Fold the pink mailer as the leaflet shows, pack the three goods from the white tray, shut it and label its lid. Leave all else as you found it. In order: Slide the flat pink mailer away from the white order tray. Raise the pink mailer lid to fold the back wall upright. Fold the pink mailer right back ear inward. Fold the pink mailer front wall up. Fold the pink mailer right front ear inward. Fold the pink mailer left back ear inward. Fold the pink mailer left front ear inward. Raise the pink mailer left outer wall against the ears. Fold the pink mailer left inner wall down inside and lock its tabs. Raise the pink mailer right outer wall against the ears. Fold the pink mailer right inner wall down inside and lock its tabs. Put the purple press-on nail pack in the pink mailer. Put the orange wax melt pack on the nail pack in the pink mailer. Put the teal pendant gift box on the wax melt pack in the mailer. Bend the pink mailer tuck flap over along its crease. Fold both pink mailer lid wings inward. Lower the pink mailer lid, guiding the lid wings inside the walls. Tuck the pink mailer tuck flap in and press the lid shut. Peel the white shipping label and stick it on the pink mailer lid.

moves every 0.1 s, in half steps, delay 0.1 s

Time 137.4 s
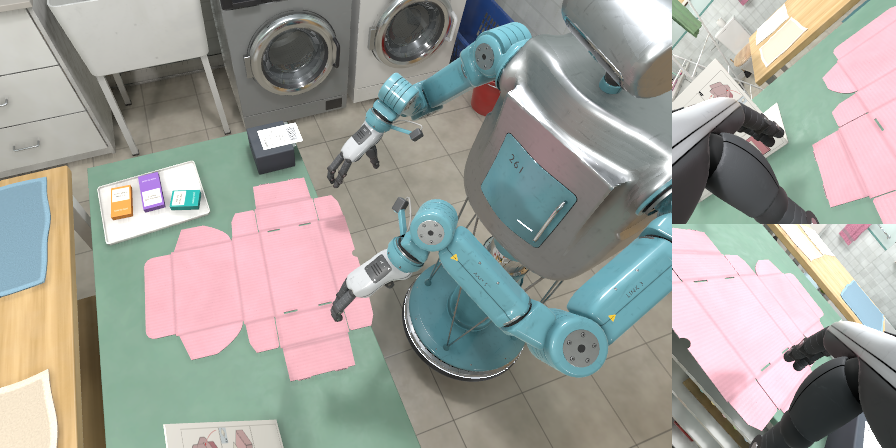C556 R517710429500600500413500451096t515488623i521606624m504606625e565707492 L518692339500600500587500549096t515512623i521394624m504394625e595669311

hold
B503496496
B512488487
B523476476
B532466467
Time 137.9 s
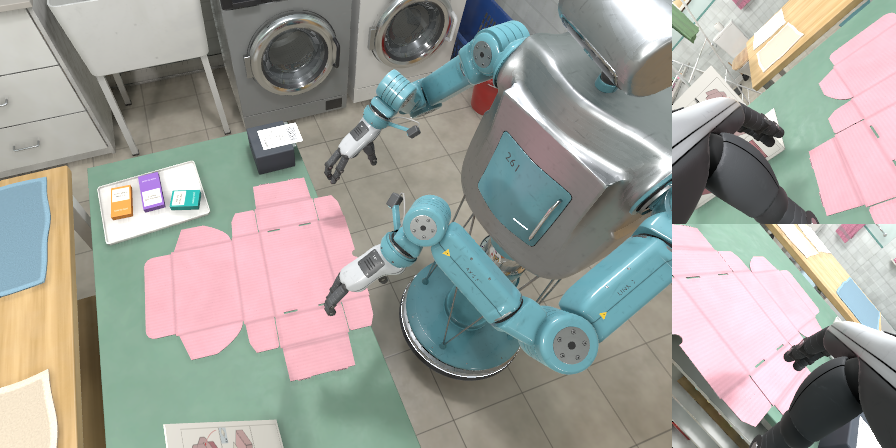C556 R514710433500600500412500453096t515488623i521606624m504606625e563707494 L512691343499600500589500546096t515512623i521394624m504394625e591669312

B536461463
B535463463
B530468468
B522478477
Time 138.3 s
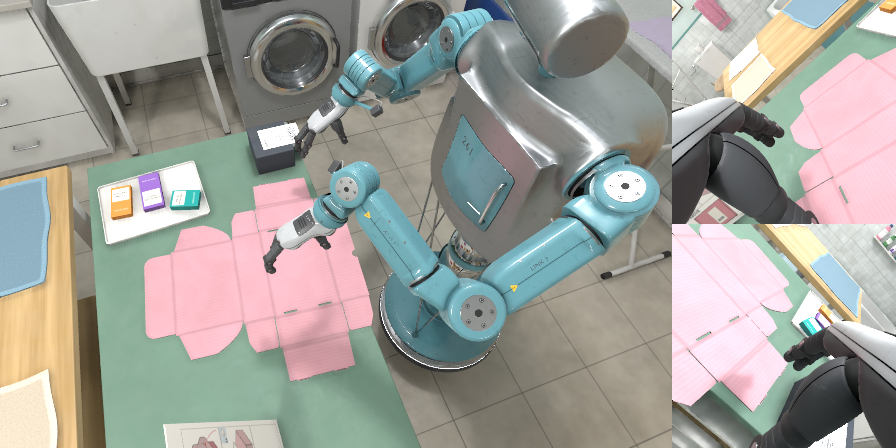C556 R495711454500600500407500463096t515488623i521606624m504606625e552707508 L483692364500600500593500537096t515512623i521394624m504394625e560669324

B510489489
hold
hold
hold
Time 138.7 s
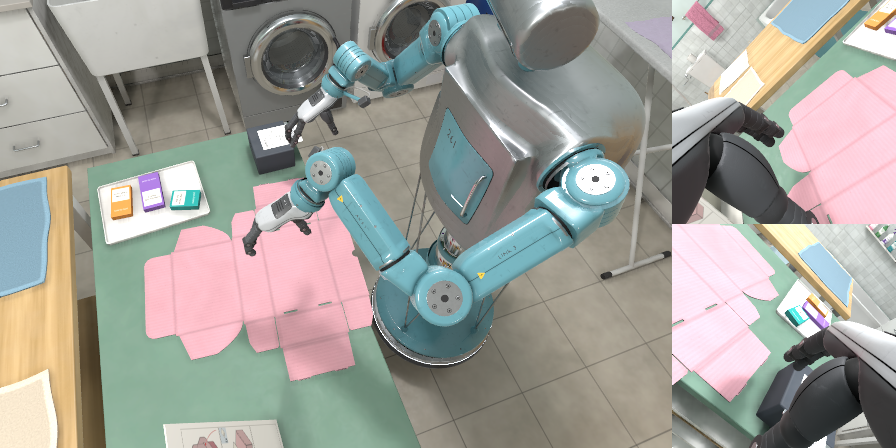C556 R491710460500600500406500466096t515488623i521606624m504606625e548707514 L477692370500600500594500534096t515512623i521394624m504394625e548669330

hold
hold
hold
hold
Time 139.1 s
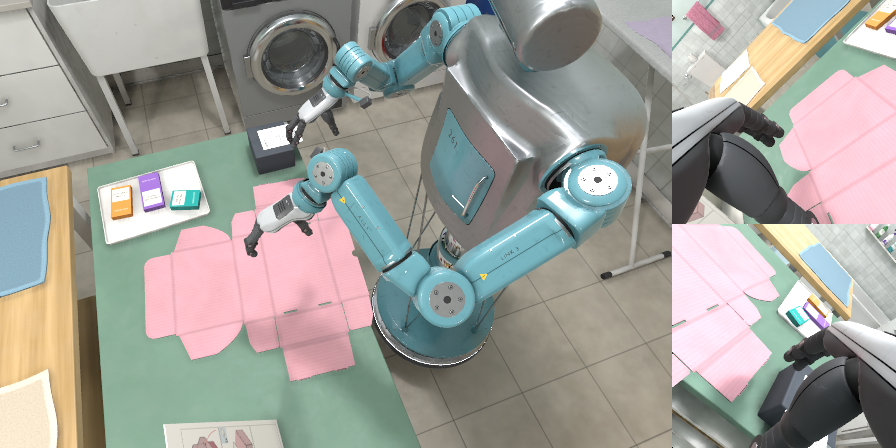C556 R491710460500600500406500466096t515488623i521606624m504606625e548707514 L477692370500600500594500534096t515512623i521394624m504394625e549669330

E513498
E535495
E555493
E558493
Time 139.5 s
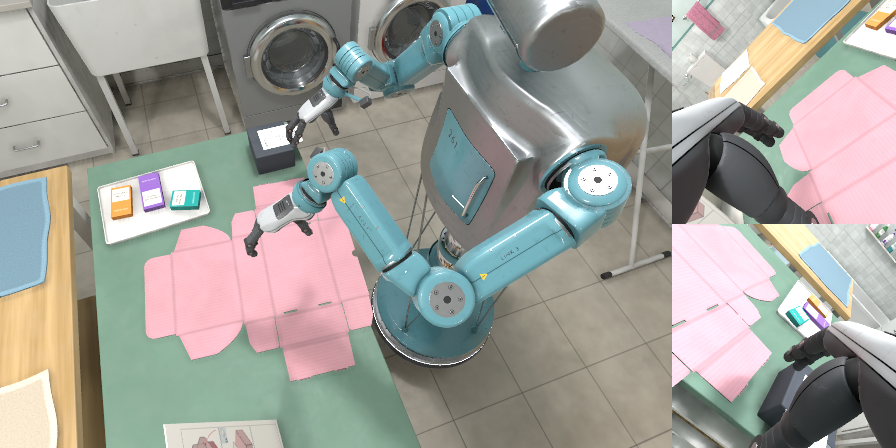C556 R491710460500600500406500466096t515488623i521606624m504606625e548707514 L477692370500600500594500534096t515512623i521394624m504394625e549669330

E541495
hold
hold
hold
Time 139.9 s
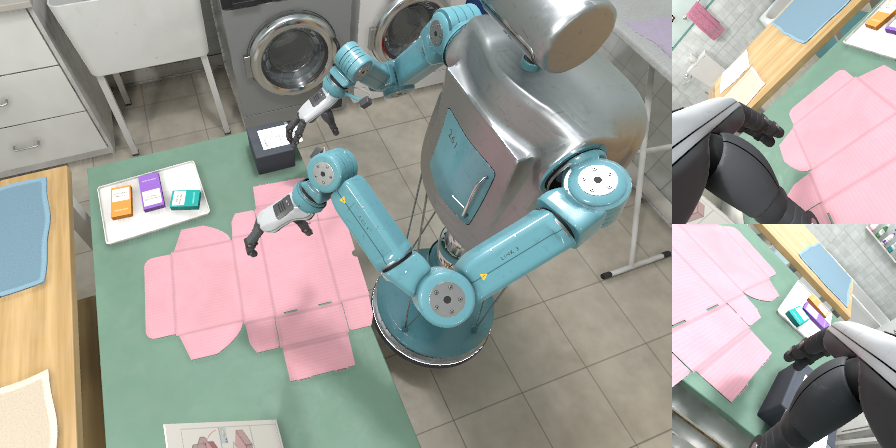C556 R491710460500600500406500466096t515488623i521606624m504606625e548707514 L477692370500600500594500534096t515512623i521394624m504394625e549669330

hold
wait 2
R483514489501502498500t500502501i500498501m500498500 L504522478501502498500
R463528478501502496500t500506502i500496501 L508546454501502496500t500494502i500504501m500502500
R455534471501502496500t500502501i500498501 L508560441501502496500t500498501i500502501
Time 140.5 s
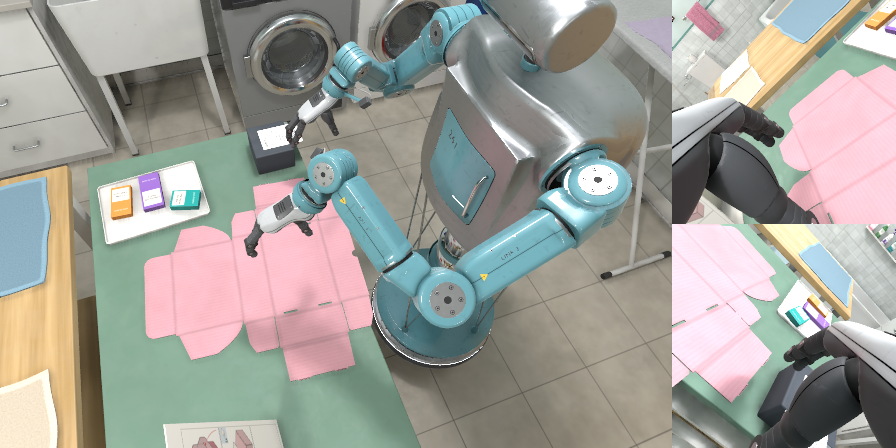C556 R490711459501600500406501467096t515488623i521605624m504606625e548707513 L477693369500600500594500533096t515512623i521394624m504394625e549670329

R455534471501504496500t500504501i500496501m500495500 L508558441501504496500t500496501i500505501m500505500
R456534474501504496500t500503500i500497500 L508556443501504496500t500497500i500504500m500505500
R456534474501504496500t500505500i500495500m500495500 L508556443502502494500t500495500i500506500m500505500
R457534472501502496500t500503500i500498500m500499500 L508556443502502494500m500505500
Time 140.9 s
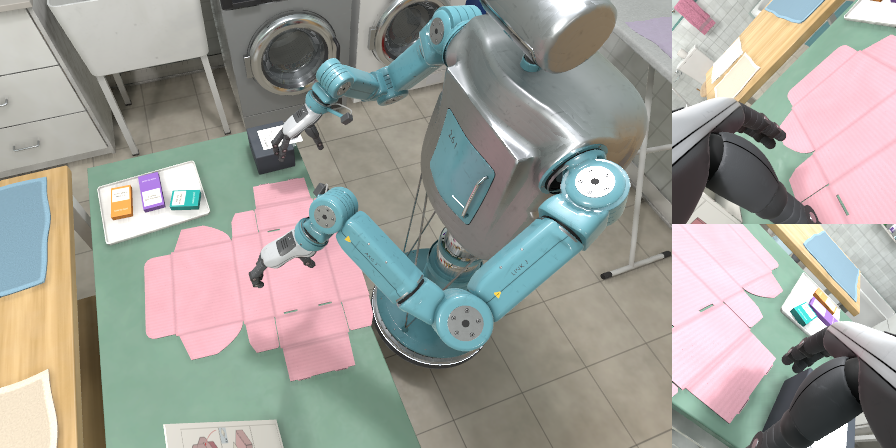C556 R481719454504600501405504469092t515494625i521600626m504601625e542708507 L479705357503600501595496531094t515508624i521400626m504398625e557676322

R457534472501502496500t500510501i500494501m500496500 L510556444501504496500i500504500m500505500
R456534474501504496500t500501500i500498500m500498500 L510556444501504496500m500505500
R456534474501504496500t500503500i500497500m500495500 L508558443501502496500t500497499i500504500m500505500
R454534473t500501499i500498499m500495500 L508556443501502496500t499500500m500502500
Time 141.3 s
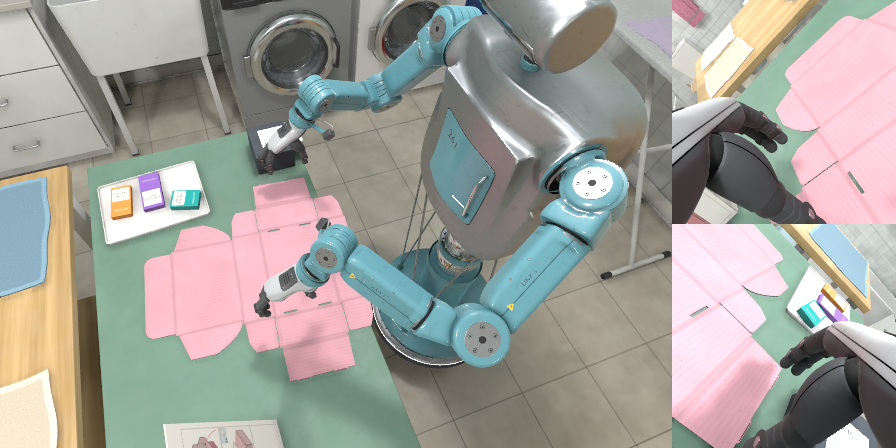C556 R472726448508600503405508471080t515501625i521594626m504597625e537708500 L481717345507600502595493529083t516503625i521405625m504404625e564680317

R454534473501502496500t500503500i500497500m500495500 L510556444501504496500t500490502i500510501m500506500e526504482
R457534472499504496500t500503500i500497500m500495500 L510556444501504496500t500496500i500503500m500504500
R456534474501504496500t500505500i500497500m500498500 L508556443501502496500t500496499i500504500m500505500
R456534474501504496500t500515500i500490500m500495500 L508558443502502494500t500500499i500499500m500501500
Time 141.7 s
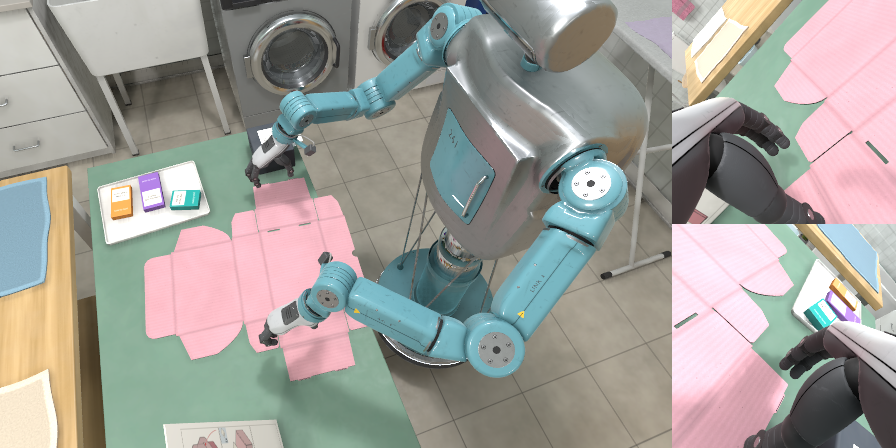C556 R463733442511599503404512473074t515503625i521592626m504592625e532707493 L483729334510599503596489526070t515497626i521413626m504410625e570681313

R460530475t500502500i500497500 L508552448t500494501i500508500m500505500
R474520484500502500500t500506500i500496500m500496500 L506532466501502498500t500500499i500501500m500501500
Rt500495500i500502500m500499500 L503512486t500499499m500501500
R500500500500500500500
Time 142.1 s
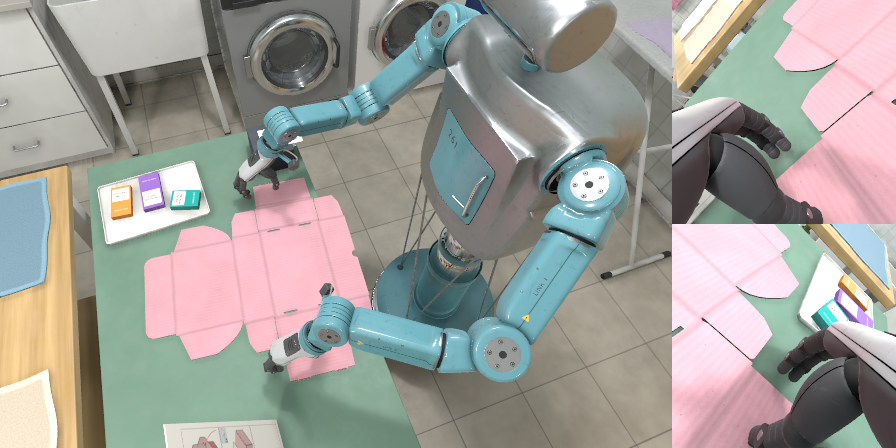C556 R455739437513599504404514475062t515510625i521586626m504587625e527705486 L484739323513599504596486525063t515494625i521417626m504414625e573683312

Lt500495500i500503500m500502500
Lt500499500i500499500m500499500
R499508504 L497508503t500499500m500499500
R495524509 L493524508m500499500
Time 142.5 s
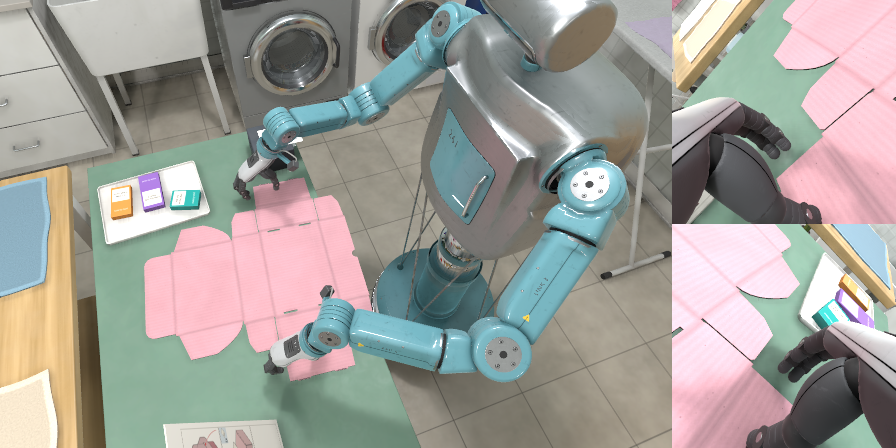C556 R455739437514599504404514475065t515507625i521587626m504587625e527705486 L484739323513599504596486525062t515492624i521416626m504414625e573683312

R495530509500502500500 L491530507
R496526505 L494526506
R500516500 L497514501
R502514501 L502514501
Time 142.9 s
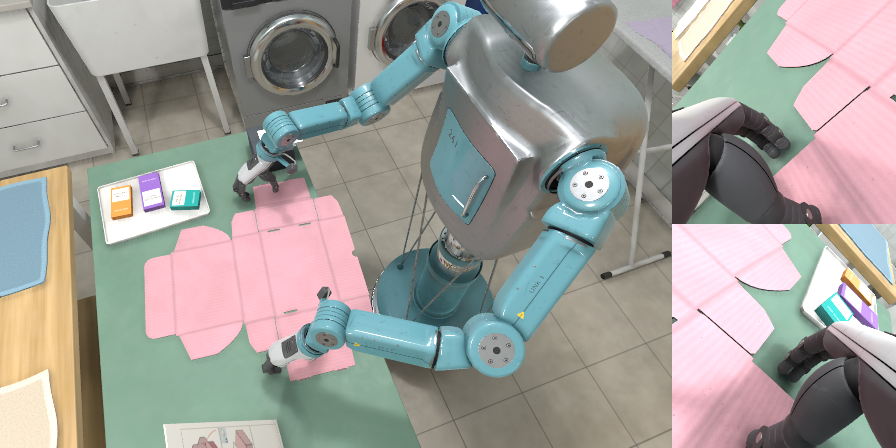C556 R454743438513599503404513476064t515507625i521585626m504587625e528706486 L483743324513599504596487525063t515493624i521415626m504414625e571684315

L502512501499502497500
L502512501i501498500
Ri500503500 Li501497500
hold
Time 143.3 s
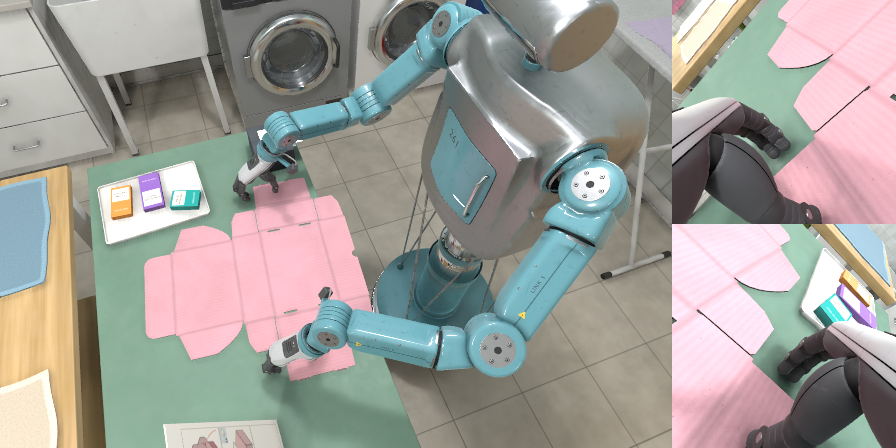C556 R454743438512599503404512476064t515507625i521585626m504586625e528706486 L483743324511599503596488524063t515493624i521415625m504414625e572684314

R502508501 L502506501
R506504502i501504500 L508502503m499499501
R517502506501496496500 L525502507501498496500i501497500
R531504509501494496500 L546502514501494496500i501498500
R539504510501494498500 L560504517i500501500
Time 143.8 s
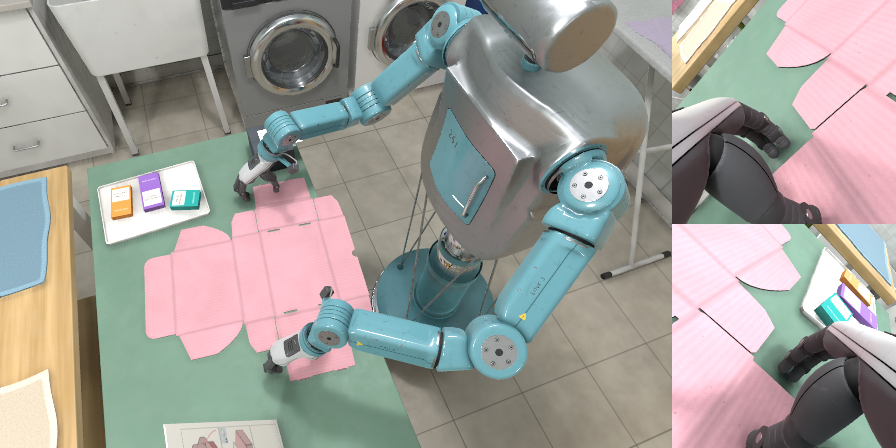C556 R455743439512599503404513475066t515507625i521589625m504587625e529706487 L484743325512599503596488525065t515493624i522412625m504412626e573685313

R539504510501494498500i500498500 L562504516501494498500
R539504510501494498500i500497500 L562504516501494498500m501501500e545502476
R539504510501494496500 L562504518501492498500
R539504510501494496500i499497500m500499500 L562504518501494496500i499501500m501502499
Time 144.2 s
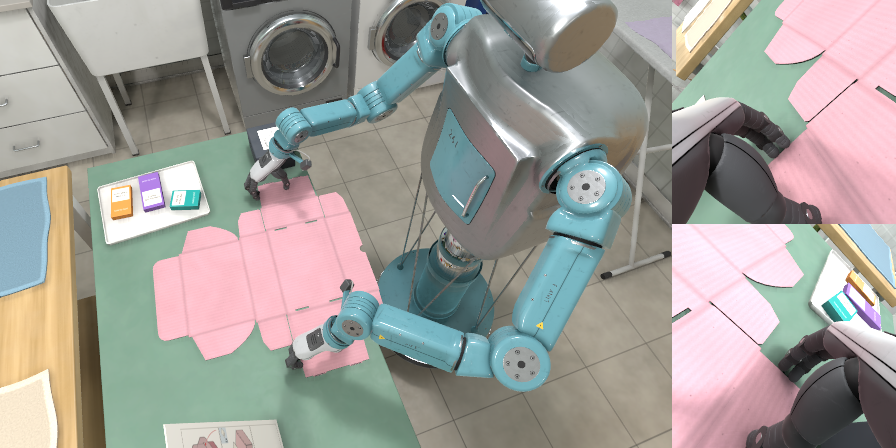C556 R462743441512599503405512471067t515507625i522590625m504588625e534709492 L496743328512599504595488529065t515493624i522412625m504412626e583686309

R538504512501494498500i499497500 L562504518501494496500
R536504511501494498500 L554504515i499502500
R531504509i500497500 L544504514501496498500
R521502507 L529504508i500502500
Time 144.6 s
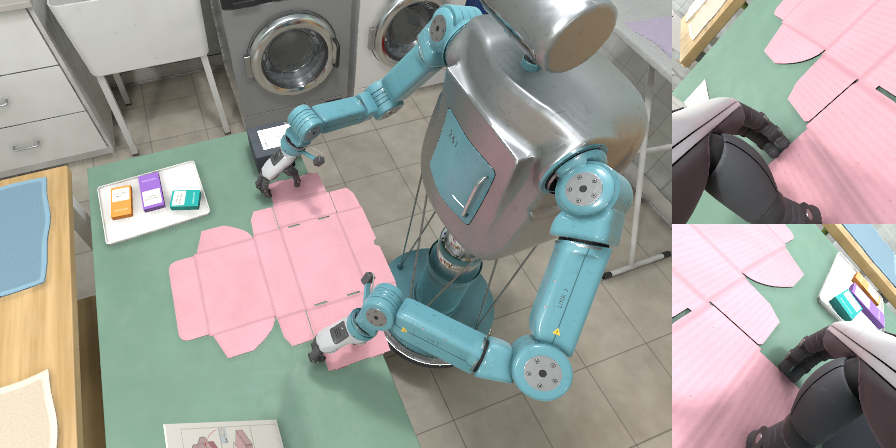C556 R470743443512599504406513467066t515507625i521588625m504587625e539710496 L508743332512599504594487532065t515493624i521412625m505413625e591687305

R511500504 L518500504
R498484499 L504488499
R487464495501502498500 L494472500
R480458491496506494500i500501500 L487460506499506502500
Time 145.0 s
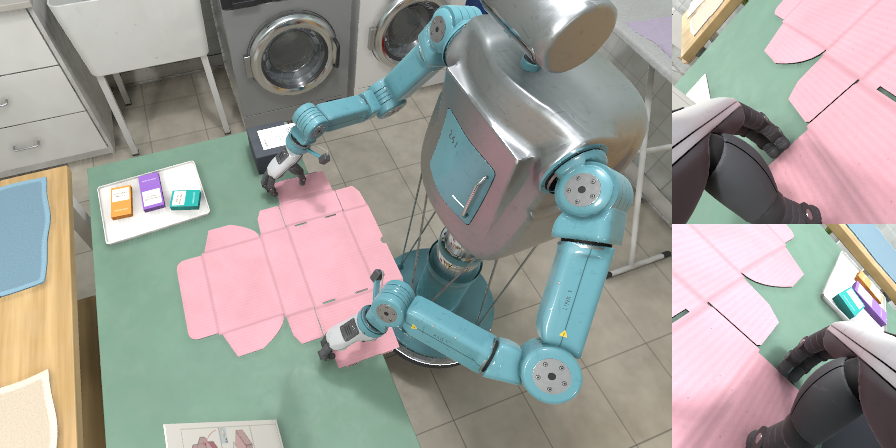C556 R472742444513599505407514467065t515507625i521586625m504587625e540710498 L512743333513599505593487533064t515493624i521414625m505414625e594687304

R479468488492512487500t500501499i500501500 L489462517501512504500t500501500i500499500m500499500
R477480487487518483500t500502500i500498500m500499500 L501476539501520509500
R477486487486522480500t500500499i500499500 L509490558500528513500
R479492488485526478500t499500500i500500501 L515500569499534515500
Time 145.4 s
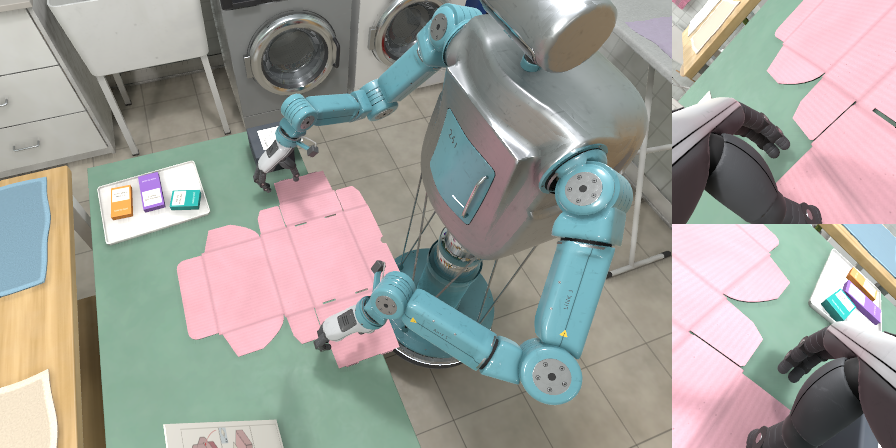C556 R468735441521598498406519473064t515508624i521586625m504586625e533708493 L510735337509599504596490526065t515493624i521413625m505413625e593685304

R479496488485526478500i500501500 L518504574501534515500i500499500e513506500
R477498487483526477500t500501500 L518504574501534515500
R479498488483526477500i500499500m500499500 L519504573500536517500t500501500m500499500
R479498488483528477500 L519504573500536517500
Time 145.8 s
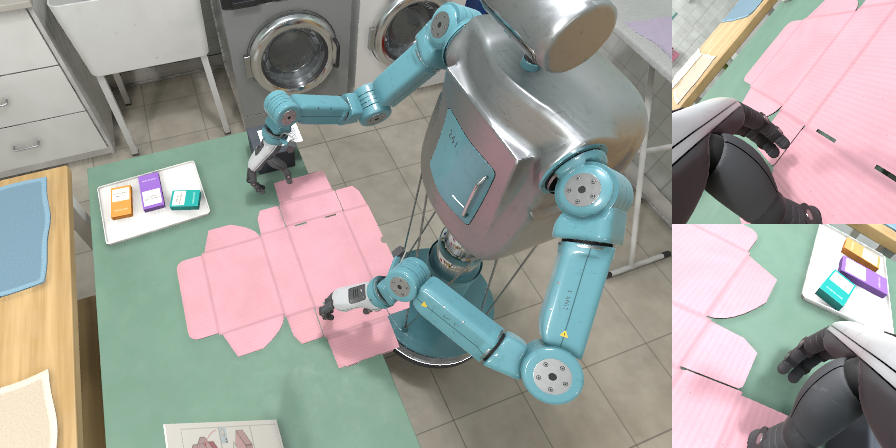C556 R464734438535592482406533488063t515508624i521585625m504586625e528706486 L513736351499600502600501502065t515493624i521413625m505413625e595687304

R479498488485528478500t500501500 L517502572501536515500i500499500
R479498486485526478500 L516504574501536515500t500501500
R479500486483526477500i500501500 L516504574501534515500
R481500487483526477500i500499500m500499500 L517504572501534515500
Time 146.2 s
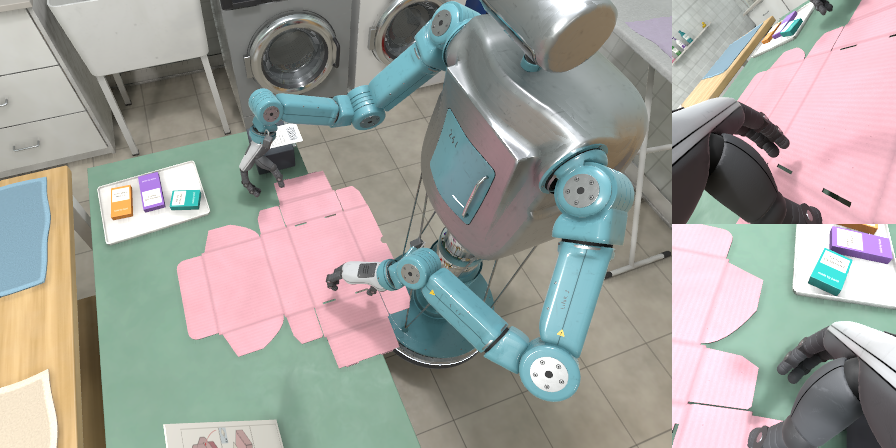C556 R460733435544582464412548501061t515509624i521585626m504585625e524704480 L516736367488599504596512476067t515494624i521412625m505412625e596690306

R481500489483526477500t500501500e481484489 L517502572501536515500t500501500i500499500m500499500
R481498487483528477500t500505500i500498500m500499500e478482496 L517502572502536518500
R481498489483528477500t500501500m500499500e479482505 L517504570500534517500t500501500
R481500489485526478500e481482500 L517504570501534515500
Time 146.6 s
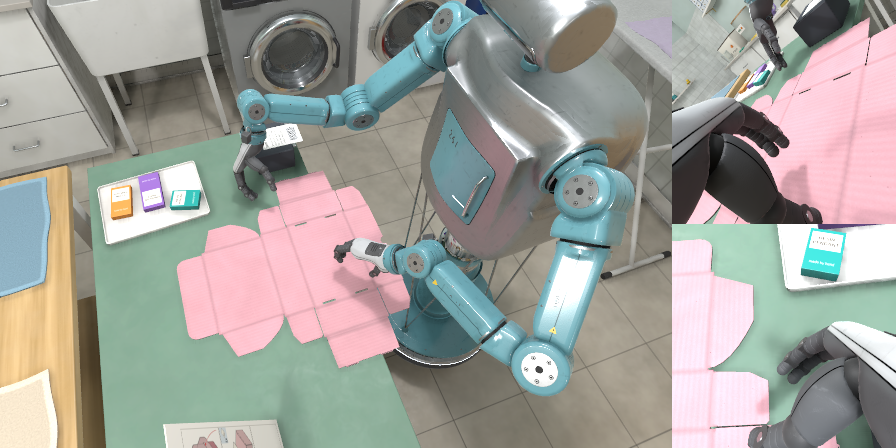C556 R456732431549568445423563510059t515510624i521584626m504584625e520700477 L519737382478597508585523453068t515495624i521411625m505411625e596693309

R481500489485526478500t500499500m500499500 L516504567502534513500
R481500487483528477500 L510502542501522509500
R484500486483528477500t500501500
R484500486483526477500i500499500m500499500e487486495
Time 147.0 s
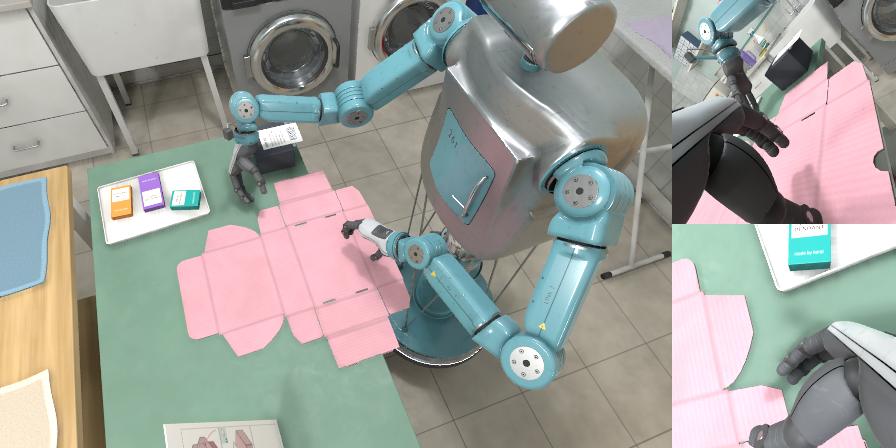C556 R452732428547552428438577515058t515511624i521583626m504583625e516697476 L522737395471595514570531436069t515495624i521411625m505411625e593695312

R484500486483526477500i500500499m499500500e485484501
R483500488485526478500i500499500m500499500e487486500 L498500499
R483500488485528478500
R484500486484528475500
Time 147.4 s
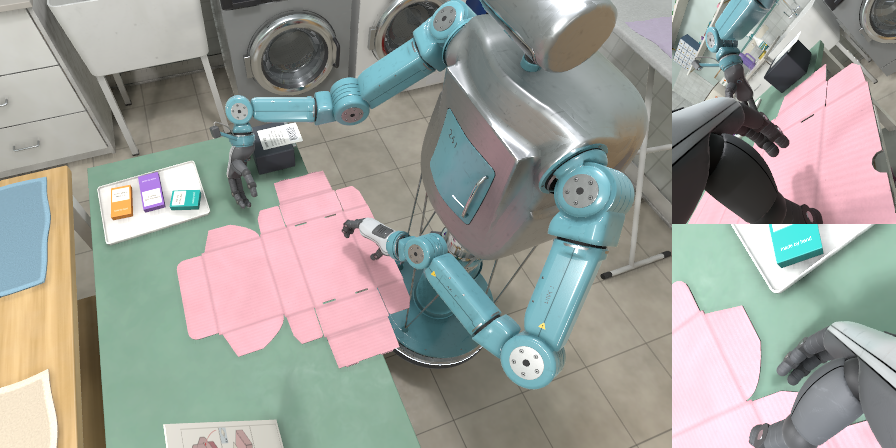C556 R448731425539535415454588515057t515511624i521583625m504583625e513694475 L522737395471595514570531436069t515495624i521411625m505411625e593695312

R484500486485524478500
R491500490490516486500
R497500497
hold
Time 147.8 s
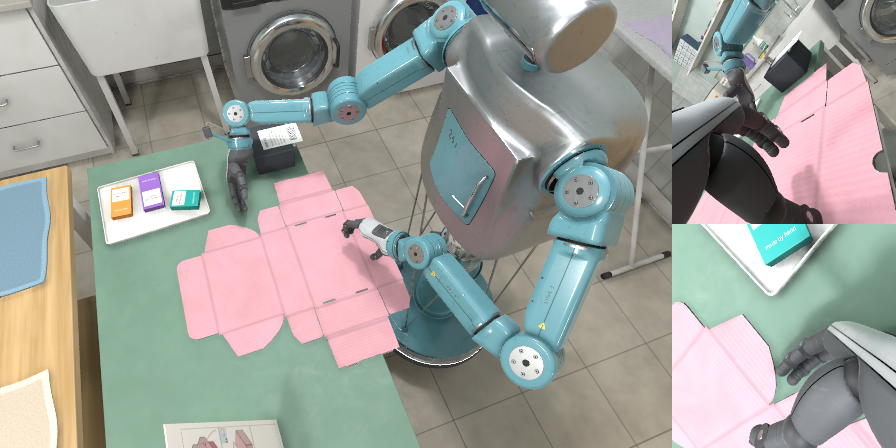C556 R445730422529521406471595512056t515511624i521582626m504582625e512691473 L522737395471595514570531436069t515495624i521411625m505411625e593695312

hold
R502502501 L502512501
R503504499 L504524499
R505504498 L507530498
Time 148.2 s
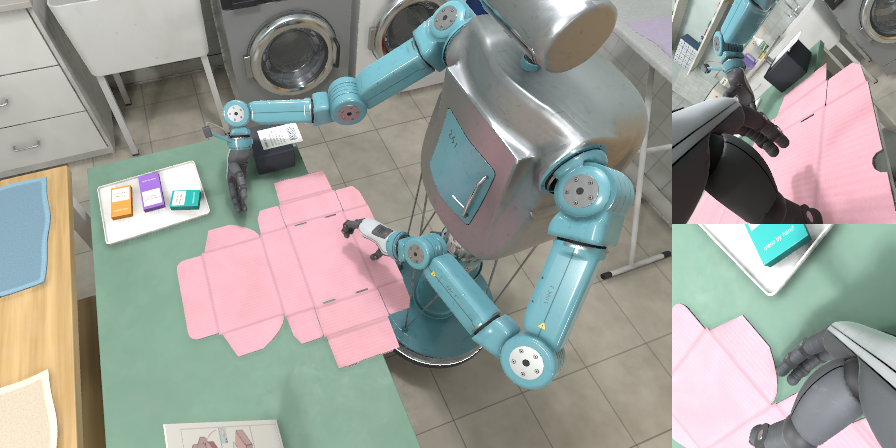C556 R445730422528520406471595512056t515511624i521582626m504582625e512692473 L522738395471595514570531436069t515495624i521411625m505411625e593695312

R505504498 L505528498
R504506499 L505530498
R506506496 L504526499
R511504474 L503518499t500502500
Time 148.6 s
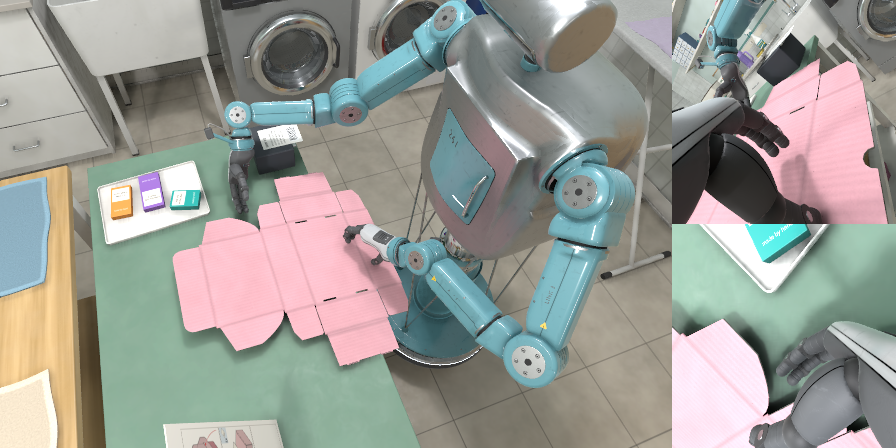C556 R446731422528520406471595512056t515511624i521582626m504582625e513693473 L523744395471595514570531436068t515495624i521411625m505411625e595697313

R517500453
R522500440
R522500440497500501500 L500500500
R520498450494498504500
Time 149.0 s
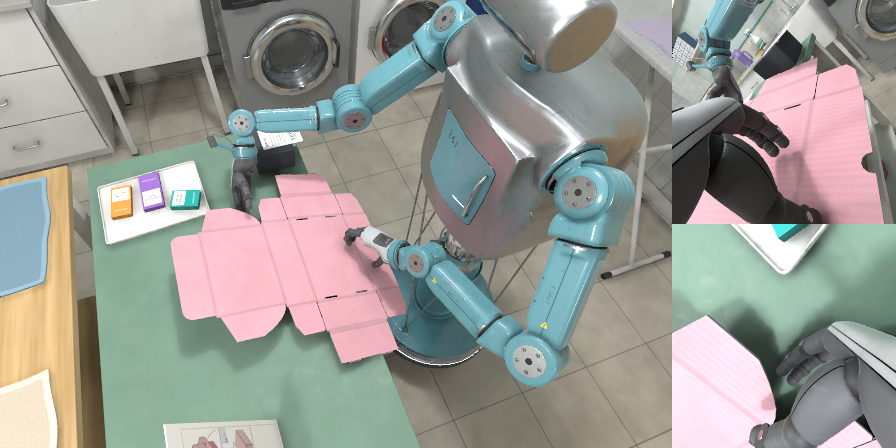C556 R449732413528521406471595512056t515511624i521582626m504582625e516695469 L524746394471595514570531436069t515495624i521411625m505411625e596698314

R517496464488498510500
R514496479479496516500
R512494491474494518500 L500498500t501502500
R507494498481496512500 L500484500
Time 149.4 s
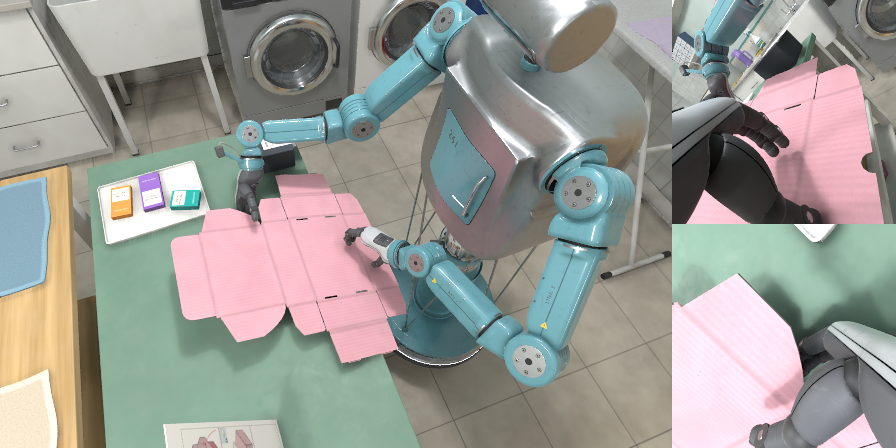C556 R453731405528514405464593503056t515511624i521582626m504582625e520699466 L524746394471595514570531436069t515495624i521411625m505411625e596698314

R502498501492498505500 L498472499t501501500
L494468498496500505500
L491472495488500509500t500497500i500502500m500502501e487492495
L486480493480502514500t500496500
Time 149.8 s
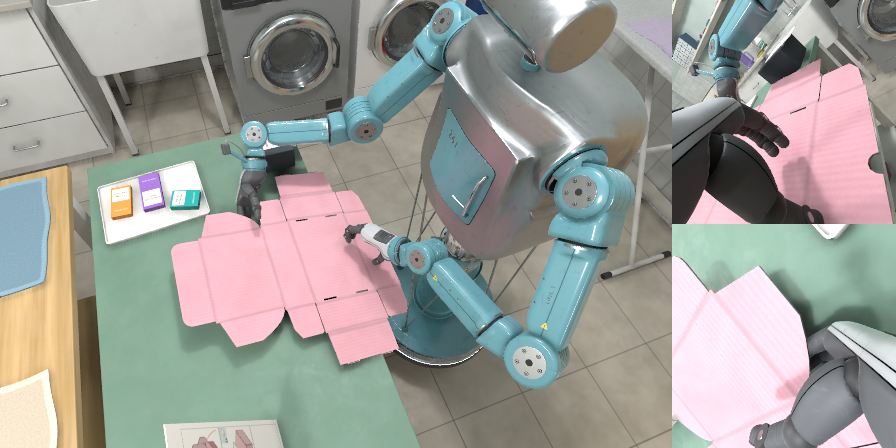C556 R454730405530508405459591495056t515511624i521582626m504582625e522701466 L523742394470595513570531436070t516497624i521411625m505411625e595697313

L480490491474502518500t500489500i500507500m500504500
Ri500499499 L476496489469500521500t499497500i500503500
L477496487468500523500t500492500i500506500m500504500
L475496487467502522500t499500500i500501500m500502500
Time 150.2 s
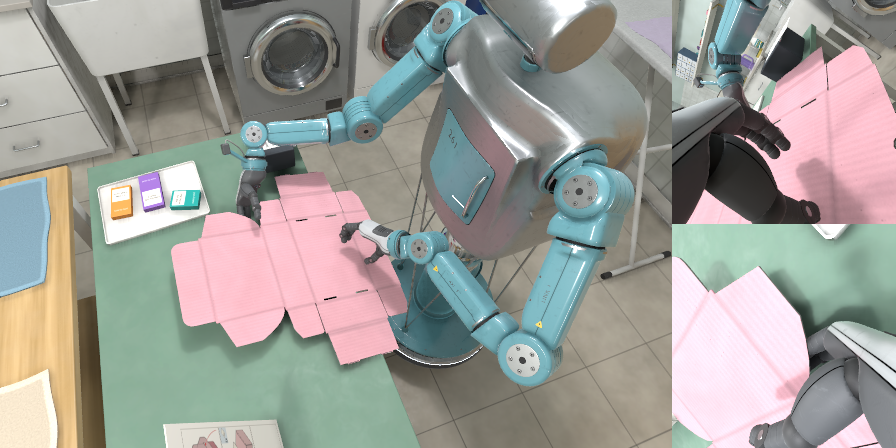C556 R454730405530508405459591495056t515511624i521582625m504582625e522701466 L519739392459591497566527430058t516489624i521416625m505415625e593697314

L475498487467502522500t500495500i500504500
Ri501499500 L475498487468500525500t500501500i500501500m500502500
L477500487468500523500t500495500i500504500
Ri501499501 L477502487469500521500t499500500i500501500
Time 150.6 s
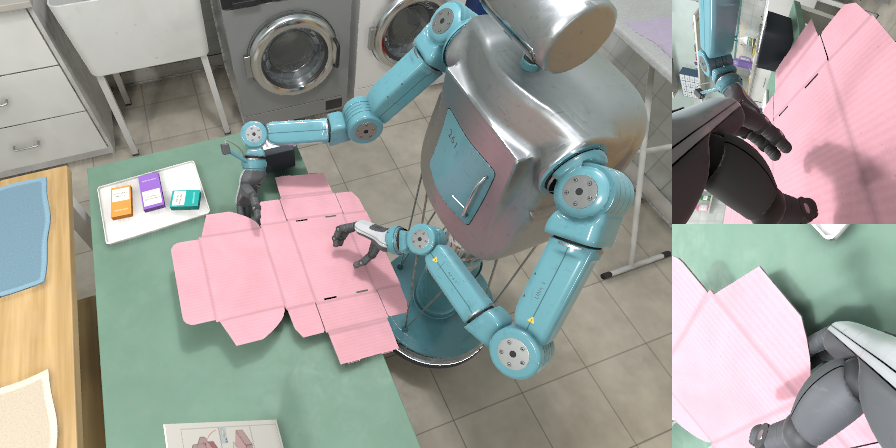C556 R454730405530508405459591495056t515511624i521582625m504582625e522701466 L513738388445580477561521424053t515486624i521419625m505417625e591700317

Ri500499501 L479506488472500520500t500497500i500502500
L484518490480500514500t500501500i501500500m500502500
L491528495488502510500
L496532499
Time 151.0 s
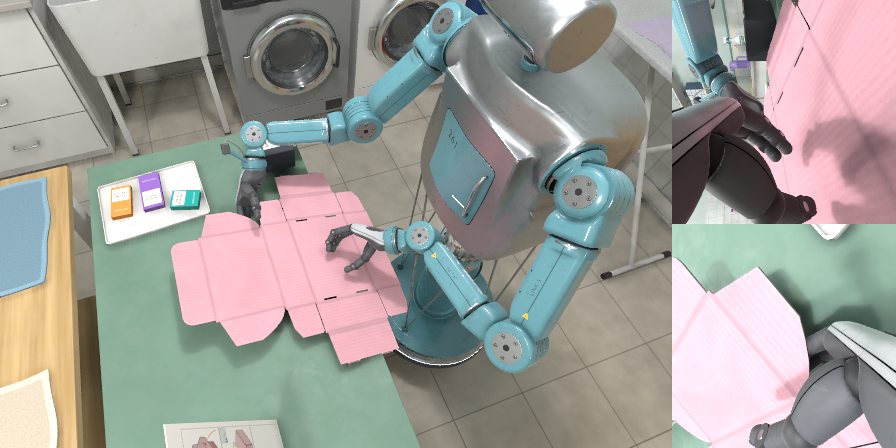C556 R454730405530508405459591495056t515511624i522581626m504582625e522701466 L508739385434566463559513420049t515485625i521421625m505419625e590703321

L500532500497500501500e502506507
Ri499500500 L500528500
L499528497
L499526496t504500500i501499500
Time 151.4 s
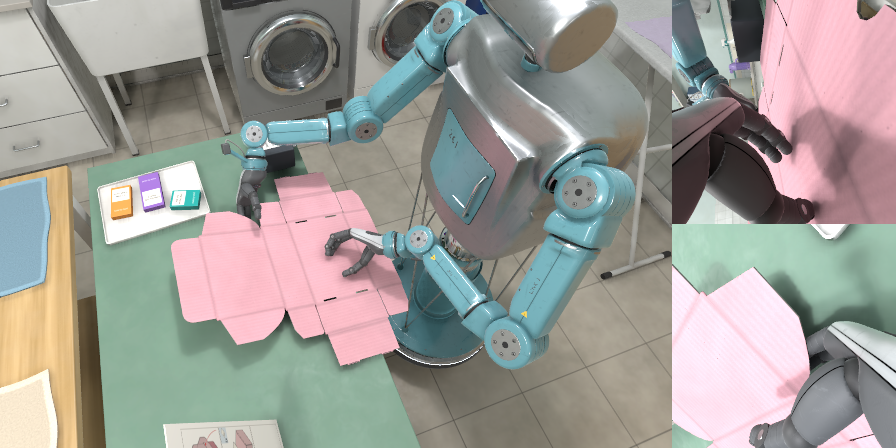C556 R454730405530508405459591495056t515511624i521583626m504582625e522701466 L508743385433563461558513420050t512486624i520421625m505420625e591704323

Rm500499500 Lt506500500
Ri500497499 Lt508500501
Rm500498500 Lt510500501
Ri500496499 Lt511500501
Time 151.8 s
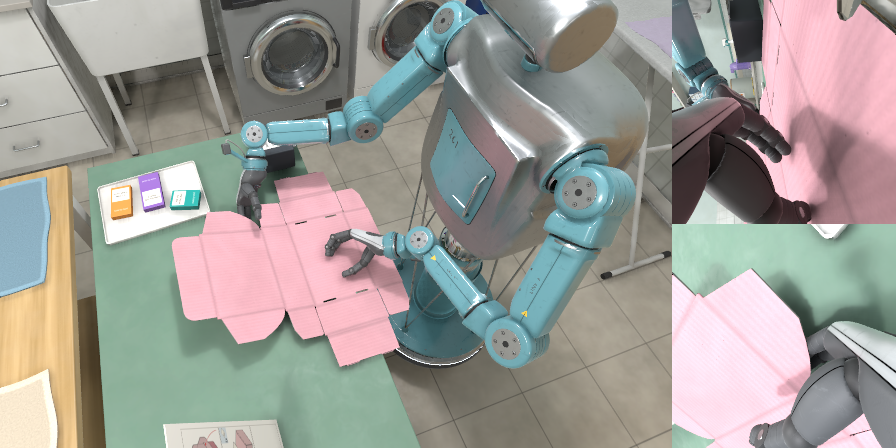C556 R454730405530508405459591495057t515511624i521584625m504583625e522701466 L508744385432563461558514420050t509486624i519421625m505420625e591704323

R497496501498498506500i500496500 L498518495t512500501i503499501
R501490504495496513500i500496500m500498500e507508517 L498516495t513500501
R505484508492492523500i500496500e514516533 Lt514499501i504498501
R515480512489490530500e520522543 L500518494t514499501
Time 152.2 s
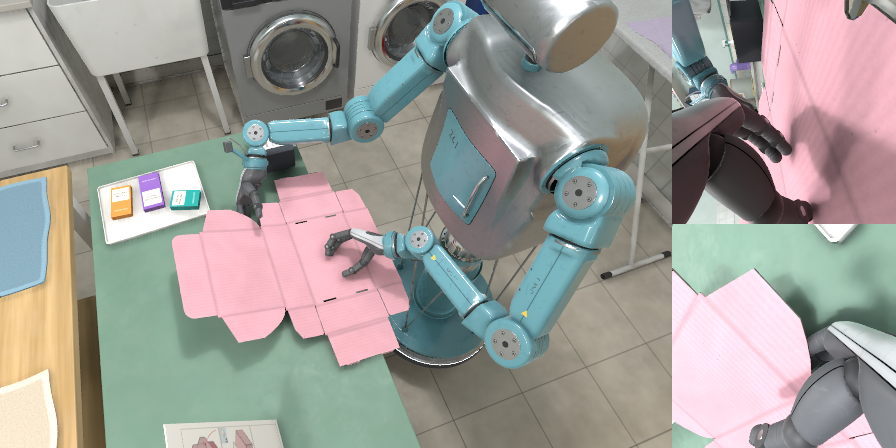C556 R455729406531508405453588492056t515511624i521583625m504582626e523702467 L508743385432562461558513420050t511486624i520422625m505420625e591704323

R521480512488488534500e525524549 Lt514499501
R525480513488486534500e523520555 Lt514499500
R529482515488484534500t500499500i500497500m500500499e523516549 Lt515499500i503498501
R531484513488484534500
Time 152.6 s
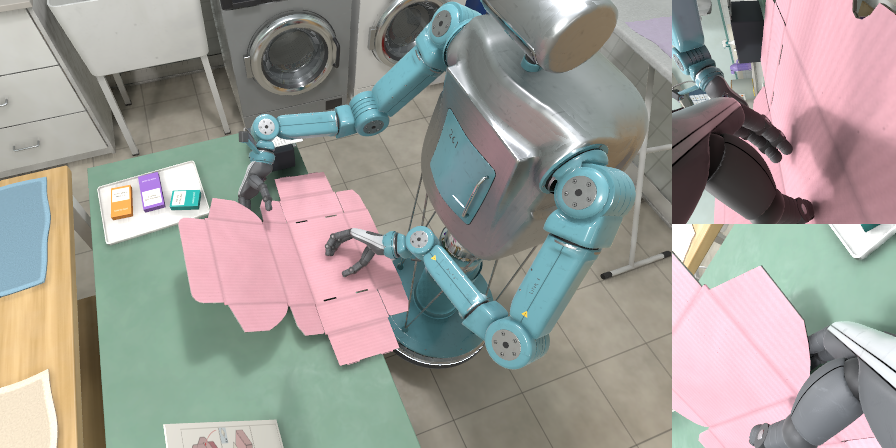C556 R459724408538509408435573480057t515511624i521583625m504582626e527706477 L508743385432562462558513419050t512486624i521421625m505420625e591704322

R531488513488482534500t500497500i500498500m500502499 Lt516499500i503497500
R531490515490480533500t500498500 L499520496
R533492516492480533500t500497500i500500501m500502500 Lt516499500
R533496514492480533500m500502500 Lt516500500i501498500
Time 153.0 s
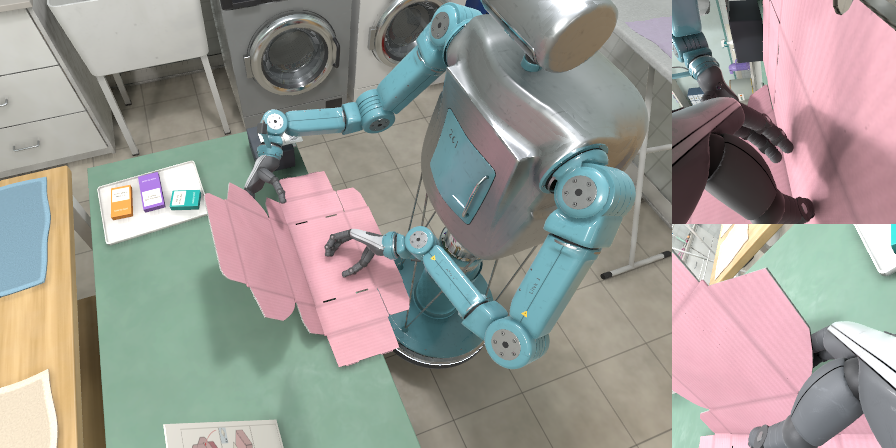C556 R466721411547512412423554466061t515509624i521585625m504585625e532709482 L508744385432562461558513419050t513485624i523421625m505420625e591704323

R533498514495478532500t500496500i500501500m500503500 Lt517500499
R533500514495478532500m500502500 Li500498500
R533504514497478531500t500496500i499502500m500504500 Li499499500
R531506515499476532500 Lt518500500
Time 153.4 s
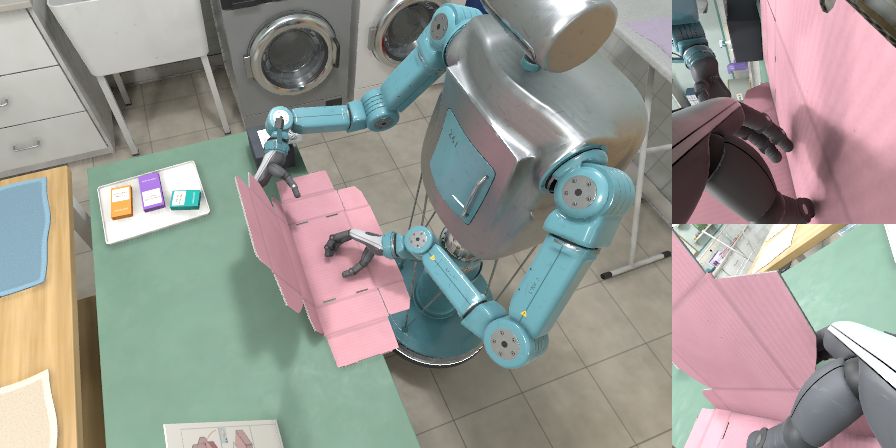C556 R474721415556523420418530451070t515505624i521590625m504590625e536711486 L508744385433563461558512419051t513485623i523419625m505420625e590704323

R529510515501476532500t500496500i499502500m500504500 Li499501500
R529512515501476532500 Li499501500
R529514515502476530500t500495500i500501500m500504500 Lt518500500i499502500
R529516515504476531500i500500501m500503501 Li499501500
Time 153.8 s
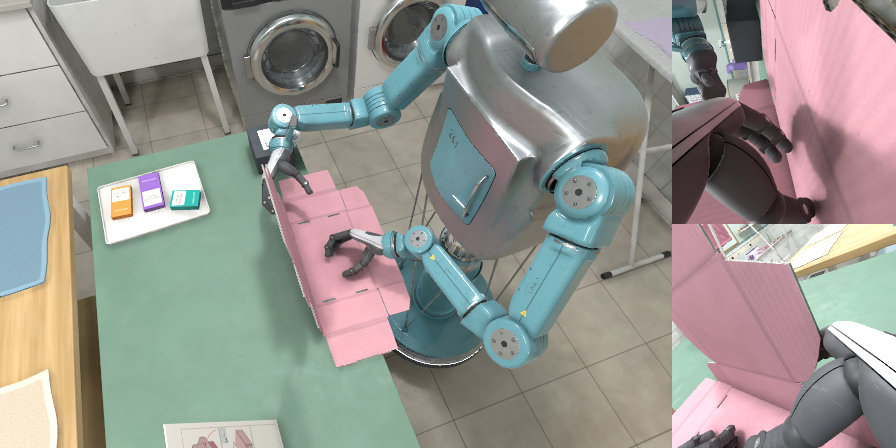C556 R479723418561536429421514440078t515502624i521595625m504594625e537711489 L508744385433563460558511419050t514485624i522420625m505420625e590704323

R527518514506478532500t500496500i500501501m500505501 Lt519500501
R525520513506478532500
R521520512506476530500t500496500i499500501m500504500
R517520511508476531500i499498501 Lt519500500
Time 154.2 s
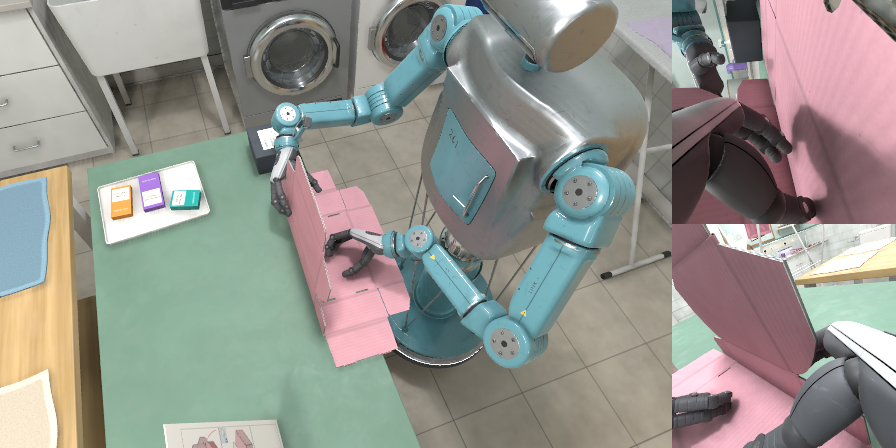C556 R485727422561552440431498428088t515497624i522601625m504600626e538711492 L508744385433563460558511419050t514485625i521420625m505420625e590704323

R514518509511476529500t500497500i499498501
R510518508512474526500m500499500 Lt520501499
R507518509514472526500t501498500m500499500
R505518508514474526500
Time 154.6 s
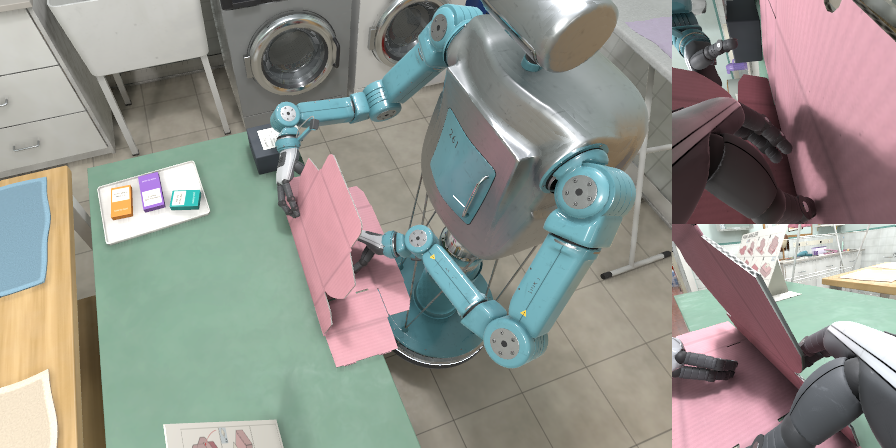C556 R488731425558568455446491416094t515494624i521603625m504602626e537710494 L508744385433562460558511419050t514485625i521420625m505420625e590704323

R506516506516476527500
R505514504518476528500
R505514504518478528500i499495502
R506516502518480528500 Lt519501499
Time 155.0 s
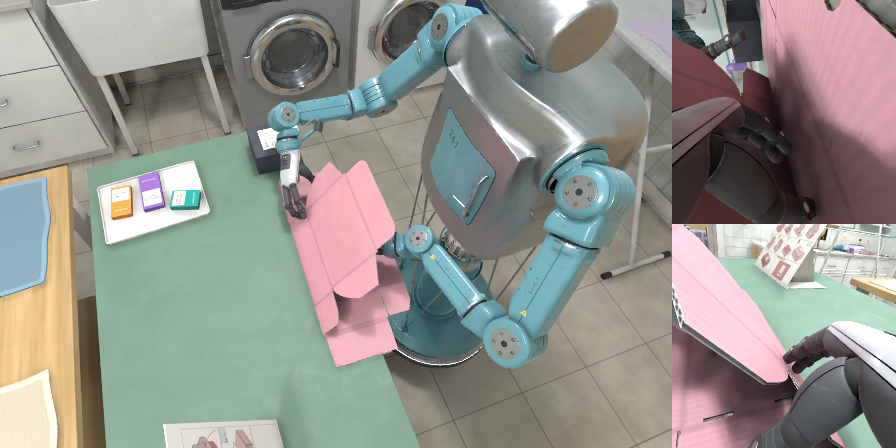C556 R489735427549583473463491407095t515492624i521603625m504601626e534708496 L508743385433562460558511419050t515485624i521420625m505420625e590704323

R506514502515484522500
R502510501510490514500
R500508500504498499500t500501500i500496501m500499500 Lt518501500
R494502498500506483500i500495501
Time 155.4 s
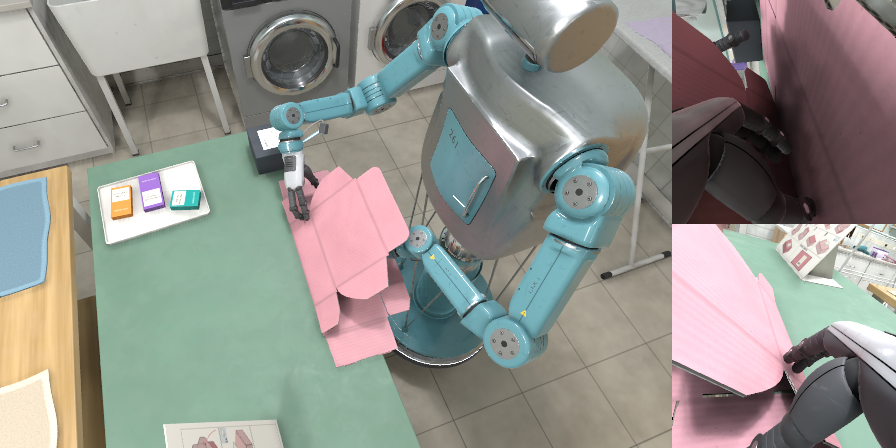C556 R489736427539591483473493404095t515493624i521604625m504602625e533707497 L508744385433562460558511419050t515486624i521420625m505420625e590703323

R489498496496512471500t500502501i500497501m500499500
R485492495493516466500t500501500i500496500m500498500
R485490495493518466500t500502501i499498501m500499500
R483488494493520466500t500508501i499495501m500498500 Lt517501500
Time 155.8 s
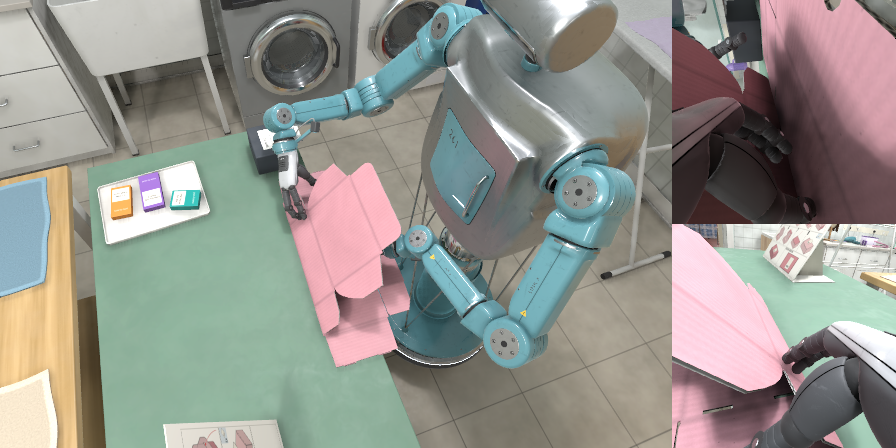C556 R488734427553581476464496407092t515494625i522602625m504600625e531706495 L508744385433562460558511419050t515486624i521420625m505420625e590704323

R481488495496520464500t500507501
R479488493500518464500i500495501
R477488492502516465500
R476490491504516465500
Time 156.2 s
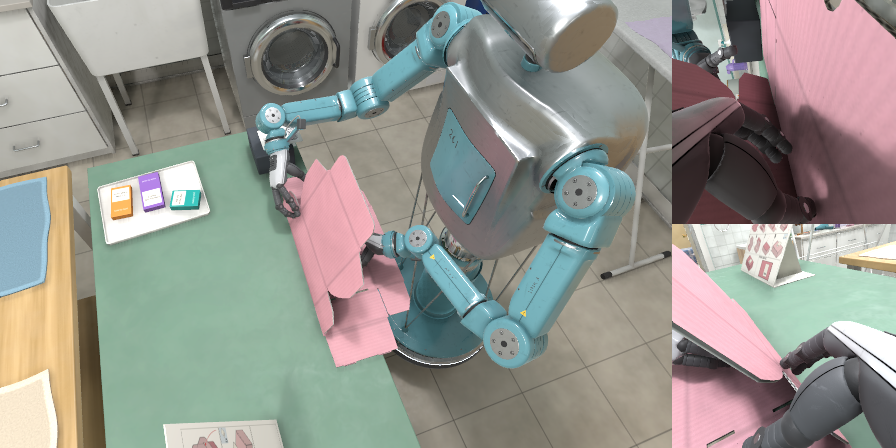C556 R484731425568565466452504413081t516501626i521595627m504599625e528705491 L508744385433563460558511419050t515486624i521420625m505420625e590704323

R475492493504516472500i500502499 Lt516501500
R476496496504514482500i500502499
R477500500504512499500
R475506504502508518500
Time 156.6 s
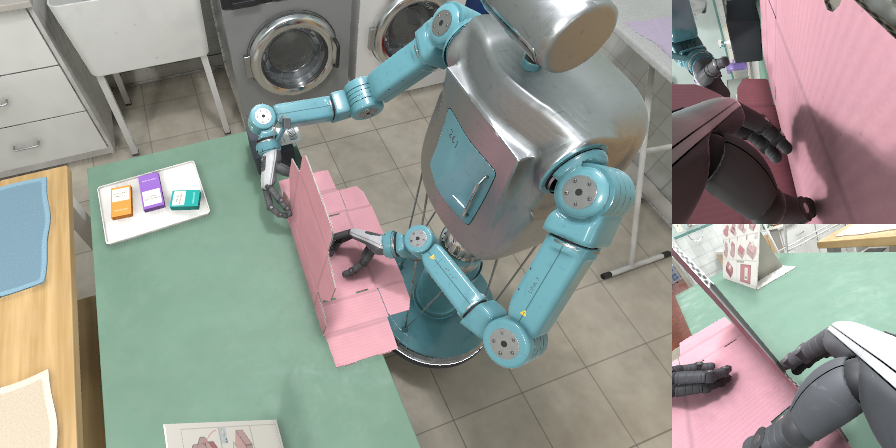C556 R479729424573555459443515419080t516501626i521593628m504599625e523702488 L508744385433563460558511419050t515486624i521420625m505420625e590704323

R476512506502506530500
R476514506502504537500
R476514506503504539500 Lt515501500
R476514506502504541500t500501500i500503499m500499500
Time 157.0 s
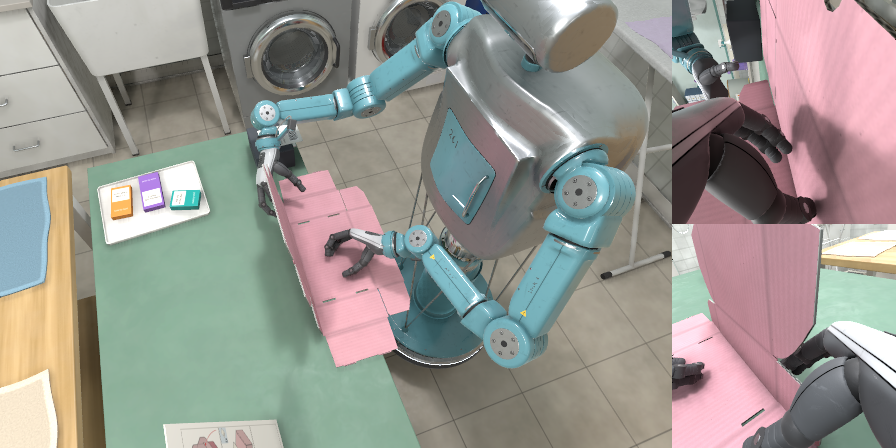C556 R475732425559569458439504421080t515501626i521593628m504599625e525703490 L508744385433563460558511419050t514486624i521420625m505420625e590704323

R482510504501504532500t500503500i500502499
Rt500504500i500502499m500498500
R496502501t500504500i500501499m500498500
R498502499500500500500t500505500i500500499m500497500
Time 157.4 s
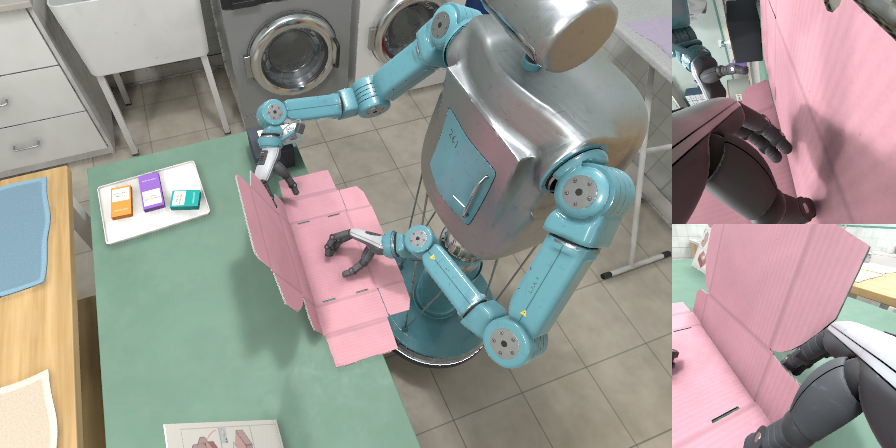C556 R471734426544579457438493422075t516505626i520591628m504598625e529705493 L508744385433563460558511419050t514486624i521420625m505420625e590704323

R498502499t500505500i500499499m500497500
Rt500506500i500499499m500497500 Lt515501500
Rt500506500i500499498m500497500
Rt500505500i500499498m500497500
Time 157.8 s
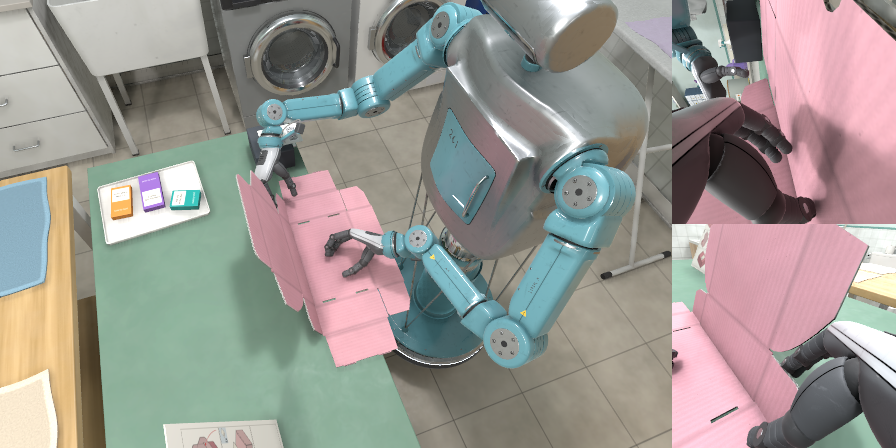C556 R471734426544579457437493422065t516511626i520586629m504594625e529705493 L508744385433563460558511419050t514485624i521420625m505420625e590704323

Rt500505499i501498498m500496500
Rt500507499i501496499m500495500 Lt514501501
R498510512506502506500t500490499i501503499m500497500
R497520533515504518500t499490499i501503498m500497500
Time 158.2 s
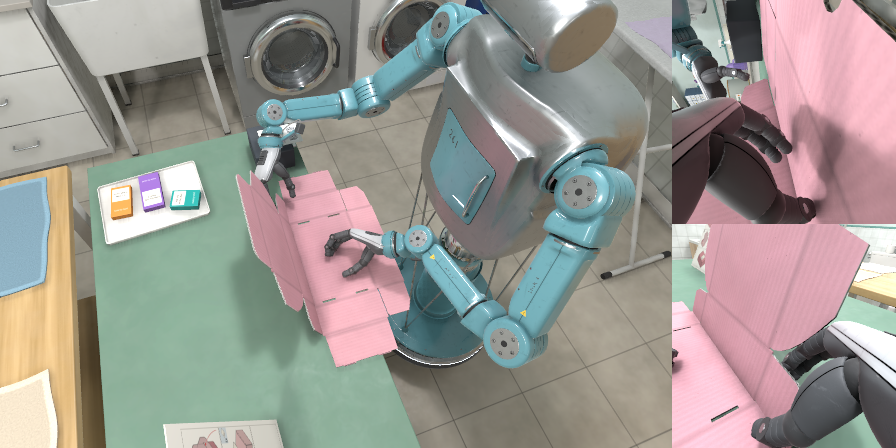C556 R471734426544579457437493422054t516517625i521584627m504589625e529705493 L508744385433563460558511419050t514486624i521420625m505420625e590704323

R503522544519506524500
R516516540519506524500i500501499
R535500527518504521500
R553484517516500521500t500499500 Lt514501500
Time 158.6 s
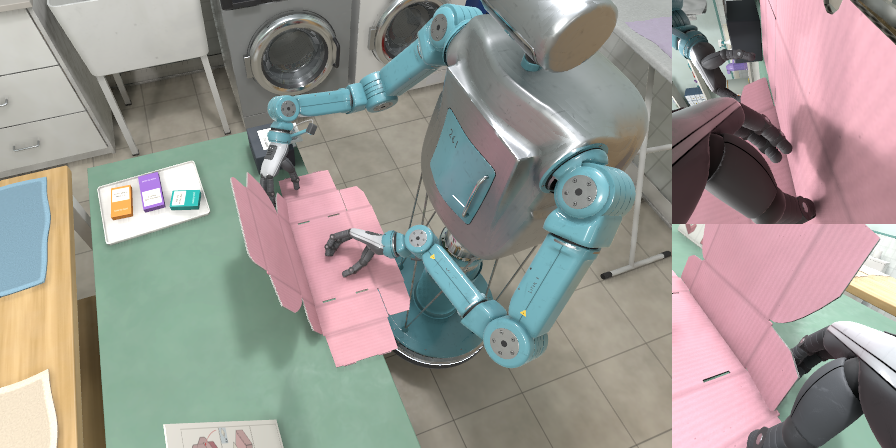C556 R473738435529590467435493424066t515507624i521588625m504587625e535707500 L508744385433563460558511419050t513486625i521420625m505420625e590704323

R563478501514500520500i500499501e555514530
R567480486513502524500i500498501 Lt514501499
R563484467511504523500
R554488456509506522500i500497500
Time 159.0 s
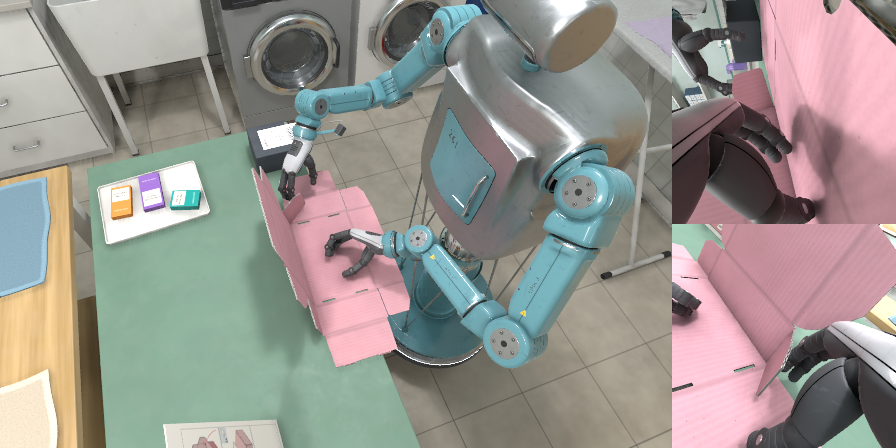C556 R485734434513596476436490424067t515506624i521588626m504587625e546710507 L508744385433563460558511419050t513485624i521420625m505420625e590704323

R540494448508510518500
R529500442507510515500
R517504440503508514500i501500500
R510508442504506512500 Lt515501501
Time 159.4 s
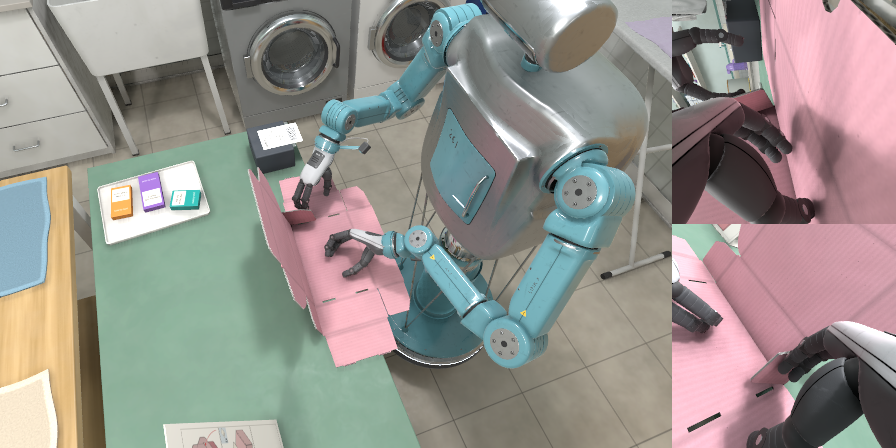C556 R493733424499598481432486428066t515506624i521586626m504587625e554714502 L508744385433563460558511419050t513486624i521420625m505420625e590704323

R504504472502504507500i501501500
R498498512
R490498545499502497500i500502500 L499514496
R480502561498502495500 L499508497t512501501i500501500m499501500
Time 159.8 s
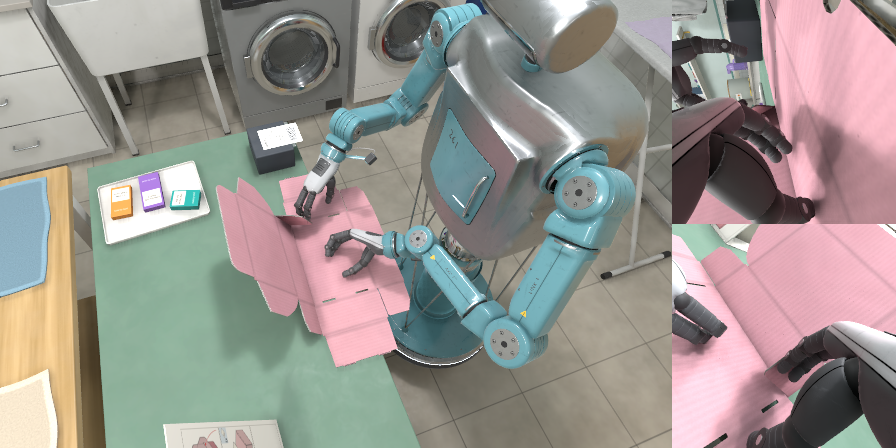C556 R493733421494598482431483430066t515506624i522586626m504587625e556716497 L508744385433563460558511419050t513485624i521420625m505420625e590704323

R469506563496502494500 L501498496506502496500t508500501
R459510562494502498500e498484540 L501484498509504493500t506500500m500501500
R481506553490502505500 L496480499514502486500t501497500i500502500m500501500
R522496544486502516500i500499500 L489482494516498480500t497499499i500501500
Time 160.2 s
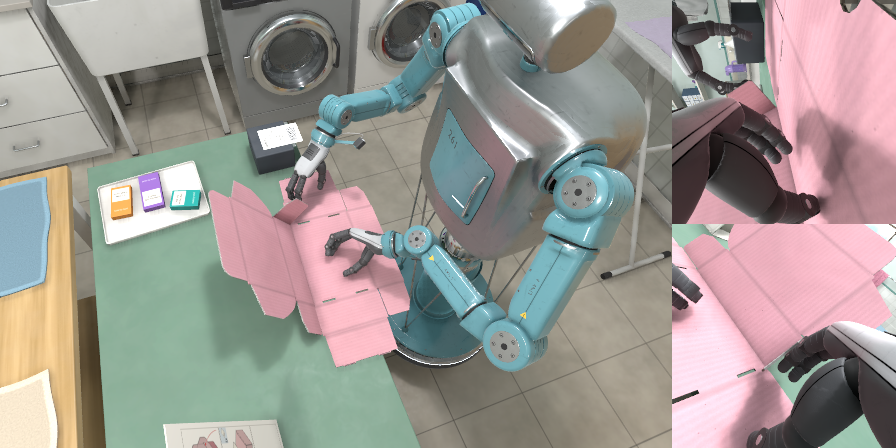C556 R487734434496598479429482432066t515506624i521588626m504587625e556713506 L508742385435567464557512419049t519485625i521421625m504421625e590702321

R560488534483500524500 L486488493518494473500t497497499i500502500m500501500
R581482529481500529500 L484490492520494469500t498500500i500501500
R588482521478498530500 L483494494520492467500t499498500i500502500
R590486511478498530500 L482494491520492467500t500492499i500506499m500503499
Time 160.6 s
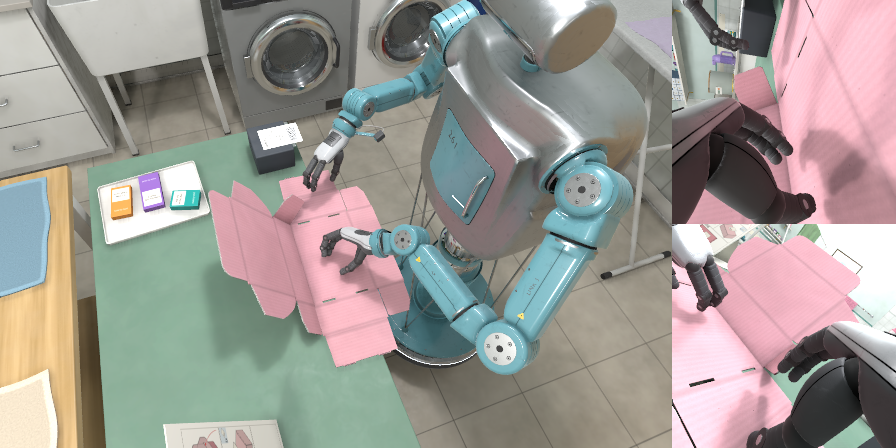C556 R499731440479592466434461435066t515506624i521587626m504587625e574708517 L505740384451582471562510423045t516483624i521423625m504422625e584697318

R589494489479496529500 L482496491520492467500t500498500i500502500m500503500
R588504463478494526500 L483498489519492466500t500495500i500504500
R586512444476492525500 L484502492518492468500t500502501i500499501m500500501e466470494
R586516437476492525500 L484506492516494472500t500499500i500501500m500501500
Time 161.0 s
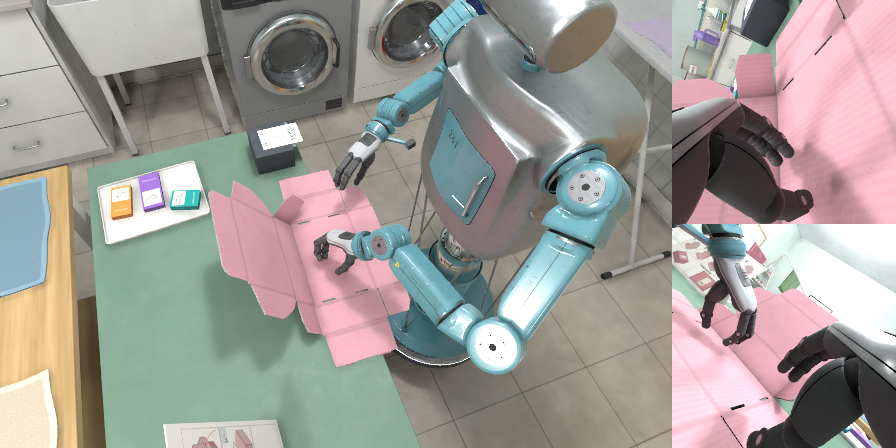C556 R517730436463580452446440441066t515506624i521587626m504587625e595698524 L503740382474595481569505428037t515478624i521427625m504425625e577692317

R586516437479492524500 L489514496513496481500t500502500i500499500m500502500
R584514437479492524500 L494522498
R561510454483494517500 L500526500501498496500
R528504480491496507500 L500522500
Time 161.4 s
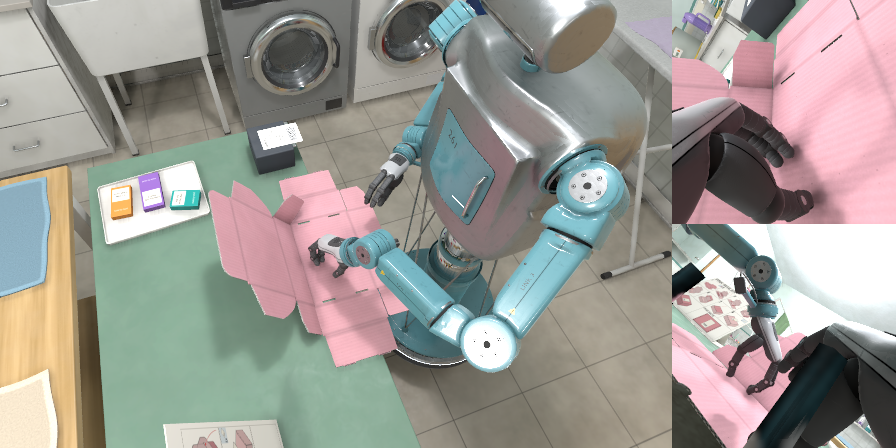C556 R534732422453564439461423449066t515506624i521587626m504587625e598697524 L501743382485598488571502430038t515479624i521427625m504426625e573689317

L501518498
R496500499
L503518497
Lt501498500
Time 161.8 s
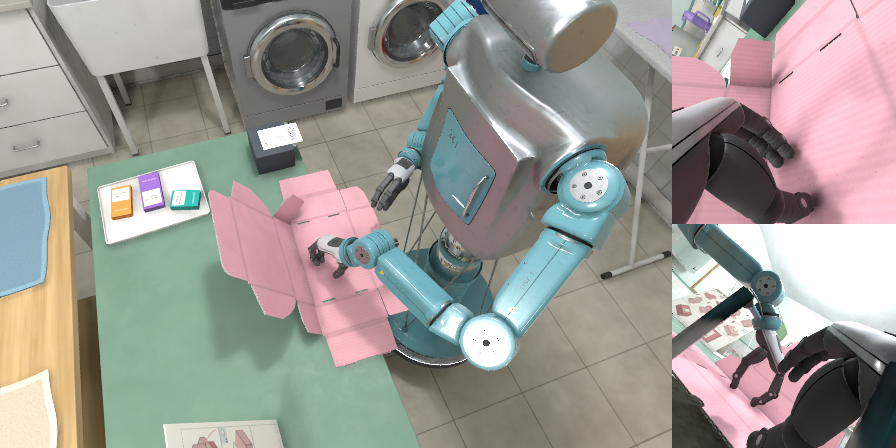C556 R536732421453562437463421451066t515506624i521587626m504587625e597698524 L501744382485598488571502430039t515481624i521428625m504427625e573689317

Li501499500
hold
Lt501497500i501498501
R500520494494492504500 L503520497
R503546486488478509500 L503524497
R491558484487476508500 L503526499i501498501
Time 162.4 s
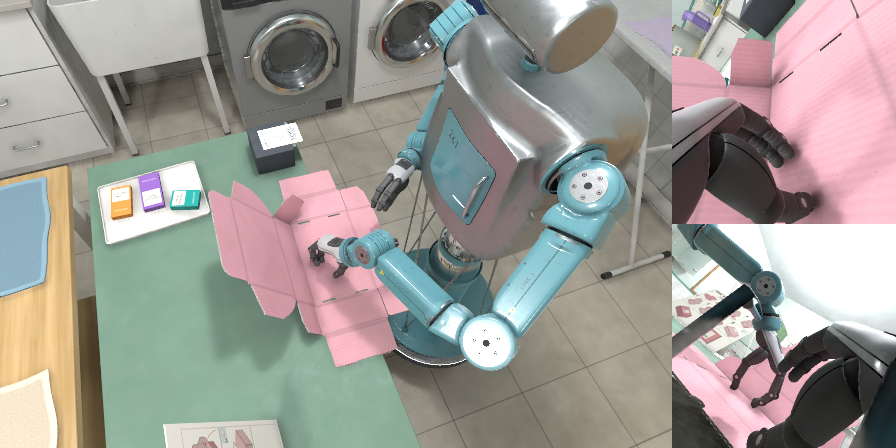C556 R536733420454560435465420451066t515506624i521587626m504587625e594699525 L501744382485598488572502430039t515481624i521427625m504427625e573689317

R472548484490482505500t500501500m500499500 L503530497
R461524484497490501500 L503530497t502496501
R459498485503498499500 Lt502495501i502496501
R464468487508504496500t500504500i500498500m500499500 Lt502494500
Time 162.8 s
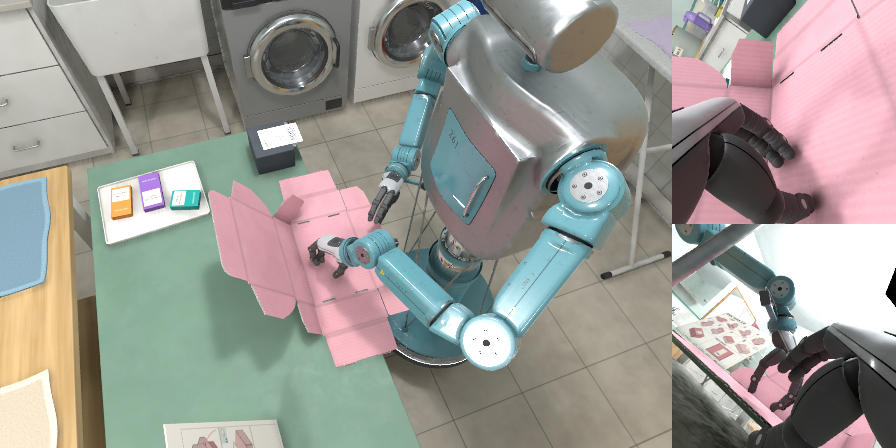C556 R532742417460553425475415453065t515506624i521587626m504587625e576704524 L501743382485598488572502430039t515482624i521429625m504427625e573689318

R476446489511508493500t501510500i500494500m500497500 L504532495i502495500
R475438487517512489500t500520499i499489499m500494499
R468444482522514487500t501530497i499484499m500491499 Lt502494499
R462456482524516485500 Lt502494500
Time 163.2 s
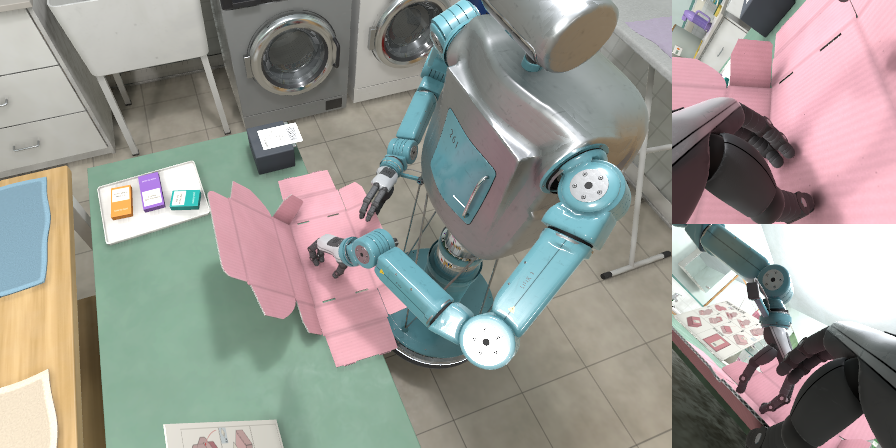C556 R527734415460561432468421448058t516509624i521581625m504584625e582704522 L501743382485598487572502430039t514481625i522427625m504427625e572689318

R459468483525518484500t501518498i500496500m500498500 Li501497501
R459478485526520482500t498493501i501508501m500501501 Lt503493500i500497501
R455486488526522482500t498488501m500501501 Li500498501
R464492493518518485500t497489500e513518422
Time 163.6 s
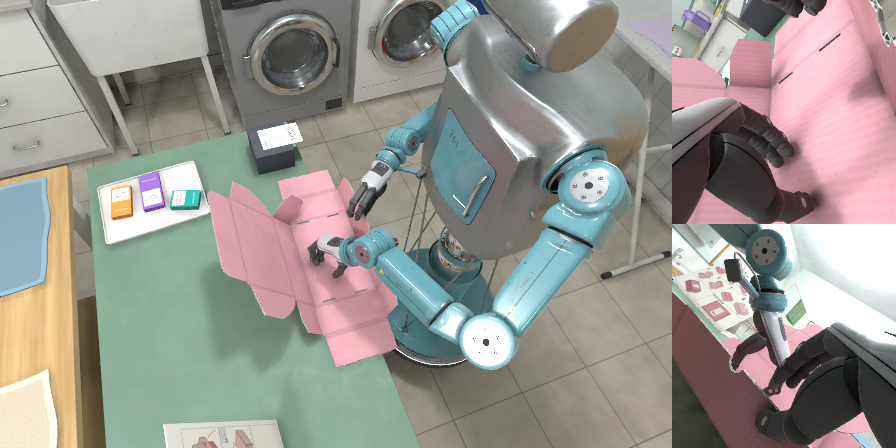C556 R520729412461577449453436439038t517522624i521572625m504578625e599710503 L501743382485598487572502430039t514481625i522426625m504427625e572689318

R479498499509510493500t496495499e476512496 Lt503493499
Rt495499500e455506541
Rt495502500e449504552 Lt503494499i501500500
Rt494505500e445502552
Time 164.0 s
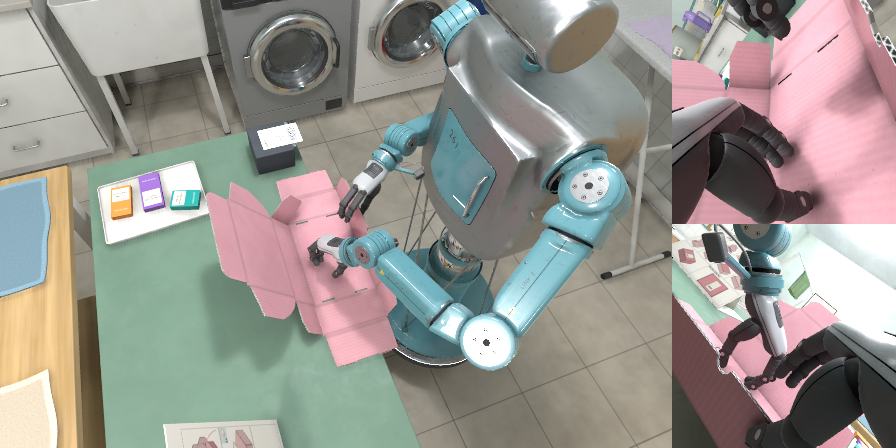C556 R516728411463583458444444439055t518508624i521578626m504579625e597712497 L501743382485598488572502430039t514480624i521425626m504427625e573689318

Rt494507500e444500550 Li501501501
R491502501502502501500t496501500i500498500m500498500e443498541 Lt504494500
R478502496506510494500t499508499i500494499m500497499e458508500
R463504491514518486500t500518498i499488498m500494499 Li501501500
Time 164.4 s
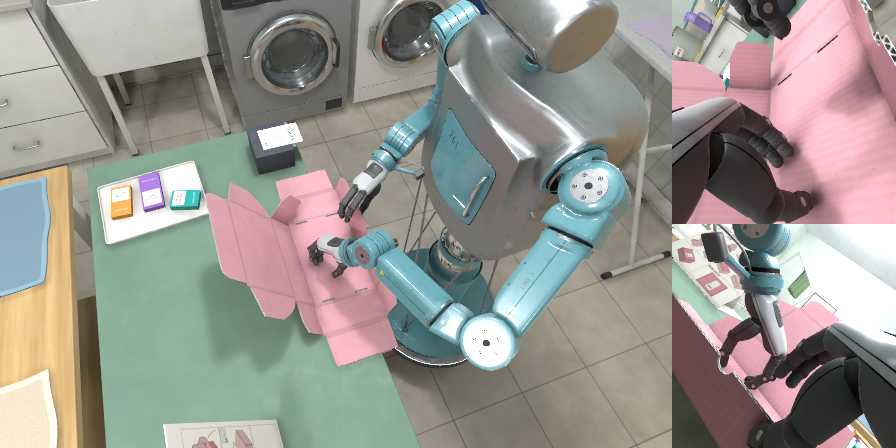C556 R516728411463583459443445439054t516509625i521578626m504578625e586712506 L500743382484598488572503430038t515479624i521426626m504427625e573689318

R453508488517524483500t500528496i499484497m500492498 Li501501500
R455512488516524485500t500529494i499486496m500492498e476524430 Lt503497500
R461514490513522488500t500516497i500496499m500498499e465518449 Lt503498500
R465516492510518489500t498494502i501511503m500504502e460512464 Lt503499500i501502500
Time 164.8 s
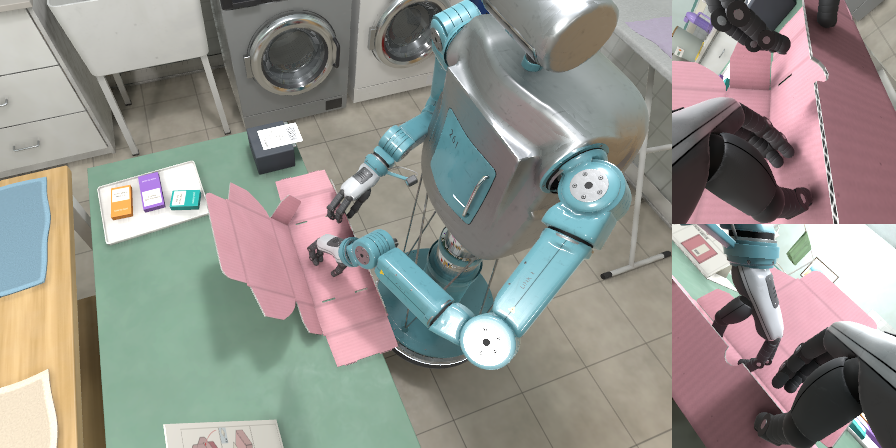C556 R509730410467590473429457443025t517526623i520562623m504570623e581717494 L500743382484598488572503430035t516477624i521426626m504427625e573689318

R467520492508516490500t497487503e463508472
R470520495508514490500t497486503i501509502e470504477 Lt503500501
R482516498t498491501e476502489
R494508500t498495500i500502500e483500507 Lt502501501
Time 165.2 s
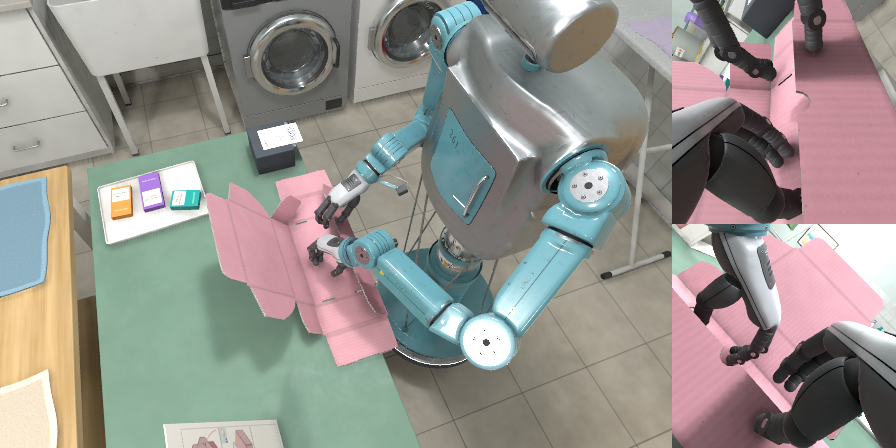C556 R503733409471594482420466450039t516519625i521572625m504573625e574719488 L500743382484598488572503430035t516477624i521426626m504427625e573689318

R507498505t498495500i500503500m500503500e486498522 Li501502499
R519486507499498502500t498497500m500502500e487496529 Lt502502500
R525484507t499495500i500505500m500505500e498496525 Lt502502500
R527488508501498498500t499497499i500503500m500503500 Lt502503501i501502500
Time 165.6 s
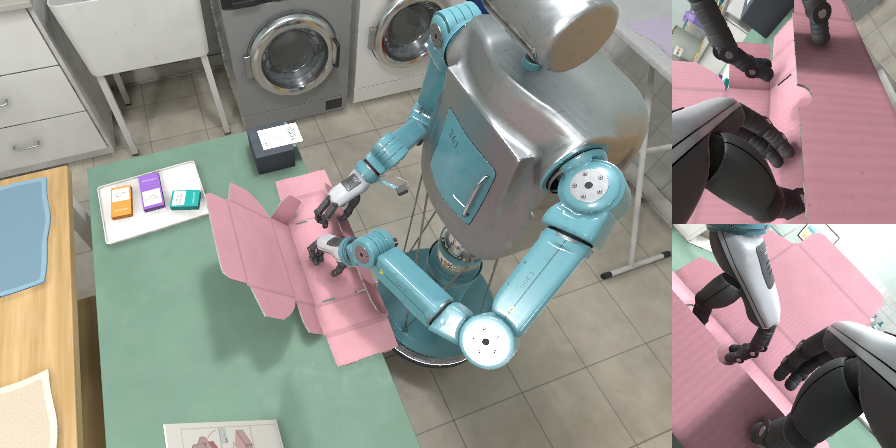C556 R505731409472594483420467450048t515513625i521575625m504575625e570718491 L500744382485598488572502430035t515477624i521427625m504427625e572689318

R525492507503500497500t499496499i500505500m500505500 L506530494
R523496506504502495500i500504500m500504500 Lt503503501
R523502506505504493500t500497499i500505500m500505500 Lt503504501
R525506507506506489500e508500496 Li500501501
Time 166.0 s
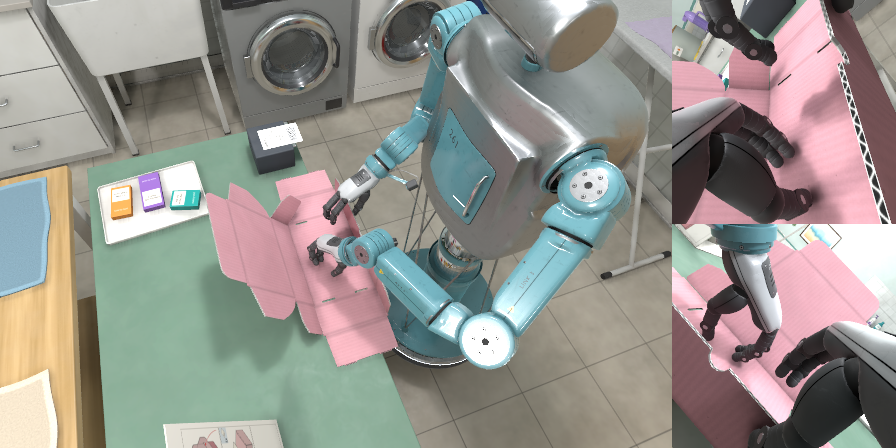C556 R510729411473595484419469450058t514507624i522580625m504581625e573718492 L500744383485598488572502430035t515478624i522427625m504427625e572689318

R527510508507510488500t500497500i500505500m500505500e505502493 Lt502505501
R525514507507512488500t501500501m500503500e502502494
R515512505505508491500t501502501e501502496
Re498500499 L507532492499500497500t503505501
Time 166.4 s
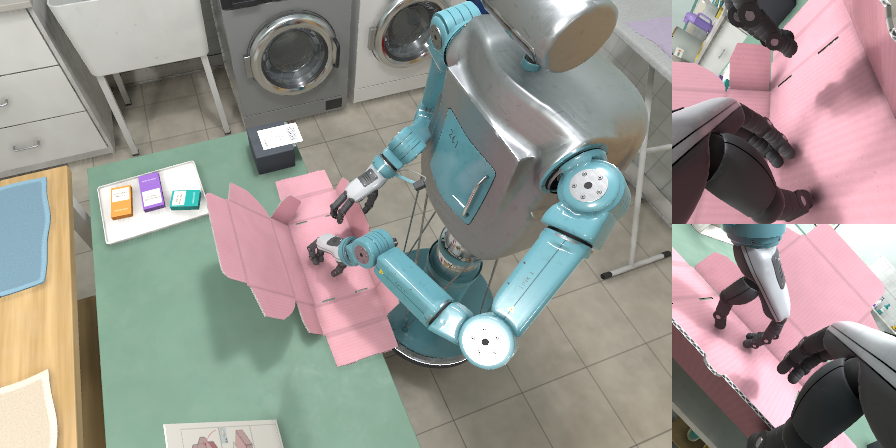C556 R516731413480597489414477454066t514505624i522586625m504586625e574718491 L500743383484598488571503430036t515478624i521428625m504427625e572689318

R500502500 Li500499500
hold
Li500498500
Lt503506501
hold
R495502496 L507530492t503507502
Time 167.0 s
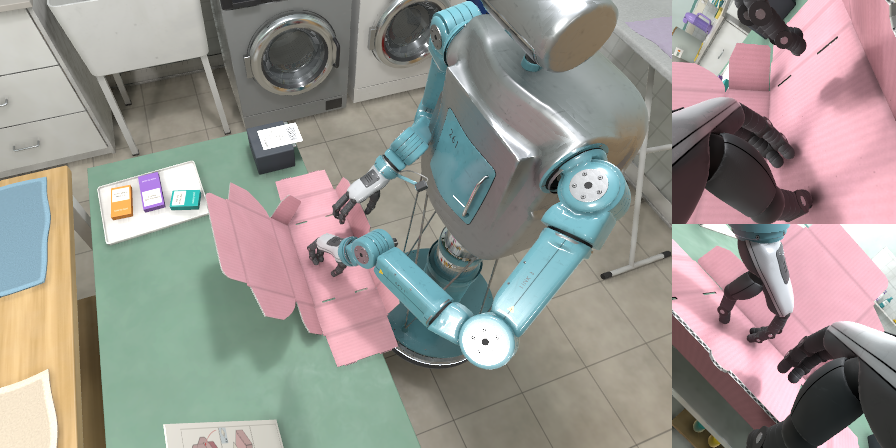C556 R517732414481598491413479455064t515507625i522586625m504586625e574718491 L500744383484598488571503430036t515478624i521428625m504427625e572689318

Li500498501
hold
R498502499 Li501498500
Lt504508501i501497500
Lt504509501
R490508516496502492500t500498500i500502500m500503500
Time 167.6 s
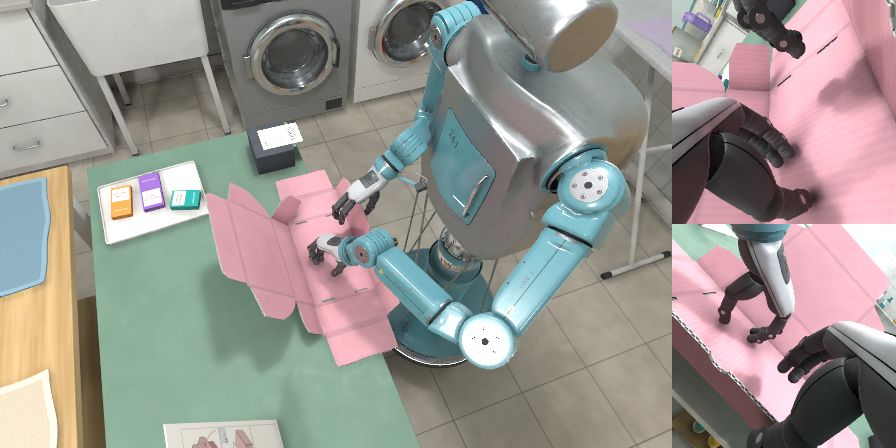C556 R517732413481598491413479455064t515507625i522586625m504586625e574718491 L500743383485598488571502430036t515478625i521427625m504427625e572689318

R475524551492508482500
R464532576488514474500t500495500i500504500m500505500 Lt504510501
R464532583486516474500
R470524572490516481500t500495500i499505500m500504500 Lt504511501
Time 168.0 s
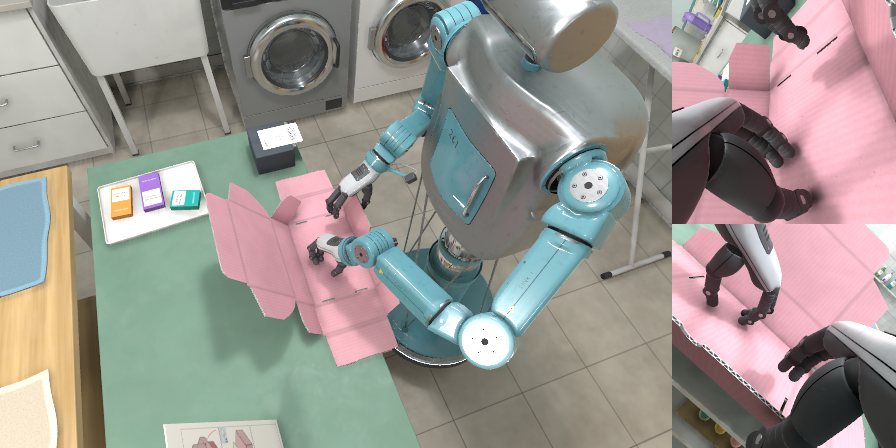C556 R513736422491599486409486460069t515505625i522589625m504589625e574717498 L500743383485598488571502430036t515478624i521427625m504427625e572689318

R477514558495518490500m500503500 Li500497501
R483508547499520497500t500495500i500505500m500505500
R484506543500520500500e516490521 Lt505511501i500496501
R481504536500518500500t500496500i500504500m500505500
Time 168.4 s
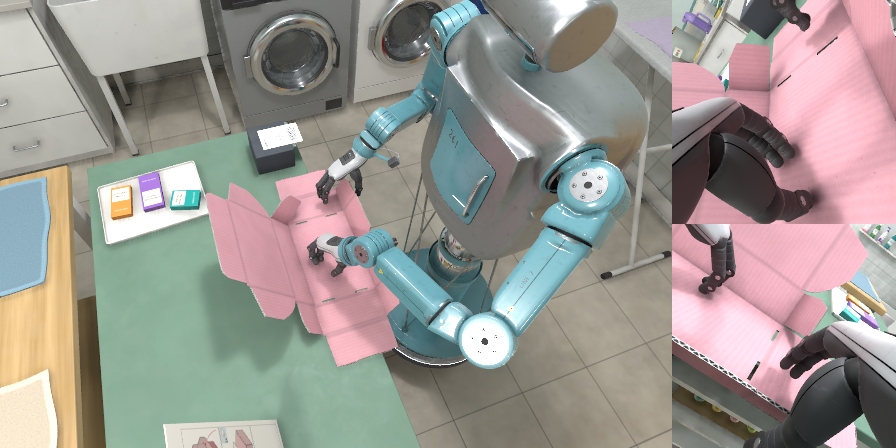C556 R509739435498598481404493473079t515500625i521594626m504594626e576713507 L500743383485598488571503430036t515479624i521428625m504427625e572689318

R471500521501512498500i500503500
R461498503501506496500t500497500i500504500m500504500 Lt505511501
R450494491501502496500i500502500m500502500
R447494483501500496500t500497500i500503500m500503500 Lt505512501i500495500
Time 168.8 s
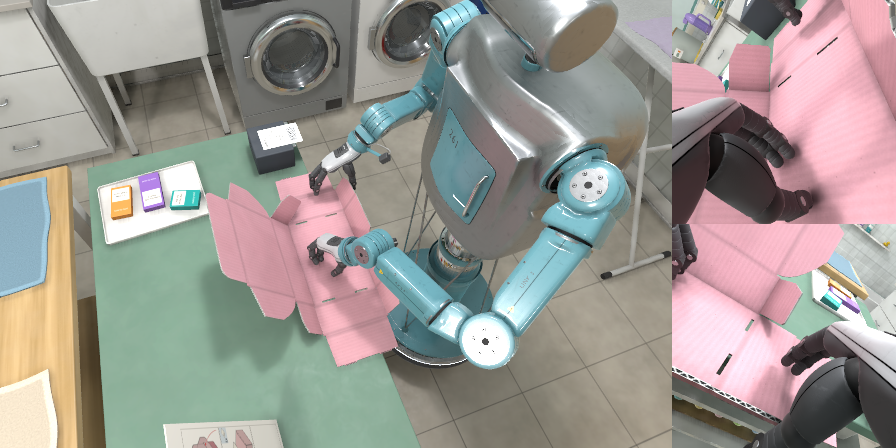C556 R504739440497598482402494482089t515495625i521599626m504599626e574713508 L500743383484598488571503430036t515479624i521428625m504427625e572689318

R443494482502498494500t500498500
R449494477502496494500i500499500m500501500
R462496469503490497500t501501500i500498500
R481498457503484499500 Lt504509501
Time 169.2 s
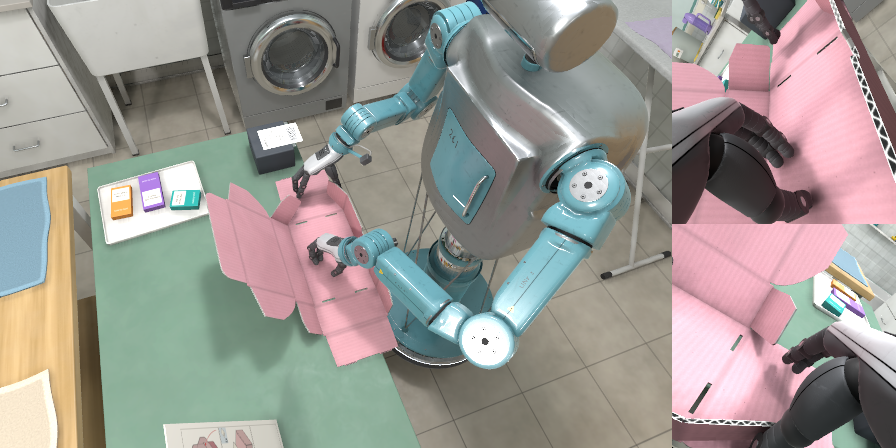C556 R493738437501598483402498480096t515491624i521601626m504601626e562715502 L500744383485598488571503430037t515479624i521426625m504427625e572689318

R497500448502480501500t500507502i500499501m500498500 Lt502499500i500501500m500502499
R510500444502484501500t500502501i500500499m500499500 Lt501494499i500505499m500503499
R517500442502490501500i500500499 Lt501490498i500507499m500504499
R517502442t501497499i500503499m500502499
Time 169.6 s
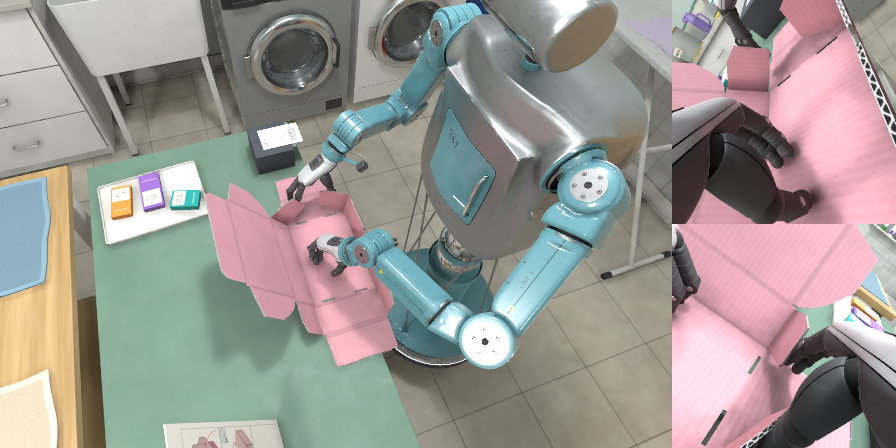C556 R492737427503599485405498469090t514495625i521599626m504600626e555716496 L500744383485598488571503430036t514478623i521425625m504428625e572689318

R515502446t501497499i500503500m500502500 Lt502491499
R516502450t503494499i500503500m500504500 Lt502496500m500499500
R517502453t504495499i501504499e496504471 Lt501500501i500505500
R514502456t505495499i501505498m500503500e486500480 Lt501502501i500504500m500498501
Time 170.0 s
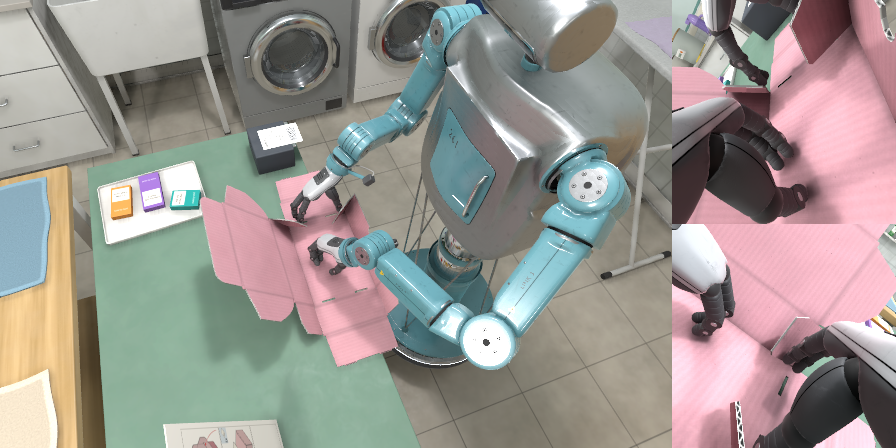C556 R495737416503599485406498467096t513491624i520602625m504603625e555717488 L500744383484598489571504430029t514472623i521426625m504431624e573690318

R509502463t504496499i501505498m500502500e483498488 Lt501503501i500503500
R506500479e487498495 Lt501504501
R497500501498500499500 Lt501505501m500499500
R491498526t501500500i501498500m500499500 Li501502500
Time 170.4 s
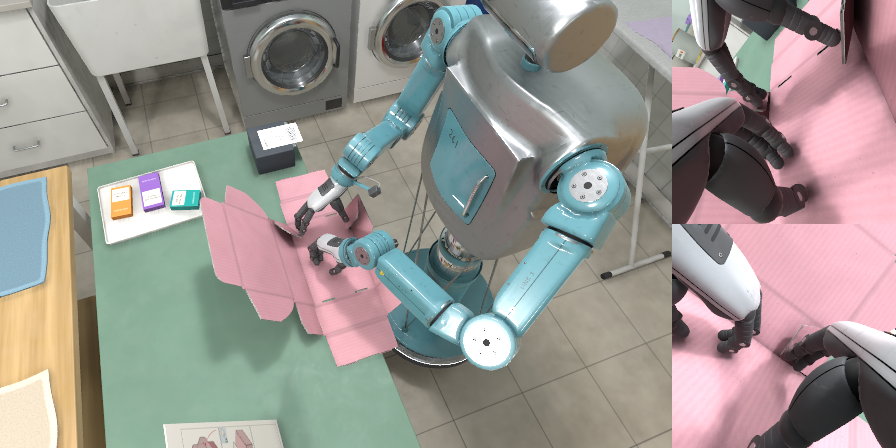C556 R498737409503599485406498467096t517486623i521607623m504606625e552717484 L500744383484598489571504430030t514472623i520426625m504429625e573690318

R482496551497500501500t499501500i501496501 Lt501506502m500499500
R476494566497498503500t498502501i500493502
R475492574497496503500i500493503
R479490575497492503500t499502501i499498502
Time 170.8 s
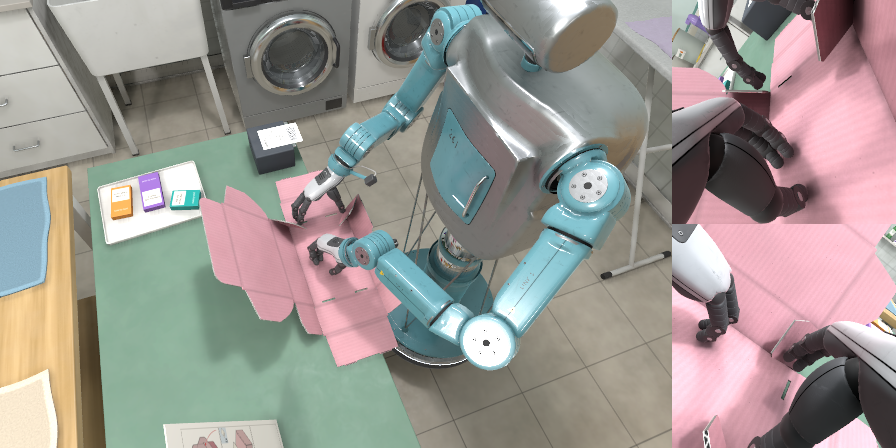C556 R494736420502598483406496466096t516487623i522602625m504605625e552715497 L500744383484598489571504430030t514472623i521426625m504428625e573690318

R483486577497486508500i499502500
R488486564497484508500t499501500i500503499
R492490533i500503499
R497498509
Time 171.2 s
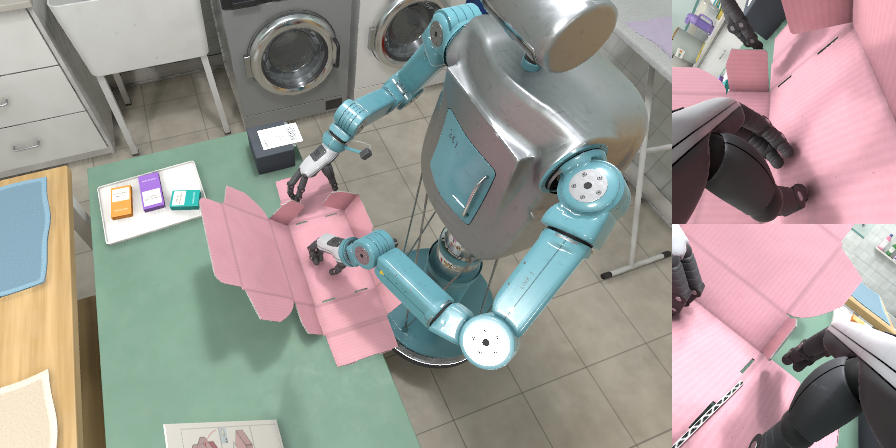C556 R492733433499598481409491459096t516490624i521602626m504605625e553710510 L500744383484598489571504430030t514472623i521426625m504428625e573690318

hold
Lm500499500
R499496497 Lt501507501
R503462492506496500500t500499500i500502499m500501500 L505512491
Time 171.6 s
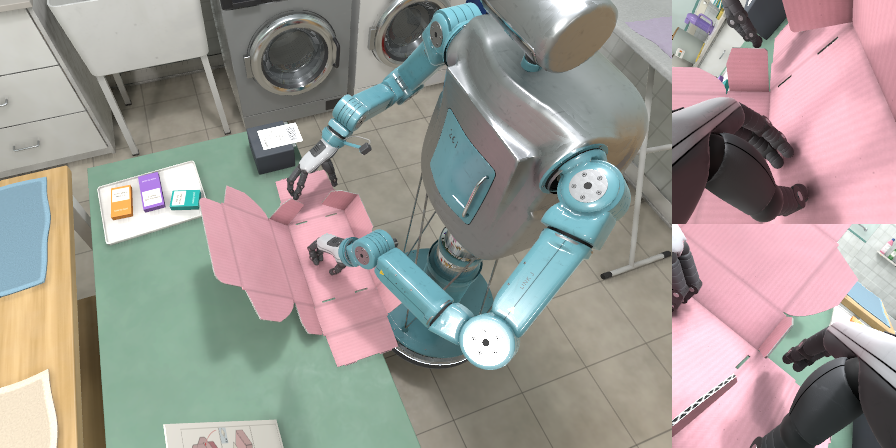C556 R491733435499598481410491458096t515489623i521603625m504605625e553709512 L500744383484598489571503430030t514472623i521426625m504427625e573690318

R512422485511490500500t500499500m501500500 L503494491499496497500i500501500
R524418468513488500500t500499500i500503499m500501500 L507480481501492496500
R537438452513490500500m500501500 L513470471506490496500t500504500i500499500m500498500
R547468430511492500500 L524474451511488493500t500505500i500496500m500496500
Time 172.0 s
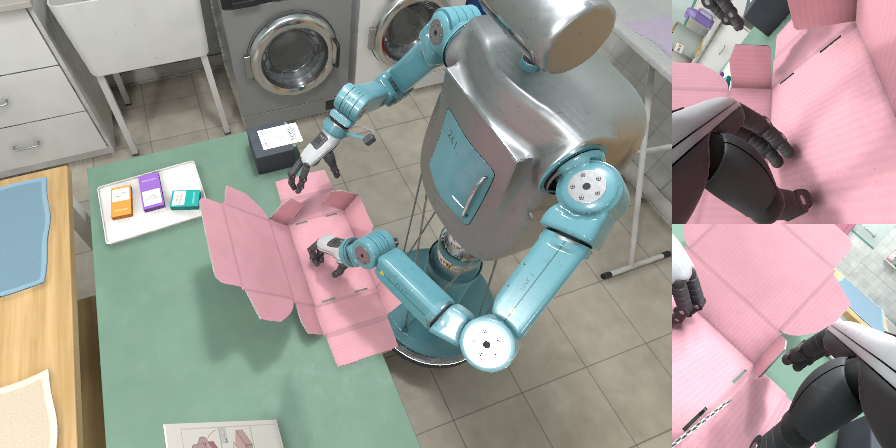C556 R494721432500599486412494453096t515488623i521602626m504605625e545709507 L501742381486598488573502432036t515478624i521427625m504427625e573689316

R553488413509494499500 L535482432514484490500t500503500i500497500m500498500
R558500404510494497500 L540486423517482489500t500506500i500495500m500495500
R559506406507494498500 L541486421517482489500t500503500i500498500m500498500
R559522424506496502500e508510435 L537488420519482490500t500506500i500495500m500494500
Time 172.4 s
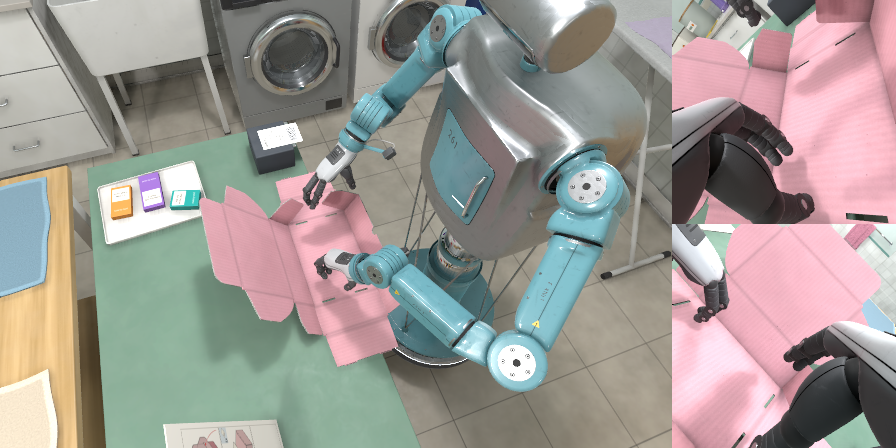C556 R505717415501600494414498448096t515488623i521605624m504606626e539712488 L508737369493600497580504441044t515483624i521423625m504423625e583685307

R557542448505500504500 L534490419521480488500t500502500i500498500m500498500
R555568477502506505500 L527492414525478490500t500506500i500494500m500495500
R550586497500508506500 L522492410527476491500t500502500i500498500m500499500
R538584507500508506500 L518494409527476491500t500506500i500495500m500495500
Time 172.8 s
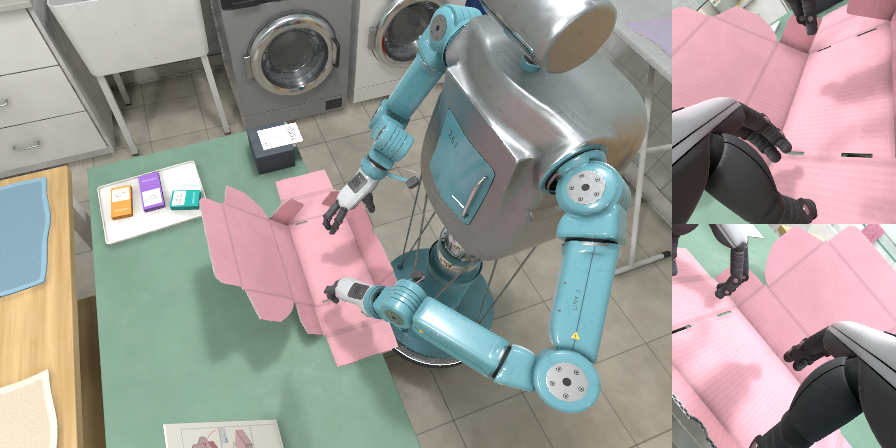C556 R516725404499600498414498449096t515488623i521605624m504606625e544715480 L515735352500599511588506453054t515488624i521419625m504419625e597677298

R523570506 L511496410527478491500t501501500i500499500m500499500
R509556503499502502500 L481504423529482491500t501505500i500495500m500495500
R502548501e507498522 L448510439529484491500t500501500i500499500m500499500
R497536501500498500500 L418516456527488491500t500504500i500496500m500496500
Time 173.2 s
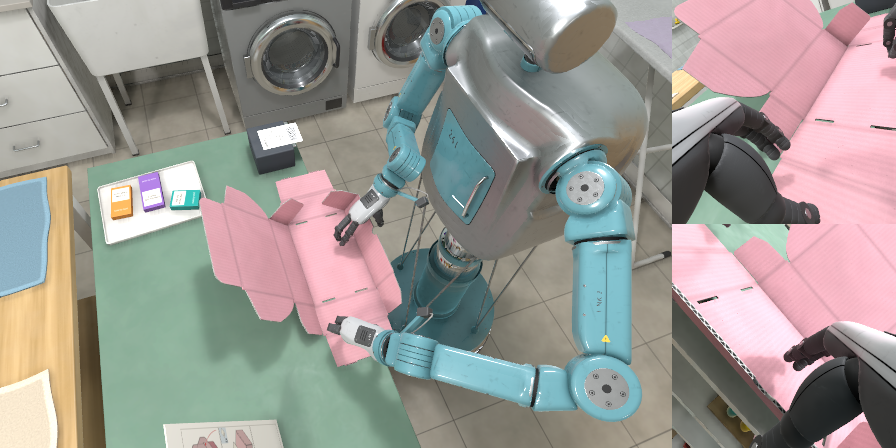C556 R522740405495600498413495452096t515488623i521605624m504606625e552717487 L516734335503595531595507469061t515492624i521415625m504415625e604672295

R497524503500494500500 L407518464524490494500m500497500
R498518506500490500500 L433514480516494497500
R497516508503486499500 L473506492
R495516509505480498500
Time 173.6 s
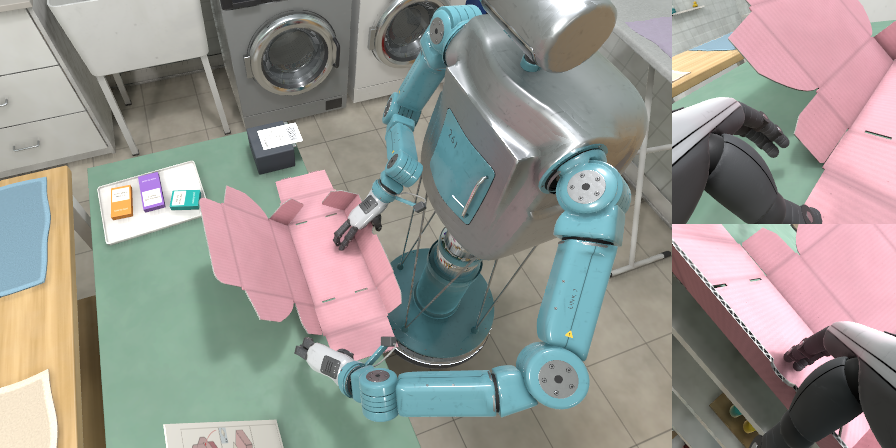C556 R521745405494600497414493449096t515488623i521605624m504606625e552716490 L500737328504588547597507477069t515495624i521411625m504411625e590680301

R492516512508472496500
R489516513508468496500
R489516513508468495500m501501501
R489516513510468495500
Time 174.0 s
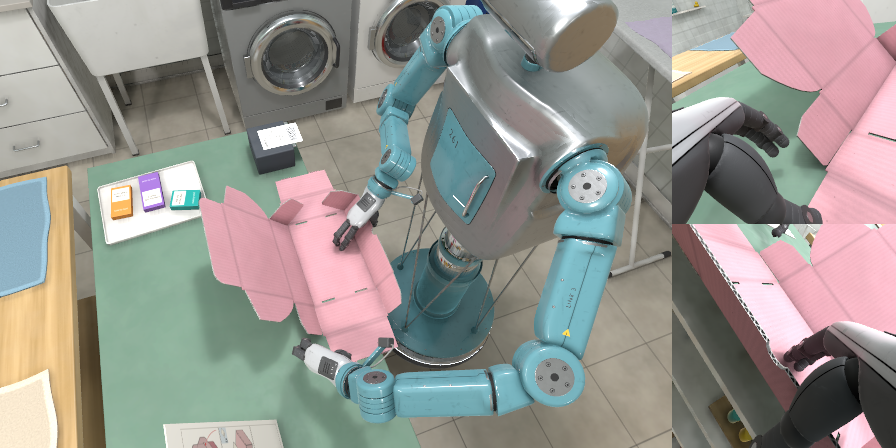C556 R520745407492600497425493434096t515488623i521605624m503605624e547713496 L500737328504588547597508477069t515495624i521411625m504411625e590680302

R489518513510468495500m502502502 L498502499501500498500
R487518512510466495500
R485518512510466495500m502503502
R486518510510466495500
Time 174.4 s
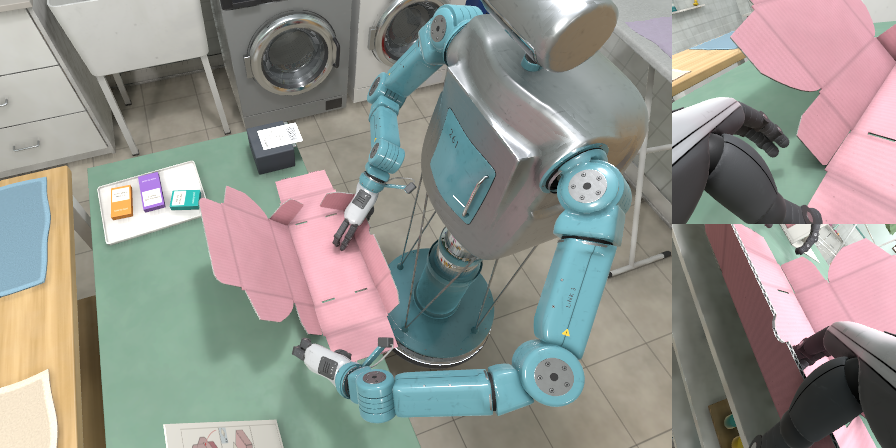C556 R517745409491600498442493419096t515488623i521605624m503605625e540709502 L500737328505588547597507477069t515495624i521411625m504411625e589680302

R486520510512468496500m502505501 L499502497
R486520510513468494500t500499500
R484520509513466494500m502506501
R484522509514466497500m502507501
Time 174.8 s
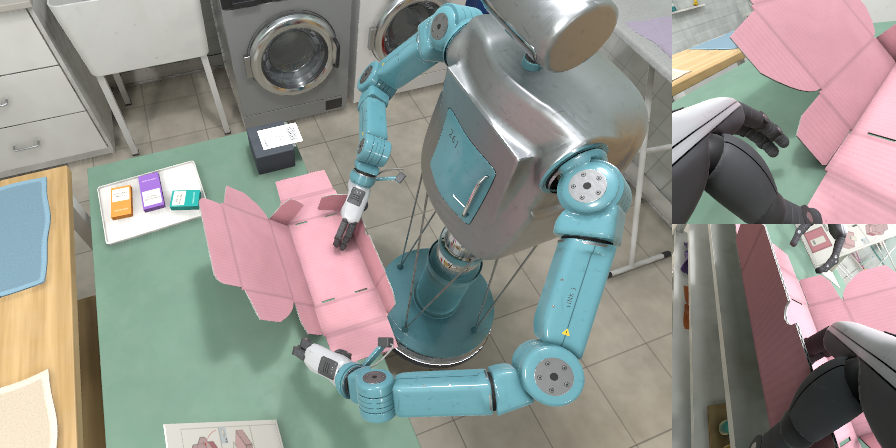C556 R515745411489599499461494408096t515488623i521605624m504604625e534704506 L500737328505588547597507477069t515495624i521411625m504411625e589680302

R486522510514468497500m502507500
R491522507512478496500m502508500
Rt499501500
Rm502507500
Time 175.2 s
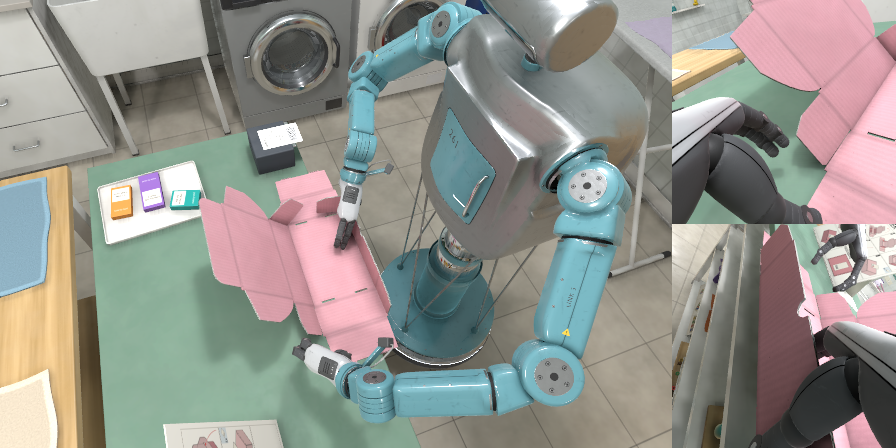C556 R512745412487599498481496402096t516487623i521605624m504605625e528698509 L500737328505588547597507477069t515495624i521411625m504411625e589680302

hold
Rm502507500
hold
hold
Rt500501500 L497502497
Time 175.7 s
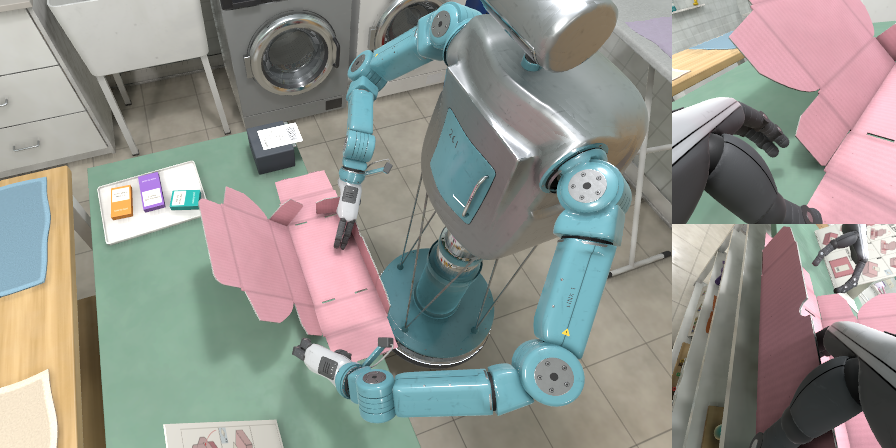C556 R512745412488599498482496402096t515488623i521606624m504607625e528698509 L500737328505588547597507477069t515495624i521411625m504411625e589680302

L497504497
Le499494497
hold
hold
Rt500499499
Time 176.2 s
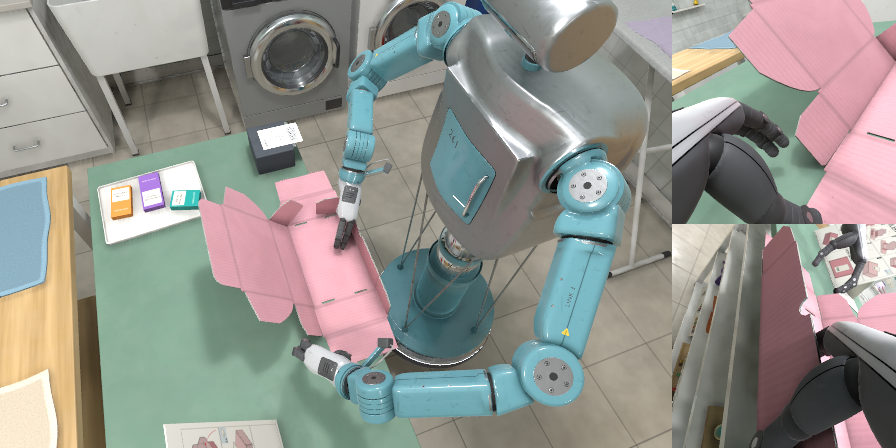C556 R512745412488599498482496402096t515488622i521606624m504608625e528698509 L500737328505588547597507477069t515495624i521411625m504411625e589679301

R500522500t499497499 L493506508t500499500i500501500m500501500
R502524501t499496498m502504501 L484516528497500501500
R502526501 L483518543496500501500i500502500m500502500
L499506544493500502500
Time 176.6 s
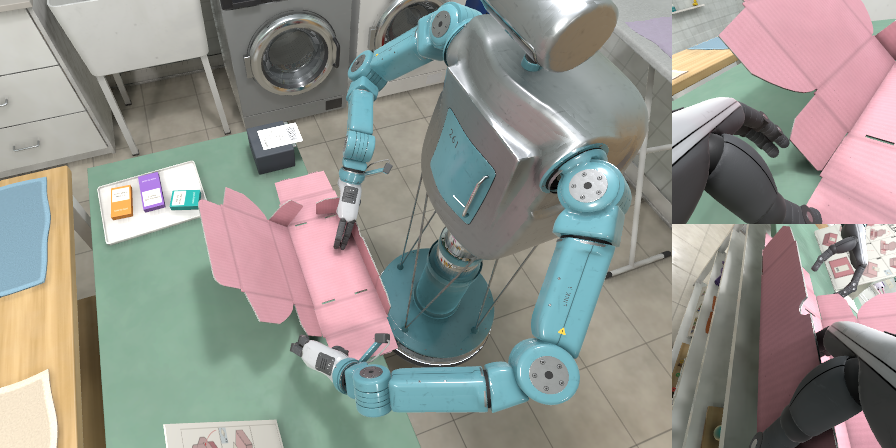C556 R512745412487599498482495402096t515485621i521606624m504608625e528698509 L498739331504589546597507477068t515495624i521412625m504412625e588680302

Rm502503501 L521490535489500502500
L544478526485502505500
L555472530483502507500i500500501
Ri500501500 L555476541480500508500
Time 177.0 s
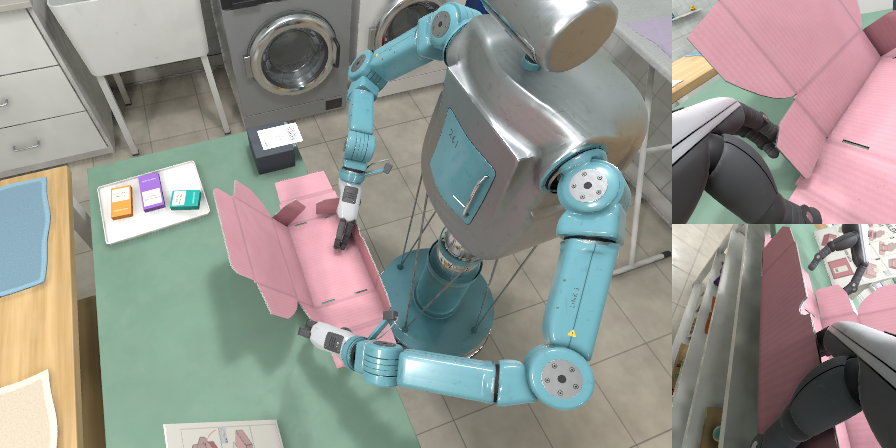C556 R512745412487599497482495402096t514483620i521606624m504607625e528698509 L504736338502593538597508476067t515495624i521413625m504413625e592677299

Rm503503501 L546480555480498510500
Rm503502501 L536488564479494512500i501501500
R501524503t500501500 L522496568481492512500
L508500567483490511500
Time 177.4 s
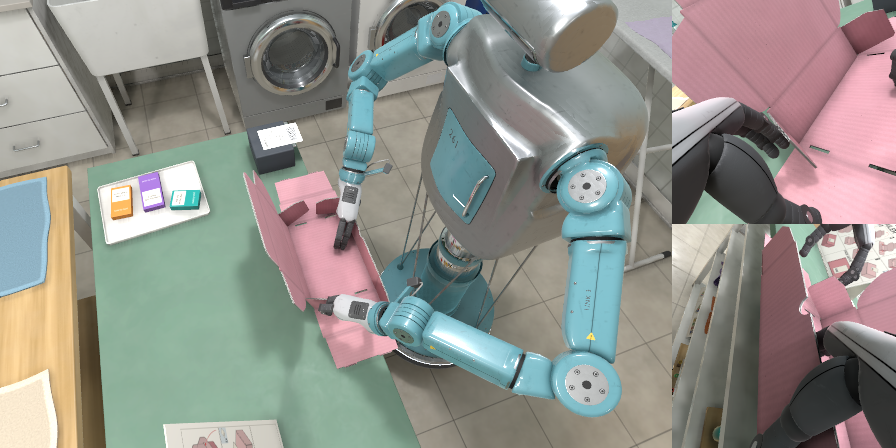C556 R512745412487599497482495402096t514483620i521606624m504608625e528698509 L513733350494597523597511478067t515494624i521412626m504413625e600674296

Rt501500500 L492502563486490510500i500501500
Rt500499500m502501501 L480504556488490509500
Rt500499500 L477506541491492507500
L488504515
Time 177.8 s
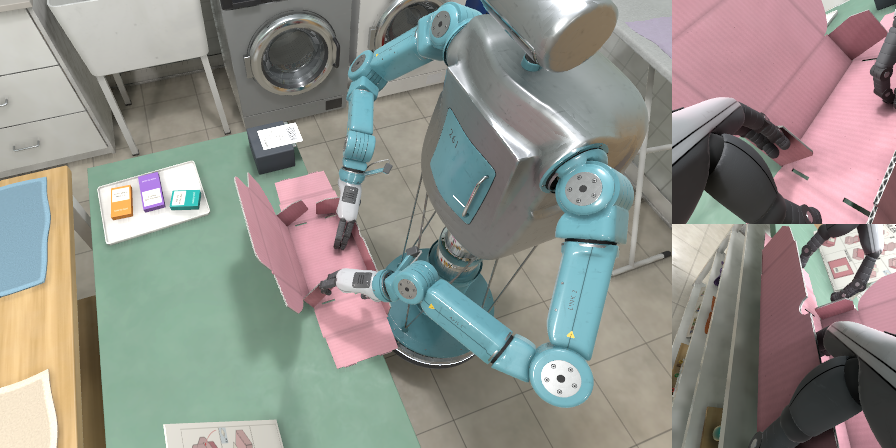C556 R512745412487599497482495402096t515483620i521606624m504608625e528698509 L511733362486598513597516483066t515494624i521414626m504413625e597684302

L505502485
Ri500499500m502500502 L518500456503500499500i501499500
L519502435505498498500
Rt499500500 L507508422507496498500e537456469
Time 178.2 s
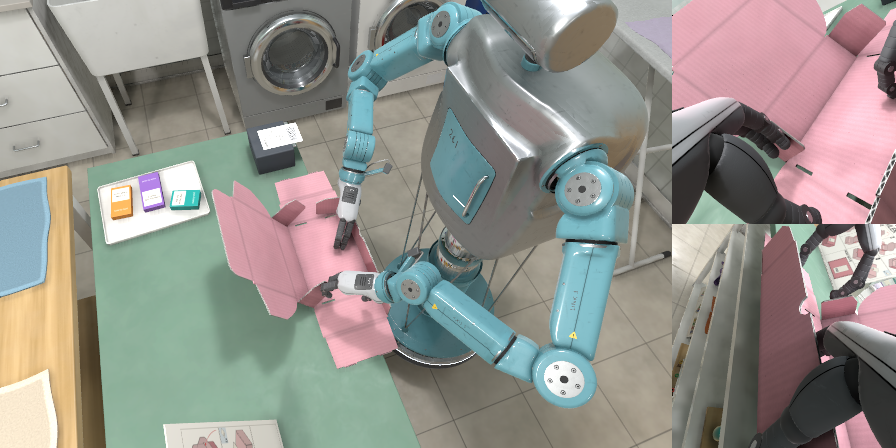C556 R512745412487599497482495402096t515483620i521606624m504607625e528698509 L513733358485598512597517485066t515494624i521413626m504413625e598685302

Rm502500502 L503512427507492498500t500501500i500498500m500498500e532464475
L513510445507484498500e533478486
Rm502500502 L531506467506474494500t500503500i499497500m500497500
L545500482505468491500
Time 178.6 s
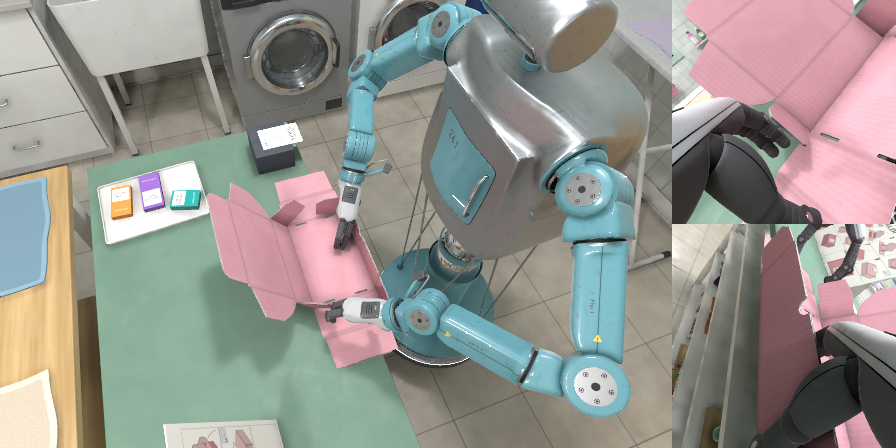C556 R512745412487599497482495402096t515483620i521605624m504607625e528698509 L516735345485598516599516494068t515495624i522412626m504411625e606678297

L550498492504464489500t500504500i500496500m500497500
Rm502499502 L549500499503462491500
L545504505503462492500t500504500i500496500m500496500
L538506512502462494500
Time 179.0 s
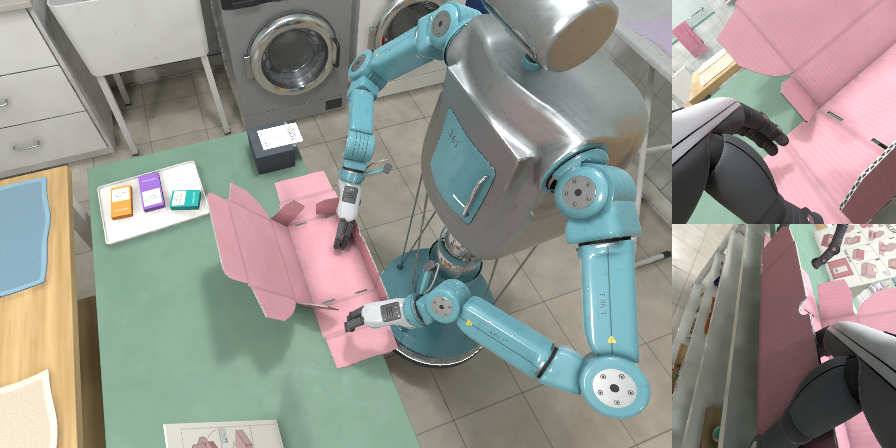C556 R512745412487599497482495402096t515483620i521605624m504607625e528698509 L526734344488598515598509520076t515499624i521408626m504408625e613677297

L525504524501464496500t500503500i500497500m500496500
Rm502499501 L506502543501466498500t500503500i500497500m500496500
L492500546500474500500
L491502526
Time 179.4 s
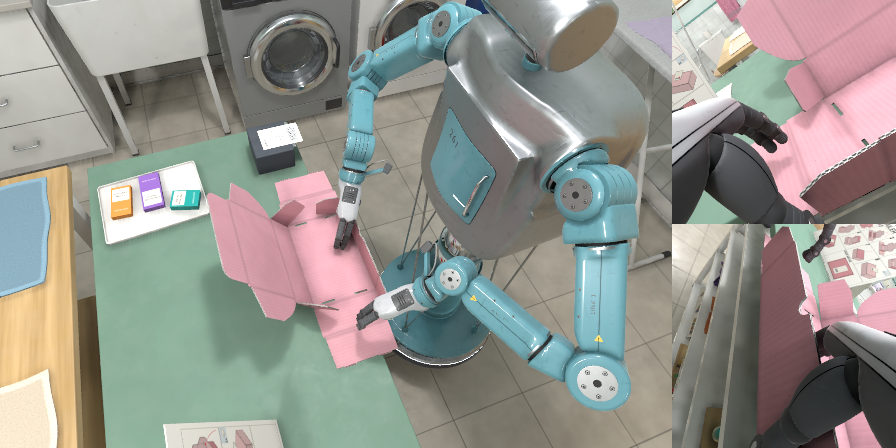C556 R512745412487599497482495402096t515482620i521605624m504607625e528698509 L530735350486598513589507544084t515503624i521403626m504403625e613686302

L495502507
hold
Rm502498502
Ri500501500 L496502499t500502501i500498500m500499500
L481506493501500496500t500503501i500497500m500497500
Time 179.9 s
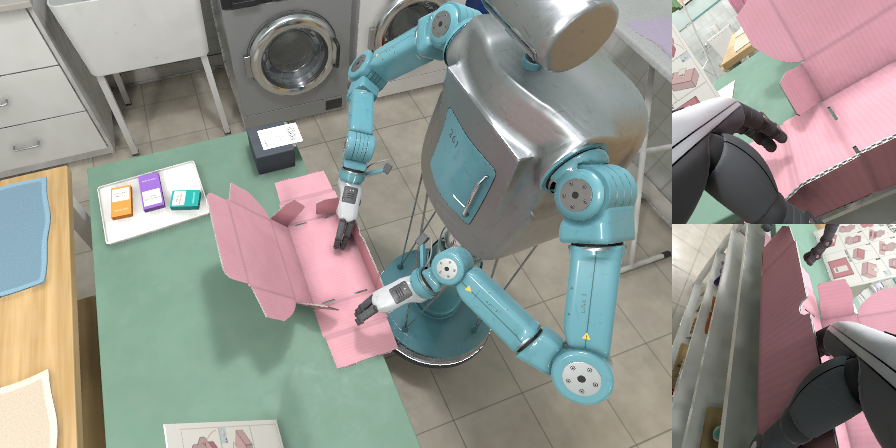C556 R512745412487599497482495402096t515482620i521605624m504607625e528698509 L530735352485598512588507547086t515504624i521403626m504402625e611691305

L462510488502500494500t500501500i500498500m500498500e470500500
L450512486502502494500t500502500i500497500m500497500
Rm502497503 L451512489502506494500t501500500i500500499m501500500
L457510506502514494500i500501500
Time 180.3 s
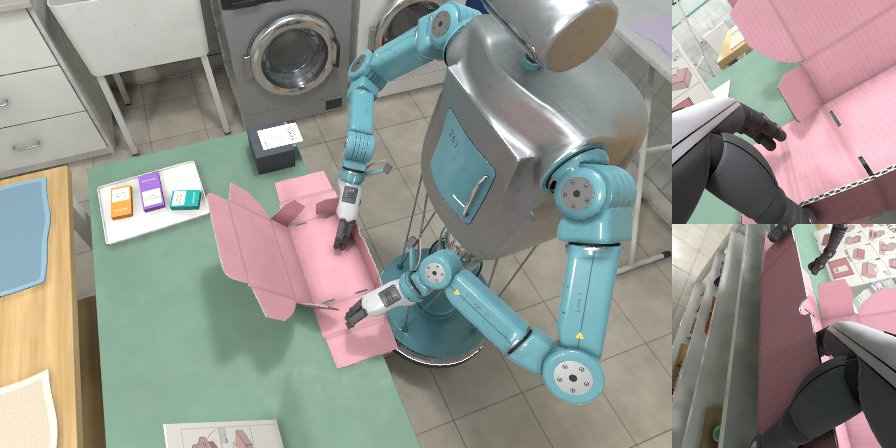C556 R511745412487599497482495402096t515482620i521606624m504607625e528698509 L524736350488598513589504546091t515506624i521399626m504400625e606691305

Rt500503502 L463506525499520497500t501499500m500501500
Rt501505503i500499500 L466502541498518499500t500498500
L470502549498514499500t500499500m500499500
L470502549
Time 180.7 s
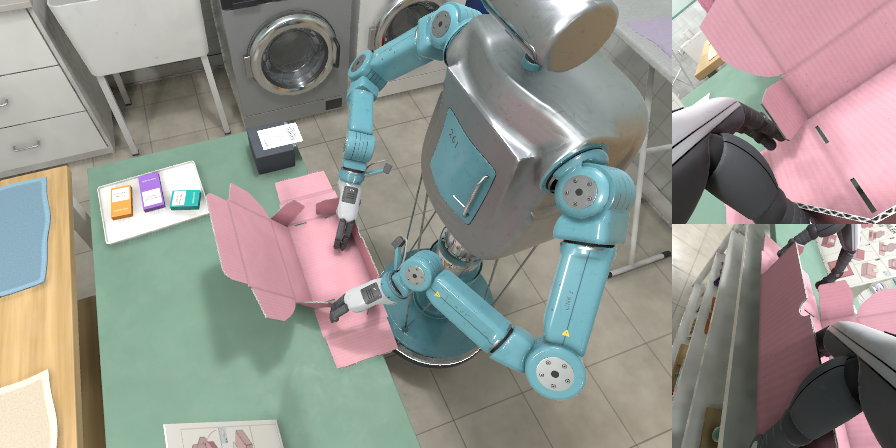C556 R511745412487599497482495402096t515486622i521606624m504606626e528698509 L516737355492599514593502536091t514507624i521400626m504400625e598692308

L472502549t502502500i500498500m500498500
L474500548i500497500e459518532
L479500546t503502500i500497499
Rm502498501 L482500544t505503500i501497499m500498500
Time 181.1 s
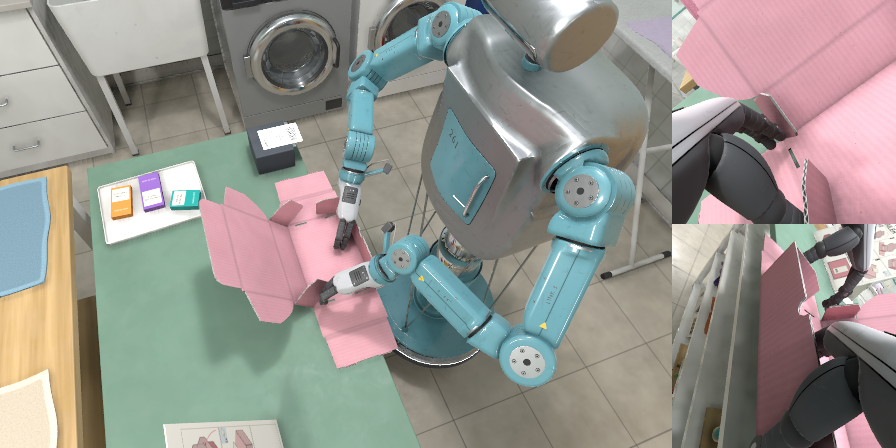C556 R512745412487599497482495402096t515488623i521605624m504606626e528698509 L510737366493599514595502532094t512508624i521398625m504398625e588697316

L484502543t505504499i501496499m500497500
L488502534t504504499i501494498
L491502520i501495498
L499500497t501502499
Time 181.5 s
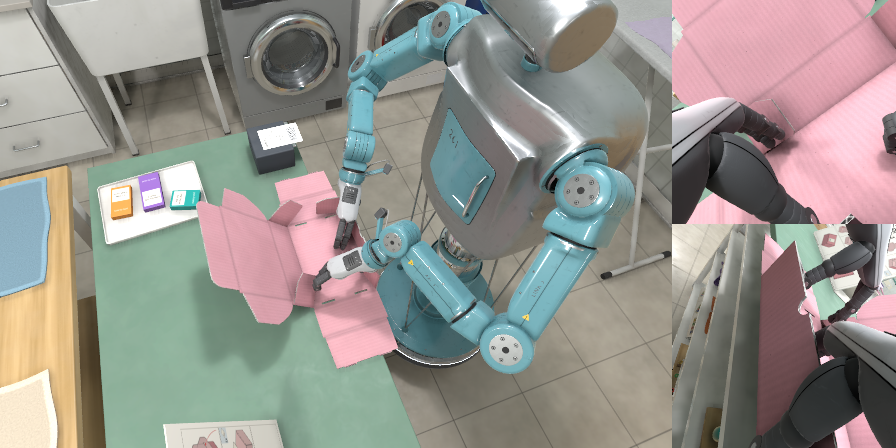C556 R512745412487599497482495402096t516488623i521605624m504607625e528698509 L508737373493599514594502533096t516510624i521396625m504396625e584700321

Rt499500500 L508498473502500501500
L516498450501500503500
L522496438501502503500t499502499
Rt499501500 L528492434501504503500i500501500e552464444
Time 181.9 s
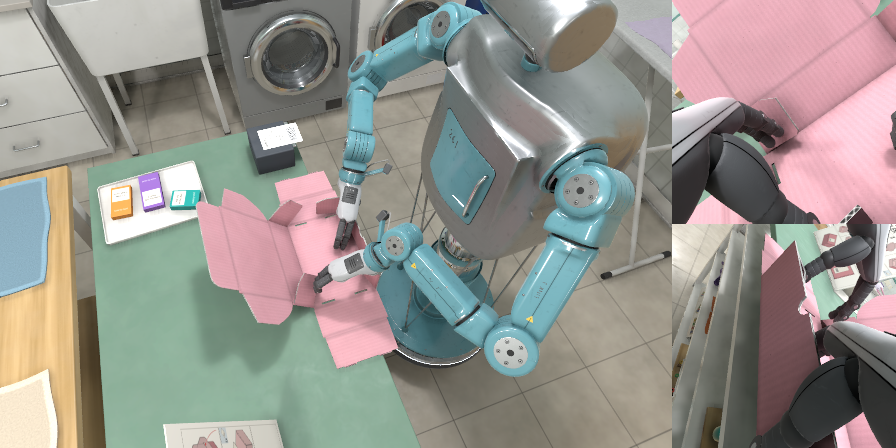C556 R512745412487599497482495402096t515487623i521606624m504607625e528698509 L509737369492599514594503533096t518511623i522394624m504396625e588698318

L533490433501508504500t498501499i500502501e558456440
L538488435500512506500t498499501e566450441
Rm502497503 L541486440497516508500e568446446
L528488459498512506500
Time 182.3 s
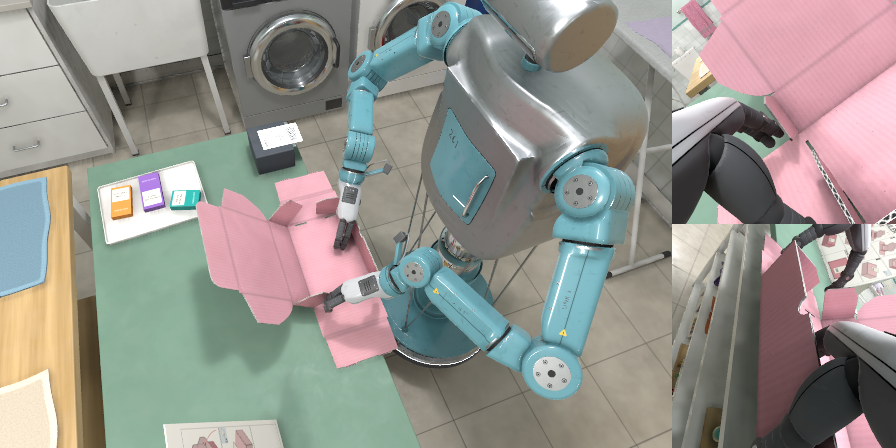C556 R511745412487599497482495402096t515489623i521606624m504607625e528698509 L516735356489598515596506527096t516512622i522395624m504396625e600690306

Rt500499500 L512496485
hold
hold
hold
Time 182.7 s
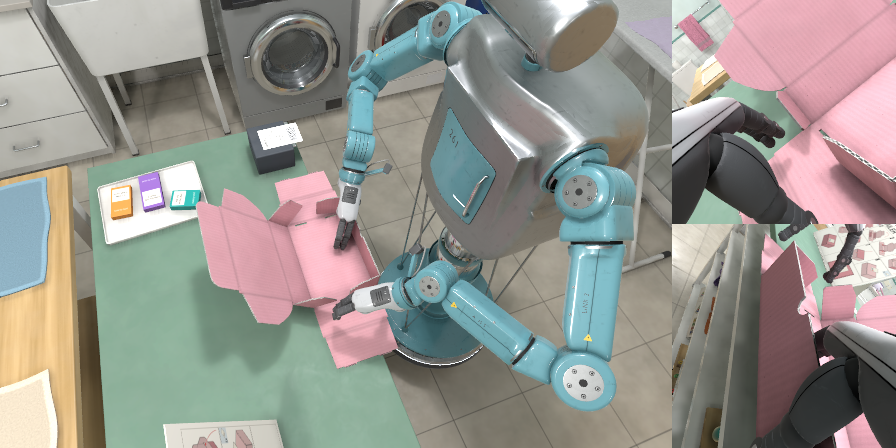C556 R512745412487599497482495402096t515487623i521605624m504607625e528698509 L520733351488598515597509522096t515511623i522395625m504396625e606685301

Rt500501500 L514502490503508514500
L531502484506516525500m500499500
L543504479508520531500
L543502481507522532500t500501500
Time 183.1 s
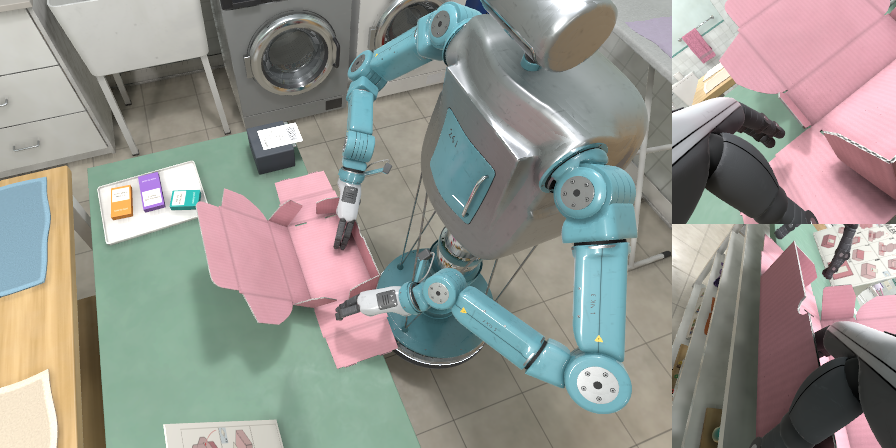C556 R511745412487599497482495402096t515488623i521605624m504607626e528698509 L523733349480596517597517517096t515511623i522395625m504395625e613682299

L542502483507522532500i500499500
L540502484508522531500m500499500
Rm502498501 L536504488507520528500
L532504494508518526500e573522535
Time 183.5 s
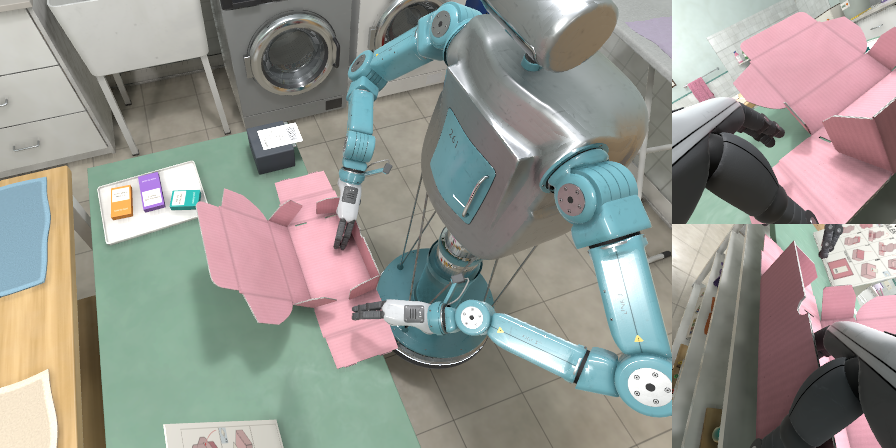C556 R512745412487599497482495402096t515488623i521605624m504606626e528698509 L531732346462588527592539504096t515512623i522395624m504395625e629674297

Rt500501499 L536510496506516524500
Rt500501500 L545518488505514521500
Rt500501499 L552522480505512523500e599588638
Rt499502500 L562528482508512526500
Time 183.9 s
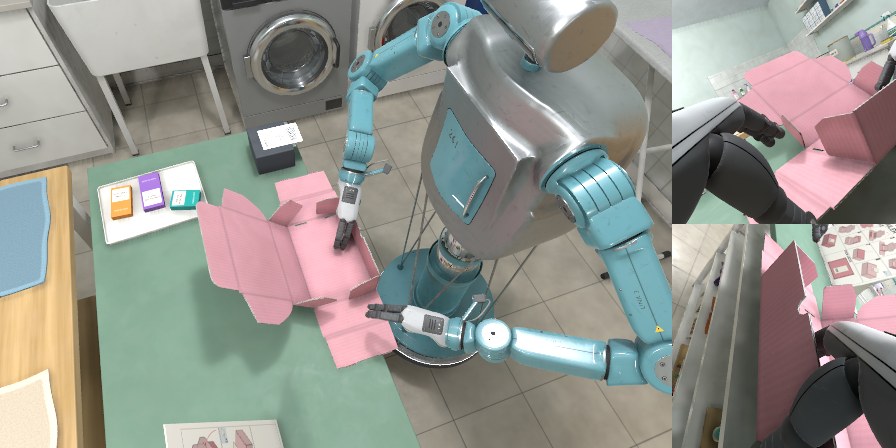C556 R512745412487599497482495402096t516489622i521606624m504607625e528698509 L538734345451579536584554496096t515512623i522396625m504394625e647684311

Rt499503500 L570534489510512531500
Rt500504501 L568544495510508531500
Rt500502501m502497503 L554550496509502529500
L530560498506494525500
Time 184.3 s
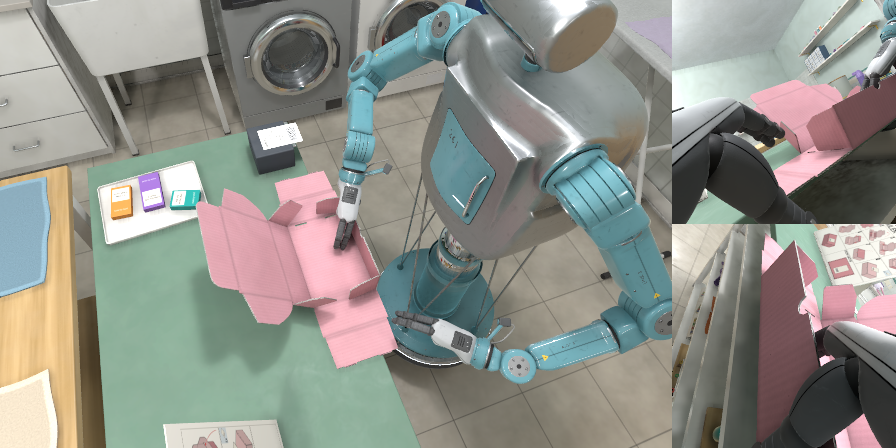C556 R512745412487599497482495402096t515492623i521606624m504607625e528698509 L552740343439566544571570493096t515512623i522396625m504394625e658697338

L509568499501486520500
L496574501501482515500
L492576499500480513500
L488570498498480512500
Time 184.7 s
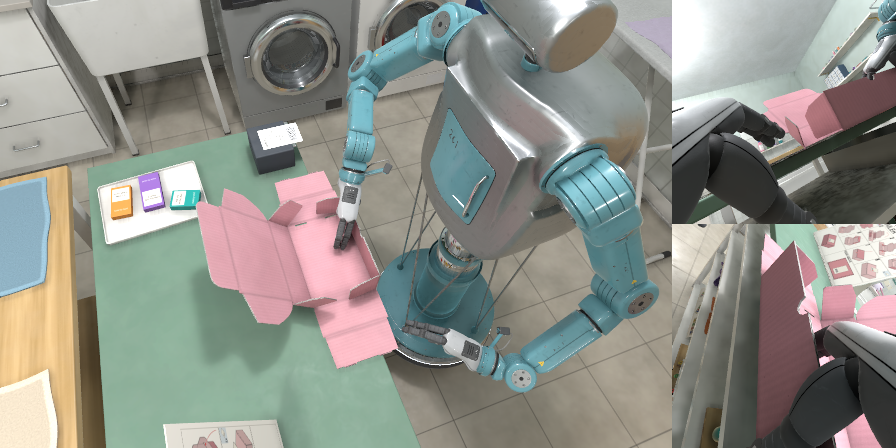C556 R512745412487599497482495402096t516493623i521606624m504607625e528698509 L556753343426554540559581501096t515512623i522396625m504394625e652706351

Rm502497502 L484562498498482510500
L473542492
L462520486502498501500e461512478
L461500484503502499500e478504473
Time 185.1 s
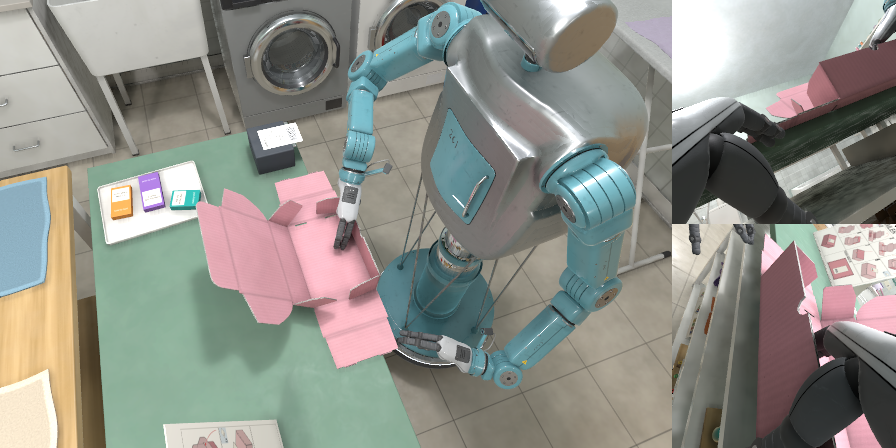C556 R512745412487599497482495402096t516493623i521606624m504607625e528698509 L553765342418548531552585507096t515512623i522396625m504394625e640713356

L467486486503502497500
L479466493504500495500
L490448498505498493500
L499438504507498492500
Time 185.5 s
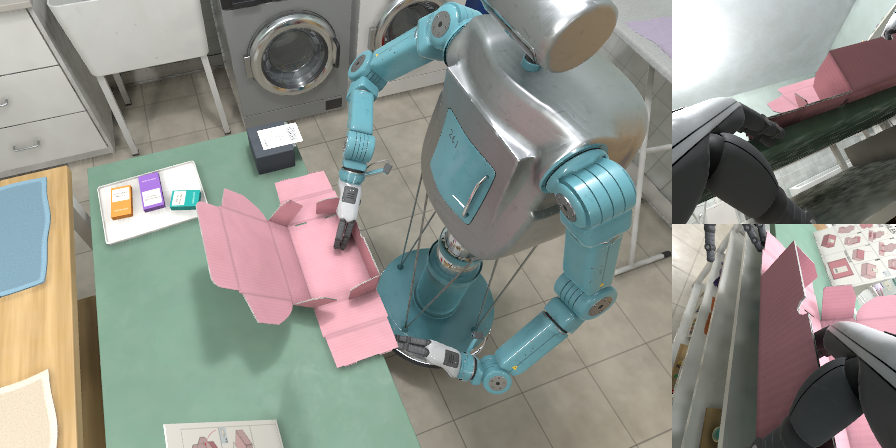C556 R511745412487599497482495402096t516493623i521606624m504606625e528698509 L546761339419549533554584509096t515512623i522396625m504394625e642712353

Rm502497501 L500434506507498492500t500499500i499500500m500501500
L496434511504496489500t501500500i500499500m500500499
L493432514504494484500t500499500i500501500m500501499
Rm502497502 L488432521502496482500i500499500m500501500
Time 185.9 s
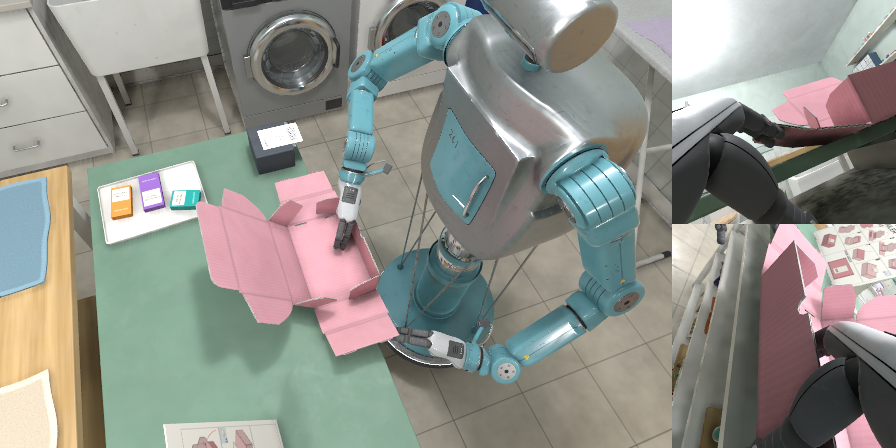C556 R511745412487599497482495402096t516493623i521606624m504607625e528698509 L546749341422553533559580513096t515511623i521397625m504395625e650707352

L485430524501498479500t500497501i500499500m500503501
L482436526499500478500
Rt501500500 L483444524499506478500t500496501i501497499
Rm502497503 L482452521500512477500i501500500m500499500
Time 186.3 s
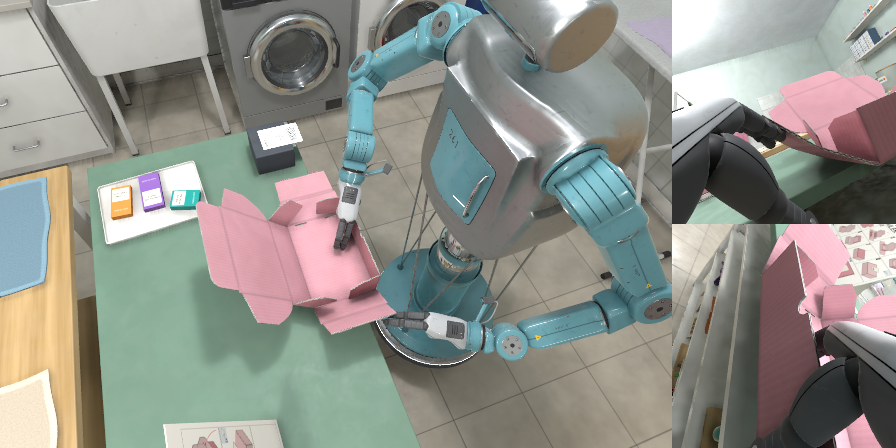C556 R511745412487599497482495402096t516493623i521606624m504607625e528698509 L544736346430564532570570515095t515509624i520399626m504397626e659698343

L480456520500516477500t500491502i500503501m500502500
L478460520497518478500t500482502i500509502m500506500
L479464518495520477500t501473502i500515503m500510501
Rt499500499 L480472514493520478500t501474500i500515502m500509500
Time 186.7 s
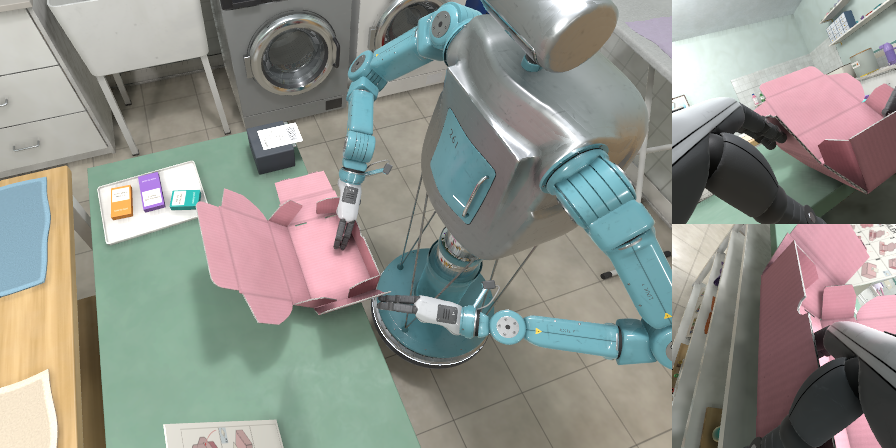C556 R512745412487599497482495402096t517493623i521606624m504606625e528698509 L541727351445575538582557506083t515500626i520403627m504400626e652683315

Rm502497502 L484482509492518480500t501476497i500516500m500509500
Rt499500500 L487486508492516482500t501484496i500512498m500507499
L487486506493516485500t500493497i501504498m500508499
L488488504492514487500t499510500i501495498m500502499
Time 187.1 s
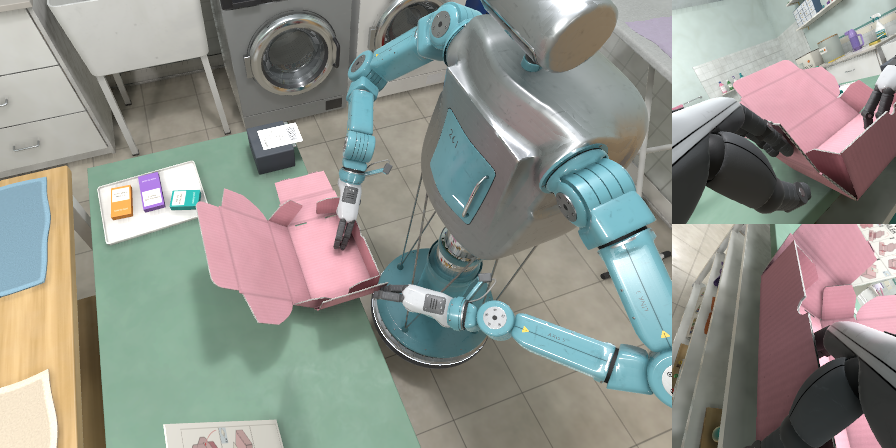C556 R512745412487599497482495402096t516492623i521606624m504606625e528698509 L538722354464584539590543491034t517468624i520425627m504412625e632664295

Rt499500500 L486488503492514487500t499526502i501485499m500495500
L487488506494514487500t499525501i501488499m500496500
L485486507491518488500t499508500i501500499m500507500
L480486510489524490500t499504499i501500499m500504500
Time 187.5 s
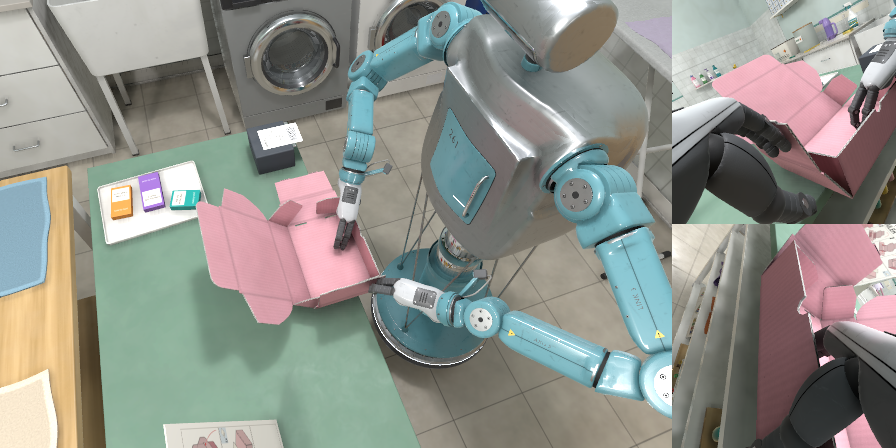C556 R511745412487599497482495402096t516492623i521606624m504606625e528698509 L537720354474589538592535482060t516488625i521415626m504411625e626660292

L474488514485530495500t500504499i501496499m500499500
L472490518485532501500i500493500
L470494519483534505500t500502500i500495500m500499500
L465498519484534509500
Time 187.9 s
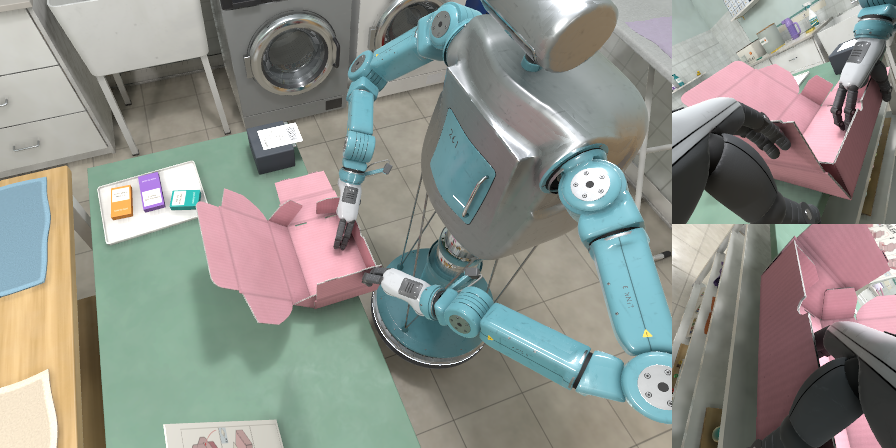C556 R512745412487599497482495402096t516492623i521606624m504606625e528698509 L533717357484593533588528461064t515493624i521414625m504413625e616658290

L462504523485532512500t500498500i501500500
L459512519487528512500m500501500
L457516514488524510500t500497500i500501500m500501500
L454516509488520510500t500499500
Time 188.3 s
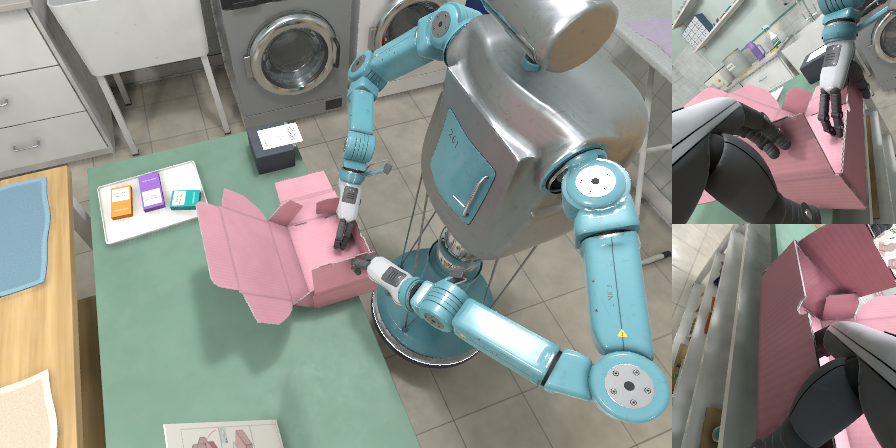C556 R512745412487599497482495402096t516492623i521606624m504606625e528698509 L526718361484595526574529440062t515492624i522415625m504414625e605660291

L453516506488520509500i499499500m500501500
L453516502488520509500
L453516500488518509500m500501500
L455516501488516509500t500499500i500497500
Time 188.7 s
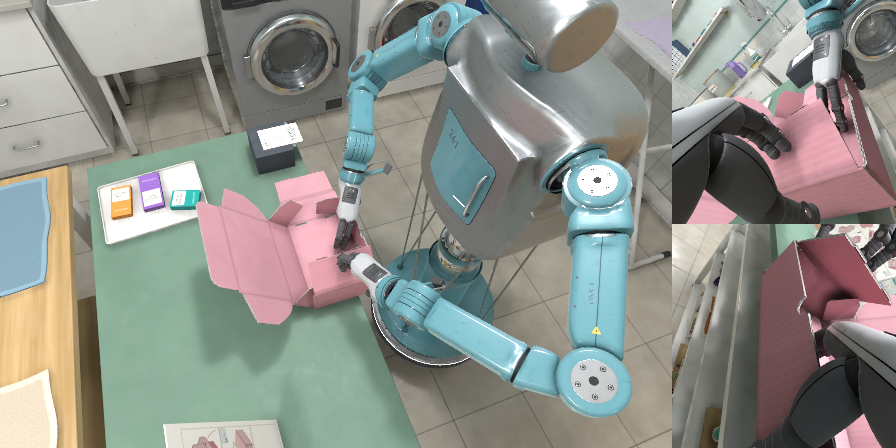C556 R512745412487599497482495402096t516492623i521606624m504606625e528698509 L517721362481596521562528427059t515491624i521418625m504415625e595663293

L458514500491514507500m500501500
L460516498492512505500i500496500
L469514497494510504500
Li500497501
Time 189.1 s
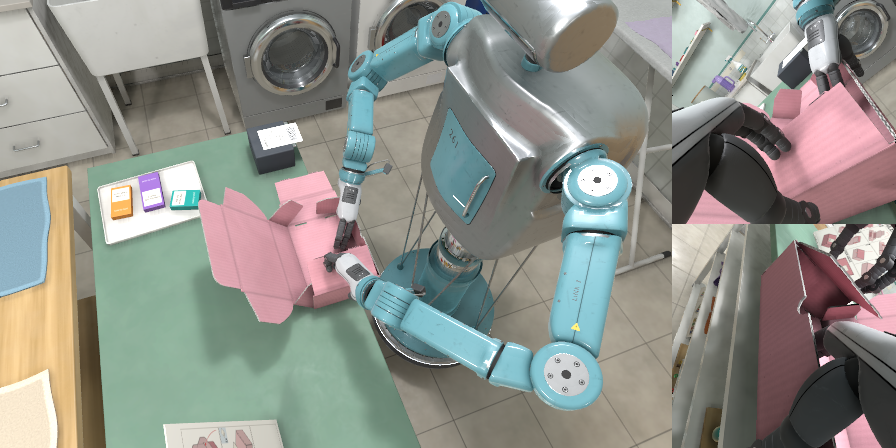C556 R512745412487599497482495402096t516492623i521606624m504606625e528698509 L508723362478596517552527419059t515490624i521417625m504416625e587665296

L494506498497500501500
hold
hold
hold
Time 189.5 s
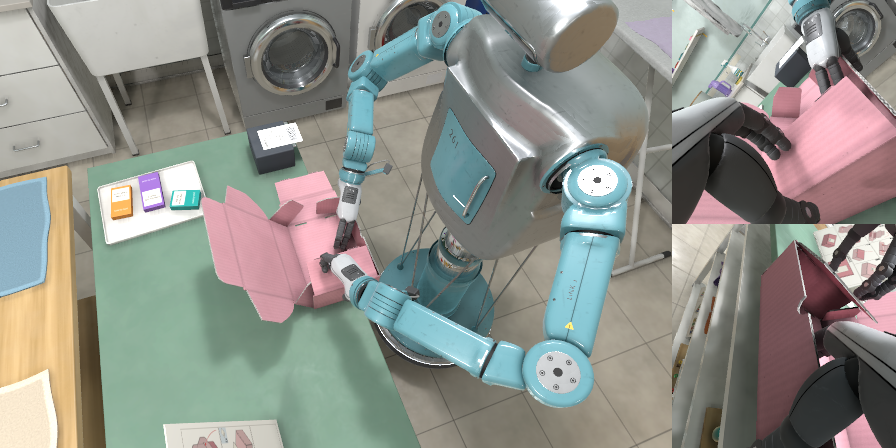C556 R512745412487599497482495402096t516492623i521606624m504606625e528698509 L506724362477596516550526417059t515490624i521416626m504416625e586666297

Rt501500500
hold
Li500499499
hold
Rt499500500
hold
Li499499500
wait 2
Rm502497501 Li500500501
hold
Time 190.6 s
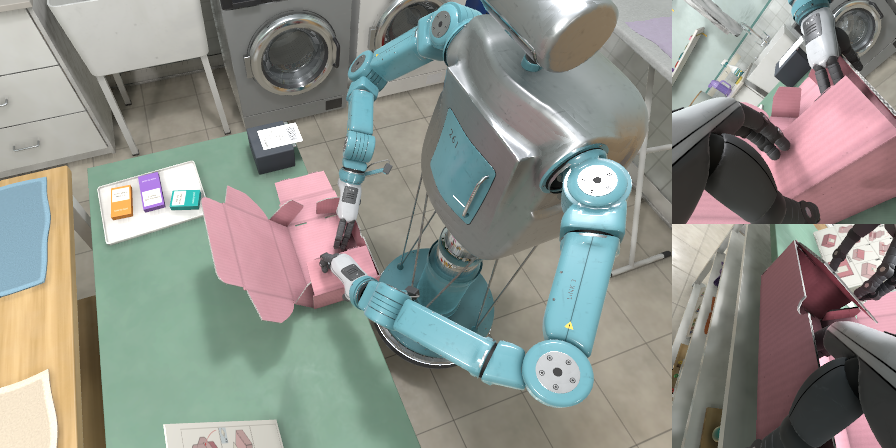C556 R512745412487599497482495402096t516492623i521606624m504607625e528698509 L506724362477596516550526417060t515490624i521415625m504416625e586666297

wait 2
Rt499500500
Rm503496503 Li500501500
hold
R503522503513502494500
R505516498511514493500
R508510490510528491500
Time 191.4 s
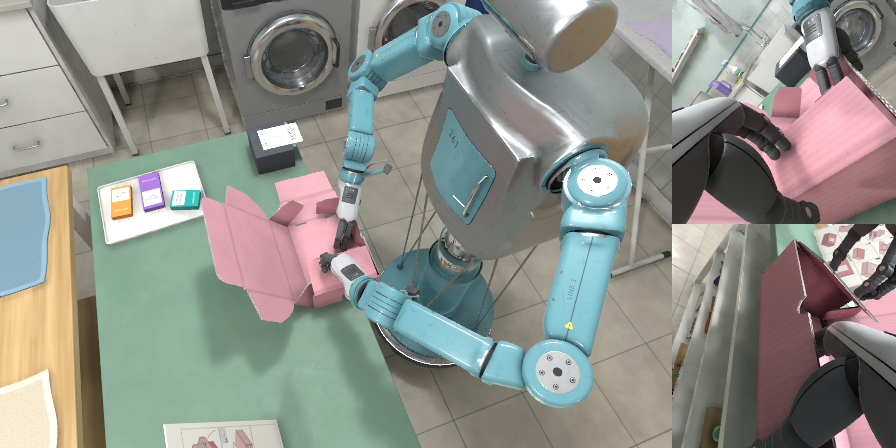C556 R512745412487599497481495402096t516492623i521606624m504607625e528698508 L506724362477596516550526417059t515490624i521416626m504416625e586666297

R509502486508536490500t500498500m501497502
R510496484505540491500t500496500e515528463
R510488484502540494500 L499504497
R510478484499538496500m499502500
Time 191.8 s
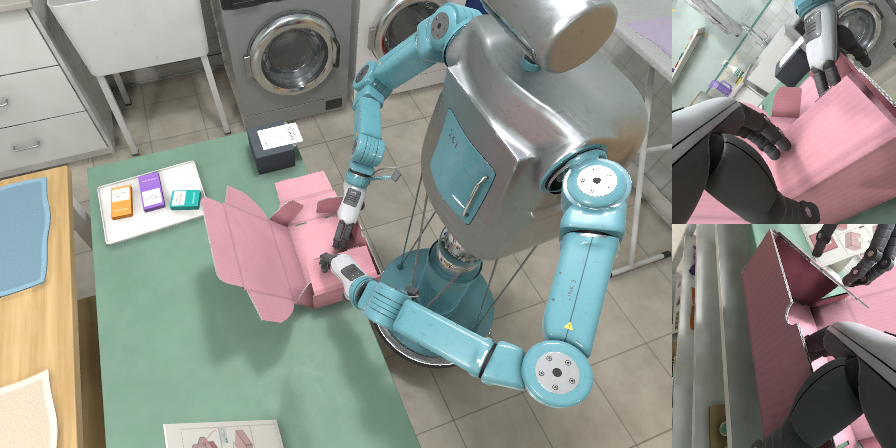C556 R514744409492600500459497409096t515490623i521606624m507603627e532704504 L506724362477596516550526417059t515490624i521416626m504416625e586666297

R511466487497538497500t500499500m498503499
R510460491497534497500t500501501i500499501m498501498 Li500501499
R501444496497522497500
R489428502497510497500t500504501i500496501m499499499
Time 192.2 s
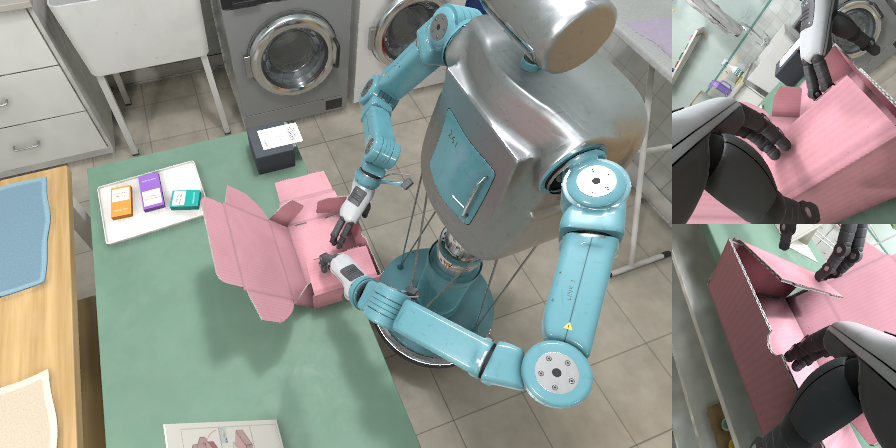C556 R516738407495600500436497423096t515488623i521606624m505605626e536709496 L506724362477596516550526417059t515490624i521416625m504416625e586666297

R480424508497498497500m500497500 Li500501500
R474430512499488497500t500505501i500496501
R476448513500486500500t500503501m501500500
R479466512499486502500t500509502i500495501m500499500 Li500502501
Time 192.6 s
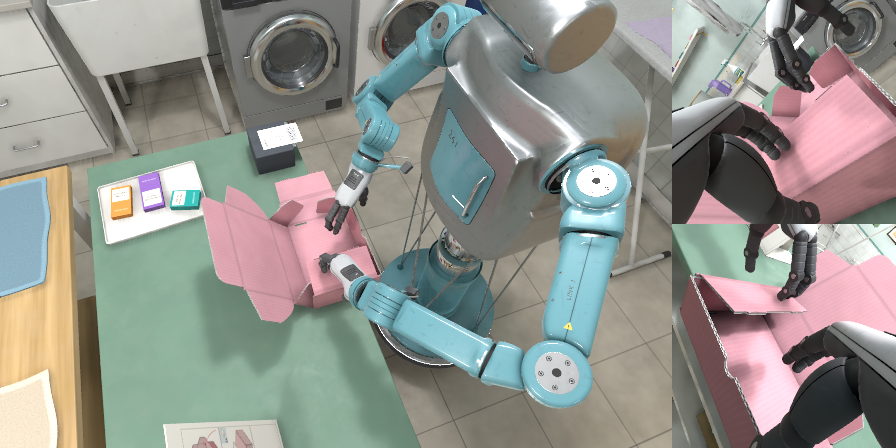C556 R513723408497600498435497424095t515492624i521601625m504602625e530706494 L506724362477596516550526417059t515490624i521416625m504416625e586666297

R481480510499486502500t500503500i500498500m500498500
R480484510499486502500t500503500i500496500m499495500
R482488508499488502500t500501499m500495500
R482490508499488502500t500502500i500497500m500495500
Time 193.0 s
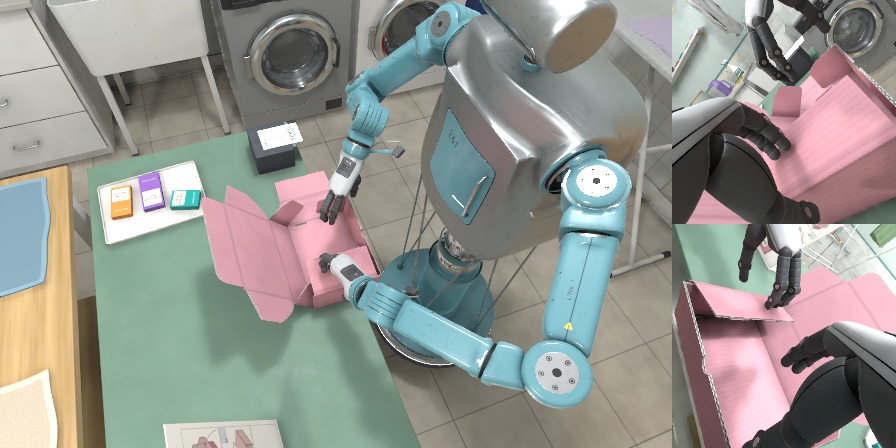C556 R508717410496600497444495418086t515498625i521597626m504600625e526702497 L506724362477596516550526417059t515490624i521416626m504416625e586666297

R482492508499486502500t500503500i500497500m500495500
R482492508499486502500t500504500i500497500m500495500
R482492508501488503500i500497500m500495500
R484494509501488503500t500503500i500497500m500495500
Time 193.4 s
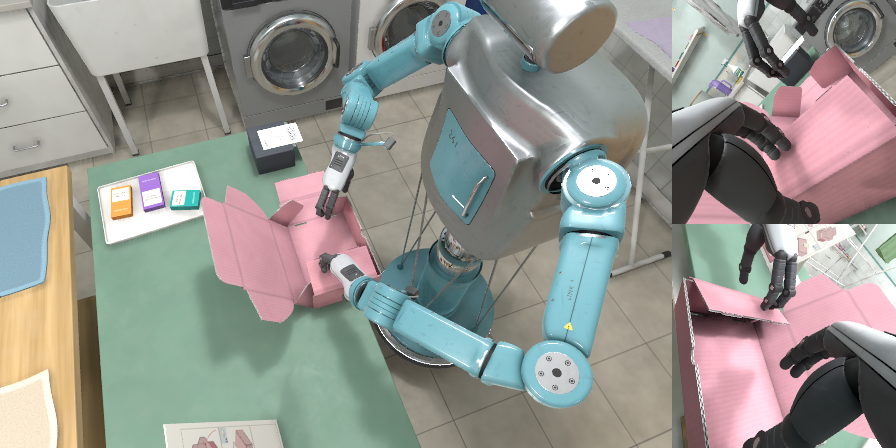C556 R505715412495600496452494413078t515501625i521593626m504594625e524699501 L506724362477596516550526417059t515490624i521416626m504416625e586666297

R482494508501488503500t500503500m500495500 Li500502500
R482494508500486500500t500503500i500495500m500495500
R480496508500486500500t500503500i500497500m500495500
R478496507500486500500t500505500i500495500m500495500
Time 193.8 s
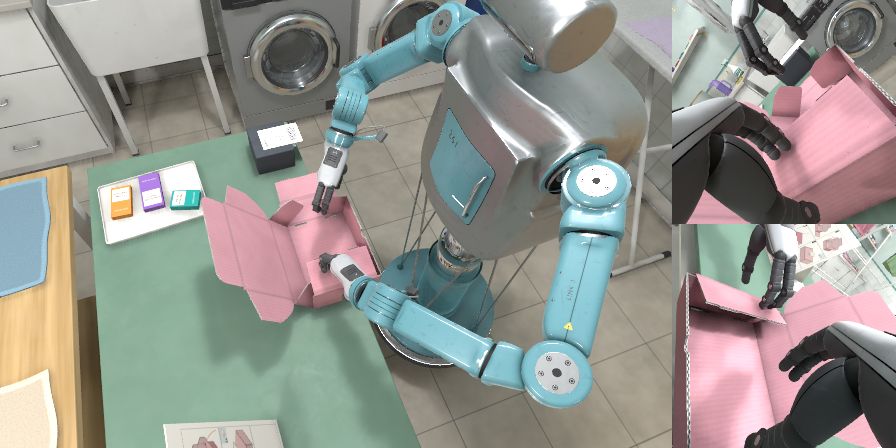C556 R501713414494600497460494409069t515505625i521589626m504588625e522696503 L506724362477596516550526417059t515490624i521416626m504416625e586666297

R476496506501486498500t500503500m500495500
R475496506501486496500t500505500i500495500m500495500
R471498504502486494500m500495500
R465498502503484492500t500505500i500495500m500495500
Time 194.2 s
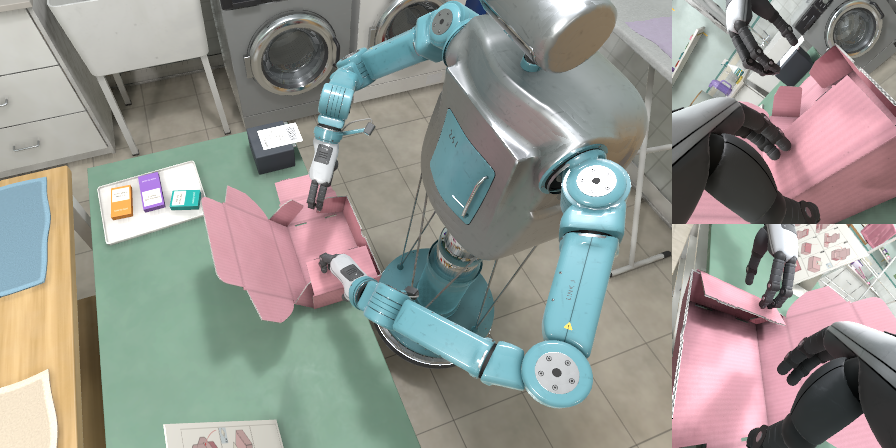C556 R497713415495600496470495405059t515509625i521584626m504581625e519693505 L506724362477596516550526417059t515490624i521416626m504416625e586666297

R459502502503482486500i500496500m500495500
R451504499505482481500t500505500i500495500m500495500 Li500502499
R444506497506480477500i500494500m500496500
R441508494507480475500t500506500i500494500m500495500
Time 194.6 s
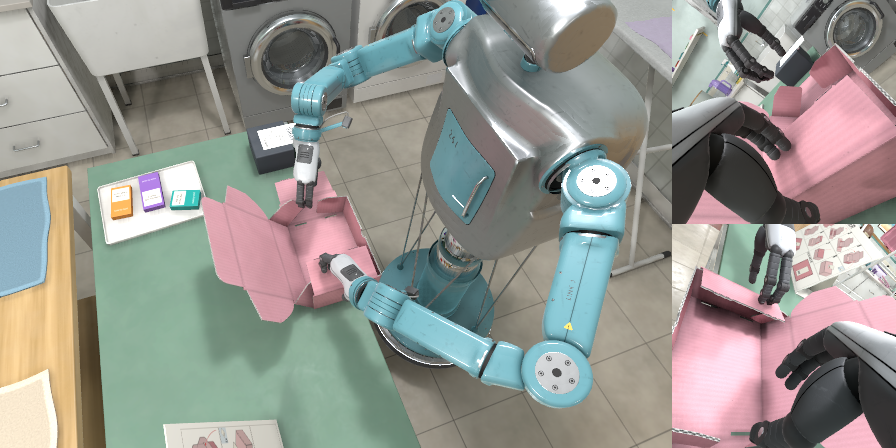C556 R488713416505600499481500402048t515514625i521579626m504575625e515689502 L506724362477596516550526417059t515490624i521416625m504416625e586666297

R439508493507480475500i500493500 Li500502500
R438508495507478475500t500506500i500493500m500495500
R438510495507478475500t500505500
R443510494506480477500t500505500 Li500502501
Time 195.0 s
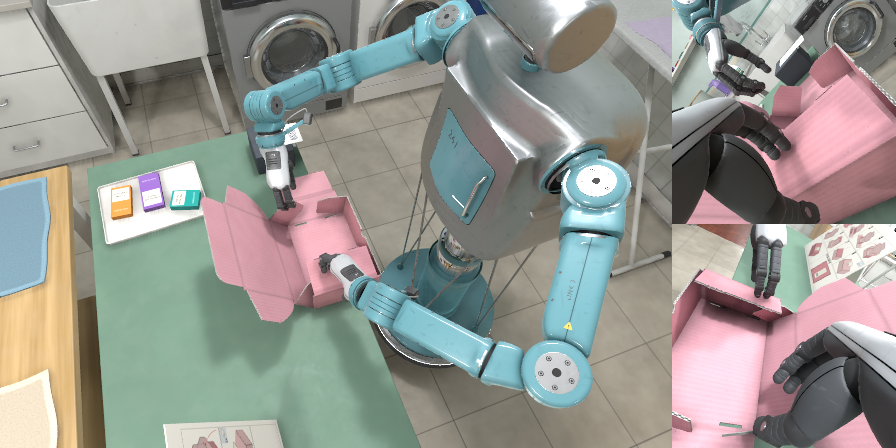C556 R477714415523597506498506400036t516520625i521570626m504570625e507683490 L506724362477596516550526417059t515490624i521416625m504416625e586666297

R465506496505488485500t500503499i500497499
R487502500t500508498i500494498m500497499
Rt499502500i501500500m500499500
hold
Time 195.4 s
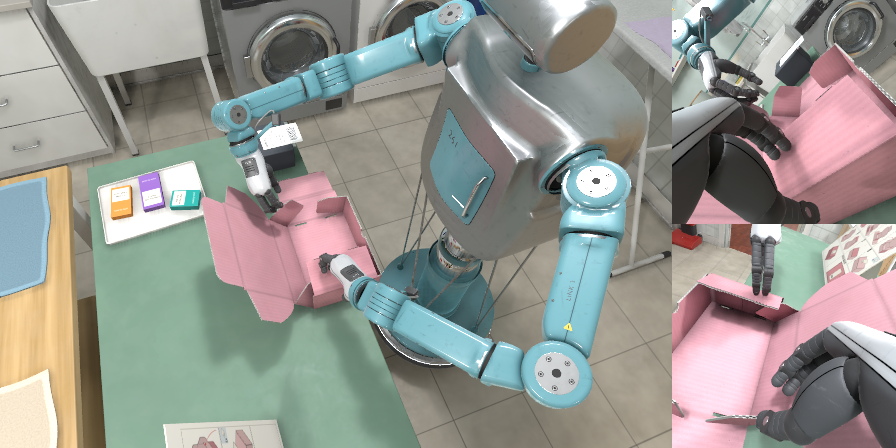C556 R470715414533594511508509401026t516526624i521565625m504567625e502677477 L506724362477596516550526417059t515490624i521416626m504416625e586666297

Ri500503501 Li500501500
Rm500501500
hold
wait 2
R509522503t500502500i500499500m500499500
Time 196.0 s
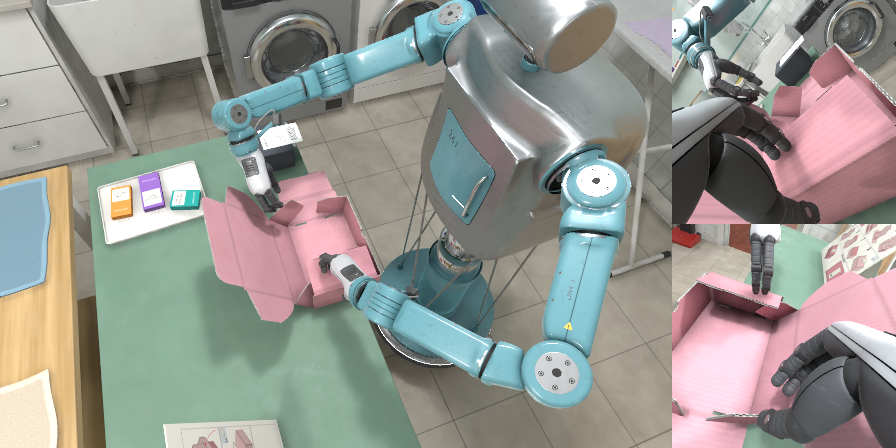C556 R470715414533594512508509401027t515526625i521567626m504567625e502677478 L506724362477596516550526417059t515490624i521417626m504416625e586666297

R516544508i500498500m500498500
R518552509t501505499i500497499 Li500501500
R517548506t500502500i500498500m500498500
R515544505t500504499i500497499
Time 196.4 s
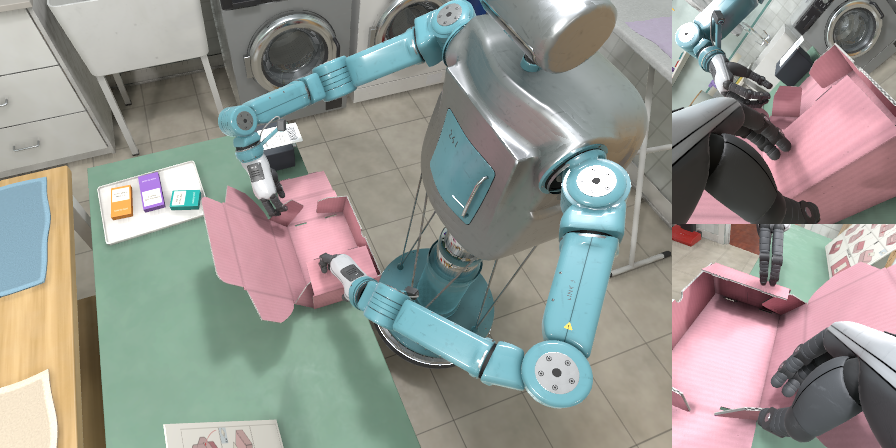C556 R472722415533594512508509401023t515528624i521565625m504566625e504681480 L506724362477596516550526417059t515490624i521417626m504416625e586666297

R515542505t500501500i500499500m500498500
R509530503498498499500t500504499i500498499
R506518500496496499500t501511497i500493498m500496498 Li500500499
R503508497496496499500t500503501i500497501m500496500
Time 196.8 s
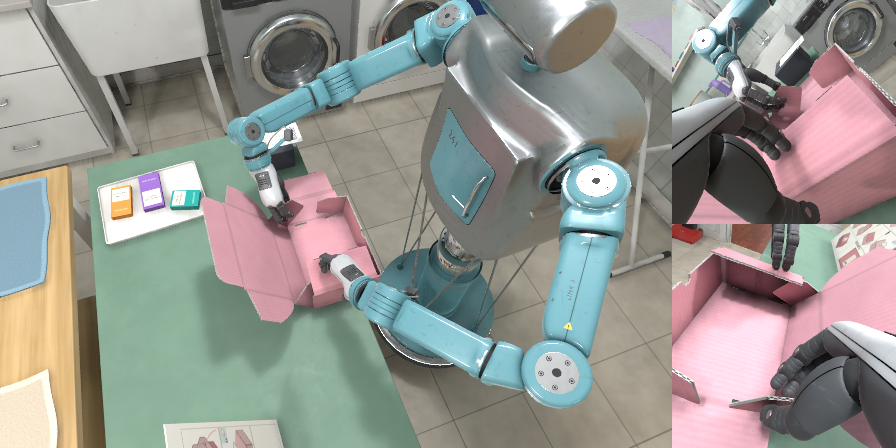C556 R475730416533594511509509401016t515532624i521563625m504564625e507685481 L506724362477596516550526417059t515490624i521417625m504416625e586666297

R503506497496496499500i500499501m500496500
R503504499496494499500t499499501i500499501m500497501 Li500501500
R503504499496494499500t500503499i500497499m500499500 Li500501501
R503504499496494499500t501515495i500490497m500496498
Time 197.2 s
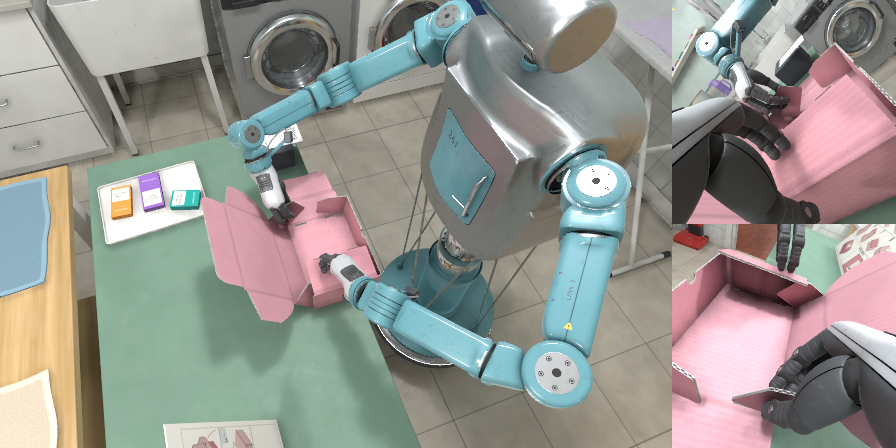C556 R476732416534594510512506401009t515535624i521559625m504559625e507686480 L506724362477596516550526417059t515490624i521416625m504416625e586666297

R503504499496496499500t502518494i499488496m500495498
R503504499496496499500t503525489i499485493m500491496
R502504501497498501500t503525487i499484492m500489495
R504504501496496505500m500489495
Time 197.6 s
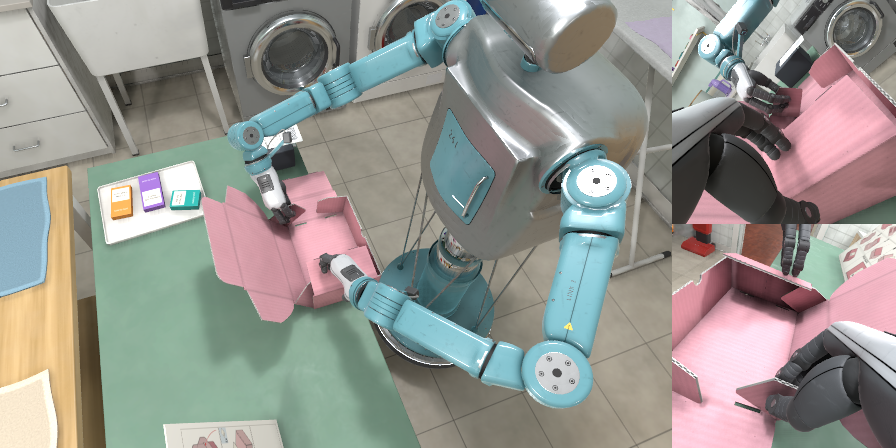C556 R476732416534594508515503401000t515542623i520554624m504558625e507686480 L506724362477596516550526418059t515490624i521416625m504416625e586666297

R508504503493494512500i499484492
R514506503489492517500
R516506504488492521500e516516544
R518506502487492523500
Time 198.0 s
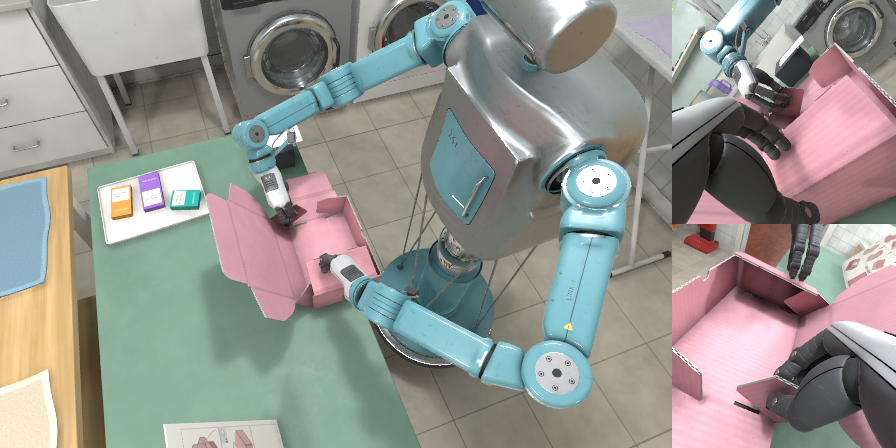C556 R478733416527596505519499402000t516542622i522553623m504557624e509688484 L506724362477596516550526418059t515490624i521416625m504416625e586666297

R518508502487490523500
R516508502487490523500
R515508501487490523500 Li500501500
R515508501488490521500
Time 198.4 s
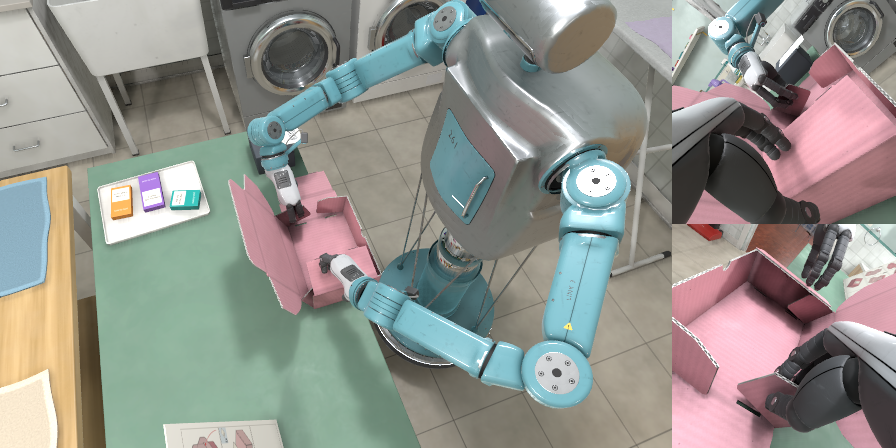C556 R480734416510599497526495404000t516542622i523553623m504555624e513691492 L506724362477596516550526418059t515490624i521416625m504416625e586666297

R515508501490490522500
R513508498491490520500i497482492m501494497
R513508498491490520500
R513508500491490520500
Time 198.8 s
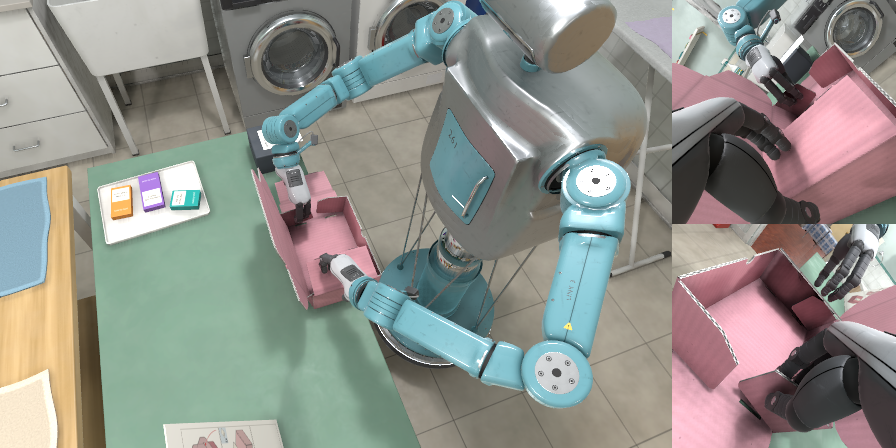C556 R483735416495599490534492406000t517542622i522554624m504554623e517694498 L506724362477596516550526418059t515490624i521416625m504416625e586666297

R512510502491490520500t501524488i500480490
R511510500491492520500
R509510499493492519500
R508512501495494515500
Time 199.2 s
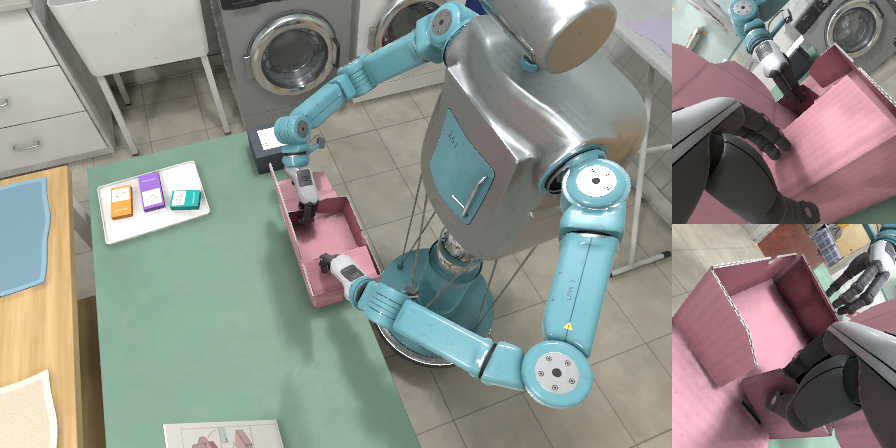C556 R485737416481597482541491409000t517542622i519555624m504553623e521696503 L506724362477596516550526418059t515490624i521416625m504416625e586666297

R506514500497496509500
R502510501498500506500t501524488m500497498
Li501501500
hold
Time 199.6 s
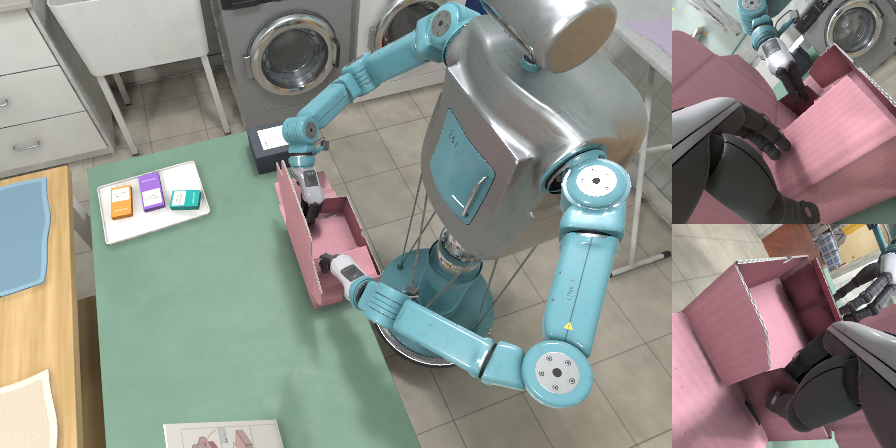C556 R485738416474594479544492410000t517542622i519555624m504553623e523697505 L506724362477596516550526418059t515490624i521416625m504416625e586666297

hold
L495514502494512506500t500497500i500502500m500501500
Rt500523488i500479489m500497499 L490524505487524512500t500491500i500505500m500503500
L490534505484528515500t501481498i499512499m500506499
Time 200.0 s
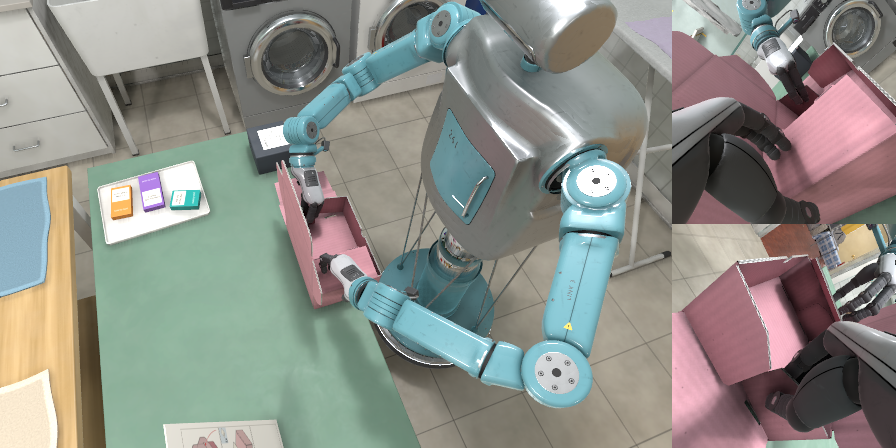C556 R485738416473594478543492410000t516542622i519555624m504553623e524697505 L506725362476596515548525416058t515490624i521417625m504416625e585667297

L490536503483524513500t501479497i499515499m500508499
L494536500484518509500t502475494i499520497m500511498
R503510499 L497532497485512505500t501480495i500518497m500509499
L499532497487506500500t501487497i500511498m500505500
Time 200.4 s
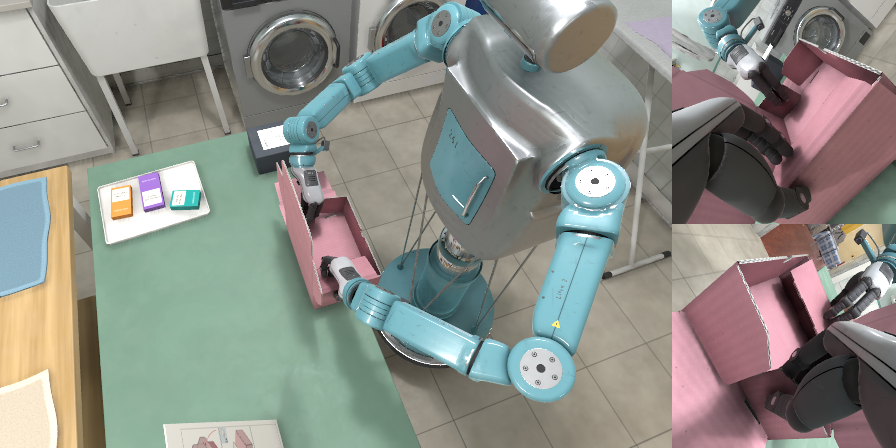C556 R485738416473594478543492410000t517542622i522554624m504553623e524697505 L504731363469595509531519407032t516473623i520427625m504425624e582670299

L498532499489502494500t501491498m500503500
L499530502490498492500t501496500i500502500m500501501
L500530500490498492500t501495499
Rt498524488m500498499 L501530498490498492500t501495499
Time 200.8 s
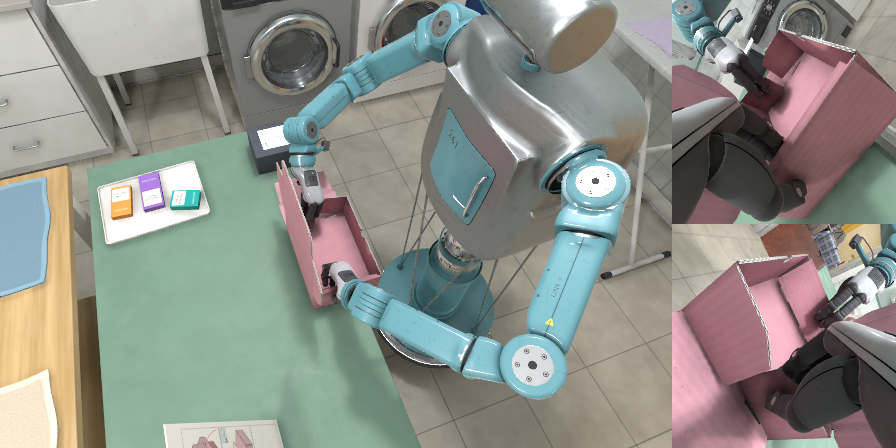C556 R485738416473594478543492410000t517542622i522554624m504552623e524697505 L504736362471596502529511405021t515469622i520434624m504430624e580671301

L501528498491496495500t501492498i500504499m500501499
L501524498493496495500t502486495i500510497m500504498
L501520498495498496500t502484494i500512496m500505498
L501512498t503483494i500511497
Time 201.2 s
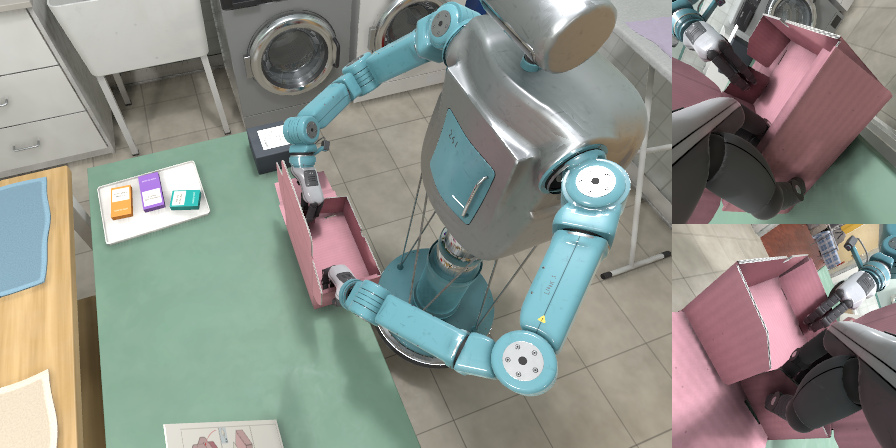C556 R485738416473594478543492410000t517542622i522554624m504552623e524697505 L504741361475597496531504405016t516465621i520435624m504432624e578671302

L500504500502502501500t503480493i500512497m500508499
L499502502504502501500m500507499
L499500502504502501500t503481492i500512496m500507499
L499500502504502501500t503480492i499514495m500505499
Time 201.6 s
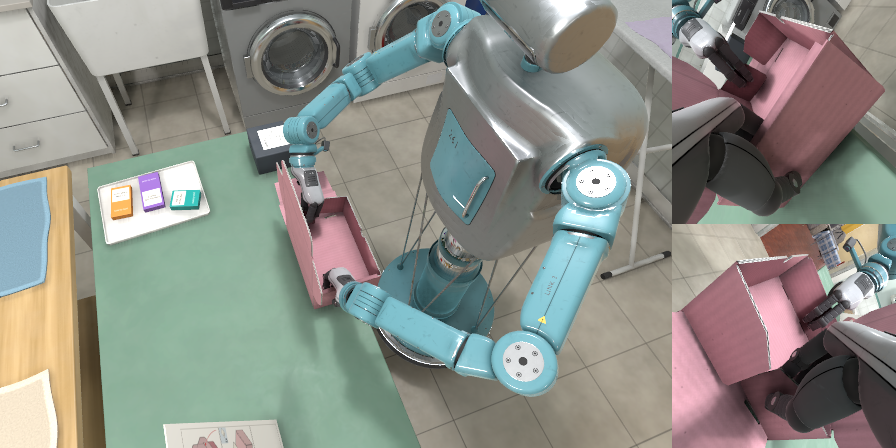C556 R485738416473594478543492410000t517542622i522554624m504552623e524697505 L505741360475597496531504405004t516460620i521441623m504440622e578671302

L497498501506502502500t503479492i499515495m500506499
Rm501499500 L497496501t503478490i499516494m500506498
L497496501505500504500t503477490i500517494m500508498
L498494499505500504500i499518493m500509497
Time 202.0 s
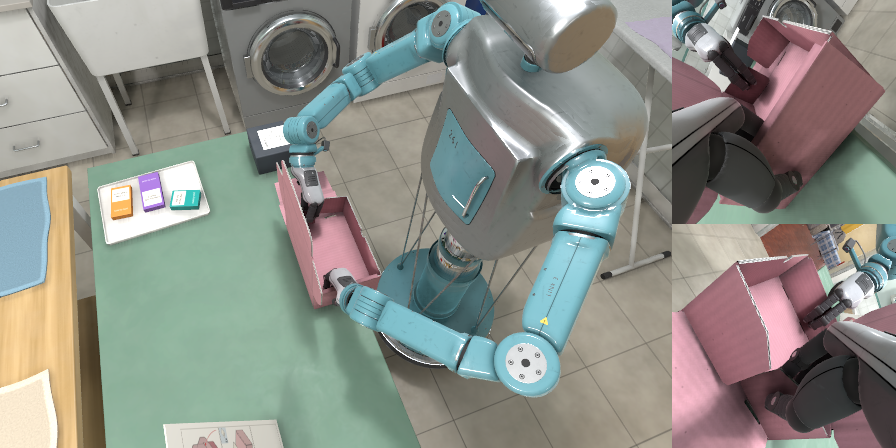C556 R485738416473594478543492410000t517542622i522554624m504553623e524697505 L505741360474596499530507405003t516459621i521441624m504440623e579672302

hold
L496496499502500501500t503479490i499516493m501508496
Rt497524488i498479488 L496496499502500501500t503484494i501512496m501506497
L498498499t503481492i500514494m501507496
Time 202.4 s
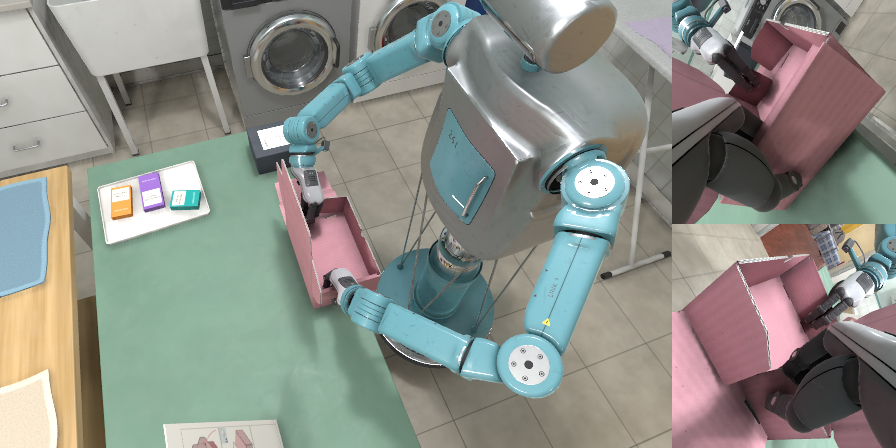C556 R485738416473594478543492410000t517542622i522554624m505553624e524697505 L504740360472596501530510405003t515460622i520442624m504441624e580672301

Lt502485494i499511496m500506497
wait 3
Rt498523489i499478488m500499499
L499498502
hold
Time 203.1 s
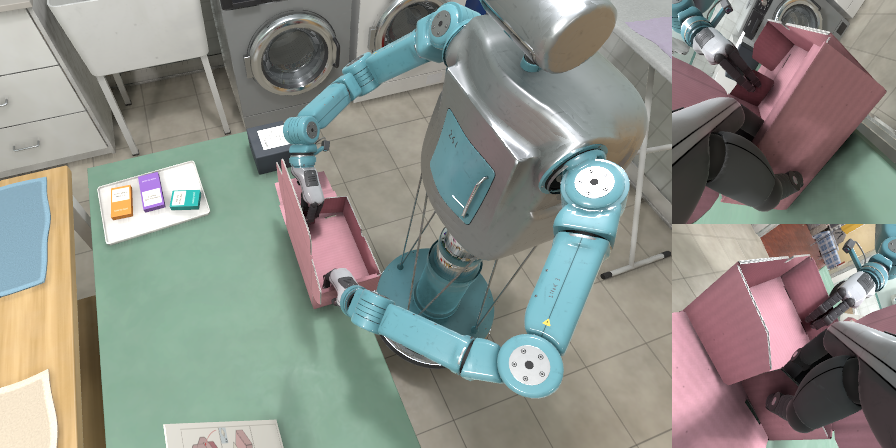C556 R485738416473594478543492410000t516542622i521555624m505553623e524697505 L504740360472596502529510405004t516460622i521441625m504441624e580672301

hold
Lt503482493i499513495m501508496
Lt503479491i499515494m501509495
Lt503476488i499517492m500510494
L500500500502502507500t503481492i499514494m500509495
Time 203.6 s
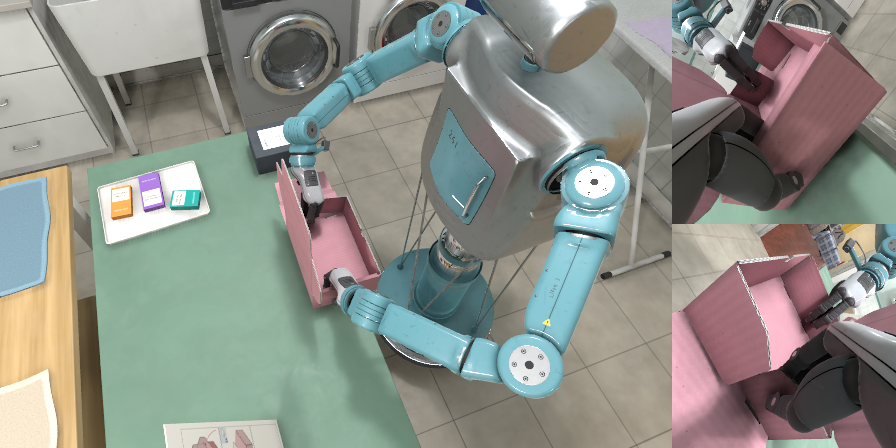C556 R485738416473594478543492410000t516542622i521554624m505553623e524697505 L504740360472596501529510405003t516460622i521442625m505441624e580672301

L504500499505506521500t502485494i499512495m500508496
L505500498509508533500t502487495i499510496m501507496
L505500498508508537500t502488496i500509497m500506497
L505502498506506536500t501491497i500507498m500505497
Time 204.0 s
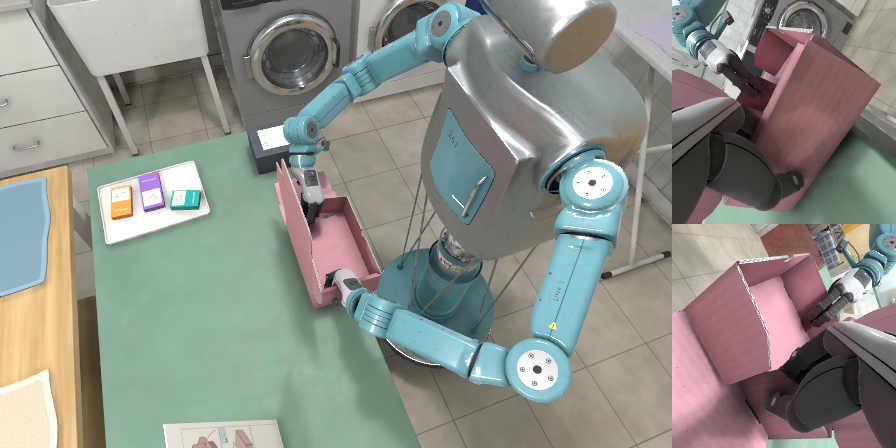C556 R485738416473594478543492410000t516542622i522554624m505553623e524697506 L505740360460592506524516404004t516460622i521442625m504441624e585675300

L505504498506506532500t501494498i500506498m500505497
Rt497523489i498478488m499500500 L503506499503504522500t500495498i499504498m500503498
L501510498t499493497
L498514499501502504500t498490497
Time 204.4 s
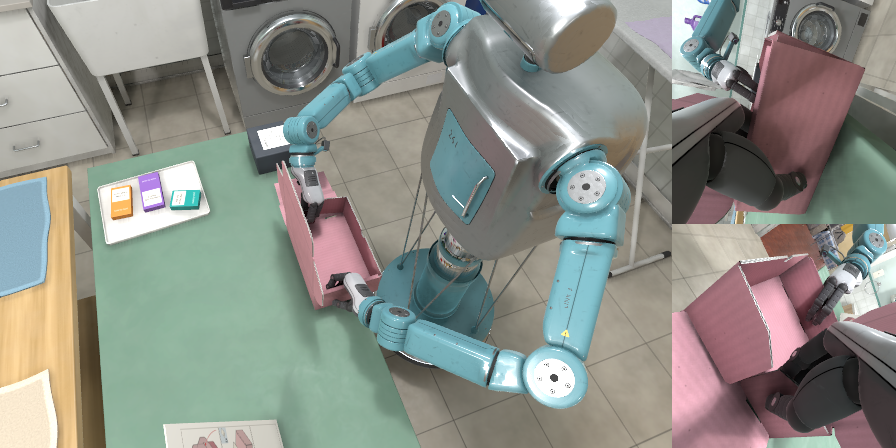C556 R485738416473594478543492410000t516542622i521554624m505554623e524697505 L505740360442581510517524404005t518463623i521442624m504442623e593680300

L498518499t498489496i500505499m500504498
Rm501498499 L500520500
Lt498490497
Lt499488496i500508497m500502500
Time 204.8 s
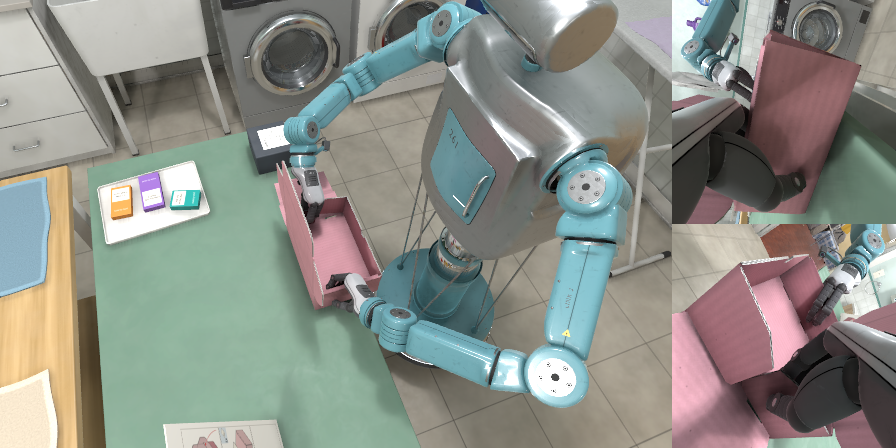C556 R486738416473594478543492410000t515542622i520554624m504554624e524697505 L505740360441580510517525404005t517462623i520442624m504442623e594681301

hold
Ri499477487m500499500
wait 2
L498522499
L498526499
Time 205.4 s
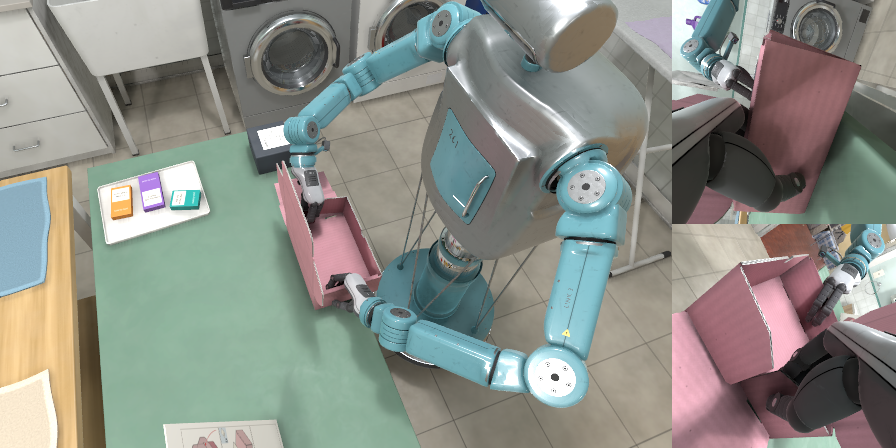C556 R486738416473594478543492410000t515542622i521554624m505554624e524697505 L505740359441580510517524405005t517462623i521442624m504441624e594681301

L500528500
L500530500
hold
L500530500
hold
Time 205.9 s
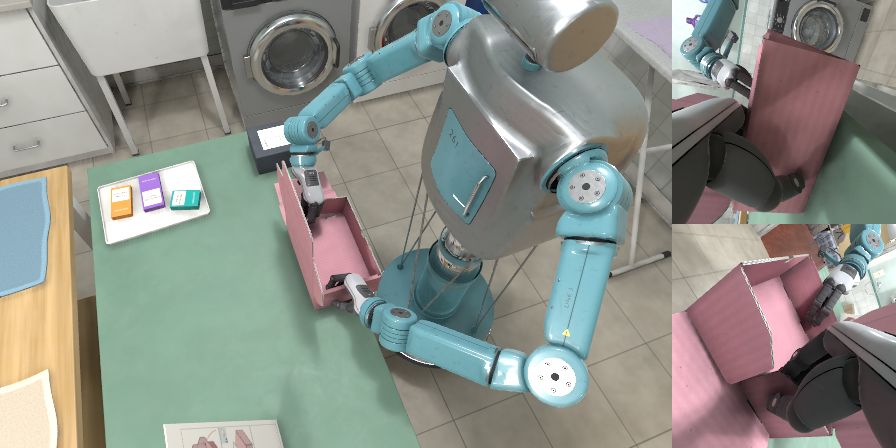C556 R486738416473594478543492410000t515542622i521554624m505554624e524697505 L505741360441580510518524405005t516462623i521442624m504441624e594682301

hold
L498534499
L499538497
hold
L501536498
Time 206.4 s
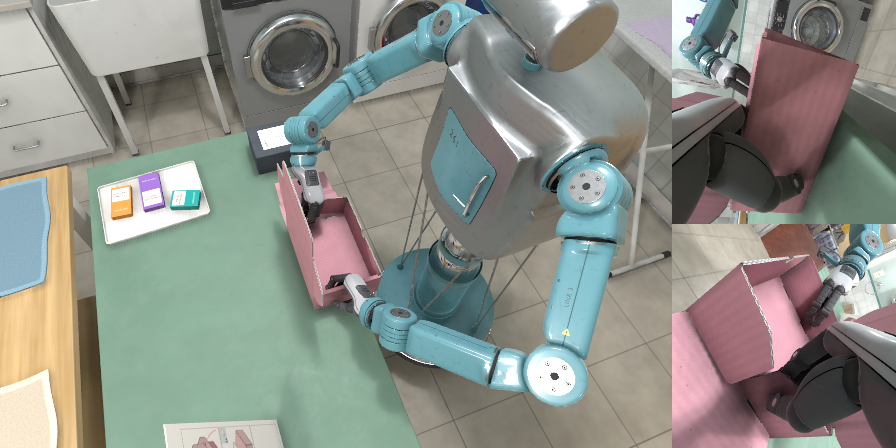C556 R486738416473594478543492410000t515542622i521554624m505554624e524697505 L505741360441580510518525405005t515462623i521442624m504441624e594682301

hold
hold
R499508497t499512496i499488495 L501528498e503516510
R499506497t500499500i500499500m500499500 L501522496
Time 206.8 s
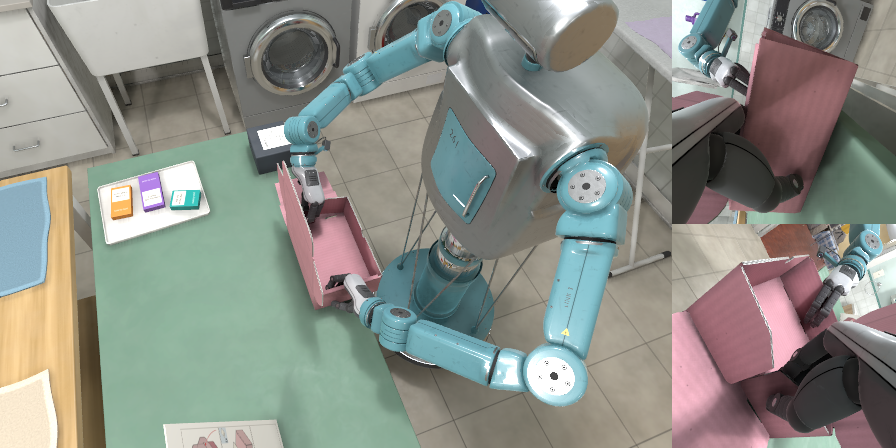C556 R486738416473594478543492410000t515542622i521554624m505554624e524697505 L505742360442581509518524405005t515462622i521442624m504441624e594682301

R499504497i500501500m500501500 L499516496
Rt500498500i501501500m500502500 L500510494
R498500499500500500500t499499500i500502500m500503500 L502504494501506503500
Rt499498500i500502500m500504500 L503498499
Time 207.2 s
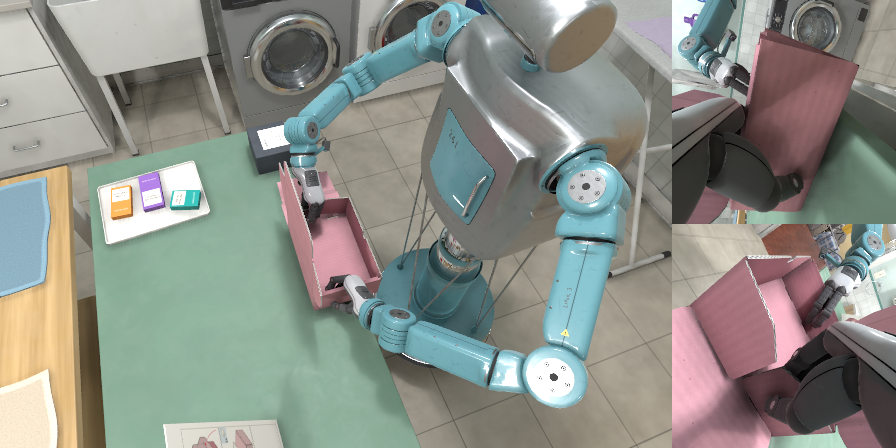C556 R486738416474594479544492410002t516539623i521556624m505555624e524697505 L505741359442581509517524404005t515461622i521442624m504441624e593680300

R499496502t499492500i500507500m500507500
R501492503t500494501i500505501m500505501 L501498503
R507474509t500490501i500510501m500509501 Lt501495498i500504499m501502499
R515454516t500490501i500509501m500509501
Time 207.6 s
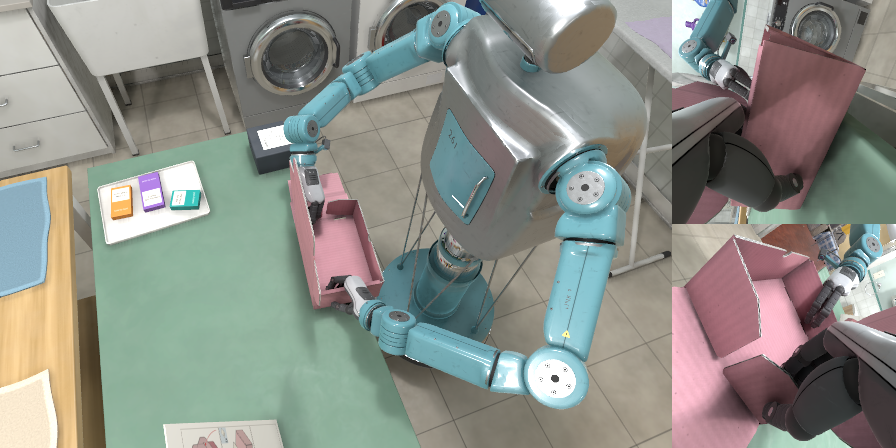C556 R486737416473594478544492410014t515533623i521562625m505562624e524697506 L505741358441580511516524404005t515461623i521442624m504440624e594681301

R520444522500502500500t500492501
R520444522t500497500i501501500m499502500 Lt501493498i500505498m500503499
R520454516501508498500t500496500i501502500m499503500
R517466506500516494500t500497500
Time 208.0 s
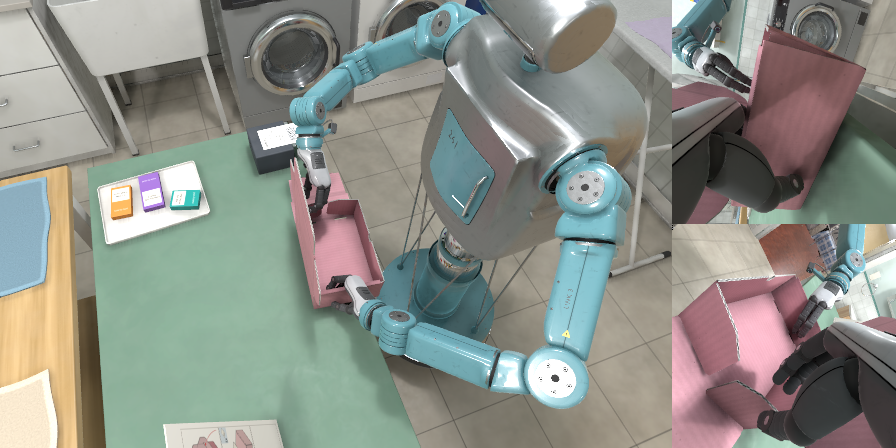C556 R490725421473594479542492410030t515525624i521569625m504569625e524693512 L505741359441580511515524404006t515462623i521442624m504440624e594681301

R517476500500522489500t500495500i500505500m500505500
R516482497500526487500t500497500i500503500m500502500
R517488495500530487500t500495500i500505500m500505500
R515490493500530487500t501497500i500502500m500502500
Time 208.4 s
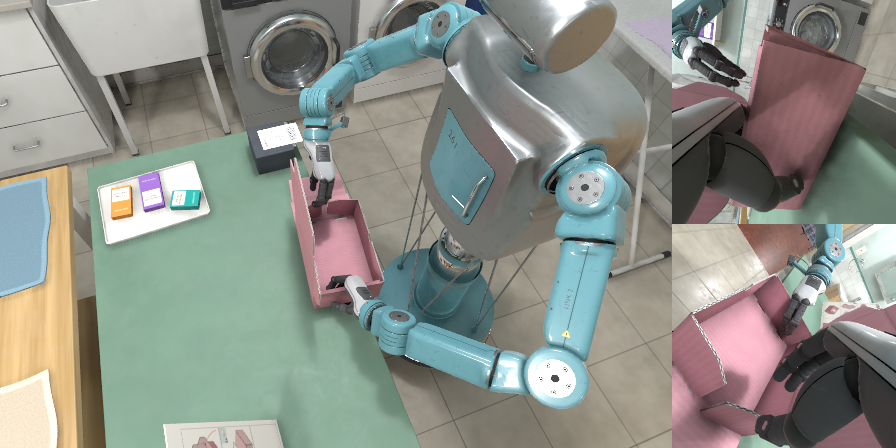C556 R494720421477596483526490404038t515520624i521574625m504573625e524692514 L505741359441580511515524404006t515462623i521442624m504440624e594681301

R516492491500532487500t501494500i500505500m500506500
R516492491501532485500t500498500i500502500m500502500
R516492491501532485500t500494500i500506500m500506500
R516492491500532487500t500498500i500502500m500502500
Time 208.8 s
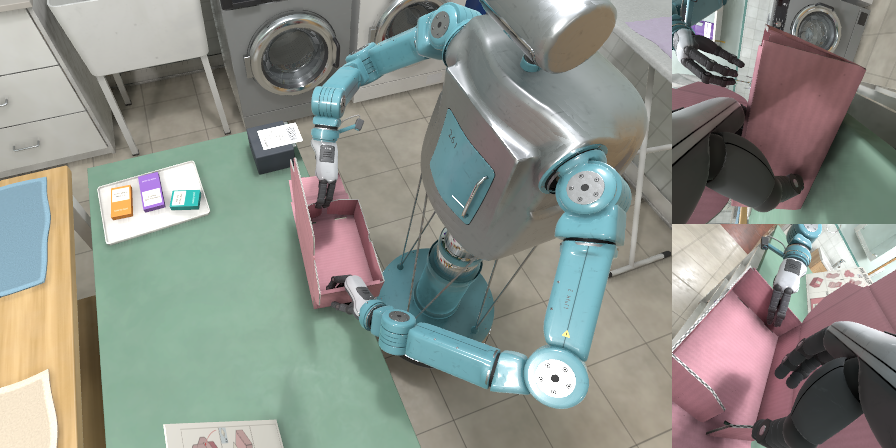C556 R497718419483598489502489401048t515516624i522578625m504578625e526694513 L505741359441580511515524404006t515462623i521442624m504440624e594681301

R517494489500530487500t500493500i500507500m500506500
R517494489500530487500t500498500i500502500m500502500
R515496488500530489500t500493500i500506500m500507500
R515496488500528489500t500498500i500501500m500502500
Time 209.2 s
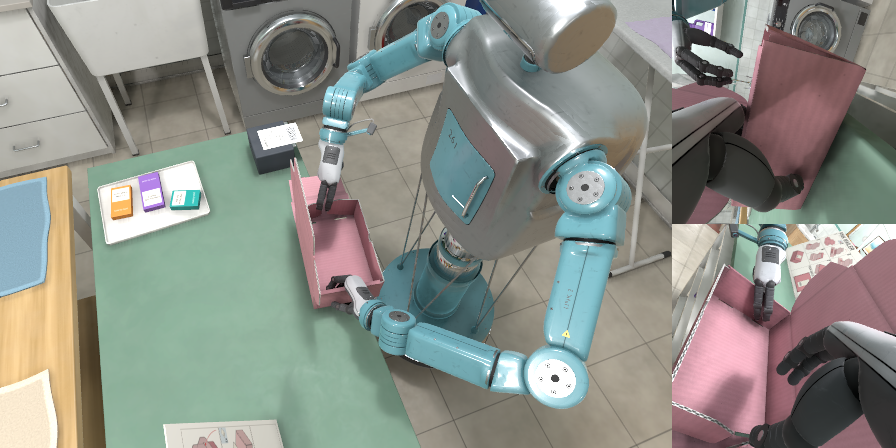C556 R501717417489599492479490403058t515511624i522583625m504583625e527698509 L505741359441580511515524404006t515462623i521442624m504440624e594681301

R517498487501526492500t500493500i500506500m500506500
R517500487501524492500t500498500i500502500m500501500 Lt502493498i499505499
R518500485500524494500t500493500i499507500m500506500
R515500486500524494500t500498500i499502500m500502500
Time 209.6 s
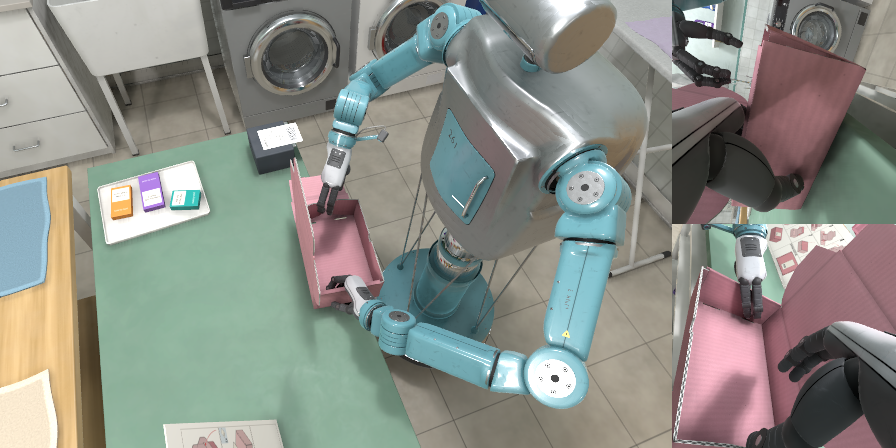C556 R504717415495600493461492408068t515505624i522588625m504588625e529701504 L505741359441580511515524404006t515462623i521442625m504440625e594681301

R516502485501522496500t500493500i500507500m500507500
R519506483501518496500t500498500i500502500m500502500
R519508481501518498500t500493500i500507500m501507500
R518508481500518500500t500498500i500502500m501503500
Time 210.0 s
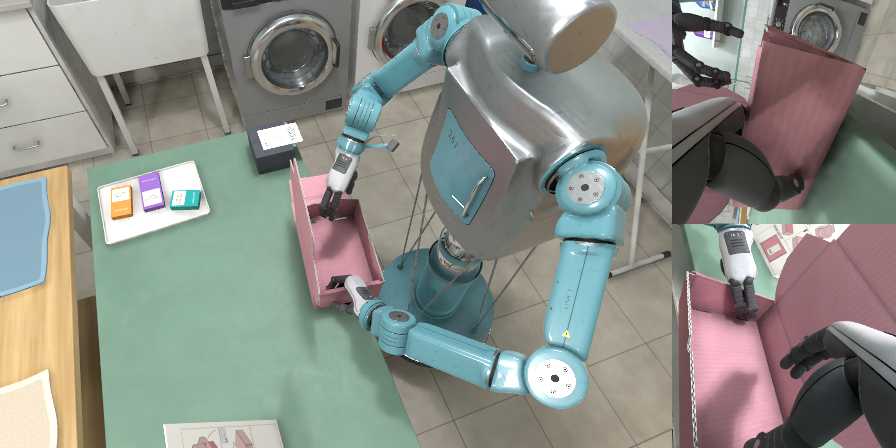C556 R508717412497600495447494415079t515500624i521594626m504593625e531705498 L505741359441580511515524404006t515462623i521442625m504440624e594681301

R518508481500516500500t500493500i500507500m500507500
R518508481500516500500t500498500i500502500m500503500
R519510481502518501500t500494499i500505499m500506500
R519514483502520501500t500497500m500503500
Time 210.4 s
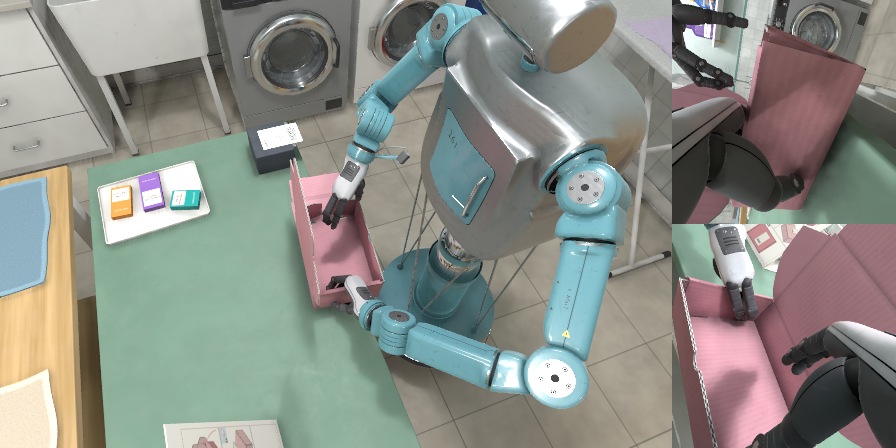C556 R512719408496600495437494423091t515494624i521600626m504600625e534709492 L505741359441580511515524404006t515462623i521442625m504440624e594681301

R519520483500520500500t500495499i500505499m500505500
R519526483500522500500t501499500i500501500m500501500
R521538484501526498500t501498499i500502499m500504499
R522548485501530498500m500502500
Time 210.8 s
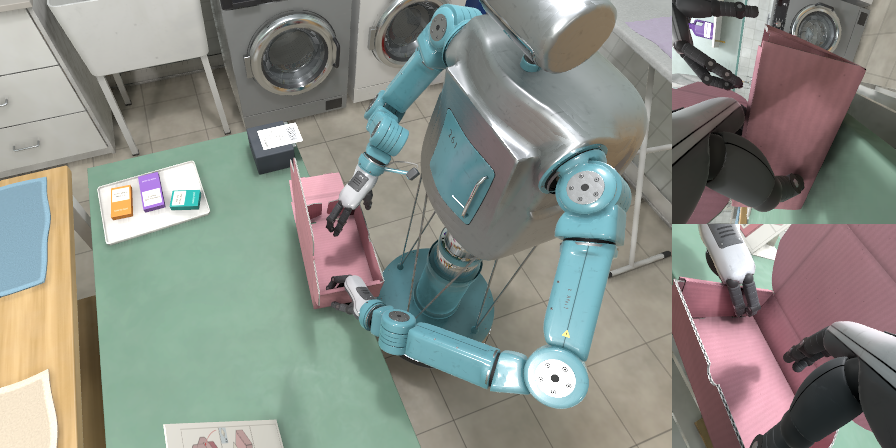C556 R515724404496600497425495434096t515490624i521604625m504604625e539712486 L505741359441580511515524404006t515462623i521442625m504440625e594681301

R522558487500530500500m500502500
R519564490499528502500
R513560494499520502500
R505552498
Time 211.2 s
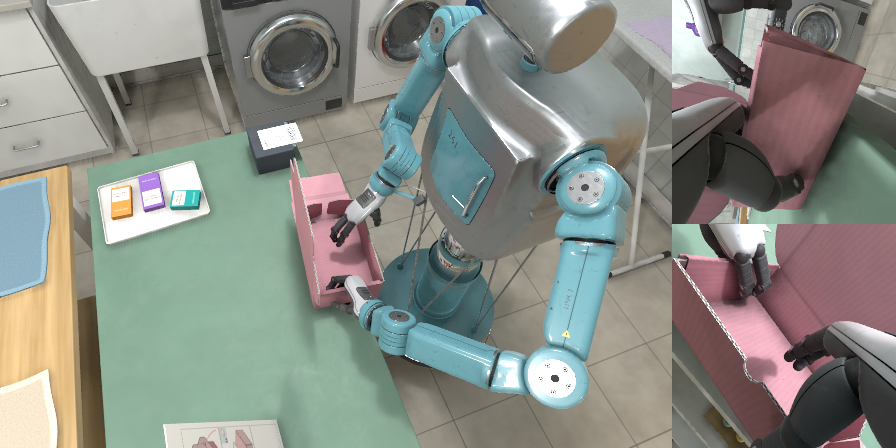C556 R520736402495600497413495451096t516488623i521605624m504606625e549716483 L505741359441580511515524404006t515462623i521442625m504440625e594681301

R500544500
R499536502500498500500
R499526502501496498500
R499520504503492499500
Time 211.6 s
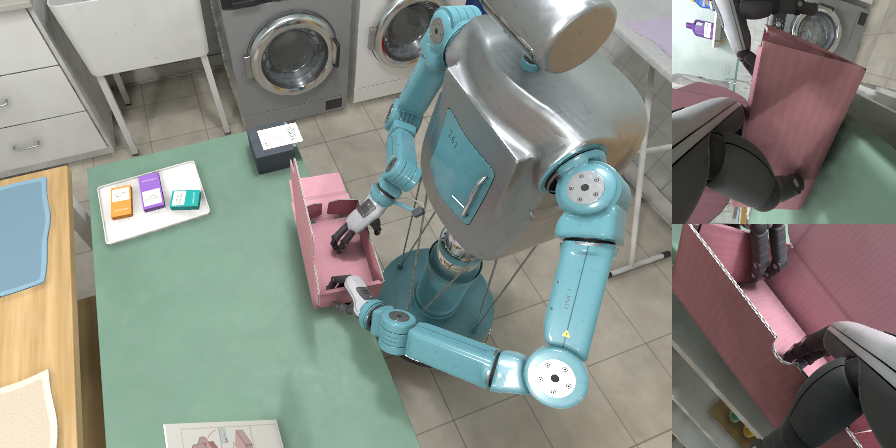C556 R520744402495600498413495452096t516488623i521606624m504606625e553717485 L505741359441580511515524404006t515462623i521442625m504440625e594681301

R497516508503484499500
R494516511504476499500e470488530
R491516514507470498500m501501501
R488516515508468495500
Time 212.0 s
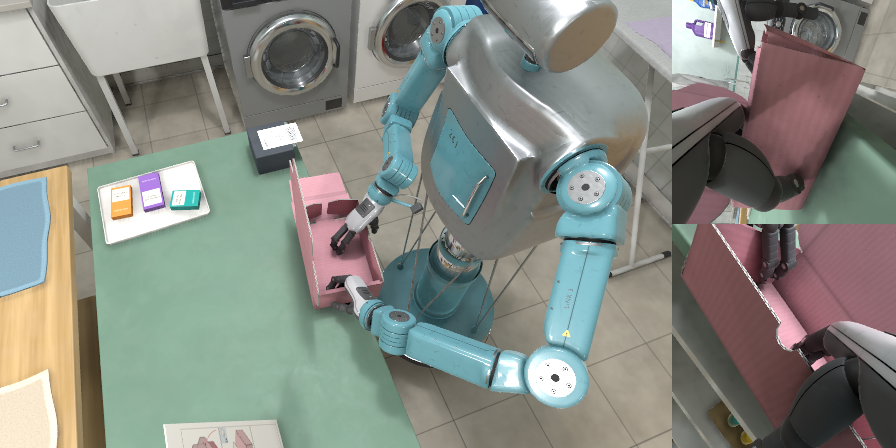C556 R519745403493600497419492441096t516488623i521606624m503605624e550716489 L505741359441580511515524404006t515462623i521442625m504440624e594681301

R488516515508466495500
R488518515510466495500 Lt502491497i500506498m500504499
R489518513510466495500m501503501 Lt502489497i500507498
R487518512510466495500 Lt503487496i500508497m500504498
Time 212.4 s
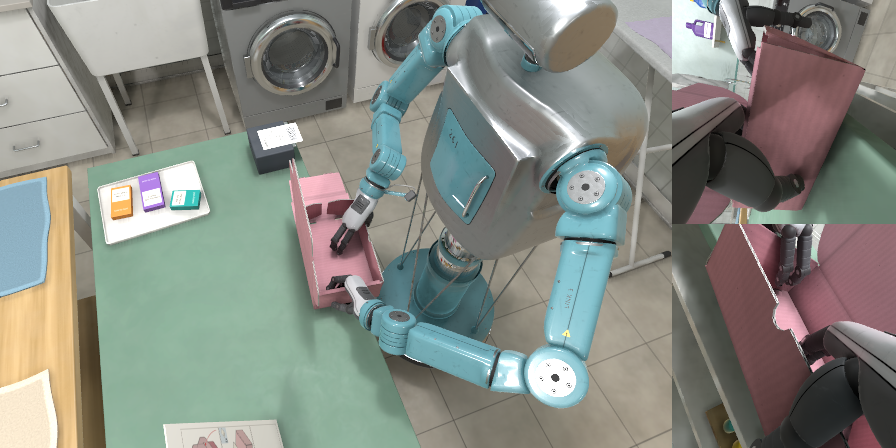C556 R517745405491600498435493424096t516488623i521606624m503605624e543712496 L505741359441580511515524404005t515463623i521443625m504441625e594681301

R485518512510466495500t499500500m502504502 Lm500504498
R485518512513466494500 Lt503485495i499509497m500505498
R485518512513466494500
R485520512513468494500t499500500m503503502
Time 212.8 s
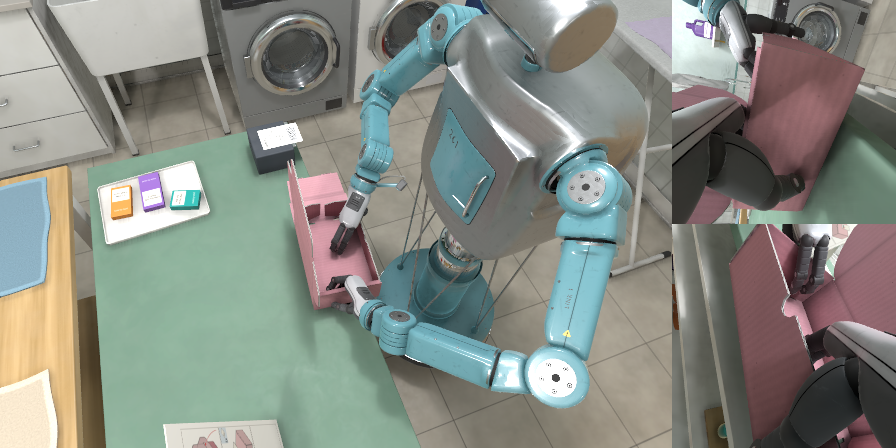C556 R514745407489599499454495411096t516488623i521606624m502607625e536707501 L505741358441580511515524404005t515463624i521444625m504442624e594681301

R490520509511478493500
R495520507509488493500m505500501
Rt498500499m505497501
Rt498501499m505496501
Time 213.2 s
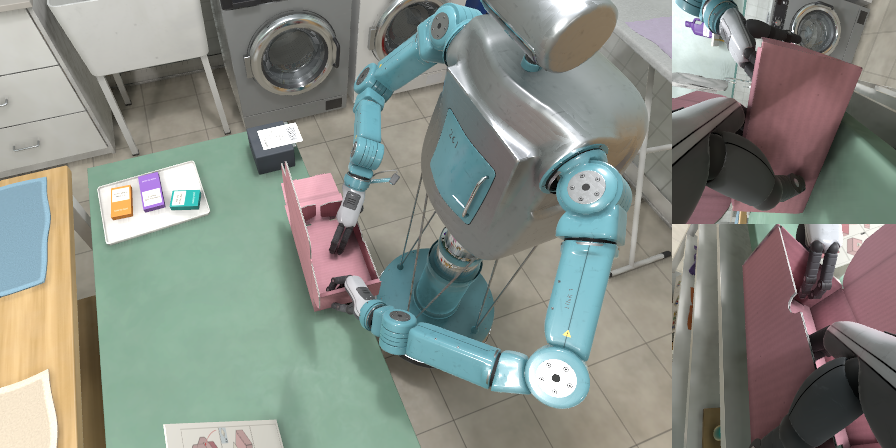C556 R512745408488599499465495406096t516487623i521606624m502611625e532704503 L505741358441580510516524404005t516463624i521444625m504442624e594681301

Rm506495501
Rt498503501m506494502
Rt498504501m506493502
Rt498506501m506492502
Rt498505501m506491502
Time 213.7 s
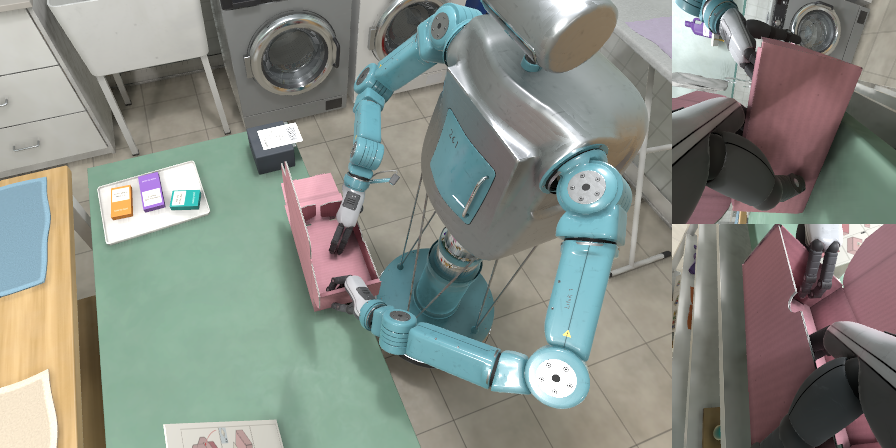C556 R512745408488599499465495407096t516489622i521606624m503611624e532704503 L505741358441580510516524404005t516463624i521444625m504442624e594681301

Rm506490503
Ri500499500m506489503
Ri500497501m505489503
Ri500496501m504488502
Ri500497501
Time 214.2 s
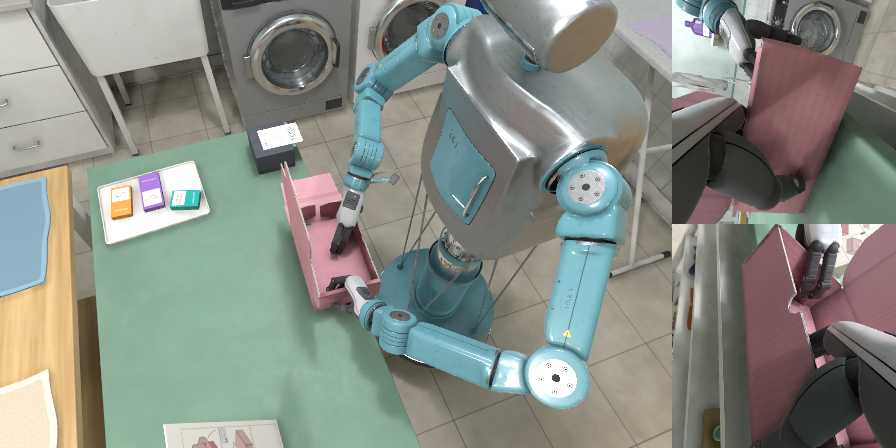C556 R512745408488599499465495406096t516492623i521605624m505610625e532704503 L505741358441580510516524404005t516463624i521444625m504442624e594681301

Ri500499501m503488503
Ri500501500m502488503
Ri500500499
Ri500499500m501489503
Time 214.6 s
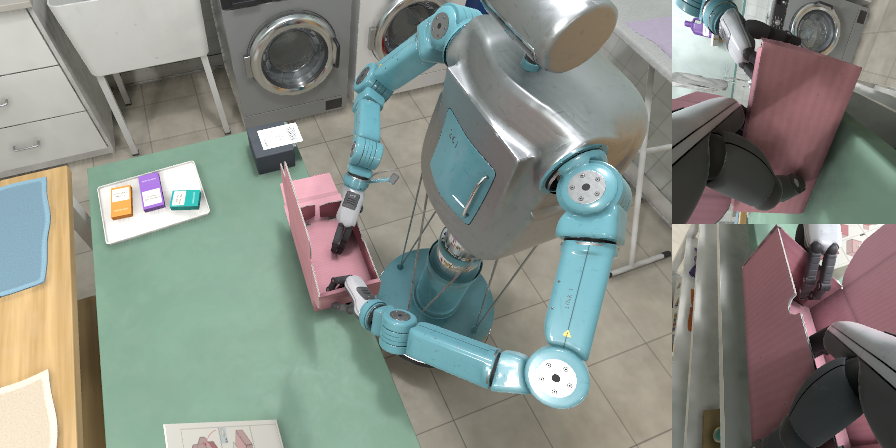C556 R512745408489599498466495406096t516492623i521604625m507607625e532704503 L505741358441580510516524404005t516463624i521444625m504442624e594681300

Ri500501499
Ri500503498m500490502
Ri501504498
Ri501505498m499490502
Ri501506497 L500502500502504501500
Rm499490502 L499506497502506501500t502485495i500508497m500503499
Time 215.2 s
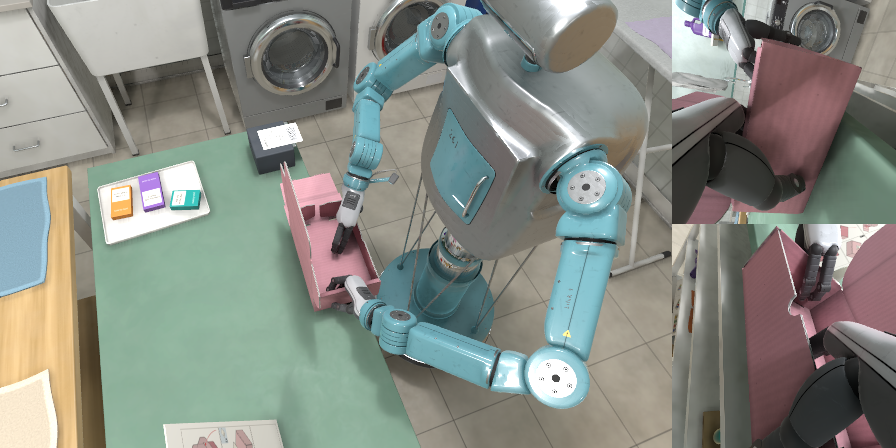C556 R512745408489599498466494406096t515492623i521602625m506606625e532704504 L505741358441580510516524404005t516463624i521444625m504442624e594681300

Ri501506497 L499508496502506501500
Ri501506497m499490502 L500512494502508501500
Ri501506497 L501514492
Ri501506497
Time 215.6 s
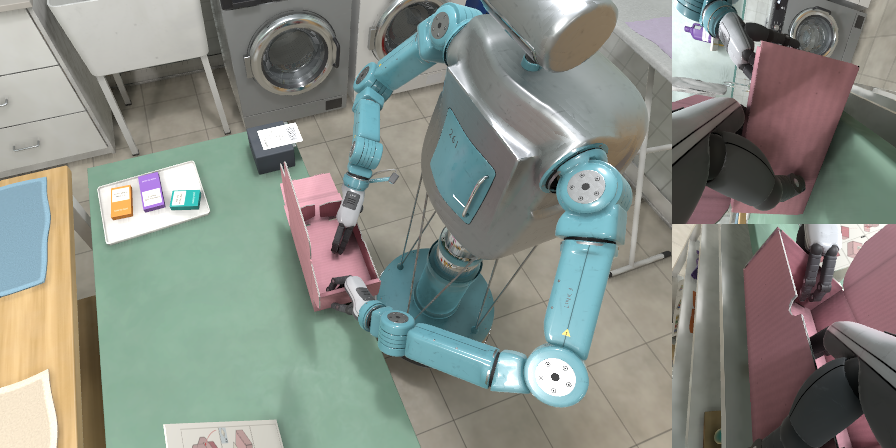C556 R512745408489599498466494406096t515492623i521604625m505607625e532704503 L505741358442580512513524404005t515463624i521443625m504443625e594682301

Rm499489503
hold
Ri500501500
hold
Rt500501500
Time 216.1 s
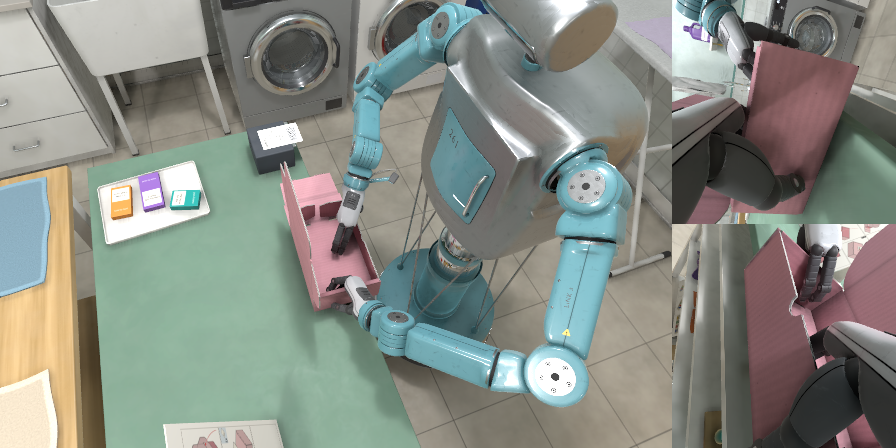C556 R512745408489599498467495406096t515493623i522606624m505607625e531704503 L505741358442581511514523404005t515463624i521443625m504443625e594681301

Rm499488502
hold
Ri500499500
L501514492
L501520492
L501524492
Rm499488503 L501526492
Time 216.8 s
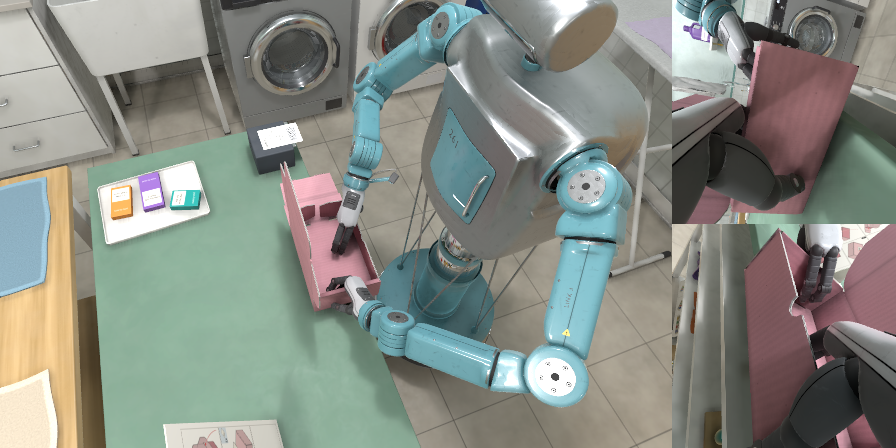C556 R512745408490599498467495406096t515493623i522605624m504607625e531704503 L505741358442581511514523404005t515463624i521443625m504442625e594682301

Rt500501501 L501526492
L501526492
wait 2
Rt501500500
Rm500487502
Rt500499499
hold
L501530492
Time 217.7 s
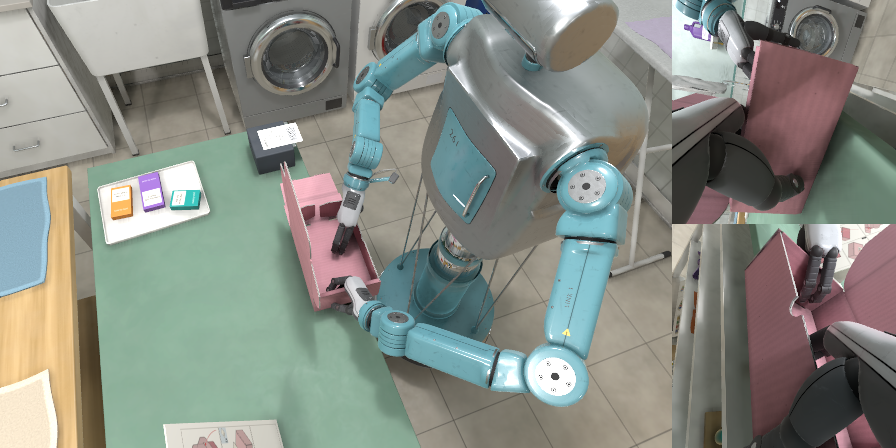C556 R513745408489599498467495406096t516493624i522605624m504607625e531704503 L505741358442581511514524404005t515463624i521443625m504442625e594682301

Rt500501500 L501534492
L501536492
L501538492
hold
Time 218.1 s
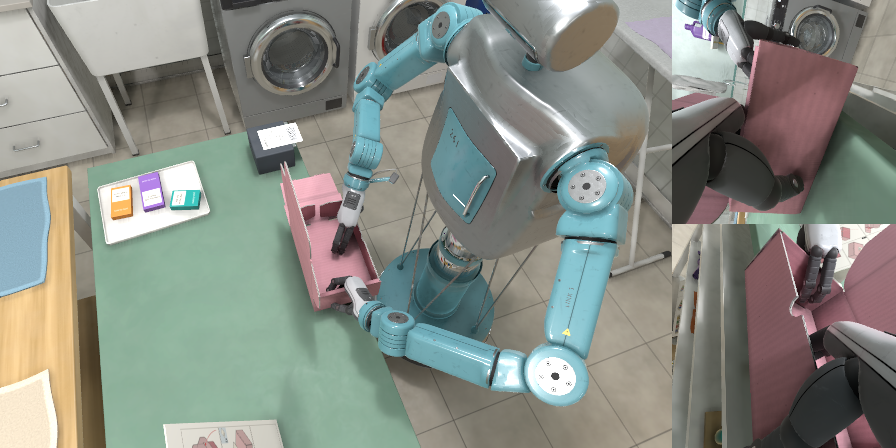C556 R513745408489599498467495406096t516493623i522605624m504607625e531704503 L505742358442581511515524404004t514462623i521443625m504442625e594682301

Rt499500500
Rm500487502
hold
hold
hold
Rm500486502
hold
hold
hold
hold
hold
hold
hold
hold
hold
hold
hold
hold
Rm500485502
hold
hold
Rt499501500
hold
hold
hold
hold
hold
hold
hold
hold
hold
hold
hold
Rm500485503
hold
hold
hold
Rm500484502
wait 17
Rm500484501
hold
hold
hold
Rm500486502
hold
hold
hold
Rm500486503
Rm500487503
hold
hold
L499538496
L496538499
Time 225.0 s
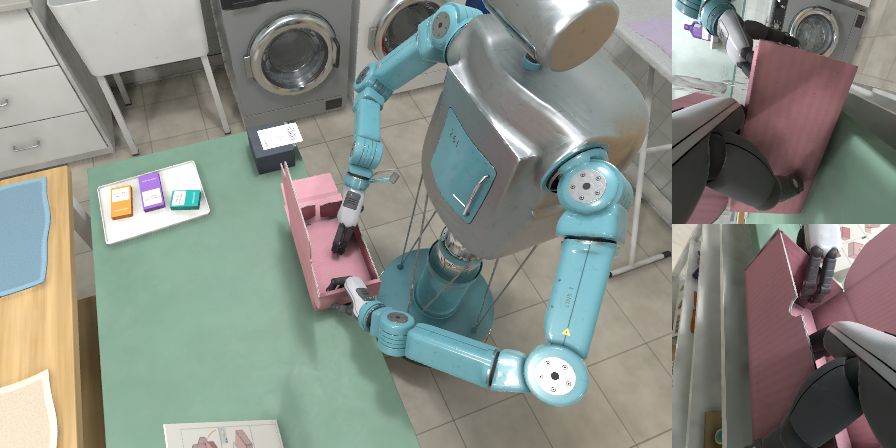C556 R513745408489599498467495406096t516494623i522605624m504606625e531704503 L505742358442581511514524404004t514462623i521443625m504442625e594682301

L496536501
Rm500488502 L495536502
hold
hold
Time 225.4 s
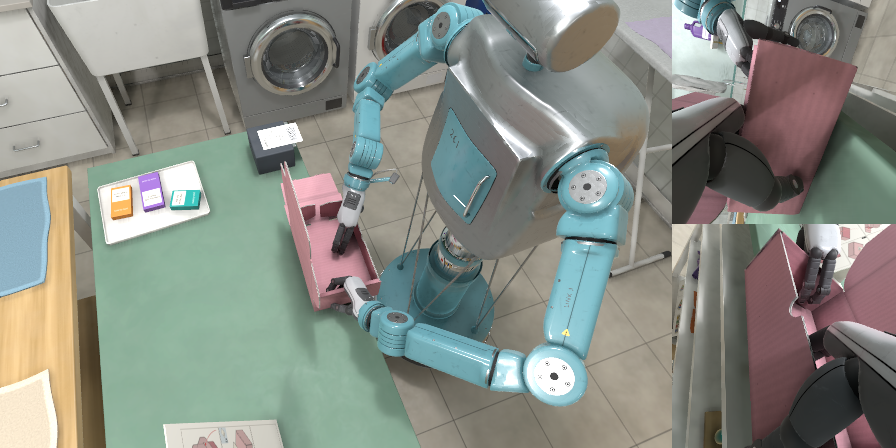C556 R513745408489599498467495406096t516493623i522605624m504605625e531704503 L505742358442581511515524404005t514463624i521444625m504443624e594682301

Rm501489502
hold
hold
Rm500490502
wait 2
L496536501
L496540501
Rm501491502
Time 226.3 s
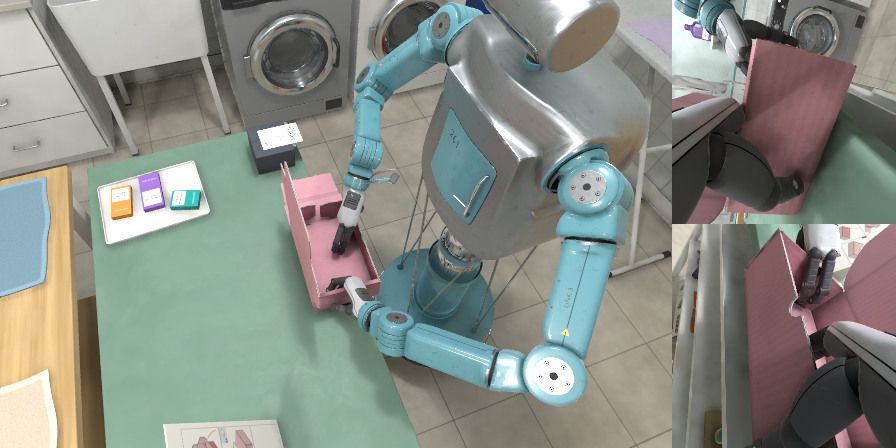C556 R513745408489599498467495406096t516493623i522605624m504605625e531704503 L505742359442581512514524404005t513464624i521444624m504443624e593683302

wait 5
Rm500491502
hold
Rm500492502
hold
Rm500492503
hold
hold
Rm500492502
hold
hold
Rm500493502
hold
hold
hold
Rm500493501
hold
hold
Rm500493502
hold
hold
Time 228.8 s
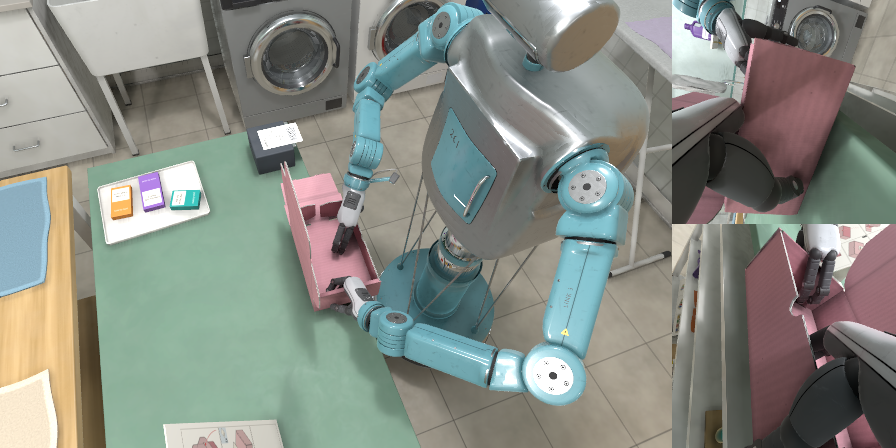C556 R513745408489599499467495406096t516494623i522605624m504606625e531704503 L505742359442581512515524404005t513464624i521445624m504443624e593683302

hold
R496524505 L498532499t502489497i499505498
R497526503 L498528499501506503500t501498500i500501500m500501500
L498522499t500501500i500499500m500499500
Rt500500501 L498516499501504503500t500501500i500498500m500498500
Rm500494503 L498510499t501501500i500498500m500497500
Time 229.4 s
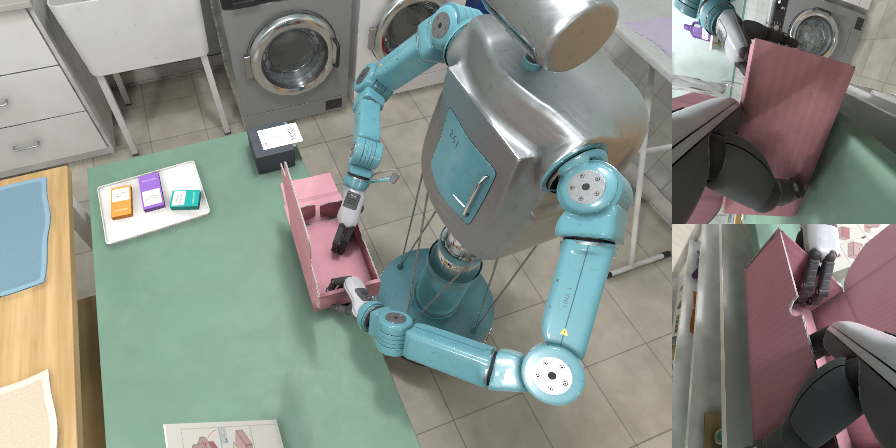C556 R513745408489599498467494406096t516493623i522605624m504605625e532704503 L505743359443581512514524404009t512467624i521443625m504442624e593683302

Rm500495503 L499504497499500504500t501501500i500498500m500497500
Rt500501500 L499498497t501504499i500494500m500494500
L501492498t502502499i500496500m500497500
L505472498501500503500t502507500i500490501m500493501e507478486
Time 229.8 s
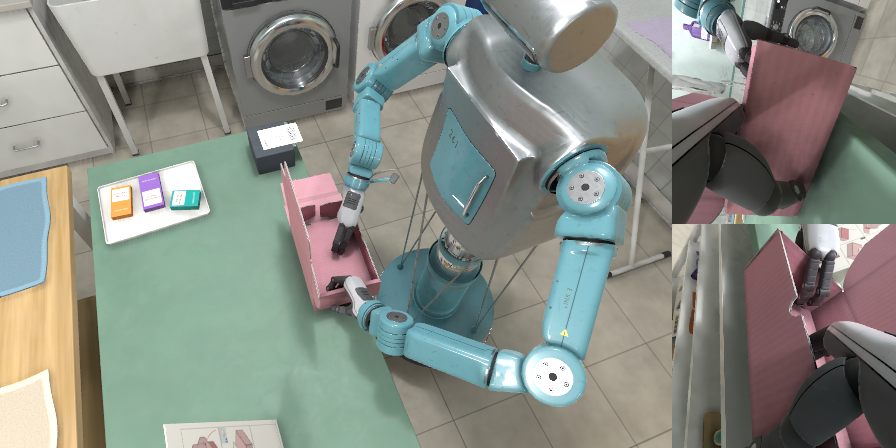C556 R512745408489599497467494406096t516493624i522605624m504605625e532704504 L505742359443581511514524404016t513469624i521439625m504438624e594682301

Rm500496502 L510452497t501508501i500487501m500492501
Rm500497502 L510442495t501507501i500491501
Rt499500500 L512442496501500498500t500502500i500499500m500498500
Rm499498502 L512452496500500489500t500502500i500502500m500498500
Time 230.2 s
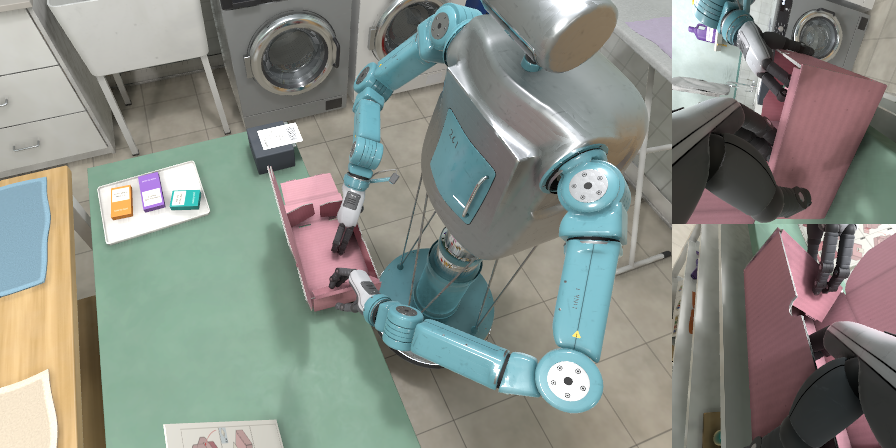C556 R512745407489599497467494406096t516493623i522605624m504605625e532704504 L508730358442581512514524404033t515477624i521426626m504430625e596674297

L510462497498498482500i500502499
L505472498496498475500t500502500
Rm499499502 L501480496496498469500m500499500
Rt499500500 L501486498498498465500i500499500m500499500
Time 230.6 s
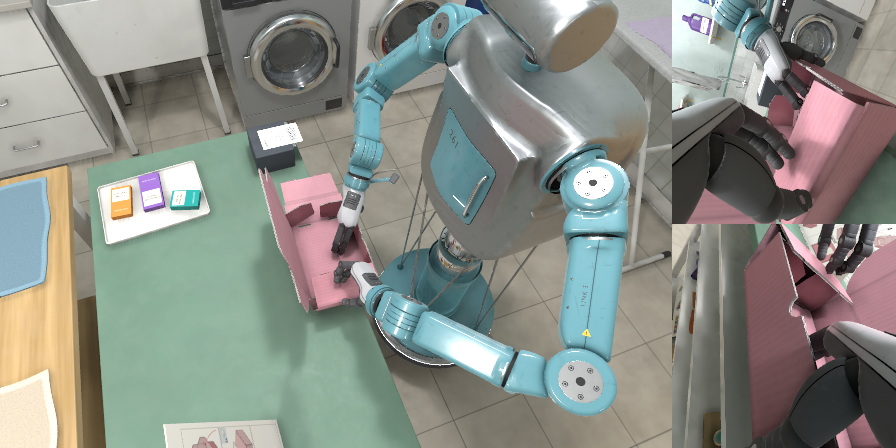C556 R513745407489599497467494406096t516492623i522605624m504605625e532704504 L510724358453588509518520404034t515478624i521428625m504428625e595669295

Rm500500502 L501488498496496463500t501501500m500499500e460476505
L499490497495496462500e457474506
L499492497495498462500i500499500m500499500
L499496496496498463500t500501500
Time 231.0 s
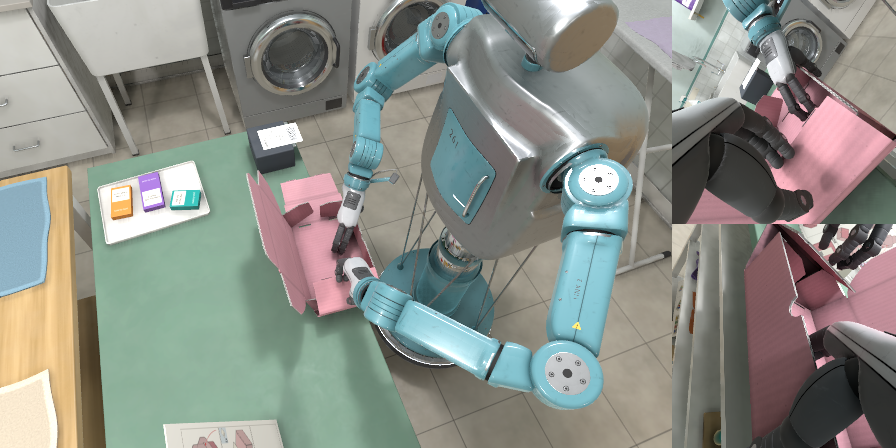C556 R513745408489599498467494406096t516492623i522605624m504605625e532704504 L512722357481598505525510404036t515479624i521428625m504427625e585663296

Rt499501500m499501502 L500500494497498467500
L502510488497498478500
L503518486498498489500
L502516488499500496500
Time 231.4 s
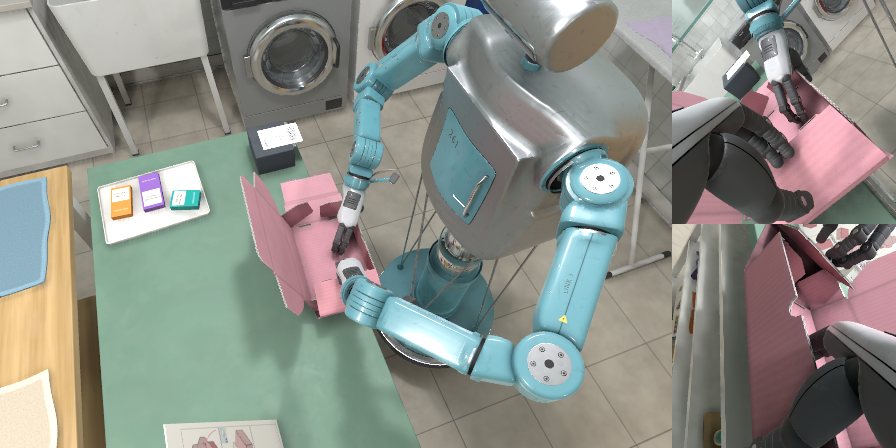C556 R513745408489599497467494406096t516493623i522605624m504605626e532704504 L513722356497600503528504404037t515480624i521427625m504427625e580662298

Rm500501501 Li500499501
Rt499500500m500502501
Li500498501
hold
hold
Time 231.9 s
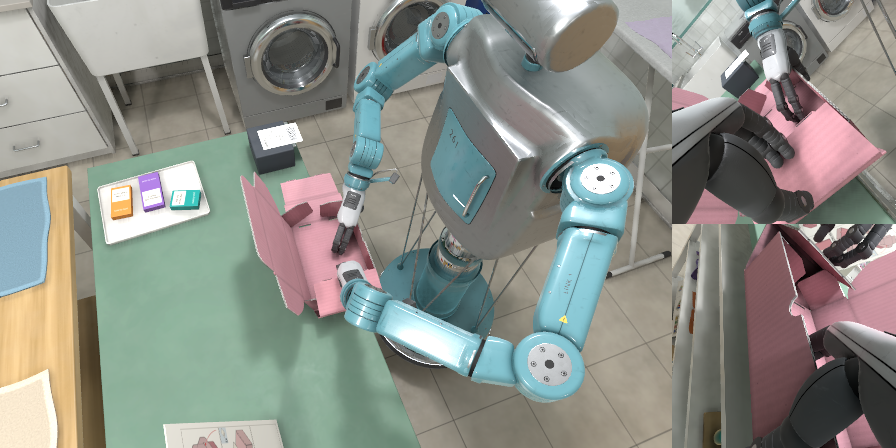C556 R513745408489599497467494406096t516493623i522605624m504606626e532704504 L514722355498600504528504404037t515480624i521428625m504427625e580662298

Rm499502501
hold
Rm499503501 Li500498501
hold
Rt499501500m500503501
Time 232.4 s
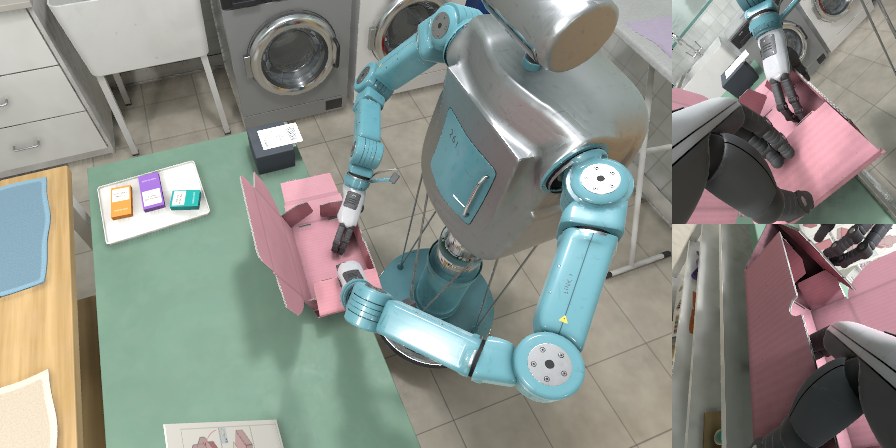C556 R513745408489599498467494406096t515493623i522605624m504606625e532704504 L514722355498600504528504404038t515480624i521427626m504427625e580662298

L497512497498500499500
hold
Li501499500
hold
hold
Rt500501500 Li500499500
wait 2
Rm499503500
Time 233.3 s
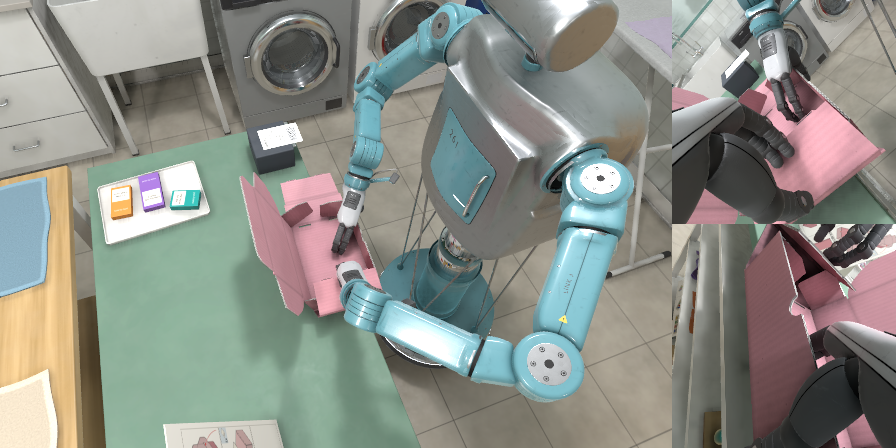C556 R513745408489599498467494406096t516494623i522605624m504606625e532704504 L514722355499600504528504404038t515480624i521426625m504427625e580662298

hold
Li499500500
hold
hold
Ri499500500m500503502
hold
Li500501500
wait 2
Li501500501
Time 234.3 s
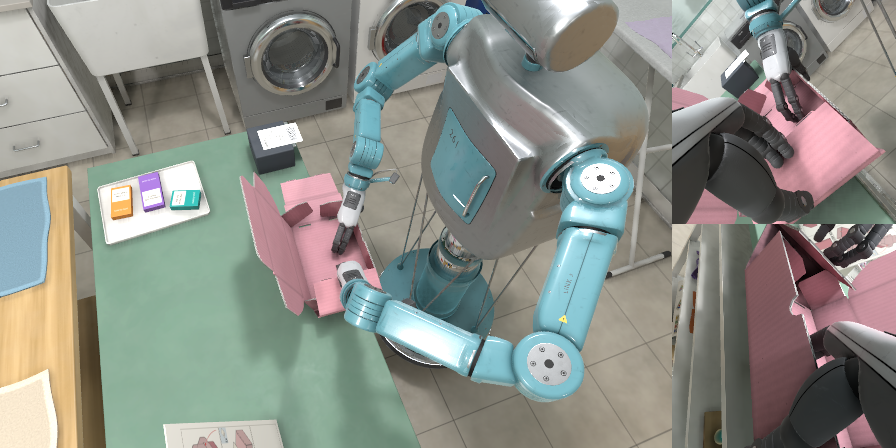C556 R513745408489599498467494406096t516494623i521606624m504606625e532704504 L514722355499600504528504404038t515480624i521427625m504427625e580662298

hold
hold
Rt501500500
Li500499500
hold
hold
Rt499500500 Li500498501
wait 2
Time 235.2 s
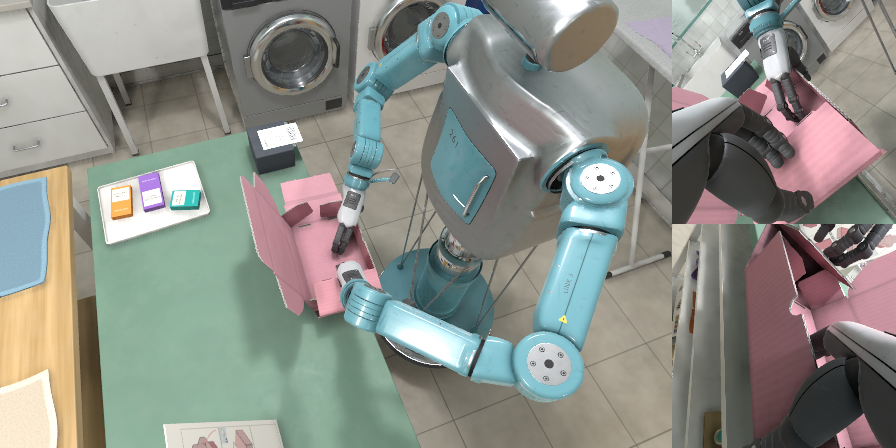C556 R513745408489599498467494406096t517494623i521606624m504606625e532704504 L514722355499600504528504404037t515480624i521427625m504427625e580662298

hold
Li499499500
hold
Rm499504502
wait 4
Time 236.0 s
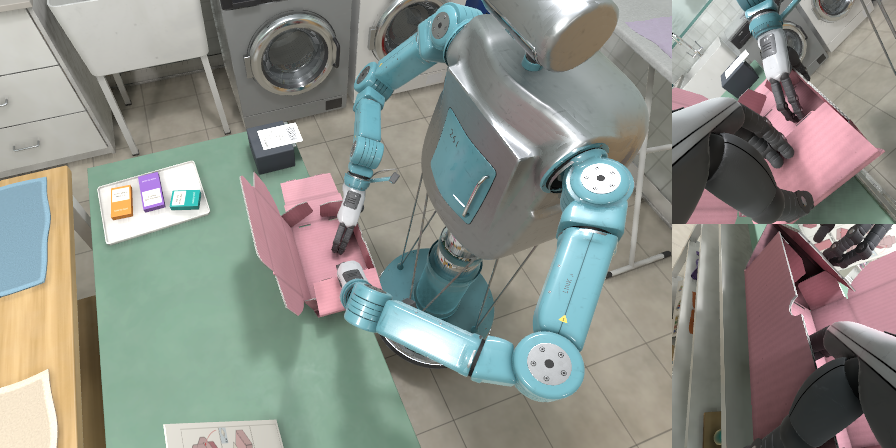C556 R513745408489599497467494406096t516493623i521606624m504606626e532704504 L514722355499600504528504404038t515480624i521426625m504427625e580662298

Rm499504500
Rt499500500 Li501500500
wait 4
Rm500504500 L499512496500500500500t500501500i500498500m500498500
L498512493502500501500t500503500i500496500m500497500
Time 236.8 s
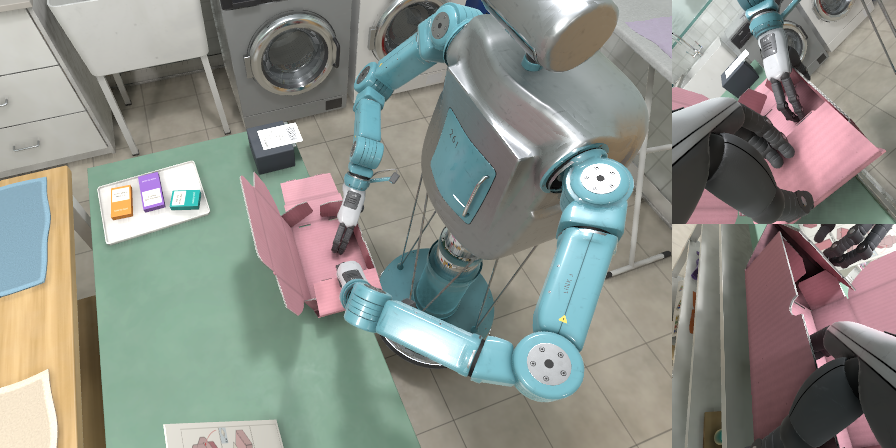C556 R513745408489599497467494406096t516493623i521606624m504606625e532704504 L514722355499600504528504404038t515480624i521427625m504427625e580662298

L499512491504500501500t500505500i500493500m500495500
L500512489504500501500t500503500i500495501m500498500
L500512489504500501500t500505500i499492500m500495500
L499512491504500501500t500502500i499495500m500498500
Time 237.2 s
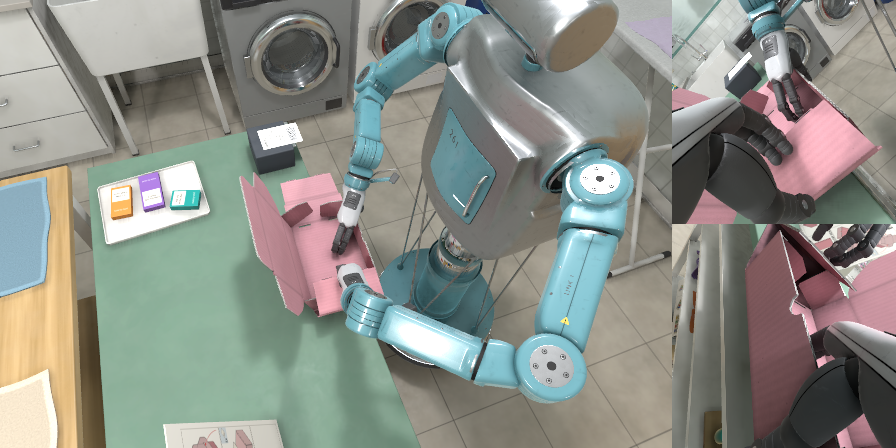C556 R513745408489599498467494406096t516493623i521606624m504607625e532704504 L514723354498600507528507404046t515483624i522421625m504423625e581663298

R497524503m500503501 L499512491504500501500t500506500i499492500m500494500
L499510491504500501500t500503500i500497500m500498500
L499510491506500502500t500506500i500494500m500494500
L498510493506500502500t500503500i500498500m500497500
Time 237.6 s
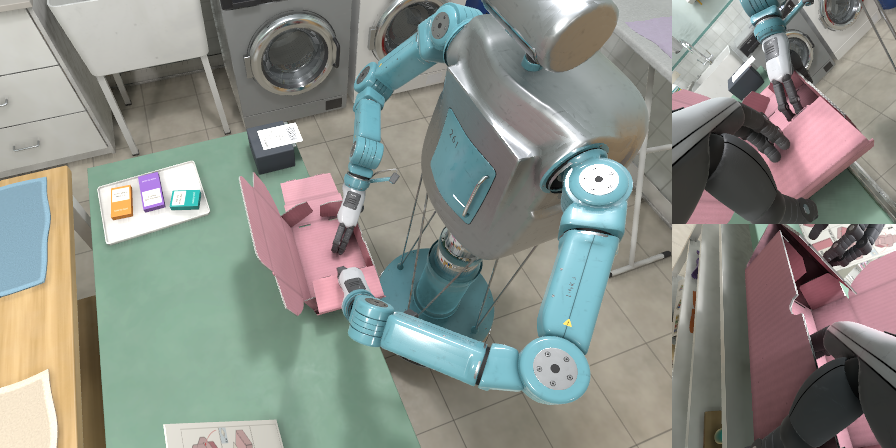C556 R513745408489599498467494406096t516493623i521606624m504607625e532704504 L514724353497599512528512405058t515488624i521413625m504418625e584665297

Rm499503502 L498510493507500505500t500506500i500495500m500494500
L499508491507498505500t500503500i500498500m500497500
L499510491511498504500t500505500i500497500m501495500
L498512493518498504500i500499500
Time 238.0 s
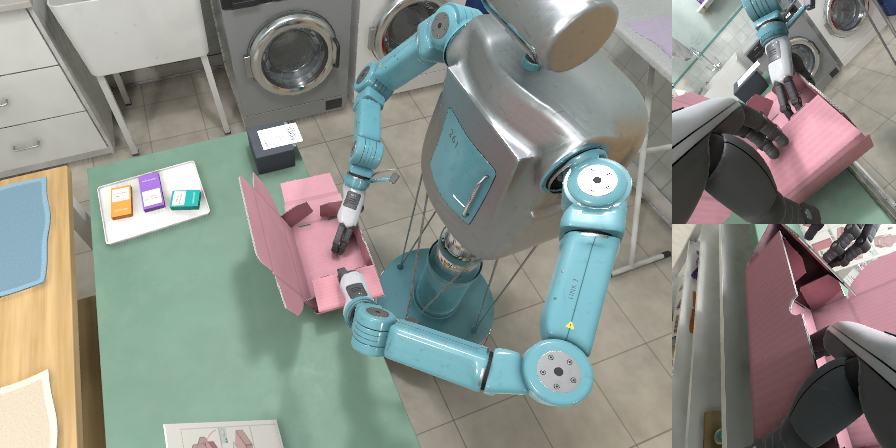C556 R513745408489599498467494406096t516493623i521606624m504606625e532704504 L515725352495599516528517405067t515493624i521408625m504413625e585666297

L498514495525498507500i500501500m501496500
L497516497531498509500i500502500m500497500
L497518497535498510500i500502500
L497520497534498512500t500499500e512538513
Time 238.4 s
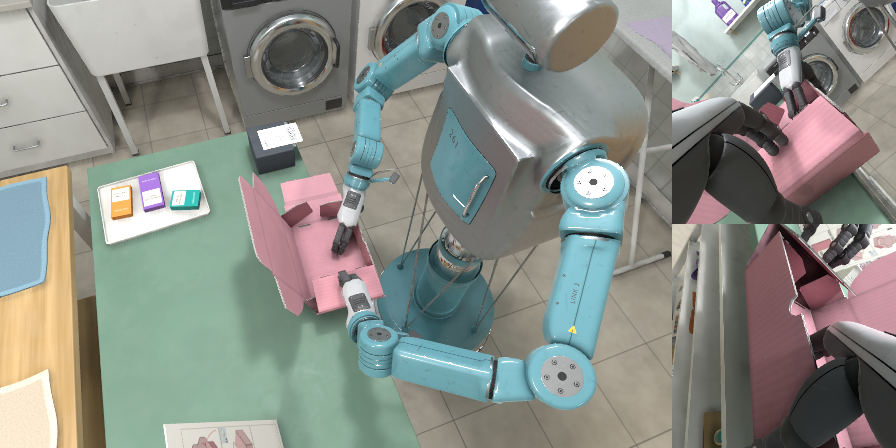C556 R513745408489599497467494406096t516493623i521606624m504606626e532704504 L515726351490594532528534410072t515496624i521408625m505409625e589672298

L496518499532496511500i500502500m500501500e510534514
Rt500500501 L496514501530496511500t500497500i500504500m500503500
L495510502527496508500t500497500i500503500m500501500
L494508504525496507500t501489500i500507500m500504500e507542522
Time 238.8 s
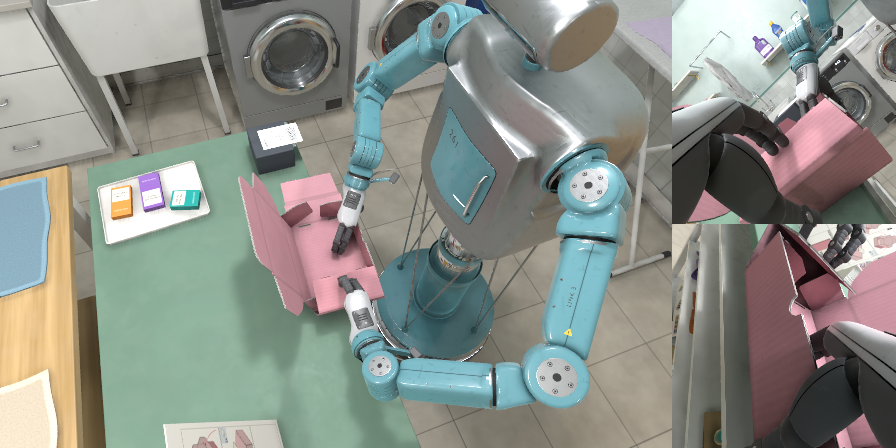C556 R513745408489599497467494406096t516493623i521606624m504606626e532703504 L514729352482583553526556422070t515495624i521411625m504409625e591679301

Rt500501500 L494504504523496508500t501478499i500514500m500508500e508544524
Rt500500499 L494502506519496507500t501476497i500516499m500510499
Rm500504500 L490498509515496505500t501482497i500514499m500510499e505530521
L485492514511494504500t499513500i500494500m499500500e504526518
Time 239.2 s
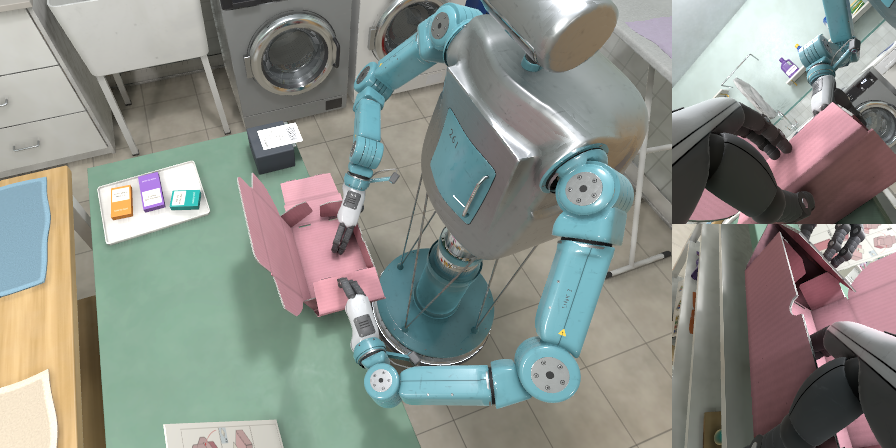C556 R513745408489599497467494406096t516493624i521606624m504606626e532704504 L513729354476572565524570433042t516477624i521423625m504417625e593687305

Rt500501500 L482488519504492501500t499521502m500497501e508518513
L479488524496490501500t498518502i500495501m500501501e511510506
L479494529485488499500t499512500i500498500m500499500e509502499
L479498529482488498500i500499500e505494491
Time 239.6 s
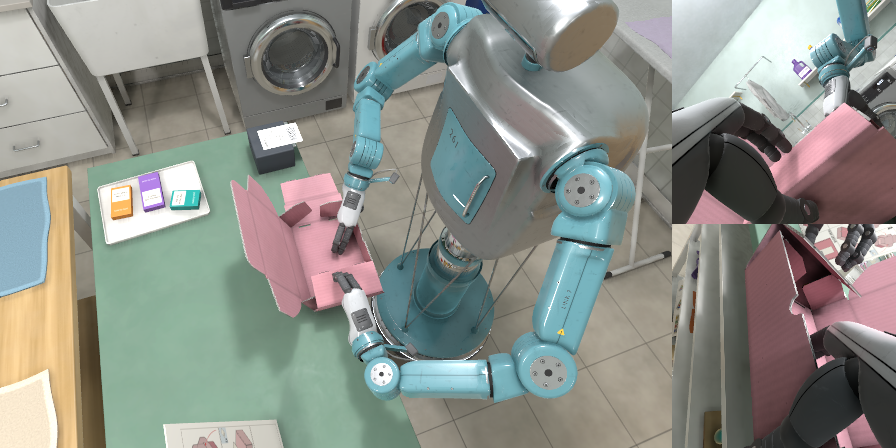C556 R513745408489599498467494406096t516493623i521606624m504607625e532704504 L510726358471569566526572436057t515491625i521419625m504418625e594691308

Rm499503501 L485498518488492498500t500502499m500498500
Lt500498500
Lt500495500
Lt500493500
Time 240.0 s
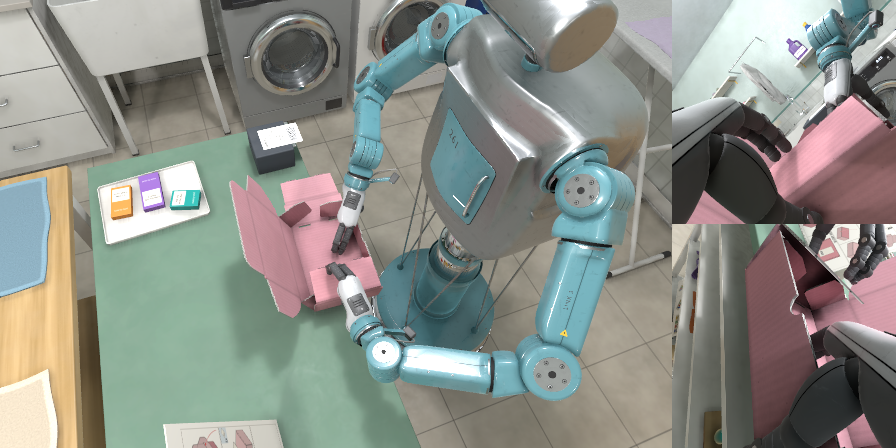C556 R513745408489599498467494406096t516494623i521606624m504607625e532704504 L507726361468575558531566432065t515498624i521418625m504418625e595690306

L497502501t500491500
Lt500490500
Rt499500500 Lt500490500
Lt500491500
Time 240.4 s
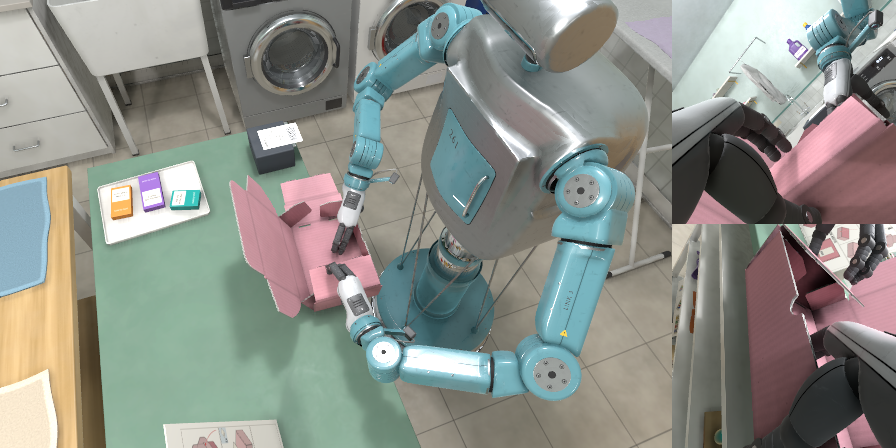C556 R513745408489599498467494406096t516494623i521606624m504607625e532704504 L507726362468575558531566432060t515494624i521418625m504418625e595690307

Rm500503502 Lt500491500
hold
Lt500493500
hold
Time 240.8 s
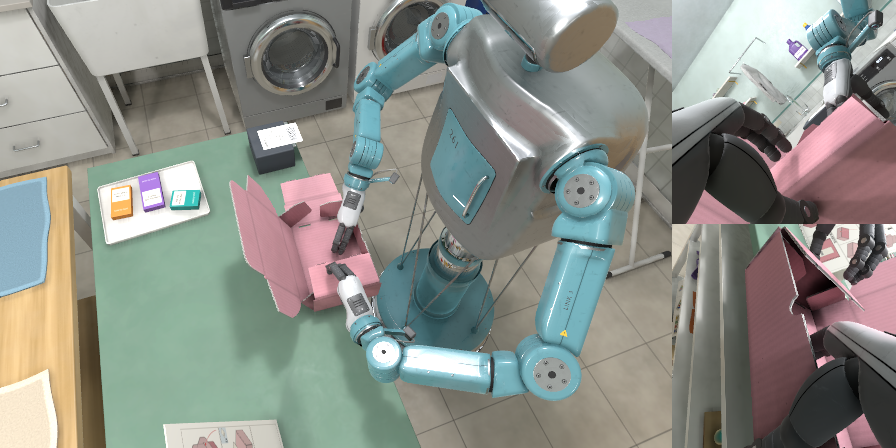C556 R513745408489599498467494406096t516494623i521606624m504606625e532704504 L507726362468575558531566432055t515489624i521418625m504418625e595690307

hold
Lt501495500
hold
hold
hold
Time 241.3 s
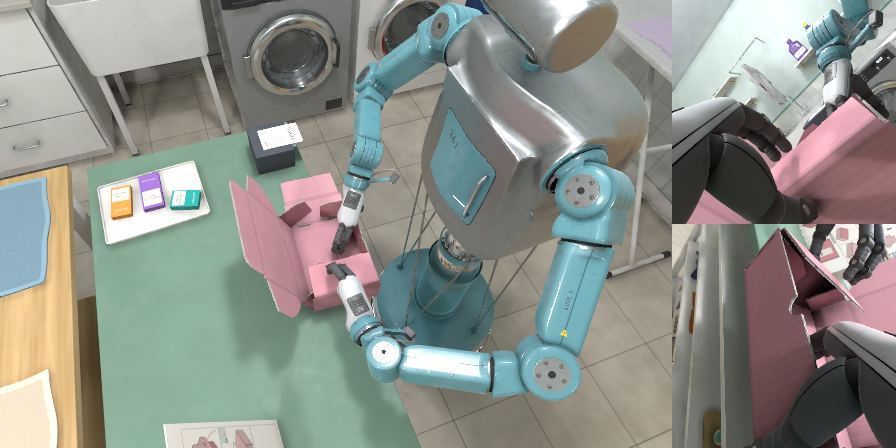C556 R513745408489599497467494406096t516494623i521606624m504606626e532704504 L507726362468575558531566432054t515487624i521418625m504418625e595690307

L496502499500500500500
Rm500503500
Lt501496500
hold
Lt500497500
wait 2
Lt500497500
Lt500498500
Rm499503502
hold
L498502499
Rm500503501
Lt500498500
Rt500500501
hold
Lt500499500
Rt500501500
Rt500500499m499502501
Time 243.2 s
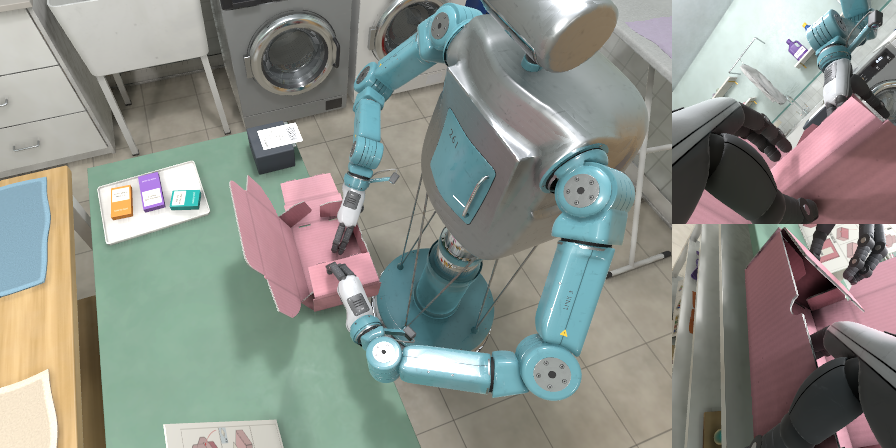C556 R513745408489599497467494406096t516493624i521606624m504607625e532704504 L507726362468575558531566432054t515488625i521418625m504418625e595690307

hold
hold
hold
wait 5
R507516498511514493500
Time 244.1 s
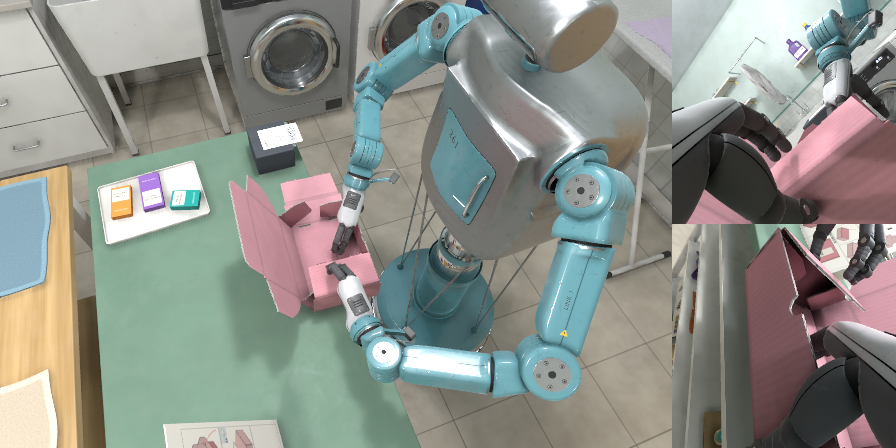C556 R513745408489599498467494406096t516493623i521606624m504606625e532704504 L507726362468575558531566432055t515488625i521418625m504418625e595690307

R515504493510526491500
R520494486508532490500m500502501
R519486483505534493500 Lt500499500
R519476483501536496500
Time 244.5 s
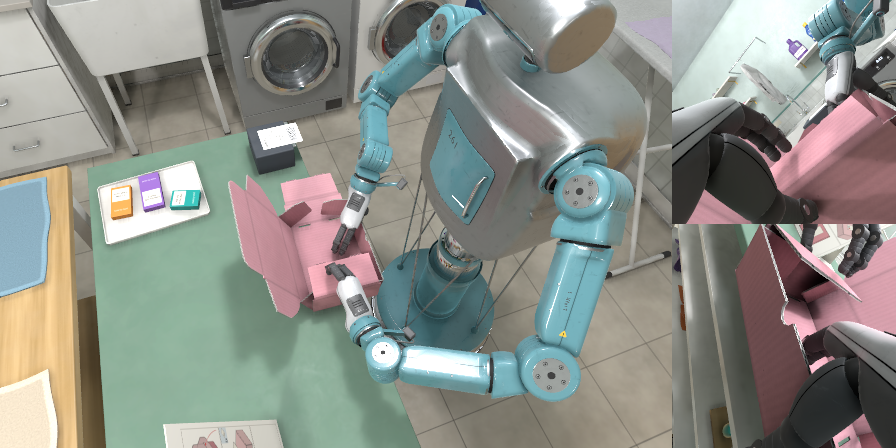C556 R516744406493600501451497413096t516493623i521606624m503609626e535707500 L507726361468575558531566432055t515488625i521418625m504418625e595690306

R516466486499536497500t499500502i500497502m501494500
R510460489497532497500t499496500i501500500m500497499 Lt500501500
R505454493497526497500t499499501i500497501m500495499e503508467
R493434502497512497500t500499500i500499500m500498499
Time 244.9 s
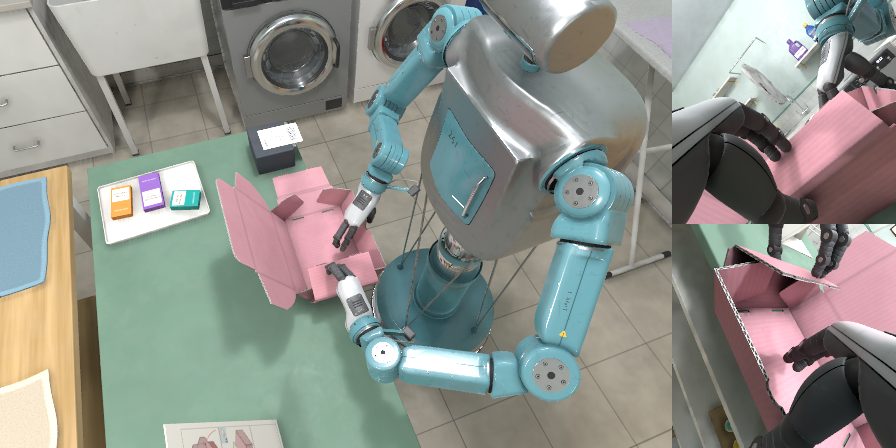C556 R519737403495600501431497428096t515491624i521603625m504605626e540712491 L507726361468575558531566432055t515488625i521418625m504418625e595690307

R481416510497498497500t500503501i500499500
R476426515496488499500t500504501i500503499
R476446515498486499500t500510502i501500500m500498501
R479464512500486500500t500503500i500501499m500495500
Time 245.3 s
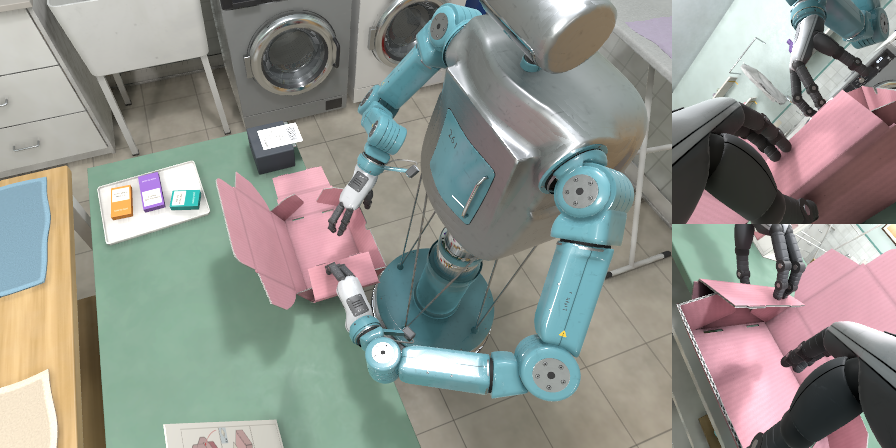C556 R514721406497600498433496426091t515495625i521598626m504603625e533709489 L507726361468575558531566432055t515488625i521418625m504418625e595690307

R481476510499488502500t500503500i500501499m500495500 Li500501500
R483484511499488502500m500496500
R483486511499488502500t500503499i500501498m500495500
R482488508499488502500i500498498m500495500
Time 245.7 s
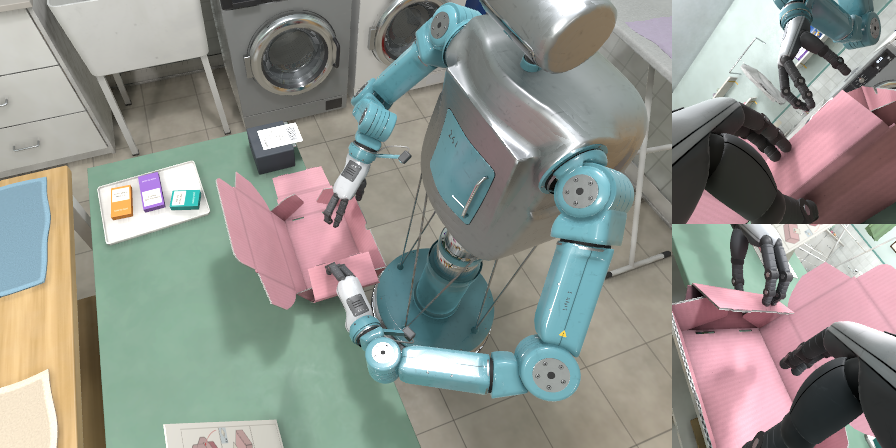C556 R511717408496600497439495421084t515498625i521595627m504598625e530707491 L507726361468575558531566432055t515488625i521418625m504418625e595690307

R484490509501488503500t500503500i500496498m500495500
R484492509501486503500t500504500i500503499m500498500
R484494509499486502500t500514501i500496501m500494500
R484494509499488502500t500505500i500495500m500495500
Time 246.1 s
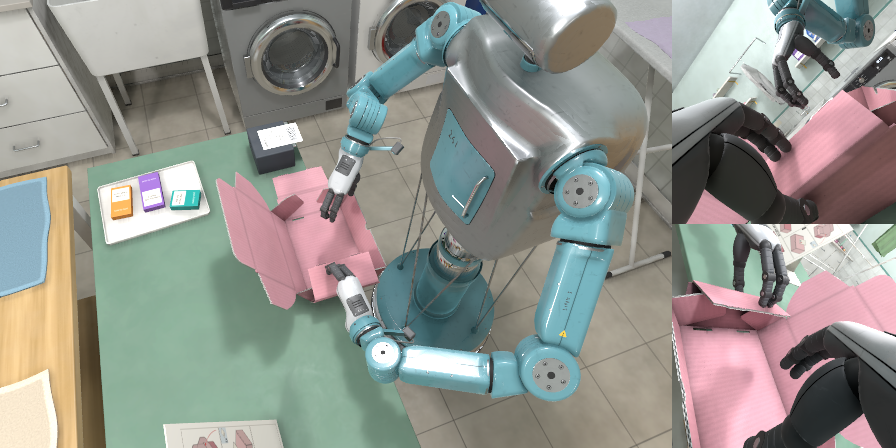C556 R508715410494600497447495415076t515502624i521595625m504592625e527704494 L507726361468575558531566432055t515488625i521418625m504418625e595690307

R484494509501488503500t500503500i500493500m500495500
R484496509501488503500t500501500i500501500m500499500
R482496508499488502500t500512499i500496500m500495499
R482496508500486500500t500503500i500497500m500495500
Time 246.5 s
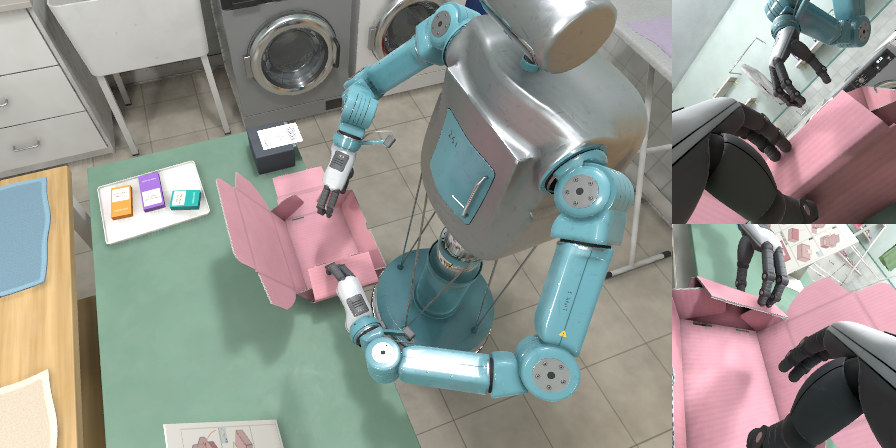C556 R504714411493600497455494411065t515509625i521590626m504587625e525701498 L507726361468575558531566432055t515488625i521418625m504418625e595690307

R480496508500486500500t500502499i500495499m500495500
R478496509500486500500t500499500i500497500m500496501
R478496509501486498500t500503500i500496500m500495500
R476500508503484497500i500495500
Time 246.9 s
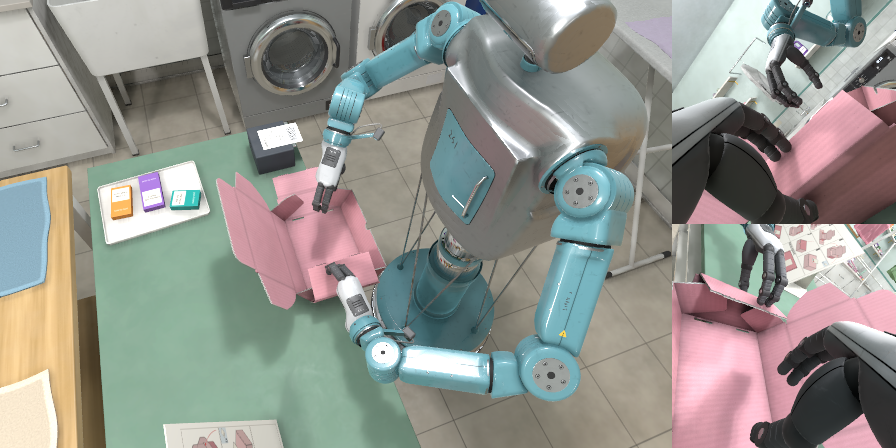C556 R500713413494600496465494407054t515513624i521584625m504581625e523698501 L507726361468575558531566432055t515488625i521418625m504418625e595690307

R473500505501482496500t500504500i500495500m500495500
R468500506502482494500t500503500i501495500
R466502505503482492500t500504500i501495500m500495500
R463506504503480491500i500495500
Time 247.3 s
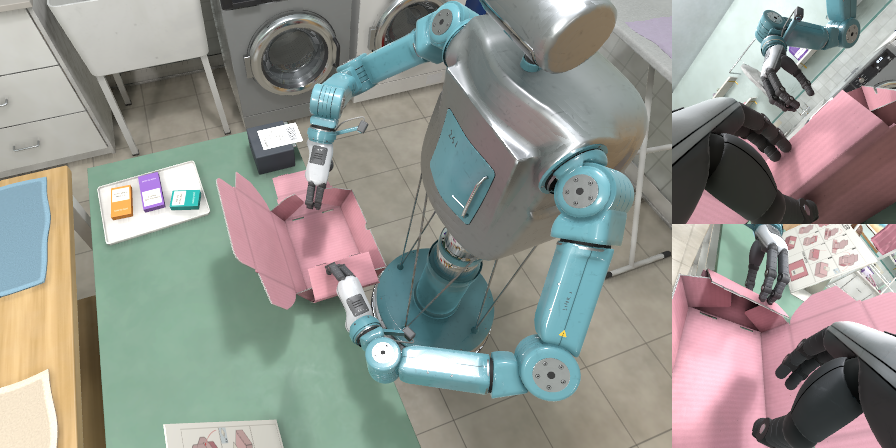C556 R494712415497600497476497403044t515517624i521578626m504576625e520695502 L507726361468575558531566432055t515488625i521418625m504418625e595690307

R459508502502478488500t500504500i500495500m500495500 Li501501501
R457508502502478488500t500504500i500495500
R457508502502478488500t500504500i500495500m500495500
R457506502504478489500t500504500i500495500
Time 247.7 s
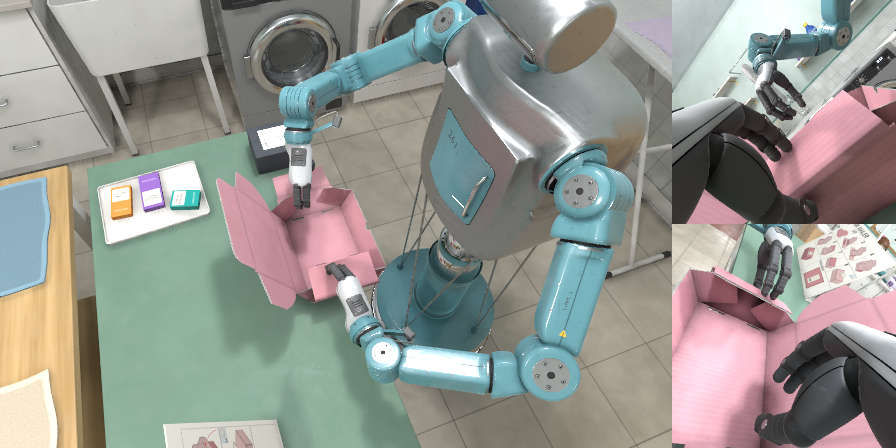C556 R486714415506600499492500400034t515522624i521572625m504570625e515691499 L507726361468575558531566432055t515488625i522418626m504418625e595690307

R461506503504478489500t500501500i500498500m500499500
R476504502503486492500t500510498i500494498m500497499 Li500501499
Rt500502500i500499500m500499500 Li499501499
Rt500505499i500497499m500498499
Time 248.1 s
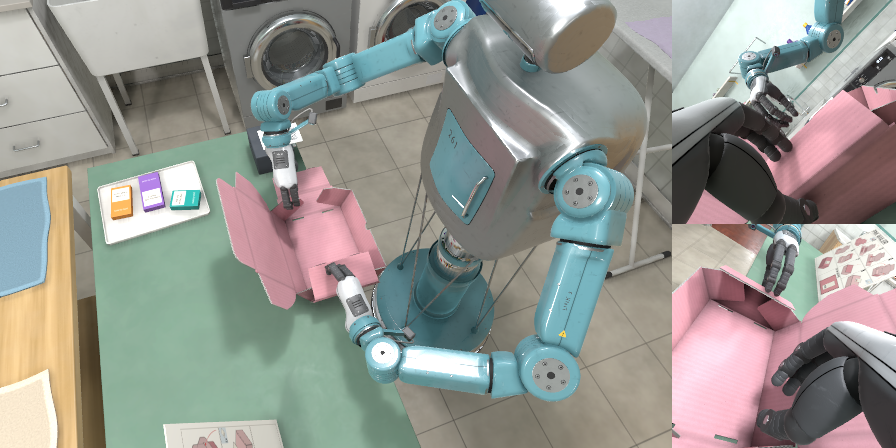C556 R480715416513599503504502400024t515528624i521566625m504567625e510687493 L507726361468575558531566432055t515488625i522418626m504418625e595690307

Rt500497501i500502501m500501501
hold
R489508507501500498500t499500500i500501500m500501500 Li500501500
R473520522504498495500t499500500m500499500
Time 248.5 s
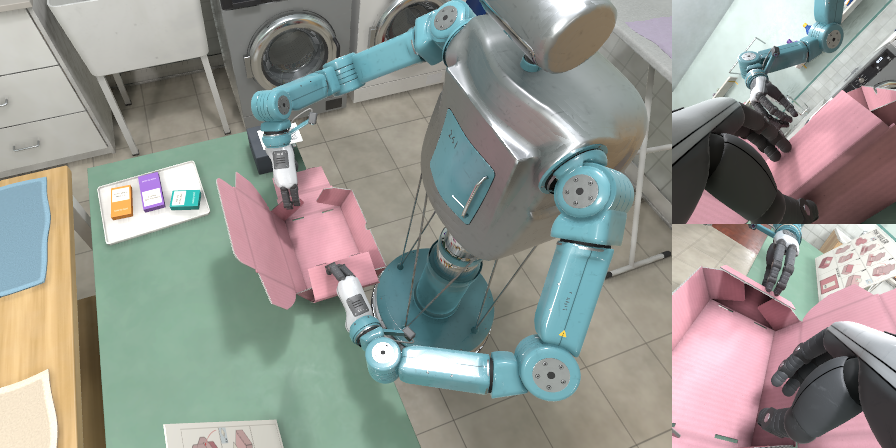C556 R480715416512599503504502400026t515527624i521567625m504567626e510687493 L507726361468575558531566432055t515488625i521418625m504418625e595690307

R466532528504498495500t500502500i500499500
R475538523504498495500t501506499i500496500m500497500
R488540515t501500500i500501500m500499500
R499542508t500505499i500498499m500498499
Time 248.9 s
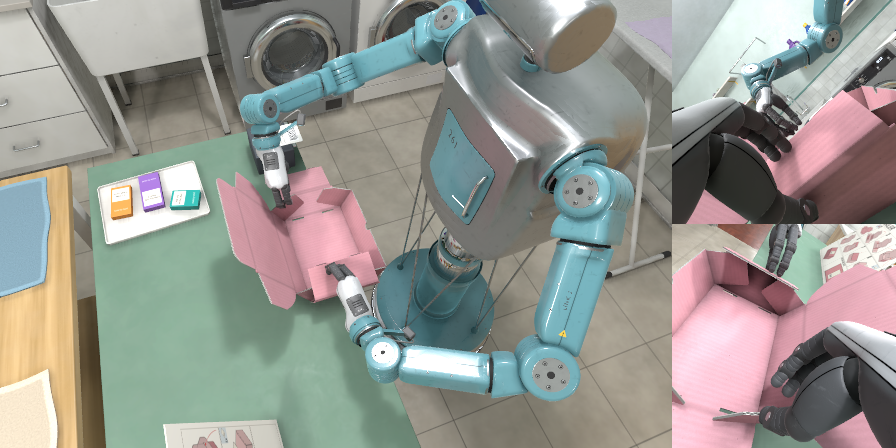C556 R475722421516598505506504400020t515530624i521565625m504565625e510687493 L507726361468575558531566432055t515488625i521418625m504418625e595690307

R505544504t500499500i500499500m500499500
R508540503t500504499i500497499m500498499
R506530500500498500500t500499501i500501501m500499501
R504518499498496499500i500500501
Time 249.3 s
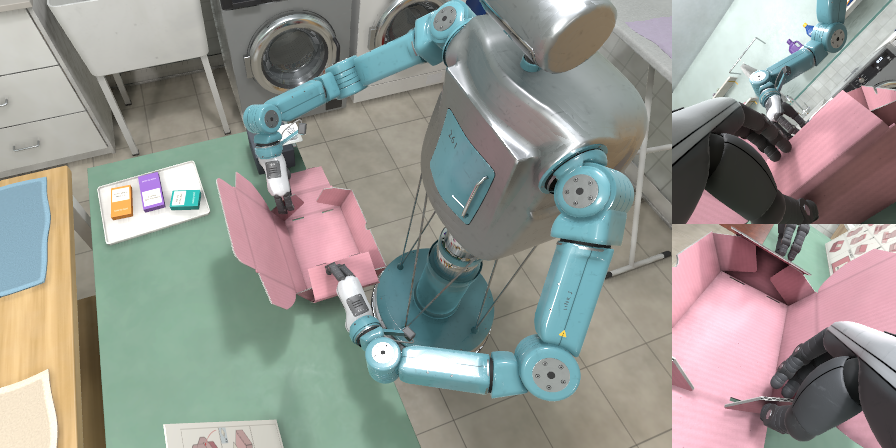C556 R476731422516598506506505400017t515532623i521564624m504563625e512690493 L507726361468575558531566432055t515488625i521418625m504418625e595690307

R503510499496494499500t500506499i500497500m500498500
R503506499496494499500t500501500i500499500
R503504499498494499500t500504500i500495500m500494500
R501504498498494499500
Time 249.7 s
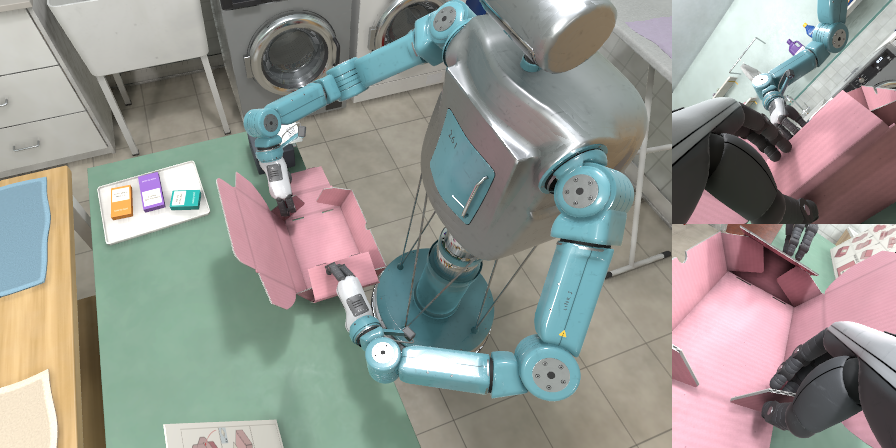C556 R476732421517598504510502401013t515534624i521563625m504562625e513691492 L507726361468575558531566432055t515488625i521418625m504418625e595690307

R501504498496494499500t500503500i500496500m500495500
R501504498496494499500t500504500i500495500m500494500
R503504499498494499500t500499500i500495500m500499500
Ri500495500
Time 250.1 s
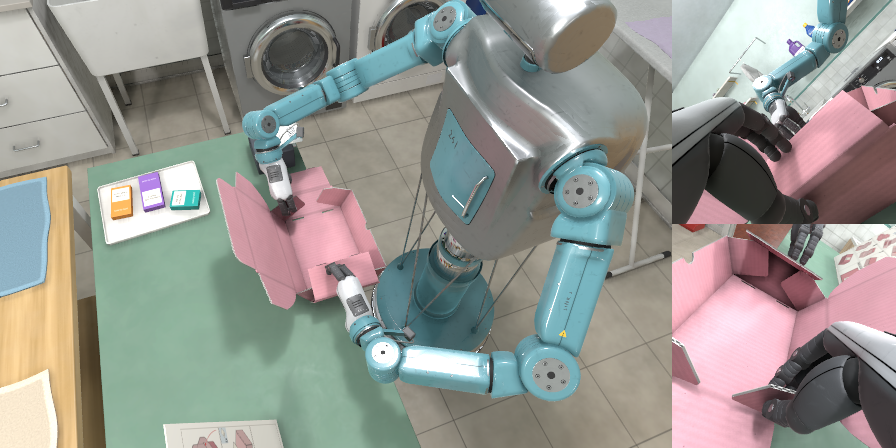C556 R476733421517598503514500401006t515536624i521557626m504556626e513691492 L507726361468575558531566432055t515488625i521418625m504418625e595690307

R504504499497496503500i500495500
R509504499491494512500t501509497i499495498m500496498
R515504501489490519500t502522492i499488494m500491496
R516506502487488523500t504531485i498483490m500488494
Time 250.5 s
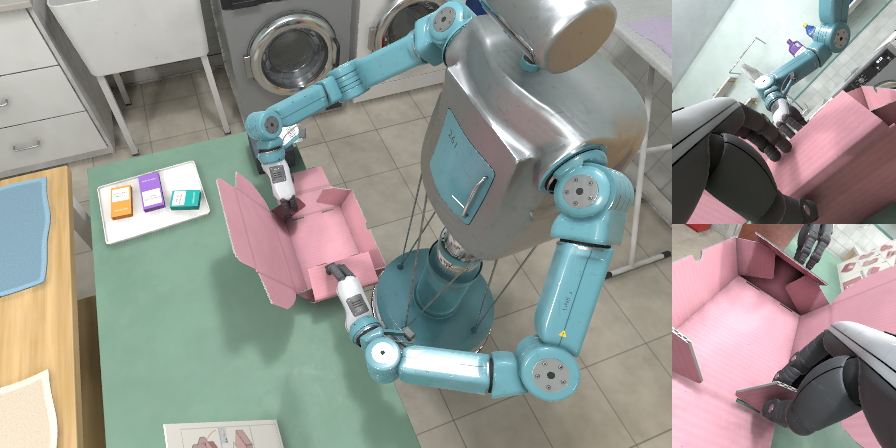C556 R478734420512599500518497402001t515537623i521551625m504555625e514692493 L507726361468575558531566432055t515488625i521419625m504418625e595690307

R515506501488486521500t504529486i499483490
R515508501488486521500 Li500499500
R513508498488486521500t503527487
R513510500491488520500i499481490
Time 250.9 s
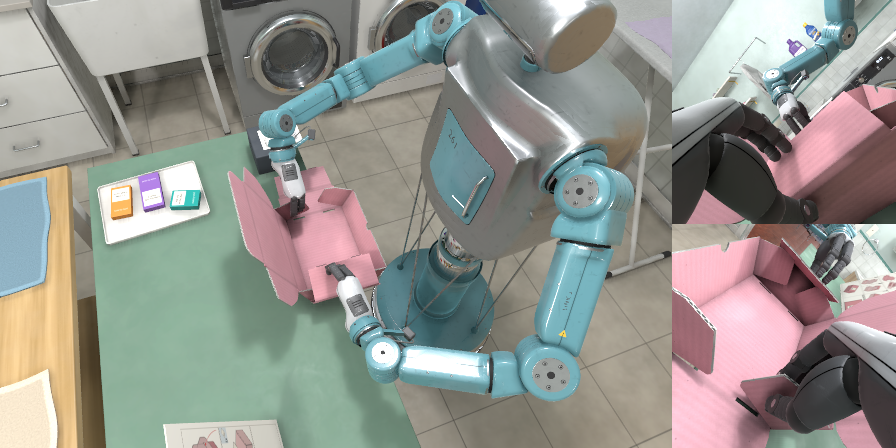C556 R480735420496600491529493404000t516540623i520552624m503553624e518695498 L507726361468575558531566432055t515488625i521419625m504418625e595690307

R511508500491488518500
R511508500491488518500
R511510498491488518500
R511510500493488519500 Lt500499500
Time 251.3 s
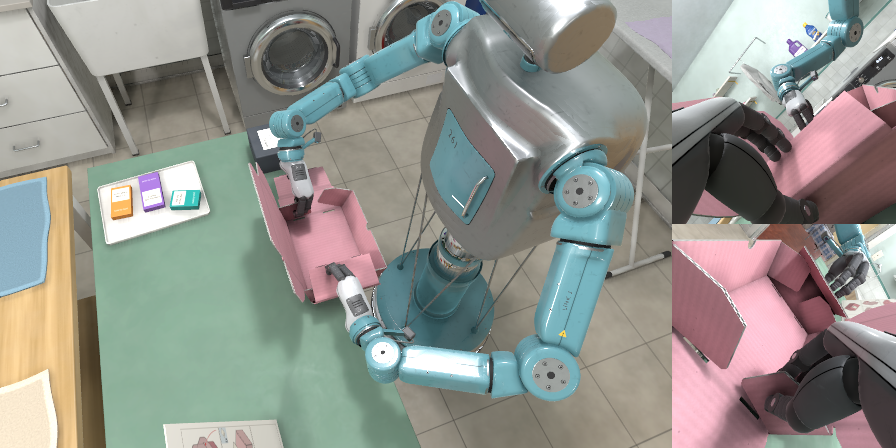C556 R482736420484597484538491408000t516540623i521552624m503552624e522696503 L507726361468575558531566432056t515489625i521418625m504418625e595690307

R509510499494490517500
R507512498495494513500
R504512499497498508500
Lt500498500
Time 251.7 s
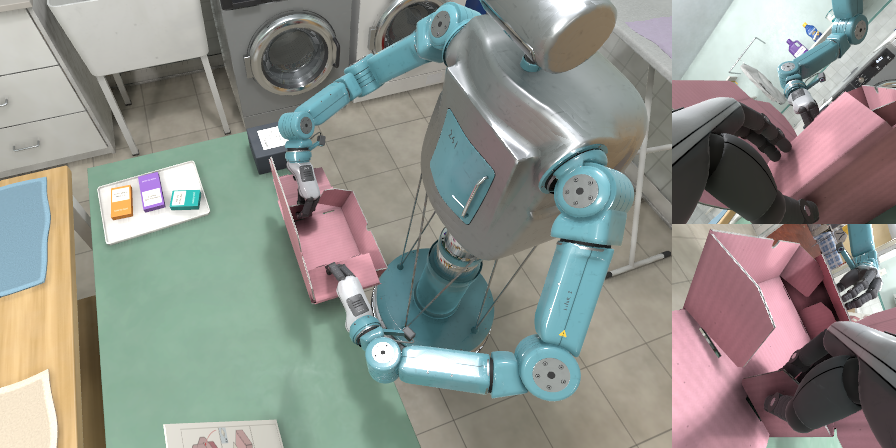C556 R483738420474594479544492410000t517540623i521553624m503551624e525698506 L507726361468575558531566432056t515489625i521418625m504418625e595690307

Rt501526487m501494497
hold
hold
R500506500 L509500503502504505500t500501500i500497500m500498500
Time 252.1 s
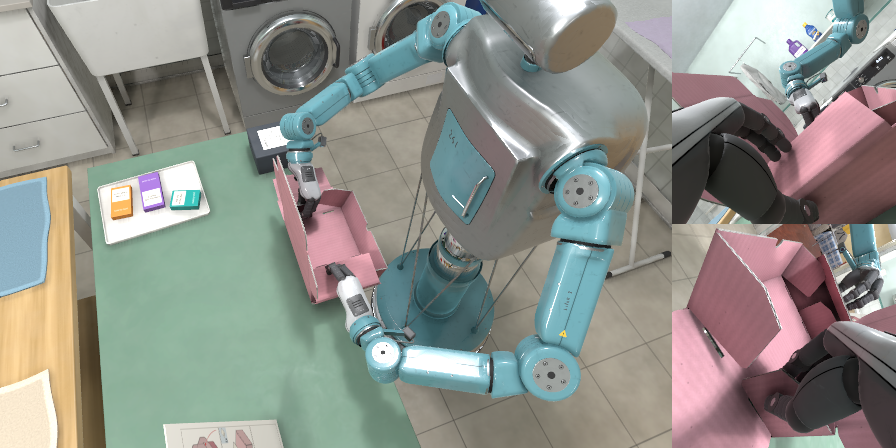C556 R483739420474594479544492410000t517541623i521553624m504551624e526698506 L507726361468575558531566432055t515489625i521418625m504418625e595690307

R500510500 L517502506505508508500t500502500m500497500
L523502508509510510500t501505500i500495500m500495500
L523502508509510510500i500498500m500498500
L523502506509510512500t501507499i500495500m500495500
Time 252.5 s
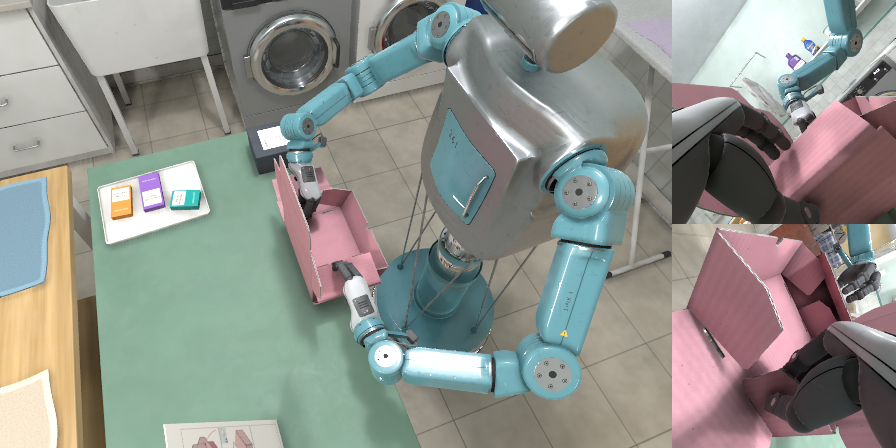C556 R483739420473594479544492410000t516541623i521553624m504551624e526698506 L511726363467570563523571433063t515492625i521414625m504414625e596692308

L523502506509508512500i500498500m500498500
L523502506507510511500t500508499i500494500m500494500
L525502507506512513500t500502500i500498500m500497500
Rt500526487i498479489 L532502511502514518500t500503501i500495500m500495500
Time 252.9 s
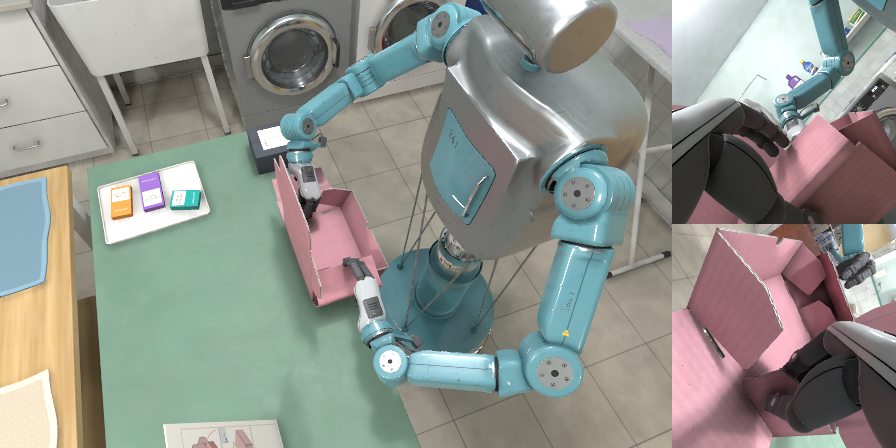C556 R483739420473594479544492410000t516541623i521553624m504551624e526698506 L516726364466564569513576436075t515500624i521409625m504410625e599694309

L541504515498518523500t500500501i500498500m500498500
L550504516492522527500t500502501i500495500m500496500e517496493
L551504516492522529500i500497500e518494492
L548504515490522528500t500502500i500497500m500496500
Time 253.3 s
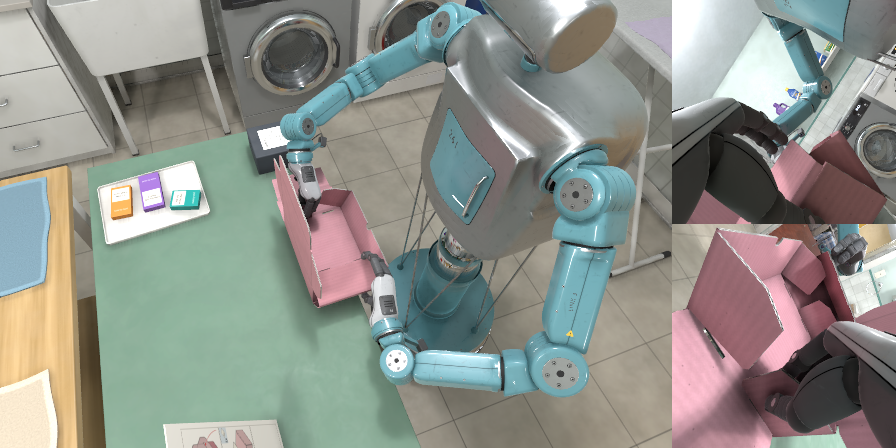C556 R484739420473594479544492410000t516541623i521553624m504551624e526698506 L525727368465560572491574434082t515502625i521405626m504405625e602695310

L541506515484520526500
L531508513477516522500i500499500
L521510514472512518500m500501500
L512512513469508516500t500499500m500501500
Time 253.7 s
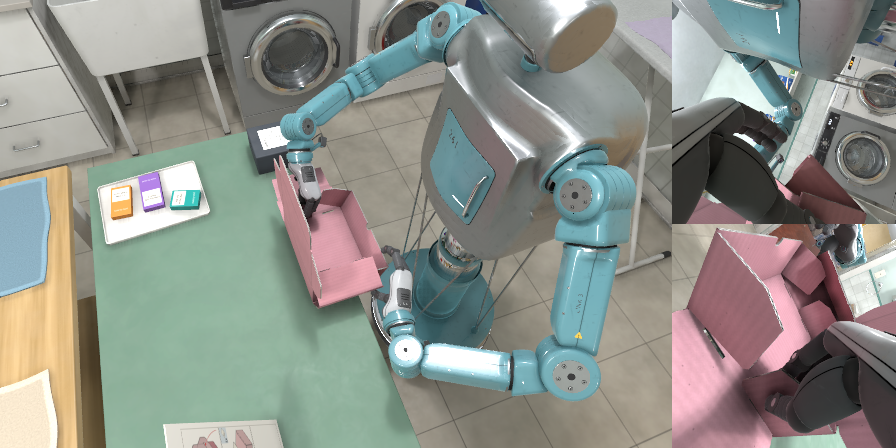C556 R484739420473594479544492410000t516541623i521553624m504551624e526698506 L533728371463562569470562428086t515504624i521403625m504403625e606694308

L509512512465506515500t500499500i500502500m500502500
L507514511462504510500t500495501i500503501
L504514508463500508500t500488501i500507501m500503500
L499514508464496506500t501478501i499513501m500507500
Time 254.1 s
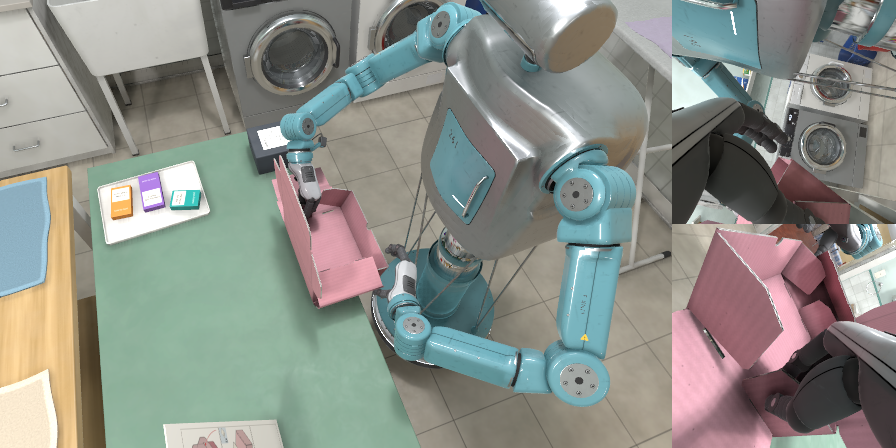C556 R484739420473594479544492410000t516541623i521553624m504551624e526698506 L535732372459575553462538416082t515502625i521405626m504404625e607690304

L497512508467492503500t501478500i499513500m500507500e493478485
Rt499525488 L494508506477484500500t501476498i499515500m500508500
L488510504484474498500t500491499i500504500m500505500
L480512503491466497500t499504500i500496500m500502501
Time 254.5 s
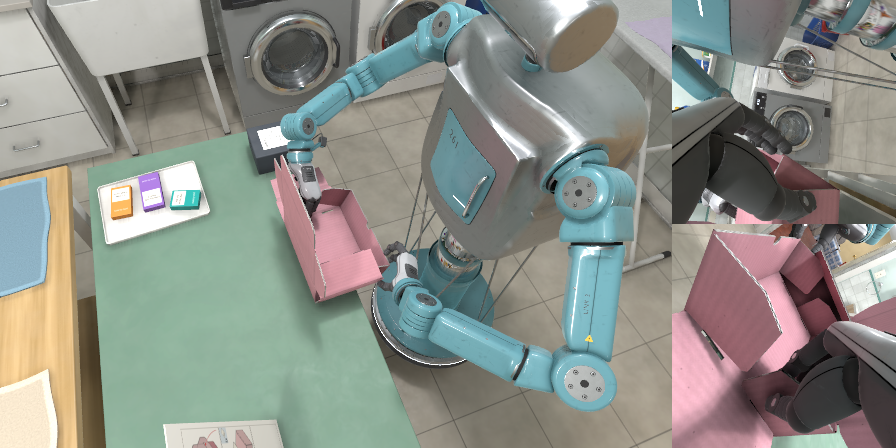C556 R484739420473594479544492410000t516541623i521553624m504552624e526698506 L535733373454582534468520407048t517478625i520422627m504408624e606685301

L476514502494464494500t498511501i501491500m500501502
L481510506496474494500t498511501m500502502
L488498509494488500500t499506499i500499499m500505500
L492496510491500501500t499507499i500496499m500502500
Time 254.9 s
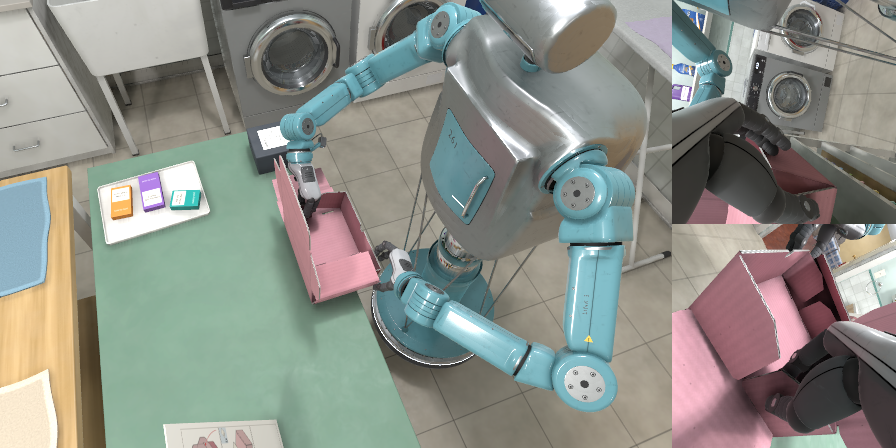C556 R483739420473594479544492410000t515541623i521553624m504552624e526698506 L531734374451584521487517402061t516488626i521414627m504410626e607685301

L492496510491506501500t499508499i500501499m500505500
L494496511491508501500i500503499m500505500
L494496511491508501500i500504500
L497498509493508502500i500505500m500505500
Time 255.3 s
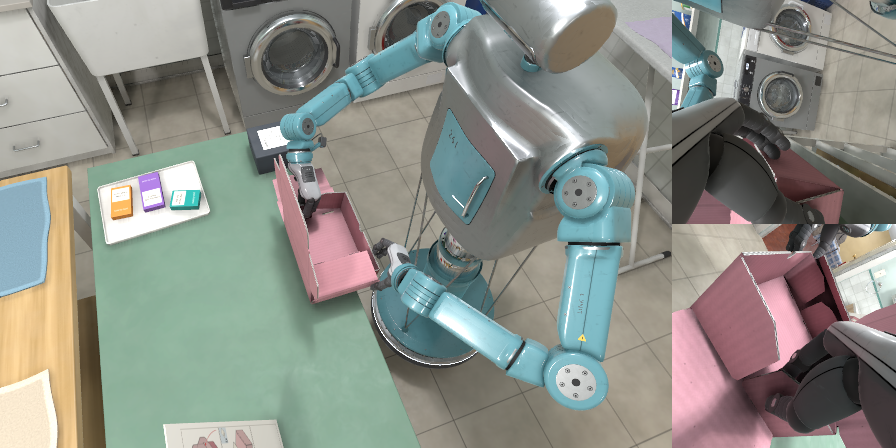C556 R483739420473594479544492410000t515541623i521553624m504552624e526698506 L530733376451585518484511402066t516497625i521416625m504416625e604686302

L497498508496506501500t499492500i500505500m500502500
L499496504503506499500t499478499i500512499m500505499
L498496499514506497500t500465496i500519497m500509498
R500508500 L498492495527506497500t501467495i500517497
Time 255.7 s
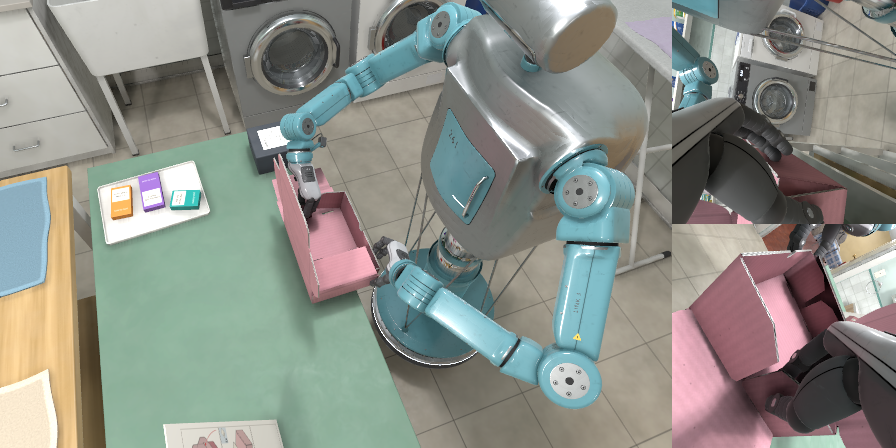C556 R483739420473594479544492410000t515541623i521553624m504551624e526698506 L530733377452585519479510403052t517489625i521425625m505419625e602686302

L496490492534506495500t499486498i500505499m500505499
L496490492538508495500t499508501i500493501m500499500
L496490494540508495500i500495502m499504500
L496490494538504495500t500509501i500497501m499502500
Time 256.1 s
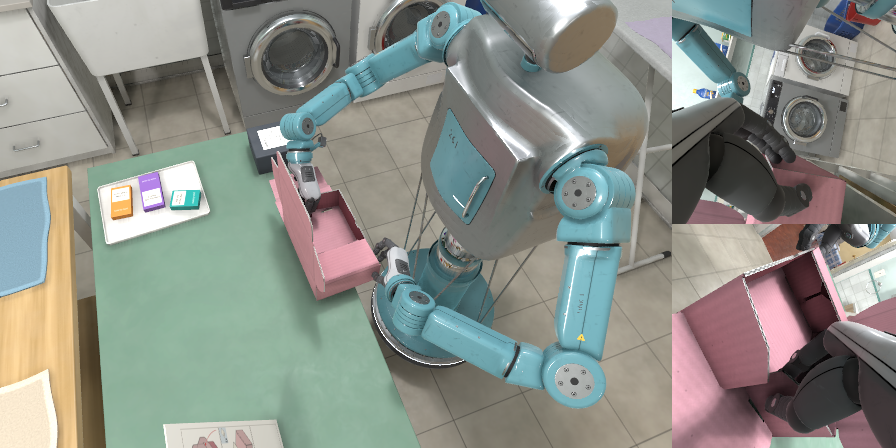C556 R483739420473594479544492410000t515540623i521553624m504551624e526698506 L530731376456580541475533409035t518477624i521432624m505422624e604688303

L494490494535500491500
L488492492526492488500t500501500i500499500
L483496494517484483500t499501500i500498500m500498500
L479498494509476480500t499505500i500494500m500495500
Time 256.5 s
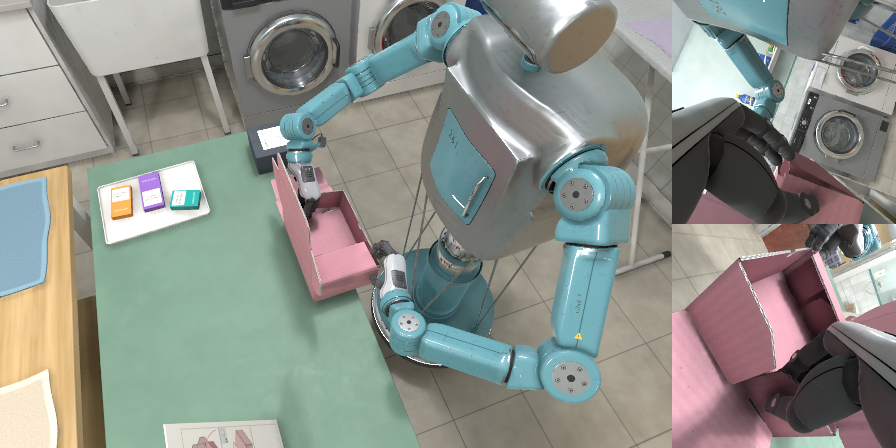C556 R483739420473594479544492410000t515540623i521553624m504551624e526698506 L529729375460572557480553418042t519485624i521430624m504424624e605692306

L477500494506472477500t498502500i500497500m500498500e503492492
L477500494504470476500t498502500m500499500
L474500495502470475500t498499500i500502500m500501500
L474502495502470475500t500498500
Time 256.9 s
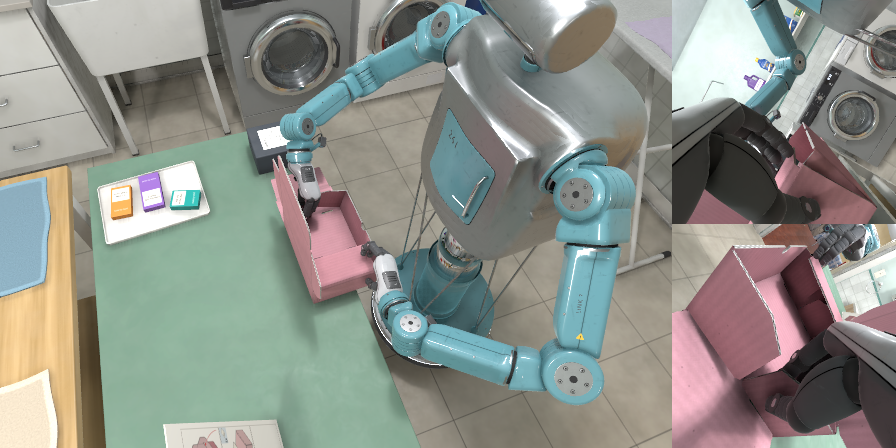C556 R483739420473594479544492410000t515541623i521553624m504551624e526698506 L524728374462576552506558419049t517488625i521426625m504421625e605691305

Rt499525487i498478488m501494497 L477502494502470475500i500503500
L487500495t501498500
L494500498501492496500t500498500
L498502499t500498500i499502500
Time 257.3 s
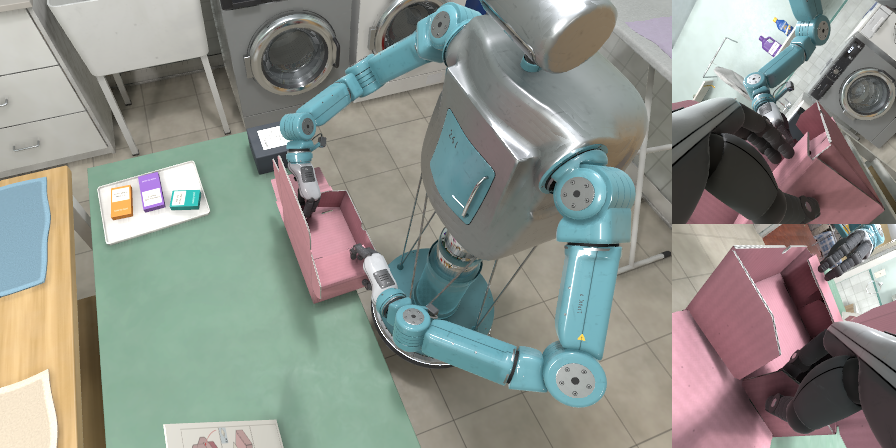C556 R483739420473594479544492410000t515541622i521553624m504552624e526698506 L520728373464581547526557422047t517487625i521428625m504421625e605689304

L500502500500500500500t500498500
Lt500498500
R502510501 L497504503491500497500i500502500
R502512501 L494506506476496496500t500498500
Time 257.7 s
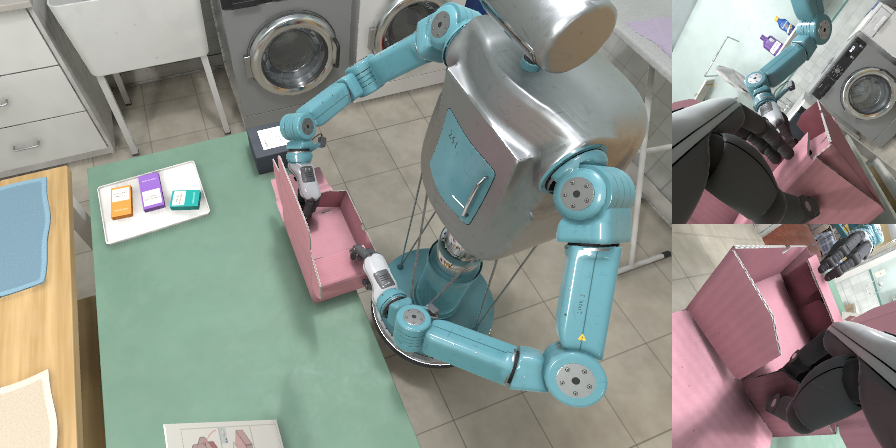C556 R483739420473594479544492410000t515541622i521553624m504551624e526698506 L520729373464581547527557422046t517486625i520428625m504421625e605689304

L491510507466494494500t498496500i501495501m500501501
L491514507463494495500t497496500i501494501
L494518506463496495500t498500500i501499501m500503501e460466488
L498520506465498496500t500494499i500509499m500501500
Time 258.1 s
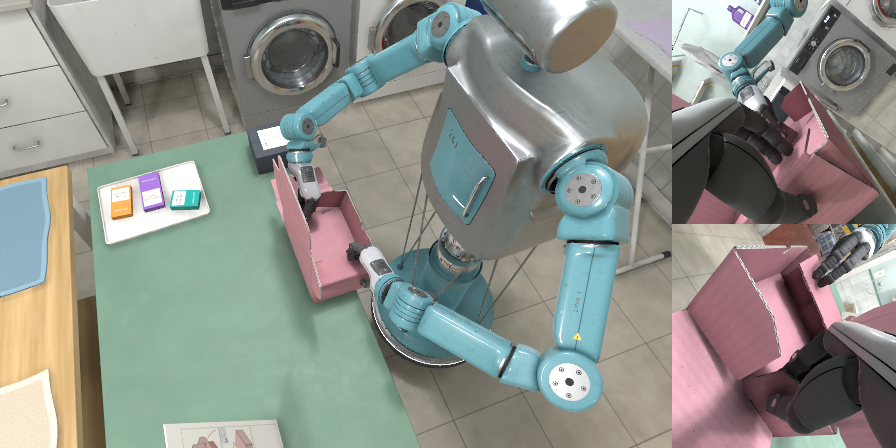C556 R483739420473594479544492410000t515541622i521553624m504551624e526698506 L519731374466590526531537413046t516484625i521422626m504422625e599683300

L499524502470498494500t500493499i500509499
L499532496474498491500i500509499
L501542492474498489500
R500512500 L502552490474500489500
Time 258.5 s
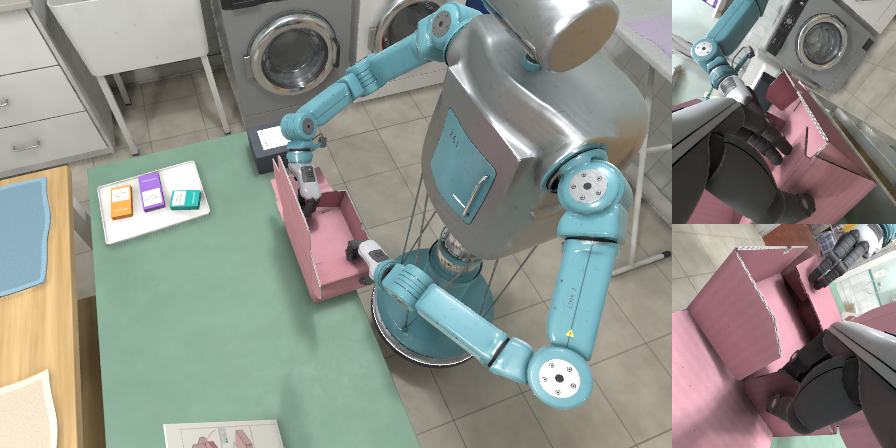C556 R483739420473594479544492410000t515540622i521552624m504551624e526698506 L519731374467594510533522408045t515482624i520421625m504423625e594679300

L502560488473500486500
L504572484474500484500
R494504498500500500500 L494502498500500500500
L494502498503500499500
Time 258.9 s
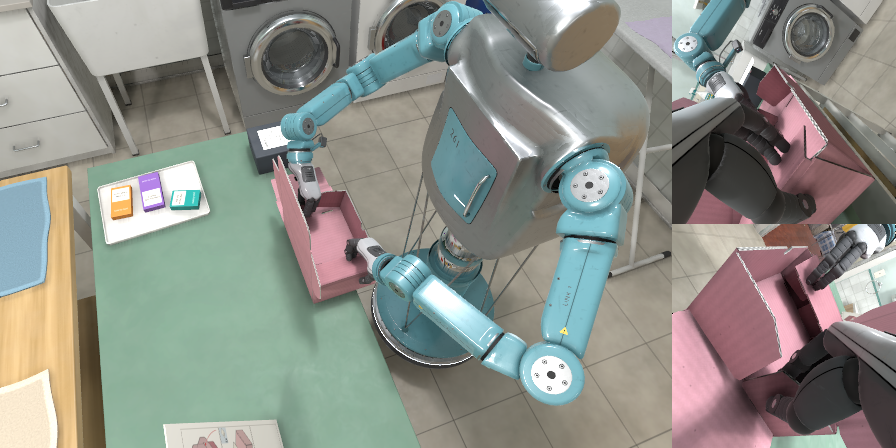C556 R483739420473594478544492410000t515540622i521552624m504552624e526698506 L519731375468595504533515407048t516483624i519417625m503423623e591680301

hold
L500508500492500497500
R500504500
hold
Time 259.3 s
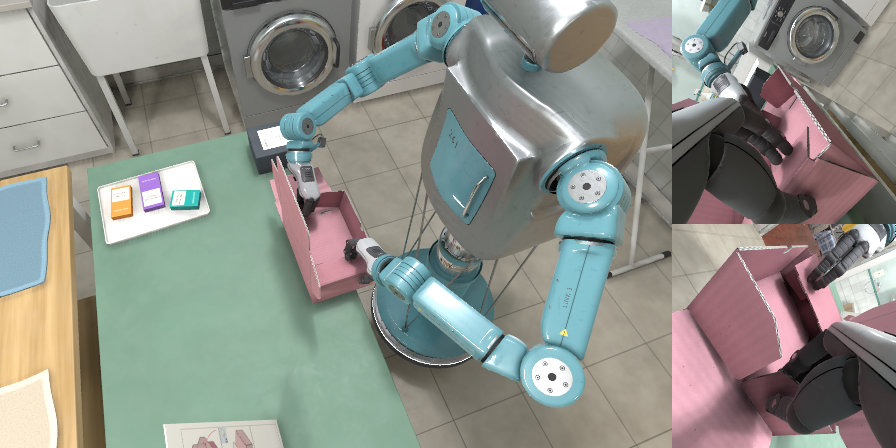C556 R483739420472594478543492410000t515540622i521552624m504552624e526698506 L518731375468595506533517407046t516484624i521422626m504423625e592680301

hold
hold
R500508500 L500502500505494491500
R500510500 L500498500514488484500t499496500i500505500m500499500
L500494500520484480500t500502500i500499500m500496500
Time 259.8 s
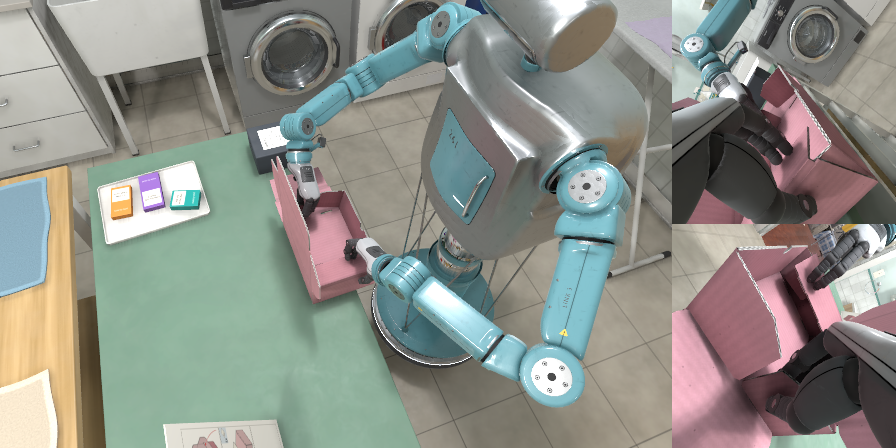C556 R483739420472594478543492410000t515540622i521552624m504552624e526698506 L518730375470595507535518408046t516484624i521422626m504423625e592680301

L500490500521482482500t500501500i500497500m500498500
L500490500519480483500t500506500i500491499m500494500
L500492500515476486500t500502500i500495499m500499500
L500494500512472490500t501507500i500493500m500494500
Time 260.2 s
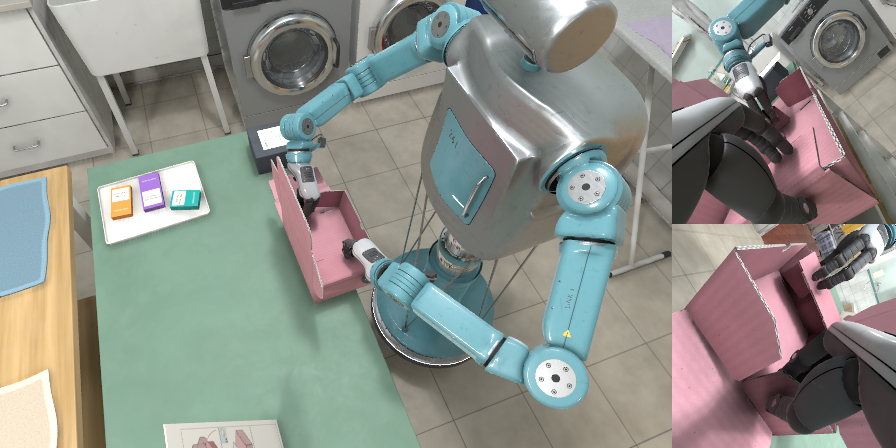C556 R483739420472593478543492410000t515540622i521552624m504552624e526698506 L519729375480597517549525416052t515487625i521420626m504420625e593680301

L500496500509468493500t501502500i500498500m500498500
L499496497506464494500t500504500i500496500m500495500
L498498495506462496500
L496500492505462498500t500503500m500497500
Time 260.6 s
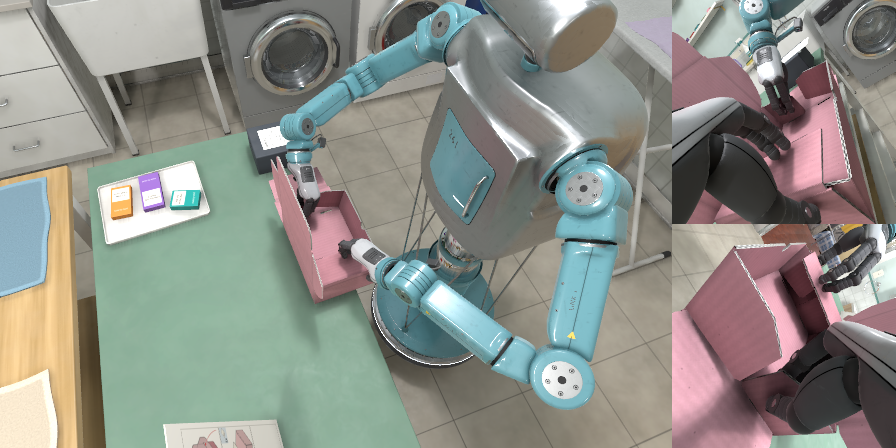C556 R483739420472593478543492410000t515540622i521552624m504552624e526698506 L519728375482596520568527432062t515492625i521414625m504415625e597683301

L496500492504464499500m500498500
L496500492503462499500i500499500
L495498492504462501500
L495498490506462502500
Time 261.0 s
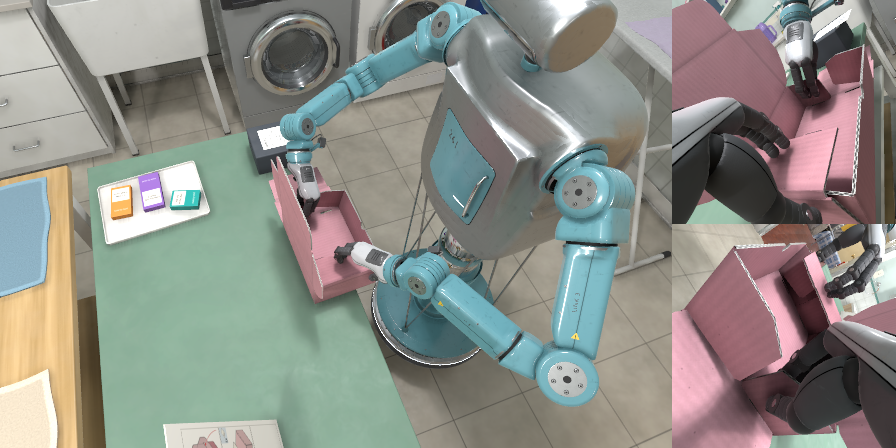C556 R483739420472593478544492410000t515540622i521552624m504552624e526698506 L518727374478596518584528453067t515494625i521412625m504412625e602689305

L496500488506464502500
L497500486508464503500e523528525
L498500487512466502500
L500502487514468503500
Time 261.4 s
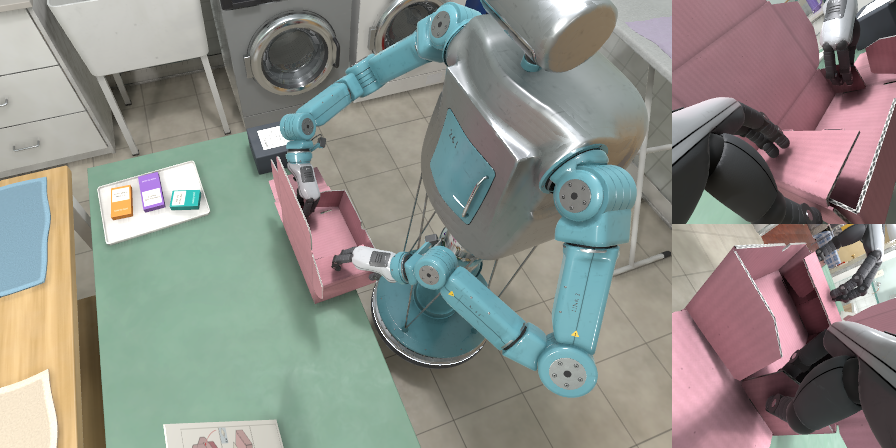C556 R483739420472593478544492410000t515540622i521552624m504552624e526698506 L517727371473595516593531478067t515494625i521412625m504412625e608696310

L501502485518468504500
Rt499525488i498477487m501494497 L501502485519470505500
L501502485522472504500i500501500
L502504488525480501500t500499500m500501500
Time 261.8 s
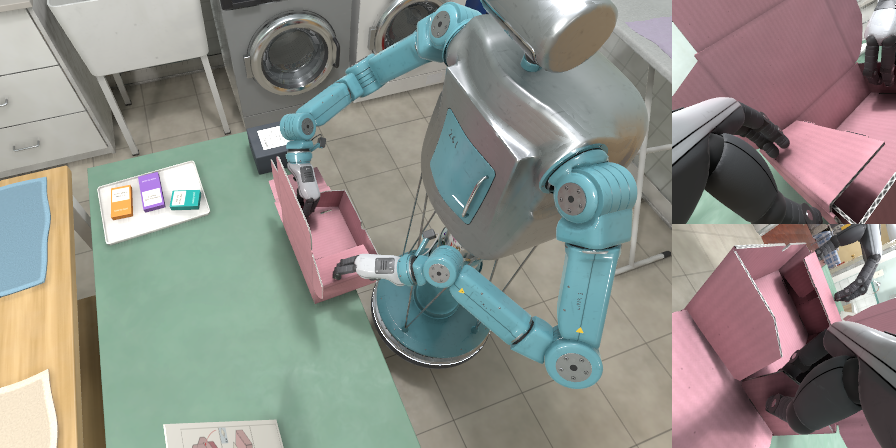C556 R483739420472593478543492410000t515540622i521552624m504552624e526698506 L517727368466592521594534504067t515494625i521412625m504412625e615701315

L503506491526488499500t500500499i500499500m501500500
Rm500495498 L510508495522498497500t500501500i500499500m500499500
L516508502516504497500t500502500i500498500m500498500
L525506507510506497500t500502500
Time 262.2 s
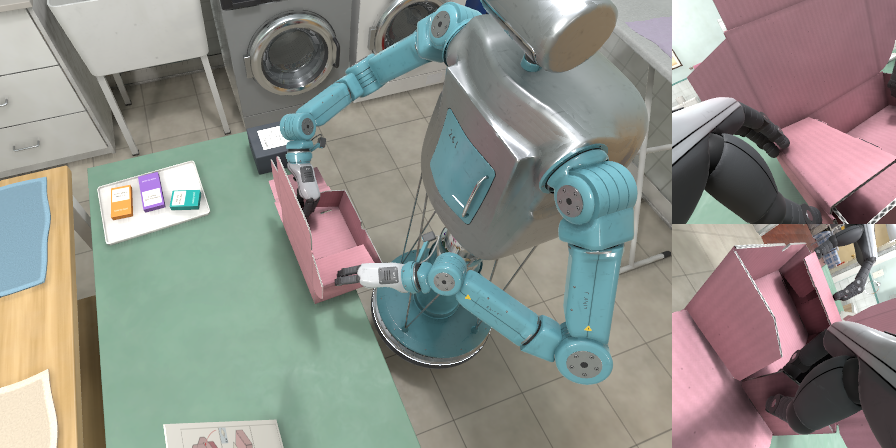C556 R483739420472593478543492410000t515540622i521552624m505552624e526698506 L518728367464587533593532519067t515494624i521412625m504411625e620702317

L532504511504504499500t500502500i500498500m500498500
L533504516502496501500t500502500i500498500
L527504518501488503500t500502500i500498500m500499500
L519502519501476504500m501499500
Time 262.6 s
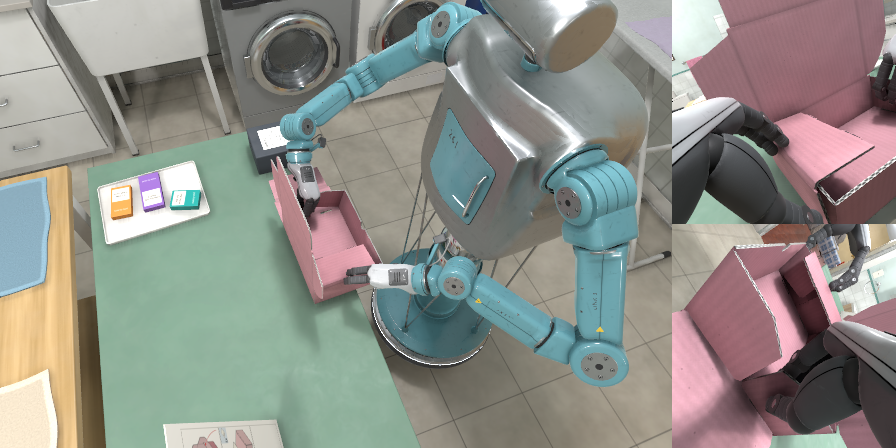C556 R483739420472593478543492410000t515540622i521552624m505552624e526698506 L524728369465586537593530519073t515497624i521410625m504408625e626700316

L512504519501468504500m501500500
L505504517501464504500m501501500e529544596
L495502513501466504500t500499500i500501500m500502500
L487500506499476502500m500502500
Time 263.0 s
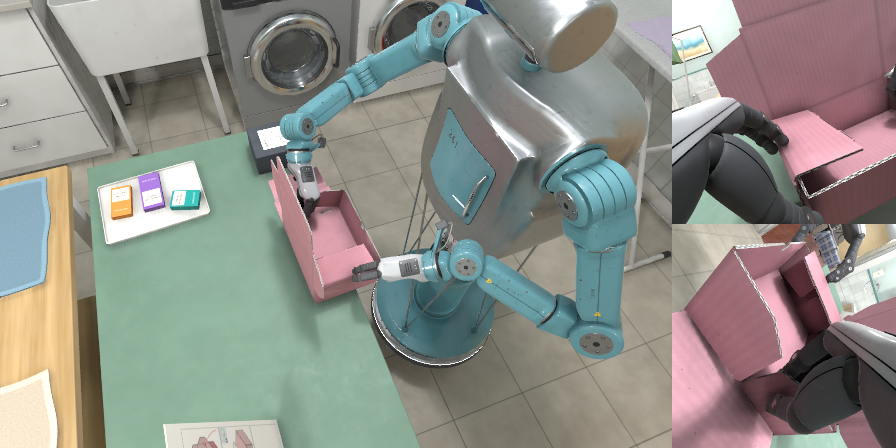C556 R483739420472593478543492410000t515540622i521552624m505552624e526698506 L527729372455584530587533538075t515498624i521409625m504407625e634709332

L483502500499486502500m500502500
L481502495t500495500i500503500
L479500493499498502500t500498500i500501500
L484500496
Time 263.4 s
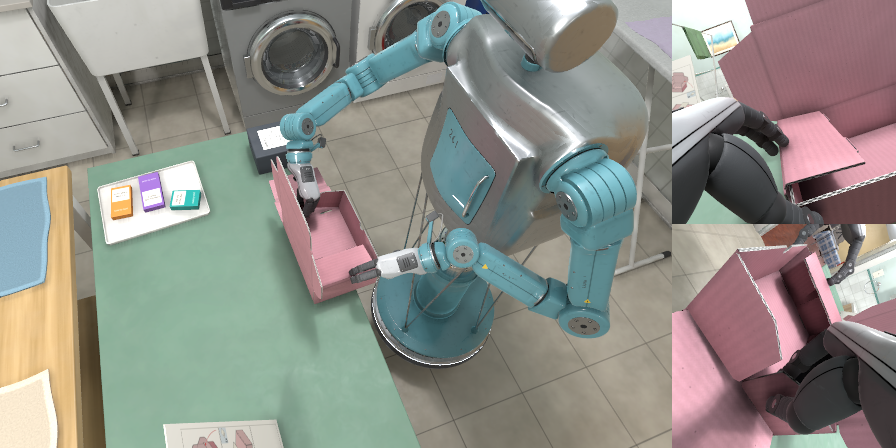C556 R483739420472593478543492410000t515540622i521552624m505552624e526698506 L524729373450583524581535548073t515498624i521410625m504410625e633713342

R502510501t500525488m500494497 Lt501499500
hold
Lm500501501
Lt502498501
hold
Lt502497501
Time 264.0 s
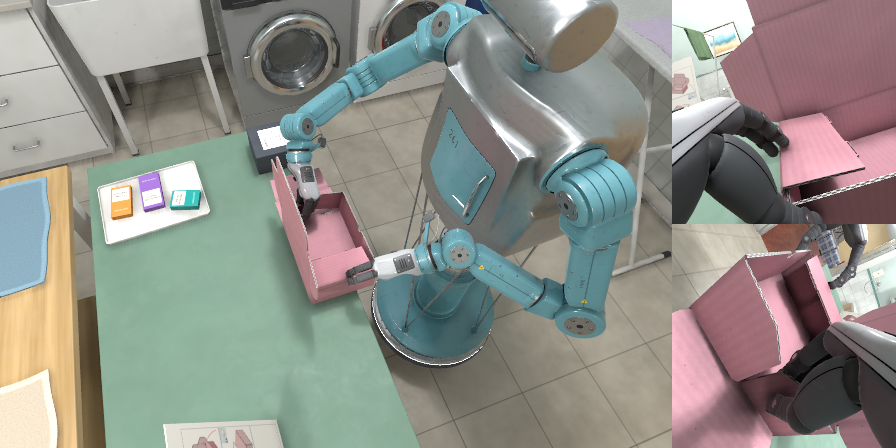C556 R482739420472593478543492410000t515540622i521552624m504552624e526698506 L522729372449583523580535548072t514497624i521411625m504410625e632713342

L496502501t501496500i500503500m501501500
L492502499499502502500t501488500i500508500m501504499
L490502498t501480499i500513500m501507499
Lt501480499i500511500
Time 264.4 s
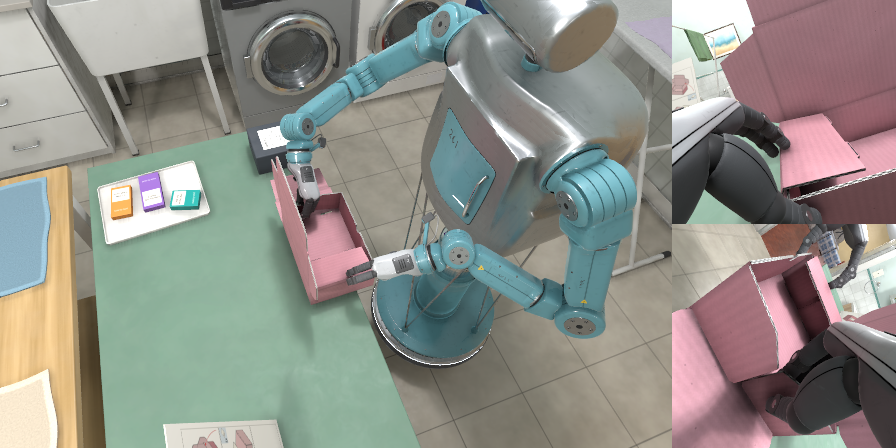C556 R482739420472593478543492410000t515540622i521552624m504552624e526698506 L522729371449583523580536548064t515493625i521416625m504412625e631713342

L494502504495498496500t501486499i500507500
L494504506483494488500t502496500i499500500m501502500
L493504508477490481500t502505500i499494500m500500501
L493504508475488476500t502508500i499492500
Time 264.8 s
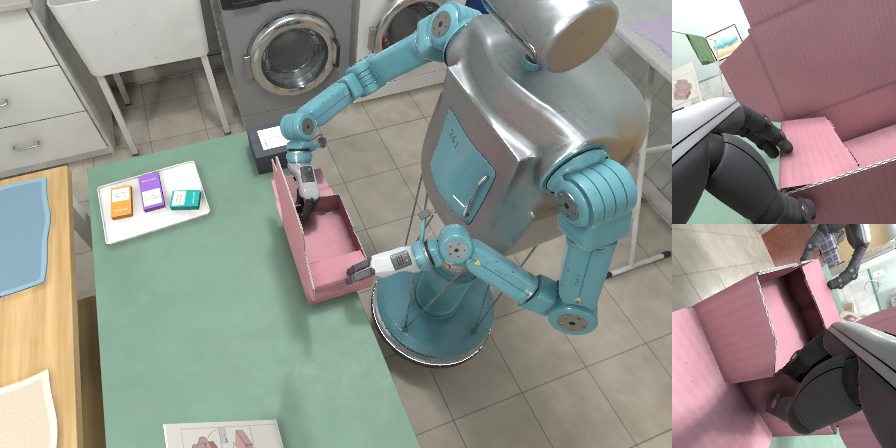C556 R482739420472593478543492410000t515540622i521552624m504552624e526698506 L521729372452586515580536548055t514486625i522420626m504413625e629714345

L493506508473490475500
L495506509471496479500t501505500i500496500
L496506511471504481500t501499500i500499500m501501500e459508515
L495506513472512484500t500490500i500505500m501503500
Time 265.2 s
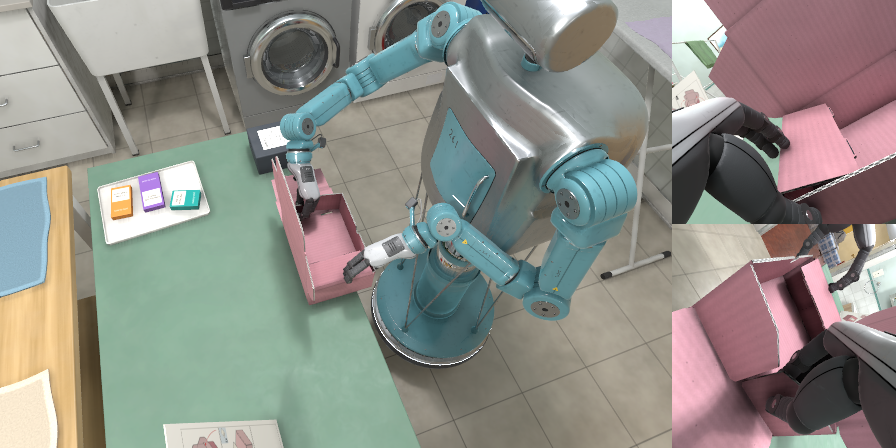C556 R482739420472593478543492410000t515540622i521552624m504552624e526698506 L521729372464593494582534546068t515495625i521412626m503412625e620718354

L495508515476520485500t501479498i500513499m501507499
L496510518481526482500t501468495i500521498m502511498
L495510519487530478500t501467493i499522497m503513498
L496514518494532475500t501474494i499517497m504515498
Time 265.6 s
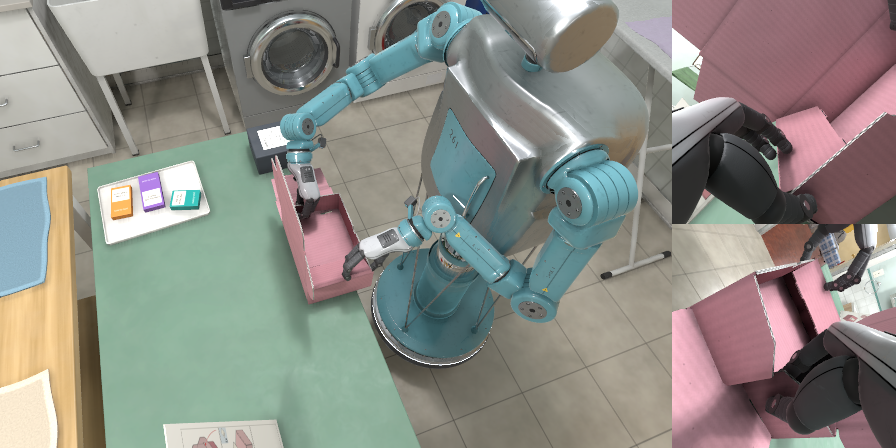C556 R482739420472593478543492410000t515540623i521552624m504551624e526698506 L521729374472594482590532530049t517482624i521424625m500411625e614718353

L495518515501532473500t500482496i499508499m505516499
L495524513506532470500t499492499i500499501m506516500
Rt500526488m500497498 L496528518512532466500t498493499i500495502m505513501
L497534520515530463500t497499500i500492501m506511501
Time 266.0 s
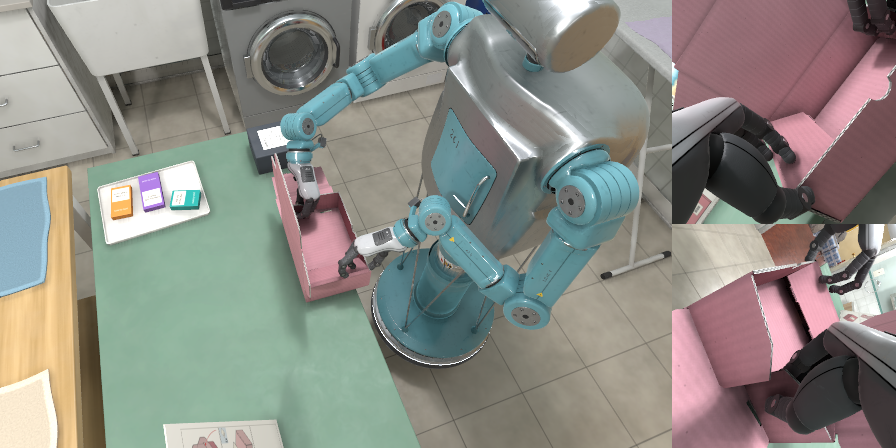C556 R482739420471593478543492410000t515540623i521552624m504550624e526698506 L520728374482597484597520513040t518478624i521433624m495412623e608718349

L498542523517530459500t497504500i500491501m509509502
L501548520520530456500t497506501i501492501m511508504
L505552523519526460500t497505501m511508505
R496504501500500500500m500499500 L496502501500500500500t496503500i500497500m511509505
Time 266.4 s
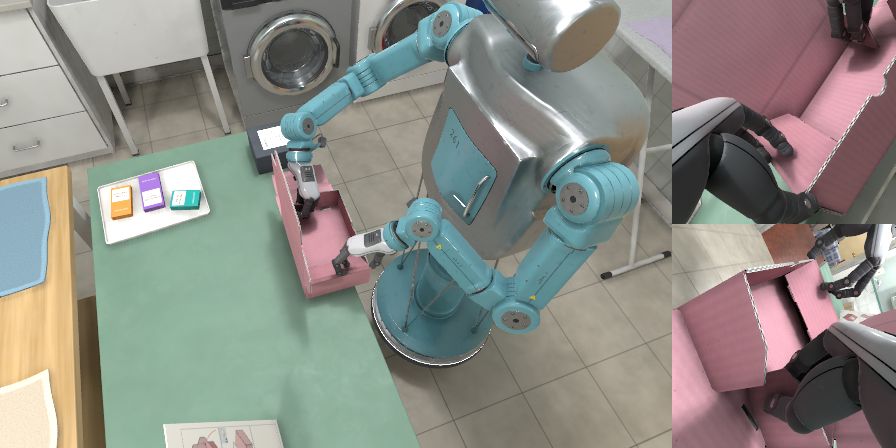C556 R482739420471593478543492410000t516539623i520553624m504549623e526698506 L519727374497600493600503499051t519487625i521423625m495418619e598716345

L497504501499498504500t495500499m511510506
Lt495498499m508507505
Lt497496499m503501504
Lt498495500m502498504
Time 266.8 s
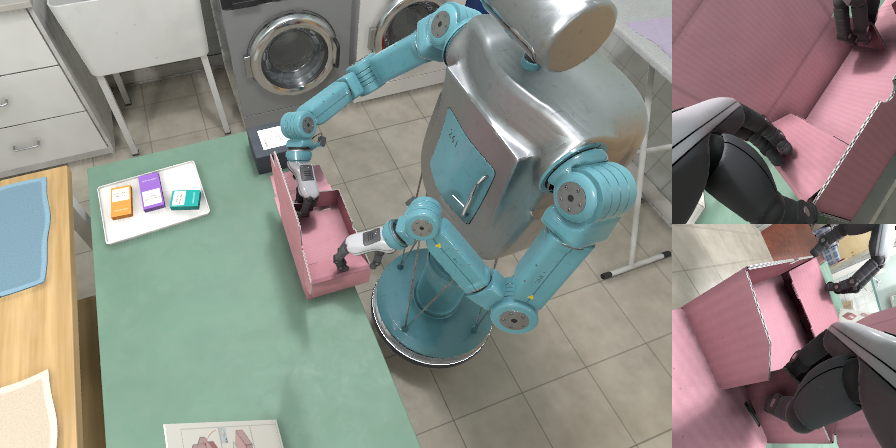C556 R482739421470593478542493410000t516540623i521553624m504550624e526698507 L518726375492599491600508501050t514489624i521421625m506426624e599716345

Lm502496503
Lt500497500m502495503
R501504498501498496500 L504514501501508490500t501498500m501493502
R501506504503494492500 L503514499502522484500m501492502
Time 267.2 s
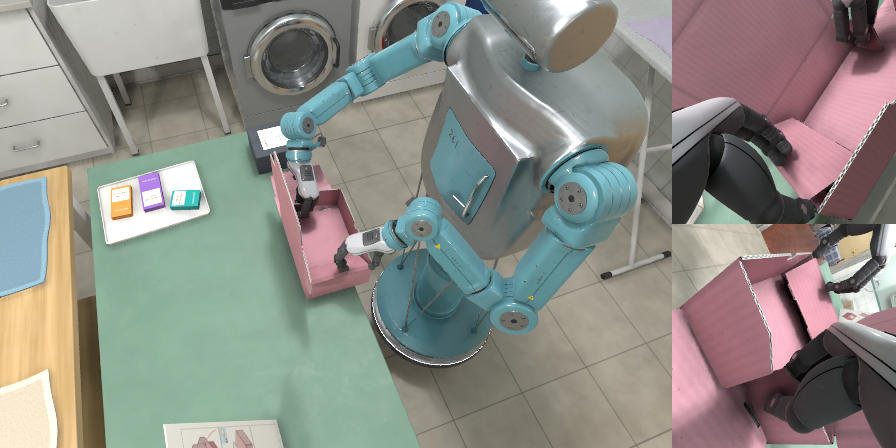C556 R482739420470593478542493410000t516540623i521553624m504550624e526698507 L518726375493599492600507500047t513485624i521421625m507426626e599716345

R501506504503494492500 L503514499503534480500t502500500i500499500m500492502
R501506503502496494500 L500508494505536481500m500494501
L500506494504536482500t502500500m499497500
L500508494505536487500m499500499
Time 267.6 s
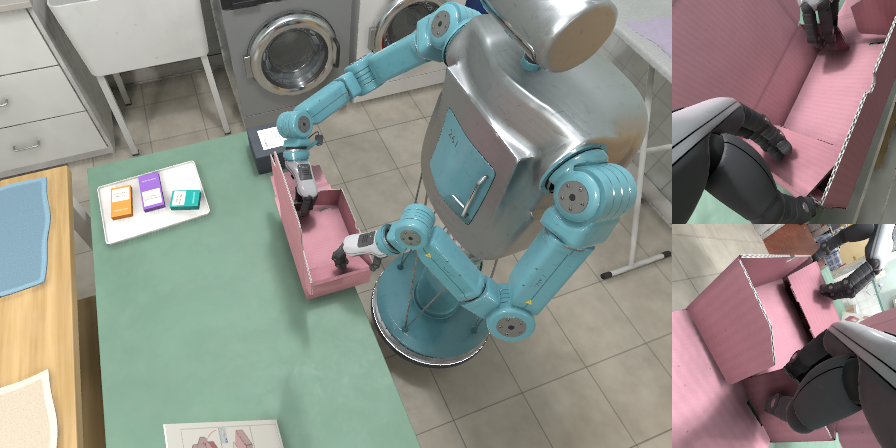C556 R482739421474594479544492411000t516540623i521553624m504550624e525697506 L519727375504600494598495479051t515485624i521421625m507417627e595714341

L501510496506536494500t500497500i500501500m497504498
Rt498526488 L501512496507534498500t500491499i500505500m498506498
L501514498508532503500t500490499i500506499m498506498
L499516497507530505500t500494500i500503500
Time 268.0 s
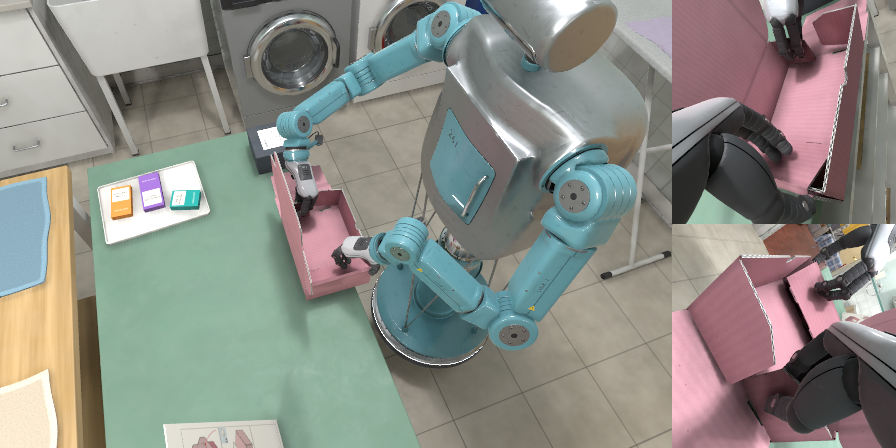C556 R482739421474594479545492411000t516540623i521553624m504550624e525697506 L519728374506600497589493455046t515483624i521423625m505420625e593711336

L498516499505532504500t501494500i500503500m500504500
L500516500502532505500t501494499m500503500
L497514501500532506500t501496500
L497514501500534506500t501496499
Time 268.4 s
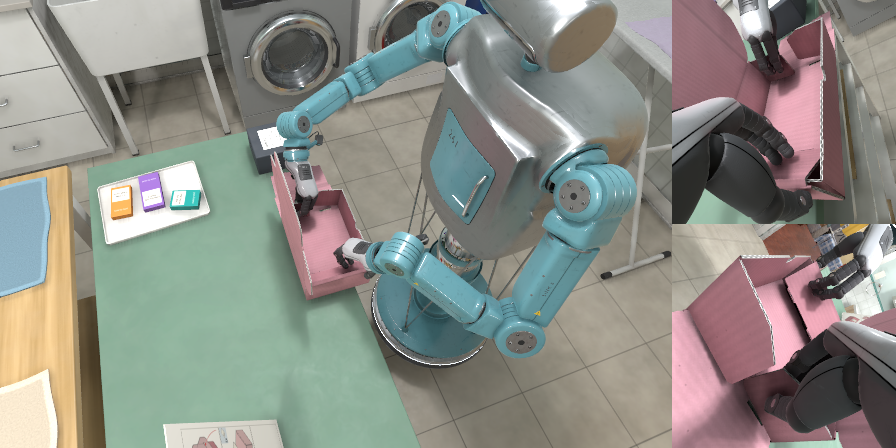C556 R482739421474594479544492411000t516540623i521553624m504550624e525697506 L519731374502600499577498436037t515478624i521427625m504423625e595710331

L497514501500534506500t501494499i500503499m500504500
L498514499499532508500t501492499i500504499m500504500
L498514499499530508500t500492499i500505500m500504500
L498514499499528508500t500491499i500504500m500504500
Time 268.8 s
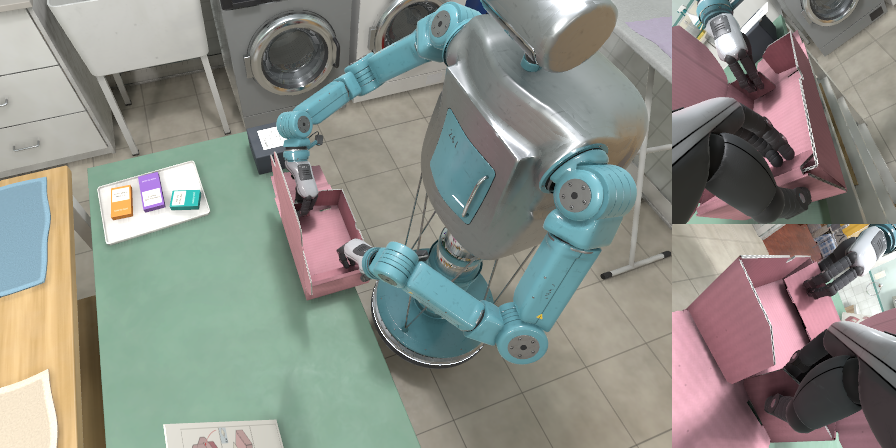C556 R482739421474594479544492411000t516540623i521553624m504550624e525697506 L518733374496600498559501420031t515475624i521430624m504426625e594708328

L497514501499528508500t500490498i500505499m500504499
L497514501499528508500t501489498i500505499m500505500
L497514501499526508500t501488497i500505499m500504499
L499516502497522508500t501487497i500505500m500504500
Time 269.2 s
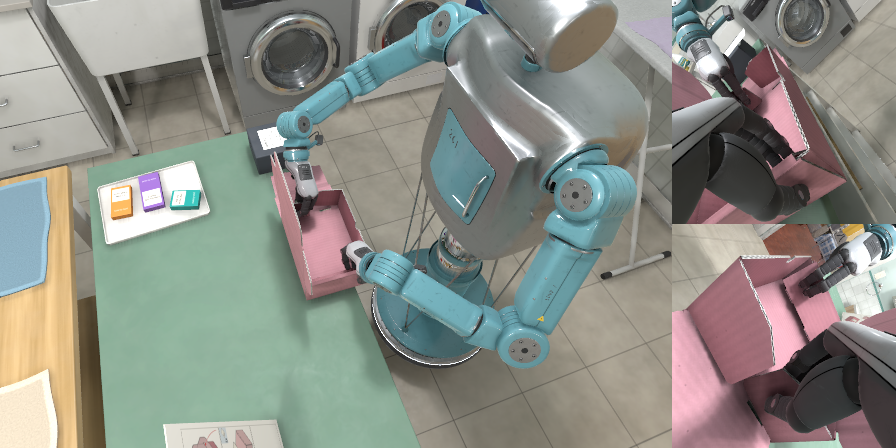C556 R482739421474594479544492411000t516540623i521553624m504550624e525697506 L518736374489599499542503409024t516473623i521435624m504431624e594706325

L499518502498514506500t500486496i500505499m500503499
L500520500499510504500t500485496i500506499m500503500
L500522500497508503500
L500524500497506503500t500488497i500504499m500501500
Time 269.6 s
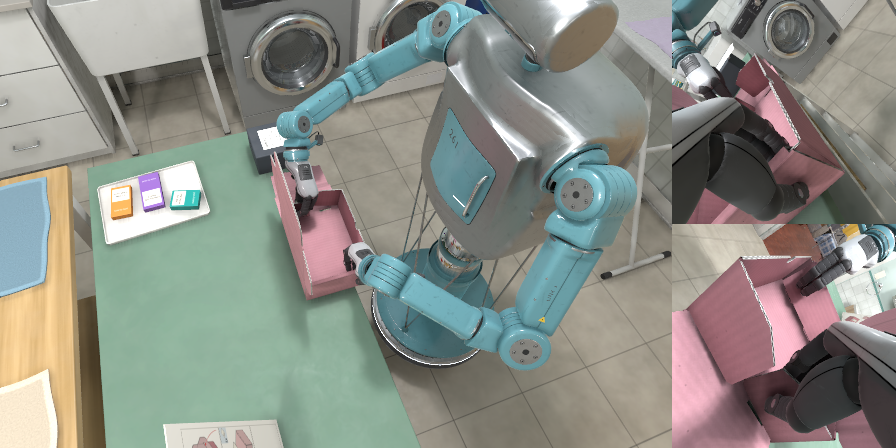C556 R482739421474594479544492411000t515540623i521553624m504550624e525697506 L518737374484599499532504405020t516471623i521436624m504435624e594705324

L502526501497504503500t500482495i500508498m500502499
L502528501497502503500t501482495
L502528501496500501500i500509498m500503500
R498502499500500500500 L498500499501500498500t502481495
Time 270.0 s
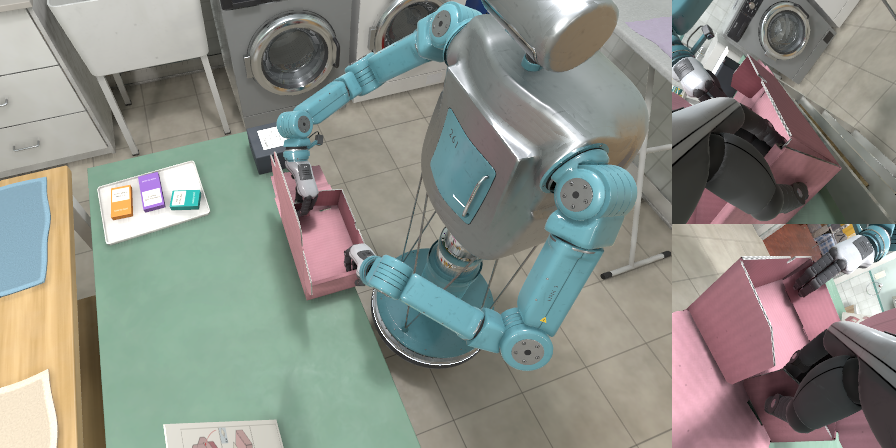C556 R482739421474594479544492411000t515540623i521553624m504550624e525697506 L518739374481598498530503405020t515471623i521436624m504436623e595706324

L497498501501500496500
hold
hold
hold
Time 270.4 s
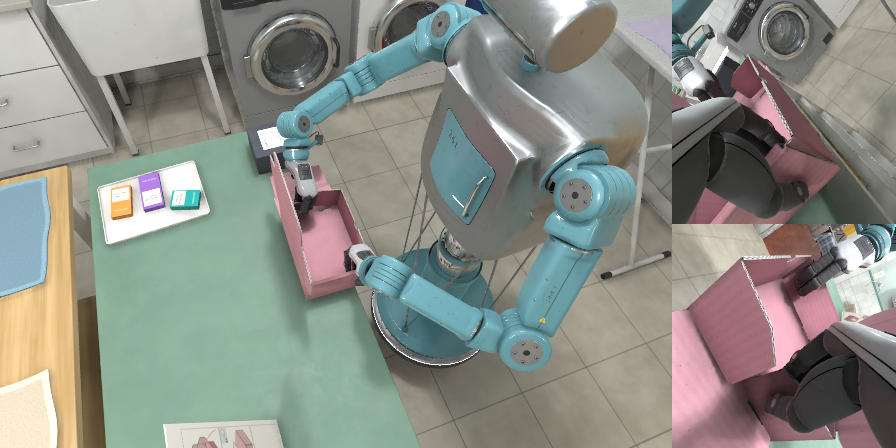C556 R481739421473594479544492411000t515540623i521553624m504551624e525697507 L517738374482598498530503405019t516470624i521435624m504436624e594705324

hold
R501504498 L499502502t501482494i499510497
R501506498 L500502500501500503500t502476491i499514495m500505497
L500504500502500505500t502472489i499517494m500507497
L499504497502500505500t503470488i500519494m500509497
L499502497502500505500t503470488
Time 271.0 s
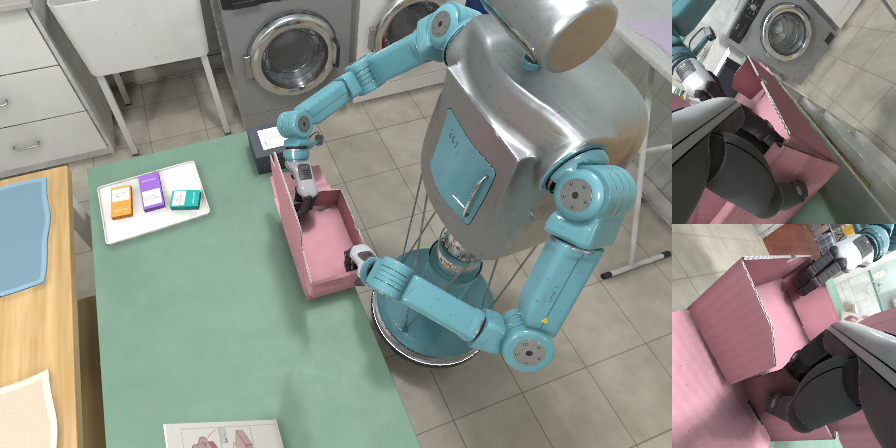C556 R481739421473594478544492411000t515540623i521553624m504551624e525697506 L518738373480598499530505405017t515469623i520436624m504436624e595705324

L497504497502500505500
L498504495502502505500i499519493
L498504495502502507500
R501506498 L498506495502500505500
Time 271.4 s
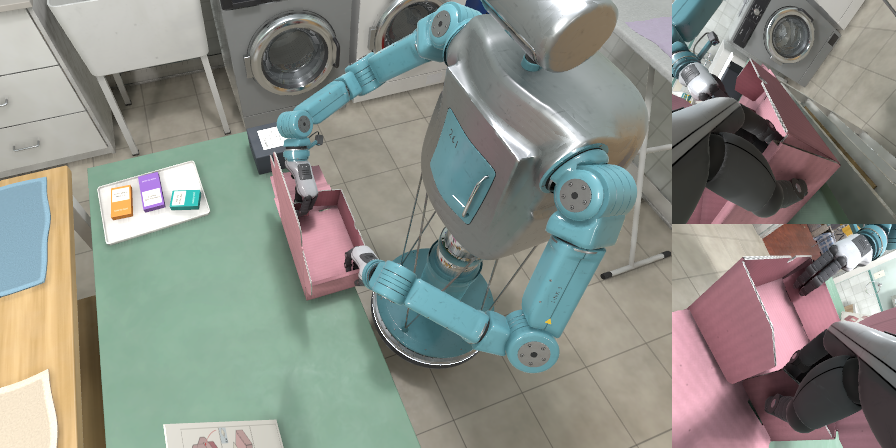C556 R481739421473594478544492411000t515540623i521553624m504551624e525697506 L517738373476597501528508404016t516468623i521436625m504437624e597706323

L498506495502500505500
hold
hold
hold
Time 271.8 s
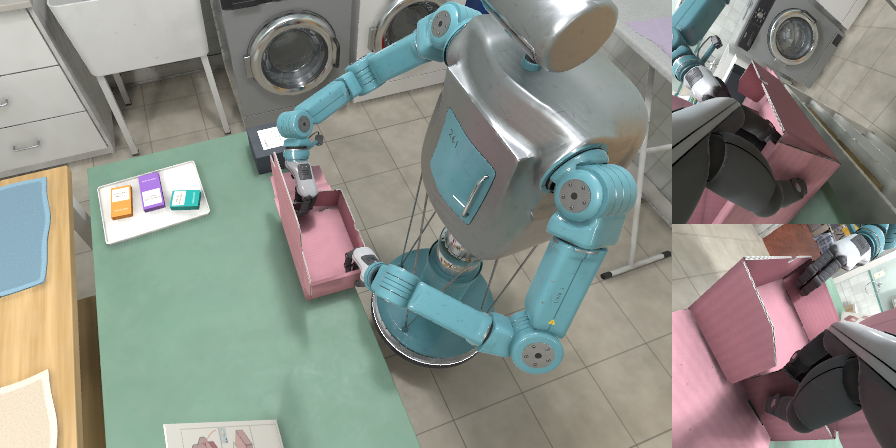C556 R481739421473594478544492411000t515540623i521553624m504551624e525697506 L517738373473596503528510404016t516467623i522436625m504437624e599706323

Lt502473489i499520492m501509496
hold
hold
L498500499500500500500
hold
hold
Rt497526487i498476486m500498499
L500500500
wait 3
R503506499493498508500t497524489i498479489m501499500 L498504499t501481493i498514495m500506497
R504506499488498517500t496521491i498481490m501500500 L496506499t500494498i499504499m500502499
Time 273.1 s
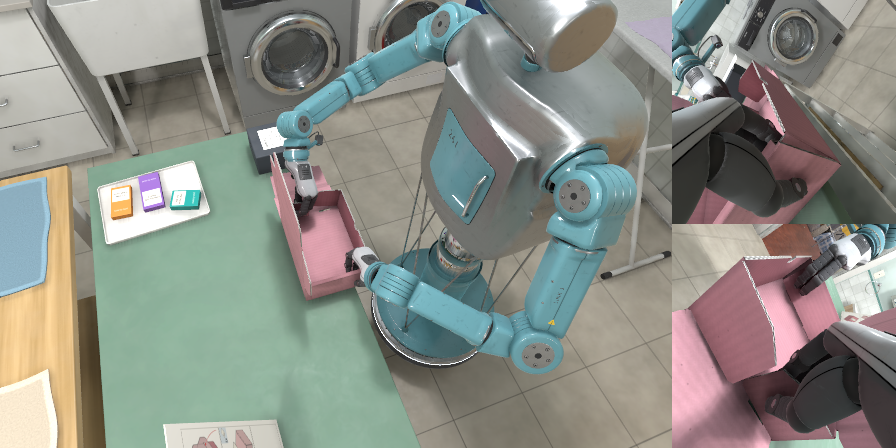C556 R481739421473594478544492411000t515540623i521553624m504551624e525698506 L517738373473596502528510405016t516467623i522436625m505437624e599706322

R506508502484498522500t496518492i498483491m500501501 L496504501498500499500t500501500i500499500m500499500
R504508499484498522500t496517493i498484492m500501501 Lt500501500i501499500m500499500
R504508499484496522500t495516493 Lm500499500
R504508499484496522500t497516494i495488495m500496497 L498504499
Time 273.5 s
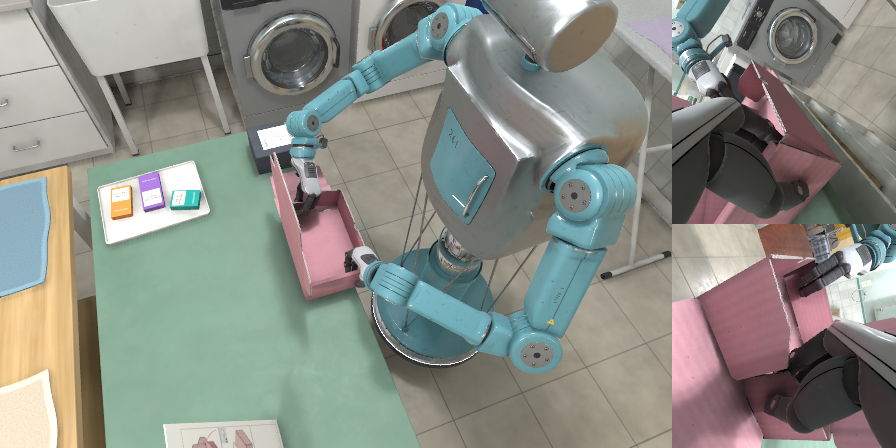C556 R481739422461586469546489412000t515538623i525551624m504552625e531699511 L517738373474596502528509404021t516470624i522434625m504435624e598706323

R507508498484496520500t498517494i493492496 L499504502
R504508499487496519500i494492496 L499502504
R502508501487494519500t499517494i497489494m500499499 Lt500497499
R502506501489494517500 Lt500496499
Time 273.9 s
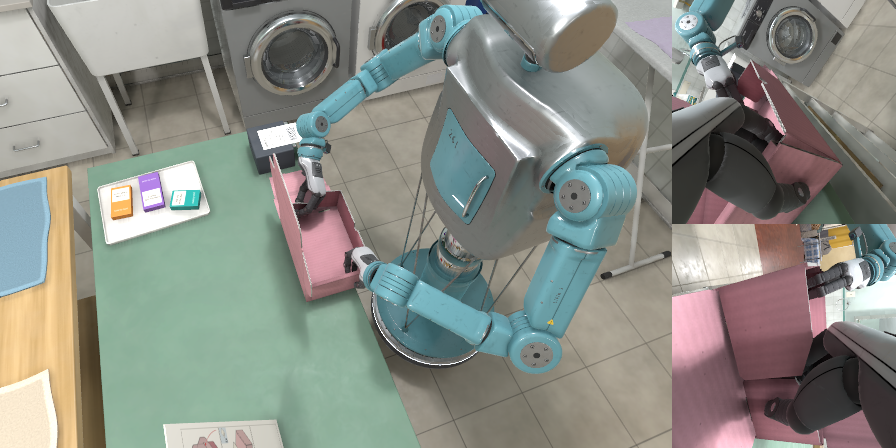C556 R482739421449576459549486414000t513537624i521551624m504551624e537701515 L517738373473596502528509404022t516472624i522434625m504435624e598706323

R502506501490496516500t500516494 Lt499500500i499499500m500499501
R500504500491496514500 Lt499496500i499502500m500500501
R500504500491498512500 Lt500492499i499505499m500502500
R500504500494498511500 Lt500488497i499508498m500503498
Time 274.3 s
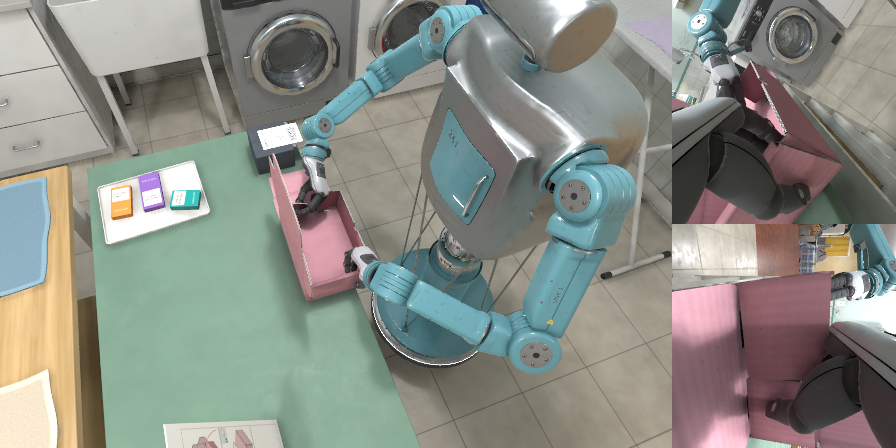C556 R482739421443566452554486417000t513537624i520551624m504551624e541702516 L517738373474596502528509404024t516473624i521433625m504434625e598706323

Lt500490498i500505499m500502499
Lt500494499i500502500m499500500
Lt500497499i500499500m500498501
Rt502516494i500489495 Lt499498499i500499500
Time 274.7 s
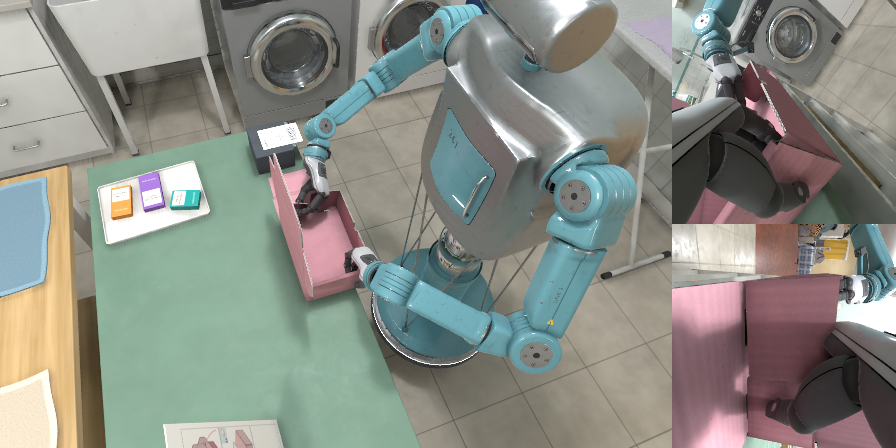C556 R482739421440563450555486417000t513537624i520551624m504551624e543703516 L517739373474596502528509404020t516471624i521436625m504436624e598706323

Lt499499499i500499500
Lt499499500i500499500m500499500
Lt500497500i500501500
Lt500493499i500503500m500501500
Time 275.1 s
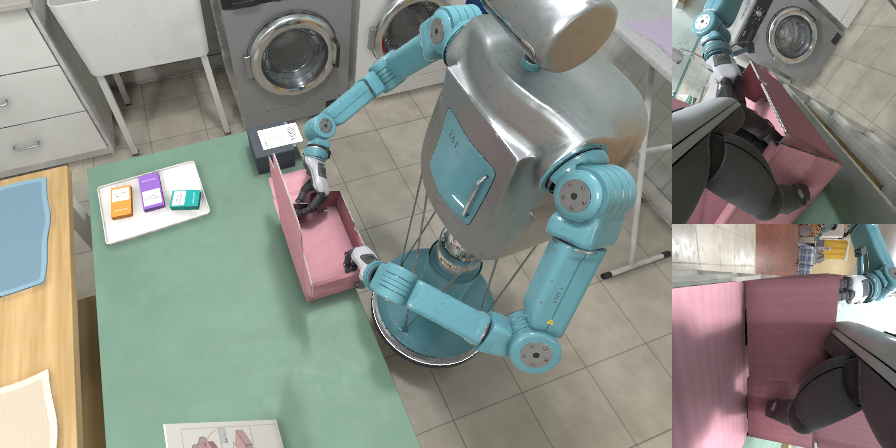C556 R482739421440563450555486417000t513537624i519551624m504551624e543703516 L517738373474596502528509404024t516473624i521433625m504434625e598706323

Lt500491498i500504499
R500506500497498501500t502514495i501491496m500499499 Lt500493498
R499510497495496502500t502512496i501492497m500499500 Lt499495499i500501500
R499514497495494502500t502511496i501493497 Lt499497499
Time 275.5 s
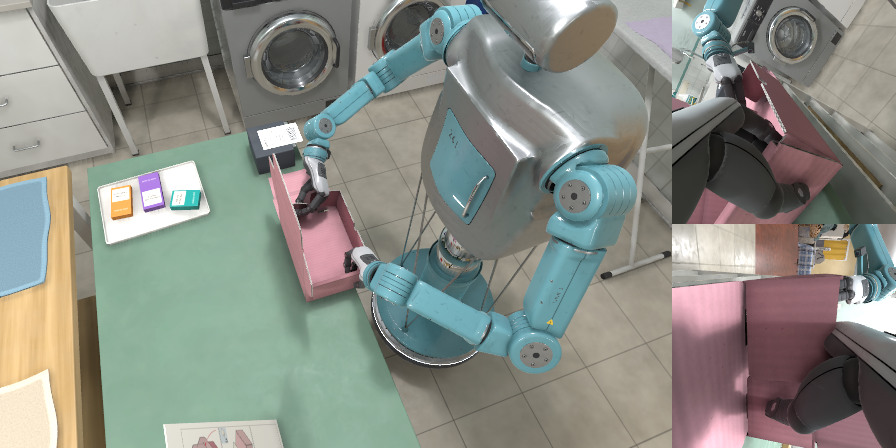C556 R482739421441563449555486418000t513538624i520551624m504552624e543703516 L517739373474596502528509404021t516472624i521435625m504435625e598706323

R497520497495494502500t502510497i500493497m500499500 Lt499498500
R497522497495496502500t502509497 Li500500499m500499500
Rt503509497i499495498 Lt500498500i500499500
R499518497499498502500t503508498 Lt500498500
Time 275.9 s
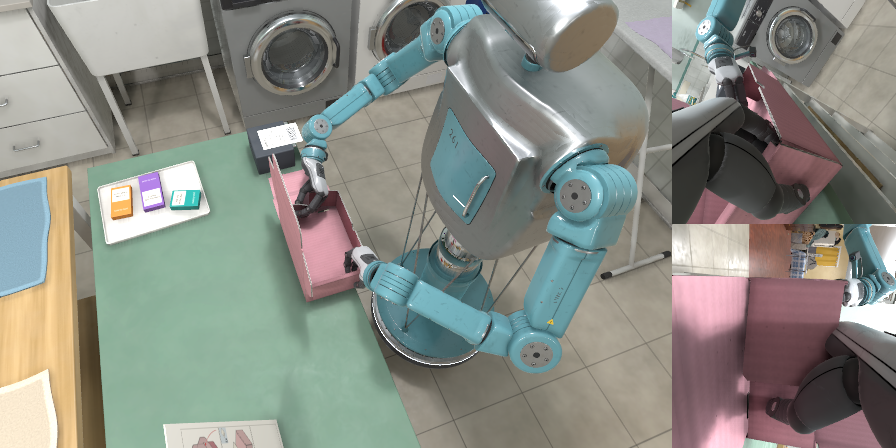C556 R481740421442560445557482420000t513539623i521553625m504552625e543704515 L517738373473596502528509404023t515473624i521435625m504435625e598706323

R501518498
Rt503507498
hold
Lt500498499
R501516498 L496502499t500499500
L483506494498498499500
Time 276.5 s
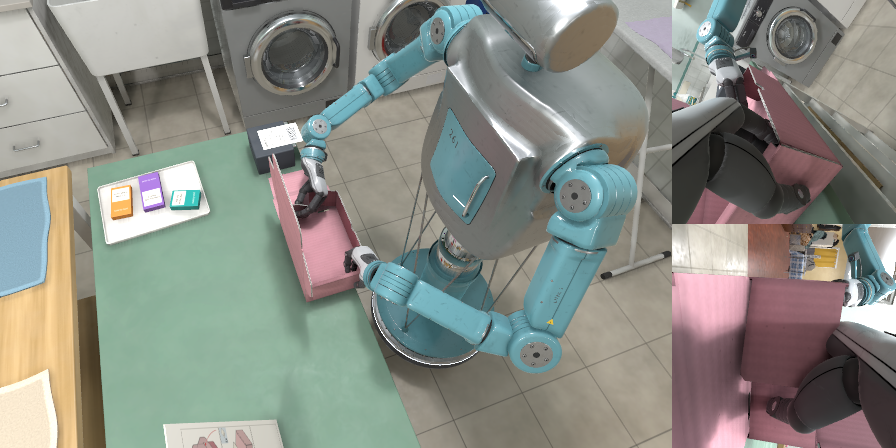C556 R481740421443561445558482420000t513540623i520555625m504553625e543704515 L517738373474596502528509404024t515473625i521433625m504434625e598706323

L466508488494498498500t500501500i500499500
L456510486492496497500m500499500
L455508484492496497500
L455508484494498498500
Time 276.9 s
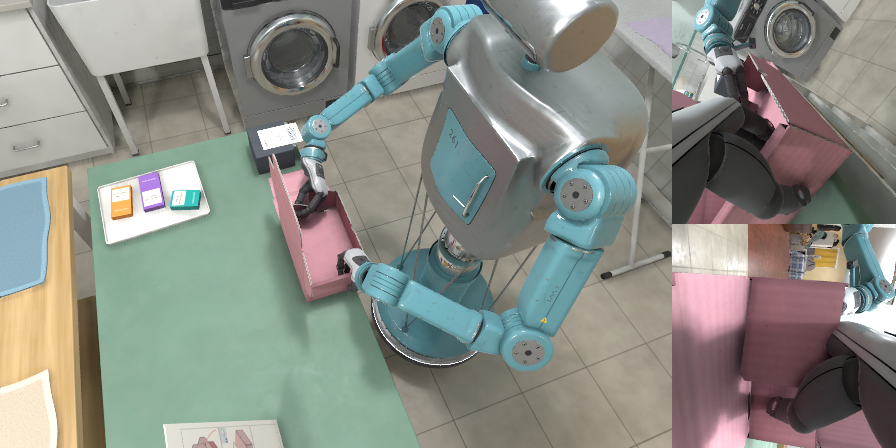C556 R481740421443561445558482420000t513540623i521555625m504553625e543704515 L512740371475597499530506405026t515474625i521432626m504434625e593705324

L455508484496498499500
L455508484497498497500
L455506484497498497500t500498500m500499500
L468504489t500495499i500504499m500501500
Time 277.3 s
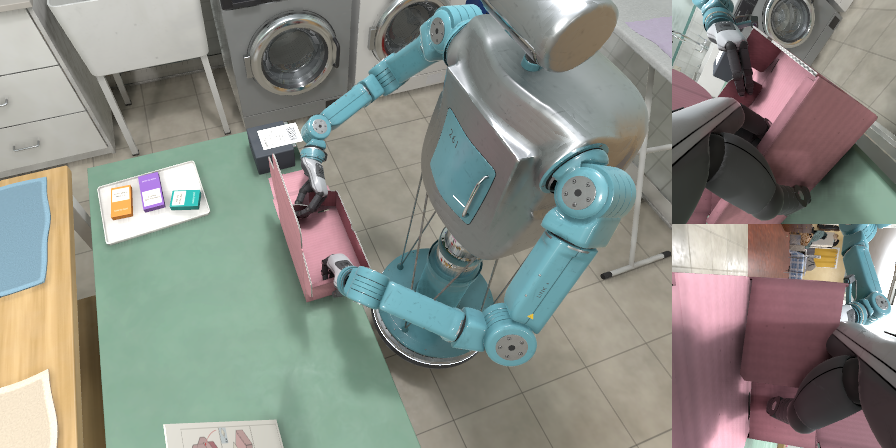C556 R481740421443561445558482420000t513540623i521555625m504553625e543704515 L503741368477597495531503405027t515474624i521431626m504433625e585704326

L486500493502500501500t501486497i499509498m500504499
L498498495503502503500t502478493i499515496m500508498
L499496496505502504500t503470487i499520493m500510496
L498496499t502473488
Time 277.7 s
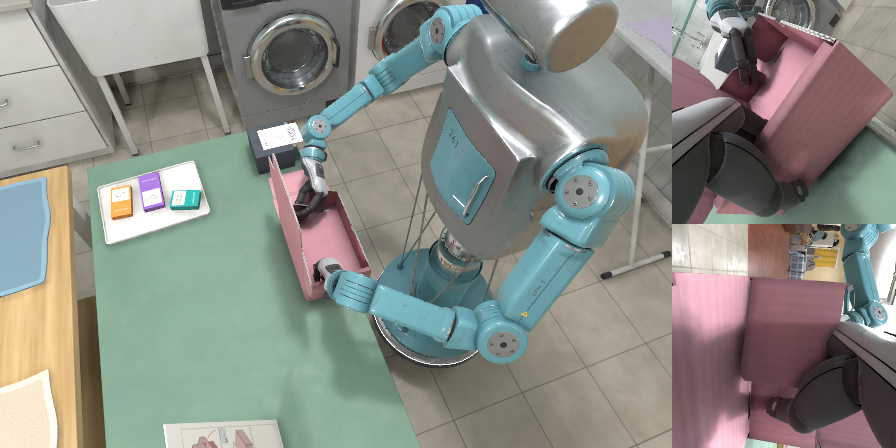C556 R481740421443561445558482420000t513540623i520555625m504553625e543704515 L499741366477597495531503405015t516467623i521437624m504436624e582703326

L499496504506502502500t502475489i500512496m500506498
L501496504506502502500
L501496504506502502500i499513495m500505499
L501496504506502502500t503475489i499515494m500507498
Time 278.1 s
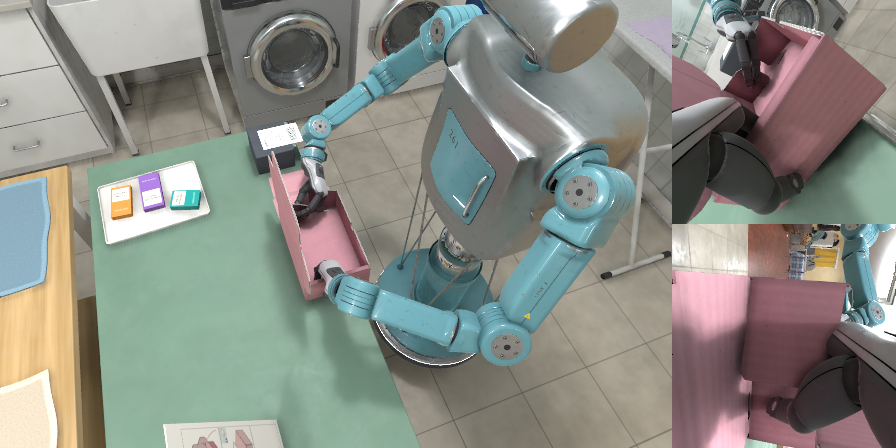C556 R481740421443560445558482420000t513540623i520555625m504553625e543704515 L499741365475597498530506405004t516461622i521443623m504442623e584703325

L499496502506502502500m500508498
Li499516494m501508497
hold
hold
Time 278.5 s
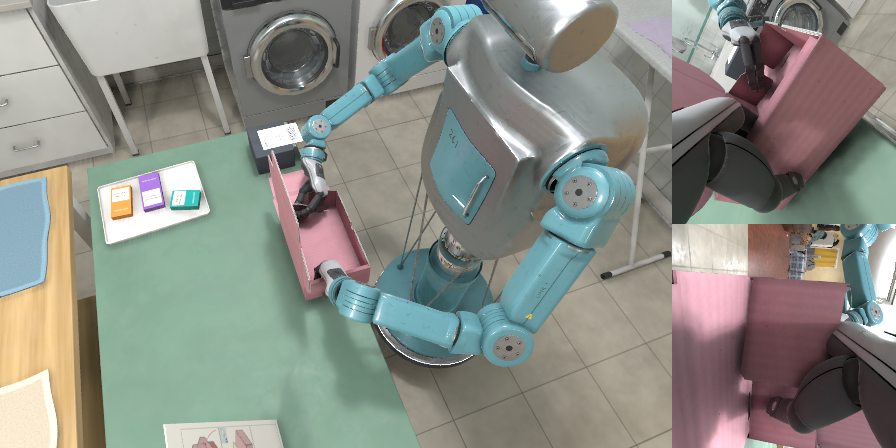C556 R481740421443560445558482420000t513540623i520555625m504553625e543704515 L499740365474596501529509405003t516461622i521443624m504442624e584703325

L501502504496500516500t502477490i500515493
L502504505494502530500t501481492i501512495m500506497
L507504505491502537500t501483494i501510496
L505502504491502537500t501485495i500508497m500505498
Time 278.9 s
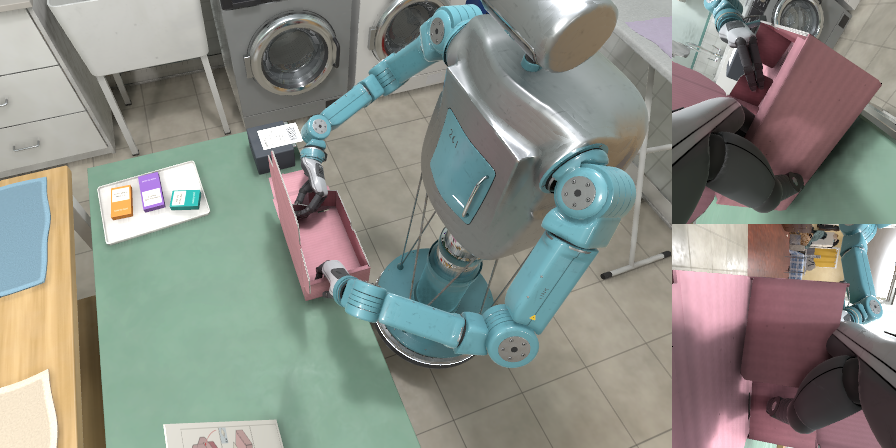C556 R481740421443560445558482420000t513540623i520555625m504553625e543704515 L499741365464593499528510404003t515462623i520444624m505443624e588704325

L504502506490502535500t501486495i500507497
L502502505490502533500t500486495i500506498m500504498
L502504505491500531500
L503504503492500529500t500487495i499505498
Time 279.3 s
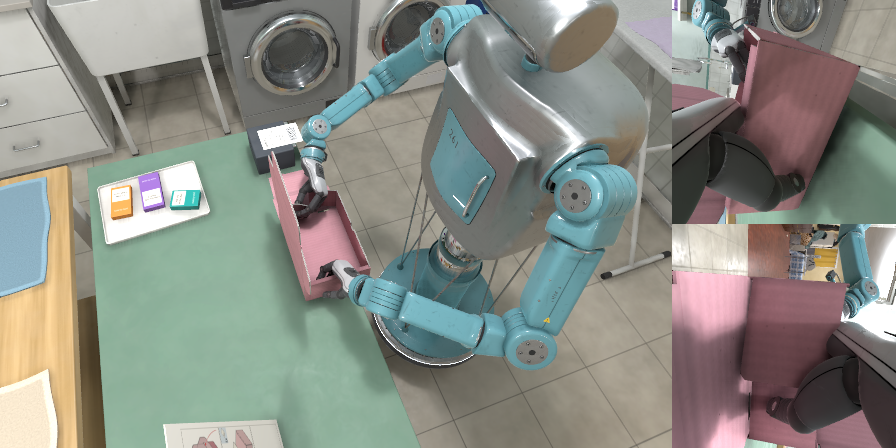C556 R481740421443560445558482420000t513540623i520555625m504553625e543704515 L499741365443582493524509403004t516463623i521443624m505443624e598707325

L503504503493500525500t499486495
L503504503492502523500t498486495i499504498m500503498
L503508503493502521500t496486495i500503499
L503512503493502519500
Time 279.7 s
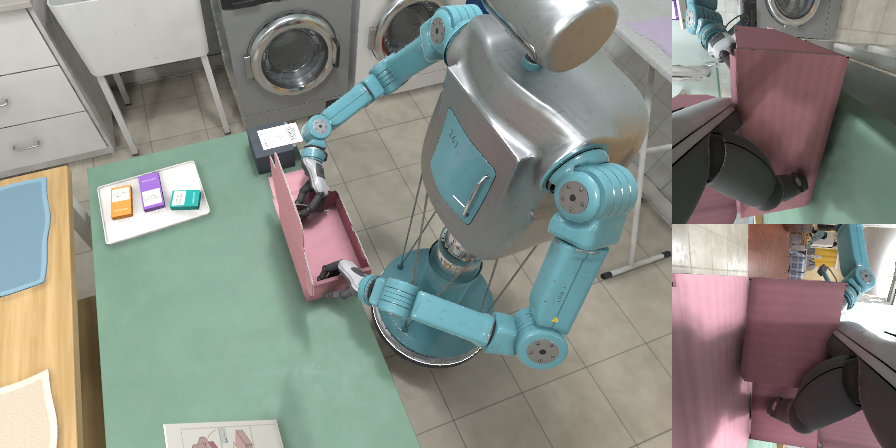C556 R481740421443560445558482420000t513540623i520555625m504553625e543704515 L499740365431572489524508403005t518464624i521444624m505444623e604708326

L503514503495502515500
L503514503496504511500t495486495
Lt499486495i499505498m500501500
hold
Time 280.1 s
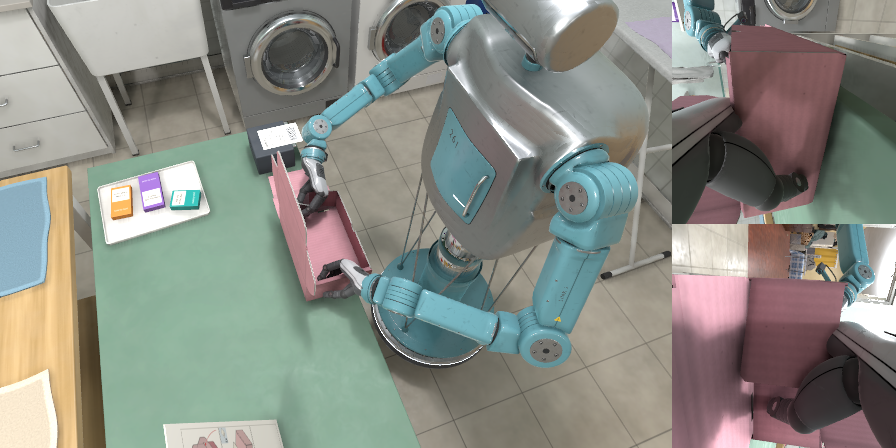C556 R481740421442560445558482420000t513540623i520555625m504553625e543704515 L500740365428568487524508403005t518464624i521444624m505444623e605709326

L503516503496504511500
Lt498486495
Li500505498
hold
L503518503e515504505
L503522503
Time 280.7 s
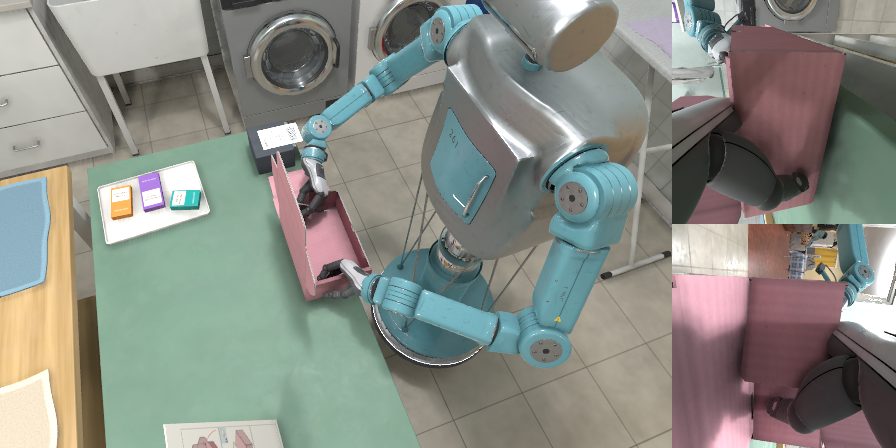C556 R481740421442560445558482420000t513540623i520555625m504553625e543704515 L499740365428568487524508403005t519464624i520444624m505443623e605709326

L503526503
L503530503
hold
L503530503
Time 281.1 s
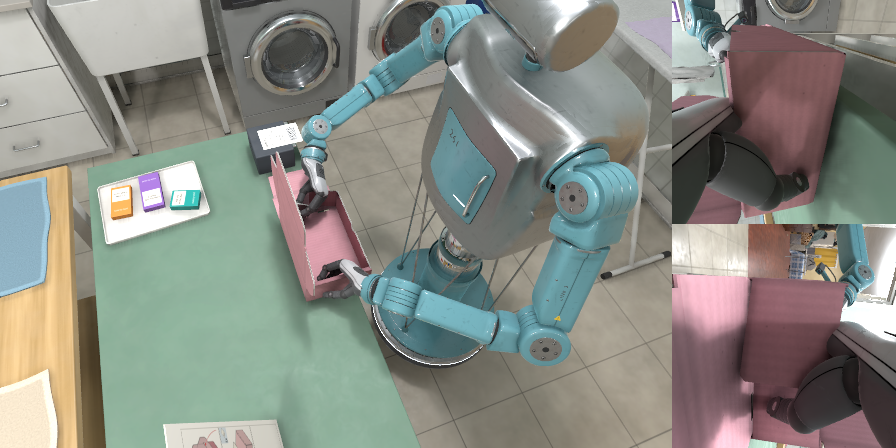C556 R481740421442560445558482420000t513540623i520555625m504553625e543704514 L499740365428568488525508403005t519464624i521445624m505443623e605709327

hold
hold
L505532504
L505536504
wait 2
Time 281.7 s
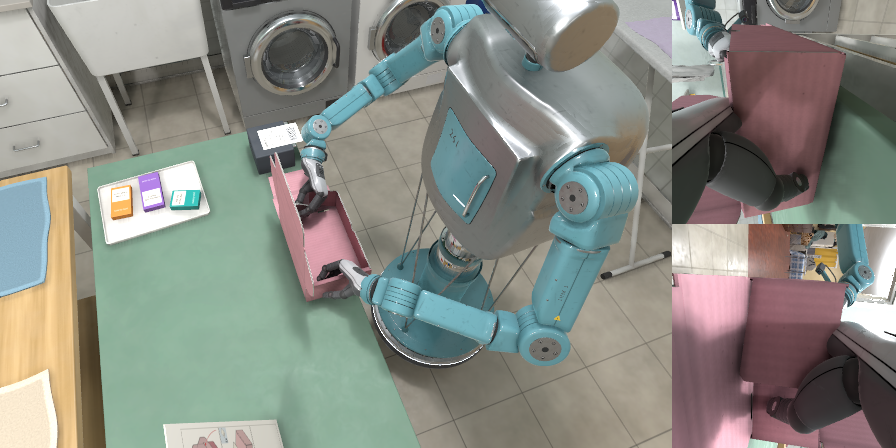C556 R481740421443561445558482420000t513540623i520555625m504553625e543704514 L499740365429569488525509404005t519464624i521445623m505443623e605709327

hold
Lt498489496i500502499m499500500
Lt498492498i500501500m500499501
L505536504t497494498i500499500m500498501
Lt497495498
Lt497496498i500499500
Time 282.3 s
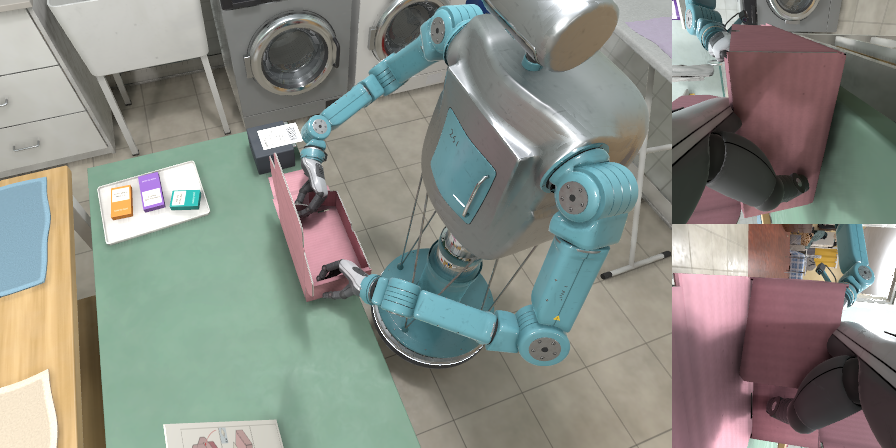C556 R481740421443561445558482420000t513540623i521555625m504553625e543704514 L499740365429569488525509404007t519465624i521443624m504442624e605709327

Lt497496499
Li500499501m500499500
Lt498496499
Rt502506498i500494498 Lt498496499i500499500
Lt498497499i500499500
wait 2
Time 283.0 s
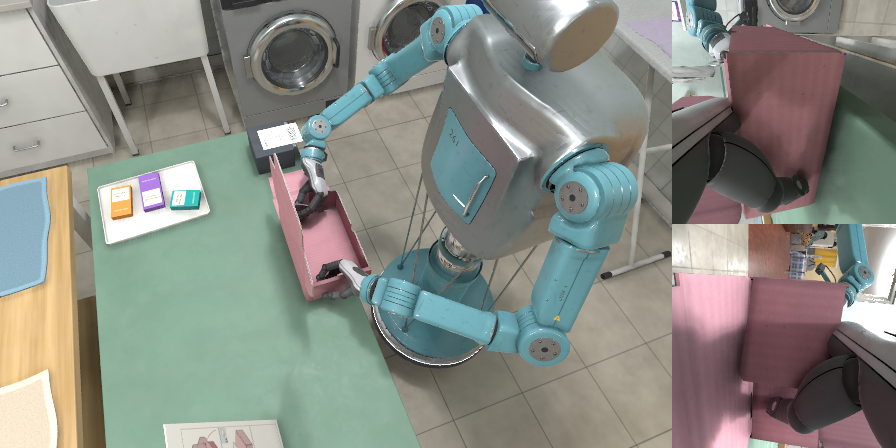C556 R481740421443561445558482420000t513540623i521555625m504553625e543704514 L499740365429569489524509403010t517467624i521441624m504441624e605709327

R498502499500500500500 L498502499500500500500
hold
hold
R501502498
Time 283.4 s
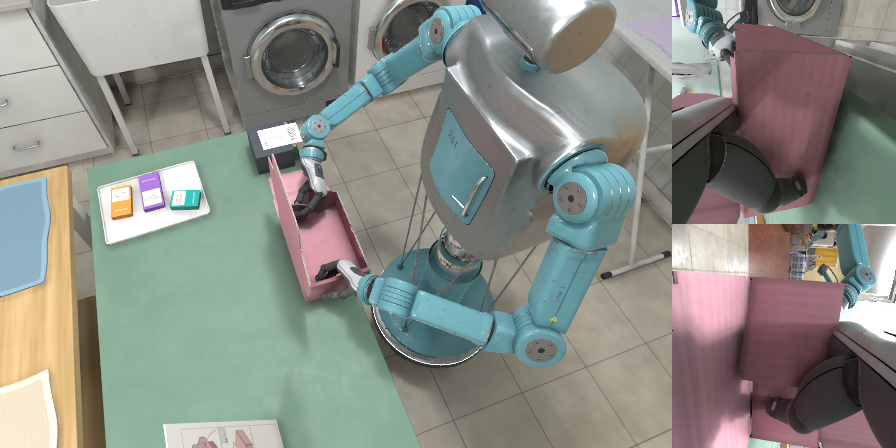C556 R481740421444562445558482420000t514539623i521555625m504553625e542704515 L499740365431572489525509404011t516466624i521440625m504440624e604709327

hold
Rt501506499m500498499
R501508498499500504500t501504499i500496499m500499499 L503516499497502509500
R501516498498500506500t500503499 L506532500491504518500
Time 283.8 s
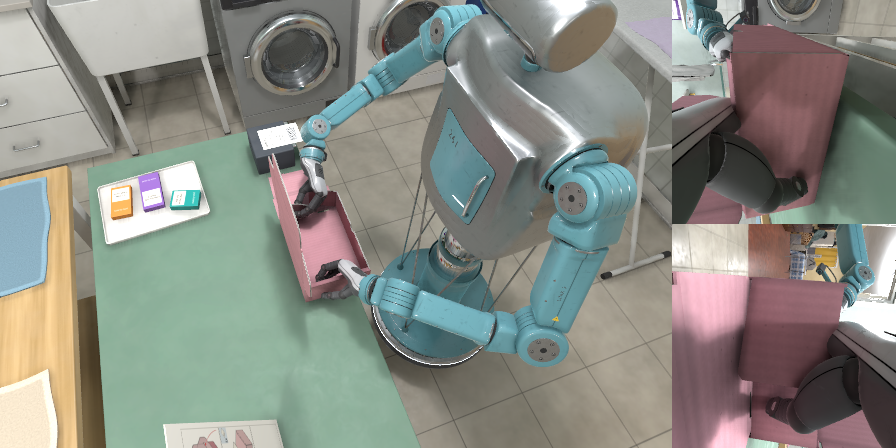C556 R481740421443561445558482420000t514539623i521555625m504553625e542704515 L499740365429569489525509404011t516467624i521440625m504440624e605709327

R501518498t500502499i500497499m500500499 L507538498492504516500
R499518497501498504500 L510542497
R499518497t501501500 L507542498494504506500
Rt502501500
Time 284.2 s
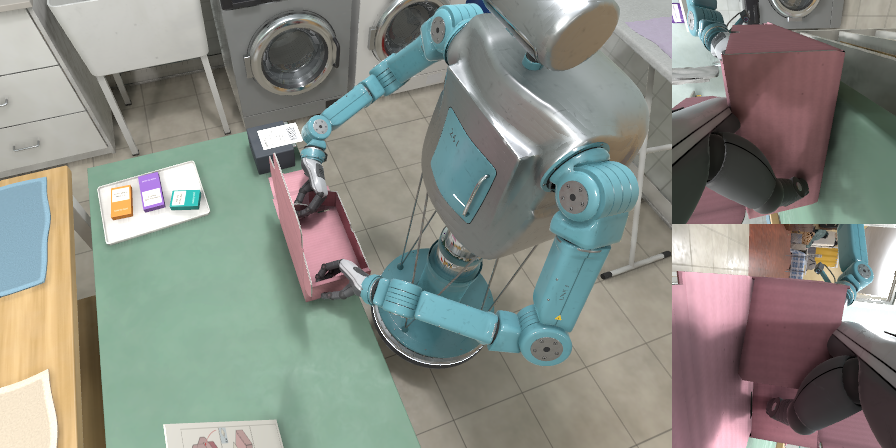C556 R481740421442560445558483420000t513539623i521555625m504554624e543704514 L498740365426566488525510404012t517467624i521440625m504440624e606709327

hold
Ri500498499
L507536498494506511500t500497499
L509524499497506503500t500499500i500501500
L511514500498506493500t500501500i500499500m500499500
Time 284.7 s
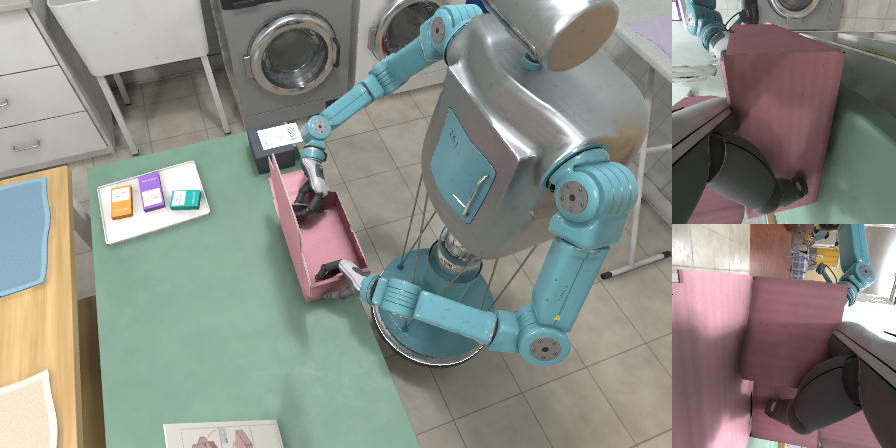C556 R481741421442561445558483420001t514538623i521555625m504554624e542704514 L499740365427568488525510404012t516467624i521440625m504440624e605709327

L514508503500504489500t501502500i500499500m500498500
Rt501501500 L521502507500500489500t501503500i500498500m500498500
L528502510500498487500i500498500m500497500
L529502513498496487500t501500500i500500499m500499500
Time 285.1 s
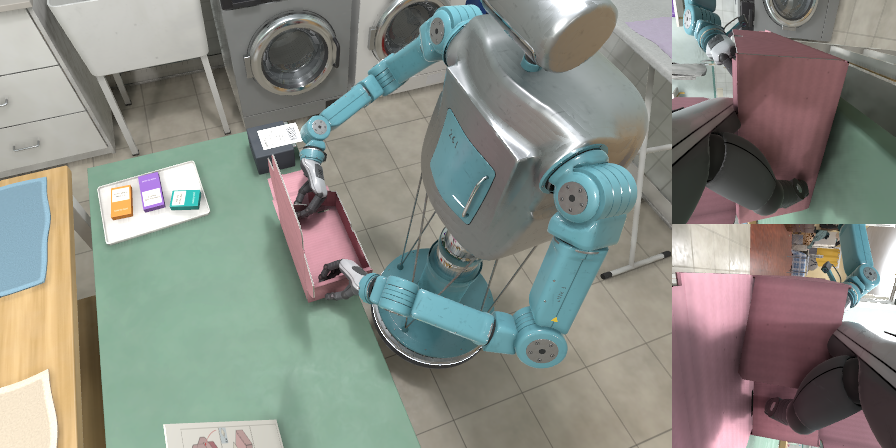C556 R481741421443561445558483420001t514538623i521555625m504554624e542704514 L502741366435576489525507404016t516469624i521437625m504438625e604709326

R503514499496500505500 L522502510500496489500t500499500i500502499
L514502507500498494500t499499500i501500500m500502501
L508502503501502498500t500490498i500504500m500501500
L502500501502502501500t502478493i500511497m500504498
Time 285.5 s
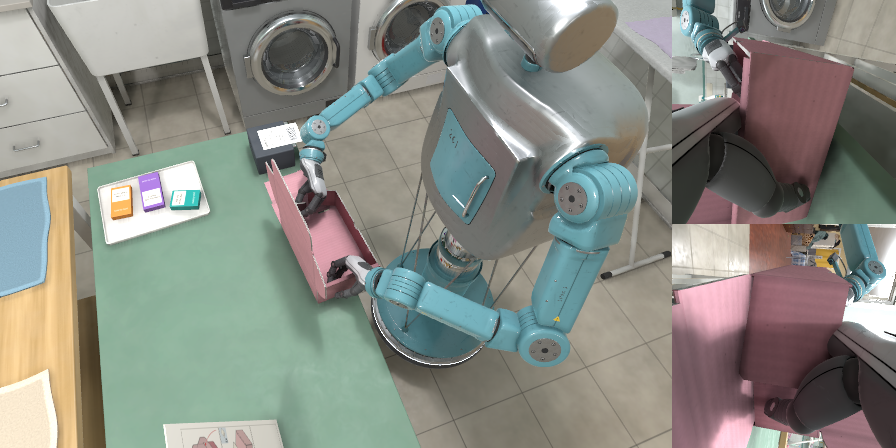C556 R481741421443561445558483420001t514538623i521554624m504554624e542704514 L507741367442580487528505404021t515473625i521436625m504437625e605709327

L500498500504502501500t505467487i499519493m500508496
Ri500500501m500499500 L499496502504502501500t505466485i499517492m500508496
L499496504504504501500i499512495m500506498
L499496504503504503500t505471487i499512495
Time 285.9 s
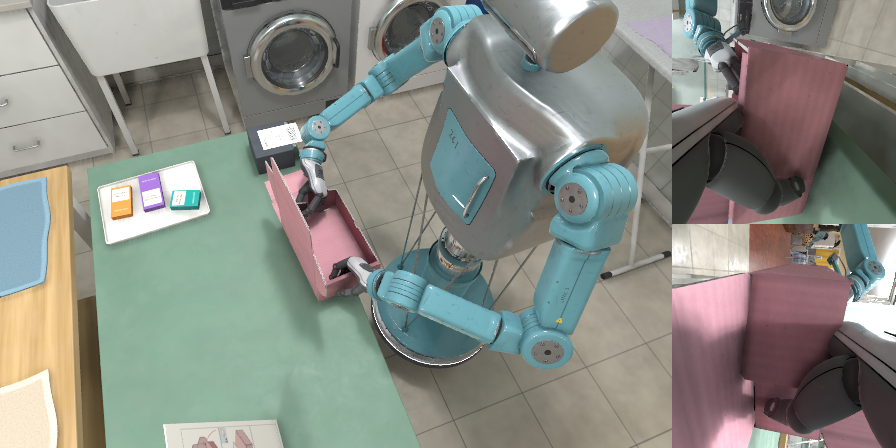C556 R481741421443561445558483420001t514538623i521554625m504554625e542704514 L507741367441580488527506404004t515464623i521445623m504444622e606709326

Rt501502500i500498499 L499496504
L499496504503502503500i500513494m500504498
hold
Rm500498500
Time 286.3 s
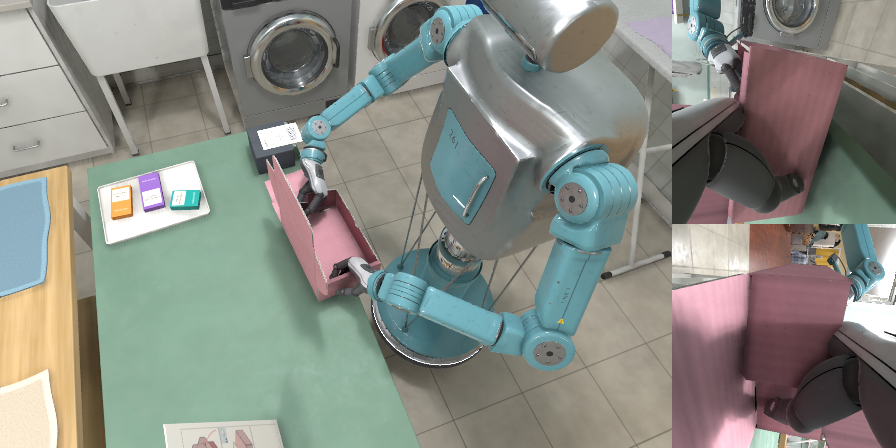C556 R481741421443561445558483420001t514538624i521553625m504554625e543704514 L507740367440580490526508404004t515463623i520444623m504444622e607708325

hold
hold
Rt501503499
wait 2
R500512500 L498500506
R501508498 L497502503
R503508492498502506500 L496502494500504500500m501505497
R504508484498504506500 L493500485500506500500
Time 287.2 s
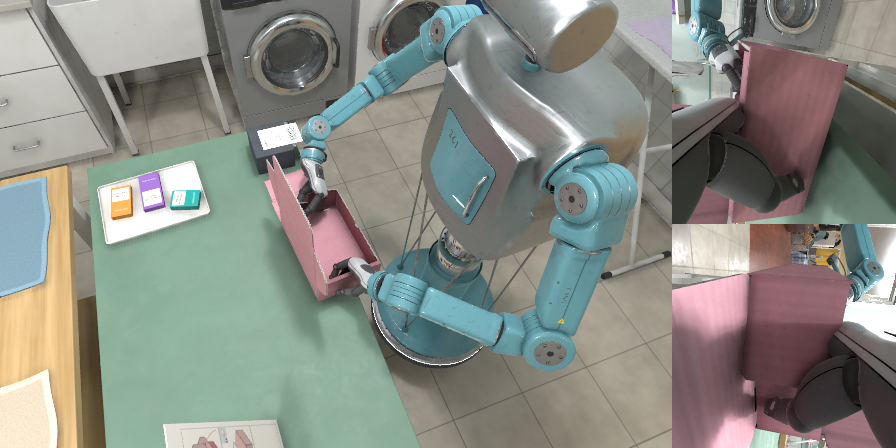C556 R481741420442561445558483420000t515538624i521554625m504554625e543704514 L507741366440580491526508404004t515463623i521444623m504444622e607708325

R506508479497504503500 L491498478500506500500e494492487
R504508476497506503500 L493498472501506503500t505473487i499518493m500510496
R506508477499506504500 L493498472501506503500
R506508479499506504500 L493498472500506500500
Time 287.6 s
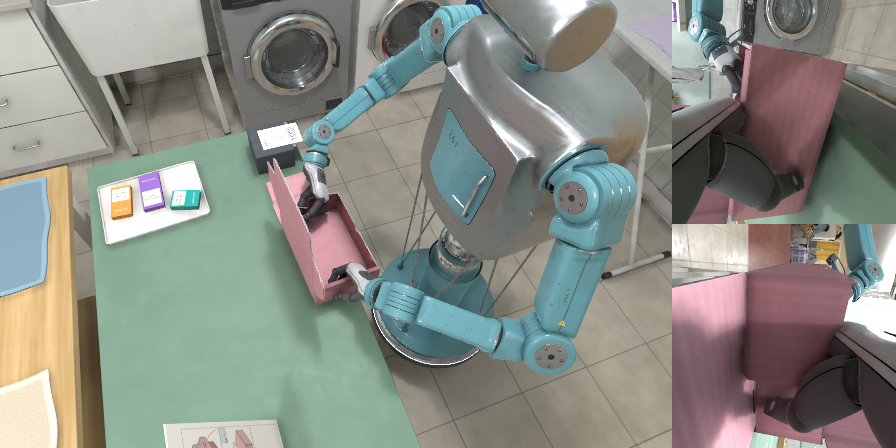C556 R482740417440560447555483418000t515538624i521554625m504553625e543705513 L506741362440580493522508403003t516462623i521443624m505443623e606707322

R506510477499504504500 L491500471500506500500
R506508479499504504500 L493500472500506500500
R505508487 L494500481
R502508494499502504500
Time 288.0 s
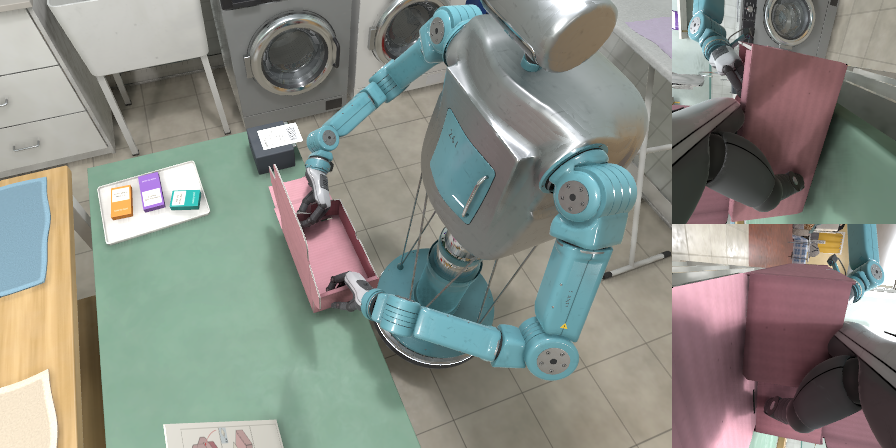C556 R483740413438560449552483416000t515538624i521554625m504553625e543706510 L505740357440580496518508402003t516462623i521443624m504444623e604704319

hold
hold
Rt500502500i500499500
R503506499t500501500m500499500
R503504499499498502500t500499500i500501500m500501500
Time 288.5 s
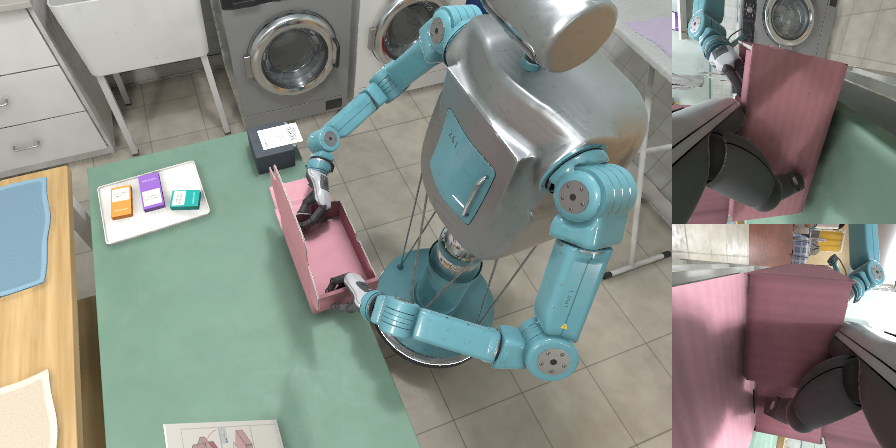C556 R483740412438560450552483416001t515538624i522554625m504553625e543707510 L504741357440580496518508402003t516462623i521443624m504444623e604704319

R502502501501498503500t500500499i500500499m500500499
R502500501t500499500i500501500m500501500 Lt505473488m500510495
R504498501t500501500i500499500
R504498501500498500500t500497500i500503500m500503500
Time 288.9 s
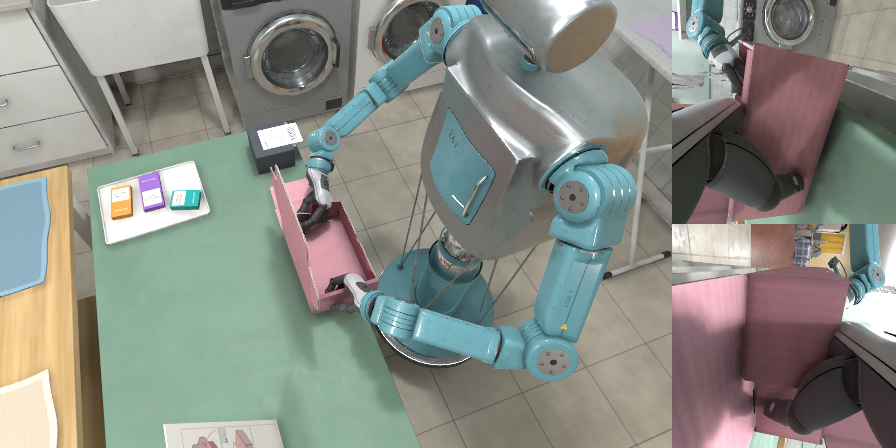C556 R483740413438560450553484416003t515537624i522555625m504554625e543706510 L504741357440580496518508402003t515462623i521443624m504444623e604704319

R503494503503498499500i500503500m500504500
R508480507506502496500t500491500i500509500m500510500
R517466511507506492500t500497500i500504500m500504500
R524454515509508488500t500493500i500507500m500508500
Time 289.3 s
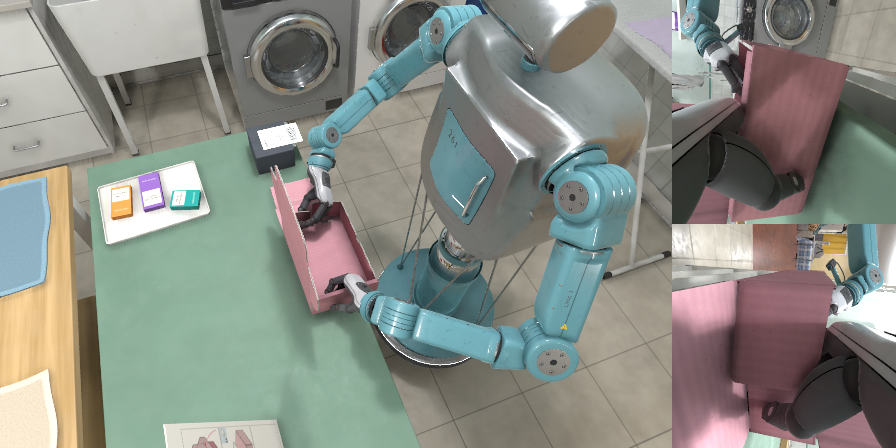C556 R485737414439563452552485416014t515532624i522561625m504561625e543705512 L504741357440580496518508402003t515462623i521444624m503444623e604704319

R528450516512508485500t501497500i500503500m500503500
R528446516514510486500t501493500i500507500m500507500 Lt506472487i499516493m501510494
R528448512512510483500t500497500i500503500m500503500
R522452493512508479500t500496500i499505500m500504500
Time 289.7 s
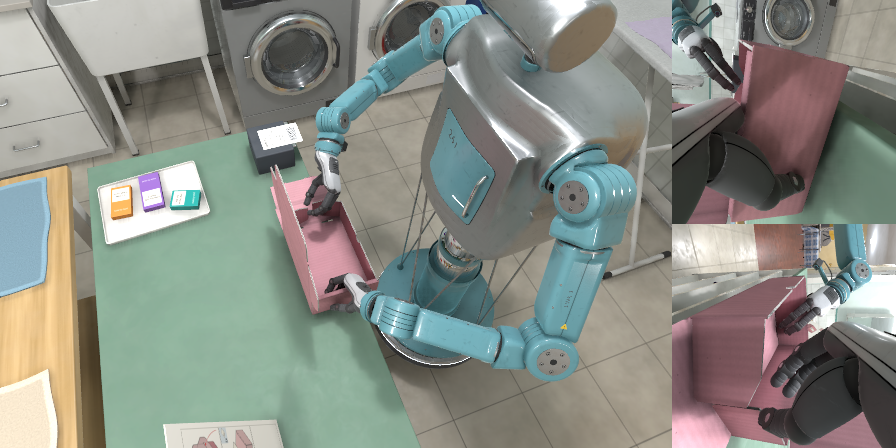C556 R491726418444574462544488411027t515525624i522567625m504568625e542702516 L504741357440580496518508402003t515462623i520444624m503444622e604704319

R513458469513506475500m500503500
R506464443515506471500t500497500i500504500m500504500
R501468426514506467500t500497501i500503500
R499470419515506465500t500497501i500503500m500503500
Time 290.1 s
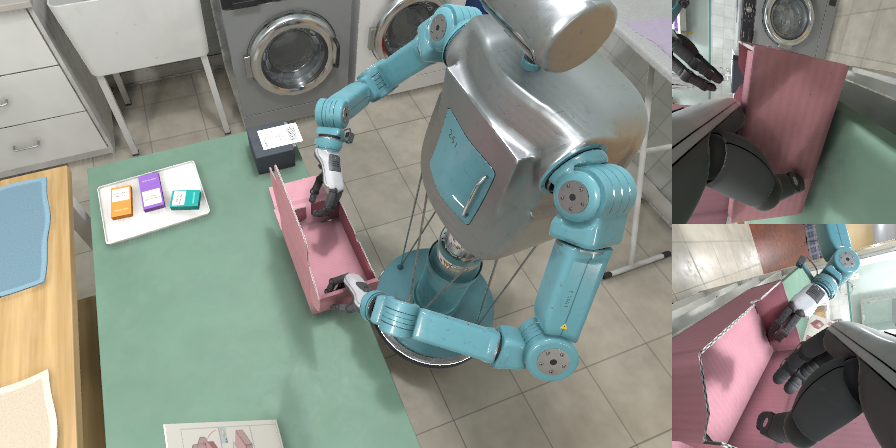C556 R494719410456585471538489408033t515523624i521571625m504571625e535704507 L504741357440580496518508402003t515462623i520444624m503444622e604704319

R502474418514504467500
R507484415513502477500e460488392
R512494413512500485500
R515502410512500490500 Lm502511494
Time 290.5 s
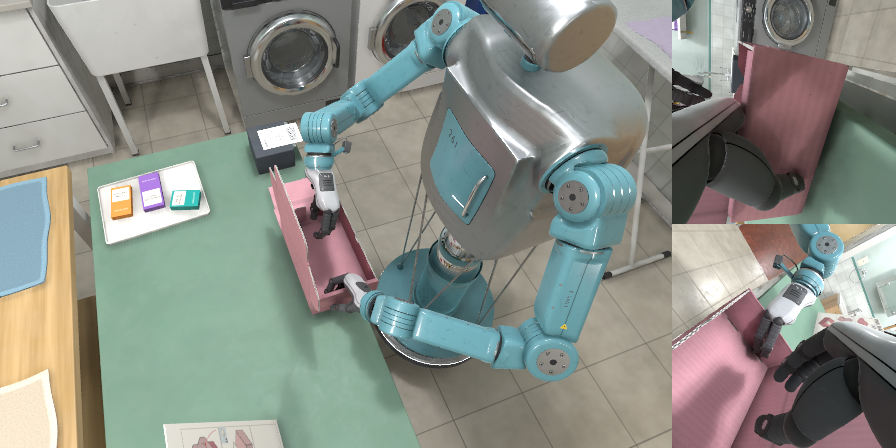C556 R495715393474595481534491406038t515520625i521573625m504574625e523702485 L504741357440580496518508402003t515462623i520444624m503444622e604704319

R516506408511500493500e469468421
R516508408510500495500e461454431
R516508414510500495500e473456429
R514514426508500495500
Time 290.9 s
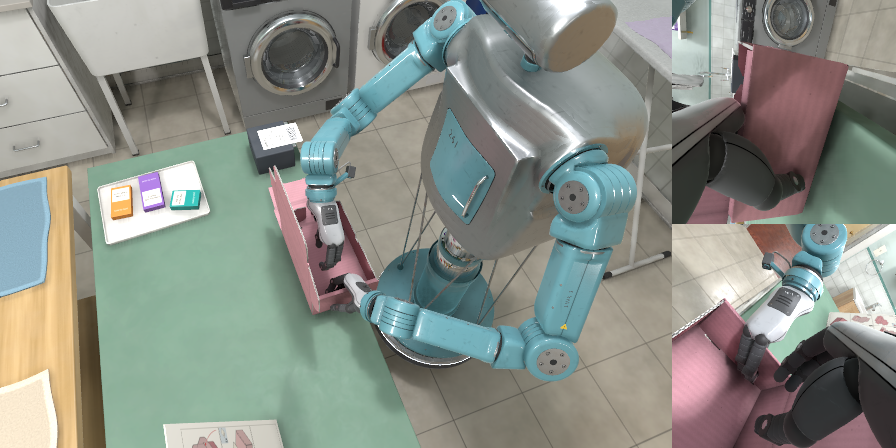C556 R499717374479597490534498406038t515520625i521573625m504574625e516696467 L504741357440580496518508402003t516462623i520444624m505444622e604704319

R512520443508500496500
R508526465507500498500
R504528482507500498500
R500520494
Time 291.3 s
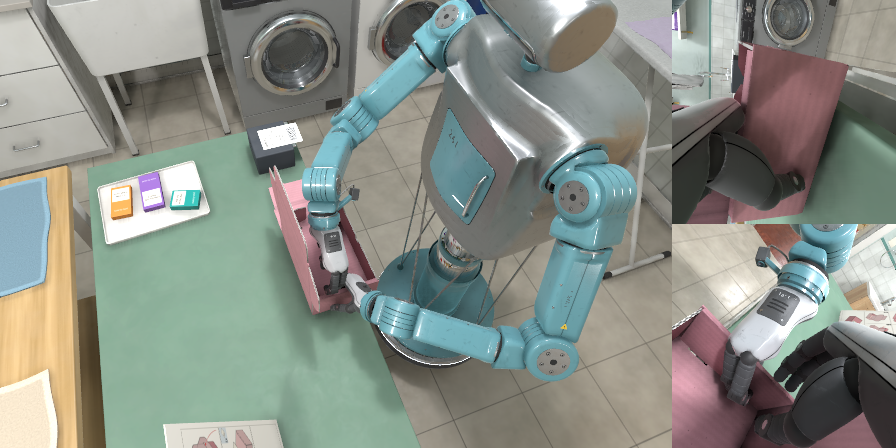C556 R501722364482598497534503406038t515520625i521573625m504574625e517691454 L504741357440580496518508402003t516462623i520444624m505444622e604704319

hold
hold
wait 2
R500506500 Lt505475488i500514494m500511493
R501510498 L500502500t504478491i500511496m500510494
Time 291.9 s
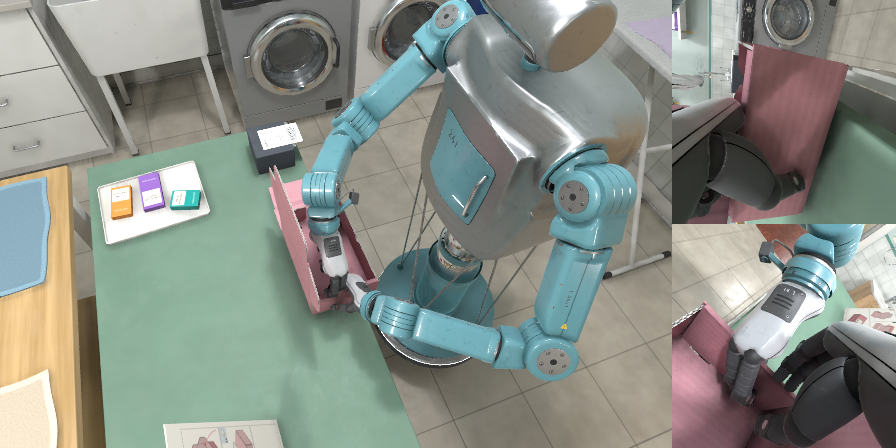C556 R501723364482598497534504406038t515520625i521573625m504574625e517691453 L504741357440580496518508402003t516462623i520444624m505444622e604704319

R501512498 Lt504481493i499509497m500509495
R501512496 L502502501t504483493i499508497m501508495
R501514498500498500500 Lt503484494m501507496
R501514498i501502501 Lt503485494i500507497
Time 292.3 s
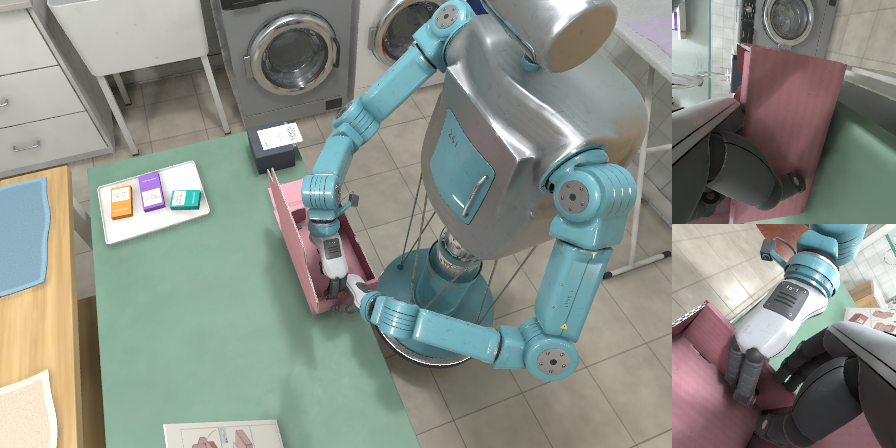C556 R501725363482598497534503406037t515520625i521571625m504574625e517692453 L504741357440580496518508402004t516463624i521443624m504445622e604704319

R500512500i501503501 L499500502t502486495i500506498m500506497
Ri501505501
Ri501506502
Ri501507502m501500501 Lt502486495i499505498m500505497
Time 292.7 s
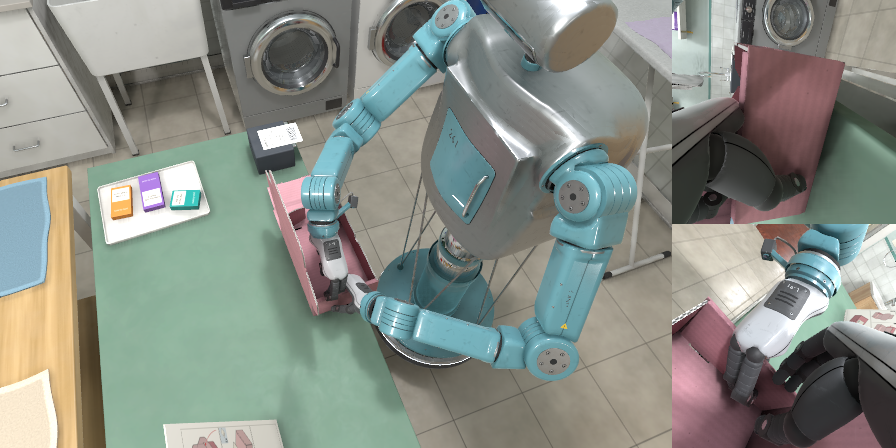C556 R501725363482598496534502406036t515520625i521569625m504573625e517692453 L505741357440580496518508402004t517464624i521443624m505445622e604704319

hold
Ri500508501
Ri500508501 Lt502487496
R502514501i500509501
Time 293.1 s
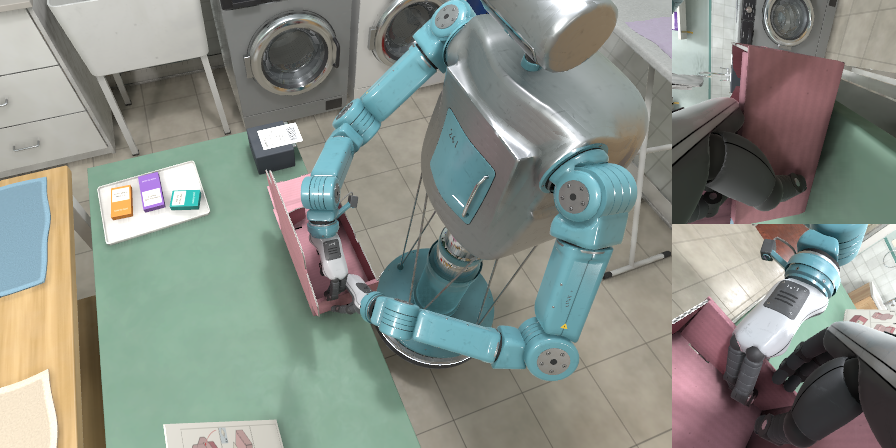C556 R501725363482598496534502406036t515520625i521570625m505573626e517692453 L505741357440580496518508402004t517464624i521443624m505445622e604704319

R500518500m500500499
R500520500i501509501
Lt502485495i500505499m500504498
Lt501485495
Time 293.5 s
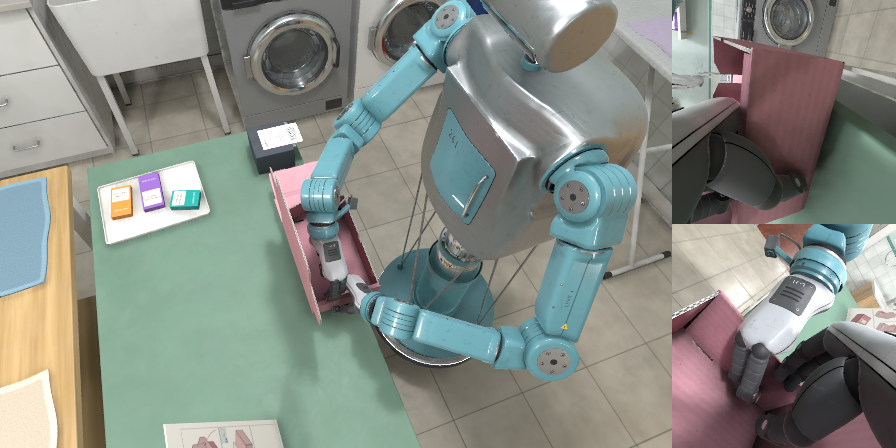C556 R501728363482598497534503406039t515520625i521576626m505573625e518692453 L504741357440580496518508402004t517464624i521444624m505446621e604704319

Ri500503500
Ri500502499
Ri500501499
hold
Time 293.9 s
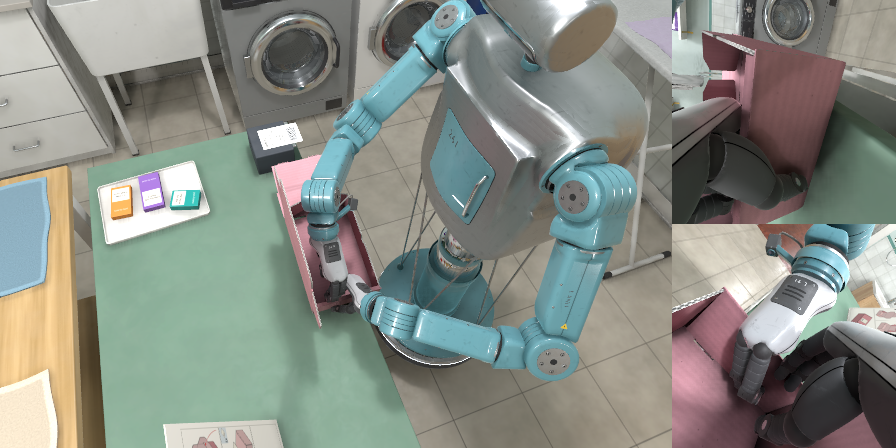C556 R501728363482598497534503406039t515520625i521576626m505573625e518692453 L504741357440580496518508402004t517464624i521443625m505446621e604704319

Ri500501500m499501501 Lt501482493i500508497m500504498
R499498502i500501500 Lt502472488i499514494m500508497
R499496504i501500500 Lt502470486i499515493m500508496
R498492506 Lt502470486i499516493m500509496
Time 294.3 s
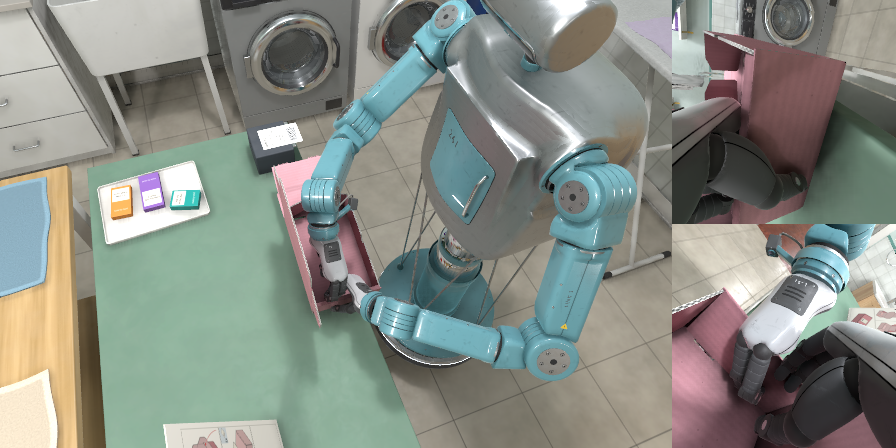C556 R501728364482598497534503406039t515520625i521575625m504572625e518692453 L504741357440580496518508402003t517463624i521444624m505447622e604704319

R498490506m500502500 L500500500
R499488504i500500501m500501500
R500486500 Lm500510494
R501484498i499499501m500499500
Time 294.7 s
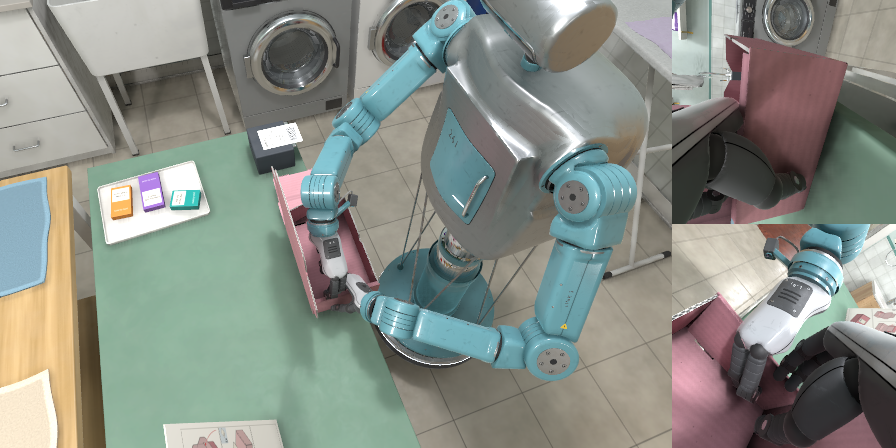C556 R501725364482598497534503406039t515520625i522574626m504574626e517692454 L504741357440580496518508402003t517463624i521444625m504445623e604704319

R501484496i499499500
hold
Ri500499499
hold
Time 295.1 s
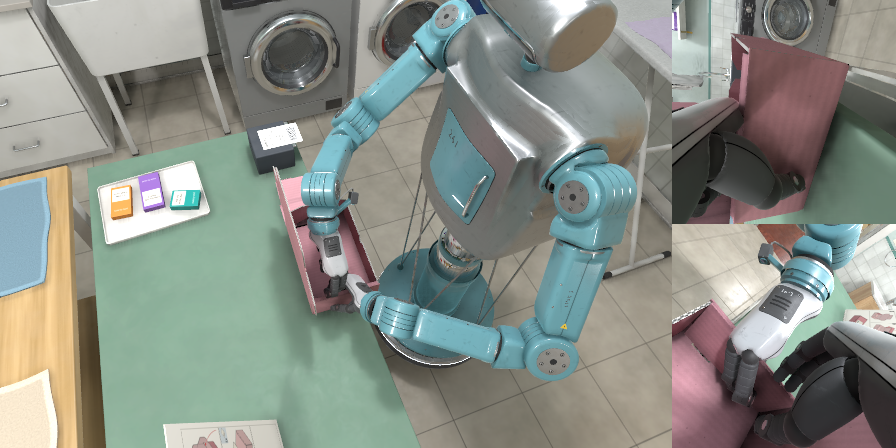C556 R501723364482598497534503406038t515520625i521573625m504573626e517691453 L504741357440580496518508402003t516463624i521444625m503445622e604704319

hold
L500500500499500504500t503475489i499513495
L502502501495500507500t502478491i499511496m502510495
L502502501495500509500t502481492i499509496m502509495
L502504501495500509500t502482494i499509497
L502506501495500509500t501483494i499508497m501508496
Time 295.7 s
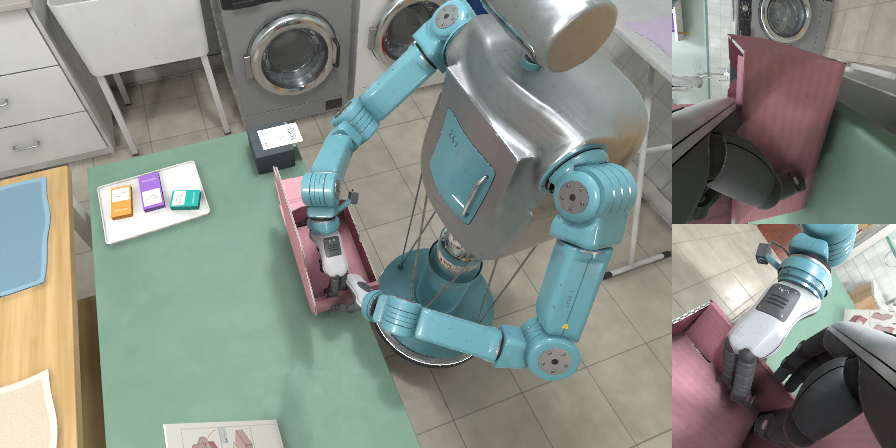C556 R501723364482598497534503406038t515520625i521573625m504573626e517691453 L504741357437577494518506402003t516463624i521444625m503445623e605704319

L502506501495500507500t501484494i499507497
L503508499495500507500t501484494m501507496
L501508498495500509500t501485495i500506498
Lm501507497
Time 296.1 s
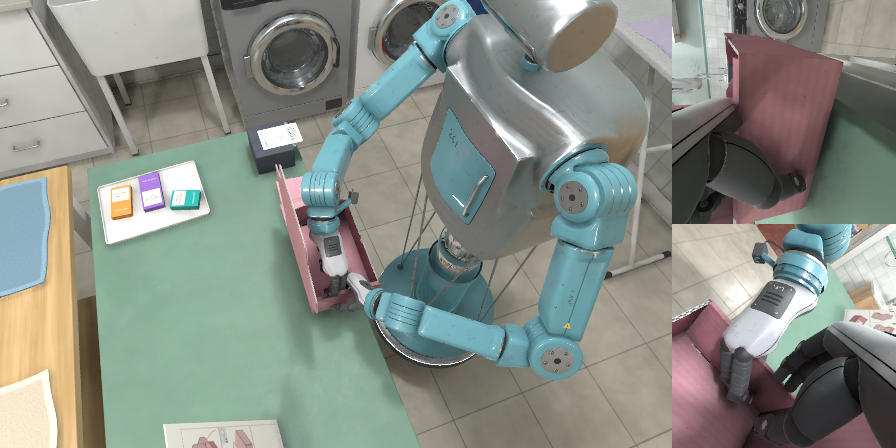C556 R501723364482598497534503406038t515520625i521573625m504573626e517691453 L505741357434574491518504402004t516463624i520443625m504445623e607704320

L500510500
Lt501486495
hold
L501510498
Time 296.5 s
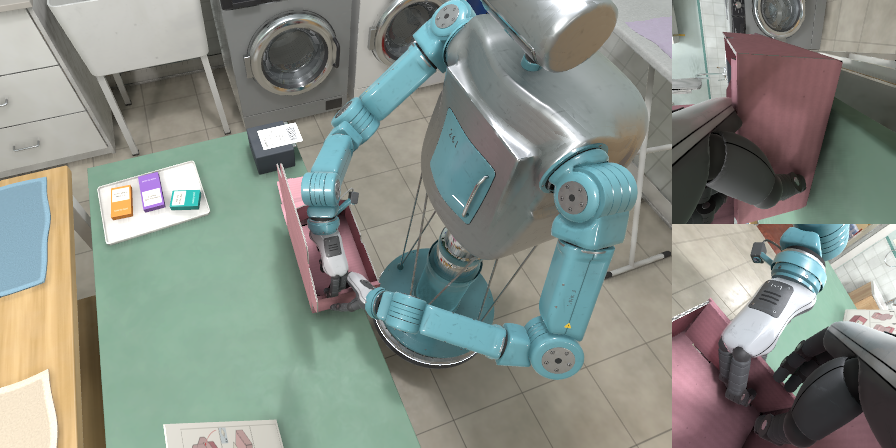C556 R501723364482598497534503406038t515520625i521573625m504573626e517691453 L504741357433573490518503402004t516463624i521443625m505444623e607705320

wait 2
R499500496 L501512498
R500500494 L501512498498502506500
R501502492 L501514498
R500504494
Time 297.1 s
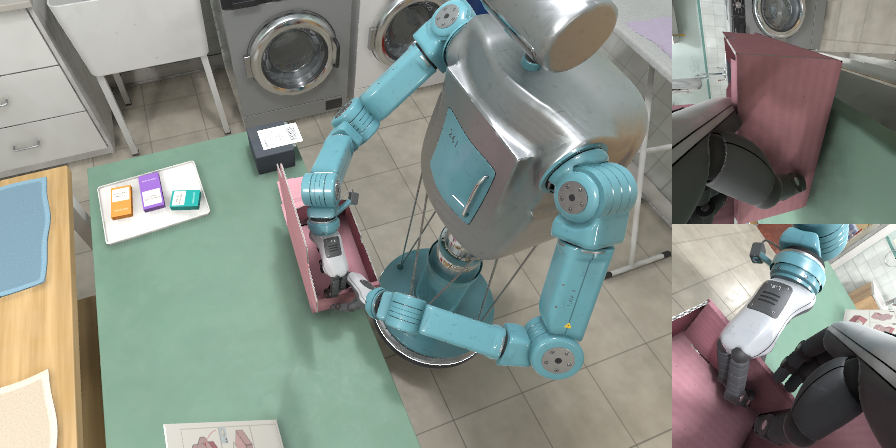C556 R501723363482598497534503406038t515520625i521573625m504573626e517691453 L504741357433573490518503402004t516463624i521443625m505444623e607705320

R499506496 L501516498498500506500
R501508498 L501516498
R501510498 L501518498
R501510498 L501518498498502506500
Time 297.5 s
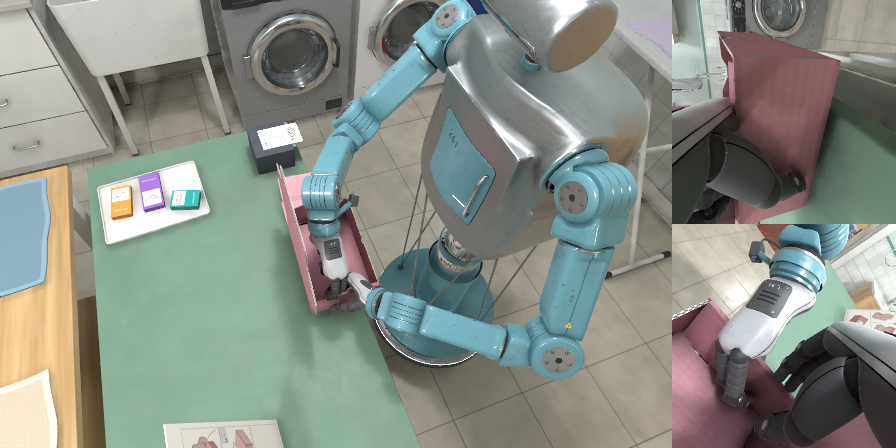C556 R501724363482598497534503406038t515520625i521573625m504573626e517691452 L504741357432573490518503402004t516463624i521443625m505445623e607705320

hold
L502514501
hold
hold
R496490511 L502510501t501478491i499512495m500509495
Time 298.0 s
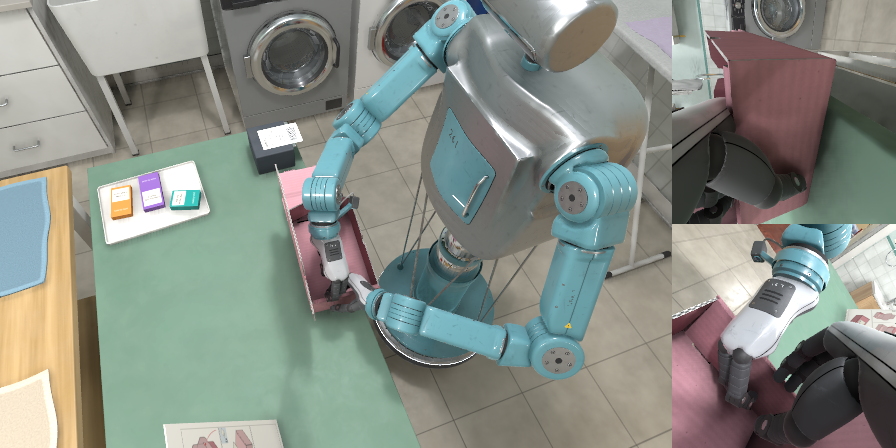C556 R501725363482598497534503406038t515520625i521573625m504573626e518691452 L504741357432573490518503402004t516463624i521443625m505445623e607705320

R491482524500504500500 L502508501t502472487i499517493m500511493
R489492543497514501500 L502506501499500504500t502471487m500512493
R487510559497526501500 L501504498499500502500t502471486
R486520569496532501500 L501504498
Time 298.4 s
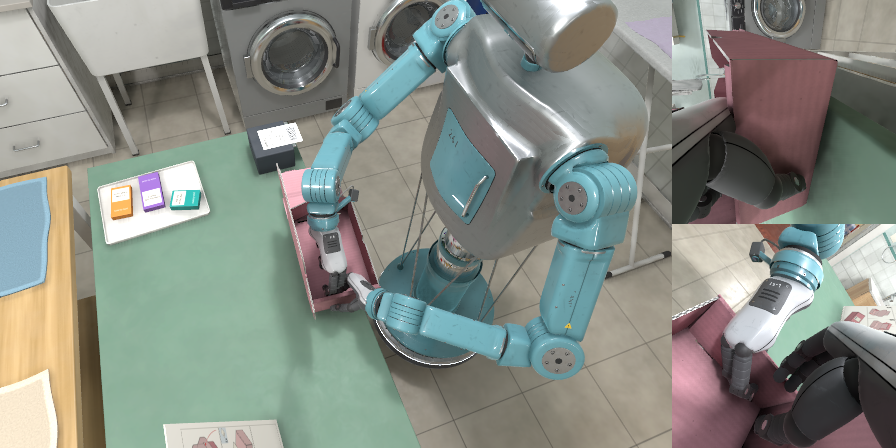C556 R500723367482598497530503405038t515520625i521573625m504573626e517693457 L504741357432573490518503402003t516463624i520444625m504446622e608705320

R486522569496532501500
R488528564496532501500 L500504500
R488534557497532501500
R490542552498530499500 L500504500
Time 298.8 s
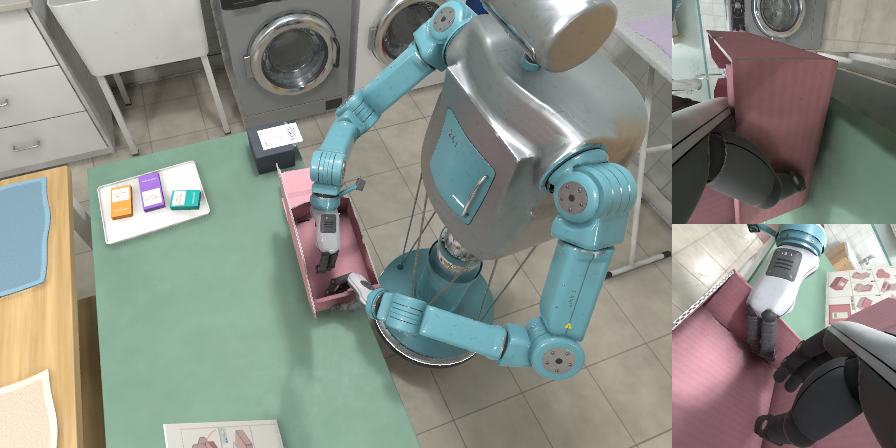C556 R497728381481598498508500400038t515520625i521573625m504573626e520700472 L505741357432573490518503402003t516462624i520444625m503446622e608705320

R490546545498528499500
R491544537498526499500
R493540531500522500500
R496532518500514500500
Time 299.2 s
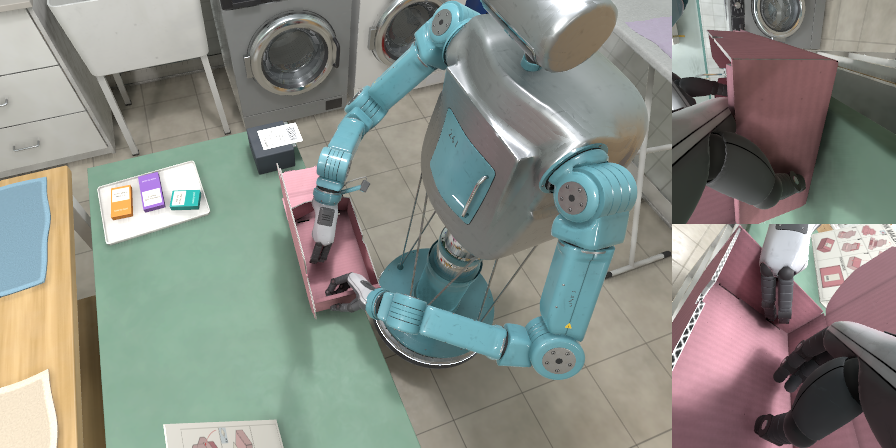C556 R495736391481598501487498401038t515520625i521573625m504573626e527705481 L505741357432573490518503402003t516462624i520444625m503446622e608705320

R497526508 Lt502471487m502513493
R499524502
R500522500
R498520499
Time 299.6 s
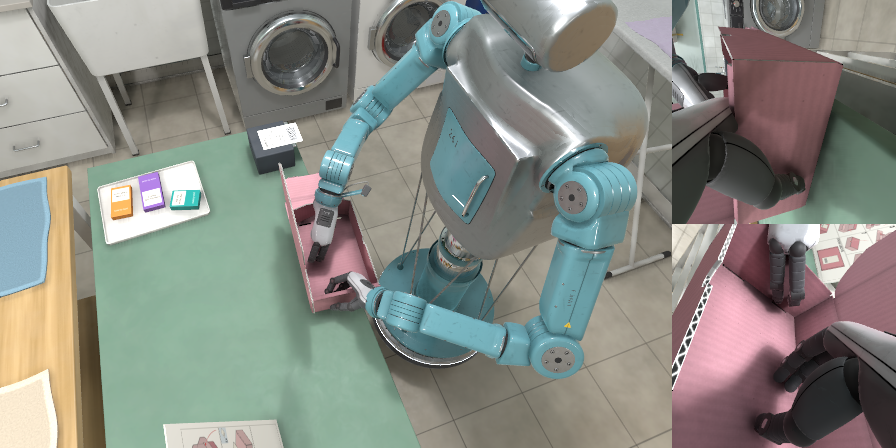C556 R495742394481598502481498402036t516522625i521573625m504573626e530707484 L505741357433573489518502402003t515463624i520445625m501446623e607705320

R498520499t499498500
R499520502 Lt504470486i500514494m504514492
hold
Ri500501501
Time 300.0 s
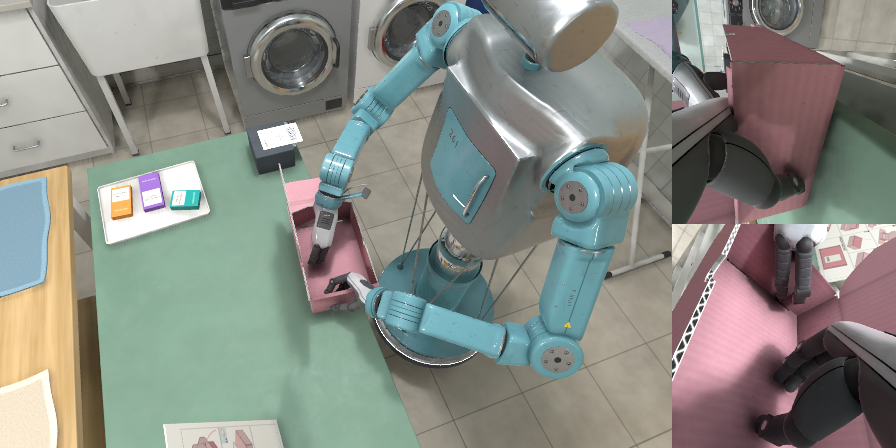C556 R495743393481598502481498402037t515520624i521572625m504573626e530707483 L504741357433574489519502402003t516464624i521445625m505445623e607705320

Lt502470486m499513492
Ri500502501
R499520504 L504508499501504504500t500475490i498511496m496510494
R499524504 L504512499499504508500t500479492i498508497m496509495
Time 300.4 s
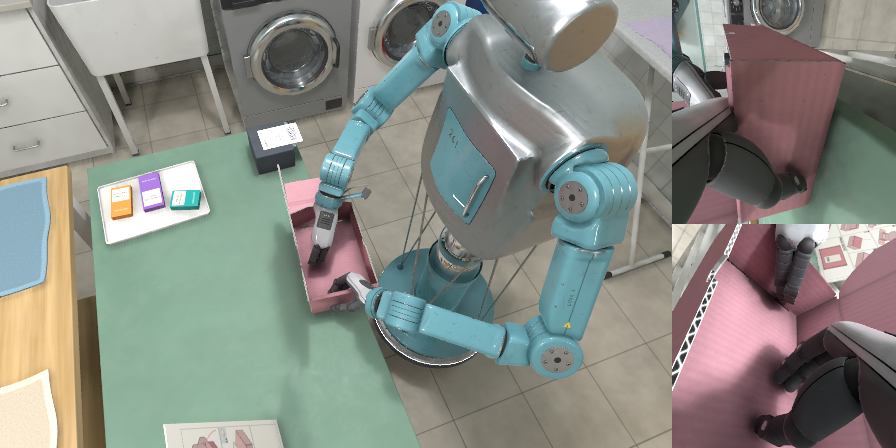C556 R495743393481598501481497402037t515520624i521572625m504573626e530707483 L504741357433573489519502402003t517464624i522445625m509446623e607705320

R499526504i500503500 L504516499500504511500t500481493i498506497m496508495
L503520499500504513500t500483494i499505498m499507496
L503522497497504514500t501482493i500508496m499502500
Ri501503501 Lt501483494i500507497
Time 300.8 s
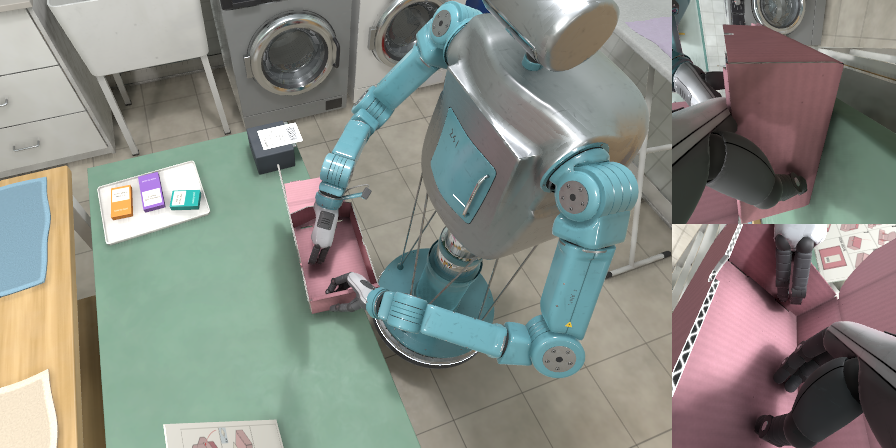C556 R495743393481598501481497402037t515520624i521572625m504573626e530707483 L504741357431572489519503402004t516465625i520445625m504445623e608705320

Lt500484494m500502500
Ri501503501 L504522499i499507497
Lt500485495
Lt500486495i499506498
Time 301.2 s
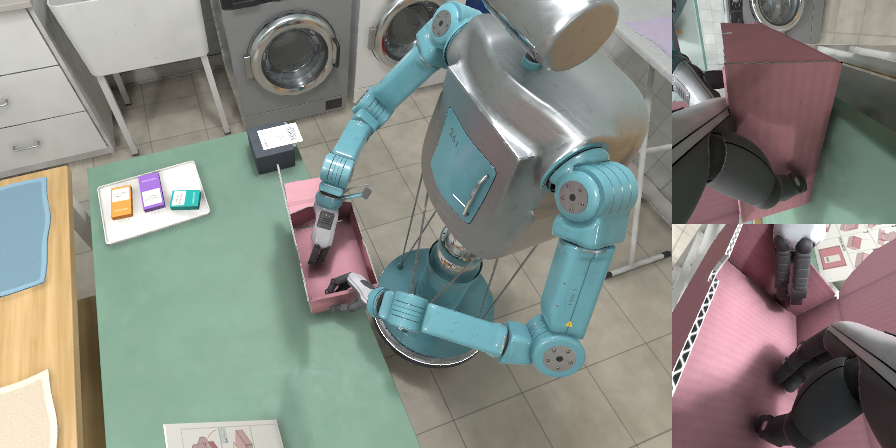C556 R495743393481598501481497402037t515520624i521572625m504573626e530707483 L504741357431571488520502402004t516464624i521444625m504444624e608705321

Ri501504501
Lt501483494i500508497
R497520501t500499501 L503514499501506504500t502473488i499515493m501507497
R497516501i501505500 L503508499503506499500t503468484i499518491m501509496
R497512501502498501500 L502502501503504499500t503467484i499519491
R495510502502496501500 L502498501502500501500m500509496
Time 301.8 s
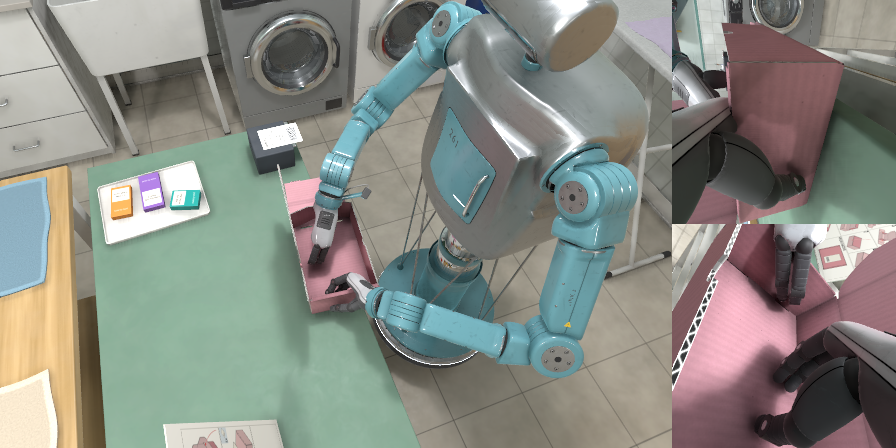C556 R495743393481598501481498402037t515520624i521572626m504573626e530708483 L504741357433573488519502402003t516463624i520445624m505444624e607705320

R491510501500492500500 L504498501502498501500
R489510500500490500500t499500500 L504498501503496503500
R487510500500490500500i500499500 L503498503501494503500
R487510502499490502500t497500500i499497500 L501498504501492503500
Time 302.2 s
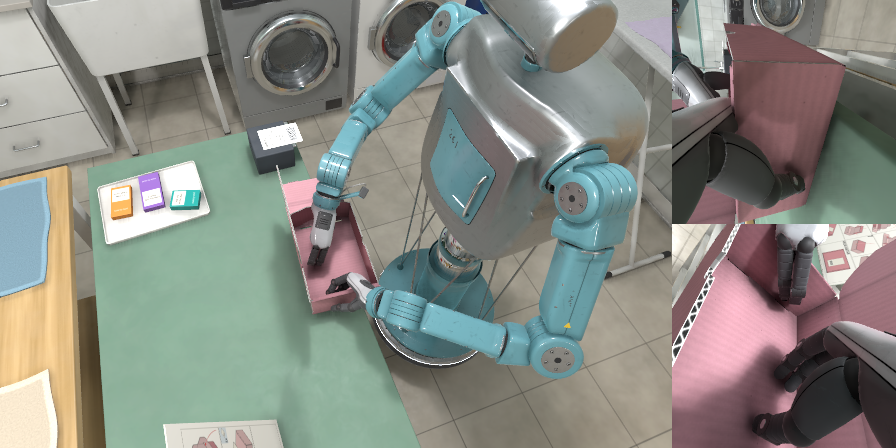C556 R494743393481598501485498401040t517520625i522577625m504573626e528706483 L505741357434574487522503402003t515463624i518445624m504444624e608705321

R487510502499490502500i499497500 L501498504501492503500
R489510500500492500500t497501500i499497500 L501498503501492503500
R491510501498494499500t496501500
hold
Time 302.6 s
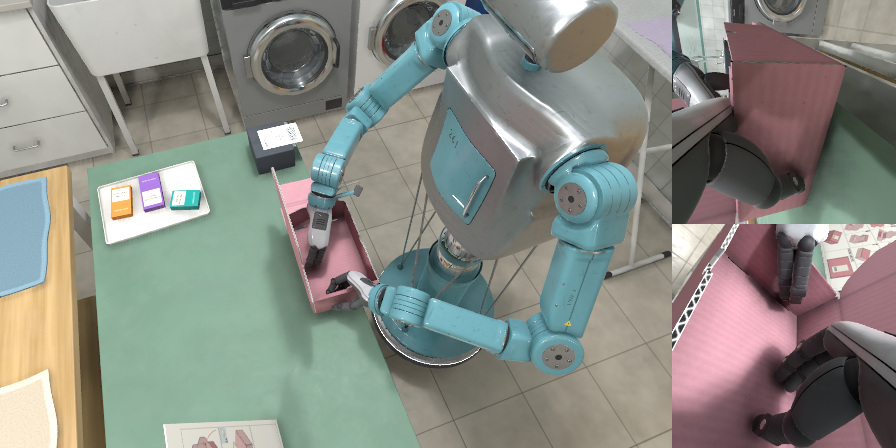C556 R492743393480598500491499400039t517520625i521574625m504573626e526705483 L505741357435574483528503404003t515463624i518445624m504444624e609707323

Ri500499500
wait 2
Rt497501499 L500500500500500500500
Rt496501499
R497508501
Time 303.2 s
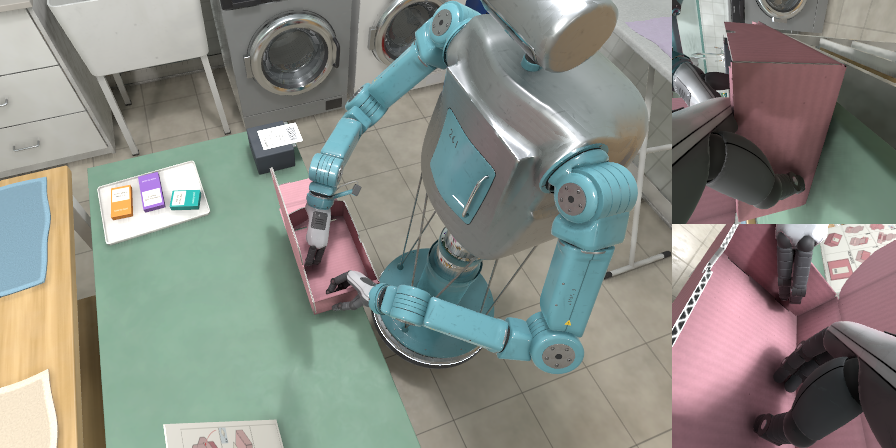C556 R492743393481598500492498400037t515521625i521573625m504573626e526705483 L505741357435574483529503404003t515463624i518445624m504444624e609707323

Rt500499500i500501500 L500500500
R503498503502502501500t502499500 Lt502480492i501513495m500506497
R511476504502508501500 L500498500501500503500t500496499i500502499m500501499
R519450507500514500500t502498500i500502500m500502499 L502498501t500501500i500499500m500499500
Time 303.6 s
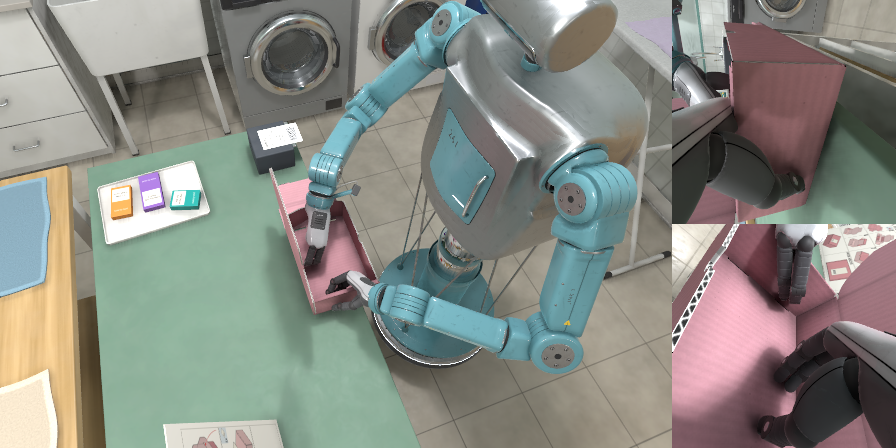C556 R491743393480598499492497400038t513521624i521573625m504573626e526705484 L505741357435574483529503404003t515463624i518445624m504444624e609707323

R522436514496516499500i500501500m500502499 Lt500501500i500498500m500499500
R523434525494514498500t501496500i500503500m500504500 L502502501499500502500t500501500i500498500m500498500
R522432540490514498500 Lt500501500i500498500m500497500
R523432549486512497500t500495500i500505500m500504500 Lt500507499i500493500m500492500
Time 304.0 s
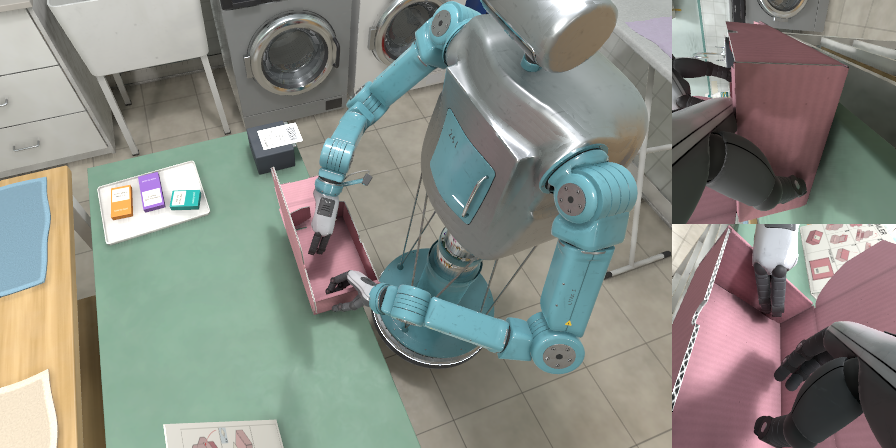C556 R496732396481598499482495402042t515519624i521575625m504575625e527705486 L505741357434573483529503404009t515466625i518442625m504442624e610707323

R524440557482510496500 L500502500499502502500t500508499i502493500m500494500
R520454562481508493500t500496500i500504500m500504500 L502494501t500504500i502496501m500497501
R515474571480506491500t500496500i500504500m500504500 L508478503t500506501i502493501m500494501
R510492578479504488500m500504500 L514460503t500506500i501493500m500493500
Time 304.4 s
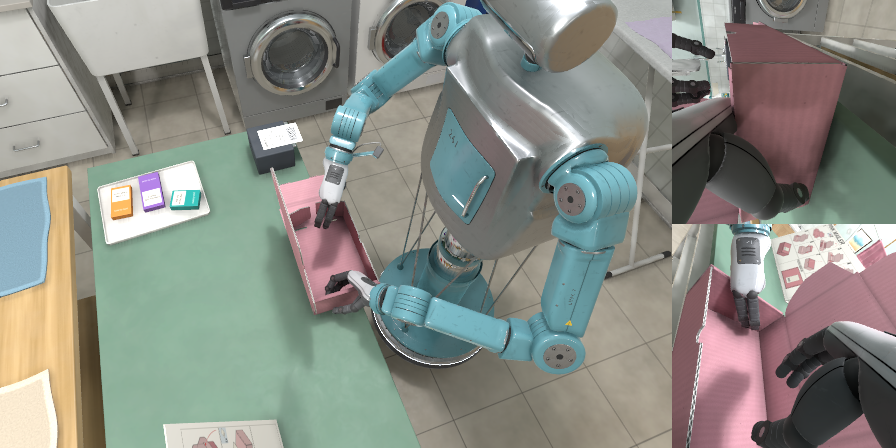C556 R501718409484598487473483405052t515513624i521580625m504580625e533704504 L506740358433573483528503404022t515472624i520435625m504435625e610707322

R509502582479502488500t500496500i500504500m501504500 L518448504m500494500
R507504581478502490500 L517444506501498498500t500501500i501499500m500499500
R507504581478502490500t500495500i500505500m500505500 L512450508504494495500t501501500i501499500m500499500
R508504579476502489500i500503500m500503500e554428598 L506460513508490490500m500499500
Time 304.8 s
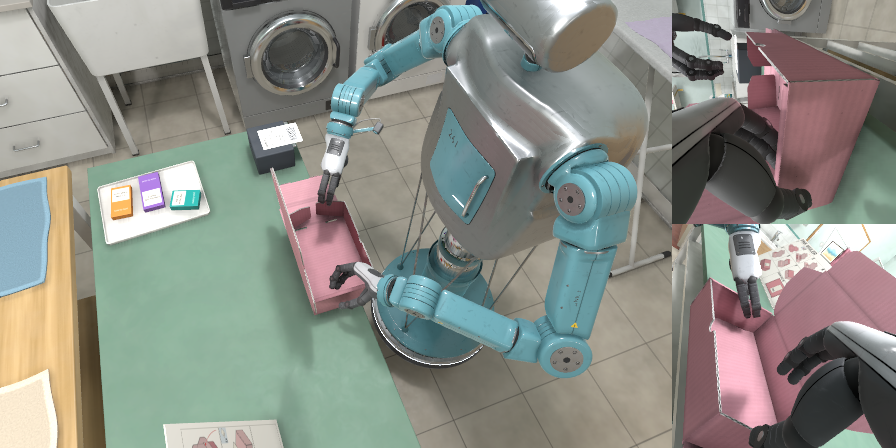C556 R503718423490596474470472409060t515510624i521584625m504584625e541698522 L509731358434573483528503404033t515478624i520429625m504429625e612705320

R509508575476502489500t500495500i500505500m500505500e550422586 L500470517512486485500
R512514566477504494500t500497500i500502500m500502500 L495476519515482482500t500502500i500498500m500498500
R516522555476506496500t500494500i500505500m500505500 L493482521516480480500
R518528545477508498500t500497500i500503500m500503500 L492486523516478478500
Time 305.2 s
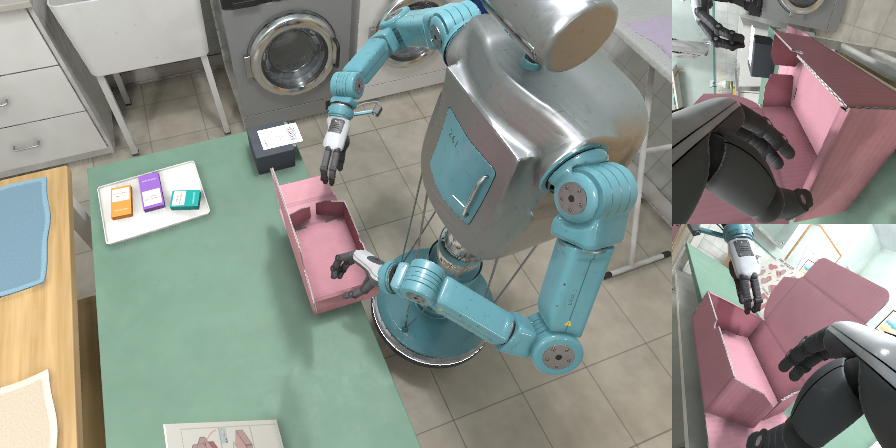C556 R505719438496590458466459415069t515505624i521589625m504589625e551682540 L509724362443580483538507408035t515478624i521428625m504428625e607707323

R518534538478512501500t500494500i500506500m500506500 L489488524517476476500e457518538
R521538535478512501500t500498500i500502500m500503500 L489492524517476476500t500501500i500499500m501499500
R524538534478512501500t500494500i500506500m500506500 L487496525516478478500
R525538532478510503500t500497500i500503500m500503500 L485502524514478478500m500499500
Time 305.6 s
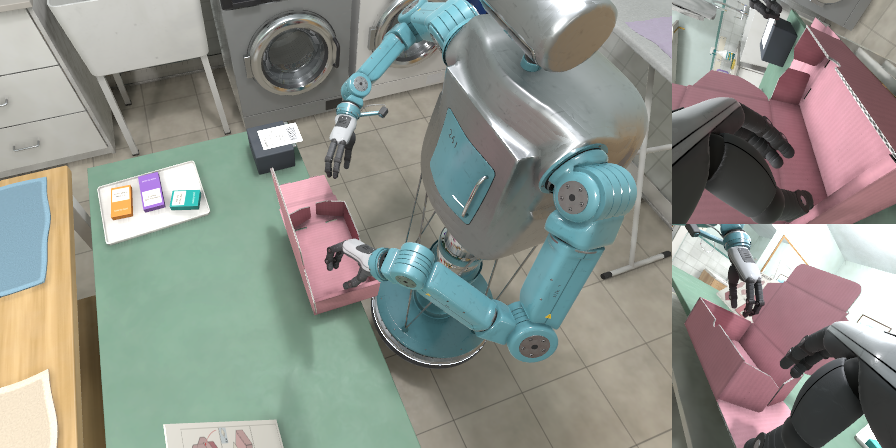C556 R509726446492583444460446426080t515499624i521594625m504594625e567682543 L508722367460590485554511417037t515479624i521427625m504427625e599710330

R523538530478510503500t500494500i500506500m500506500 L482514527512480479500
R523538530478510503500t500497500i500502500m500503500 L477532530509482480500
R523538530478512503500t501495499i500505499m500506500 L469556533502484482500m500501500
R525538530478512503500t501497500i500502500m500503500 L468570531499488485500
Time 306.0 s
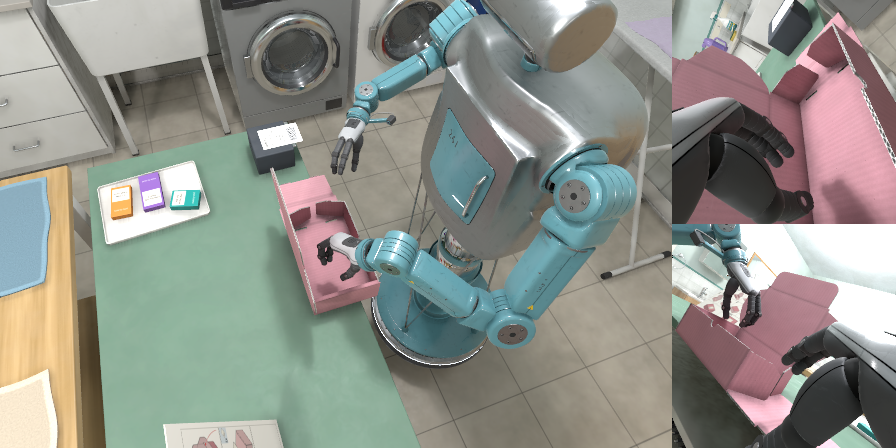C556 R514733452486572432456434439092t515494624i521600625m504600625e589695531 L505725372476596489567508426038t515480624i521426625m504426625e591712337

R523538530478512503500t500495499i500505499m500505500 L478570520
R519532524480510501500m500504500 L491560507499498497500
R510518512m500503500 L497548501
Rt500499500 L497538501
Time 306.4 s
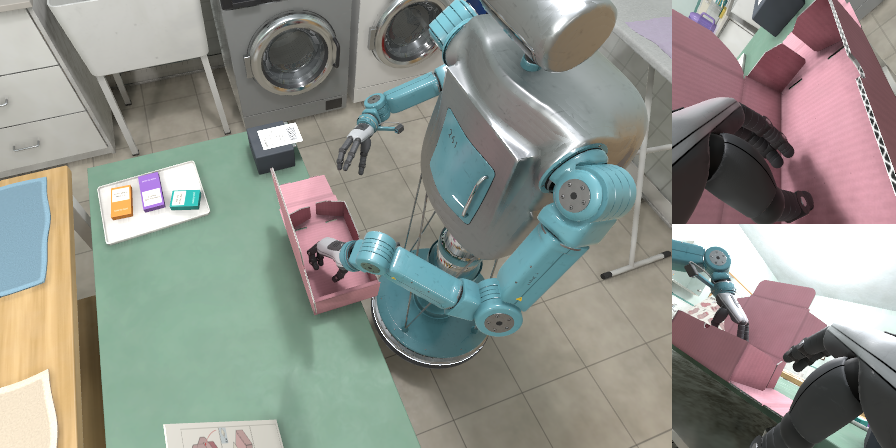C556 R518740458479560423452425454096t515489623i521605624m504605625e599700519 L501739376484598487572503430038t515480624i521426625m504427625e588713343

R499502502 L498528499
L500518500
hold
R498500499500500500500 L501516498t501499500i500501500
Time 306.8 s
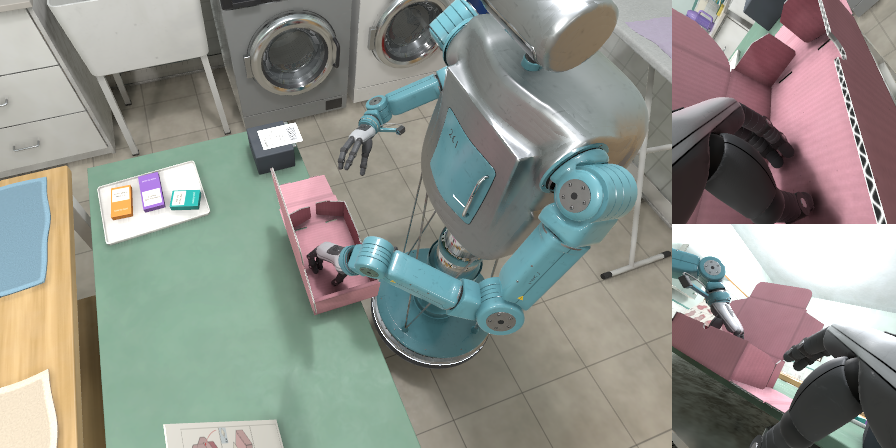C556 R519741459479559422452424455096t515488623i521605624m504606625e600700518 L500744377483598487572503430039t514481624i521426625m504427625e589713344

Lt501498500
Lt501494500i500503500m500502500
Lt502489498i500505499m500503499
Lt502488498i500506499m500503499
Lt502490499
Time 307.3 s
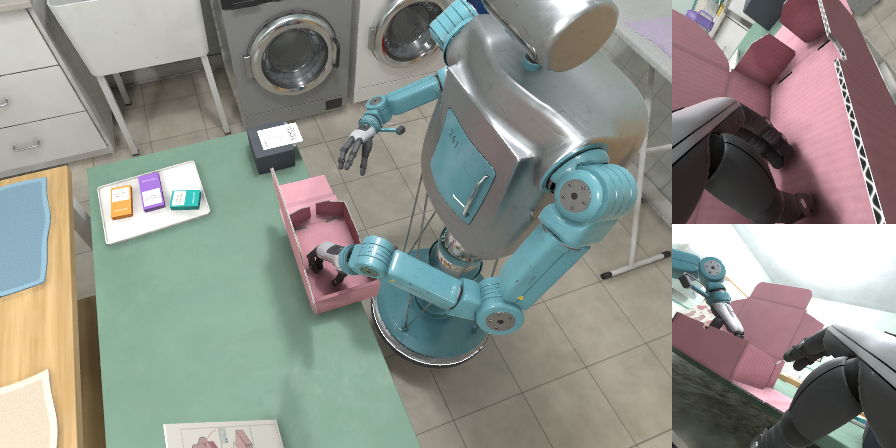C556 R519741459478559422452424455096t515488623i521605624m504606625e600700518 L500744377484598487572503430038t514481624i521427625m504429625e589713344

R496500499 Lt501496500i500503500m500499500
Lt501500501i500501501
Lt501502501i500500501m500498501
Lt501503501
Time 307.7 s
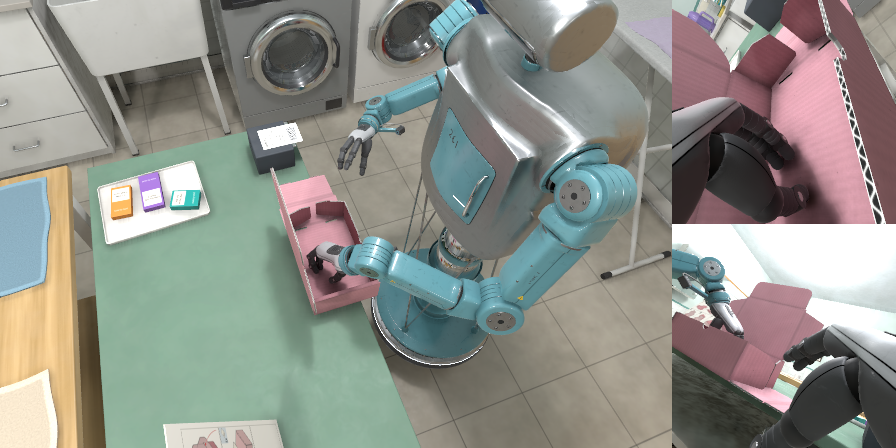C556 R518740459479559422452424455096t515488623i521605624m504606625e600701518 L500744377483598487572504430029t515473623i521429625m504429624e589713344

L504516495t501504501i500499500
Li500498500m500499500
R496524499499506504500 L504520495t501505501
R492556497495514509500e499530455 L502524494
R489574496492520510500e494540439
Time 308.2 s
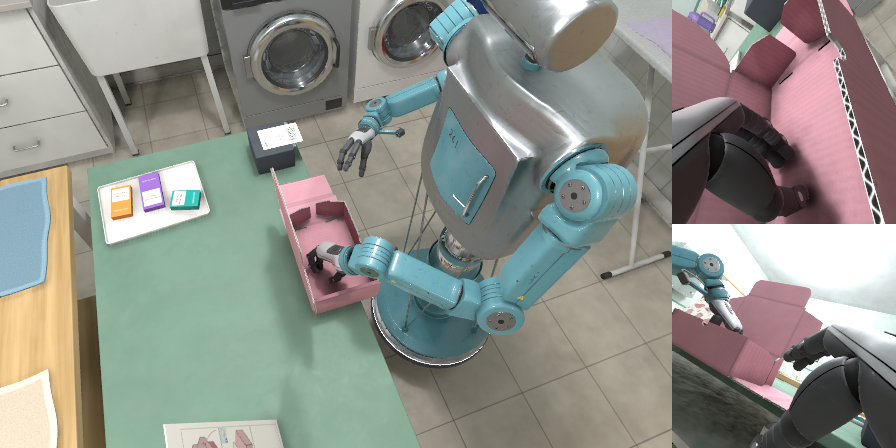C556 R518744459475558423452423457096t515488623i521605624m504606625e600702517 L500744377483598487572504430030t514473623i520429625m504427625e590713344

R487578495492522510500e488540434
R488578493494522511500
R488576493494520511500 Lt501505501
R477558492495514507500
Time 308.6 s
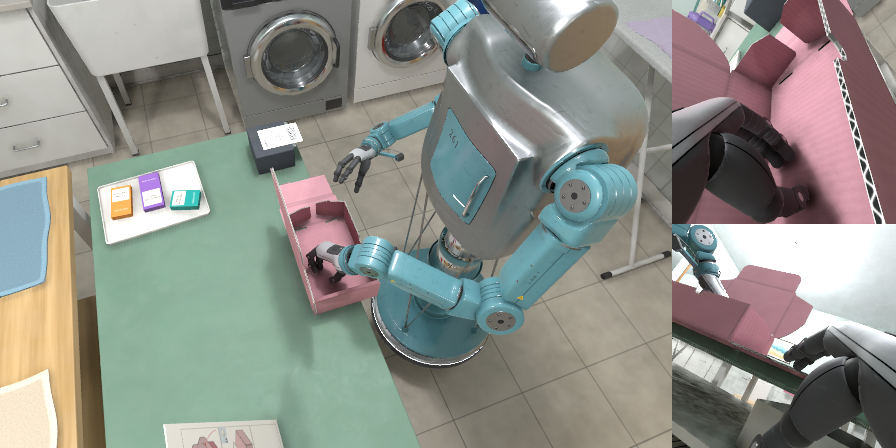C556 R515759458459551424453417470096t515488623i521605624m504606625e597710503 L500744377483598487572504430030t514474623i520430625m504427625e589713344

R468538489497508503500
R460518488497502501500
R457504489499498497500
R467482490499498496500
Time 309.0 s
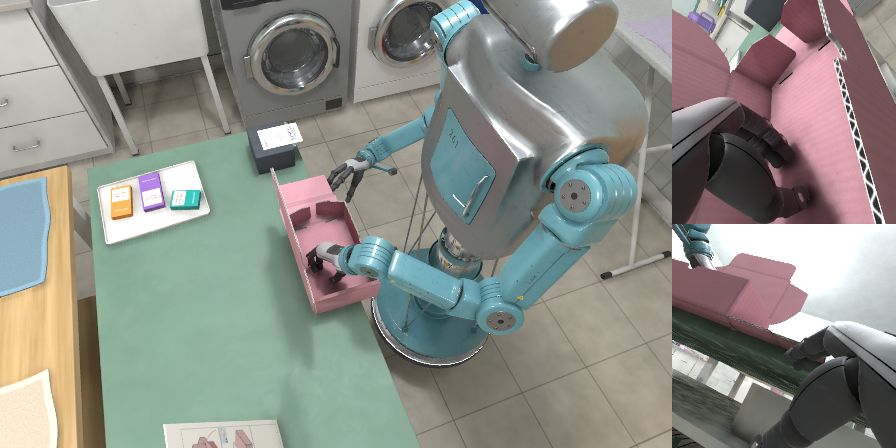C556 R508766456454547425455414475096t515488623i521605624m504606625e588715496 L500744377483598487572504430030t514474623i520430625m504427625e589713344

R484460492501500492500
R498444495502502490500e546480525 L505524493
R500434494501502490500e549476528
R503432492501504490500e549474528
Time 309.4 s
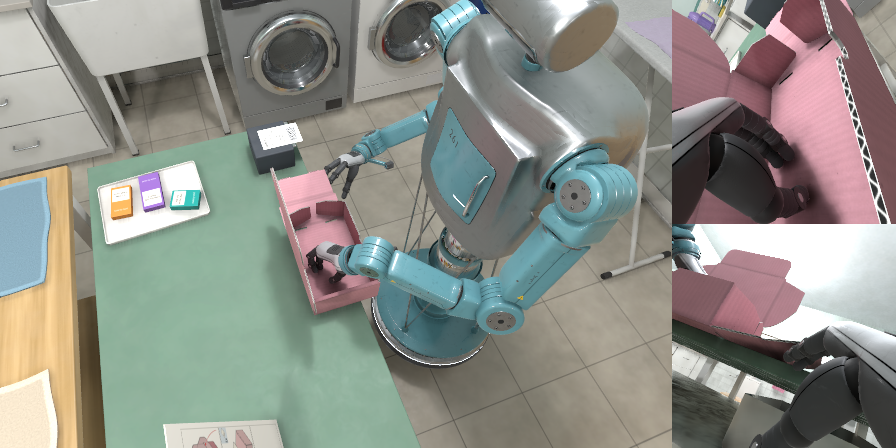C556 R506758454457550425450418474096t515488623i521605624m504606625e591714498 L500744377483598487572504430030t514474623i520430625m504427625e589713344

R504430489502504488500t500501500i500499500m500499500
R505430481507504486500
R503428474511504483500t500503501i500501500m500498500
R503430469512502483500m500498500
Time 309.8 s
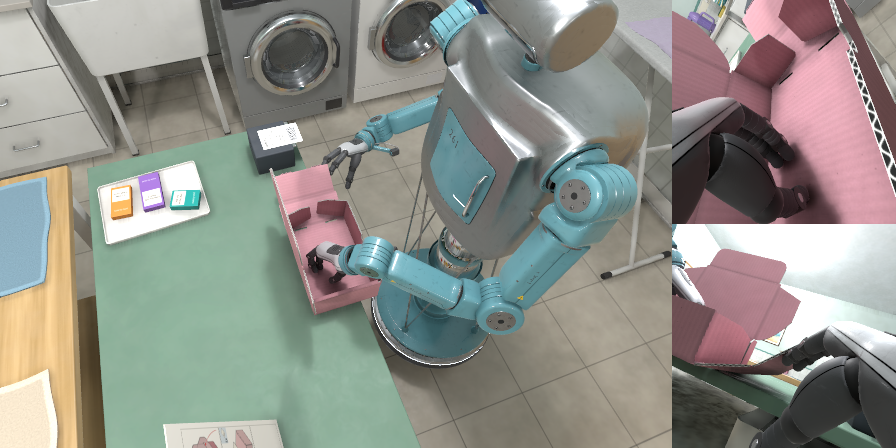C556 R507744452460558429441424472096t515488623i520600626m504605625e600708505 L500744377483598487572504430030t514474623i520430624m504427625e589713344

R501436467514498484500t500503501i501501499e470452600
R499444468514492484500t500503501i502500500e426444622
R497452471512488483500t500509502i501496501m500497500
R498458471512484485500t500518503i501490502m500494501
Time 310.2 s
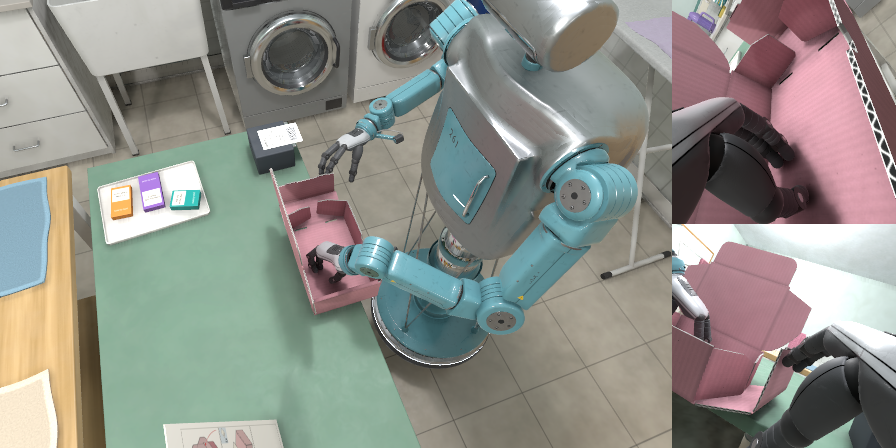C556 R508732446470569434433436463094t515493624i520599626m504603625e595697525 L500744377482598487572504430030t514474623i520430624m504427625e589713344

R496464471514482486500t501529502i501482502m500490501
R494470475516482485500t501524501m500491501e324398558
R493476483519482488500t501523498i500486500m500491500e355406526
R493480485520482490500t500514496i500491498m500493499e385422506
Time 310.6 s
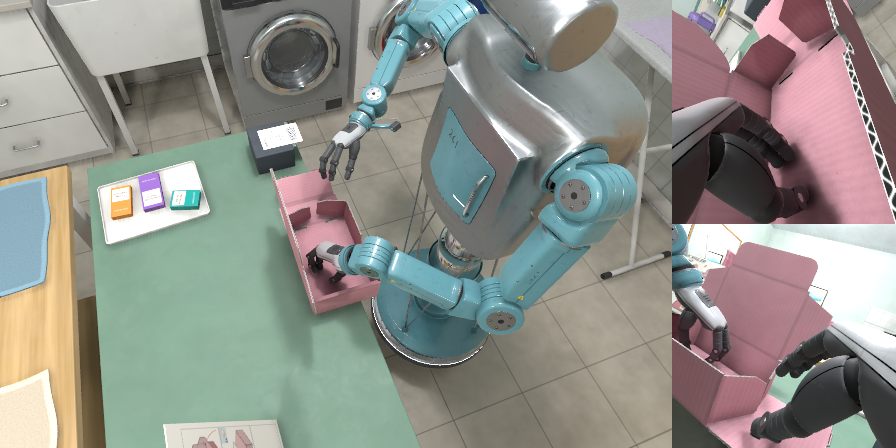C556 R508725441486578439431448450052t516521627i521582628m504593626e561678544 L500744377483598487572504430030t514474623i520430624m504427625e590713344

R493486491515486493500t499488498i501501498m500489499e422440499
Rt499478499i501510498m500497499e455462496
R498500499503498499500t499474500i501516499m500505500
Rt500481499i500516499m500512500e482484498
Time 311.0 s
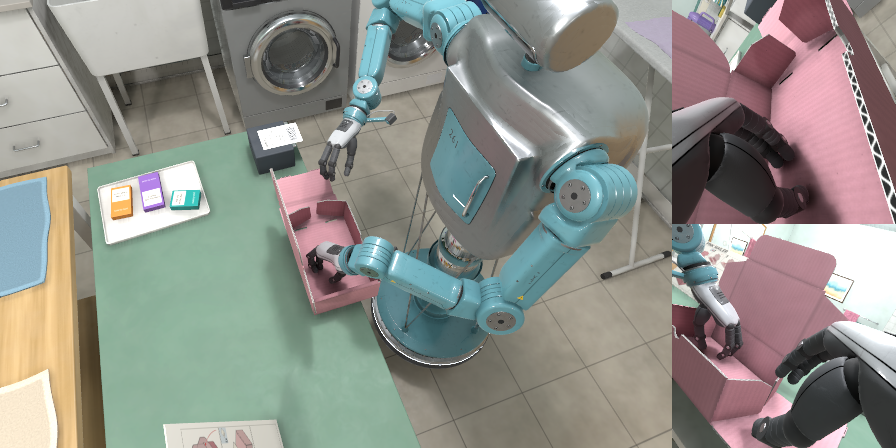C556 R508722440493583445434455440056t515513625i521583626m504585625e543666545 L500744377483598487572504430030t514474623i520430625m504427625e589713344

Re482484498
Re481484495
Ri500501500
Re486488497
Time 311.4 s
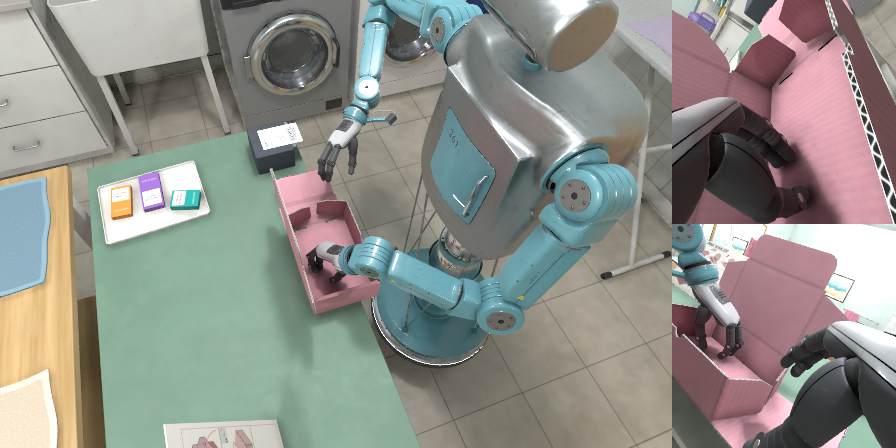C556 R508722440493584445434455440082t515499624i521596625m504596625e540662544 L500744377483598487572504430030t514474623i520430625m504427625e589713344

hold
Re484486496
hold
Re485488495
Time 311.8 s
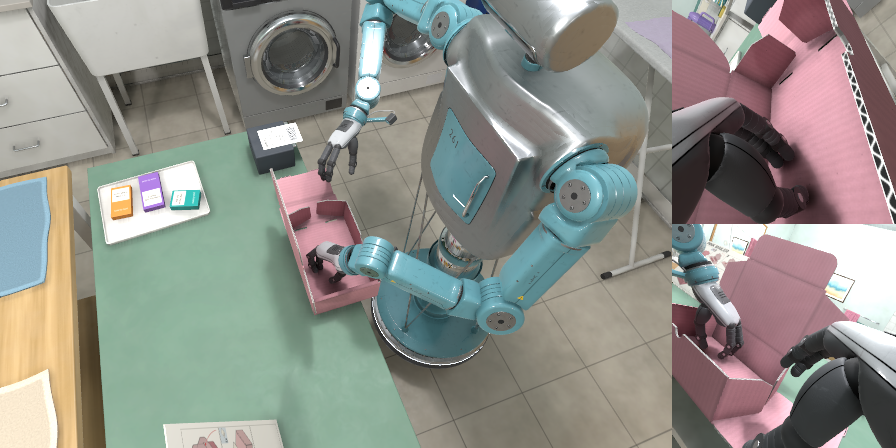C556 R508722440493583445434455440083t515498624i521596625m504596625e537660544 L500744377483598487572504430030t514474623i520430625m504427625e589713344

hold
Re487488495
hold
Re487488495
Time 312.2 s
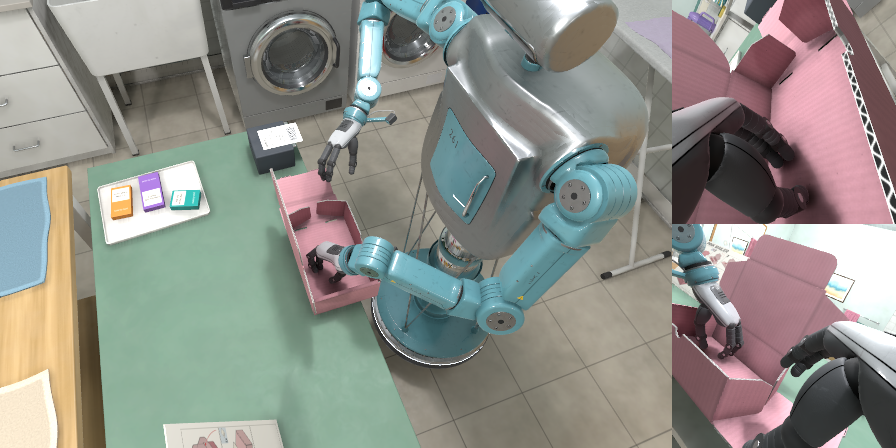C556 R508722440493583445434455440083t515498624i521596625m504596625e535658543 L500744377483598487572504430030t514474623i520430625m504427625e589713344

Re485488495
Rt500502500i500498500m500498500
R495496492508492495500e482484491
R493486485518484492500e472470488
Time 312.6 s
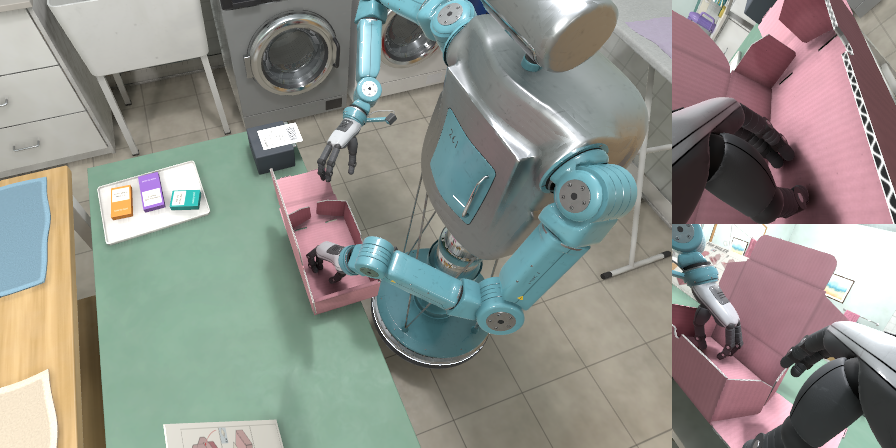C556 R508722440494584446434456439081t515499624i521595625m504595625e532656542 L500744377483598487572504430030t514474623i520430625m504427625e589713344

R491480478520478492500t500502500i500499500e464466481
R494482476517478493500t500507501i500496501m500498500e458462474
R493486478514478497500t500502500i500497500e446446461
R488488479514476503500t500503500i500499500m500499500e442436454
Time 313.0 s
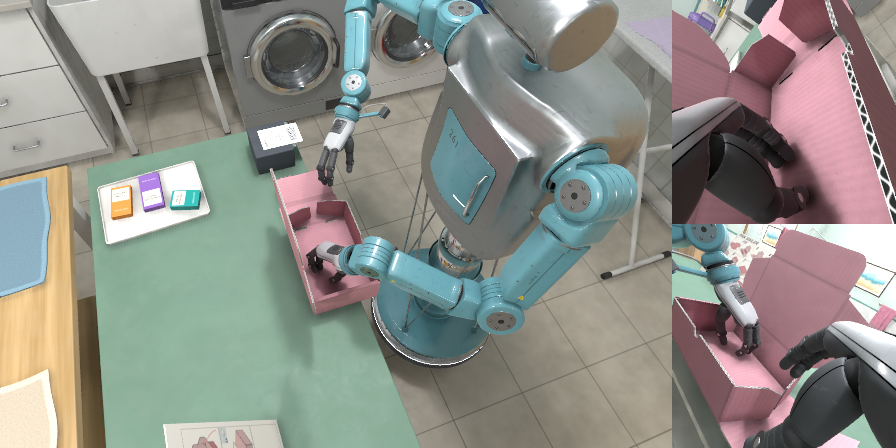C556 R507719436505590457442468425074t516503625i521592626m504593625e525650538 L500744377483598487572504430030t514474623i520430624m504427625e589713344

R485492478514472509500t500510500i500494500m500497500
R485494471512470513500t499502500i500498500
R483496464509468516500t499501500i500496500m500495500
R483502460507468517500t500499500i500501500m500499500
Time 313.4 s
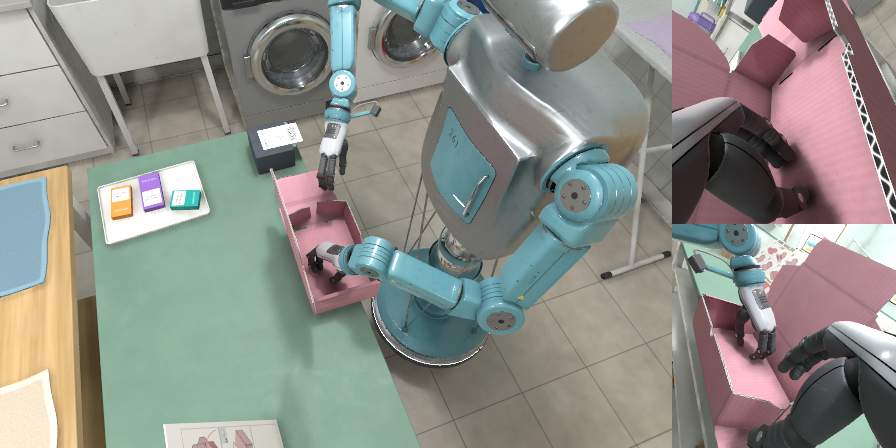C556 R505717431507594466461472412066t515508625i521588626m504590625e514639528 L500744377483598487572504430030t514474623i520430624m504427625e590713344

R479510458504470518500t500507500i500497500m500499500e462494446
R476514460503474516500t500501500i500498500m500497500e468500454
R473516463503478516500t500505500i500496500e473506458
R468514465503480516500t500510499i500492499m500494499
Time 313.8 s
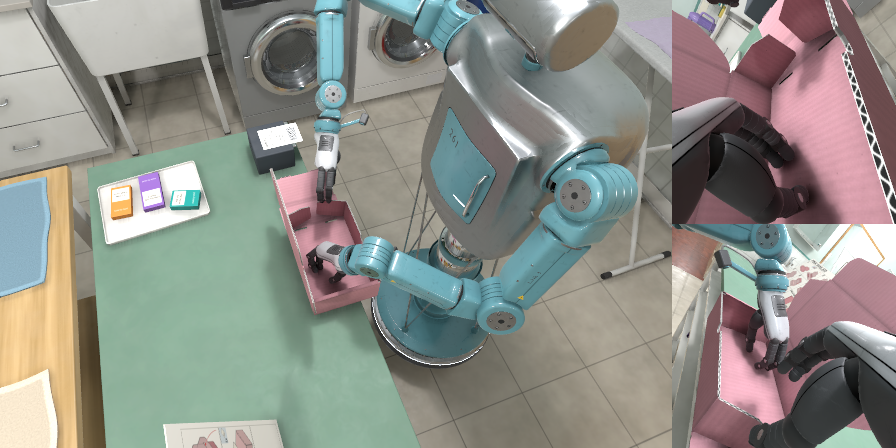C556 R500719423501595470483471406061t515511625i521585626m504587625e506637518 L500744377482598487572504430030t514474623i520430625m504427625e590713344

R465514468503480514500t500499500i500500499m500499500
R464514470503480514500i500501500m500499500
R466516471503480514500t500496500i500501500m500498500
R468518470503480516500t500497500i500500501m500499500
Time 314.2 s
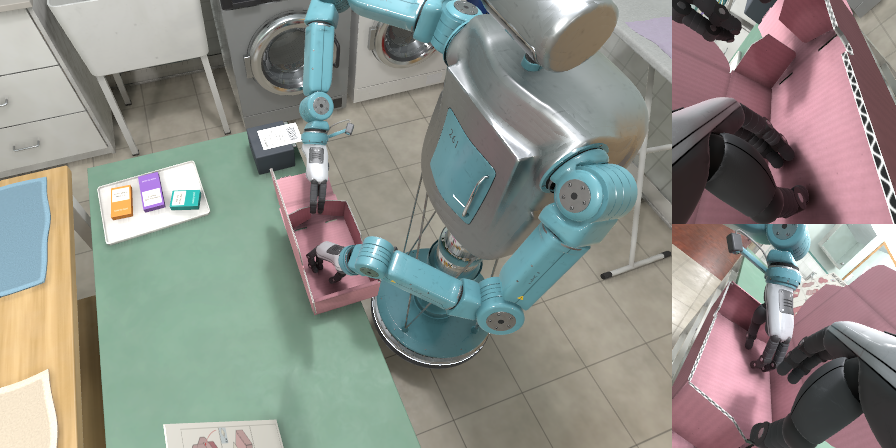C556 R494722417495596472501472404057t515512625i521583625m504584625e502639510 L500744377483598487572504430030t514474623i520430625m504427625e589713344

R471522468502478518500t500500499i500499500
R475526474503476520500t500502500i500498500
R481530481503474522500t500507500i500495500m500498500
R488532487503476520500t500504500i500496500m500495500
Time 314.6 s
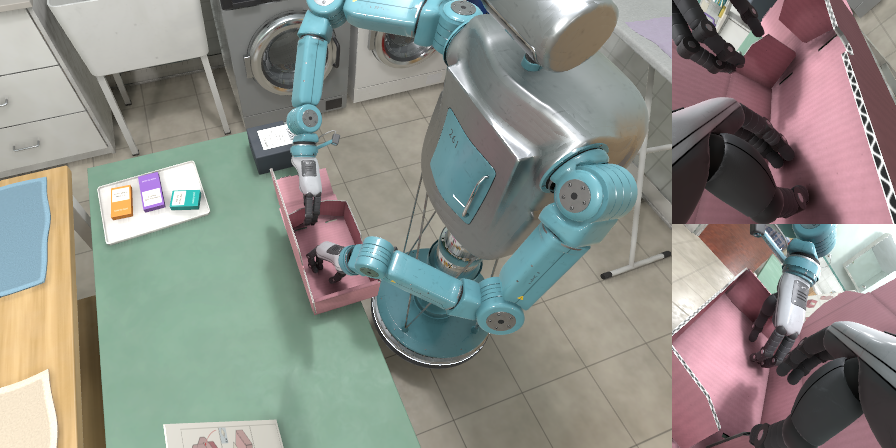C556 R488727411486595473523477406054t516513624i521581625m504583625e499647503 L500744377483598487572504430030t514474623i520430625m504427625e589713344

R492536493506480519500t500507500i500496500m500497500
R495532496508486513500t500507500i500495500m500497500
R496528499510494508500t500509499i500494499m500497499
R497526501511498504500t500509498i500494499m500496499
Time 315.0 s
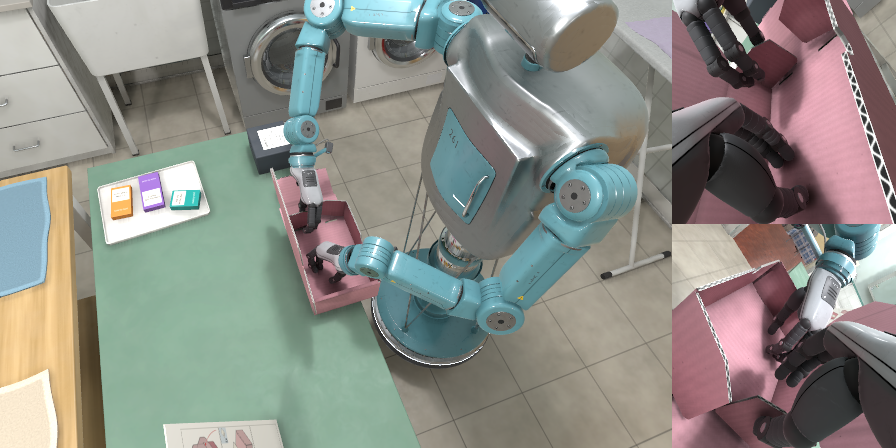C556 R486733410479595475535483408043t515520624i521576625m504579625e498650500 L500744377483598487572504430030t514474623i520430625m504427625e589713344

R497524503512502502500t500509498i500494499m500495499
R497524503513504500500t501508499i500494500m500495500
R497524503513504500500t501507499i500495499m500495500
R497526503511502500500t501507499i500495499m500495500
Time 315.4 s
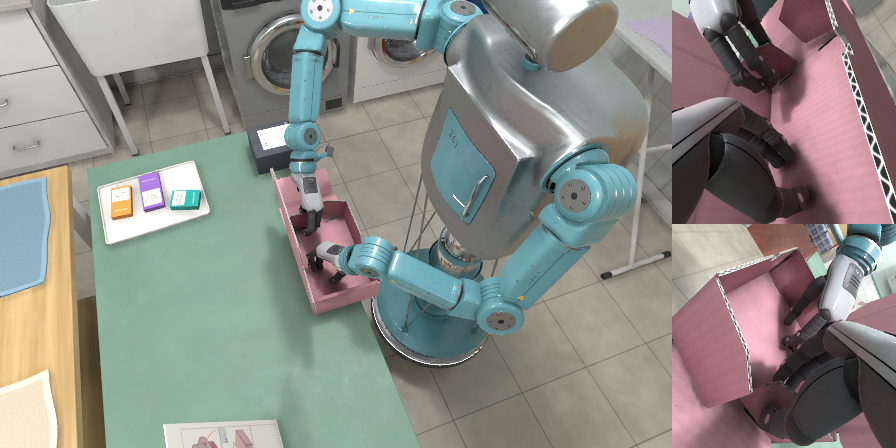C556 R486738411478596484534492406026t516530622i521568624m504573624e497647494 L500744377483598487572504430030t514474623i520430625m504427625e589713344

R497526503511502500500t500508499i500494499m500495500
R497518503t500507498i500494499m500495499
R496506501t500507498i500494499m500495499
R496500501498500499500t500507498i500494499m500495499
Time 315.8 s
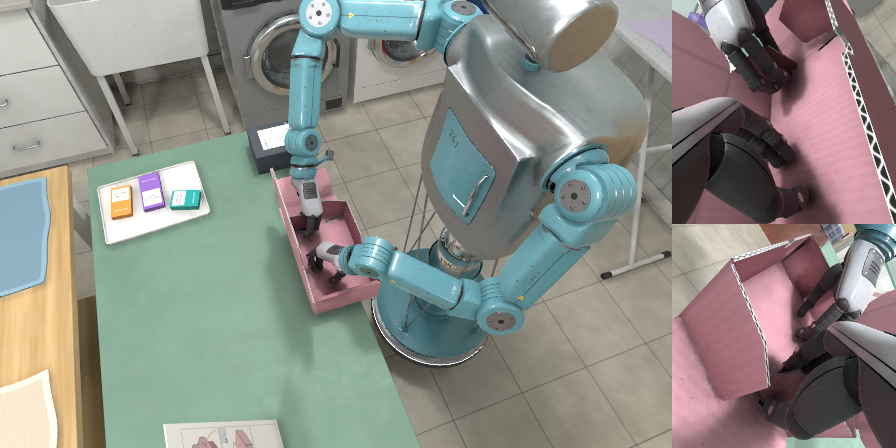C556 R486742412477597489533497406011t516538621i521561623m504567624e495645488 L500744377483598487572504430030t514474623i520430625m504427625e589713344

R496496501496500501500t501507498i500495499m500496500
R497496501494498500500t501506498i500496499m500497500
R497494501t500506498i500496499m500498500
R497494501496498499500t500509497i499493498m500496499
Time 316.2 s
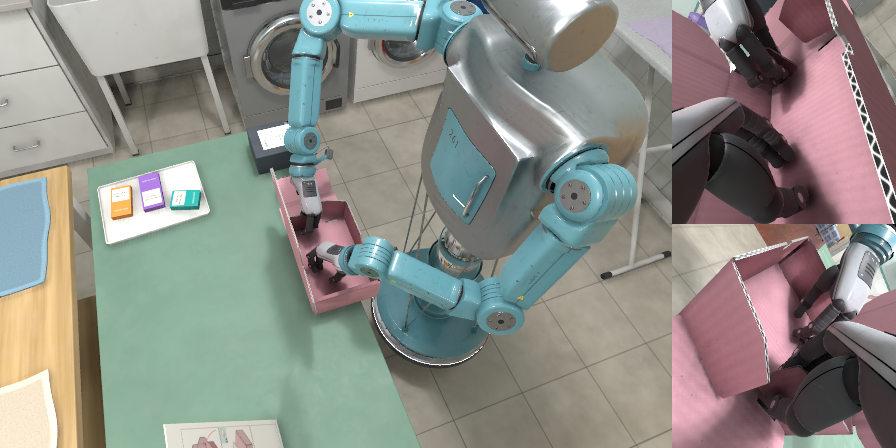C556 R485742412478596486533494406003t517542620i521558623m504562623e496647491 L500744377483598487572504430030t514474623i520430625m504427625e589713344

R496494499494500498500t500510497i499491498m500496499
R496494501494500498500t500511496i499490497m500496499
R495494502496498501500t501513495i500488496m500496499
R496494501496498501500t501514494i500487495m500496499
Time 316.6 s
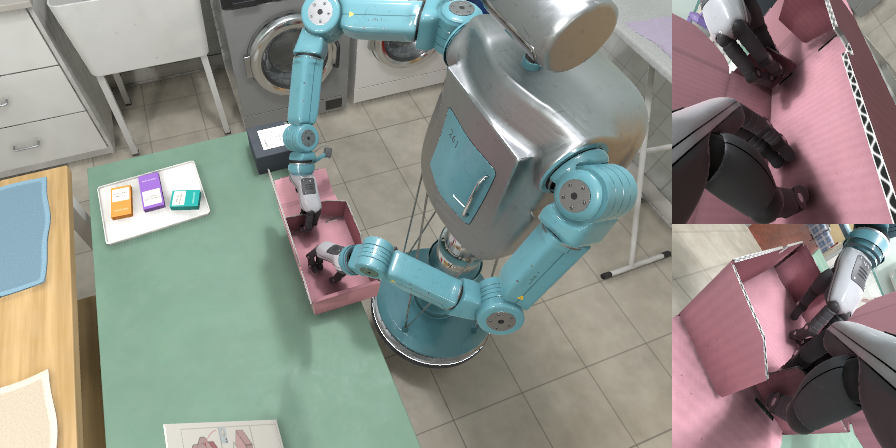C556 R485741413478596483534491406000t517543621i520557624m505558622e497650495 L500744377483598487572504430030t514474623i520430624m504427625e589713344

Rt501515493i499486494m500496499
Rt501517493i499485494
Rt501519491m500496499
Rt501520491i499484493m500496499
Rt501521490i498482492m500495499
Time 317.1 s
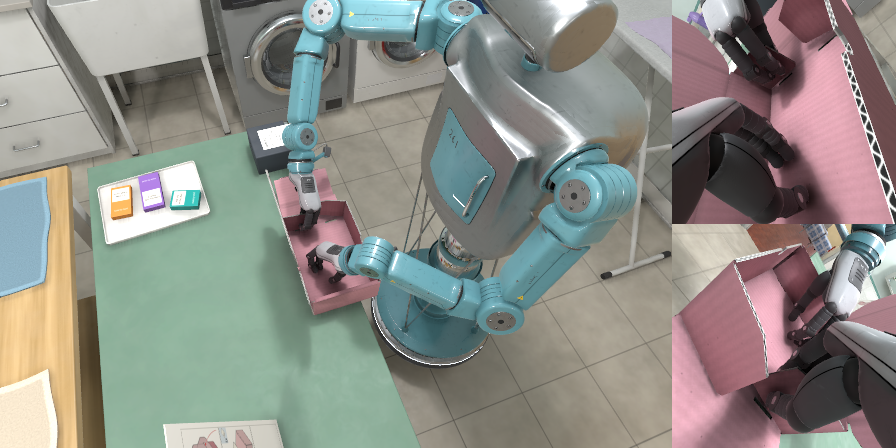C556 R485740413478596481534490407000t517544621i522556624m504556622e498652497 L500744377483598487572504430030t514474623i520430624m504427625e589713344

Rt501522489i499481491m500494498
R498500499t502523488i500480491m500493498
hold
hold
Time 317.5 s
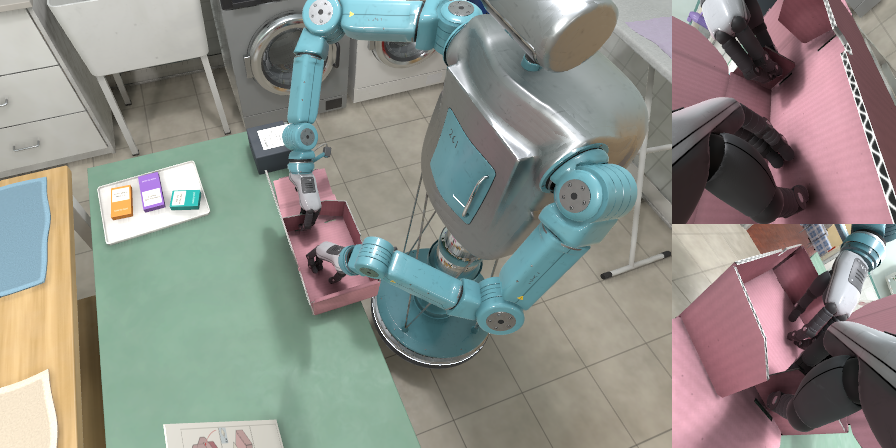C556 R485740413478596481535490407000t516544622i517556624m504555623e498652497 L500744377482598487572504430030t514474623i520429625m504427625e589713344

R500502500
Rt500525487
R498500499500500500500
R498500499
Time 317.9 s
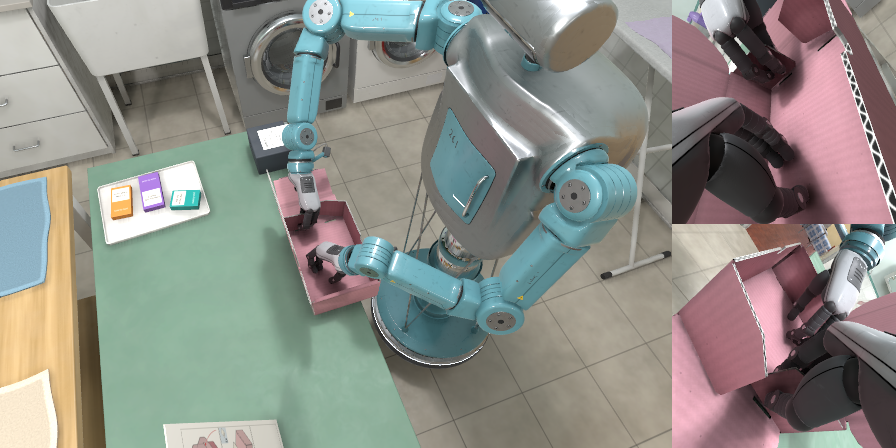C556 R485740413478596481534489407000t518543622i523555624m504555624e498652497 L500744377483598487572504430030t514474623i520430625m504427625e589713344

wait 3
R501500498t499513494i498490496m500497498
Rt500499500i500499500m500499500
Ri500501500m500501500
Rt500499500i500502500m500502500
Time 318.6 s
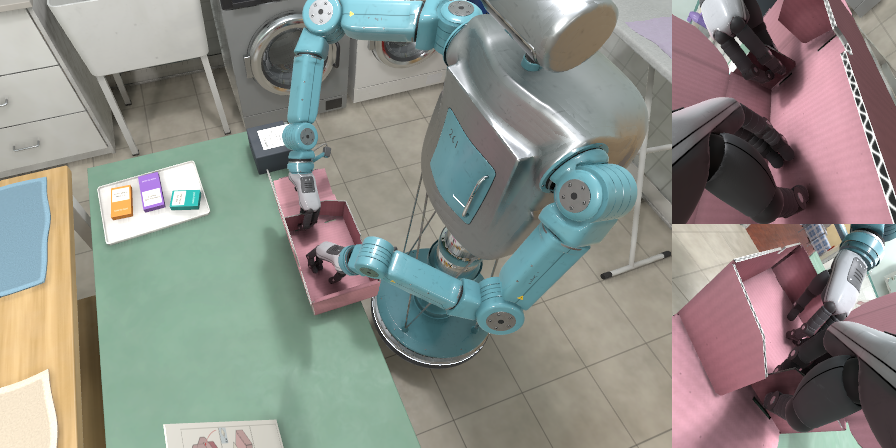C556 R485740413478596481534489407000t518541622i524556625m504555624e498652498 L500744377482598487572504430030t514474623i520430625m504427625e589713344

Rt500499500i500502500m500503500 L504524495
Rt500498500i500503500m500503500
Rt499492501i500506500m500506501
R500498500t498494501i499504500m500503501
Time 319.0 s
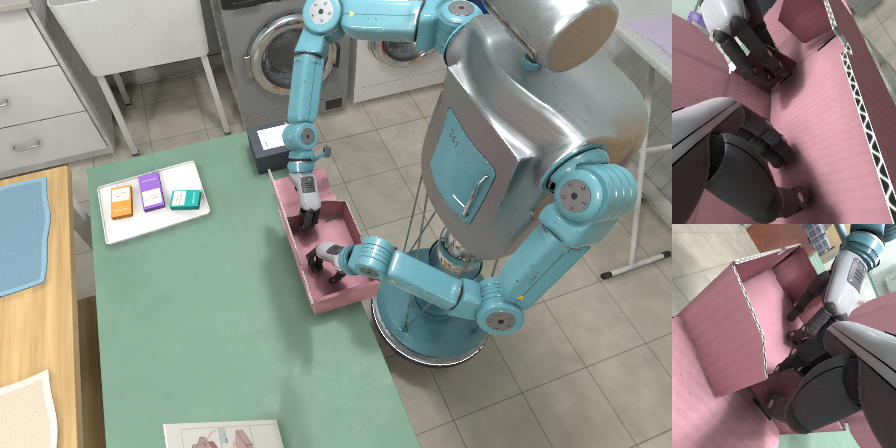C556 R485740413478596481534489407005t518539623i524559625m504558624e498651497 L500744377482598487572504430030t514474623i520430625m504427625e589713344

R502484505t498489501i498508500m500508501
R507468511t498490501i498508501m500509501
R509454516t499491501
R513448517
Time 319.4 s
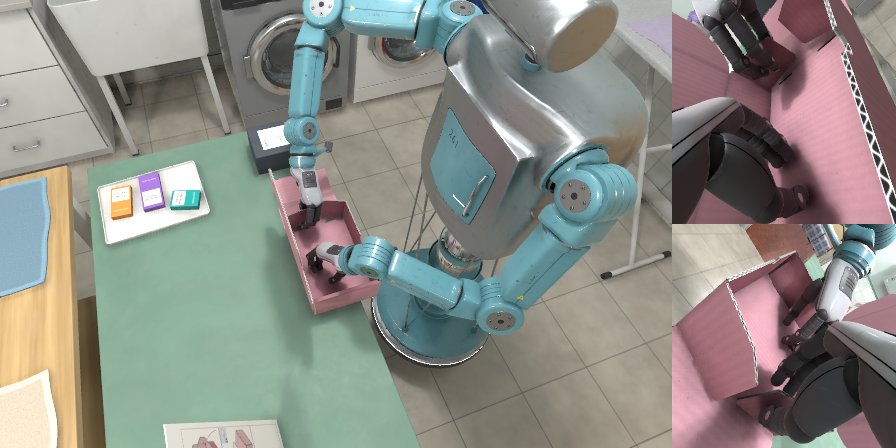C556 R486735414478596481534489407026t516527624i522568625m504568625e498648499 L500744377483598487572504430030t514474623i520430624m504427625e589713344

R512446519
R513448517i500501500
R509468512
hold
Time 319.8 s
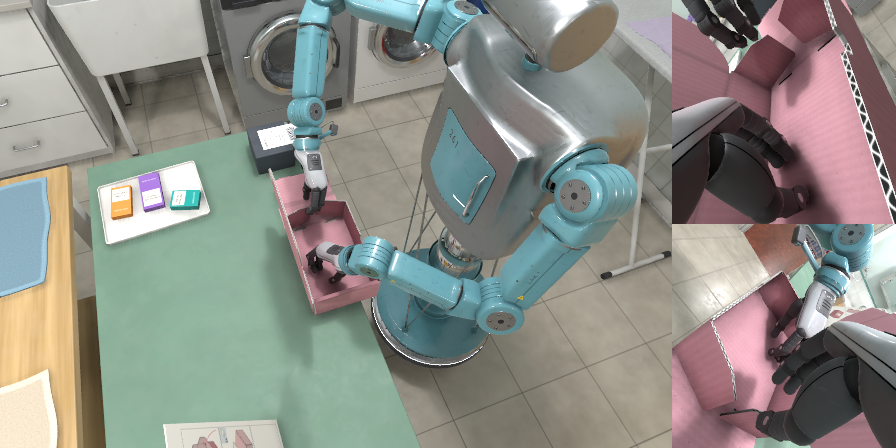C556 R489724418478596481534489407031t515524625i521570626m504570626e500637504 L500744377483598487572504430030t514474623i520430624m504427625e589713344

R498500499
hold
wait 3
R496502499
hold
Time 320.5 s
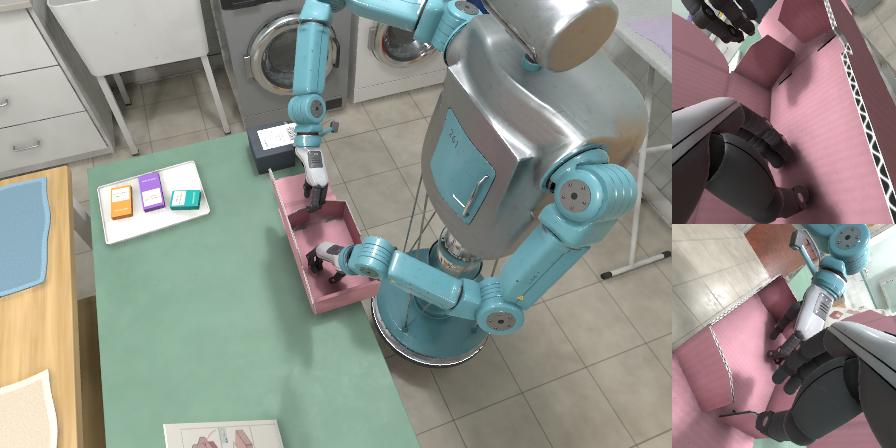C556 R489724418478596481534489407032t515523625i521570626m504570626e500636504 L500744377483598487572504430030t514474623i520430624m504427625e589713344

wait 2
R499502497
Re502512507
Re503526514
Re508534526
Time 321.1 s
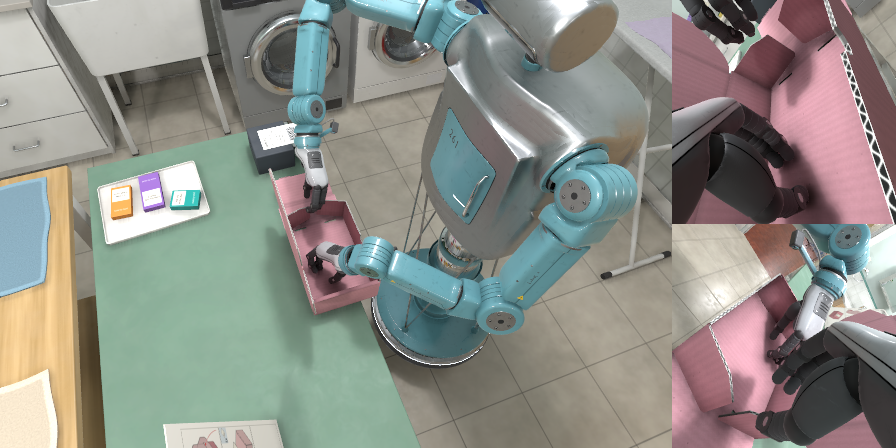C556 R489724418478596481534489407032t515523625i521570626m504570626e500637505 L500744377483598487572504430030t514474623i520430625m504427625e589713344

Re509542527
Re513548530
Re514552526
Re515554522
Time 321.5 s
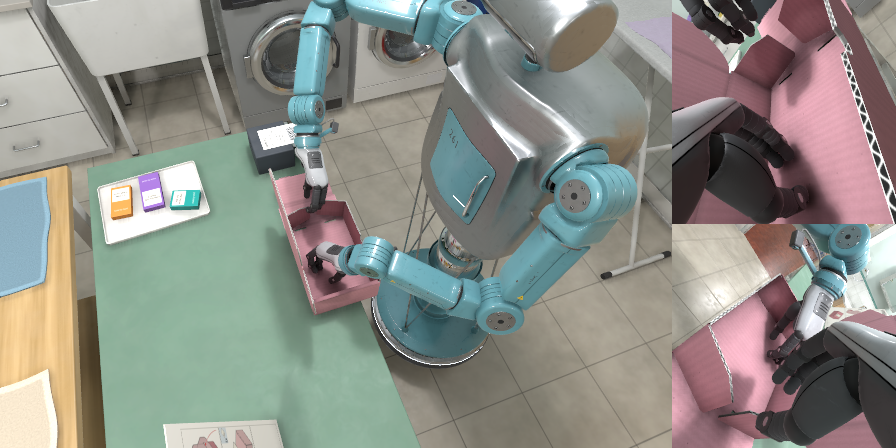C556 R489724418478596481534489407032t515523625i521570626m504570626e502645510 L500744377483598487572504430030t514474623i520430624m504427625e589713344

Re517556519
Re517556517
Re519556513
Re520556509
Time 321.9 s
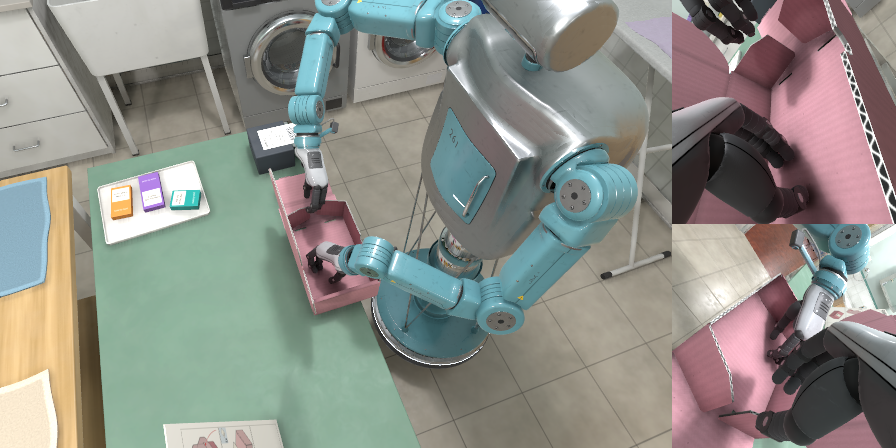C556 R489724418478596481534490407032t515523625i521570626m504570626e505656514 L500744377482598487572504430030t514474623i520430624m504427625e589713344

Re521556507
Re522556504
Re523556500
Re527558497
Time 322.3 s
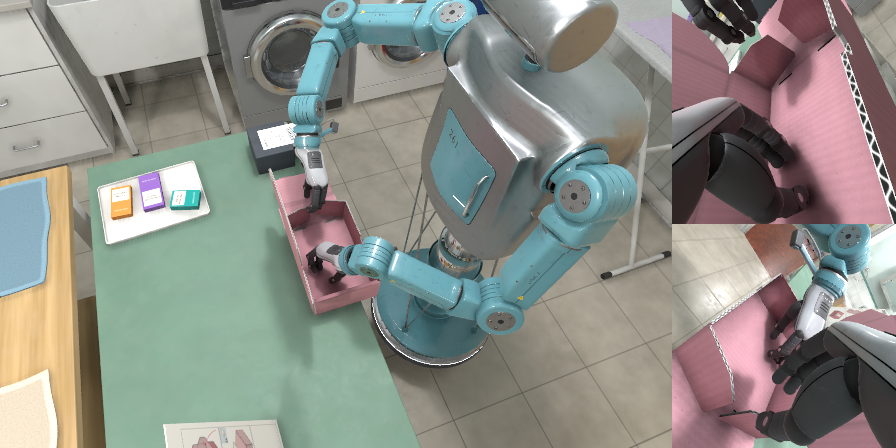C556 R489724418478596481534490407032t515523625i521570626m504570626e510668516 L500744377483598487572504430030t514474623i520430624m504427625e589713344

Re528560493
Re529560489
Re531562486
Re533564478
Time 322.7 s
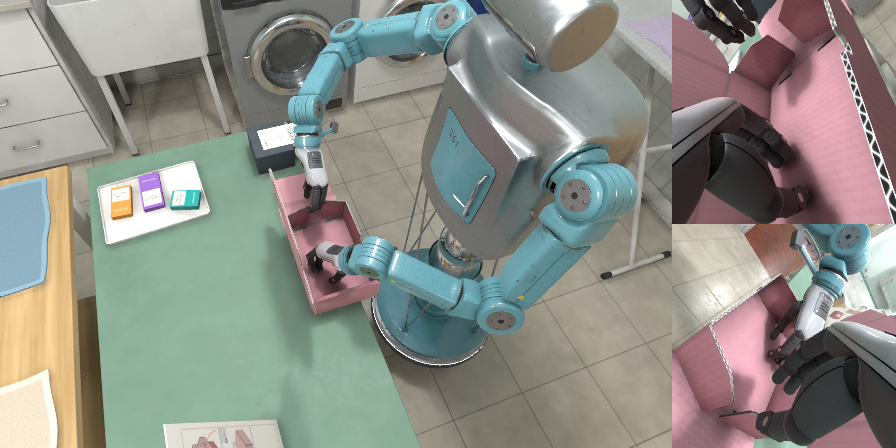C556 R489724418478596481534489407032t515523625i521570626m504570626e517683514 L500744377483598487572504430030t514474623i520430624m504427625e589713344

Re535564472
Re538564465
Re533552467
hold
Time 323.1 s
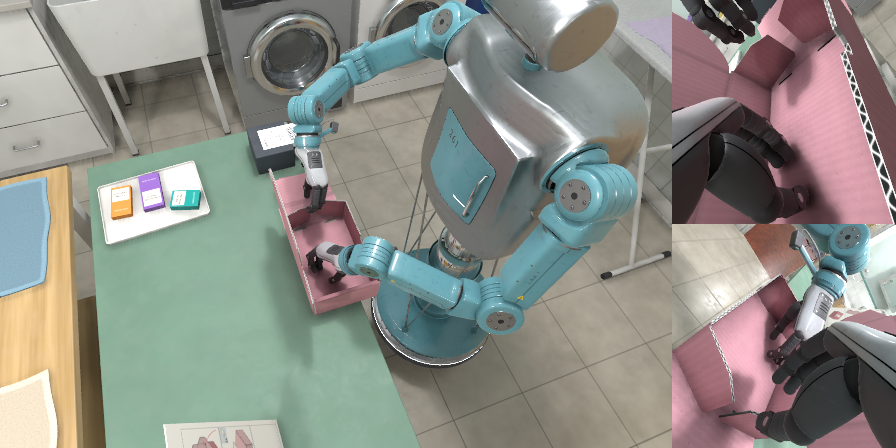C556 R489724418478596481534489407032t515523625i521570626m504570626e523693509 L500744377483598487572504430030t514474623i520430624m504427625e589713344

hold
hold
R503498510498508493500
R510494520495516485500t500498500i500502500m500502500
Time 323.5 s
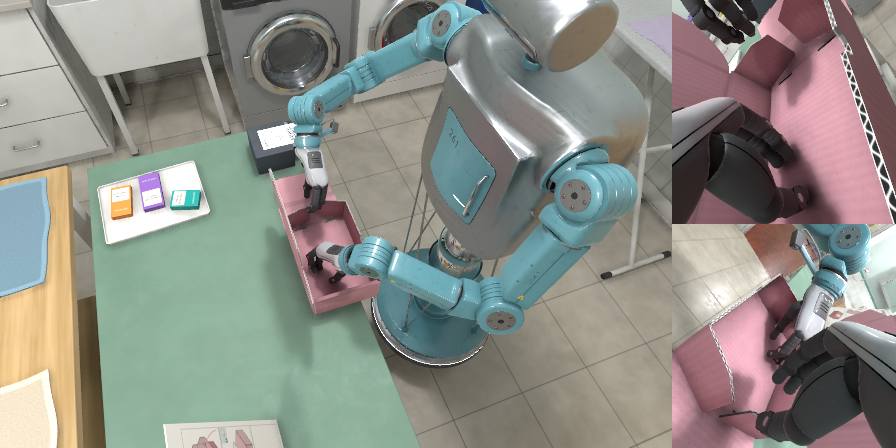C556 R489724418478596481534489407032t515523625i521570626m504570626e525697507 L500744377483598487572504430030t514474623i520430624m504427625e589713344

R513492528493522483500t500495500i500505500m500505500
R513492528494522481500t500498500i500501500m500502500
R514492526494522481500t500494500i500505500m500506500
R514492526494522481500t500498500i500501500m500501500
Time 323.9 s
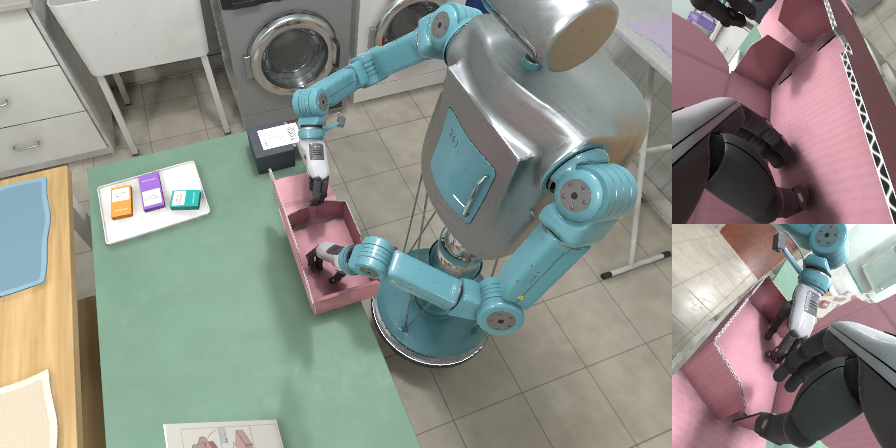C556 R492722423486597480520483404038t515520625i522574626m504574626e529696513 L500744377482598487572504430030t514474623i520430624m504427625e589713344

R514494526494520481500t500493500i500507500m500506500
R513494528494520481500t500499500i500501500m500501500e532500530
R513492528493522483500t500494500i500506500m501506500
R514492526493522483500t500499500i500501500m501501500
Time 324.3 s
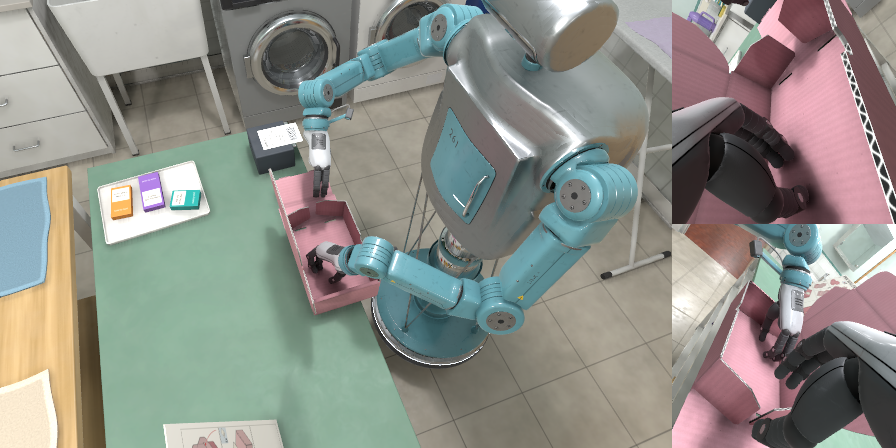C556 R496720429496597477502477403048t515516625i522578626m504578626e535696520 L500744377483598487572504430030t514474623i520430624m504427625e589713344

R514494526494522481500t500493500i500507500m500506500
R513494528494520481500t500498500i500501500m500501500
R513496528492520482500t500494500i500506500m500506500
R513500528491520484500t500498500i499502500m500502500
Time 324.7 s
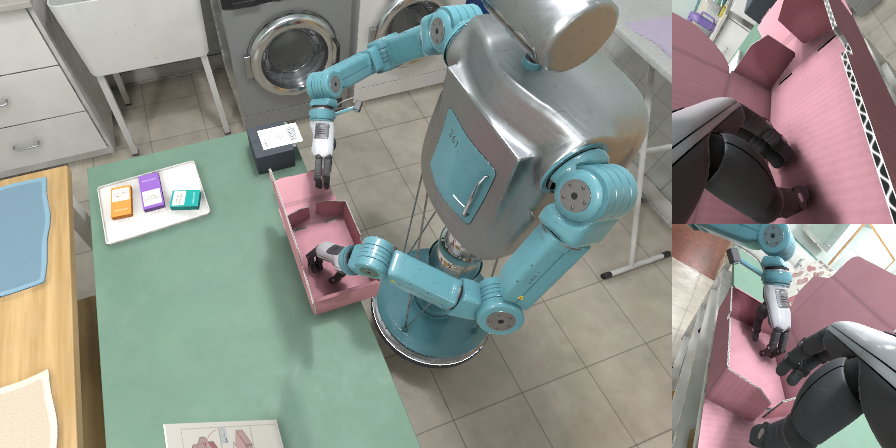C556 R500718435505596472484473405057t515511625i522583626m504582626e541694526 L500744377483598487572504430030t514474623i520430624m504427625e589713344

R515504529490518488500t500493500i499507500m500507500
R515508529488516492500t500497500i500502500m500502500
R517516529485514495500t500493500i500507500m500507500
R519524530482512496500t500497500i500503500m500504500
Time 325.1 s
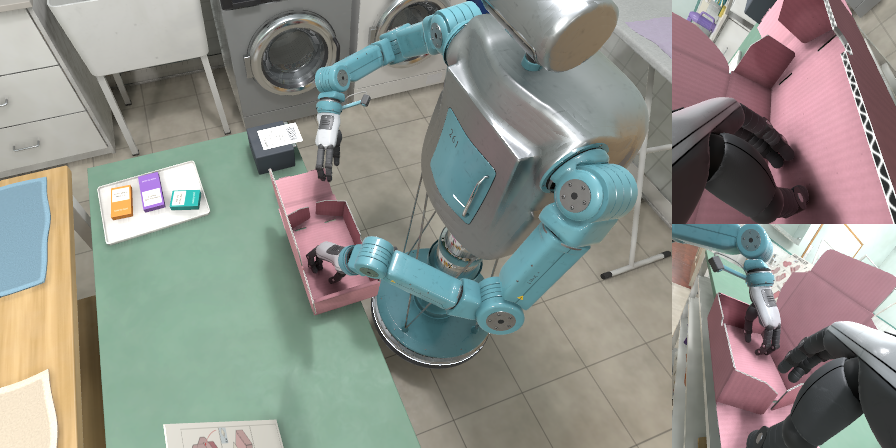C556 R503719441509593464469468411067t515506625i521588626m504588626e551692533 L500744377483598487572504430030t514474623i520430624m504427625e589713344

R519530530479510499500t500492500i500508500m500508500
R519536530478510503500t500496500i500503500m500504500
R518538532476510506500t500493499i500506499m500506499
R518540532476510506500
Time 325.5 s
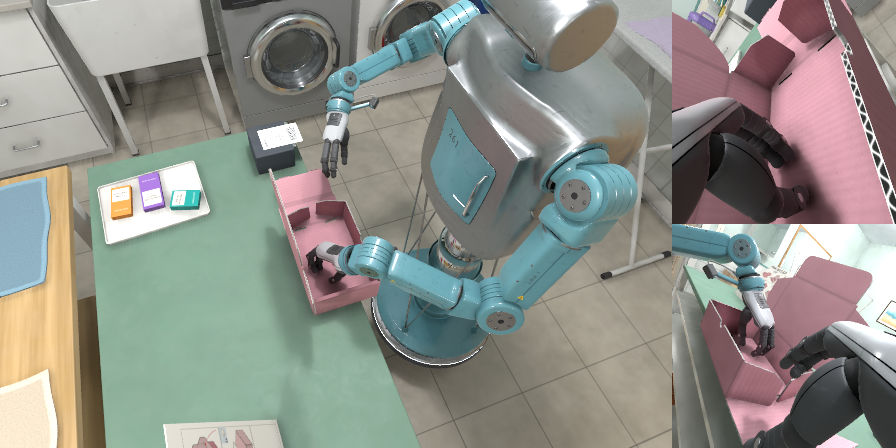C556 R507724447506586450461455419081t515499625i521595626m504595626e567693535 L500744377483598487572504430030t514474623i520430624m504427625e589713344

R518540532476510506500t500494500i500506500m500506500
R521540531476510506500t500498500i500502500m500502500
R521540531476508506500t500496499i500504499m500505500
R519540530476508506500i500503499
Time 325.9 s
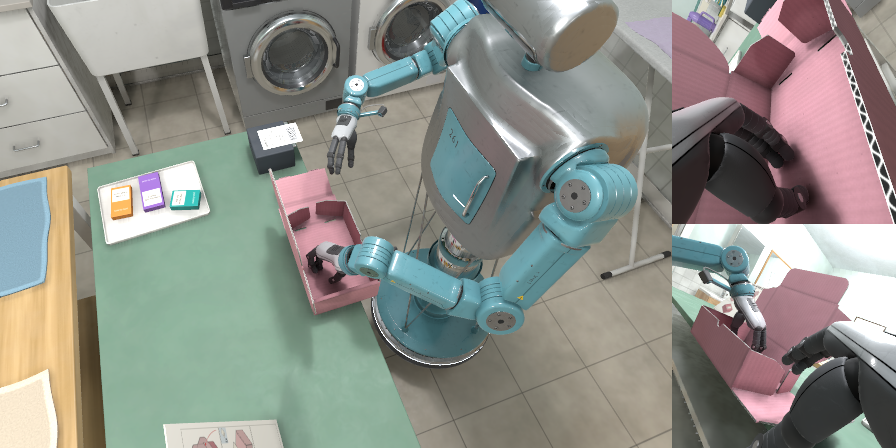C556 R511732453498576435458440432093t515493624i521601626m504600625e584698528 L500744377483598487572504430030t514474623i520430624m504427625e589713344

R519540530476508506500t500494499i500506499m500506500
R518538528479508505500
R511524517488506504500
hold
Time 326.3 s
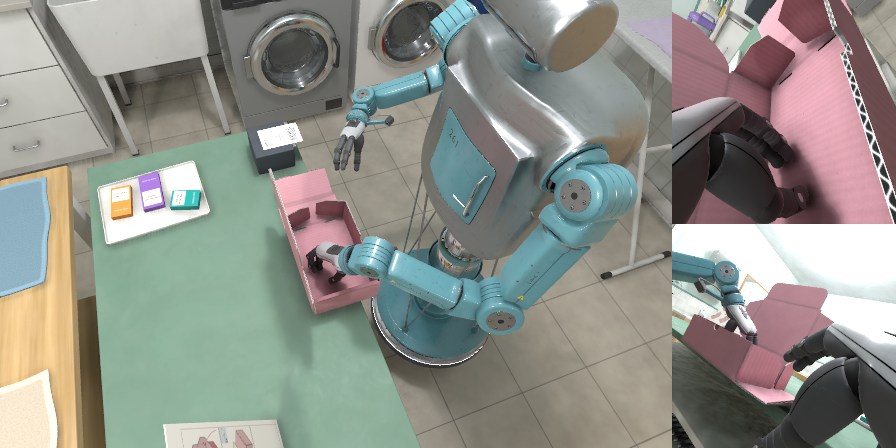C556 R516739459490563423457428446096t515488623i521606624m504606625e593703519 L500744377483598487572504430030t514474623i520430625m504427625e589713344

hold
R498502499501500498500
hold
hold
hold
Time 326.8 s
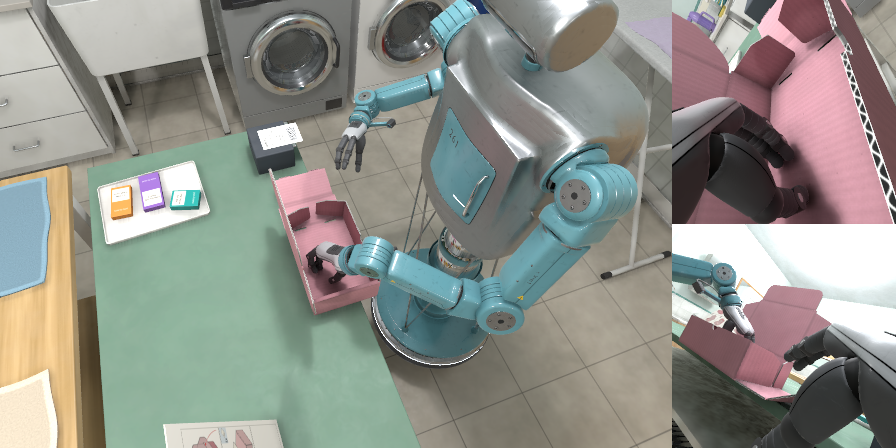C556 R516740460489562422457427447096t515487623i521606624m504606625e594704518 L500744377482598487572504430030t514474623i520430624m504427625e589713344

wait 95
R479482486512496490500 L504526495
R461464473524494481500 L504528495
R450454467532494477500
R451456465532496477500
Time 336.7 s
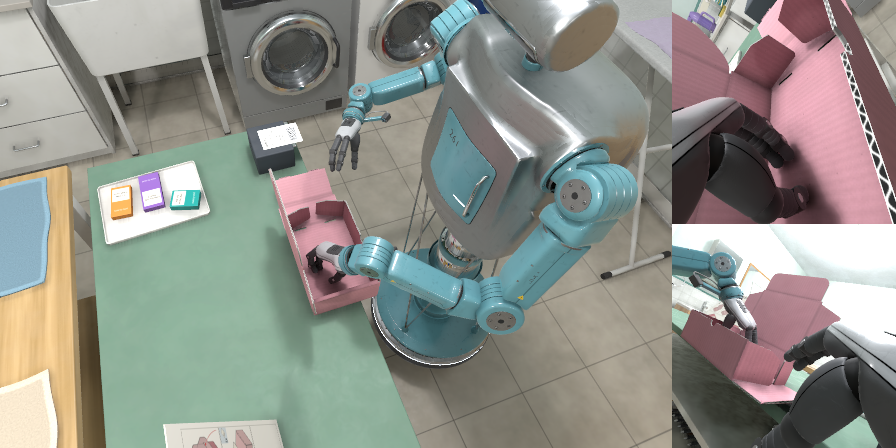C556 R512736457497571429453437439096t515487623i521606624m504606625e589702523 L500744377482598487572504430030t514474623i520430624m504427625e589713344

R453458466529498479500
R455462465529500479500t501501500i500499500m500499500
R458472464526506480500e395448539
R463482461524514485500t500501501e412462519
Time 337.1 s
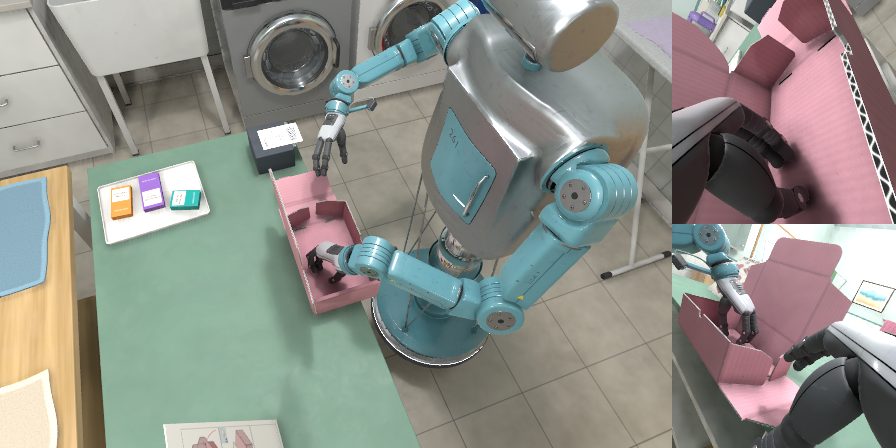C556 R503728451510584447446460426096t515488623i521605624m504606625e569692536 L500744377482598487572504430030t514474623i520430624m504427625e589713344

R470492459521522488500
R473498458520528492500t500502501i500499501m500498500
R473504458519532494500
R473506456520534497500t500502501i500498501m500498500
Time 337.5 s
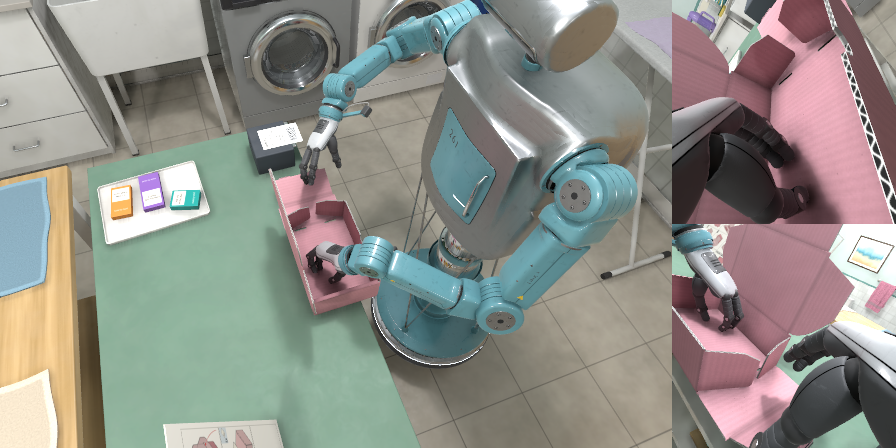C556 R497727443509591459432475431096t515489623i521605624m504605625e555689536 L500744377482598487572504430030t514474623i520430624m504427625e589713344

R473508456520534497500
R473508456520534497500t500501500
R477514458521534495500t500505501i500496501m500498500
R480518457519532494500t500502500i500499500
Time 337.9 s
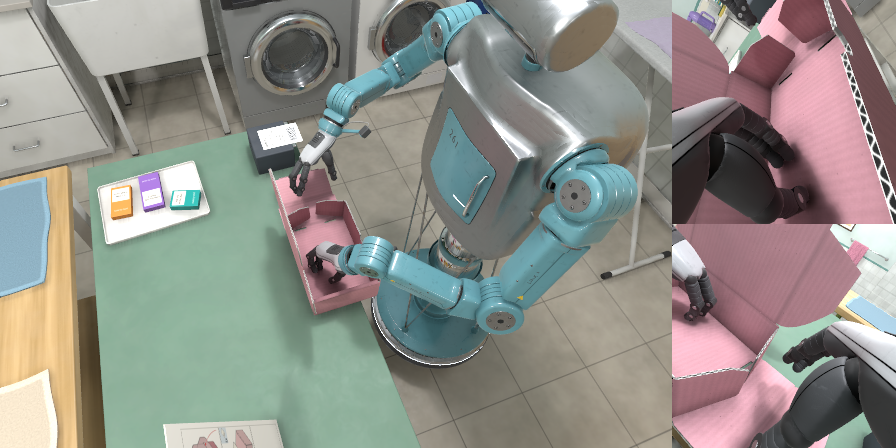C556 R492728434503596471417486446096t515491624i521603625m504603625e552703521 L500744377482598487572504430030t514474623i520430624m504427625e589713344

R486530457517530495500t500504501i500499500
R494538457517526495500t500509501i500496501m500496500
R503536456513520494500t500501500i500499500m500499500
R507528451508514496500t500497499m500499500
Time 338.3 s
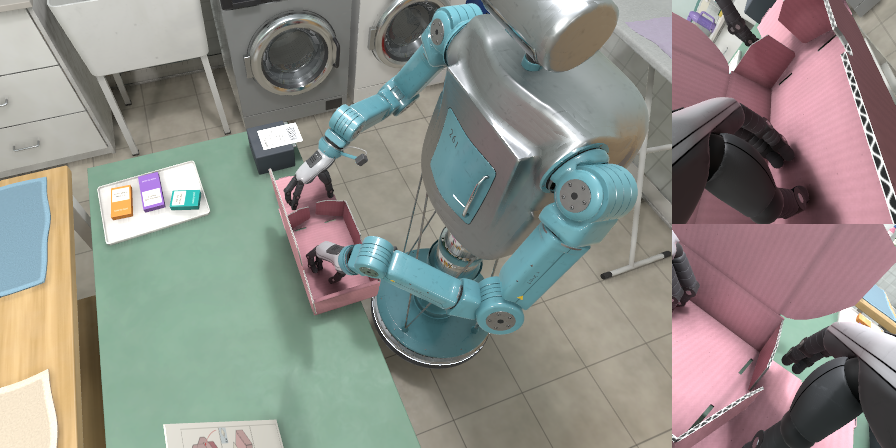C556 R490735426503598482407496463086t515499625i521599626m504600625e549712503 L500744377482598487572504430030t514474623i520430624m504427625e589713344

R510518448
R513510447t500495499i500503499m500502500
R515504448t500496500
R516502450i501503500
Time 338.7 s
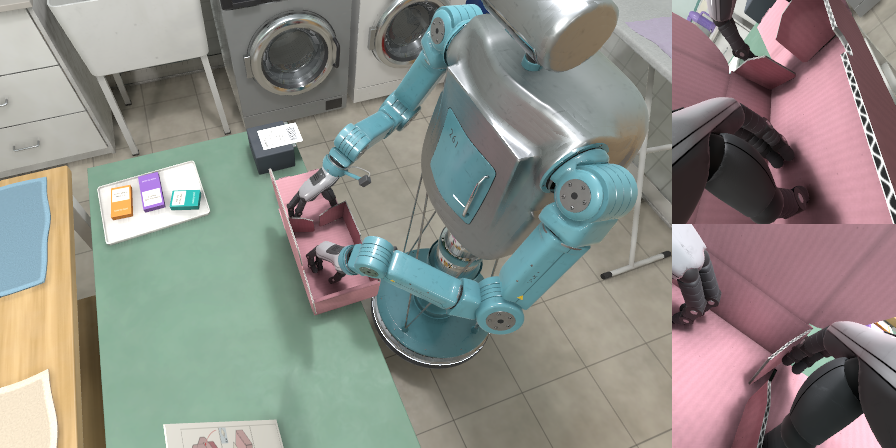C556 R493738416503599484405498468093t514493624i520601625m504601625e550715491 L500744377482598487572504430030t514474623i520430624m504427625e589713344

R515502452t502495499i501504499m500503500
R514502454t503496499m500502500
R515502459t503493498i501505498m500504500e487498476
R514502467t503494498i501505498e478494490
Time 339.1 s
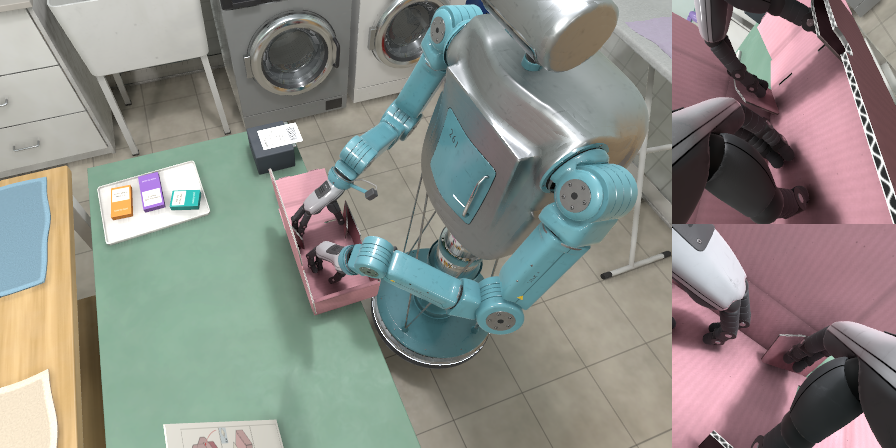C556 R496738406503599484406497467096t514490624i521604625m504604625e550717483 L500744377482598487572504430030t514474623i520430624m504427625e589713344

R511502483e484496496
R507502492e496498499
R500502494501500498500t503495498i501500500
R492502493t504494498i500498501
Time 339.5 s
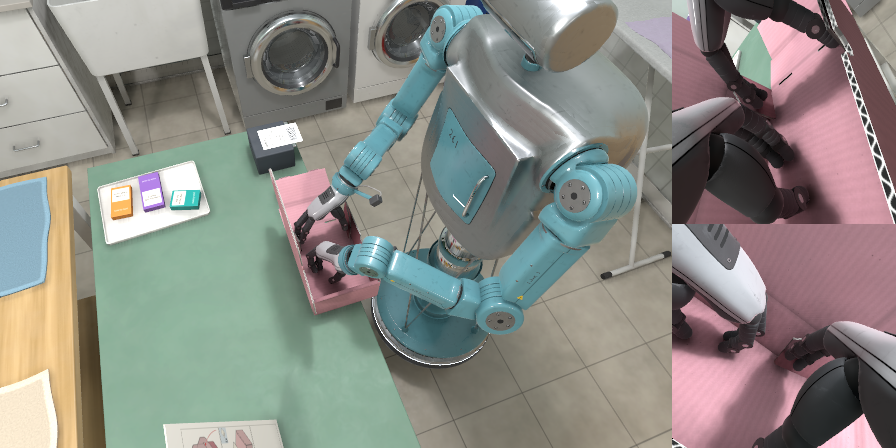C556 R498738403503599484405497467096t514490623i521608623m504606625e547716482 L500744377483598487572504430030t514474623i520430624m504427625e589713344

R486502493t504494497i500496501
R484502496t502498499i500495502m500498500
R487500508t499499499i500499501m501500500
R489500519t496503501i500500501m500499500
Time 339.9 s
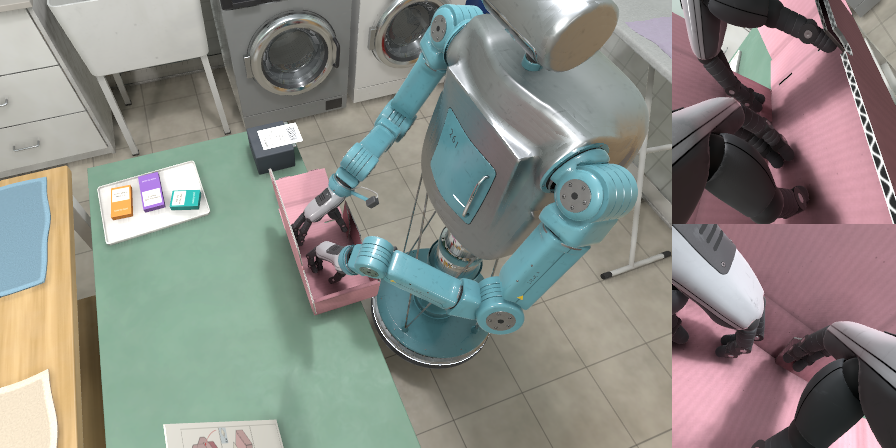C556 R496738402503599484406498467096t518486621i522604625m504604625e546715481 L500744377482598487572504430030t514474623i520430624m504427625e589713344

R487498542497500501500t501502500i499501500m500501500
R485496560t498503500
R482492572497496501500t499502500
R484488573495490502500t502501500
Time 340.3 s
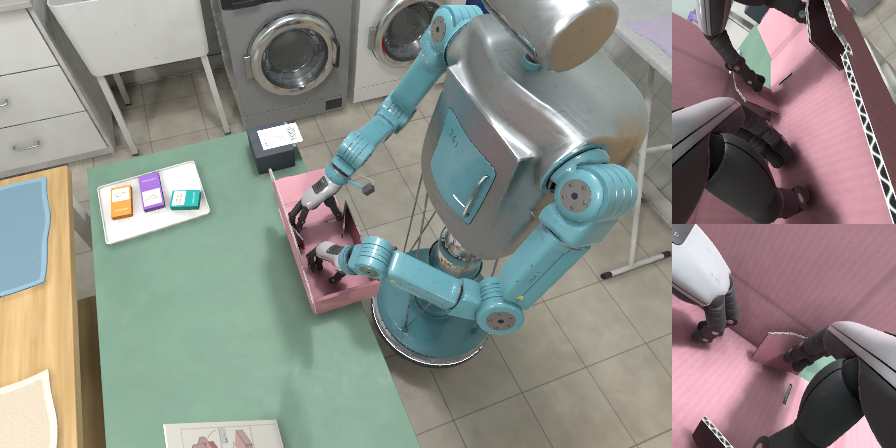C556 R494737412502599483406497467096t516489622i521604625m504605626e547715488 L500744377482598487572504430030t514474623i520430624m504427625e589713344

R486480574492484504500t502500502
R489474571490476503500t498500502
R496474564488470504500t499500501
R504478559485468505500t499499500
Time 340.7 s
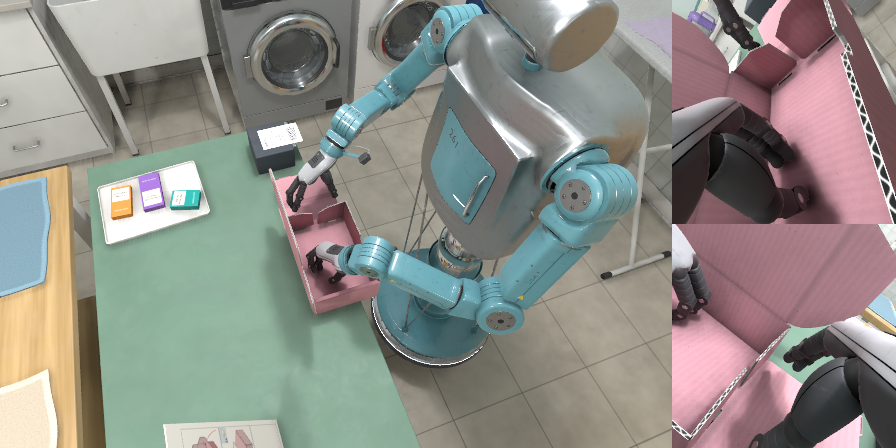C556 R492731428502597476413491452096t515490624i521604625m504605626e547707512 L500744377482598487572504430030t514474623i520430624m504427625e589713344

R513484553482468504500
R516488550480468503500m500501500
R519490547480468503500
R520492545480468501500i500501500
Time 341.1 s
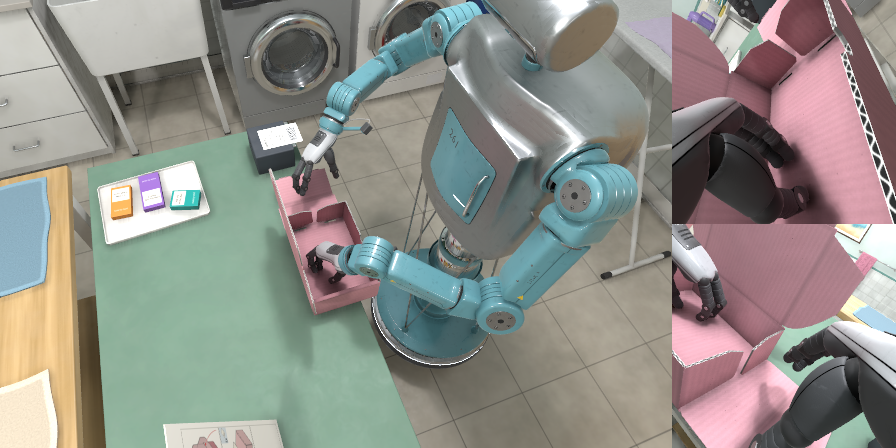C556 R495728439506593465427480435096t516489623i521604625m504605626e550692532 L500744377482598487572504430030t514474623i520430624m504427625e589713344

R519494541478470501500
R518496538480474503500t500499500m500501500
R519500536479480505500e509442535
R521508535478484507500e550500516
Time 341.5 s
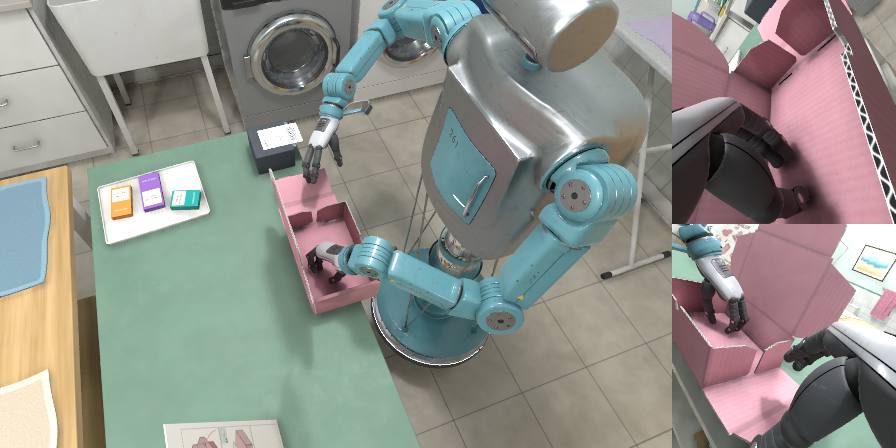C556 R499727446511589455439470426096t515488623i521605624m504606626e548677542 L500744377482598487572504430030t514474623i520430624m504427625e589713344

R528518535474488512500
R537528534472494518500
R541538534471498521500
R544544533470502523500
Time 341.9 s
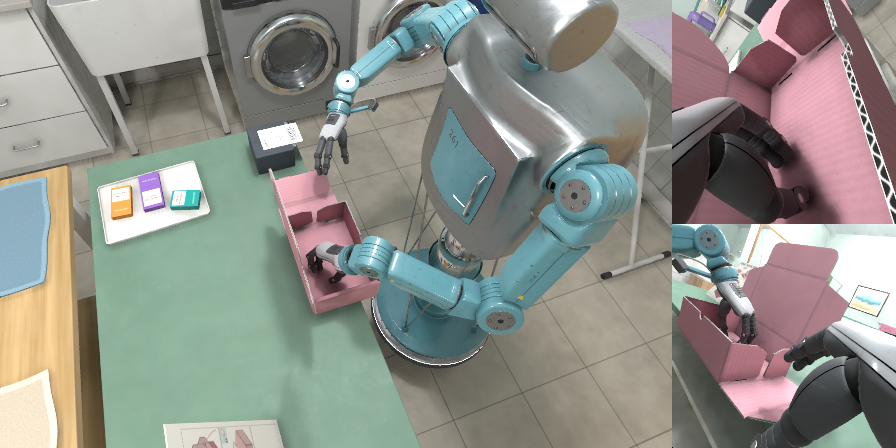C556 R506730453506580440448451430096t515488623i521605624m504606626e565684542 L500744377482598487572504430030t514474623i520430624m504427625e589713344

R544546531470504523500
R544546531470506523500
R532538522476504519500
R516520510
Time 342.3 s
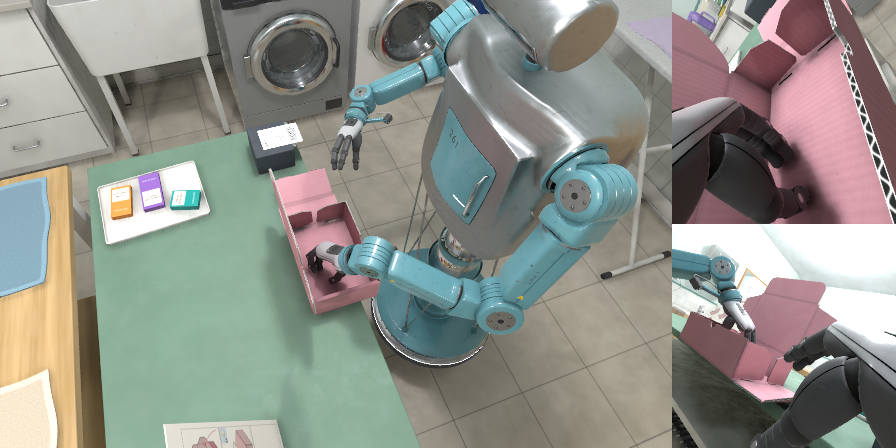C556 R515739460491564424456429445096t515488623i521605624m504606626e588698527 L500744377482598487572504430030t514474623i520430624m504427625e589713344

hold
hold
R497502497500500500500
hold
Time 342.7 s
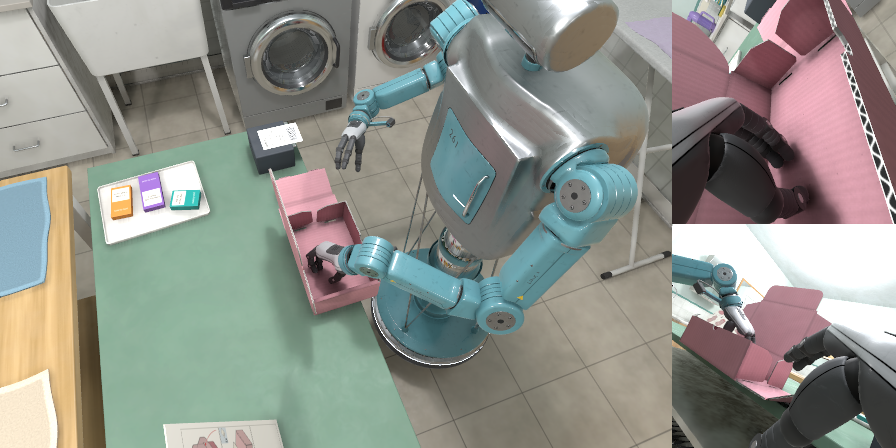C556 R516740460489562422457427447096t515488623i521605624m504606626e591700524 L500744377482598487572504430030t514474623i520430624m504427625e589713344

hold
R492532499497500503500
R487562502491502507500
R483576500488502509500e461542454
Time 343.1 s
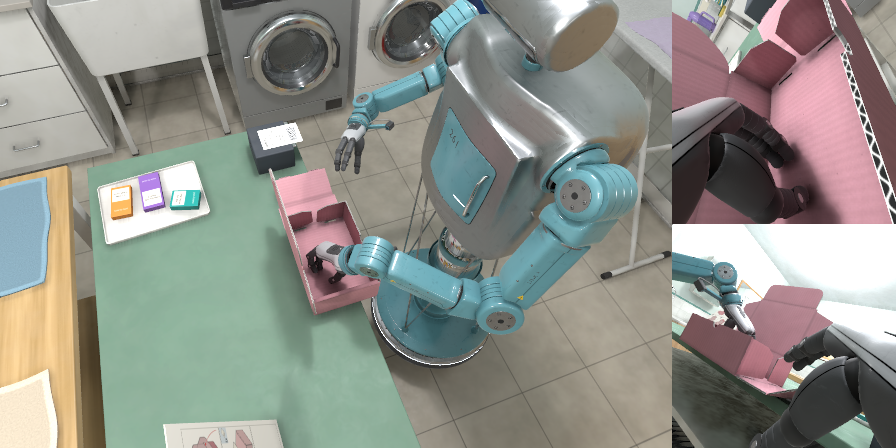C556 R515744460488560421459425449096t515488623i521605624m504606626e590702522 L500744377482598487572504430030t514474623i520430624m504427625e589713344

R484574498488502509500e453538460
R482568498491500507500e447534460
R480556497492500505500e446528461
R474524495495498502500e457514478
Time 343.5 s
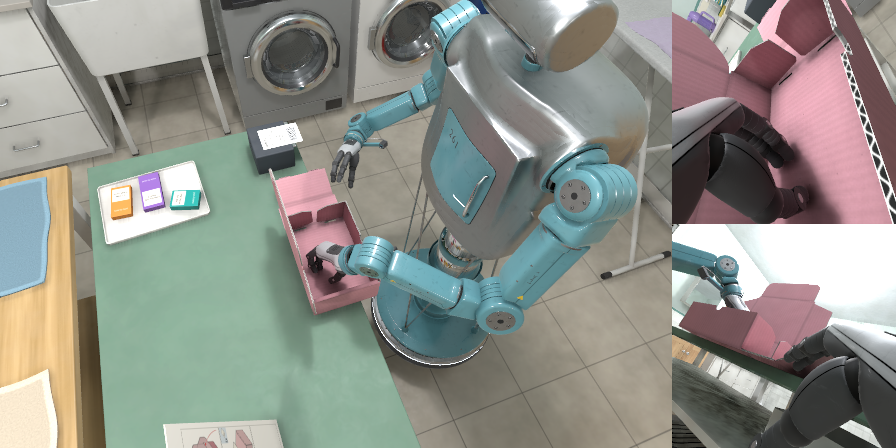C556 R512758460484552416463418456096t515488623i521605624m504606626e581710513 L500744377482598487572504430030t514474623i520430624m504427625e589713344

R469494491496498499500e472504496
R467476490499496497500
R468470489499496496500
R472462490503494492500
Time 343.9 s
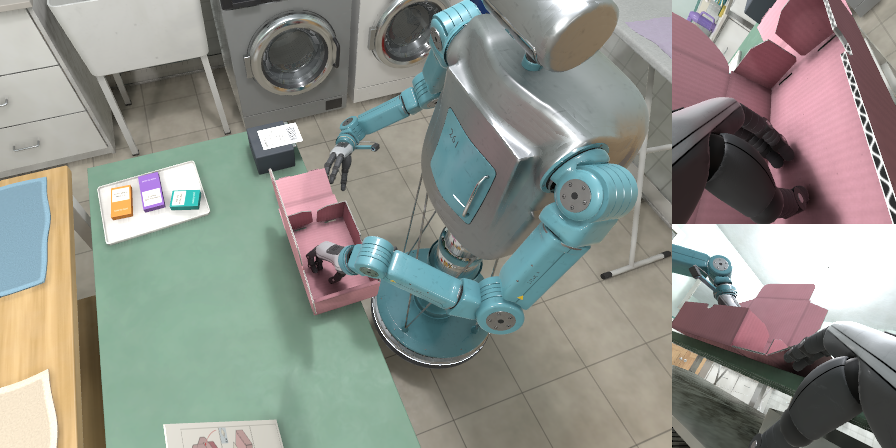C556 R506757458485549414464417458096t515488623i521605624m504606626e574712510 L500744377482598487572504430030t514474623i520430624m504427625e589713344

R478454490506490489500
R490444492509488486500
R497438490514486484500t500501500m500499499
R499434485519486481500i501500500m500499500
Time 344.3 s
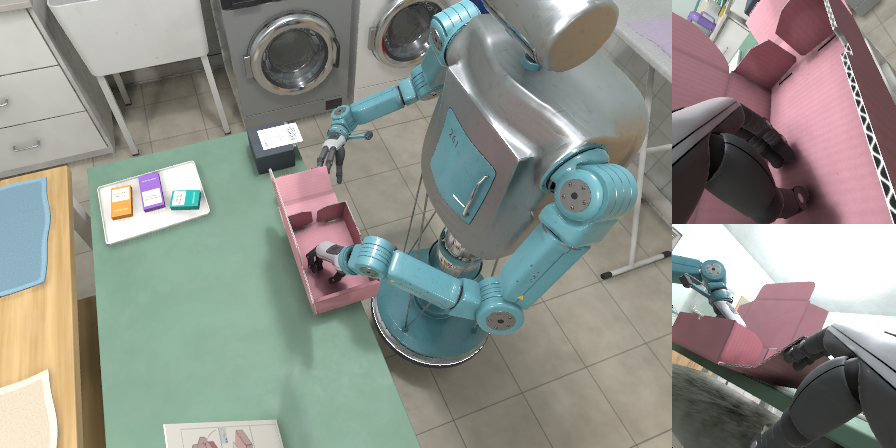C556 R503747457496555416461422451096t515488623i521605625m504606626e573709516 L500744377482598487572504430030t514474623i520430624m504427625e589713344

R497434478524488481500t500503501i501499501m500498500e480450567
R498438476528488482500m500498500e467444569
R497442473529488485500t500504501i500498501m500497500e454442562
R496450471528490487500t500504501m500499500e445442552
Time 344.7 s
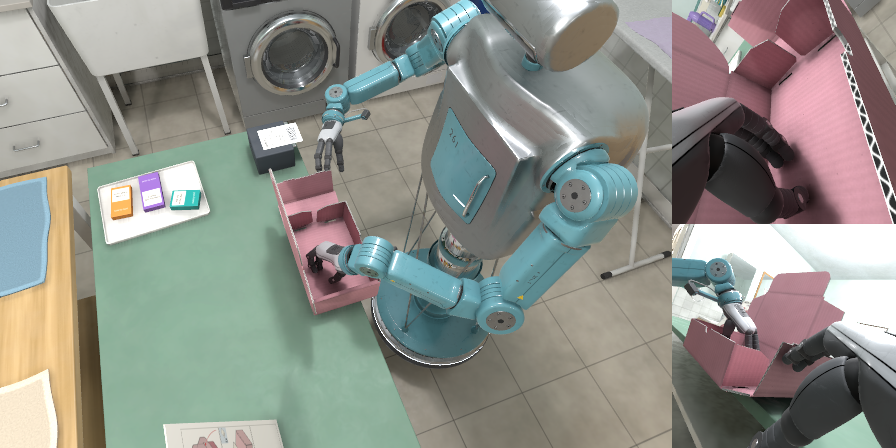C556 R504734453511569428457438434096t516491624i521601626m504604625e569699529 L500744377482598487572504430030t514474623i520430624m504427625e589713344

R496456471529492489500t500511502i500496501m500497500
R496462471531492492500t500521503i500489502m500493501
R496466469529492496500t500524502i500487502m500492501
R498470465526494499500t501527499i500484501m500490500
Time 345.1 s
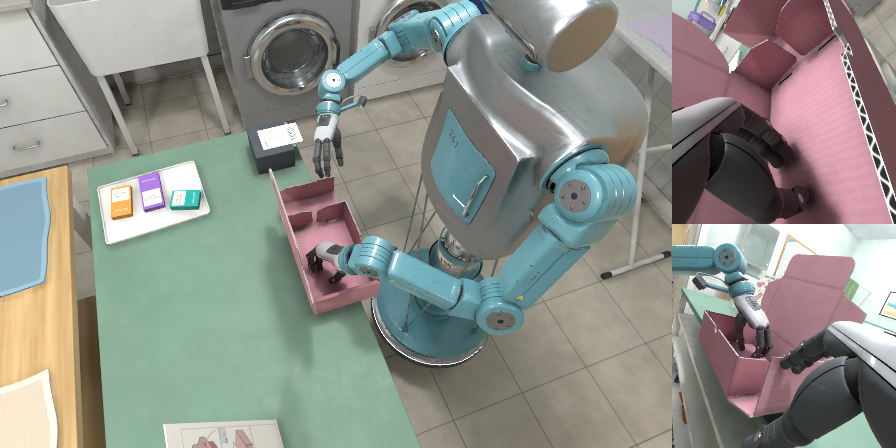C556 R504725448520582446458457420074t516506627i520592628m504599626e556686539 L500744377482598487572504430030t514474623i520430624m504427625e589713344

R499472461525494501500i500489500
R498474459526492505500t501514497i500491499m500493500
R498476459523492506500t499485499i501504497m500492500
R498480459518494509500t499476499i501511497m500500499
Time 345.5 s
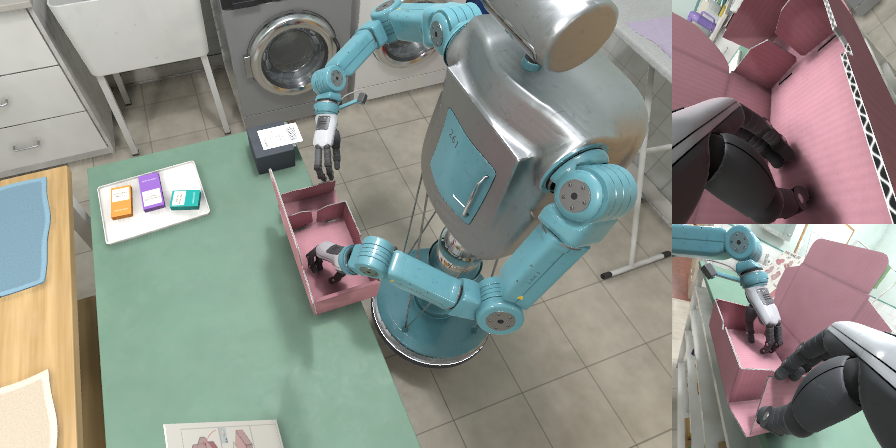C556 R504720441520591464463473411038t517529625i520577628m504587626e542678539 L500744377482598487572504430030t514474623i520430624m504427625e589713344

R497486461512494513500t499493499i501497498m500487499
R497492461505494517500t499498499i500498500m500494500
R497498461500494519500t500496500i500502500m500502500
R495504460498494518500
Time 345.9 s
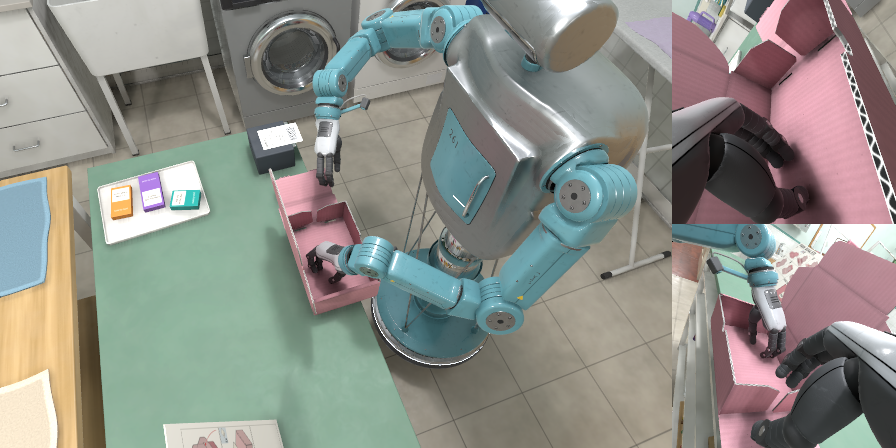C556 R503717433512595471470476408050t515515624i521580626m504579625e536682533 L500744377482598487572504430030t514474623i520430624m504427625e589713344

R491508459496492518500t500498500i500501500m500502500
R485512459496488516500t500498500i500501500m500501500
R478514460499482515500t500500499i500499500
R472516465503480514500t500499500i500501500
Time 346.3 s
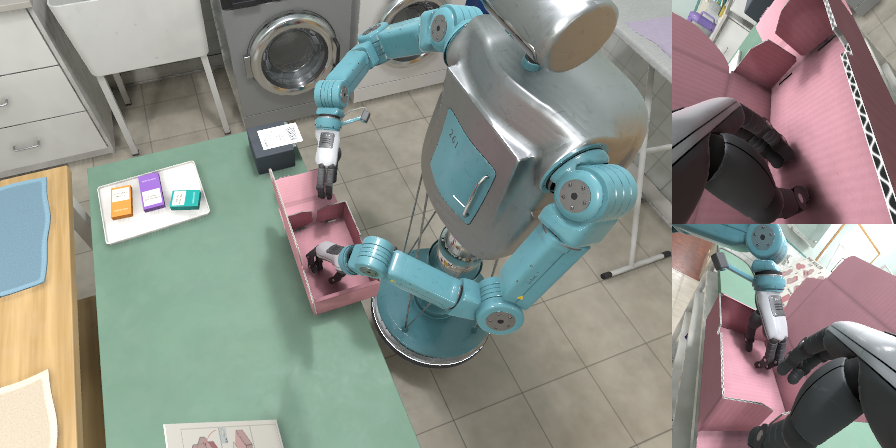C556 R501719424502595470482470406061t515509625i521584626m504585625e533690525 L500744377482598487572504430030t514474623i520430624m504427625e589713344

R469516468503480514500
R467514469503480514500
R465514468503482514500t500501500
R467516469503480516500t500505500i500497500m500498500
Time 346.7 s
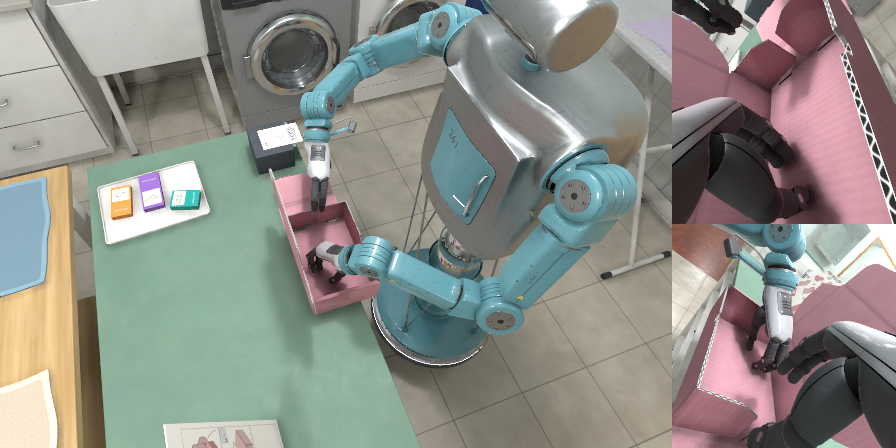C556 R495722418497596472497472404061t515509625i521584626m504585625e528692518 L500744377482598487572504430030t514474623i520430624m504427625e589713344

R468518470503478516500t500502500i500498500
R470522472504478518500t500504500i500497500
R473526473503476520500t500510499i500494499m500496499
R482528479503476520500t500501500i500499500m500499500
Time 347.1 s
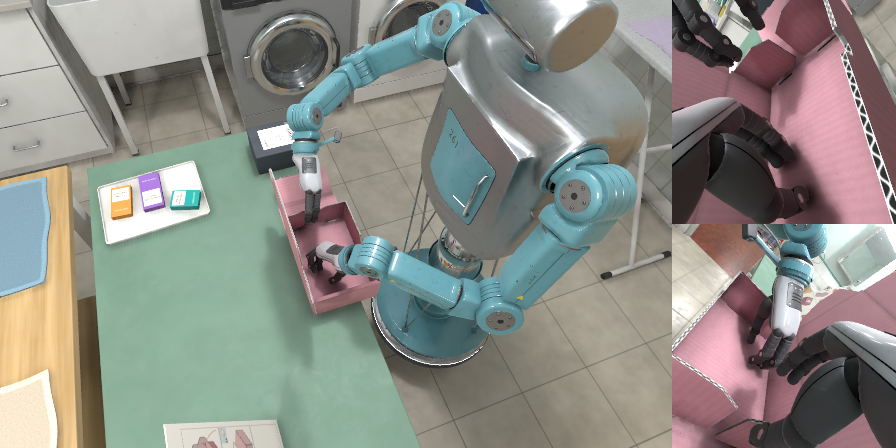C556 R488726412490596473515475404055t515512625i521582626m504583625e523693509 L500744377482598487572504430030t514474623i520430624m504427625e589713344

R488532487503476520500t500508499i500494500m500496500
R492532493504480518500t500499500i500499500m500499500
R493532495507486515500t500503500i500498500m500499500
R496528499509492510500t501512499i500492499m500496500
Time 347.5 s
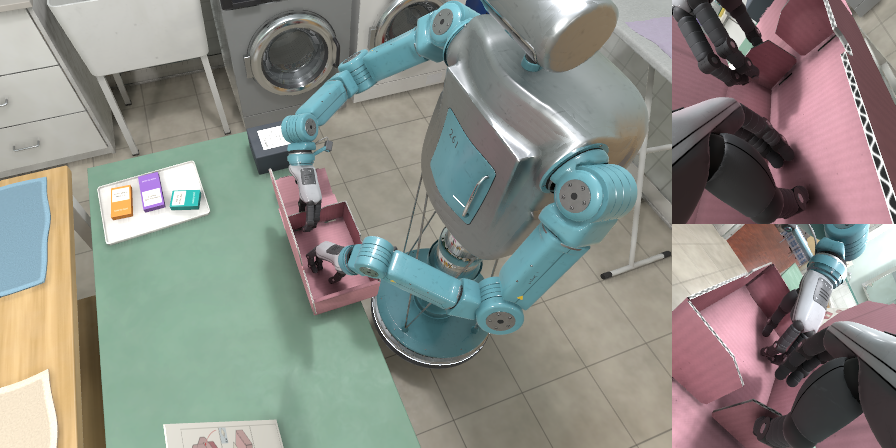C556 R486732410481594473534481408046t515518624i521577625m504580625e521694505 L500744377482598487572504430030t514474623i520430624m504427625e589713344

R497526503511498504500t501519496i500488498m500493499
R496524505513502500500t500501500i500497500m500496500
R497524503513504500500t499496501i500500501m500496501
R497524501513504500500m500497501
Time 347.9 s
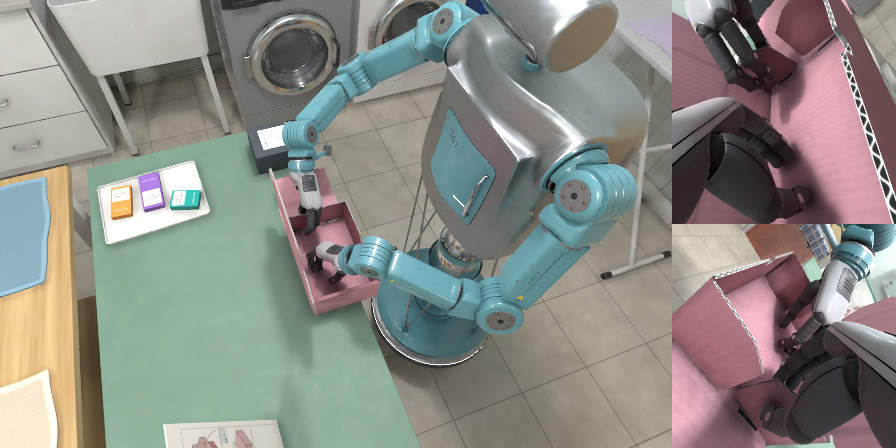C556 R486737411478596481535489407029t516528623i521570625m504575625e520695503 L500744377482598487572504430030t514474623i520430624m504427625e589713344

R497524501511504500500t500500501i500497500m500496500
R497524501509502499500m500495500
R497522503508502501500t500503500m500499500
R495512502504500501500t501513497i500492498m500496499
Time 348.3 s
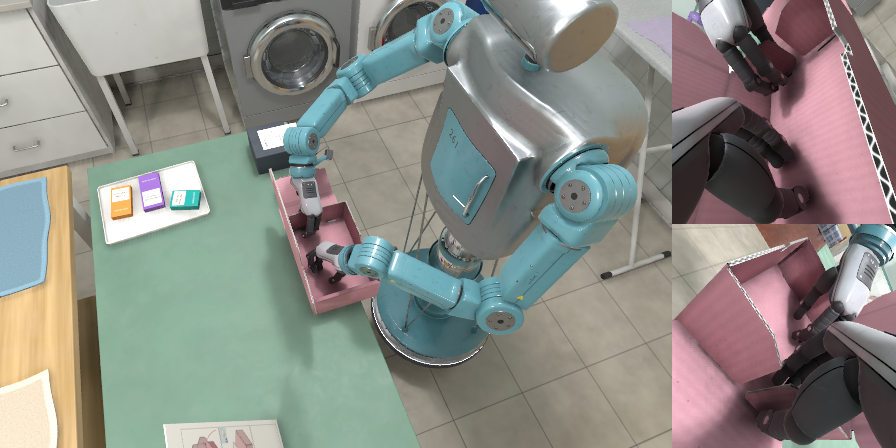C556 R486742411478597488534496406029t515525624i521568625m504570625e520695501 L500744377482598487572504430030t514474623i520430624m504427625e589713344

R496502501498500499500t500504500i500496500m500496500
R496498501496500499500t500502501
R497496501496500499500t499500501i500499501m500496500
R496496501496498499500t500502500i500497500m500495500
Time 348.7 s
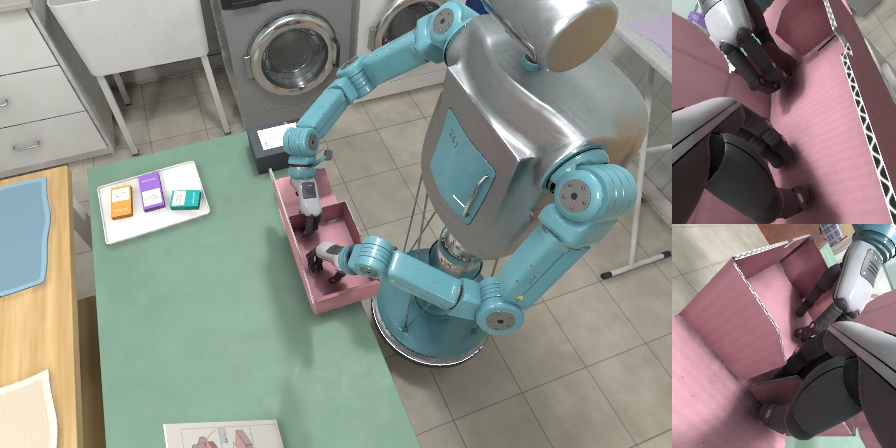C556 R485742412477597488533496406019t516531624i521564625m504566625e520695501 L500744377482598487572504430030t514474623i520430624m504427625e589713344

R495496502494498498500t500504500i500496500m500495500
R495496502t500504500i500496500m500496500
R497496501496500501500t500504500i500496500m500495500
R498496499496498501500t500504500i500496500m500495500
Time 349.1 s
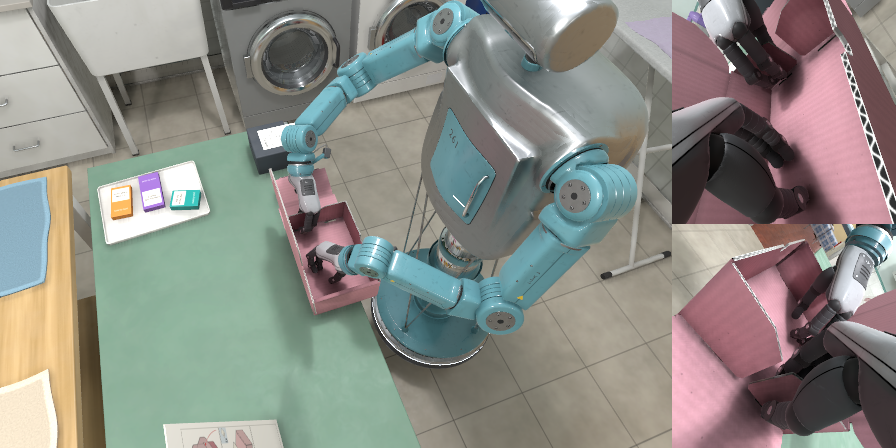C556 R485741412478596484534493406011t516534624i521559625m504560625e520695502 L500744377482598487572504430030t514474623i520430624m504427625e589713344

R496498501496498499500t500504500i500496500m500495500
R496500501t500504500i500496500m500495500
R498500499498500499500t499505500i500496500m500495500
Rt499503500i500496500m500495500
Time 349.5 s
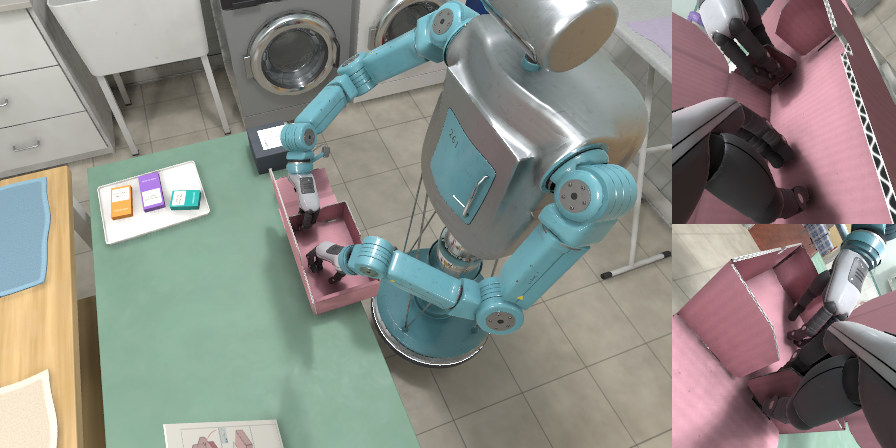C556 R484740412479596482535490407002t516538625i521555625m504554625e520695503 L500744377482598487572504430030t514474623i520430624m504427625e589713344

Rt500508497i500496498m500498498
Rt502520491i499488494m500495496
Rt504531484i499482490m500491494
Rt504531483i498481490
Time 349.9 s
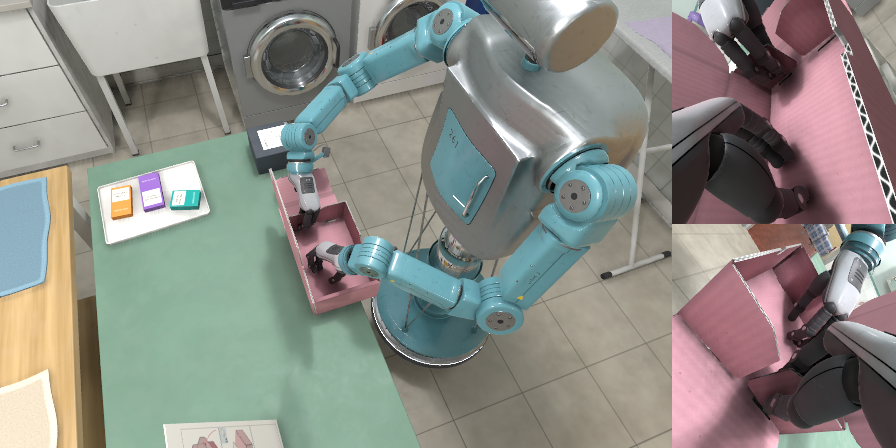C556 R485740412478596482535490407000t515540624i521553625m504553625e521695503 L500744377482598487572504430030t514474623i520430624m504427625e589713344

Rt504530484i500480490m501490494
Rt504529485i500480490m501490495
R499498497
hold
hold
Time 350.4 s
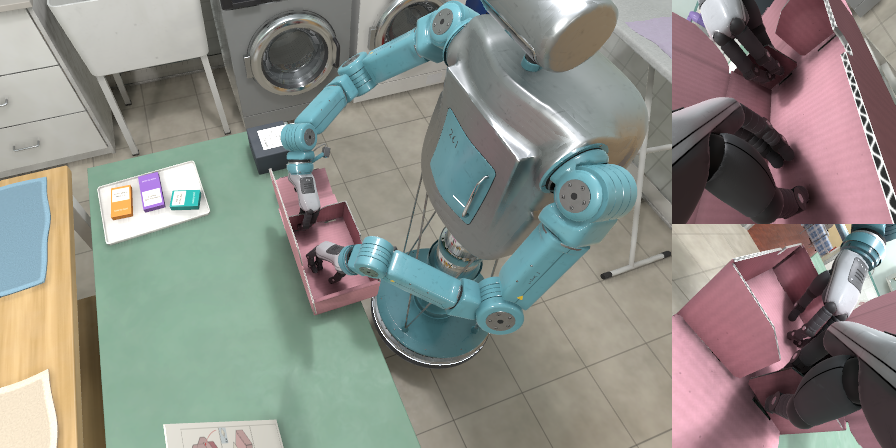C556 R485740412479596481535490407000t516541624i521553625m503553625e521695503 L500744377482598487572504430030t514474623i520430624m504427625e589713344

hold
Rt502516494i499490496m501495498
Rt500501500i500499500m500499500
Rt500499500i500501500m500501500
Rt500499500i500501500m500502500
Rt500499499i500502499m500502499
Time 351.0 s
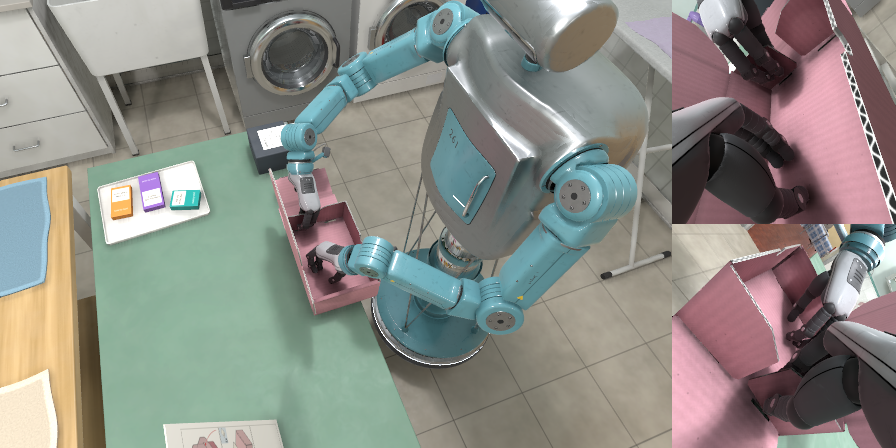C556 R485740412478596481535490407001t516539624i521555625m503554625e520695503 L500744377482598487572504430030t514474623i520430624m504427625e589713344

Rt500498499i500503499m500503499
Rt500491500i500509500m500509500
hold
Ri501505501m501506501
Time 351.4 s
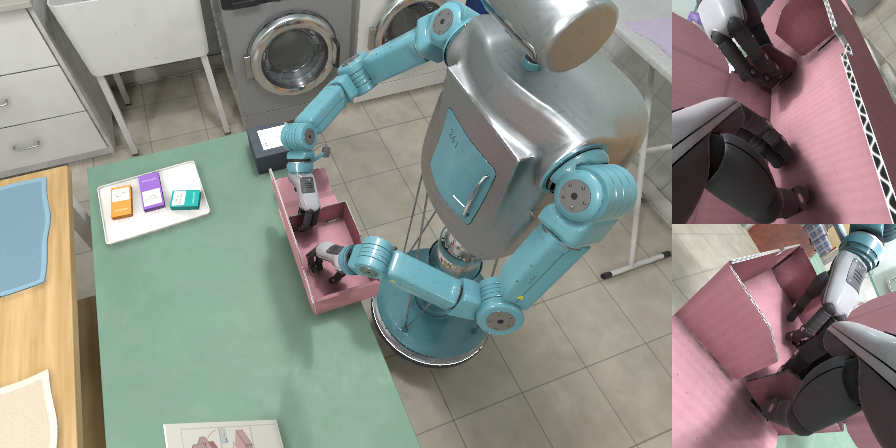C556 R485740412478596481535490407012t515534624i520561625m503560625e520695503 L500744377482598487572504430030t514474623i520430624m504427625e589713344

hold
Rm501501500
hold
hold
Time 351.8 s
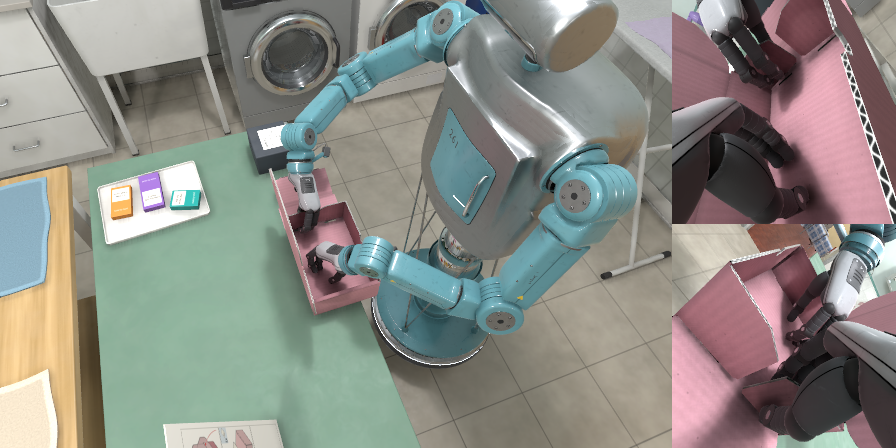C556 R485740412478596481535490407020t515529624i521564625m504564625e520695503 L500744377482598487572504430030t514474623i520430624m504427625e589713344

hold
R496502499
hold
R501490503t500494500i500506500m500506500
R507466509t500493500i500507500m500507500
R512446515
R514440515
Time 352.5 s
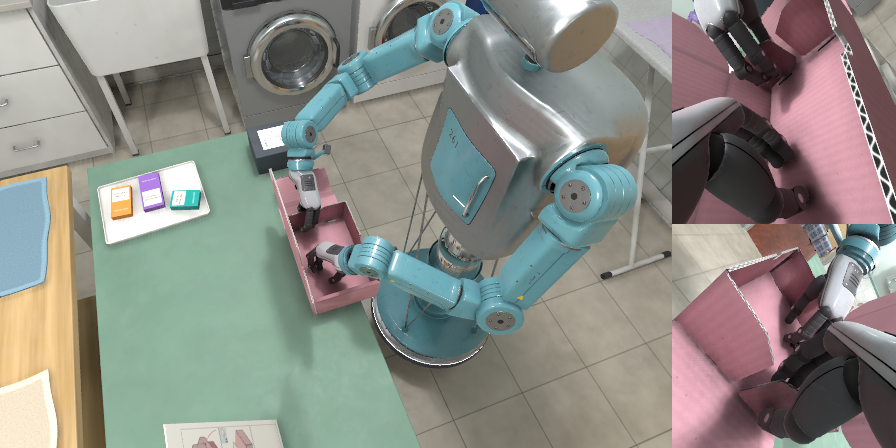C556 R485737413478596481535490407028t515525624i521568625m504568625e520694504 L500744377482598487572504430030t514474623i520430624m504427625e589713344

R515444518499502497500t500498500i500502500m500502500
R516452521498504493500
R517464523498510487500t500496500i500504500m500504500
R516476527498516482500
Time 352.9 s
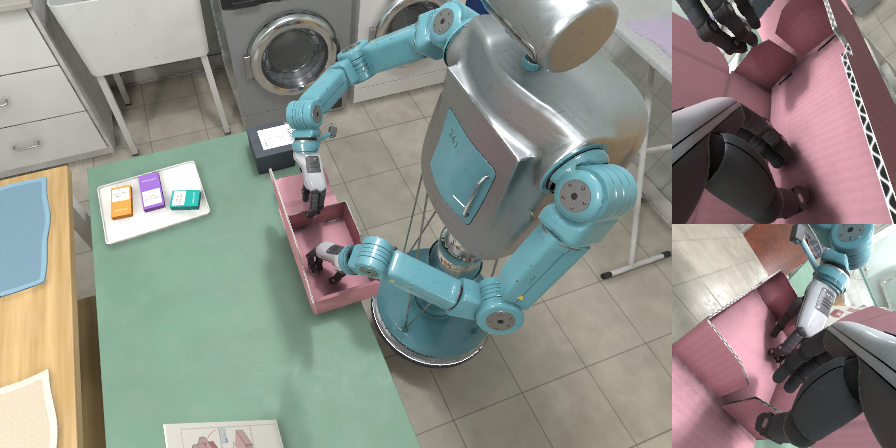C556 R489725417480596481533489406035t515522624i521572625m504572625e520690510 L500744377482598487572504430030t514474623i520430624m504427625e589713344

R514484531495520477500t500495500i500505500m500505500
R516490533494522475500
R516494533494524475500t500495500i500504500m500504500
R518494534494524475500i500504500m500503500
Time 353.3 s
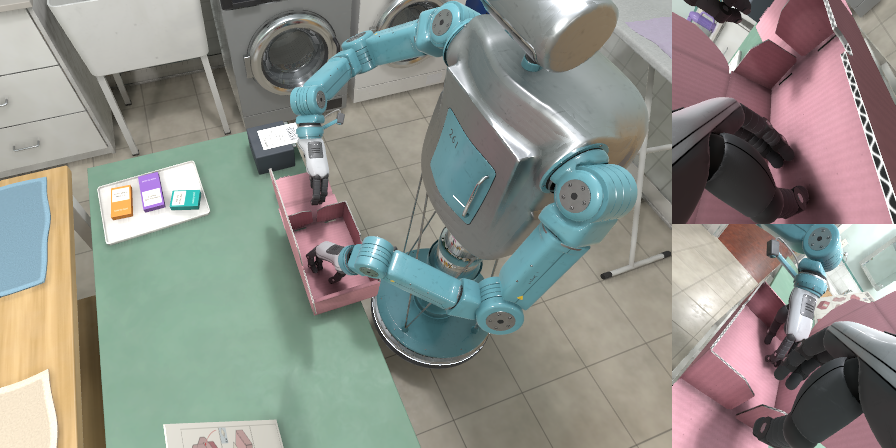C556 R493721424492598480518482403045t515517624i522577625m504577625e523687518 L500744377482598487572504430030t514474623i520430624m504427625e589713344

R517494536494524475500t500495500i500504500m500504500
R515494535494524475500t500496500i500504500m500504500
R516494533494522475500t500496500i500504500m500504500
R518498534494522476500t500496500i500504500m500505500
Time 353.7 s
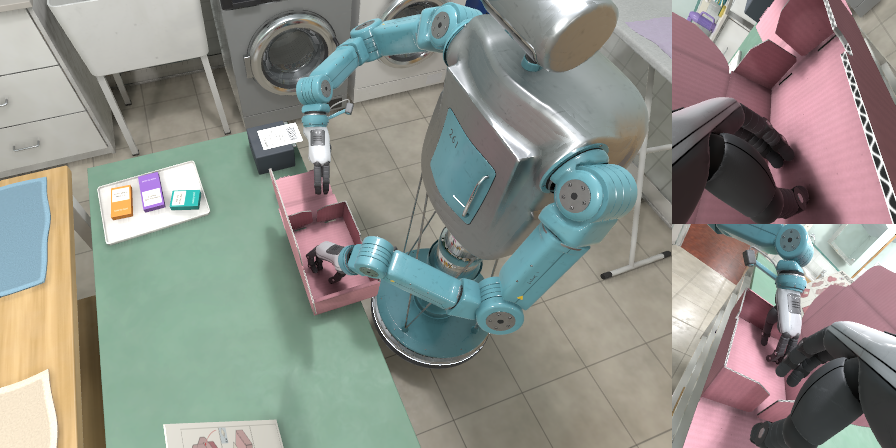C556 R498719431505597476497476403054t515512624i522581625m504581625e529684527 L500744377482598487572504430030t514474623i520430624m504427625e589713344

R518502534491520478500t500496500i500504500
R520510533488518481500t500495500i499504500m500504500
R523518530484516486500i499504500m500503500
R525526526480514491500t500495500i500505500m500505500
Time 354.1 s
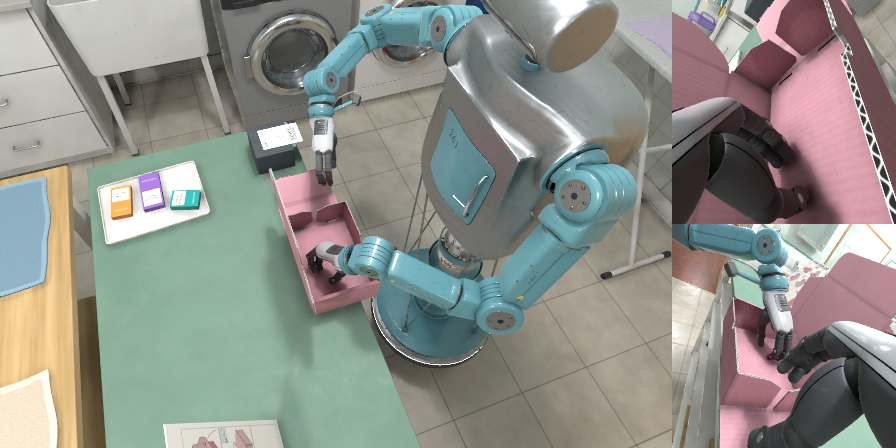C556 R502719438516593468479472406064t515508624i521586625m504586625e536679535 L500744377482598487572504430030t514474623i520430624m504427625e589713344

R525534524476512496500
R525540524473510499500t500495500i500505500m500505500
R527544525472508501500t500496500m500504500
R528546523472508501500t500495500i500505500m500505500
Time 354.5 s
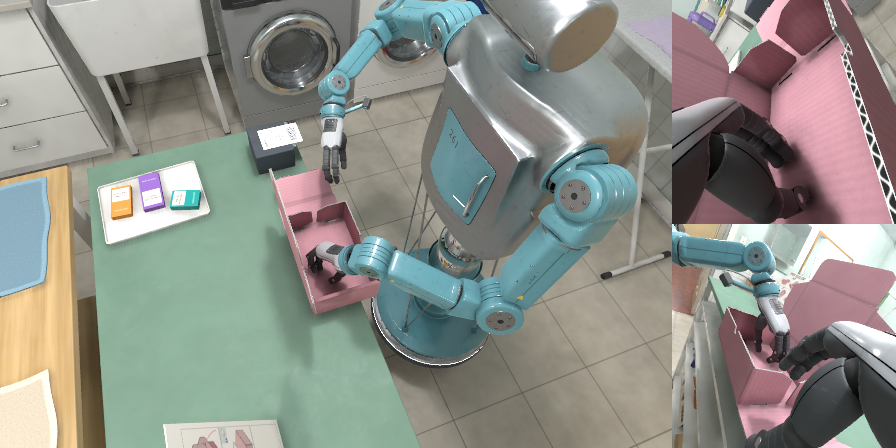C556 R508725443517586451470458415074t515503624i521592625m504591625e547678541 L500744377482598487572504430030t514474623i520430624m504427625e589713344

R528548523470508500500t500496500m500504500
R528548523470508502500t500495500i500505500m500505500e590560469
R528548523471508502500t500496500m500504500
R527548520473508503500t500495500i500504500m500505500
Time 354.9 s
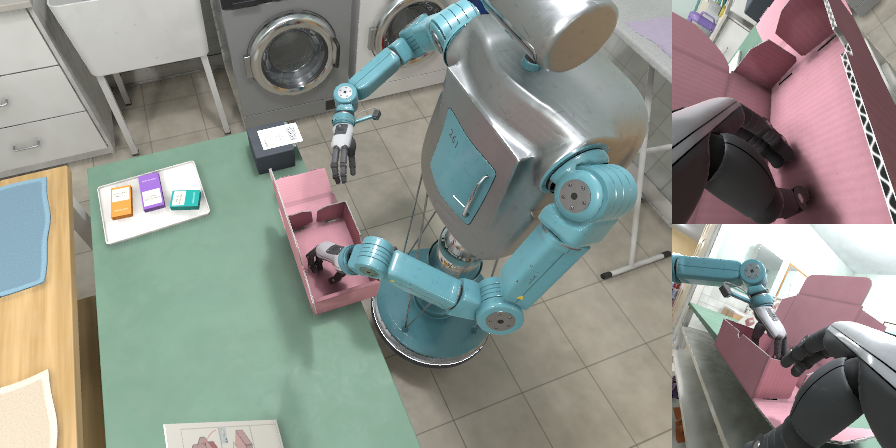C556 R515735448512572431465438430087t515496624i521598625m504598625e570693535 L500744377482598487572504430030t514474623i520430624m504427625e589713344

R522552514476508502500t500496500i500504500m500504500
R512558507480506503500m500503500
R503566499483504505500t501498500m500502500
R495572492487504506500
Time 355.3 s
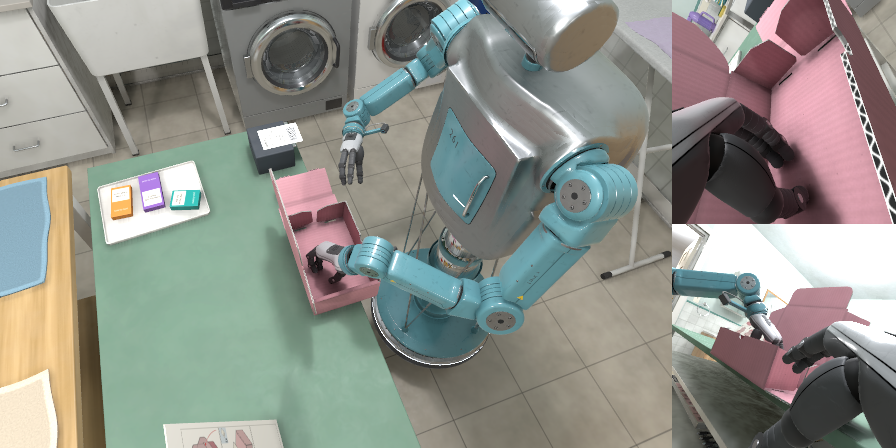C556 R519744450507560420463427442096t515491624i521603625m504602625e578700527 L500744377482598487572504430030t514474623i520430624m504427625e589713344

R492576487489504507500i500501500m500502500
R491578484491502507500e466538441
R485564484494502506500
R474540484495500502500
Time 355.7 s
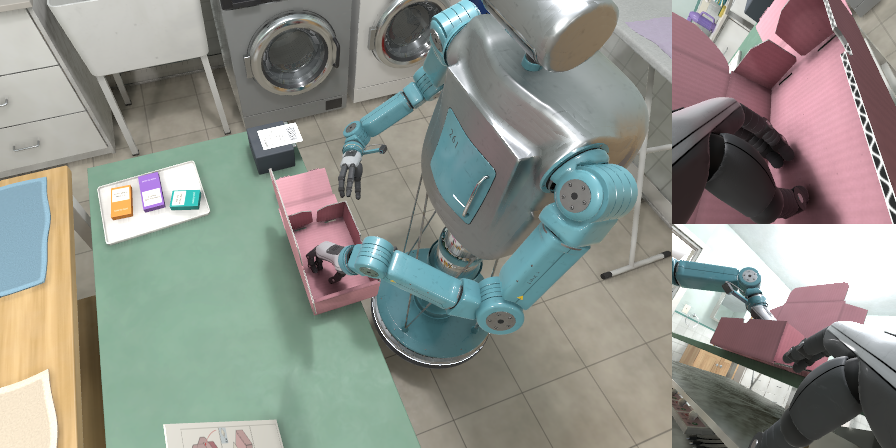C556 R518759448502552415465420451096t516490624i521603625m504604625e574710514 L500744377482598487572504430030t514474623i520430624m504427625e589713344

R466518483498498499500
R458504481501496498500
R461490484502496494500
R471478487505494493500
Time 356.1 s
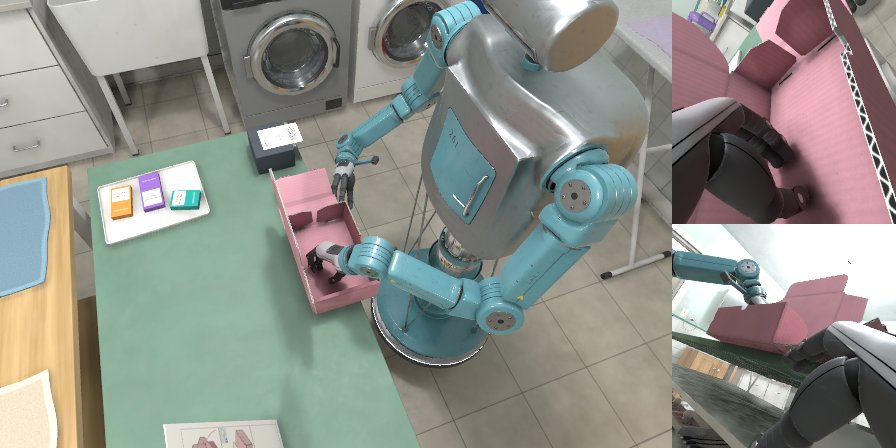C556 R511763444502550413467418453096t516490624i521603625m504604625e565713507 L500744377482598487572504430030t514474623i520430624m504427625e589713344

R481466493508492490500
R488458498511492487500
R494454500516492485500i500501500m501500500
R496450499518490485500e492466557
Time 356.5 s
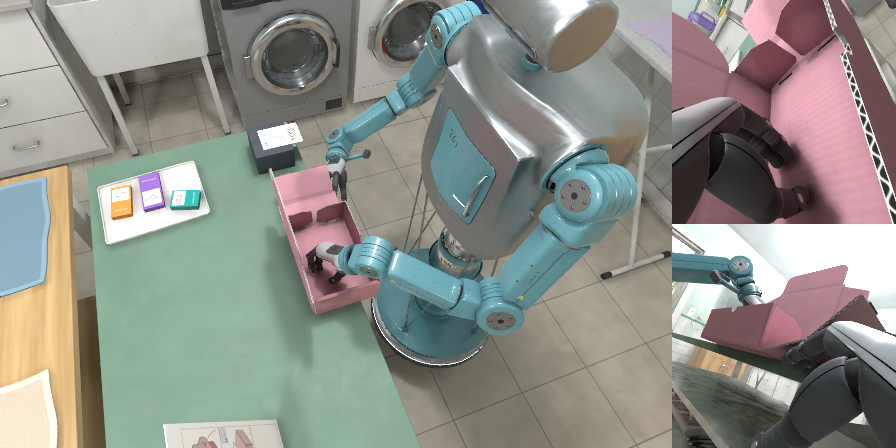C556 R508757443510554416464424447096t516490624i521603625m504603625e563711511 L500744377482598487572504430030t514474623i520430624m504427625e589713344

R496450494521490484500t499501500i500499500m501500499e482462557
R495450490522490485500i500501500e472458554
R495460490517494487500m500499500
R496478492i501505498m499500500
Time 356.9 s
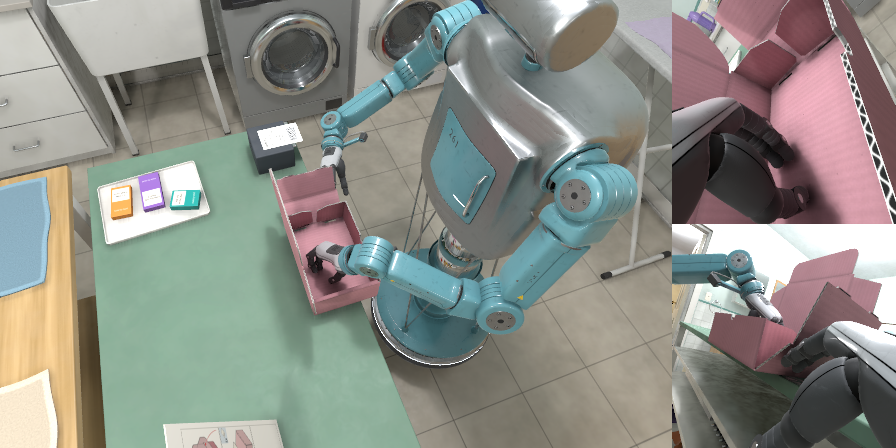C556 R508748442522564427460437433094t515491624i521598626m505602625e560703523 L500744377482598487572504430030t514474623i520430624m504427625e589713344

Ri501507498
R499500497500498500500
Ri502508498
R498500499500500500500
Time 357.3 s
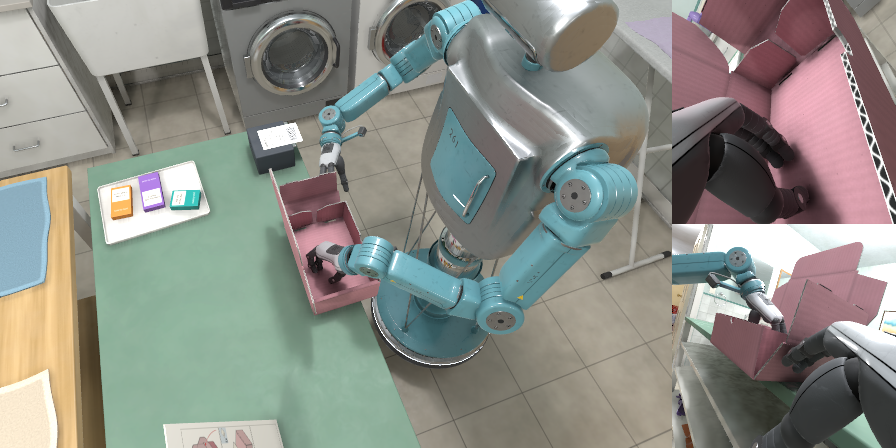C556 R508745442525566429459441430095t515491624i520600626m504602625e558701525 L500744377482598487572504430030t514474623i520430624m504427625e589713344

Ri502506498
hold
hold
Ri501505498
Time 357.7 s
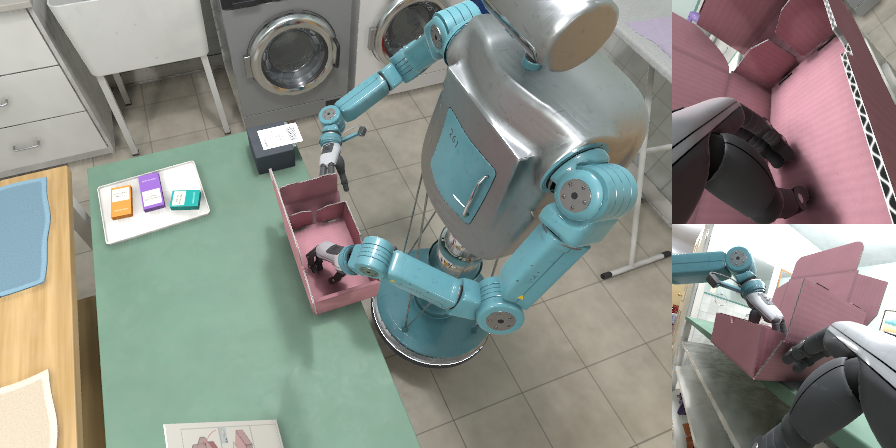C556 R508745442525566429459441430096t515491624i521602625m504602625e558701526 L500744377482598487572504430030t514474623i520430624m504427625e589713344

Rt500503501i501501500m500498501
R496496494500498500500t500506501i500497501
R495488490502498501500t500510502i500493502m500496501
R494484487504496501500t501519502i500488502m500494500
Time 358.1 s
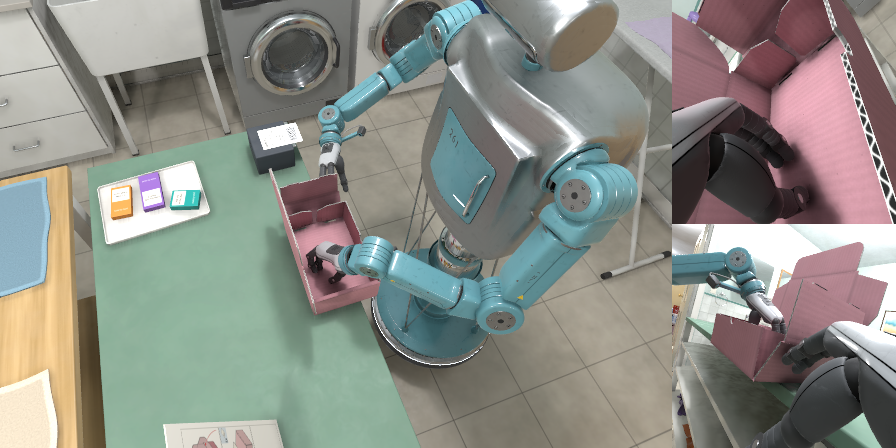C556 R507744441525566430460441430090t515495625i521599626m504601626e558701526 L500744377482598487572504430030t514474623i520430624m504427625e589713344

R495486485504496499500t501524502i500485502m500492500
R495486485504496499500t501526500i500485501m500491500
R495486485504496501500t501521497i500488499m500491499
R495486485504496501500t501512497
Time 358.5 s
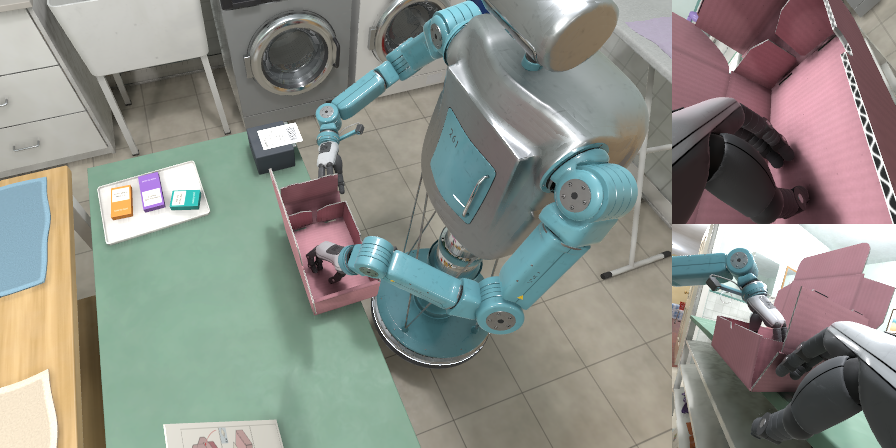C556 R506741439527568432461443427049t516522627i520581628m503590626e555700526 L500744377482598487572504430030t514474623i520430624m504427625e589713344

R495486483504496501500t499487498i501502497m501492499
R495486483t499477500i501511498m501500500
R496486482502496501500t499492500i501499499m501493501
R494488481502496501500t499496500i500503500m500497501
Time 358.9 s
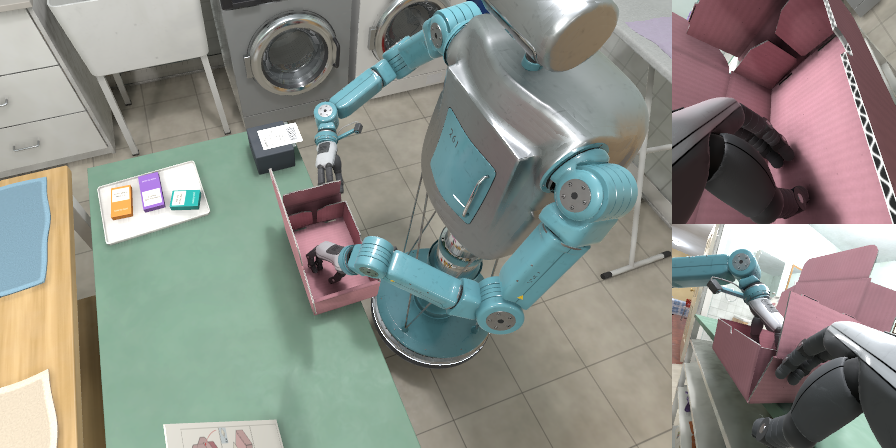C556 R506737435528570435464444425054t515512625i521580625m504583625e552699526 L500744377482598487572504430030t514474623i520430624m504427625e589713344

R494488481502496501500t500498500i500503500m500499500
R496488482t500494500i500510500m500505500
R495486483502498501500t500499500i501506500m500501500
R495482483501498503500t500499500i501507500m500501500
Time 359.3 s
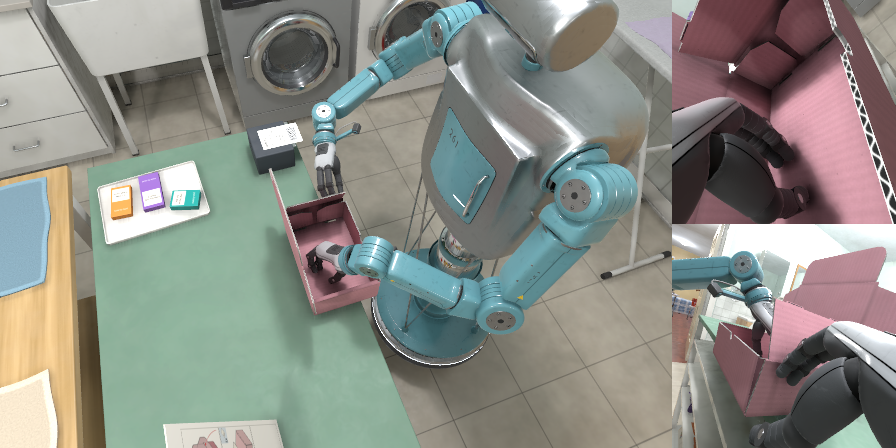C556 R505735432529571436466445424057t515511625i521582625m504583626e549698526 L500744377482598487572504430030t514474623i520430624m504427625e589713344

R495480483503498503500t500501500i501503500m500499500
R495478483502498505500i500501500
R494476481t500502500i500501500m500498500
R493478483501500504500t500503500i500497500
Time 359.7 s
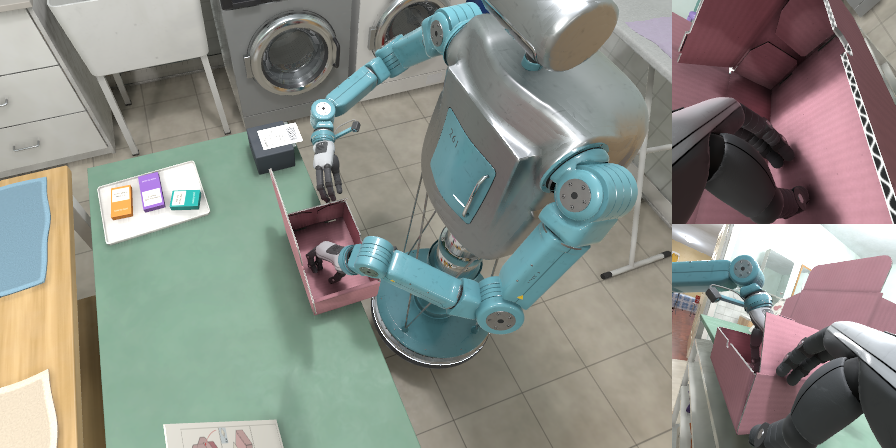C556 R505731430528573437469445423056t515511625i521581625m504582626e547697526 L500744377482598487572504430030t514474623i520430624m504427625e589713344

R493480483501500504500t500508499i500494499m500497499
R492484480500500506500t501514498i500491499m500495499
R492488476497500508500t499500500i500501500m500499500
R489490473497500509500t500496500i500505501
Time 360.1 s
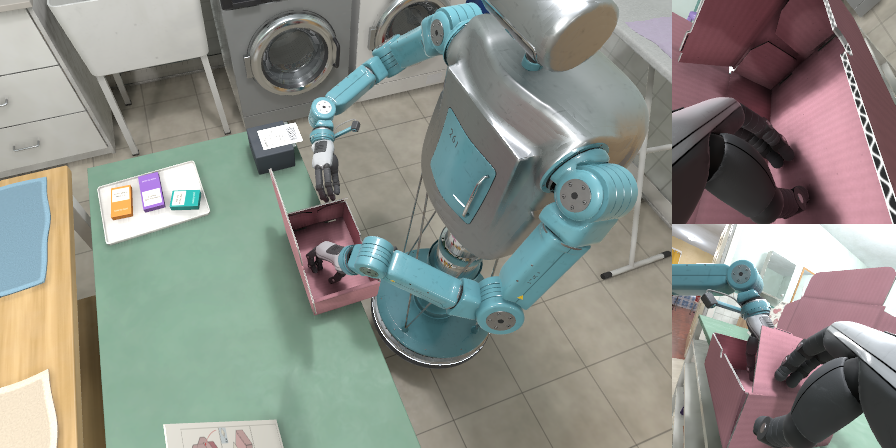C556 R504726426525574437471444423039t516521624i521573624m504578625e545697526 L500744377482598487572504430030t514474623i520430624m504427625e589713344

R487494470497500509500t499494501m500501501e486506486
R485498471498500510500i500505501e483506483
R484504473501496509500i500502501m500499500
R482508472505494510500i500499500
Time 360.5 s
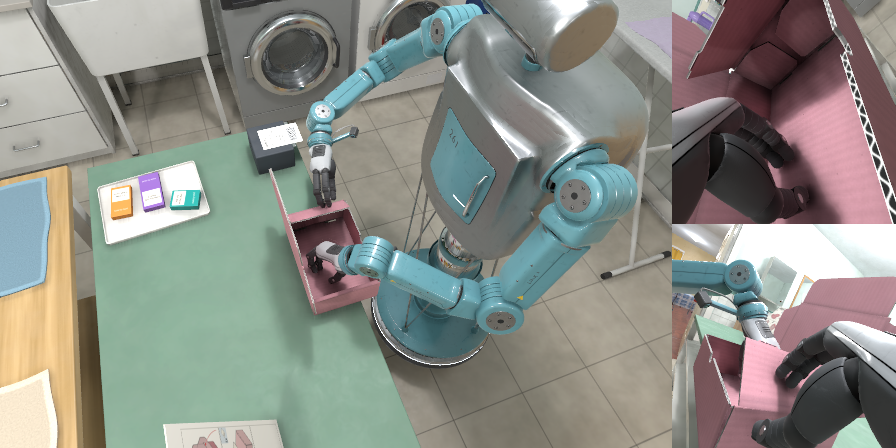C556 R501725420520574436475440424049t515515624i521580626m504578625e542698522 L500744377482598487572504430030t514474623i520430624m504427625e589713344

R482510472505492510500
R486508480504494508500
Ri500499500m499501500
R497504497t500501500
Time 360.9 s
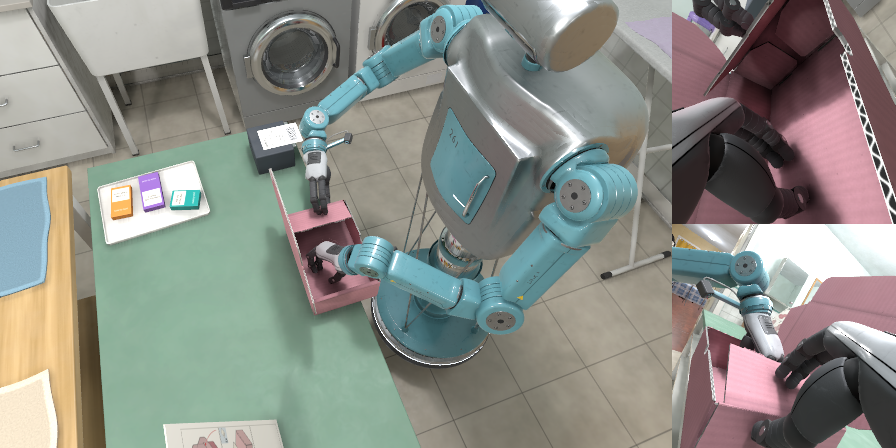C556 R498726416518577438483441421048t515514625i521578625m505577625e538700517 L500744377482598487572504430030t514474623i520430624m504427625e589713344

Rt500502500
Rm500501501
R494506494506498502500
R486510486516492508500m500502501
R478514479526488516500
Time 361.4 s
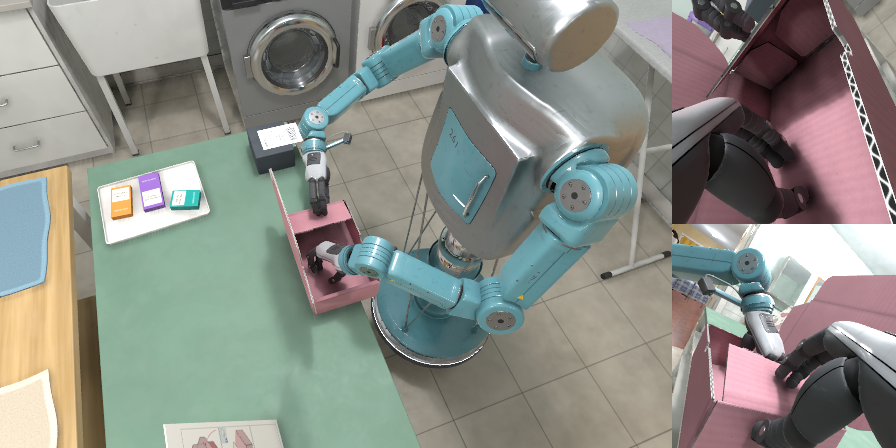C556 R498727416517579441485443419048t515515625i521578626m504578625e537699517 L500744377482598487572504430030t514474623i520430624m504427625e589713344

R474516478529486519500
R474516478529486521500m500499500
R477516481528484523500
R476514483525484526500i500499500m500499500
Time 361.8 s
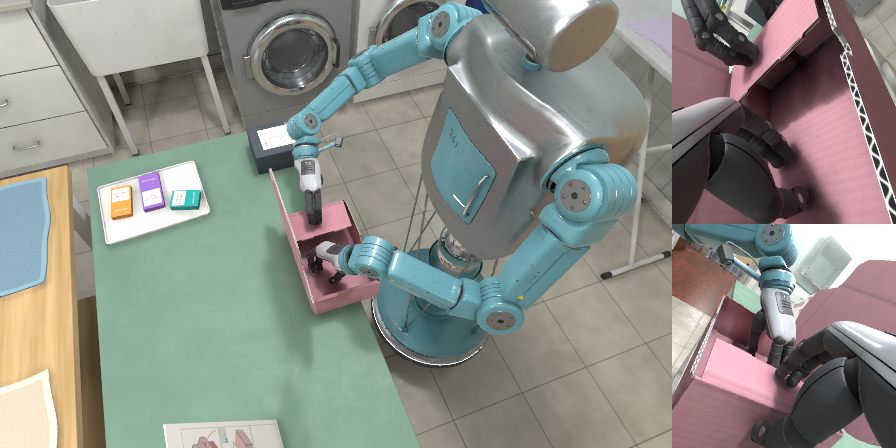C556 R493730412510591459500459409050t515514625i521578626m504579625e528696512 L500744377482598487572504430030t514474623i520430624m504427625e589713344

R478516486521486529500t501508499i500495499m500498499
R479516488520486528500
R484518492518484528500t500507499m500497499
R486520493516484527500i500497500m500498500
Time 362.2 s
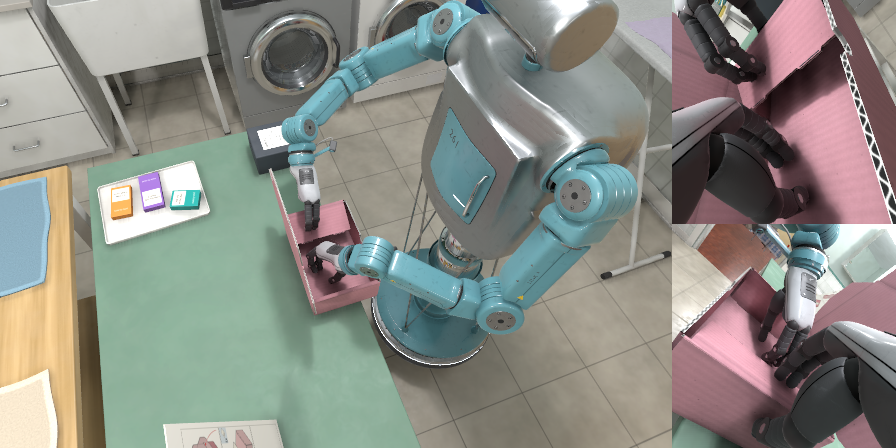C556 R489733410495596474517475405044t516517624i521575625m504578625e521694506 L500744377482598487572504430030t514474623i520430624m504427625e589713344

R489524496515484524500i500497500m500498500
R488526498513484522500t499505499i500496500
R491528501513488517500t499504500m500498500
R492530504515494512500t500504500i500496500
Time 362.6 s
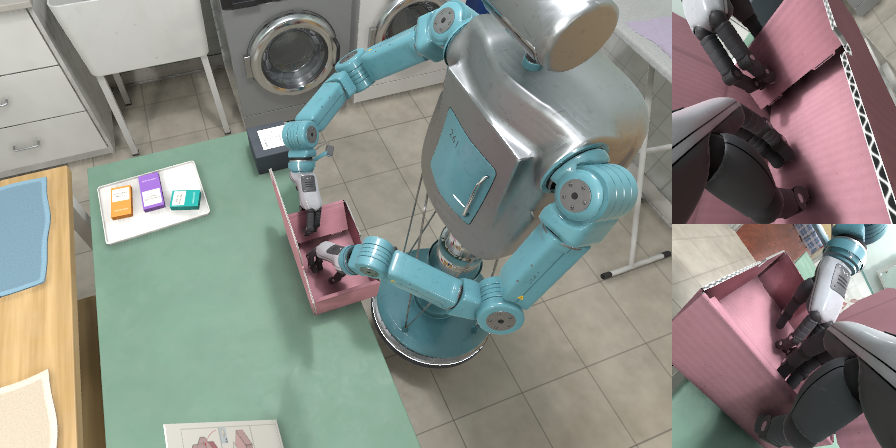C556 R486737410481596482532488406038t515521624i521573625m504575624e519693503 L500744377482598487572504430030t514474623i520430624m504427625e589713344

R494534504515498505500m500498500
R496530505510500502500t500504500i500497500m500498500
R496516505t500503500i500496500m500498501
R497504503498500499500t500504499i500495499m500497500
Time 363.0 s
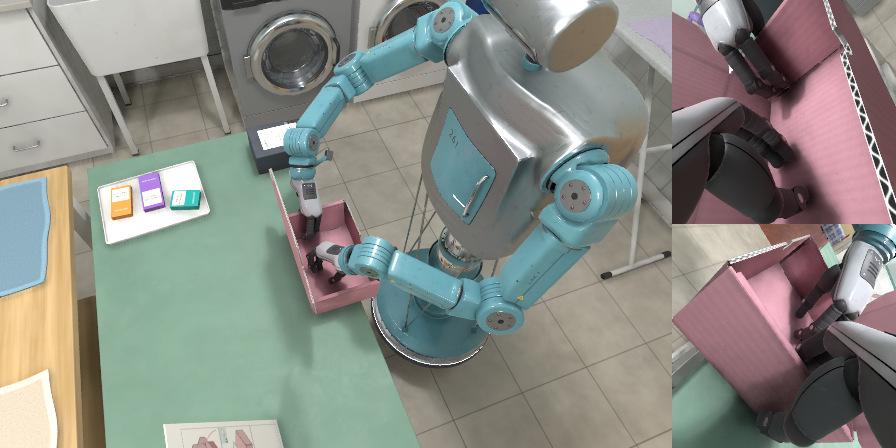C556 R486742411477597489533497406032t515525624i521571625m504573624e518693501 L500744377482598487572504430030t514474623i520430624m504427625e589713344

R495498502496500499500t500505499i500494499m500497500
R495496502496500499500t500506499i500493499m500496499
R495496502496498501500t500506499
R495496502494498500500t500506499i499491499m500497500
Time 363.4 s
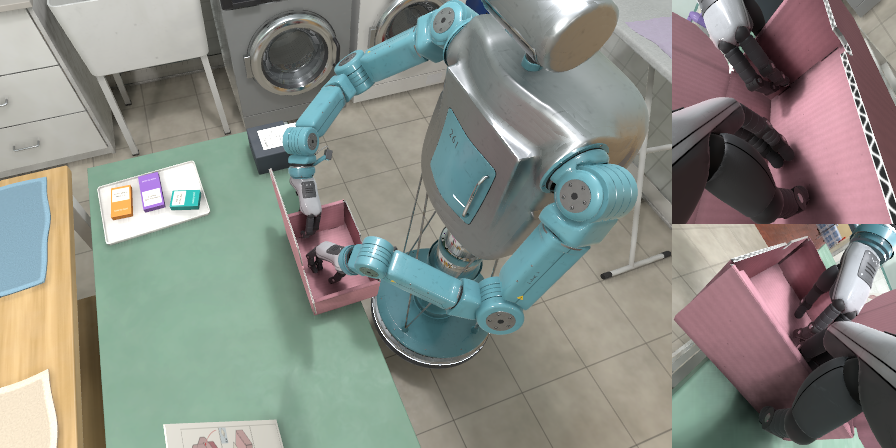C556 R485742412478597487534495406026t516529623i521569625m504569624e518693502 L500744377482598487572504430030t514474623i520430624m504427625e589713344

R495494502t500508499i499490498m500497500
R494494504496500499500t500509498i499489497m500496499
R495494502496498501500t500510497i500488497m500495499
R493494502496498501500t500511497i500487497m500494499
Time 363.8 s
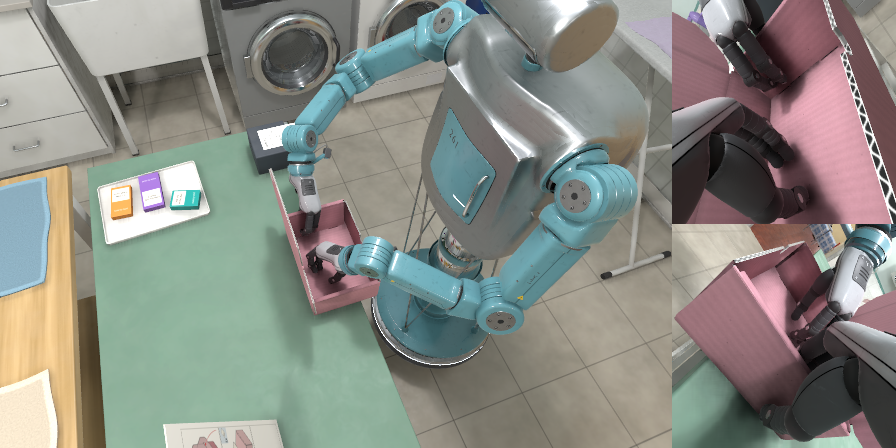C556 R485741412479596483534491406022t516531623i521568625m504568625e519693503 L500744377482598487572504430030t514474623i520430624m504427625e589713344

Rt500512496i500486496
R495496502498500499500t500513496i499485496m500494498
Rt500514496i499484496
Rt500514495i499484495
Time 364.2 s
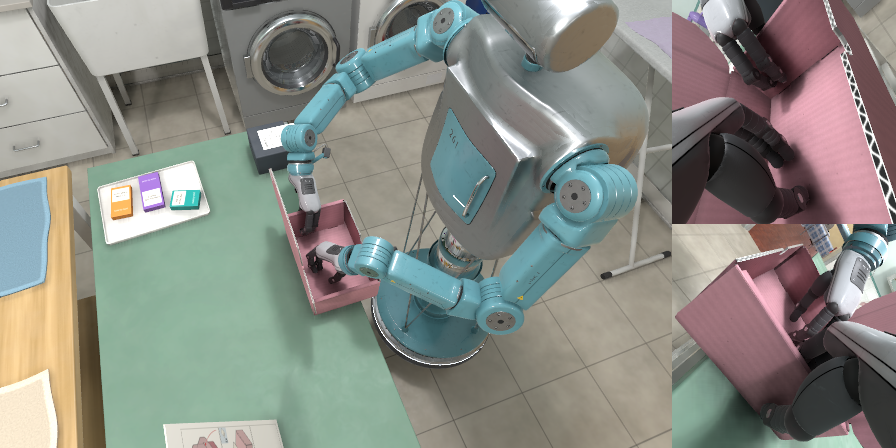C556 R485741412479596481535490407020t516532623i522568626m504567625e519693504 L500744377482598487572504430030t514474623i520430624m504427625e589713344

Rt500515495i499483495m500493498
R496496501t501516494i499483494
hold
Rt501518494i499482494m500493497
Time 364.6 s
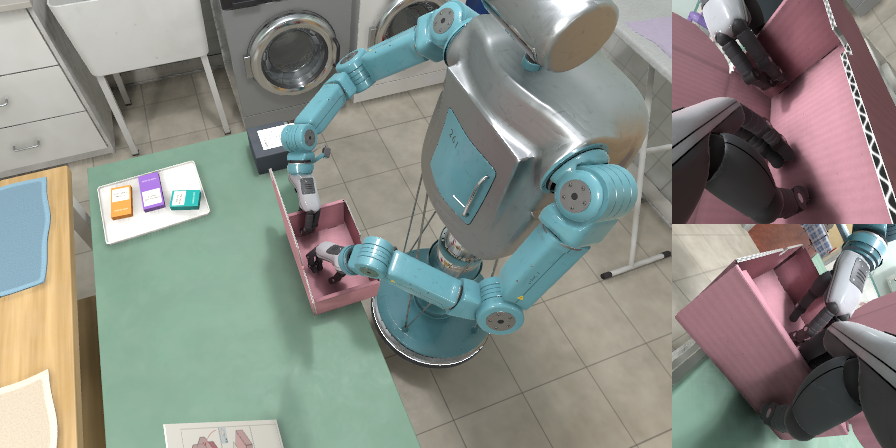C556 R485741412479596481535490407020t516532623i522567626m504566625e519693504 L500744377482598487572504430030t514474623i520430624m504427625e589713344

R496496501496500499500
R495496502492500497500t501521493i499481494m500492497
R496494501489500496500t501521492i499481494m500492498
R496494499488500498500t501522491i499482493
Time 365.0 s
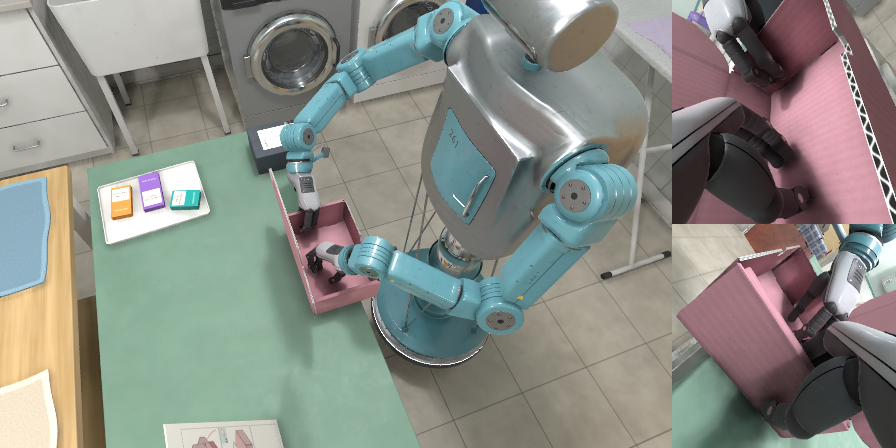C556 R485741413480596478535486407012t516535623i522562625m504563624e520693504 L499744377482598487572504430030t514474623i520430624m504427625e589713344

R497494497488500498500t501523491i498483494m500493498
R499494497489500496500t501524490i498485494
R499494497489500496500t502525489m500495498
R499494496491500497500t502527488i500485494m501494498
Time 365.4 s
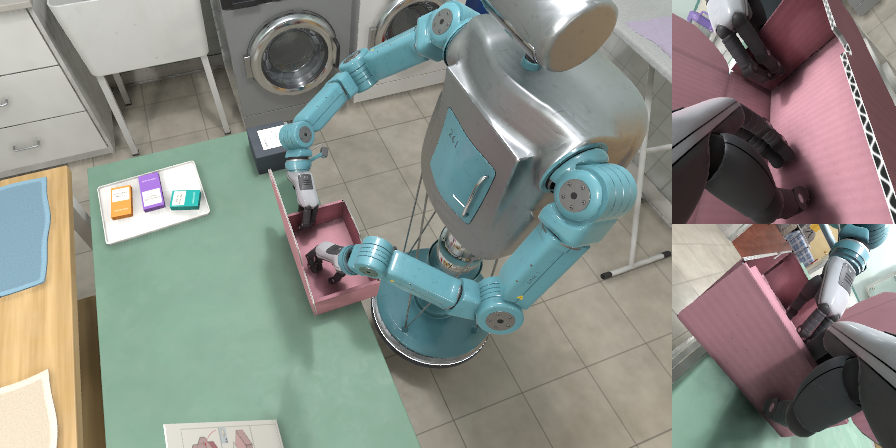C556 R484741413482594471534479409005t515537623i520556624m504558623e521694506 L499744377482598487572504431031t514474623i520430624m504427625e589713344

R499494496492500497500t503528487i500484493m501493498
Rt503528487i499483493
hold
Rt502529486
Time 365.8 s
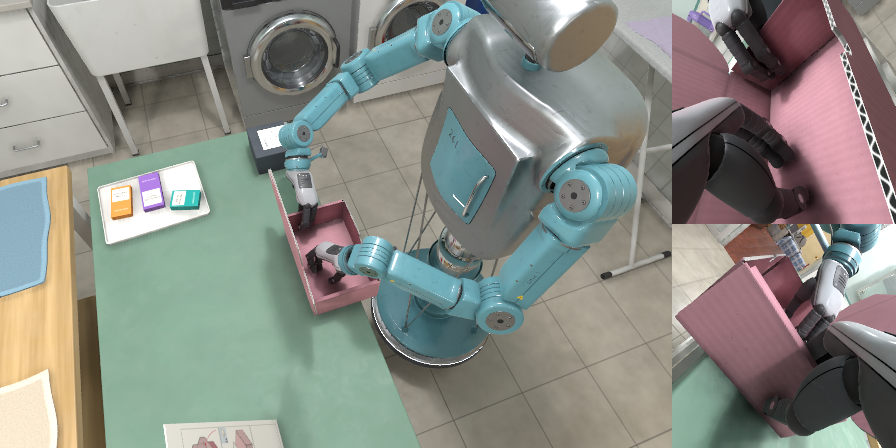C556 R484741413483593468534475409004t516537623i521556624m505557624e523695506 L499744377482598487572504431030t514474623i520430624m504427625e589713344

hold
hold
R502498494502500513500t503526488i500484493
R504500495504500529500t502522490i501487494m500495497
R505502498505500538500t501520492i501488495m500496498
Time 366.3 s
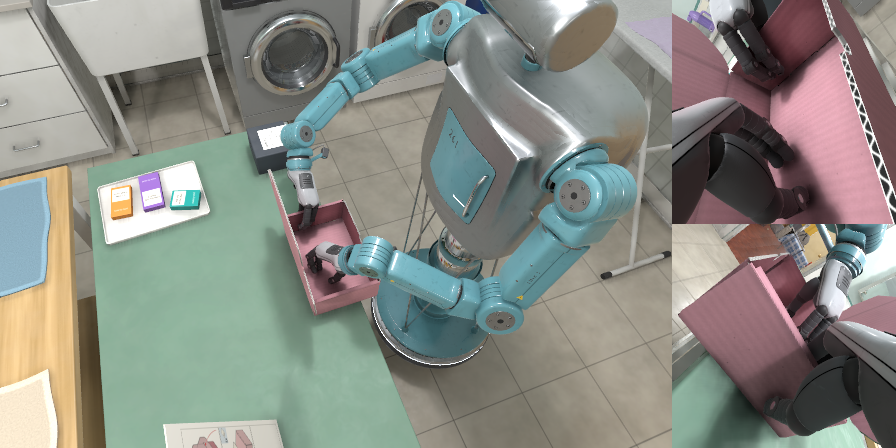C556 R484741413477592469535478409004t515537623i519556624m505557624e523695507 L499744377482598487572504431030t514474623i520430624m504427625e589713344

R505504498504500537500t501518493i500490496
R507506498500502534500t500517494i499491497m500497499
R506508500499504533500t500516494
R504508499497504533500t500515494i500492497m500498499
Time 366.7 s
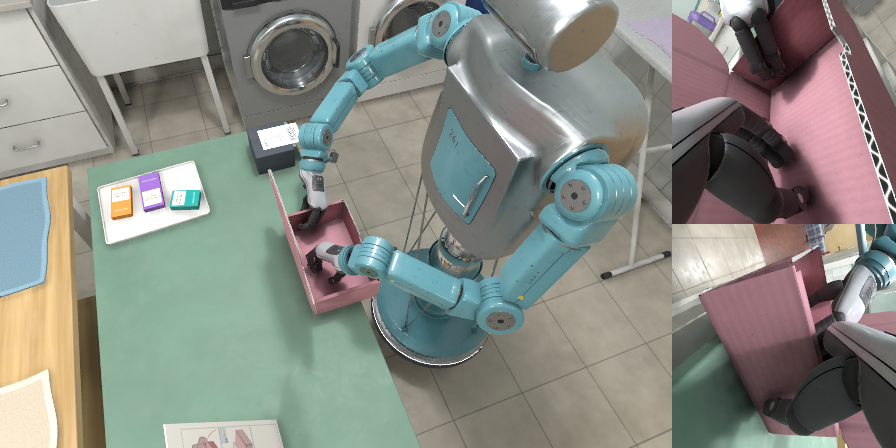C556 R484741413454584471538489408005t516537623i521556625m505558624e526695511 L499744377482598487572504431030t514474623i520430624m504427625e589713344

R505508498497504531500
R503506499497502520500t500514495
Ri499492497
hold
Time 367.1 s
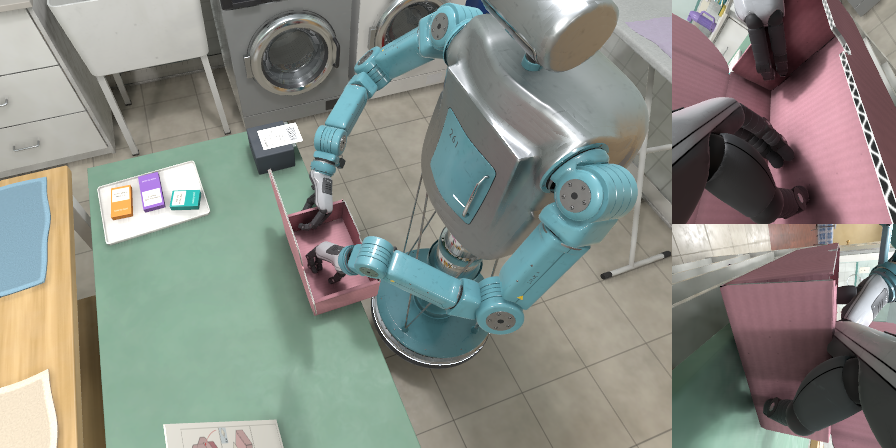C556 R485741413439574470538494408005t515537623i522556625m504558624e532699513 L499744377482598487572504431030t514474623i520430624m504427625e589713344

hold
hold
hold
R499504497503500499500t501518493i499490496m500497498 L506522496
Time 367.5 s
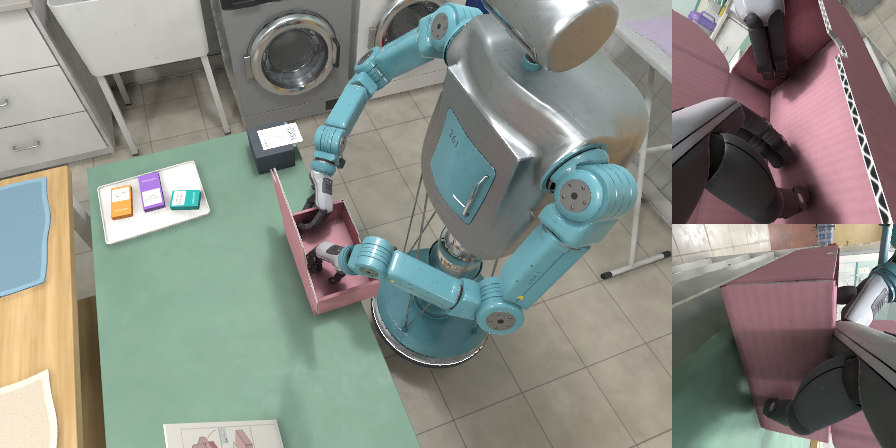C556 R485741413440574470538494408005t515537623i521556625m504558624e532699513 L499744377482598487572504431030t514474623i520430624m504427625e589713344

R497504497503500497500t503527487i499484493m500493497 L506518496
R491502497501500496500t503529486i499483492 L500514494
R485502495t503530486i499482492m500492497 L493510491
R474502489501500498500t503529486 L481510489
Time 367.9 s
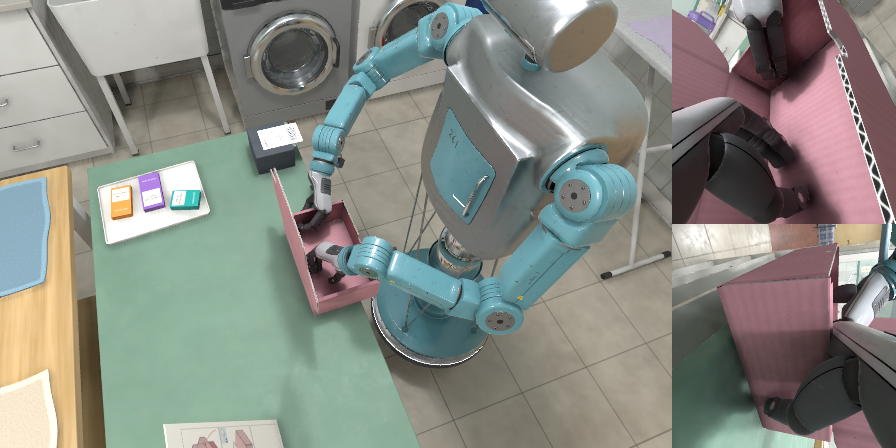C556 R484741413441576471537494407004t515538623i521556625m504557624e531698513 L499744377483598487572503430030t515474623i520430625m504427625e589713344

R466502488 L471510485e475486487
R464502487m501491496 L466510483e470480477
R465502490 L466512481t498504501i501498500e473482480
R465502490 L466510481t497504501
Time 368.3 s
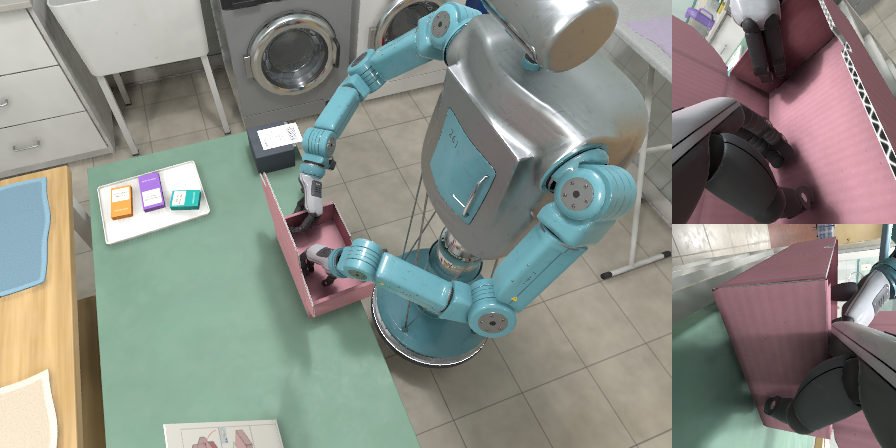C556 R478741411442576471538494408004t515538623i522556625m505558624e528698509 L494744375484598487572502430033t517476623i521428625m504427625e584711342

R464502489 L466510483t496505501
R464502489 L466510483t496505501e474484491
R467502490 L469510485t496505501e475480480
R479502493 L479510486t496504501
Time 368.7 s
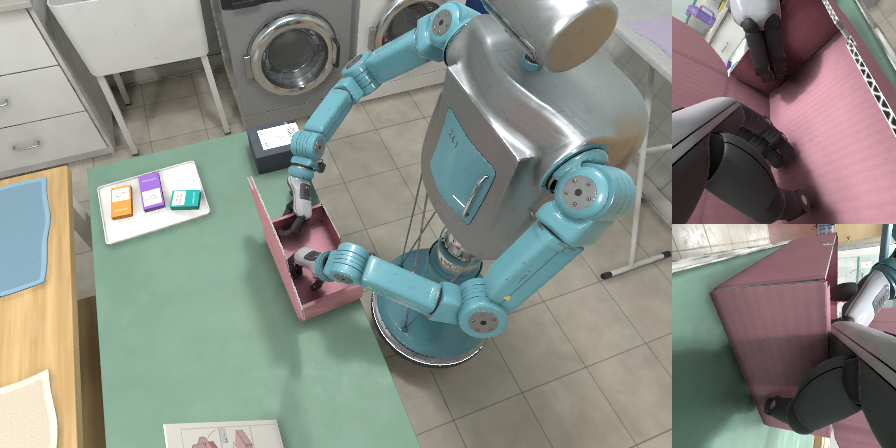C556 R471741408442576471538494408004t515538623i522556625m505558624e523696504 L486743372484598487572502430037t516479624i521426625m504427625e576706339

hold
hold
hold
Rt502515494i498491496m500495498 L510500502500490500500
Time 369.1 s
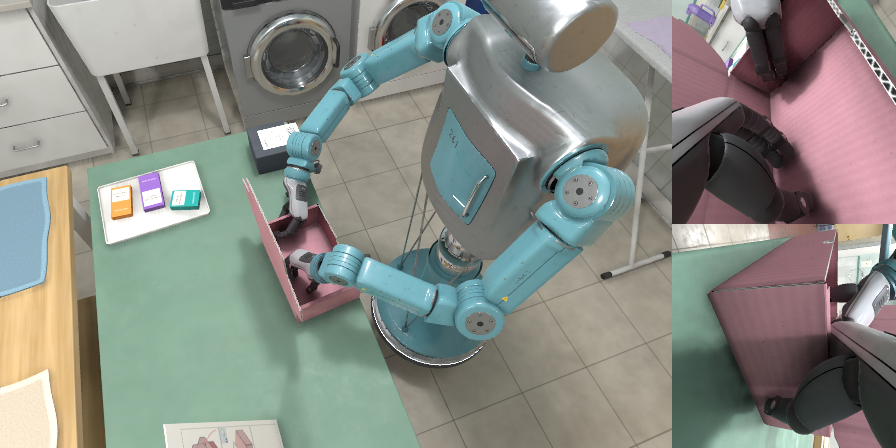C556 R470741408442576471538494408004t515538623i522556625m505558624e522696504 L485743372484598487572502430038t514480625i521426625m504427625e575705339

Rt501500500i500499500m500499500 L519486507502480501500t499503500m500499500
R498500499t500499500i500501500m500501500 L528458510506474500500
Rt500499500i501502500m500502500 L531430507510474497500t502500499i500499500m500498500
Rt500499500i500502500m500503500 L535414502513474494500
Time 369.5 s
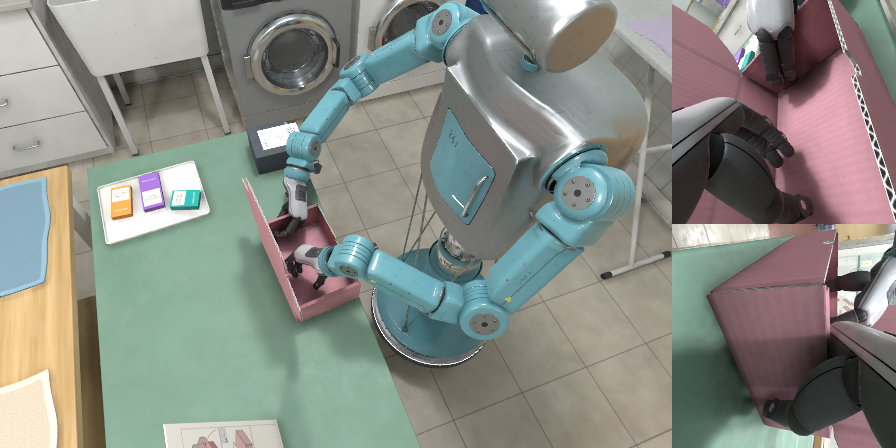C556 R469741408442576471538494407008t515536624i522557625m505559625e522696504 L489738373486598487581504441042t513483625i522426625m504426625e579708340

R501498498t500498500i500503500m500503500 L537406496513474494500t502499500
R501496498t500493500i500507500m500506500 L548416485515472495500t501499500
R501494498t500495500i500504500m500503500 L556434469515470495500
R506478502t500492500i499508500m499507500 L568458446517470493500
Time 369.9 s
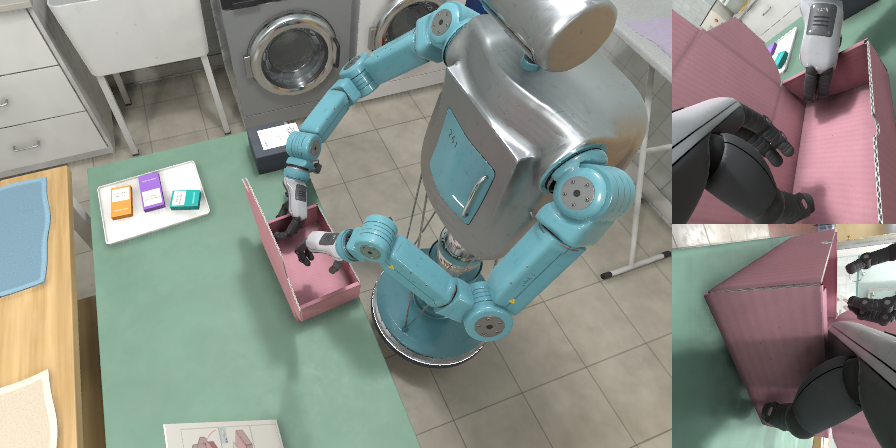C556 R469740407442576471537494407017t515532624i522562625m505564625e522696503 L498720372491600495591506459041t515482624i522425625m504425625e580708339

R511460504t500492501i499508501m499507501 L576474432517470493500i500499500
R514446507 L580484425517468495500i499500500
R516442508t500497500i500502500m500502500 L579486422517468495500t500499500i500501500m500501500
R514446509498504495500t500498500i500501500m500501500 L575490416518468496500t500496500i500502500e584506479
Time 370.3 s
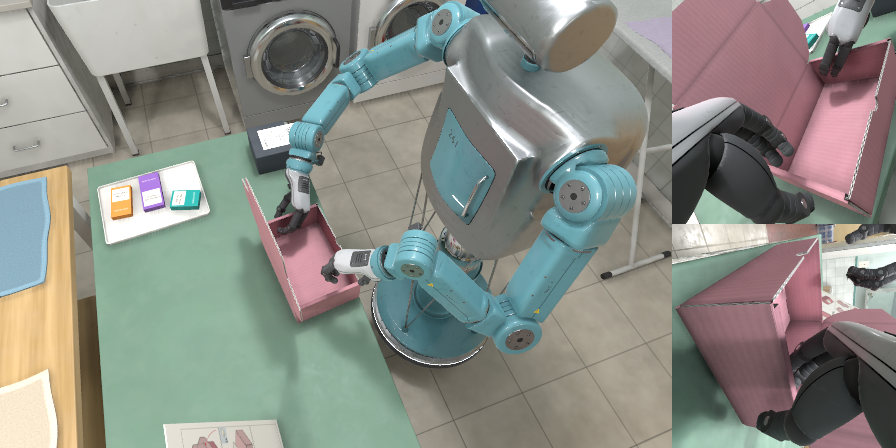C556 R472732408442576471537494407032t515523625i521571626m504571625e522695506 L514714358494600506598507481041t515481624i521425625m504425625e593710333

R512454509498510489500 L570492412520470499500t500498500i500501500m500502500e586502484
R509464512496516482500i500502500m500502500 L565494407519472500500t500496500i500502500e588498487
R506470513495518477500t501498500i500502500 L562496403520472503500t501491498i500505499m500503499e586494493
R506474513496522475500 L559496402519472505500t500499500i500500501m500501500e579494499
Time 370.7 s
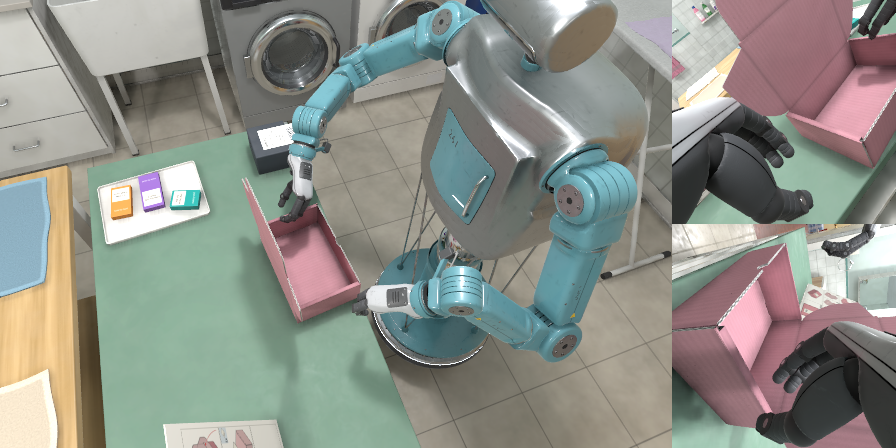C556 R474722411448582475527488405035t515522624i521572625m504572625e522692509 L530712338491597521599508506033t515476624i521428625m504427625e615711329

R504478512497524473500i500501500m500501500 L559496402519474505500t500496499i500503500m500502500e569494504
R503480514495526473500t500499500 L560496403520474503500t499504501i500500501m500500501e557494508
R504480518495526473500t500498500i500502500m500502500 L556498410520474503500
R505482523495526473500t500492500i500508500m500508500 L535498443512482502500t500503501i500499500
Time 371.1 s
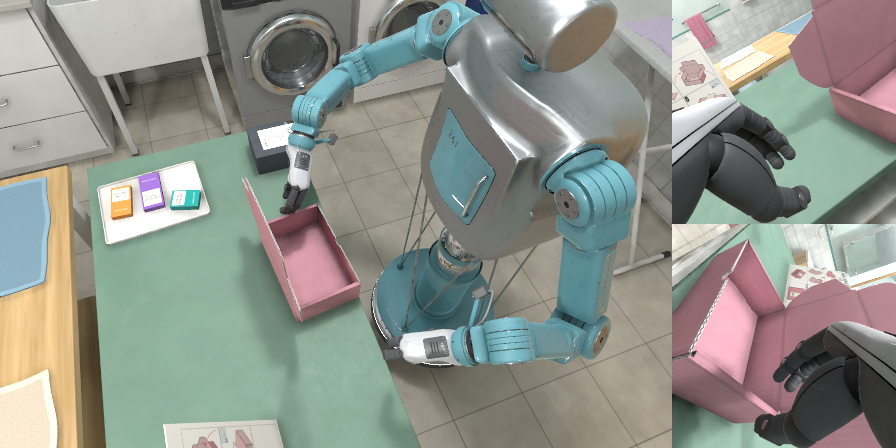C556 R476718414459589480509482402037t515521624i521573625m504573625e522692510 L541711320484594531597509524031t515476624i521429625m504428625e626710330

R502484529496526475500t500487500i500513500m500513500 L514500478
R502486537497528478500t500486500i500514500m500514500
R501488545499530480500
R504492554498534482500
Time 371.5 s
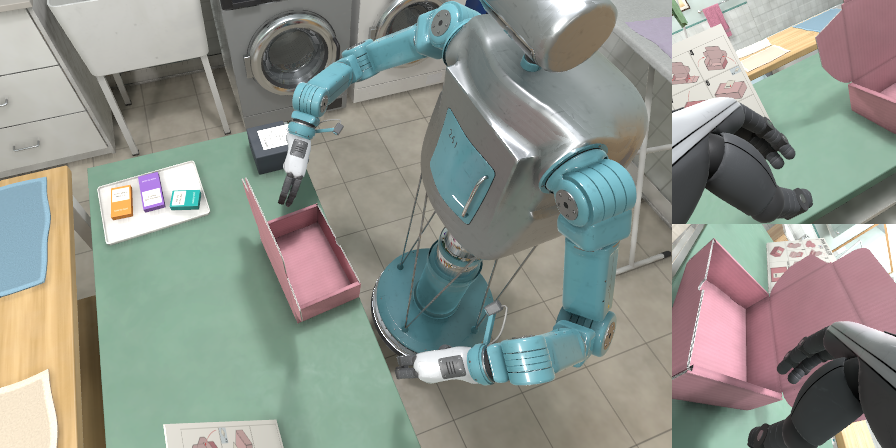C556 R477715422473595485483480403067t515506625i521588626m504588625e524691514 L544711316481592534595509529034t515478624i521429625m504428626e629709331

R502494565499536485500
R502498571500536487500
R501498573502536488500
R501496573500536487500
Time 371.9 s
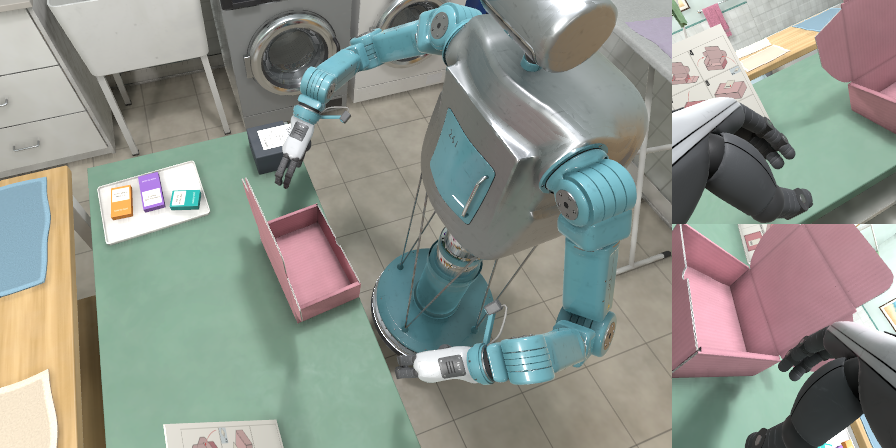C556 R478714435479597490460482410070t515505624i521589626m504589625e528689522 L544711316481592533595509529034t515478624i521429625m504428626e629709331

R502496571500534487500
R501496573500534487500
R501496573503536486500
R502498571503536486500
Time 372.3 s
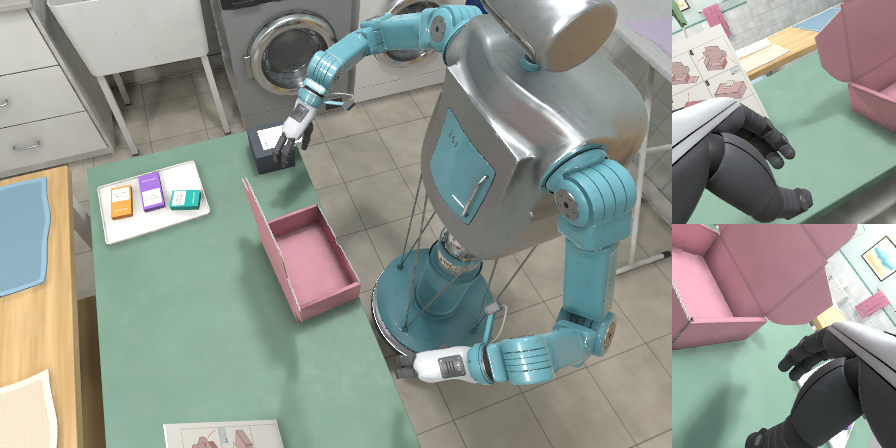C556 R478713450486599494437486423070t515505624i521589626m504589625e535683532 L544711316481592533595509529034t515478624i521429625m504428626e629709331

R502498571500536487500
R503496573500536487500
R503496569500534487500
R502498543501522492500
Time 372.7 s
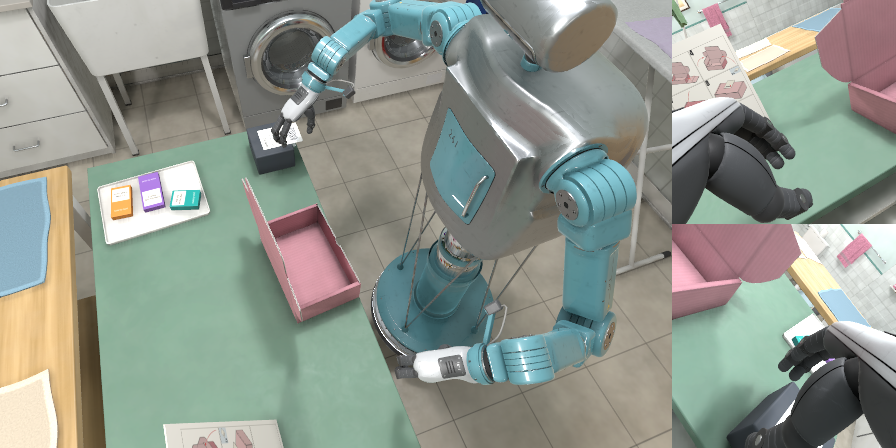C556 R479712465494600497419494442070t515505624i521589626m504589625e541675540 L544711316481592533595509529034t515478624i521429625m504428626e629709331

hold
R499500502
hold
hold
hold
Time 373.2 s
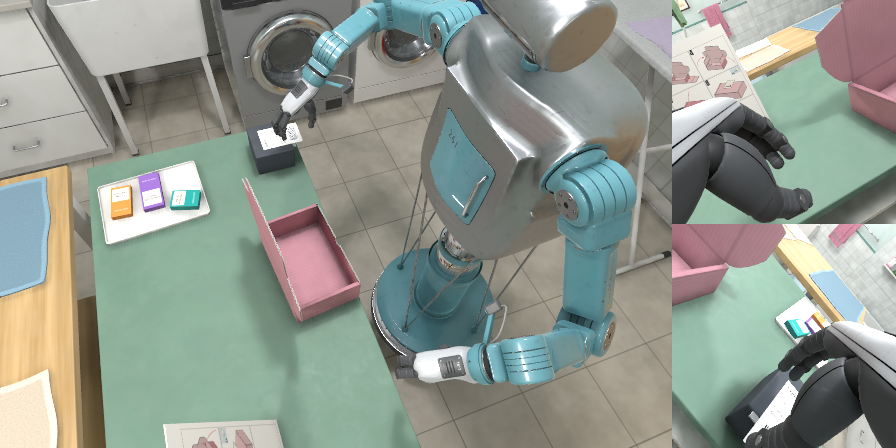C556 R479712469497600498415496448070t515505624i521589626m504589625e543671543 L544711316481592533595509529034t515478624i521429625m504428626e629709331

hold
R502502501
hold
hold
hold
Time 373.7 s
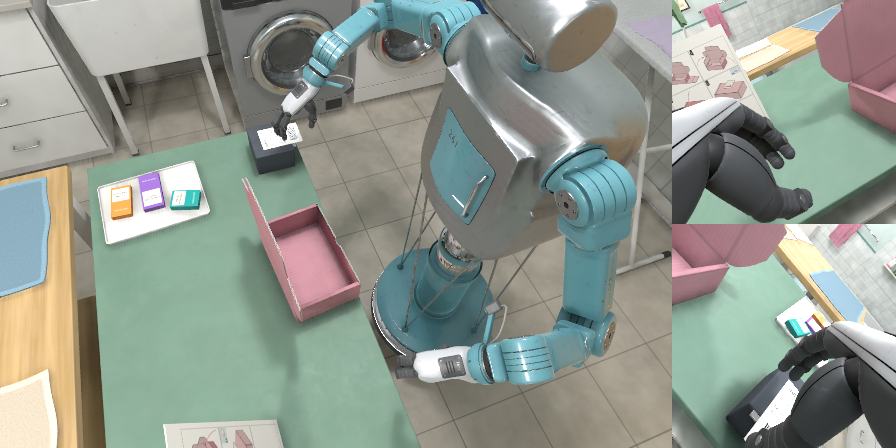C556 R479713469496600498415496447070t515505624i521589626m504589625e543671543 L544711316481592533595509529034t515478624i521429625m504428626e629709331

R507500534500510500500t500503500i500499500m500499500e533506510
R514500567500522500500t500507500i500496500m500498500e566516517
R521502590500530500500t500502500i500499500m500499500e588528515
R522500599500532500500t500499500
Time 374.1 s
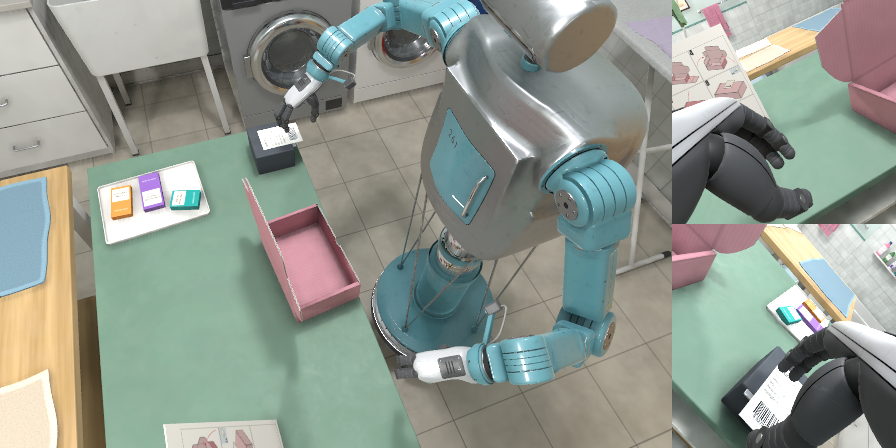C556 R481713478496600498410496456064t515508625i521587626m504588625e549672545 L544711316481592533595509529034t515478624i521429625m504428626e629709331

R523500606501534498500t500497500
R523500608501536498500
R523502608502536501500
R523502606502536501500
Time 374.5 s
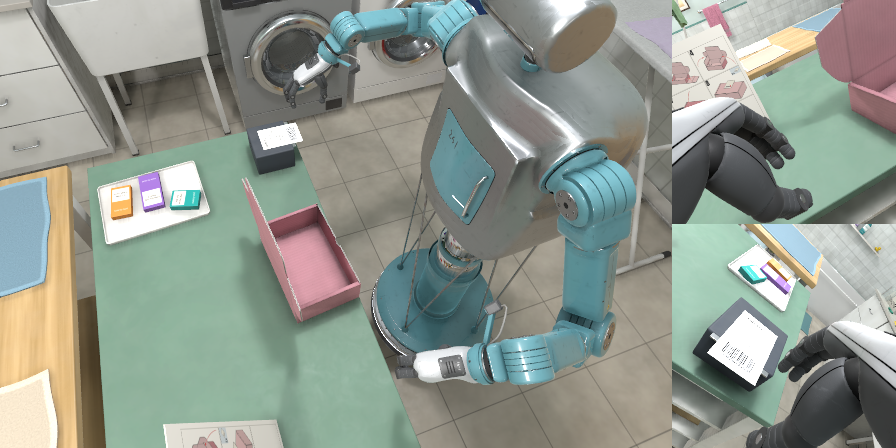C556 R486713499496600498402496479067t515506625i521588626m504588625e569679545 L544711316481592533595509529034t515478624i521429625m504428626e629709331

R523502606501536498500
R523500606501536498500
R517500583502528501500
R510500542
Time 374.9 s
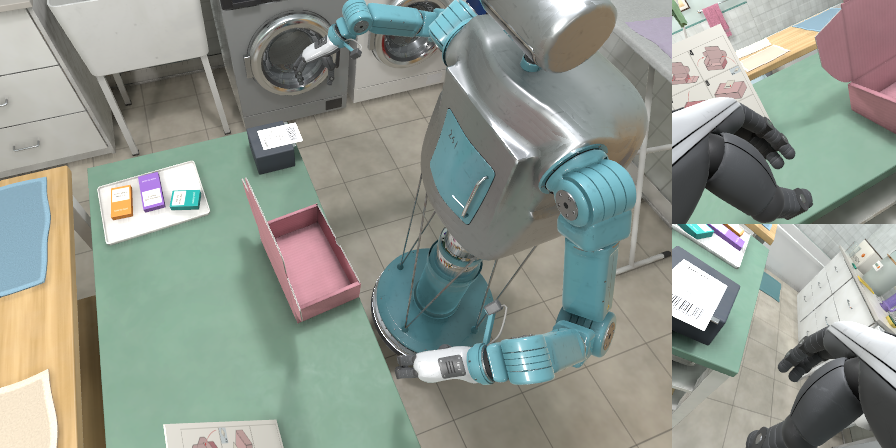C556 R491713521496600499400496504067t515506625i521588626m504588625e583683541 L544711316481592533595509529034t515478624i521429625m504428626e629709331

hold
R498500499
hold
hold
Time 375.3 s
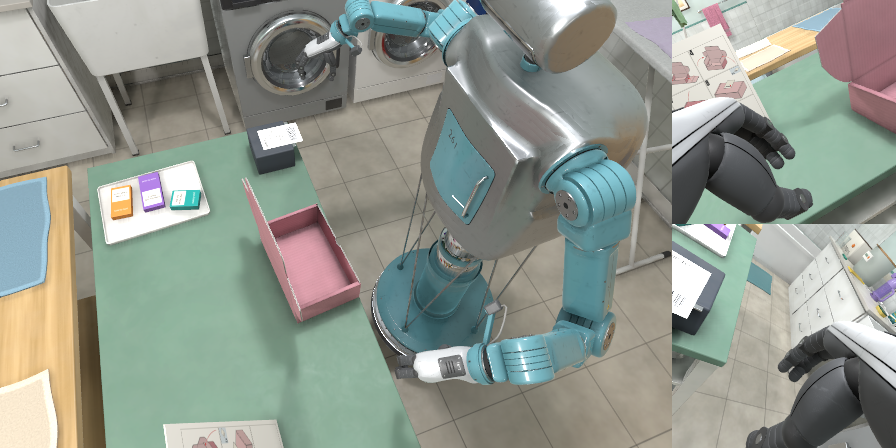C556 R491713524496600500400496507067t515506625i521588626m504588625e586684540 L544711316481592533595509529034t515478624i521429625m504428626e629709331

B500498506
B499496516
B499493528
B498490539
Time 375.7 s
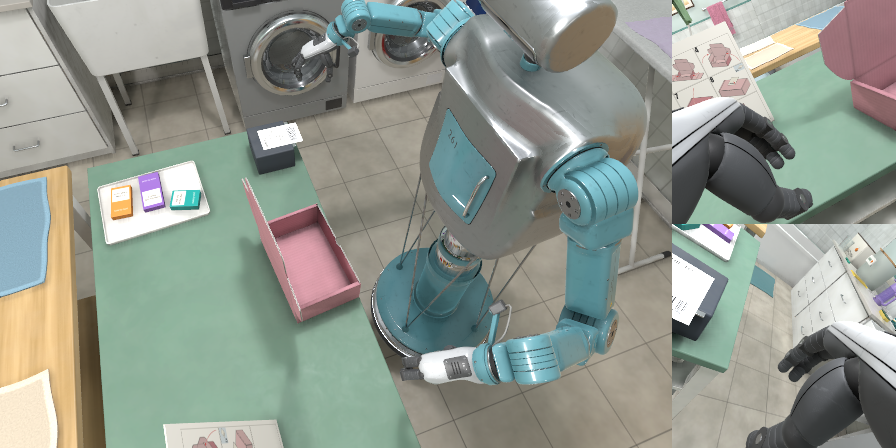C556 R488713522496600500400496504067t515506625i521588626m504588625e583684541 L547711315480592533594509532034t515478624i521429625m504428626e631709332

B498486549
B497484558
B497483565
B498481571
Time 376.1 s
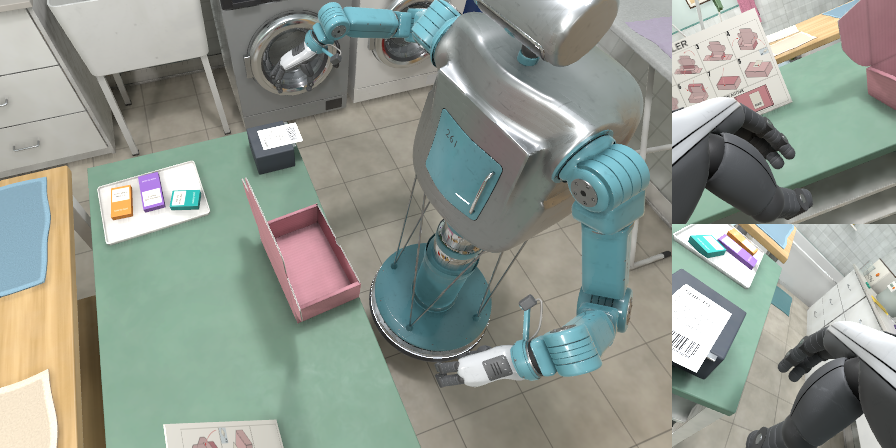C556 R473713509496600500401496488067t515506625i521588626m504588625e566684542 L564711314475592529588509546034t515478624i521429625m504428626e643709343

B498480575
R499502502 L497500500 B497479578
B497479578
B497479577
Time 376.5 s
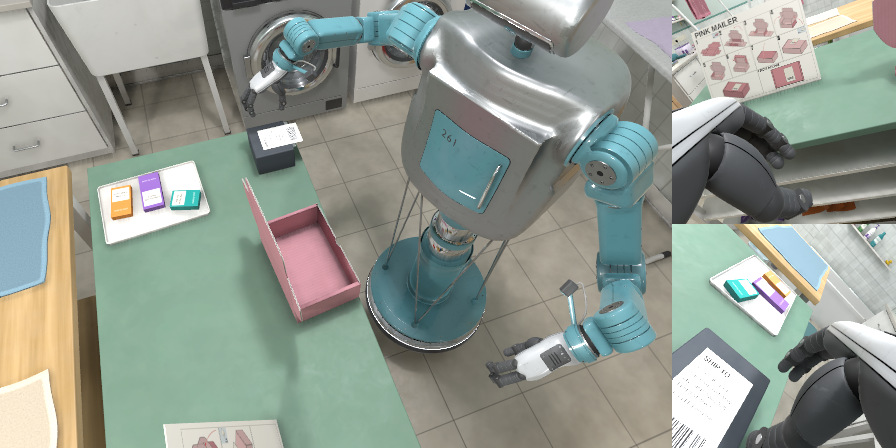C556 R456713485496600499406496466067t515506625i521588626m504588625e538684539 L588711316469592523575509565034t515478624i521429625m504428626e658709362

B498480574
B498482569
B498484563
B498486555
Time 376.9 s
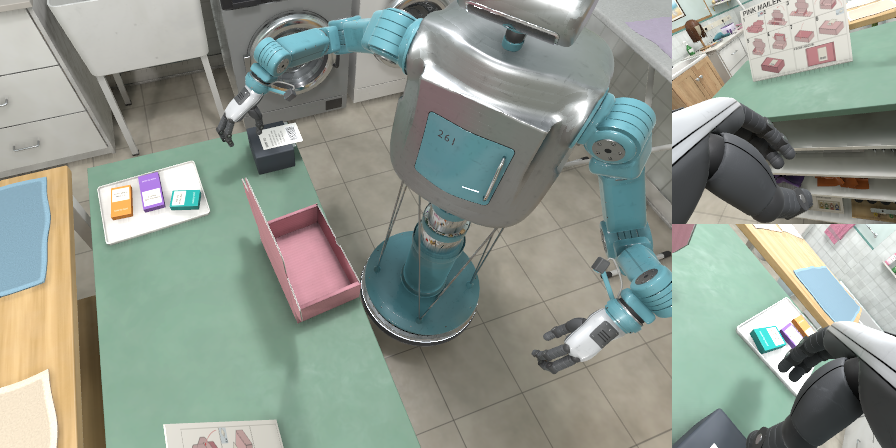C556 R444713460497600498416496446067t515506625i521588626m504588625e512684530 L610711323465592516559509580034t515478624i521429625m504428626e669709384

B498488546
B498490536
B499493525
B499497513
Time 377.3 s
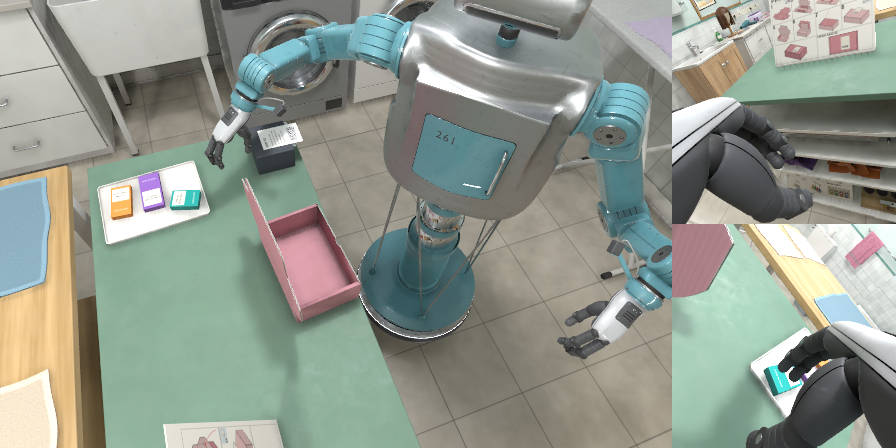C556 R440713444497600498423496436067t515506625i521588626m504588625e497684521 L622711330463592511548509587034t515478624i521429625m504428626e673709399

hold
hold
hold
hold
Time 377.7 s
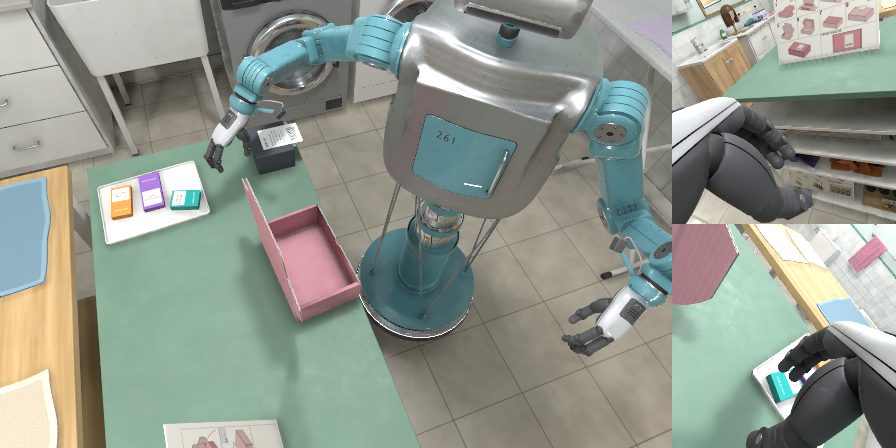C556 R440713442497600497424496435067t515506625i521588626m504588625e495684520 L624711331463592510547509588034t515478624i521429625m504428626e674709402

hold
hold
R466508498500506500500
R432518497502512499500
R416524496501514497500
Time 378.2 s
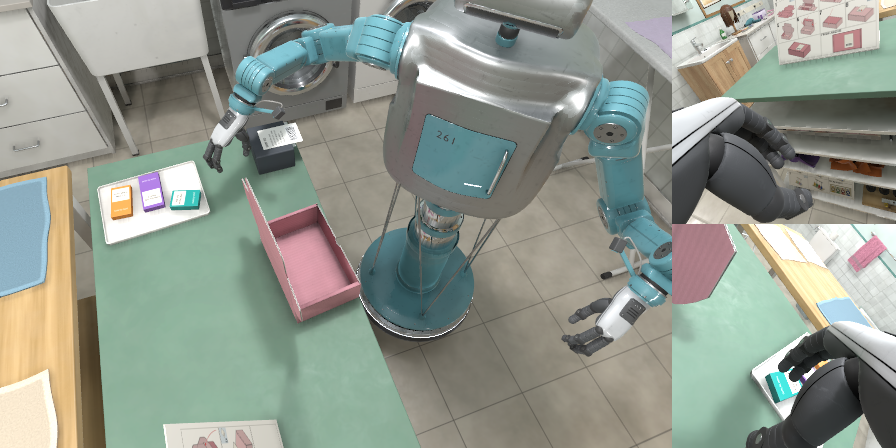C556 R438713442497600497423496436067t515506625i521588626m504588625e494684519 L624711331463592510547509588034t515478624i521429625m504428626e674709402

R416522496500514500500
R417522497500514500500
R417522497500514500500
R416522496502514499500
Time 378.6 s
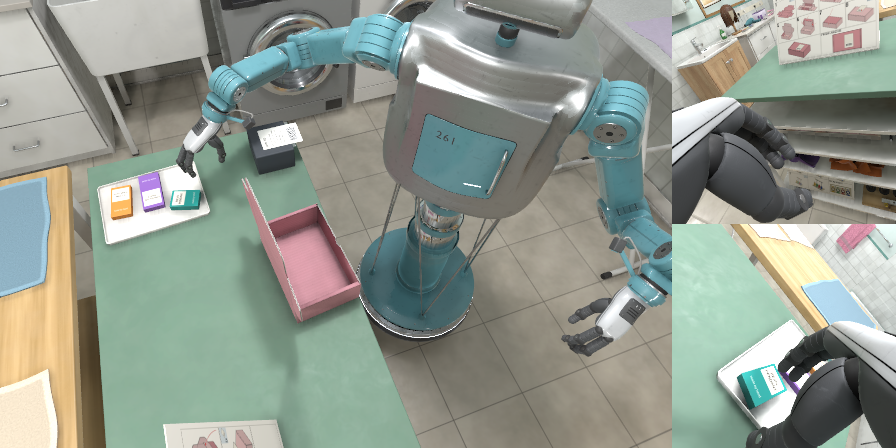C556 R420718441498600498417497444067t515506625i521588626m504588625e484683513 L624711331463592510547509588034t515478624i521429625m504428626e674709402

R418522495502514499500
R418522495500514500500
R419522497500514500500e454476460
R419522497500514500500
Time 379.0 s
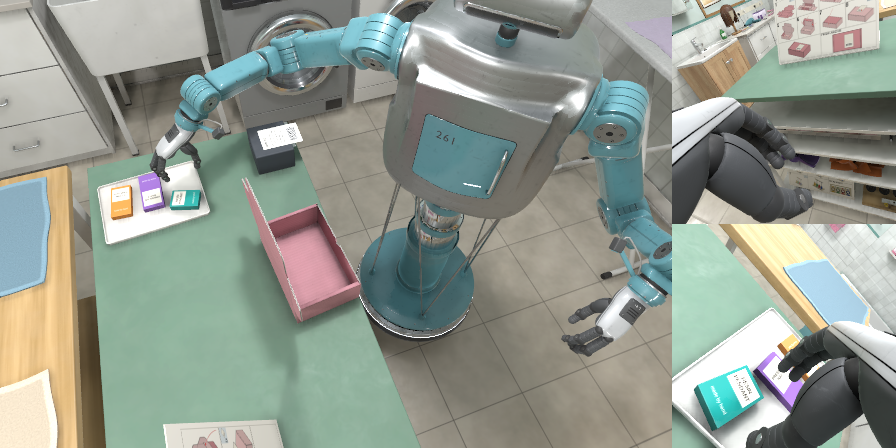C556 R403723440499600499412499452067t515506625i521588626m504588625e475679505 L624711331463592510547509588034t515478624i521429625m504428626e674709402

R418522495500514500500
R416522496500514500500
R421520498501512502500
R450512497501508502500
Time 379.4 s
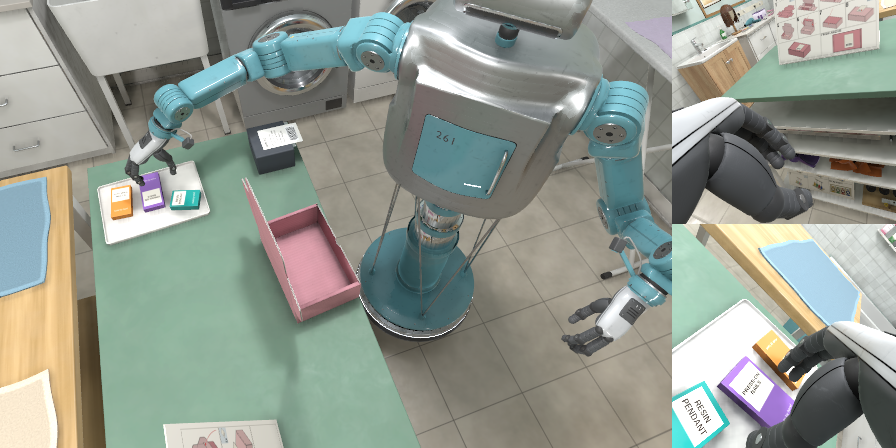C556 R386728440501600500408500462067t515506625i521588626m504588625e465674493 L624711331463592510547509588034t515478624i521429625m504428626e674709402

R481504498
hold
hold
hold
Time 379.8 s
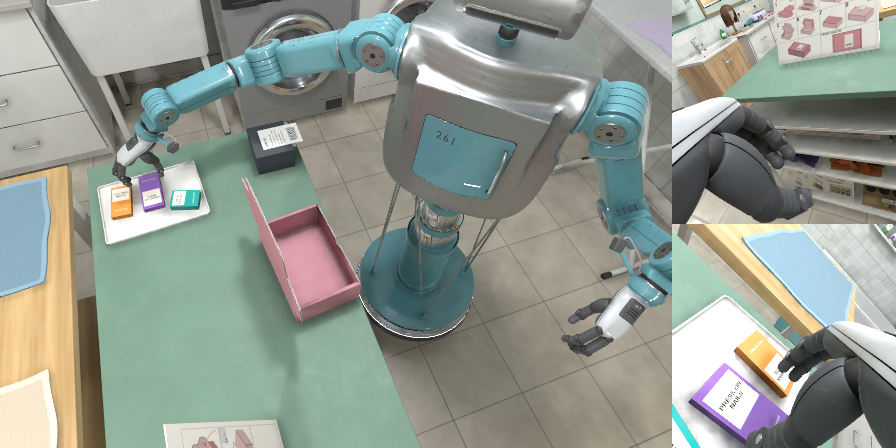C556 R379729440500600500406500465067t515506625i521588626m504588625e463674487 L624711331463592510547509588034t515478624i521429625m504428626e674709402

hold
R500526500
R500552500
R500562500
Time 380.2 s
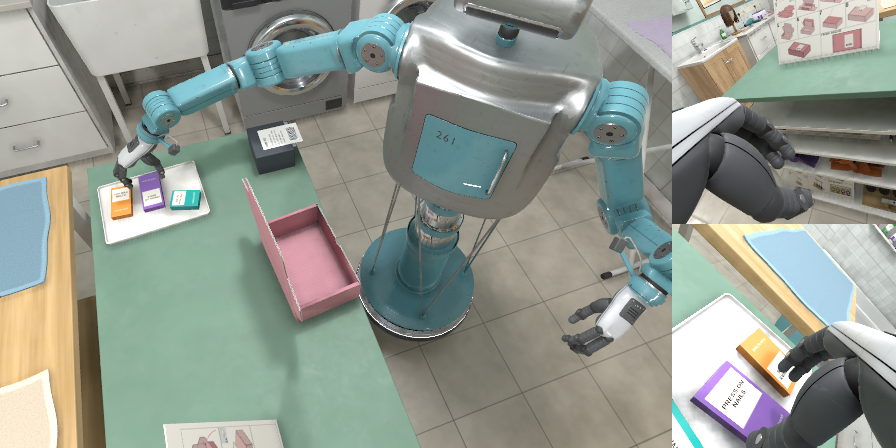C556 R379732440500600500406500465067t515506625i521588626m504588625e463675487 L624711331463592510547509588034t515478624i521429625m504428626e674709402

R500550500t500502500i500498500m500497500
R501536502t500508500i500492500m500492500
R500524500t500502500i500497500m500496500
Rt500505500i500498500
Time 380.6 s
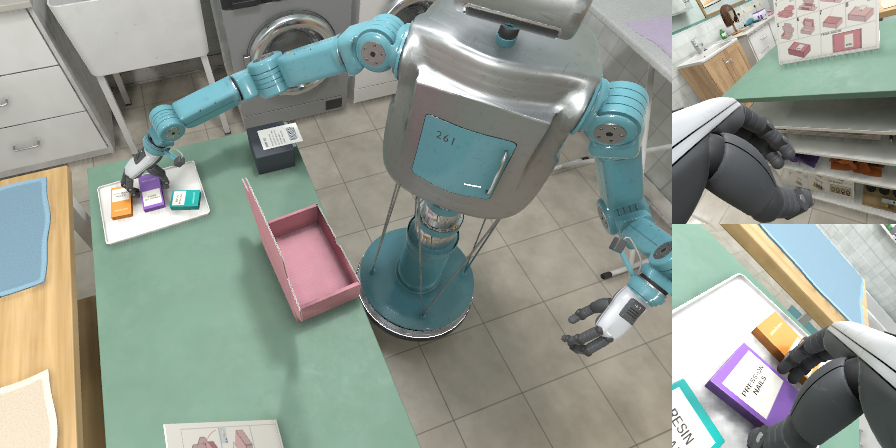C556 R379742440500600500406500465058t515510625i521583626m504583625e464680483 L624711331463592511547509588034t515478624i521429625m504428626e674709402

R500504500t500501500i500498500m500498500
Rt500504500i500495500m500495500
Rt500504500
Rt500499500i500495500m500495500
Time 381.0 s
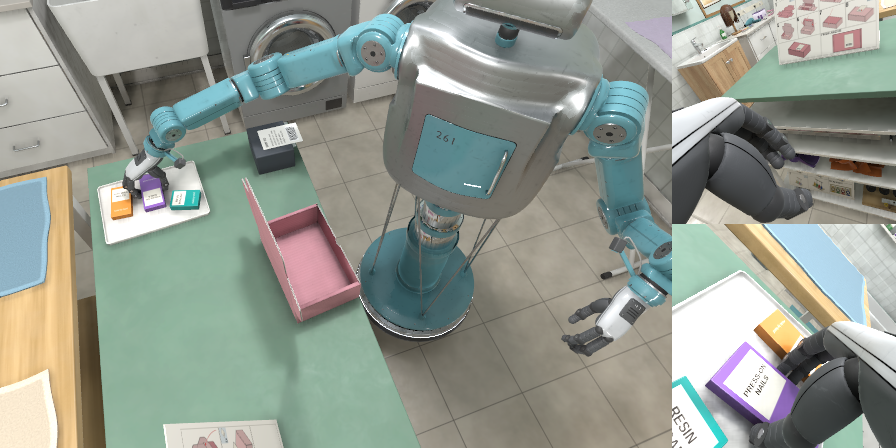C556 R379743440500600500406500465053t515512625i521580626m504580625e464680482 L624711331463592510547509588034t515478624i521429625m504428626e674709402

R500498500t500504500i500498500m500499500
R500490500t500510499i500496499m500499499
R500480500t501516498i499494499m500498499
R500460500t501514498
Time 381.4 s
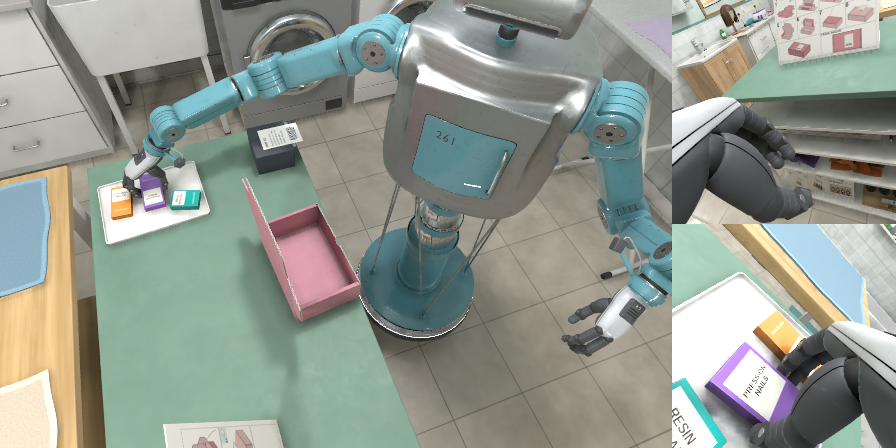C556 R379742440500600500406500465051t515513625i521579625m504580625e464680482 L624711331463592511547509588034t515478624i521429625m504428626e674709402

R503438501t501514498i500490499m500494499
R512420501500498500500i500490499
R527418501500494500500
R557434499499490498500m500494499e523494558
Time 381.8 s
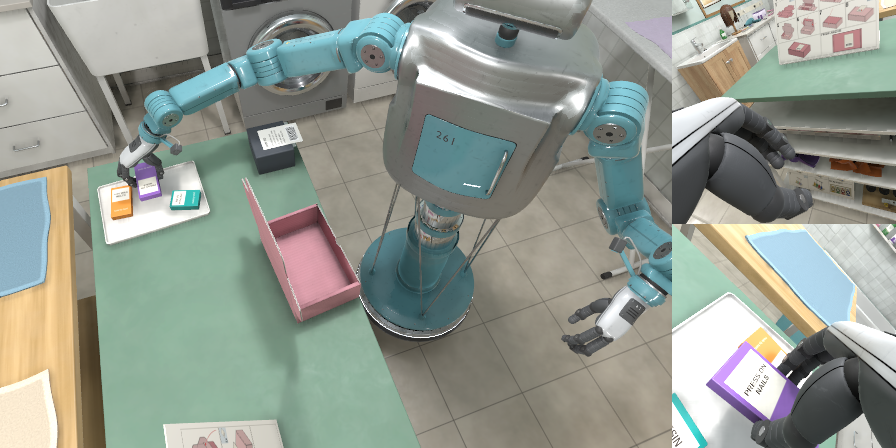C556 R381728440499600500407499464049t515515624i521579625m504579625e463675488 L624711331463592511547509588034t515478624i521429625m504428626e674709402

R585456502497486499500e543524564
R603472507498484501500
R610478508501482502500
R613480506500482500500
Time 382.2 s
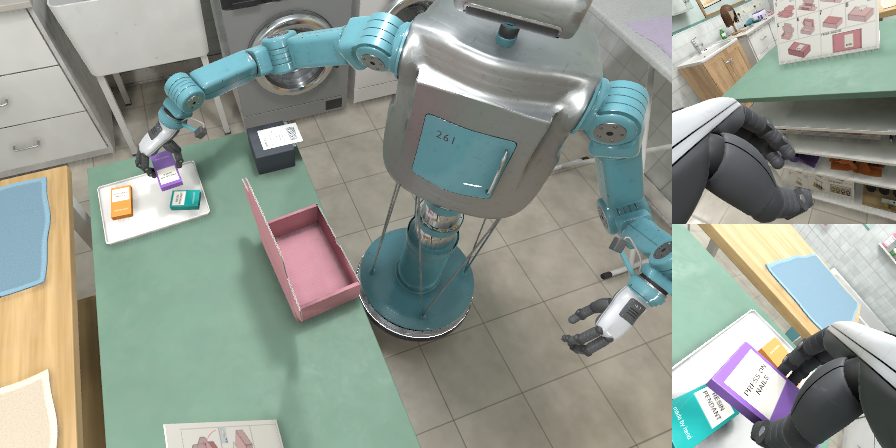C556 R398719440498600499411498455049t515515624i521579625m504579625e471677501 L624711331463592510547509588034t515478624i521429625m504428626e674709402

R613482506500482500500
R613482506500482500500
R615482505498480501500
R615482505497480499500
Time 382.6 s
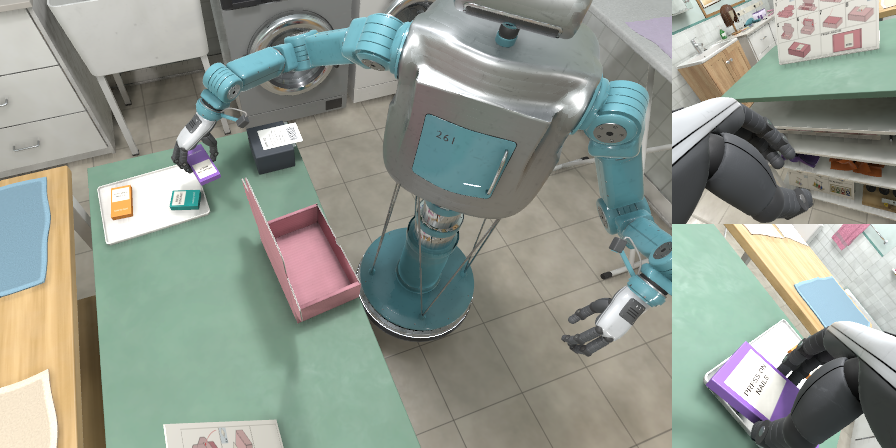C556 R422715441497600499418497443049t515515624i521579625m504579625e484683512 L624711331463592511547509588034t515478624i521429625m504428626e674709402

R608484504499482498500
R570490502499488498500
hold
hold
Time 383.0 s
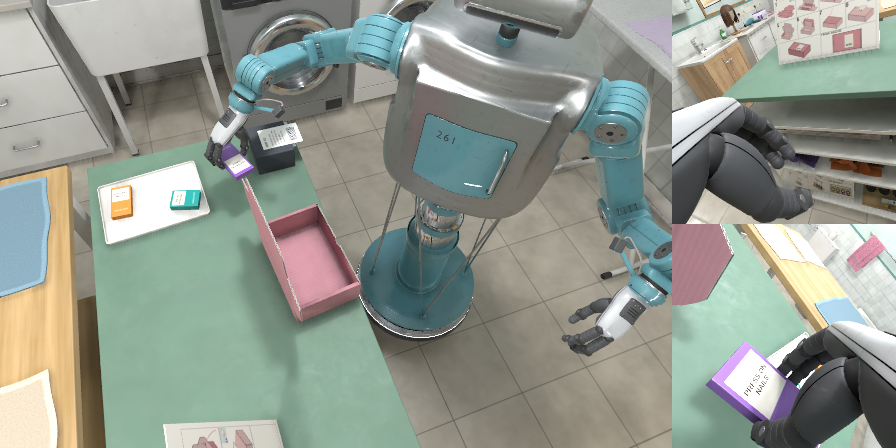C556 R440712442497600498424496435049t515515624i521579625m504579625e495686518 L624711331463592510547509588034t515478624i521429625m504428626e674709402

R499502498
hold
B500501496
B499505484
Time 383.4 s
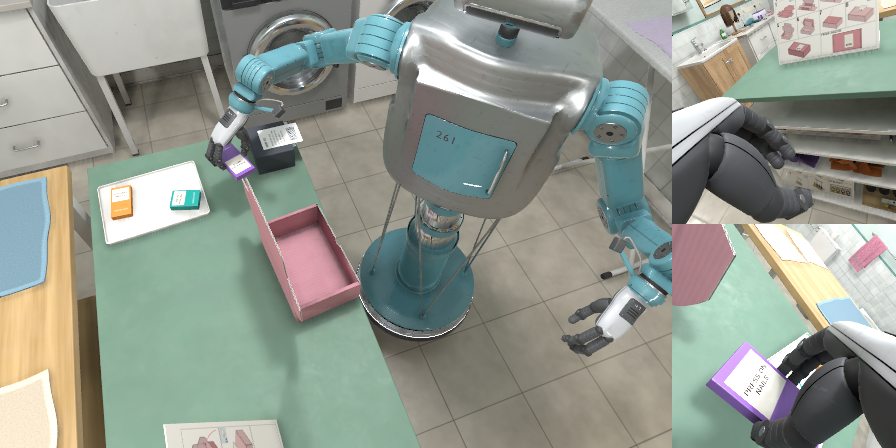C556 R440712442497600497424496435049t515515624i521579625m504579625e496686518 L624711331463592511547509588034t515478624i521429625m504428626e674709402

B499509467
B498514451
B498517440
B498518434
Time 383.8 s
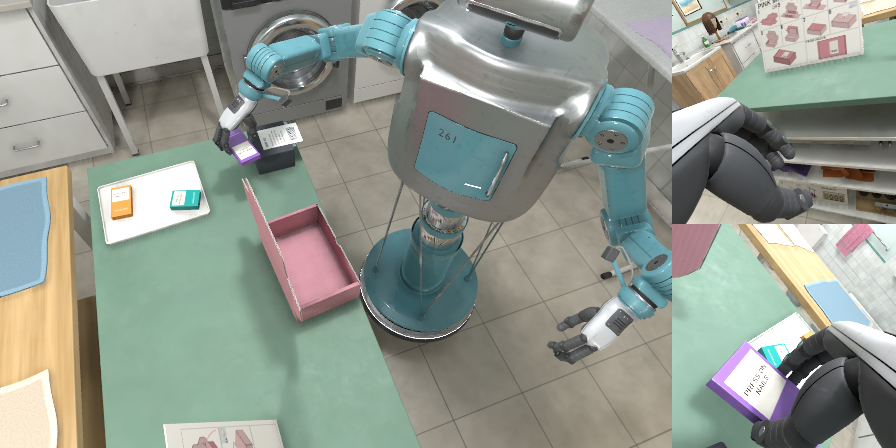C556 R445712461497600498416496446049t515515624i521579625m504579625e511686529 L612711325465592515559509581034t515478624i521429625m504428626e671709389

B498518433
B498517438
B499515448
B499511461
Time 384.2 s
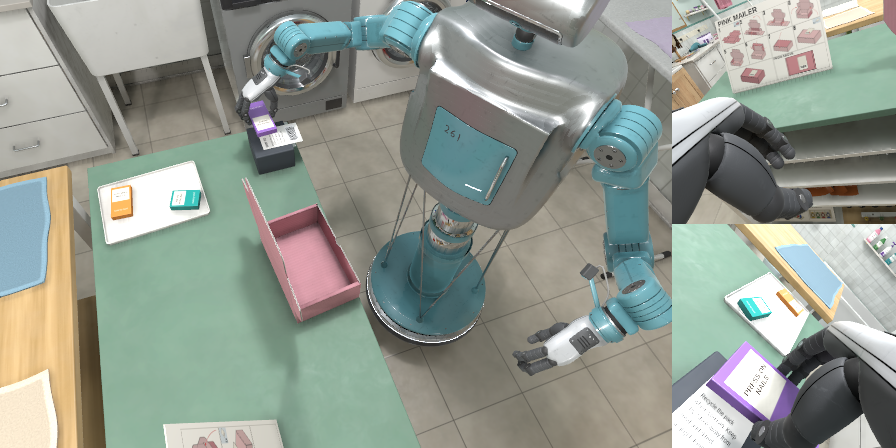C556 R455712483497600498408496461049t515515624i521579625m504579625e529686537 L597711321468592521571509569034t515478624i521429625m504428626e667709375

B499506478
hold
hold
hold
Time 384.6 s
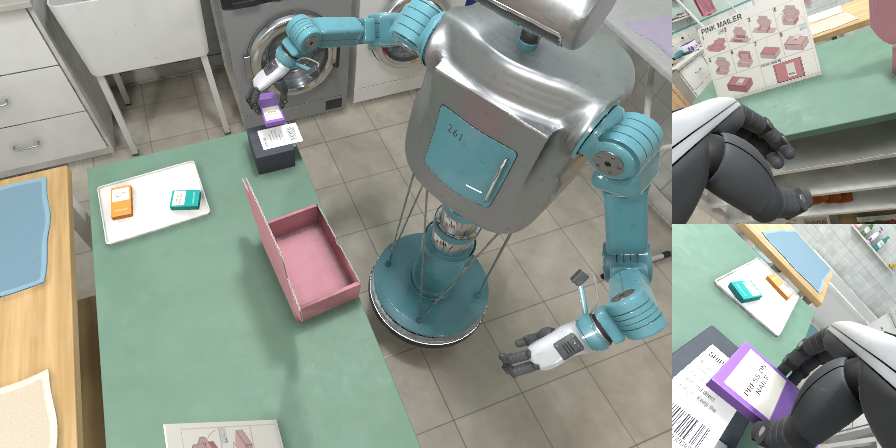C556 R459712489497600498406496466049t515515624i521579625m504579625e539686540 L592711320470592523575509565034t515478624i521429625m504428626e664709368

hold
hold
hold
R506502456500494500500
R512502412500488500500
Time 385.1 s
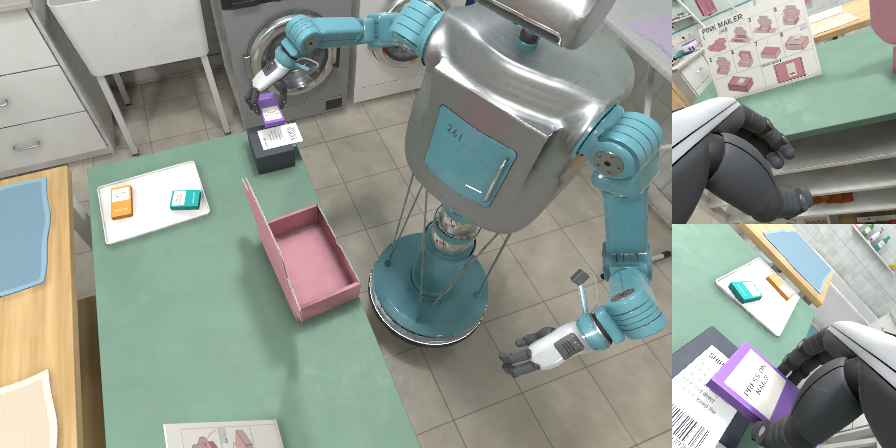C556 R459712489497600498406496466049t515515624i521579625m504579625e538686540 L592711320469592523575509565034t515478624i521429625m504428626e664709369

R515502389500486500500t500513498
R515502392499486501500
R515502392499486501500
R516502391499486501500
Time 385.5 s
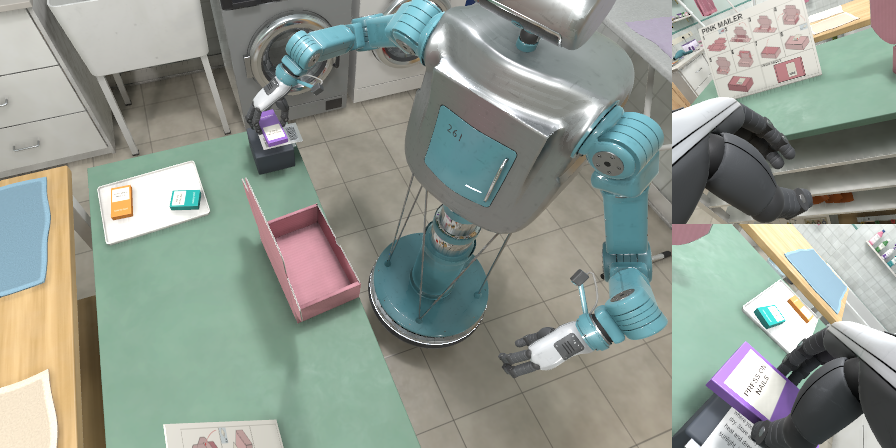C556 R462713469496600498409496458049t515514624i521578625m504579625e527686537 L592711320469592523575509565034t515478624i521429625m504428626e664709369

R519502391500488500500
R520502392500490500500
R523502395
R528504396499496499500
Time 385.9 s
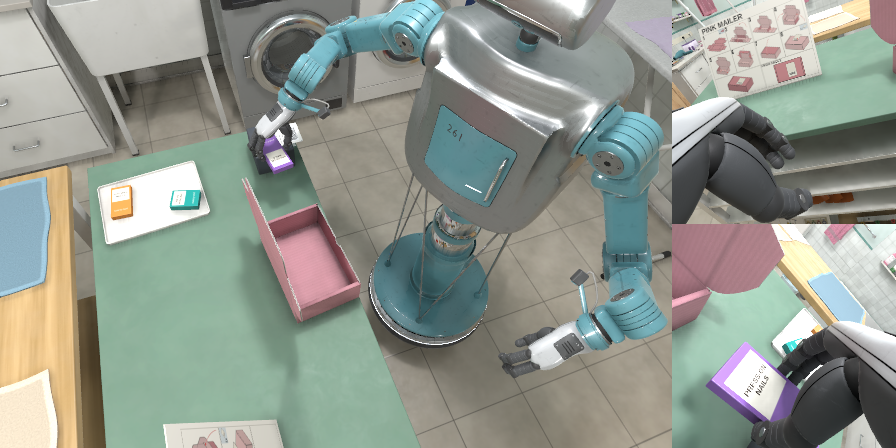C556 R465713447496600498413496450049t515514624i521578625m504579625e509685528 L592711320470592523575509565034t515478624i521429625m504428626e664709369

R532506395
R535504395500500497500
R537502395500502497500
R539502396500504497500
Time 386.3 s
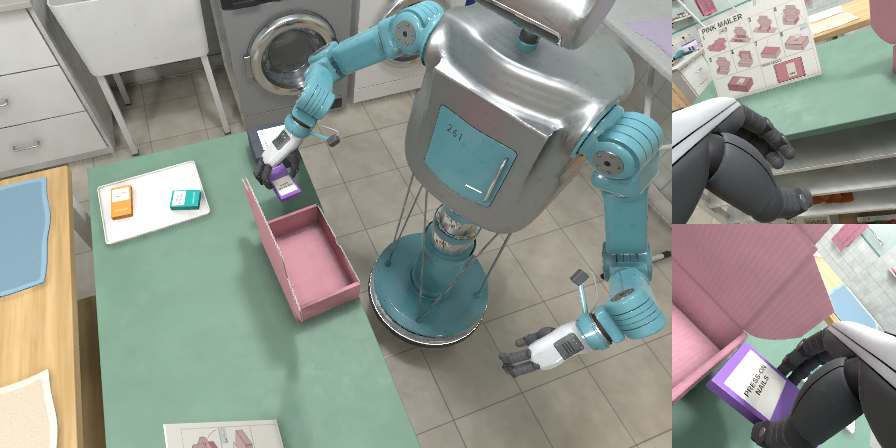C556 R472714425497600499414497450049t515514624i521578625m504579625e500693507 L592711320470593523575509565034t515478624i521429625m504428626e664709369

R540502397500506497500
R542502399501508499500
R542504399501506499500
R540506400500506497500
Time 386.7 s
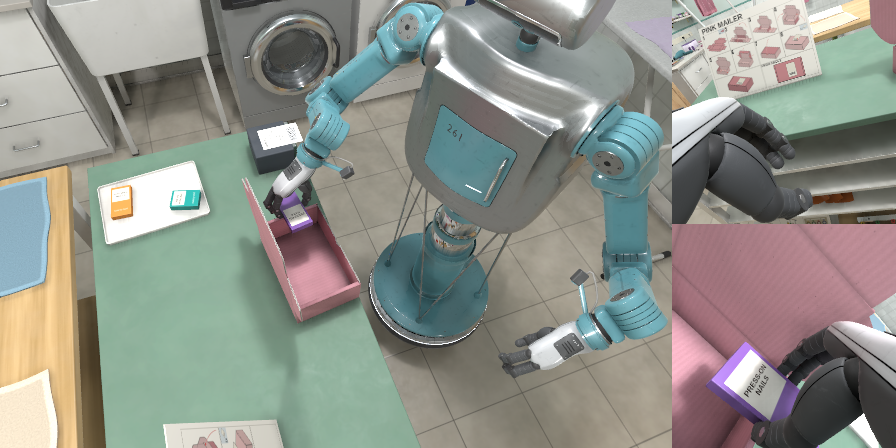C556 R480715404499600500412499453049t515514624i521578625m504579625e500700480 L592711320470593523575509565034t515478624i521429625m504428626e664709368

R534516416500506497500
R527530434
R518550459500502500500
R509564476
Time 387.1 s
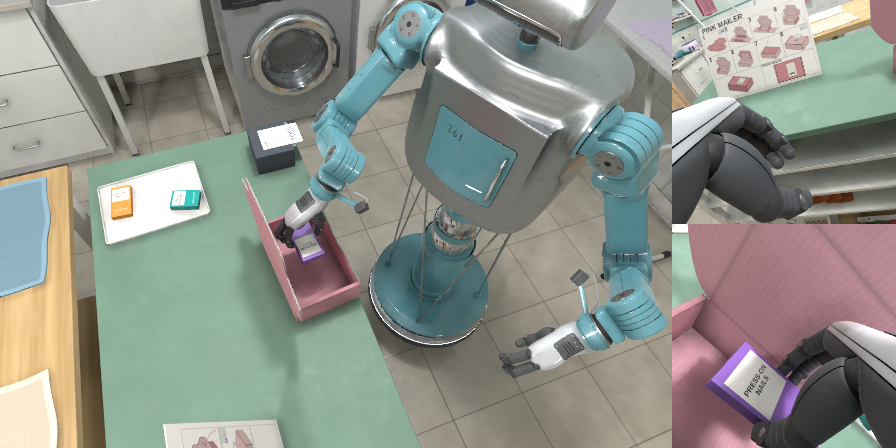C556 R487718386500600501410500457049t515514624i521578625m504579625e505702462 L592711320470592523575509565034t515478624i521429625m504428626e664709368

R504574490
R501578499
R500574503
R499564501t500510499i500494499m500496499e510510518
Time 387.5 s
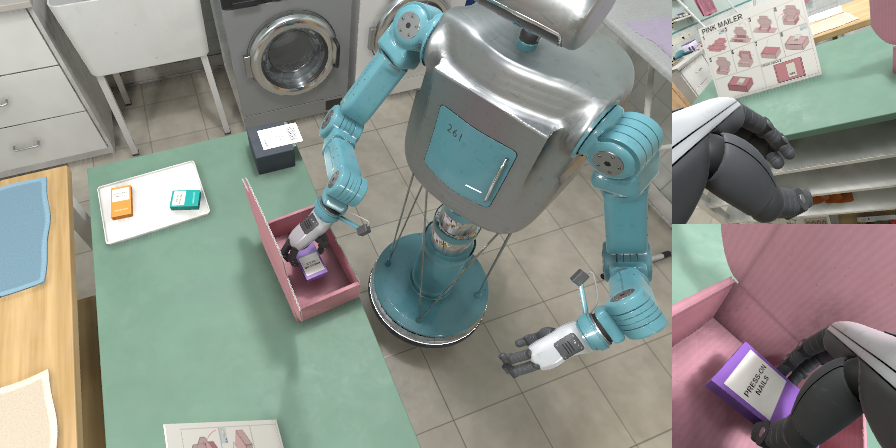C556 R488733383500600501410500457049t515514624i521578625m504579625e509706463 L592711320469592523575509565034t515478624i521429625m504428626e664709369

R500546500t500503500i500498500m500499500e504506510
R500528500t500499500i500501500m500501500
R500512500t500499500i500501500m500501500
Rt500499500i500502500m500502500
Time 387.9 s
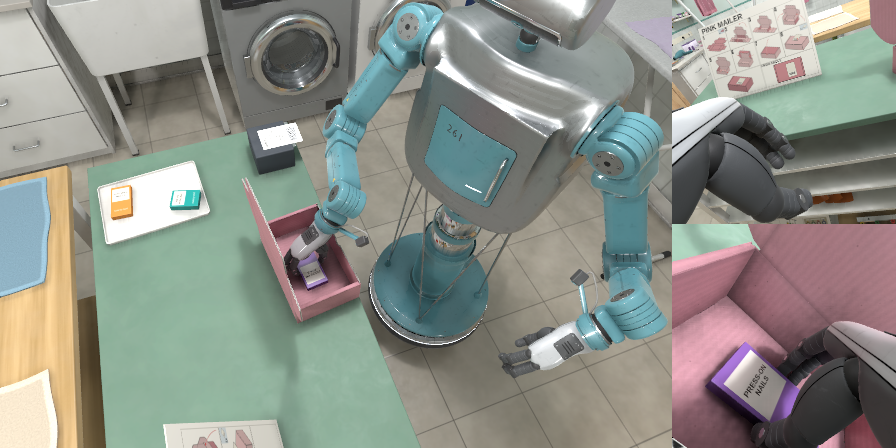C556 R488743383500600500410500457052t515513624i521579625m504580625e511707466 L592711320469592523575509565034t515478624i521429625m504428626e664709369

R500502500500502500500t500498500i500502500m500503500
R500498500t500495500i500506500m500505500
R500486500i500505500
R500474500t500497500m500503500
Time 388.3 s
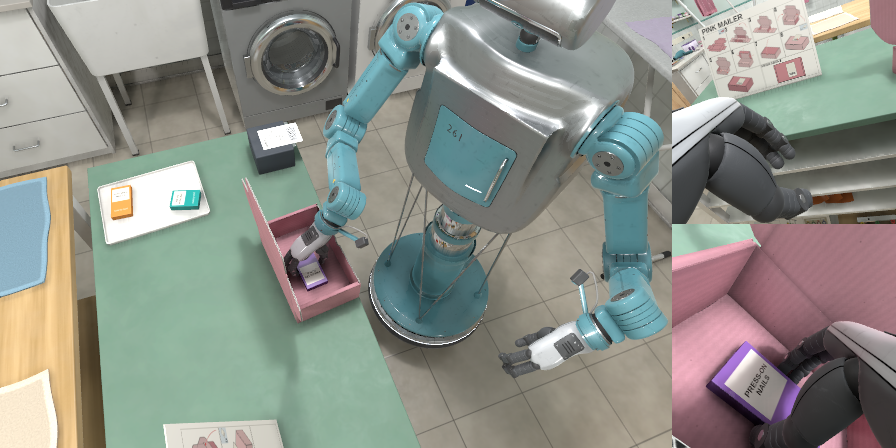C556 R488743383500600500409500458058t515510624i521582625m504583625e511708466 L592711320469592523575509565034t515478624i521429625m504428626e664709368

R500478500
hold
hold
hold
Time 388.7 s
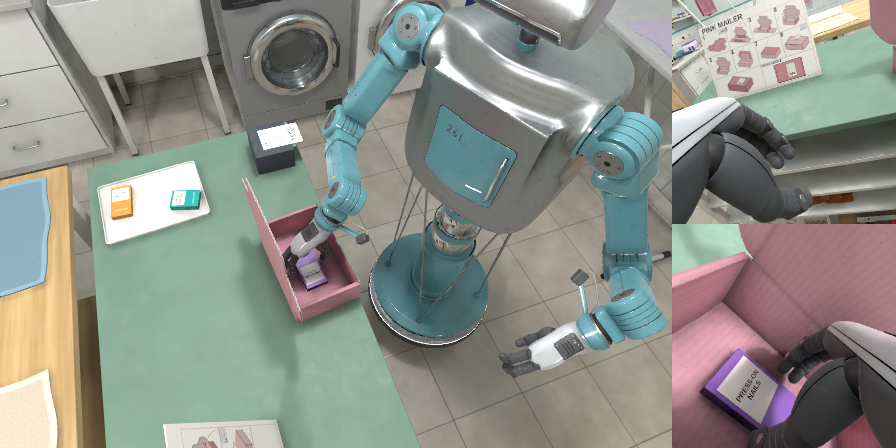C556 R488740383500600500409500458064t515507624i521586625m504586625e510707465 L592711320469592523575509565034t515478624i521429625m504428626e664709368

R500464500
R500426500
R500406500
R499410504t500501500e476476479
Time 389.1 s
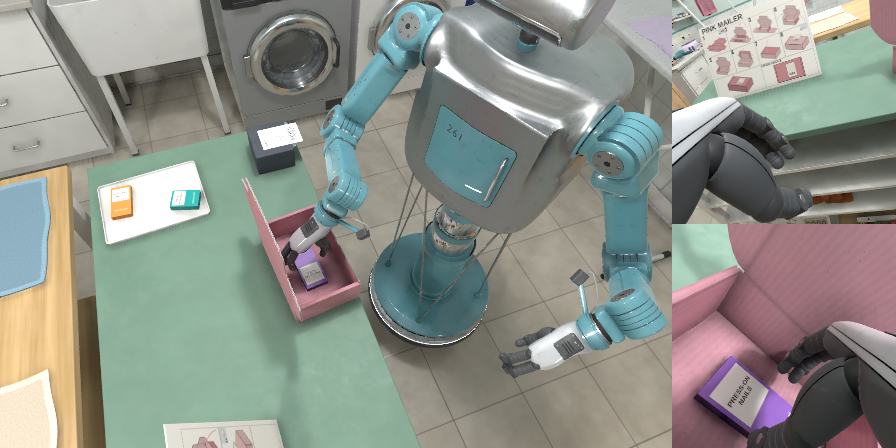C556 R488730383500600500409500458064t515507624i521586625m504586625e508705462 L592711320469592523575509565034t515478624i521429625m504428626e664709368

R491424521500498500500e472478498
R483444544
R475468573499496501500
R467484593500496503500
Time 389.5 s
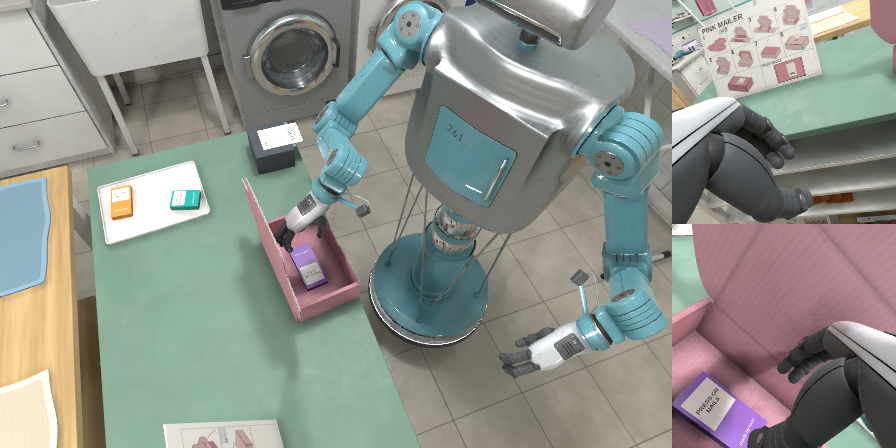C556 R487717387500600500410500457063t515508624i521586625m504586625e504702463 L592711320469592523575509565034t515478624i521429625m504428626e664709369

R463494603500496503500
R461496604500496503500
R461496604499494501500e490476623
R461494604499496501500
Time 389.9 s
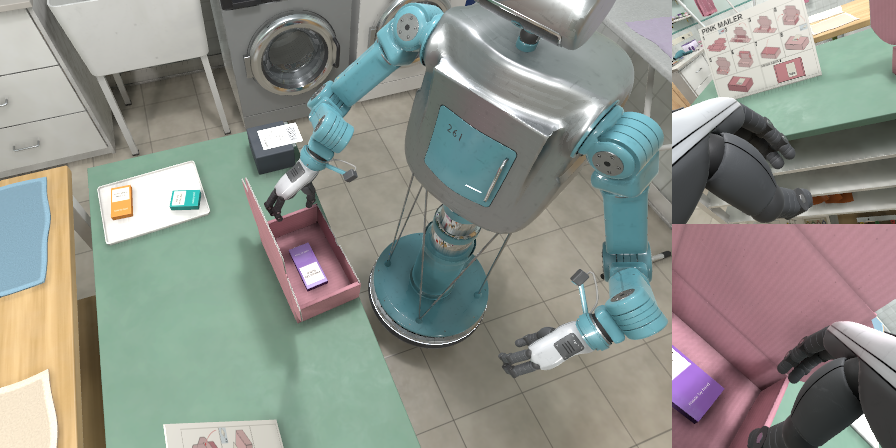C556 R479714407498600499411497454063t515508624i521586625m504586625e501701484 L592711320469592523575509565034t515478624i521429625m504428626e664709369

R463494605
R463496605500500503500t500497500i500502500m500503500
R463498605500502503500i500503500
R461498604500504500500
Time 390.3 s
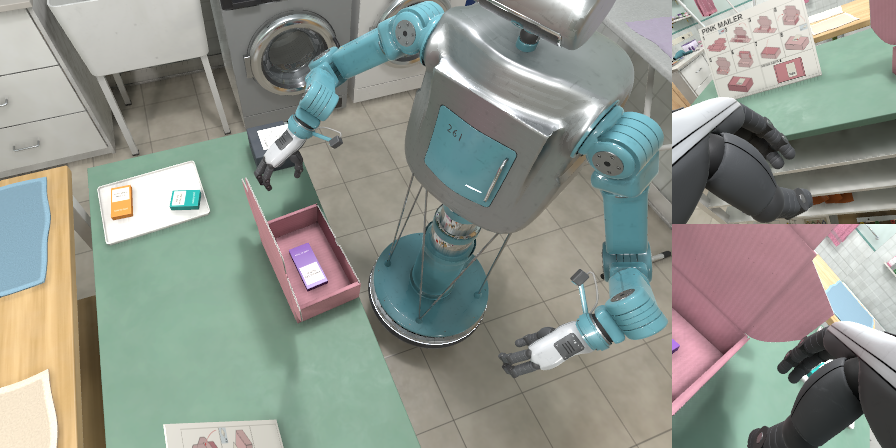C556 R471713429497600498412496453064t515508624i521586625m504586625e502693510 L592711320469592523575509565034t515478624i521429625m504428626e664709369

R461496604500508500500
R461496604500512500500
R465498605501514499500
R468500608503516500500
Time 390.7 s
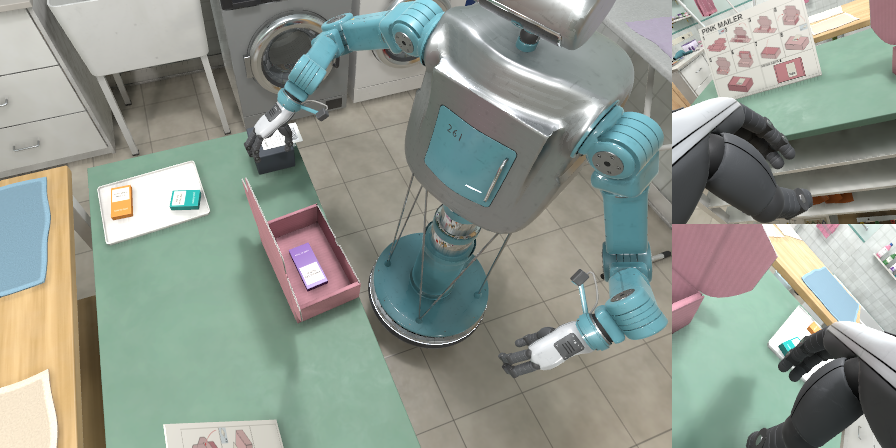C556 R463712451496600497410495457068t515506624i521589625m504588625e510682531 L592711320469592523575509565034t515478624i521429625m504428626e664709369

R471500608503516500500
R475498609501518499500
R481498609501520499500
R487498609503520497500
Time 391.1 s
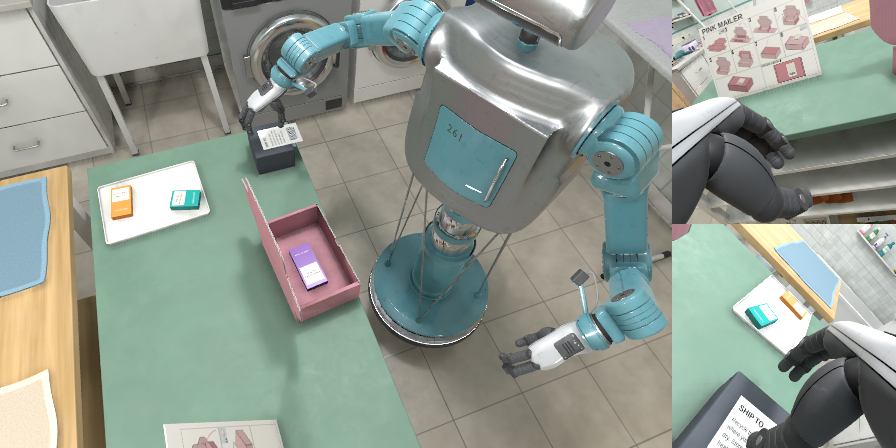C556 R457712473497600498406496467068t515505624i521589625m504588625e525684538 L592711320469592523575509565034t515478624i521429625m504428626e664709369

R492498609503520497500
R497500610501520499500
R498500612501522499500
R498498612501522499500
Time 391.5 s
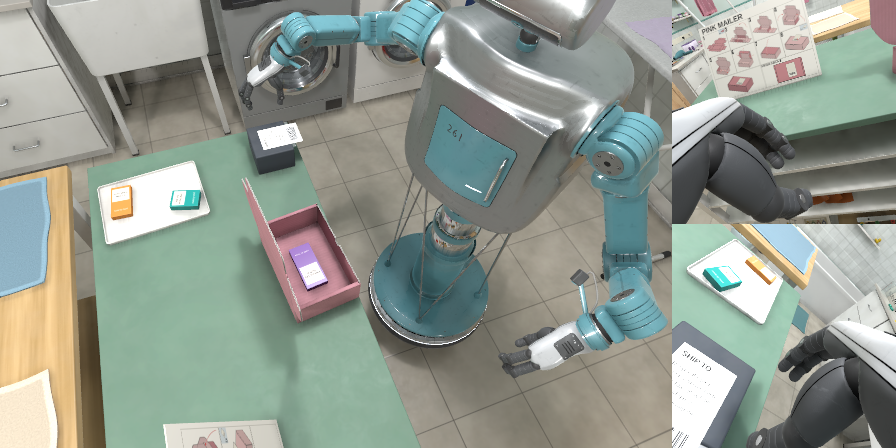C556 R456712496498600499402498481068t515505624i521589625m504588625e538685541 L592711320469592523575509565034t515478624i521429625m504428626e664709369

R498498612503522497500
R498500603501520499500
R500500566501512499500
hold
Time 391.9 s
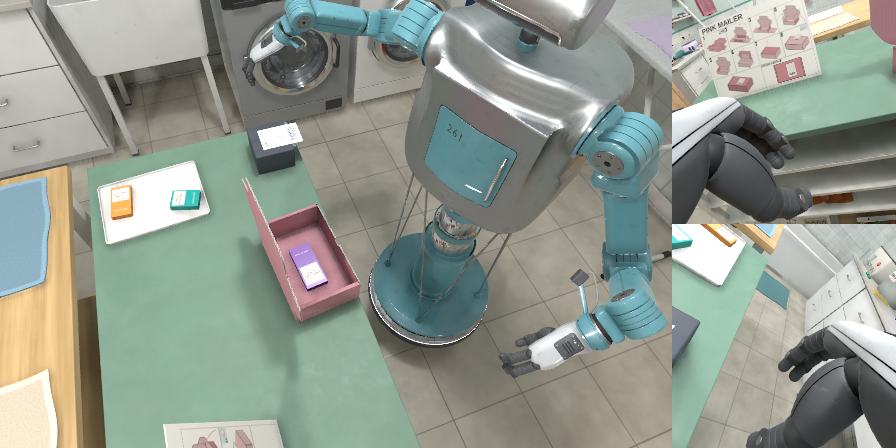C556 R455711519500600499400500496068t515505624i521589625m504588625e545685542 L592711320469592523575509565034t515478624i521429625m504428626e664709369

hold
hold
hold
hold
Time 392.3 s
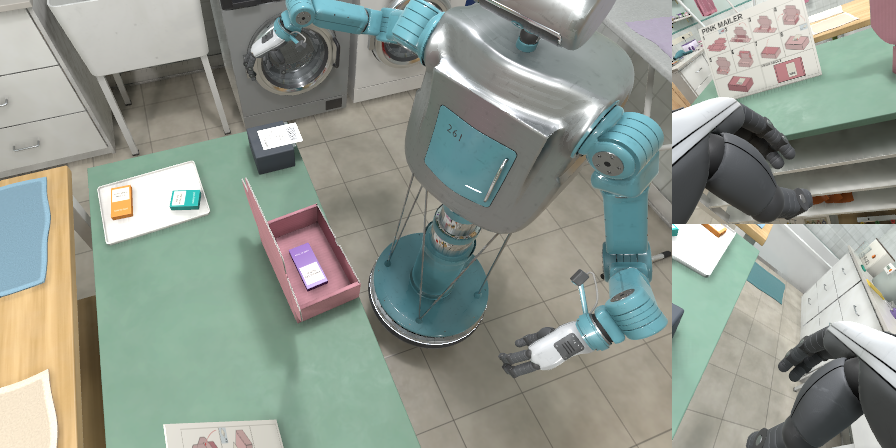C556 R456711522500600500400500498068t515505624i521589625m504588625e546685542 L592711320469592523575509565034t515478624i521429625m504428626e664709368

R499500499
hold
R499500499500502500500
hold
hold
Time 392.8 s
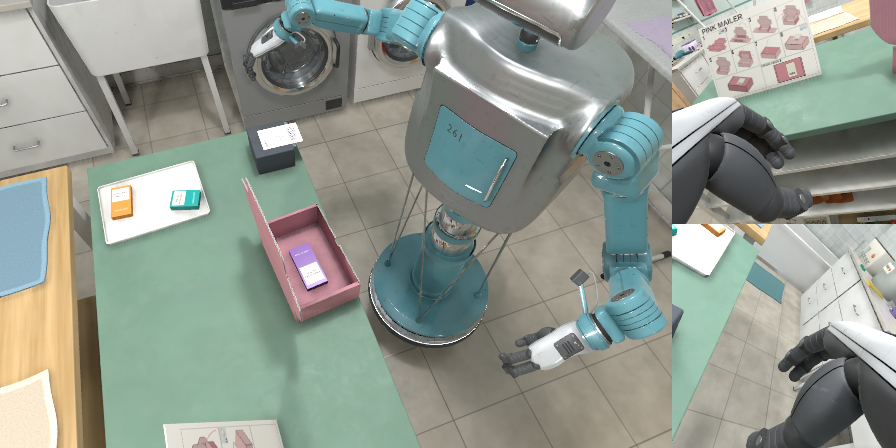C556 R455712522500600500400500499068t515505624i521589625m504588625e546685542 L592711320469592523575509565034t515478624i521429625m504428626e664709368

hold
B500499503
B499495512
B499490525
B499484538
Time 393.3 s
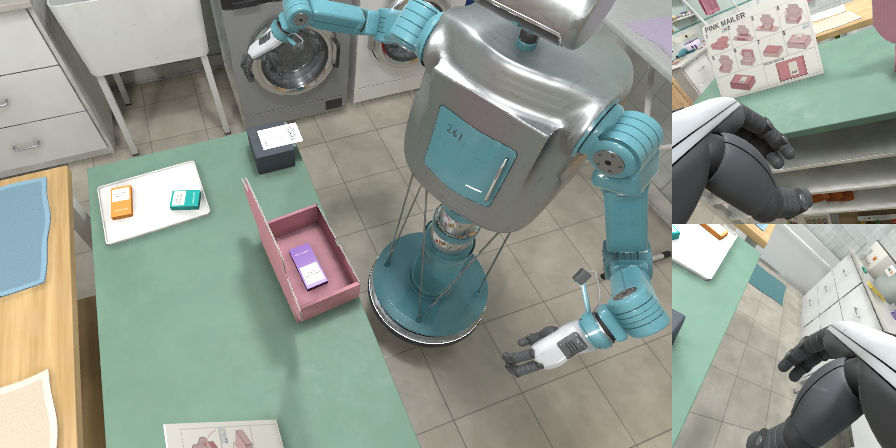C556 R453711519500600500400500496068t515505624i521589625m504588625e544685542 L594711320469592522574509567034t515478624i521429625m504428626e664709370

B498479550
R499500501 B498476559
B498473567
B498471572
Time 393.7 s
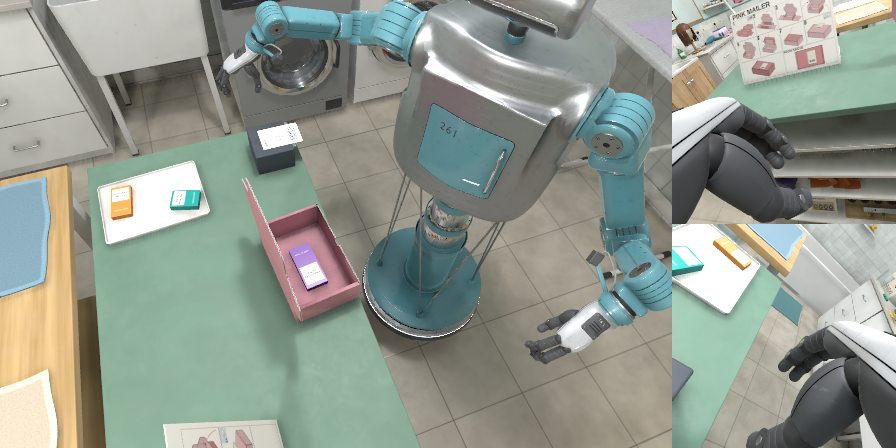C556 R437711502500600500402500481068t515505624i521589625m504588625e525685539 L607711328466592517562509578034t515478624i521429625m504428626e669709386

B498470575
B498470575
B498470572
B498472568
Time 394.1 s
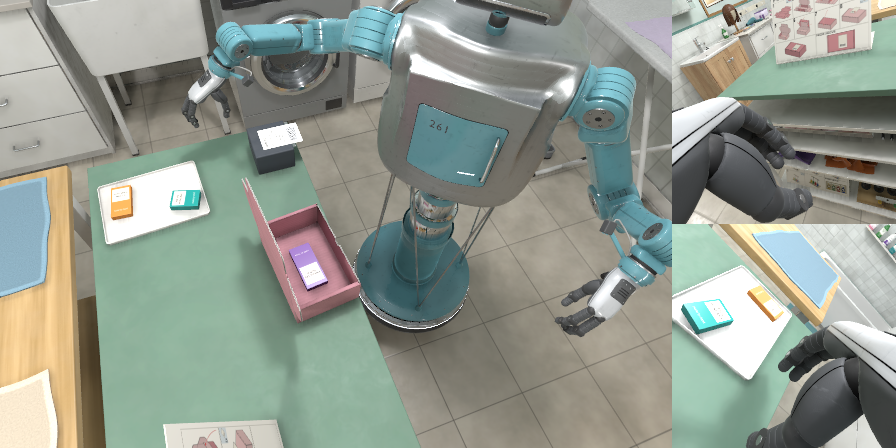C556 R419711473500600500409500459068t515505624i521589625m504588625e497685530 L625711342463592509543509590034t515478624i521429625m504428626e671709412

B499475561
B499479552
B499484541
B499489530
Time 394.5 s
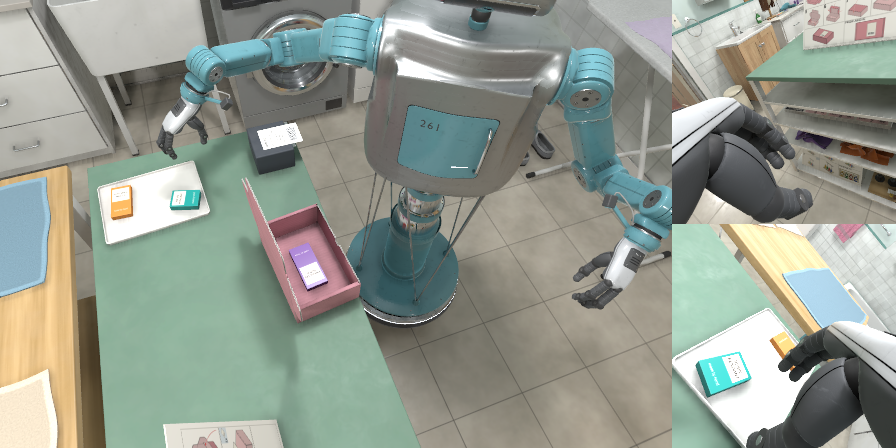C556 R410711449500600500417500444068t515505624i521589625m504588625e475684517 L635711355462592502526509596034t515478624i521429625m504428626e669709434

B499494517
hold
hold
hold
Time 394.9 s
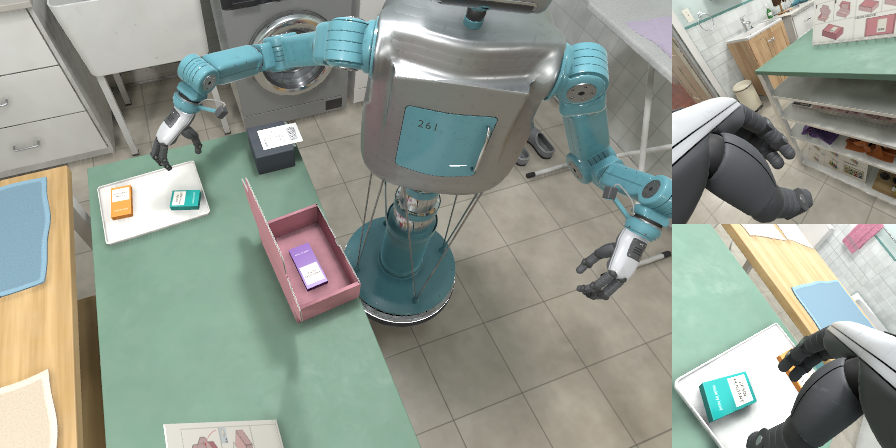C556 R409711442500600500420500440068t515505624i521589625m504588625e470685512 L638711359462592500522509597034t515478624i521429625m504428626e667709441

hold
hold
R470512491500506500500
R438524485500514500500
R423530479500518500500
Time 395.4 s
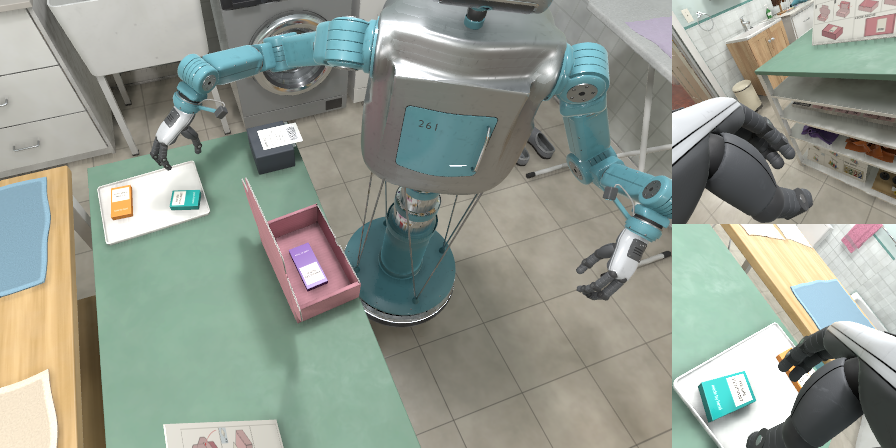C556 R407712442500600500419500441068t515505624i521589625m504588625e469685511 L638711359462592501522509597034t515478624i521429625m504428626e667709440

R423528479500518500500
R423526481500516502500
R423528481500518502500
R423530479500518500500
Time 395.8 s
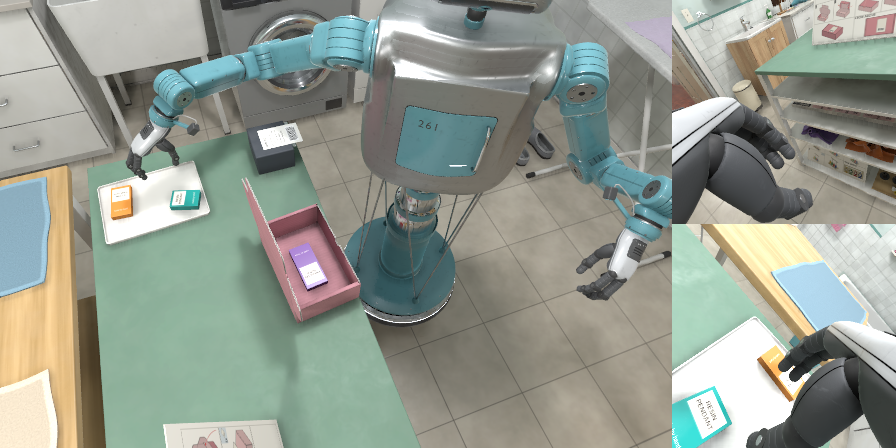C556 R391718438501600500412501452068t515505624i521589625m504589625e460684502 L638711359462592501522509597034t515478624i521429625m504428626e667709440

R423530479500518500500
R423528479498516502500
R423528479498516502500
R423528479500518502500
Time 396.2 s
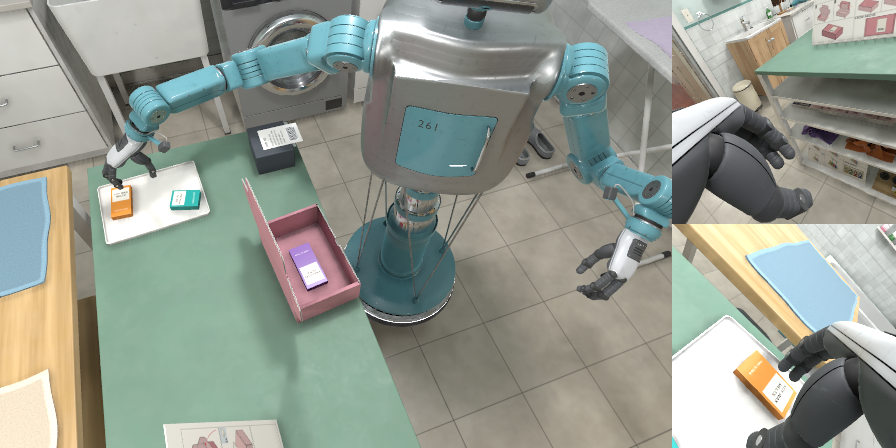C556 R375724433501600500407501463068t515505624i521589625m504589625e451681491 L638711359462592501522509597034t515478624i521429625m504428626e667709440

R427526481500518502500
R454516490
R481506497
hold
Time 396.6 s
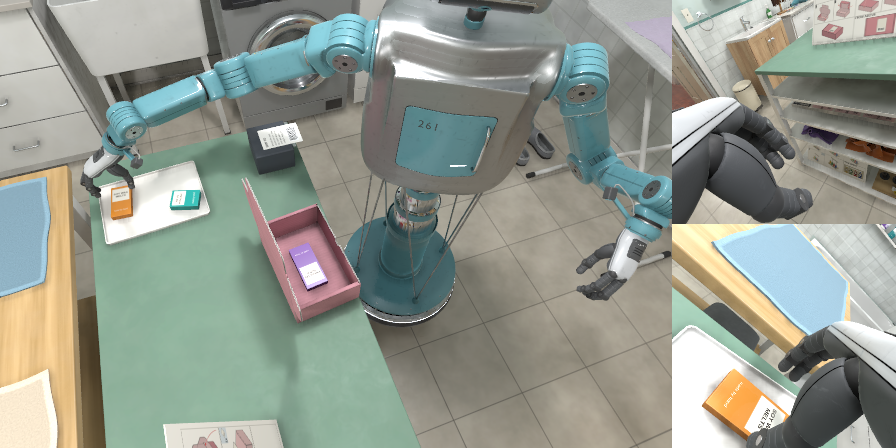C556 R361729430501600500404501473068t515505624i521589625m504589625e444677478 L638711358462592501522509597034t515478624i521429625m504428626e667709440

hold
hold
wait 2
R502500502
hold
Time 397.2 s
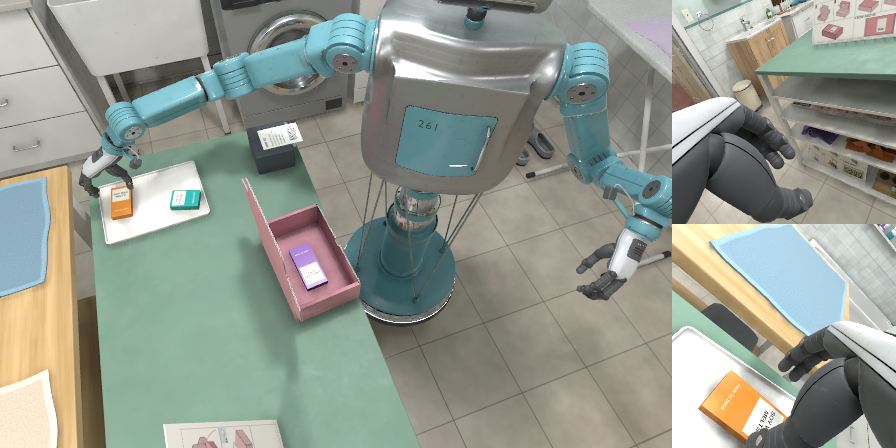C556 R361729430500600500404500473068t515505624i521589625m504589625e444677478 L638711359462592501522509597034t515478624i521429625m504428626e667709440

hold
hold
R500526500500502500500
R500552502
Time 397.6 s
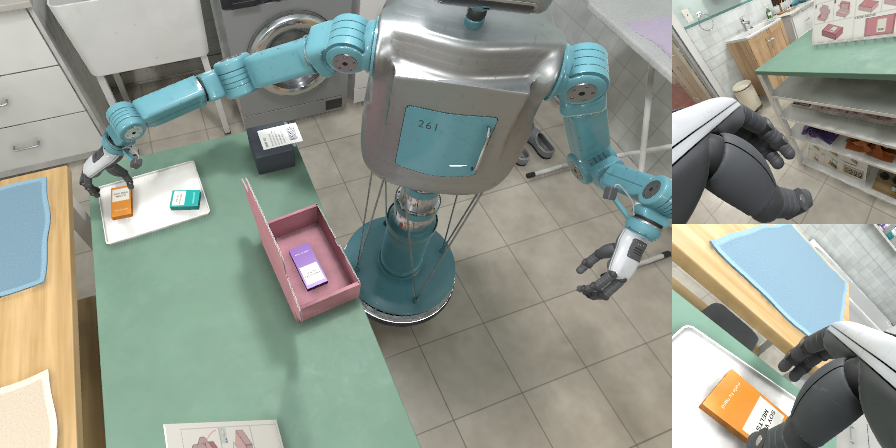C556 R361729430500600500404500473068t515505624i521589625m504589625e445677478 L638711359462592501522509597034t515478624i521429625m504428626e667709440

R503560504
R502550502t500504500i500497500m500497500
R500536502t500509500i500492500m500492500
R500524500t500512500i500488500m500488500
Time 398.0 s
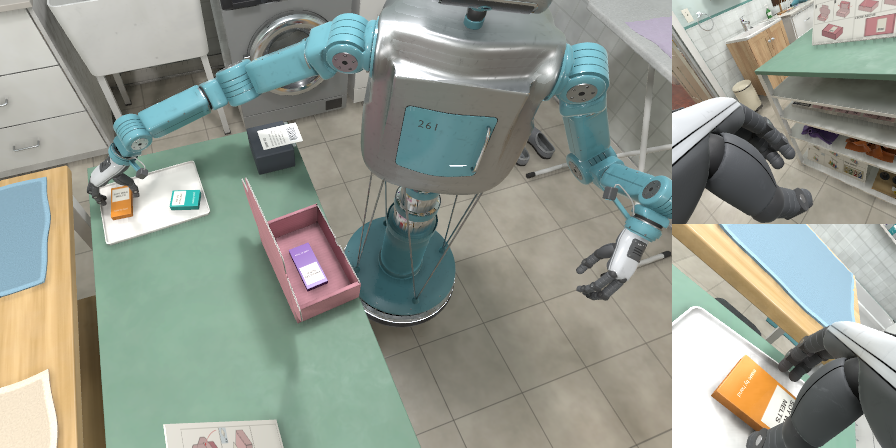C556 R361740431500600500404500474067t515506624i521588625m504588625e446681475 L638711359462592501522509597034t515478624i521429625m504428626e667709440

Rt500503500i500499500m500499500
R500504500t501506500i500497500m500499500
Rt501511499i500494499m500498499
Rt501513498i499491499m500495499
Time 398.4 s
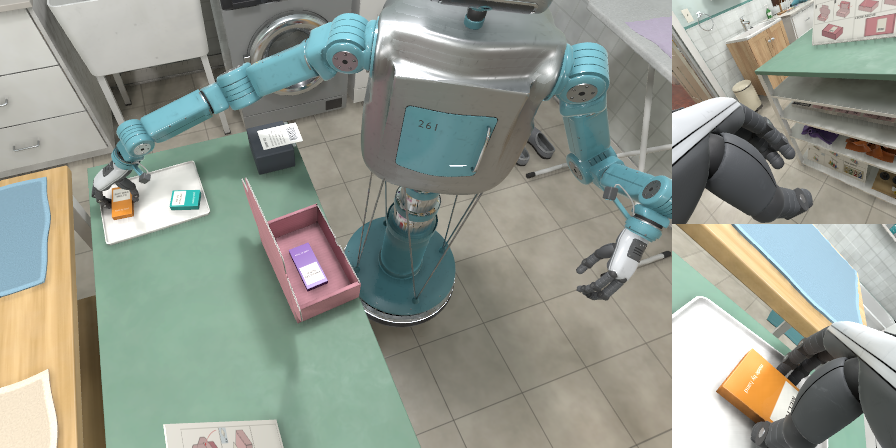C556 R361743431500600500404500474052t515514624i521581626m504582625e446682474 L638711359462592501522509597034t515478624i521429625m504428626e667709440

Rt501512498i499491499m500494499
Rt501512498i500491499
R500494500i500490499
R500488500i500491499
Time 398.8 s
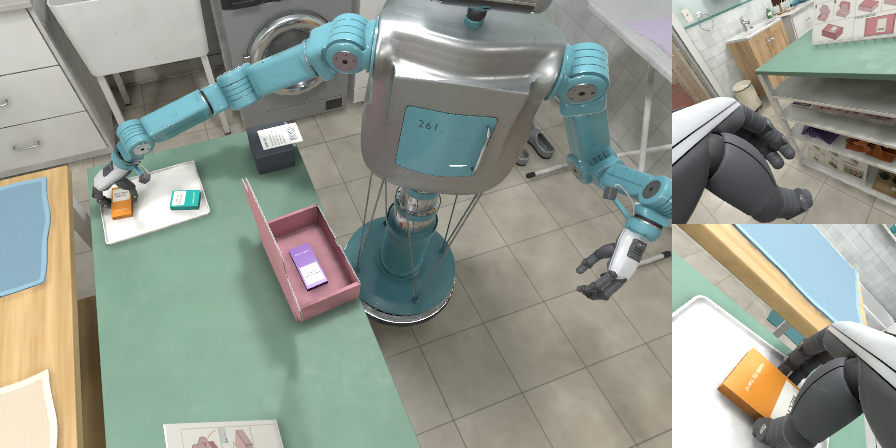C556 R361743431500600500404500474047t515517624i521579625m504579625e446682474 L638711359462592501522509597034t515478624i521429625m504428626e667709440

R500472500t500512498e495484515
R502452500
R504426501
R513414502500498500500
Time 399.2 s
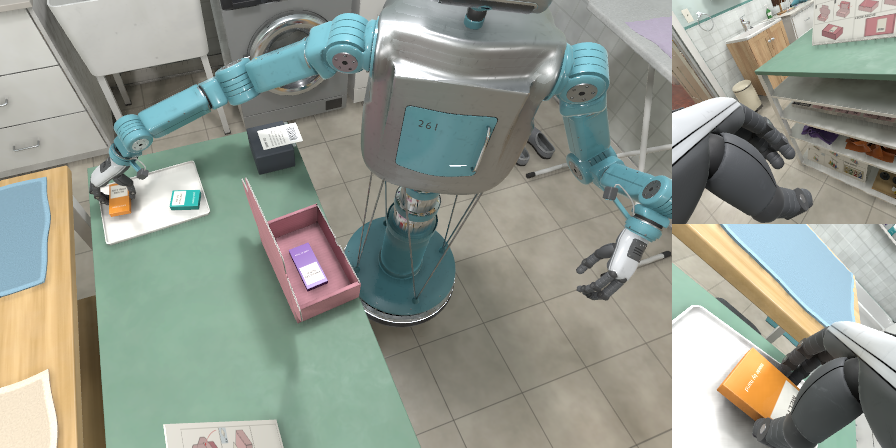C556 R361737431500600500404500474047t515517624i521579625m504579625e445679477 L638711359462592500522509597034t515478624i521429625m504428626e667709440

R538422505500492500500
R567444510500486498500
R590462516500482498500
R601472518500480500500
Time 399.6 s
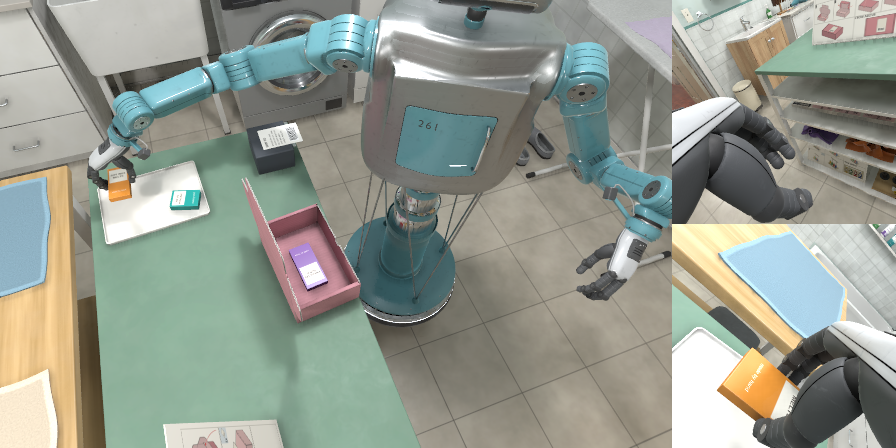C556 R369722432500600500405500469047t515517624i521579625m504579625e447678487 L638711359462592501522509597034t515478624i521429625m504428626e667709440

R607478521502478500500
R609478521502478498500
R609478519500478498500
R609480517500478498500
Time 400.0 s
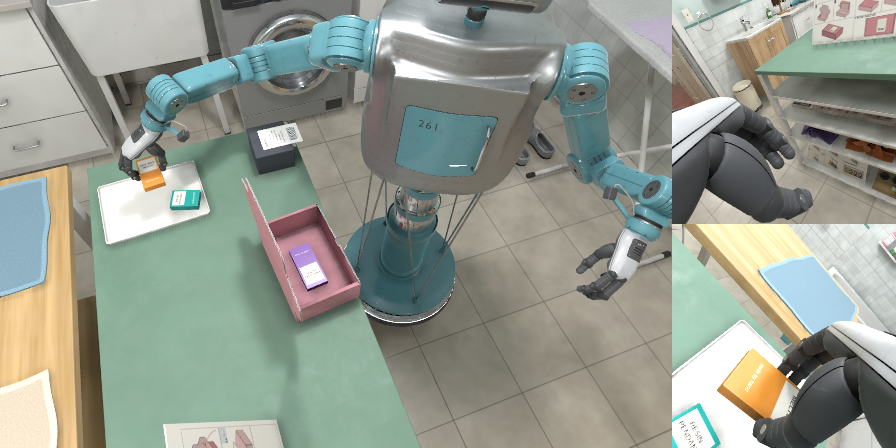C556 R390716436499600500411499455047t515517624i521579625m504579625e459683501 L638711359462592501522509597034t515478624i521429625m504428626e667709440

R609480519500478498500e556506553
R602482516500478498500
R565488511
R525498504
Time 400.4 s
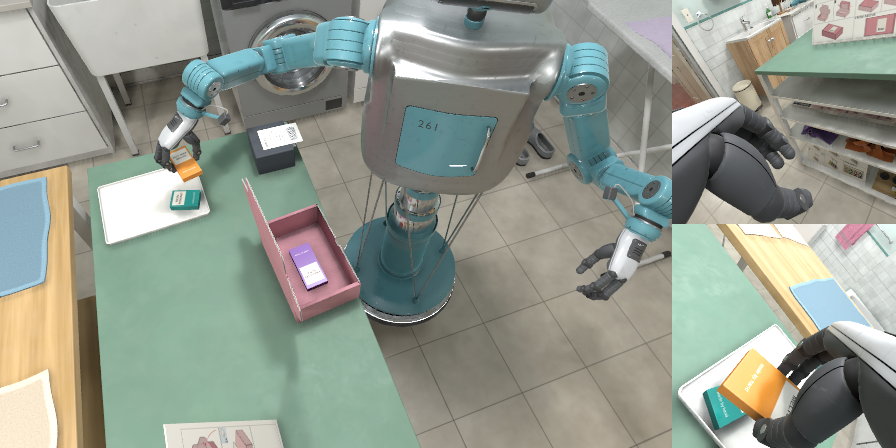C556 R412712440499600500419499442047t515517624i521579625m504579625e471686512 L638711359462592501522509597034t515478624i521429625m504428626e667709440

hold
R500502498500498498500
hold
hold
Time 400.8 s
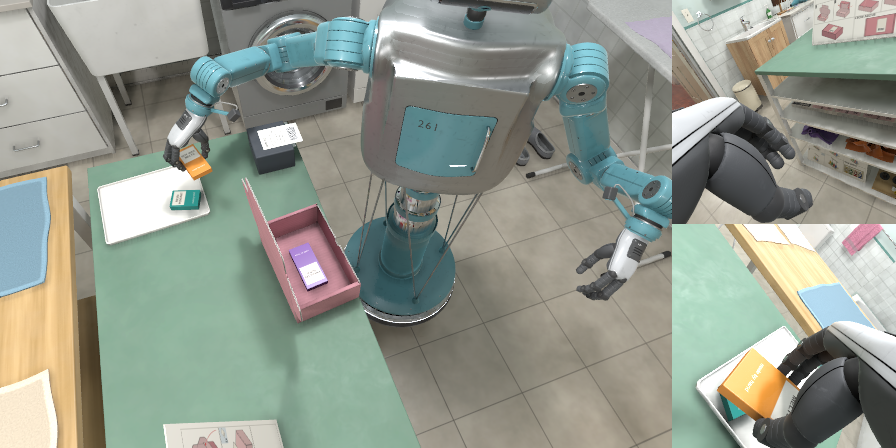C556 R415712440500600500420500440047t515517624i521579625m504579625e472686513 L638711359462592501522509597034t515478624i521429625m504428626e667709440

B500502497
B501505488
B502510475
B502516462
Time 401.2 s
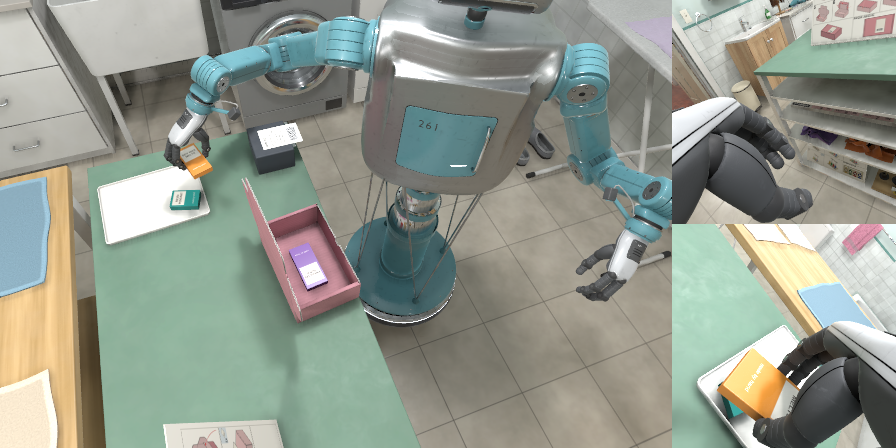C556 R416712442500600500419500441047t515517624i521579625m504579625e474686514 L637711357462592501524509597034t515478624i521429625m504428626e668709439

B503521450
B504524441
B505527433
B506530428
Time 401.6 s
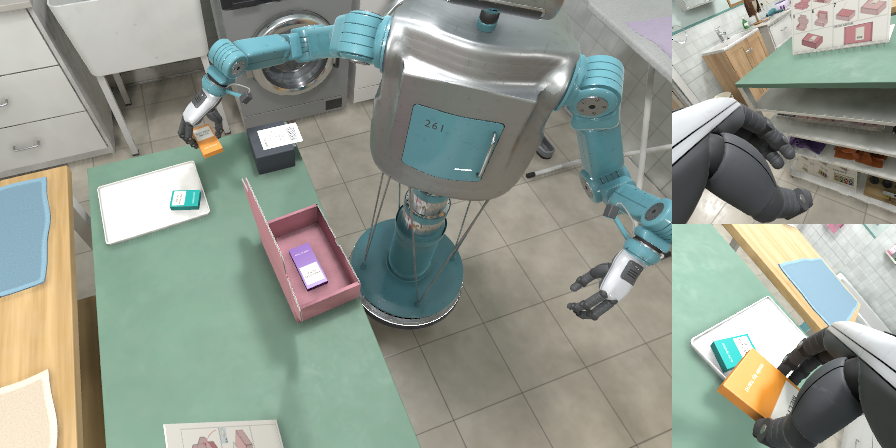C556 R422711462500600499412500453047t515517624i521579625m504579625e490686525 L629711346462592506537509592034t515478624i521429625m504428626e671709422

B506531425
B506531425
B506530427
B506528431
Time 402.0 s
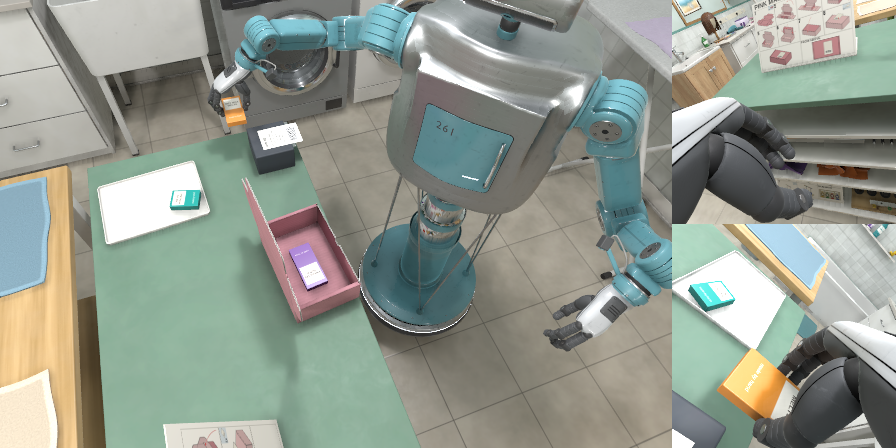C556 R440711493500600499403500476047t515517624i521579625m504579625e524686538 L611711330465592516559509580034t515478624i521429625m504428626e671709390

B505525438
R500500500502500499500 B504521447
B503517458
B502512470
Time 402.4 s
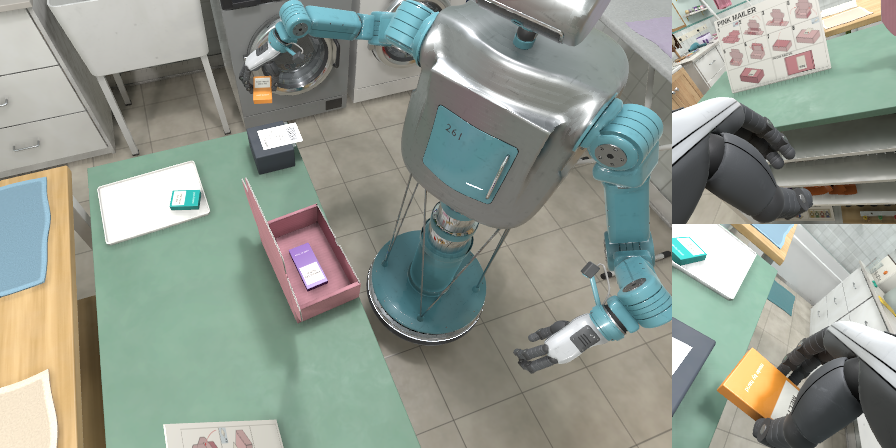C556 R455711510500600500400500492047t515517624i521579625m504579625e542686541 L598711321468592521571509569034t515478624i521429625m504428626e667709374

B501507482
hold
hold
hold
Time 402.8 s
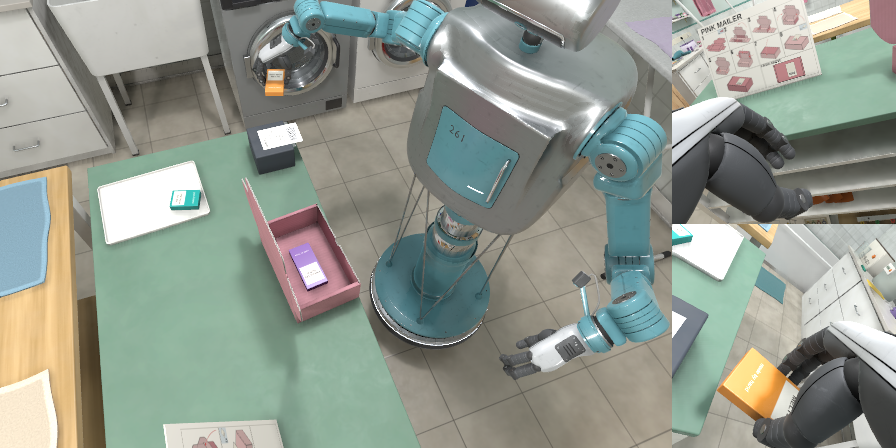C556 R461711516500600500400500499047t515517624i521579625m504579625e550685542 L592711319470592523576509565034t515478624i521429625m504428626e664709367

hold
hold
R495500456500490500500
R489502413500478503500
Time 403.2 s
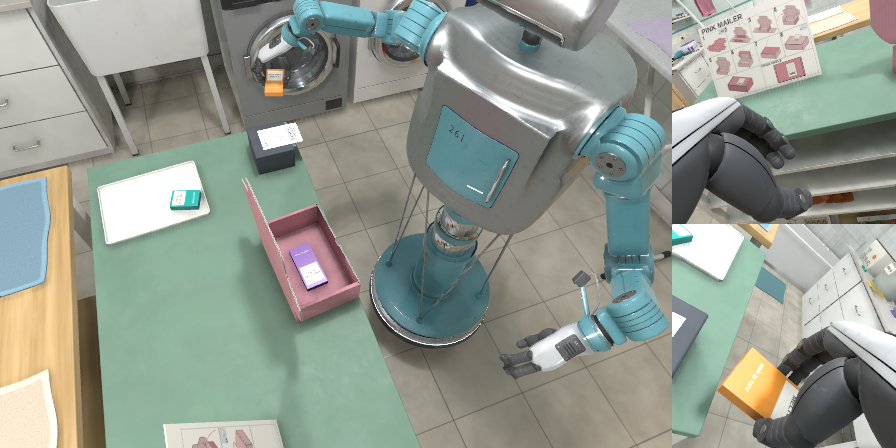C556 R461712516500600500400500498047t515517624i521579625m504579625e550685542 L592711319470592523575509565034t515478624i521429625m504428626e664709368

R487502389500474503500
R487500389500474503500
R489500390497474503500
R492502393497476503500
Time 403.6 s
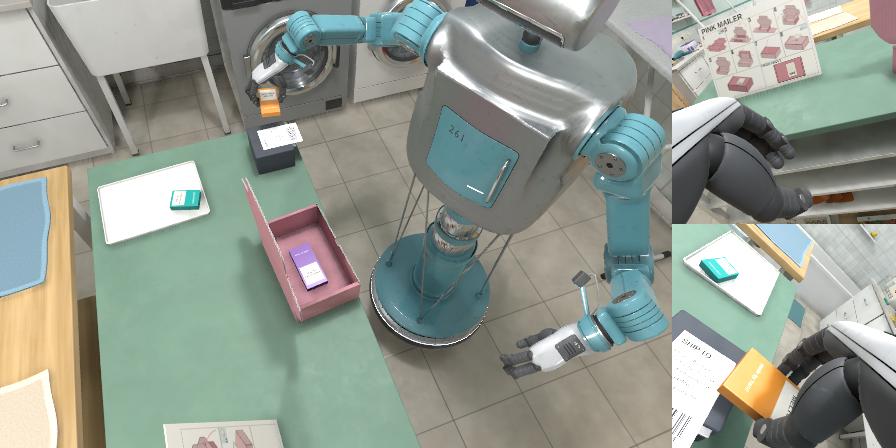C556 R458712493498600500402498480047t515517624i521579625m504579625e540686540 L592711319470592523575509565034t515478624i521429625m504428626e664709368

R497502393499478501500
R504500394499478501500
R511502392499480501500e433484483
R517502395497484503500
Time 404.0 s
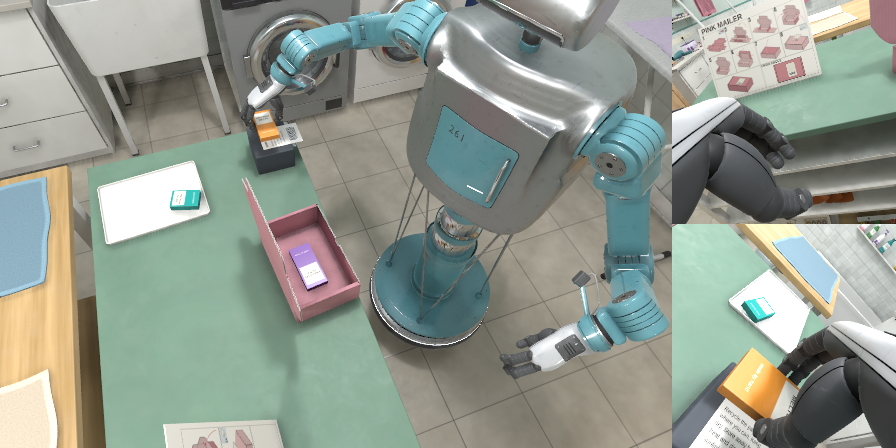C556 R458712471497600499407497464047t515517624i521579625m504579625e526685537 L592711319470592523575509565034t515478624i521429625m504428626e664709367

R523502395499486501500
R528502395499488501500
R533502396499490501500
R535504396499492499500
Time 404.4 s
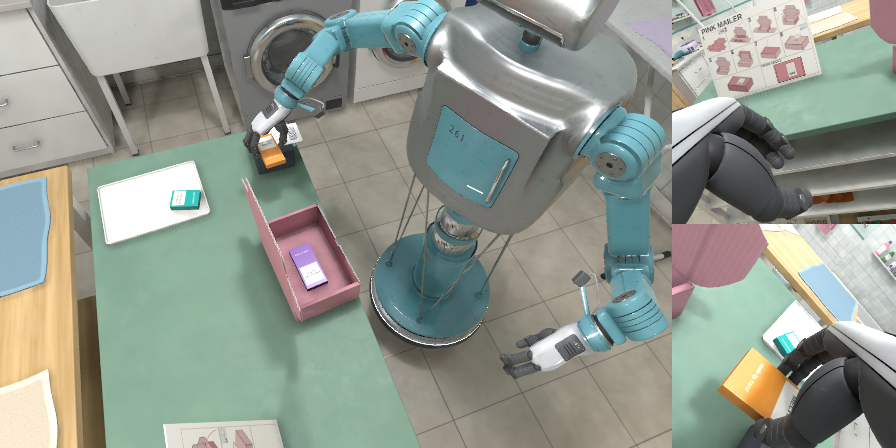C556 R463713449496600499411496456047t515517624i521579625m504579625e511681530 L592711319470592523575509565034t515478624i521429625m504428626e664709367

R537506397499494499500e458550408
R538506396499496499500
R540504394
R540502394500500497500
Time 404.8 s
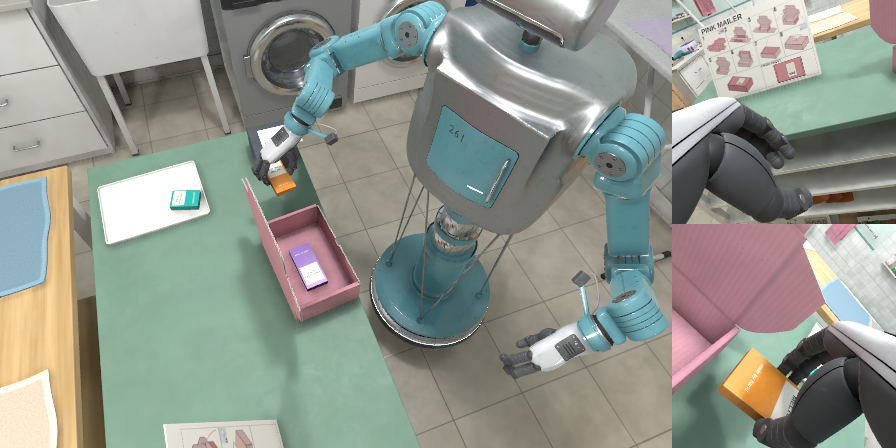C556 R471714428496600498412496453047t515517624i521579625m504579625e501689512 L592711319470592523576509565034t515478624i521429625m504428626e664709367

R540502397500502497500
R540502397500502497500
R540502397500504497500
R541504398500504497500
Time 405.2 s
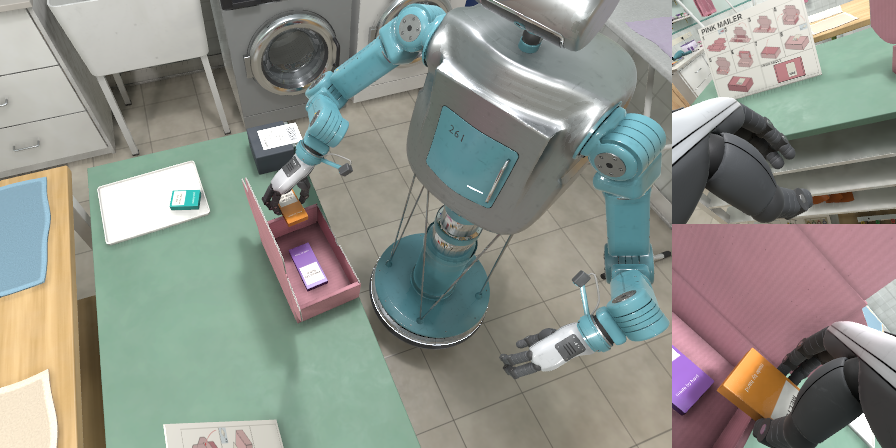C556 R479715406498600499411498454047t515517624i521579625m504579625e500698487 L592711319470592523575509565034t515478624i521429625m504428626e664709367

R538508404501504499500
R535516414501504499500
R527532434
R517548456499502499500
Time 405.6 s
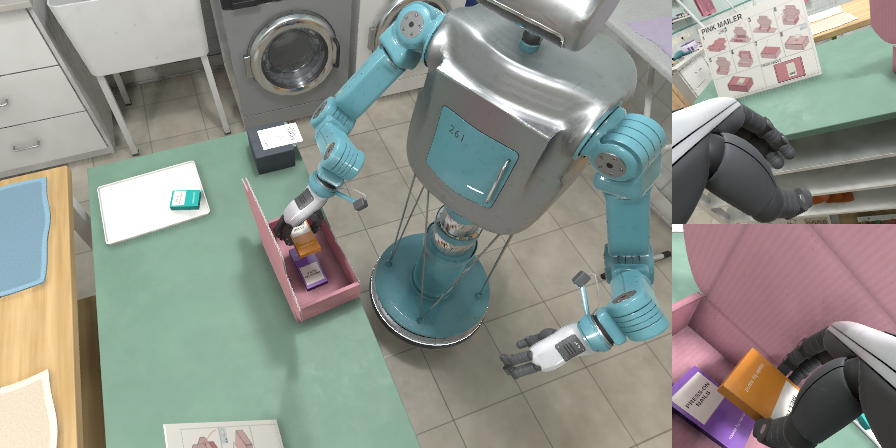C556 R487717387500600500410500457047t515517624i521579625m504579625e503701465 L592711319470592523575509565034t515478624i521429625m504428626e664709367

R508566480e517514502
R504574493e515514517
R500574500
R500564500t500509499i500493500m500497500
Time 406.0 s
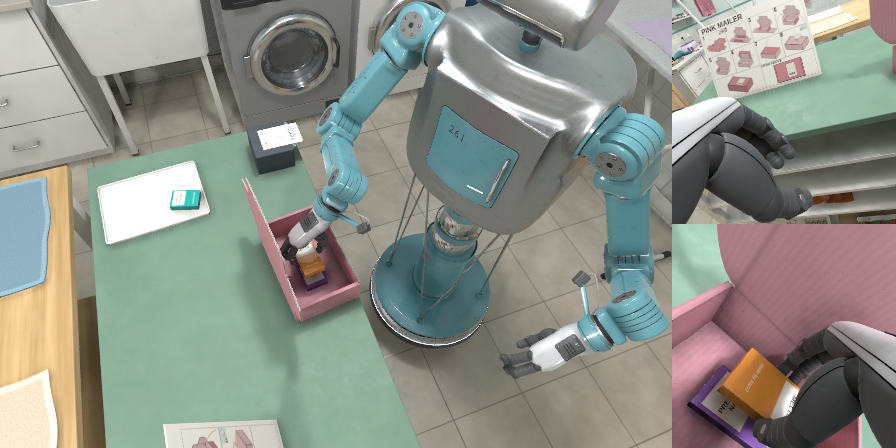C556 R488731382500600500409500458047t515517624i521579625m504579625e507703463 L592711319470592523576509565034t515478624i521429625m504428626e664709367

R499548501t500503500i500498500m500499500
R500528500t500499500i500501500m500501500
R500512500t500499500i500501500m500501500
R500504500t500499500i500502500m500502500
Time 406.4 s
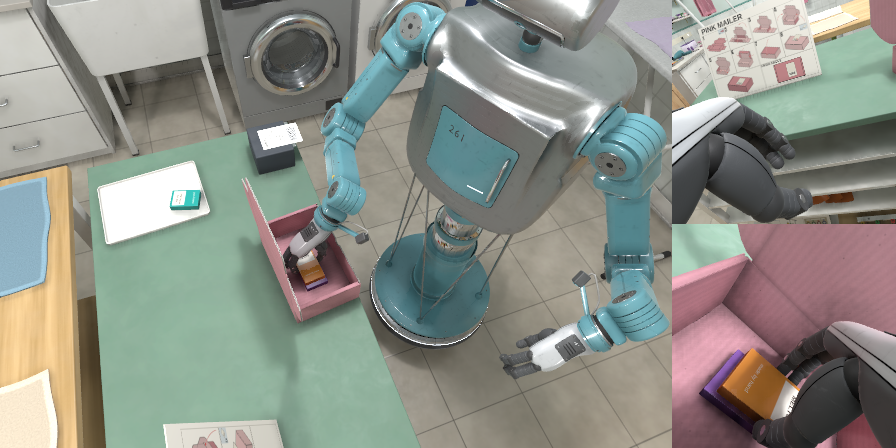C556 R488740382500600500409500458050t515516624i521580625m504580625e510706465 L592711319470592523575509565034t515478624i521429625m504428626e664709368

Rt500498500i500502500m500503500
R500498500t500494500i500505500m500505500
R500486500t500494500
R500474500m500502500
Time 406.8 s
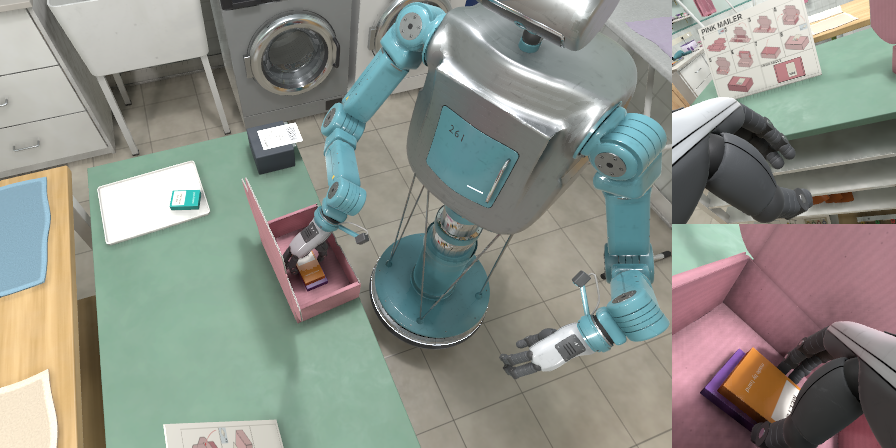C556 R488739382500600500409500458057t514512624i521584626m504584625e510706466 L592711319470592523575509565034t515478624i521429625m504428626e664709368

R500478500
Rt501499500
hold
hold
R500464500
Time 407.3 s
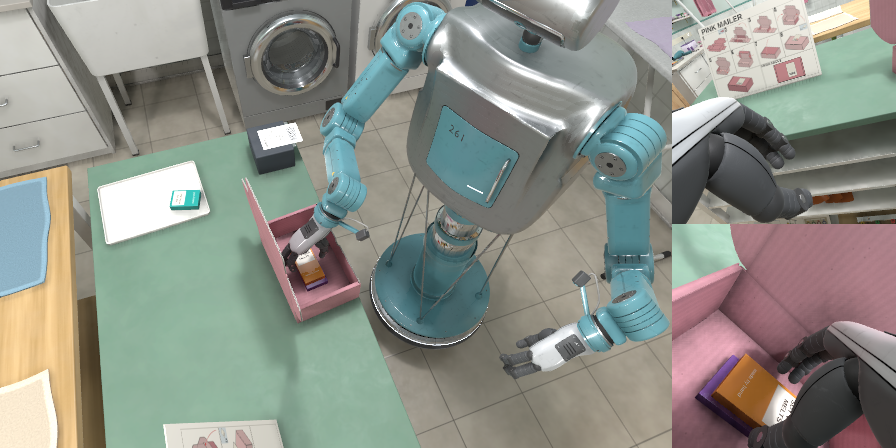C556 R488736383500600500409500458062t515509624i521585626m504585625e509705465 L592711319470592523575509565034t515478624i521429625m504428626e664709368

R499428501
R499412504
R496420513e473476485
R488438536501498501500
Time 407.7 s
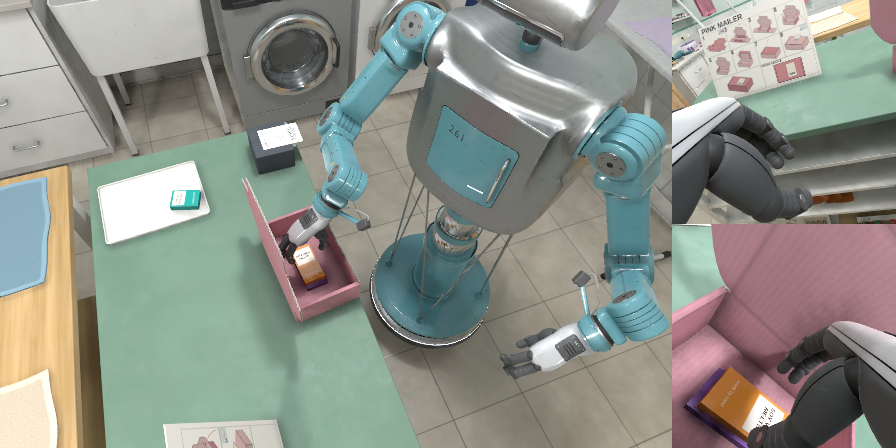C556 R488724383500600499409500458062t515509624i521585626m504585625e507703462 L592711319470592523575509565034t515478624i521429625m504428626e664709368

R476460563
R470480584499496501500
R464490596499496501500
R462494601500494503500
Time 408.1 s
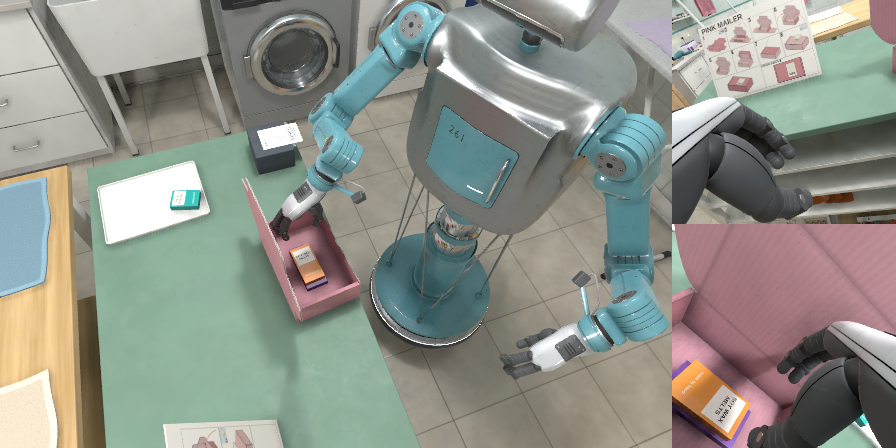C556 R484715394499600499410499456062t515509624i521585626m504585625e501700471 L592711319469592523576509565034t515478624i521429625m504428626e664709367

R462496601500494503500
R462496601499496501500
R462496601499496501500t500497500i500502500m500502500e499456626
R460496603500494503500t500495500i500505500m500505500
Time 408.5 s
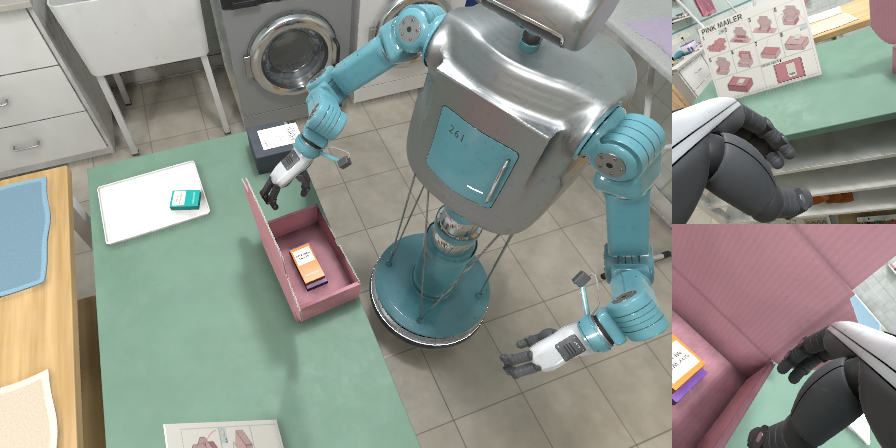C556 R476714415497600498412497453062t515509624i521585626m504585625e500697495 L592711319469592523576509565034t515478624i521429625m504428626e664709367

R460496603501492501500t500495500
R459496602501492499500
R459496599501490499500e534424604
R456496596501488499500e549448585
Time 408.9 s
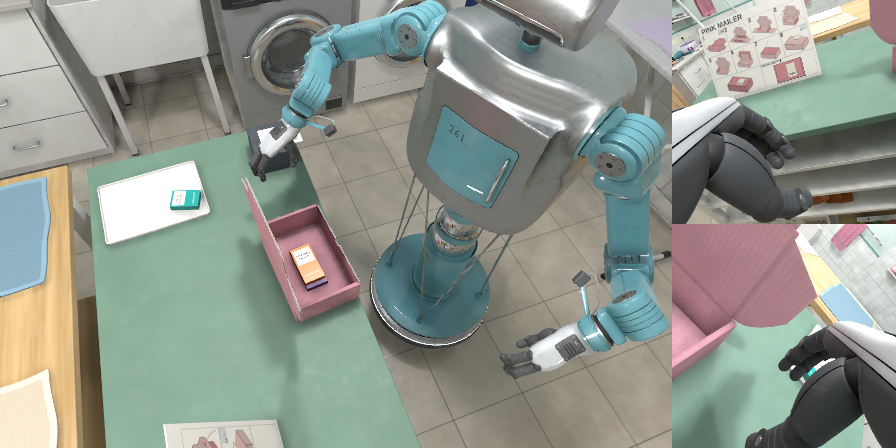C556 R467713439497600498415496447071t515504624i521590626m504590625e504679526 L592711319469592523576509565034t515478624i521429625m504428626e664709368

R454496597501488499500
R452498600501490499500
R453498602503490500500
R453498602503488500500
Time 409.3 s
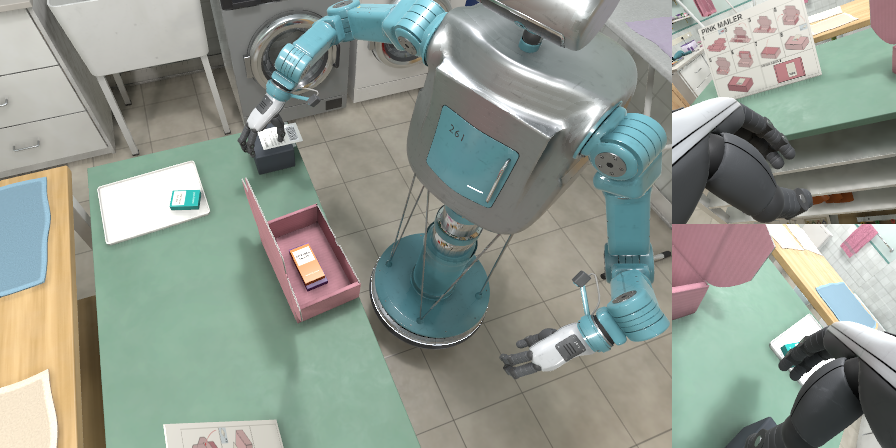C556 R459712457498600498420497441072t515504624i521590626m504590625e514676535 L592711319469592523575509565034t515478624i521429625m504428626e664709368

R453496599504486498500
R453498599503486497500
R456498593503488497500
R472498559503492500500
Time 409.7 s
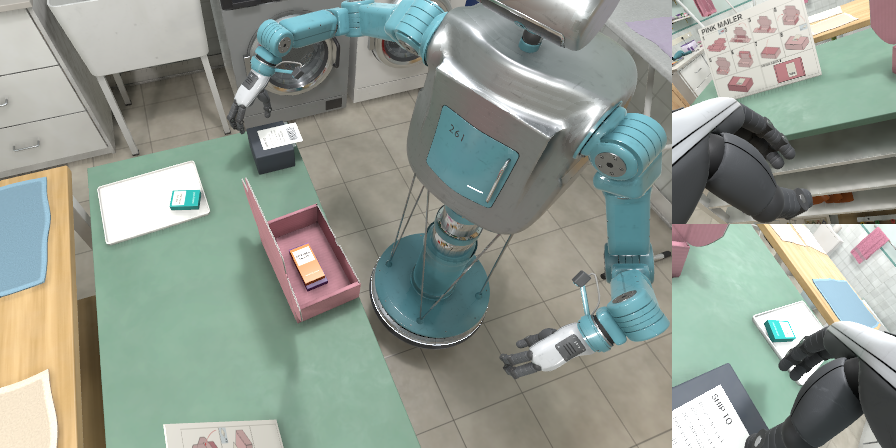C556 R449712478500600499425499433072t515504624i521590626m504590625e521676540 L592711319469592523575509565034t515478624i521429625m504428626e664709368

hold
R499500501
hold
hold
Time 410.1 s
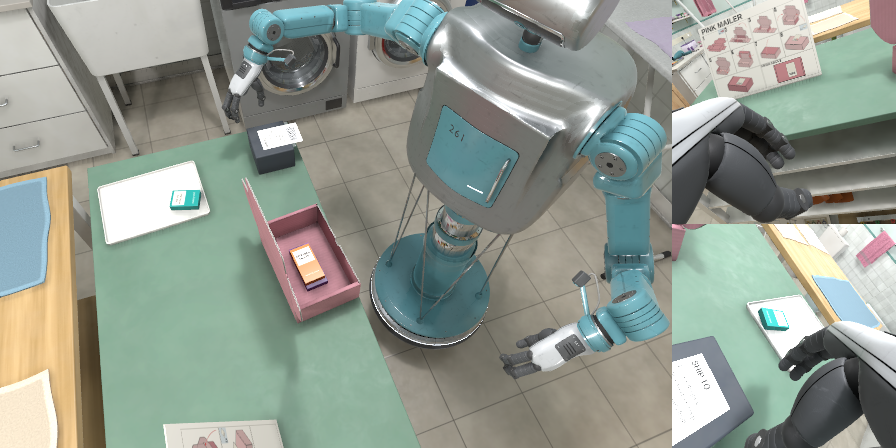C556 R445711485500600500428500431072t515504624i521590626m504590625e521676540 L592711319470592523575509565034t515478624i521429625m504428626e664709368

hold
B500499501
B500496509
B499489524
B499482541
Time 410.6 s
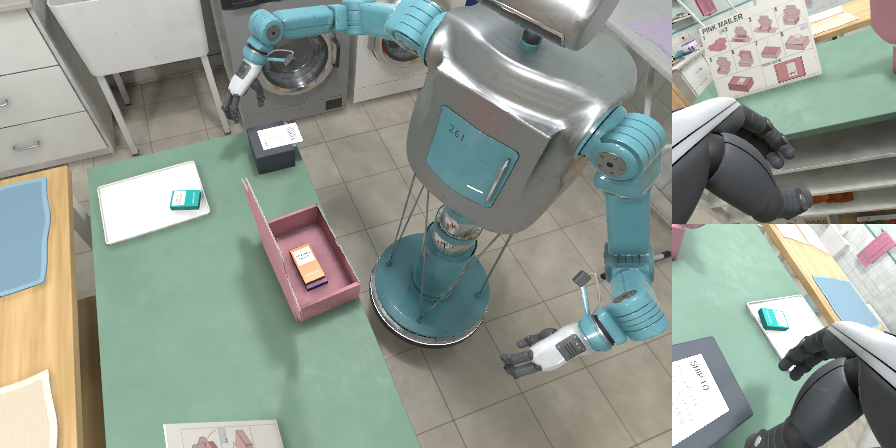C556 R445711484500600500428500430072t515504624i521590626m504590625e520676540 L593711319469592523575509566034t515478624i521429625m504428626e665709369

B499475555
B499471563
B499470567
B500471566
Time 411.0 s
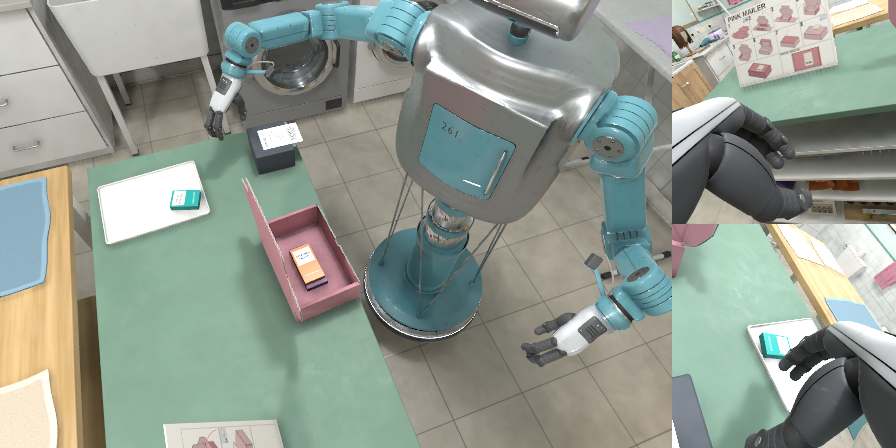C556 R434711467500600500440500420072t515504624i521590626m504590625e500676533 L605711327466592518564509576034t515478624i521429625m504428626e669709386

B500474559
B499479548
B499485533
B500493517
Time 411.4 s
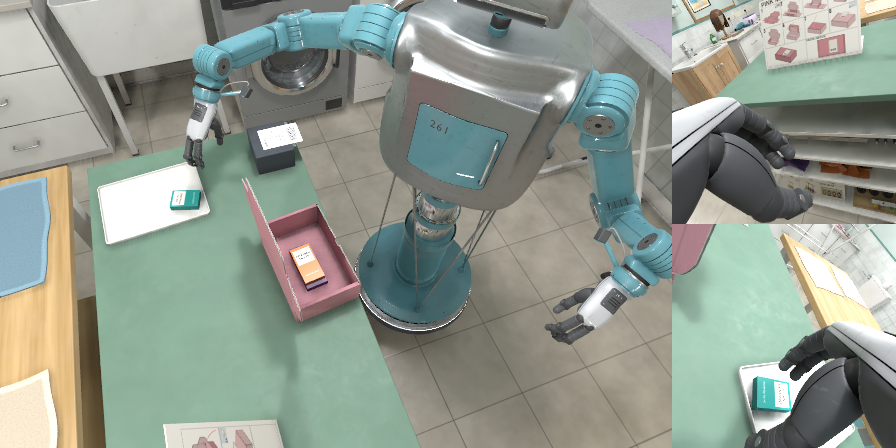C556 R423712443500600500456500410072t515504624i521590626m504590625e475676520 L619711338463592511548509587034t515478624i521429625m504428626e670709410

hold
hold
hold
hold
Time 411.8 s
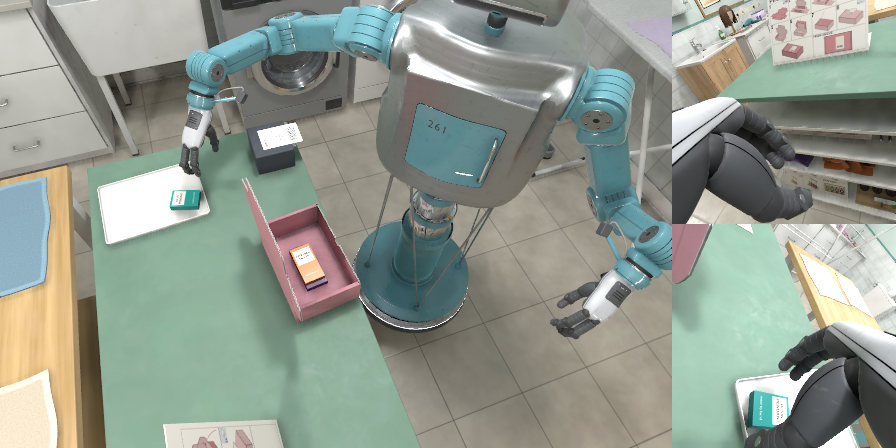C556 R423711440500600500458500409072t515504624i521590626m504590625e474676519 L620711339463592510547509588034t515478624i521429625m504428626e670709411

hold
hold
R481516492500486500500
R462534485500472500500
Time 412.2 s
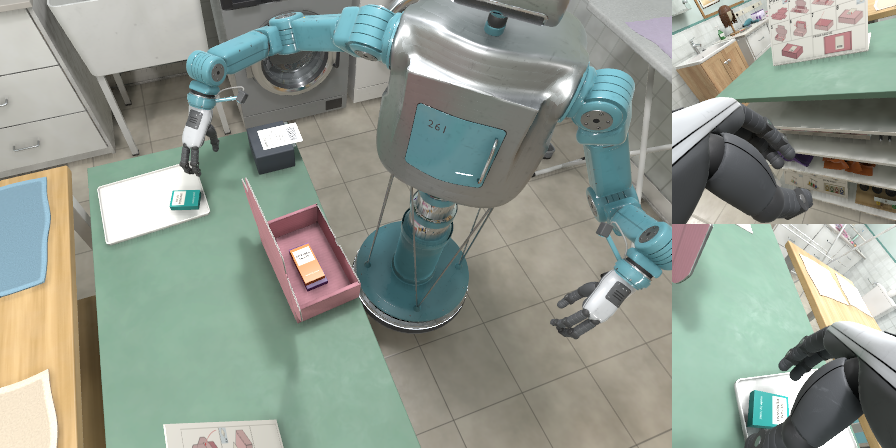C556 R423711441500600500458500409072t515504624i521590626m504590625e474676519 L620711339463592510547509588034t515478624i521429625m504428626e670709410

R452544478500466500500
R452544478500466500500
R453542480500466500500
R453540480498466501500
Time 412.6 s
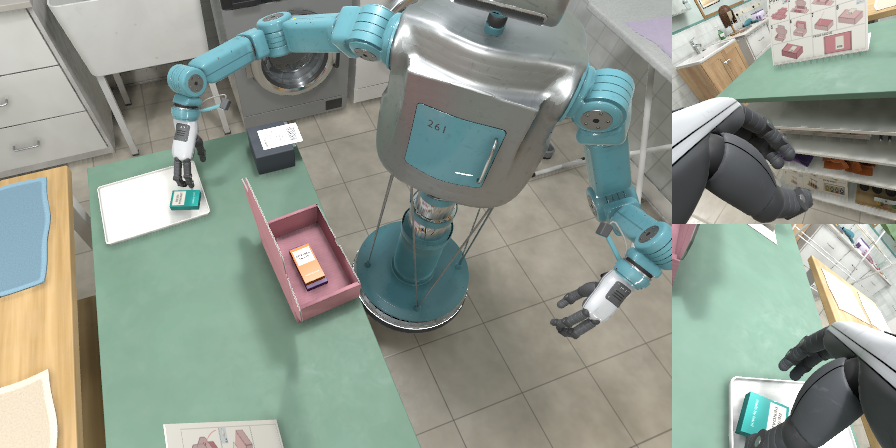C556 R413721436500600500482501402072t515504624i521590626m504590625e464671509 L620711339463592510547509588034t515478624i521429625m504428626e670709410

R457538483498470501500
R460536486500474500500
R470528488501478502500
Re488504466
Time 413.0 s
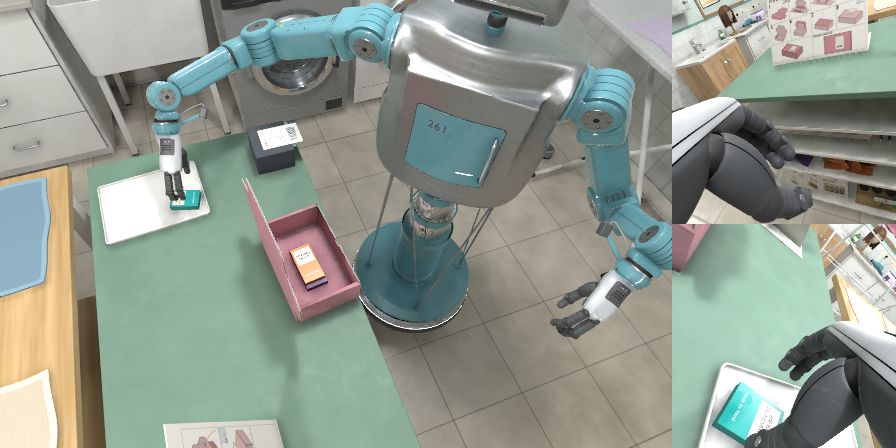C556 R406728433501600500500500400072t515504624i521590626m504590625e459670499 L620711339463592510547509588034t515478624i521429625m504428626e670709410

R496504497
hold
R500500500
R499502498
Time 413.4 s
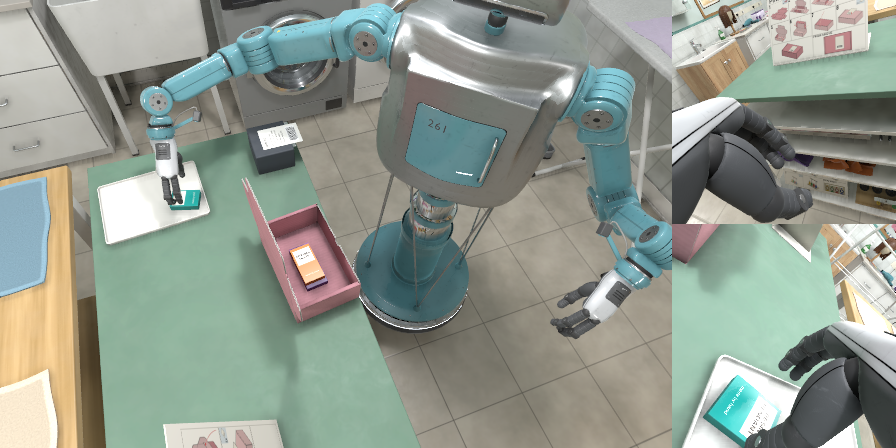C556 R404729432500600500506500400072t515504624i521590626m504590625e457671494 L620711339463592510547509588034t515478624i521429625m504428626e670709411

R501524502
R503548505500502500500
R503558505
R500552504500502500500t500503500i500499500m501498500
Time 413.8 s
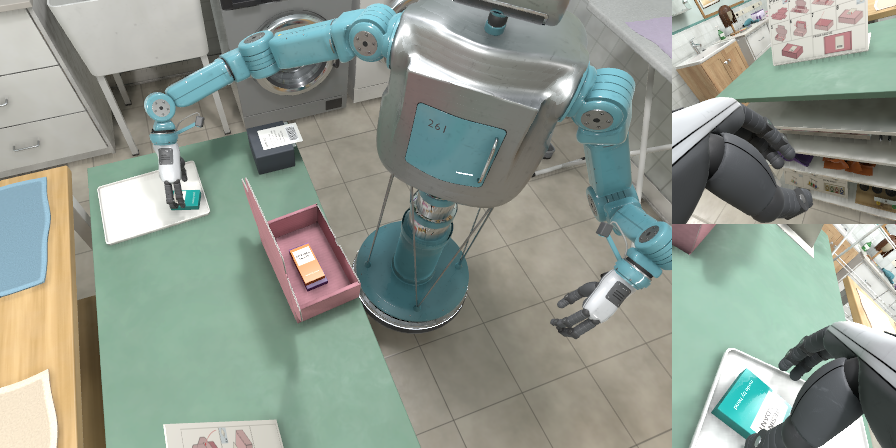C556 R404736433500600500505500400072t515504624i521590626m504590625e458673493 L620711339463592510547509588034t515478624i521429625m504428626e670709411

R501538502t500508500i500493500m501492500
R500524500t500512500i500489500m500488500
R500512500t500510500i500489500m500490500
Rt500503500i500499500m500499500
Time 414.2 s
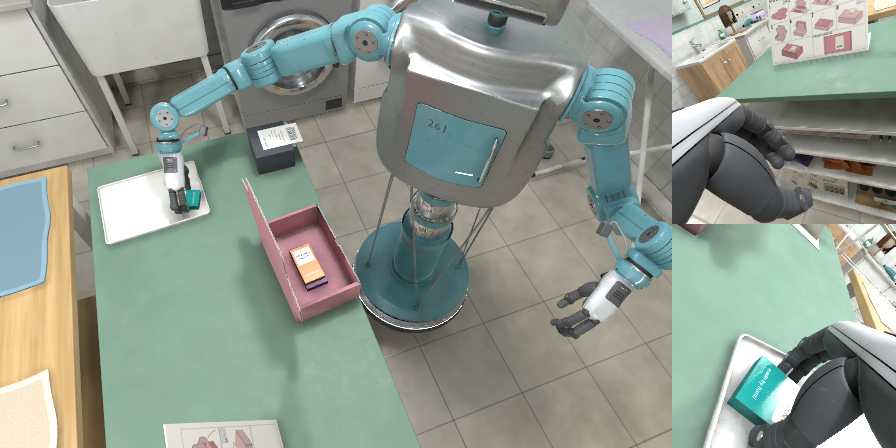C556 R404743433500600500504500400054t515512624i521582626m504581625e459678491 L620711339463592510547509588034t515478624i521429625m504428626e670709411

R500500500t500507500i500498500m500499500
Rt500512498i499495499m500498499
Rt501512498i499493499m500496499
Rt501513498i500491499m500493499
R500494500
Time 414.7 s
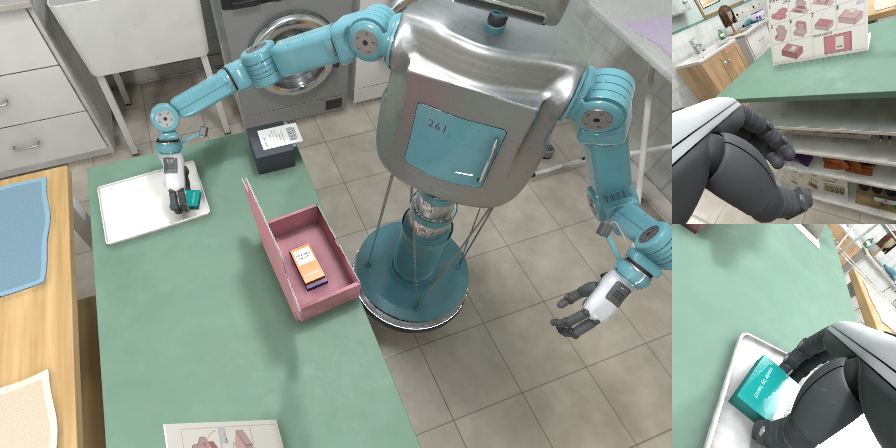C556 R404743433500600500504500400051t515516624i521581625m504581625e460678490 L620711339463592510547509588034t515478624i521429625m504428626e670709411

R500486500i500491499
R500466500
R500448500
R504428503500504500500
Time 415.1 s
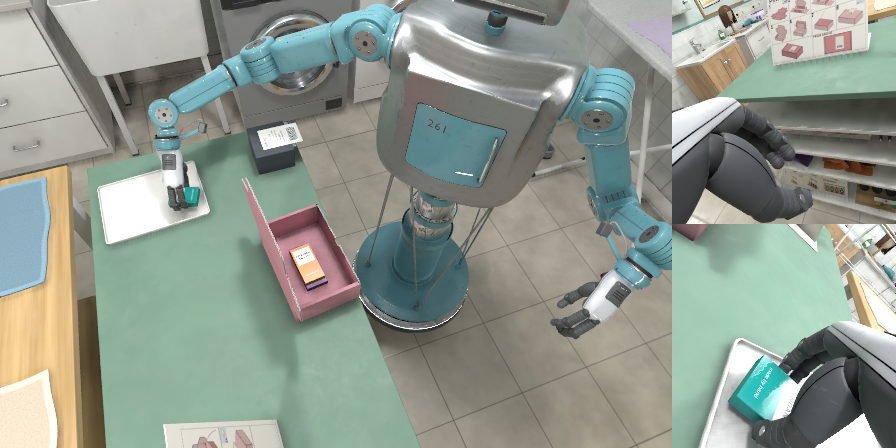C556 R404737433500600500504500400050t515515624i521580625m504580625e459675493 L620711339463592510547509588034t515478624i521429625m504428626e670709411

R511416504500508500500
R526426503499514498500
R537446504499520498500e519482559
R547462506499528498500e533508562
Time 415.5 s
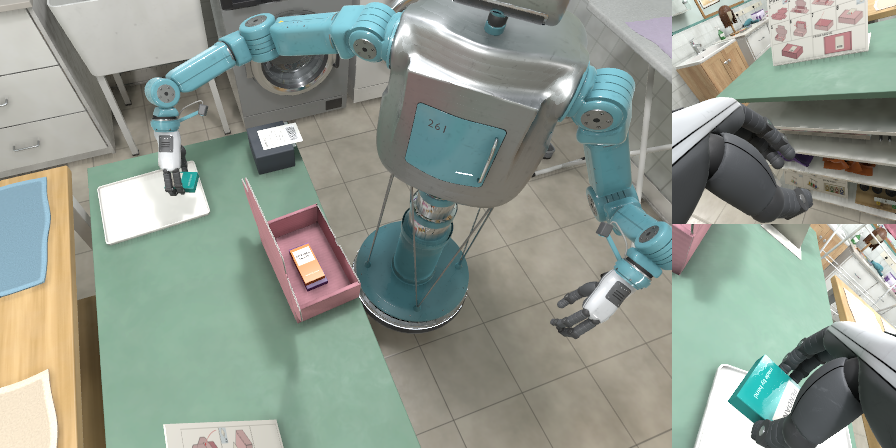C556 R407723434500600500497500400050t515515624i521580625m504580625e459667501 L620711339463592510547509588034t515478624i521429625m504428626e670709411

R556470511500534500500
R561470513500538500500
R561470513500540500500
R563470512499540498500
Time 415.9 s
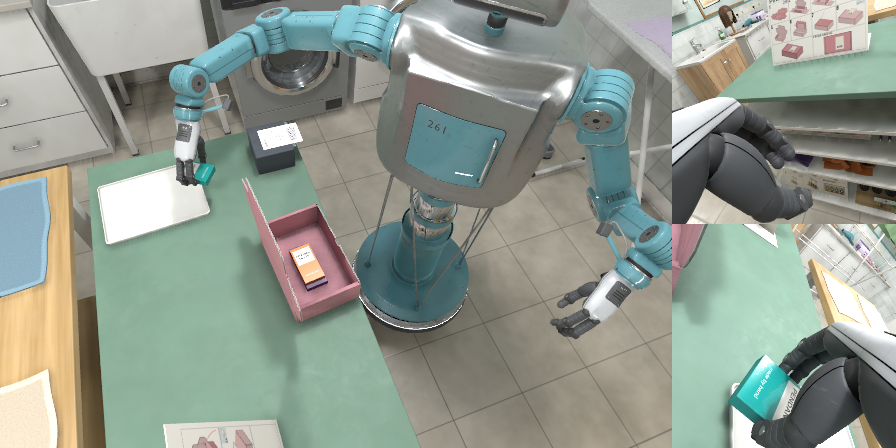C556 R419716436499600500472500404050t515515624i521580625m504580625e467670514 L620711339463592510547509588034t515478624i521429625m504428626e670709410

R562472510499540498500
R548480508499530498500
hold
R504498500
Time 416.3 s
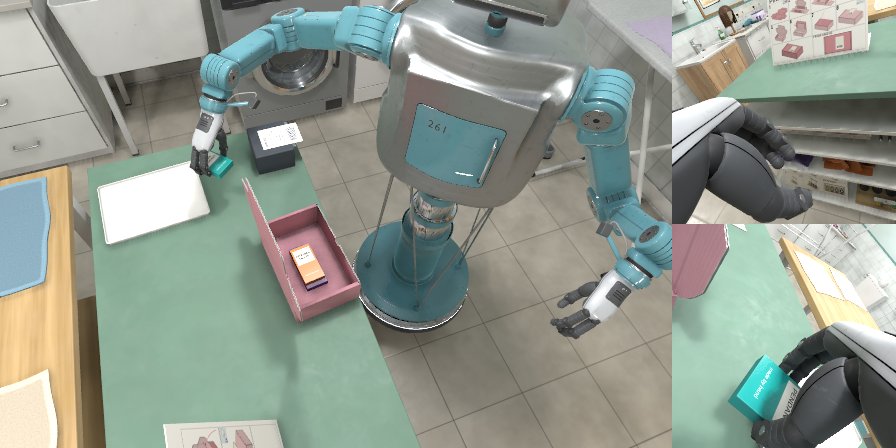C556 R430711438500600500450500413050t515515624i521580625m504580625e475674521 L620711339463592510547509588034t515478624i521429625m504428626e670709410

hold
hold
B500501499
B500503493
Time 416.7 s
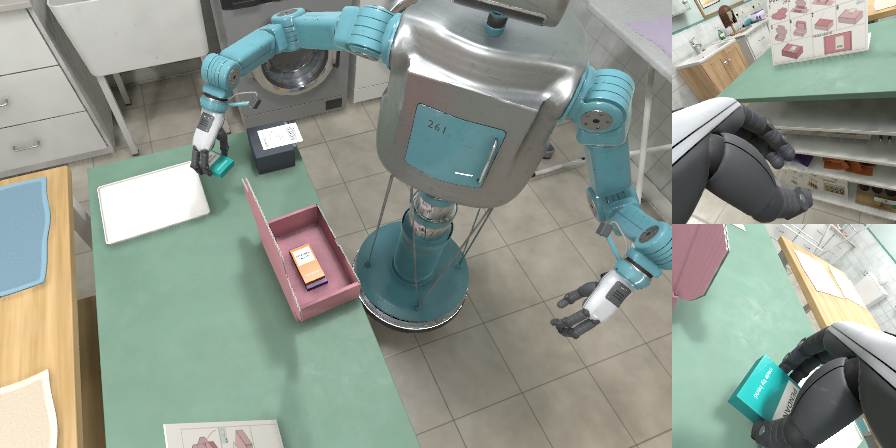C556 R430711438500600500450500413050t515515624i521580625m504580625e475675522 L620711339463592510547509588034t515478624i521429625m504428626e670709410

B500506481
B500509468
B500513457
B500517447
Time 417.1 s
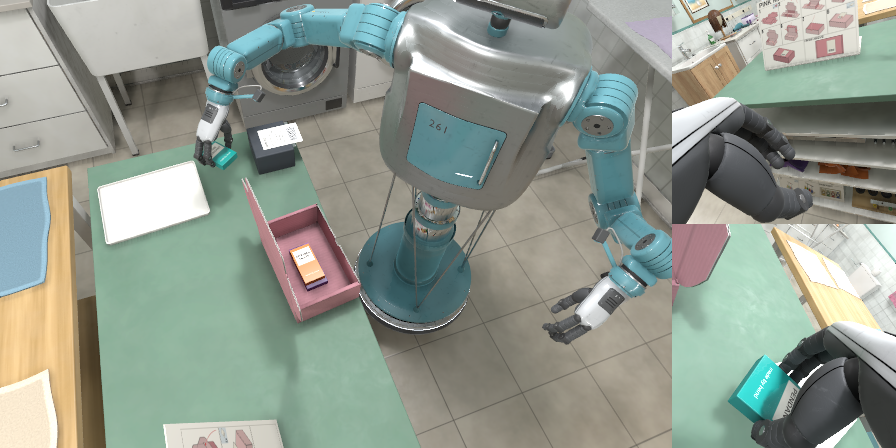C556 R431711448500600500444500417050t515515624i521580625m504580625e481675526 L614711336464592513553509585034t515478624i521429625m504428626e669709405

Rt499513499 B501520438
B501521432
B501522427
B501523424
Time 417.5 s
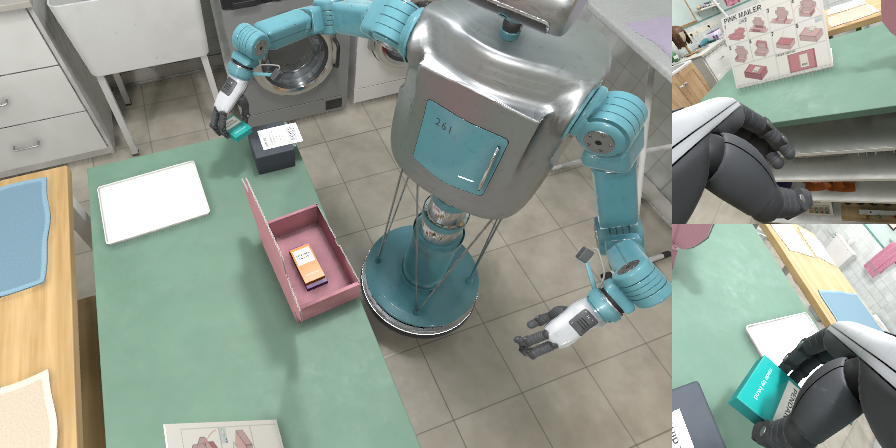C556 R440711473500600499430500429050t514515624i521580625m504580625e502675540 L598711328467592520568509573034t515478624i521429625m504428626e665709387

B501524423
R501500499 B501524425
B501522429
B501520435
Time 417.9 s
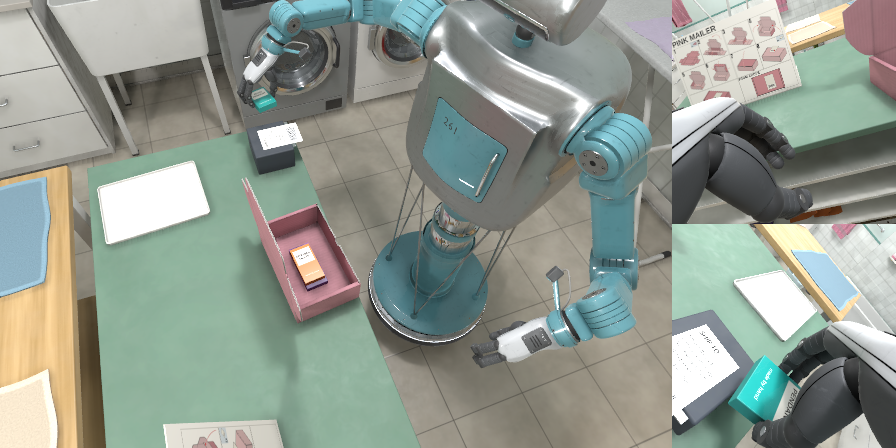C556 R456711500500600499415500447050t514515625i521580625m504580625e532675552 L576711323473592527583509555034t515478624i521429625m504428626e655709365

Rt502514498 B500517443
B500515452
B500512463
B500508475
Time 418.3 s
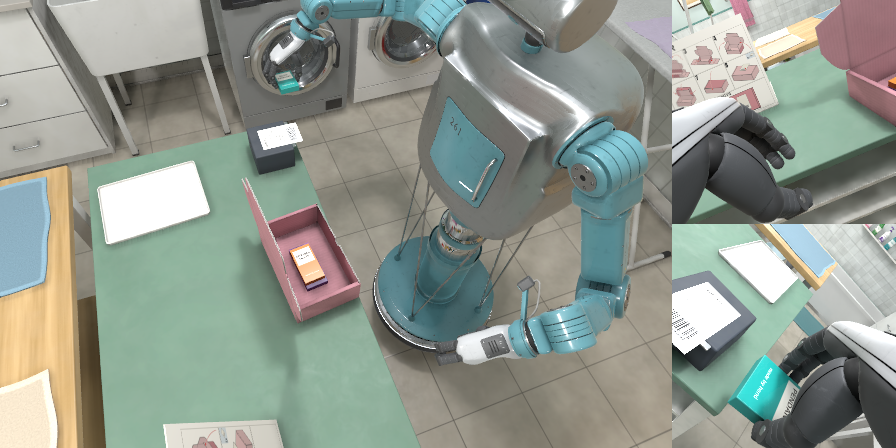C556 R471711518500600499408500462050t515515625i521580625m504580625e556675556 L561711323477592531591509541034t515478624i521429625m504428626e644709350

B500503487
hold
hold
hold
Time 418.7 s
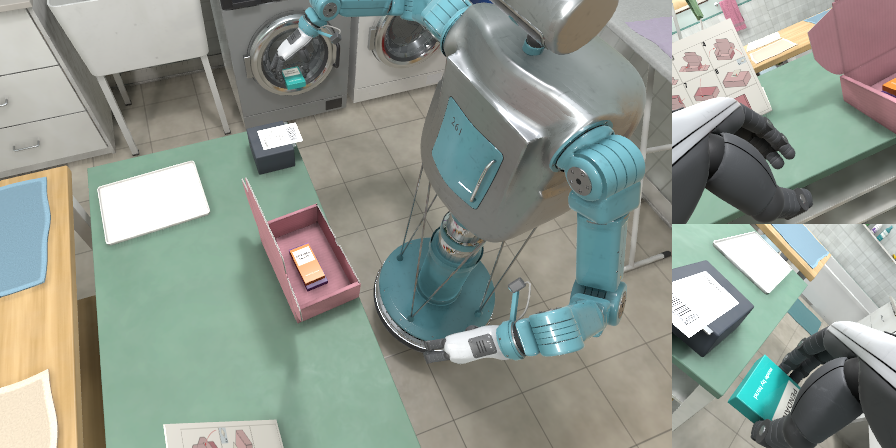C556 R474711521500600499406500465050t515515625i521580625m504580625e562675556 L557711324478592531592509538034t515478624i521429625m504428626e641709346

hold
hold
R499500493
R499500455500496500500
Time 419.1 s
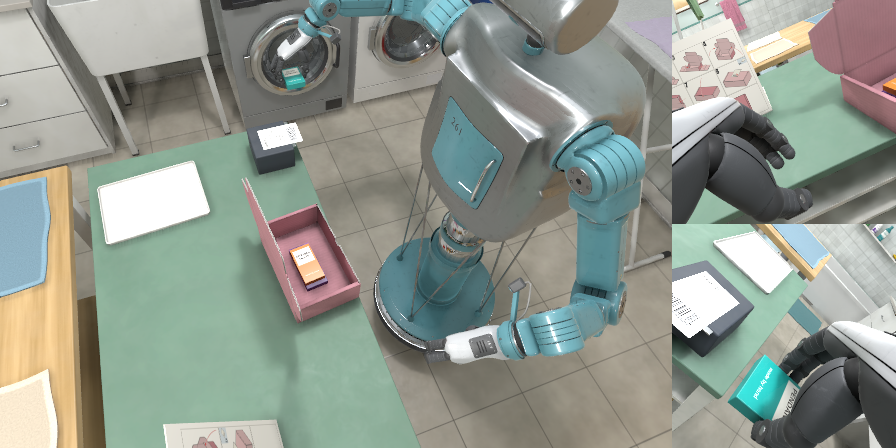C556 R474711521500600500406500465050t515515625i521580625m504580625e562675556 L557711323478592531592509538034t515478624i521429625m504428626e641709347

R498500415499494502500
R495502394499492502500
R494502391499492502500
R495502389499490502500
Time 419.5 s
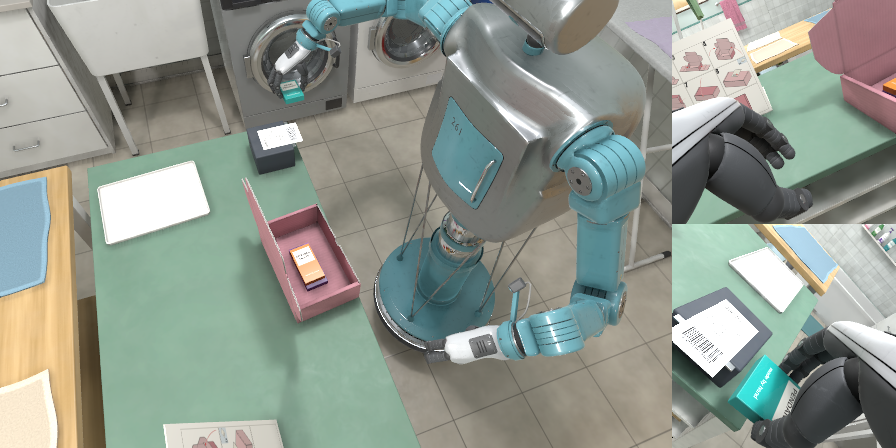C556 R473712504499600500408499461050t515515625i521580625m504580625e556673556 L557711323478592531592509538034t515478624i521429625m504428626e641709347

R496500395498492504500e419444493
R498500420497494501500
R498500444497494501500
R498500457e457458489
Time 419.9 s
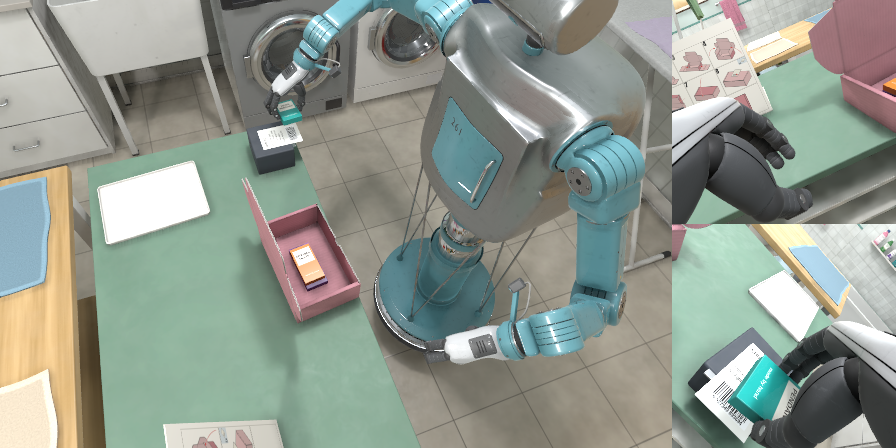C556 R472712485498600499410498456050t515515625i521580625m504580625e540662555 L557711323478592531592509538034t515478624i521429625m504428626e641709347

R498500462e463478485
R498500462499498502500
R498504444499496502500
R498504415497492501500
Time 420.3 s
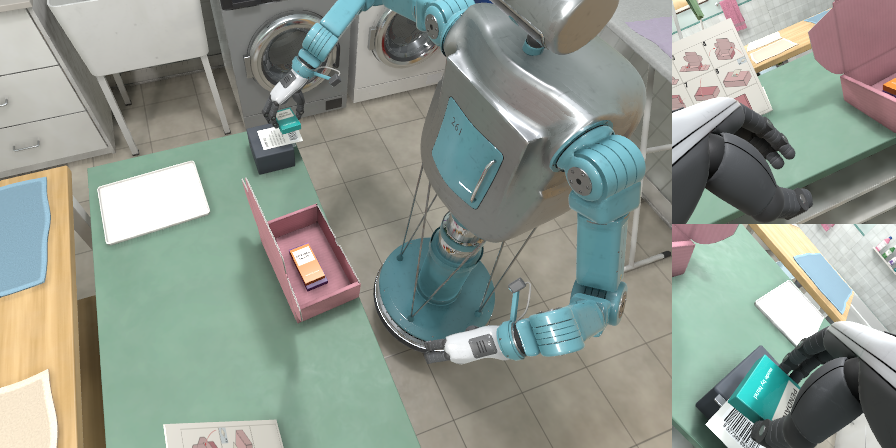C556 R472712476497600499411497454050t515515625i521580625m504580625e532659552 L557711323478592531592509538034t515478624i521429625m504428626e641709347

R496502395497492501500
R499500389499492502500
R505500390
R509500392500496500500
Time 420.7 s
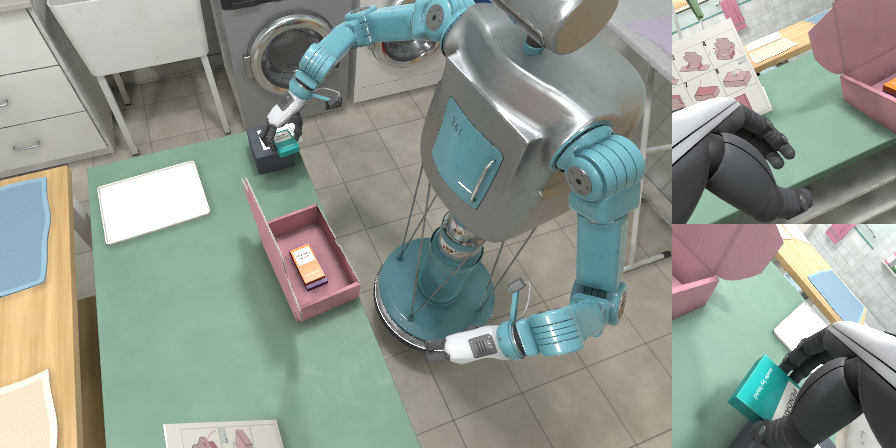C556 R472713452497600498414496449050t515515625i521580625m504580625e522684531 L557711323478592531592509538034t515478624i521429625m504428626e641709347

R511500392500498500500
R513502393
R519504394500502500500
R522504396
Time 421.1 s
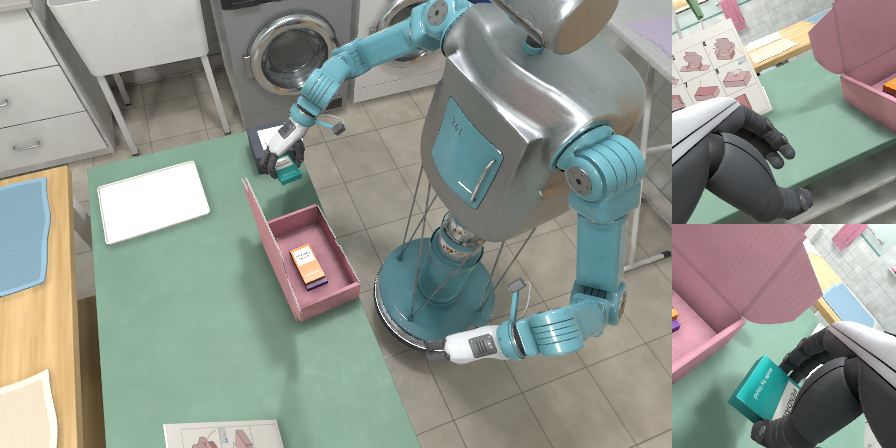C556 R474713433497600498414496449050t515515625i521580625m504580625e516691515 L557711323478592531592509538034t515478624i521429625m504428626e641709347

R525504395500504500500
R527504396501506498500
R531504395501506498500
R531504395501506498500
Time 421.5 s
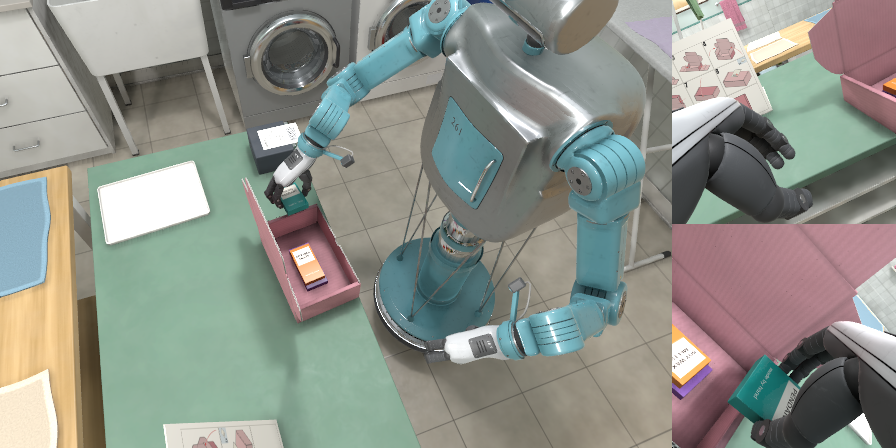C556 R480714411498600499412498452050t515515625i521580625m504580625e514695492 L557711323478592531592509538034t515478624i521429625m504428626e641709347

R532506398501506498500t500513498e501488403
R531508402501508498500e500480410
R526520417e508486426
R518536438498504499500
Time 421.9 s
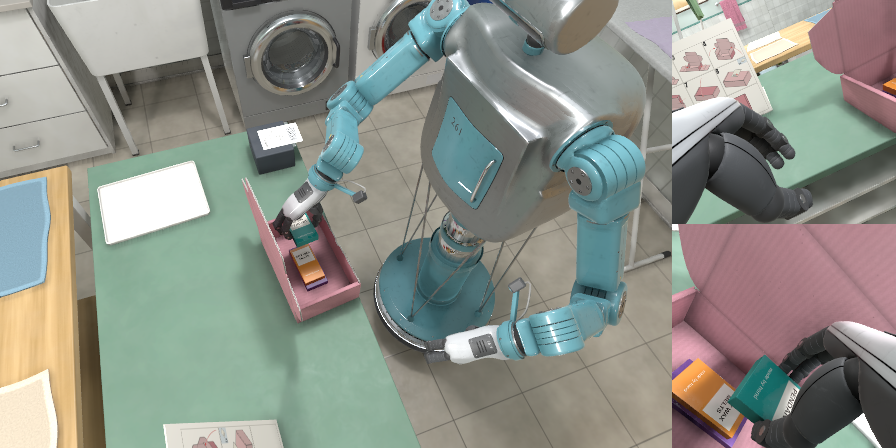C556 R486716390499600500410500456050t515515624i521580625m504580625e514694471 L557711323478592531592509538034t515478624i521429625m504428626e641709347

R512552461498502499500
R506568483
R503570495500500500500
R500560500i500493500
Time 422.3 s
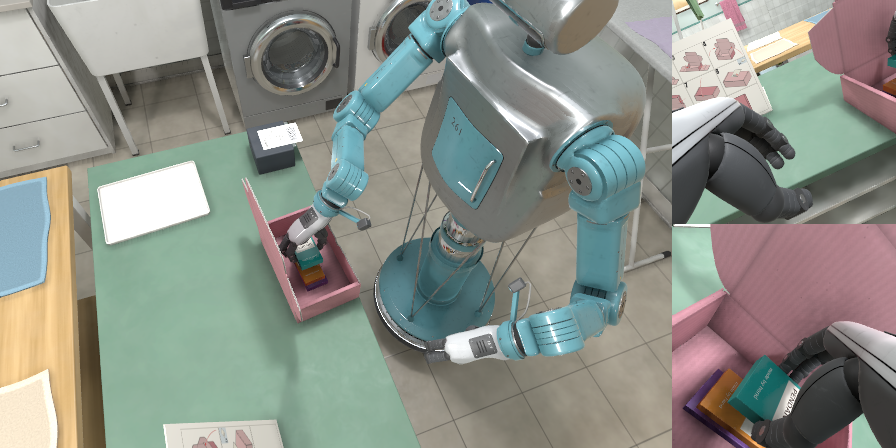C556 R488728383500600500409500457050t515515624i521580625m504580625e518695464 L557711323478592531592509538034t515478624i521429625m504428626e641709347

R500542500t500506500i500497500m500497500
R502528501t500499500i500500499m500501500
R500514500i500501500
R499506502t500499500i500502500m500502500
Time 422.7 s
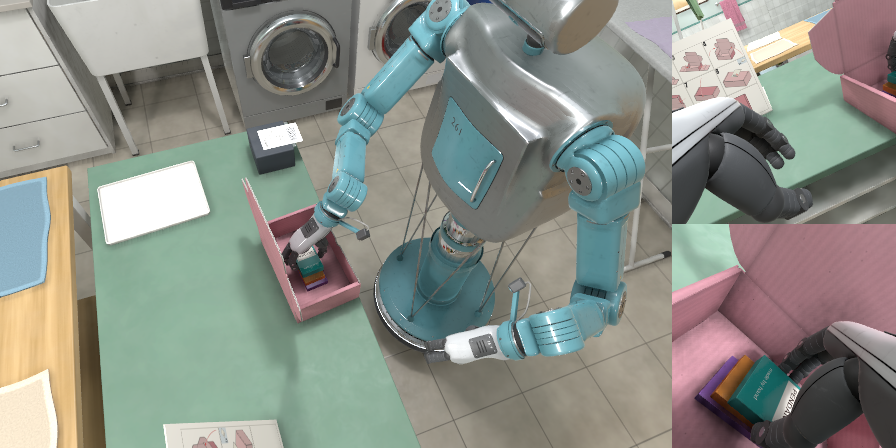C556 R488736382500600500409500457053t515513625i521580625m504581625e521698465 L557711323478592531592509538034t515478624i521429625m504428626e641709347

R499500502t500498500i500502500m500502500
R499496502t500497500i500503500m500503500
R500486500t500495500i500504500m500504500
R500474500
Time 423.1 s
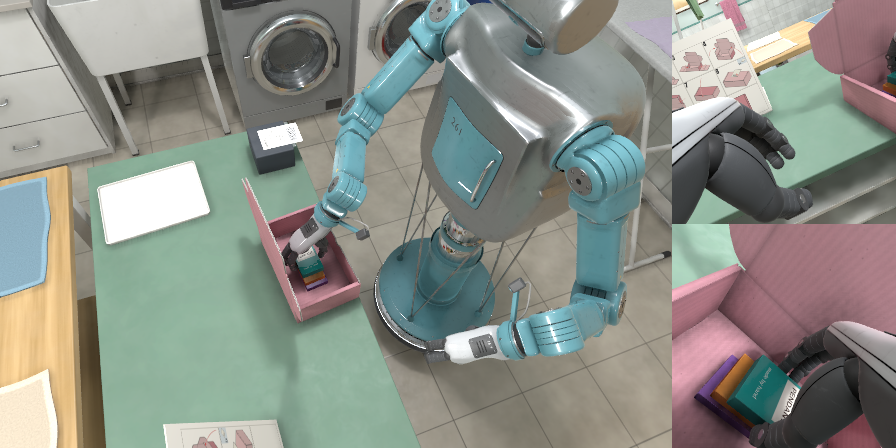C556 R488735383500600500409500458058t515511625i521583625m504583625e521698466 L557711323478592531592509538034t515478624i521429625m504428626e641709347

R501474498
hold
R500496500
hold
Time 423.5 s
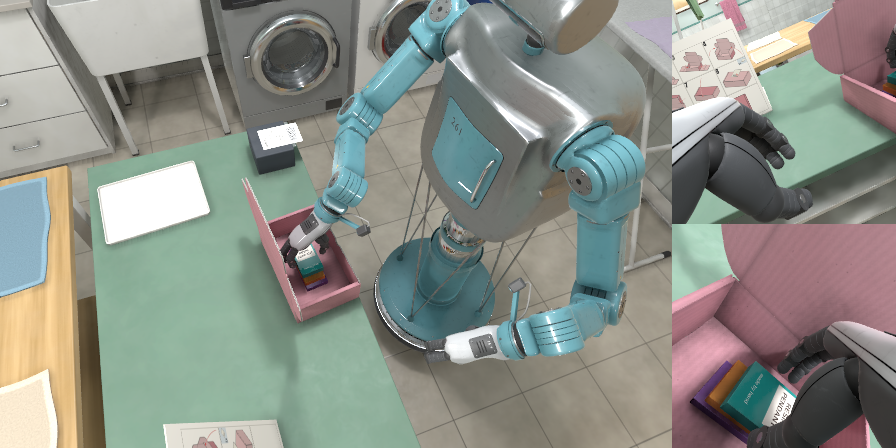C556 R488731383500600500409500458063t515508625i521586625m504586625e520697465 L557711323478592531592509538034t515478624i521429625m504428626e641709347

hold
R500464500 L463490507507498514500
R500428500499500502500t500502500i500498500m500498500e480476491 L427480514513496528500t500501500
R502410501497500505500t500504500i500497500e476472491 L407474518517494534500
R505414503496500509500t500502500m500498500e479476492 L409474519516494536500
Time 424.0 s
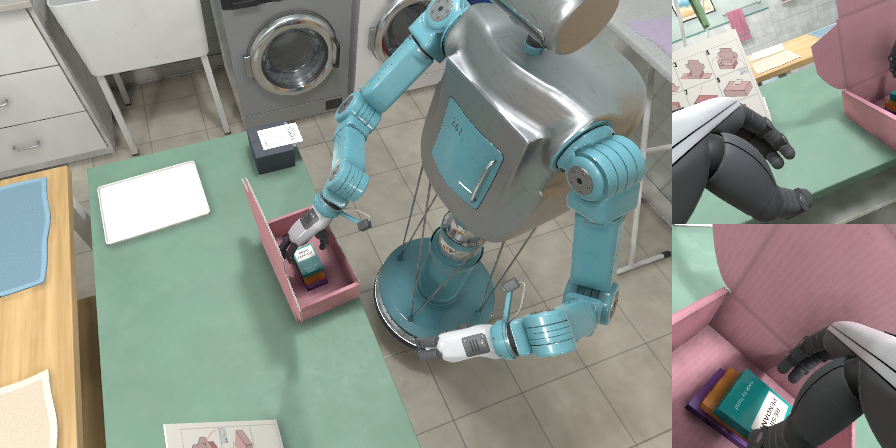C556 R488724383499600499409499458063t515508625i521586625m504586625e518695464 L550709325469588535590516540034t515478624i521429625m504428626e636711348

R510416502494500513500 L409474519516494536500
R510418502492500516500t500505500i500496500m500498500 L410476517516494536500i500499500
R509418504492500516500t500504500i500496500m500495500 L411478516518492533500e446512530
R509418504492500516500t500504500i500495500m500495500 L414482515520492527500t500499500i500501500e456506519
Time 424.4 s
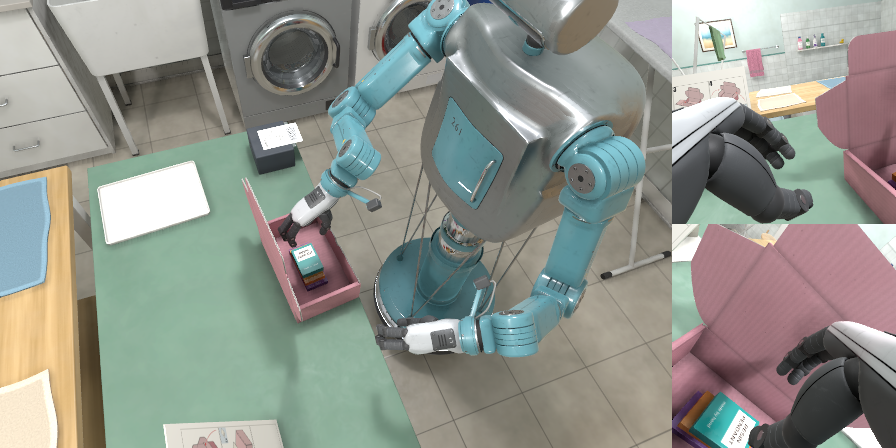C556 R490706383490599495410489458057t515511625i521582625m504584625e514691463 L530703329447573543583532546035t515478624i521428625m504428626e623716355

R510418502492500516500t500504500i500496500m500495500 L421490507523492517500i500501500e458500505
R510420502494500517500t500504500i500495500m500495500 L429498500528490506500e461494488
R504420500495500515500t500504500i500496500m500495500 L435506492533490496500e457490484
R496418498494500513500t500504500i500495500m500495500 L439510489535490487500e452488480
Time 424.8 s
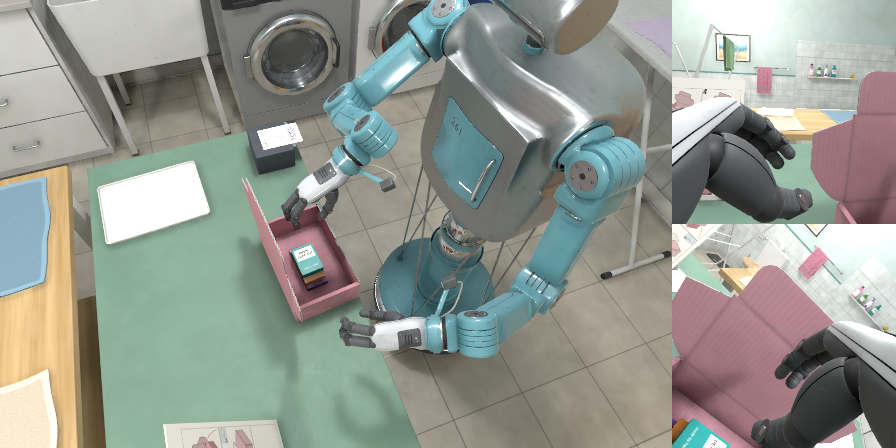C556 R491689384479597490412476459046t515516625i521577625m504577625e512686461 L513700331436557551575534557034t515478624i521429625m504428626e614716356

R486416493t500504500i500496500m500496500e467434485 L440512487535490486500e448486484
R475418488498500504500t500505500i500496500m500495500e455408492 L442514488534490485500e449484481
R460430481500500500500t500505500i500497500e459402498 L442514488534490485500e448480484
R447448475503500495500m500499500e470412499 L446512488531492486500e454478481
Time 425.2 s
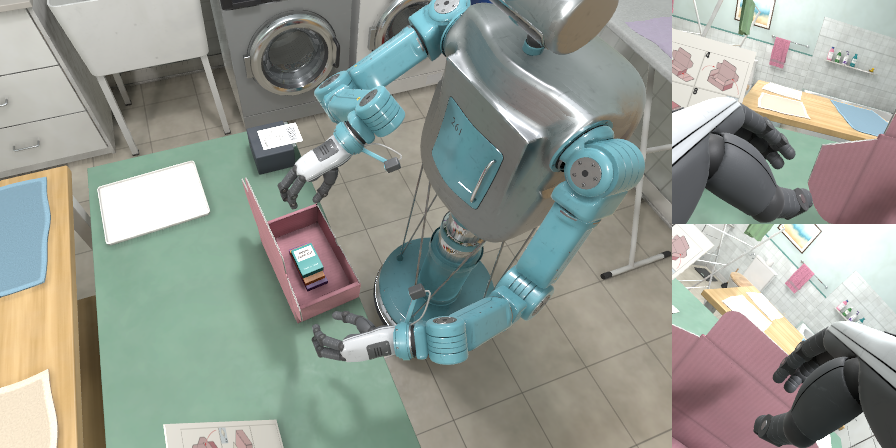C556 R488672382472595487414469459036t515521625i521571625m504571625e505673458 L500702329437549560573511567034t515477624i521429625m504428626e603713351

R428474466505500489500t500507498i500495499m500497499e478418499 L464508492521494492500e471484486
R418498464506500487500t500501500i500499500m500499500e487434494
R443506475i500501500m500499500e495466496
R478504490499500497500m500501501
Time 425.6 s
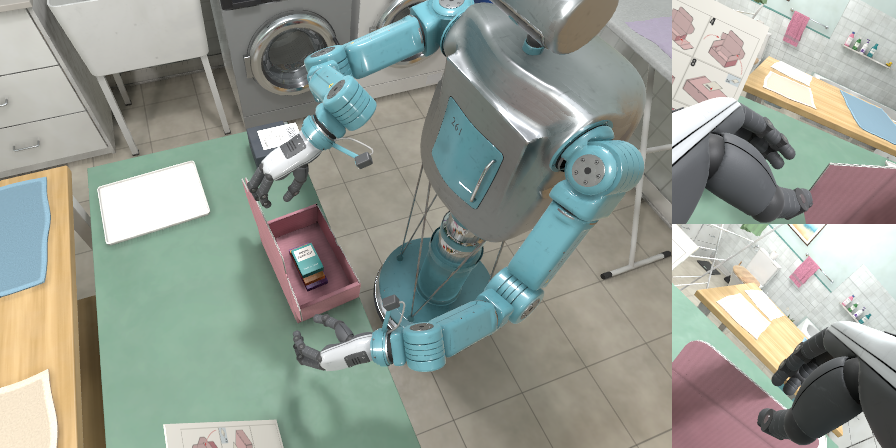C556 R475666376478597491412477459026t515527624i521567625m504568625e501656457 L492704327437543565570495571034t515477624i521429625m504428626e597710349

Rm500501500
hold
hold
Re505516494
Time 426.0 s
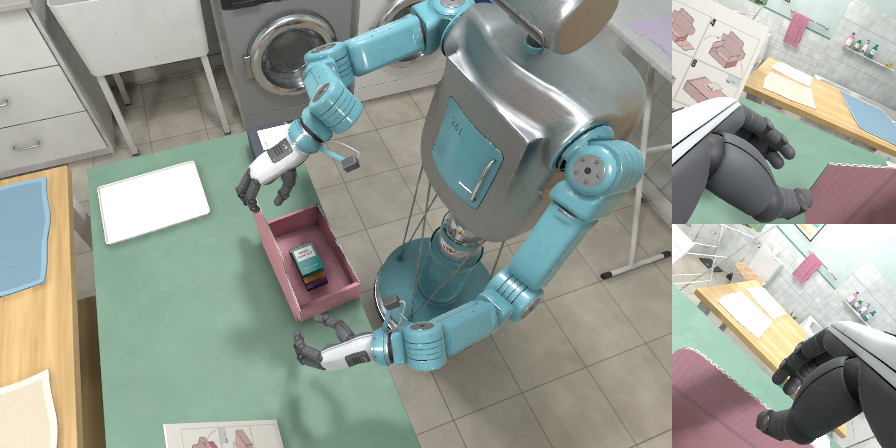C556 R472666375480597490412478459030t515524625i521569625m504569625e500654457 L492704328437543565570496571034t515477624i521429625m504428626e597710349

R500500500e517538477
R501500498e531558466
Re538560461
Re544556459 L500500500501500498500
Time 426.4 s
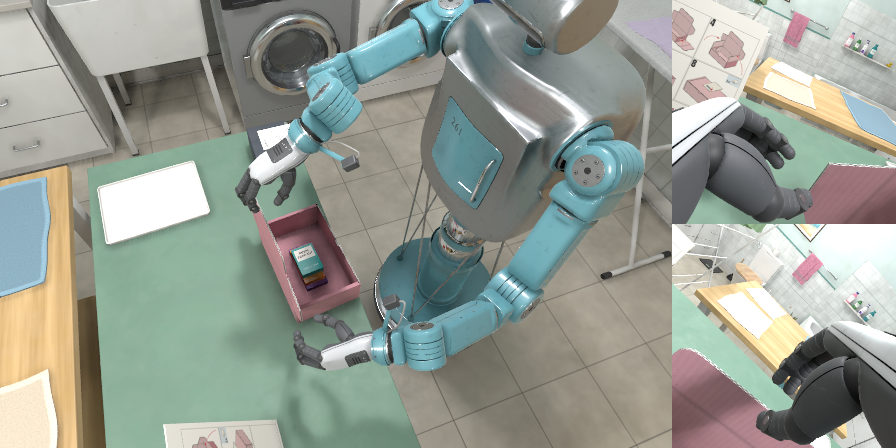C556 R472666374480597490412477459030t515524625i521569625m504569625e504661453 L492704328437543565570496571034t515477624i521429625m504428626e597710349

Re549550457
Re553544454
Re558538452
Re561530451
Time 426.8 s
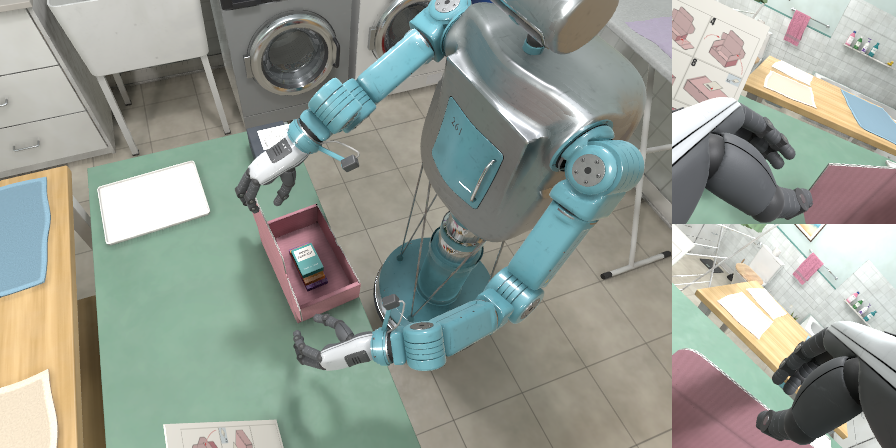C556 R472666375480597490412478459030t515524625i521569625m504569625e514672444 L492704328438544565570495571034t515477624i521429625m504428626e597710349

R500500500e545518466
Re520506485
hold
hold
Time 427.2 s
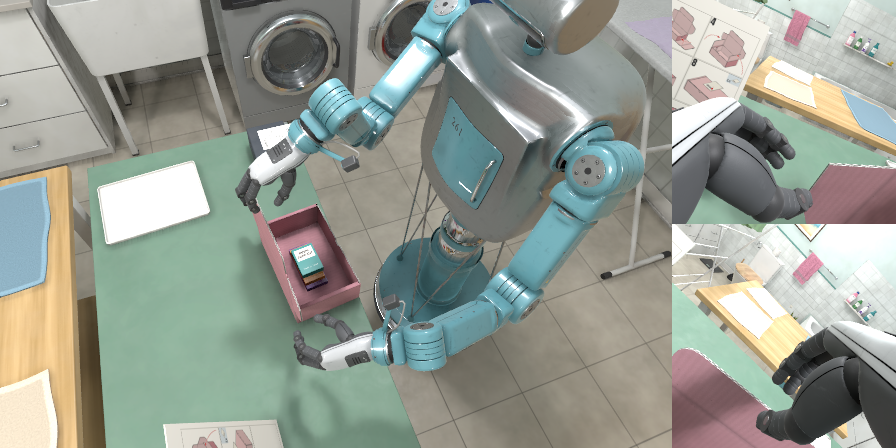C556 R472666375480597490412478459030t515524625i521569625m504569625e522676437 L492704328438544565570495571034t515477624i521429625m504428626e597710349

hold
R500504500t500502500m500499500 L498500504t500499500m500501500
R496518498501500498500t500504500i500496500m500496500e491504509 L494500522498498504500i500501500e508506506
R495534497502500496500e485508517 L488500541497496505500t500497500i500503500m500503500e515510511
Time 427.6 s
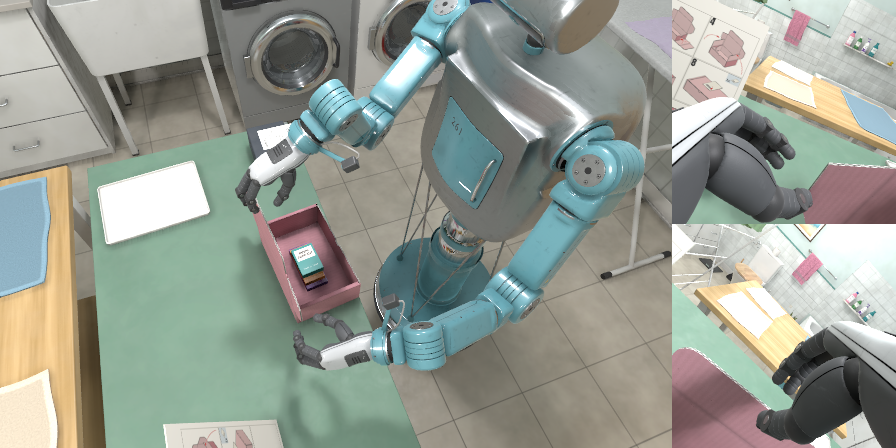C556 R472667375480597490412477459029t515525625i521569625m504569625e522676437 L492703328437544565570495571033t515477624i521429625m504429625e597710349

R492542498503500495500t500503499i500499500m500499500e483508523 L485500546497496505500t500495500i500505500m500505500e511510514
R493542497503500495500t500510498i500496499m500497499e483508523 L485500542t500495500i500505500m500505500e507506510
R493538497502500496500t500504500i500496500m500495500e483504523 L487500533t500495500i500505500m500506500e505502498
R493532497502500496500e484502521 L487502527t500496500i500505500m500506500e505498489
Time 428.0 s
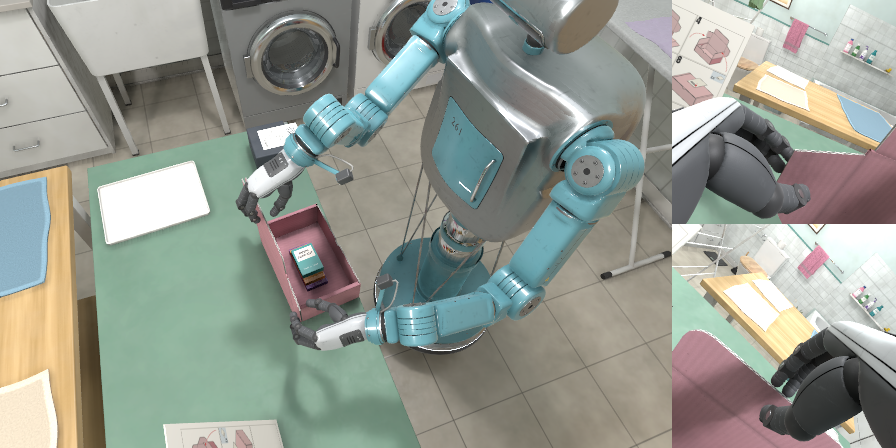C556 R471675374483598492411481459018t515532624i521565625m504565625e519678441 L489704337435543563569499573023t515472624i521434625m504434626e599711351

R496518498t500501501i500497501m500496501e490500513 L492500516t500496500i500505500m500506500e504498491
Rt500503500i500496500m500495500 Lt500496500i500505500m500506500
Rt500504500i500495500m500495500 Lt500496500i500505500m500506500
Rt500505500i500495500m500494500 Lt500495500i500505500m500503500
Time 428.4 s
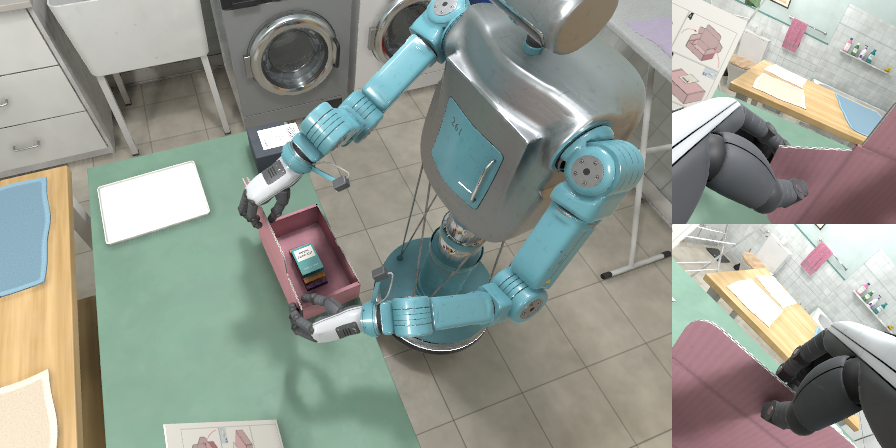C556 R470678374484598493411483459010t515535624i521560625m504559626e517678444 L488704340435543563569499573012t516467624i521440625m504440626e600711350

Ri500495500m500495500 Lt500495500i500505500m500500499
Rt500505500i500495500m500494500 Lt500495500i500506500
Rt500499500i500495500 Lt499495500i500506500
Rt500503499i500498500m500498499 Lt499495500i500501500
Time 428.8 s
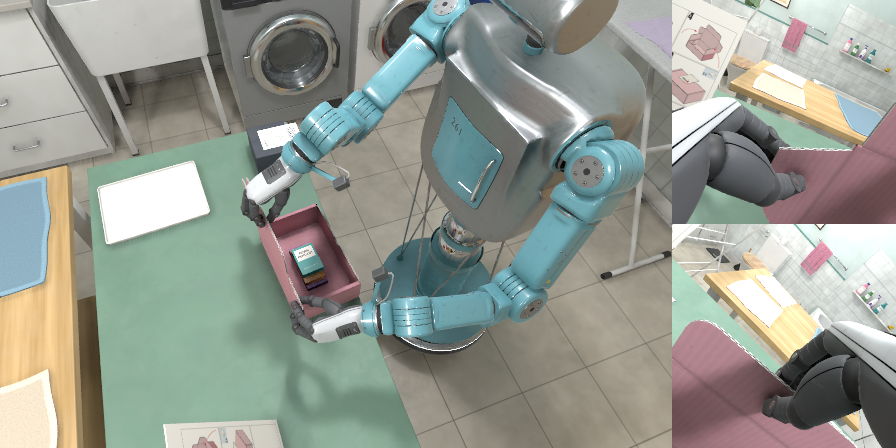C556 R470678374484598493411483459001t516538625i521554626m504553626e517678444 L488704340435543563569499573003t516462625i521445626m504441625e600711350

Rt501513495i499494497m500496497 Lt500496499i499505498m500501500
Rt502524491i499489494m501494496 Lt502487494i499511495m500504498
Rt503527488i499486492m501492495 Lt503479490i498517492m501507497
Rt503525489i499486493m501491495 Lt503476488i498519491m501508496
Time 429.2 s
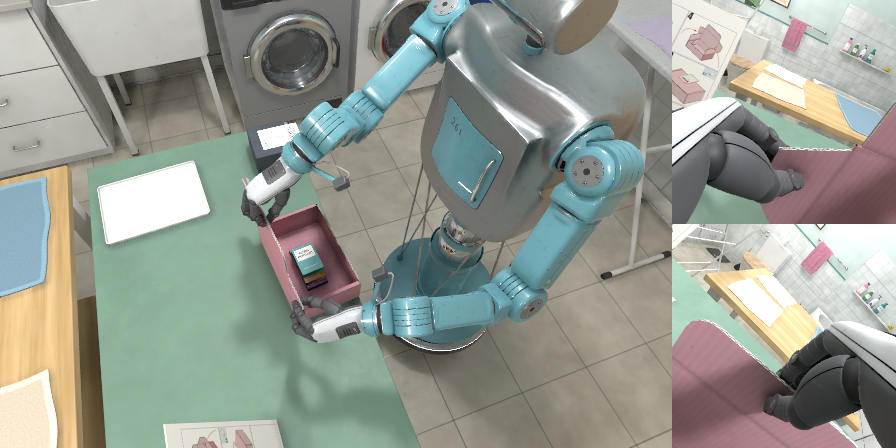C556 R470678374484598493411483458000t516540624i521552625m504553625e517678444 L488704340435543563569498572000t515459624i521447626m504443624e600711350

Rt502524489m500490495 Lt503477489m500506497
hold
hold
R500496500
hold
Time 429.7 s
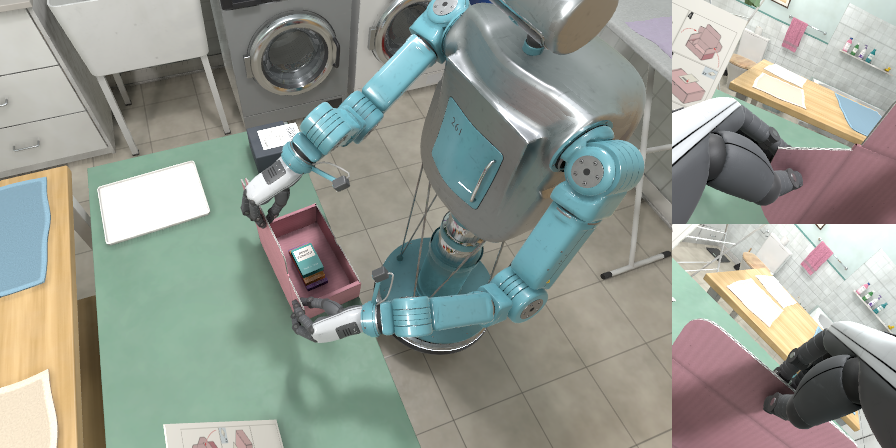C556 R470678374484598493411483459000t516540624i524552624m504553625e517678444 L488704340435543563569498572000t515458623i522448625m504444624e600711350

hold
L500500500
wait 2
R505498504493500514500e491516524
R512500508486500529500e482530549
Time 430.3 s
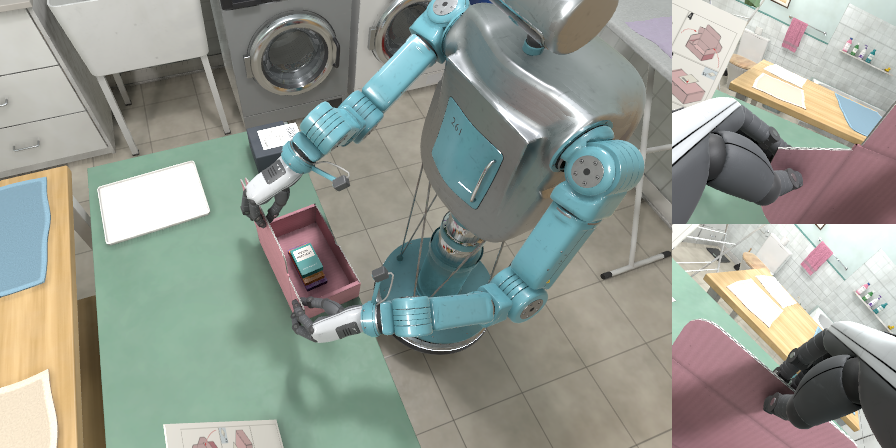C556 R470678374484598493411483459000t516540624i524552624m504553625e517678444 L488703340435543563569498572000t515458623i522448625m504444624e600711350

R517504510484500534500e483536560
R518504508484500534500e493538552
R519506507484500534500
R518506508483500536500
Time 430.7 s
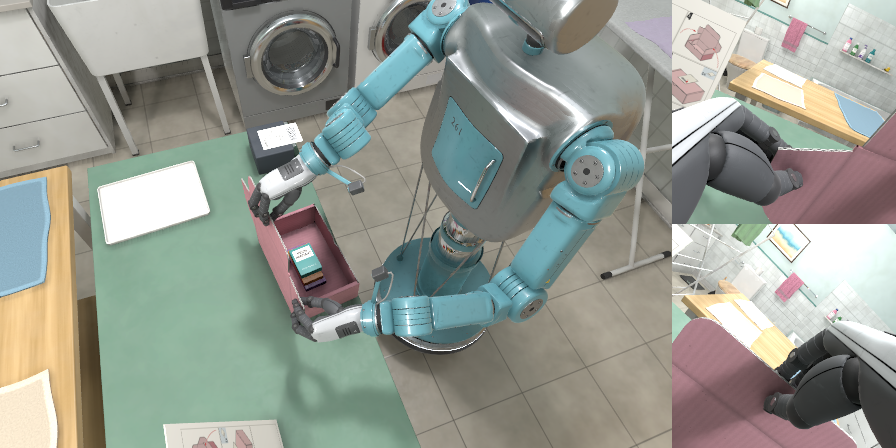C556 R472678375463591483417459462000t516540624i524553625m504553626e514684454 L488703340435543563569498572000t515459623i522448625m504443624e600711350

R518506508483500536500
R518510508483500536500t502523490i496484493m501489494
R518512508484500534500
R518516508484498534500 Lt505477490i497517492m501507497
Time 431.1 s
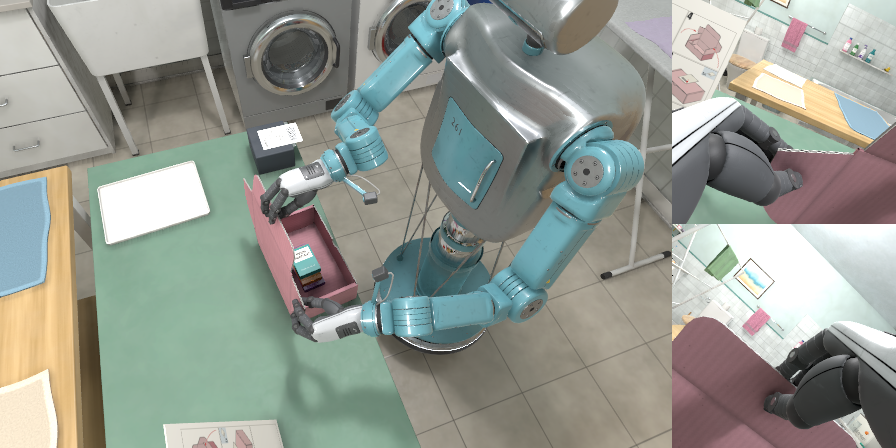C556 R475679376441576473431435468000t517541624i525553625m504553626e517693462 L488704340435543563569499572000t515459623i522448625m504443624e600711350

R518520508483498536500t501524489i492483492
R519524507483500536500e515526538
R519528507483500536500
R514536509485500537500t503517493i500487494m500491495
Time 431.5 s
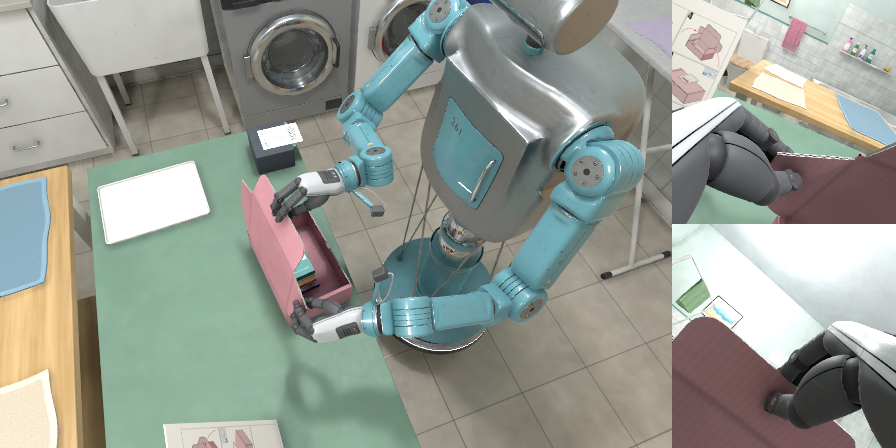C556 R478681378425555465450417477000t515541624i520554625m505554626e521700470 L488704340435543563569499572000t514459624i521449625m505442625e600711350

R512546508485500537500t503506498i502494498m500497498
R507552508485502533500t502499500i502500500m501500500
R503542504491500520500t501497501i501500500m501500500
R497526501m500498499 Lt507477489m500509496
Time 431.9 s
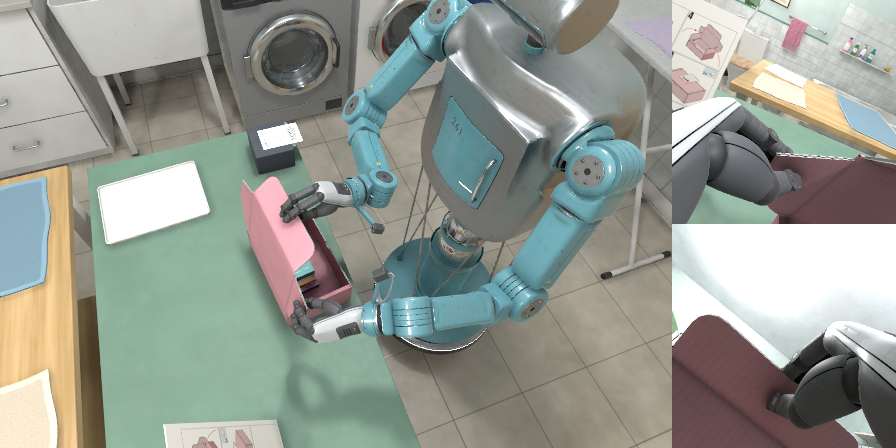C556 R482686379413529459473404488000t515543623i520557626m505557627e524704475 L488704340435543563569499573000t513459624i521449625m505442625e600711350

R500514500502500496500t500497501i501498499m500499499 Lt508476489i499515493
R505516503505502489500t500496500i501499498m500499498
R507518503506502487500t500491500i501504498m500507498
R505520503507500486500t500496500i500499498m499500497
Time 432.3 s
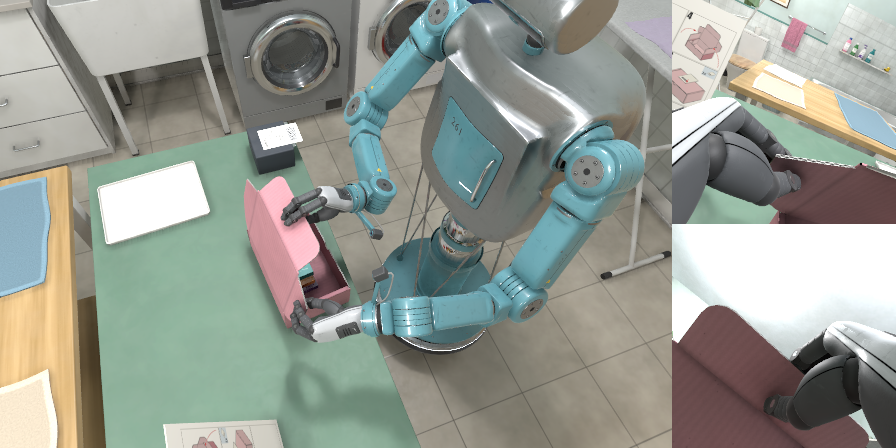C556 R482689379413528459474404488007t516539624i522560626m505560627e525705476 L488704340435543563569499572000t512459624i518449625m504442625e600711350

R506520501507500486500t500493501i499502499m499503498 Lt511476489
R506520501509502486500t500495501i499500499m499501498
R505522503509502486500t500490501i499506499m499506498e502502501
R504524502508500484500t500496500i499500499m499501498 L498498499500498500500
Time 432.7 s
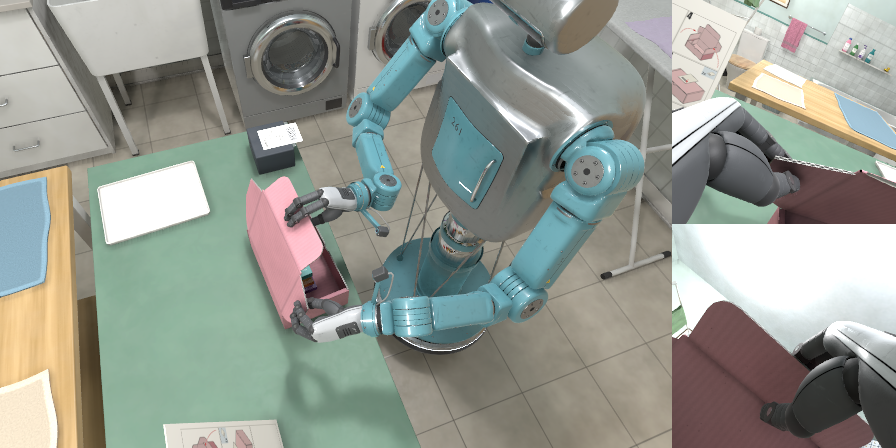C556 R484692380416537460467407485022t515531625i522568626m504568626e527706476 L488704340435543563569499572000t511460624i517449625m504441625e600711350

R502526501508500484500t500492499i499503498m500504498
R499528502508502484500t500496500i500499499m500500499 Lt513475489i502514494m500510495
R499528502508502484500t500491500i500504499m501504499 L501498498
R497526501508502484500
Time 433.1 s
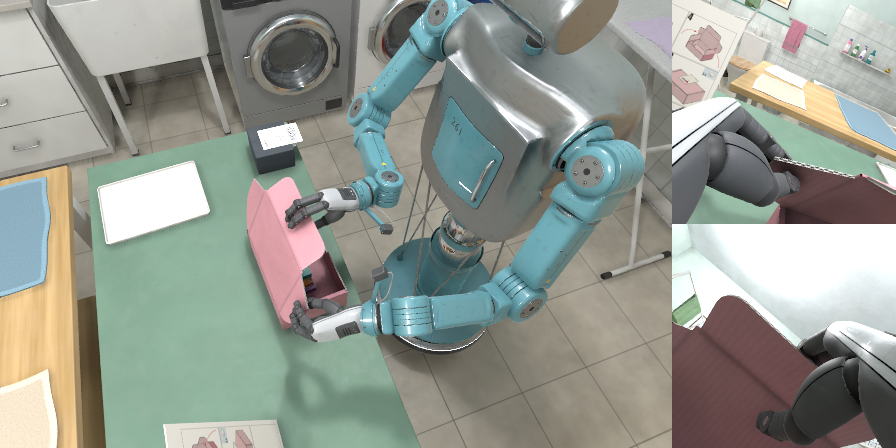C556 R486695380420546462459411481039t515523624i521578624m503577624e527706476 L488704340434543562569499573000t511460624i517450625m504441625e600711350

Ri500499500m501500500
R496508500505500494500i500495500m500496500
R494488499i500493501m500494501
R493466501t500502500i500497501m500500501
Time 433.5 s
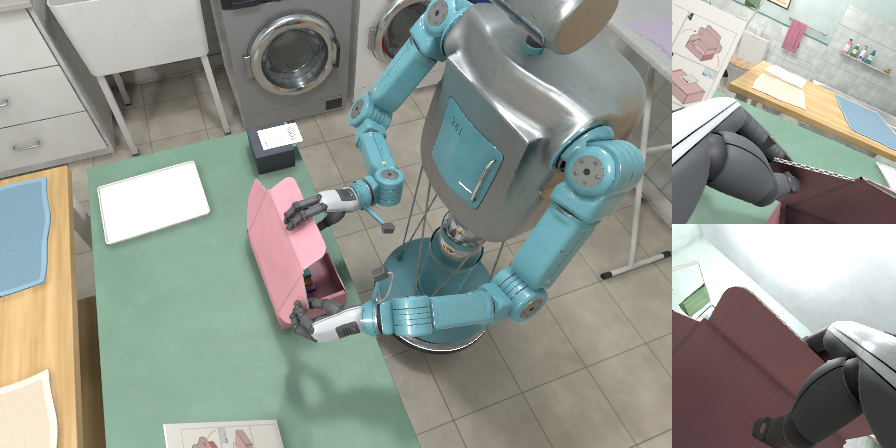C556 R486697380423551463453414478051t515517625i521583624m504583624e528707476 L488704340434543562569499573000t511460624i517450625m504441625e600711350

R499452513501498494500t500509499i500495501m500500501 Lt515475488
R503450532499494488500t501516497i500492499m500499499e479488526
R509454566497488483500t501522495i500486498m500495499e476490561
R514460593496482476500t501514496i500490498e478490594
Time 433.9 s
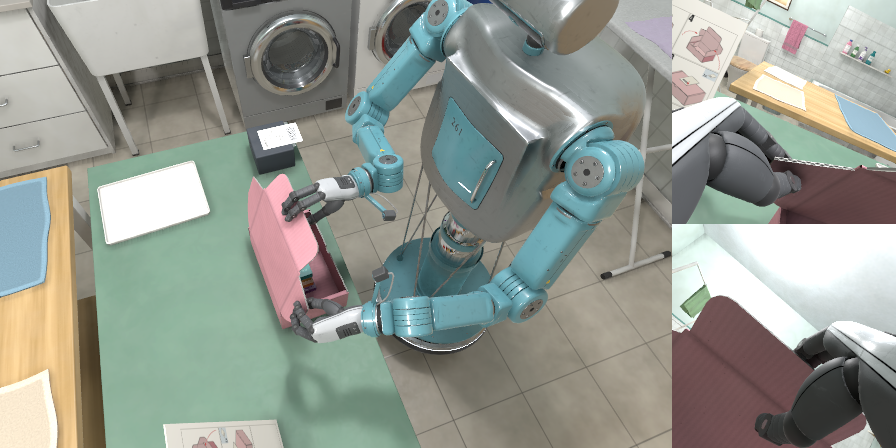C556 R486689383426555462450417477040t516525624i521579625m504581625e525705478 L488703340434542562569499573000t512460624i517450625m504442625e600711350

R510472602493482472500t499487502i500499500m500496501e481484611
R497482596489484471500t499482504i500502501m500497501
R474500585485488471500
R454516574481492469500t500495501i500499501
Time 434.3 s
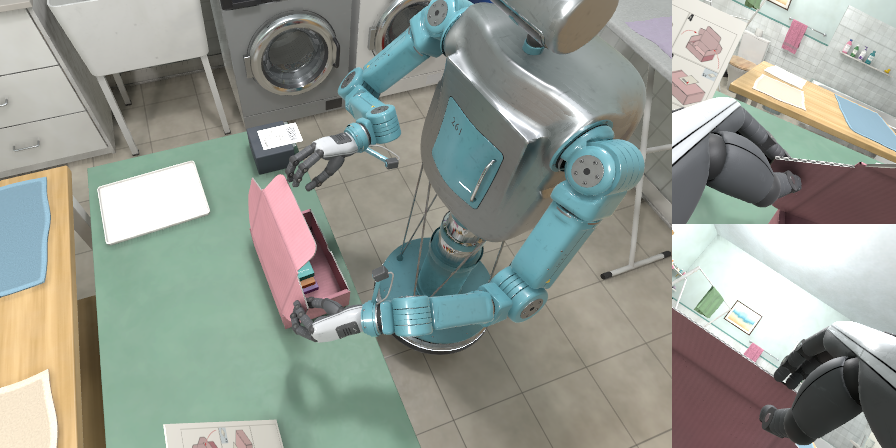C556 R488683402443565450438426474035t515525623i521574625m504576625e521701499 L488703340434542562569499573000t514460624i517449625m504444624e600711350

R441526569480496468500t500499500m500498500 Lt511475489i502516493m500506497
R436530565478496467500t500501500i500498500e508454596
R435532562478496467500
R439530555478498467500t500502500i500498500m500498500 Lt505475489i493511495m501506497
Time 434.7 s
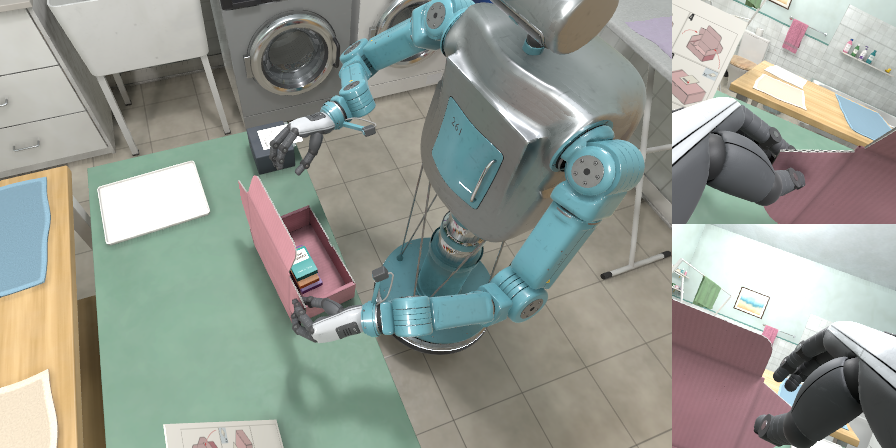C556 R478688416461568438424438480038t515520624i521573626m504574625e523694520 L488704340434543562569499573000t519460624i527450625m503444624e600711350

R444528540480498468500t500504500i500496500m500499500
R450526523480500468500t500501500i500499500m500499500 L500500500
R454524509480500468500m500499500 Li497515493m501508496
R458524500480502468500
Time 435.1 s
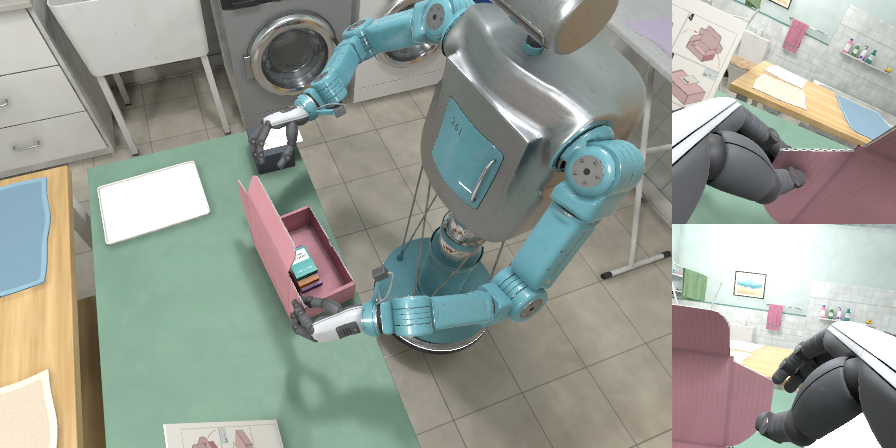C556 R466693425478565427412455487033t515523624i521570626m504572625e524687530 L488703340434543562569499573000t517459624i522447626m504443624e600711350

R460524495480502466500
R464524492479500466500
R462524491478500467500
R462524491480502468500
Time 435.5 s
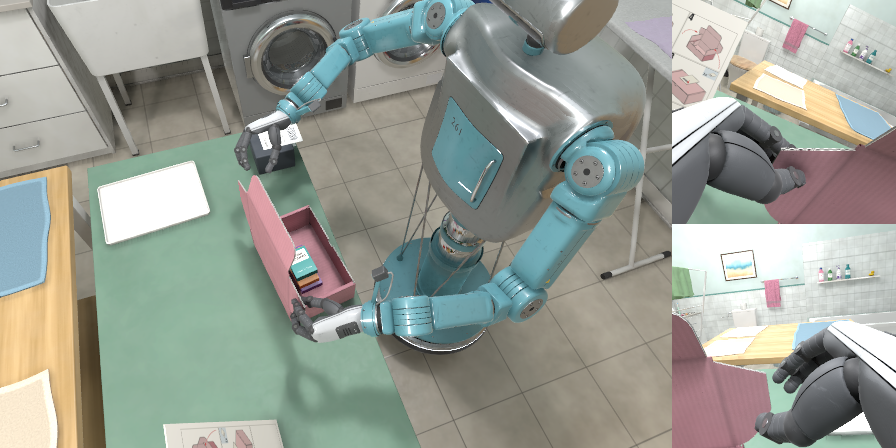C556 R459698424492557418403476493034t515522624i521571626m504571625e521686528 L488704340434543562568499573000t518459624i525448626m504443624e600711350

R462524491480502466500
R467524491481500469500
R478516496489500481500
hold
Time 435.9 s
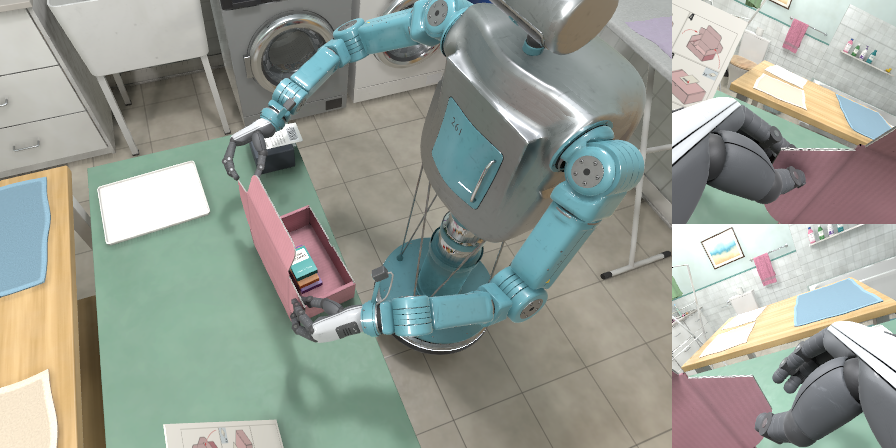C556 R451703421504544411400498495034t515522624i521571626m504571625e516684525 L488704340434543562568499573000t518459624i525448626m504443624e600711350

hold
R500500500500502500500
R500500500
Lt504477489i494516492
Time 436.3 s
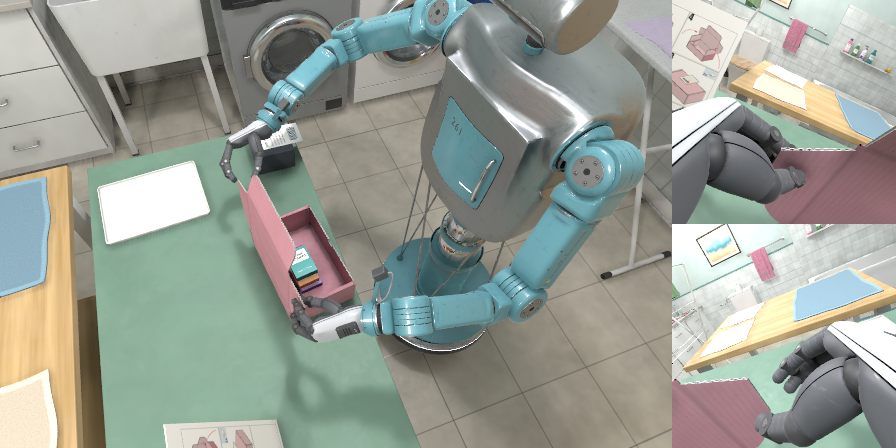C556 R450703421505543410400501495034t515522624i521571626m504571625e516684524 L488704340434543562568499573000t518459624i525448626m504443624e600711350

hold
hold
hold
hold
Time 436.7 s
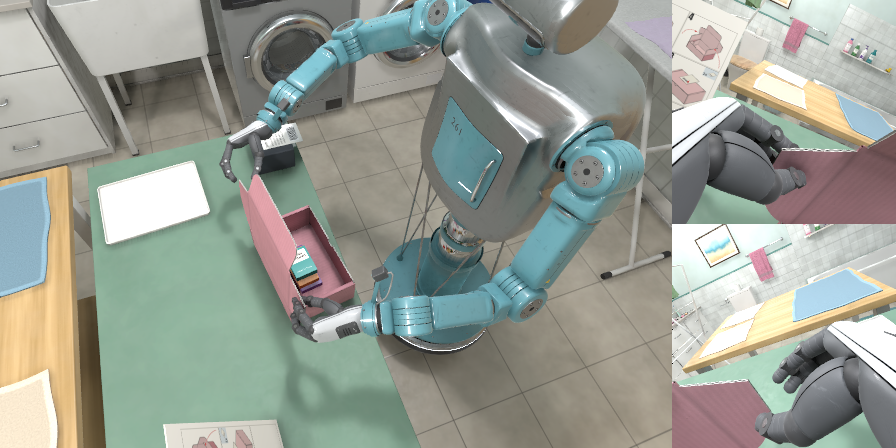C556 R450703421504543410400501496034t515522624i521571626m504571625e516684524 L488704340435543562568499573000t518460624i528450625m504443624e600711350

R500502500
hold
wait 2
R499500478496496509500t500501500i500499500m500499500
R499502455492492516500t500503500i500496500m500497500 Lt504476489i492516492
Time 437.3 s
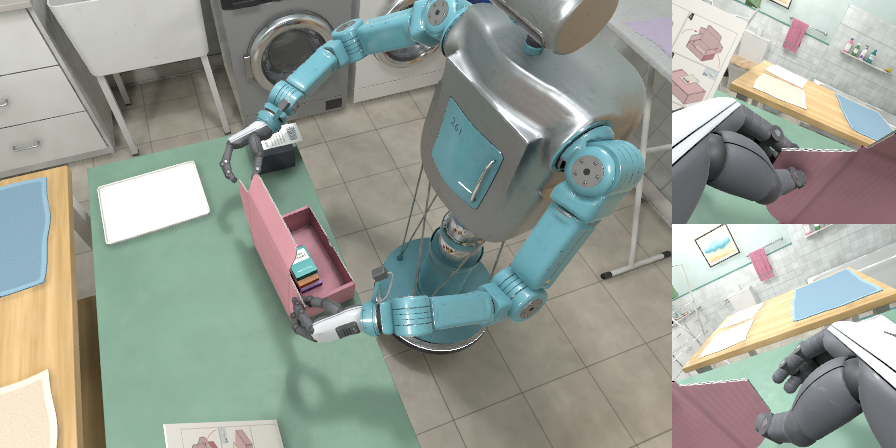C556 R450704421504542410400501496034t515522624i521571626m504571625e516684524 L488704340435543562568499573000t518460624i528450625m504443624e600711350

R501502450493492514500t500505500i500494500m500495500
R507500457496496509500t500505500i500494500m500495500
R513500464t500505500i500494500m500495500 Lt507476489i498516492
R514500471499500502500t500504500i500494500m500495500
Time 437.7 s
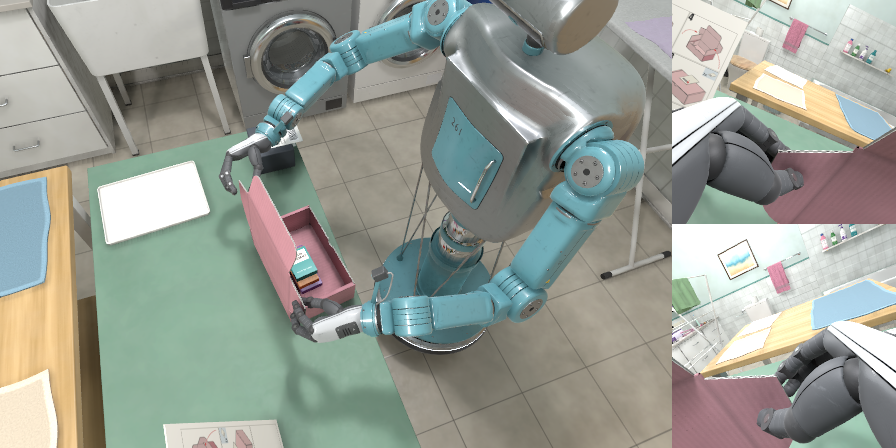C556 R451704411505539408401492491024t515527624i521565626m504566625e515688517 L488704340434543562568499573000t516459624i520448625m504443624e600711350

R508498484t500504500i500494500m500495500
R503500495t500504500i500494500m500495500
Rt500505500i500494500m500495500
Rt499505500i500493500m500495500
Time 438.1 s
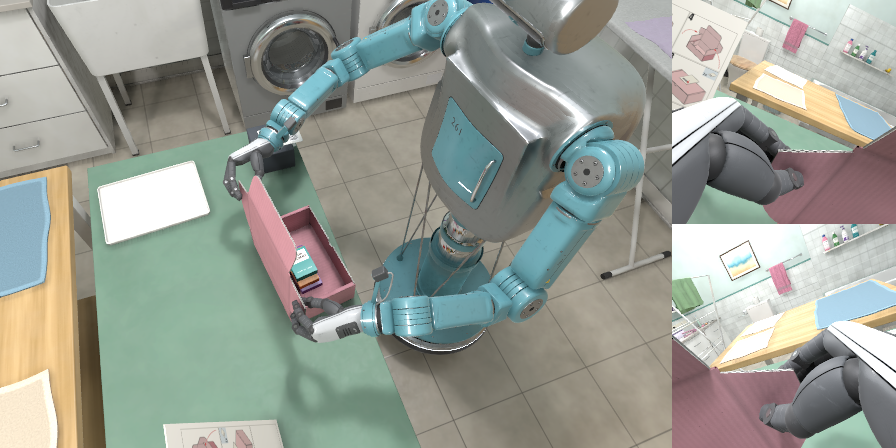C556 R452704408505539408401491491012t516532624i521558626m504560625e516691514 L488704340434543562568499573000t516459624i521448625m504443624e600711350

Rt499505500i500493500m500495500
Rt500505500m500501500
Rt500505500i500497499m500502500
Rt501506498i499494498m500498499
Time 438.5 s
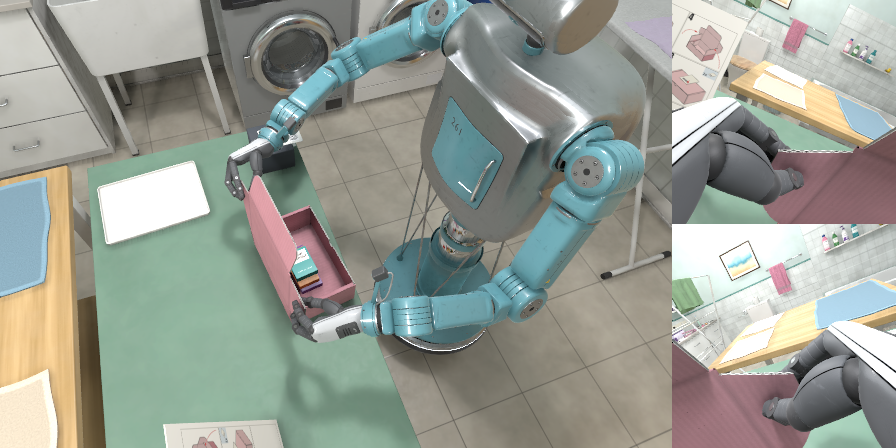C556 R452704408505539408401491491003t515537625i522552626m504557625e516691514 L488704340434543562568499573000t516459624i521448625m504443624e600711350

Rt502518493i498486494m500492497
Rt504528486i497478490m501488495
Rt504531484i498477488m501490495
Rt504531484i498477488m501490496
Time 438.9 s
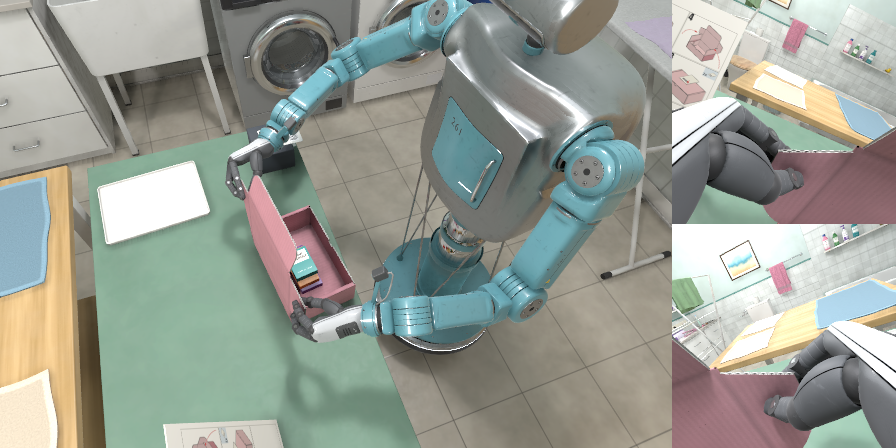C556 R453704408505539408401491491000t515539624i521550626m504553624e516691514 L488704340434543562569499573000t516459624i521448625m504443624e600711350

Ri497477488m500491496
Lt507471485i499520490m501510495e509494480
Lt507470484e522482448
R500500500 Li499521490e529470428
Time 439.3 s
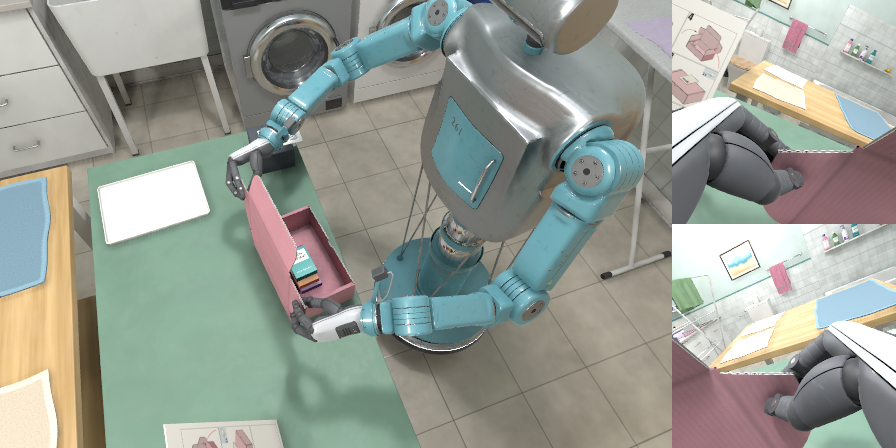C556 R452704408505539408401491491000t515539624i521550625m504553625e516691514 L487704340434543562568499573000t516458624i520448625m505443624e602710345

Le527462424
Lm500511495e523456427
Le519452432
Le514448438
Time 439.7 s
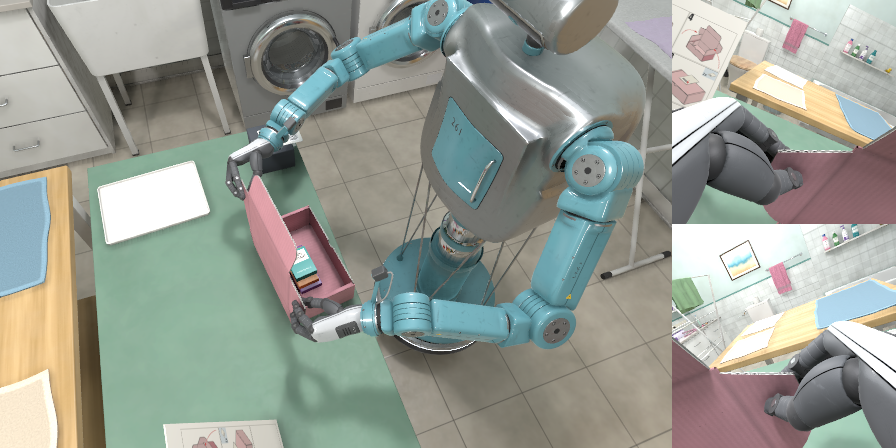C556 R452704408505539408401491491000t515539624i521550625m504553625e516691514 L487704340434543562568499573000t515458623i520448626m505443624e606704334

Le508448444
Le504448449
Re496494503 Le501448456
Le498450462
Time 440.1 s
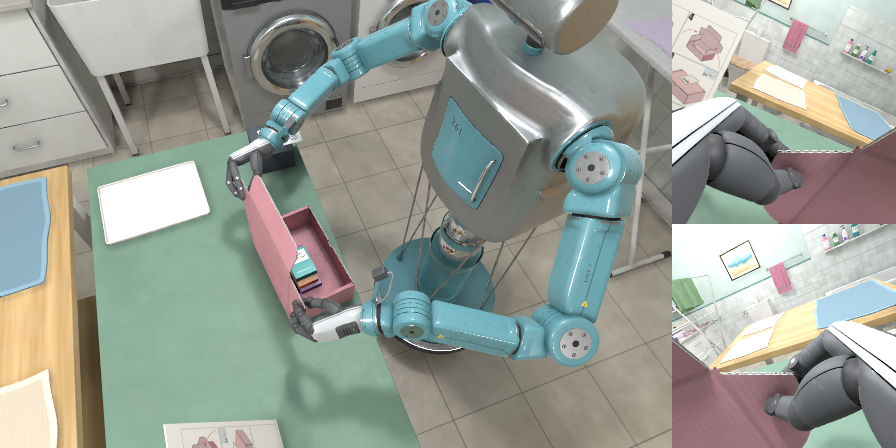C556 R453704408505539408401491491000t515539624i522550625m504553625e516691514 L488704340434543562568499573000t515458623i520448625m505443624e608693322

Le496452467
Le494454471
R501500498500502500500 L501500503500498500500e495464478
R510502498498514499500 L505502509499486502500e504510506
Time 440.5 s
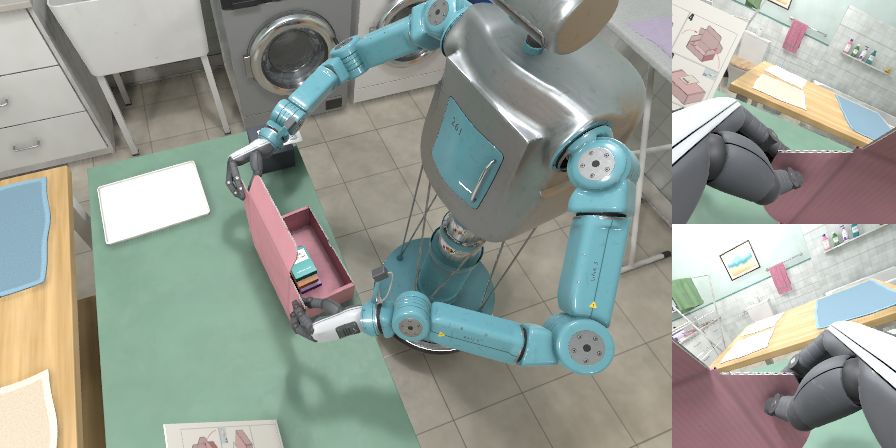C556 R452704408505539408401491491000t515539624i522550625m504553625e515690514 L488704340434543562568499573000t515458623i520448625m505443624e607683315

R519502498498528499500 L508502515500472504500
R522504499496536498500 L511502519499462506500
R521504497496538498500 L510502520499460506500
R520504494496538498500 L508504521501460507500
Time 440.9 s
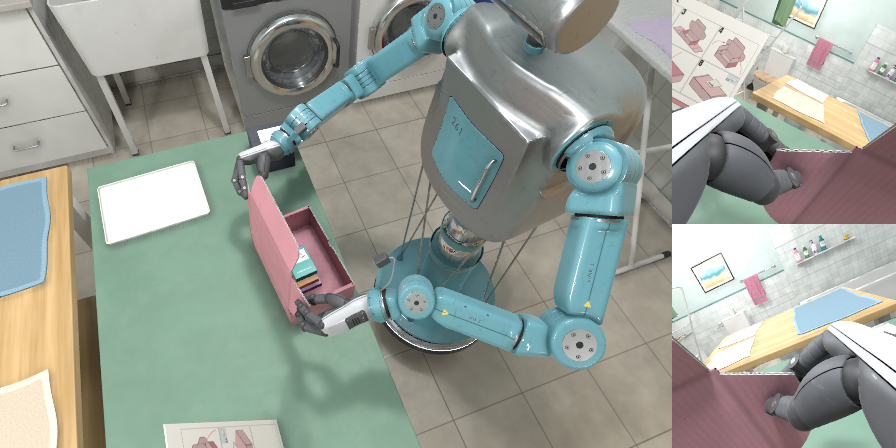C556 R455704409487538408401492510000t514540624i522550626m504554625e526702509 L489704341422541547552502585000t515458623i520447626m505443625e609691320

R523504493496538498500t505530485m501490495 L508504521501460507500e490564568
R523504493495538497500 L509504524499460506500
R524506491496538498500e572534421 L506504525499462506500
R527506490496538498500e561522431 L507504528499462506500
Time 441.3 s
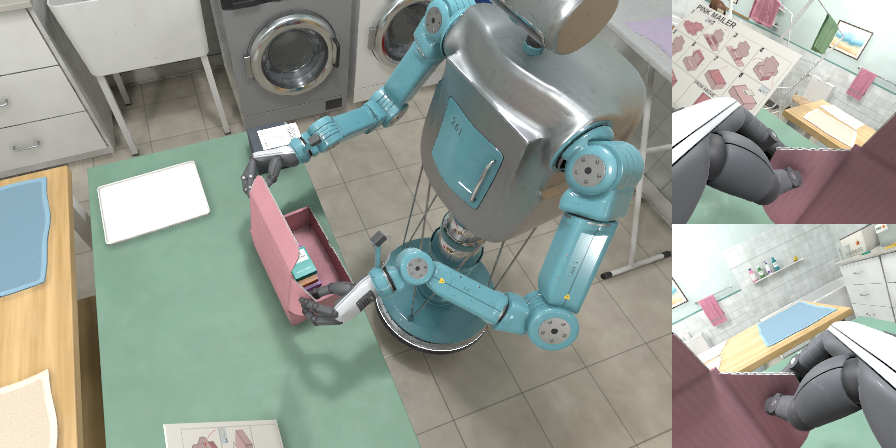C556 R458704409464536414407494537000t515540624i522550626m506554625e542714494 L491704344410538523526505596000t515457623i520447626m505443625e608703333

R530506488497536501500e552514441 L508506530500462504500t508472486i499523489m499512494
R537508482498530504500e544510452 L508510539498468504500
R544512477499524506500e538506467 L507512545496474505500
R547516476497518512500e531504486 L509516551493480510500i498523488m501509495
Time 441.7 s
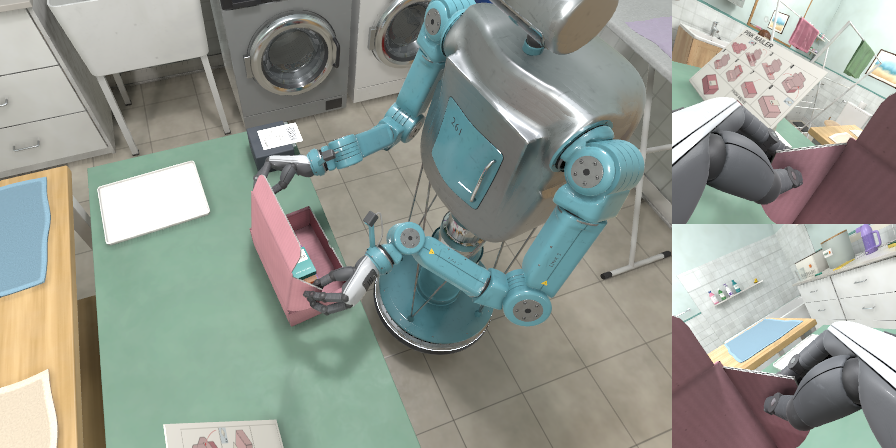C556 R463705408443534425419493558000t516540624i522551626m506552624e552718483 L493705349406534499502507600000t516458623i521446626m503445624e604711348

R544518477498510514500e522504499 L510518549490488511500e496512538
R531514481498502510500e512504503 L506514534493496506500t505471484m501504497e497504516
L500506518497500501500e496502505
R510506487
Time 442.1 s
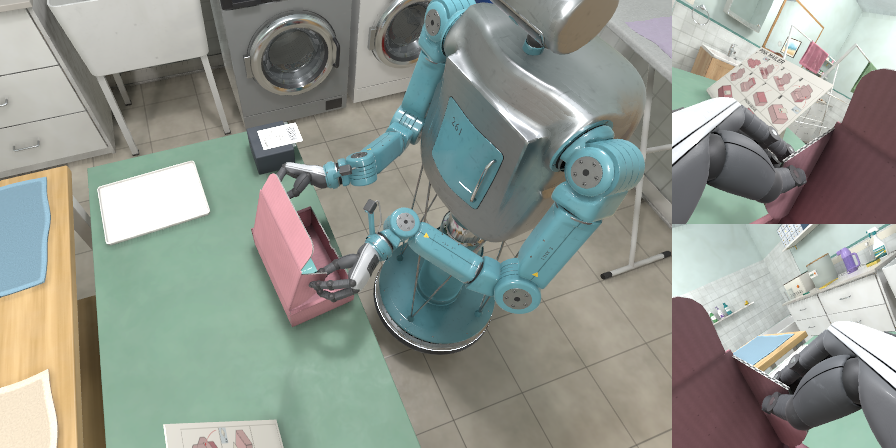C556 R468707406434527430425488565000t518539624i522553626m506551624e557718481 L495708354405528489492512599000t519458624i522444626m503447622e603714356

L495502511t502472485i497525488m501504498
hold
R508506484 L492502512501506498500
R509504480502496496500e490498498 L491500514
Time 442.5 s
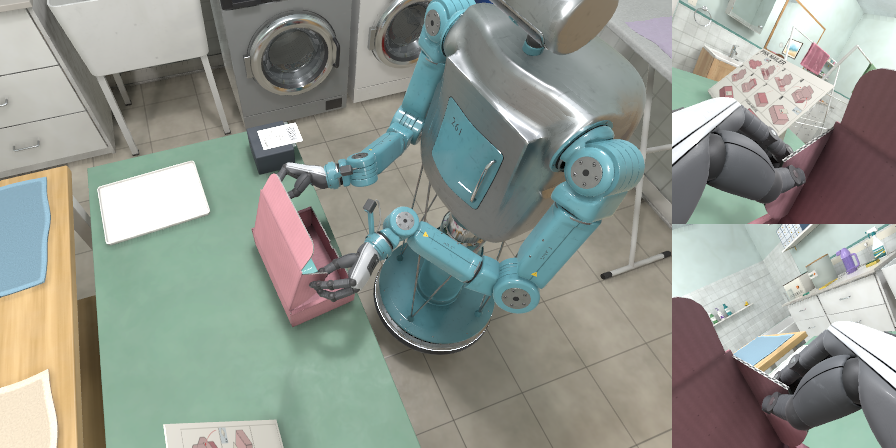C556 R469707406434527430425488565000t518539624i522553626m506551624e557719481 L495707355405527488491512599000t519458623i521444626m504447622e602714356

R512502479e486496498 L489500515502508496500
R513502477502496496500e484496497 L488498516
R513502477502496496500e486498496 L488500516504508497500t501473486
hold
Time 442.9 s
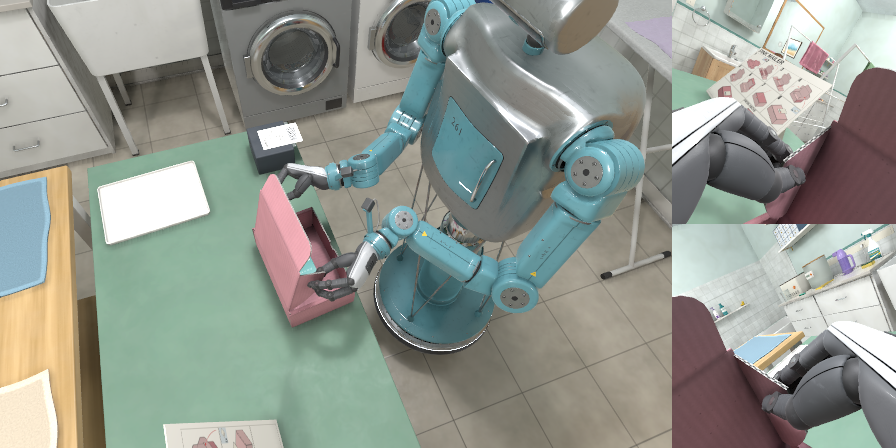C556 R469707405433529432427489567000t518540624i522554627m506552624e555718481 L494707355405528488491513599000t519457623i521443627m504446623e601714356

R509504480 Lt501472485i498527487m501506498
hold
hold
R513506482500492500500t501526488i497476489m499493497 L493502514t499476488i497524489m500505498
R514506484499494502500t500522490i497479491m499494497e492498507 L495502511500510500500t499480491i497522491m500504499
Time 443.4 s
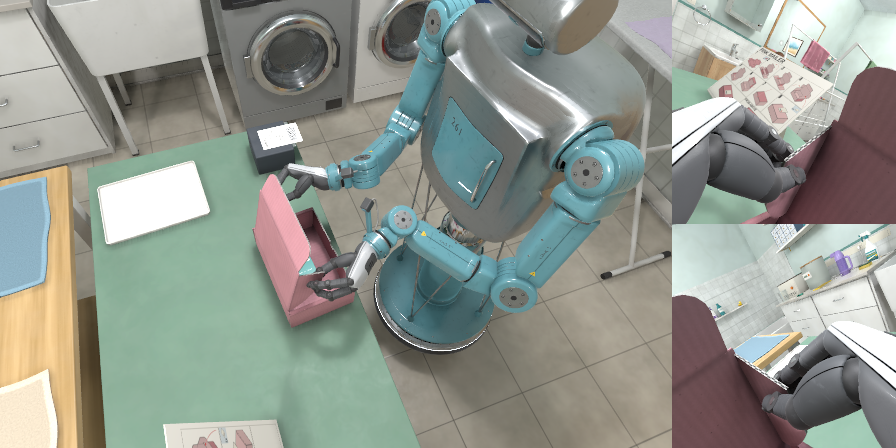C556 R469707405432529432427489568000t518540624i522554627m506552624e554718480 L494707355405529488491512599000t520457623i522443627m505445623e601714357

R514506484t500520491i498480491m499495497e486498511 L498504510499512502500t498482492i497520492m500503499
R511506485500494500500t499518493i498480492e486498511 L498504508t497483493i495519493m500501500
R511506485500494500500t499516493i498481492m500496497e491498505 L497504507500510500500t495484493i494518493
Rt500515494i502481493m500496498 Lt498485494i498518493
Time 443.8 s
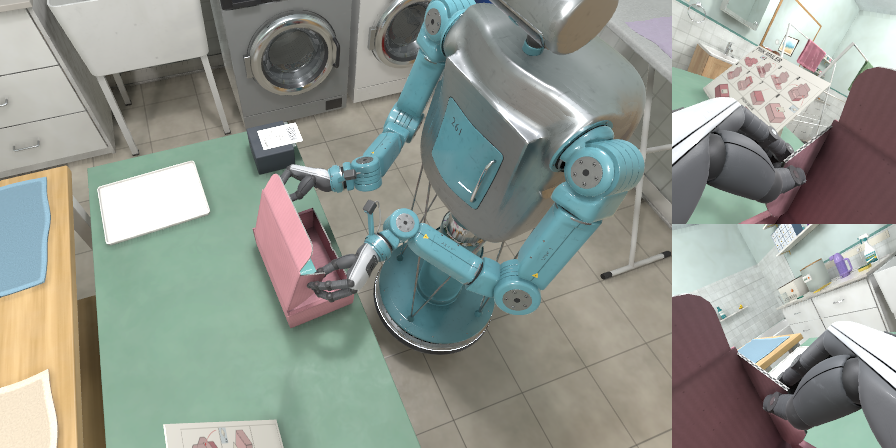C556 R471707405432528433428488568000t517541624i516555627m504553624e553718482 L494707354404528491494512599000t519458624i522442627m504445624e602714355

Rt500514494 Lt498486494
Rt498513495i500482493 Li498517493
Rt493514495m500498500 Lt499487494
Rm500499500 Lt499487495
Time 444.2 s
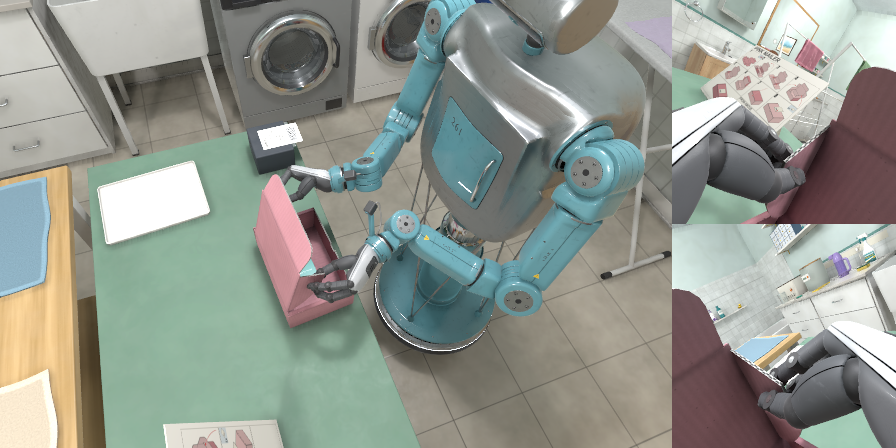C556 R471708405432528433428488568000t522540624i527555627m504551623e552718483 L494707354404527492495512599000t519458623i521442627m504445624e603714354

hold
R506498487498498499500m501498499 Li499517494
R507498486498502499500t495513495e494498489 Lt499487495
R508498484497504501500e491496487 L497504507
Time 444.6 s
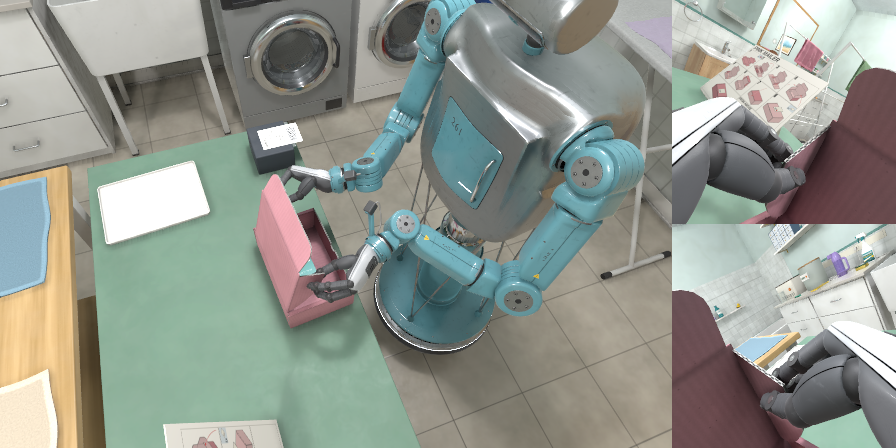C556 R471708405431528434429489569000t520541624i525556627m504552624e553718482 L494707354404527492495512599000t519458624i521442627m504445624e603714354

R509500485497506501500e489496486 L495504506501506498500t499488495
R511502485496506503500e494498489 L498508508500506500500
R514508489497502505500 L502512510496504503500
R515512492498500508500 L507518512494502504500
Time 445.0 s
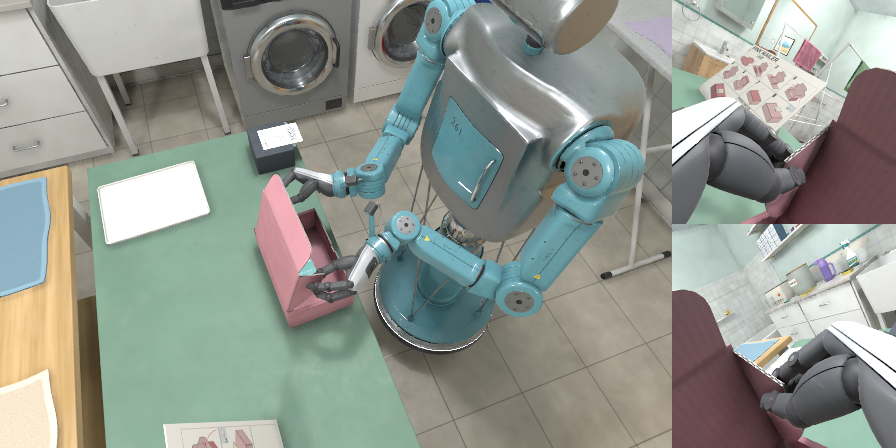C556 R472708404426526438434490575000t520541624i525556627m504552624e551717479 L494707354404526492496513599000t519458624i521442627m504445624e603714354

R518516495499498511500 L509522513493502506500
R520518496499498511500 L511524514492502507500
R520520496499496511500 L511524514490502507500
R516518494500496509500 L507522512
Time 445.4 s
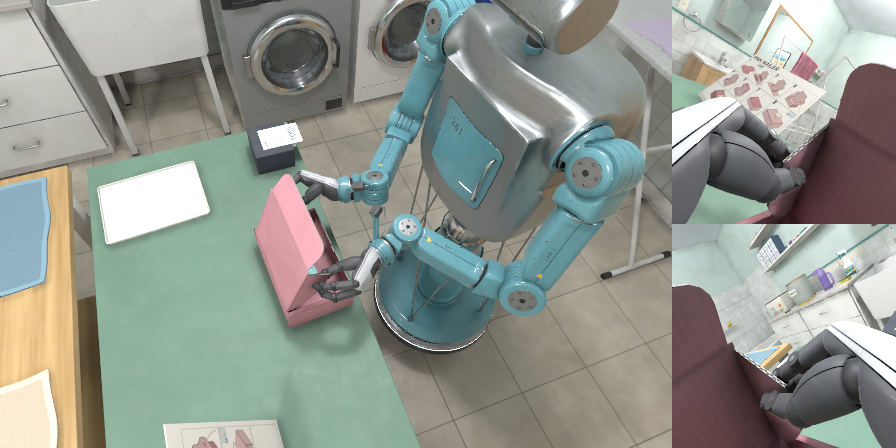C556 R474710405423520439437486576000t520541624i525556627m505552624e553718481 L497710355403520490493519598000t519458624i521442627m504445624e606715355

Rt494513494i495481492 L502516510498502499500
R506506492
R504504491502496501500
Ri493480492m500499500 L497508505500504496500
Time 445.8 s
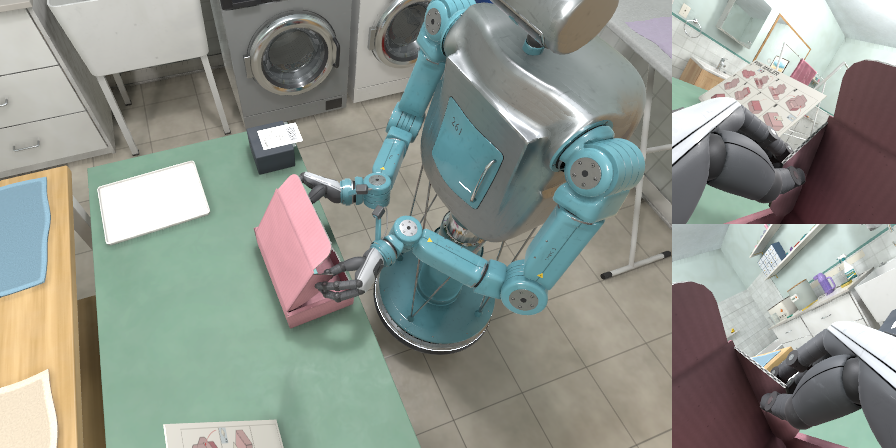C556 R475712406422518440437484576000t520540624i527555627m505551624e554718482 L498711356402518488492521597000t519458623i521441627m504445624e607715356

hold
hold
R513508491505496504500t497514495i491482493m500498499 L503516508496502498500
R523516493507498508500 L511524510492502498500
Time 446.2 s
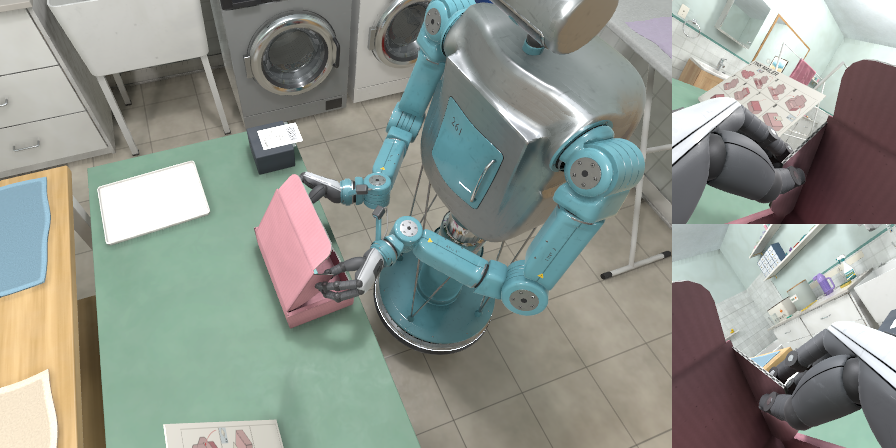C556 R476712406422517440438484576000t521539624i529554627m505551624e554718482 L498711356402518489493522597000t519458623i521441627m504445624e607715355

R526524497510498511500t496515495i491481492 L515532509489500499500
R522528499510498511500 L515532509491500500500
R520530500509498513500 L514534509490500502500
R516530499509496513500t498515494 L510532507490500502500
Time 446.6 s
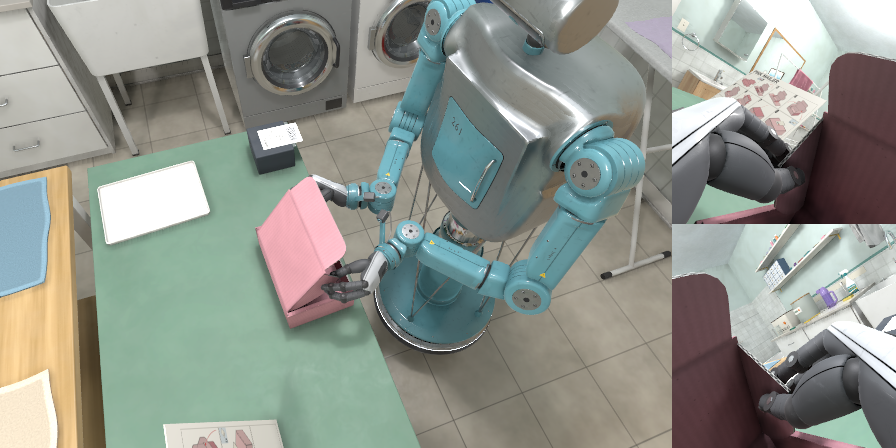C556 R479716408420514442440475576000t521539624i528554627m505550623e555718483 L501716357402514486491529595000t518458624i521441627m504446623e609716356

R511522496 L506524505494500499500
R505512494505496503500
L498506504499500497500
hold
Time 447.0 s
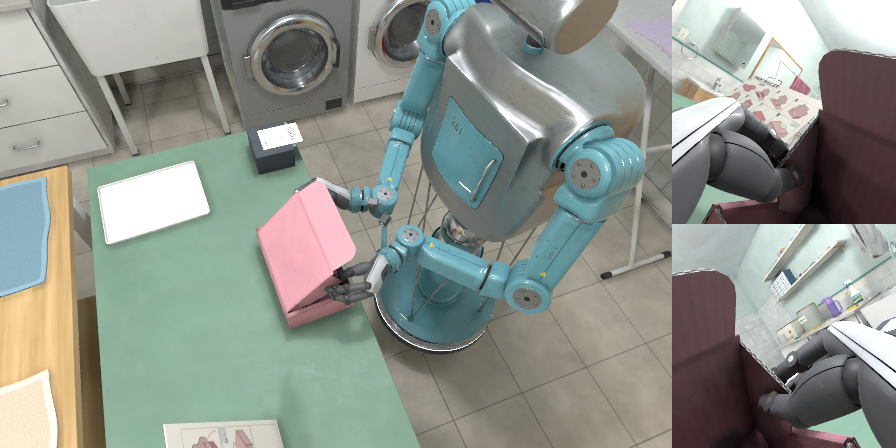C556 R481719409419511442442470575000t521538624i528554627m505549623e556719485 L503719357402512484489532594000t518458624i521441627m504447623e610716357

hold
R503504493 Lt499494498i500509498
R503504495 Lt501500500i500501500
Lt500501500i500499500m500499500
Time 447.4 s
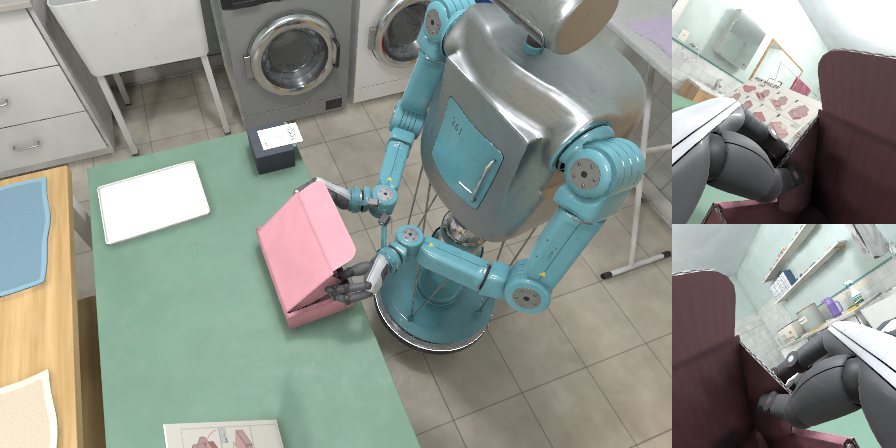C556 R481719409419511442442470575000t521538624i528554627m505549623e556719485 L503719357402511484489533594000t519458624i521440628m504447623e610716357

R502504496 Lt500502500i500499499m500498500
R501504498 Lt499502500i500499499m500497500
Rt499517494 Lt499500500i500503499m500499500
R500504500 L508502497499504497500t499505500i499498499m500495500
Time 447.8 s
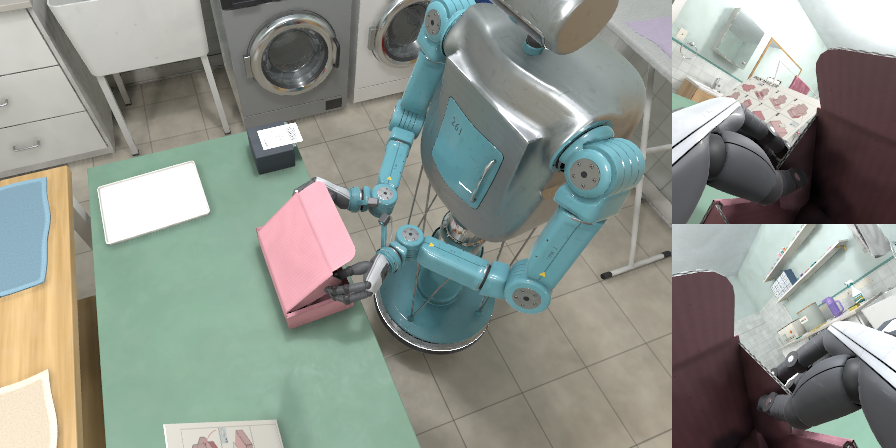C556 R481719409420512442441470575000t521537625i528553626m505549623e555719485 L503719358402512485490533594004t519460624i521437627m504445623e610716357

L520498494496508498500t498512500i499492498m500488501
R500504500 L538494489492516498500t498514501i500489498m500486502
L550488484489520499500t498504500i501500498m500497501
L548486483486518491500t498505500i501501500m500497501
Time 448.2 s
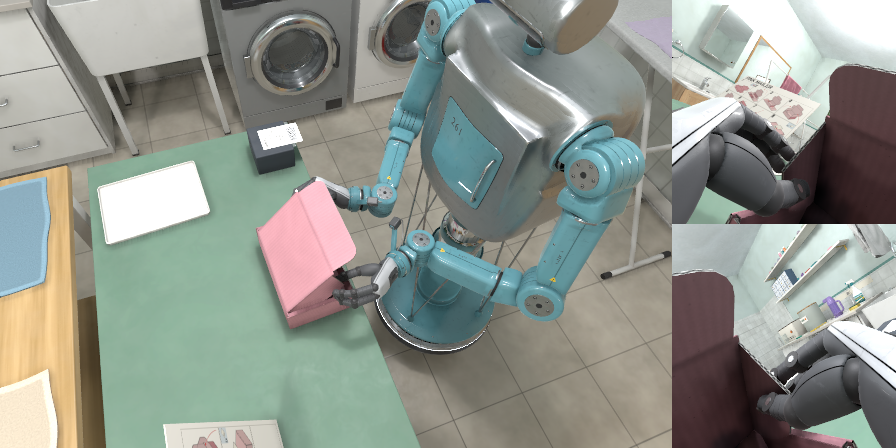C556 R480719409420512442441470575000t522537625i528552626m505549623e555719486 L508718357401513492498536593025t517471624i520429625m504433625e615715352

L536484484485512484500t499505500i500501500m500497500e541472446
L525482485484506477500t499506500i500498500
L516480485481504474500t500503500i500499500m500498500
L512480488481502469500t500503500i500498500m500498500
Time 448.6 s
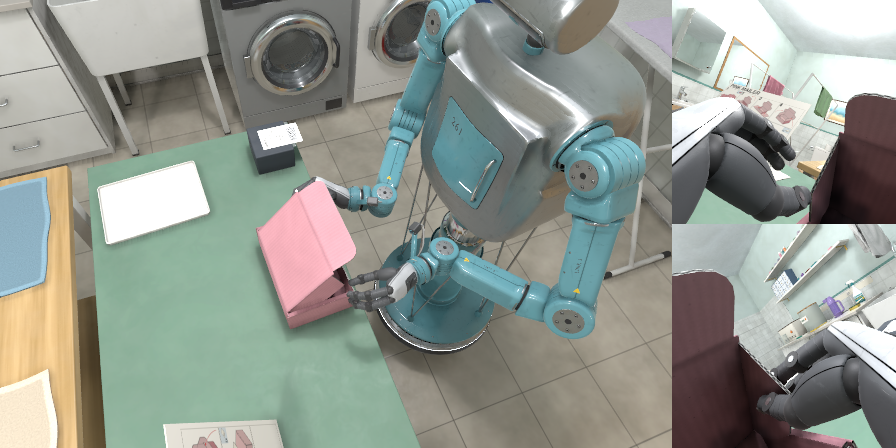C556 R481719409420512442441469575000t522537625i528552626m505549623e555718486 L515715353403525498510545589031t515476624i521430625m504430625e625709341

L510480489481500469500
L507480490482500467500
L505480489480500466500t500502500i500498500m500498500
Rt500518493 L505480489480500466500
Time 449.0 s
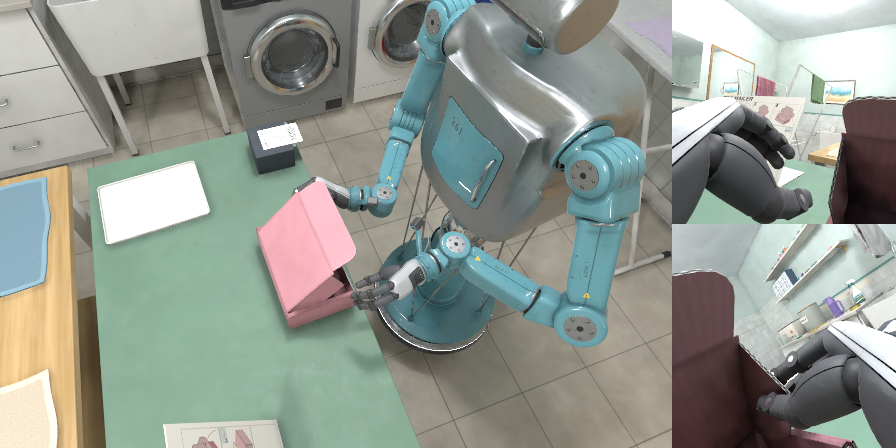C556 R481719409420512442441469575000t522537625i528552626m505549623e555718486 L518711351411546494522553582034t515478624i521428625m504429625e627706335

L505480489480500466500t500502500e481482475
L504476491482500467500i500499500e474482475
L503474493483500466500t500502500i500499500m500499500
L501472494483502466500t500501500
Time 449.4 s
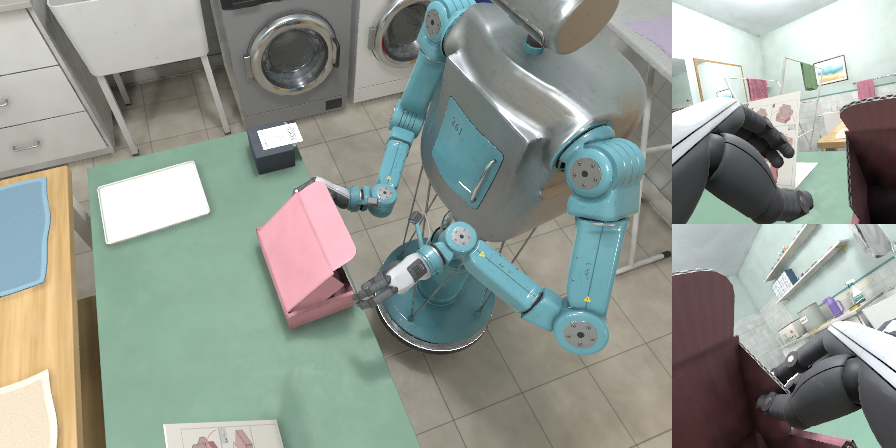C556 R480719409420512442441469575000t522537625i528553626m505549623e555718486 L519708349424564487535557574038t515480624i521427625m504427625e623702330

L499466493486502465500t500501500i500499500m500498500
L495454496487502465500
L491442500490504464500t500501500i500499500
L485432504494506462500e403474494
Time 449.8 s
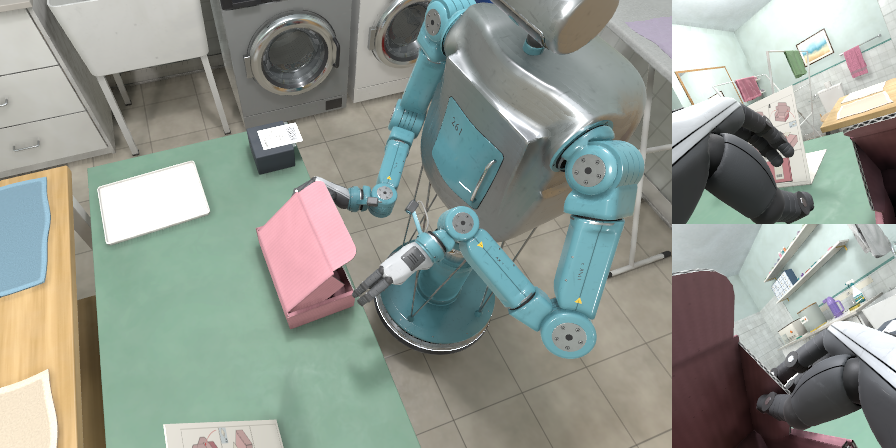C556 R481719409420512442441469575000t522537625i528552626m505549623e555718486 L520700348442579481550553568040t515481624i521426625m504425625e614700328

L481426507495506463500e390464499
L475430519496508465500e387462509
L470442537496512471500
L457460559497518479500
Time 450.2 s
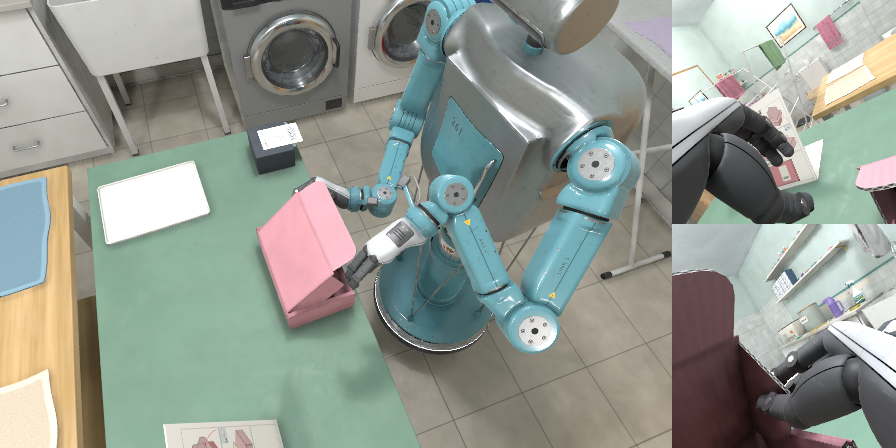C556 R481719409420512442441469575000t522537625i528552626m505549623e555718486 L516686350463591481566540564041t515481624i521425625m504425625e593693328

L447476579495522487500e414472542
L441486589495522491500i500501500m500501500e422476548
L440492591496522494500i500501500m500499500e433480553
L440504591498524495500t501496500i500503500m500501500e446486554
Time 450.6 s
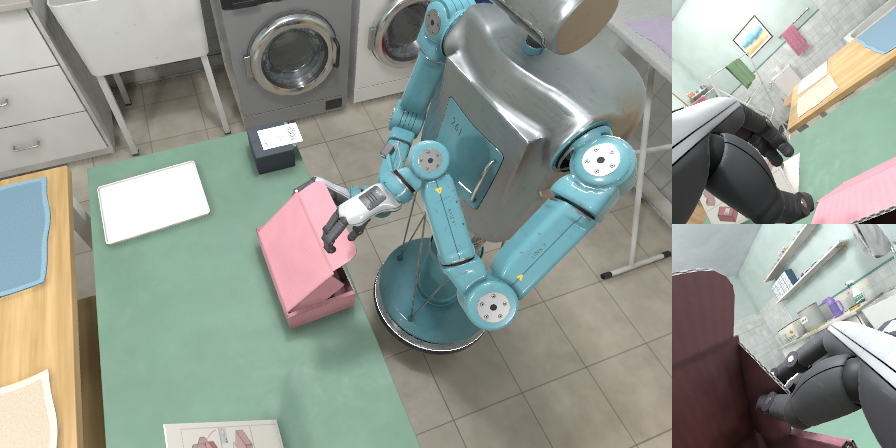C556 R480719409420512442441469575000t522537625i528552626m505549623e555719486 L505681367470594482578535551040t515481624i521425625m504425625e574687336

L441514589499522497500t500499500i500501500m500501500e458492551
L439522588500522500500t500496500i500502500
L442524581499520502500t500501500i500499500
Ri492484494 L463518551t500501500
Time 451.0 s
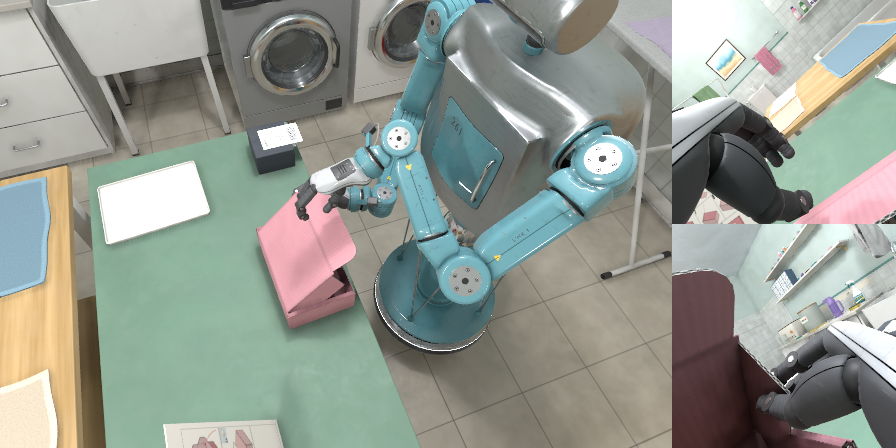C556 R480719409420512442441469575000t522537625i528552626m505549623e555718486 L493684385469594486586534538036t515478624i521428625m504426625e564685348

L484508519502504501500i500499500
hold
hold
L501500498
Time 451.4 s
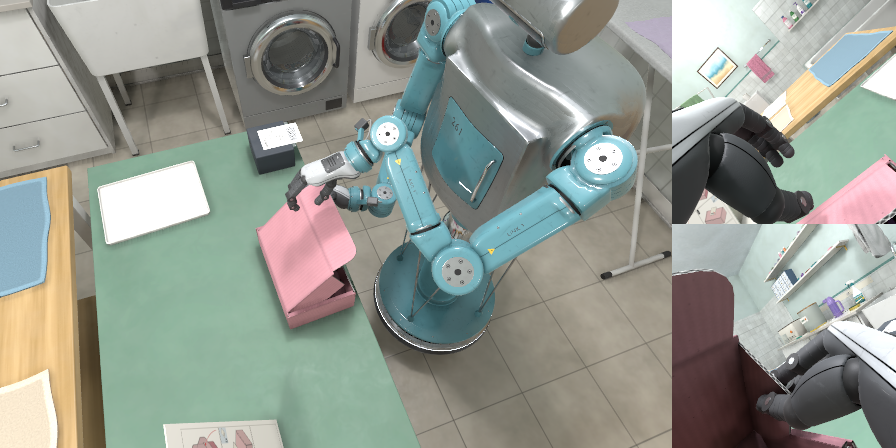C556 R480719409420512442441469575000t522537625i528552626m505549623e555718486 L490686390469594487587534535038t515480624i521426625m504426625e562685352

hold
L504508500
L512520503
L517528506t500501500i500499500
L518530504
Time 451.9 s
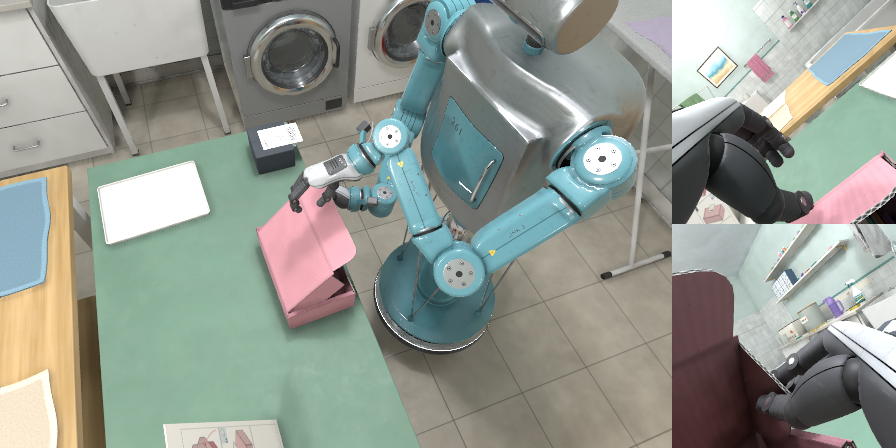C556 R480719409420512442441469575000t522537625i528552626m505549623e555718486 L491688390468594487587534535038t515480624i521426625m504426625e563687352

L514530504
L512530503
L509534504m500499500
L504536502t500502500
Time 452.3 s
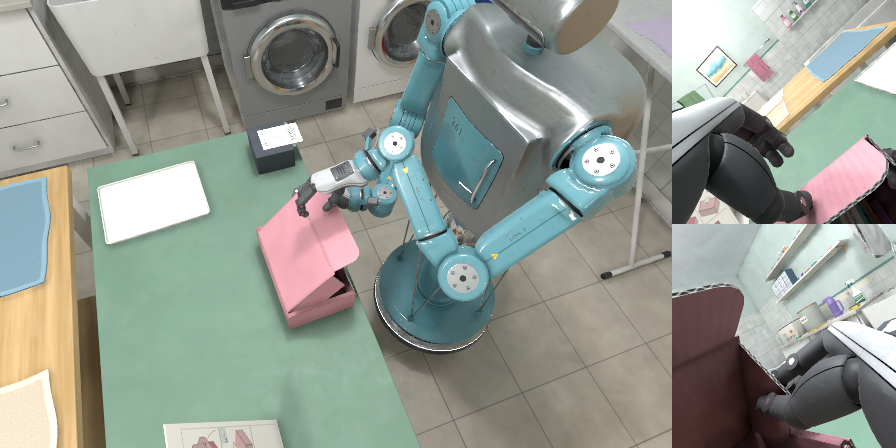C556 R481719409420512442441469575000t522536625i528551626m505549623e555719486 L494694391468594487587534535038t515479624i521426625m504426625e566690352

L498536499t501504501i500499500e511510494
L495536496e510506493
L492534494501498498500t501505501i500499500m500499500
Ri493487495 L489534495
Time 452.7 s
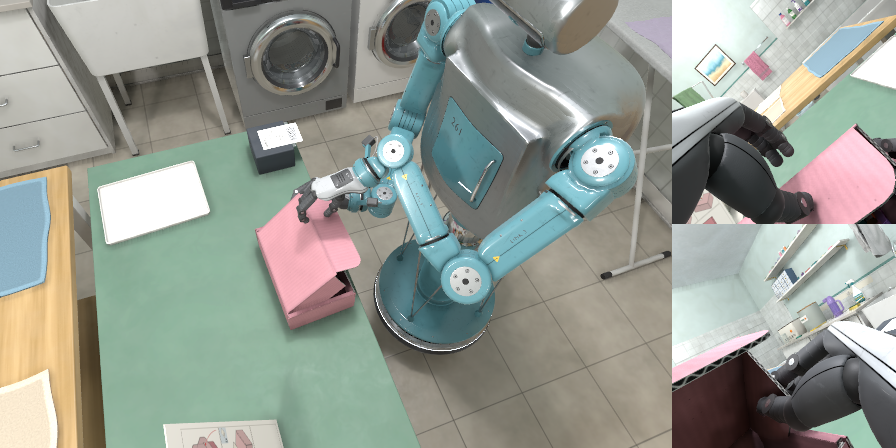C556 R480720409420512442441469575000t521535625i527550626m505549623e555719486 L494700391469594487587534535041t515481624i521425625m504425625e568692351

L489526495501500498500
L495516497
Rt502520492i495489495
hold
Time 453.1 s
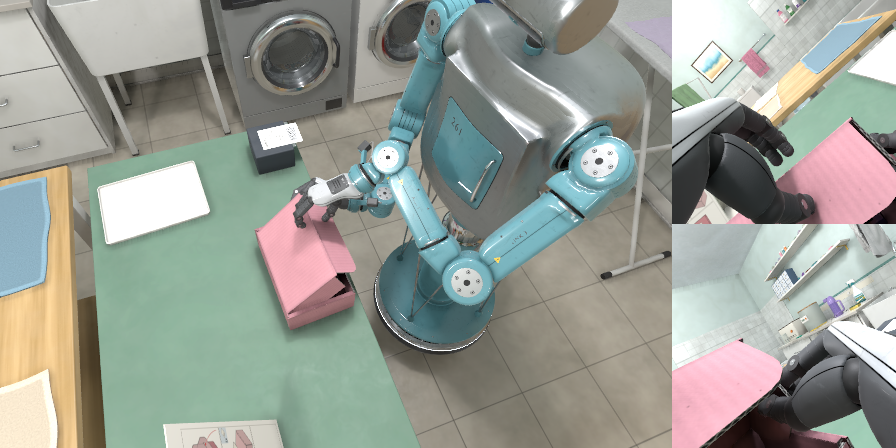C556 R481720409420512441441469574000t519536625i524551626m505549623e555719486 L493703391470595488588532536043t515483624i521425625m504424625e570693351

hold
Rt502515495i498491497
Rt501504499i500496499 L499506497
R499502502t500498500i501499500m500501500
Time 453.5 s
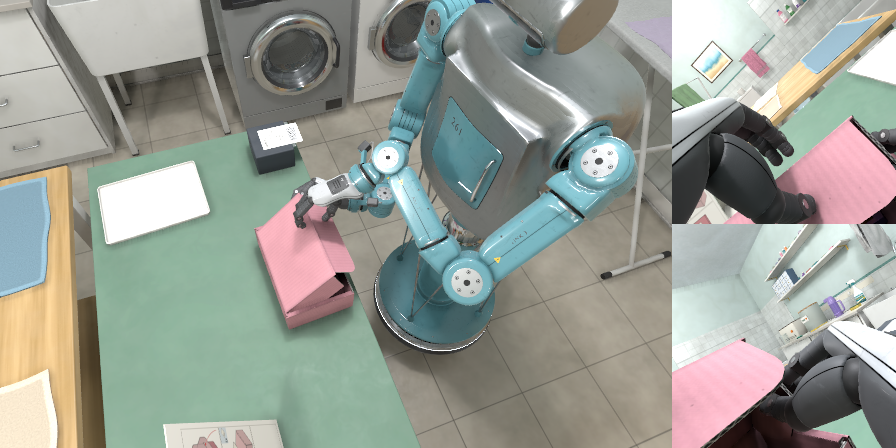C556 R481719409420512441441469574000t519537624i522553626m505549623e555719486 L493703391470595488588532536044t516484625i521425625m504424625e570693351

Rt500498500i501500500m500502500 Lt500501500
R500502500t500498500i501503500m500503500
Rt500498500i501506501m500503500 Lt500499500
Rt500495500i500509500m500507501
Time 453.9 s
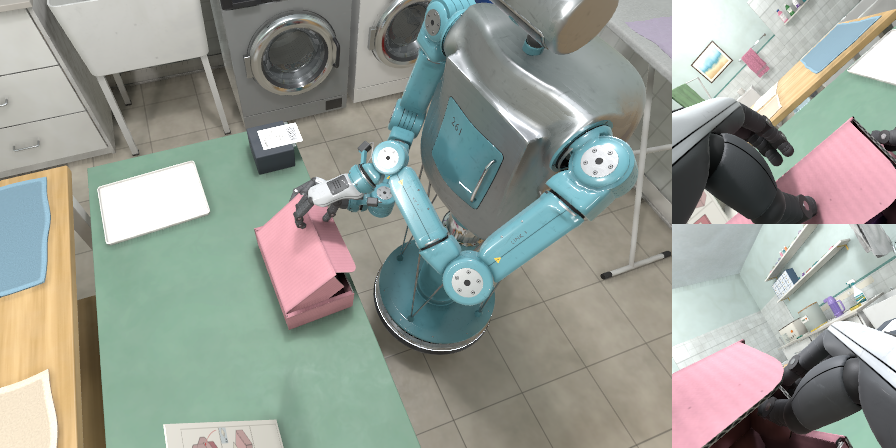C556 R481720409420512441441469574004t519533625i523553626m505551623e555719486 L493703391470595488588532536045t516485625i521425625m504424625e570694351

Rt498493499i501516499m500511501 Lt499498500
Rt497495500i499514499m500510502 Lt499497500
Rt497499500i499506499 Lt499496500
Ri498499500
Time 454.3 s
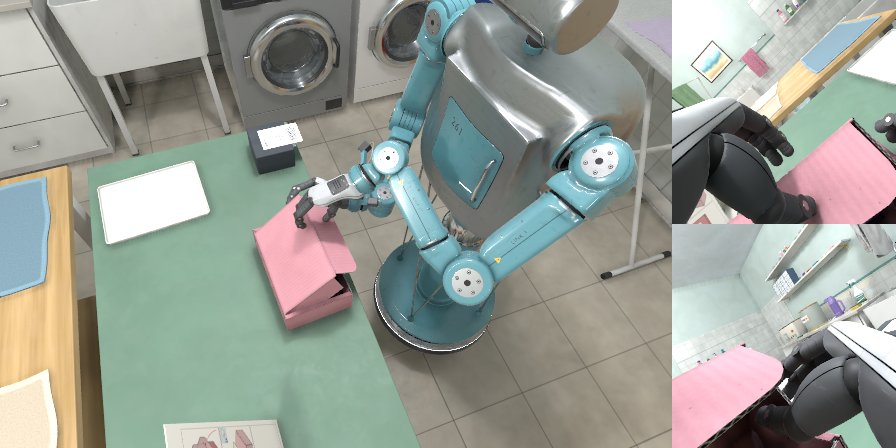C556 R481720409420513441440469574023t517527624i523567626m505562625e555719486 L493703391470595488588532536044t515484625i521425625m504424625e570694351

R500502500t499502500
Rm500501500
R500504500 Lt499498499
hold
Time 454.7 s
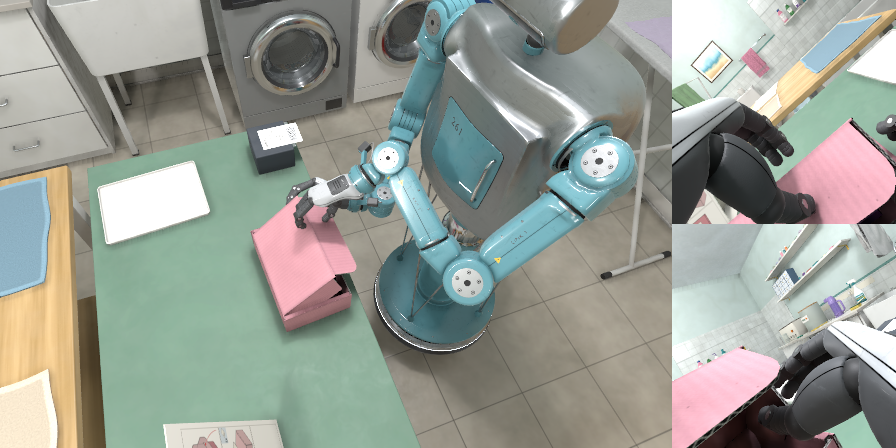C556 R481720409420513441441469574020t516529625i521565626m505564625e555719486 L493703391470595488588532536043t515483625i521425625m504424625e570694351

R497502501 Lt500498499
R501502503t500499500i500501500m500501500 Lt500498500
R517502510501496503500
R536502517502492505500
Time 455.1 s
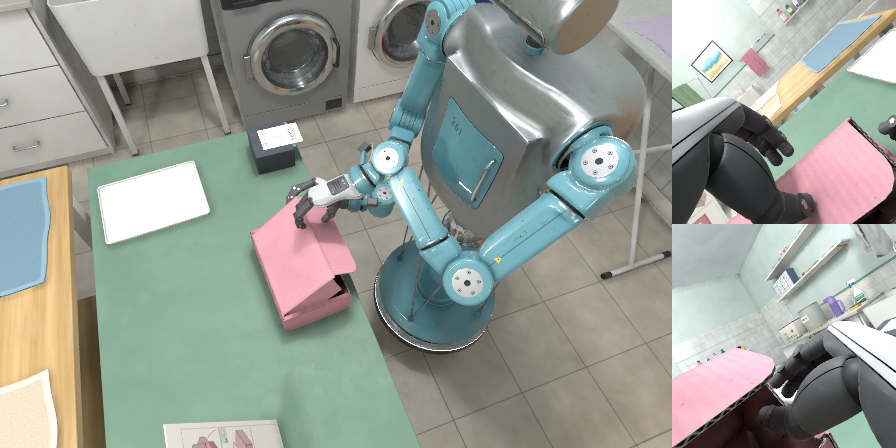C556 R481720410420512441440469574021t516529625i521565626m505565625e555719486 L493704391470595488588532536042t515482624i521425625m504424625e570694351

R545502521503490508500
R547500522505490509500t500499500m500501500 Lt499499500
R535498523509488504500
R520496527516488499500t500498500i500502500m500502500 Lt499500500
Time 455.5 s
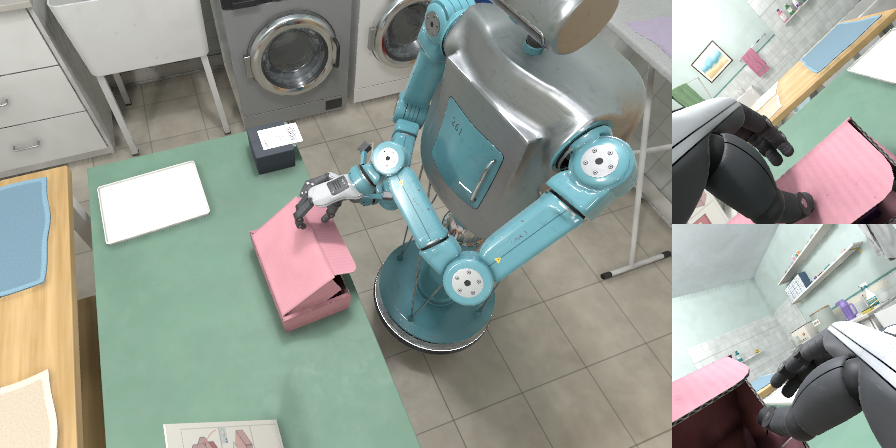C556 R491720415425511435436463567023t515528625i521565626m504566625e559718497 L493704391470595488588532536041t515481624i521425625m504424625e570694351

R502496529523490493500
R489494532529490489500m500502500e486484558
R483492532533488487500t500498500i500502500m500502500e479480559
R481492531534488485500e476478555 Lt500500501
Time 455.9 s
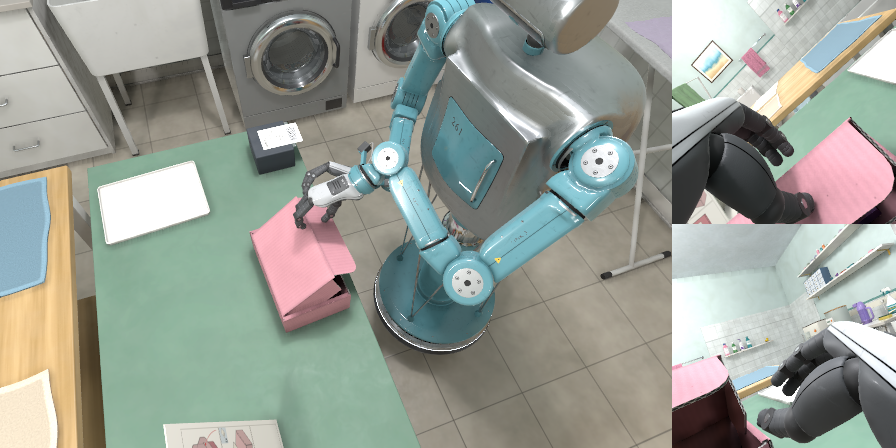C556 R490720421432529433428456554027t515526625i521568626m504568625e557715510 L493703391470595488588532536042t515482624i521425625m504424625e570693351

R481492531534488485500t500497500i500503500m500503500
R479492530534490485500t500498500i500502500m500502500
R479492530534490485500t500497500i500503500m500503500 Lt499500500
R480494528534488485500t500498500i500501500m500501500
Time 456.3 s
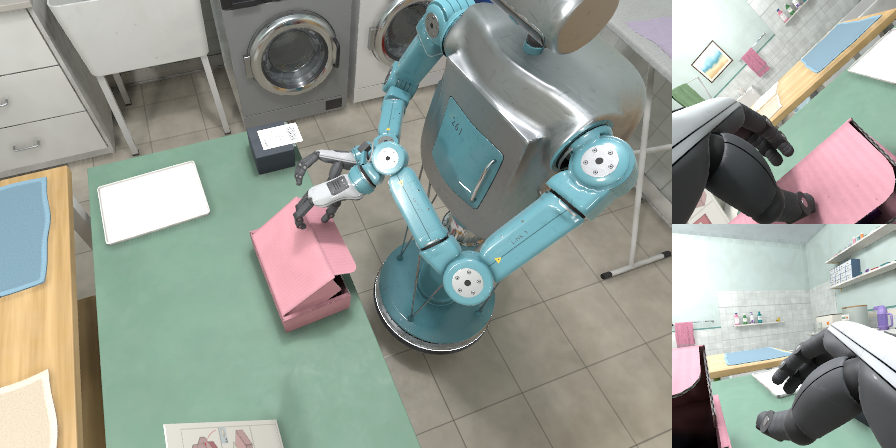C556 R487719427440549437421453539032t515524625i521570626m504570625e553712517 L493704391470595488588532536042t515482625i521425625m504424625e570693351

R477494525532486484500t500496500i500503500m500503500
R475496519530484483500t500498500i500501500m500501500
R471498515528484482500t500496500i500504500m500504500
R467500509526482481500t500499500i500502500m500502500
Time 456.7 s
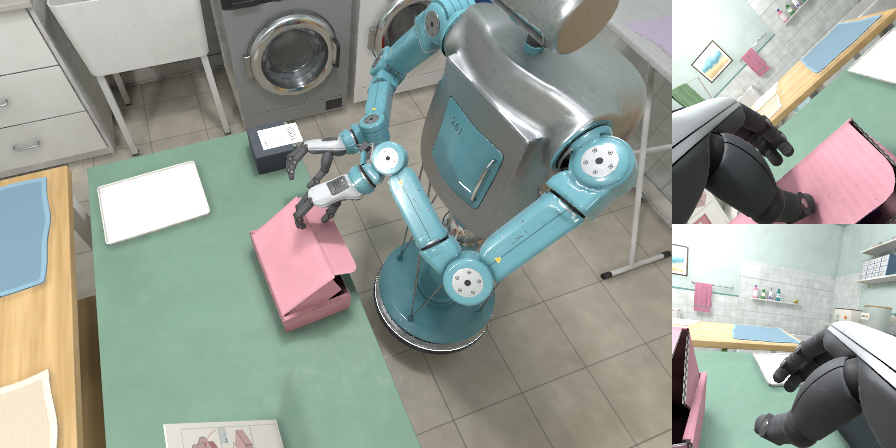C556 R483719432453569445412456520037t515521625i521573626m504573625e544705524 L493704391470595488588532536042t515482625i521425625m504424625e570693351

R462502502523478480500t500495500i500505500m500505500e433454515 Lt499500499
R458504496519476478500t500499500i500501500m500501500e433450511
R456506490517474477500t500494500i500506500m500506500e437450503
R454506485516474476500t500498500i500501500m500501500e439454493
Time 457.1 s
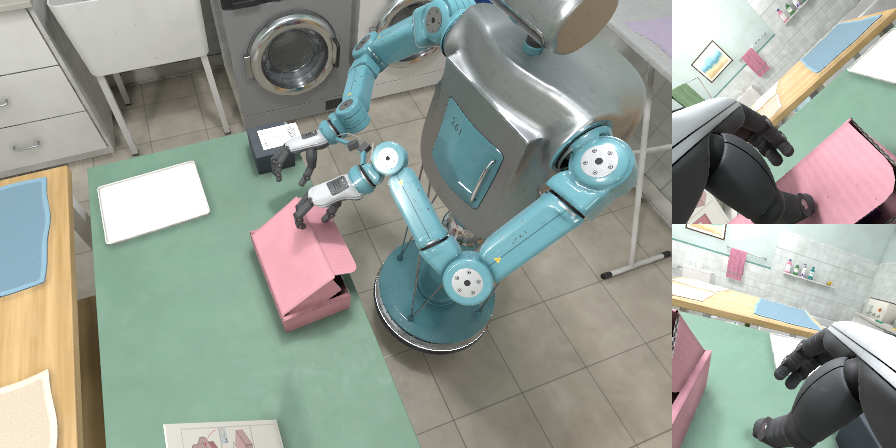C556 R476720432472583451405468499044t515517625i521576626m504577625e531696527 L493704391470595488588532536043t515483624i521425625m504424625e570694351

R452508484514474475500t500493500i500506500m500506500
R453508482514474475500t500498500i500501500m500501500
R456508481513472477500t500494500i500506500m500506500
R459510479512470479500t500499500i500502500m500502500
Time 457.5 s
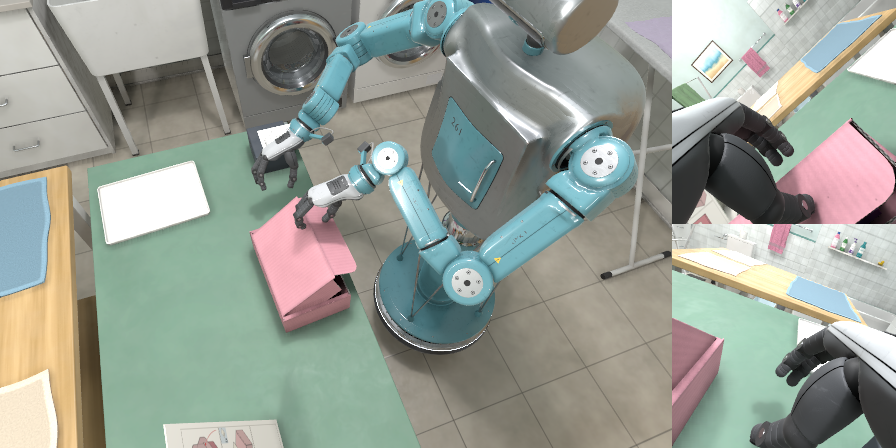C556 R467722429496590457404485478054t515512625i521581626m504581625e519687525 L493704391470595488588532536043t515483624i521425625m504424625e570694351

R463512476511468485500t501494500i500506500m500506500
R468512474510468489500t501497500i500502500m500502500
R474514470505466494500t500496500i500504500m500504500 Lt500499501
R479516466504464497500t500497500
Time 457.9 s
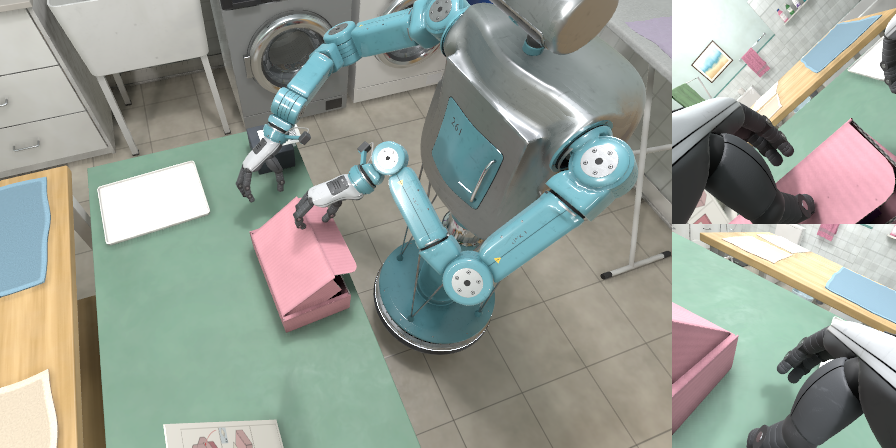C556 R460724424514593465410497456063t515508625i521586626m504586625e511682517 L493704391470595488588532536043t515483624i521425625m504424625e570694351

R482520463502464501500
R487520463500462504500i500502500m500502500 Lt500498500
R488520464500462504500
R487520463500462504500t500499500
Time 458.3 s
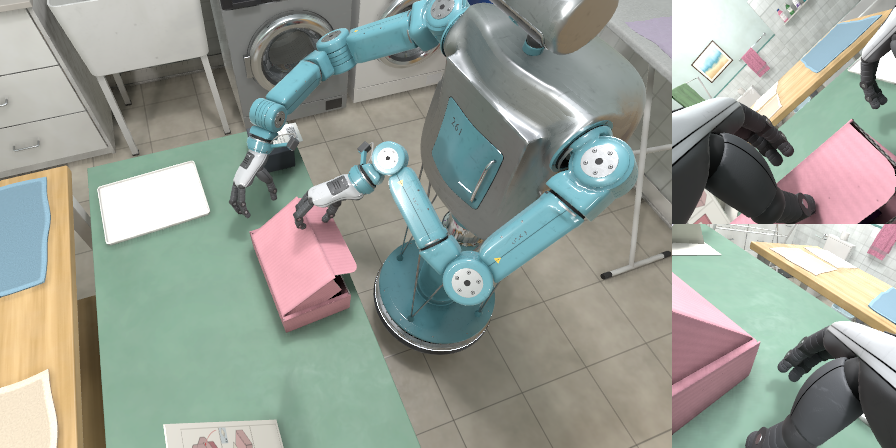C556 R457728417522593471425497434068t515505625i521588626m504588625e506681508 L493704391470595488588532536043t515483625i521425625m504424625e570694351

R485520462500462504500
R488520464498462504500
R493512477498476504500
hold
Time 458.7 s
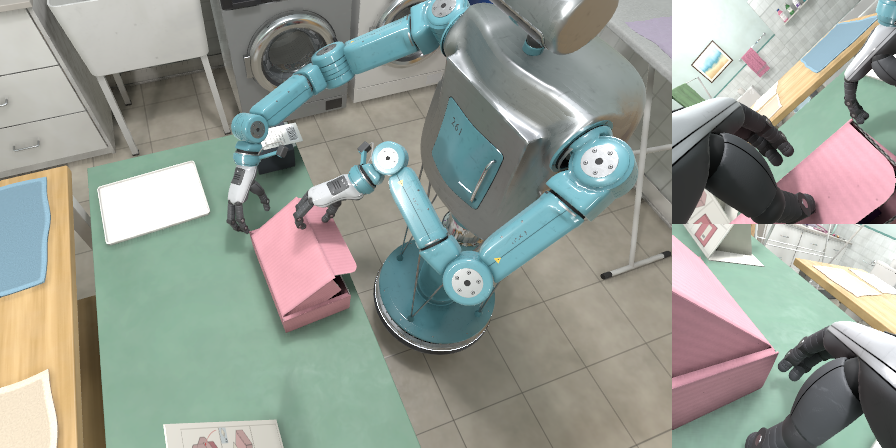C556 R455732410527593477445495417069t515505625i521589626m504589625e503681494 L493704391470595488588532536043t515483625i521425625m504424625e570694351

Lt499498499
R499502502
hold
R499504488
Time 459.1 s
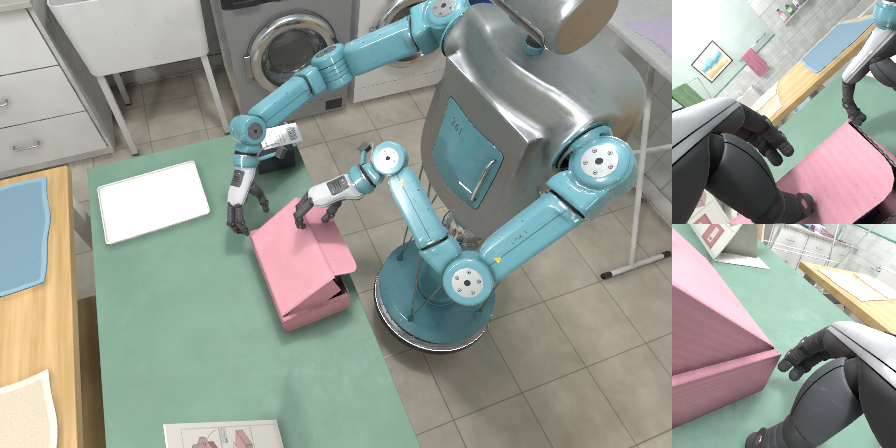C556 R454732409526594477446494416069t515505625i521589626m504589625e503681492 L493704391470595488588532536042t515482624i521425625m504424625e570694351

R497506468500498500500
R504508453 Lt500499500
R517508450
R525506465 L498506499
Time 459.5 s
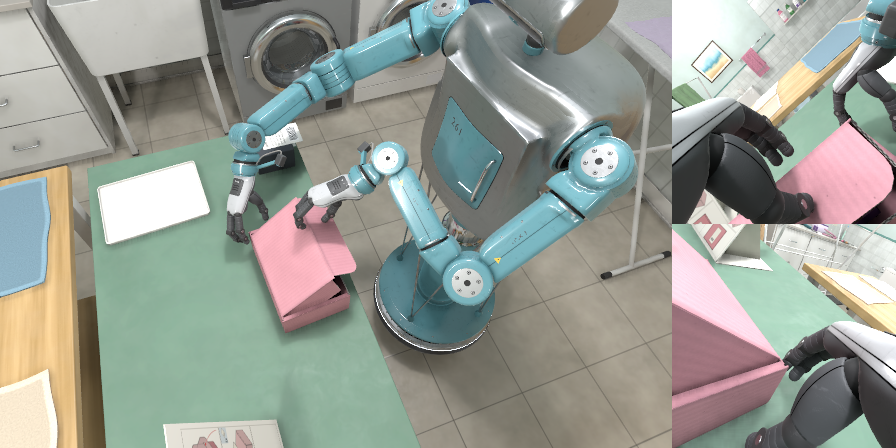C556 R455733403527594477447495415069t515505625i521589626m504589625e503681486 L493704391470595488588532536042t515482624i521425625m504424625e570694351

R526504483 L496512500
R517504497 L492518498500498500500
L488520497
Ri501498500 L485522495t501498500i500502500
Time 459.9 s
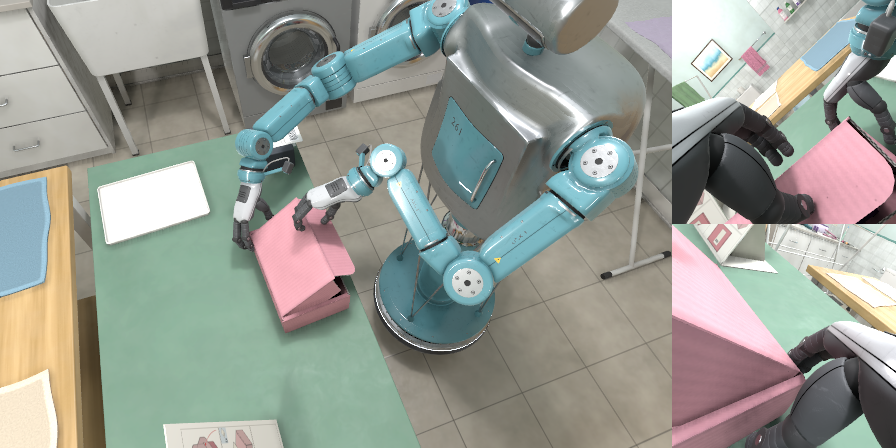C556 R459734399526594477446494416070t515505625i520591626m504589625e504682486 L492706390470595488587532537043t514483624i521425625m504424625e570694351

R504502500 L481522493500500500500t502492500i500505500m500502500
Ri501497499 L479522492t502487499i500507499m500503500
L480522491t502484497i500508498m500504499
Ri501495500 L484518492498500504500t502498500i500497500m500500501
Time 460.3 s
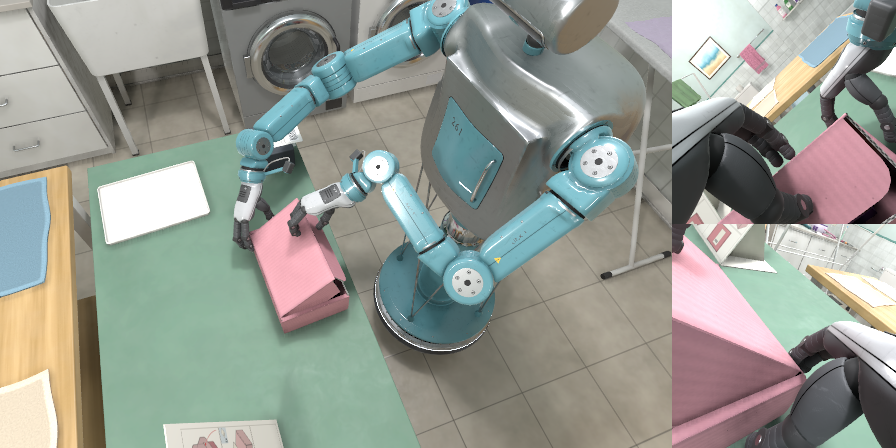C556 R459734400526594477446494416071t515505625i520592625m504589625e504683486 L489710389471595488588531537037t513481624i521430625m504427625e570695351

L489512495
Ri502494501 Lt503500501i500494502m500499501
Ri502493501 L496504498500500500500i500498501
L498504499
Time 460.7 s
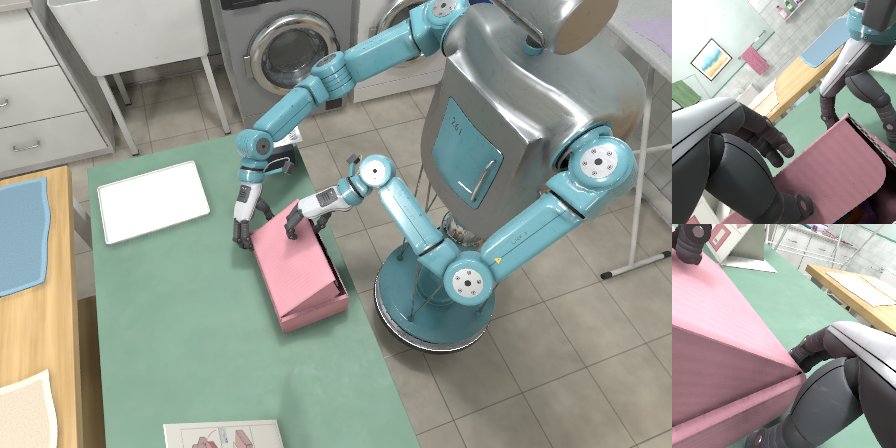C556 R459734399526594477446494416071t515505625i520592625m504589625e504683486 L487711389470595487587532536042t514483624i521425626m504426626e571695351

Ri502492501 Lt503496500m500499499
L500512500497500505500t503496500
L502522501496500509500i500499500m500498500
Ri502492501 L503528499495498511500t503496500
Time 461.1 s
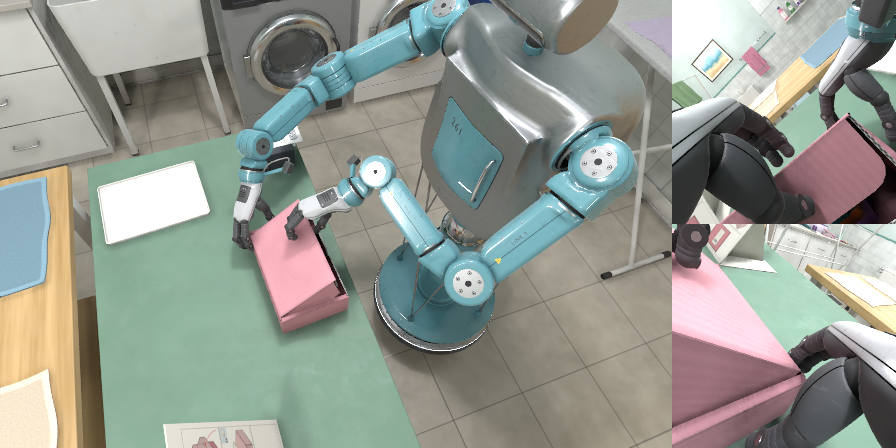C556 R459734399526594477446494416071t515505625i521591625m504589625e504683486 L487712388469594487587534536043t514483625i521426626m504425625e571695351

Ri502492500 L504528497497498512500t503497499i500498499m500498500
Ri502492500 L504528500497500512500t502496500e519510493
L506526501495500511500t502498500i500497500m500498500
L505526503495500511500m500498500
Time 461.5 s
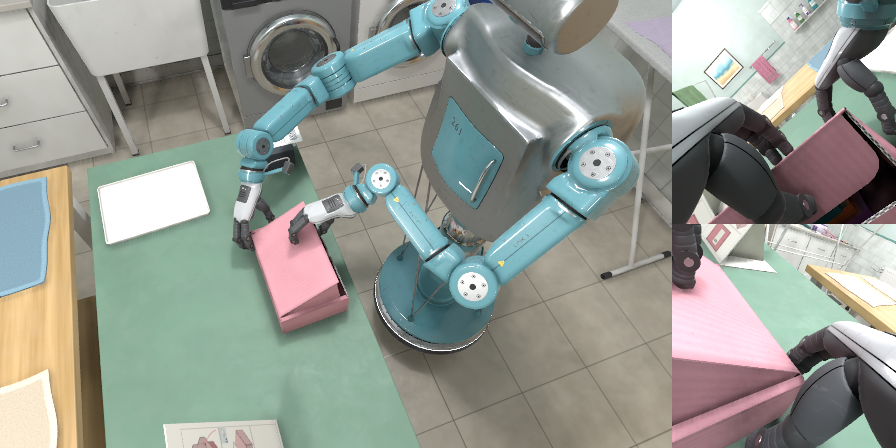C556 R459734399526594477446494416069t515505625i521589625m504589625e504683486 L488717389462591484584541535045t516484624i521424625m504423625e575698351

L505526503496500509500
L504518502497500507500t501497500
hold
Lt500496499
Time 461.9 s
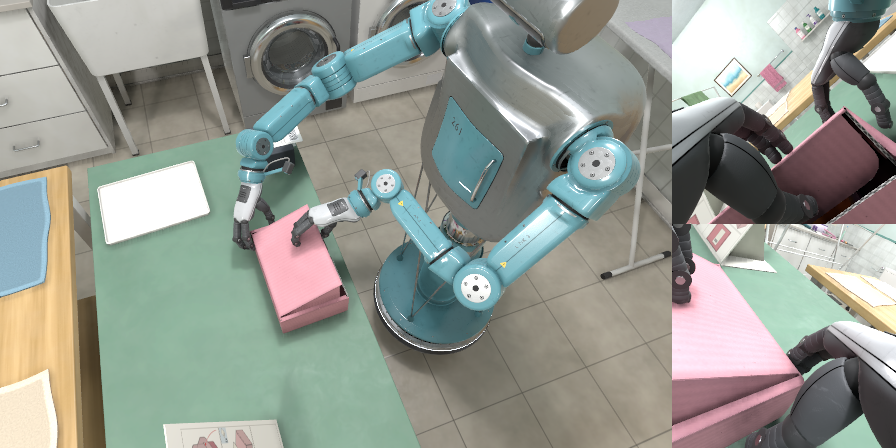C556 R459734399526594477446494416069t515505625i521588625m504589625e504682486 L489721389457588481581547534049t516485625i521421626m504421625e578700350

Ri501495501
Li500500499
L502502501501500498500t500498500i499498500m500498501
Ri501496500 L509502504503502495500t500499500i499498500
L516502508503504493500t500501500i500495499m500496500
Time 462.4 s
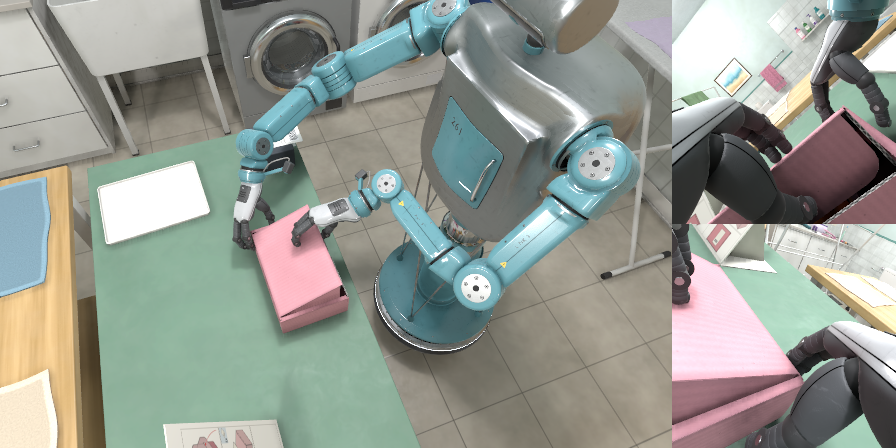C556 R459734399526594477446494416069t515505625i521588626m504589625e504682486 L490721389457589482582546534051t516486624i521420625m504419626e578700350

Ri501497500 L518504508504504491500t500501500i500496499m500497500
Ri501499500 L516506508506502487500t500503500i500496499m500497499
L514510507508502484500t500503500i500498500
R496500498500500500500i500501500 L513518506508502477500t500504500i500498500
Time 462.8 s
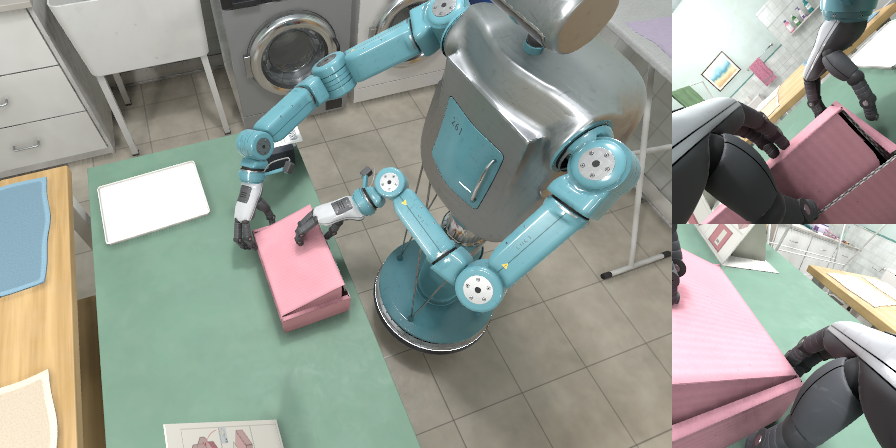C556 R459734399526594477447494416068t515505625i522586626m504589625e504683486 L494722391464592485586539534060t515488624i521413624m504412625e579701350

R492500494500502500500 L509522504511500472500i500500501
R484496501500504500500i499503500 L505522504511500472500m501504500e485492504
R476490518500504500500 L503520504509500480500i500502501m501505500
R472484536 L504516502506500487500m501506500
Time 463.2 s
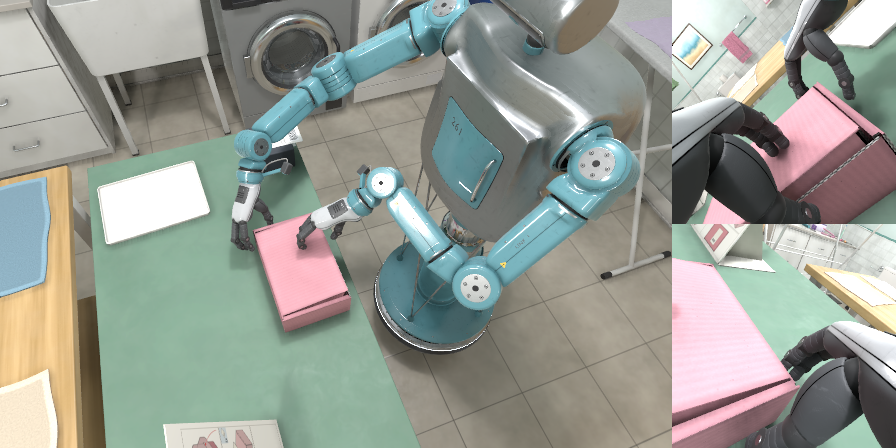C556 R457734399526594477445495416069t515505625i522588626m504589625e504682485 L496726392480598492591522536065t515491624i521413625m504411625e577700351

R470478550 L502514501i500502500m500506500
R477480544e491484529 L502512501m500506500
R487490523i500501500 Lm500506500
R497498505 Lm500505500
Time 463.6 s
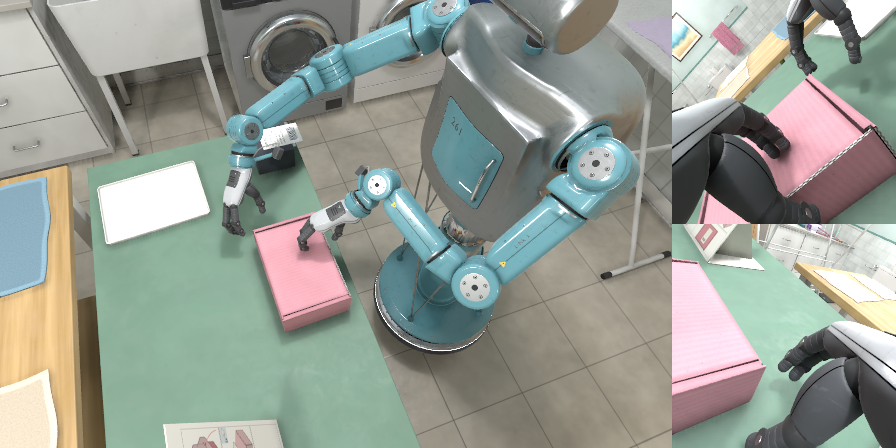C556 R452730408526594476445494417069t515505625i521588626m504589625e502680490 L496728392484598494592518536062t515492624i521415625m504414625e576700351

hold
R500500500
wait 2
R507490512500506504500t500501500i500499500m500498500 L503480499500502500500t500498500i500502500
R517482526500512509500i499500500m500499500 L504460495501504498500t500495500i500503500m500502500
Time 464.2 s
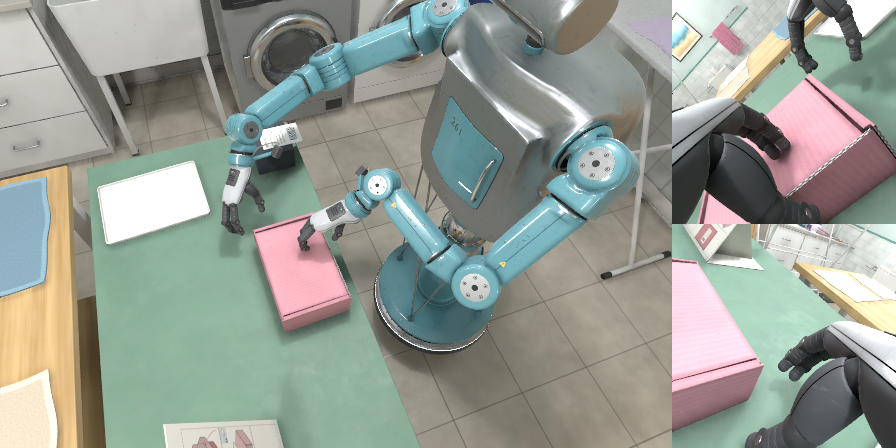C556 R452730408526594477445494417070t515505625i522589626m504589625e502679490 L496728392483598494592518536061t515492624i521415625m504415625e576700351

R523478535499516513500t500506500i499497500m500498500 L503450479499512497500t500490500i500506500m500502500
R524476533499516513500t500503500i500497500m500496500 L502458459498520495500t500489500i500507500m500503500
R522478533497514512500t500503500m500495500 L501466436498530490500t500499500i501503500
R522478533497514512500t500503500i500497500m500495500 L502472426496536489500t500497500i500503500m500503500
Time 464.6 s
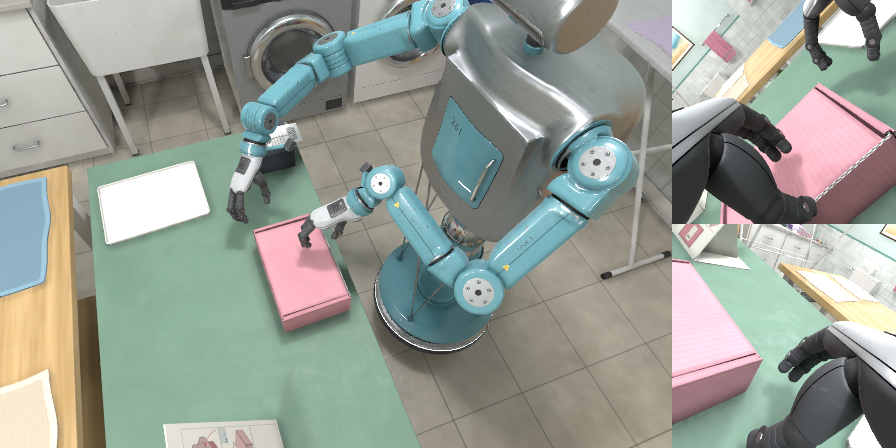C556 R455726414516595474437489423064t515508625i521587626m504587625e504679504 L497720388485599494595516528048t515483624i521420625m504419625e576697346

R526478534497514512500i500496500m500495500 L503474422496538489500t500502500i500501500e526456422
R530480536499514513500t500503500i500494500m500495500 L503474422499538488500t500498500i500502500e525452428
R536484541498516514500t500503500i500496500m500495500 L503474422499538488500t500492499i500506499m500502499e525452437
R543488545494516517500t500504500i500496500m500495500 L502476421497538488500t500498500i500503500m500504500e523454447
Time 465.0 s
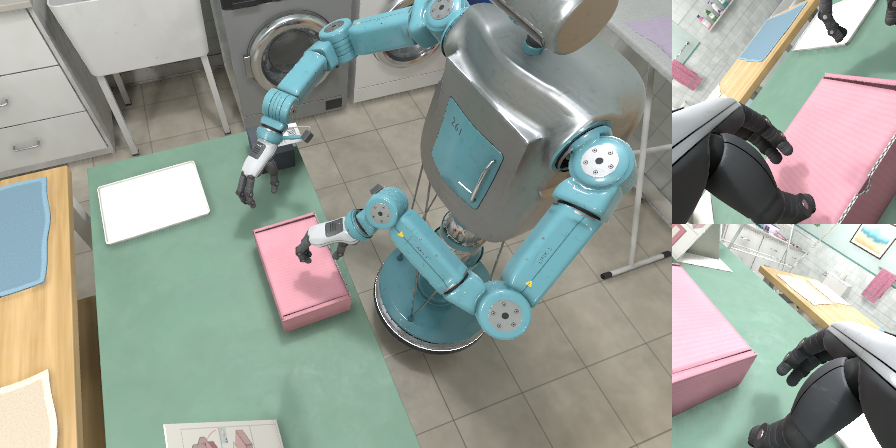C556 R460721421504596471431482430056t515511625i521582626m504580625e508679517 L498714372492600495600508502045t515483624i521423625m505422625e581688331

R559496554492516521500i500495500 L503476422497538488500t500498500i500502500m500502500e519454454
R570504562491516524500t500504500i500495500m500497500 L503476422497536488500i500501501
R580508566489516528500t500504500i500496500 L503476422498536490500t500501500i501500500
R585510569486516529500t500504500i500496500m500498500e590504576 L503478428498536490500t500495500i500503500m500502500
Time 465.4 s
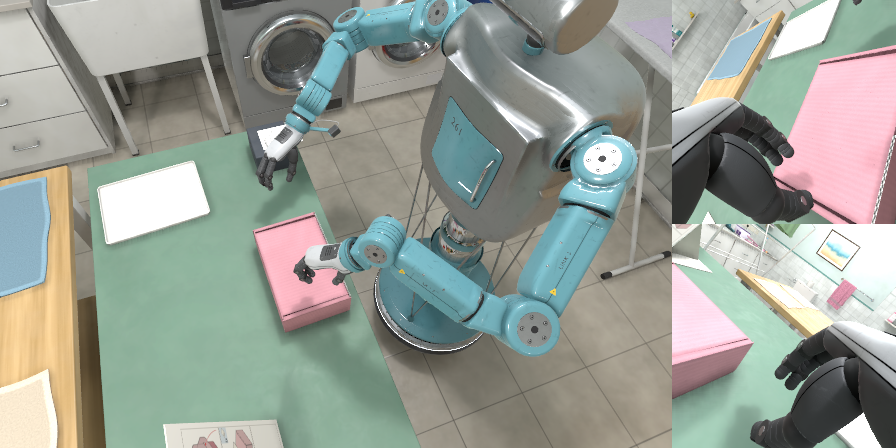C556 R471720432486593467427468440046t515515625i521577626m504575625e519680532 L499709356499600494597499475038t515479624i521426625m505424625e585679321

R584512566487516527500t500501500i500498500m500499500e590500567 L502484454499524493500t500499500i500501500m500503500
R581512562489516528500t500506499i500495499m500497499e593500557 L501494483t500495499i500504499m500501500
R579512563489516528500t500503500i500499500m500499500 Lt500502500i500499500m500502500
R579512566489516528500t500504499i500497499m500499499 Li500499500
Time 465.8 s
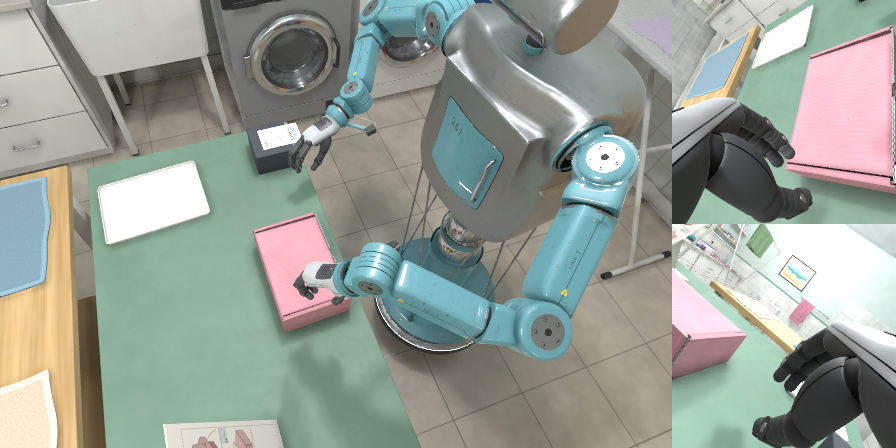C556 R488722445464585462429448452040t515519625i521573626m504573625e538681546 L499706346503600494591495459034t515476624i521429625m505426625e586674318

R573514570489516528500t500501500i500499500m500499500
R558516578491518529500i500499500m499500500e590484529
R537518586492520527500t500505499i500497499m500499500e562476523
R510518591493522525500t500501500i500499500m500499500e539476516
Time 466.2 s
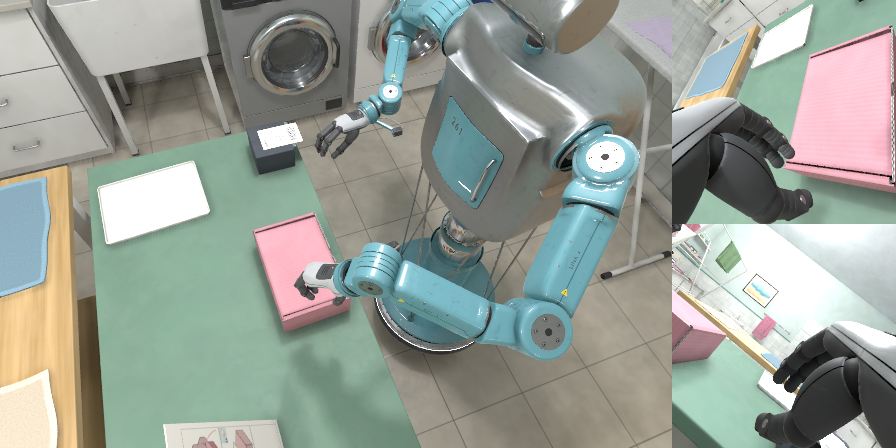C556 R502723460444573461437432464035t515522624i521571625m504572625e559678554 L499706346503600494591495459035t515478624i521428625m505428625e586674318

R485518597493522525500t500501500m501500500e521478512
R469516603495522524500t500506499i500497500m500498500
R457516588495520524500t500503500i500498500m500497500
R442516557493516525500m500499500
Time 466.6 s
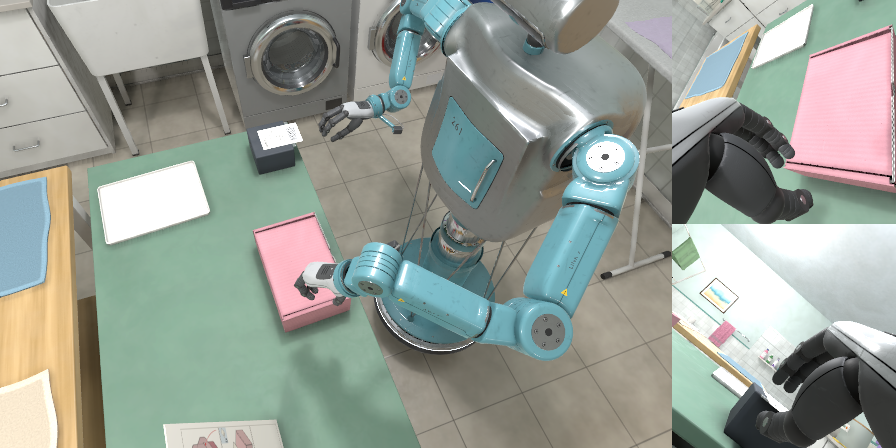C556 R500725479427559466446419477030t516525624i521569625m504571625e564673557 L499706346503600493591495459035t515478624i521428625m505428625e586674318

R445514527492512521500t500498501m500500501
R469508510t499500500m500500501
Rt500507498i500496499m500497499
Rt500501500i500501500m500499499
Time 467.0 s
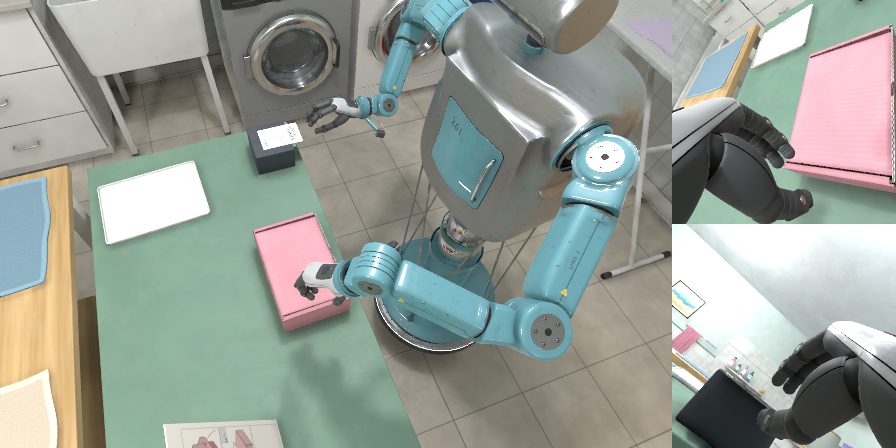C556 R490727487417547470456412485028t515526624i521567625m504570626e565679554 L499706346503600493591495459035t515478624i521428625m505428625e586674318

Rt501505499i500497499m500498499
R498502499t500498501i500501501m500499501
R481504493m500501500
R462506487t500503500i500498500m500499500
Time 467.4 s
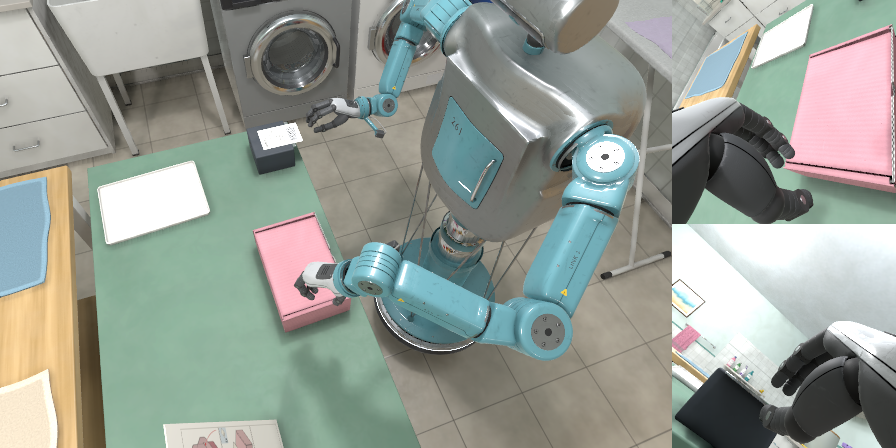C556 R490727487417547470455412484022t515530624i521566625m504567625e565679554 L499706346503600493591495459035t515478624i521428625m505428625e586674318

R451508482500502500500t500502501i500497500m500496500
R451508482t500503500i500495500
R461504484t500503500m500496500
R472500489t500504500i500496500m500495500
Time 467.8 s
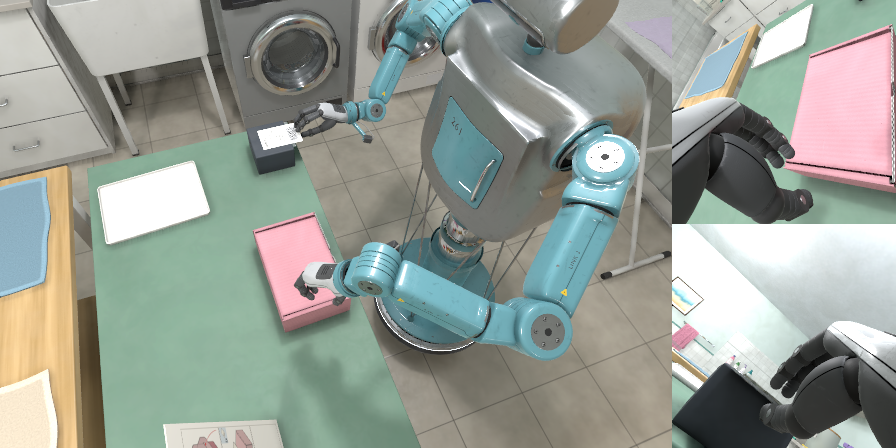C556 R480729483417547471455412485017t515532624i521563625m504564625e562685551 L499706346503600493591495459035t515478624i521428625m505428625e586674318

R485500495i500495500
Rt500503500i500495500m500496500
Rt500503500i500495500m500495500
Rt499504500i500495500
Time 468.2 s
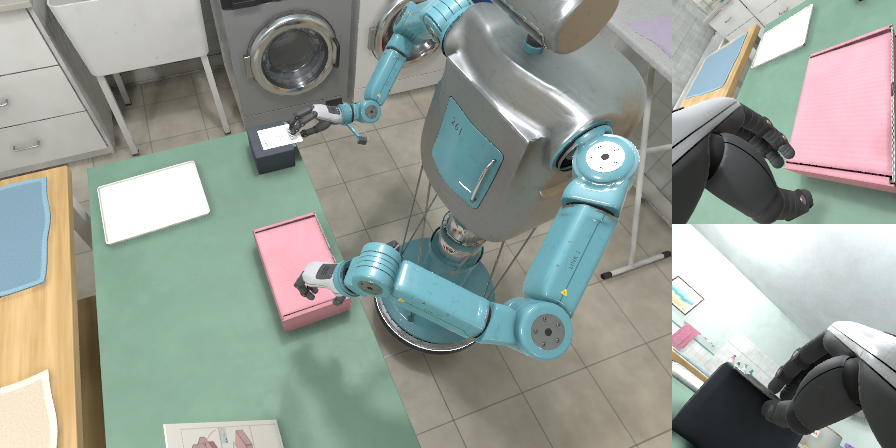C556 R477729482417547471455412485008t516536624i521557625m504559625e561687549 L499706346503600493591495459035t515478624i521428625m505428625e586674318

Ri500499500m500495500
R502500501t500504500m500495500
R502494501t500504500m499500500
R500486500t500505500
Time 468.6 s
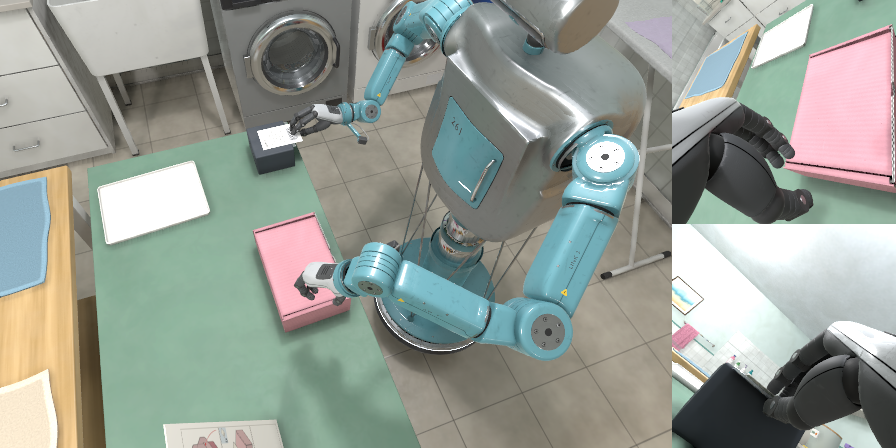C556 R478729482417547471455412485003t515538625i521556626m504556626e561686549 L499706346503600493591495459035t515478624i521428625m505428625e586674318

R502478501t501505498i500495498m500497498
R502470501t501509496i500491497m501494498
R506464501t502513494i499489496m501493497
R507458503
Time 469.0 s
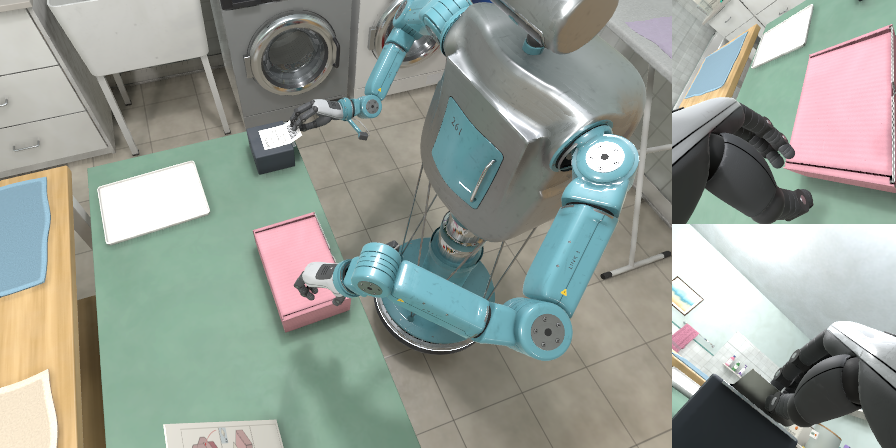C556 R478724483417547471455412485000t515542624i521553625m504554625e560683551 L499706346503600493591495459035t515478624i521428625m505428625e586674318

R508444506501502498500t501513495m500496498
R507430503503500495500
R506428492503498493500
R501436478503498495500e469450514
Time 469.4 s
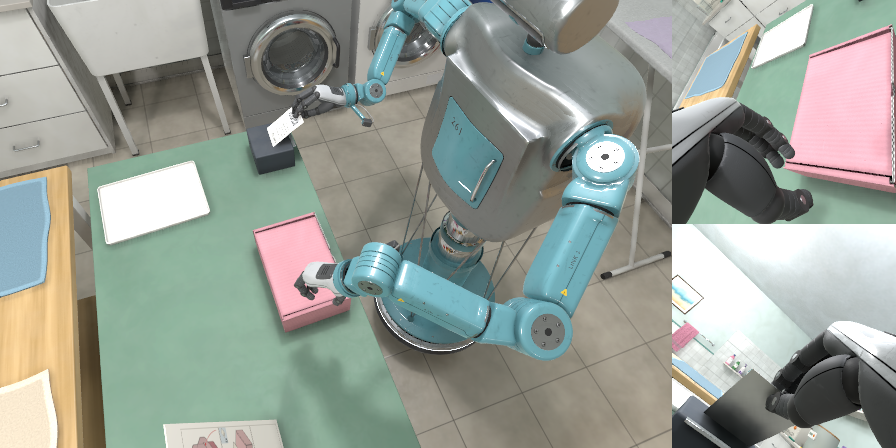C556 R480711483418550471453413484000t515542623i520553625m504553625e558673556 L499706346503600493591495459035t515478624i521428625m505428625e586674318

R494454457501496498500e472492498
R483472437499492502500
R475488417498490504500
R473498403497490505500
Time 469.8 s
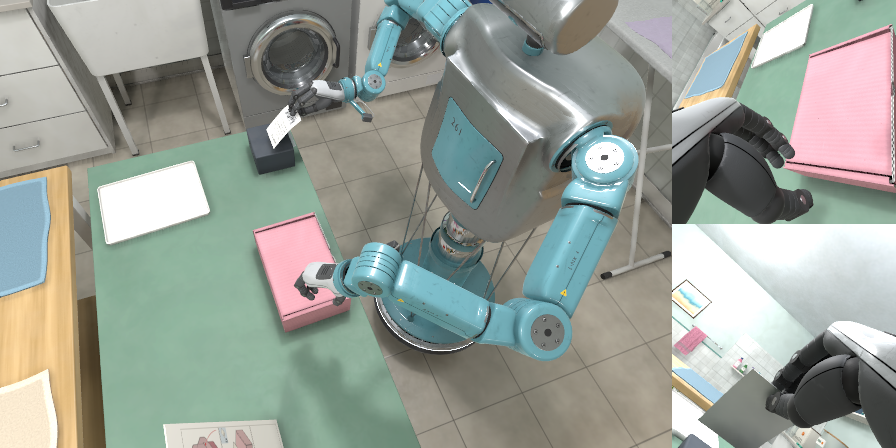C556 R478703473420551469452414481000t515542623i520553625m504553625e553671557 L499706346503600493591495459035t515478624i521428625m505428625e586674318

R477502399497490505500
R483502399498490504500
R492502404499492502500
R499502407e480566429
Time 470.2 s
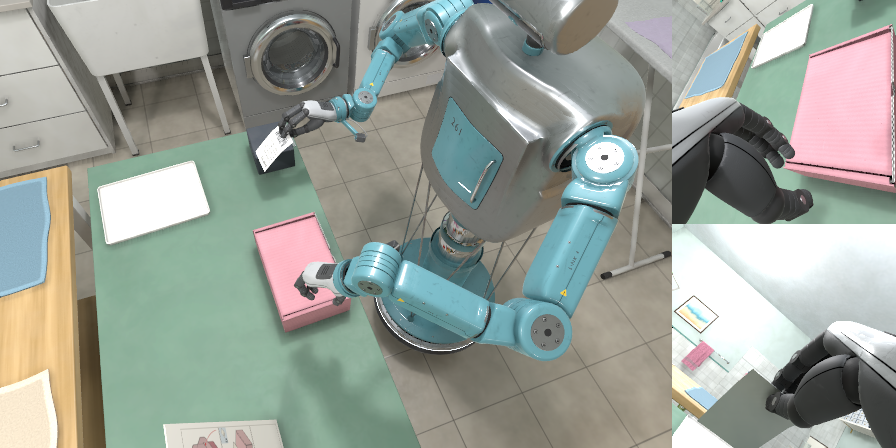C556 R473703453420548463456412480000t515542623i520553625m504553625e551691544 L499706346503600493591495459035t515478624i521428625m505428625e586674318

R504502411e483558428
R509500414e488552426
R515500416500500500500e494550422
R519500416500502500500e497544421 L500500500
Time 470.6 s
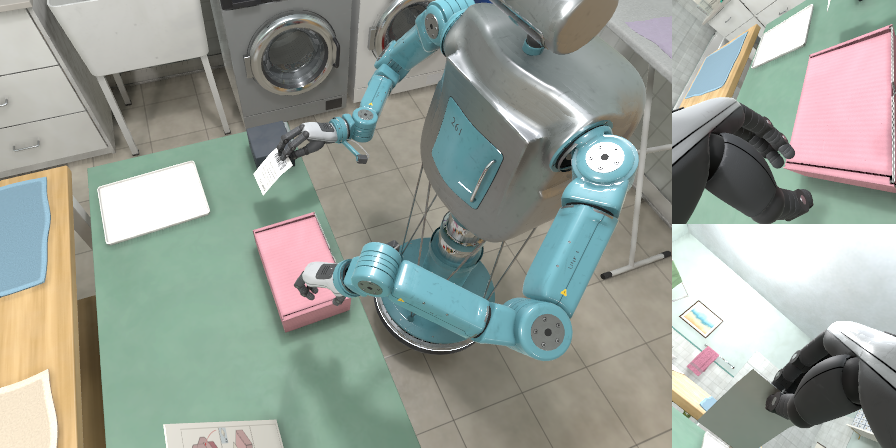C556 R475703434421548462457412479000t515542623i520553625m504553625e548704529 L499706346503600493591495459035t515478624i521428625m505428625e586674318

R521500417
R522498420501502498500
R522498420501504498500
R522498420
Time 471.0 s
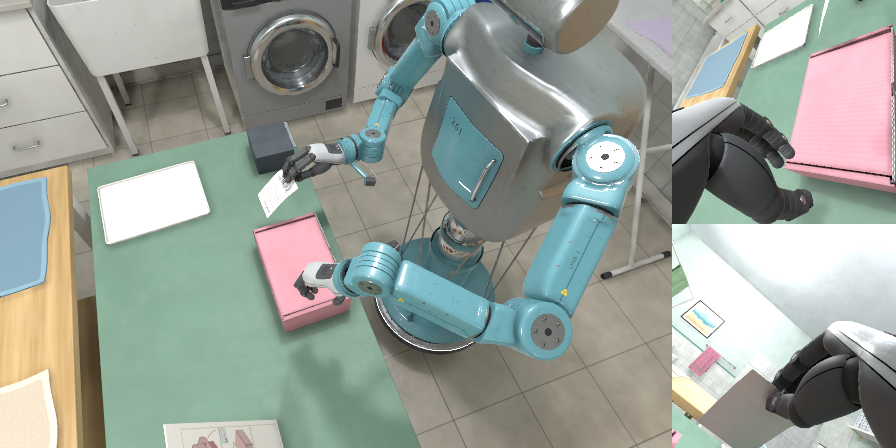C556 R479703417420549464456413480000t515542623i520553625m504553625e548712511 L499706346503600493591495459035t515478624i521428625m505428625e586674318

R522500420500502500500e503518418
R519500421501502498500e502512419
R519500421501504498500e506508417
R522498420e509504416
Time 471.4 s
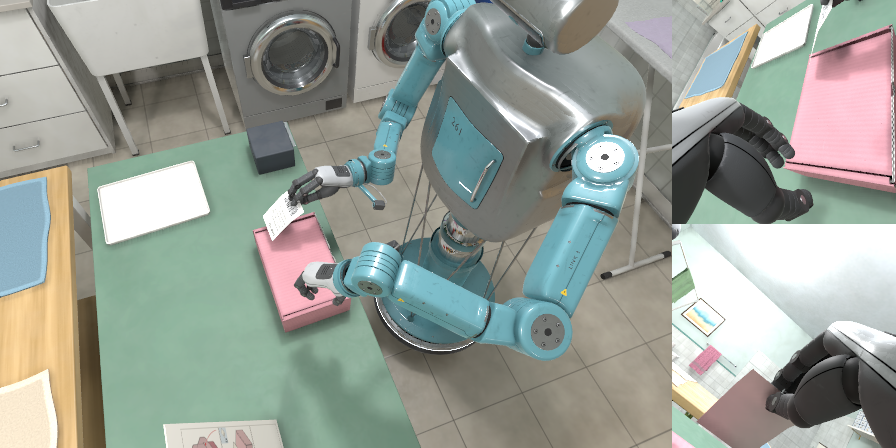C556 R483703401420549467454413481000t515542623i520553625m504553625e549717494 L499706346503600493591495459035t515478624i521428625m505428625e586674318

R522498420500504500500e510500418
R520500423e508494422
R513500449499502497500
hold
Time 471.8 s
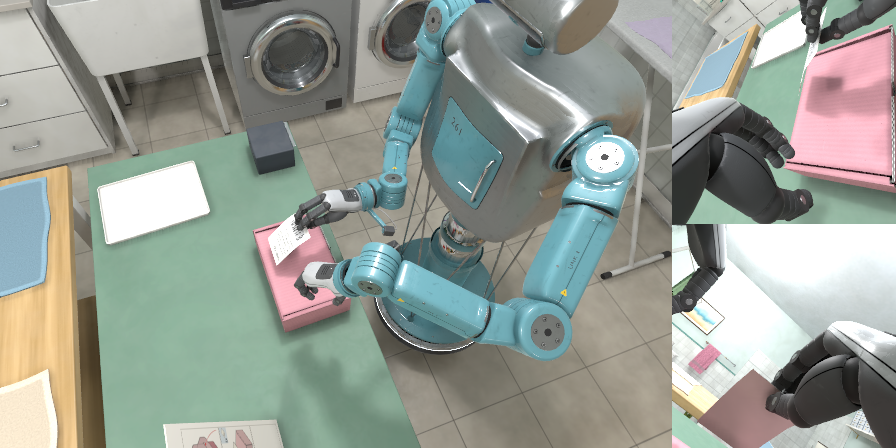C556 R487703384419549469454413482000t515542623i520553625m504553625e551717476 L499706346503600493591495459035t515478624i521428625m505428625e586674318

hold
hold
hold
R500512500500498500500
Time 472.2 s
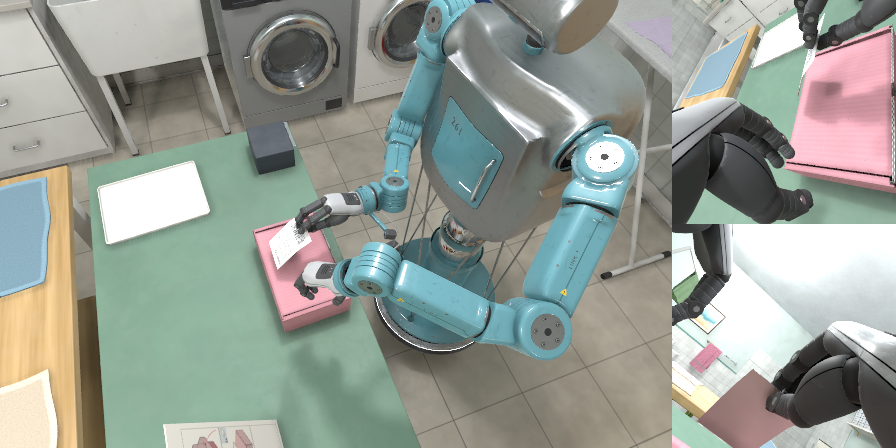C556 R488703384419550469453413482000t515542623i520553625m504553625e552716474 L499706346503600493591495459035t515478624i521428625m505428625e586674318

R501524503 L499500502
R501532503500498500500 L492502512500506500500
R501530503500498500500 L484504524500512500500
R503526504500498500500 L472506540502518501500
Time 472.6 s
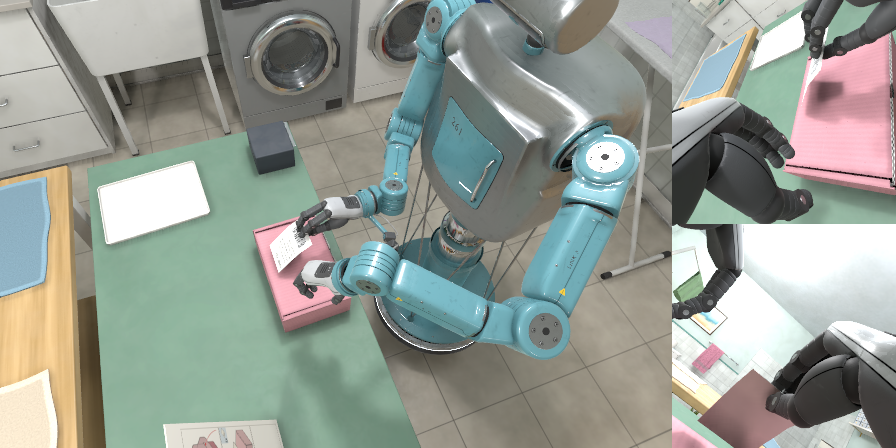C556 R488707384420550468453413482000t515542623i520553625m504553625e552717475 L498706347503600493590495456035t515478624i521428625m505428625e585674318

R506524505 L464506554504522502500
R511524505 L460508561504526500500
R515526505 L460510563504526500500
R517528506 L460510563504526502500
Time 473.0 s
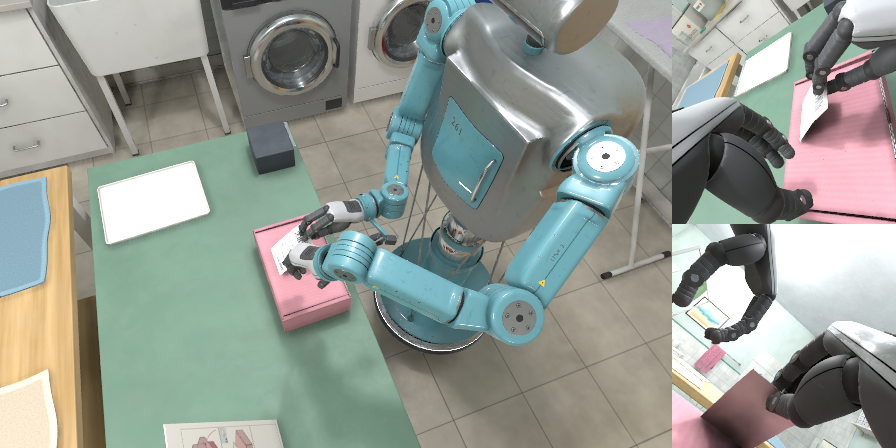C556 R490713385420550467454413482000t515542623i520553625m504553625e553717478 L490708360502600496580496440035t515478624i521428625m505428625e574674327

R514530507 L459508560504526502500
R513530506 L459508560504526502500
R511532505 L461510559504526502500
R511534505 L468516554504524502500
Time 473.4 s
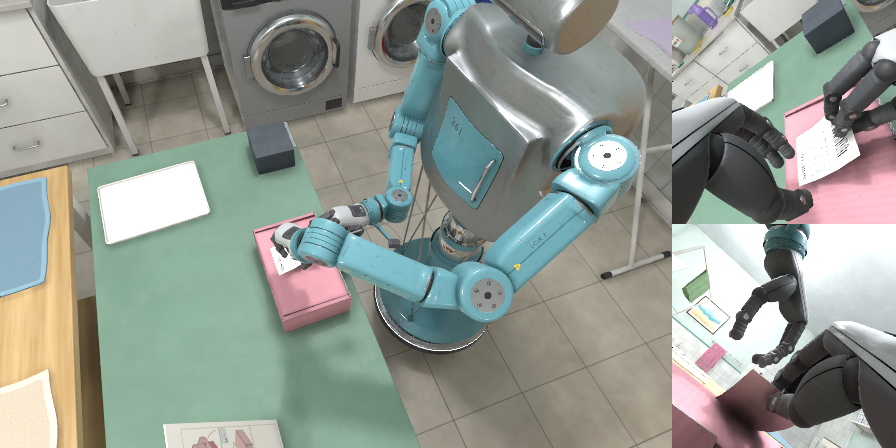C556 R493719386420550467454413482000t515542623i520553625m504553625e555718479 L482710371500600498569498428035t515478624i521428625m505428625e566674334

R509530504 L475522544502520501500
R506520501 L486532531502512501500
L498542519502506501500
L507548510
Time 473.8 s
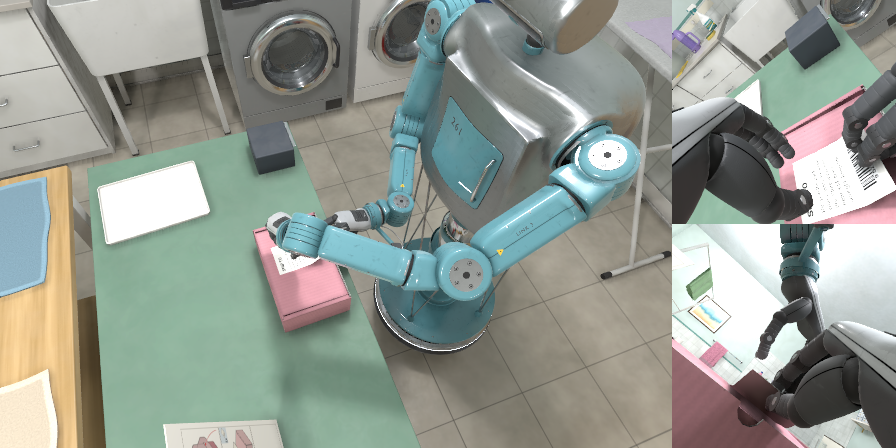C556 R494724387420550467454413482000t515542623i520553625m504553625e556718480 L478715380500600500560500420035t515478624i521428625m505428625e559673344

L509544504
L506534501
L503526499
L500520500
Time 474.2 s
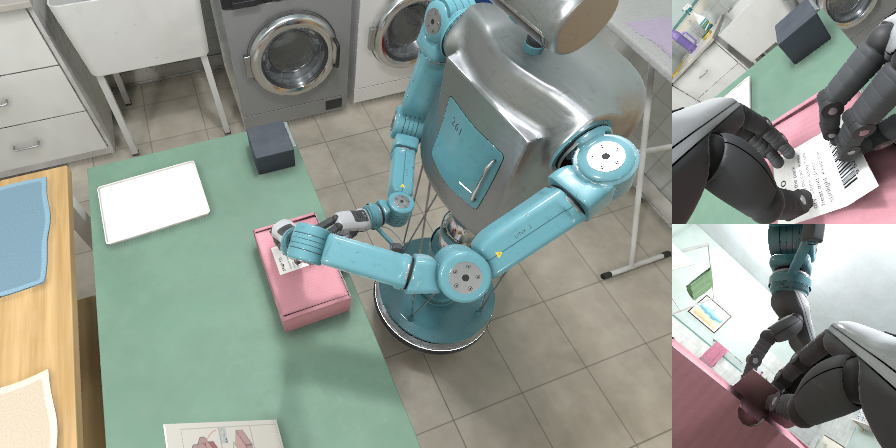C556 R494724387420550467454413482000t515542623i520553625m504553625e556718480 L479723380500600500559500420035t515478624i521428625m505428625e561677345

L500518500
L500518500
L500520500
Lt499500500
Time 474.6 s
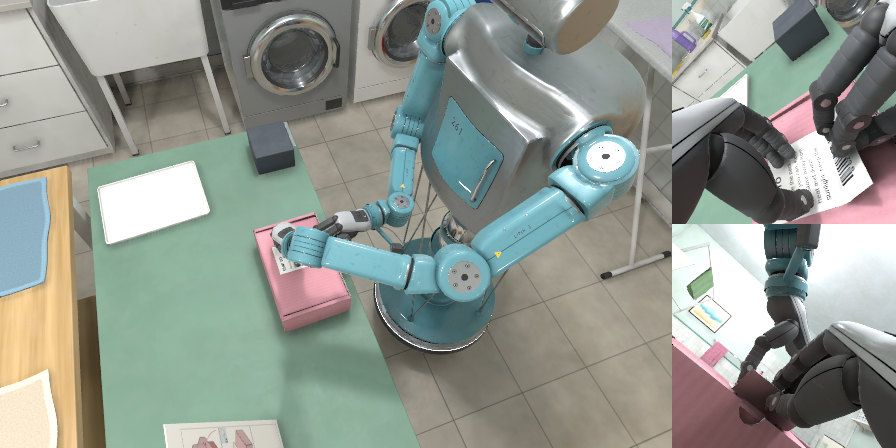C556 R494724387420550467453413481000t515542624i520553625m504553625e556718480 L479726381499600500559501420036t516479624i521428625m505428625e561678346

L501518498m499499501
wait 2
L502520496t498499501i500498501
L502522496t498498501m500498501
L502524496
Lm500498501
hold
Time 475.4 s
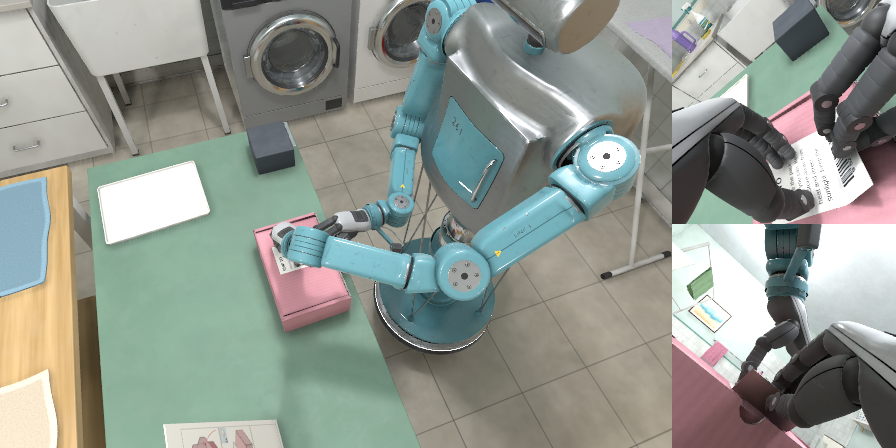C556 R494724387420550467453414482000t515542624i520553625m504553625e556718479 L479726381499600500559500420035t516479625i521429626m504428625e561678346

Li500497500m500497501
Lt497499500
hold
hold
R498502499 Lt496498499
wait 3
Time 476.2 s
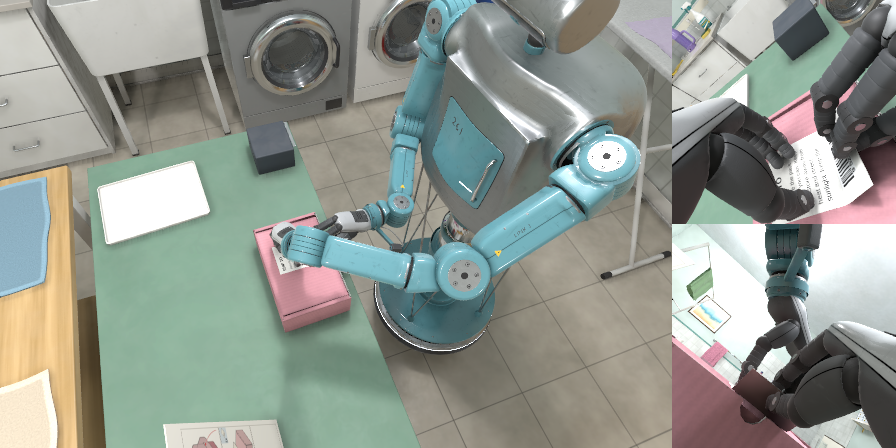C556 R494725387420550467454413482000t515542623i520553625m504553625e555718479 L479726381499600500560500420036t516479624i521427625m504428625e560678346

R498502499t501511496m500495498 Li500499500m500496501
hold
Lt496498500m500496502
hold
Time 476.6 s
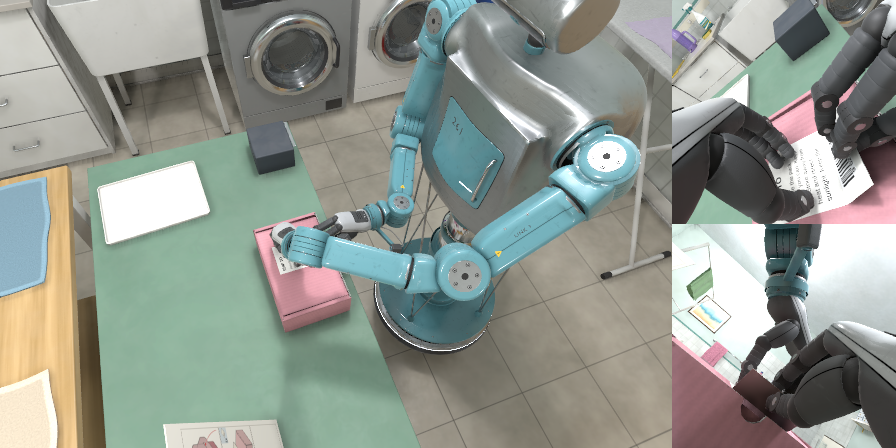C556 R494725387420550467454413482000t515542624i520553625m504553625e555718479 L479726381499600500560501420036t516479624i521427625m504428625e561679346

Rt501508497i500494498m500497499 Lt497498500m500498501
R498496499t500502499i500498499m500499499 Lt499494499i500503500m500501500
R500494500t500499500i500501500m500501500 Lt500490498i500505499m500502499
R500494500t500499500i500502500m500502500 Lm500502500
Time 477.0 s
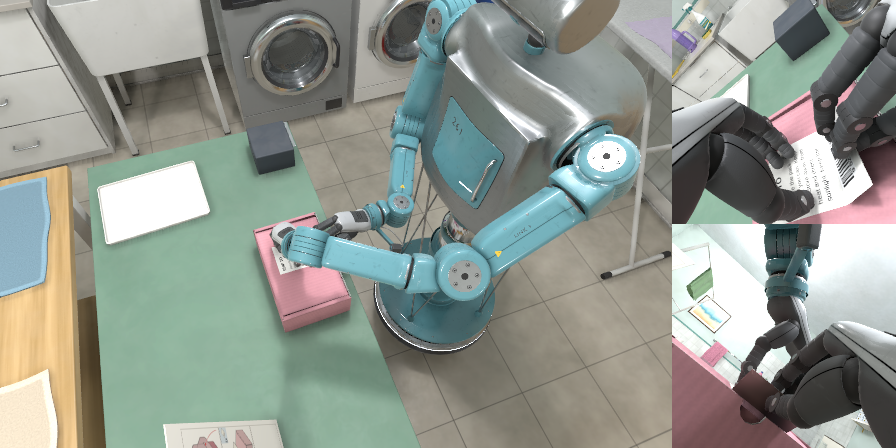C556 R494724386420550467454413482000t515541624i521553625m504553625e555718479 L479726381499600500560501420036t516479624i521427625m504429625e561679346

Rt500499500i500503500m500503500 Lt500492499
Rt500499499i500503500m500503500
Rt500495499i500507500m500507500 Lt499497500i500502500
Rt500494499 Lt499498500i500499500m500500501
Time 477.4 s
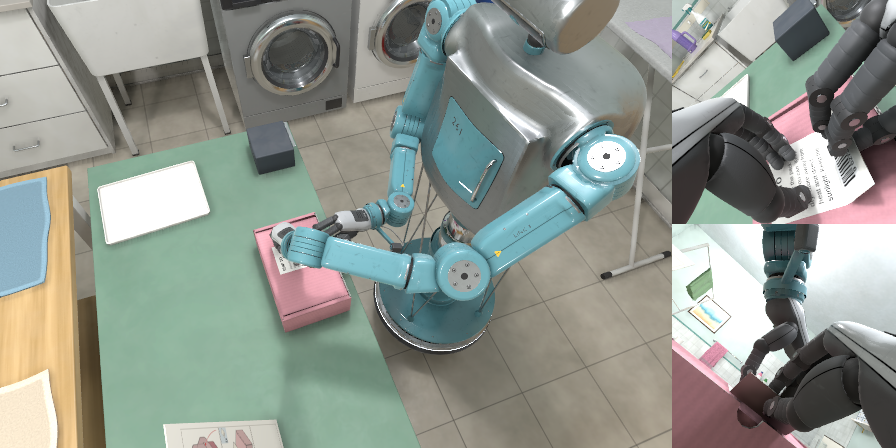C556 R494724386420550467454413482004t515537624i521556625m504556625e556718479 L479726381499600500559501420029t516475623i521431624m504430624e561679346

Rt500494500i500505501 Lt499500501i500498501m500499501
Rt500495500m500502500 Lt499501501
hold
Rt501498500 Lt499502500
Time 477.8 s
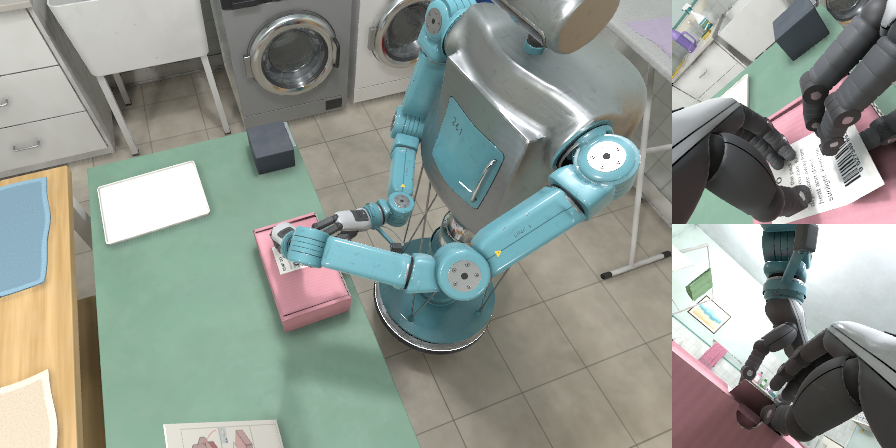C556 R494723387420550467454413482017t515530624i521562626m504562625e556718479 L479726381499600500559501420029t516475624i521431625m504430625e561678346

R498500499 Li500498500
Lm500498501
R496500498t500499501 Lt499502501
R496498498 L504522497499500497500
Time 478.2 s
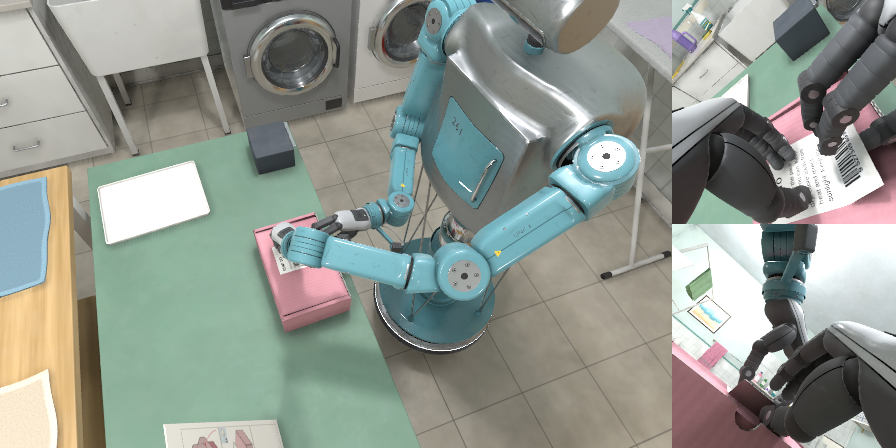C556 R494723387420550467454413482018t515530624i521562626m504562625e556718479 L479726381499600500559501420030t516475623i521431624m504430624e561679346

hold
R494498499t500501501 Lt499503501i500498501
R496498498
R498498499t500501500
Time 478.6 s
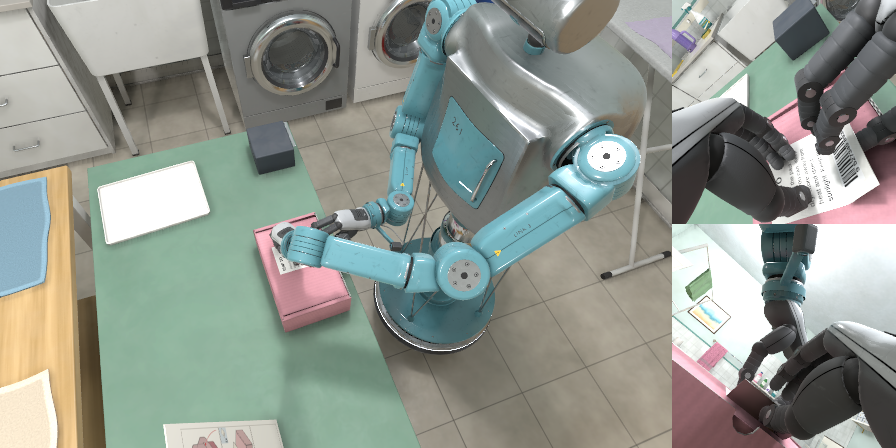C556 R494722386420550467454413482017t515530625i521562626m504562625e555718479 L479726381499600500559500420030t516475624i521430625m504430624e560678347

R502500501
R505500503
R511500505
R519498507t500503499
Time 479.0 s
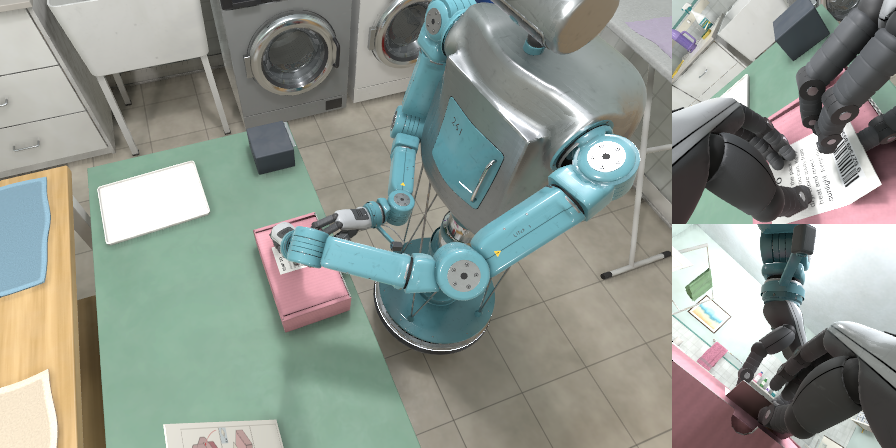C556 R494722387420550467453413482019t516528625i521562626m504562625e556718480 L479726381499600500559501420029t516475624i521431625m504430625e560678346

R524498509
R530496512
R524502509
R514502504
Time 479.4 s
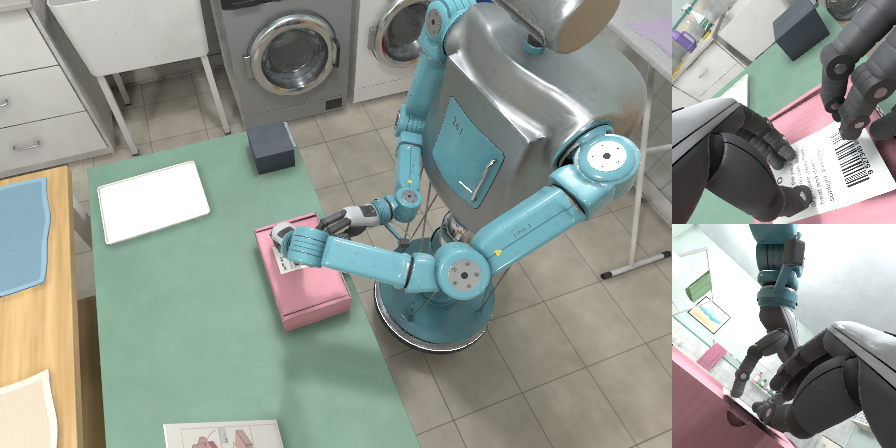C556 R499722389420550467454413482016t516531624i521562626m504562625e558719482 L479726381499600500559501420030t517475624i521430625m504430625e560678347

hold
hold
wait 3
R494502499
hold
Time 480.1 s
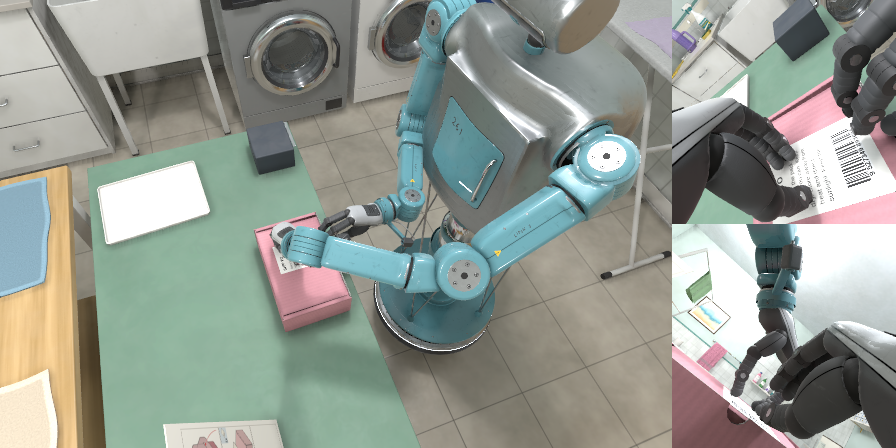C556 R501722389420550467454413482016t516531624i521562626m504562625e560719483 L479726381499600500559501420030t517475624i521430625m504430625e560678346

hold
hold
R500492520 L504514500499502497500
R498482541t500499500i500501500m501501501 L506506501
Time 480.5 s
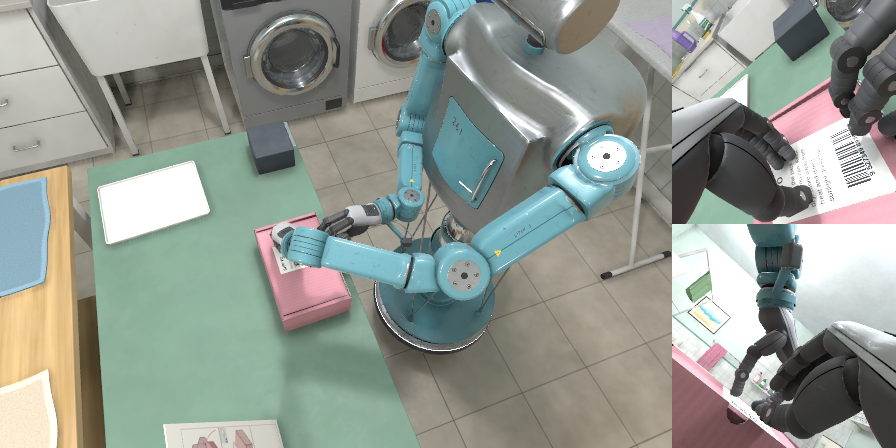C556 R500722390420550467454413482016t516531624i521562626m504562625e559719483 L479726381499600500559501420030t517475624i521430625m504430625e560678346

R494478555 L506504501
R490480555501500498500t500497500i500503500m500503500 L507504503500502500500
R483484554502500496500 L514504504
R476488555503502495500 L523504508
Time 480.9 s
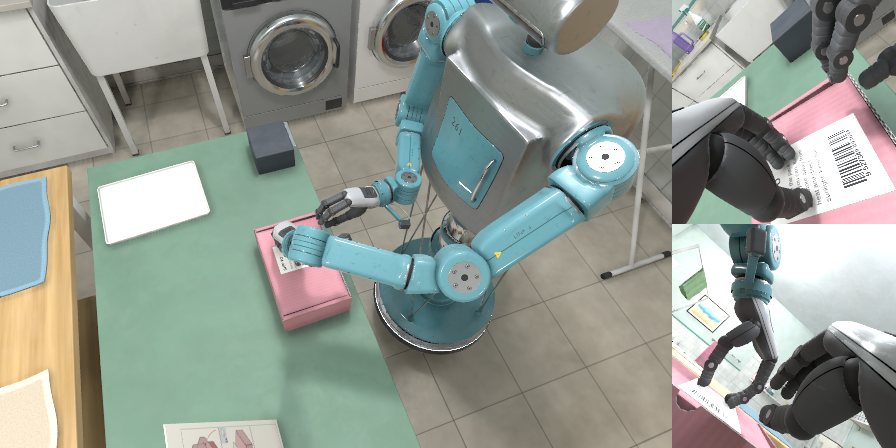C556 R499718400420551467453414481019t515530624i521564626m504564625e560719492 L480726381500600500558500419033t515477625i521429625m504429625e561679346

R470492554503502493500t500497500i500503500m500503500 L531504510
R467494555504502491500e482488549 L534506512
R465492556504502491500t500496500i500504500m500504500 L536506513
R465492556504502491500t500498500i500502500m500502500 L535506514
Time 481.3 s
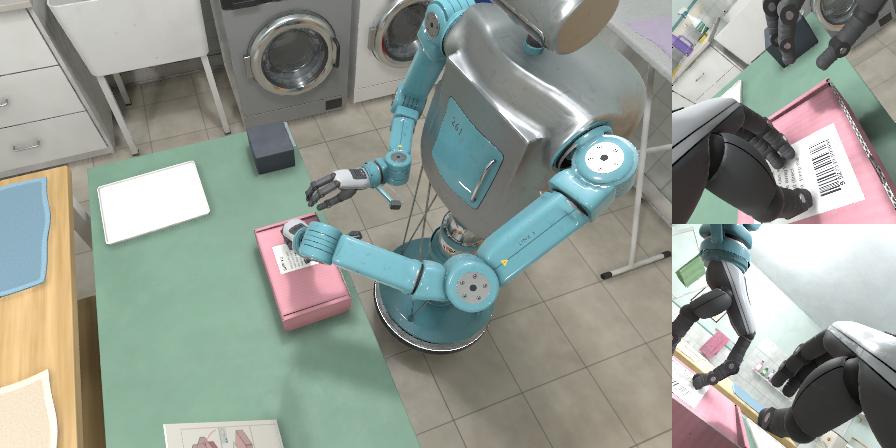C556 R493716412423556469448417479025t515527624i521567626m504567625e558717503 L486726383499600500558500419034t515477625i521429625m504428625e565682342

R465494556503502493500t500495500i500504500m500505500 L534506512
R467494557503502493500t500498500i500502500m500502500 L529508509
R465494556504502491500t500495500i500505500m500505500 L517512506
R466494553502502490500t500496500 L508514502
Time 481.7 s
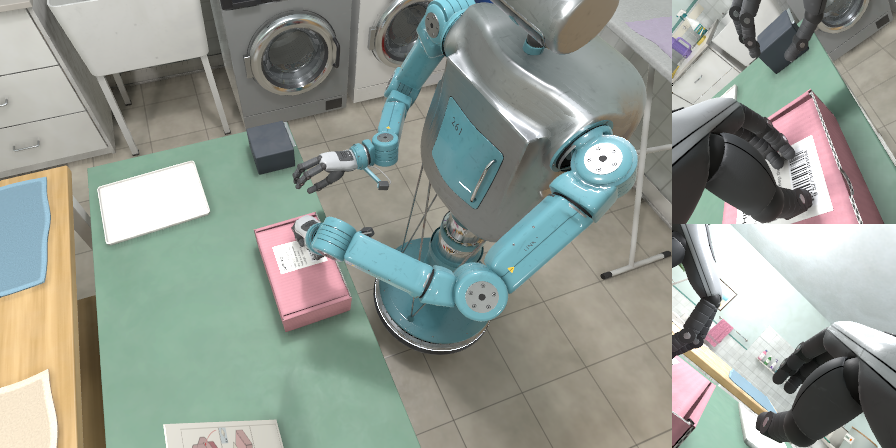C556 R486715424426562472443421478033t515523624i521571626m504571625e554714513 L491726386499600500558501419034t514477624i521429625m504428625e570685339

R478496534e482484529 L504510500
L504502500
L505482498
L505462494501498498500
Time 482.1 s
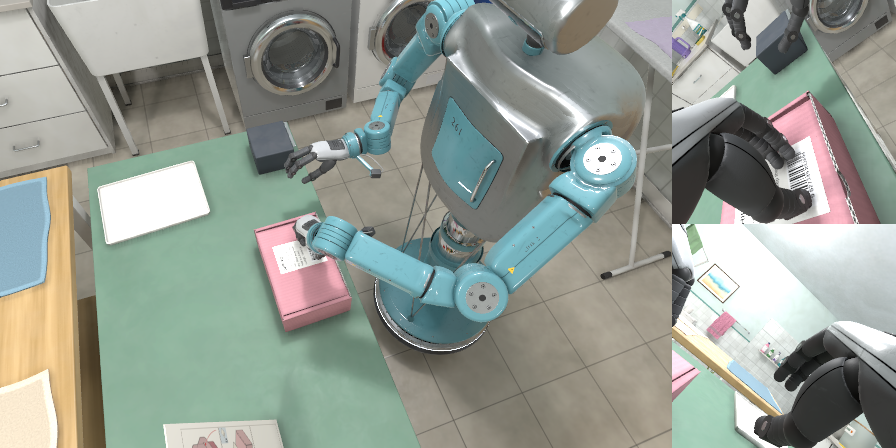C556 R482714430429564473440423478040t515519624i521574626m504574625e551710519 L492725386500600500558500419034t515478625i521429625m504428625e570685339

L511452481500492500500
L521458464500484500500t500502500i500498500m500499500
L535464439500474500500m500498500
L546470420500468500500t500502500
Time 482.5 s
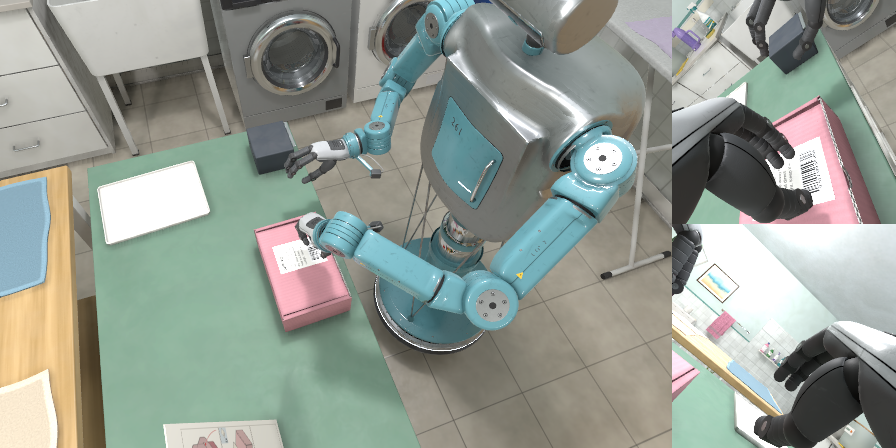C556 R482714430428564473440423478040t515519624i521574626m504574625e551710519 L495717380500600500565500424036t515479625i521428625m504428626e572683334

L552474412501464498500t500502500i500498500m500498500
L552474412501462498500t500502500
L551476411500462500500t500502500i500498500m500498500e576482447
L551474411500464500500t500502500
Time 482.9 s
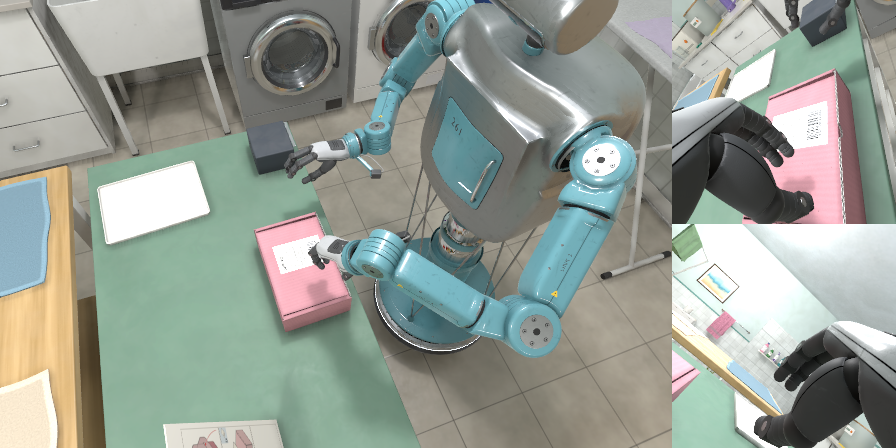C556 R482714430428564473440423478040t515519624i521574626m504574625e551710519 L506711362500600500582500443040t515481625i521425626m504425626e586682322

L551474411500464500500t500502500i500498500m500498500
L547476418501466498500
L531484448499478497500
hold
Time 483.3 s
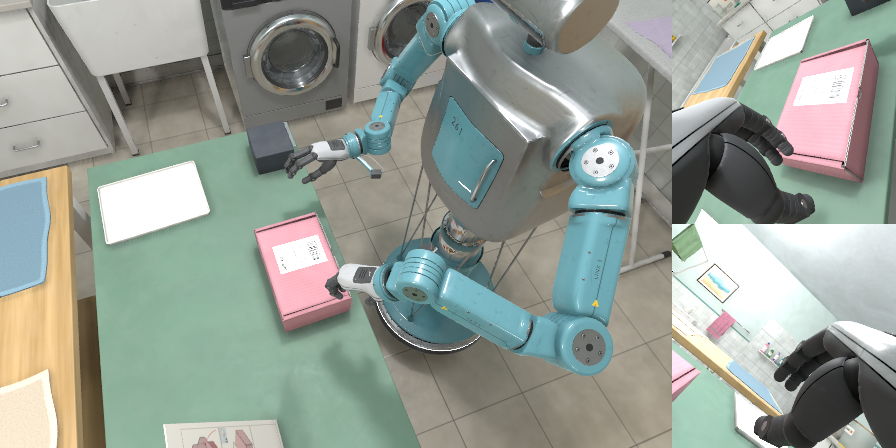C556 R482714430428564473440423478040t515519624i521574626m504574625e551710519 L516706345500600500594501465044t515483624i521423626m504423626e602678313

L501500498
L498502499500500500500
hold
hold
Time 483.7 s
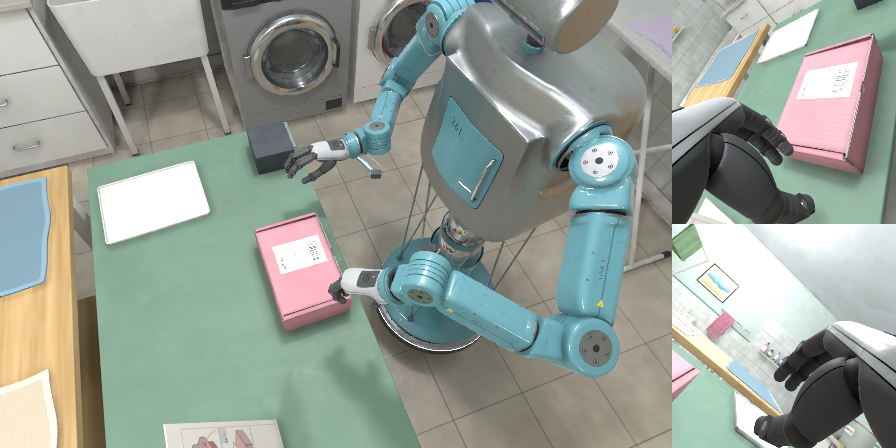C556 R482714430428564473440423478040t515519624i521574626m504574625e551710519 L517706344500600500594500467044t515483624i521423626m504423626e604677312

L499500502
hold
R502500501
R504500502
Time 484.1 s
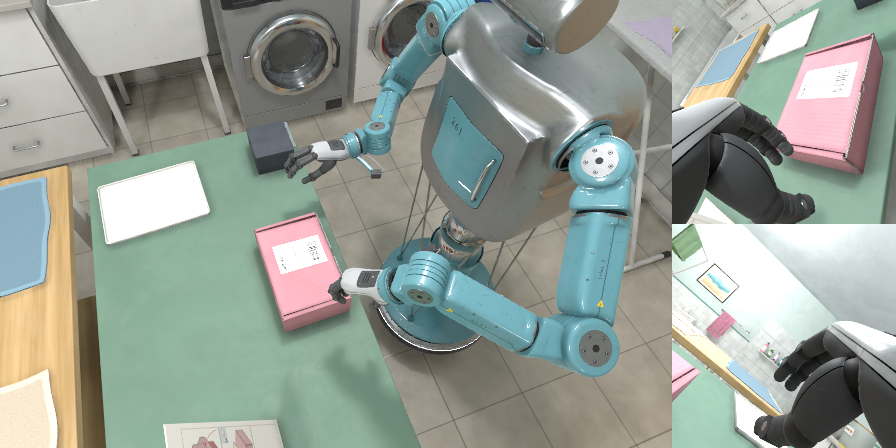C556 R482714430428564473440423478040t515519624i521574626m504574625e551710519 L516706344500600500594500467044t515483624i521423626m504423626e604677312

hold
hold
hold
hold
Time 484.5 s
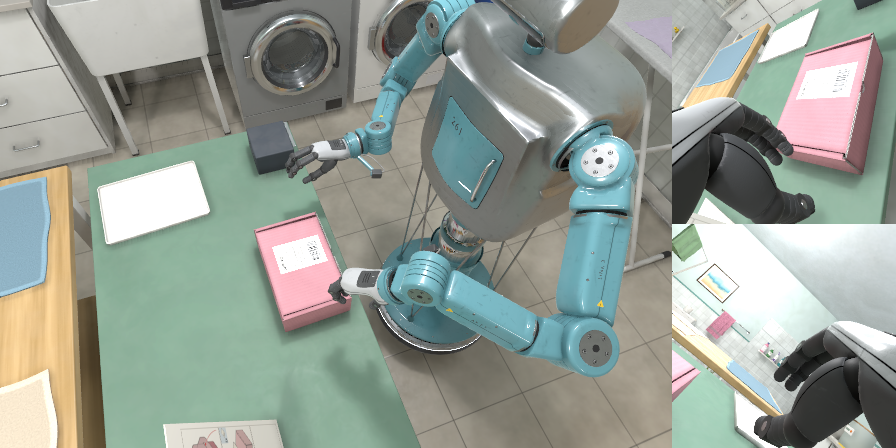C556 R483714430428564473440423478040t515519624i521574626m504574625e552710519 L516706344500600500594500467044t515483624i521423626m504423626e604677312

hold
hold
hold
hold
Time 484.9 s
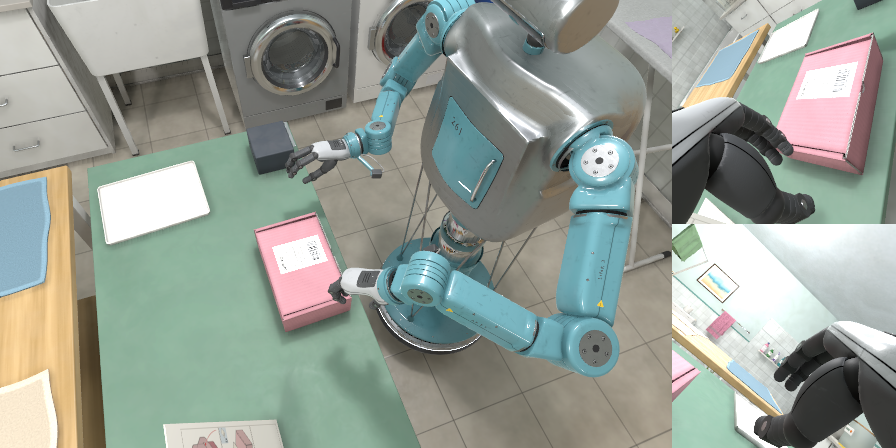C556 R483714430428564473440423478040t515519624i521574626m504574625e552710519 L516706344500600500594500467044t515483624i521423626m504423626e604677312

hold
hold
hold
hold
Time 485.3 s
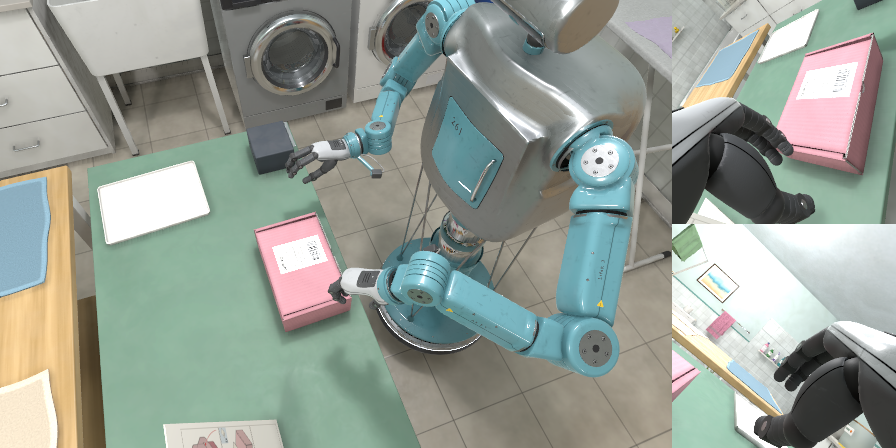C556 R483714430428564473440423478040t515519624i521574626m504574625e552710519 L516706344500600500594500467044t515483624i521423626m504423626e604677312

done
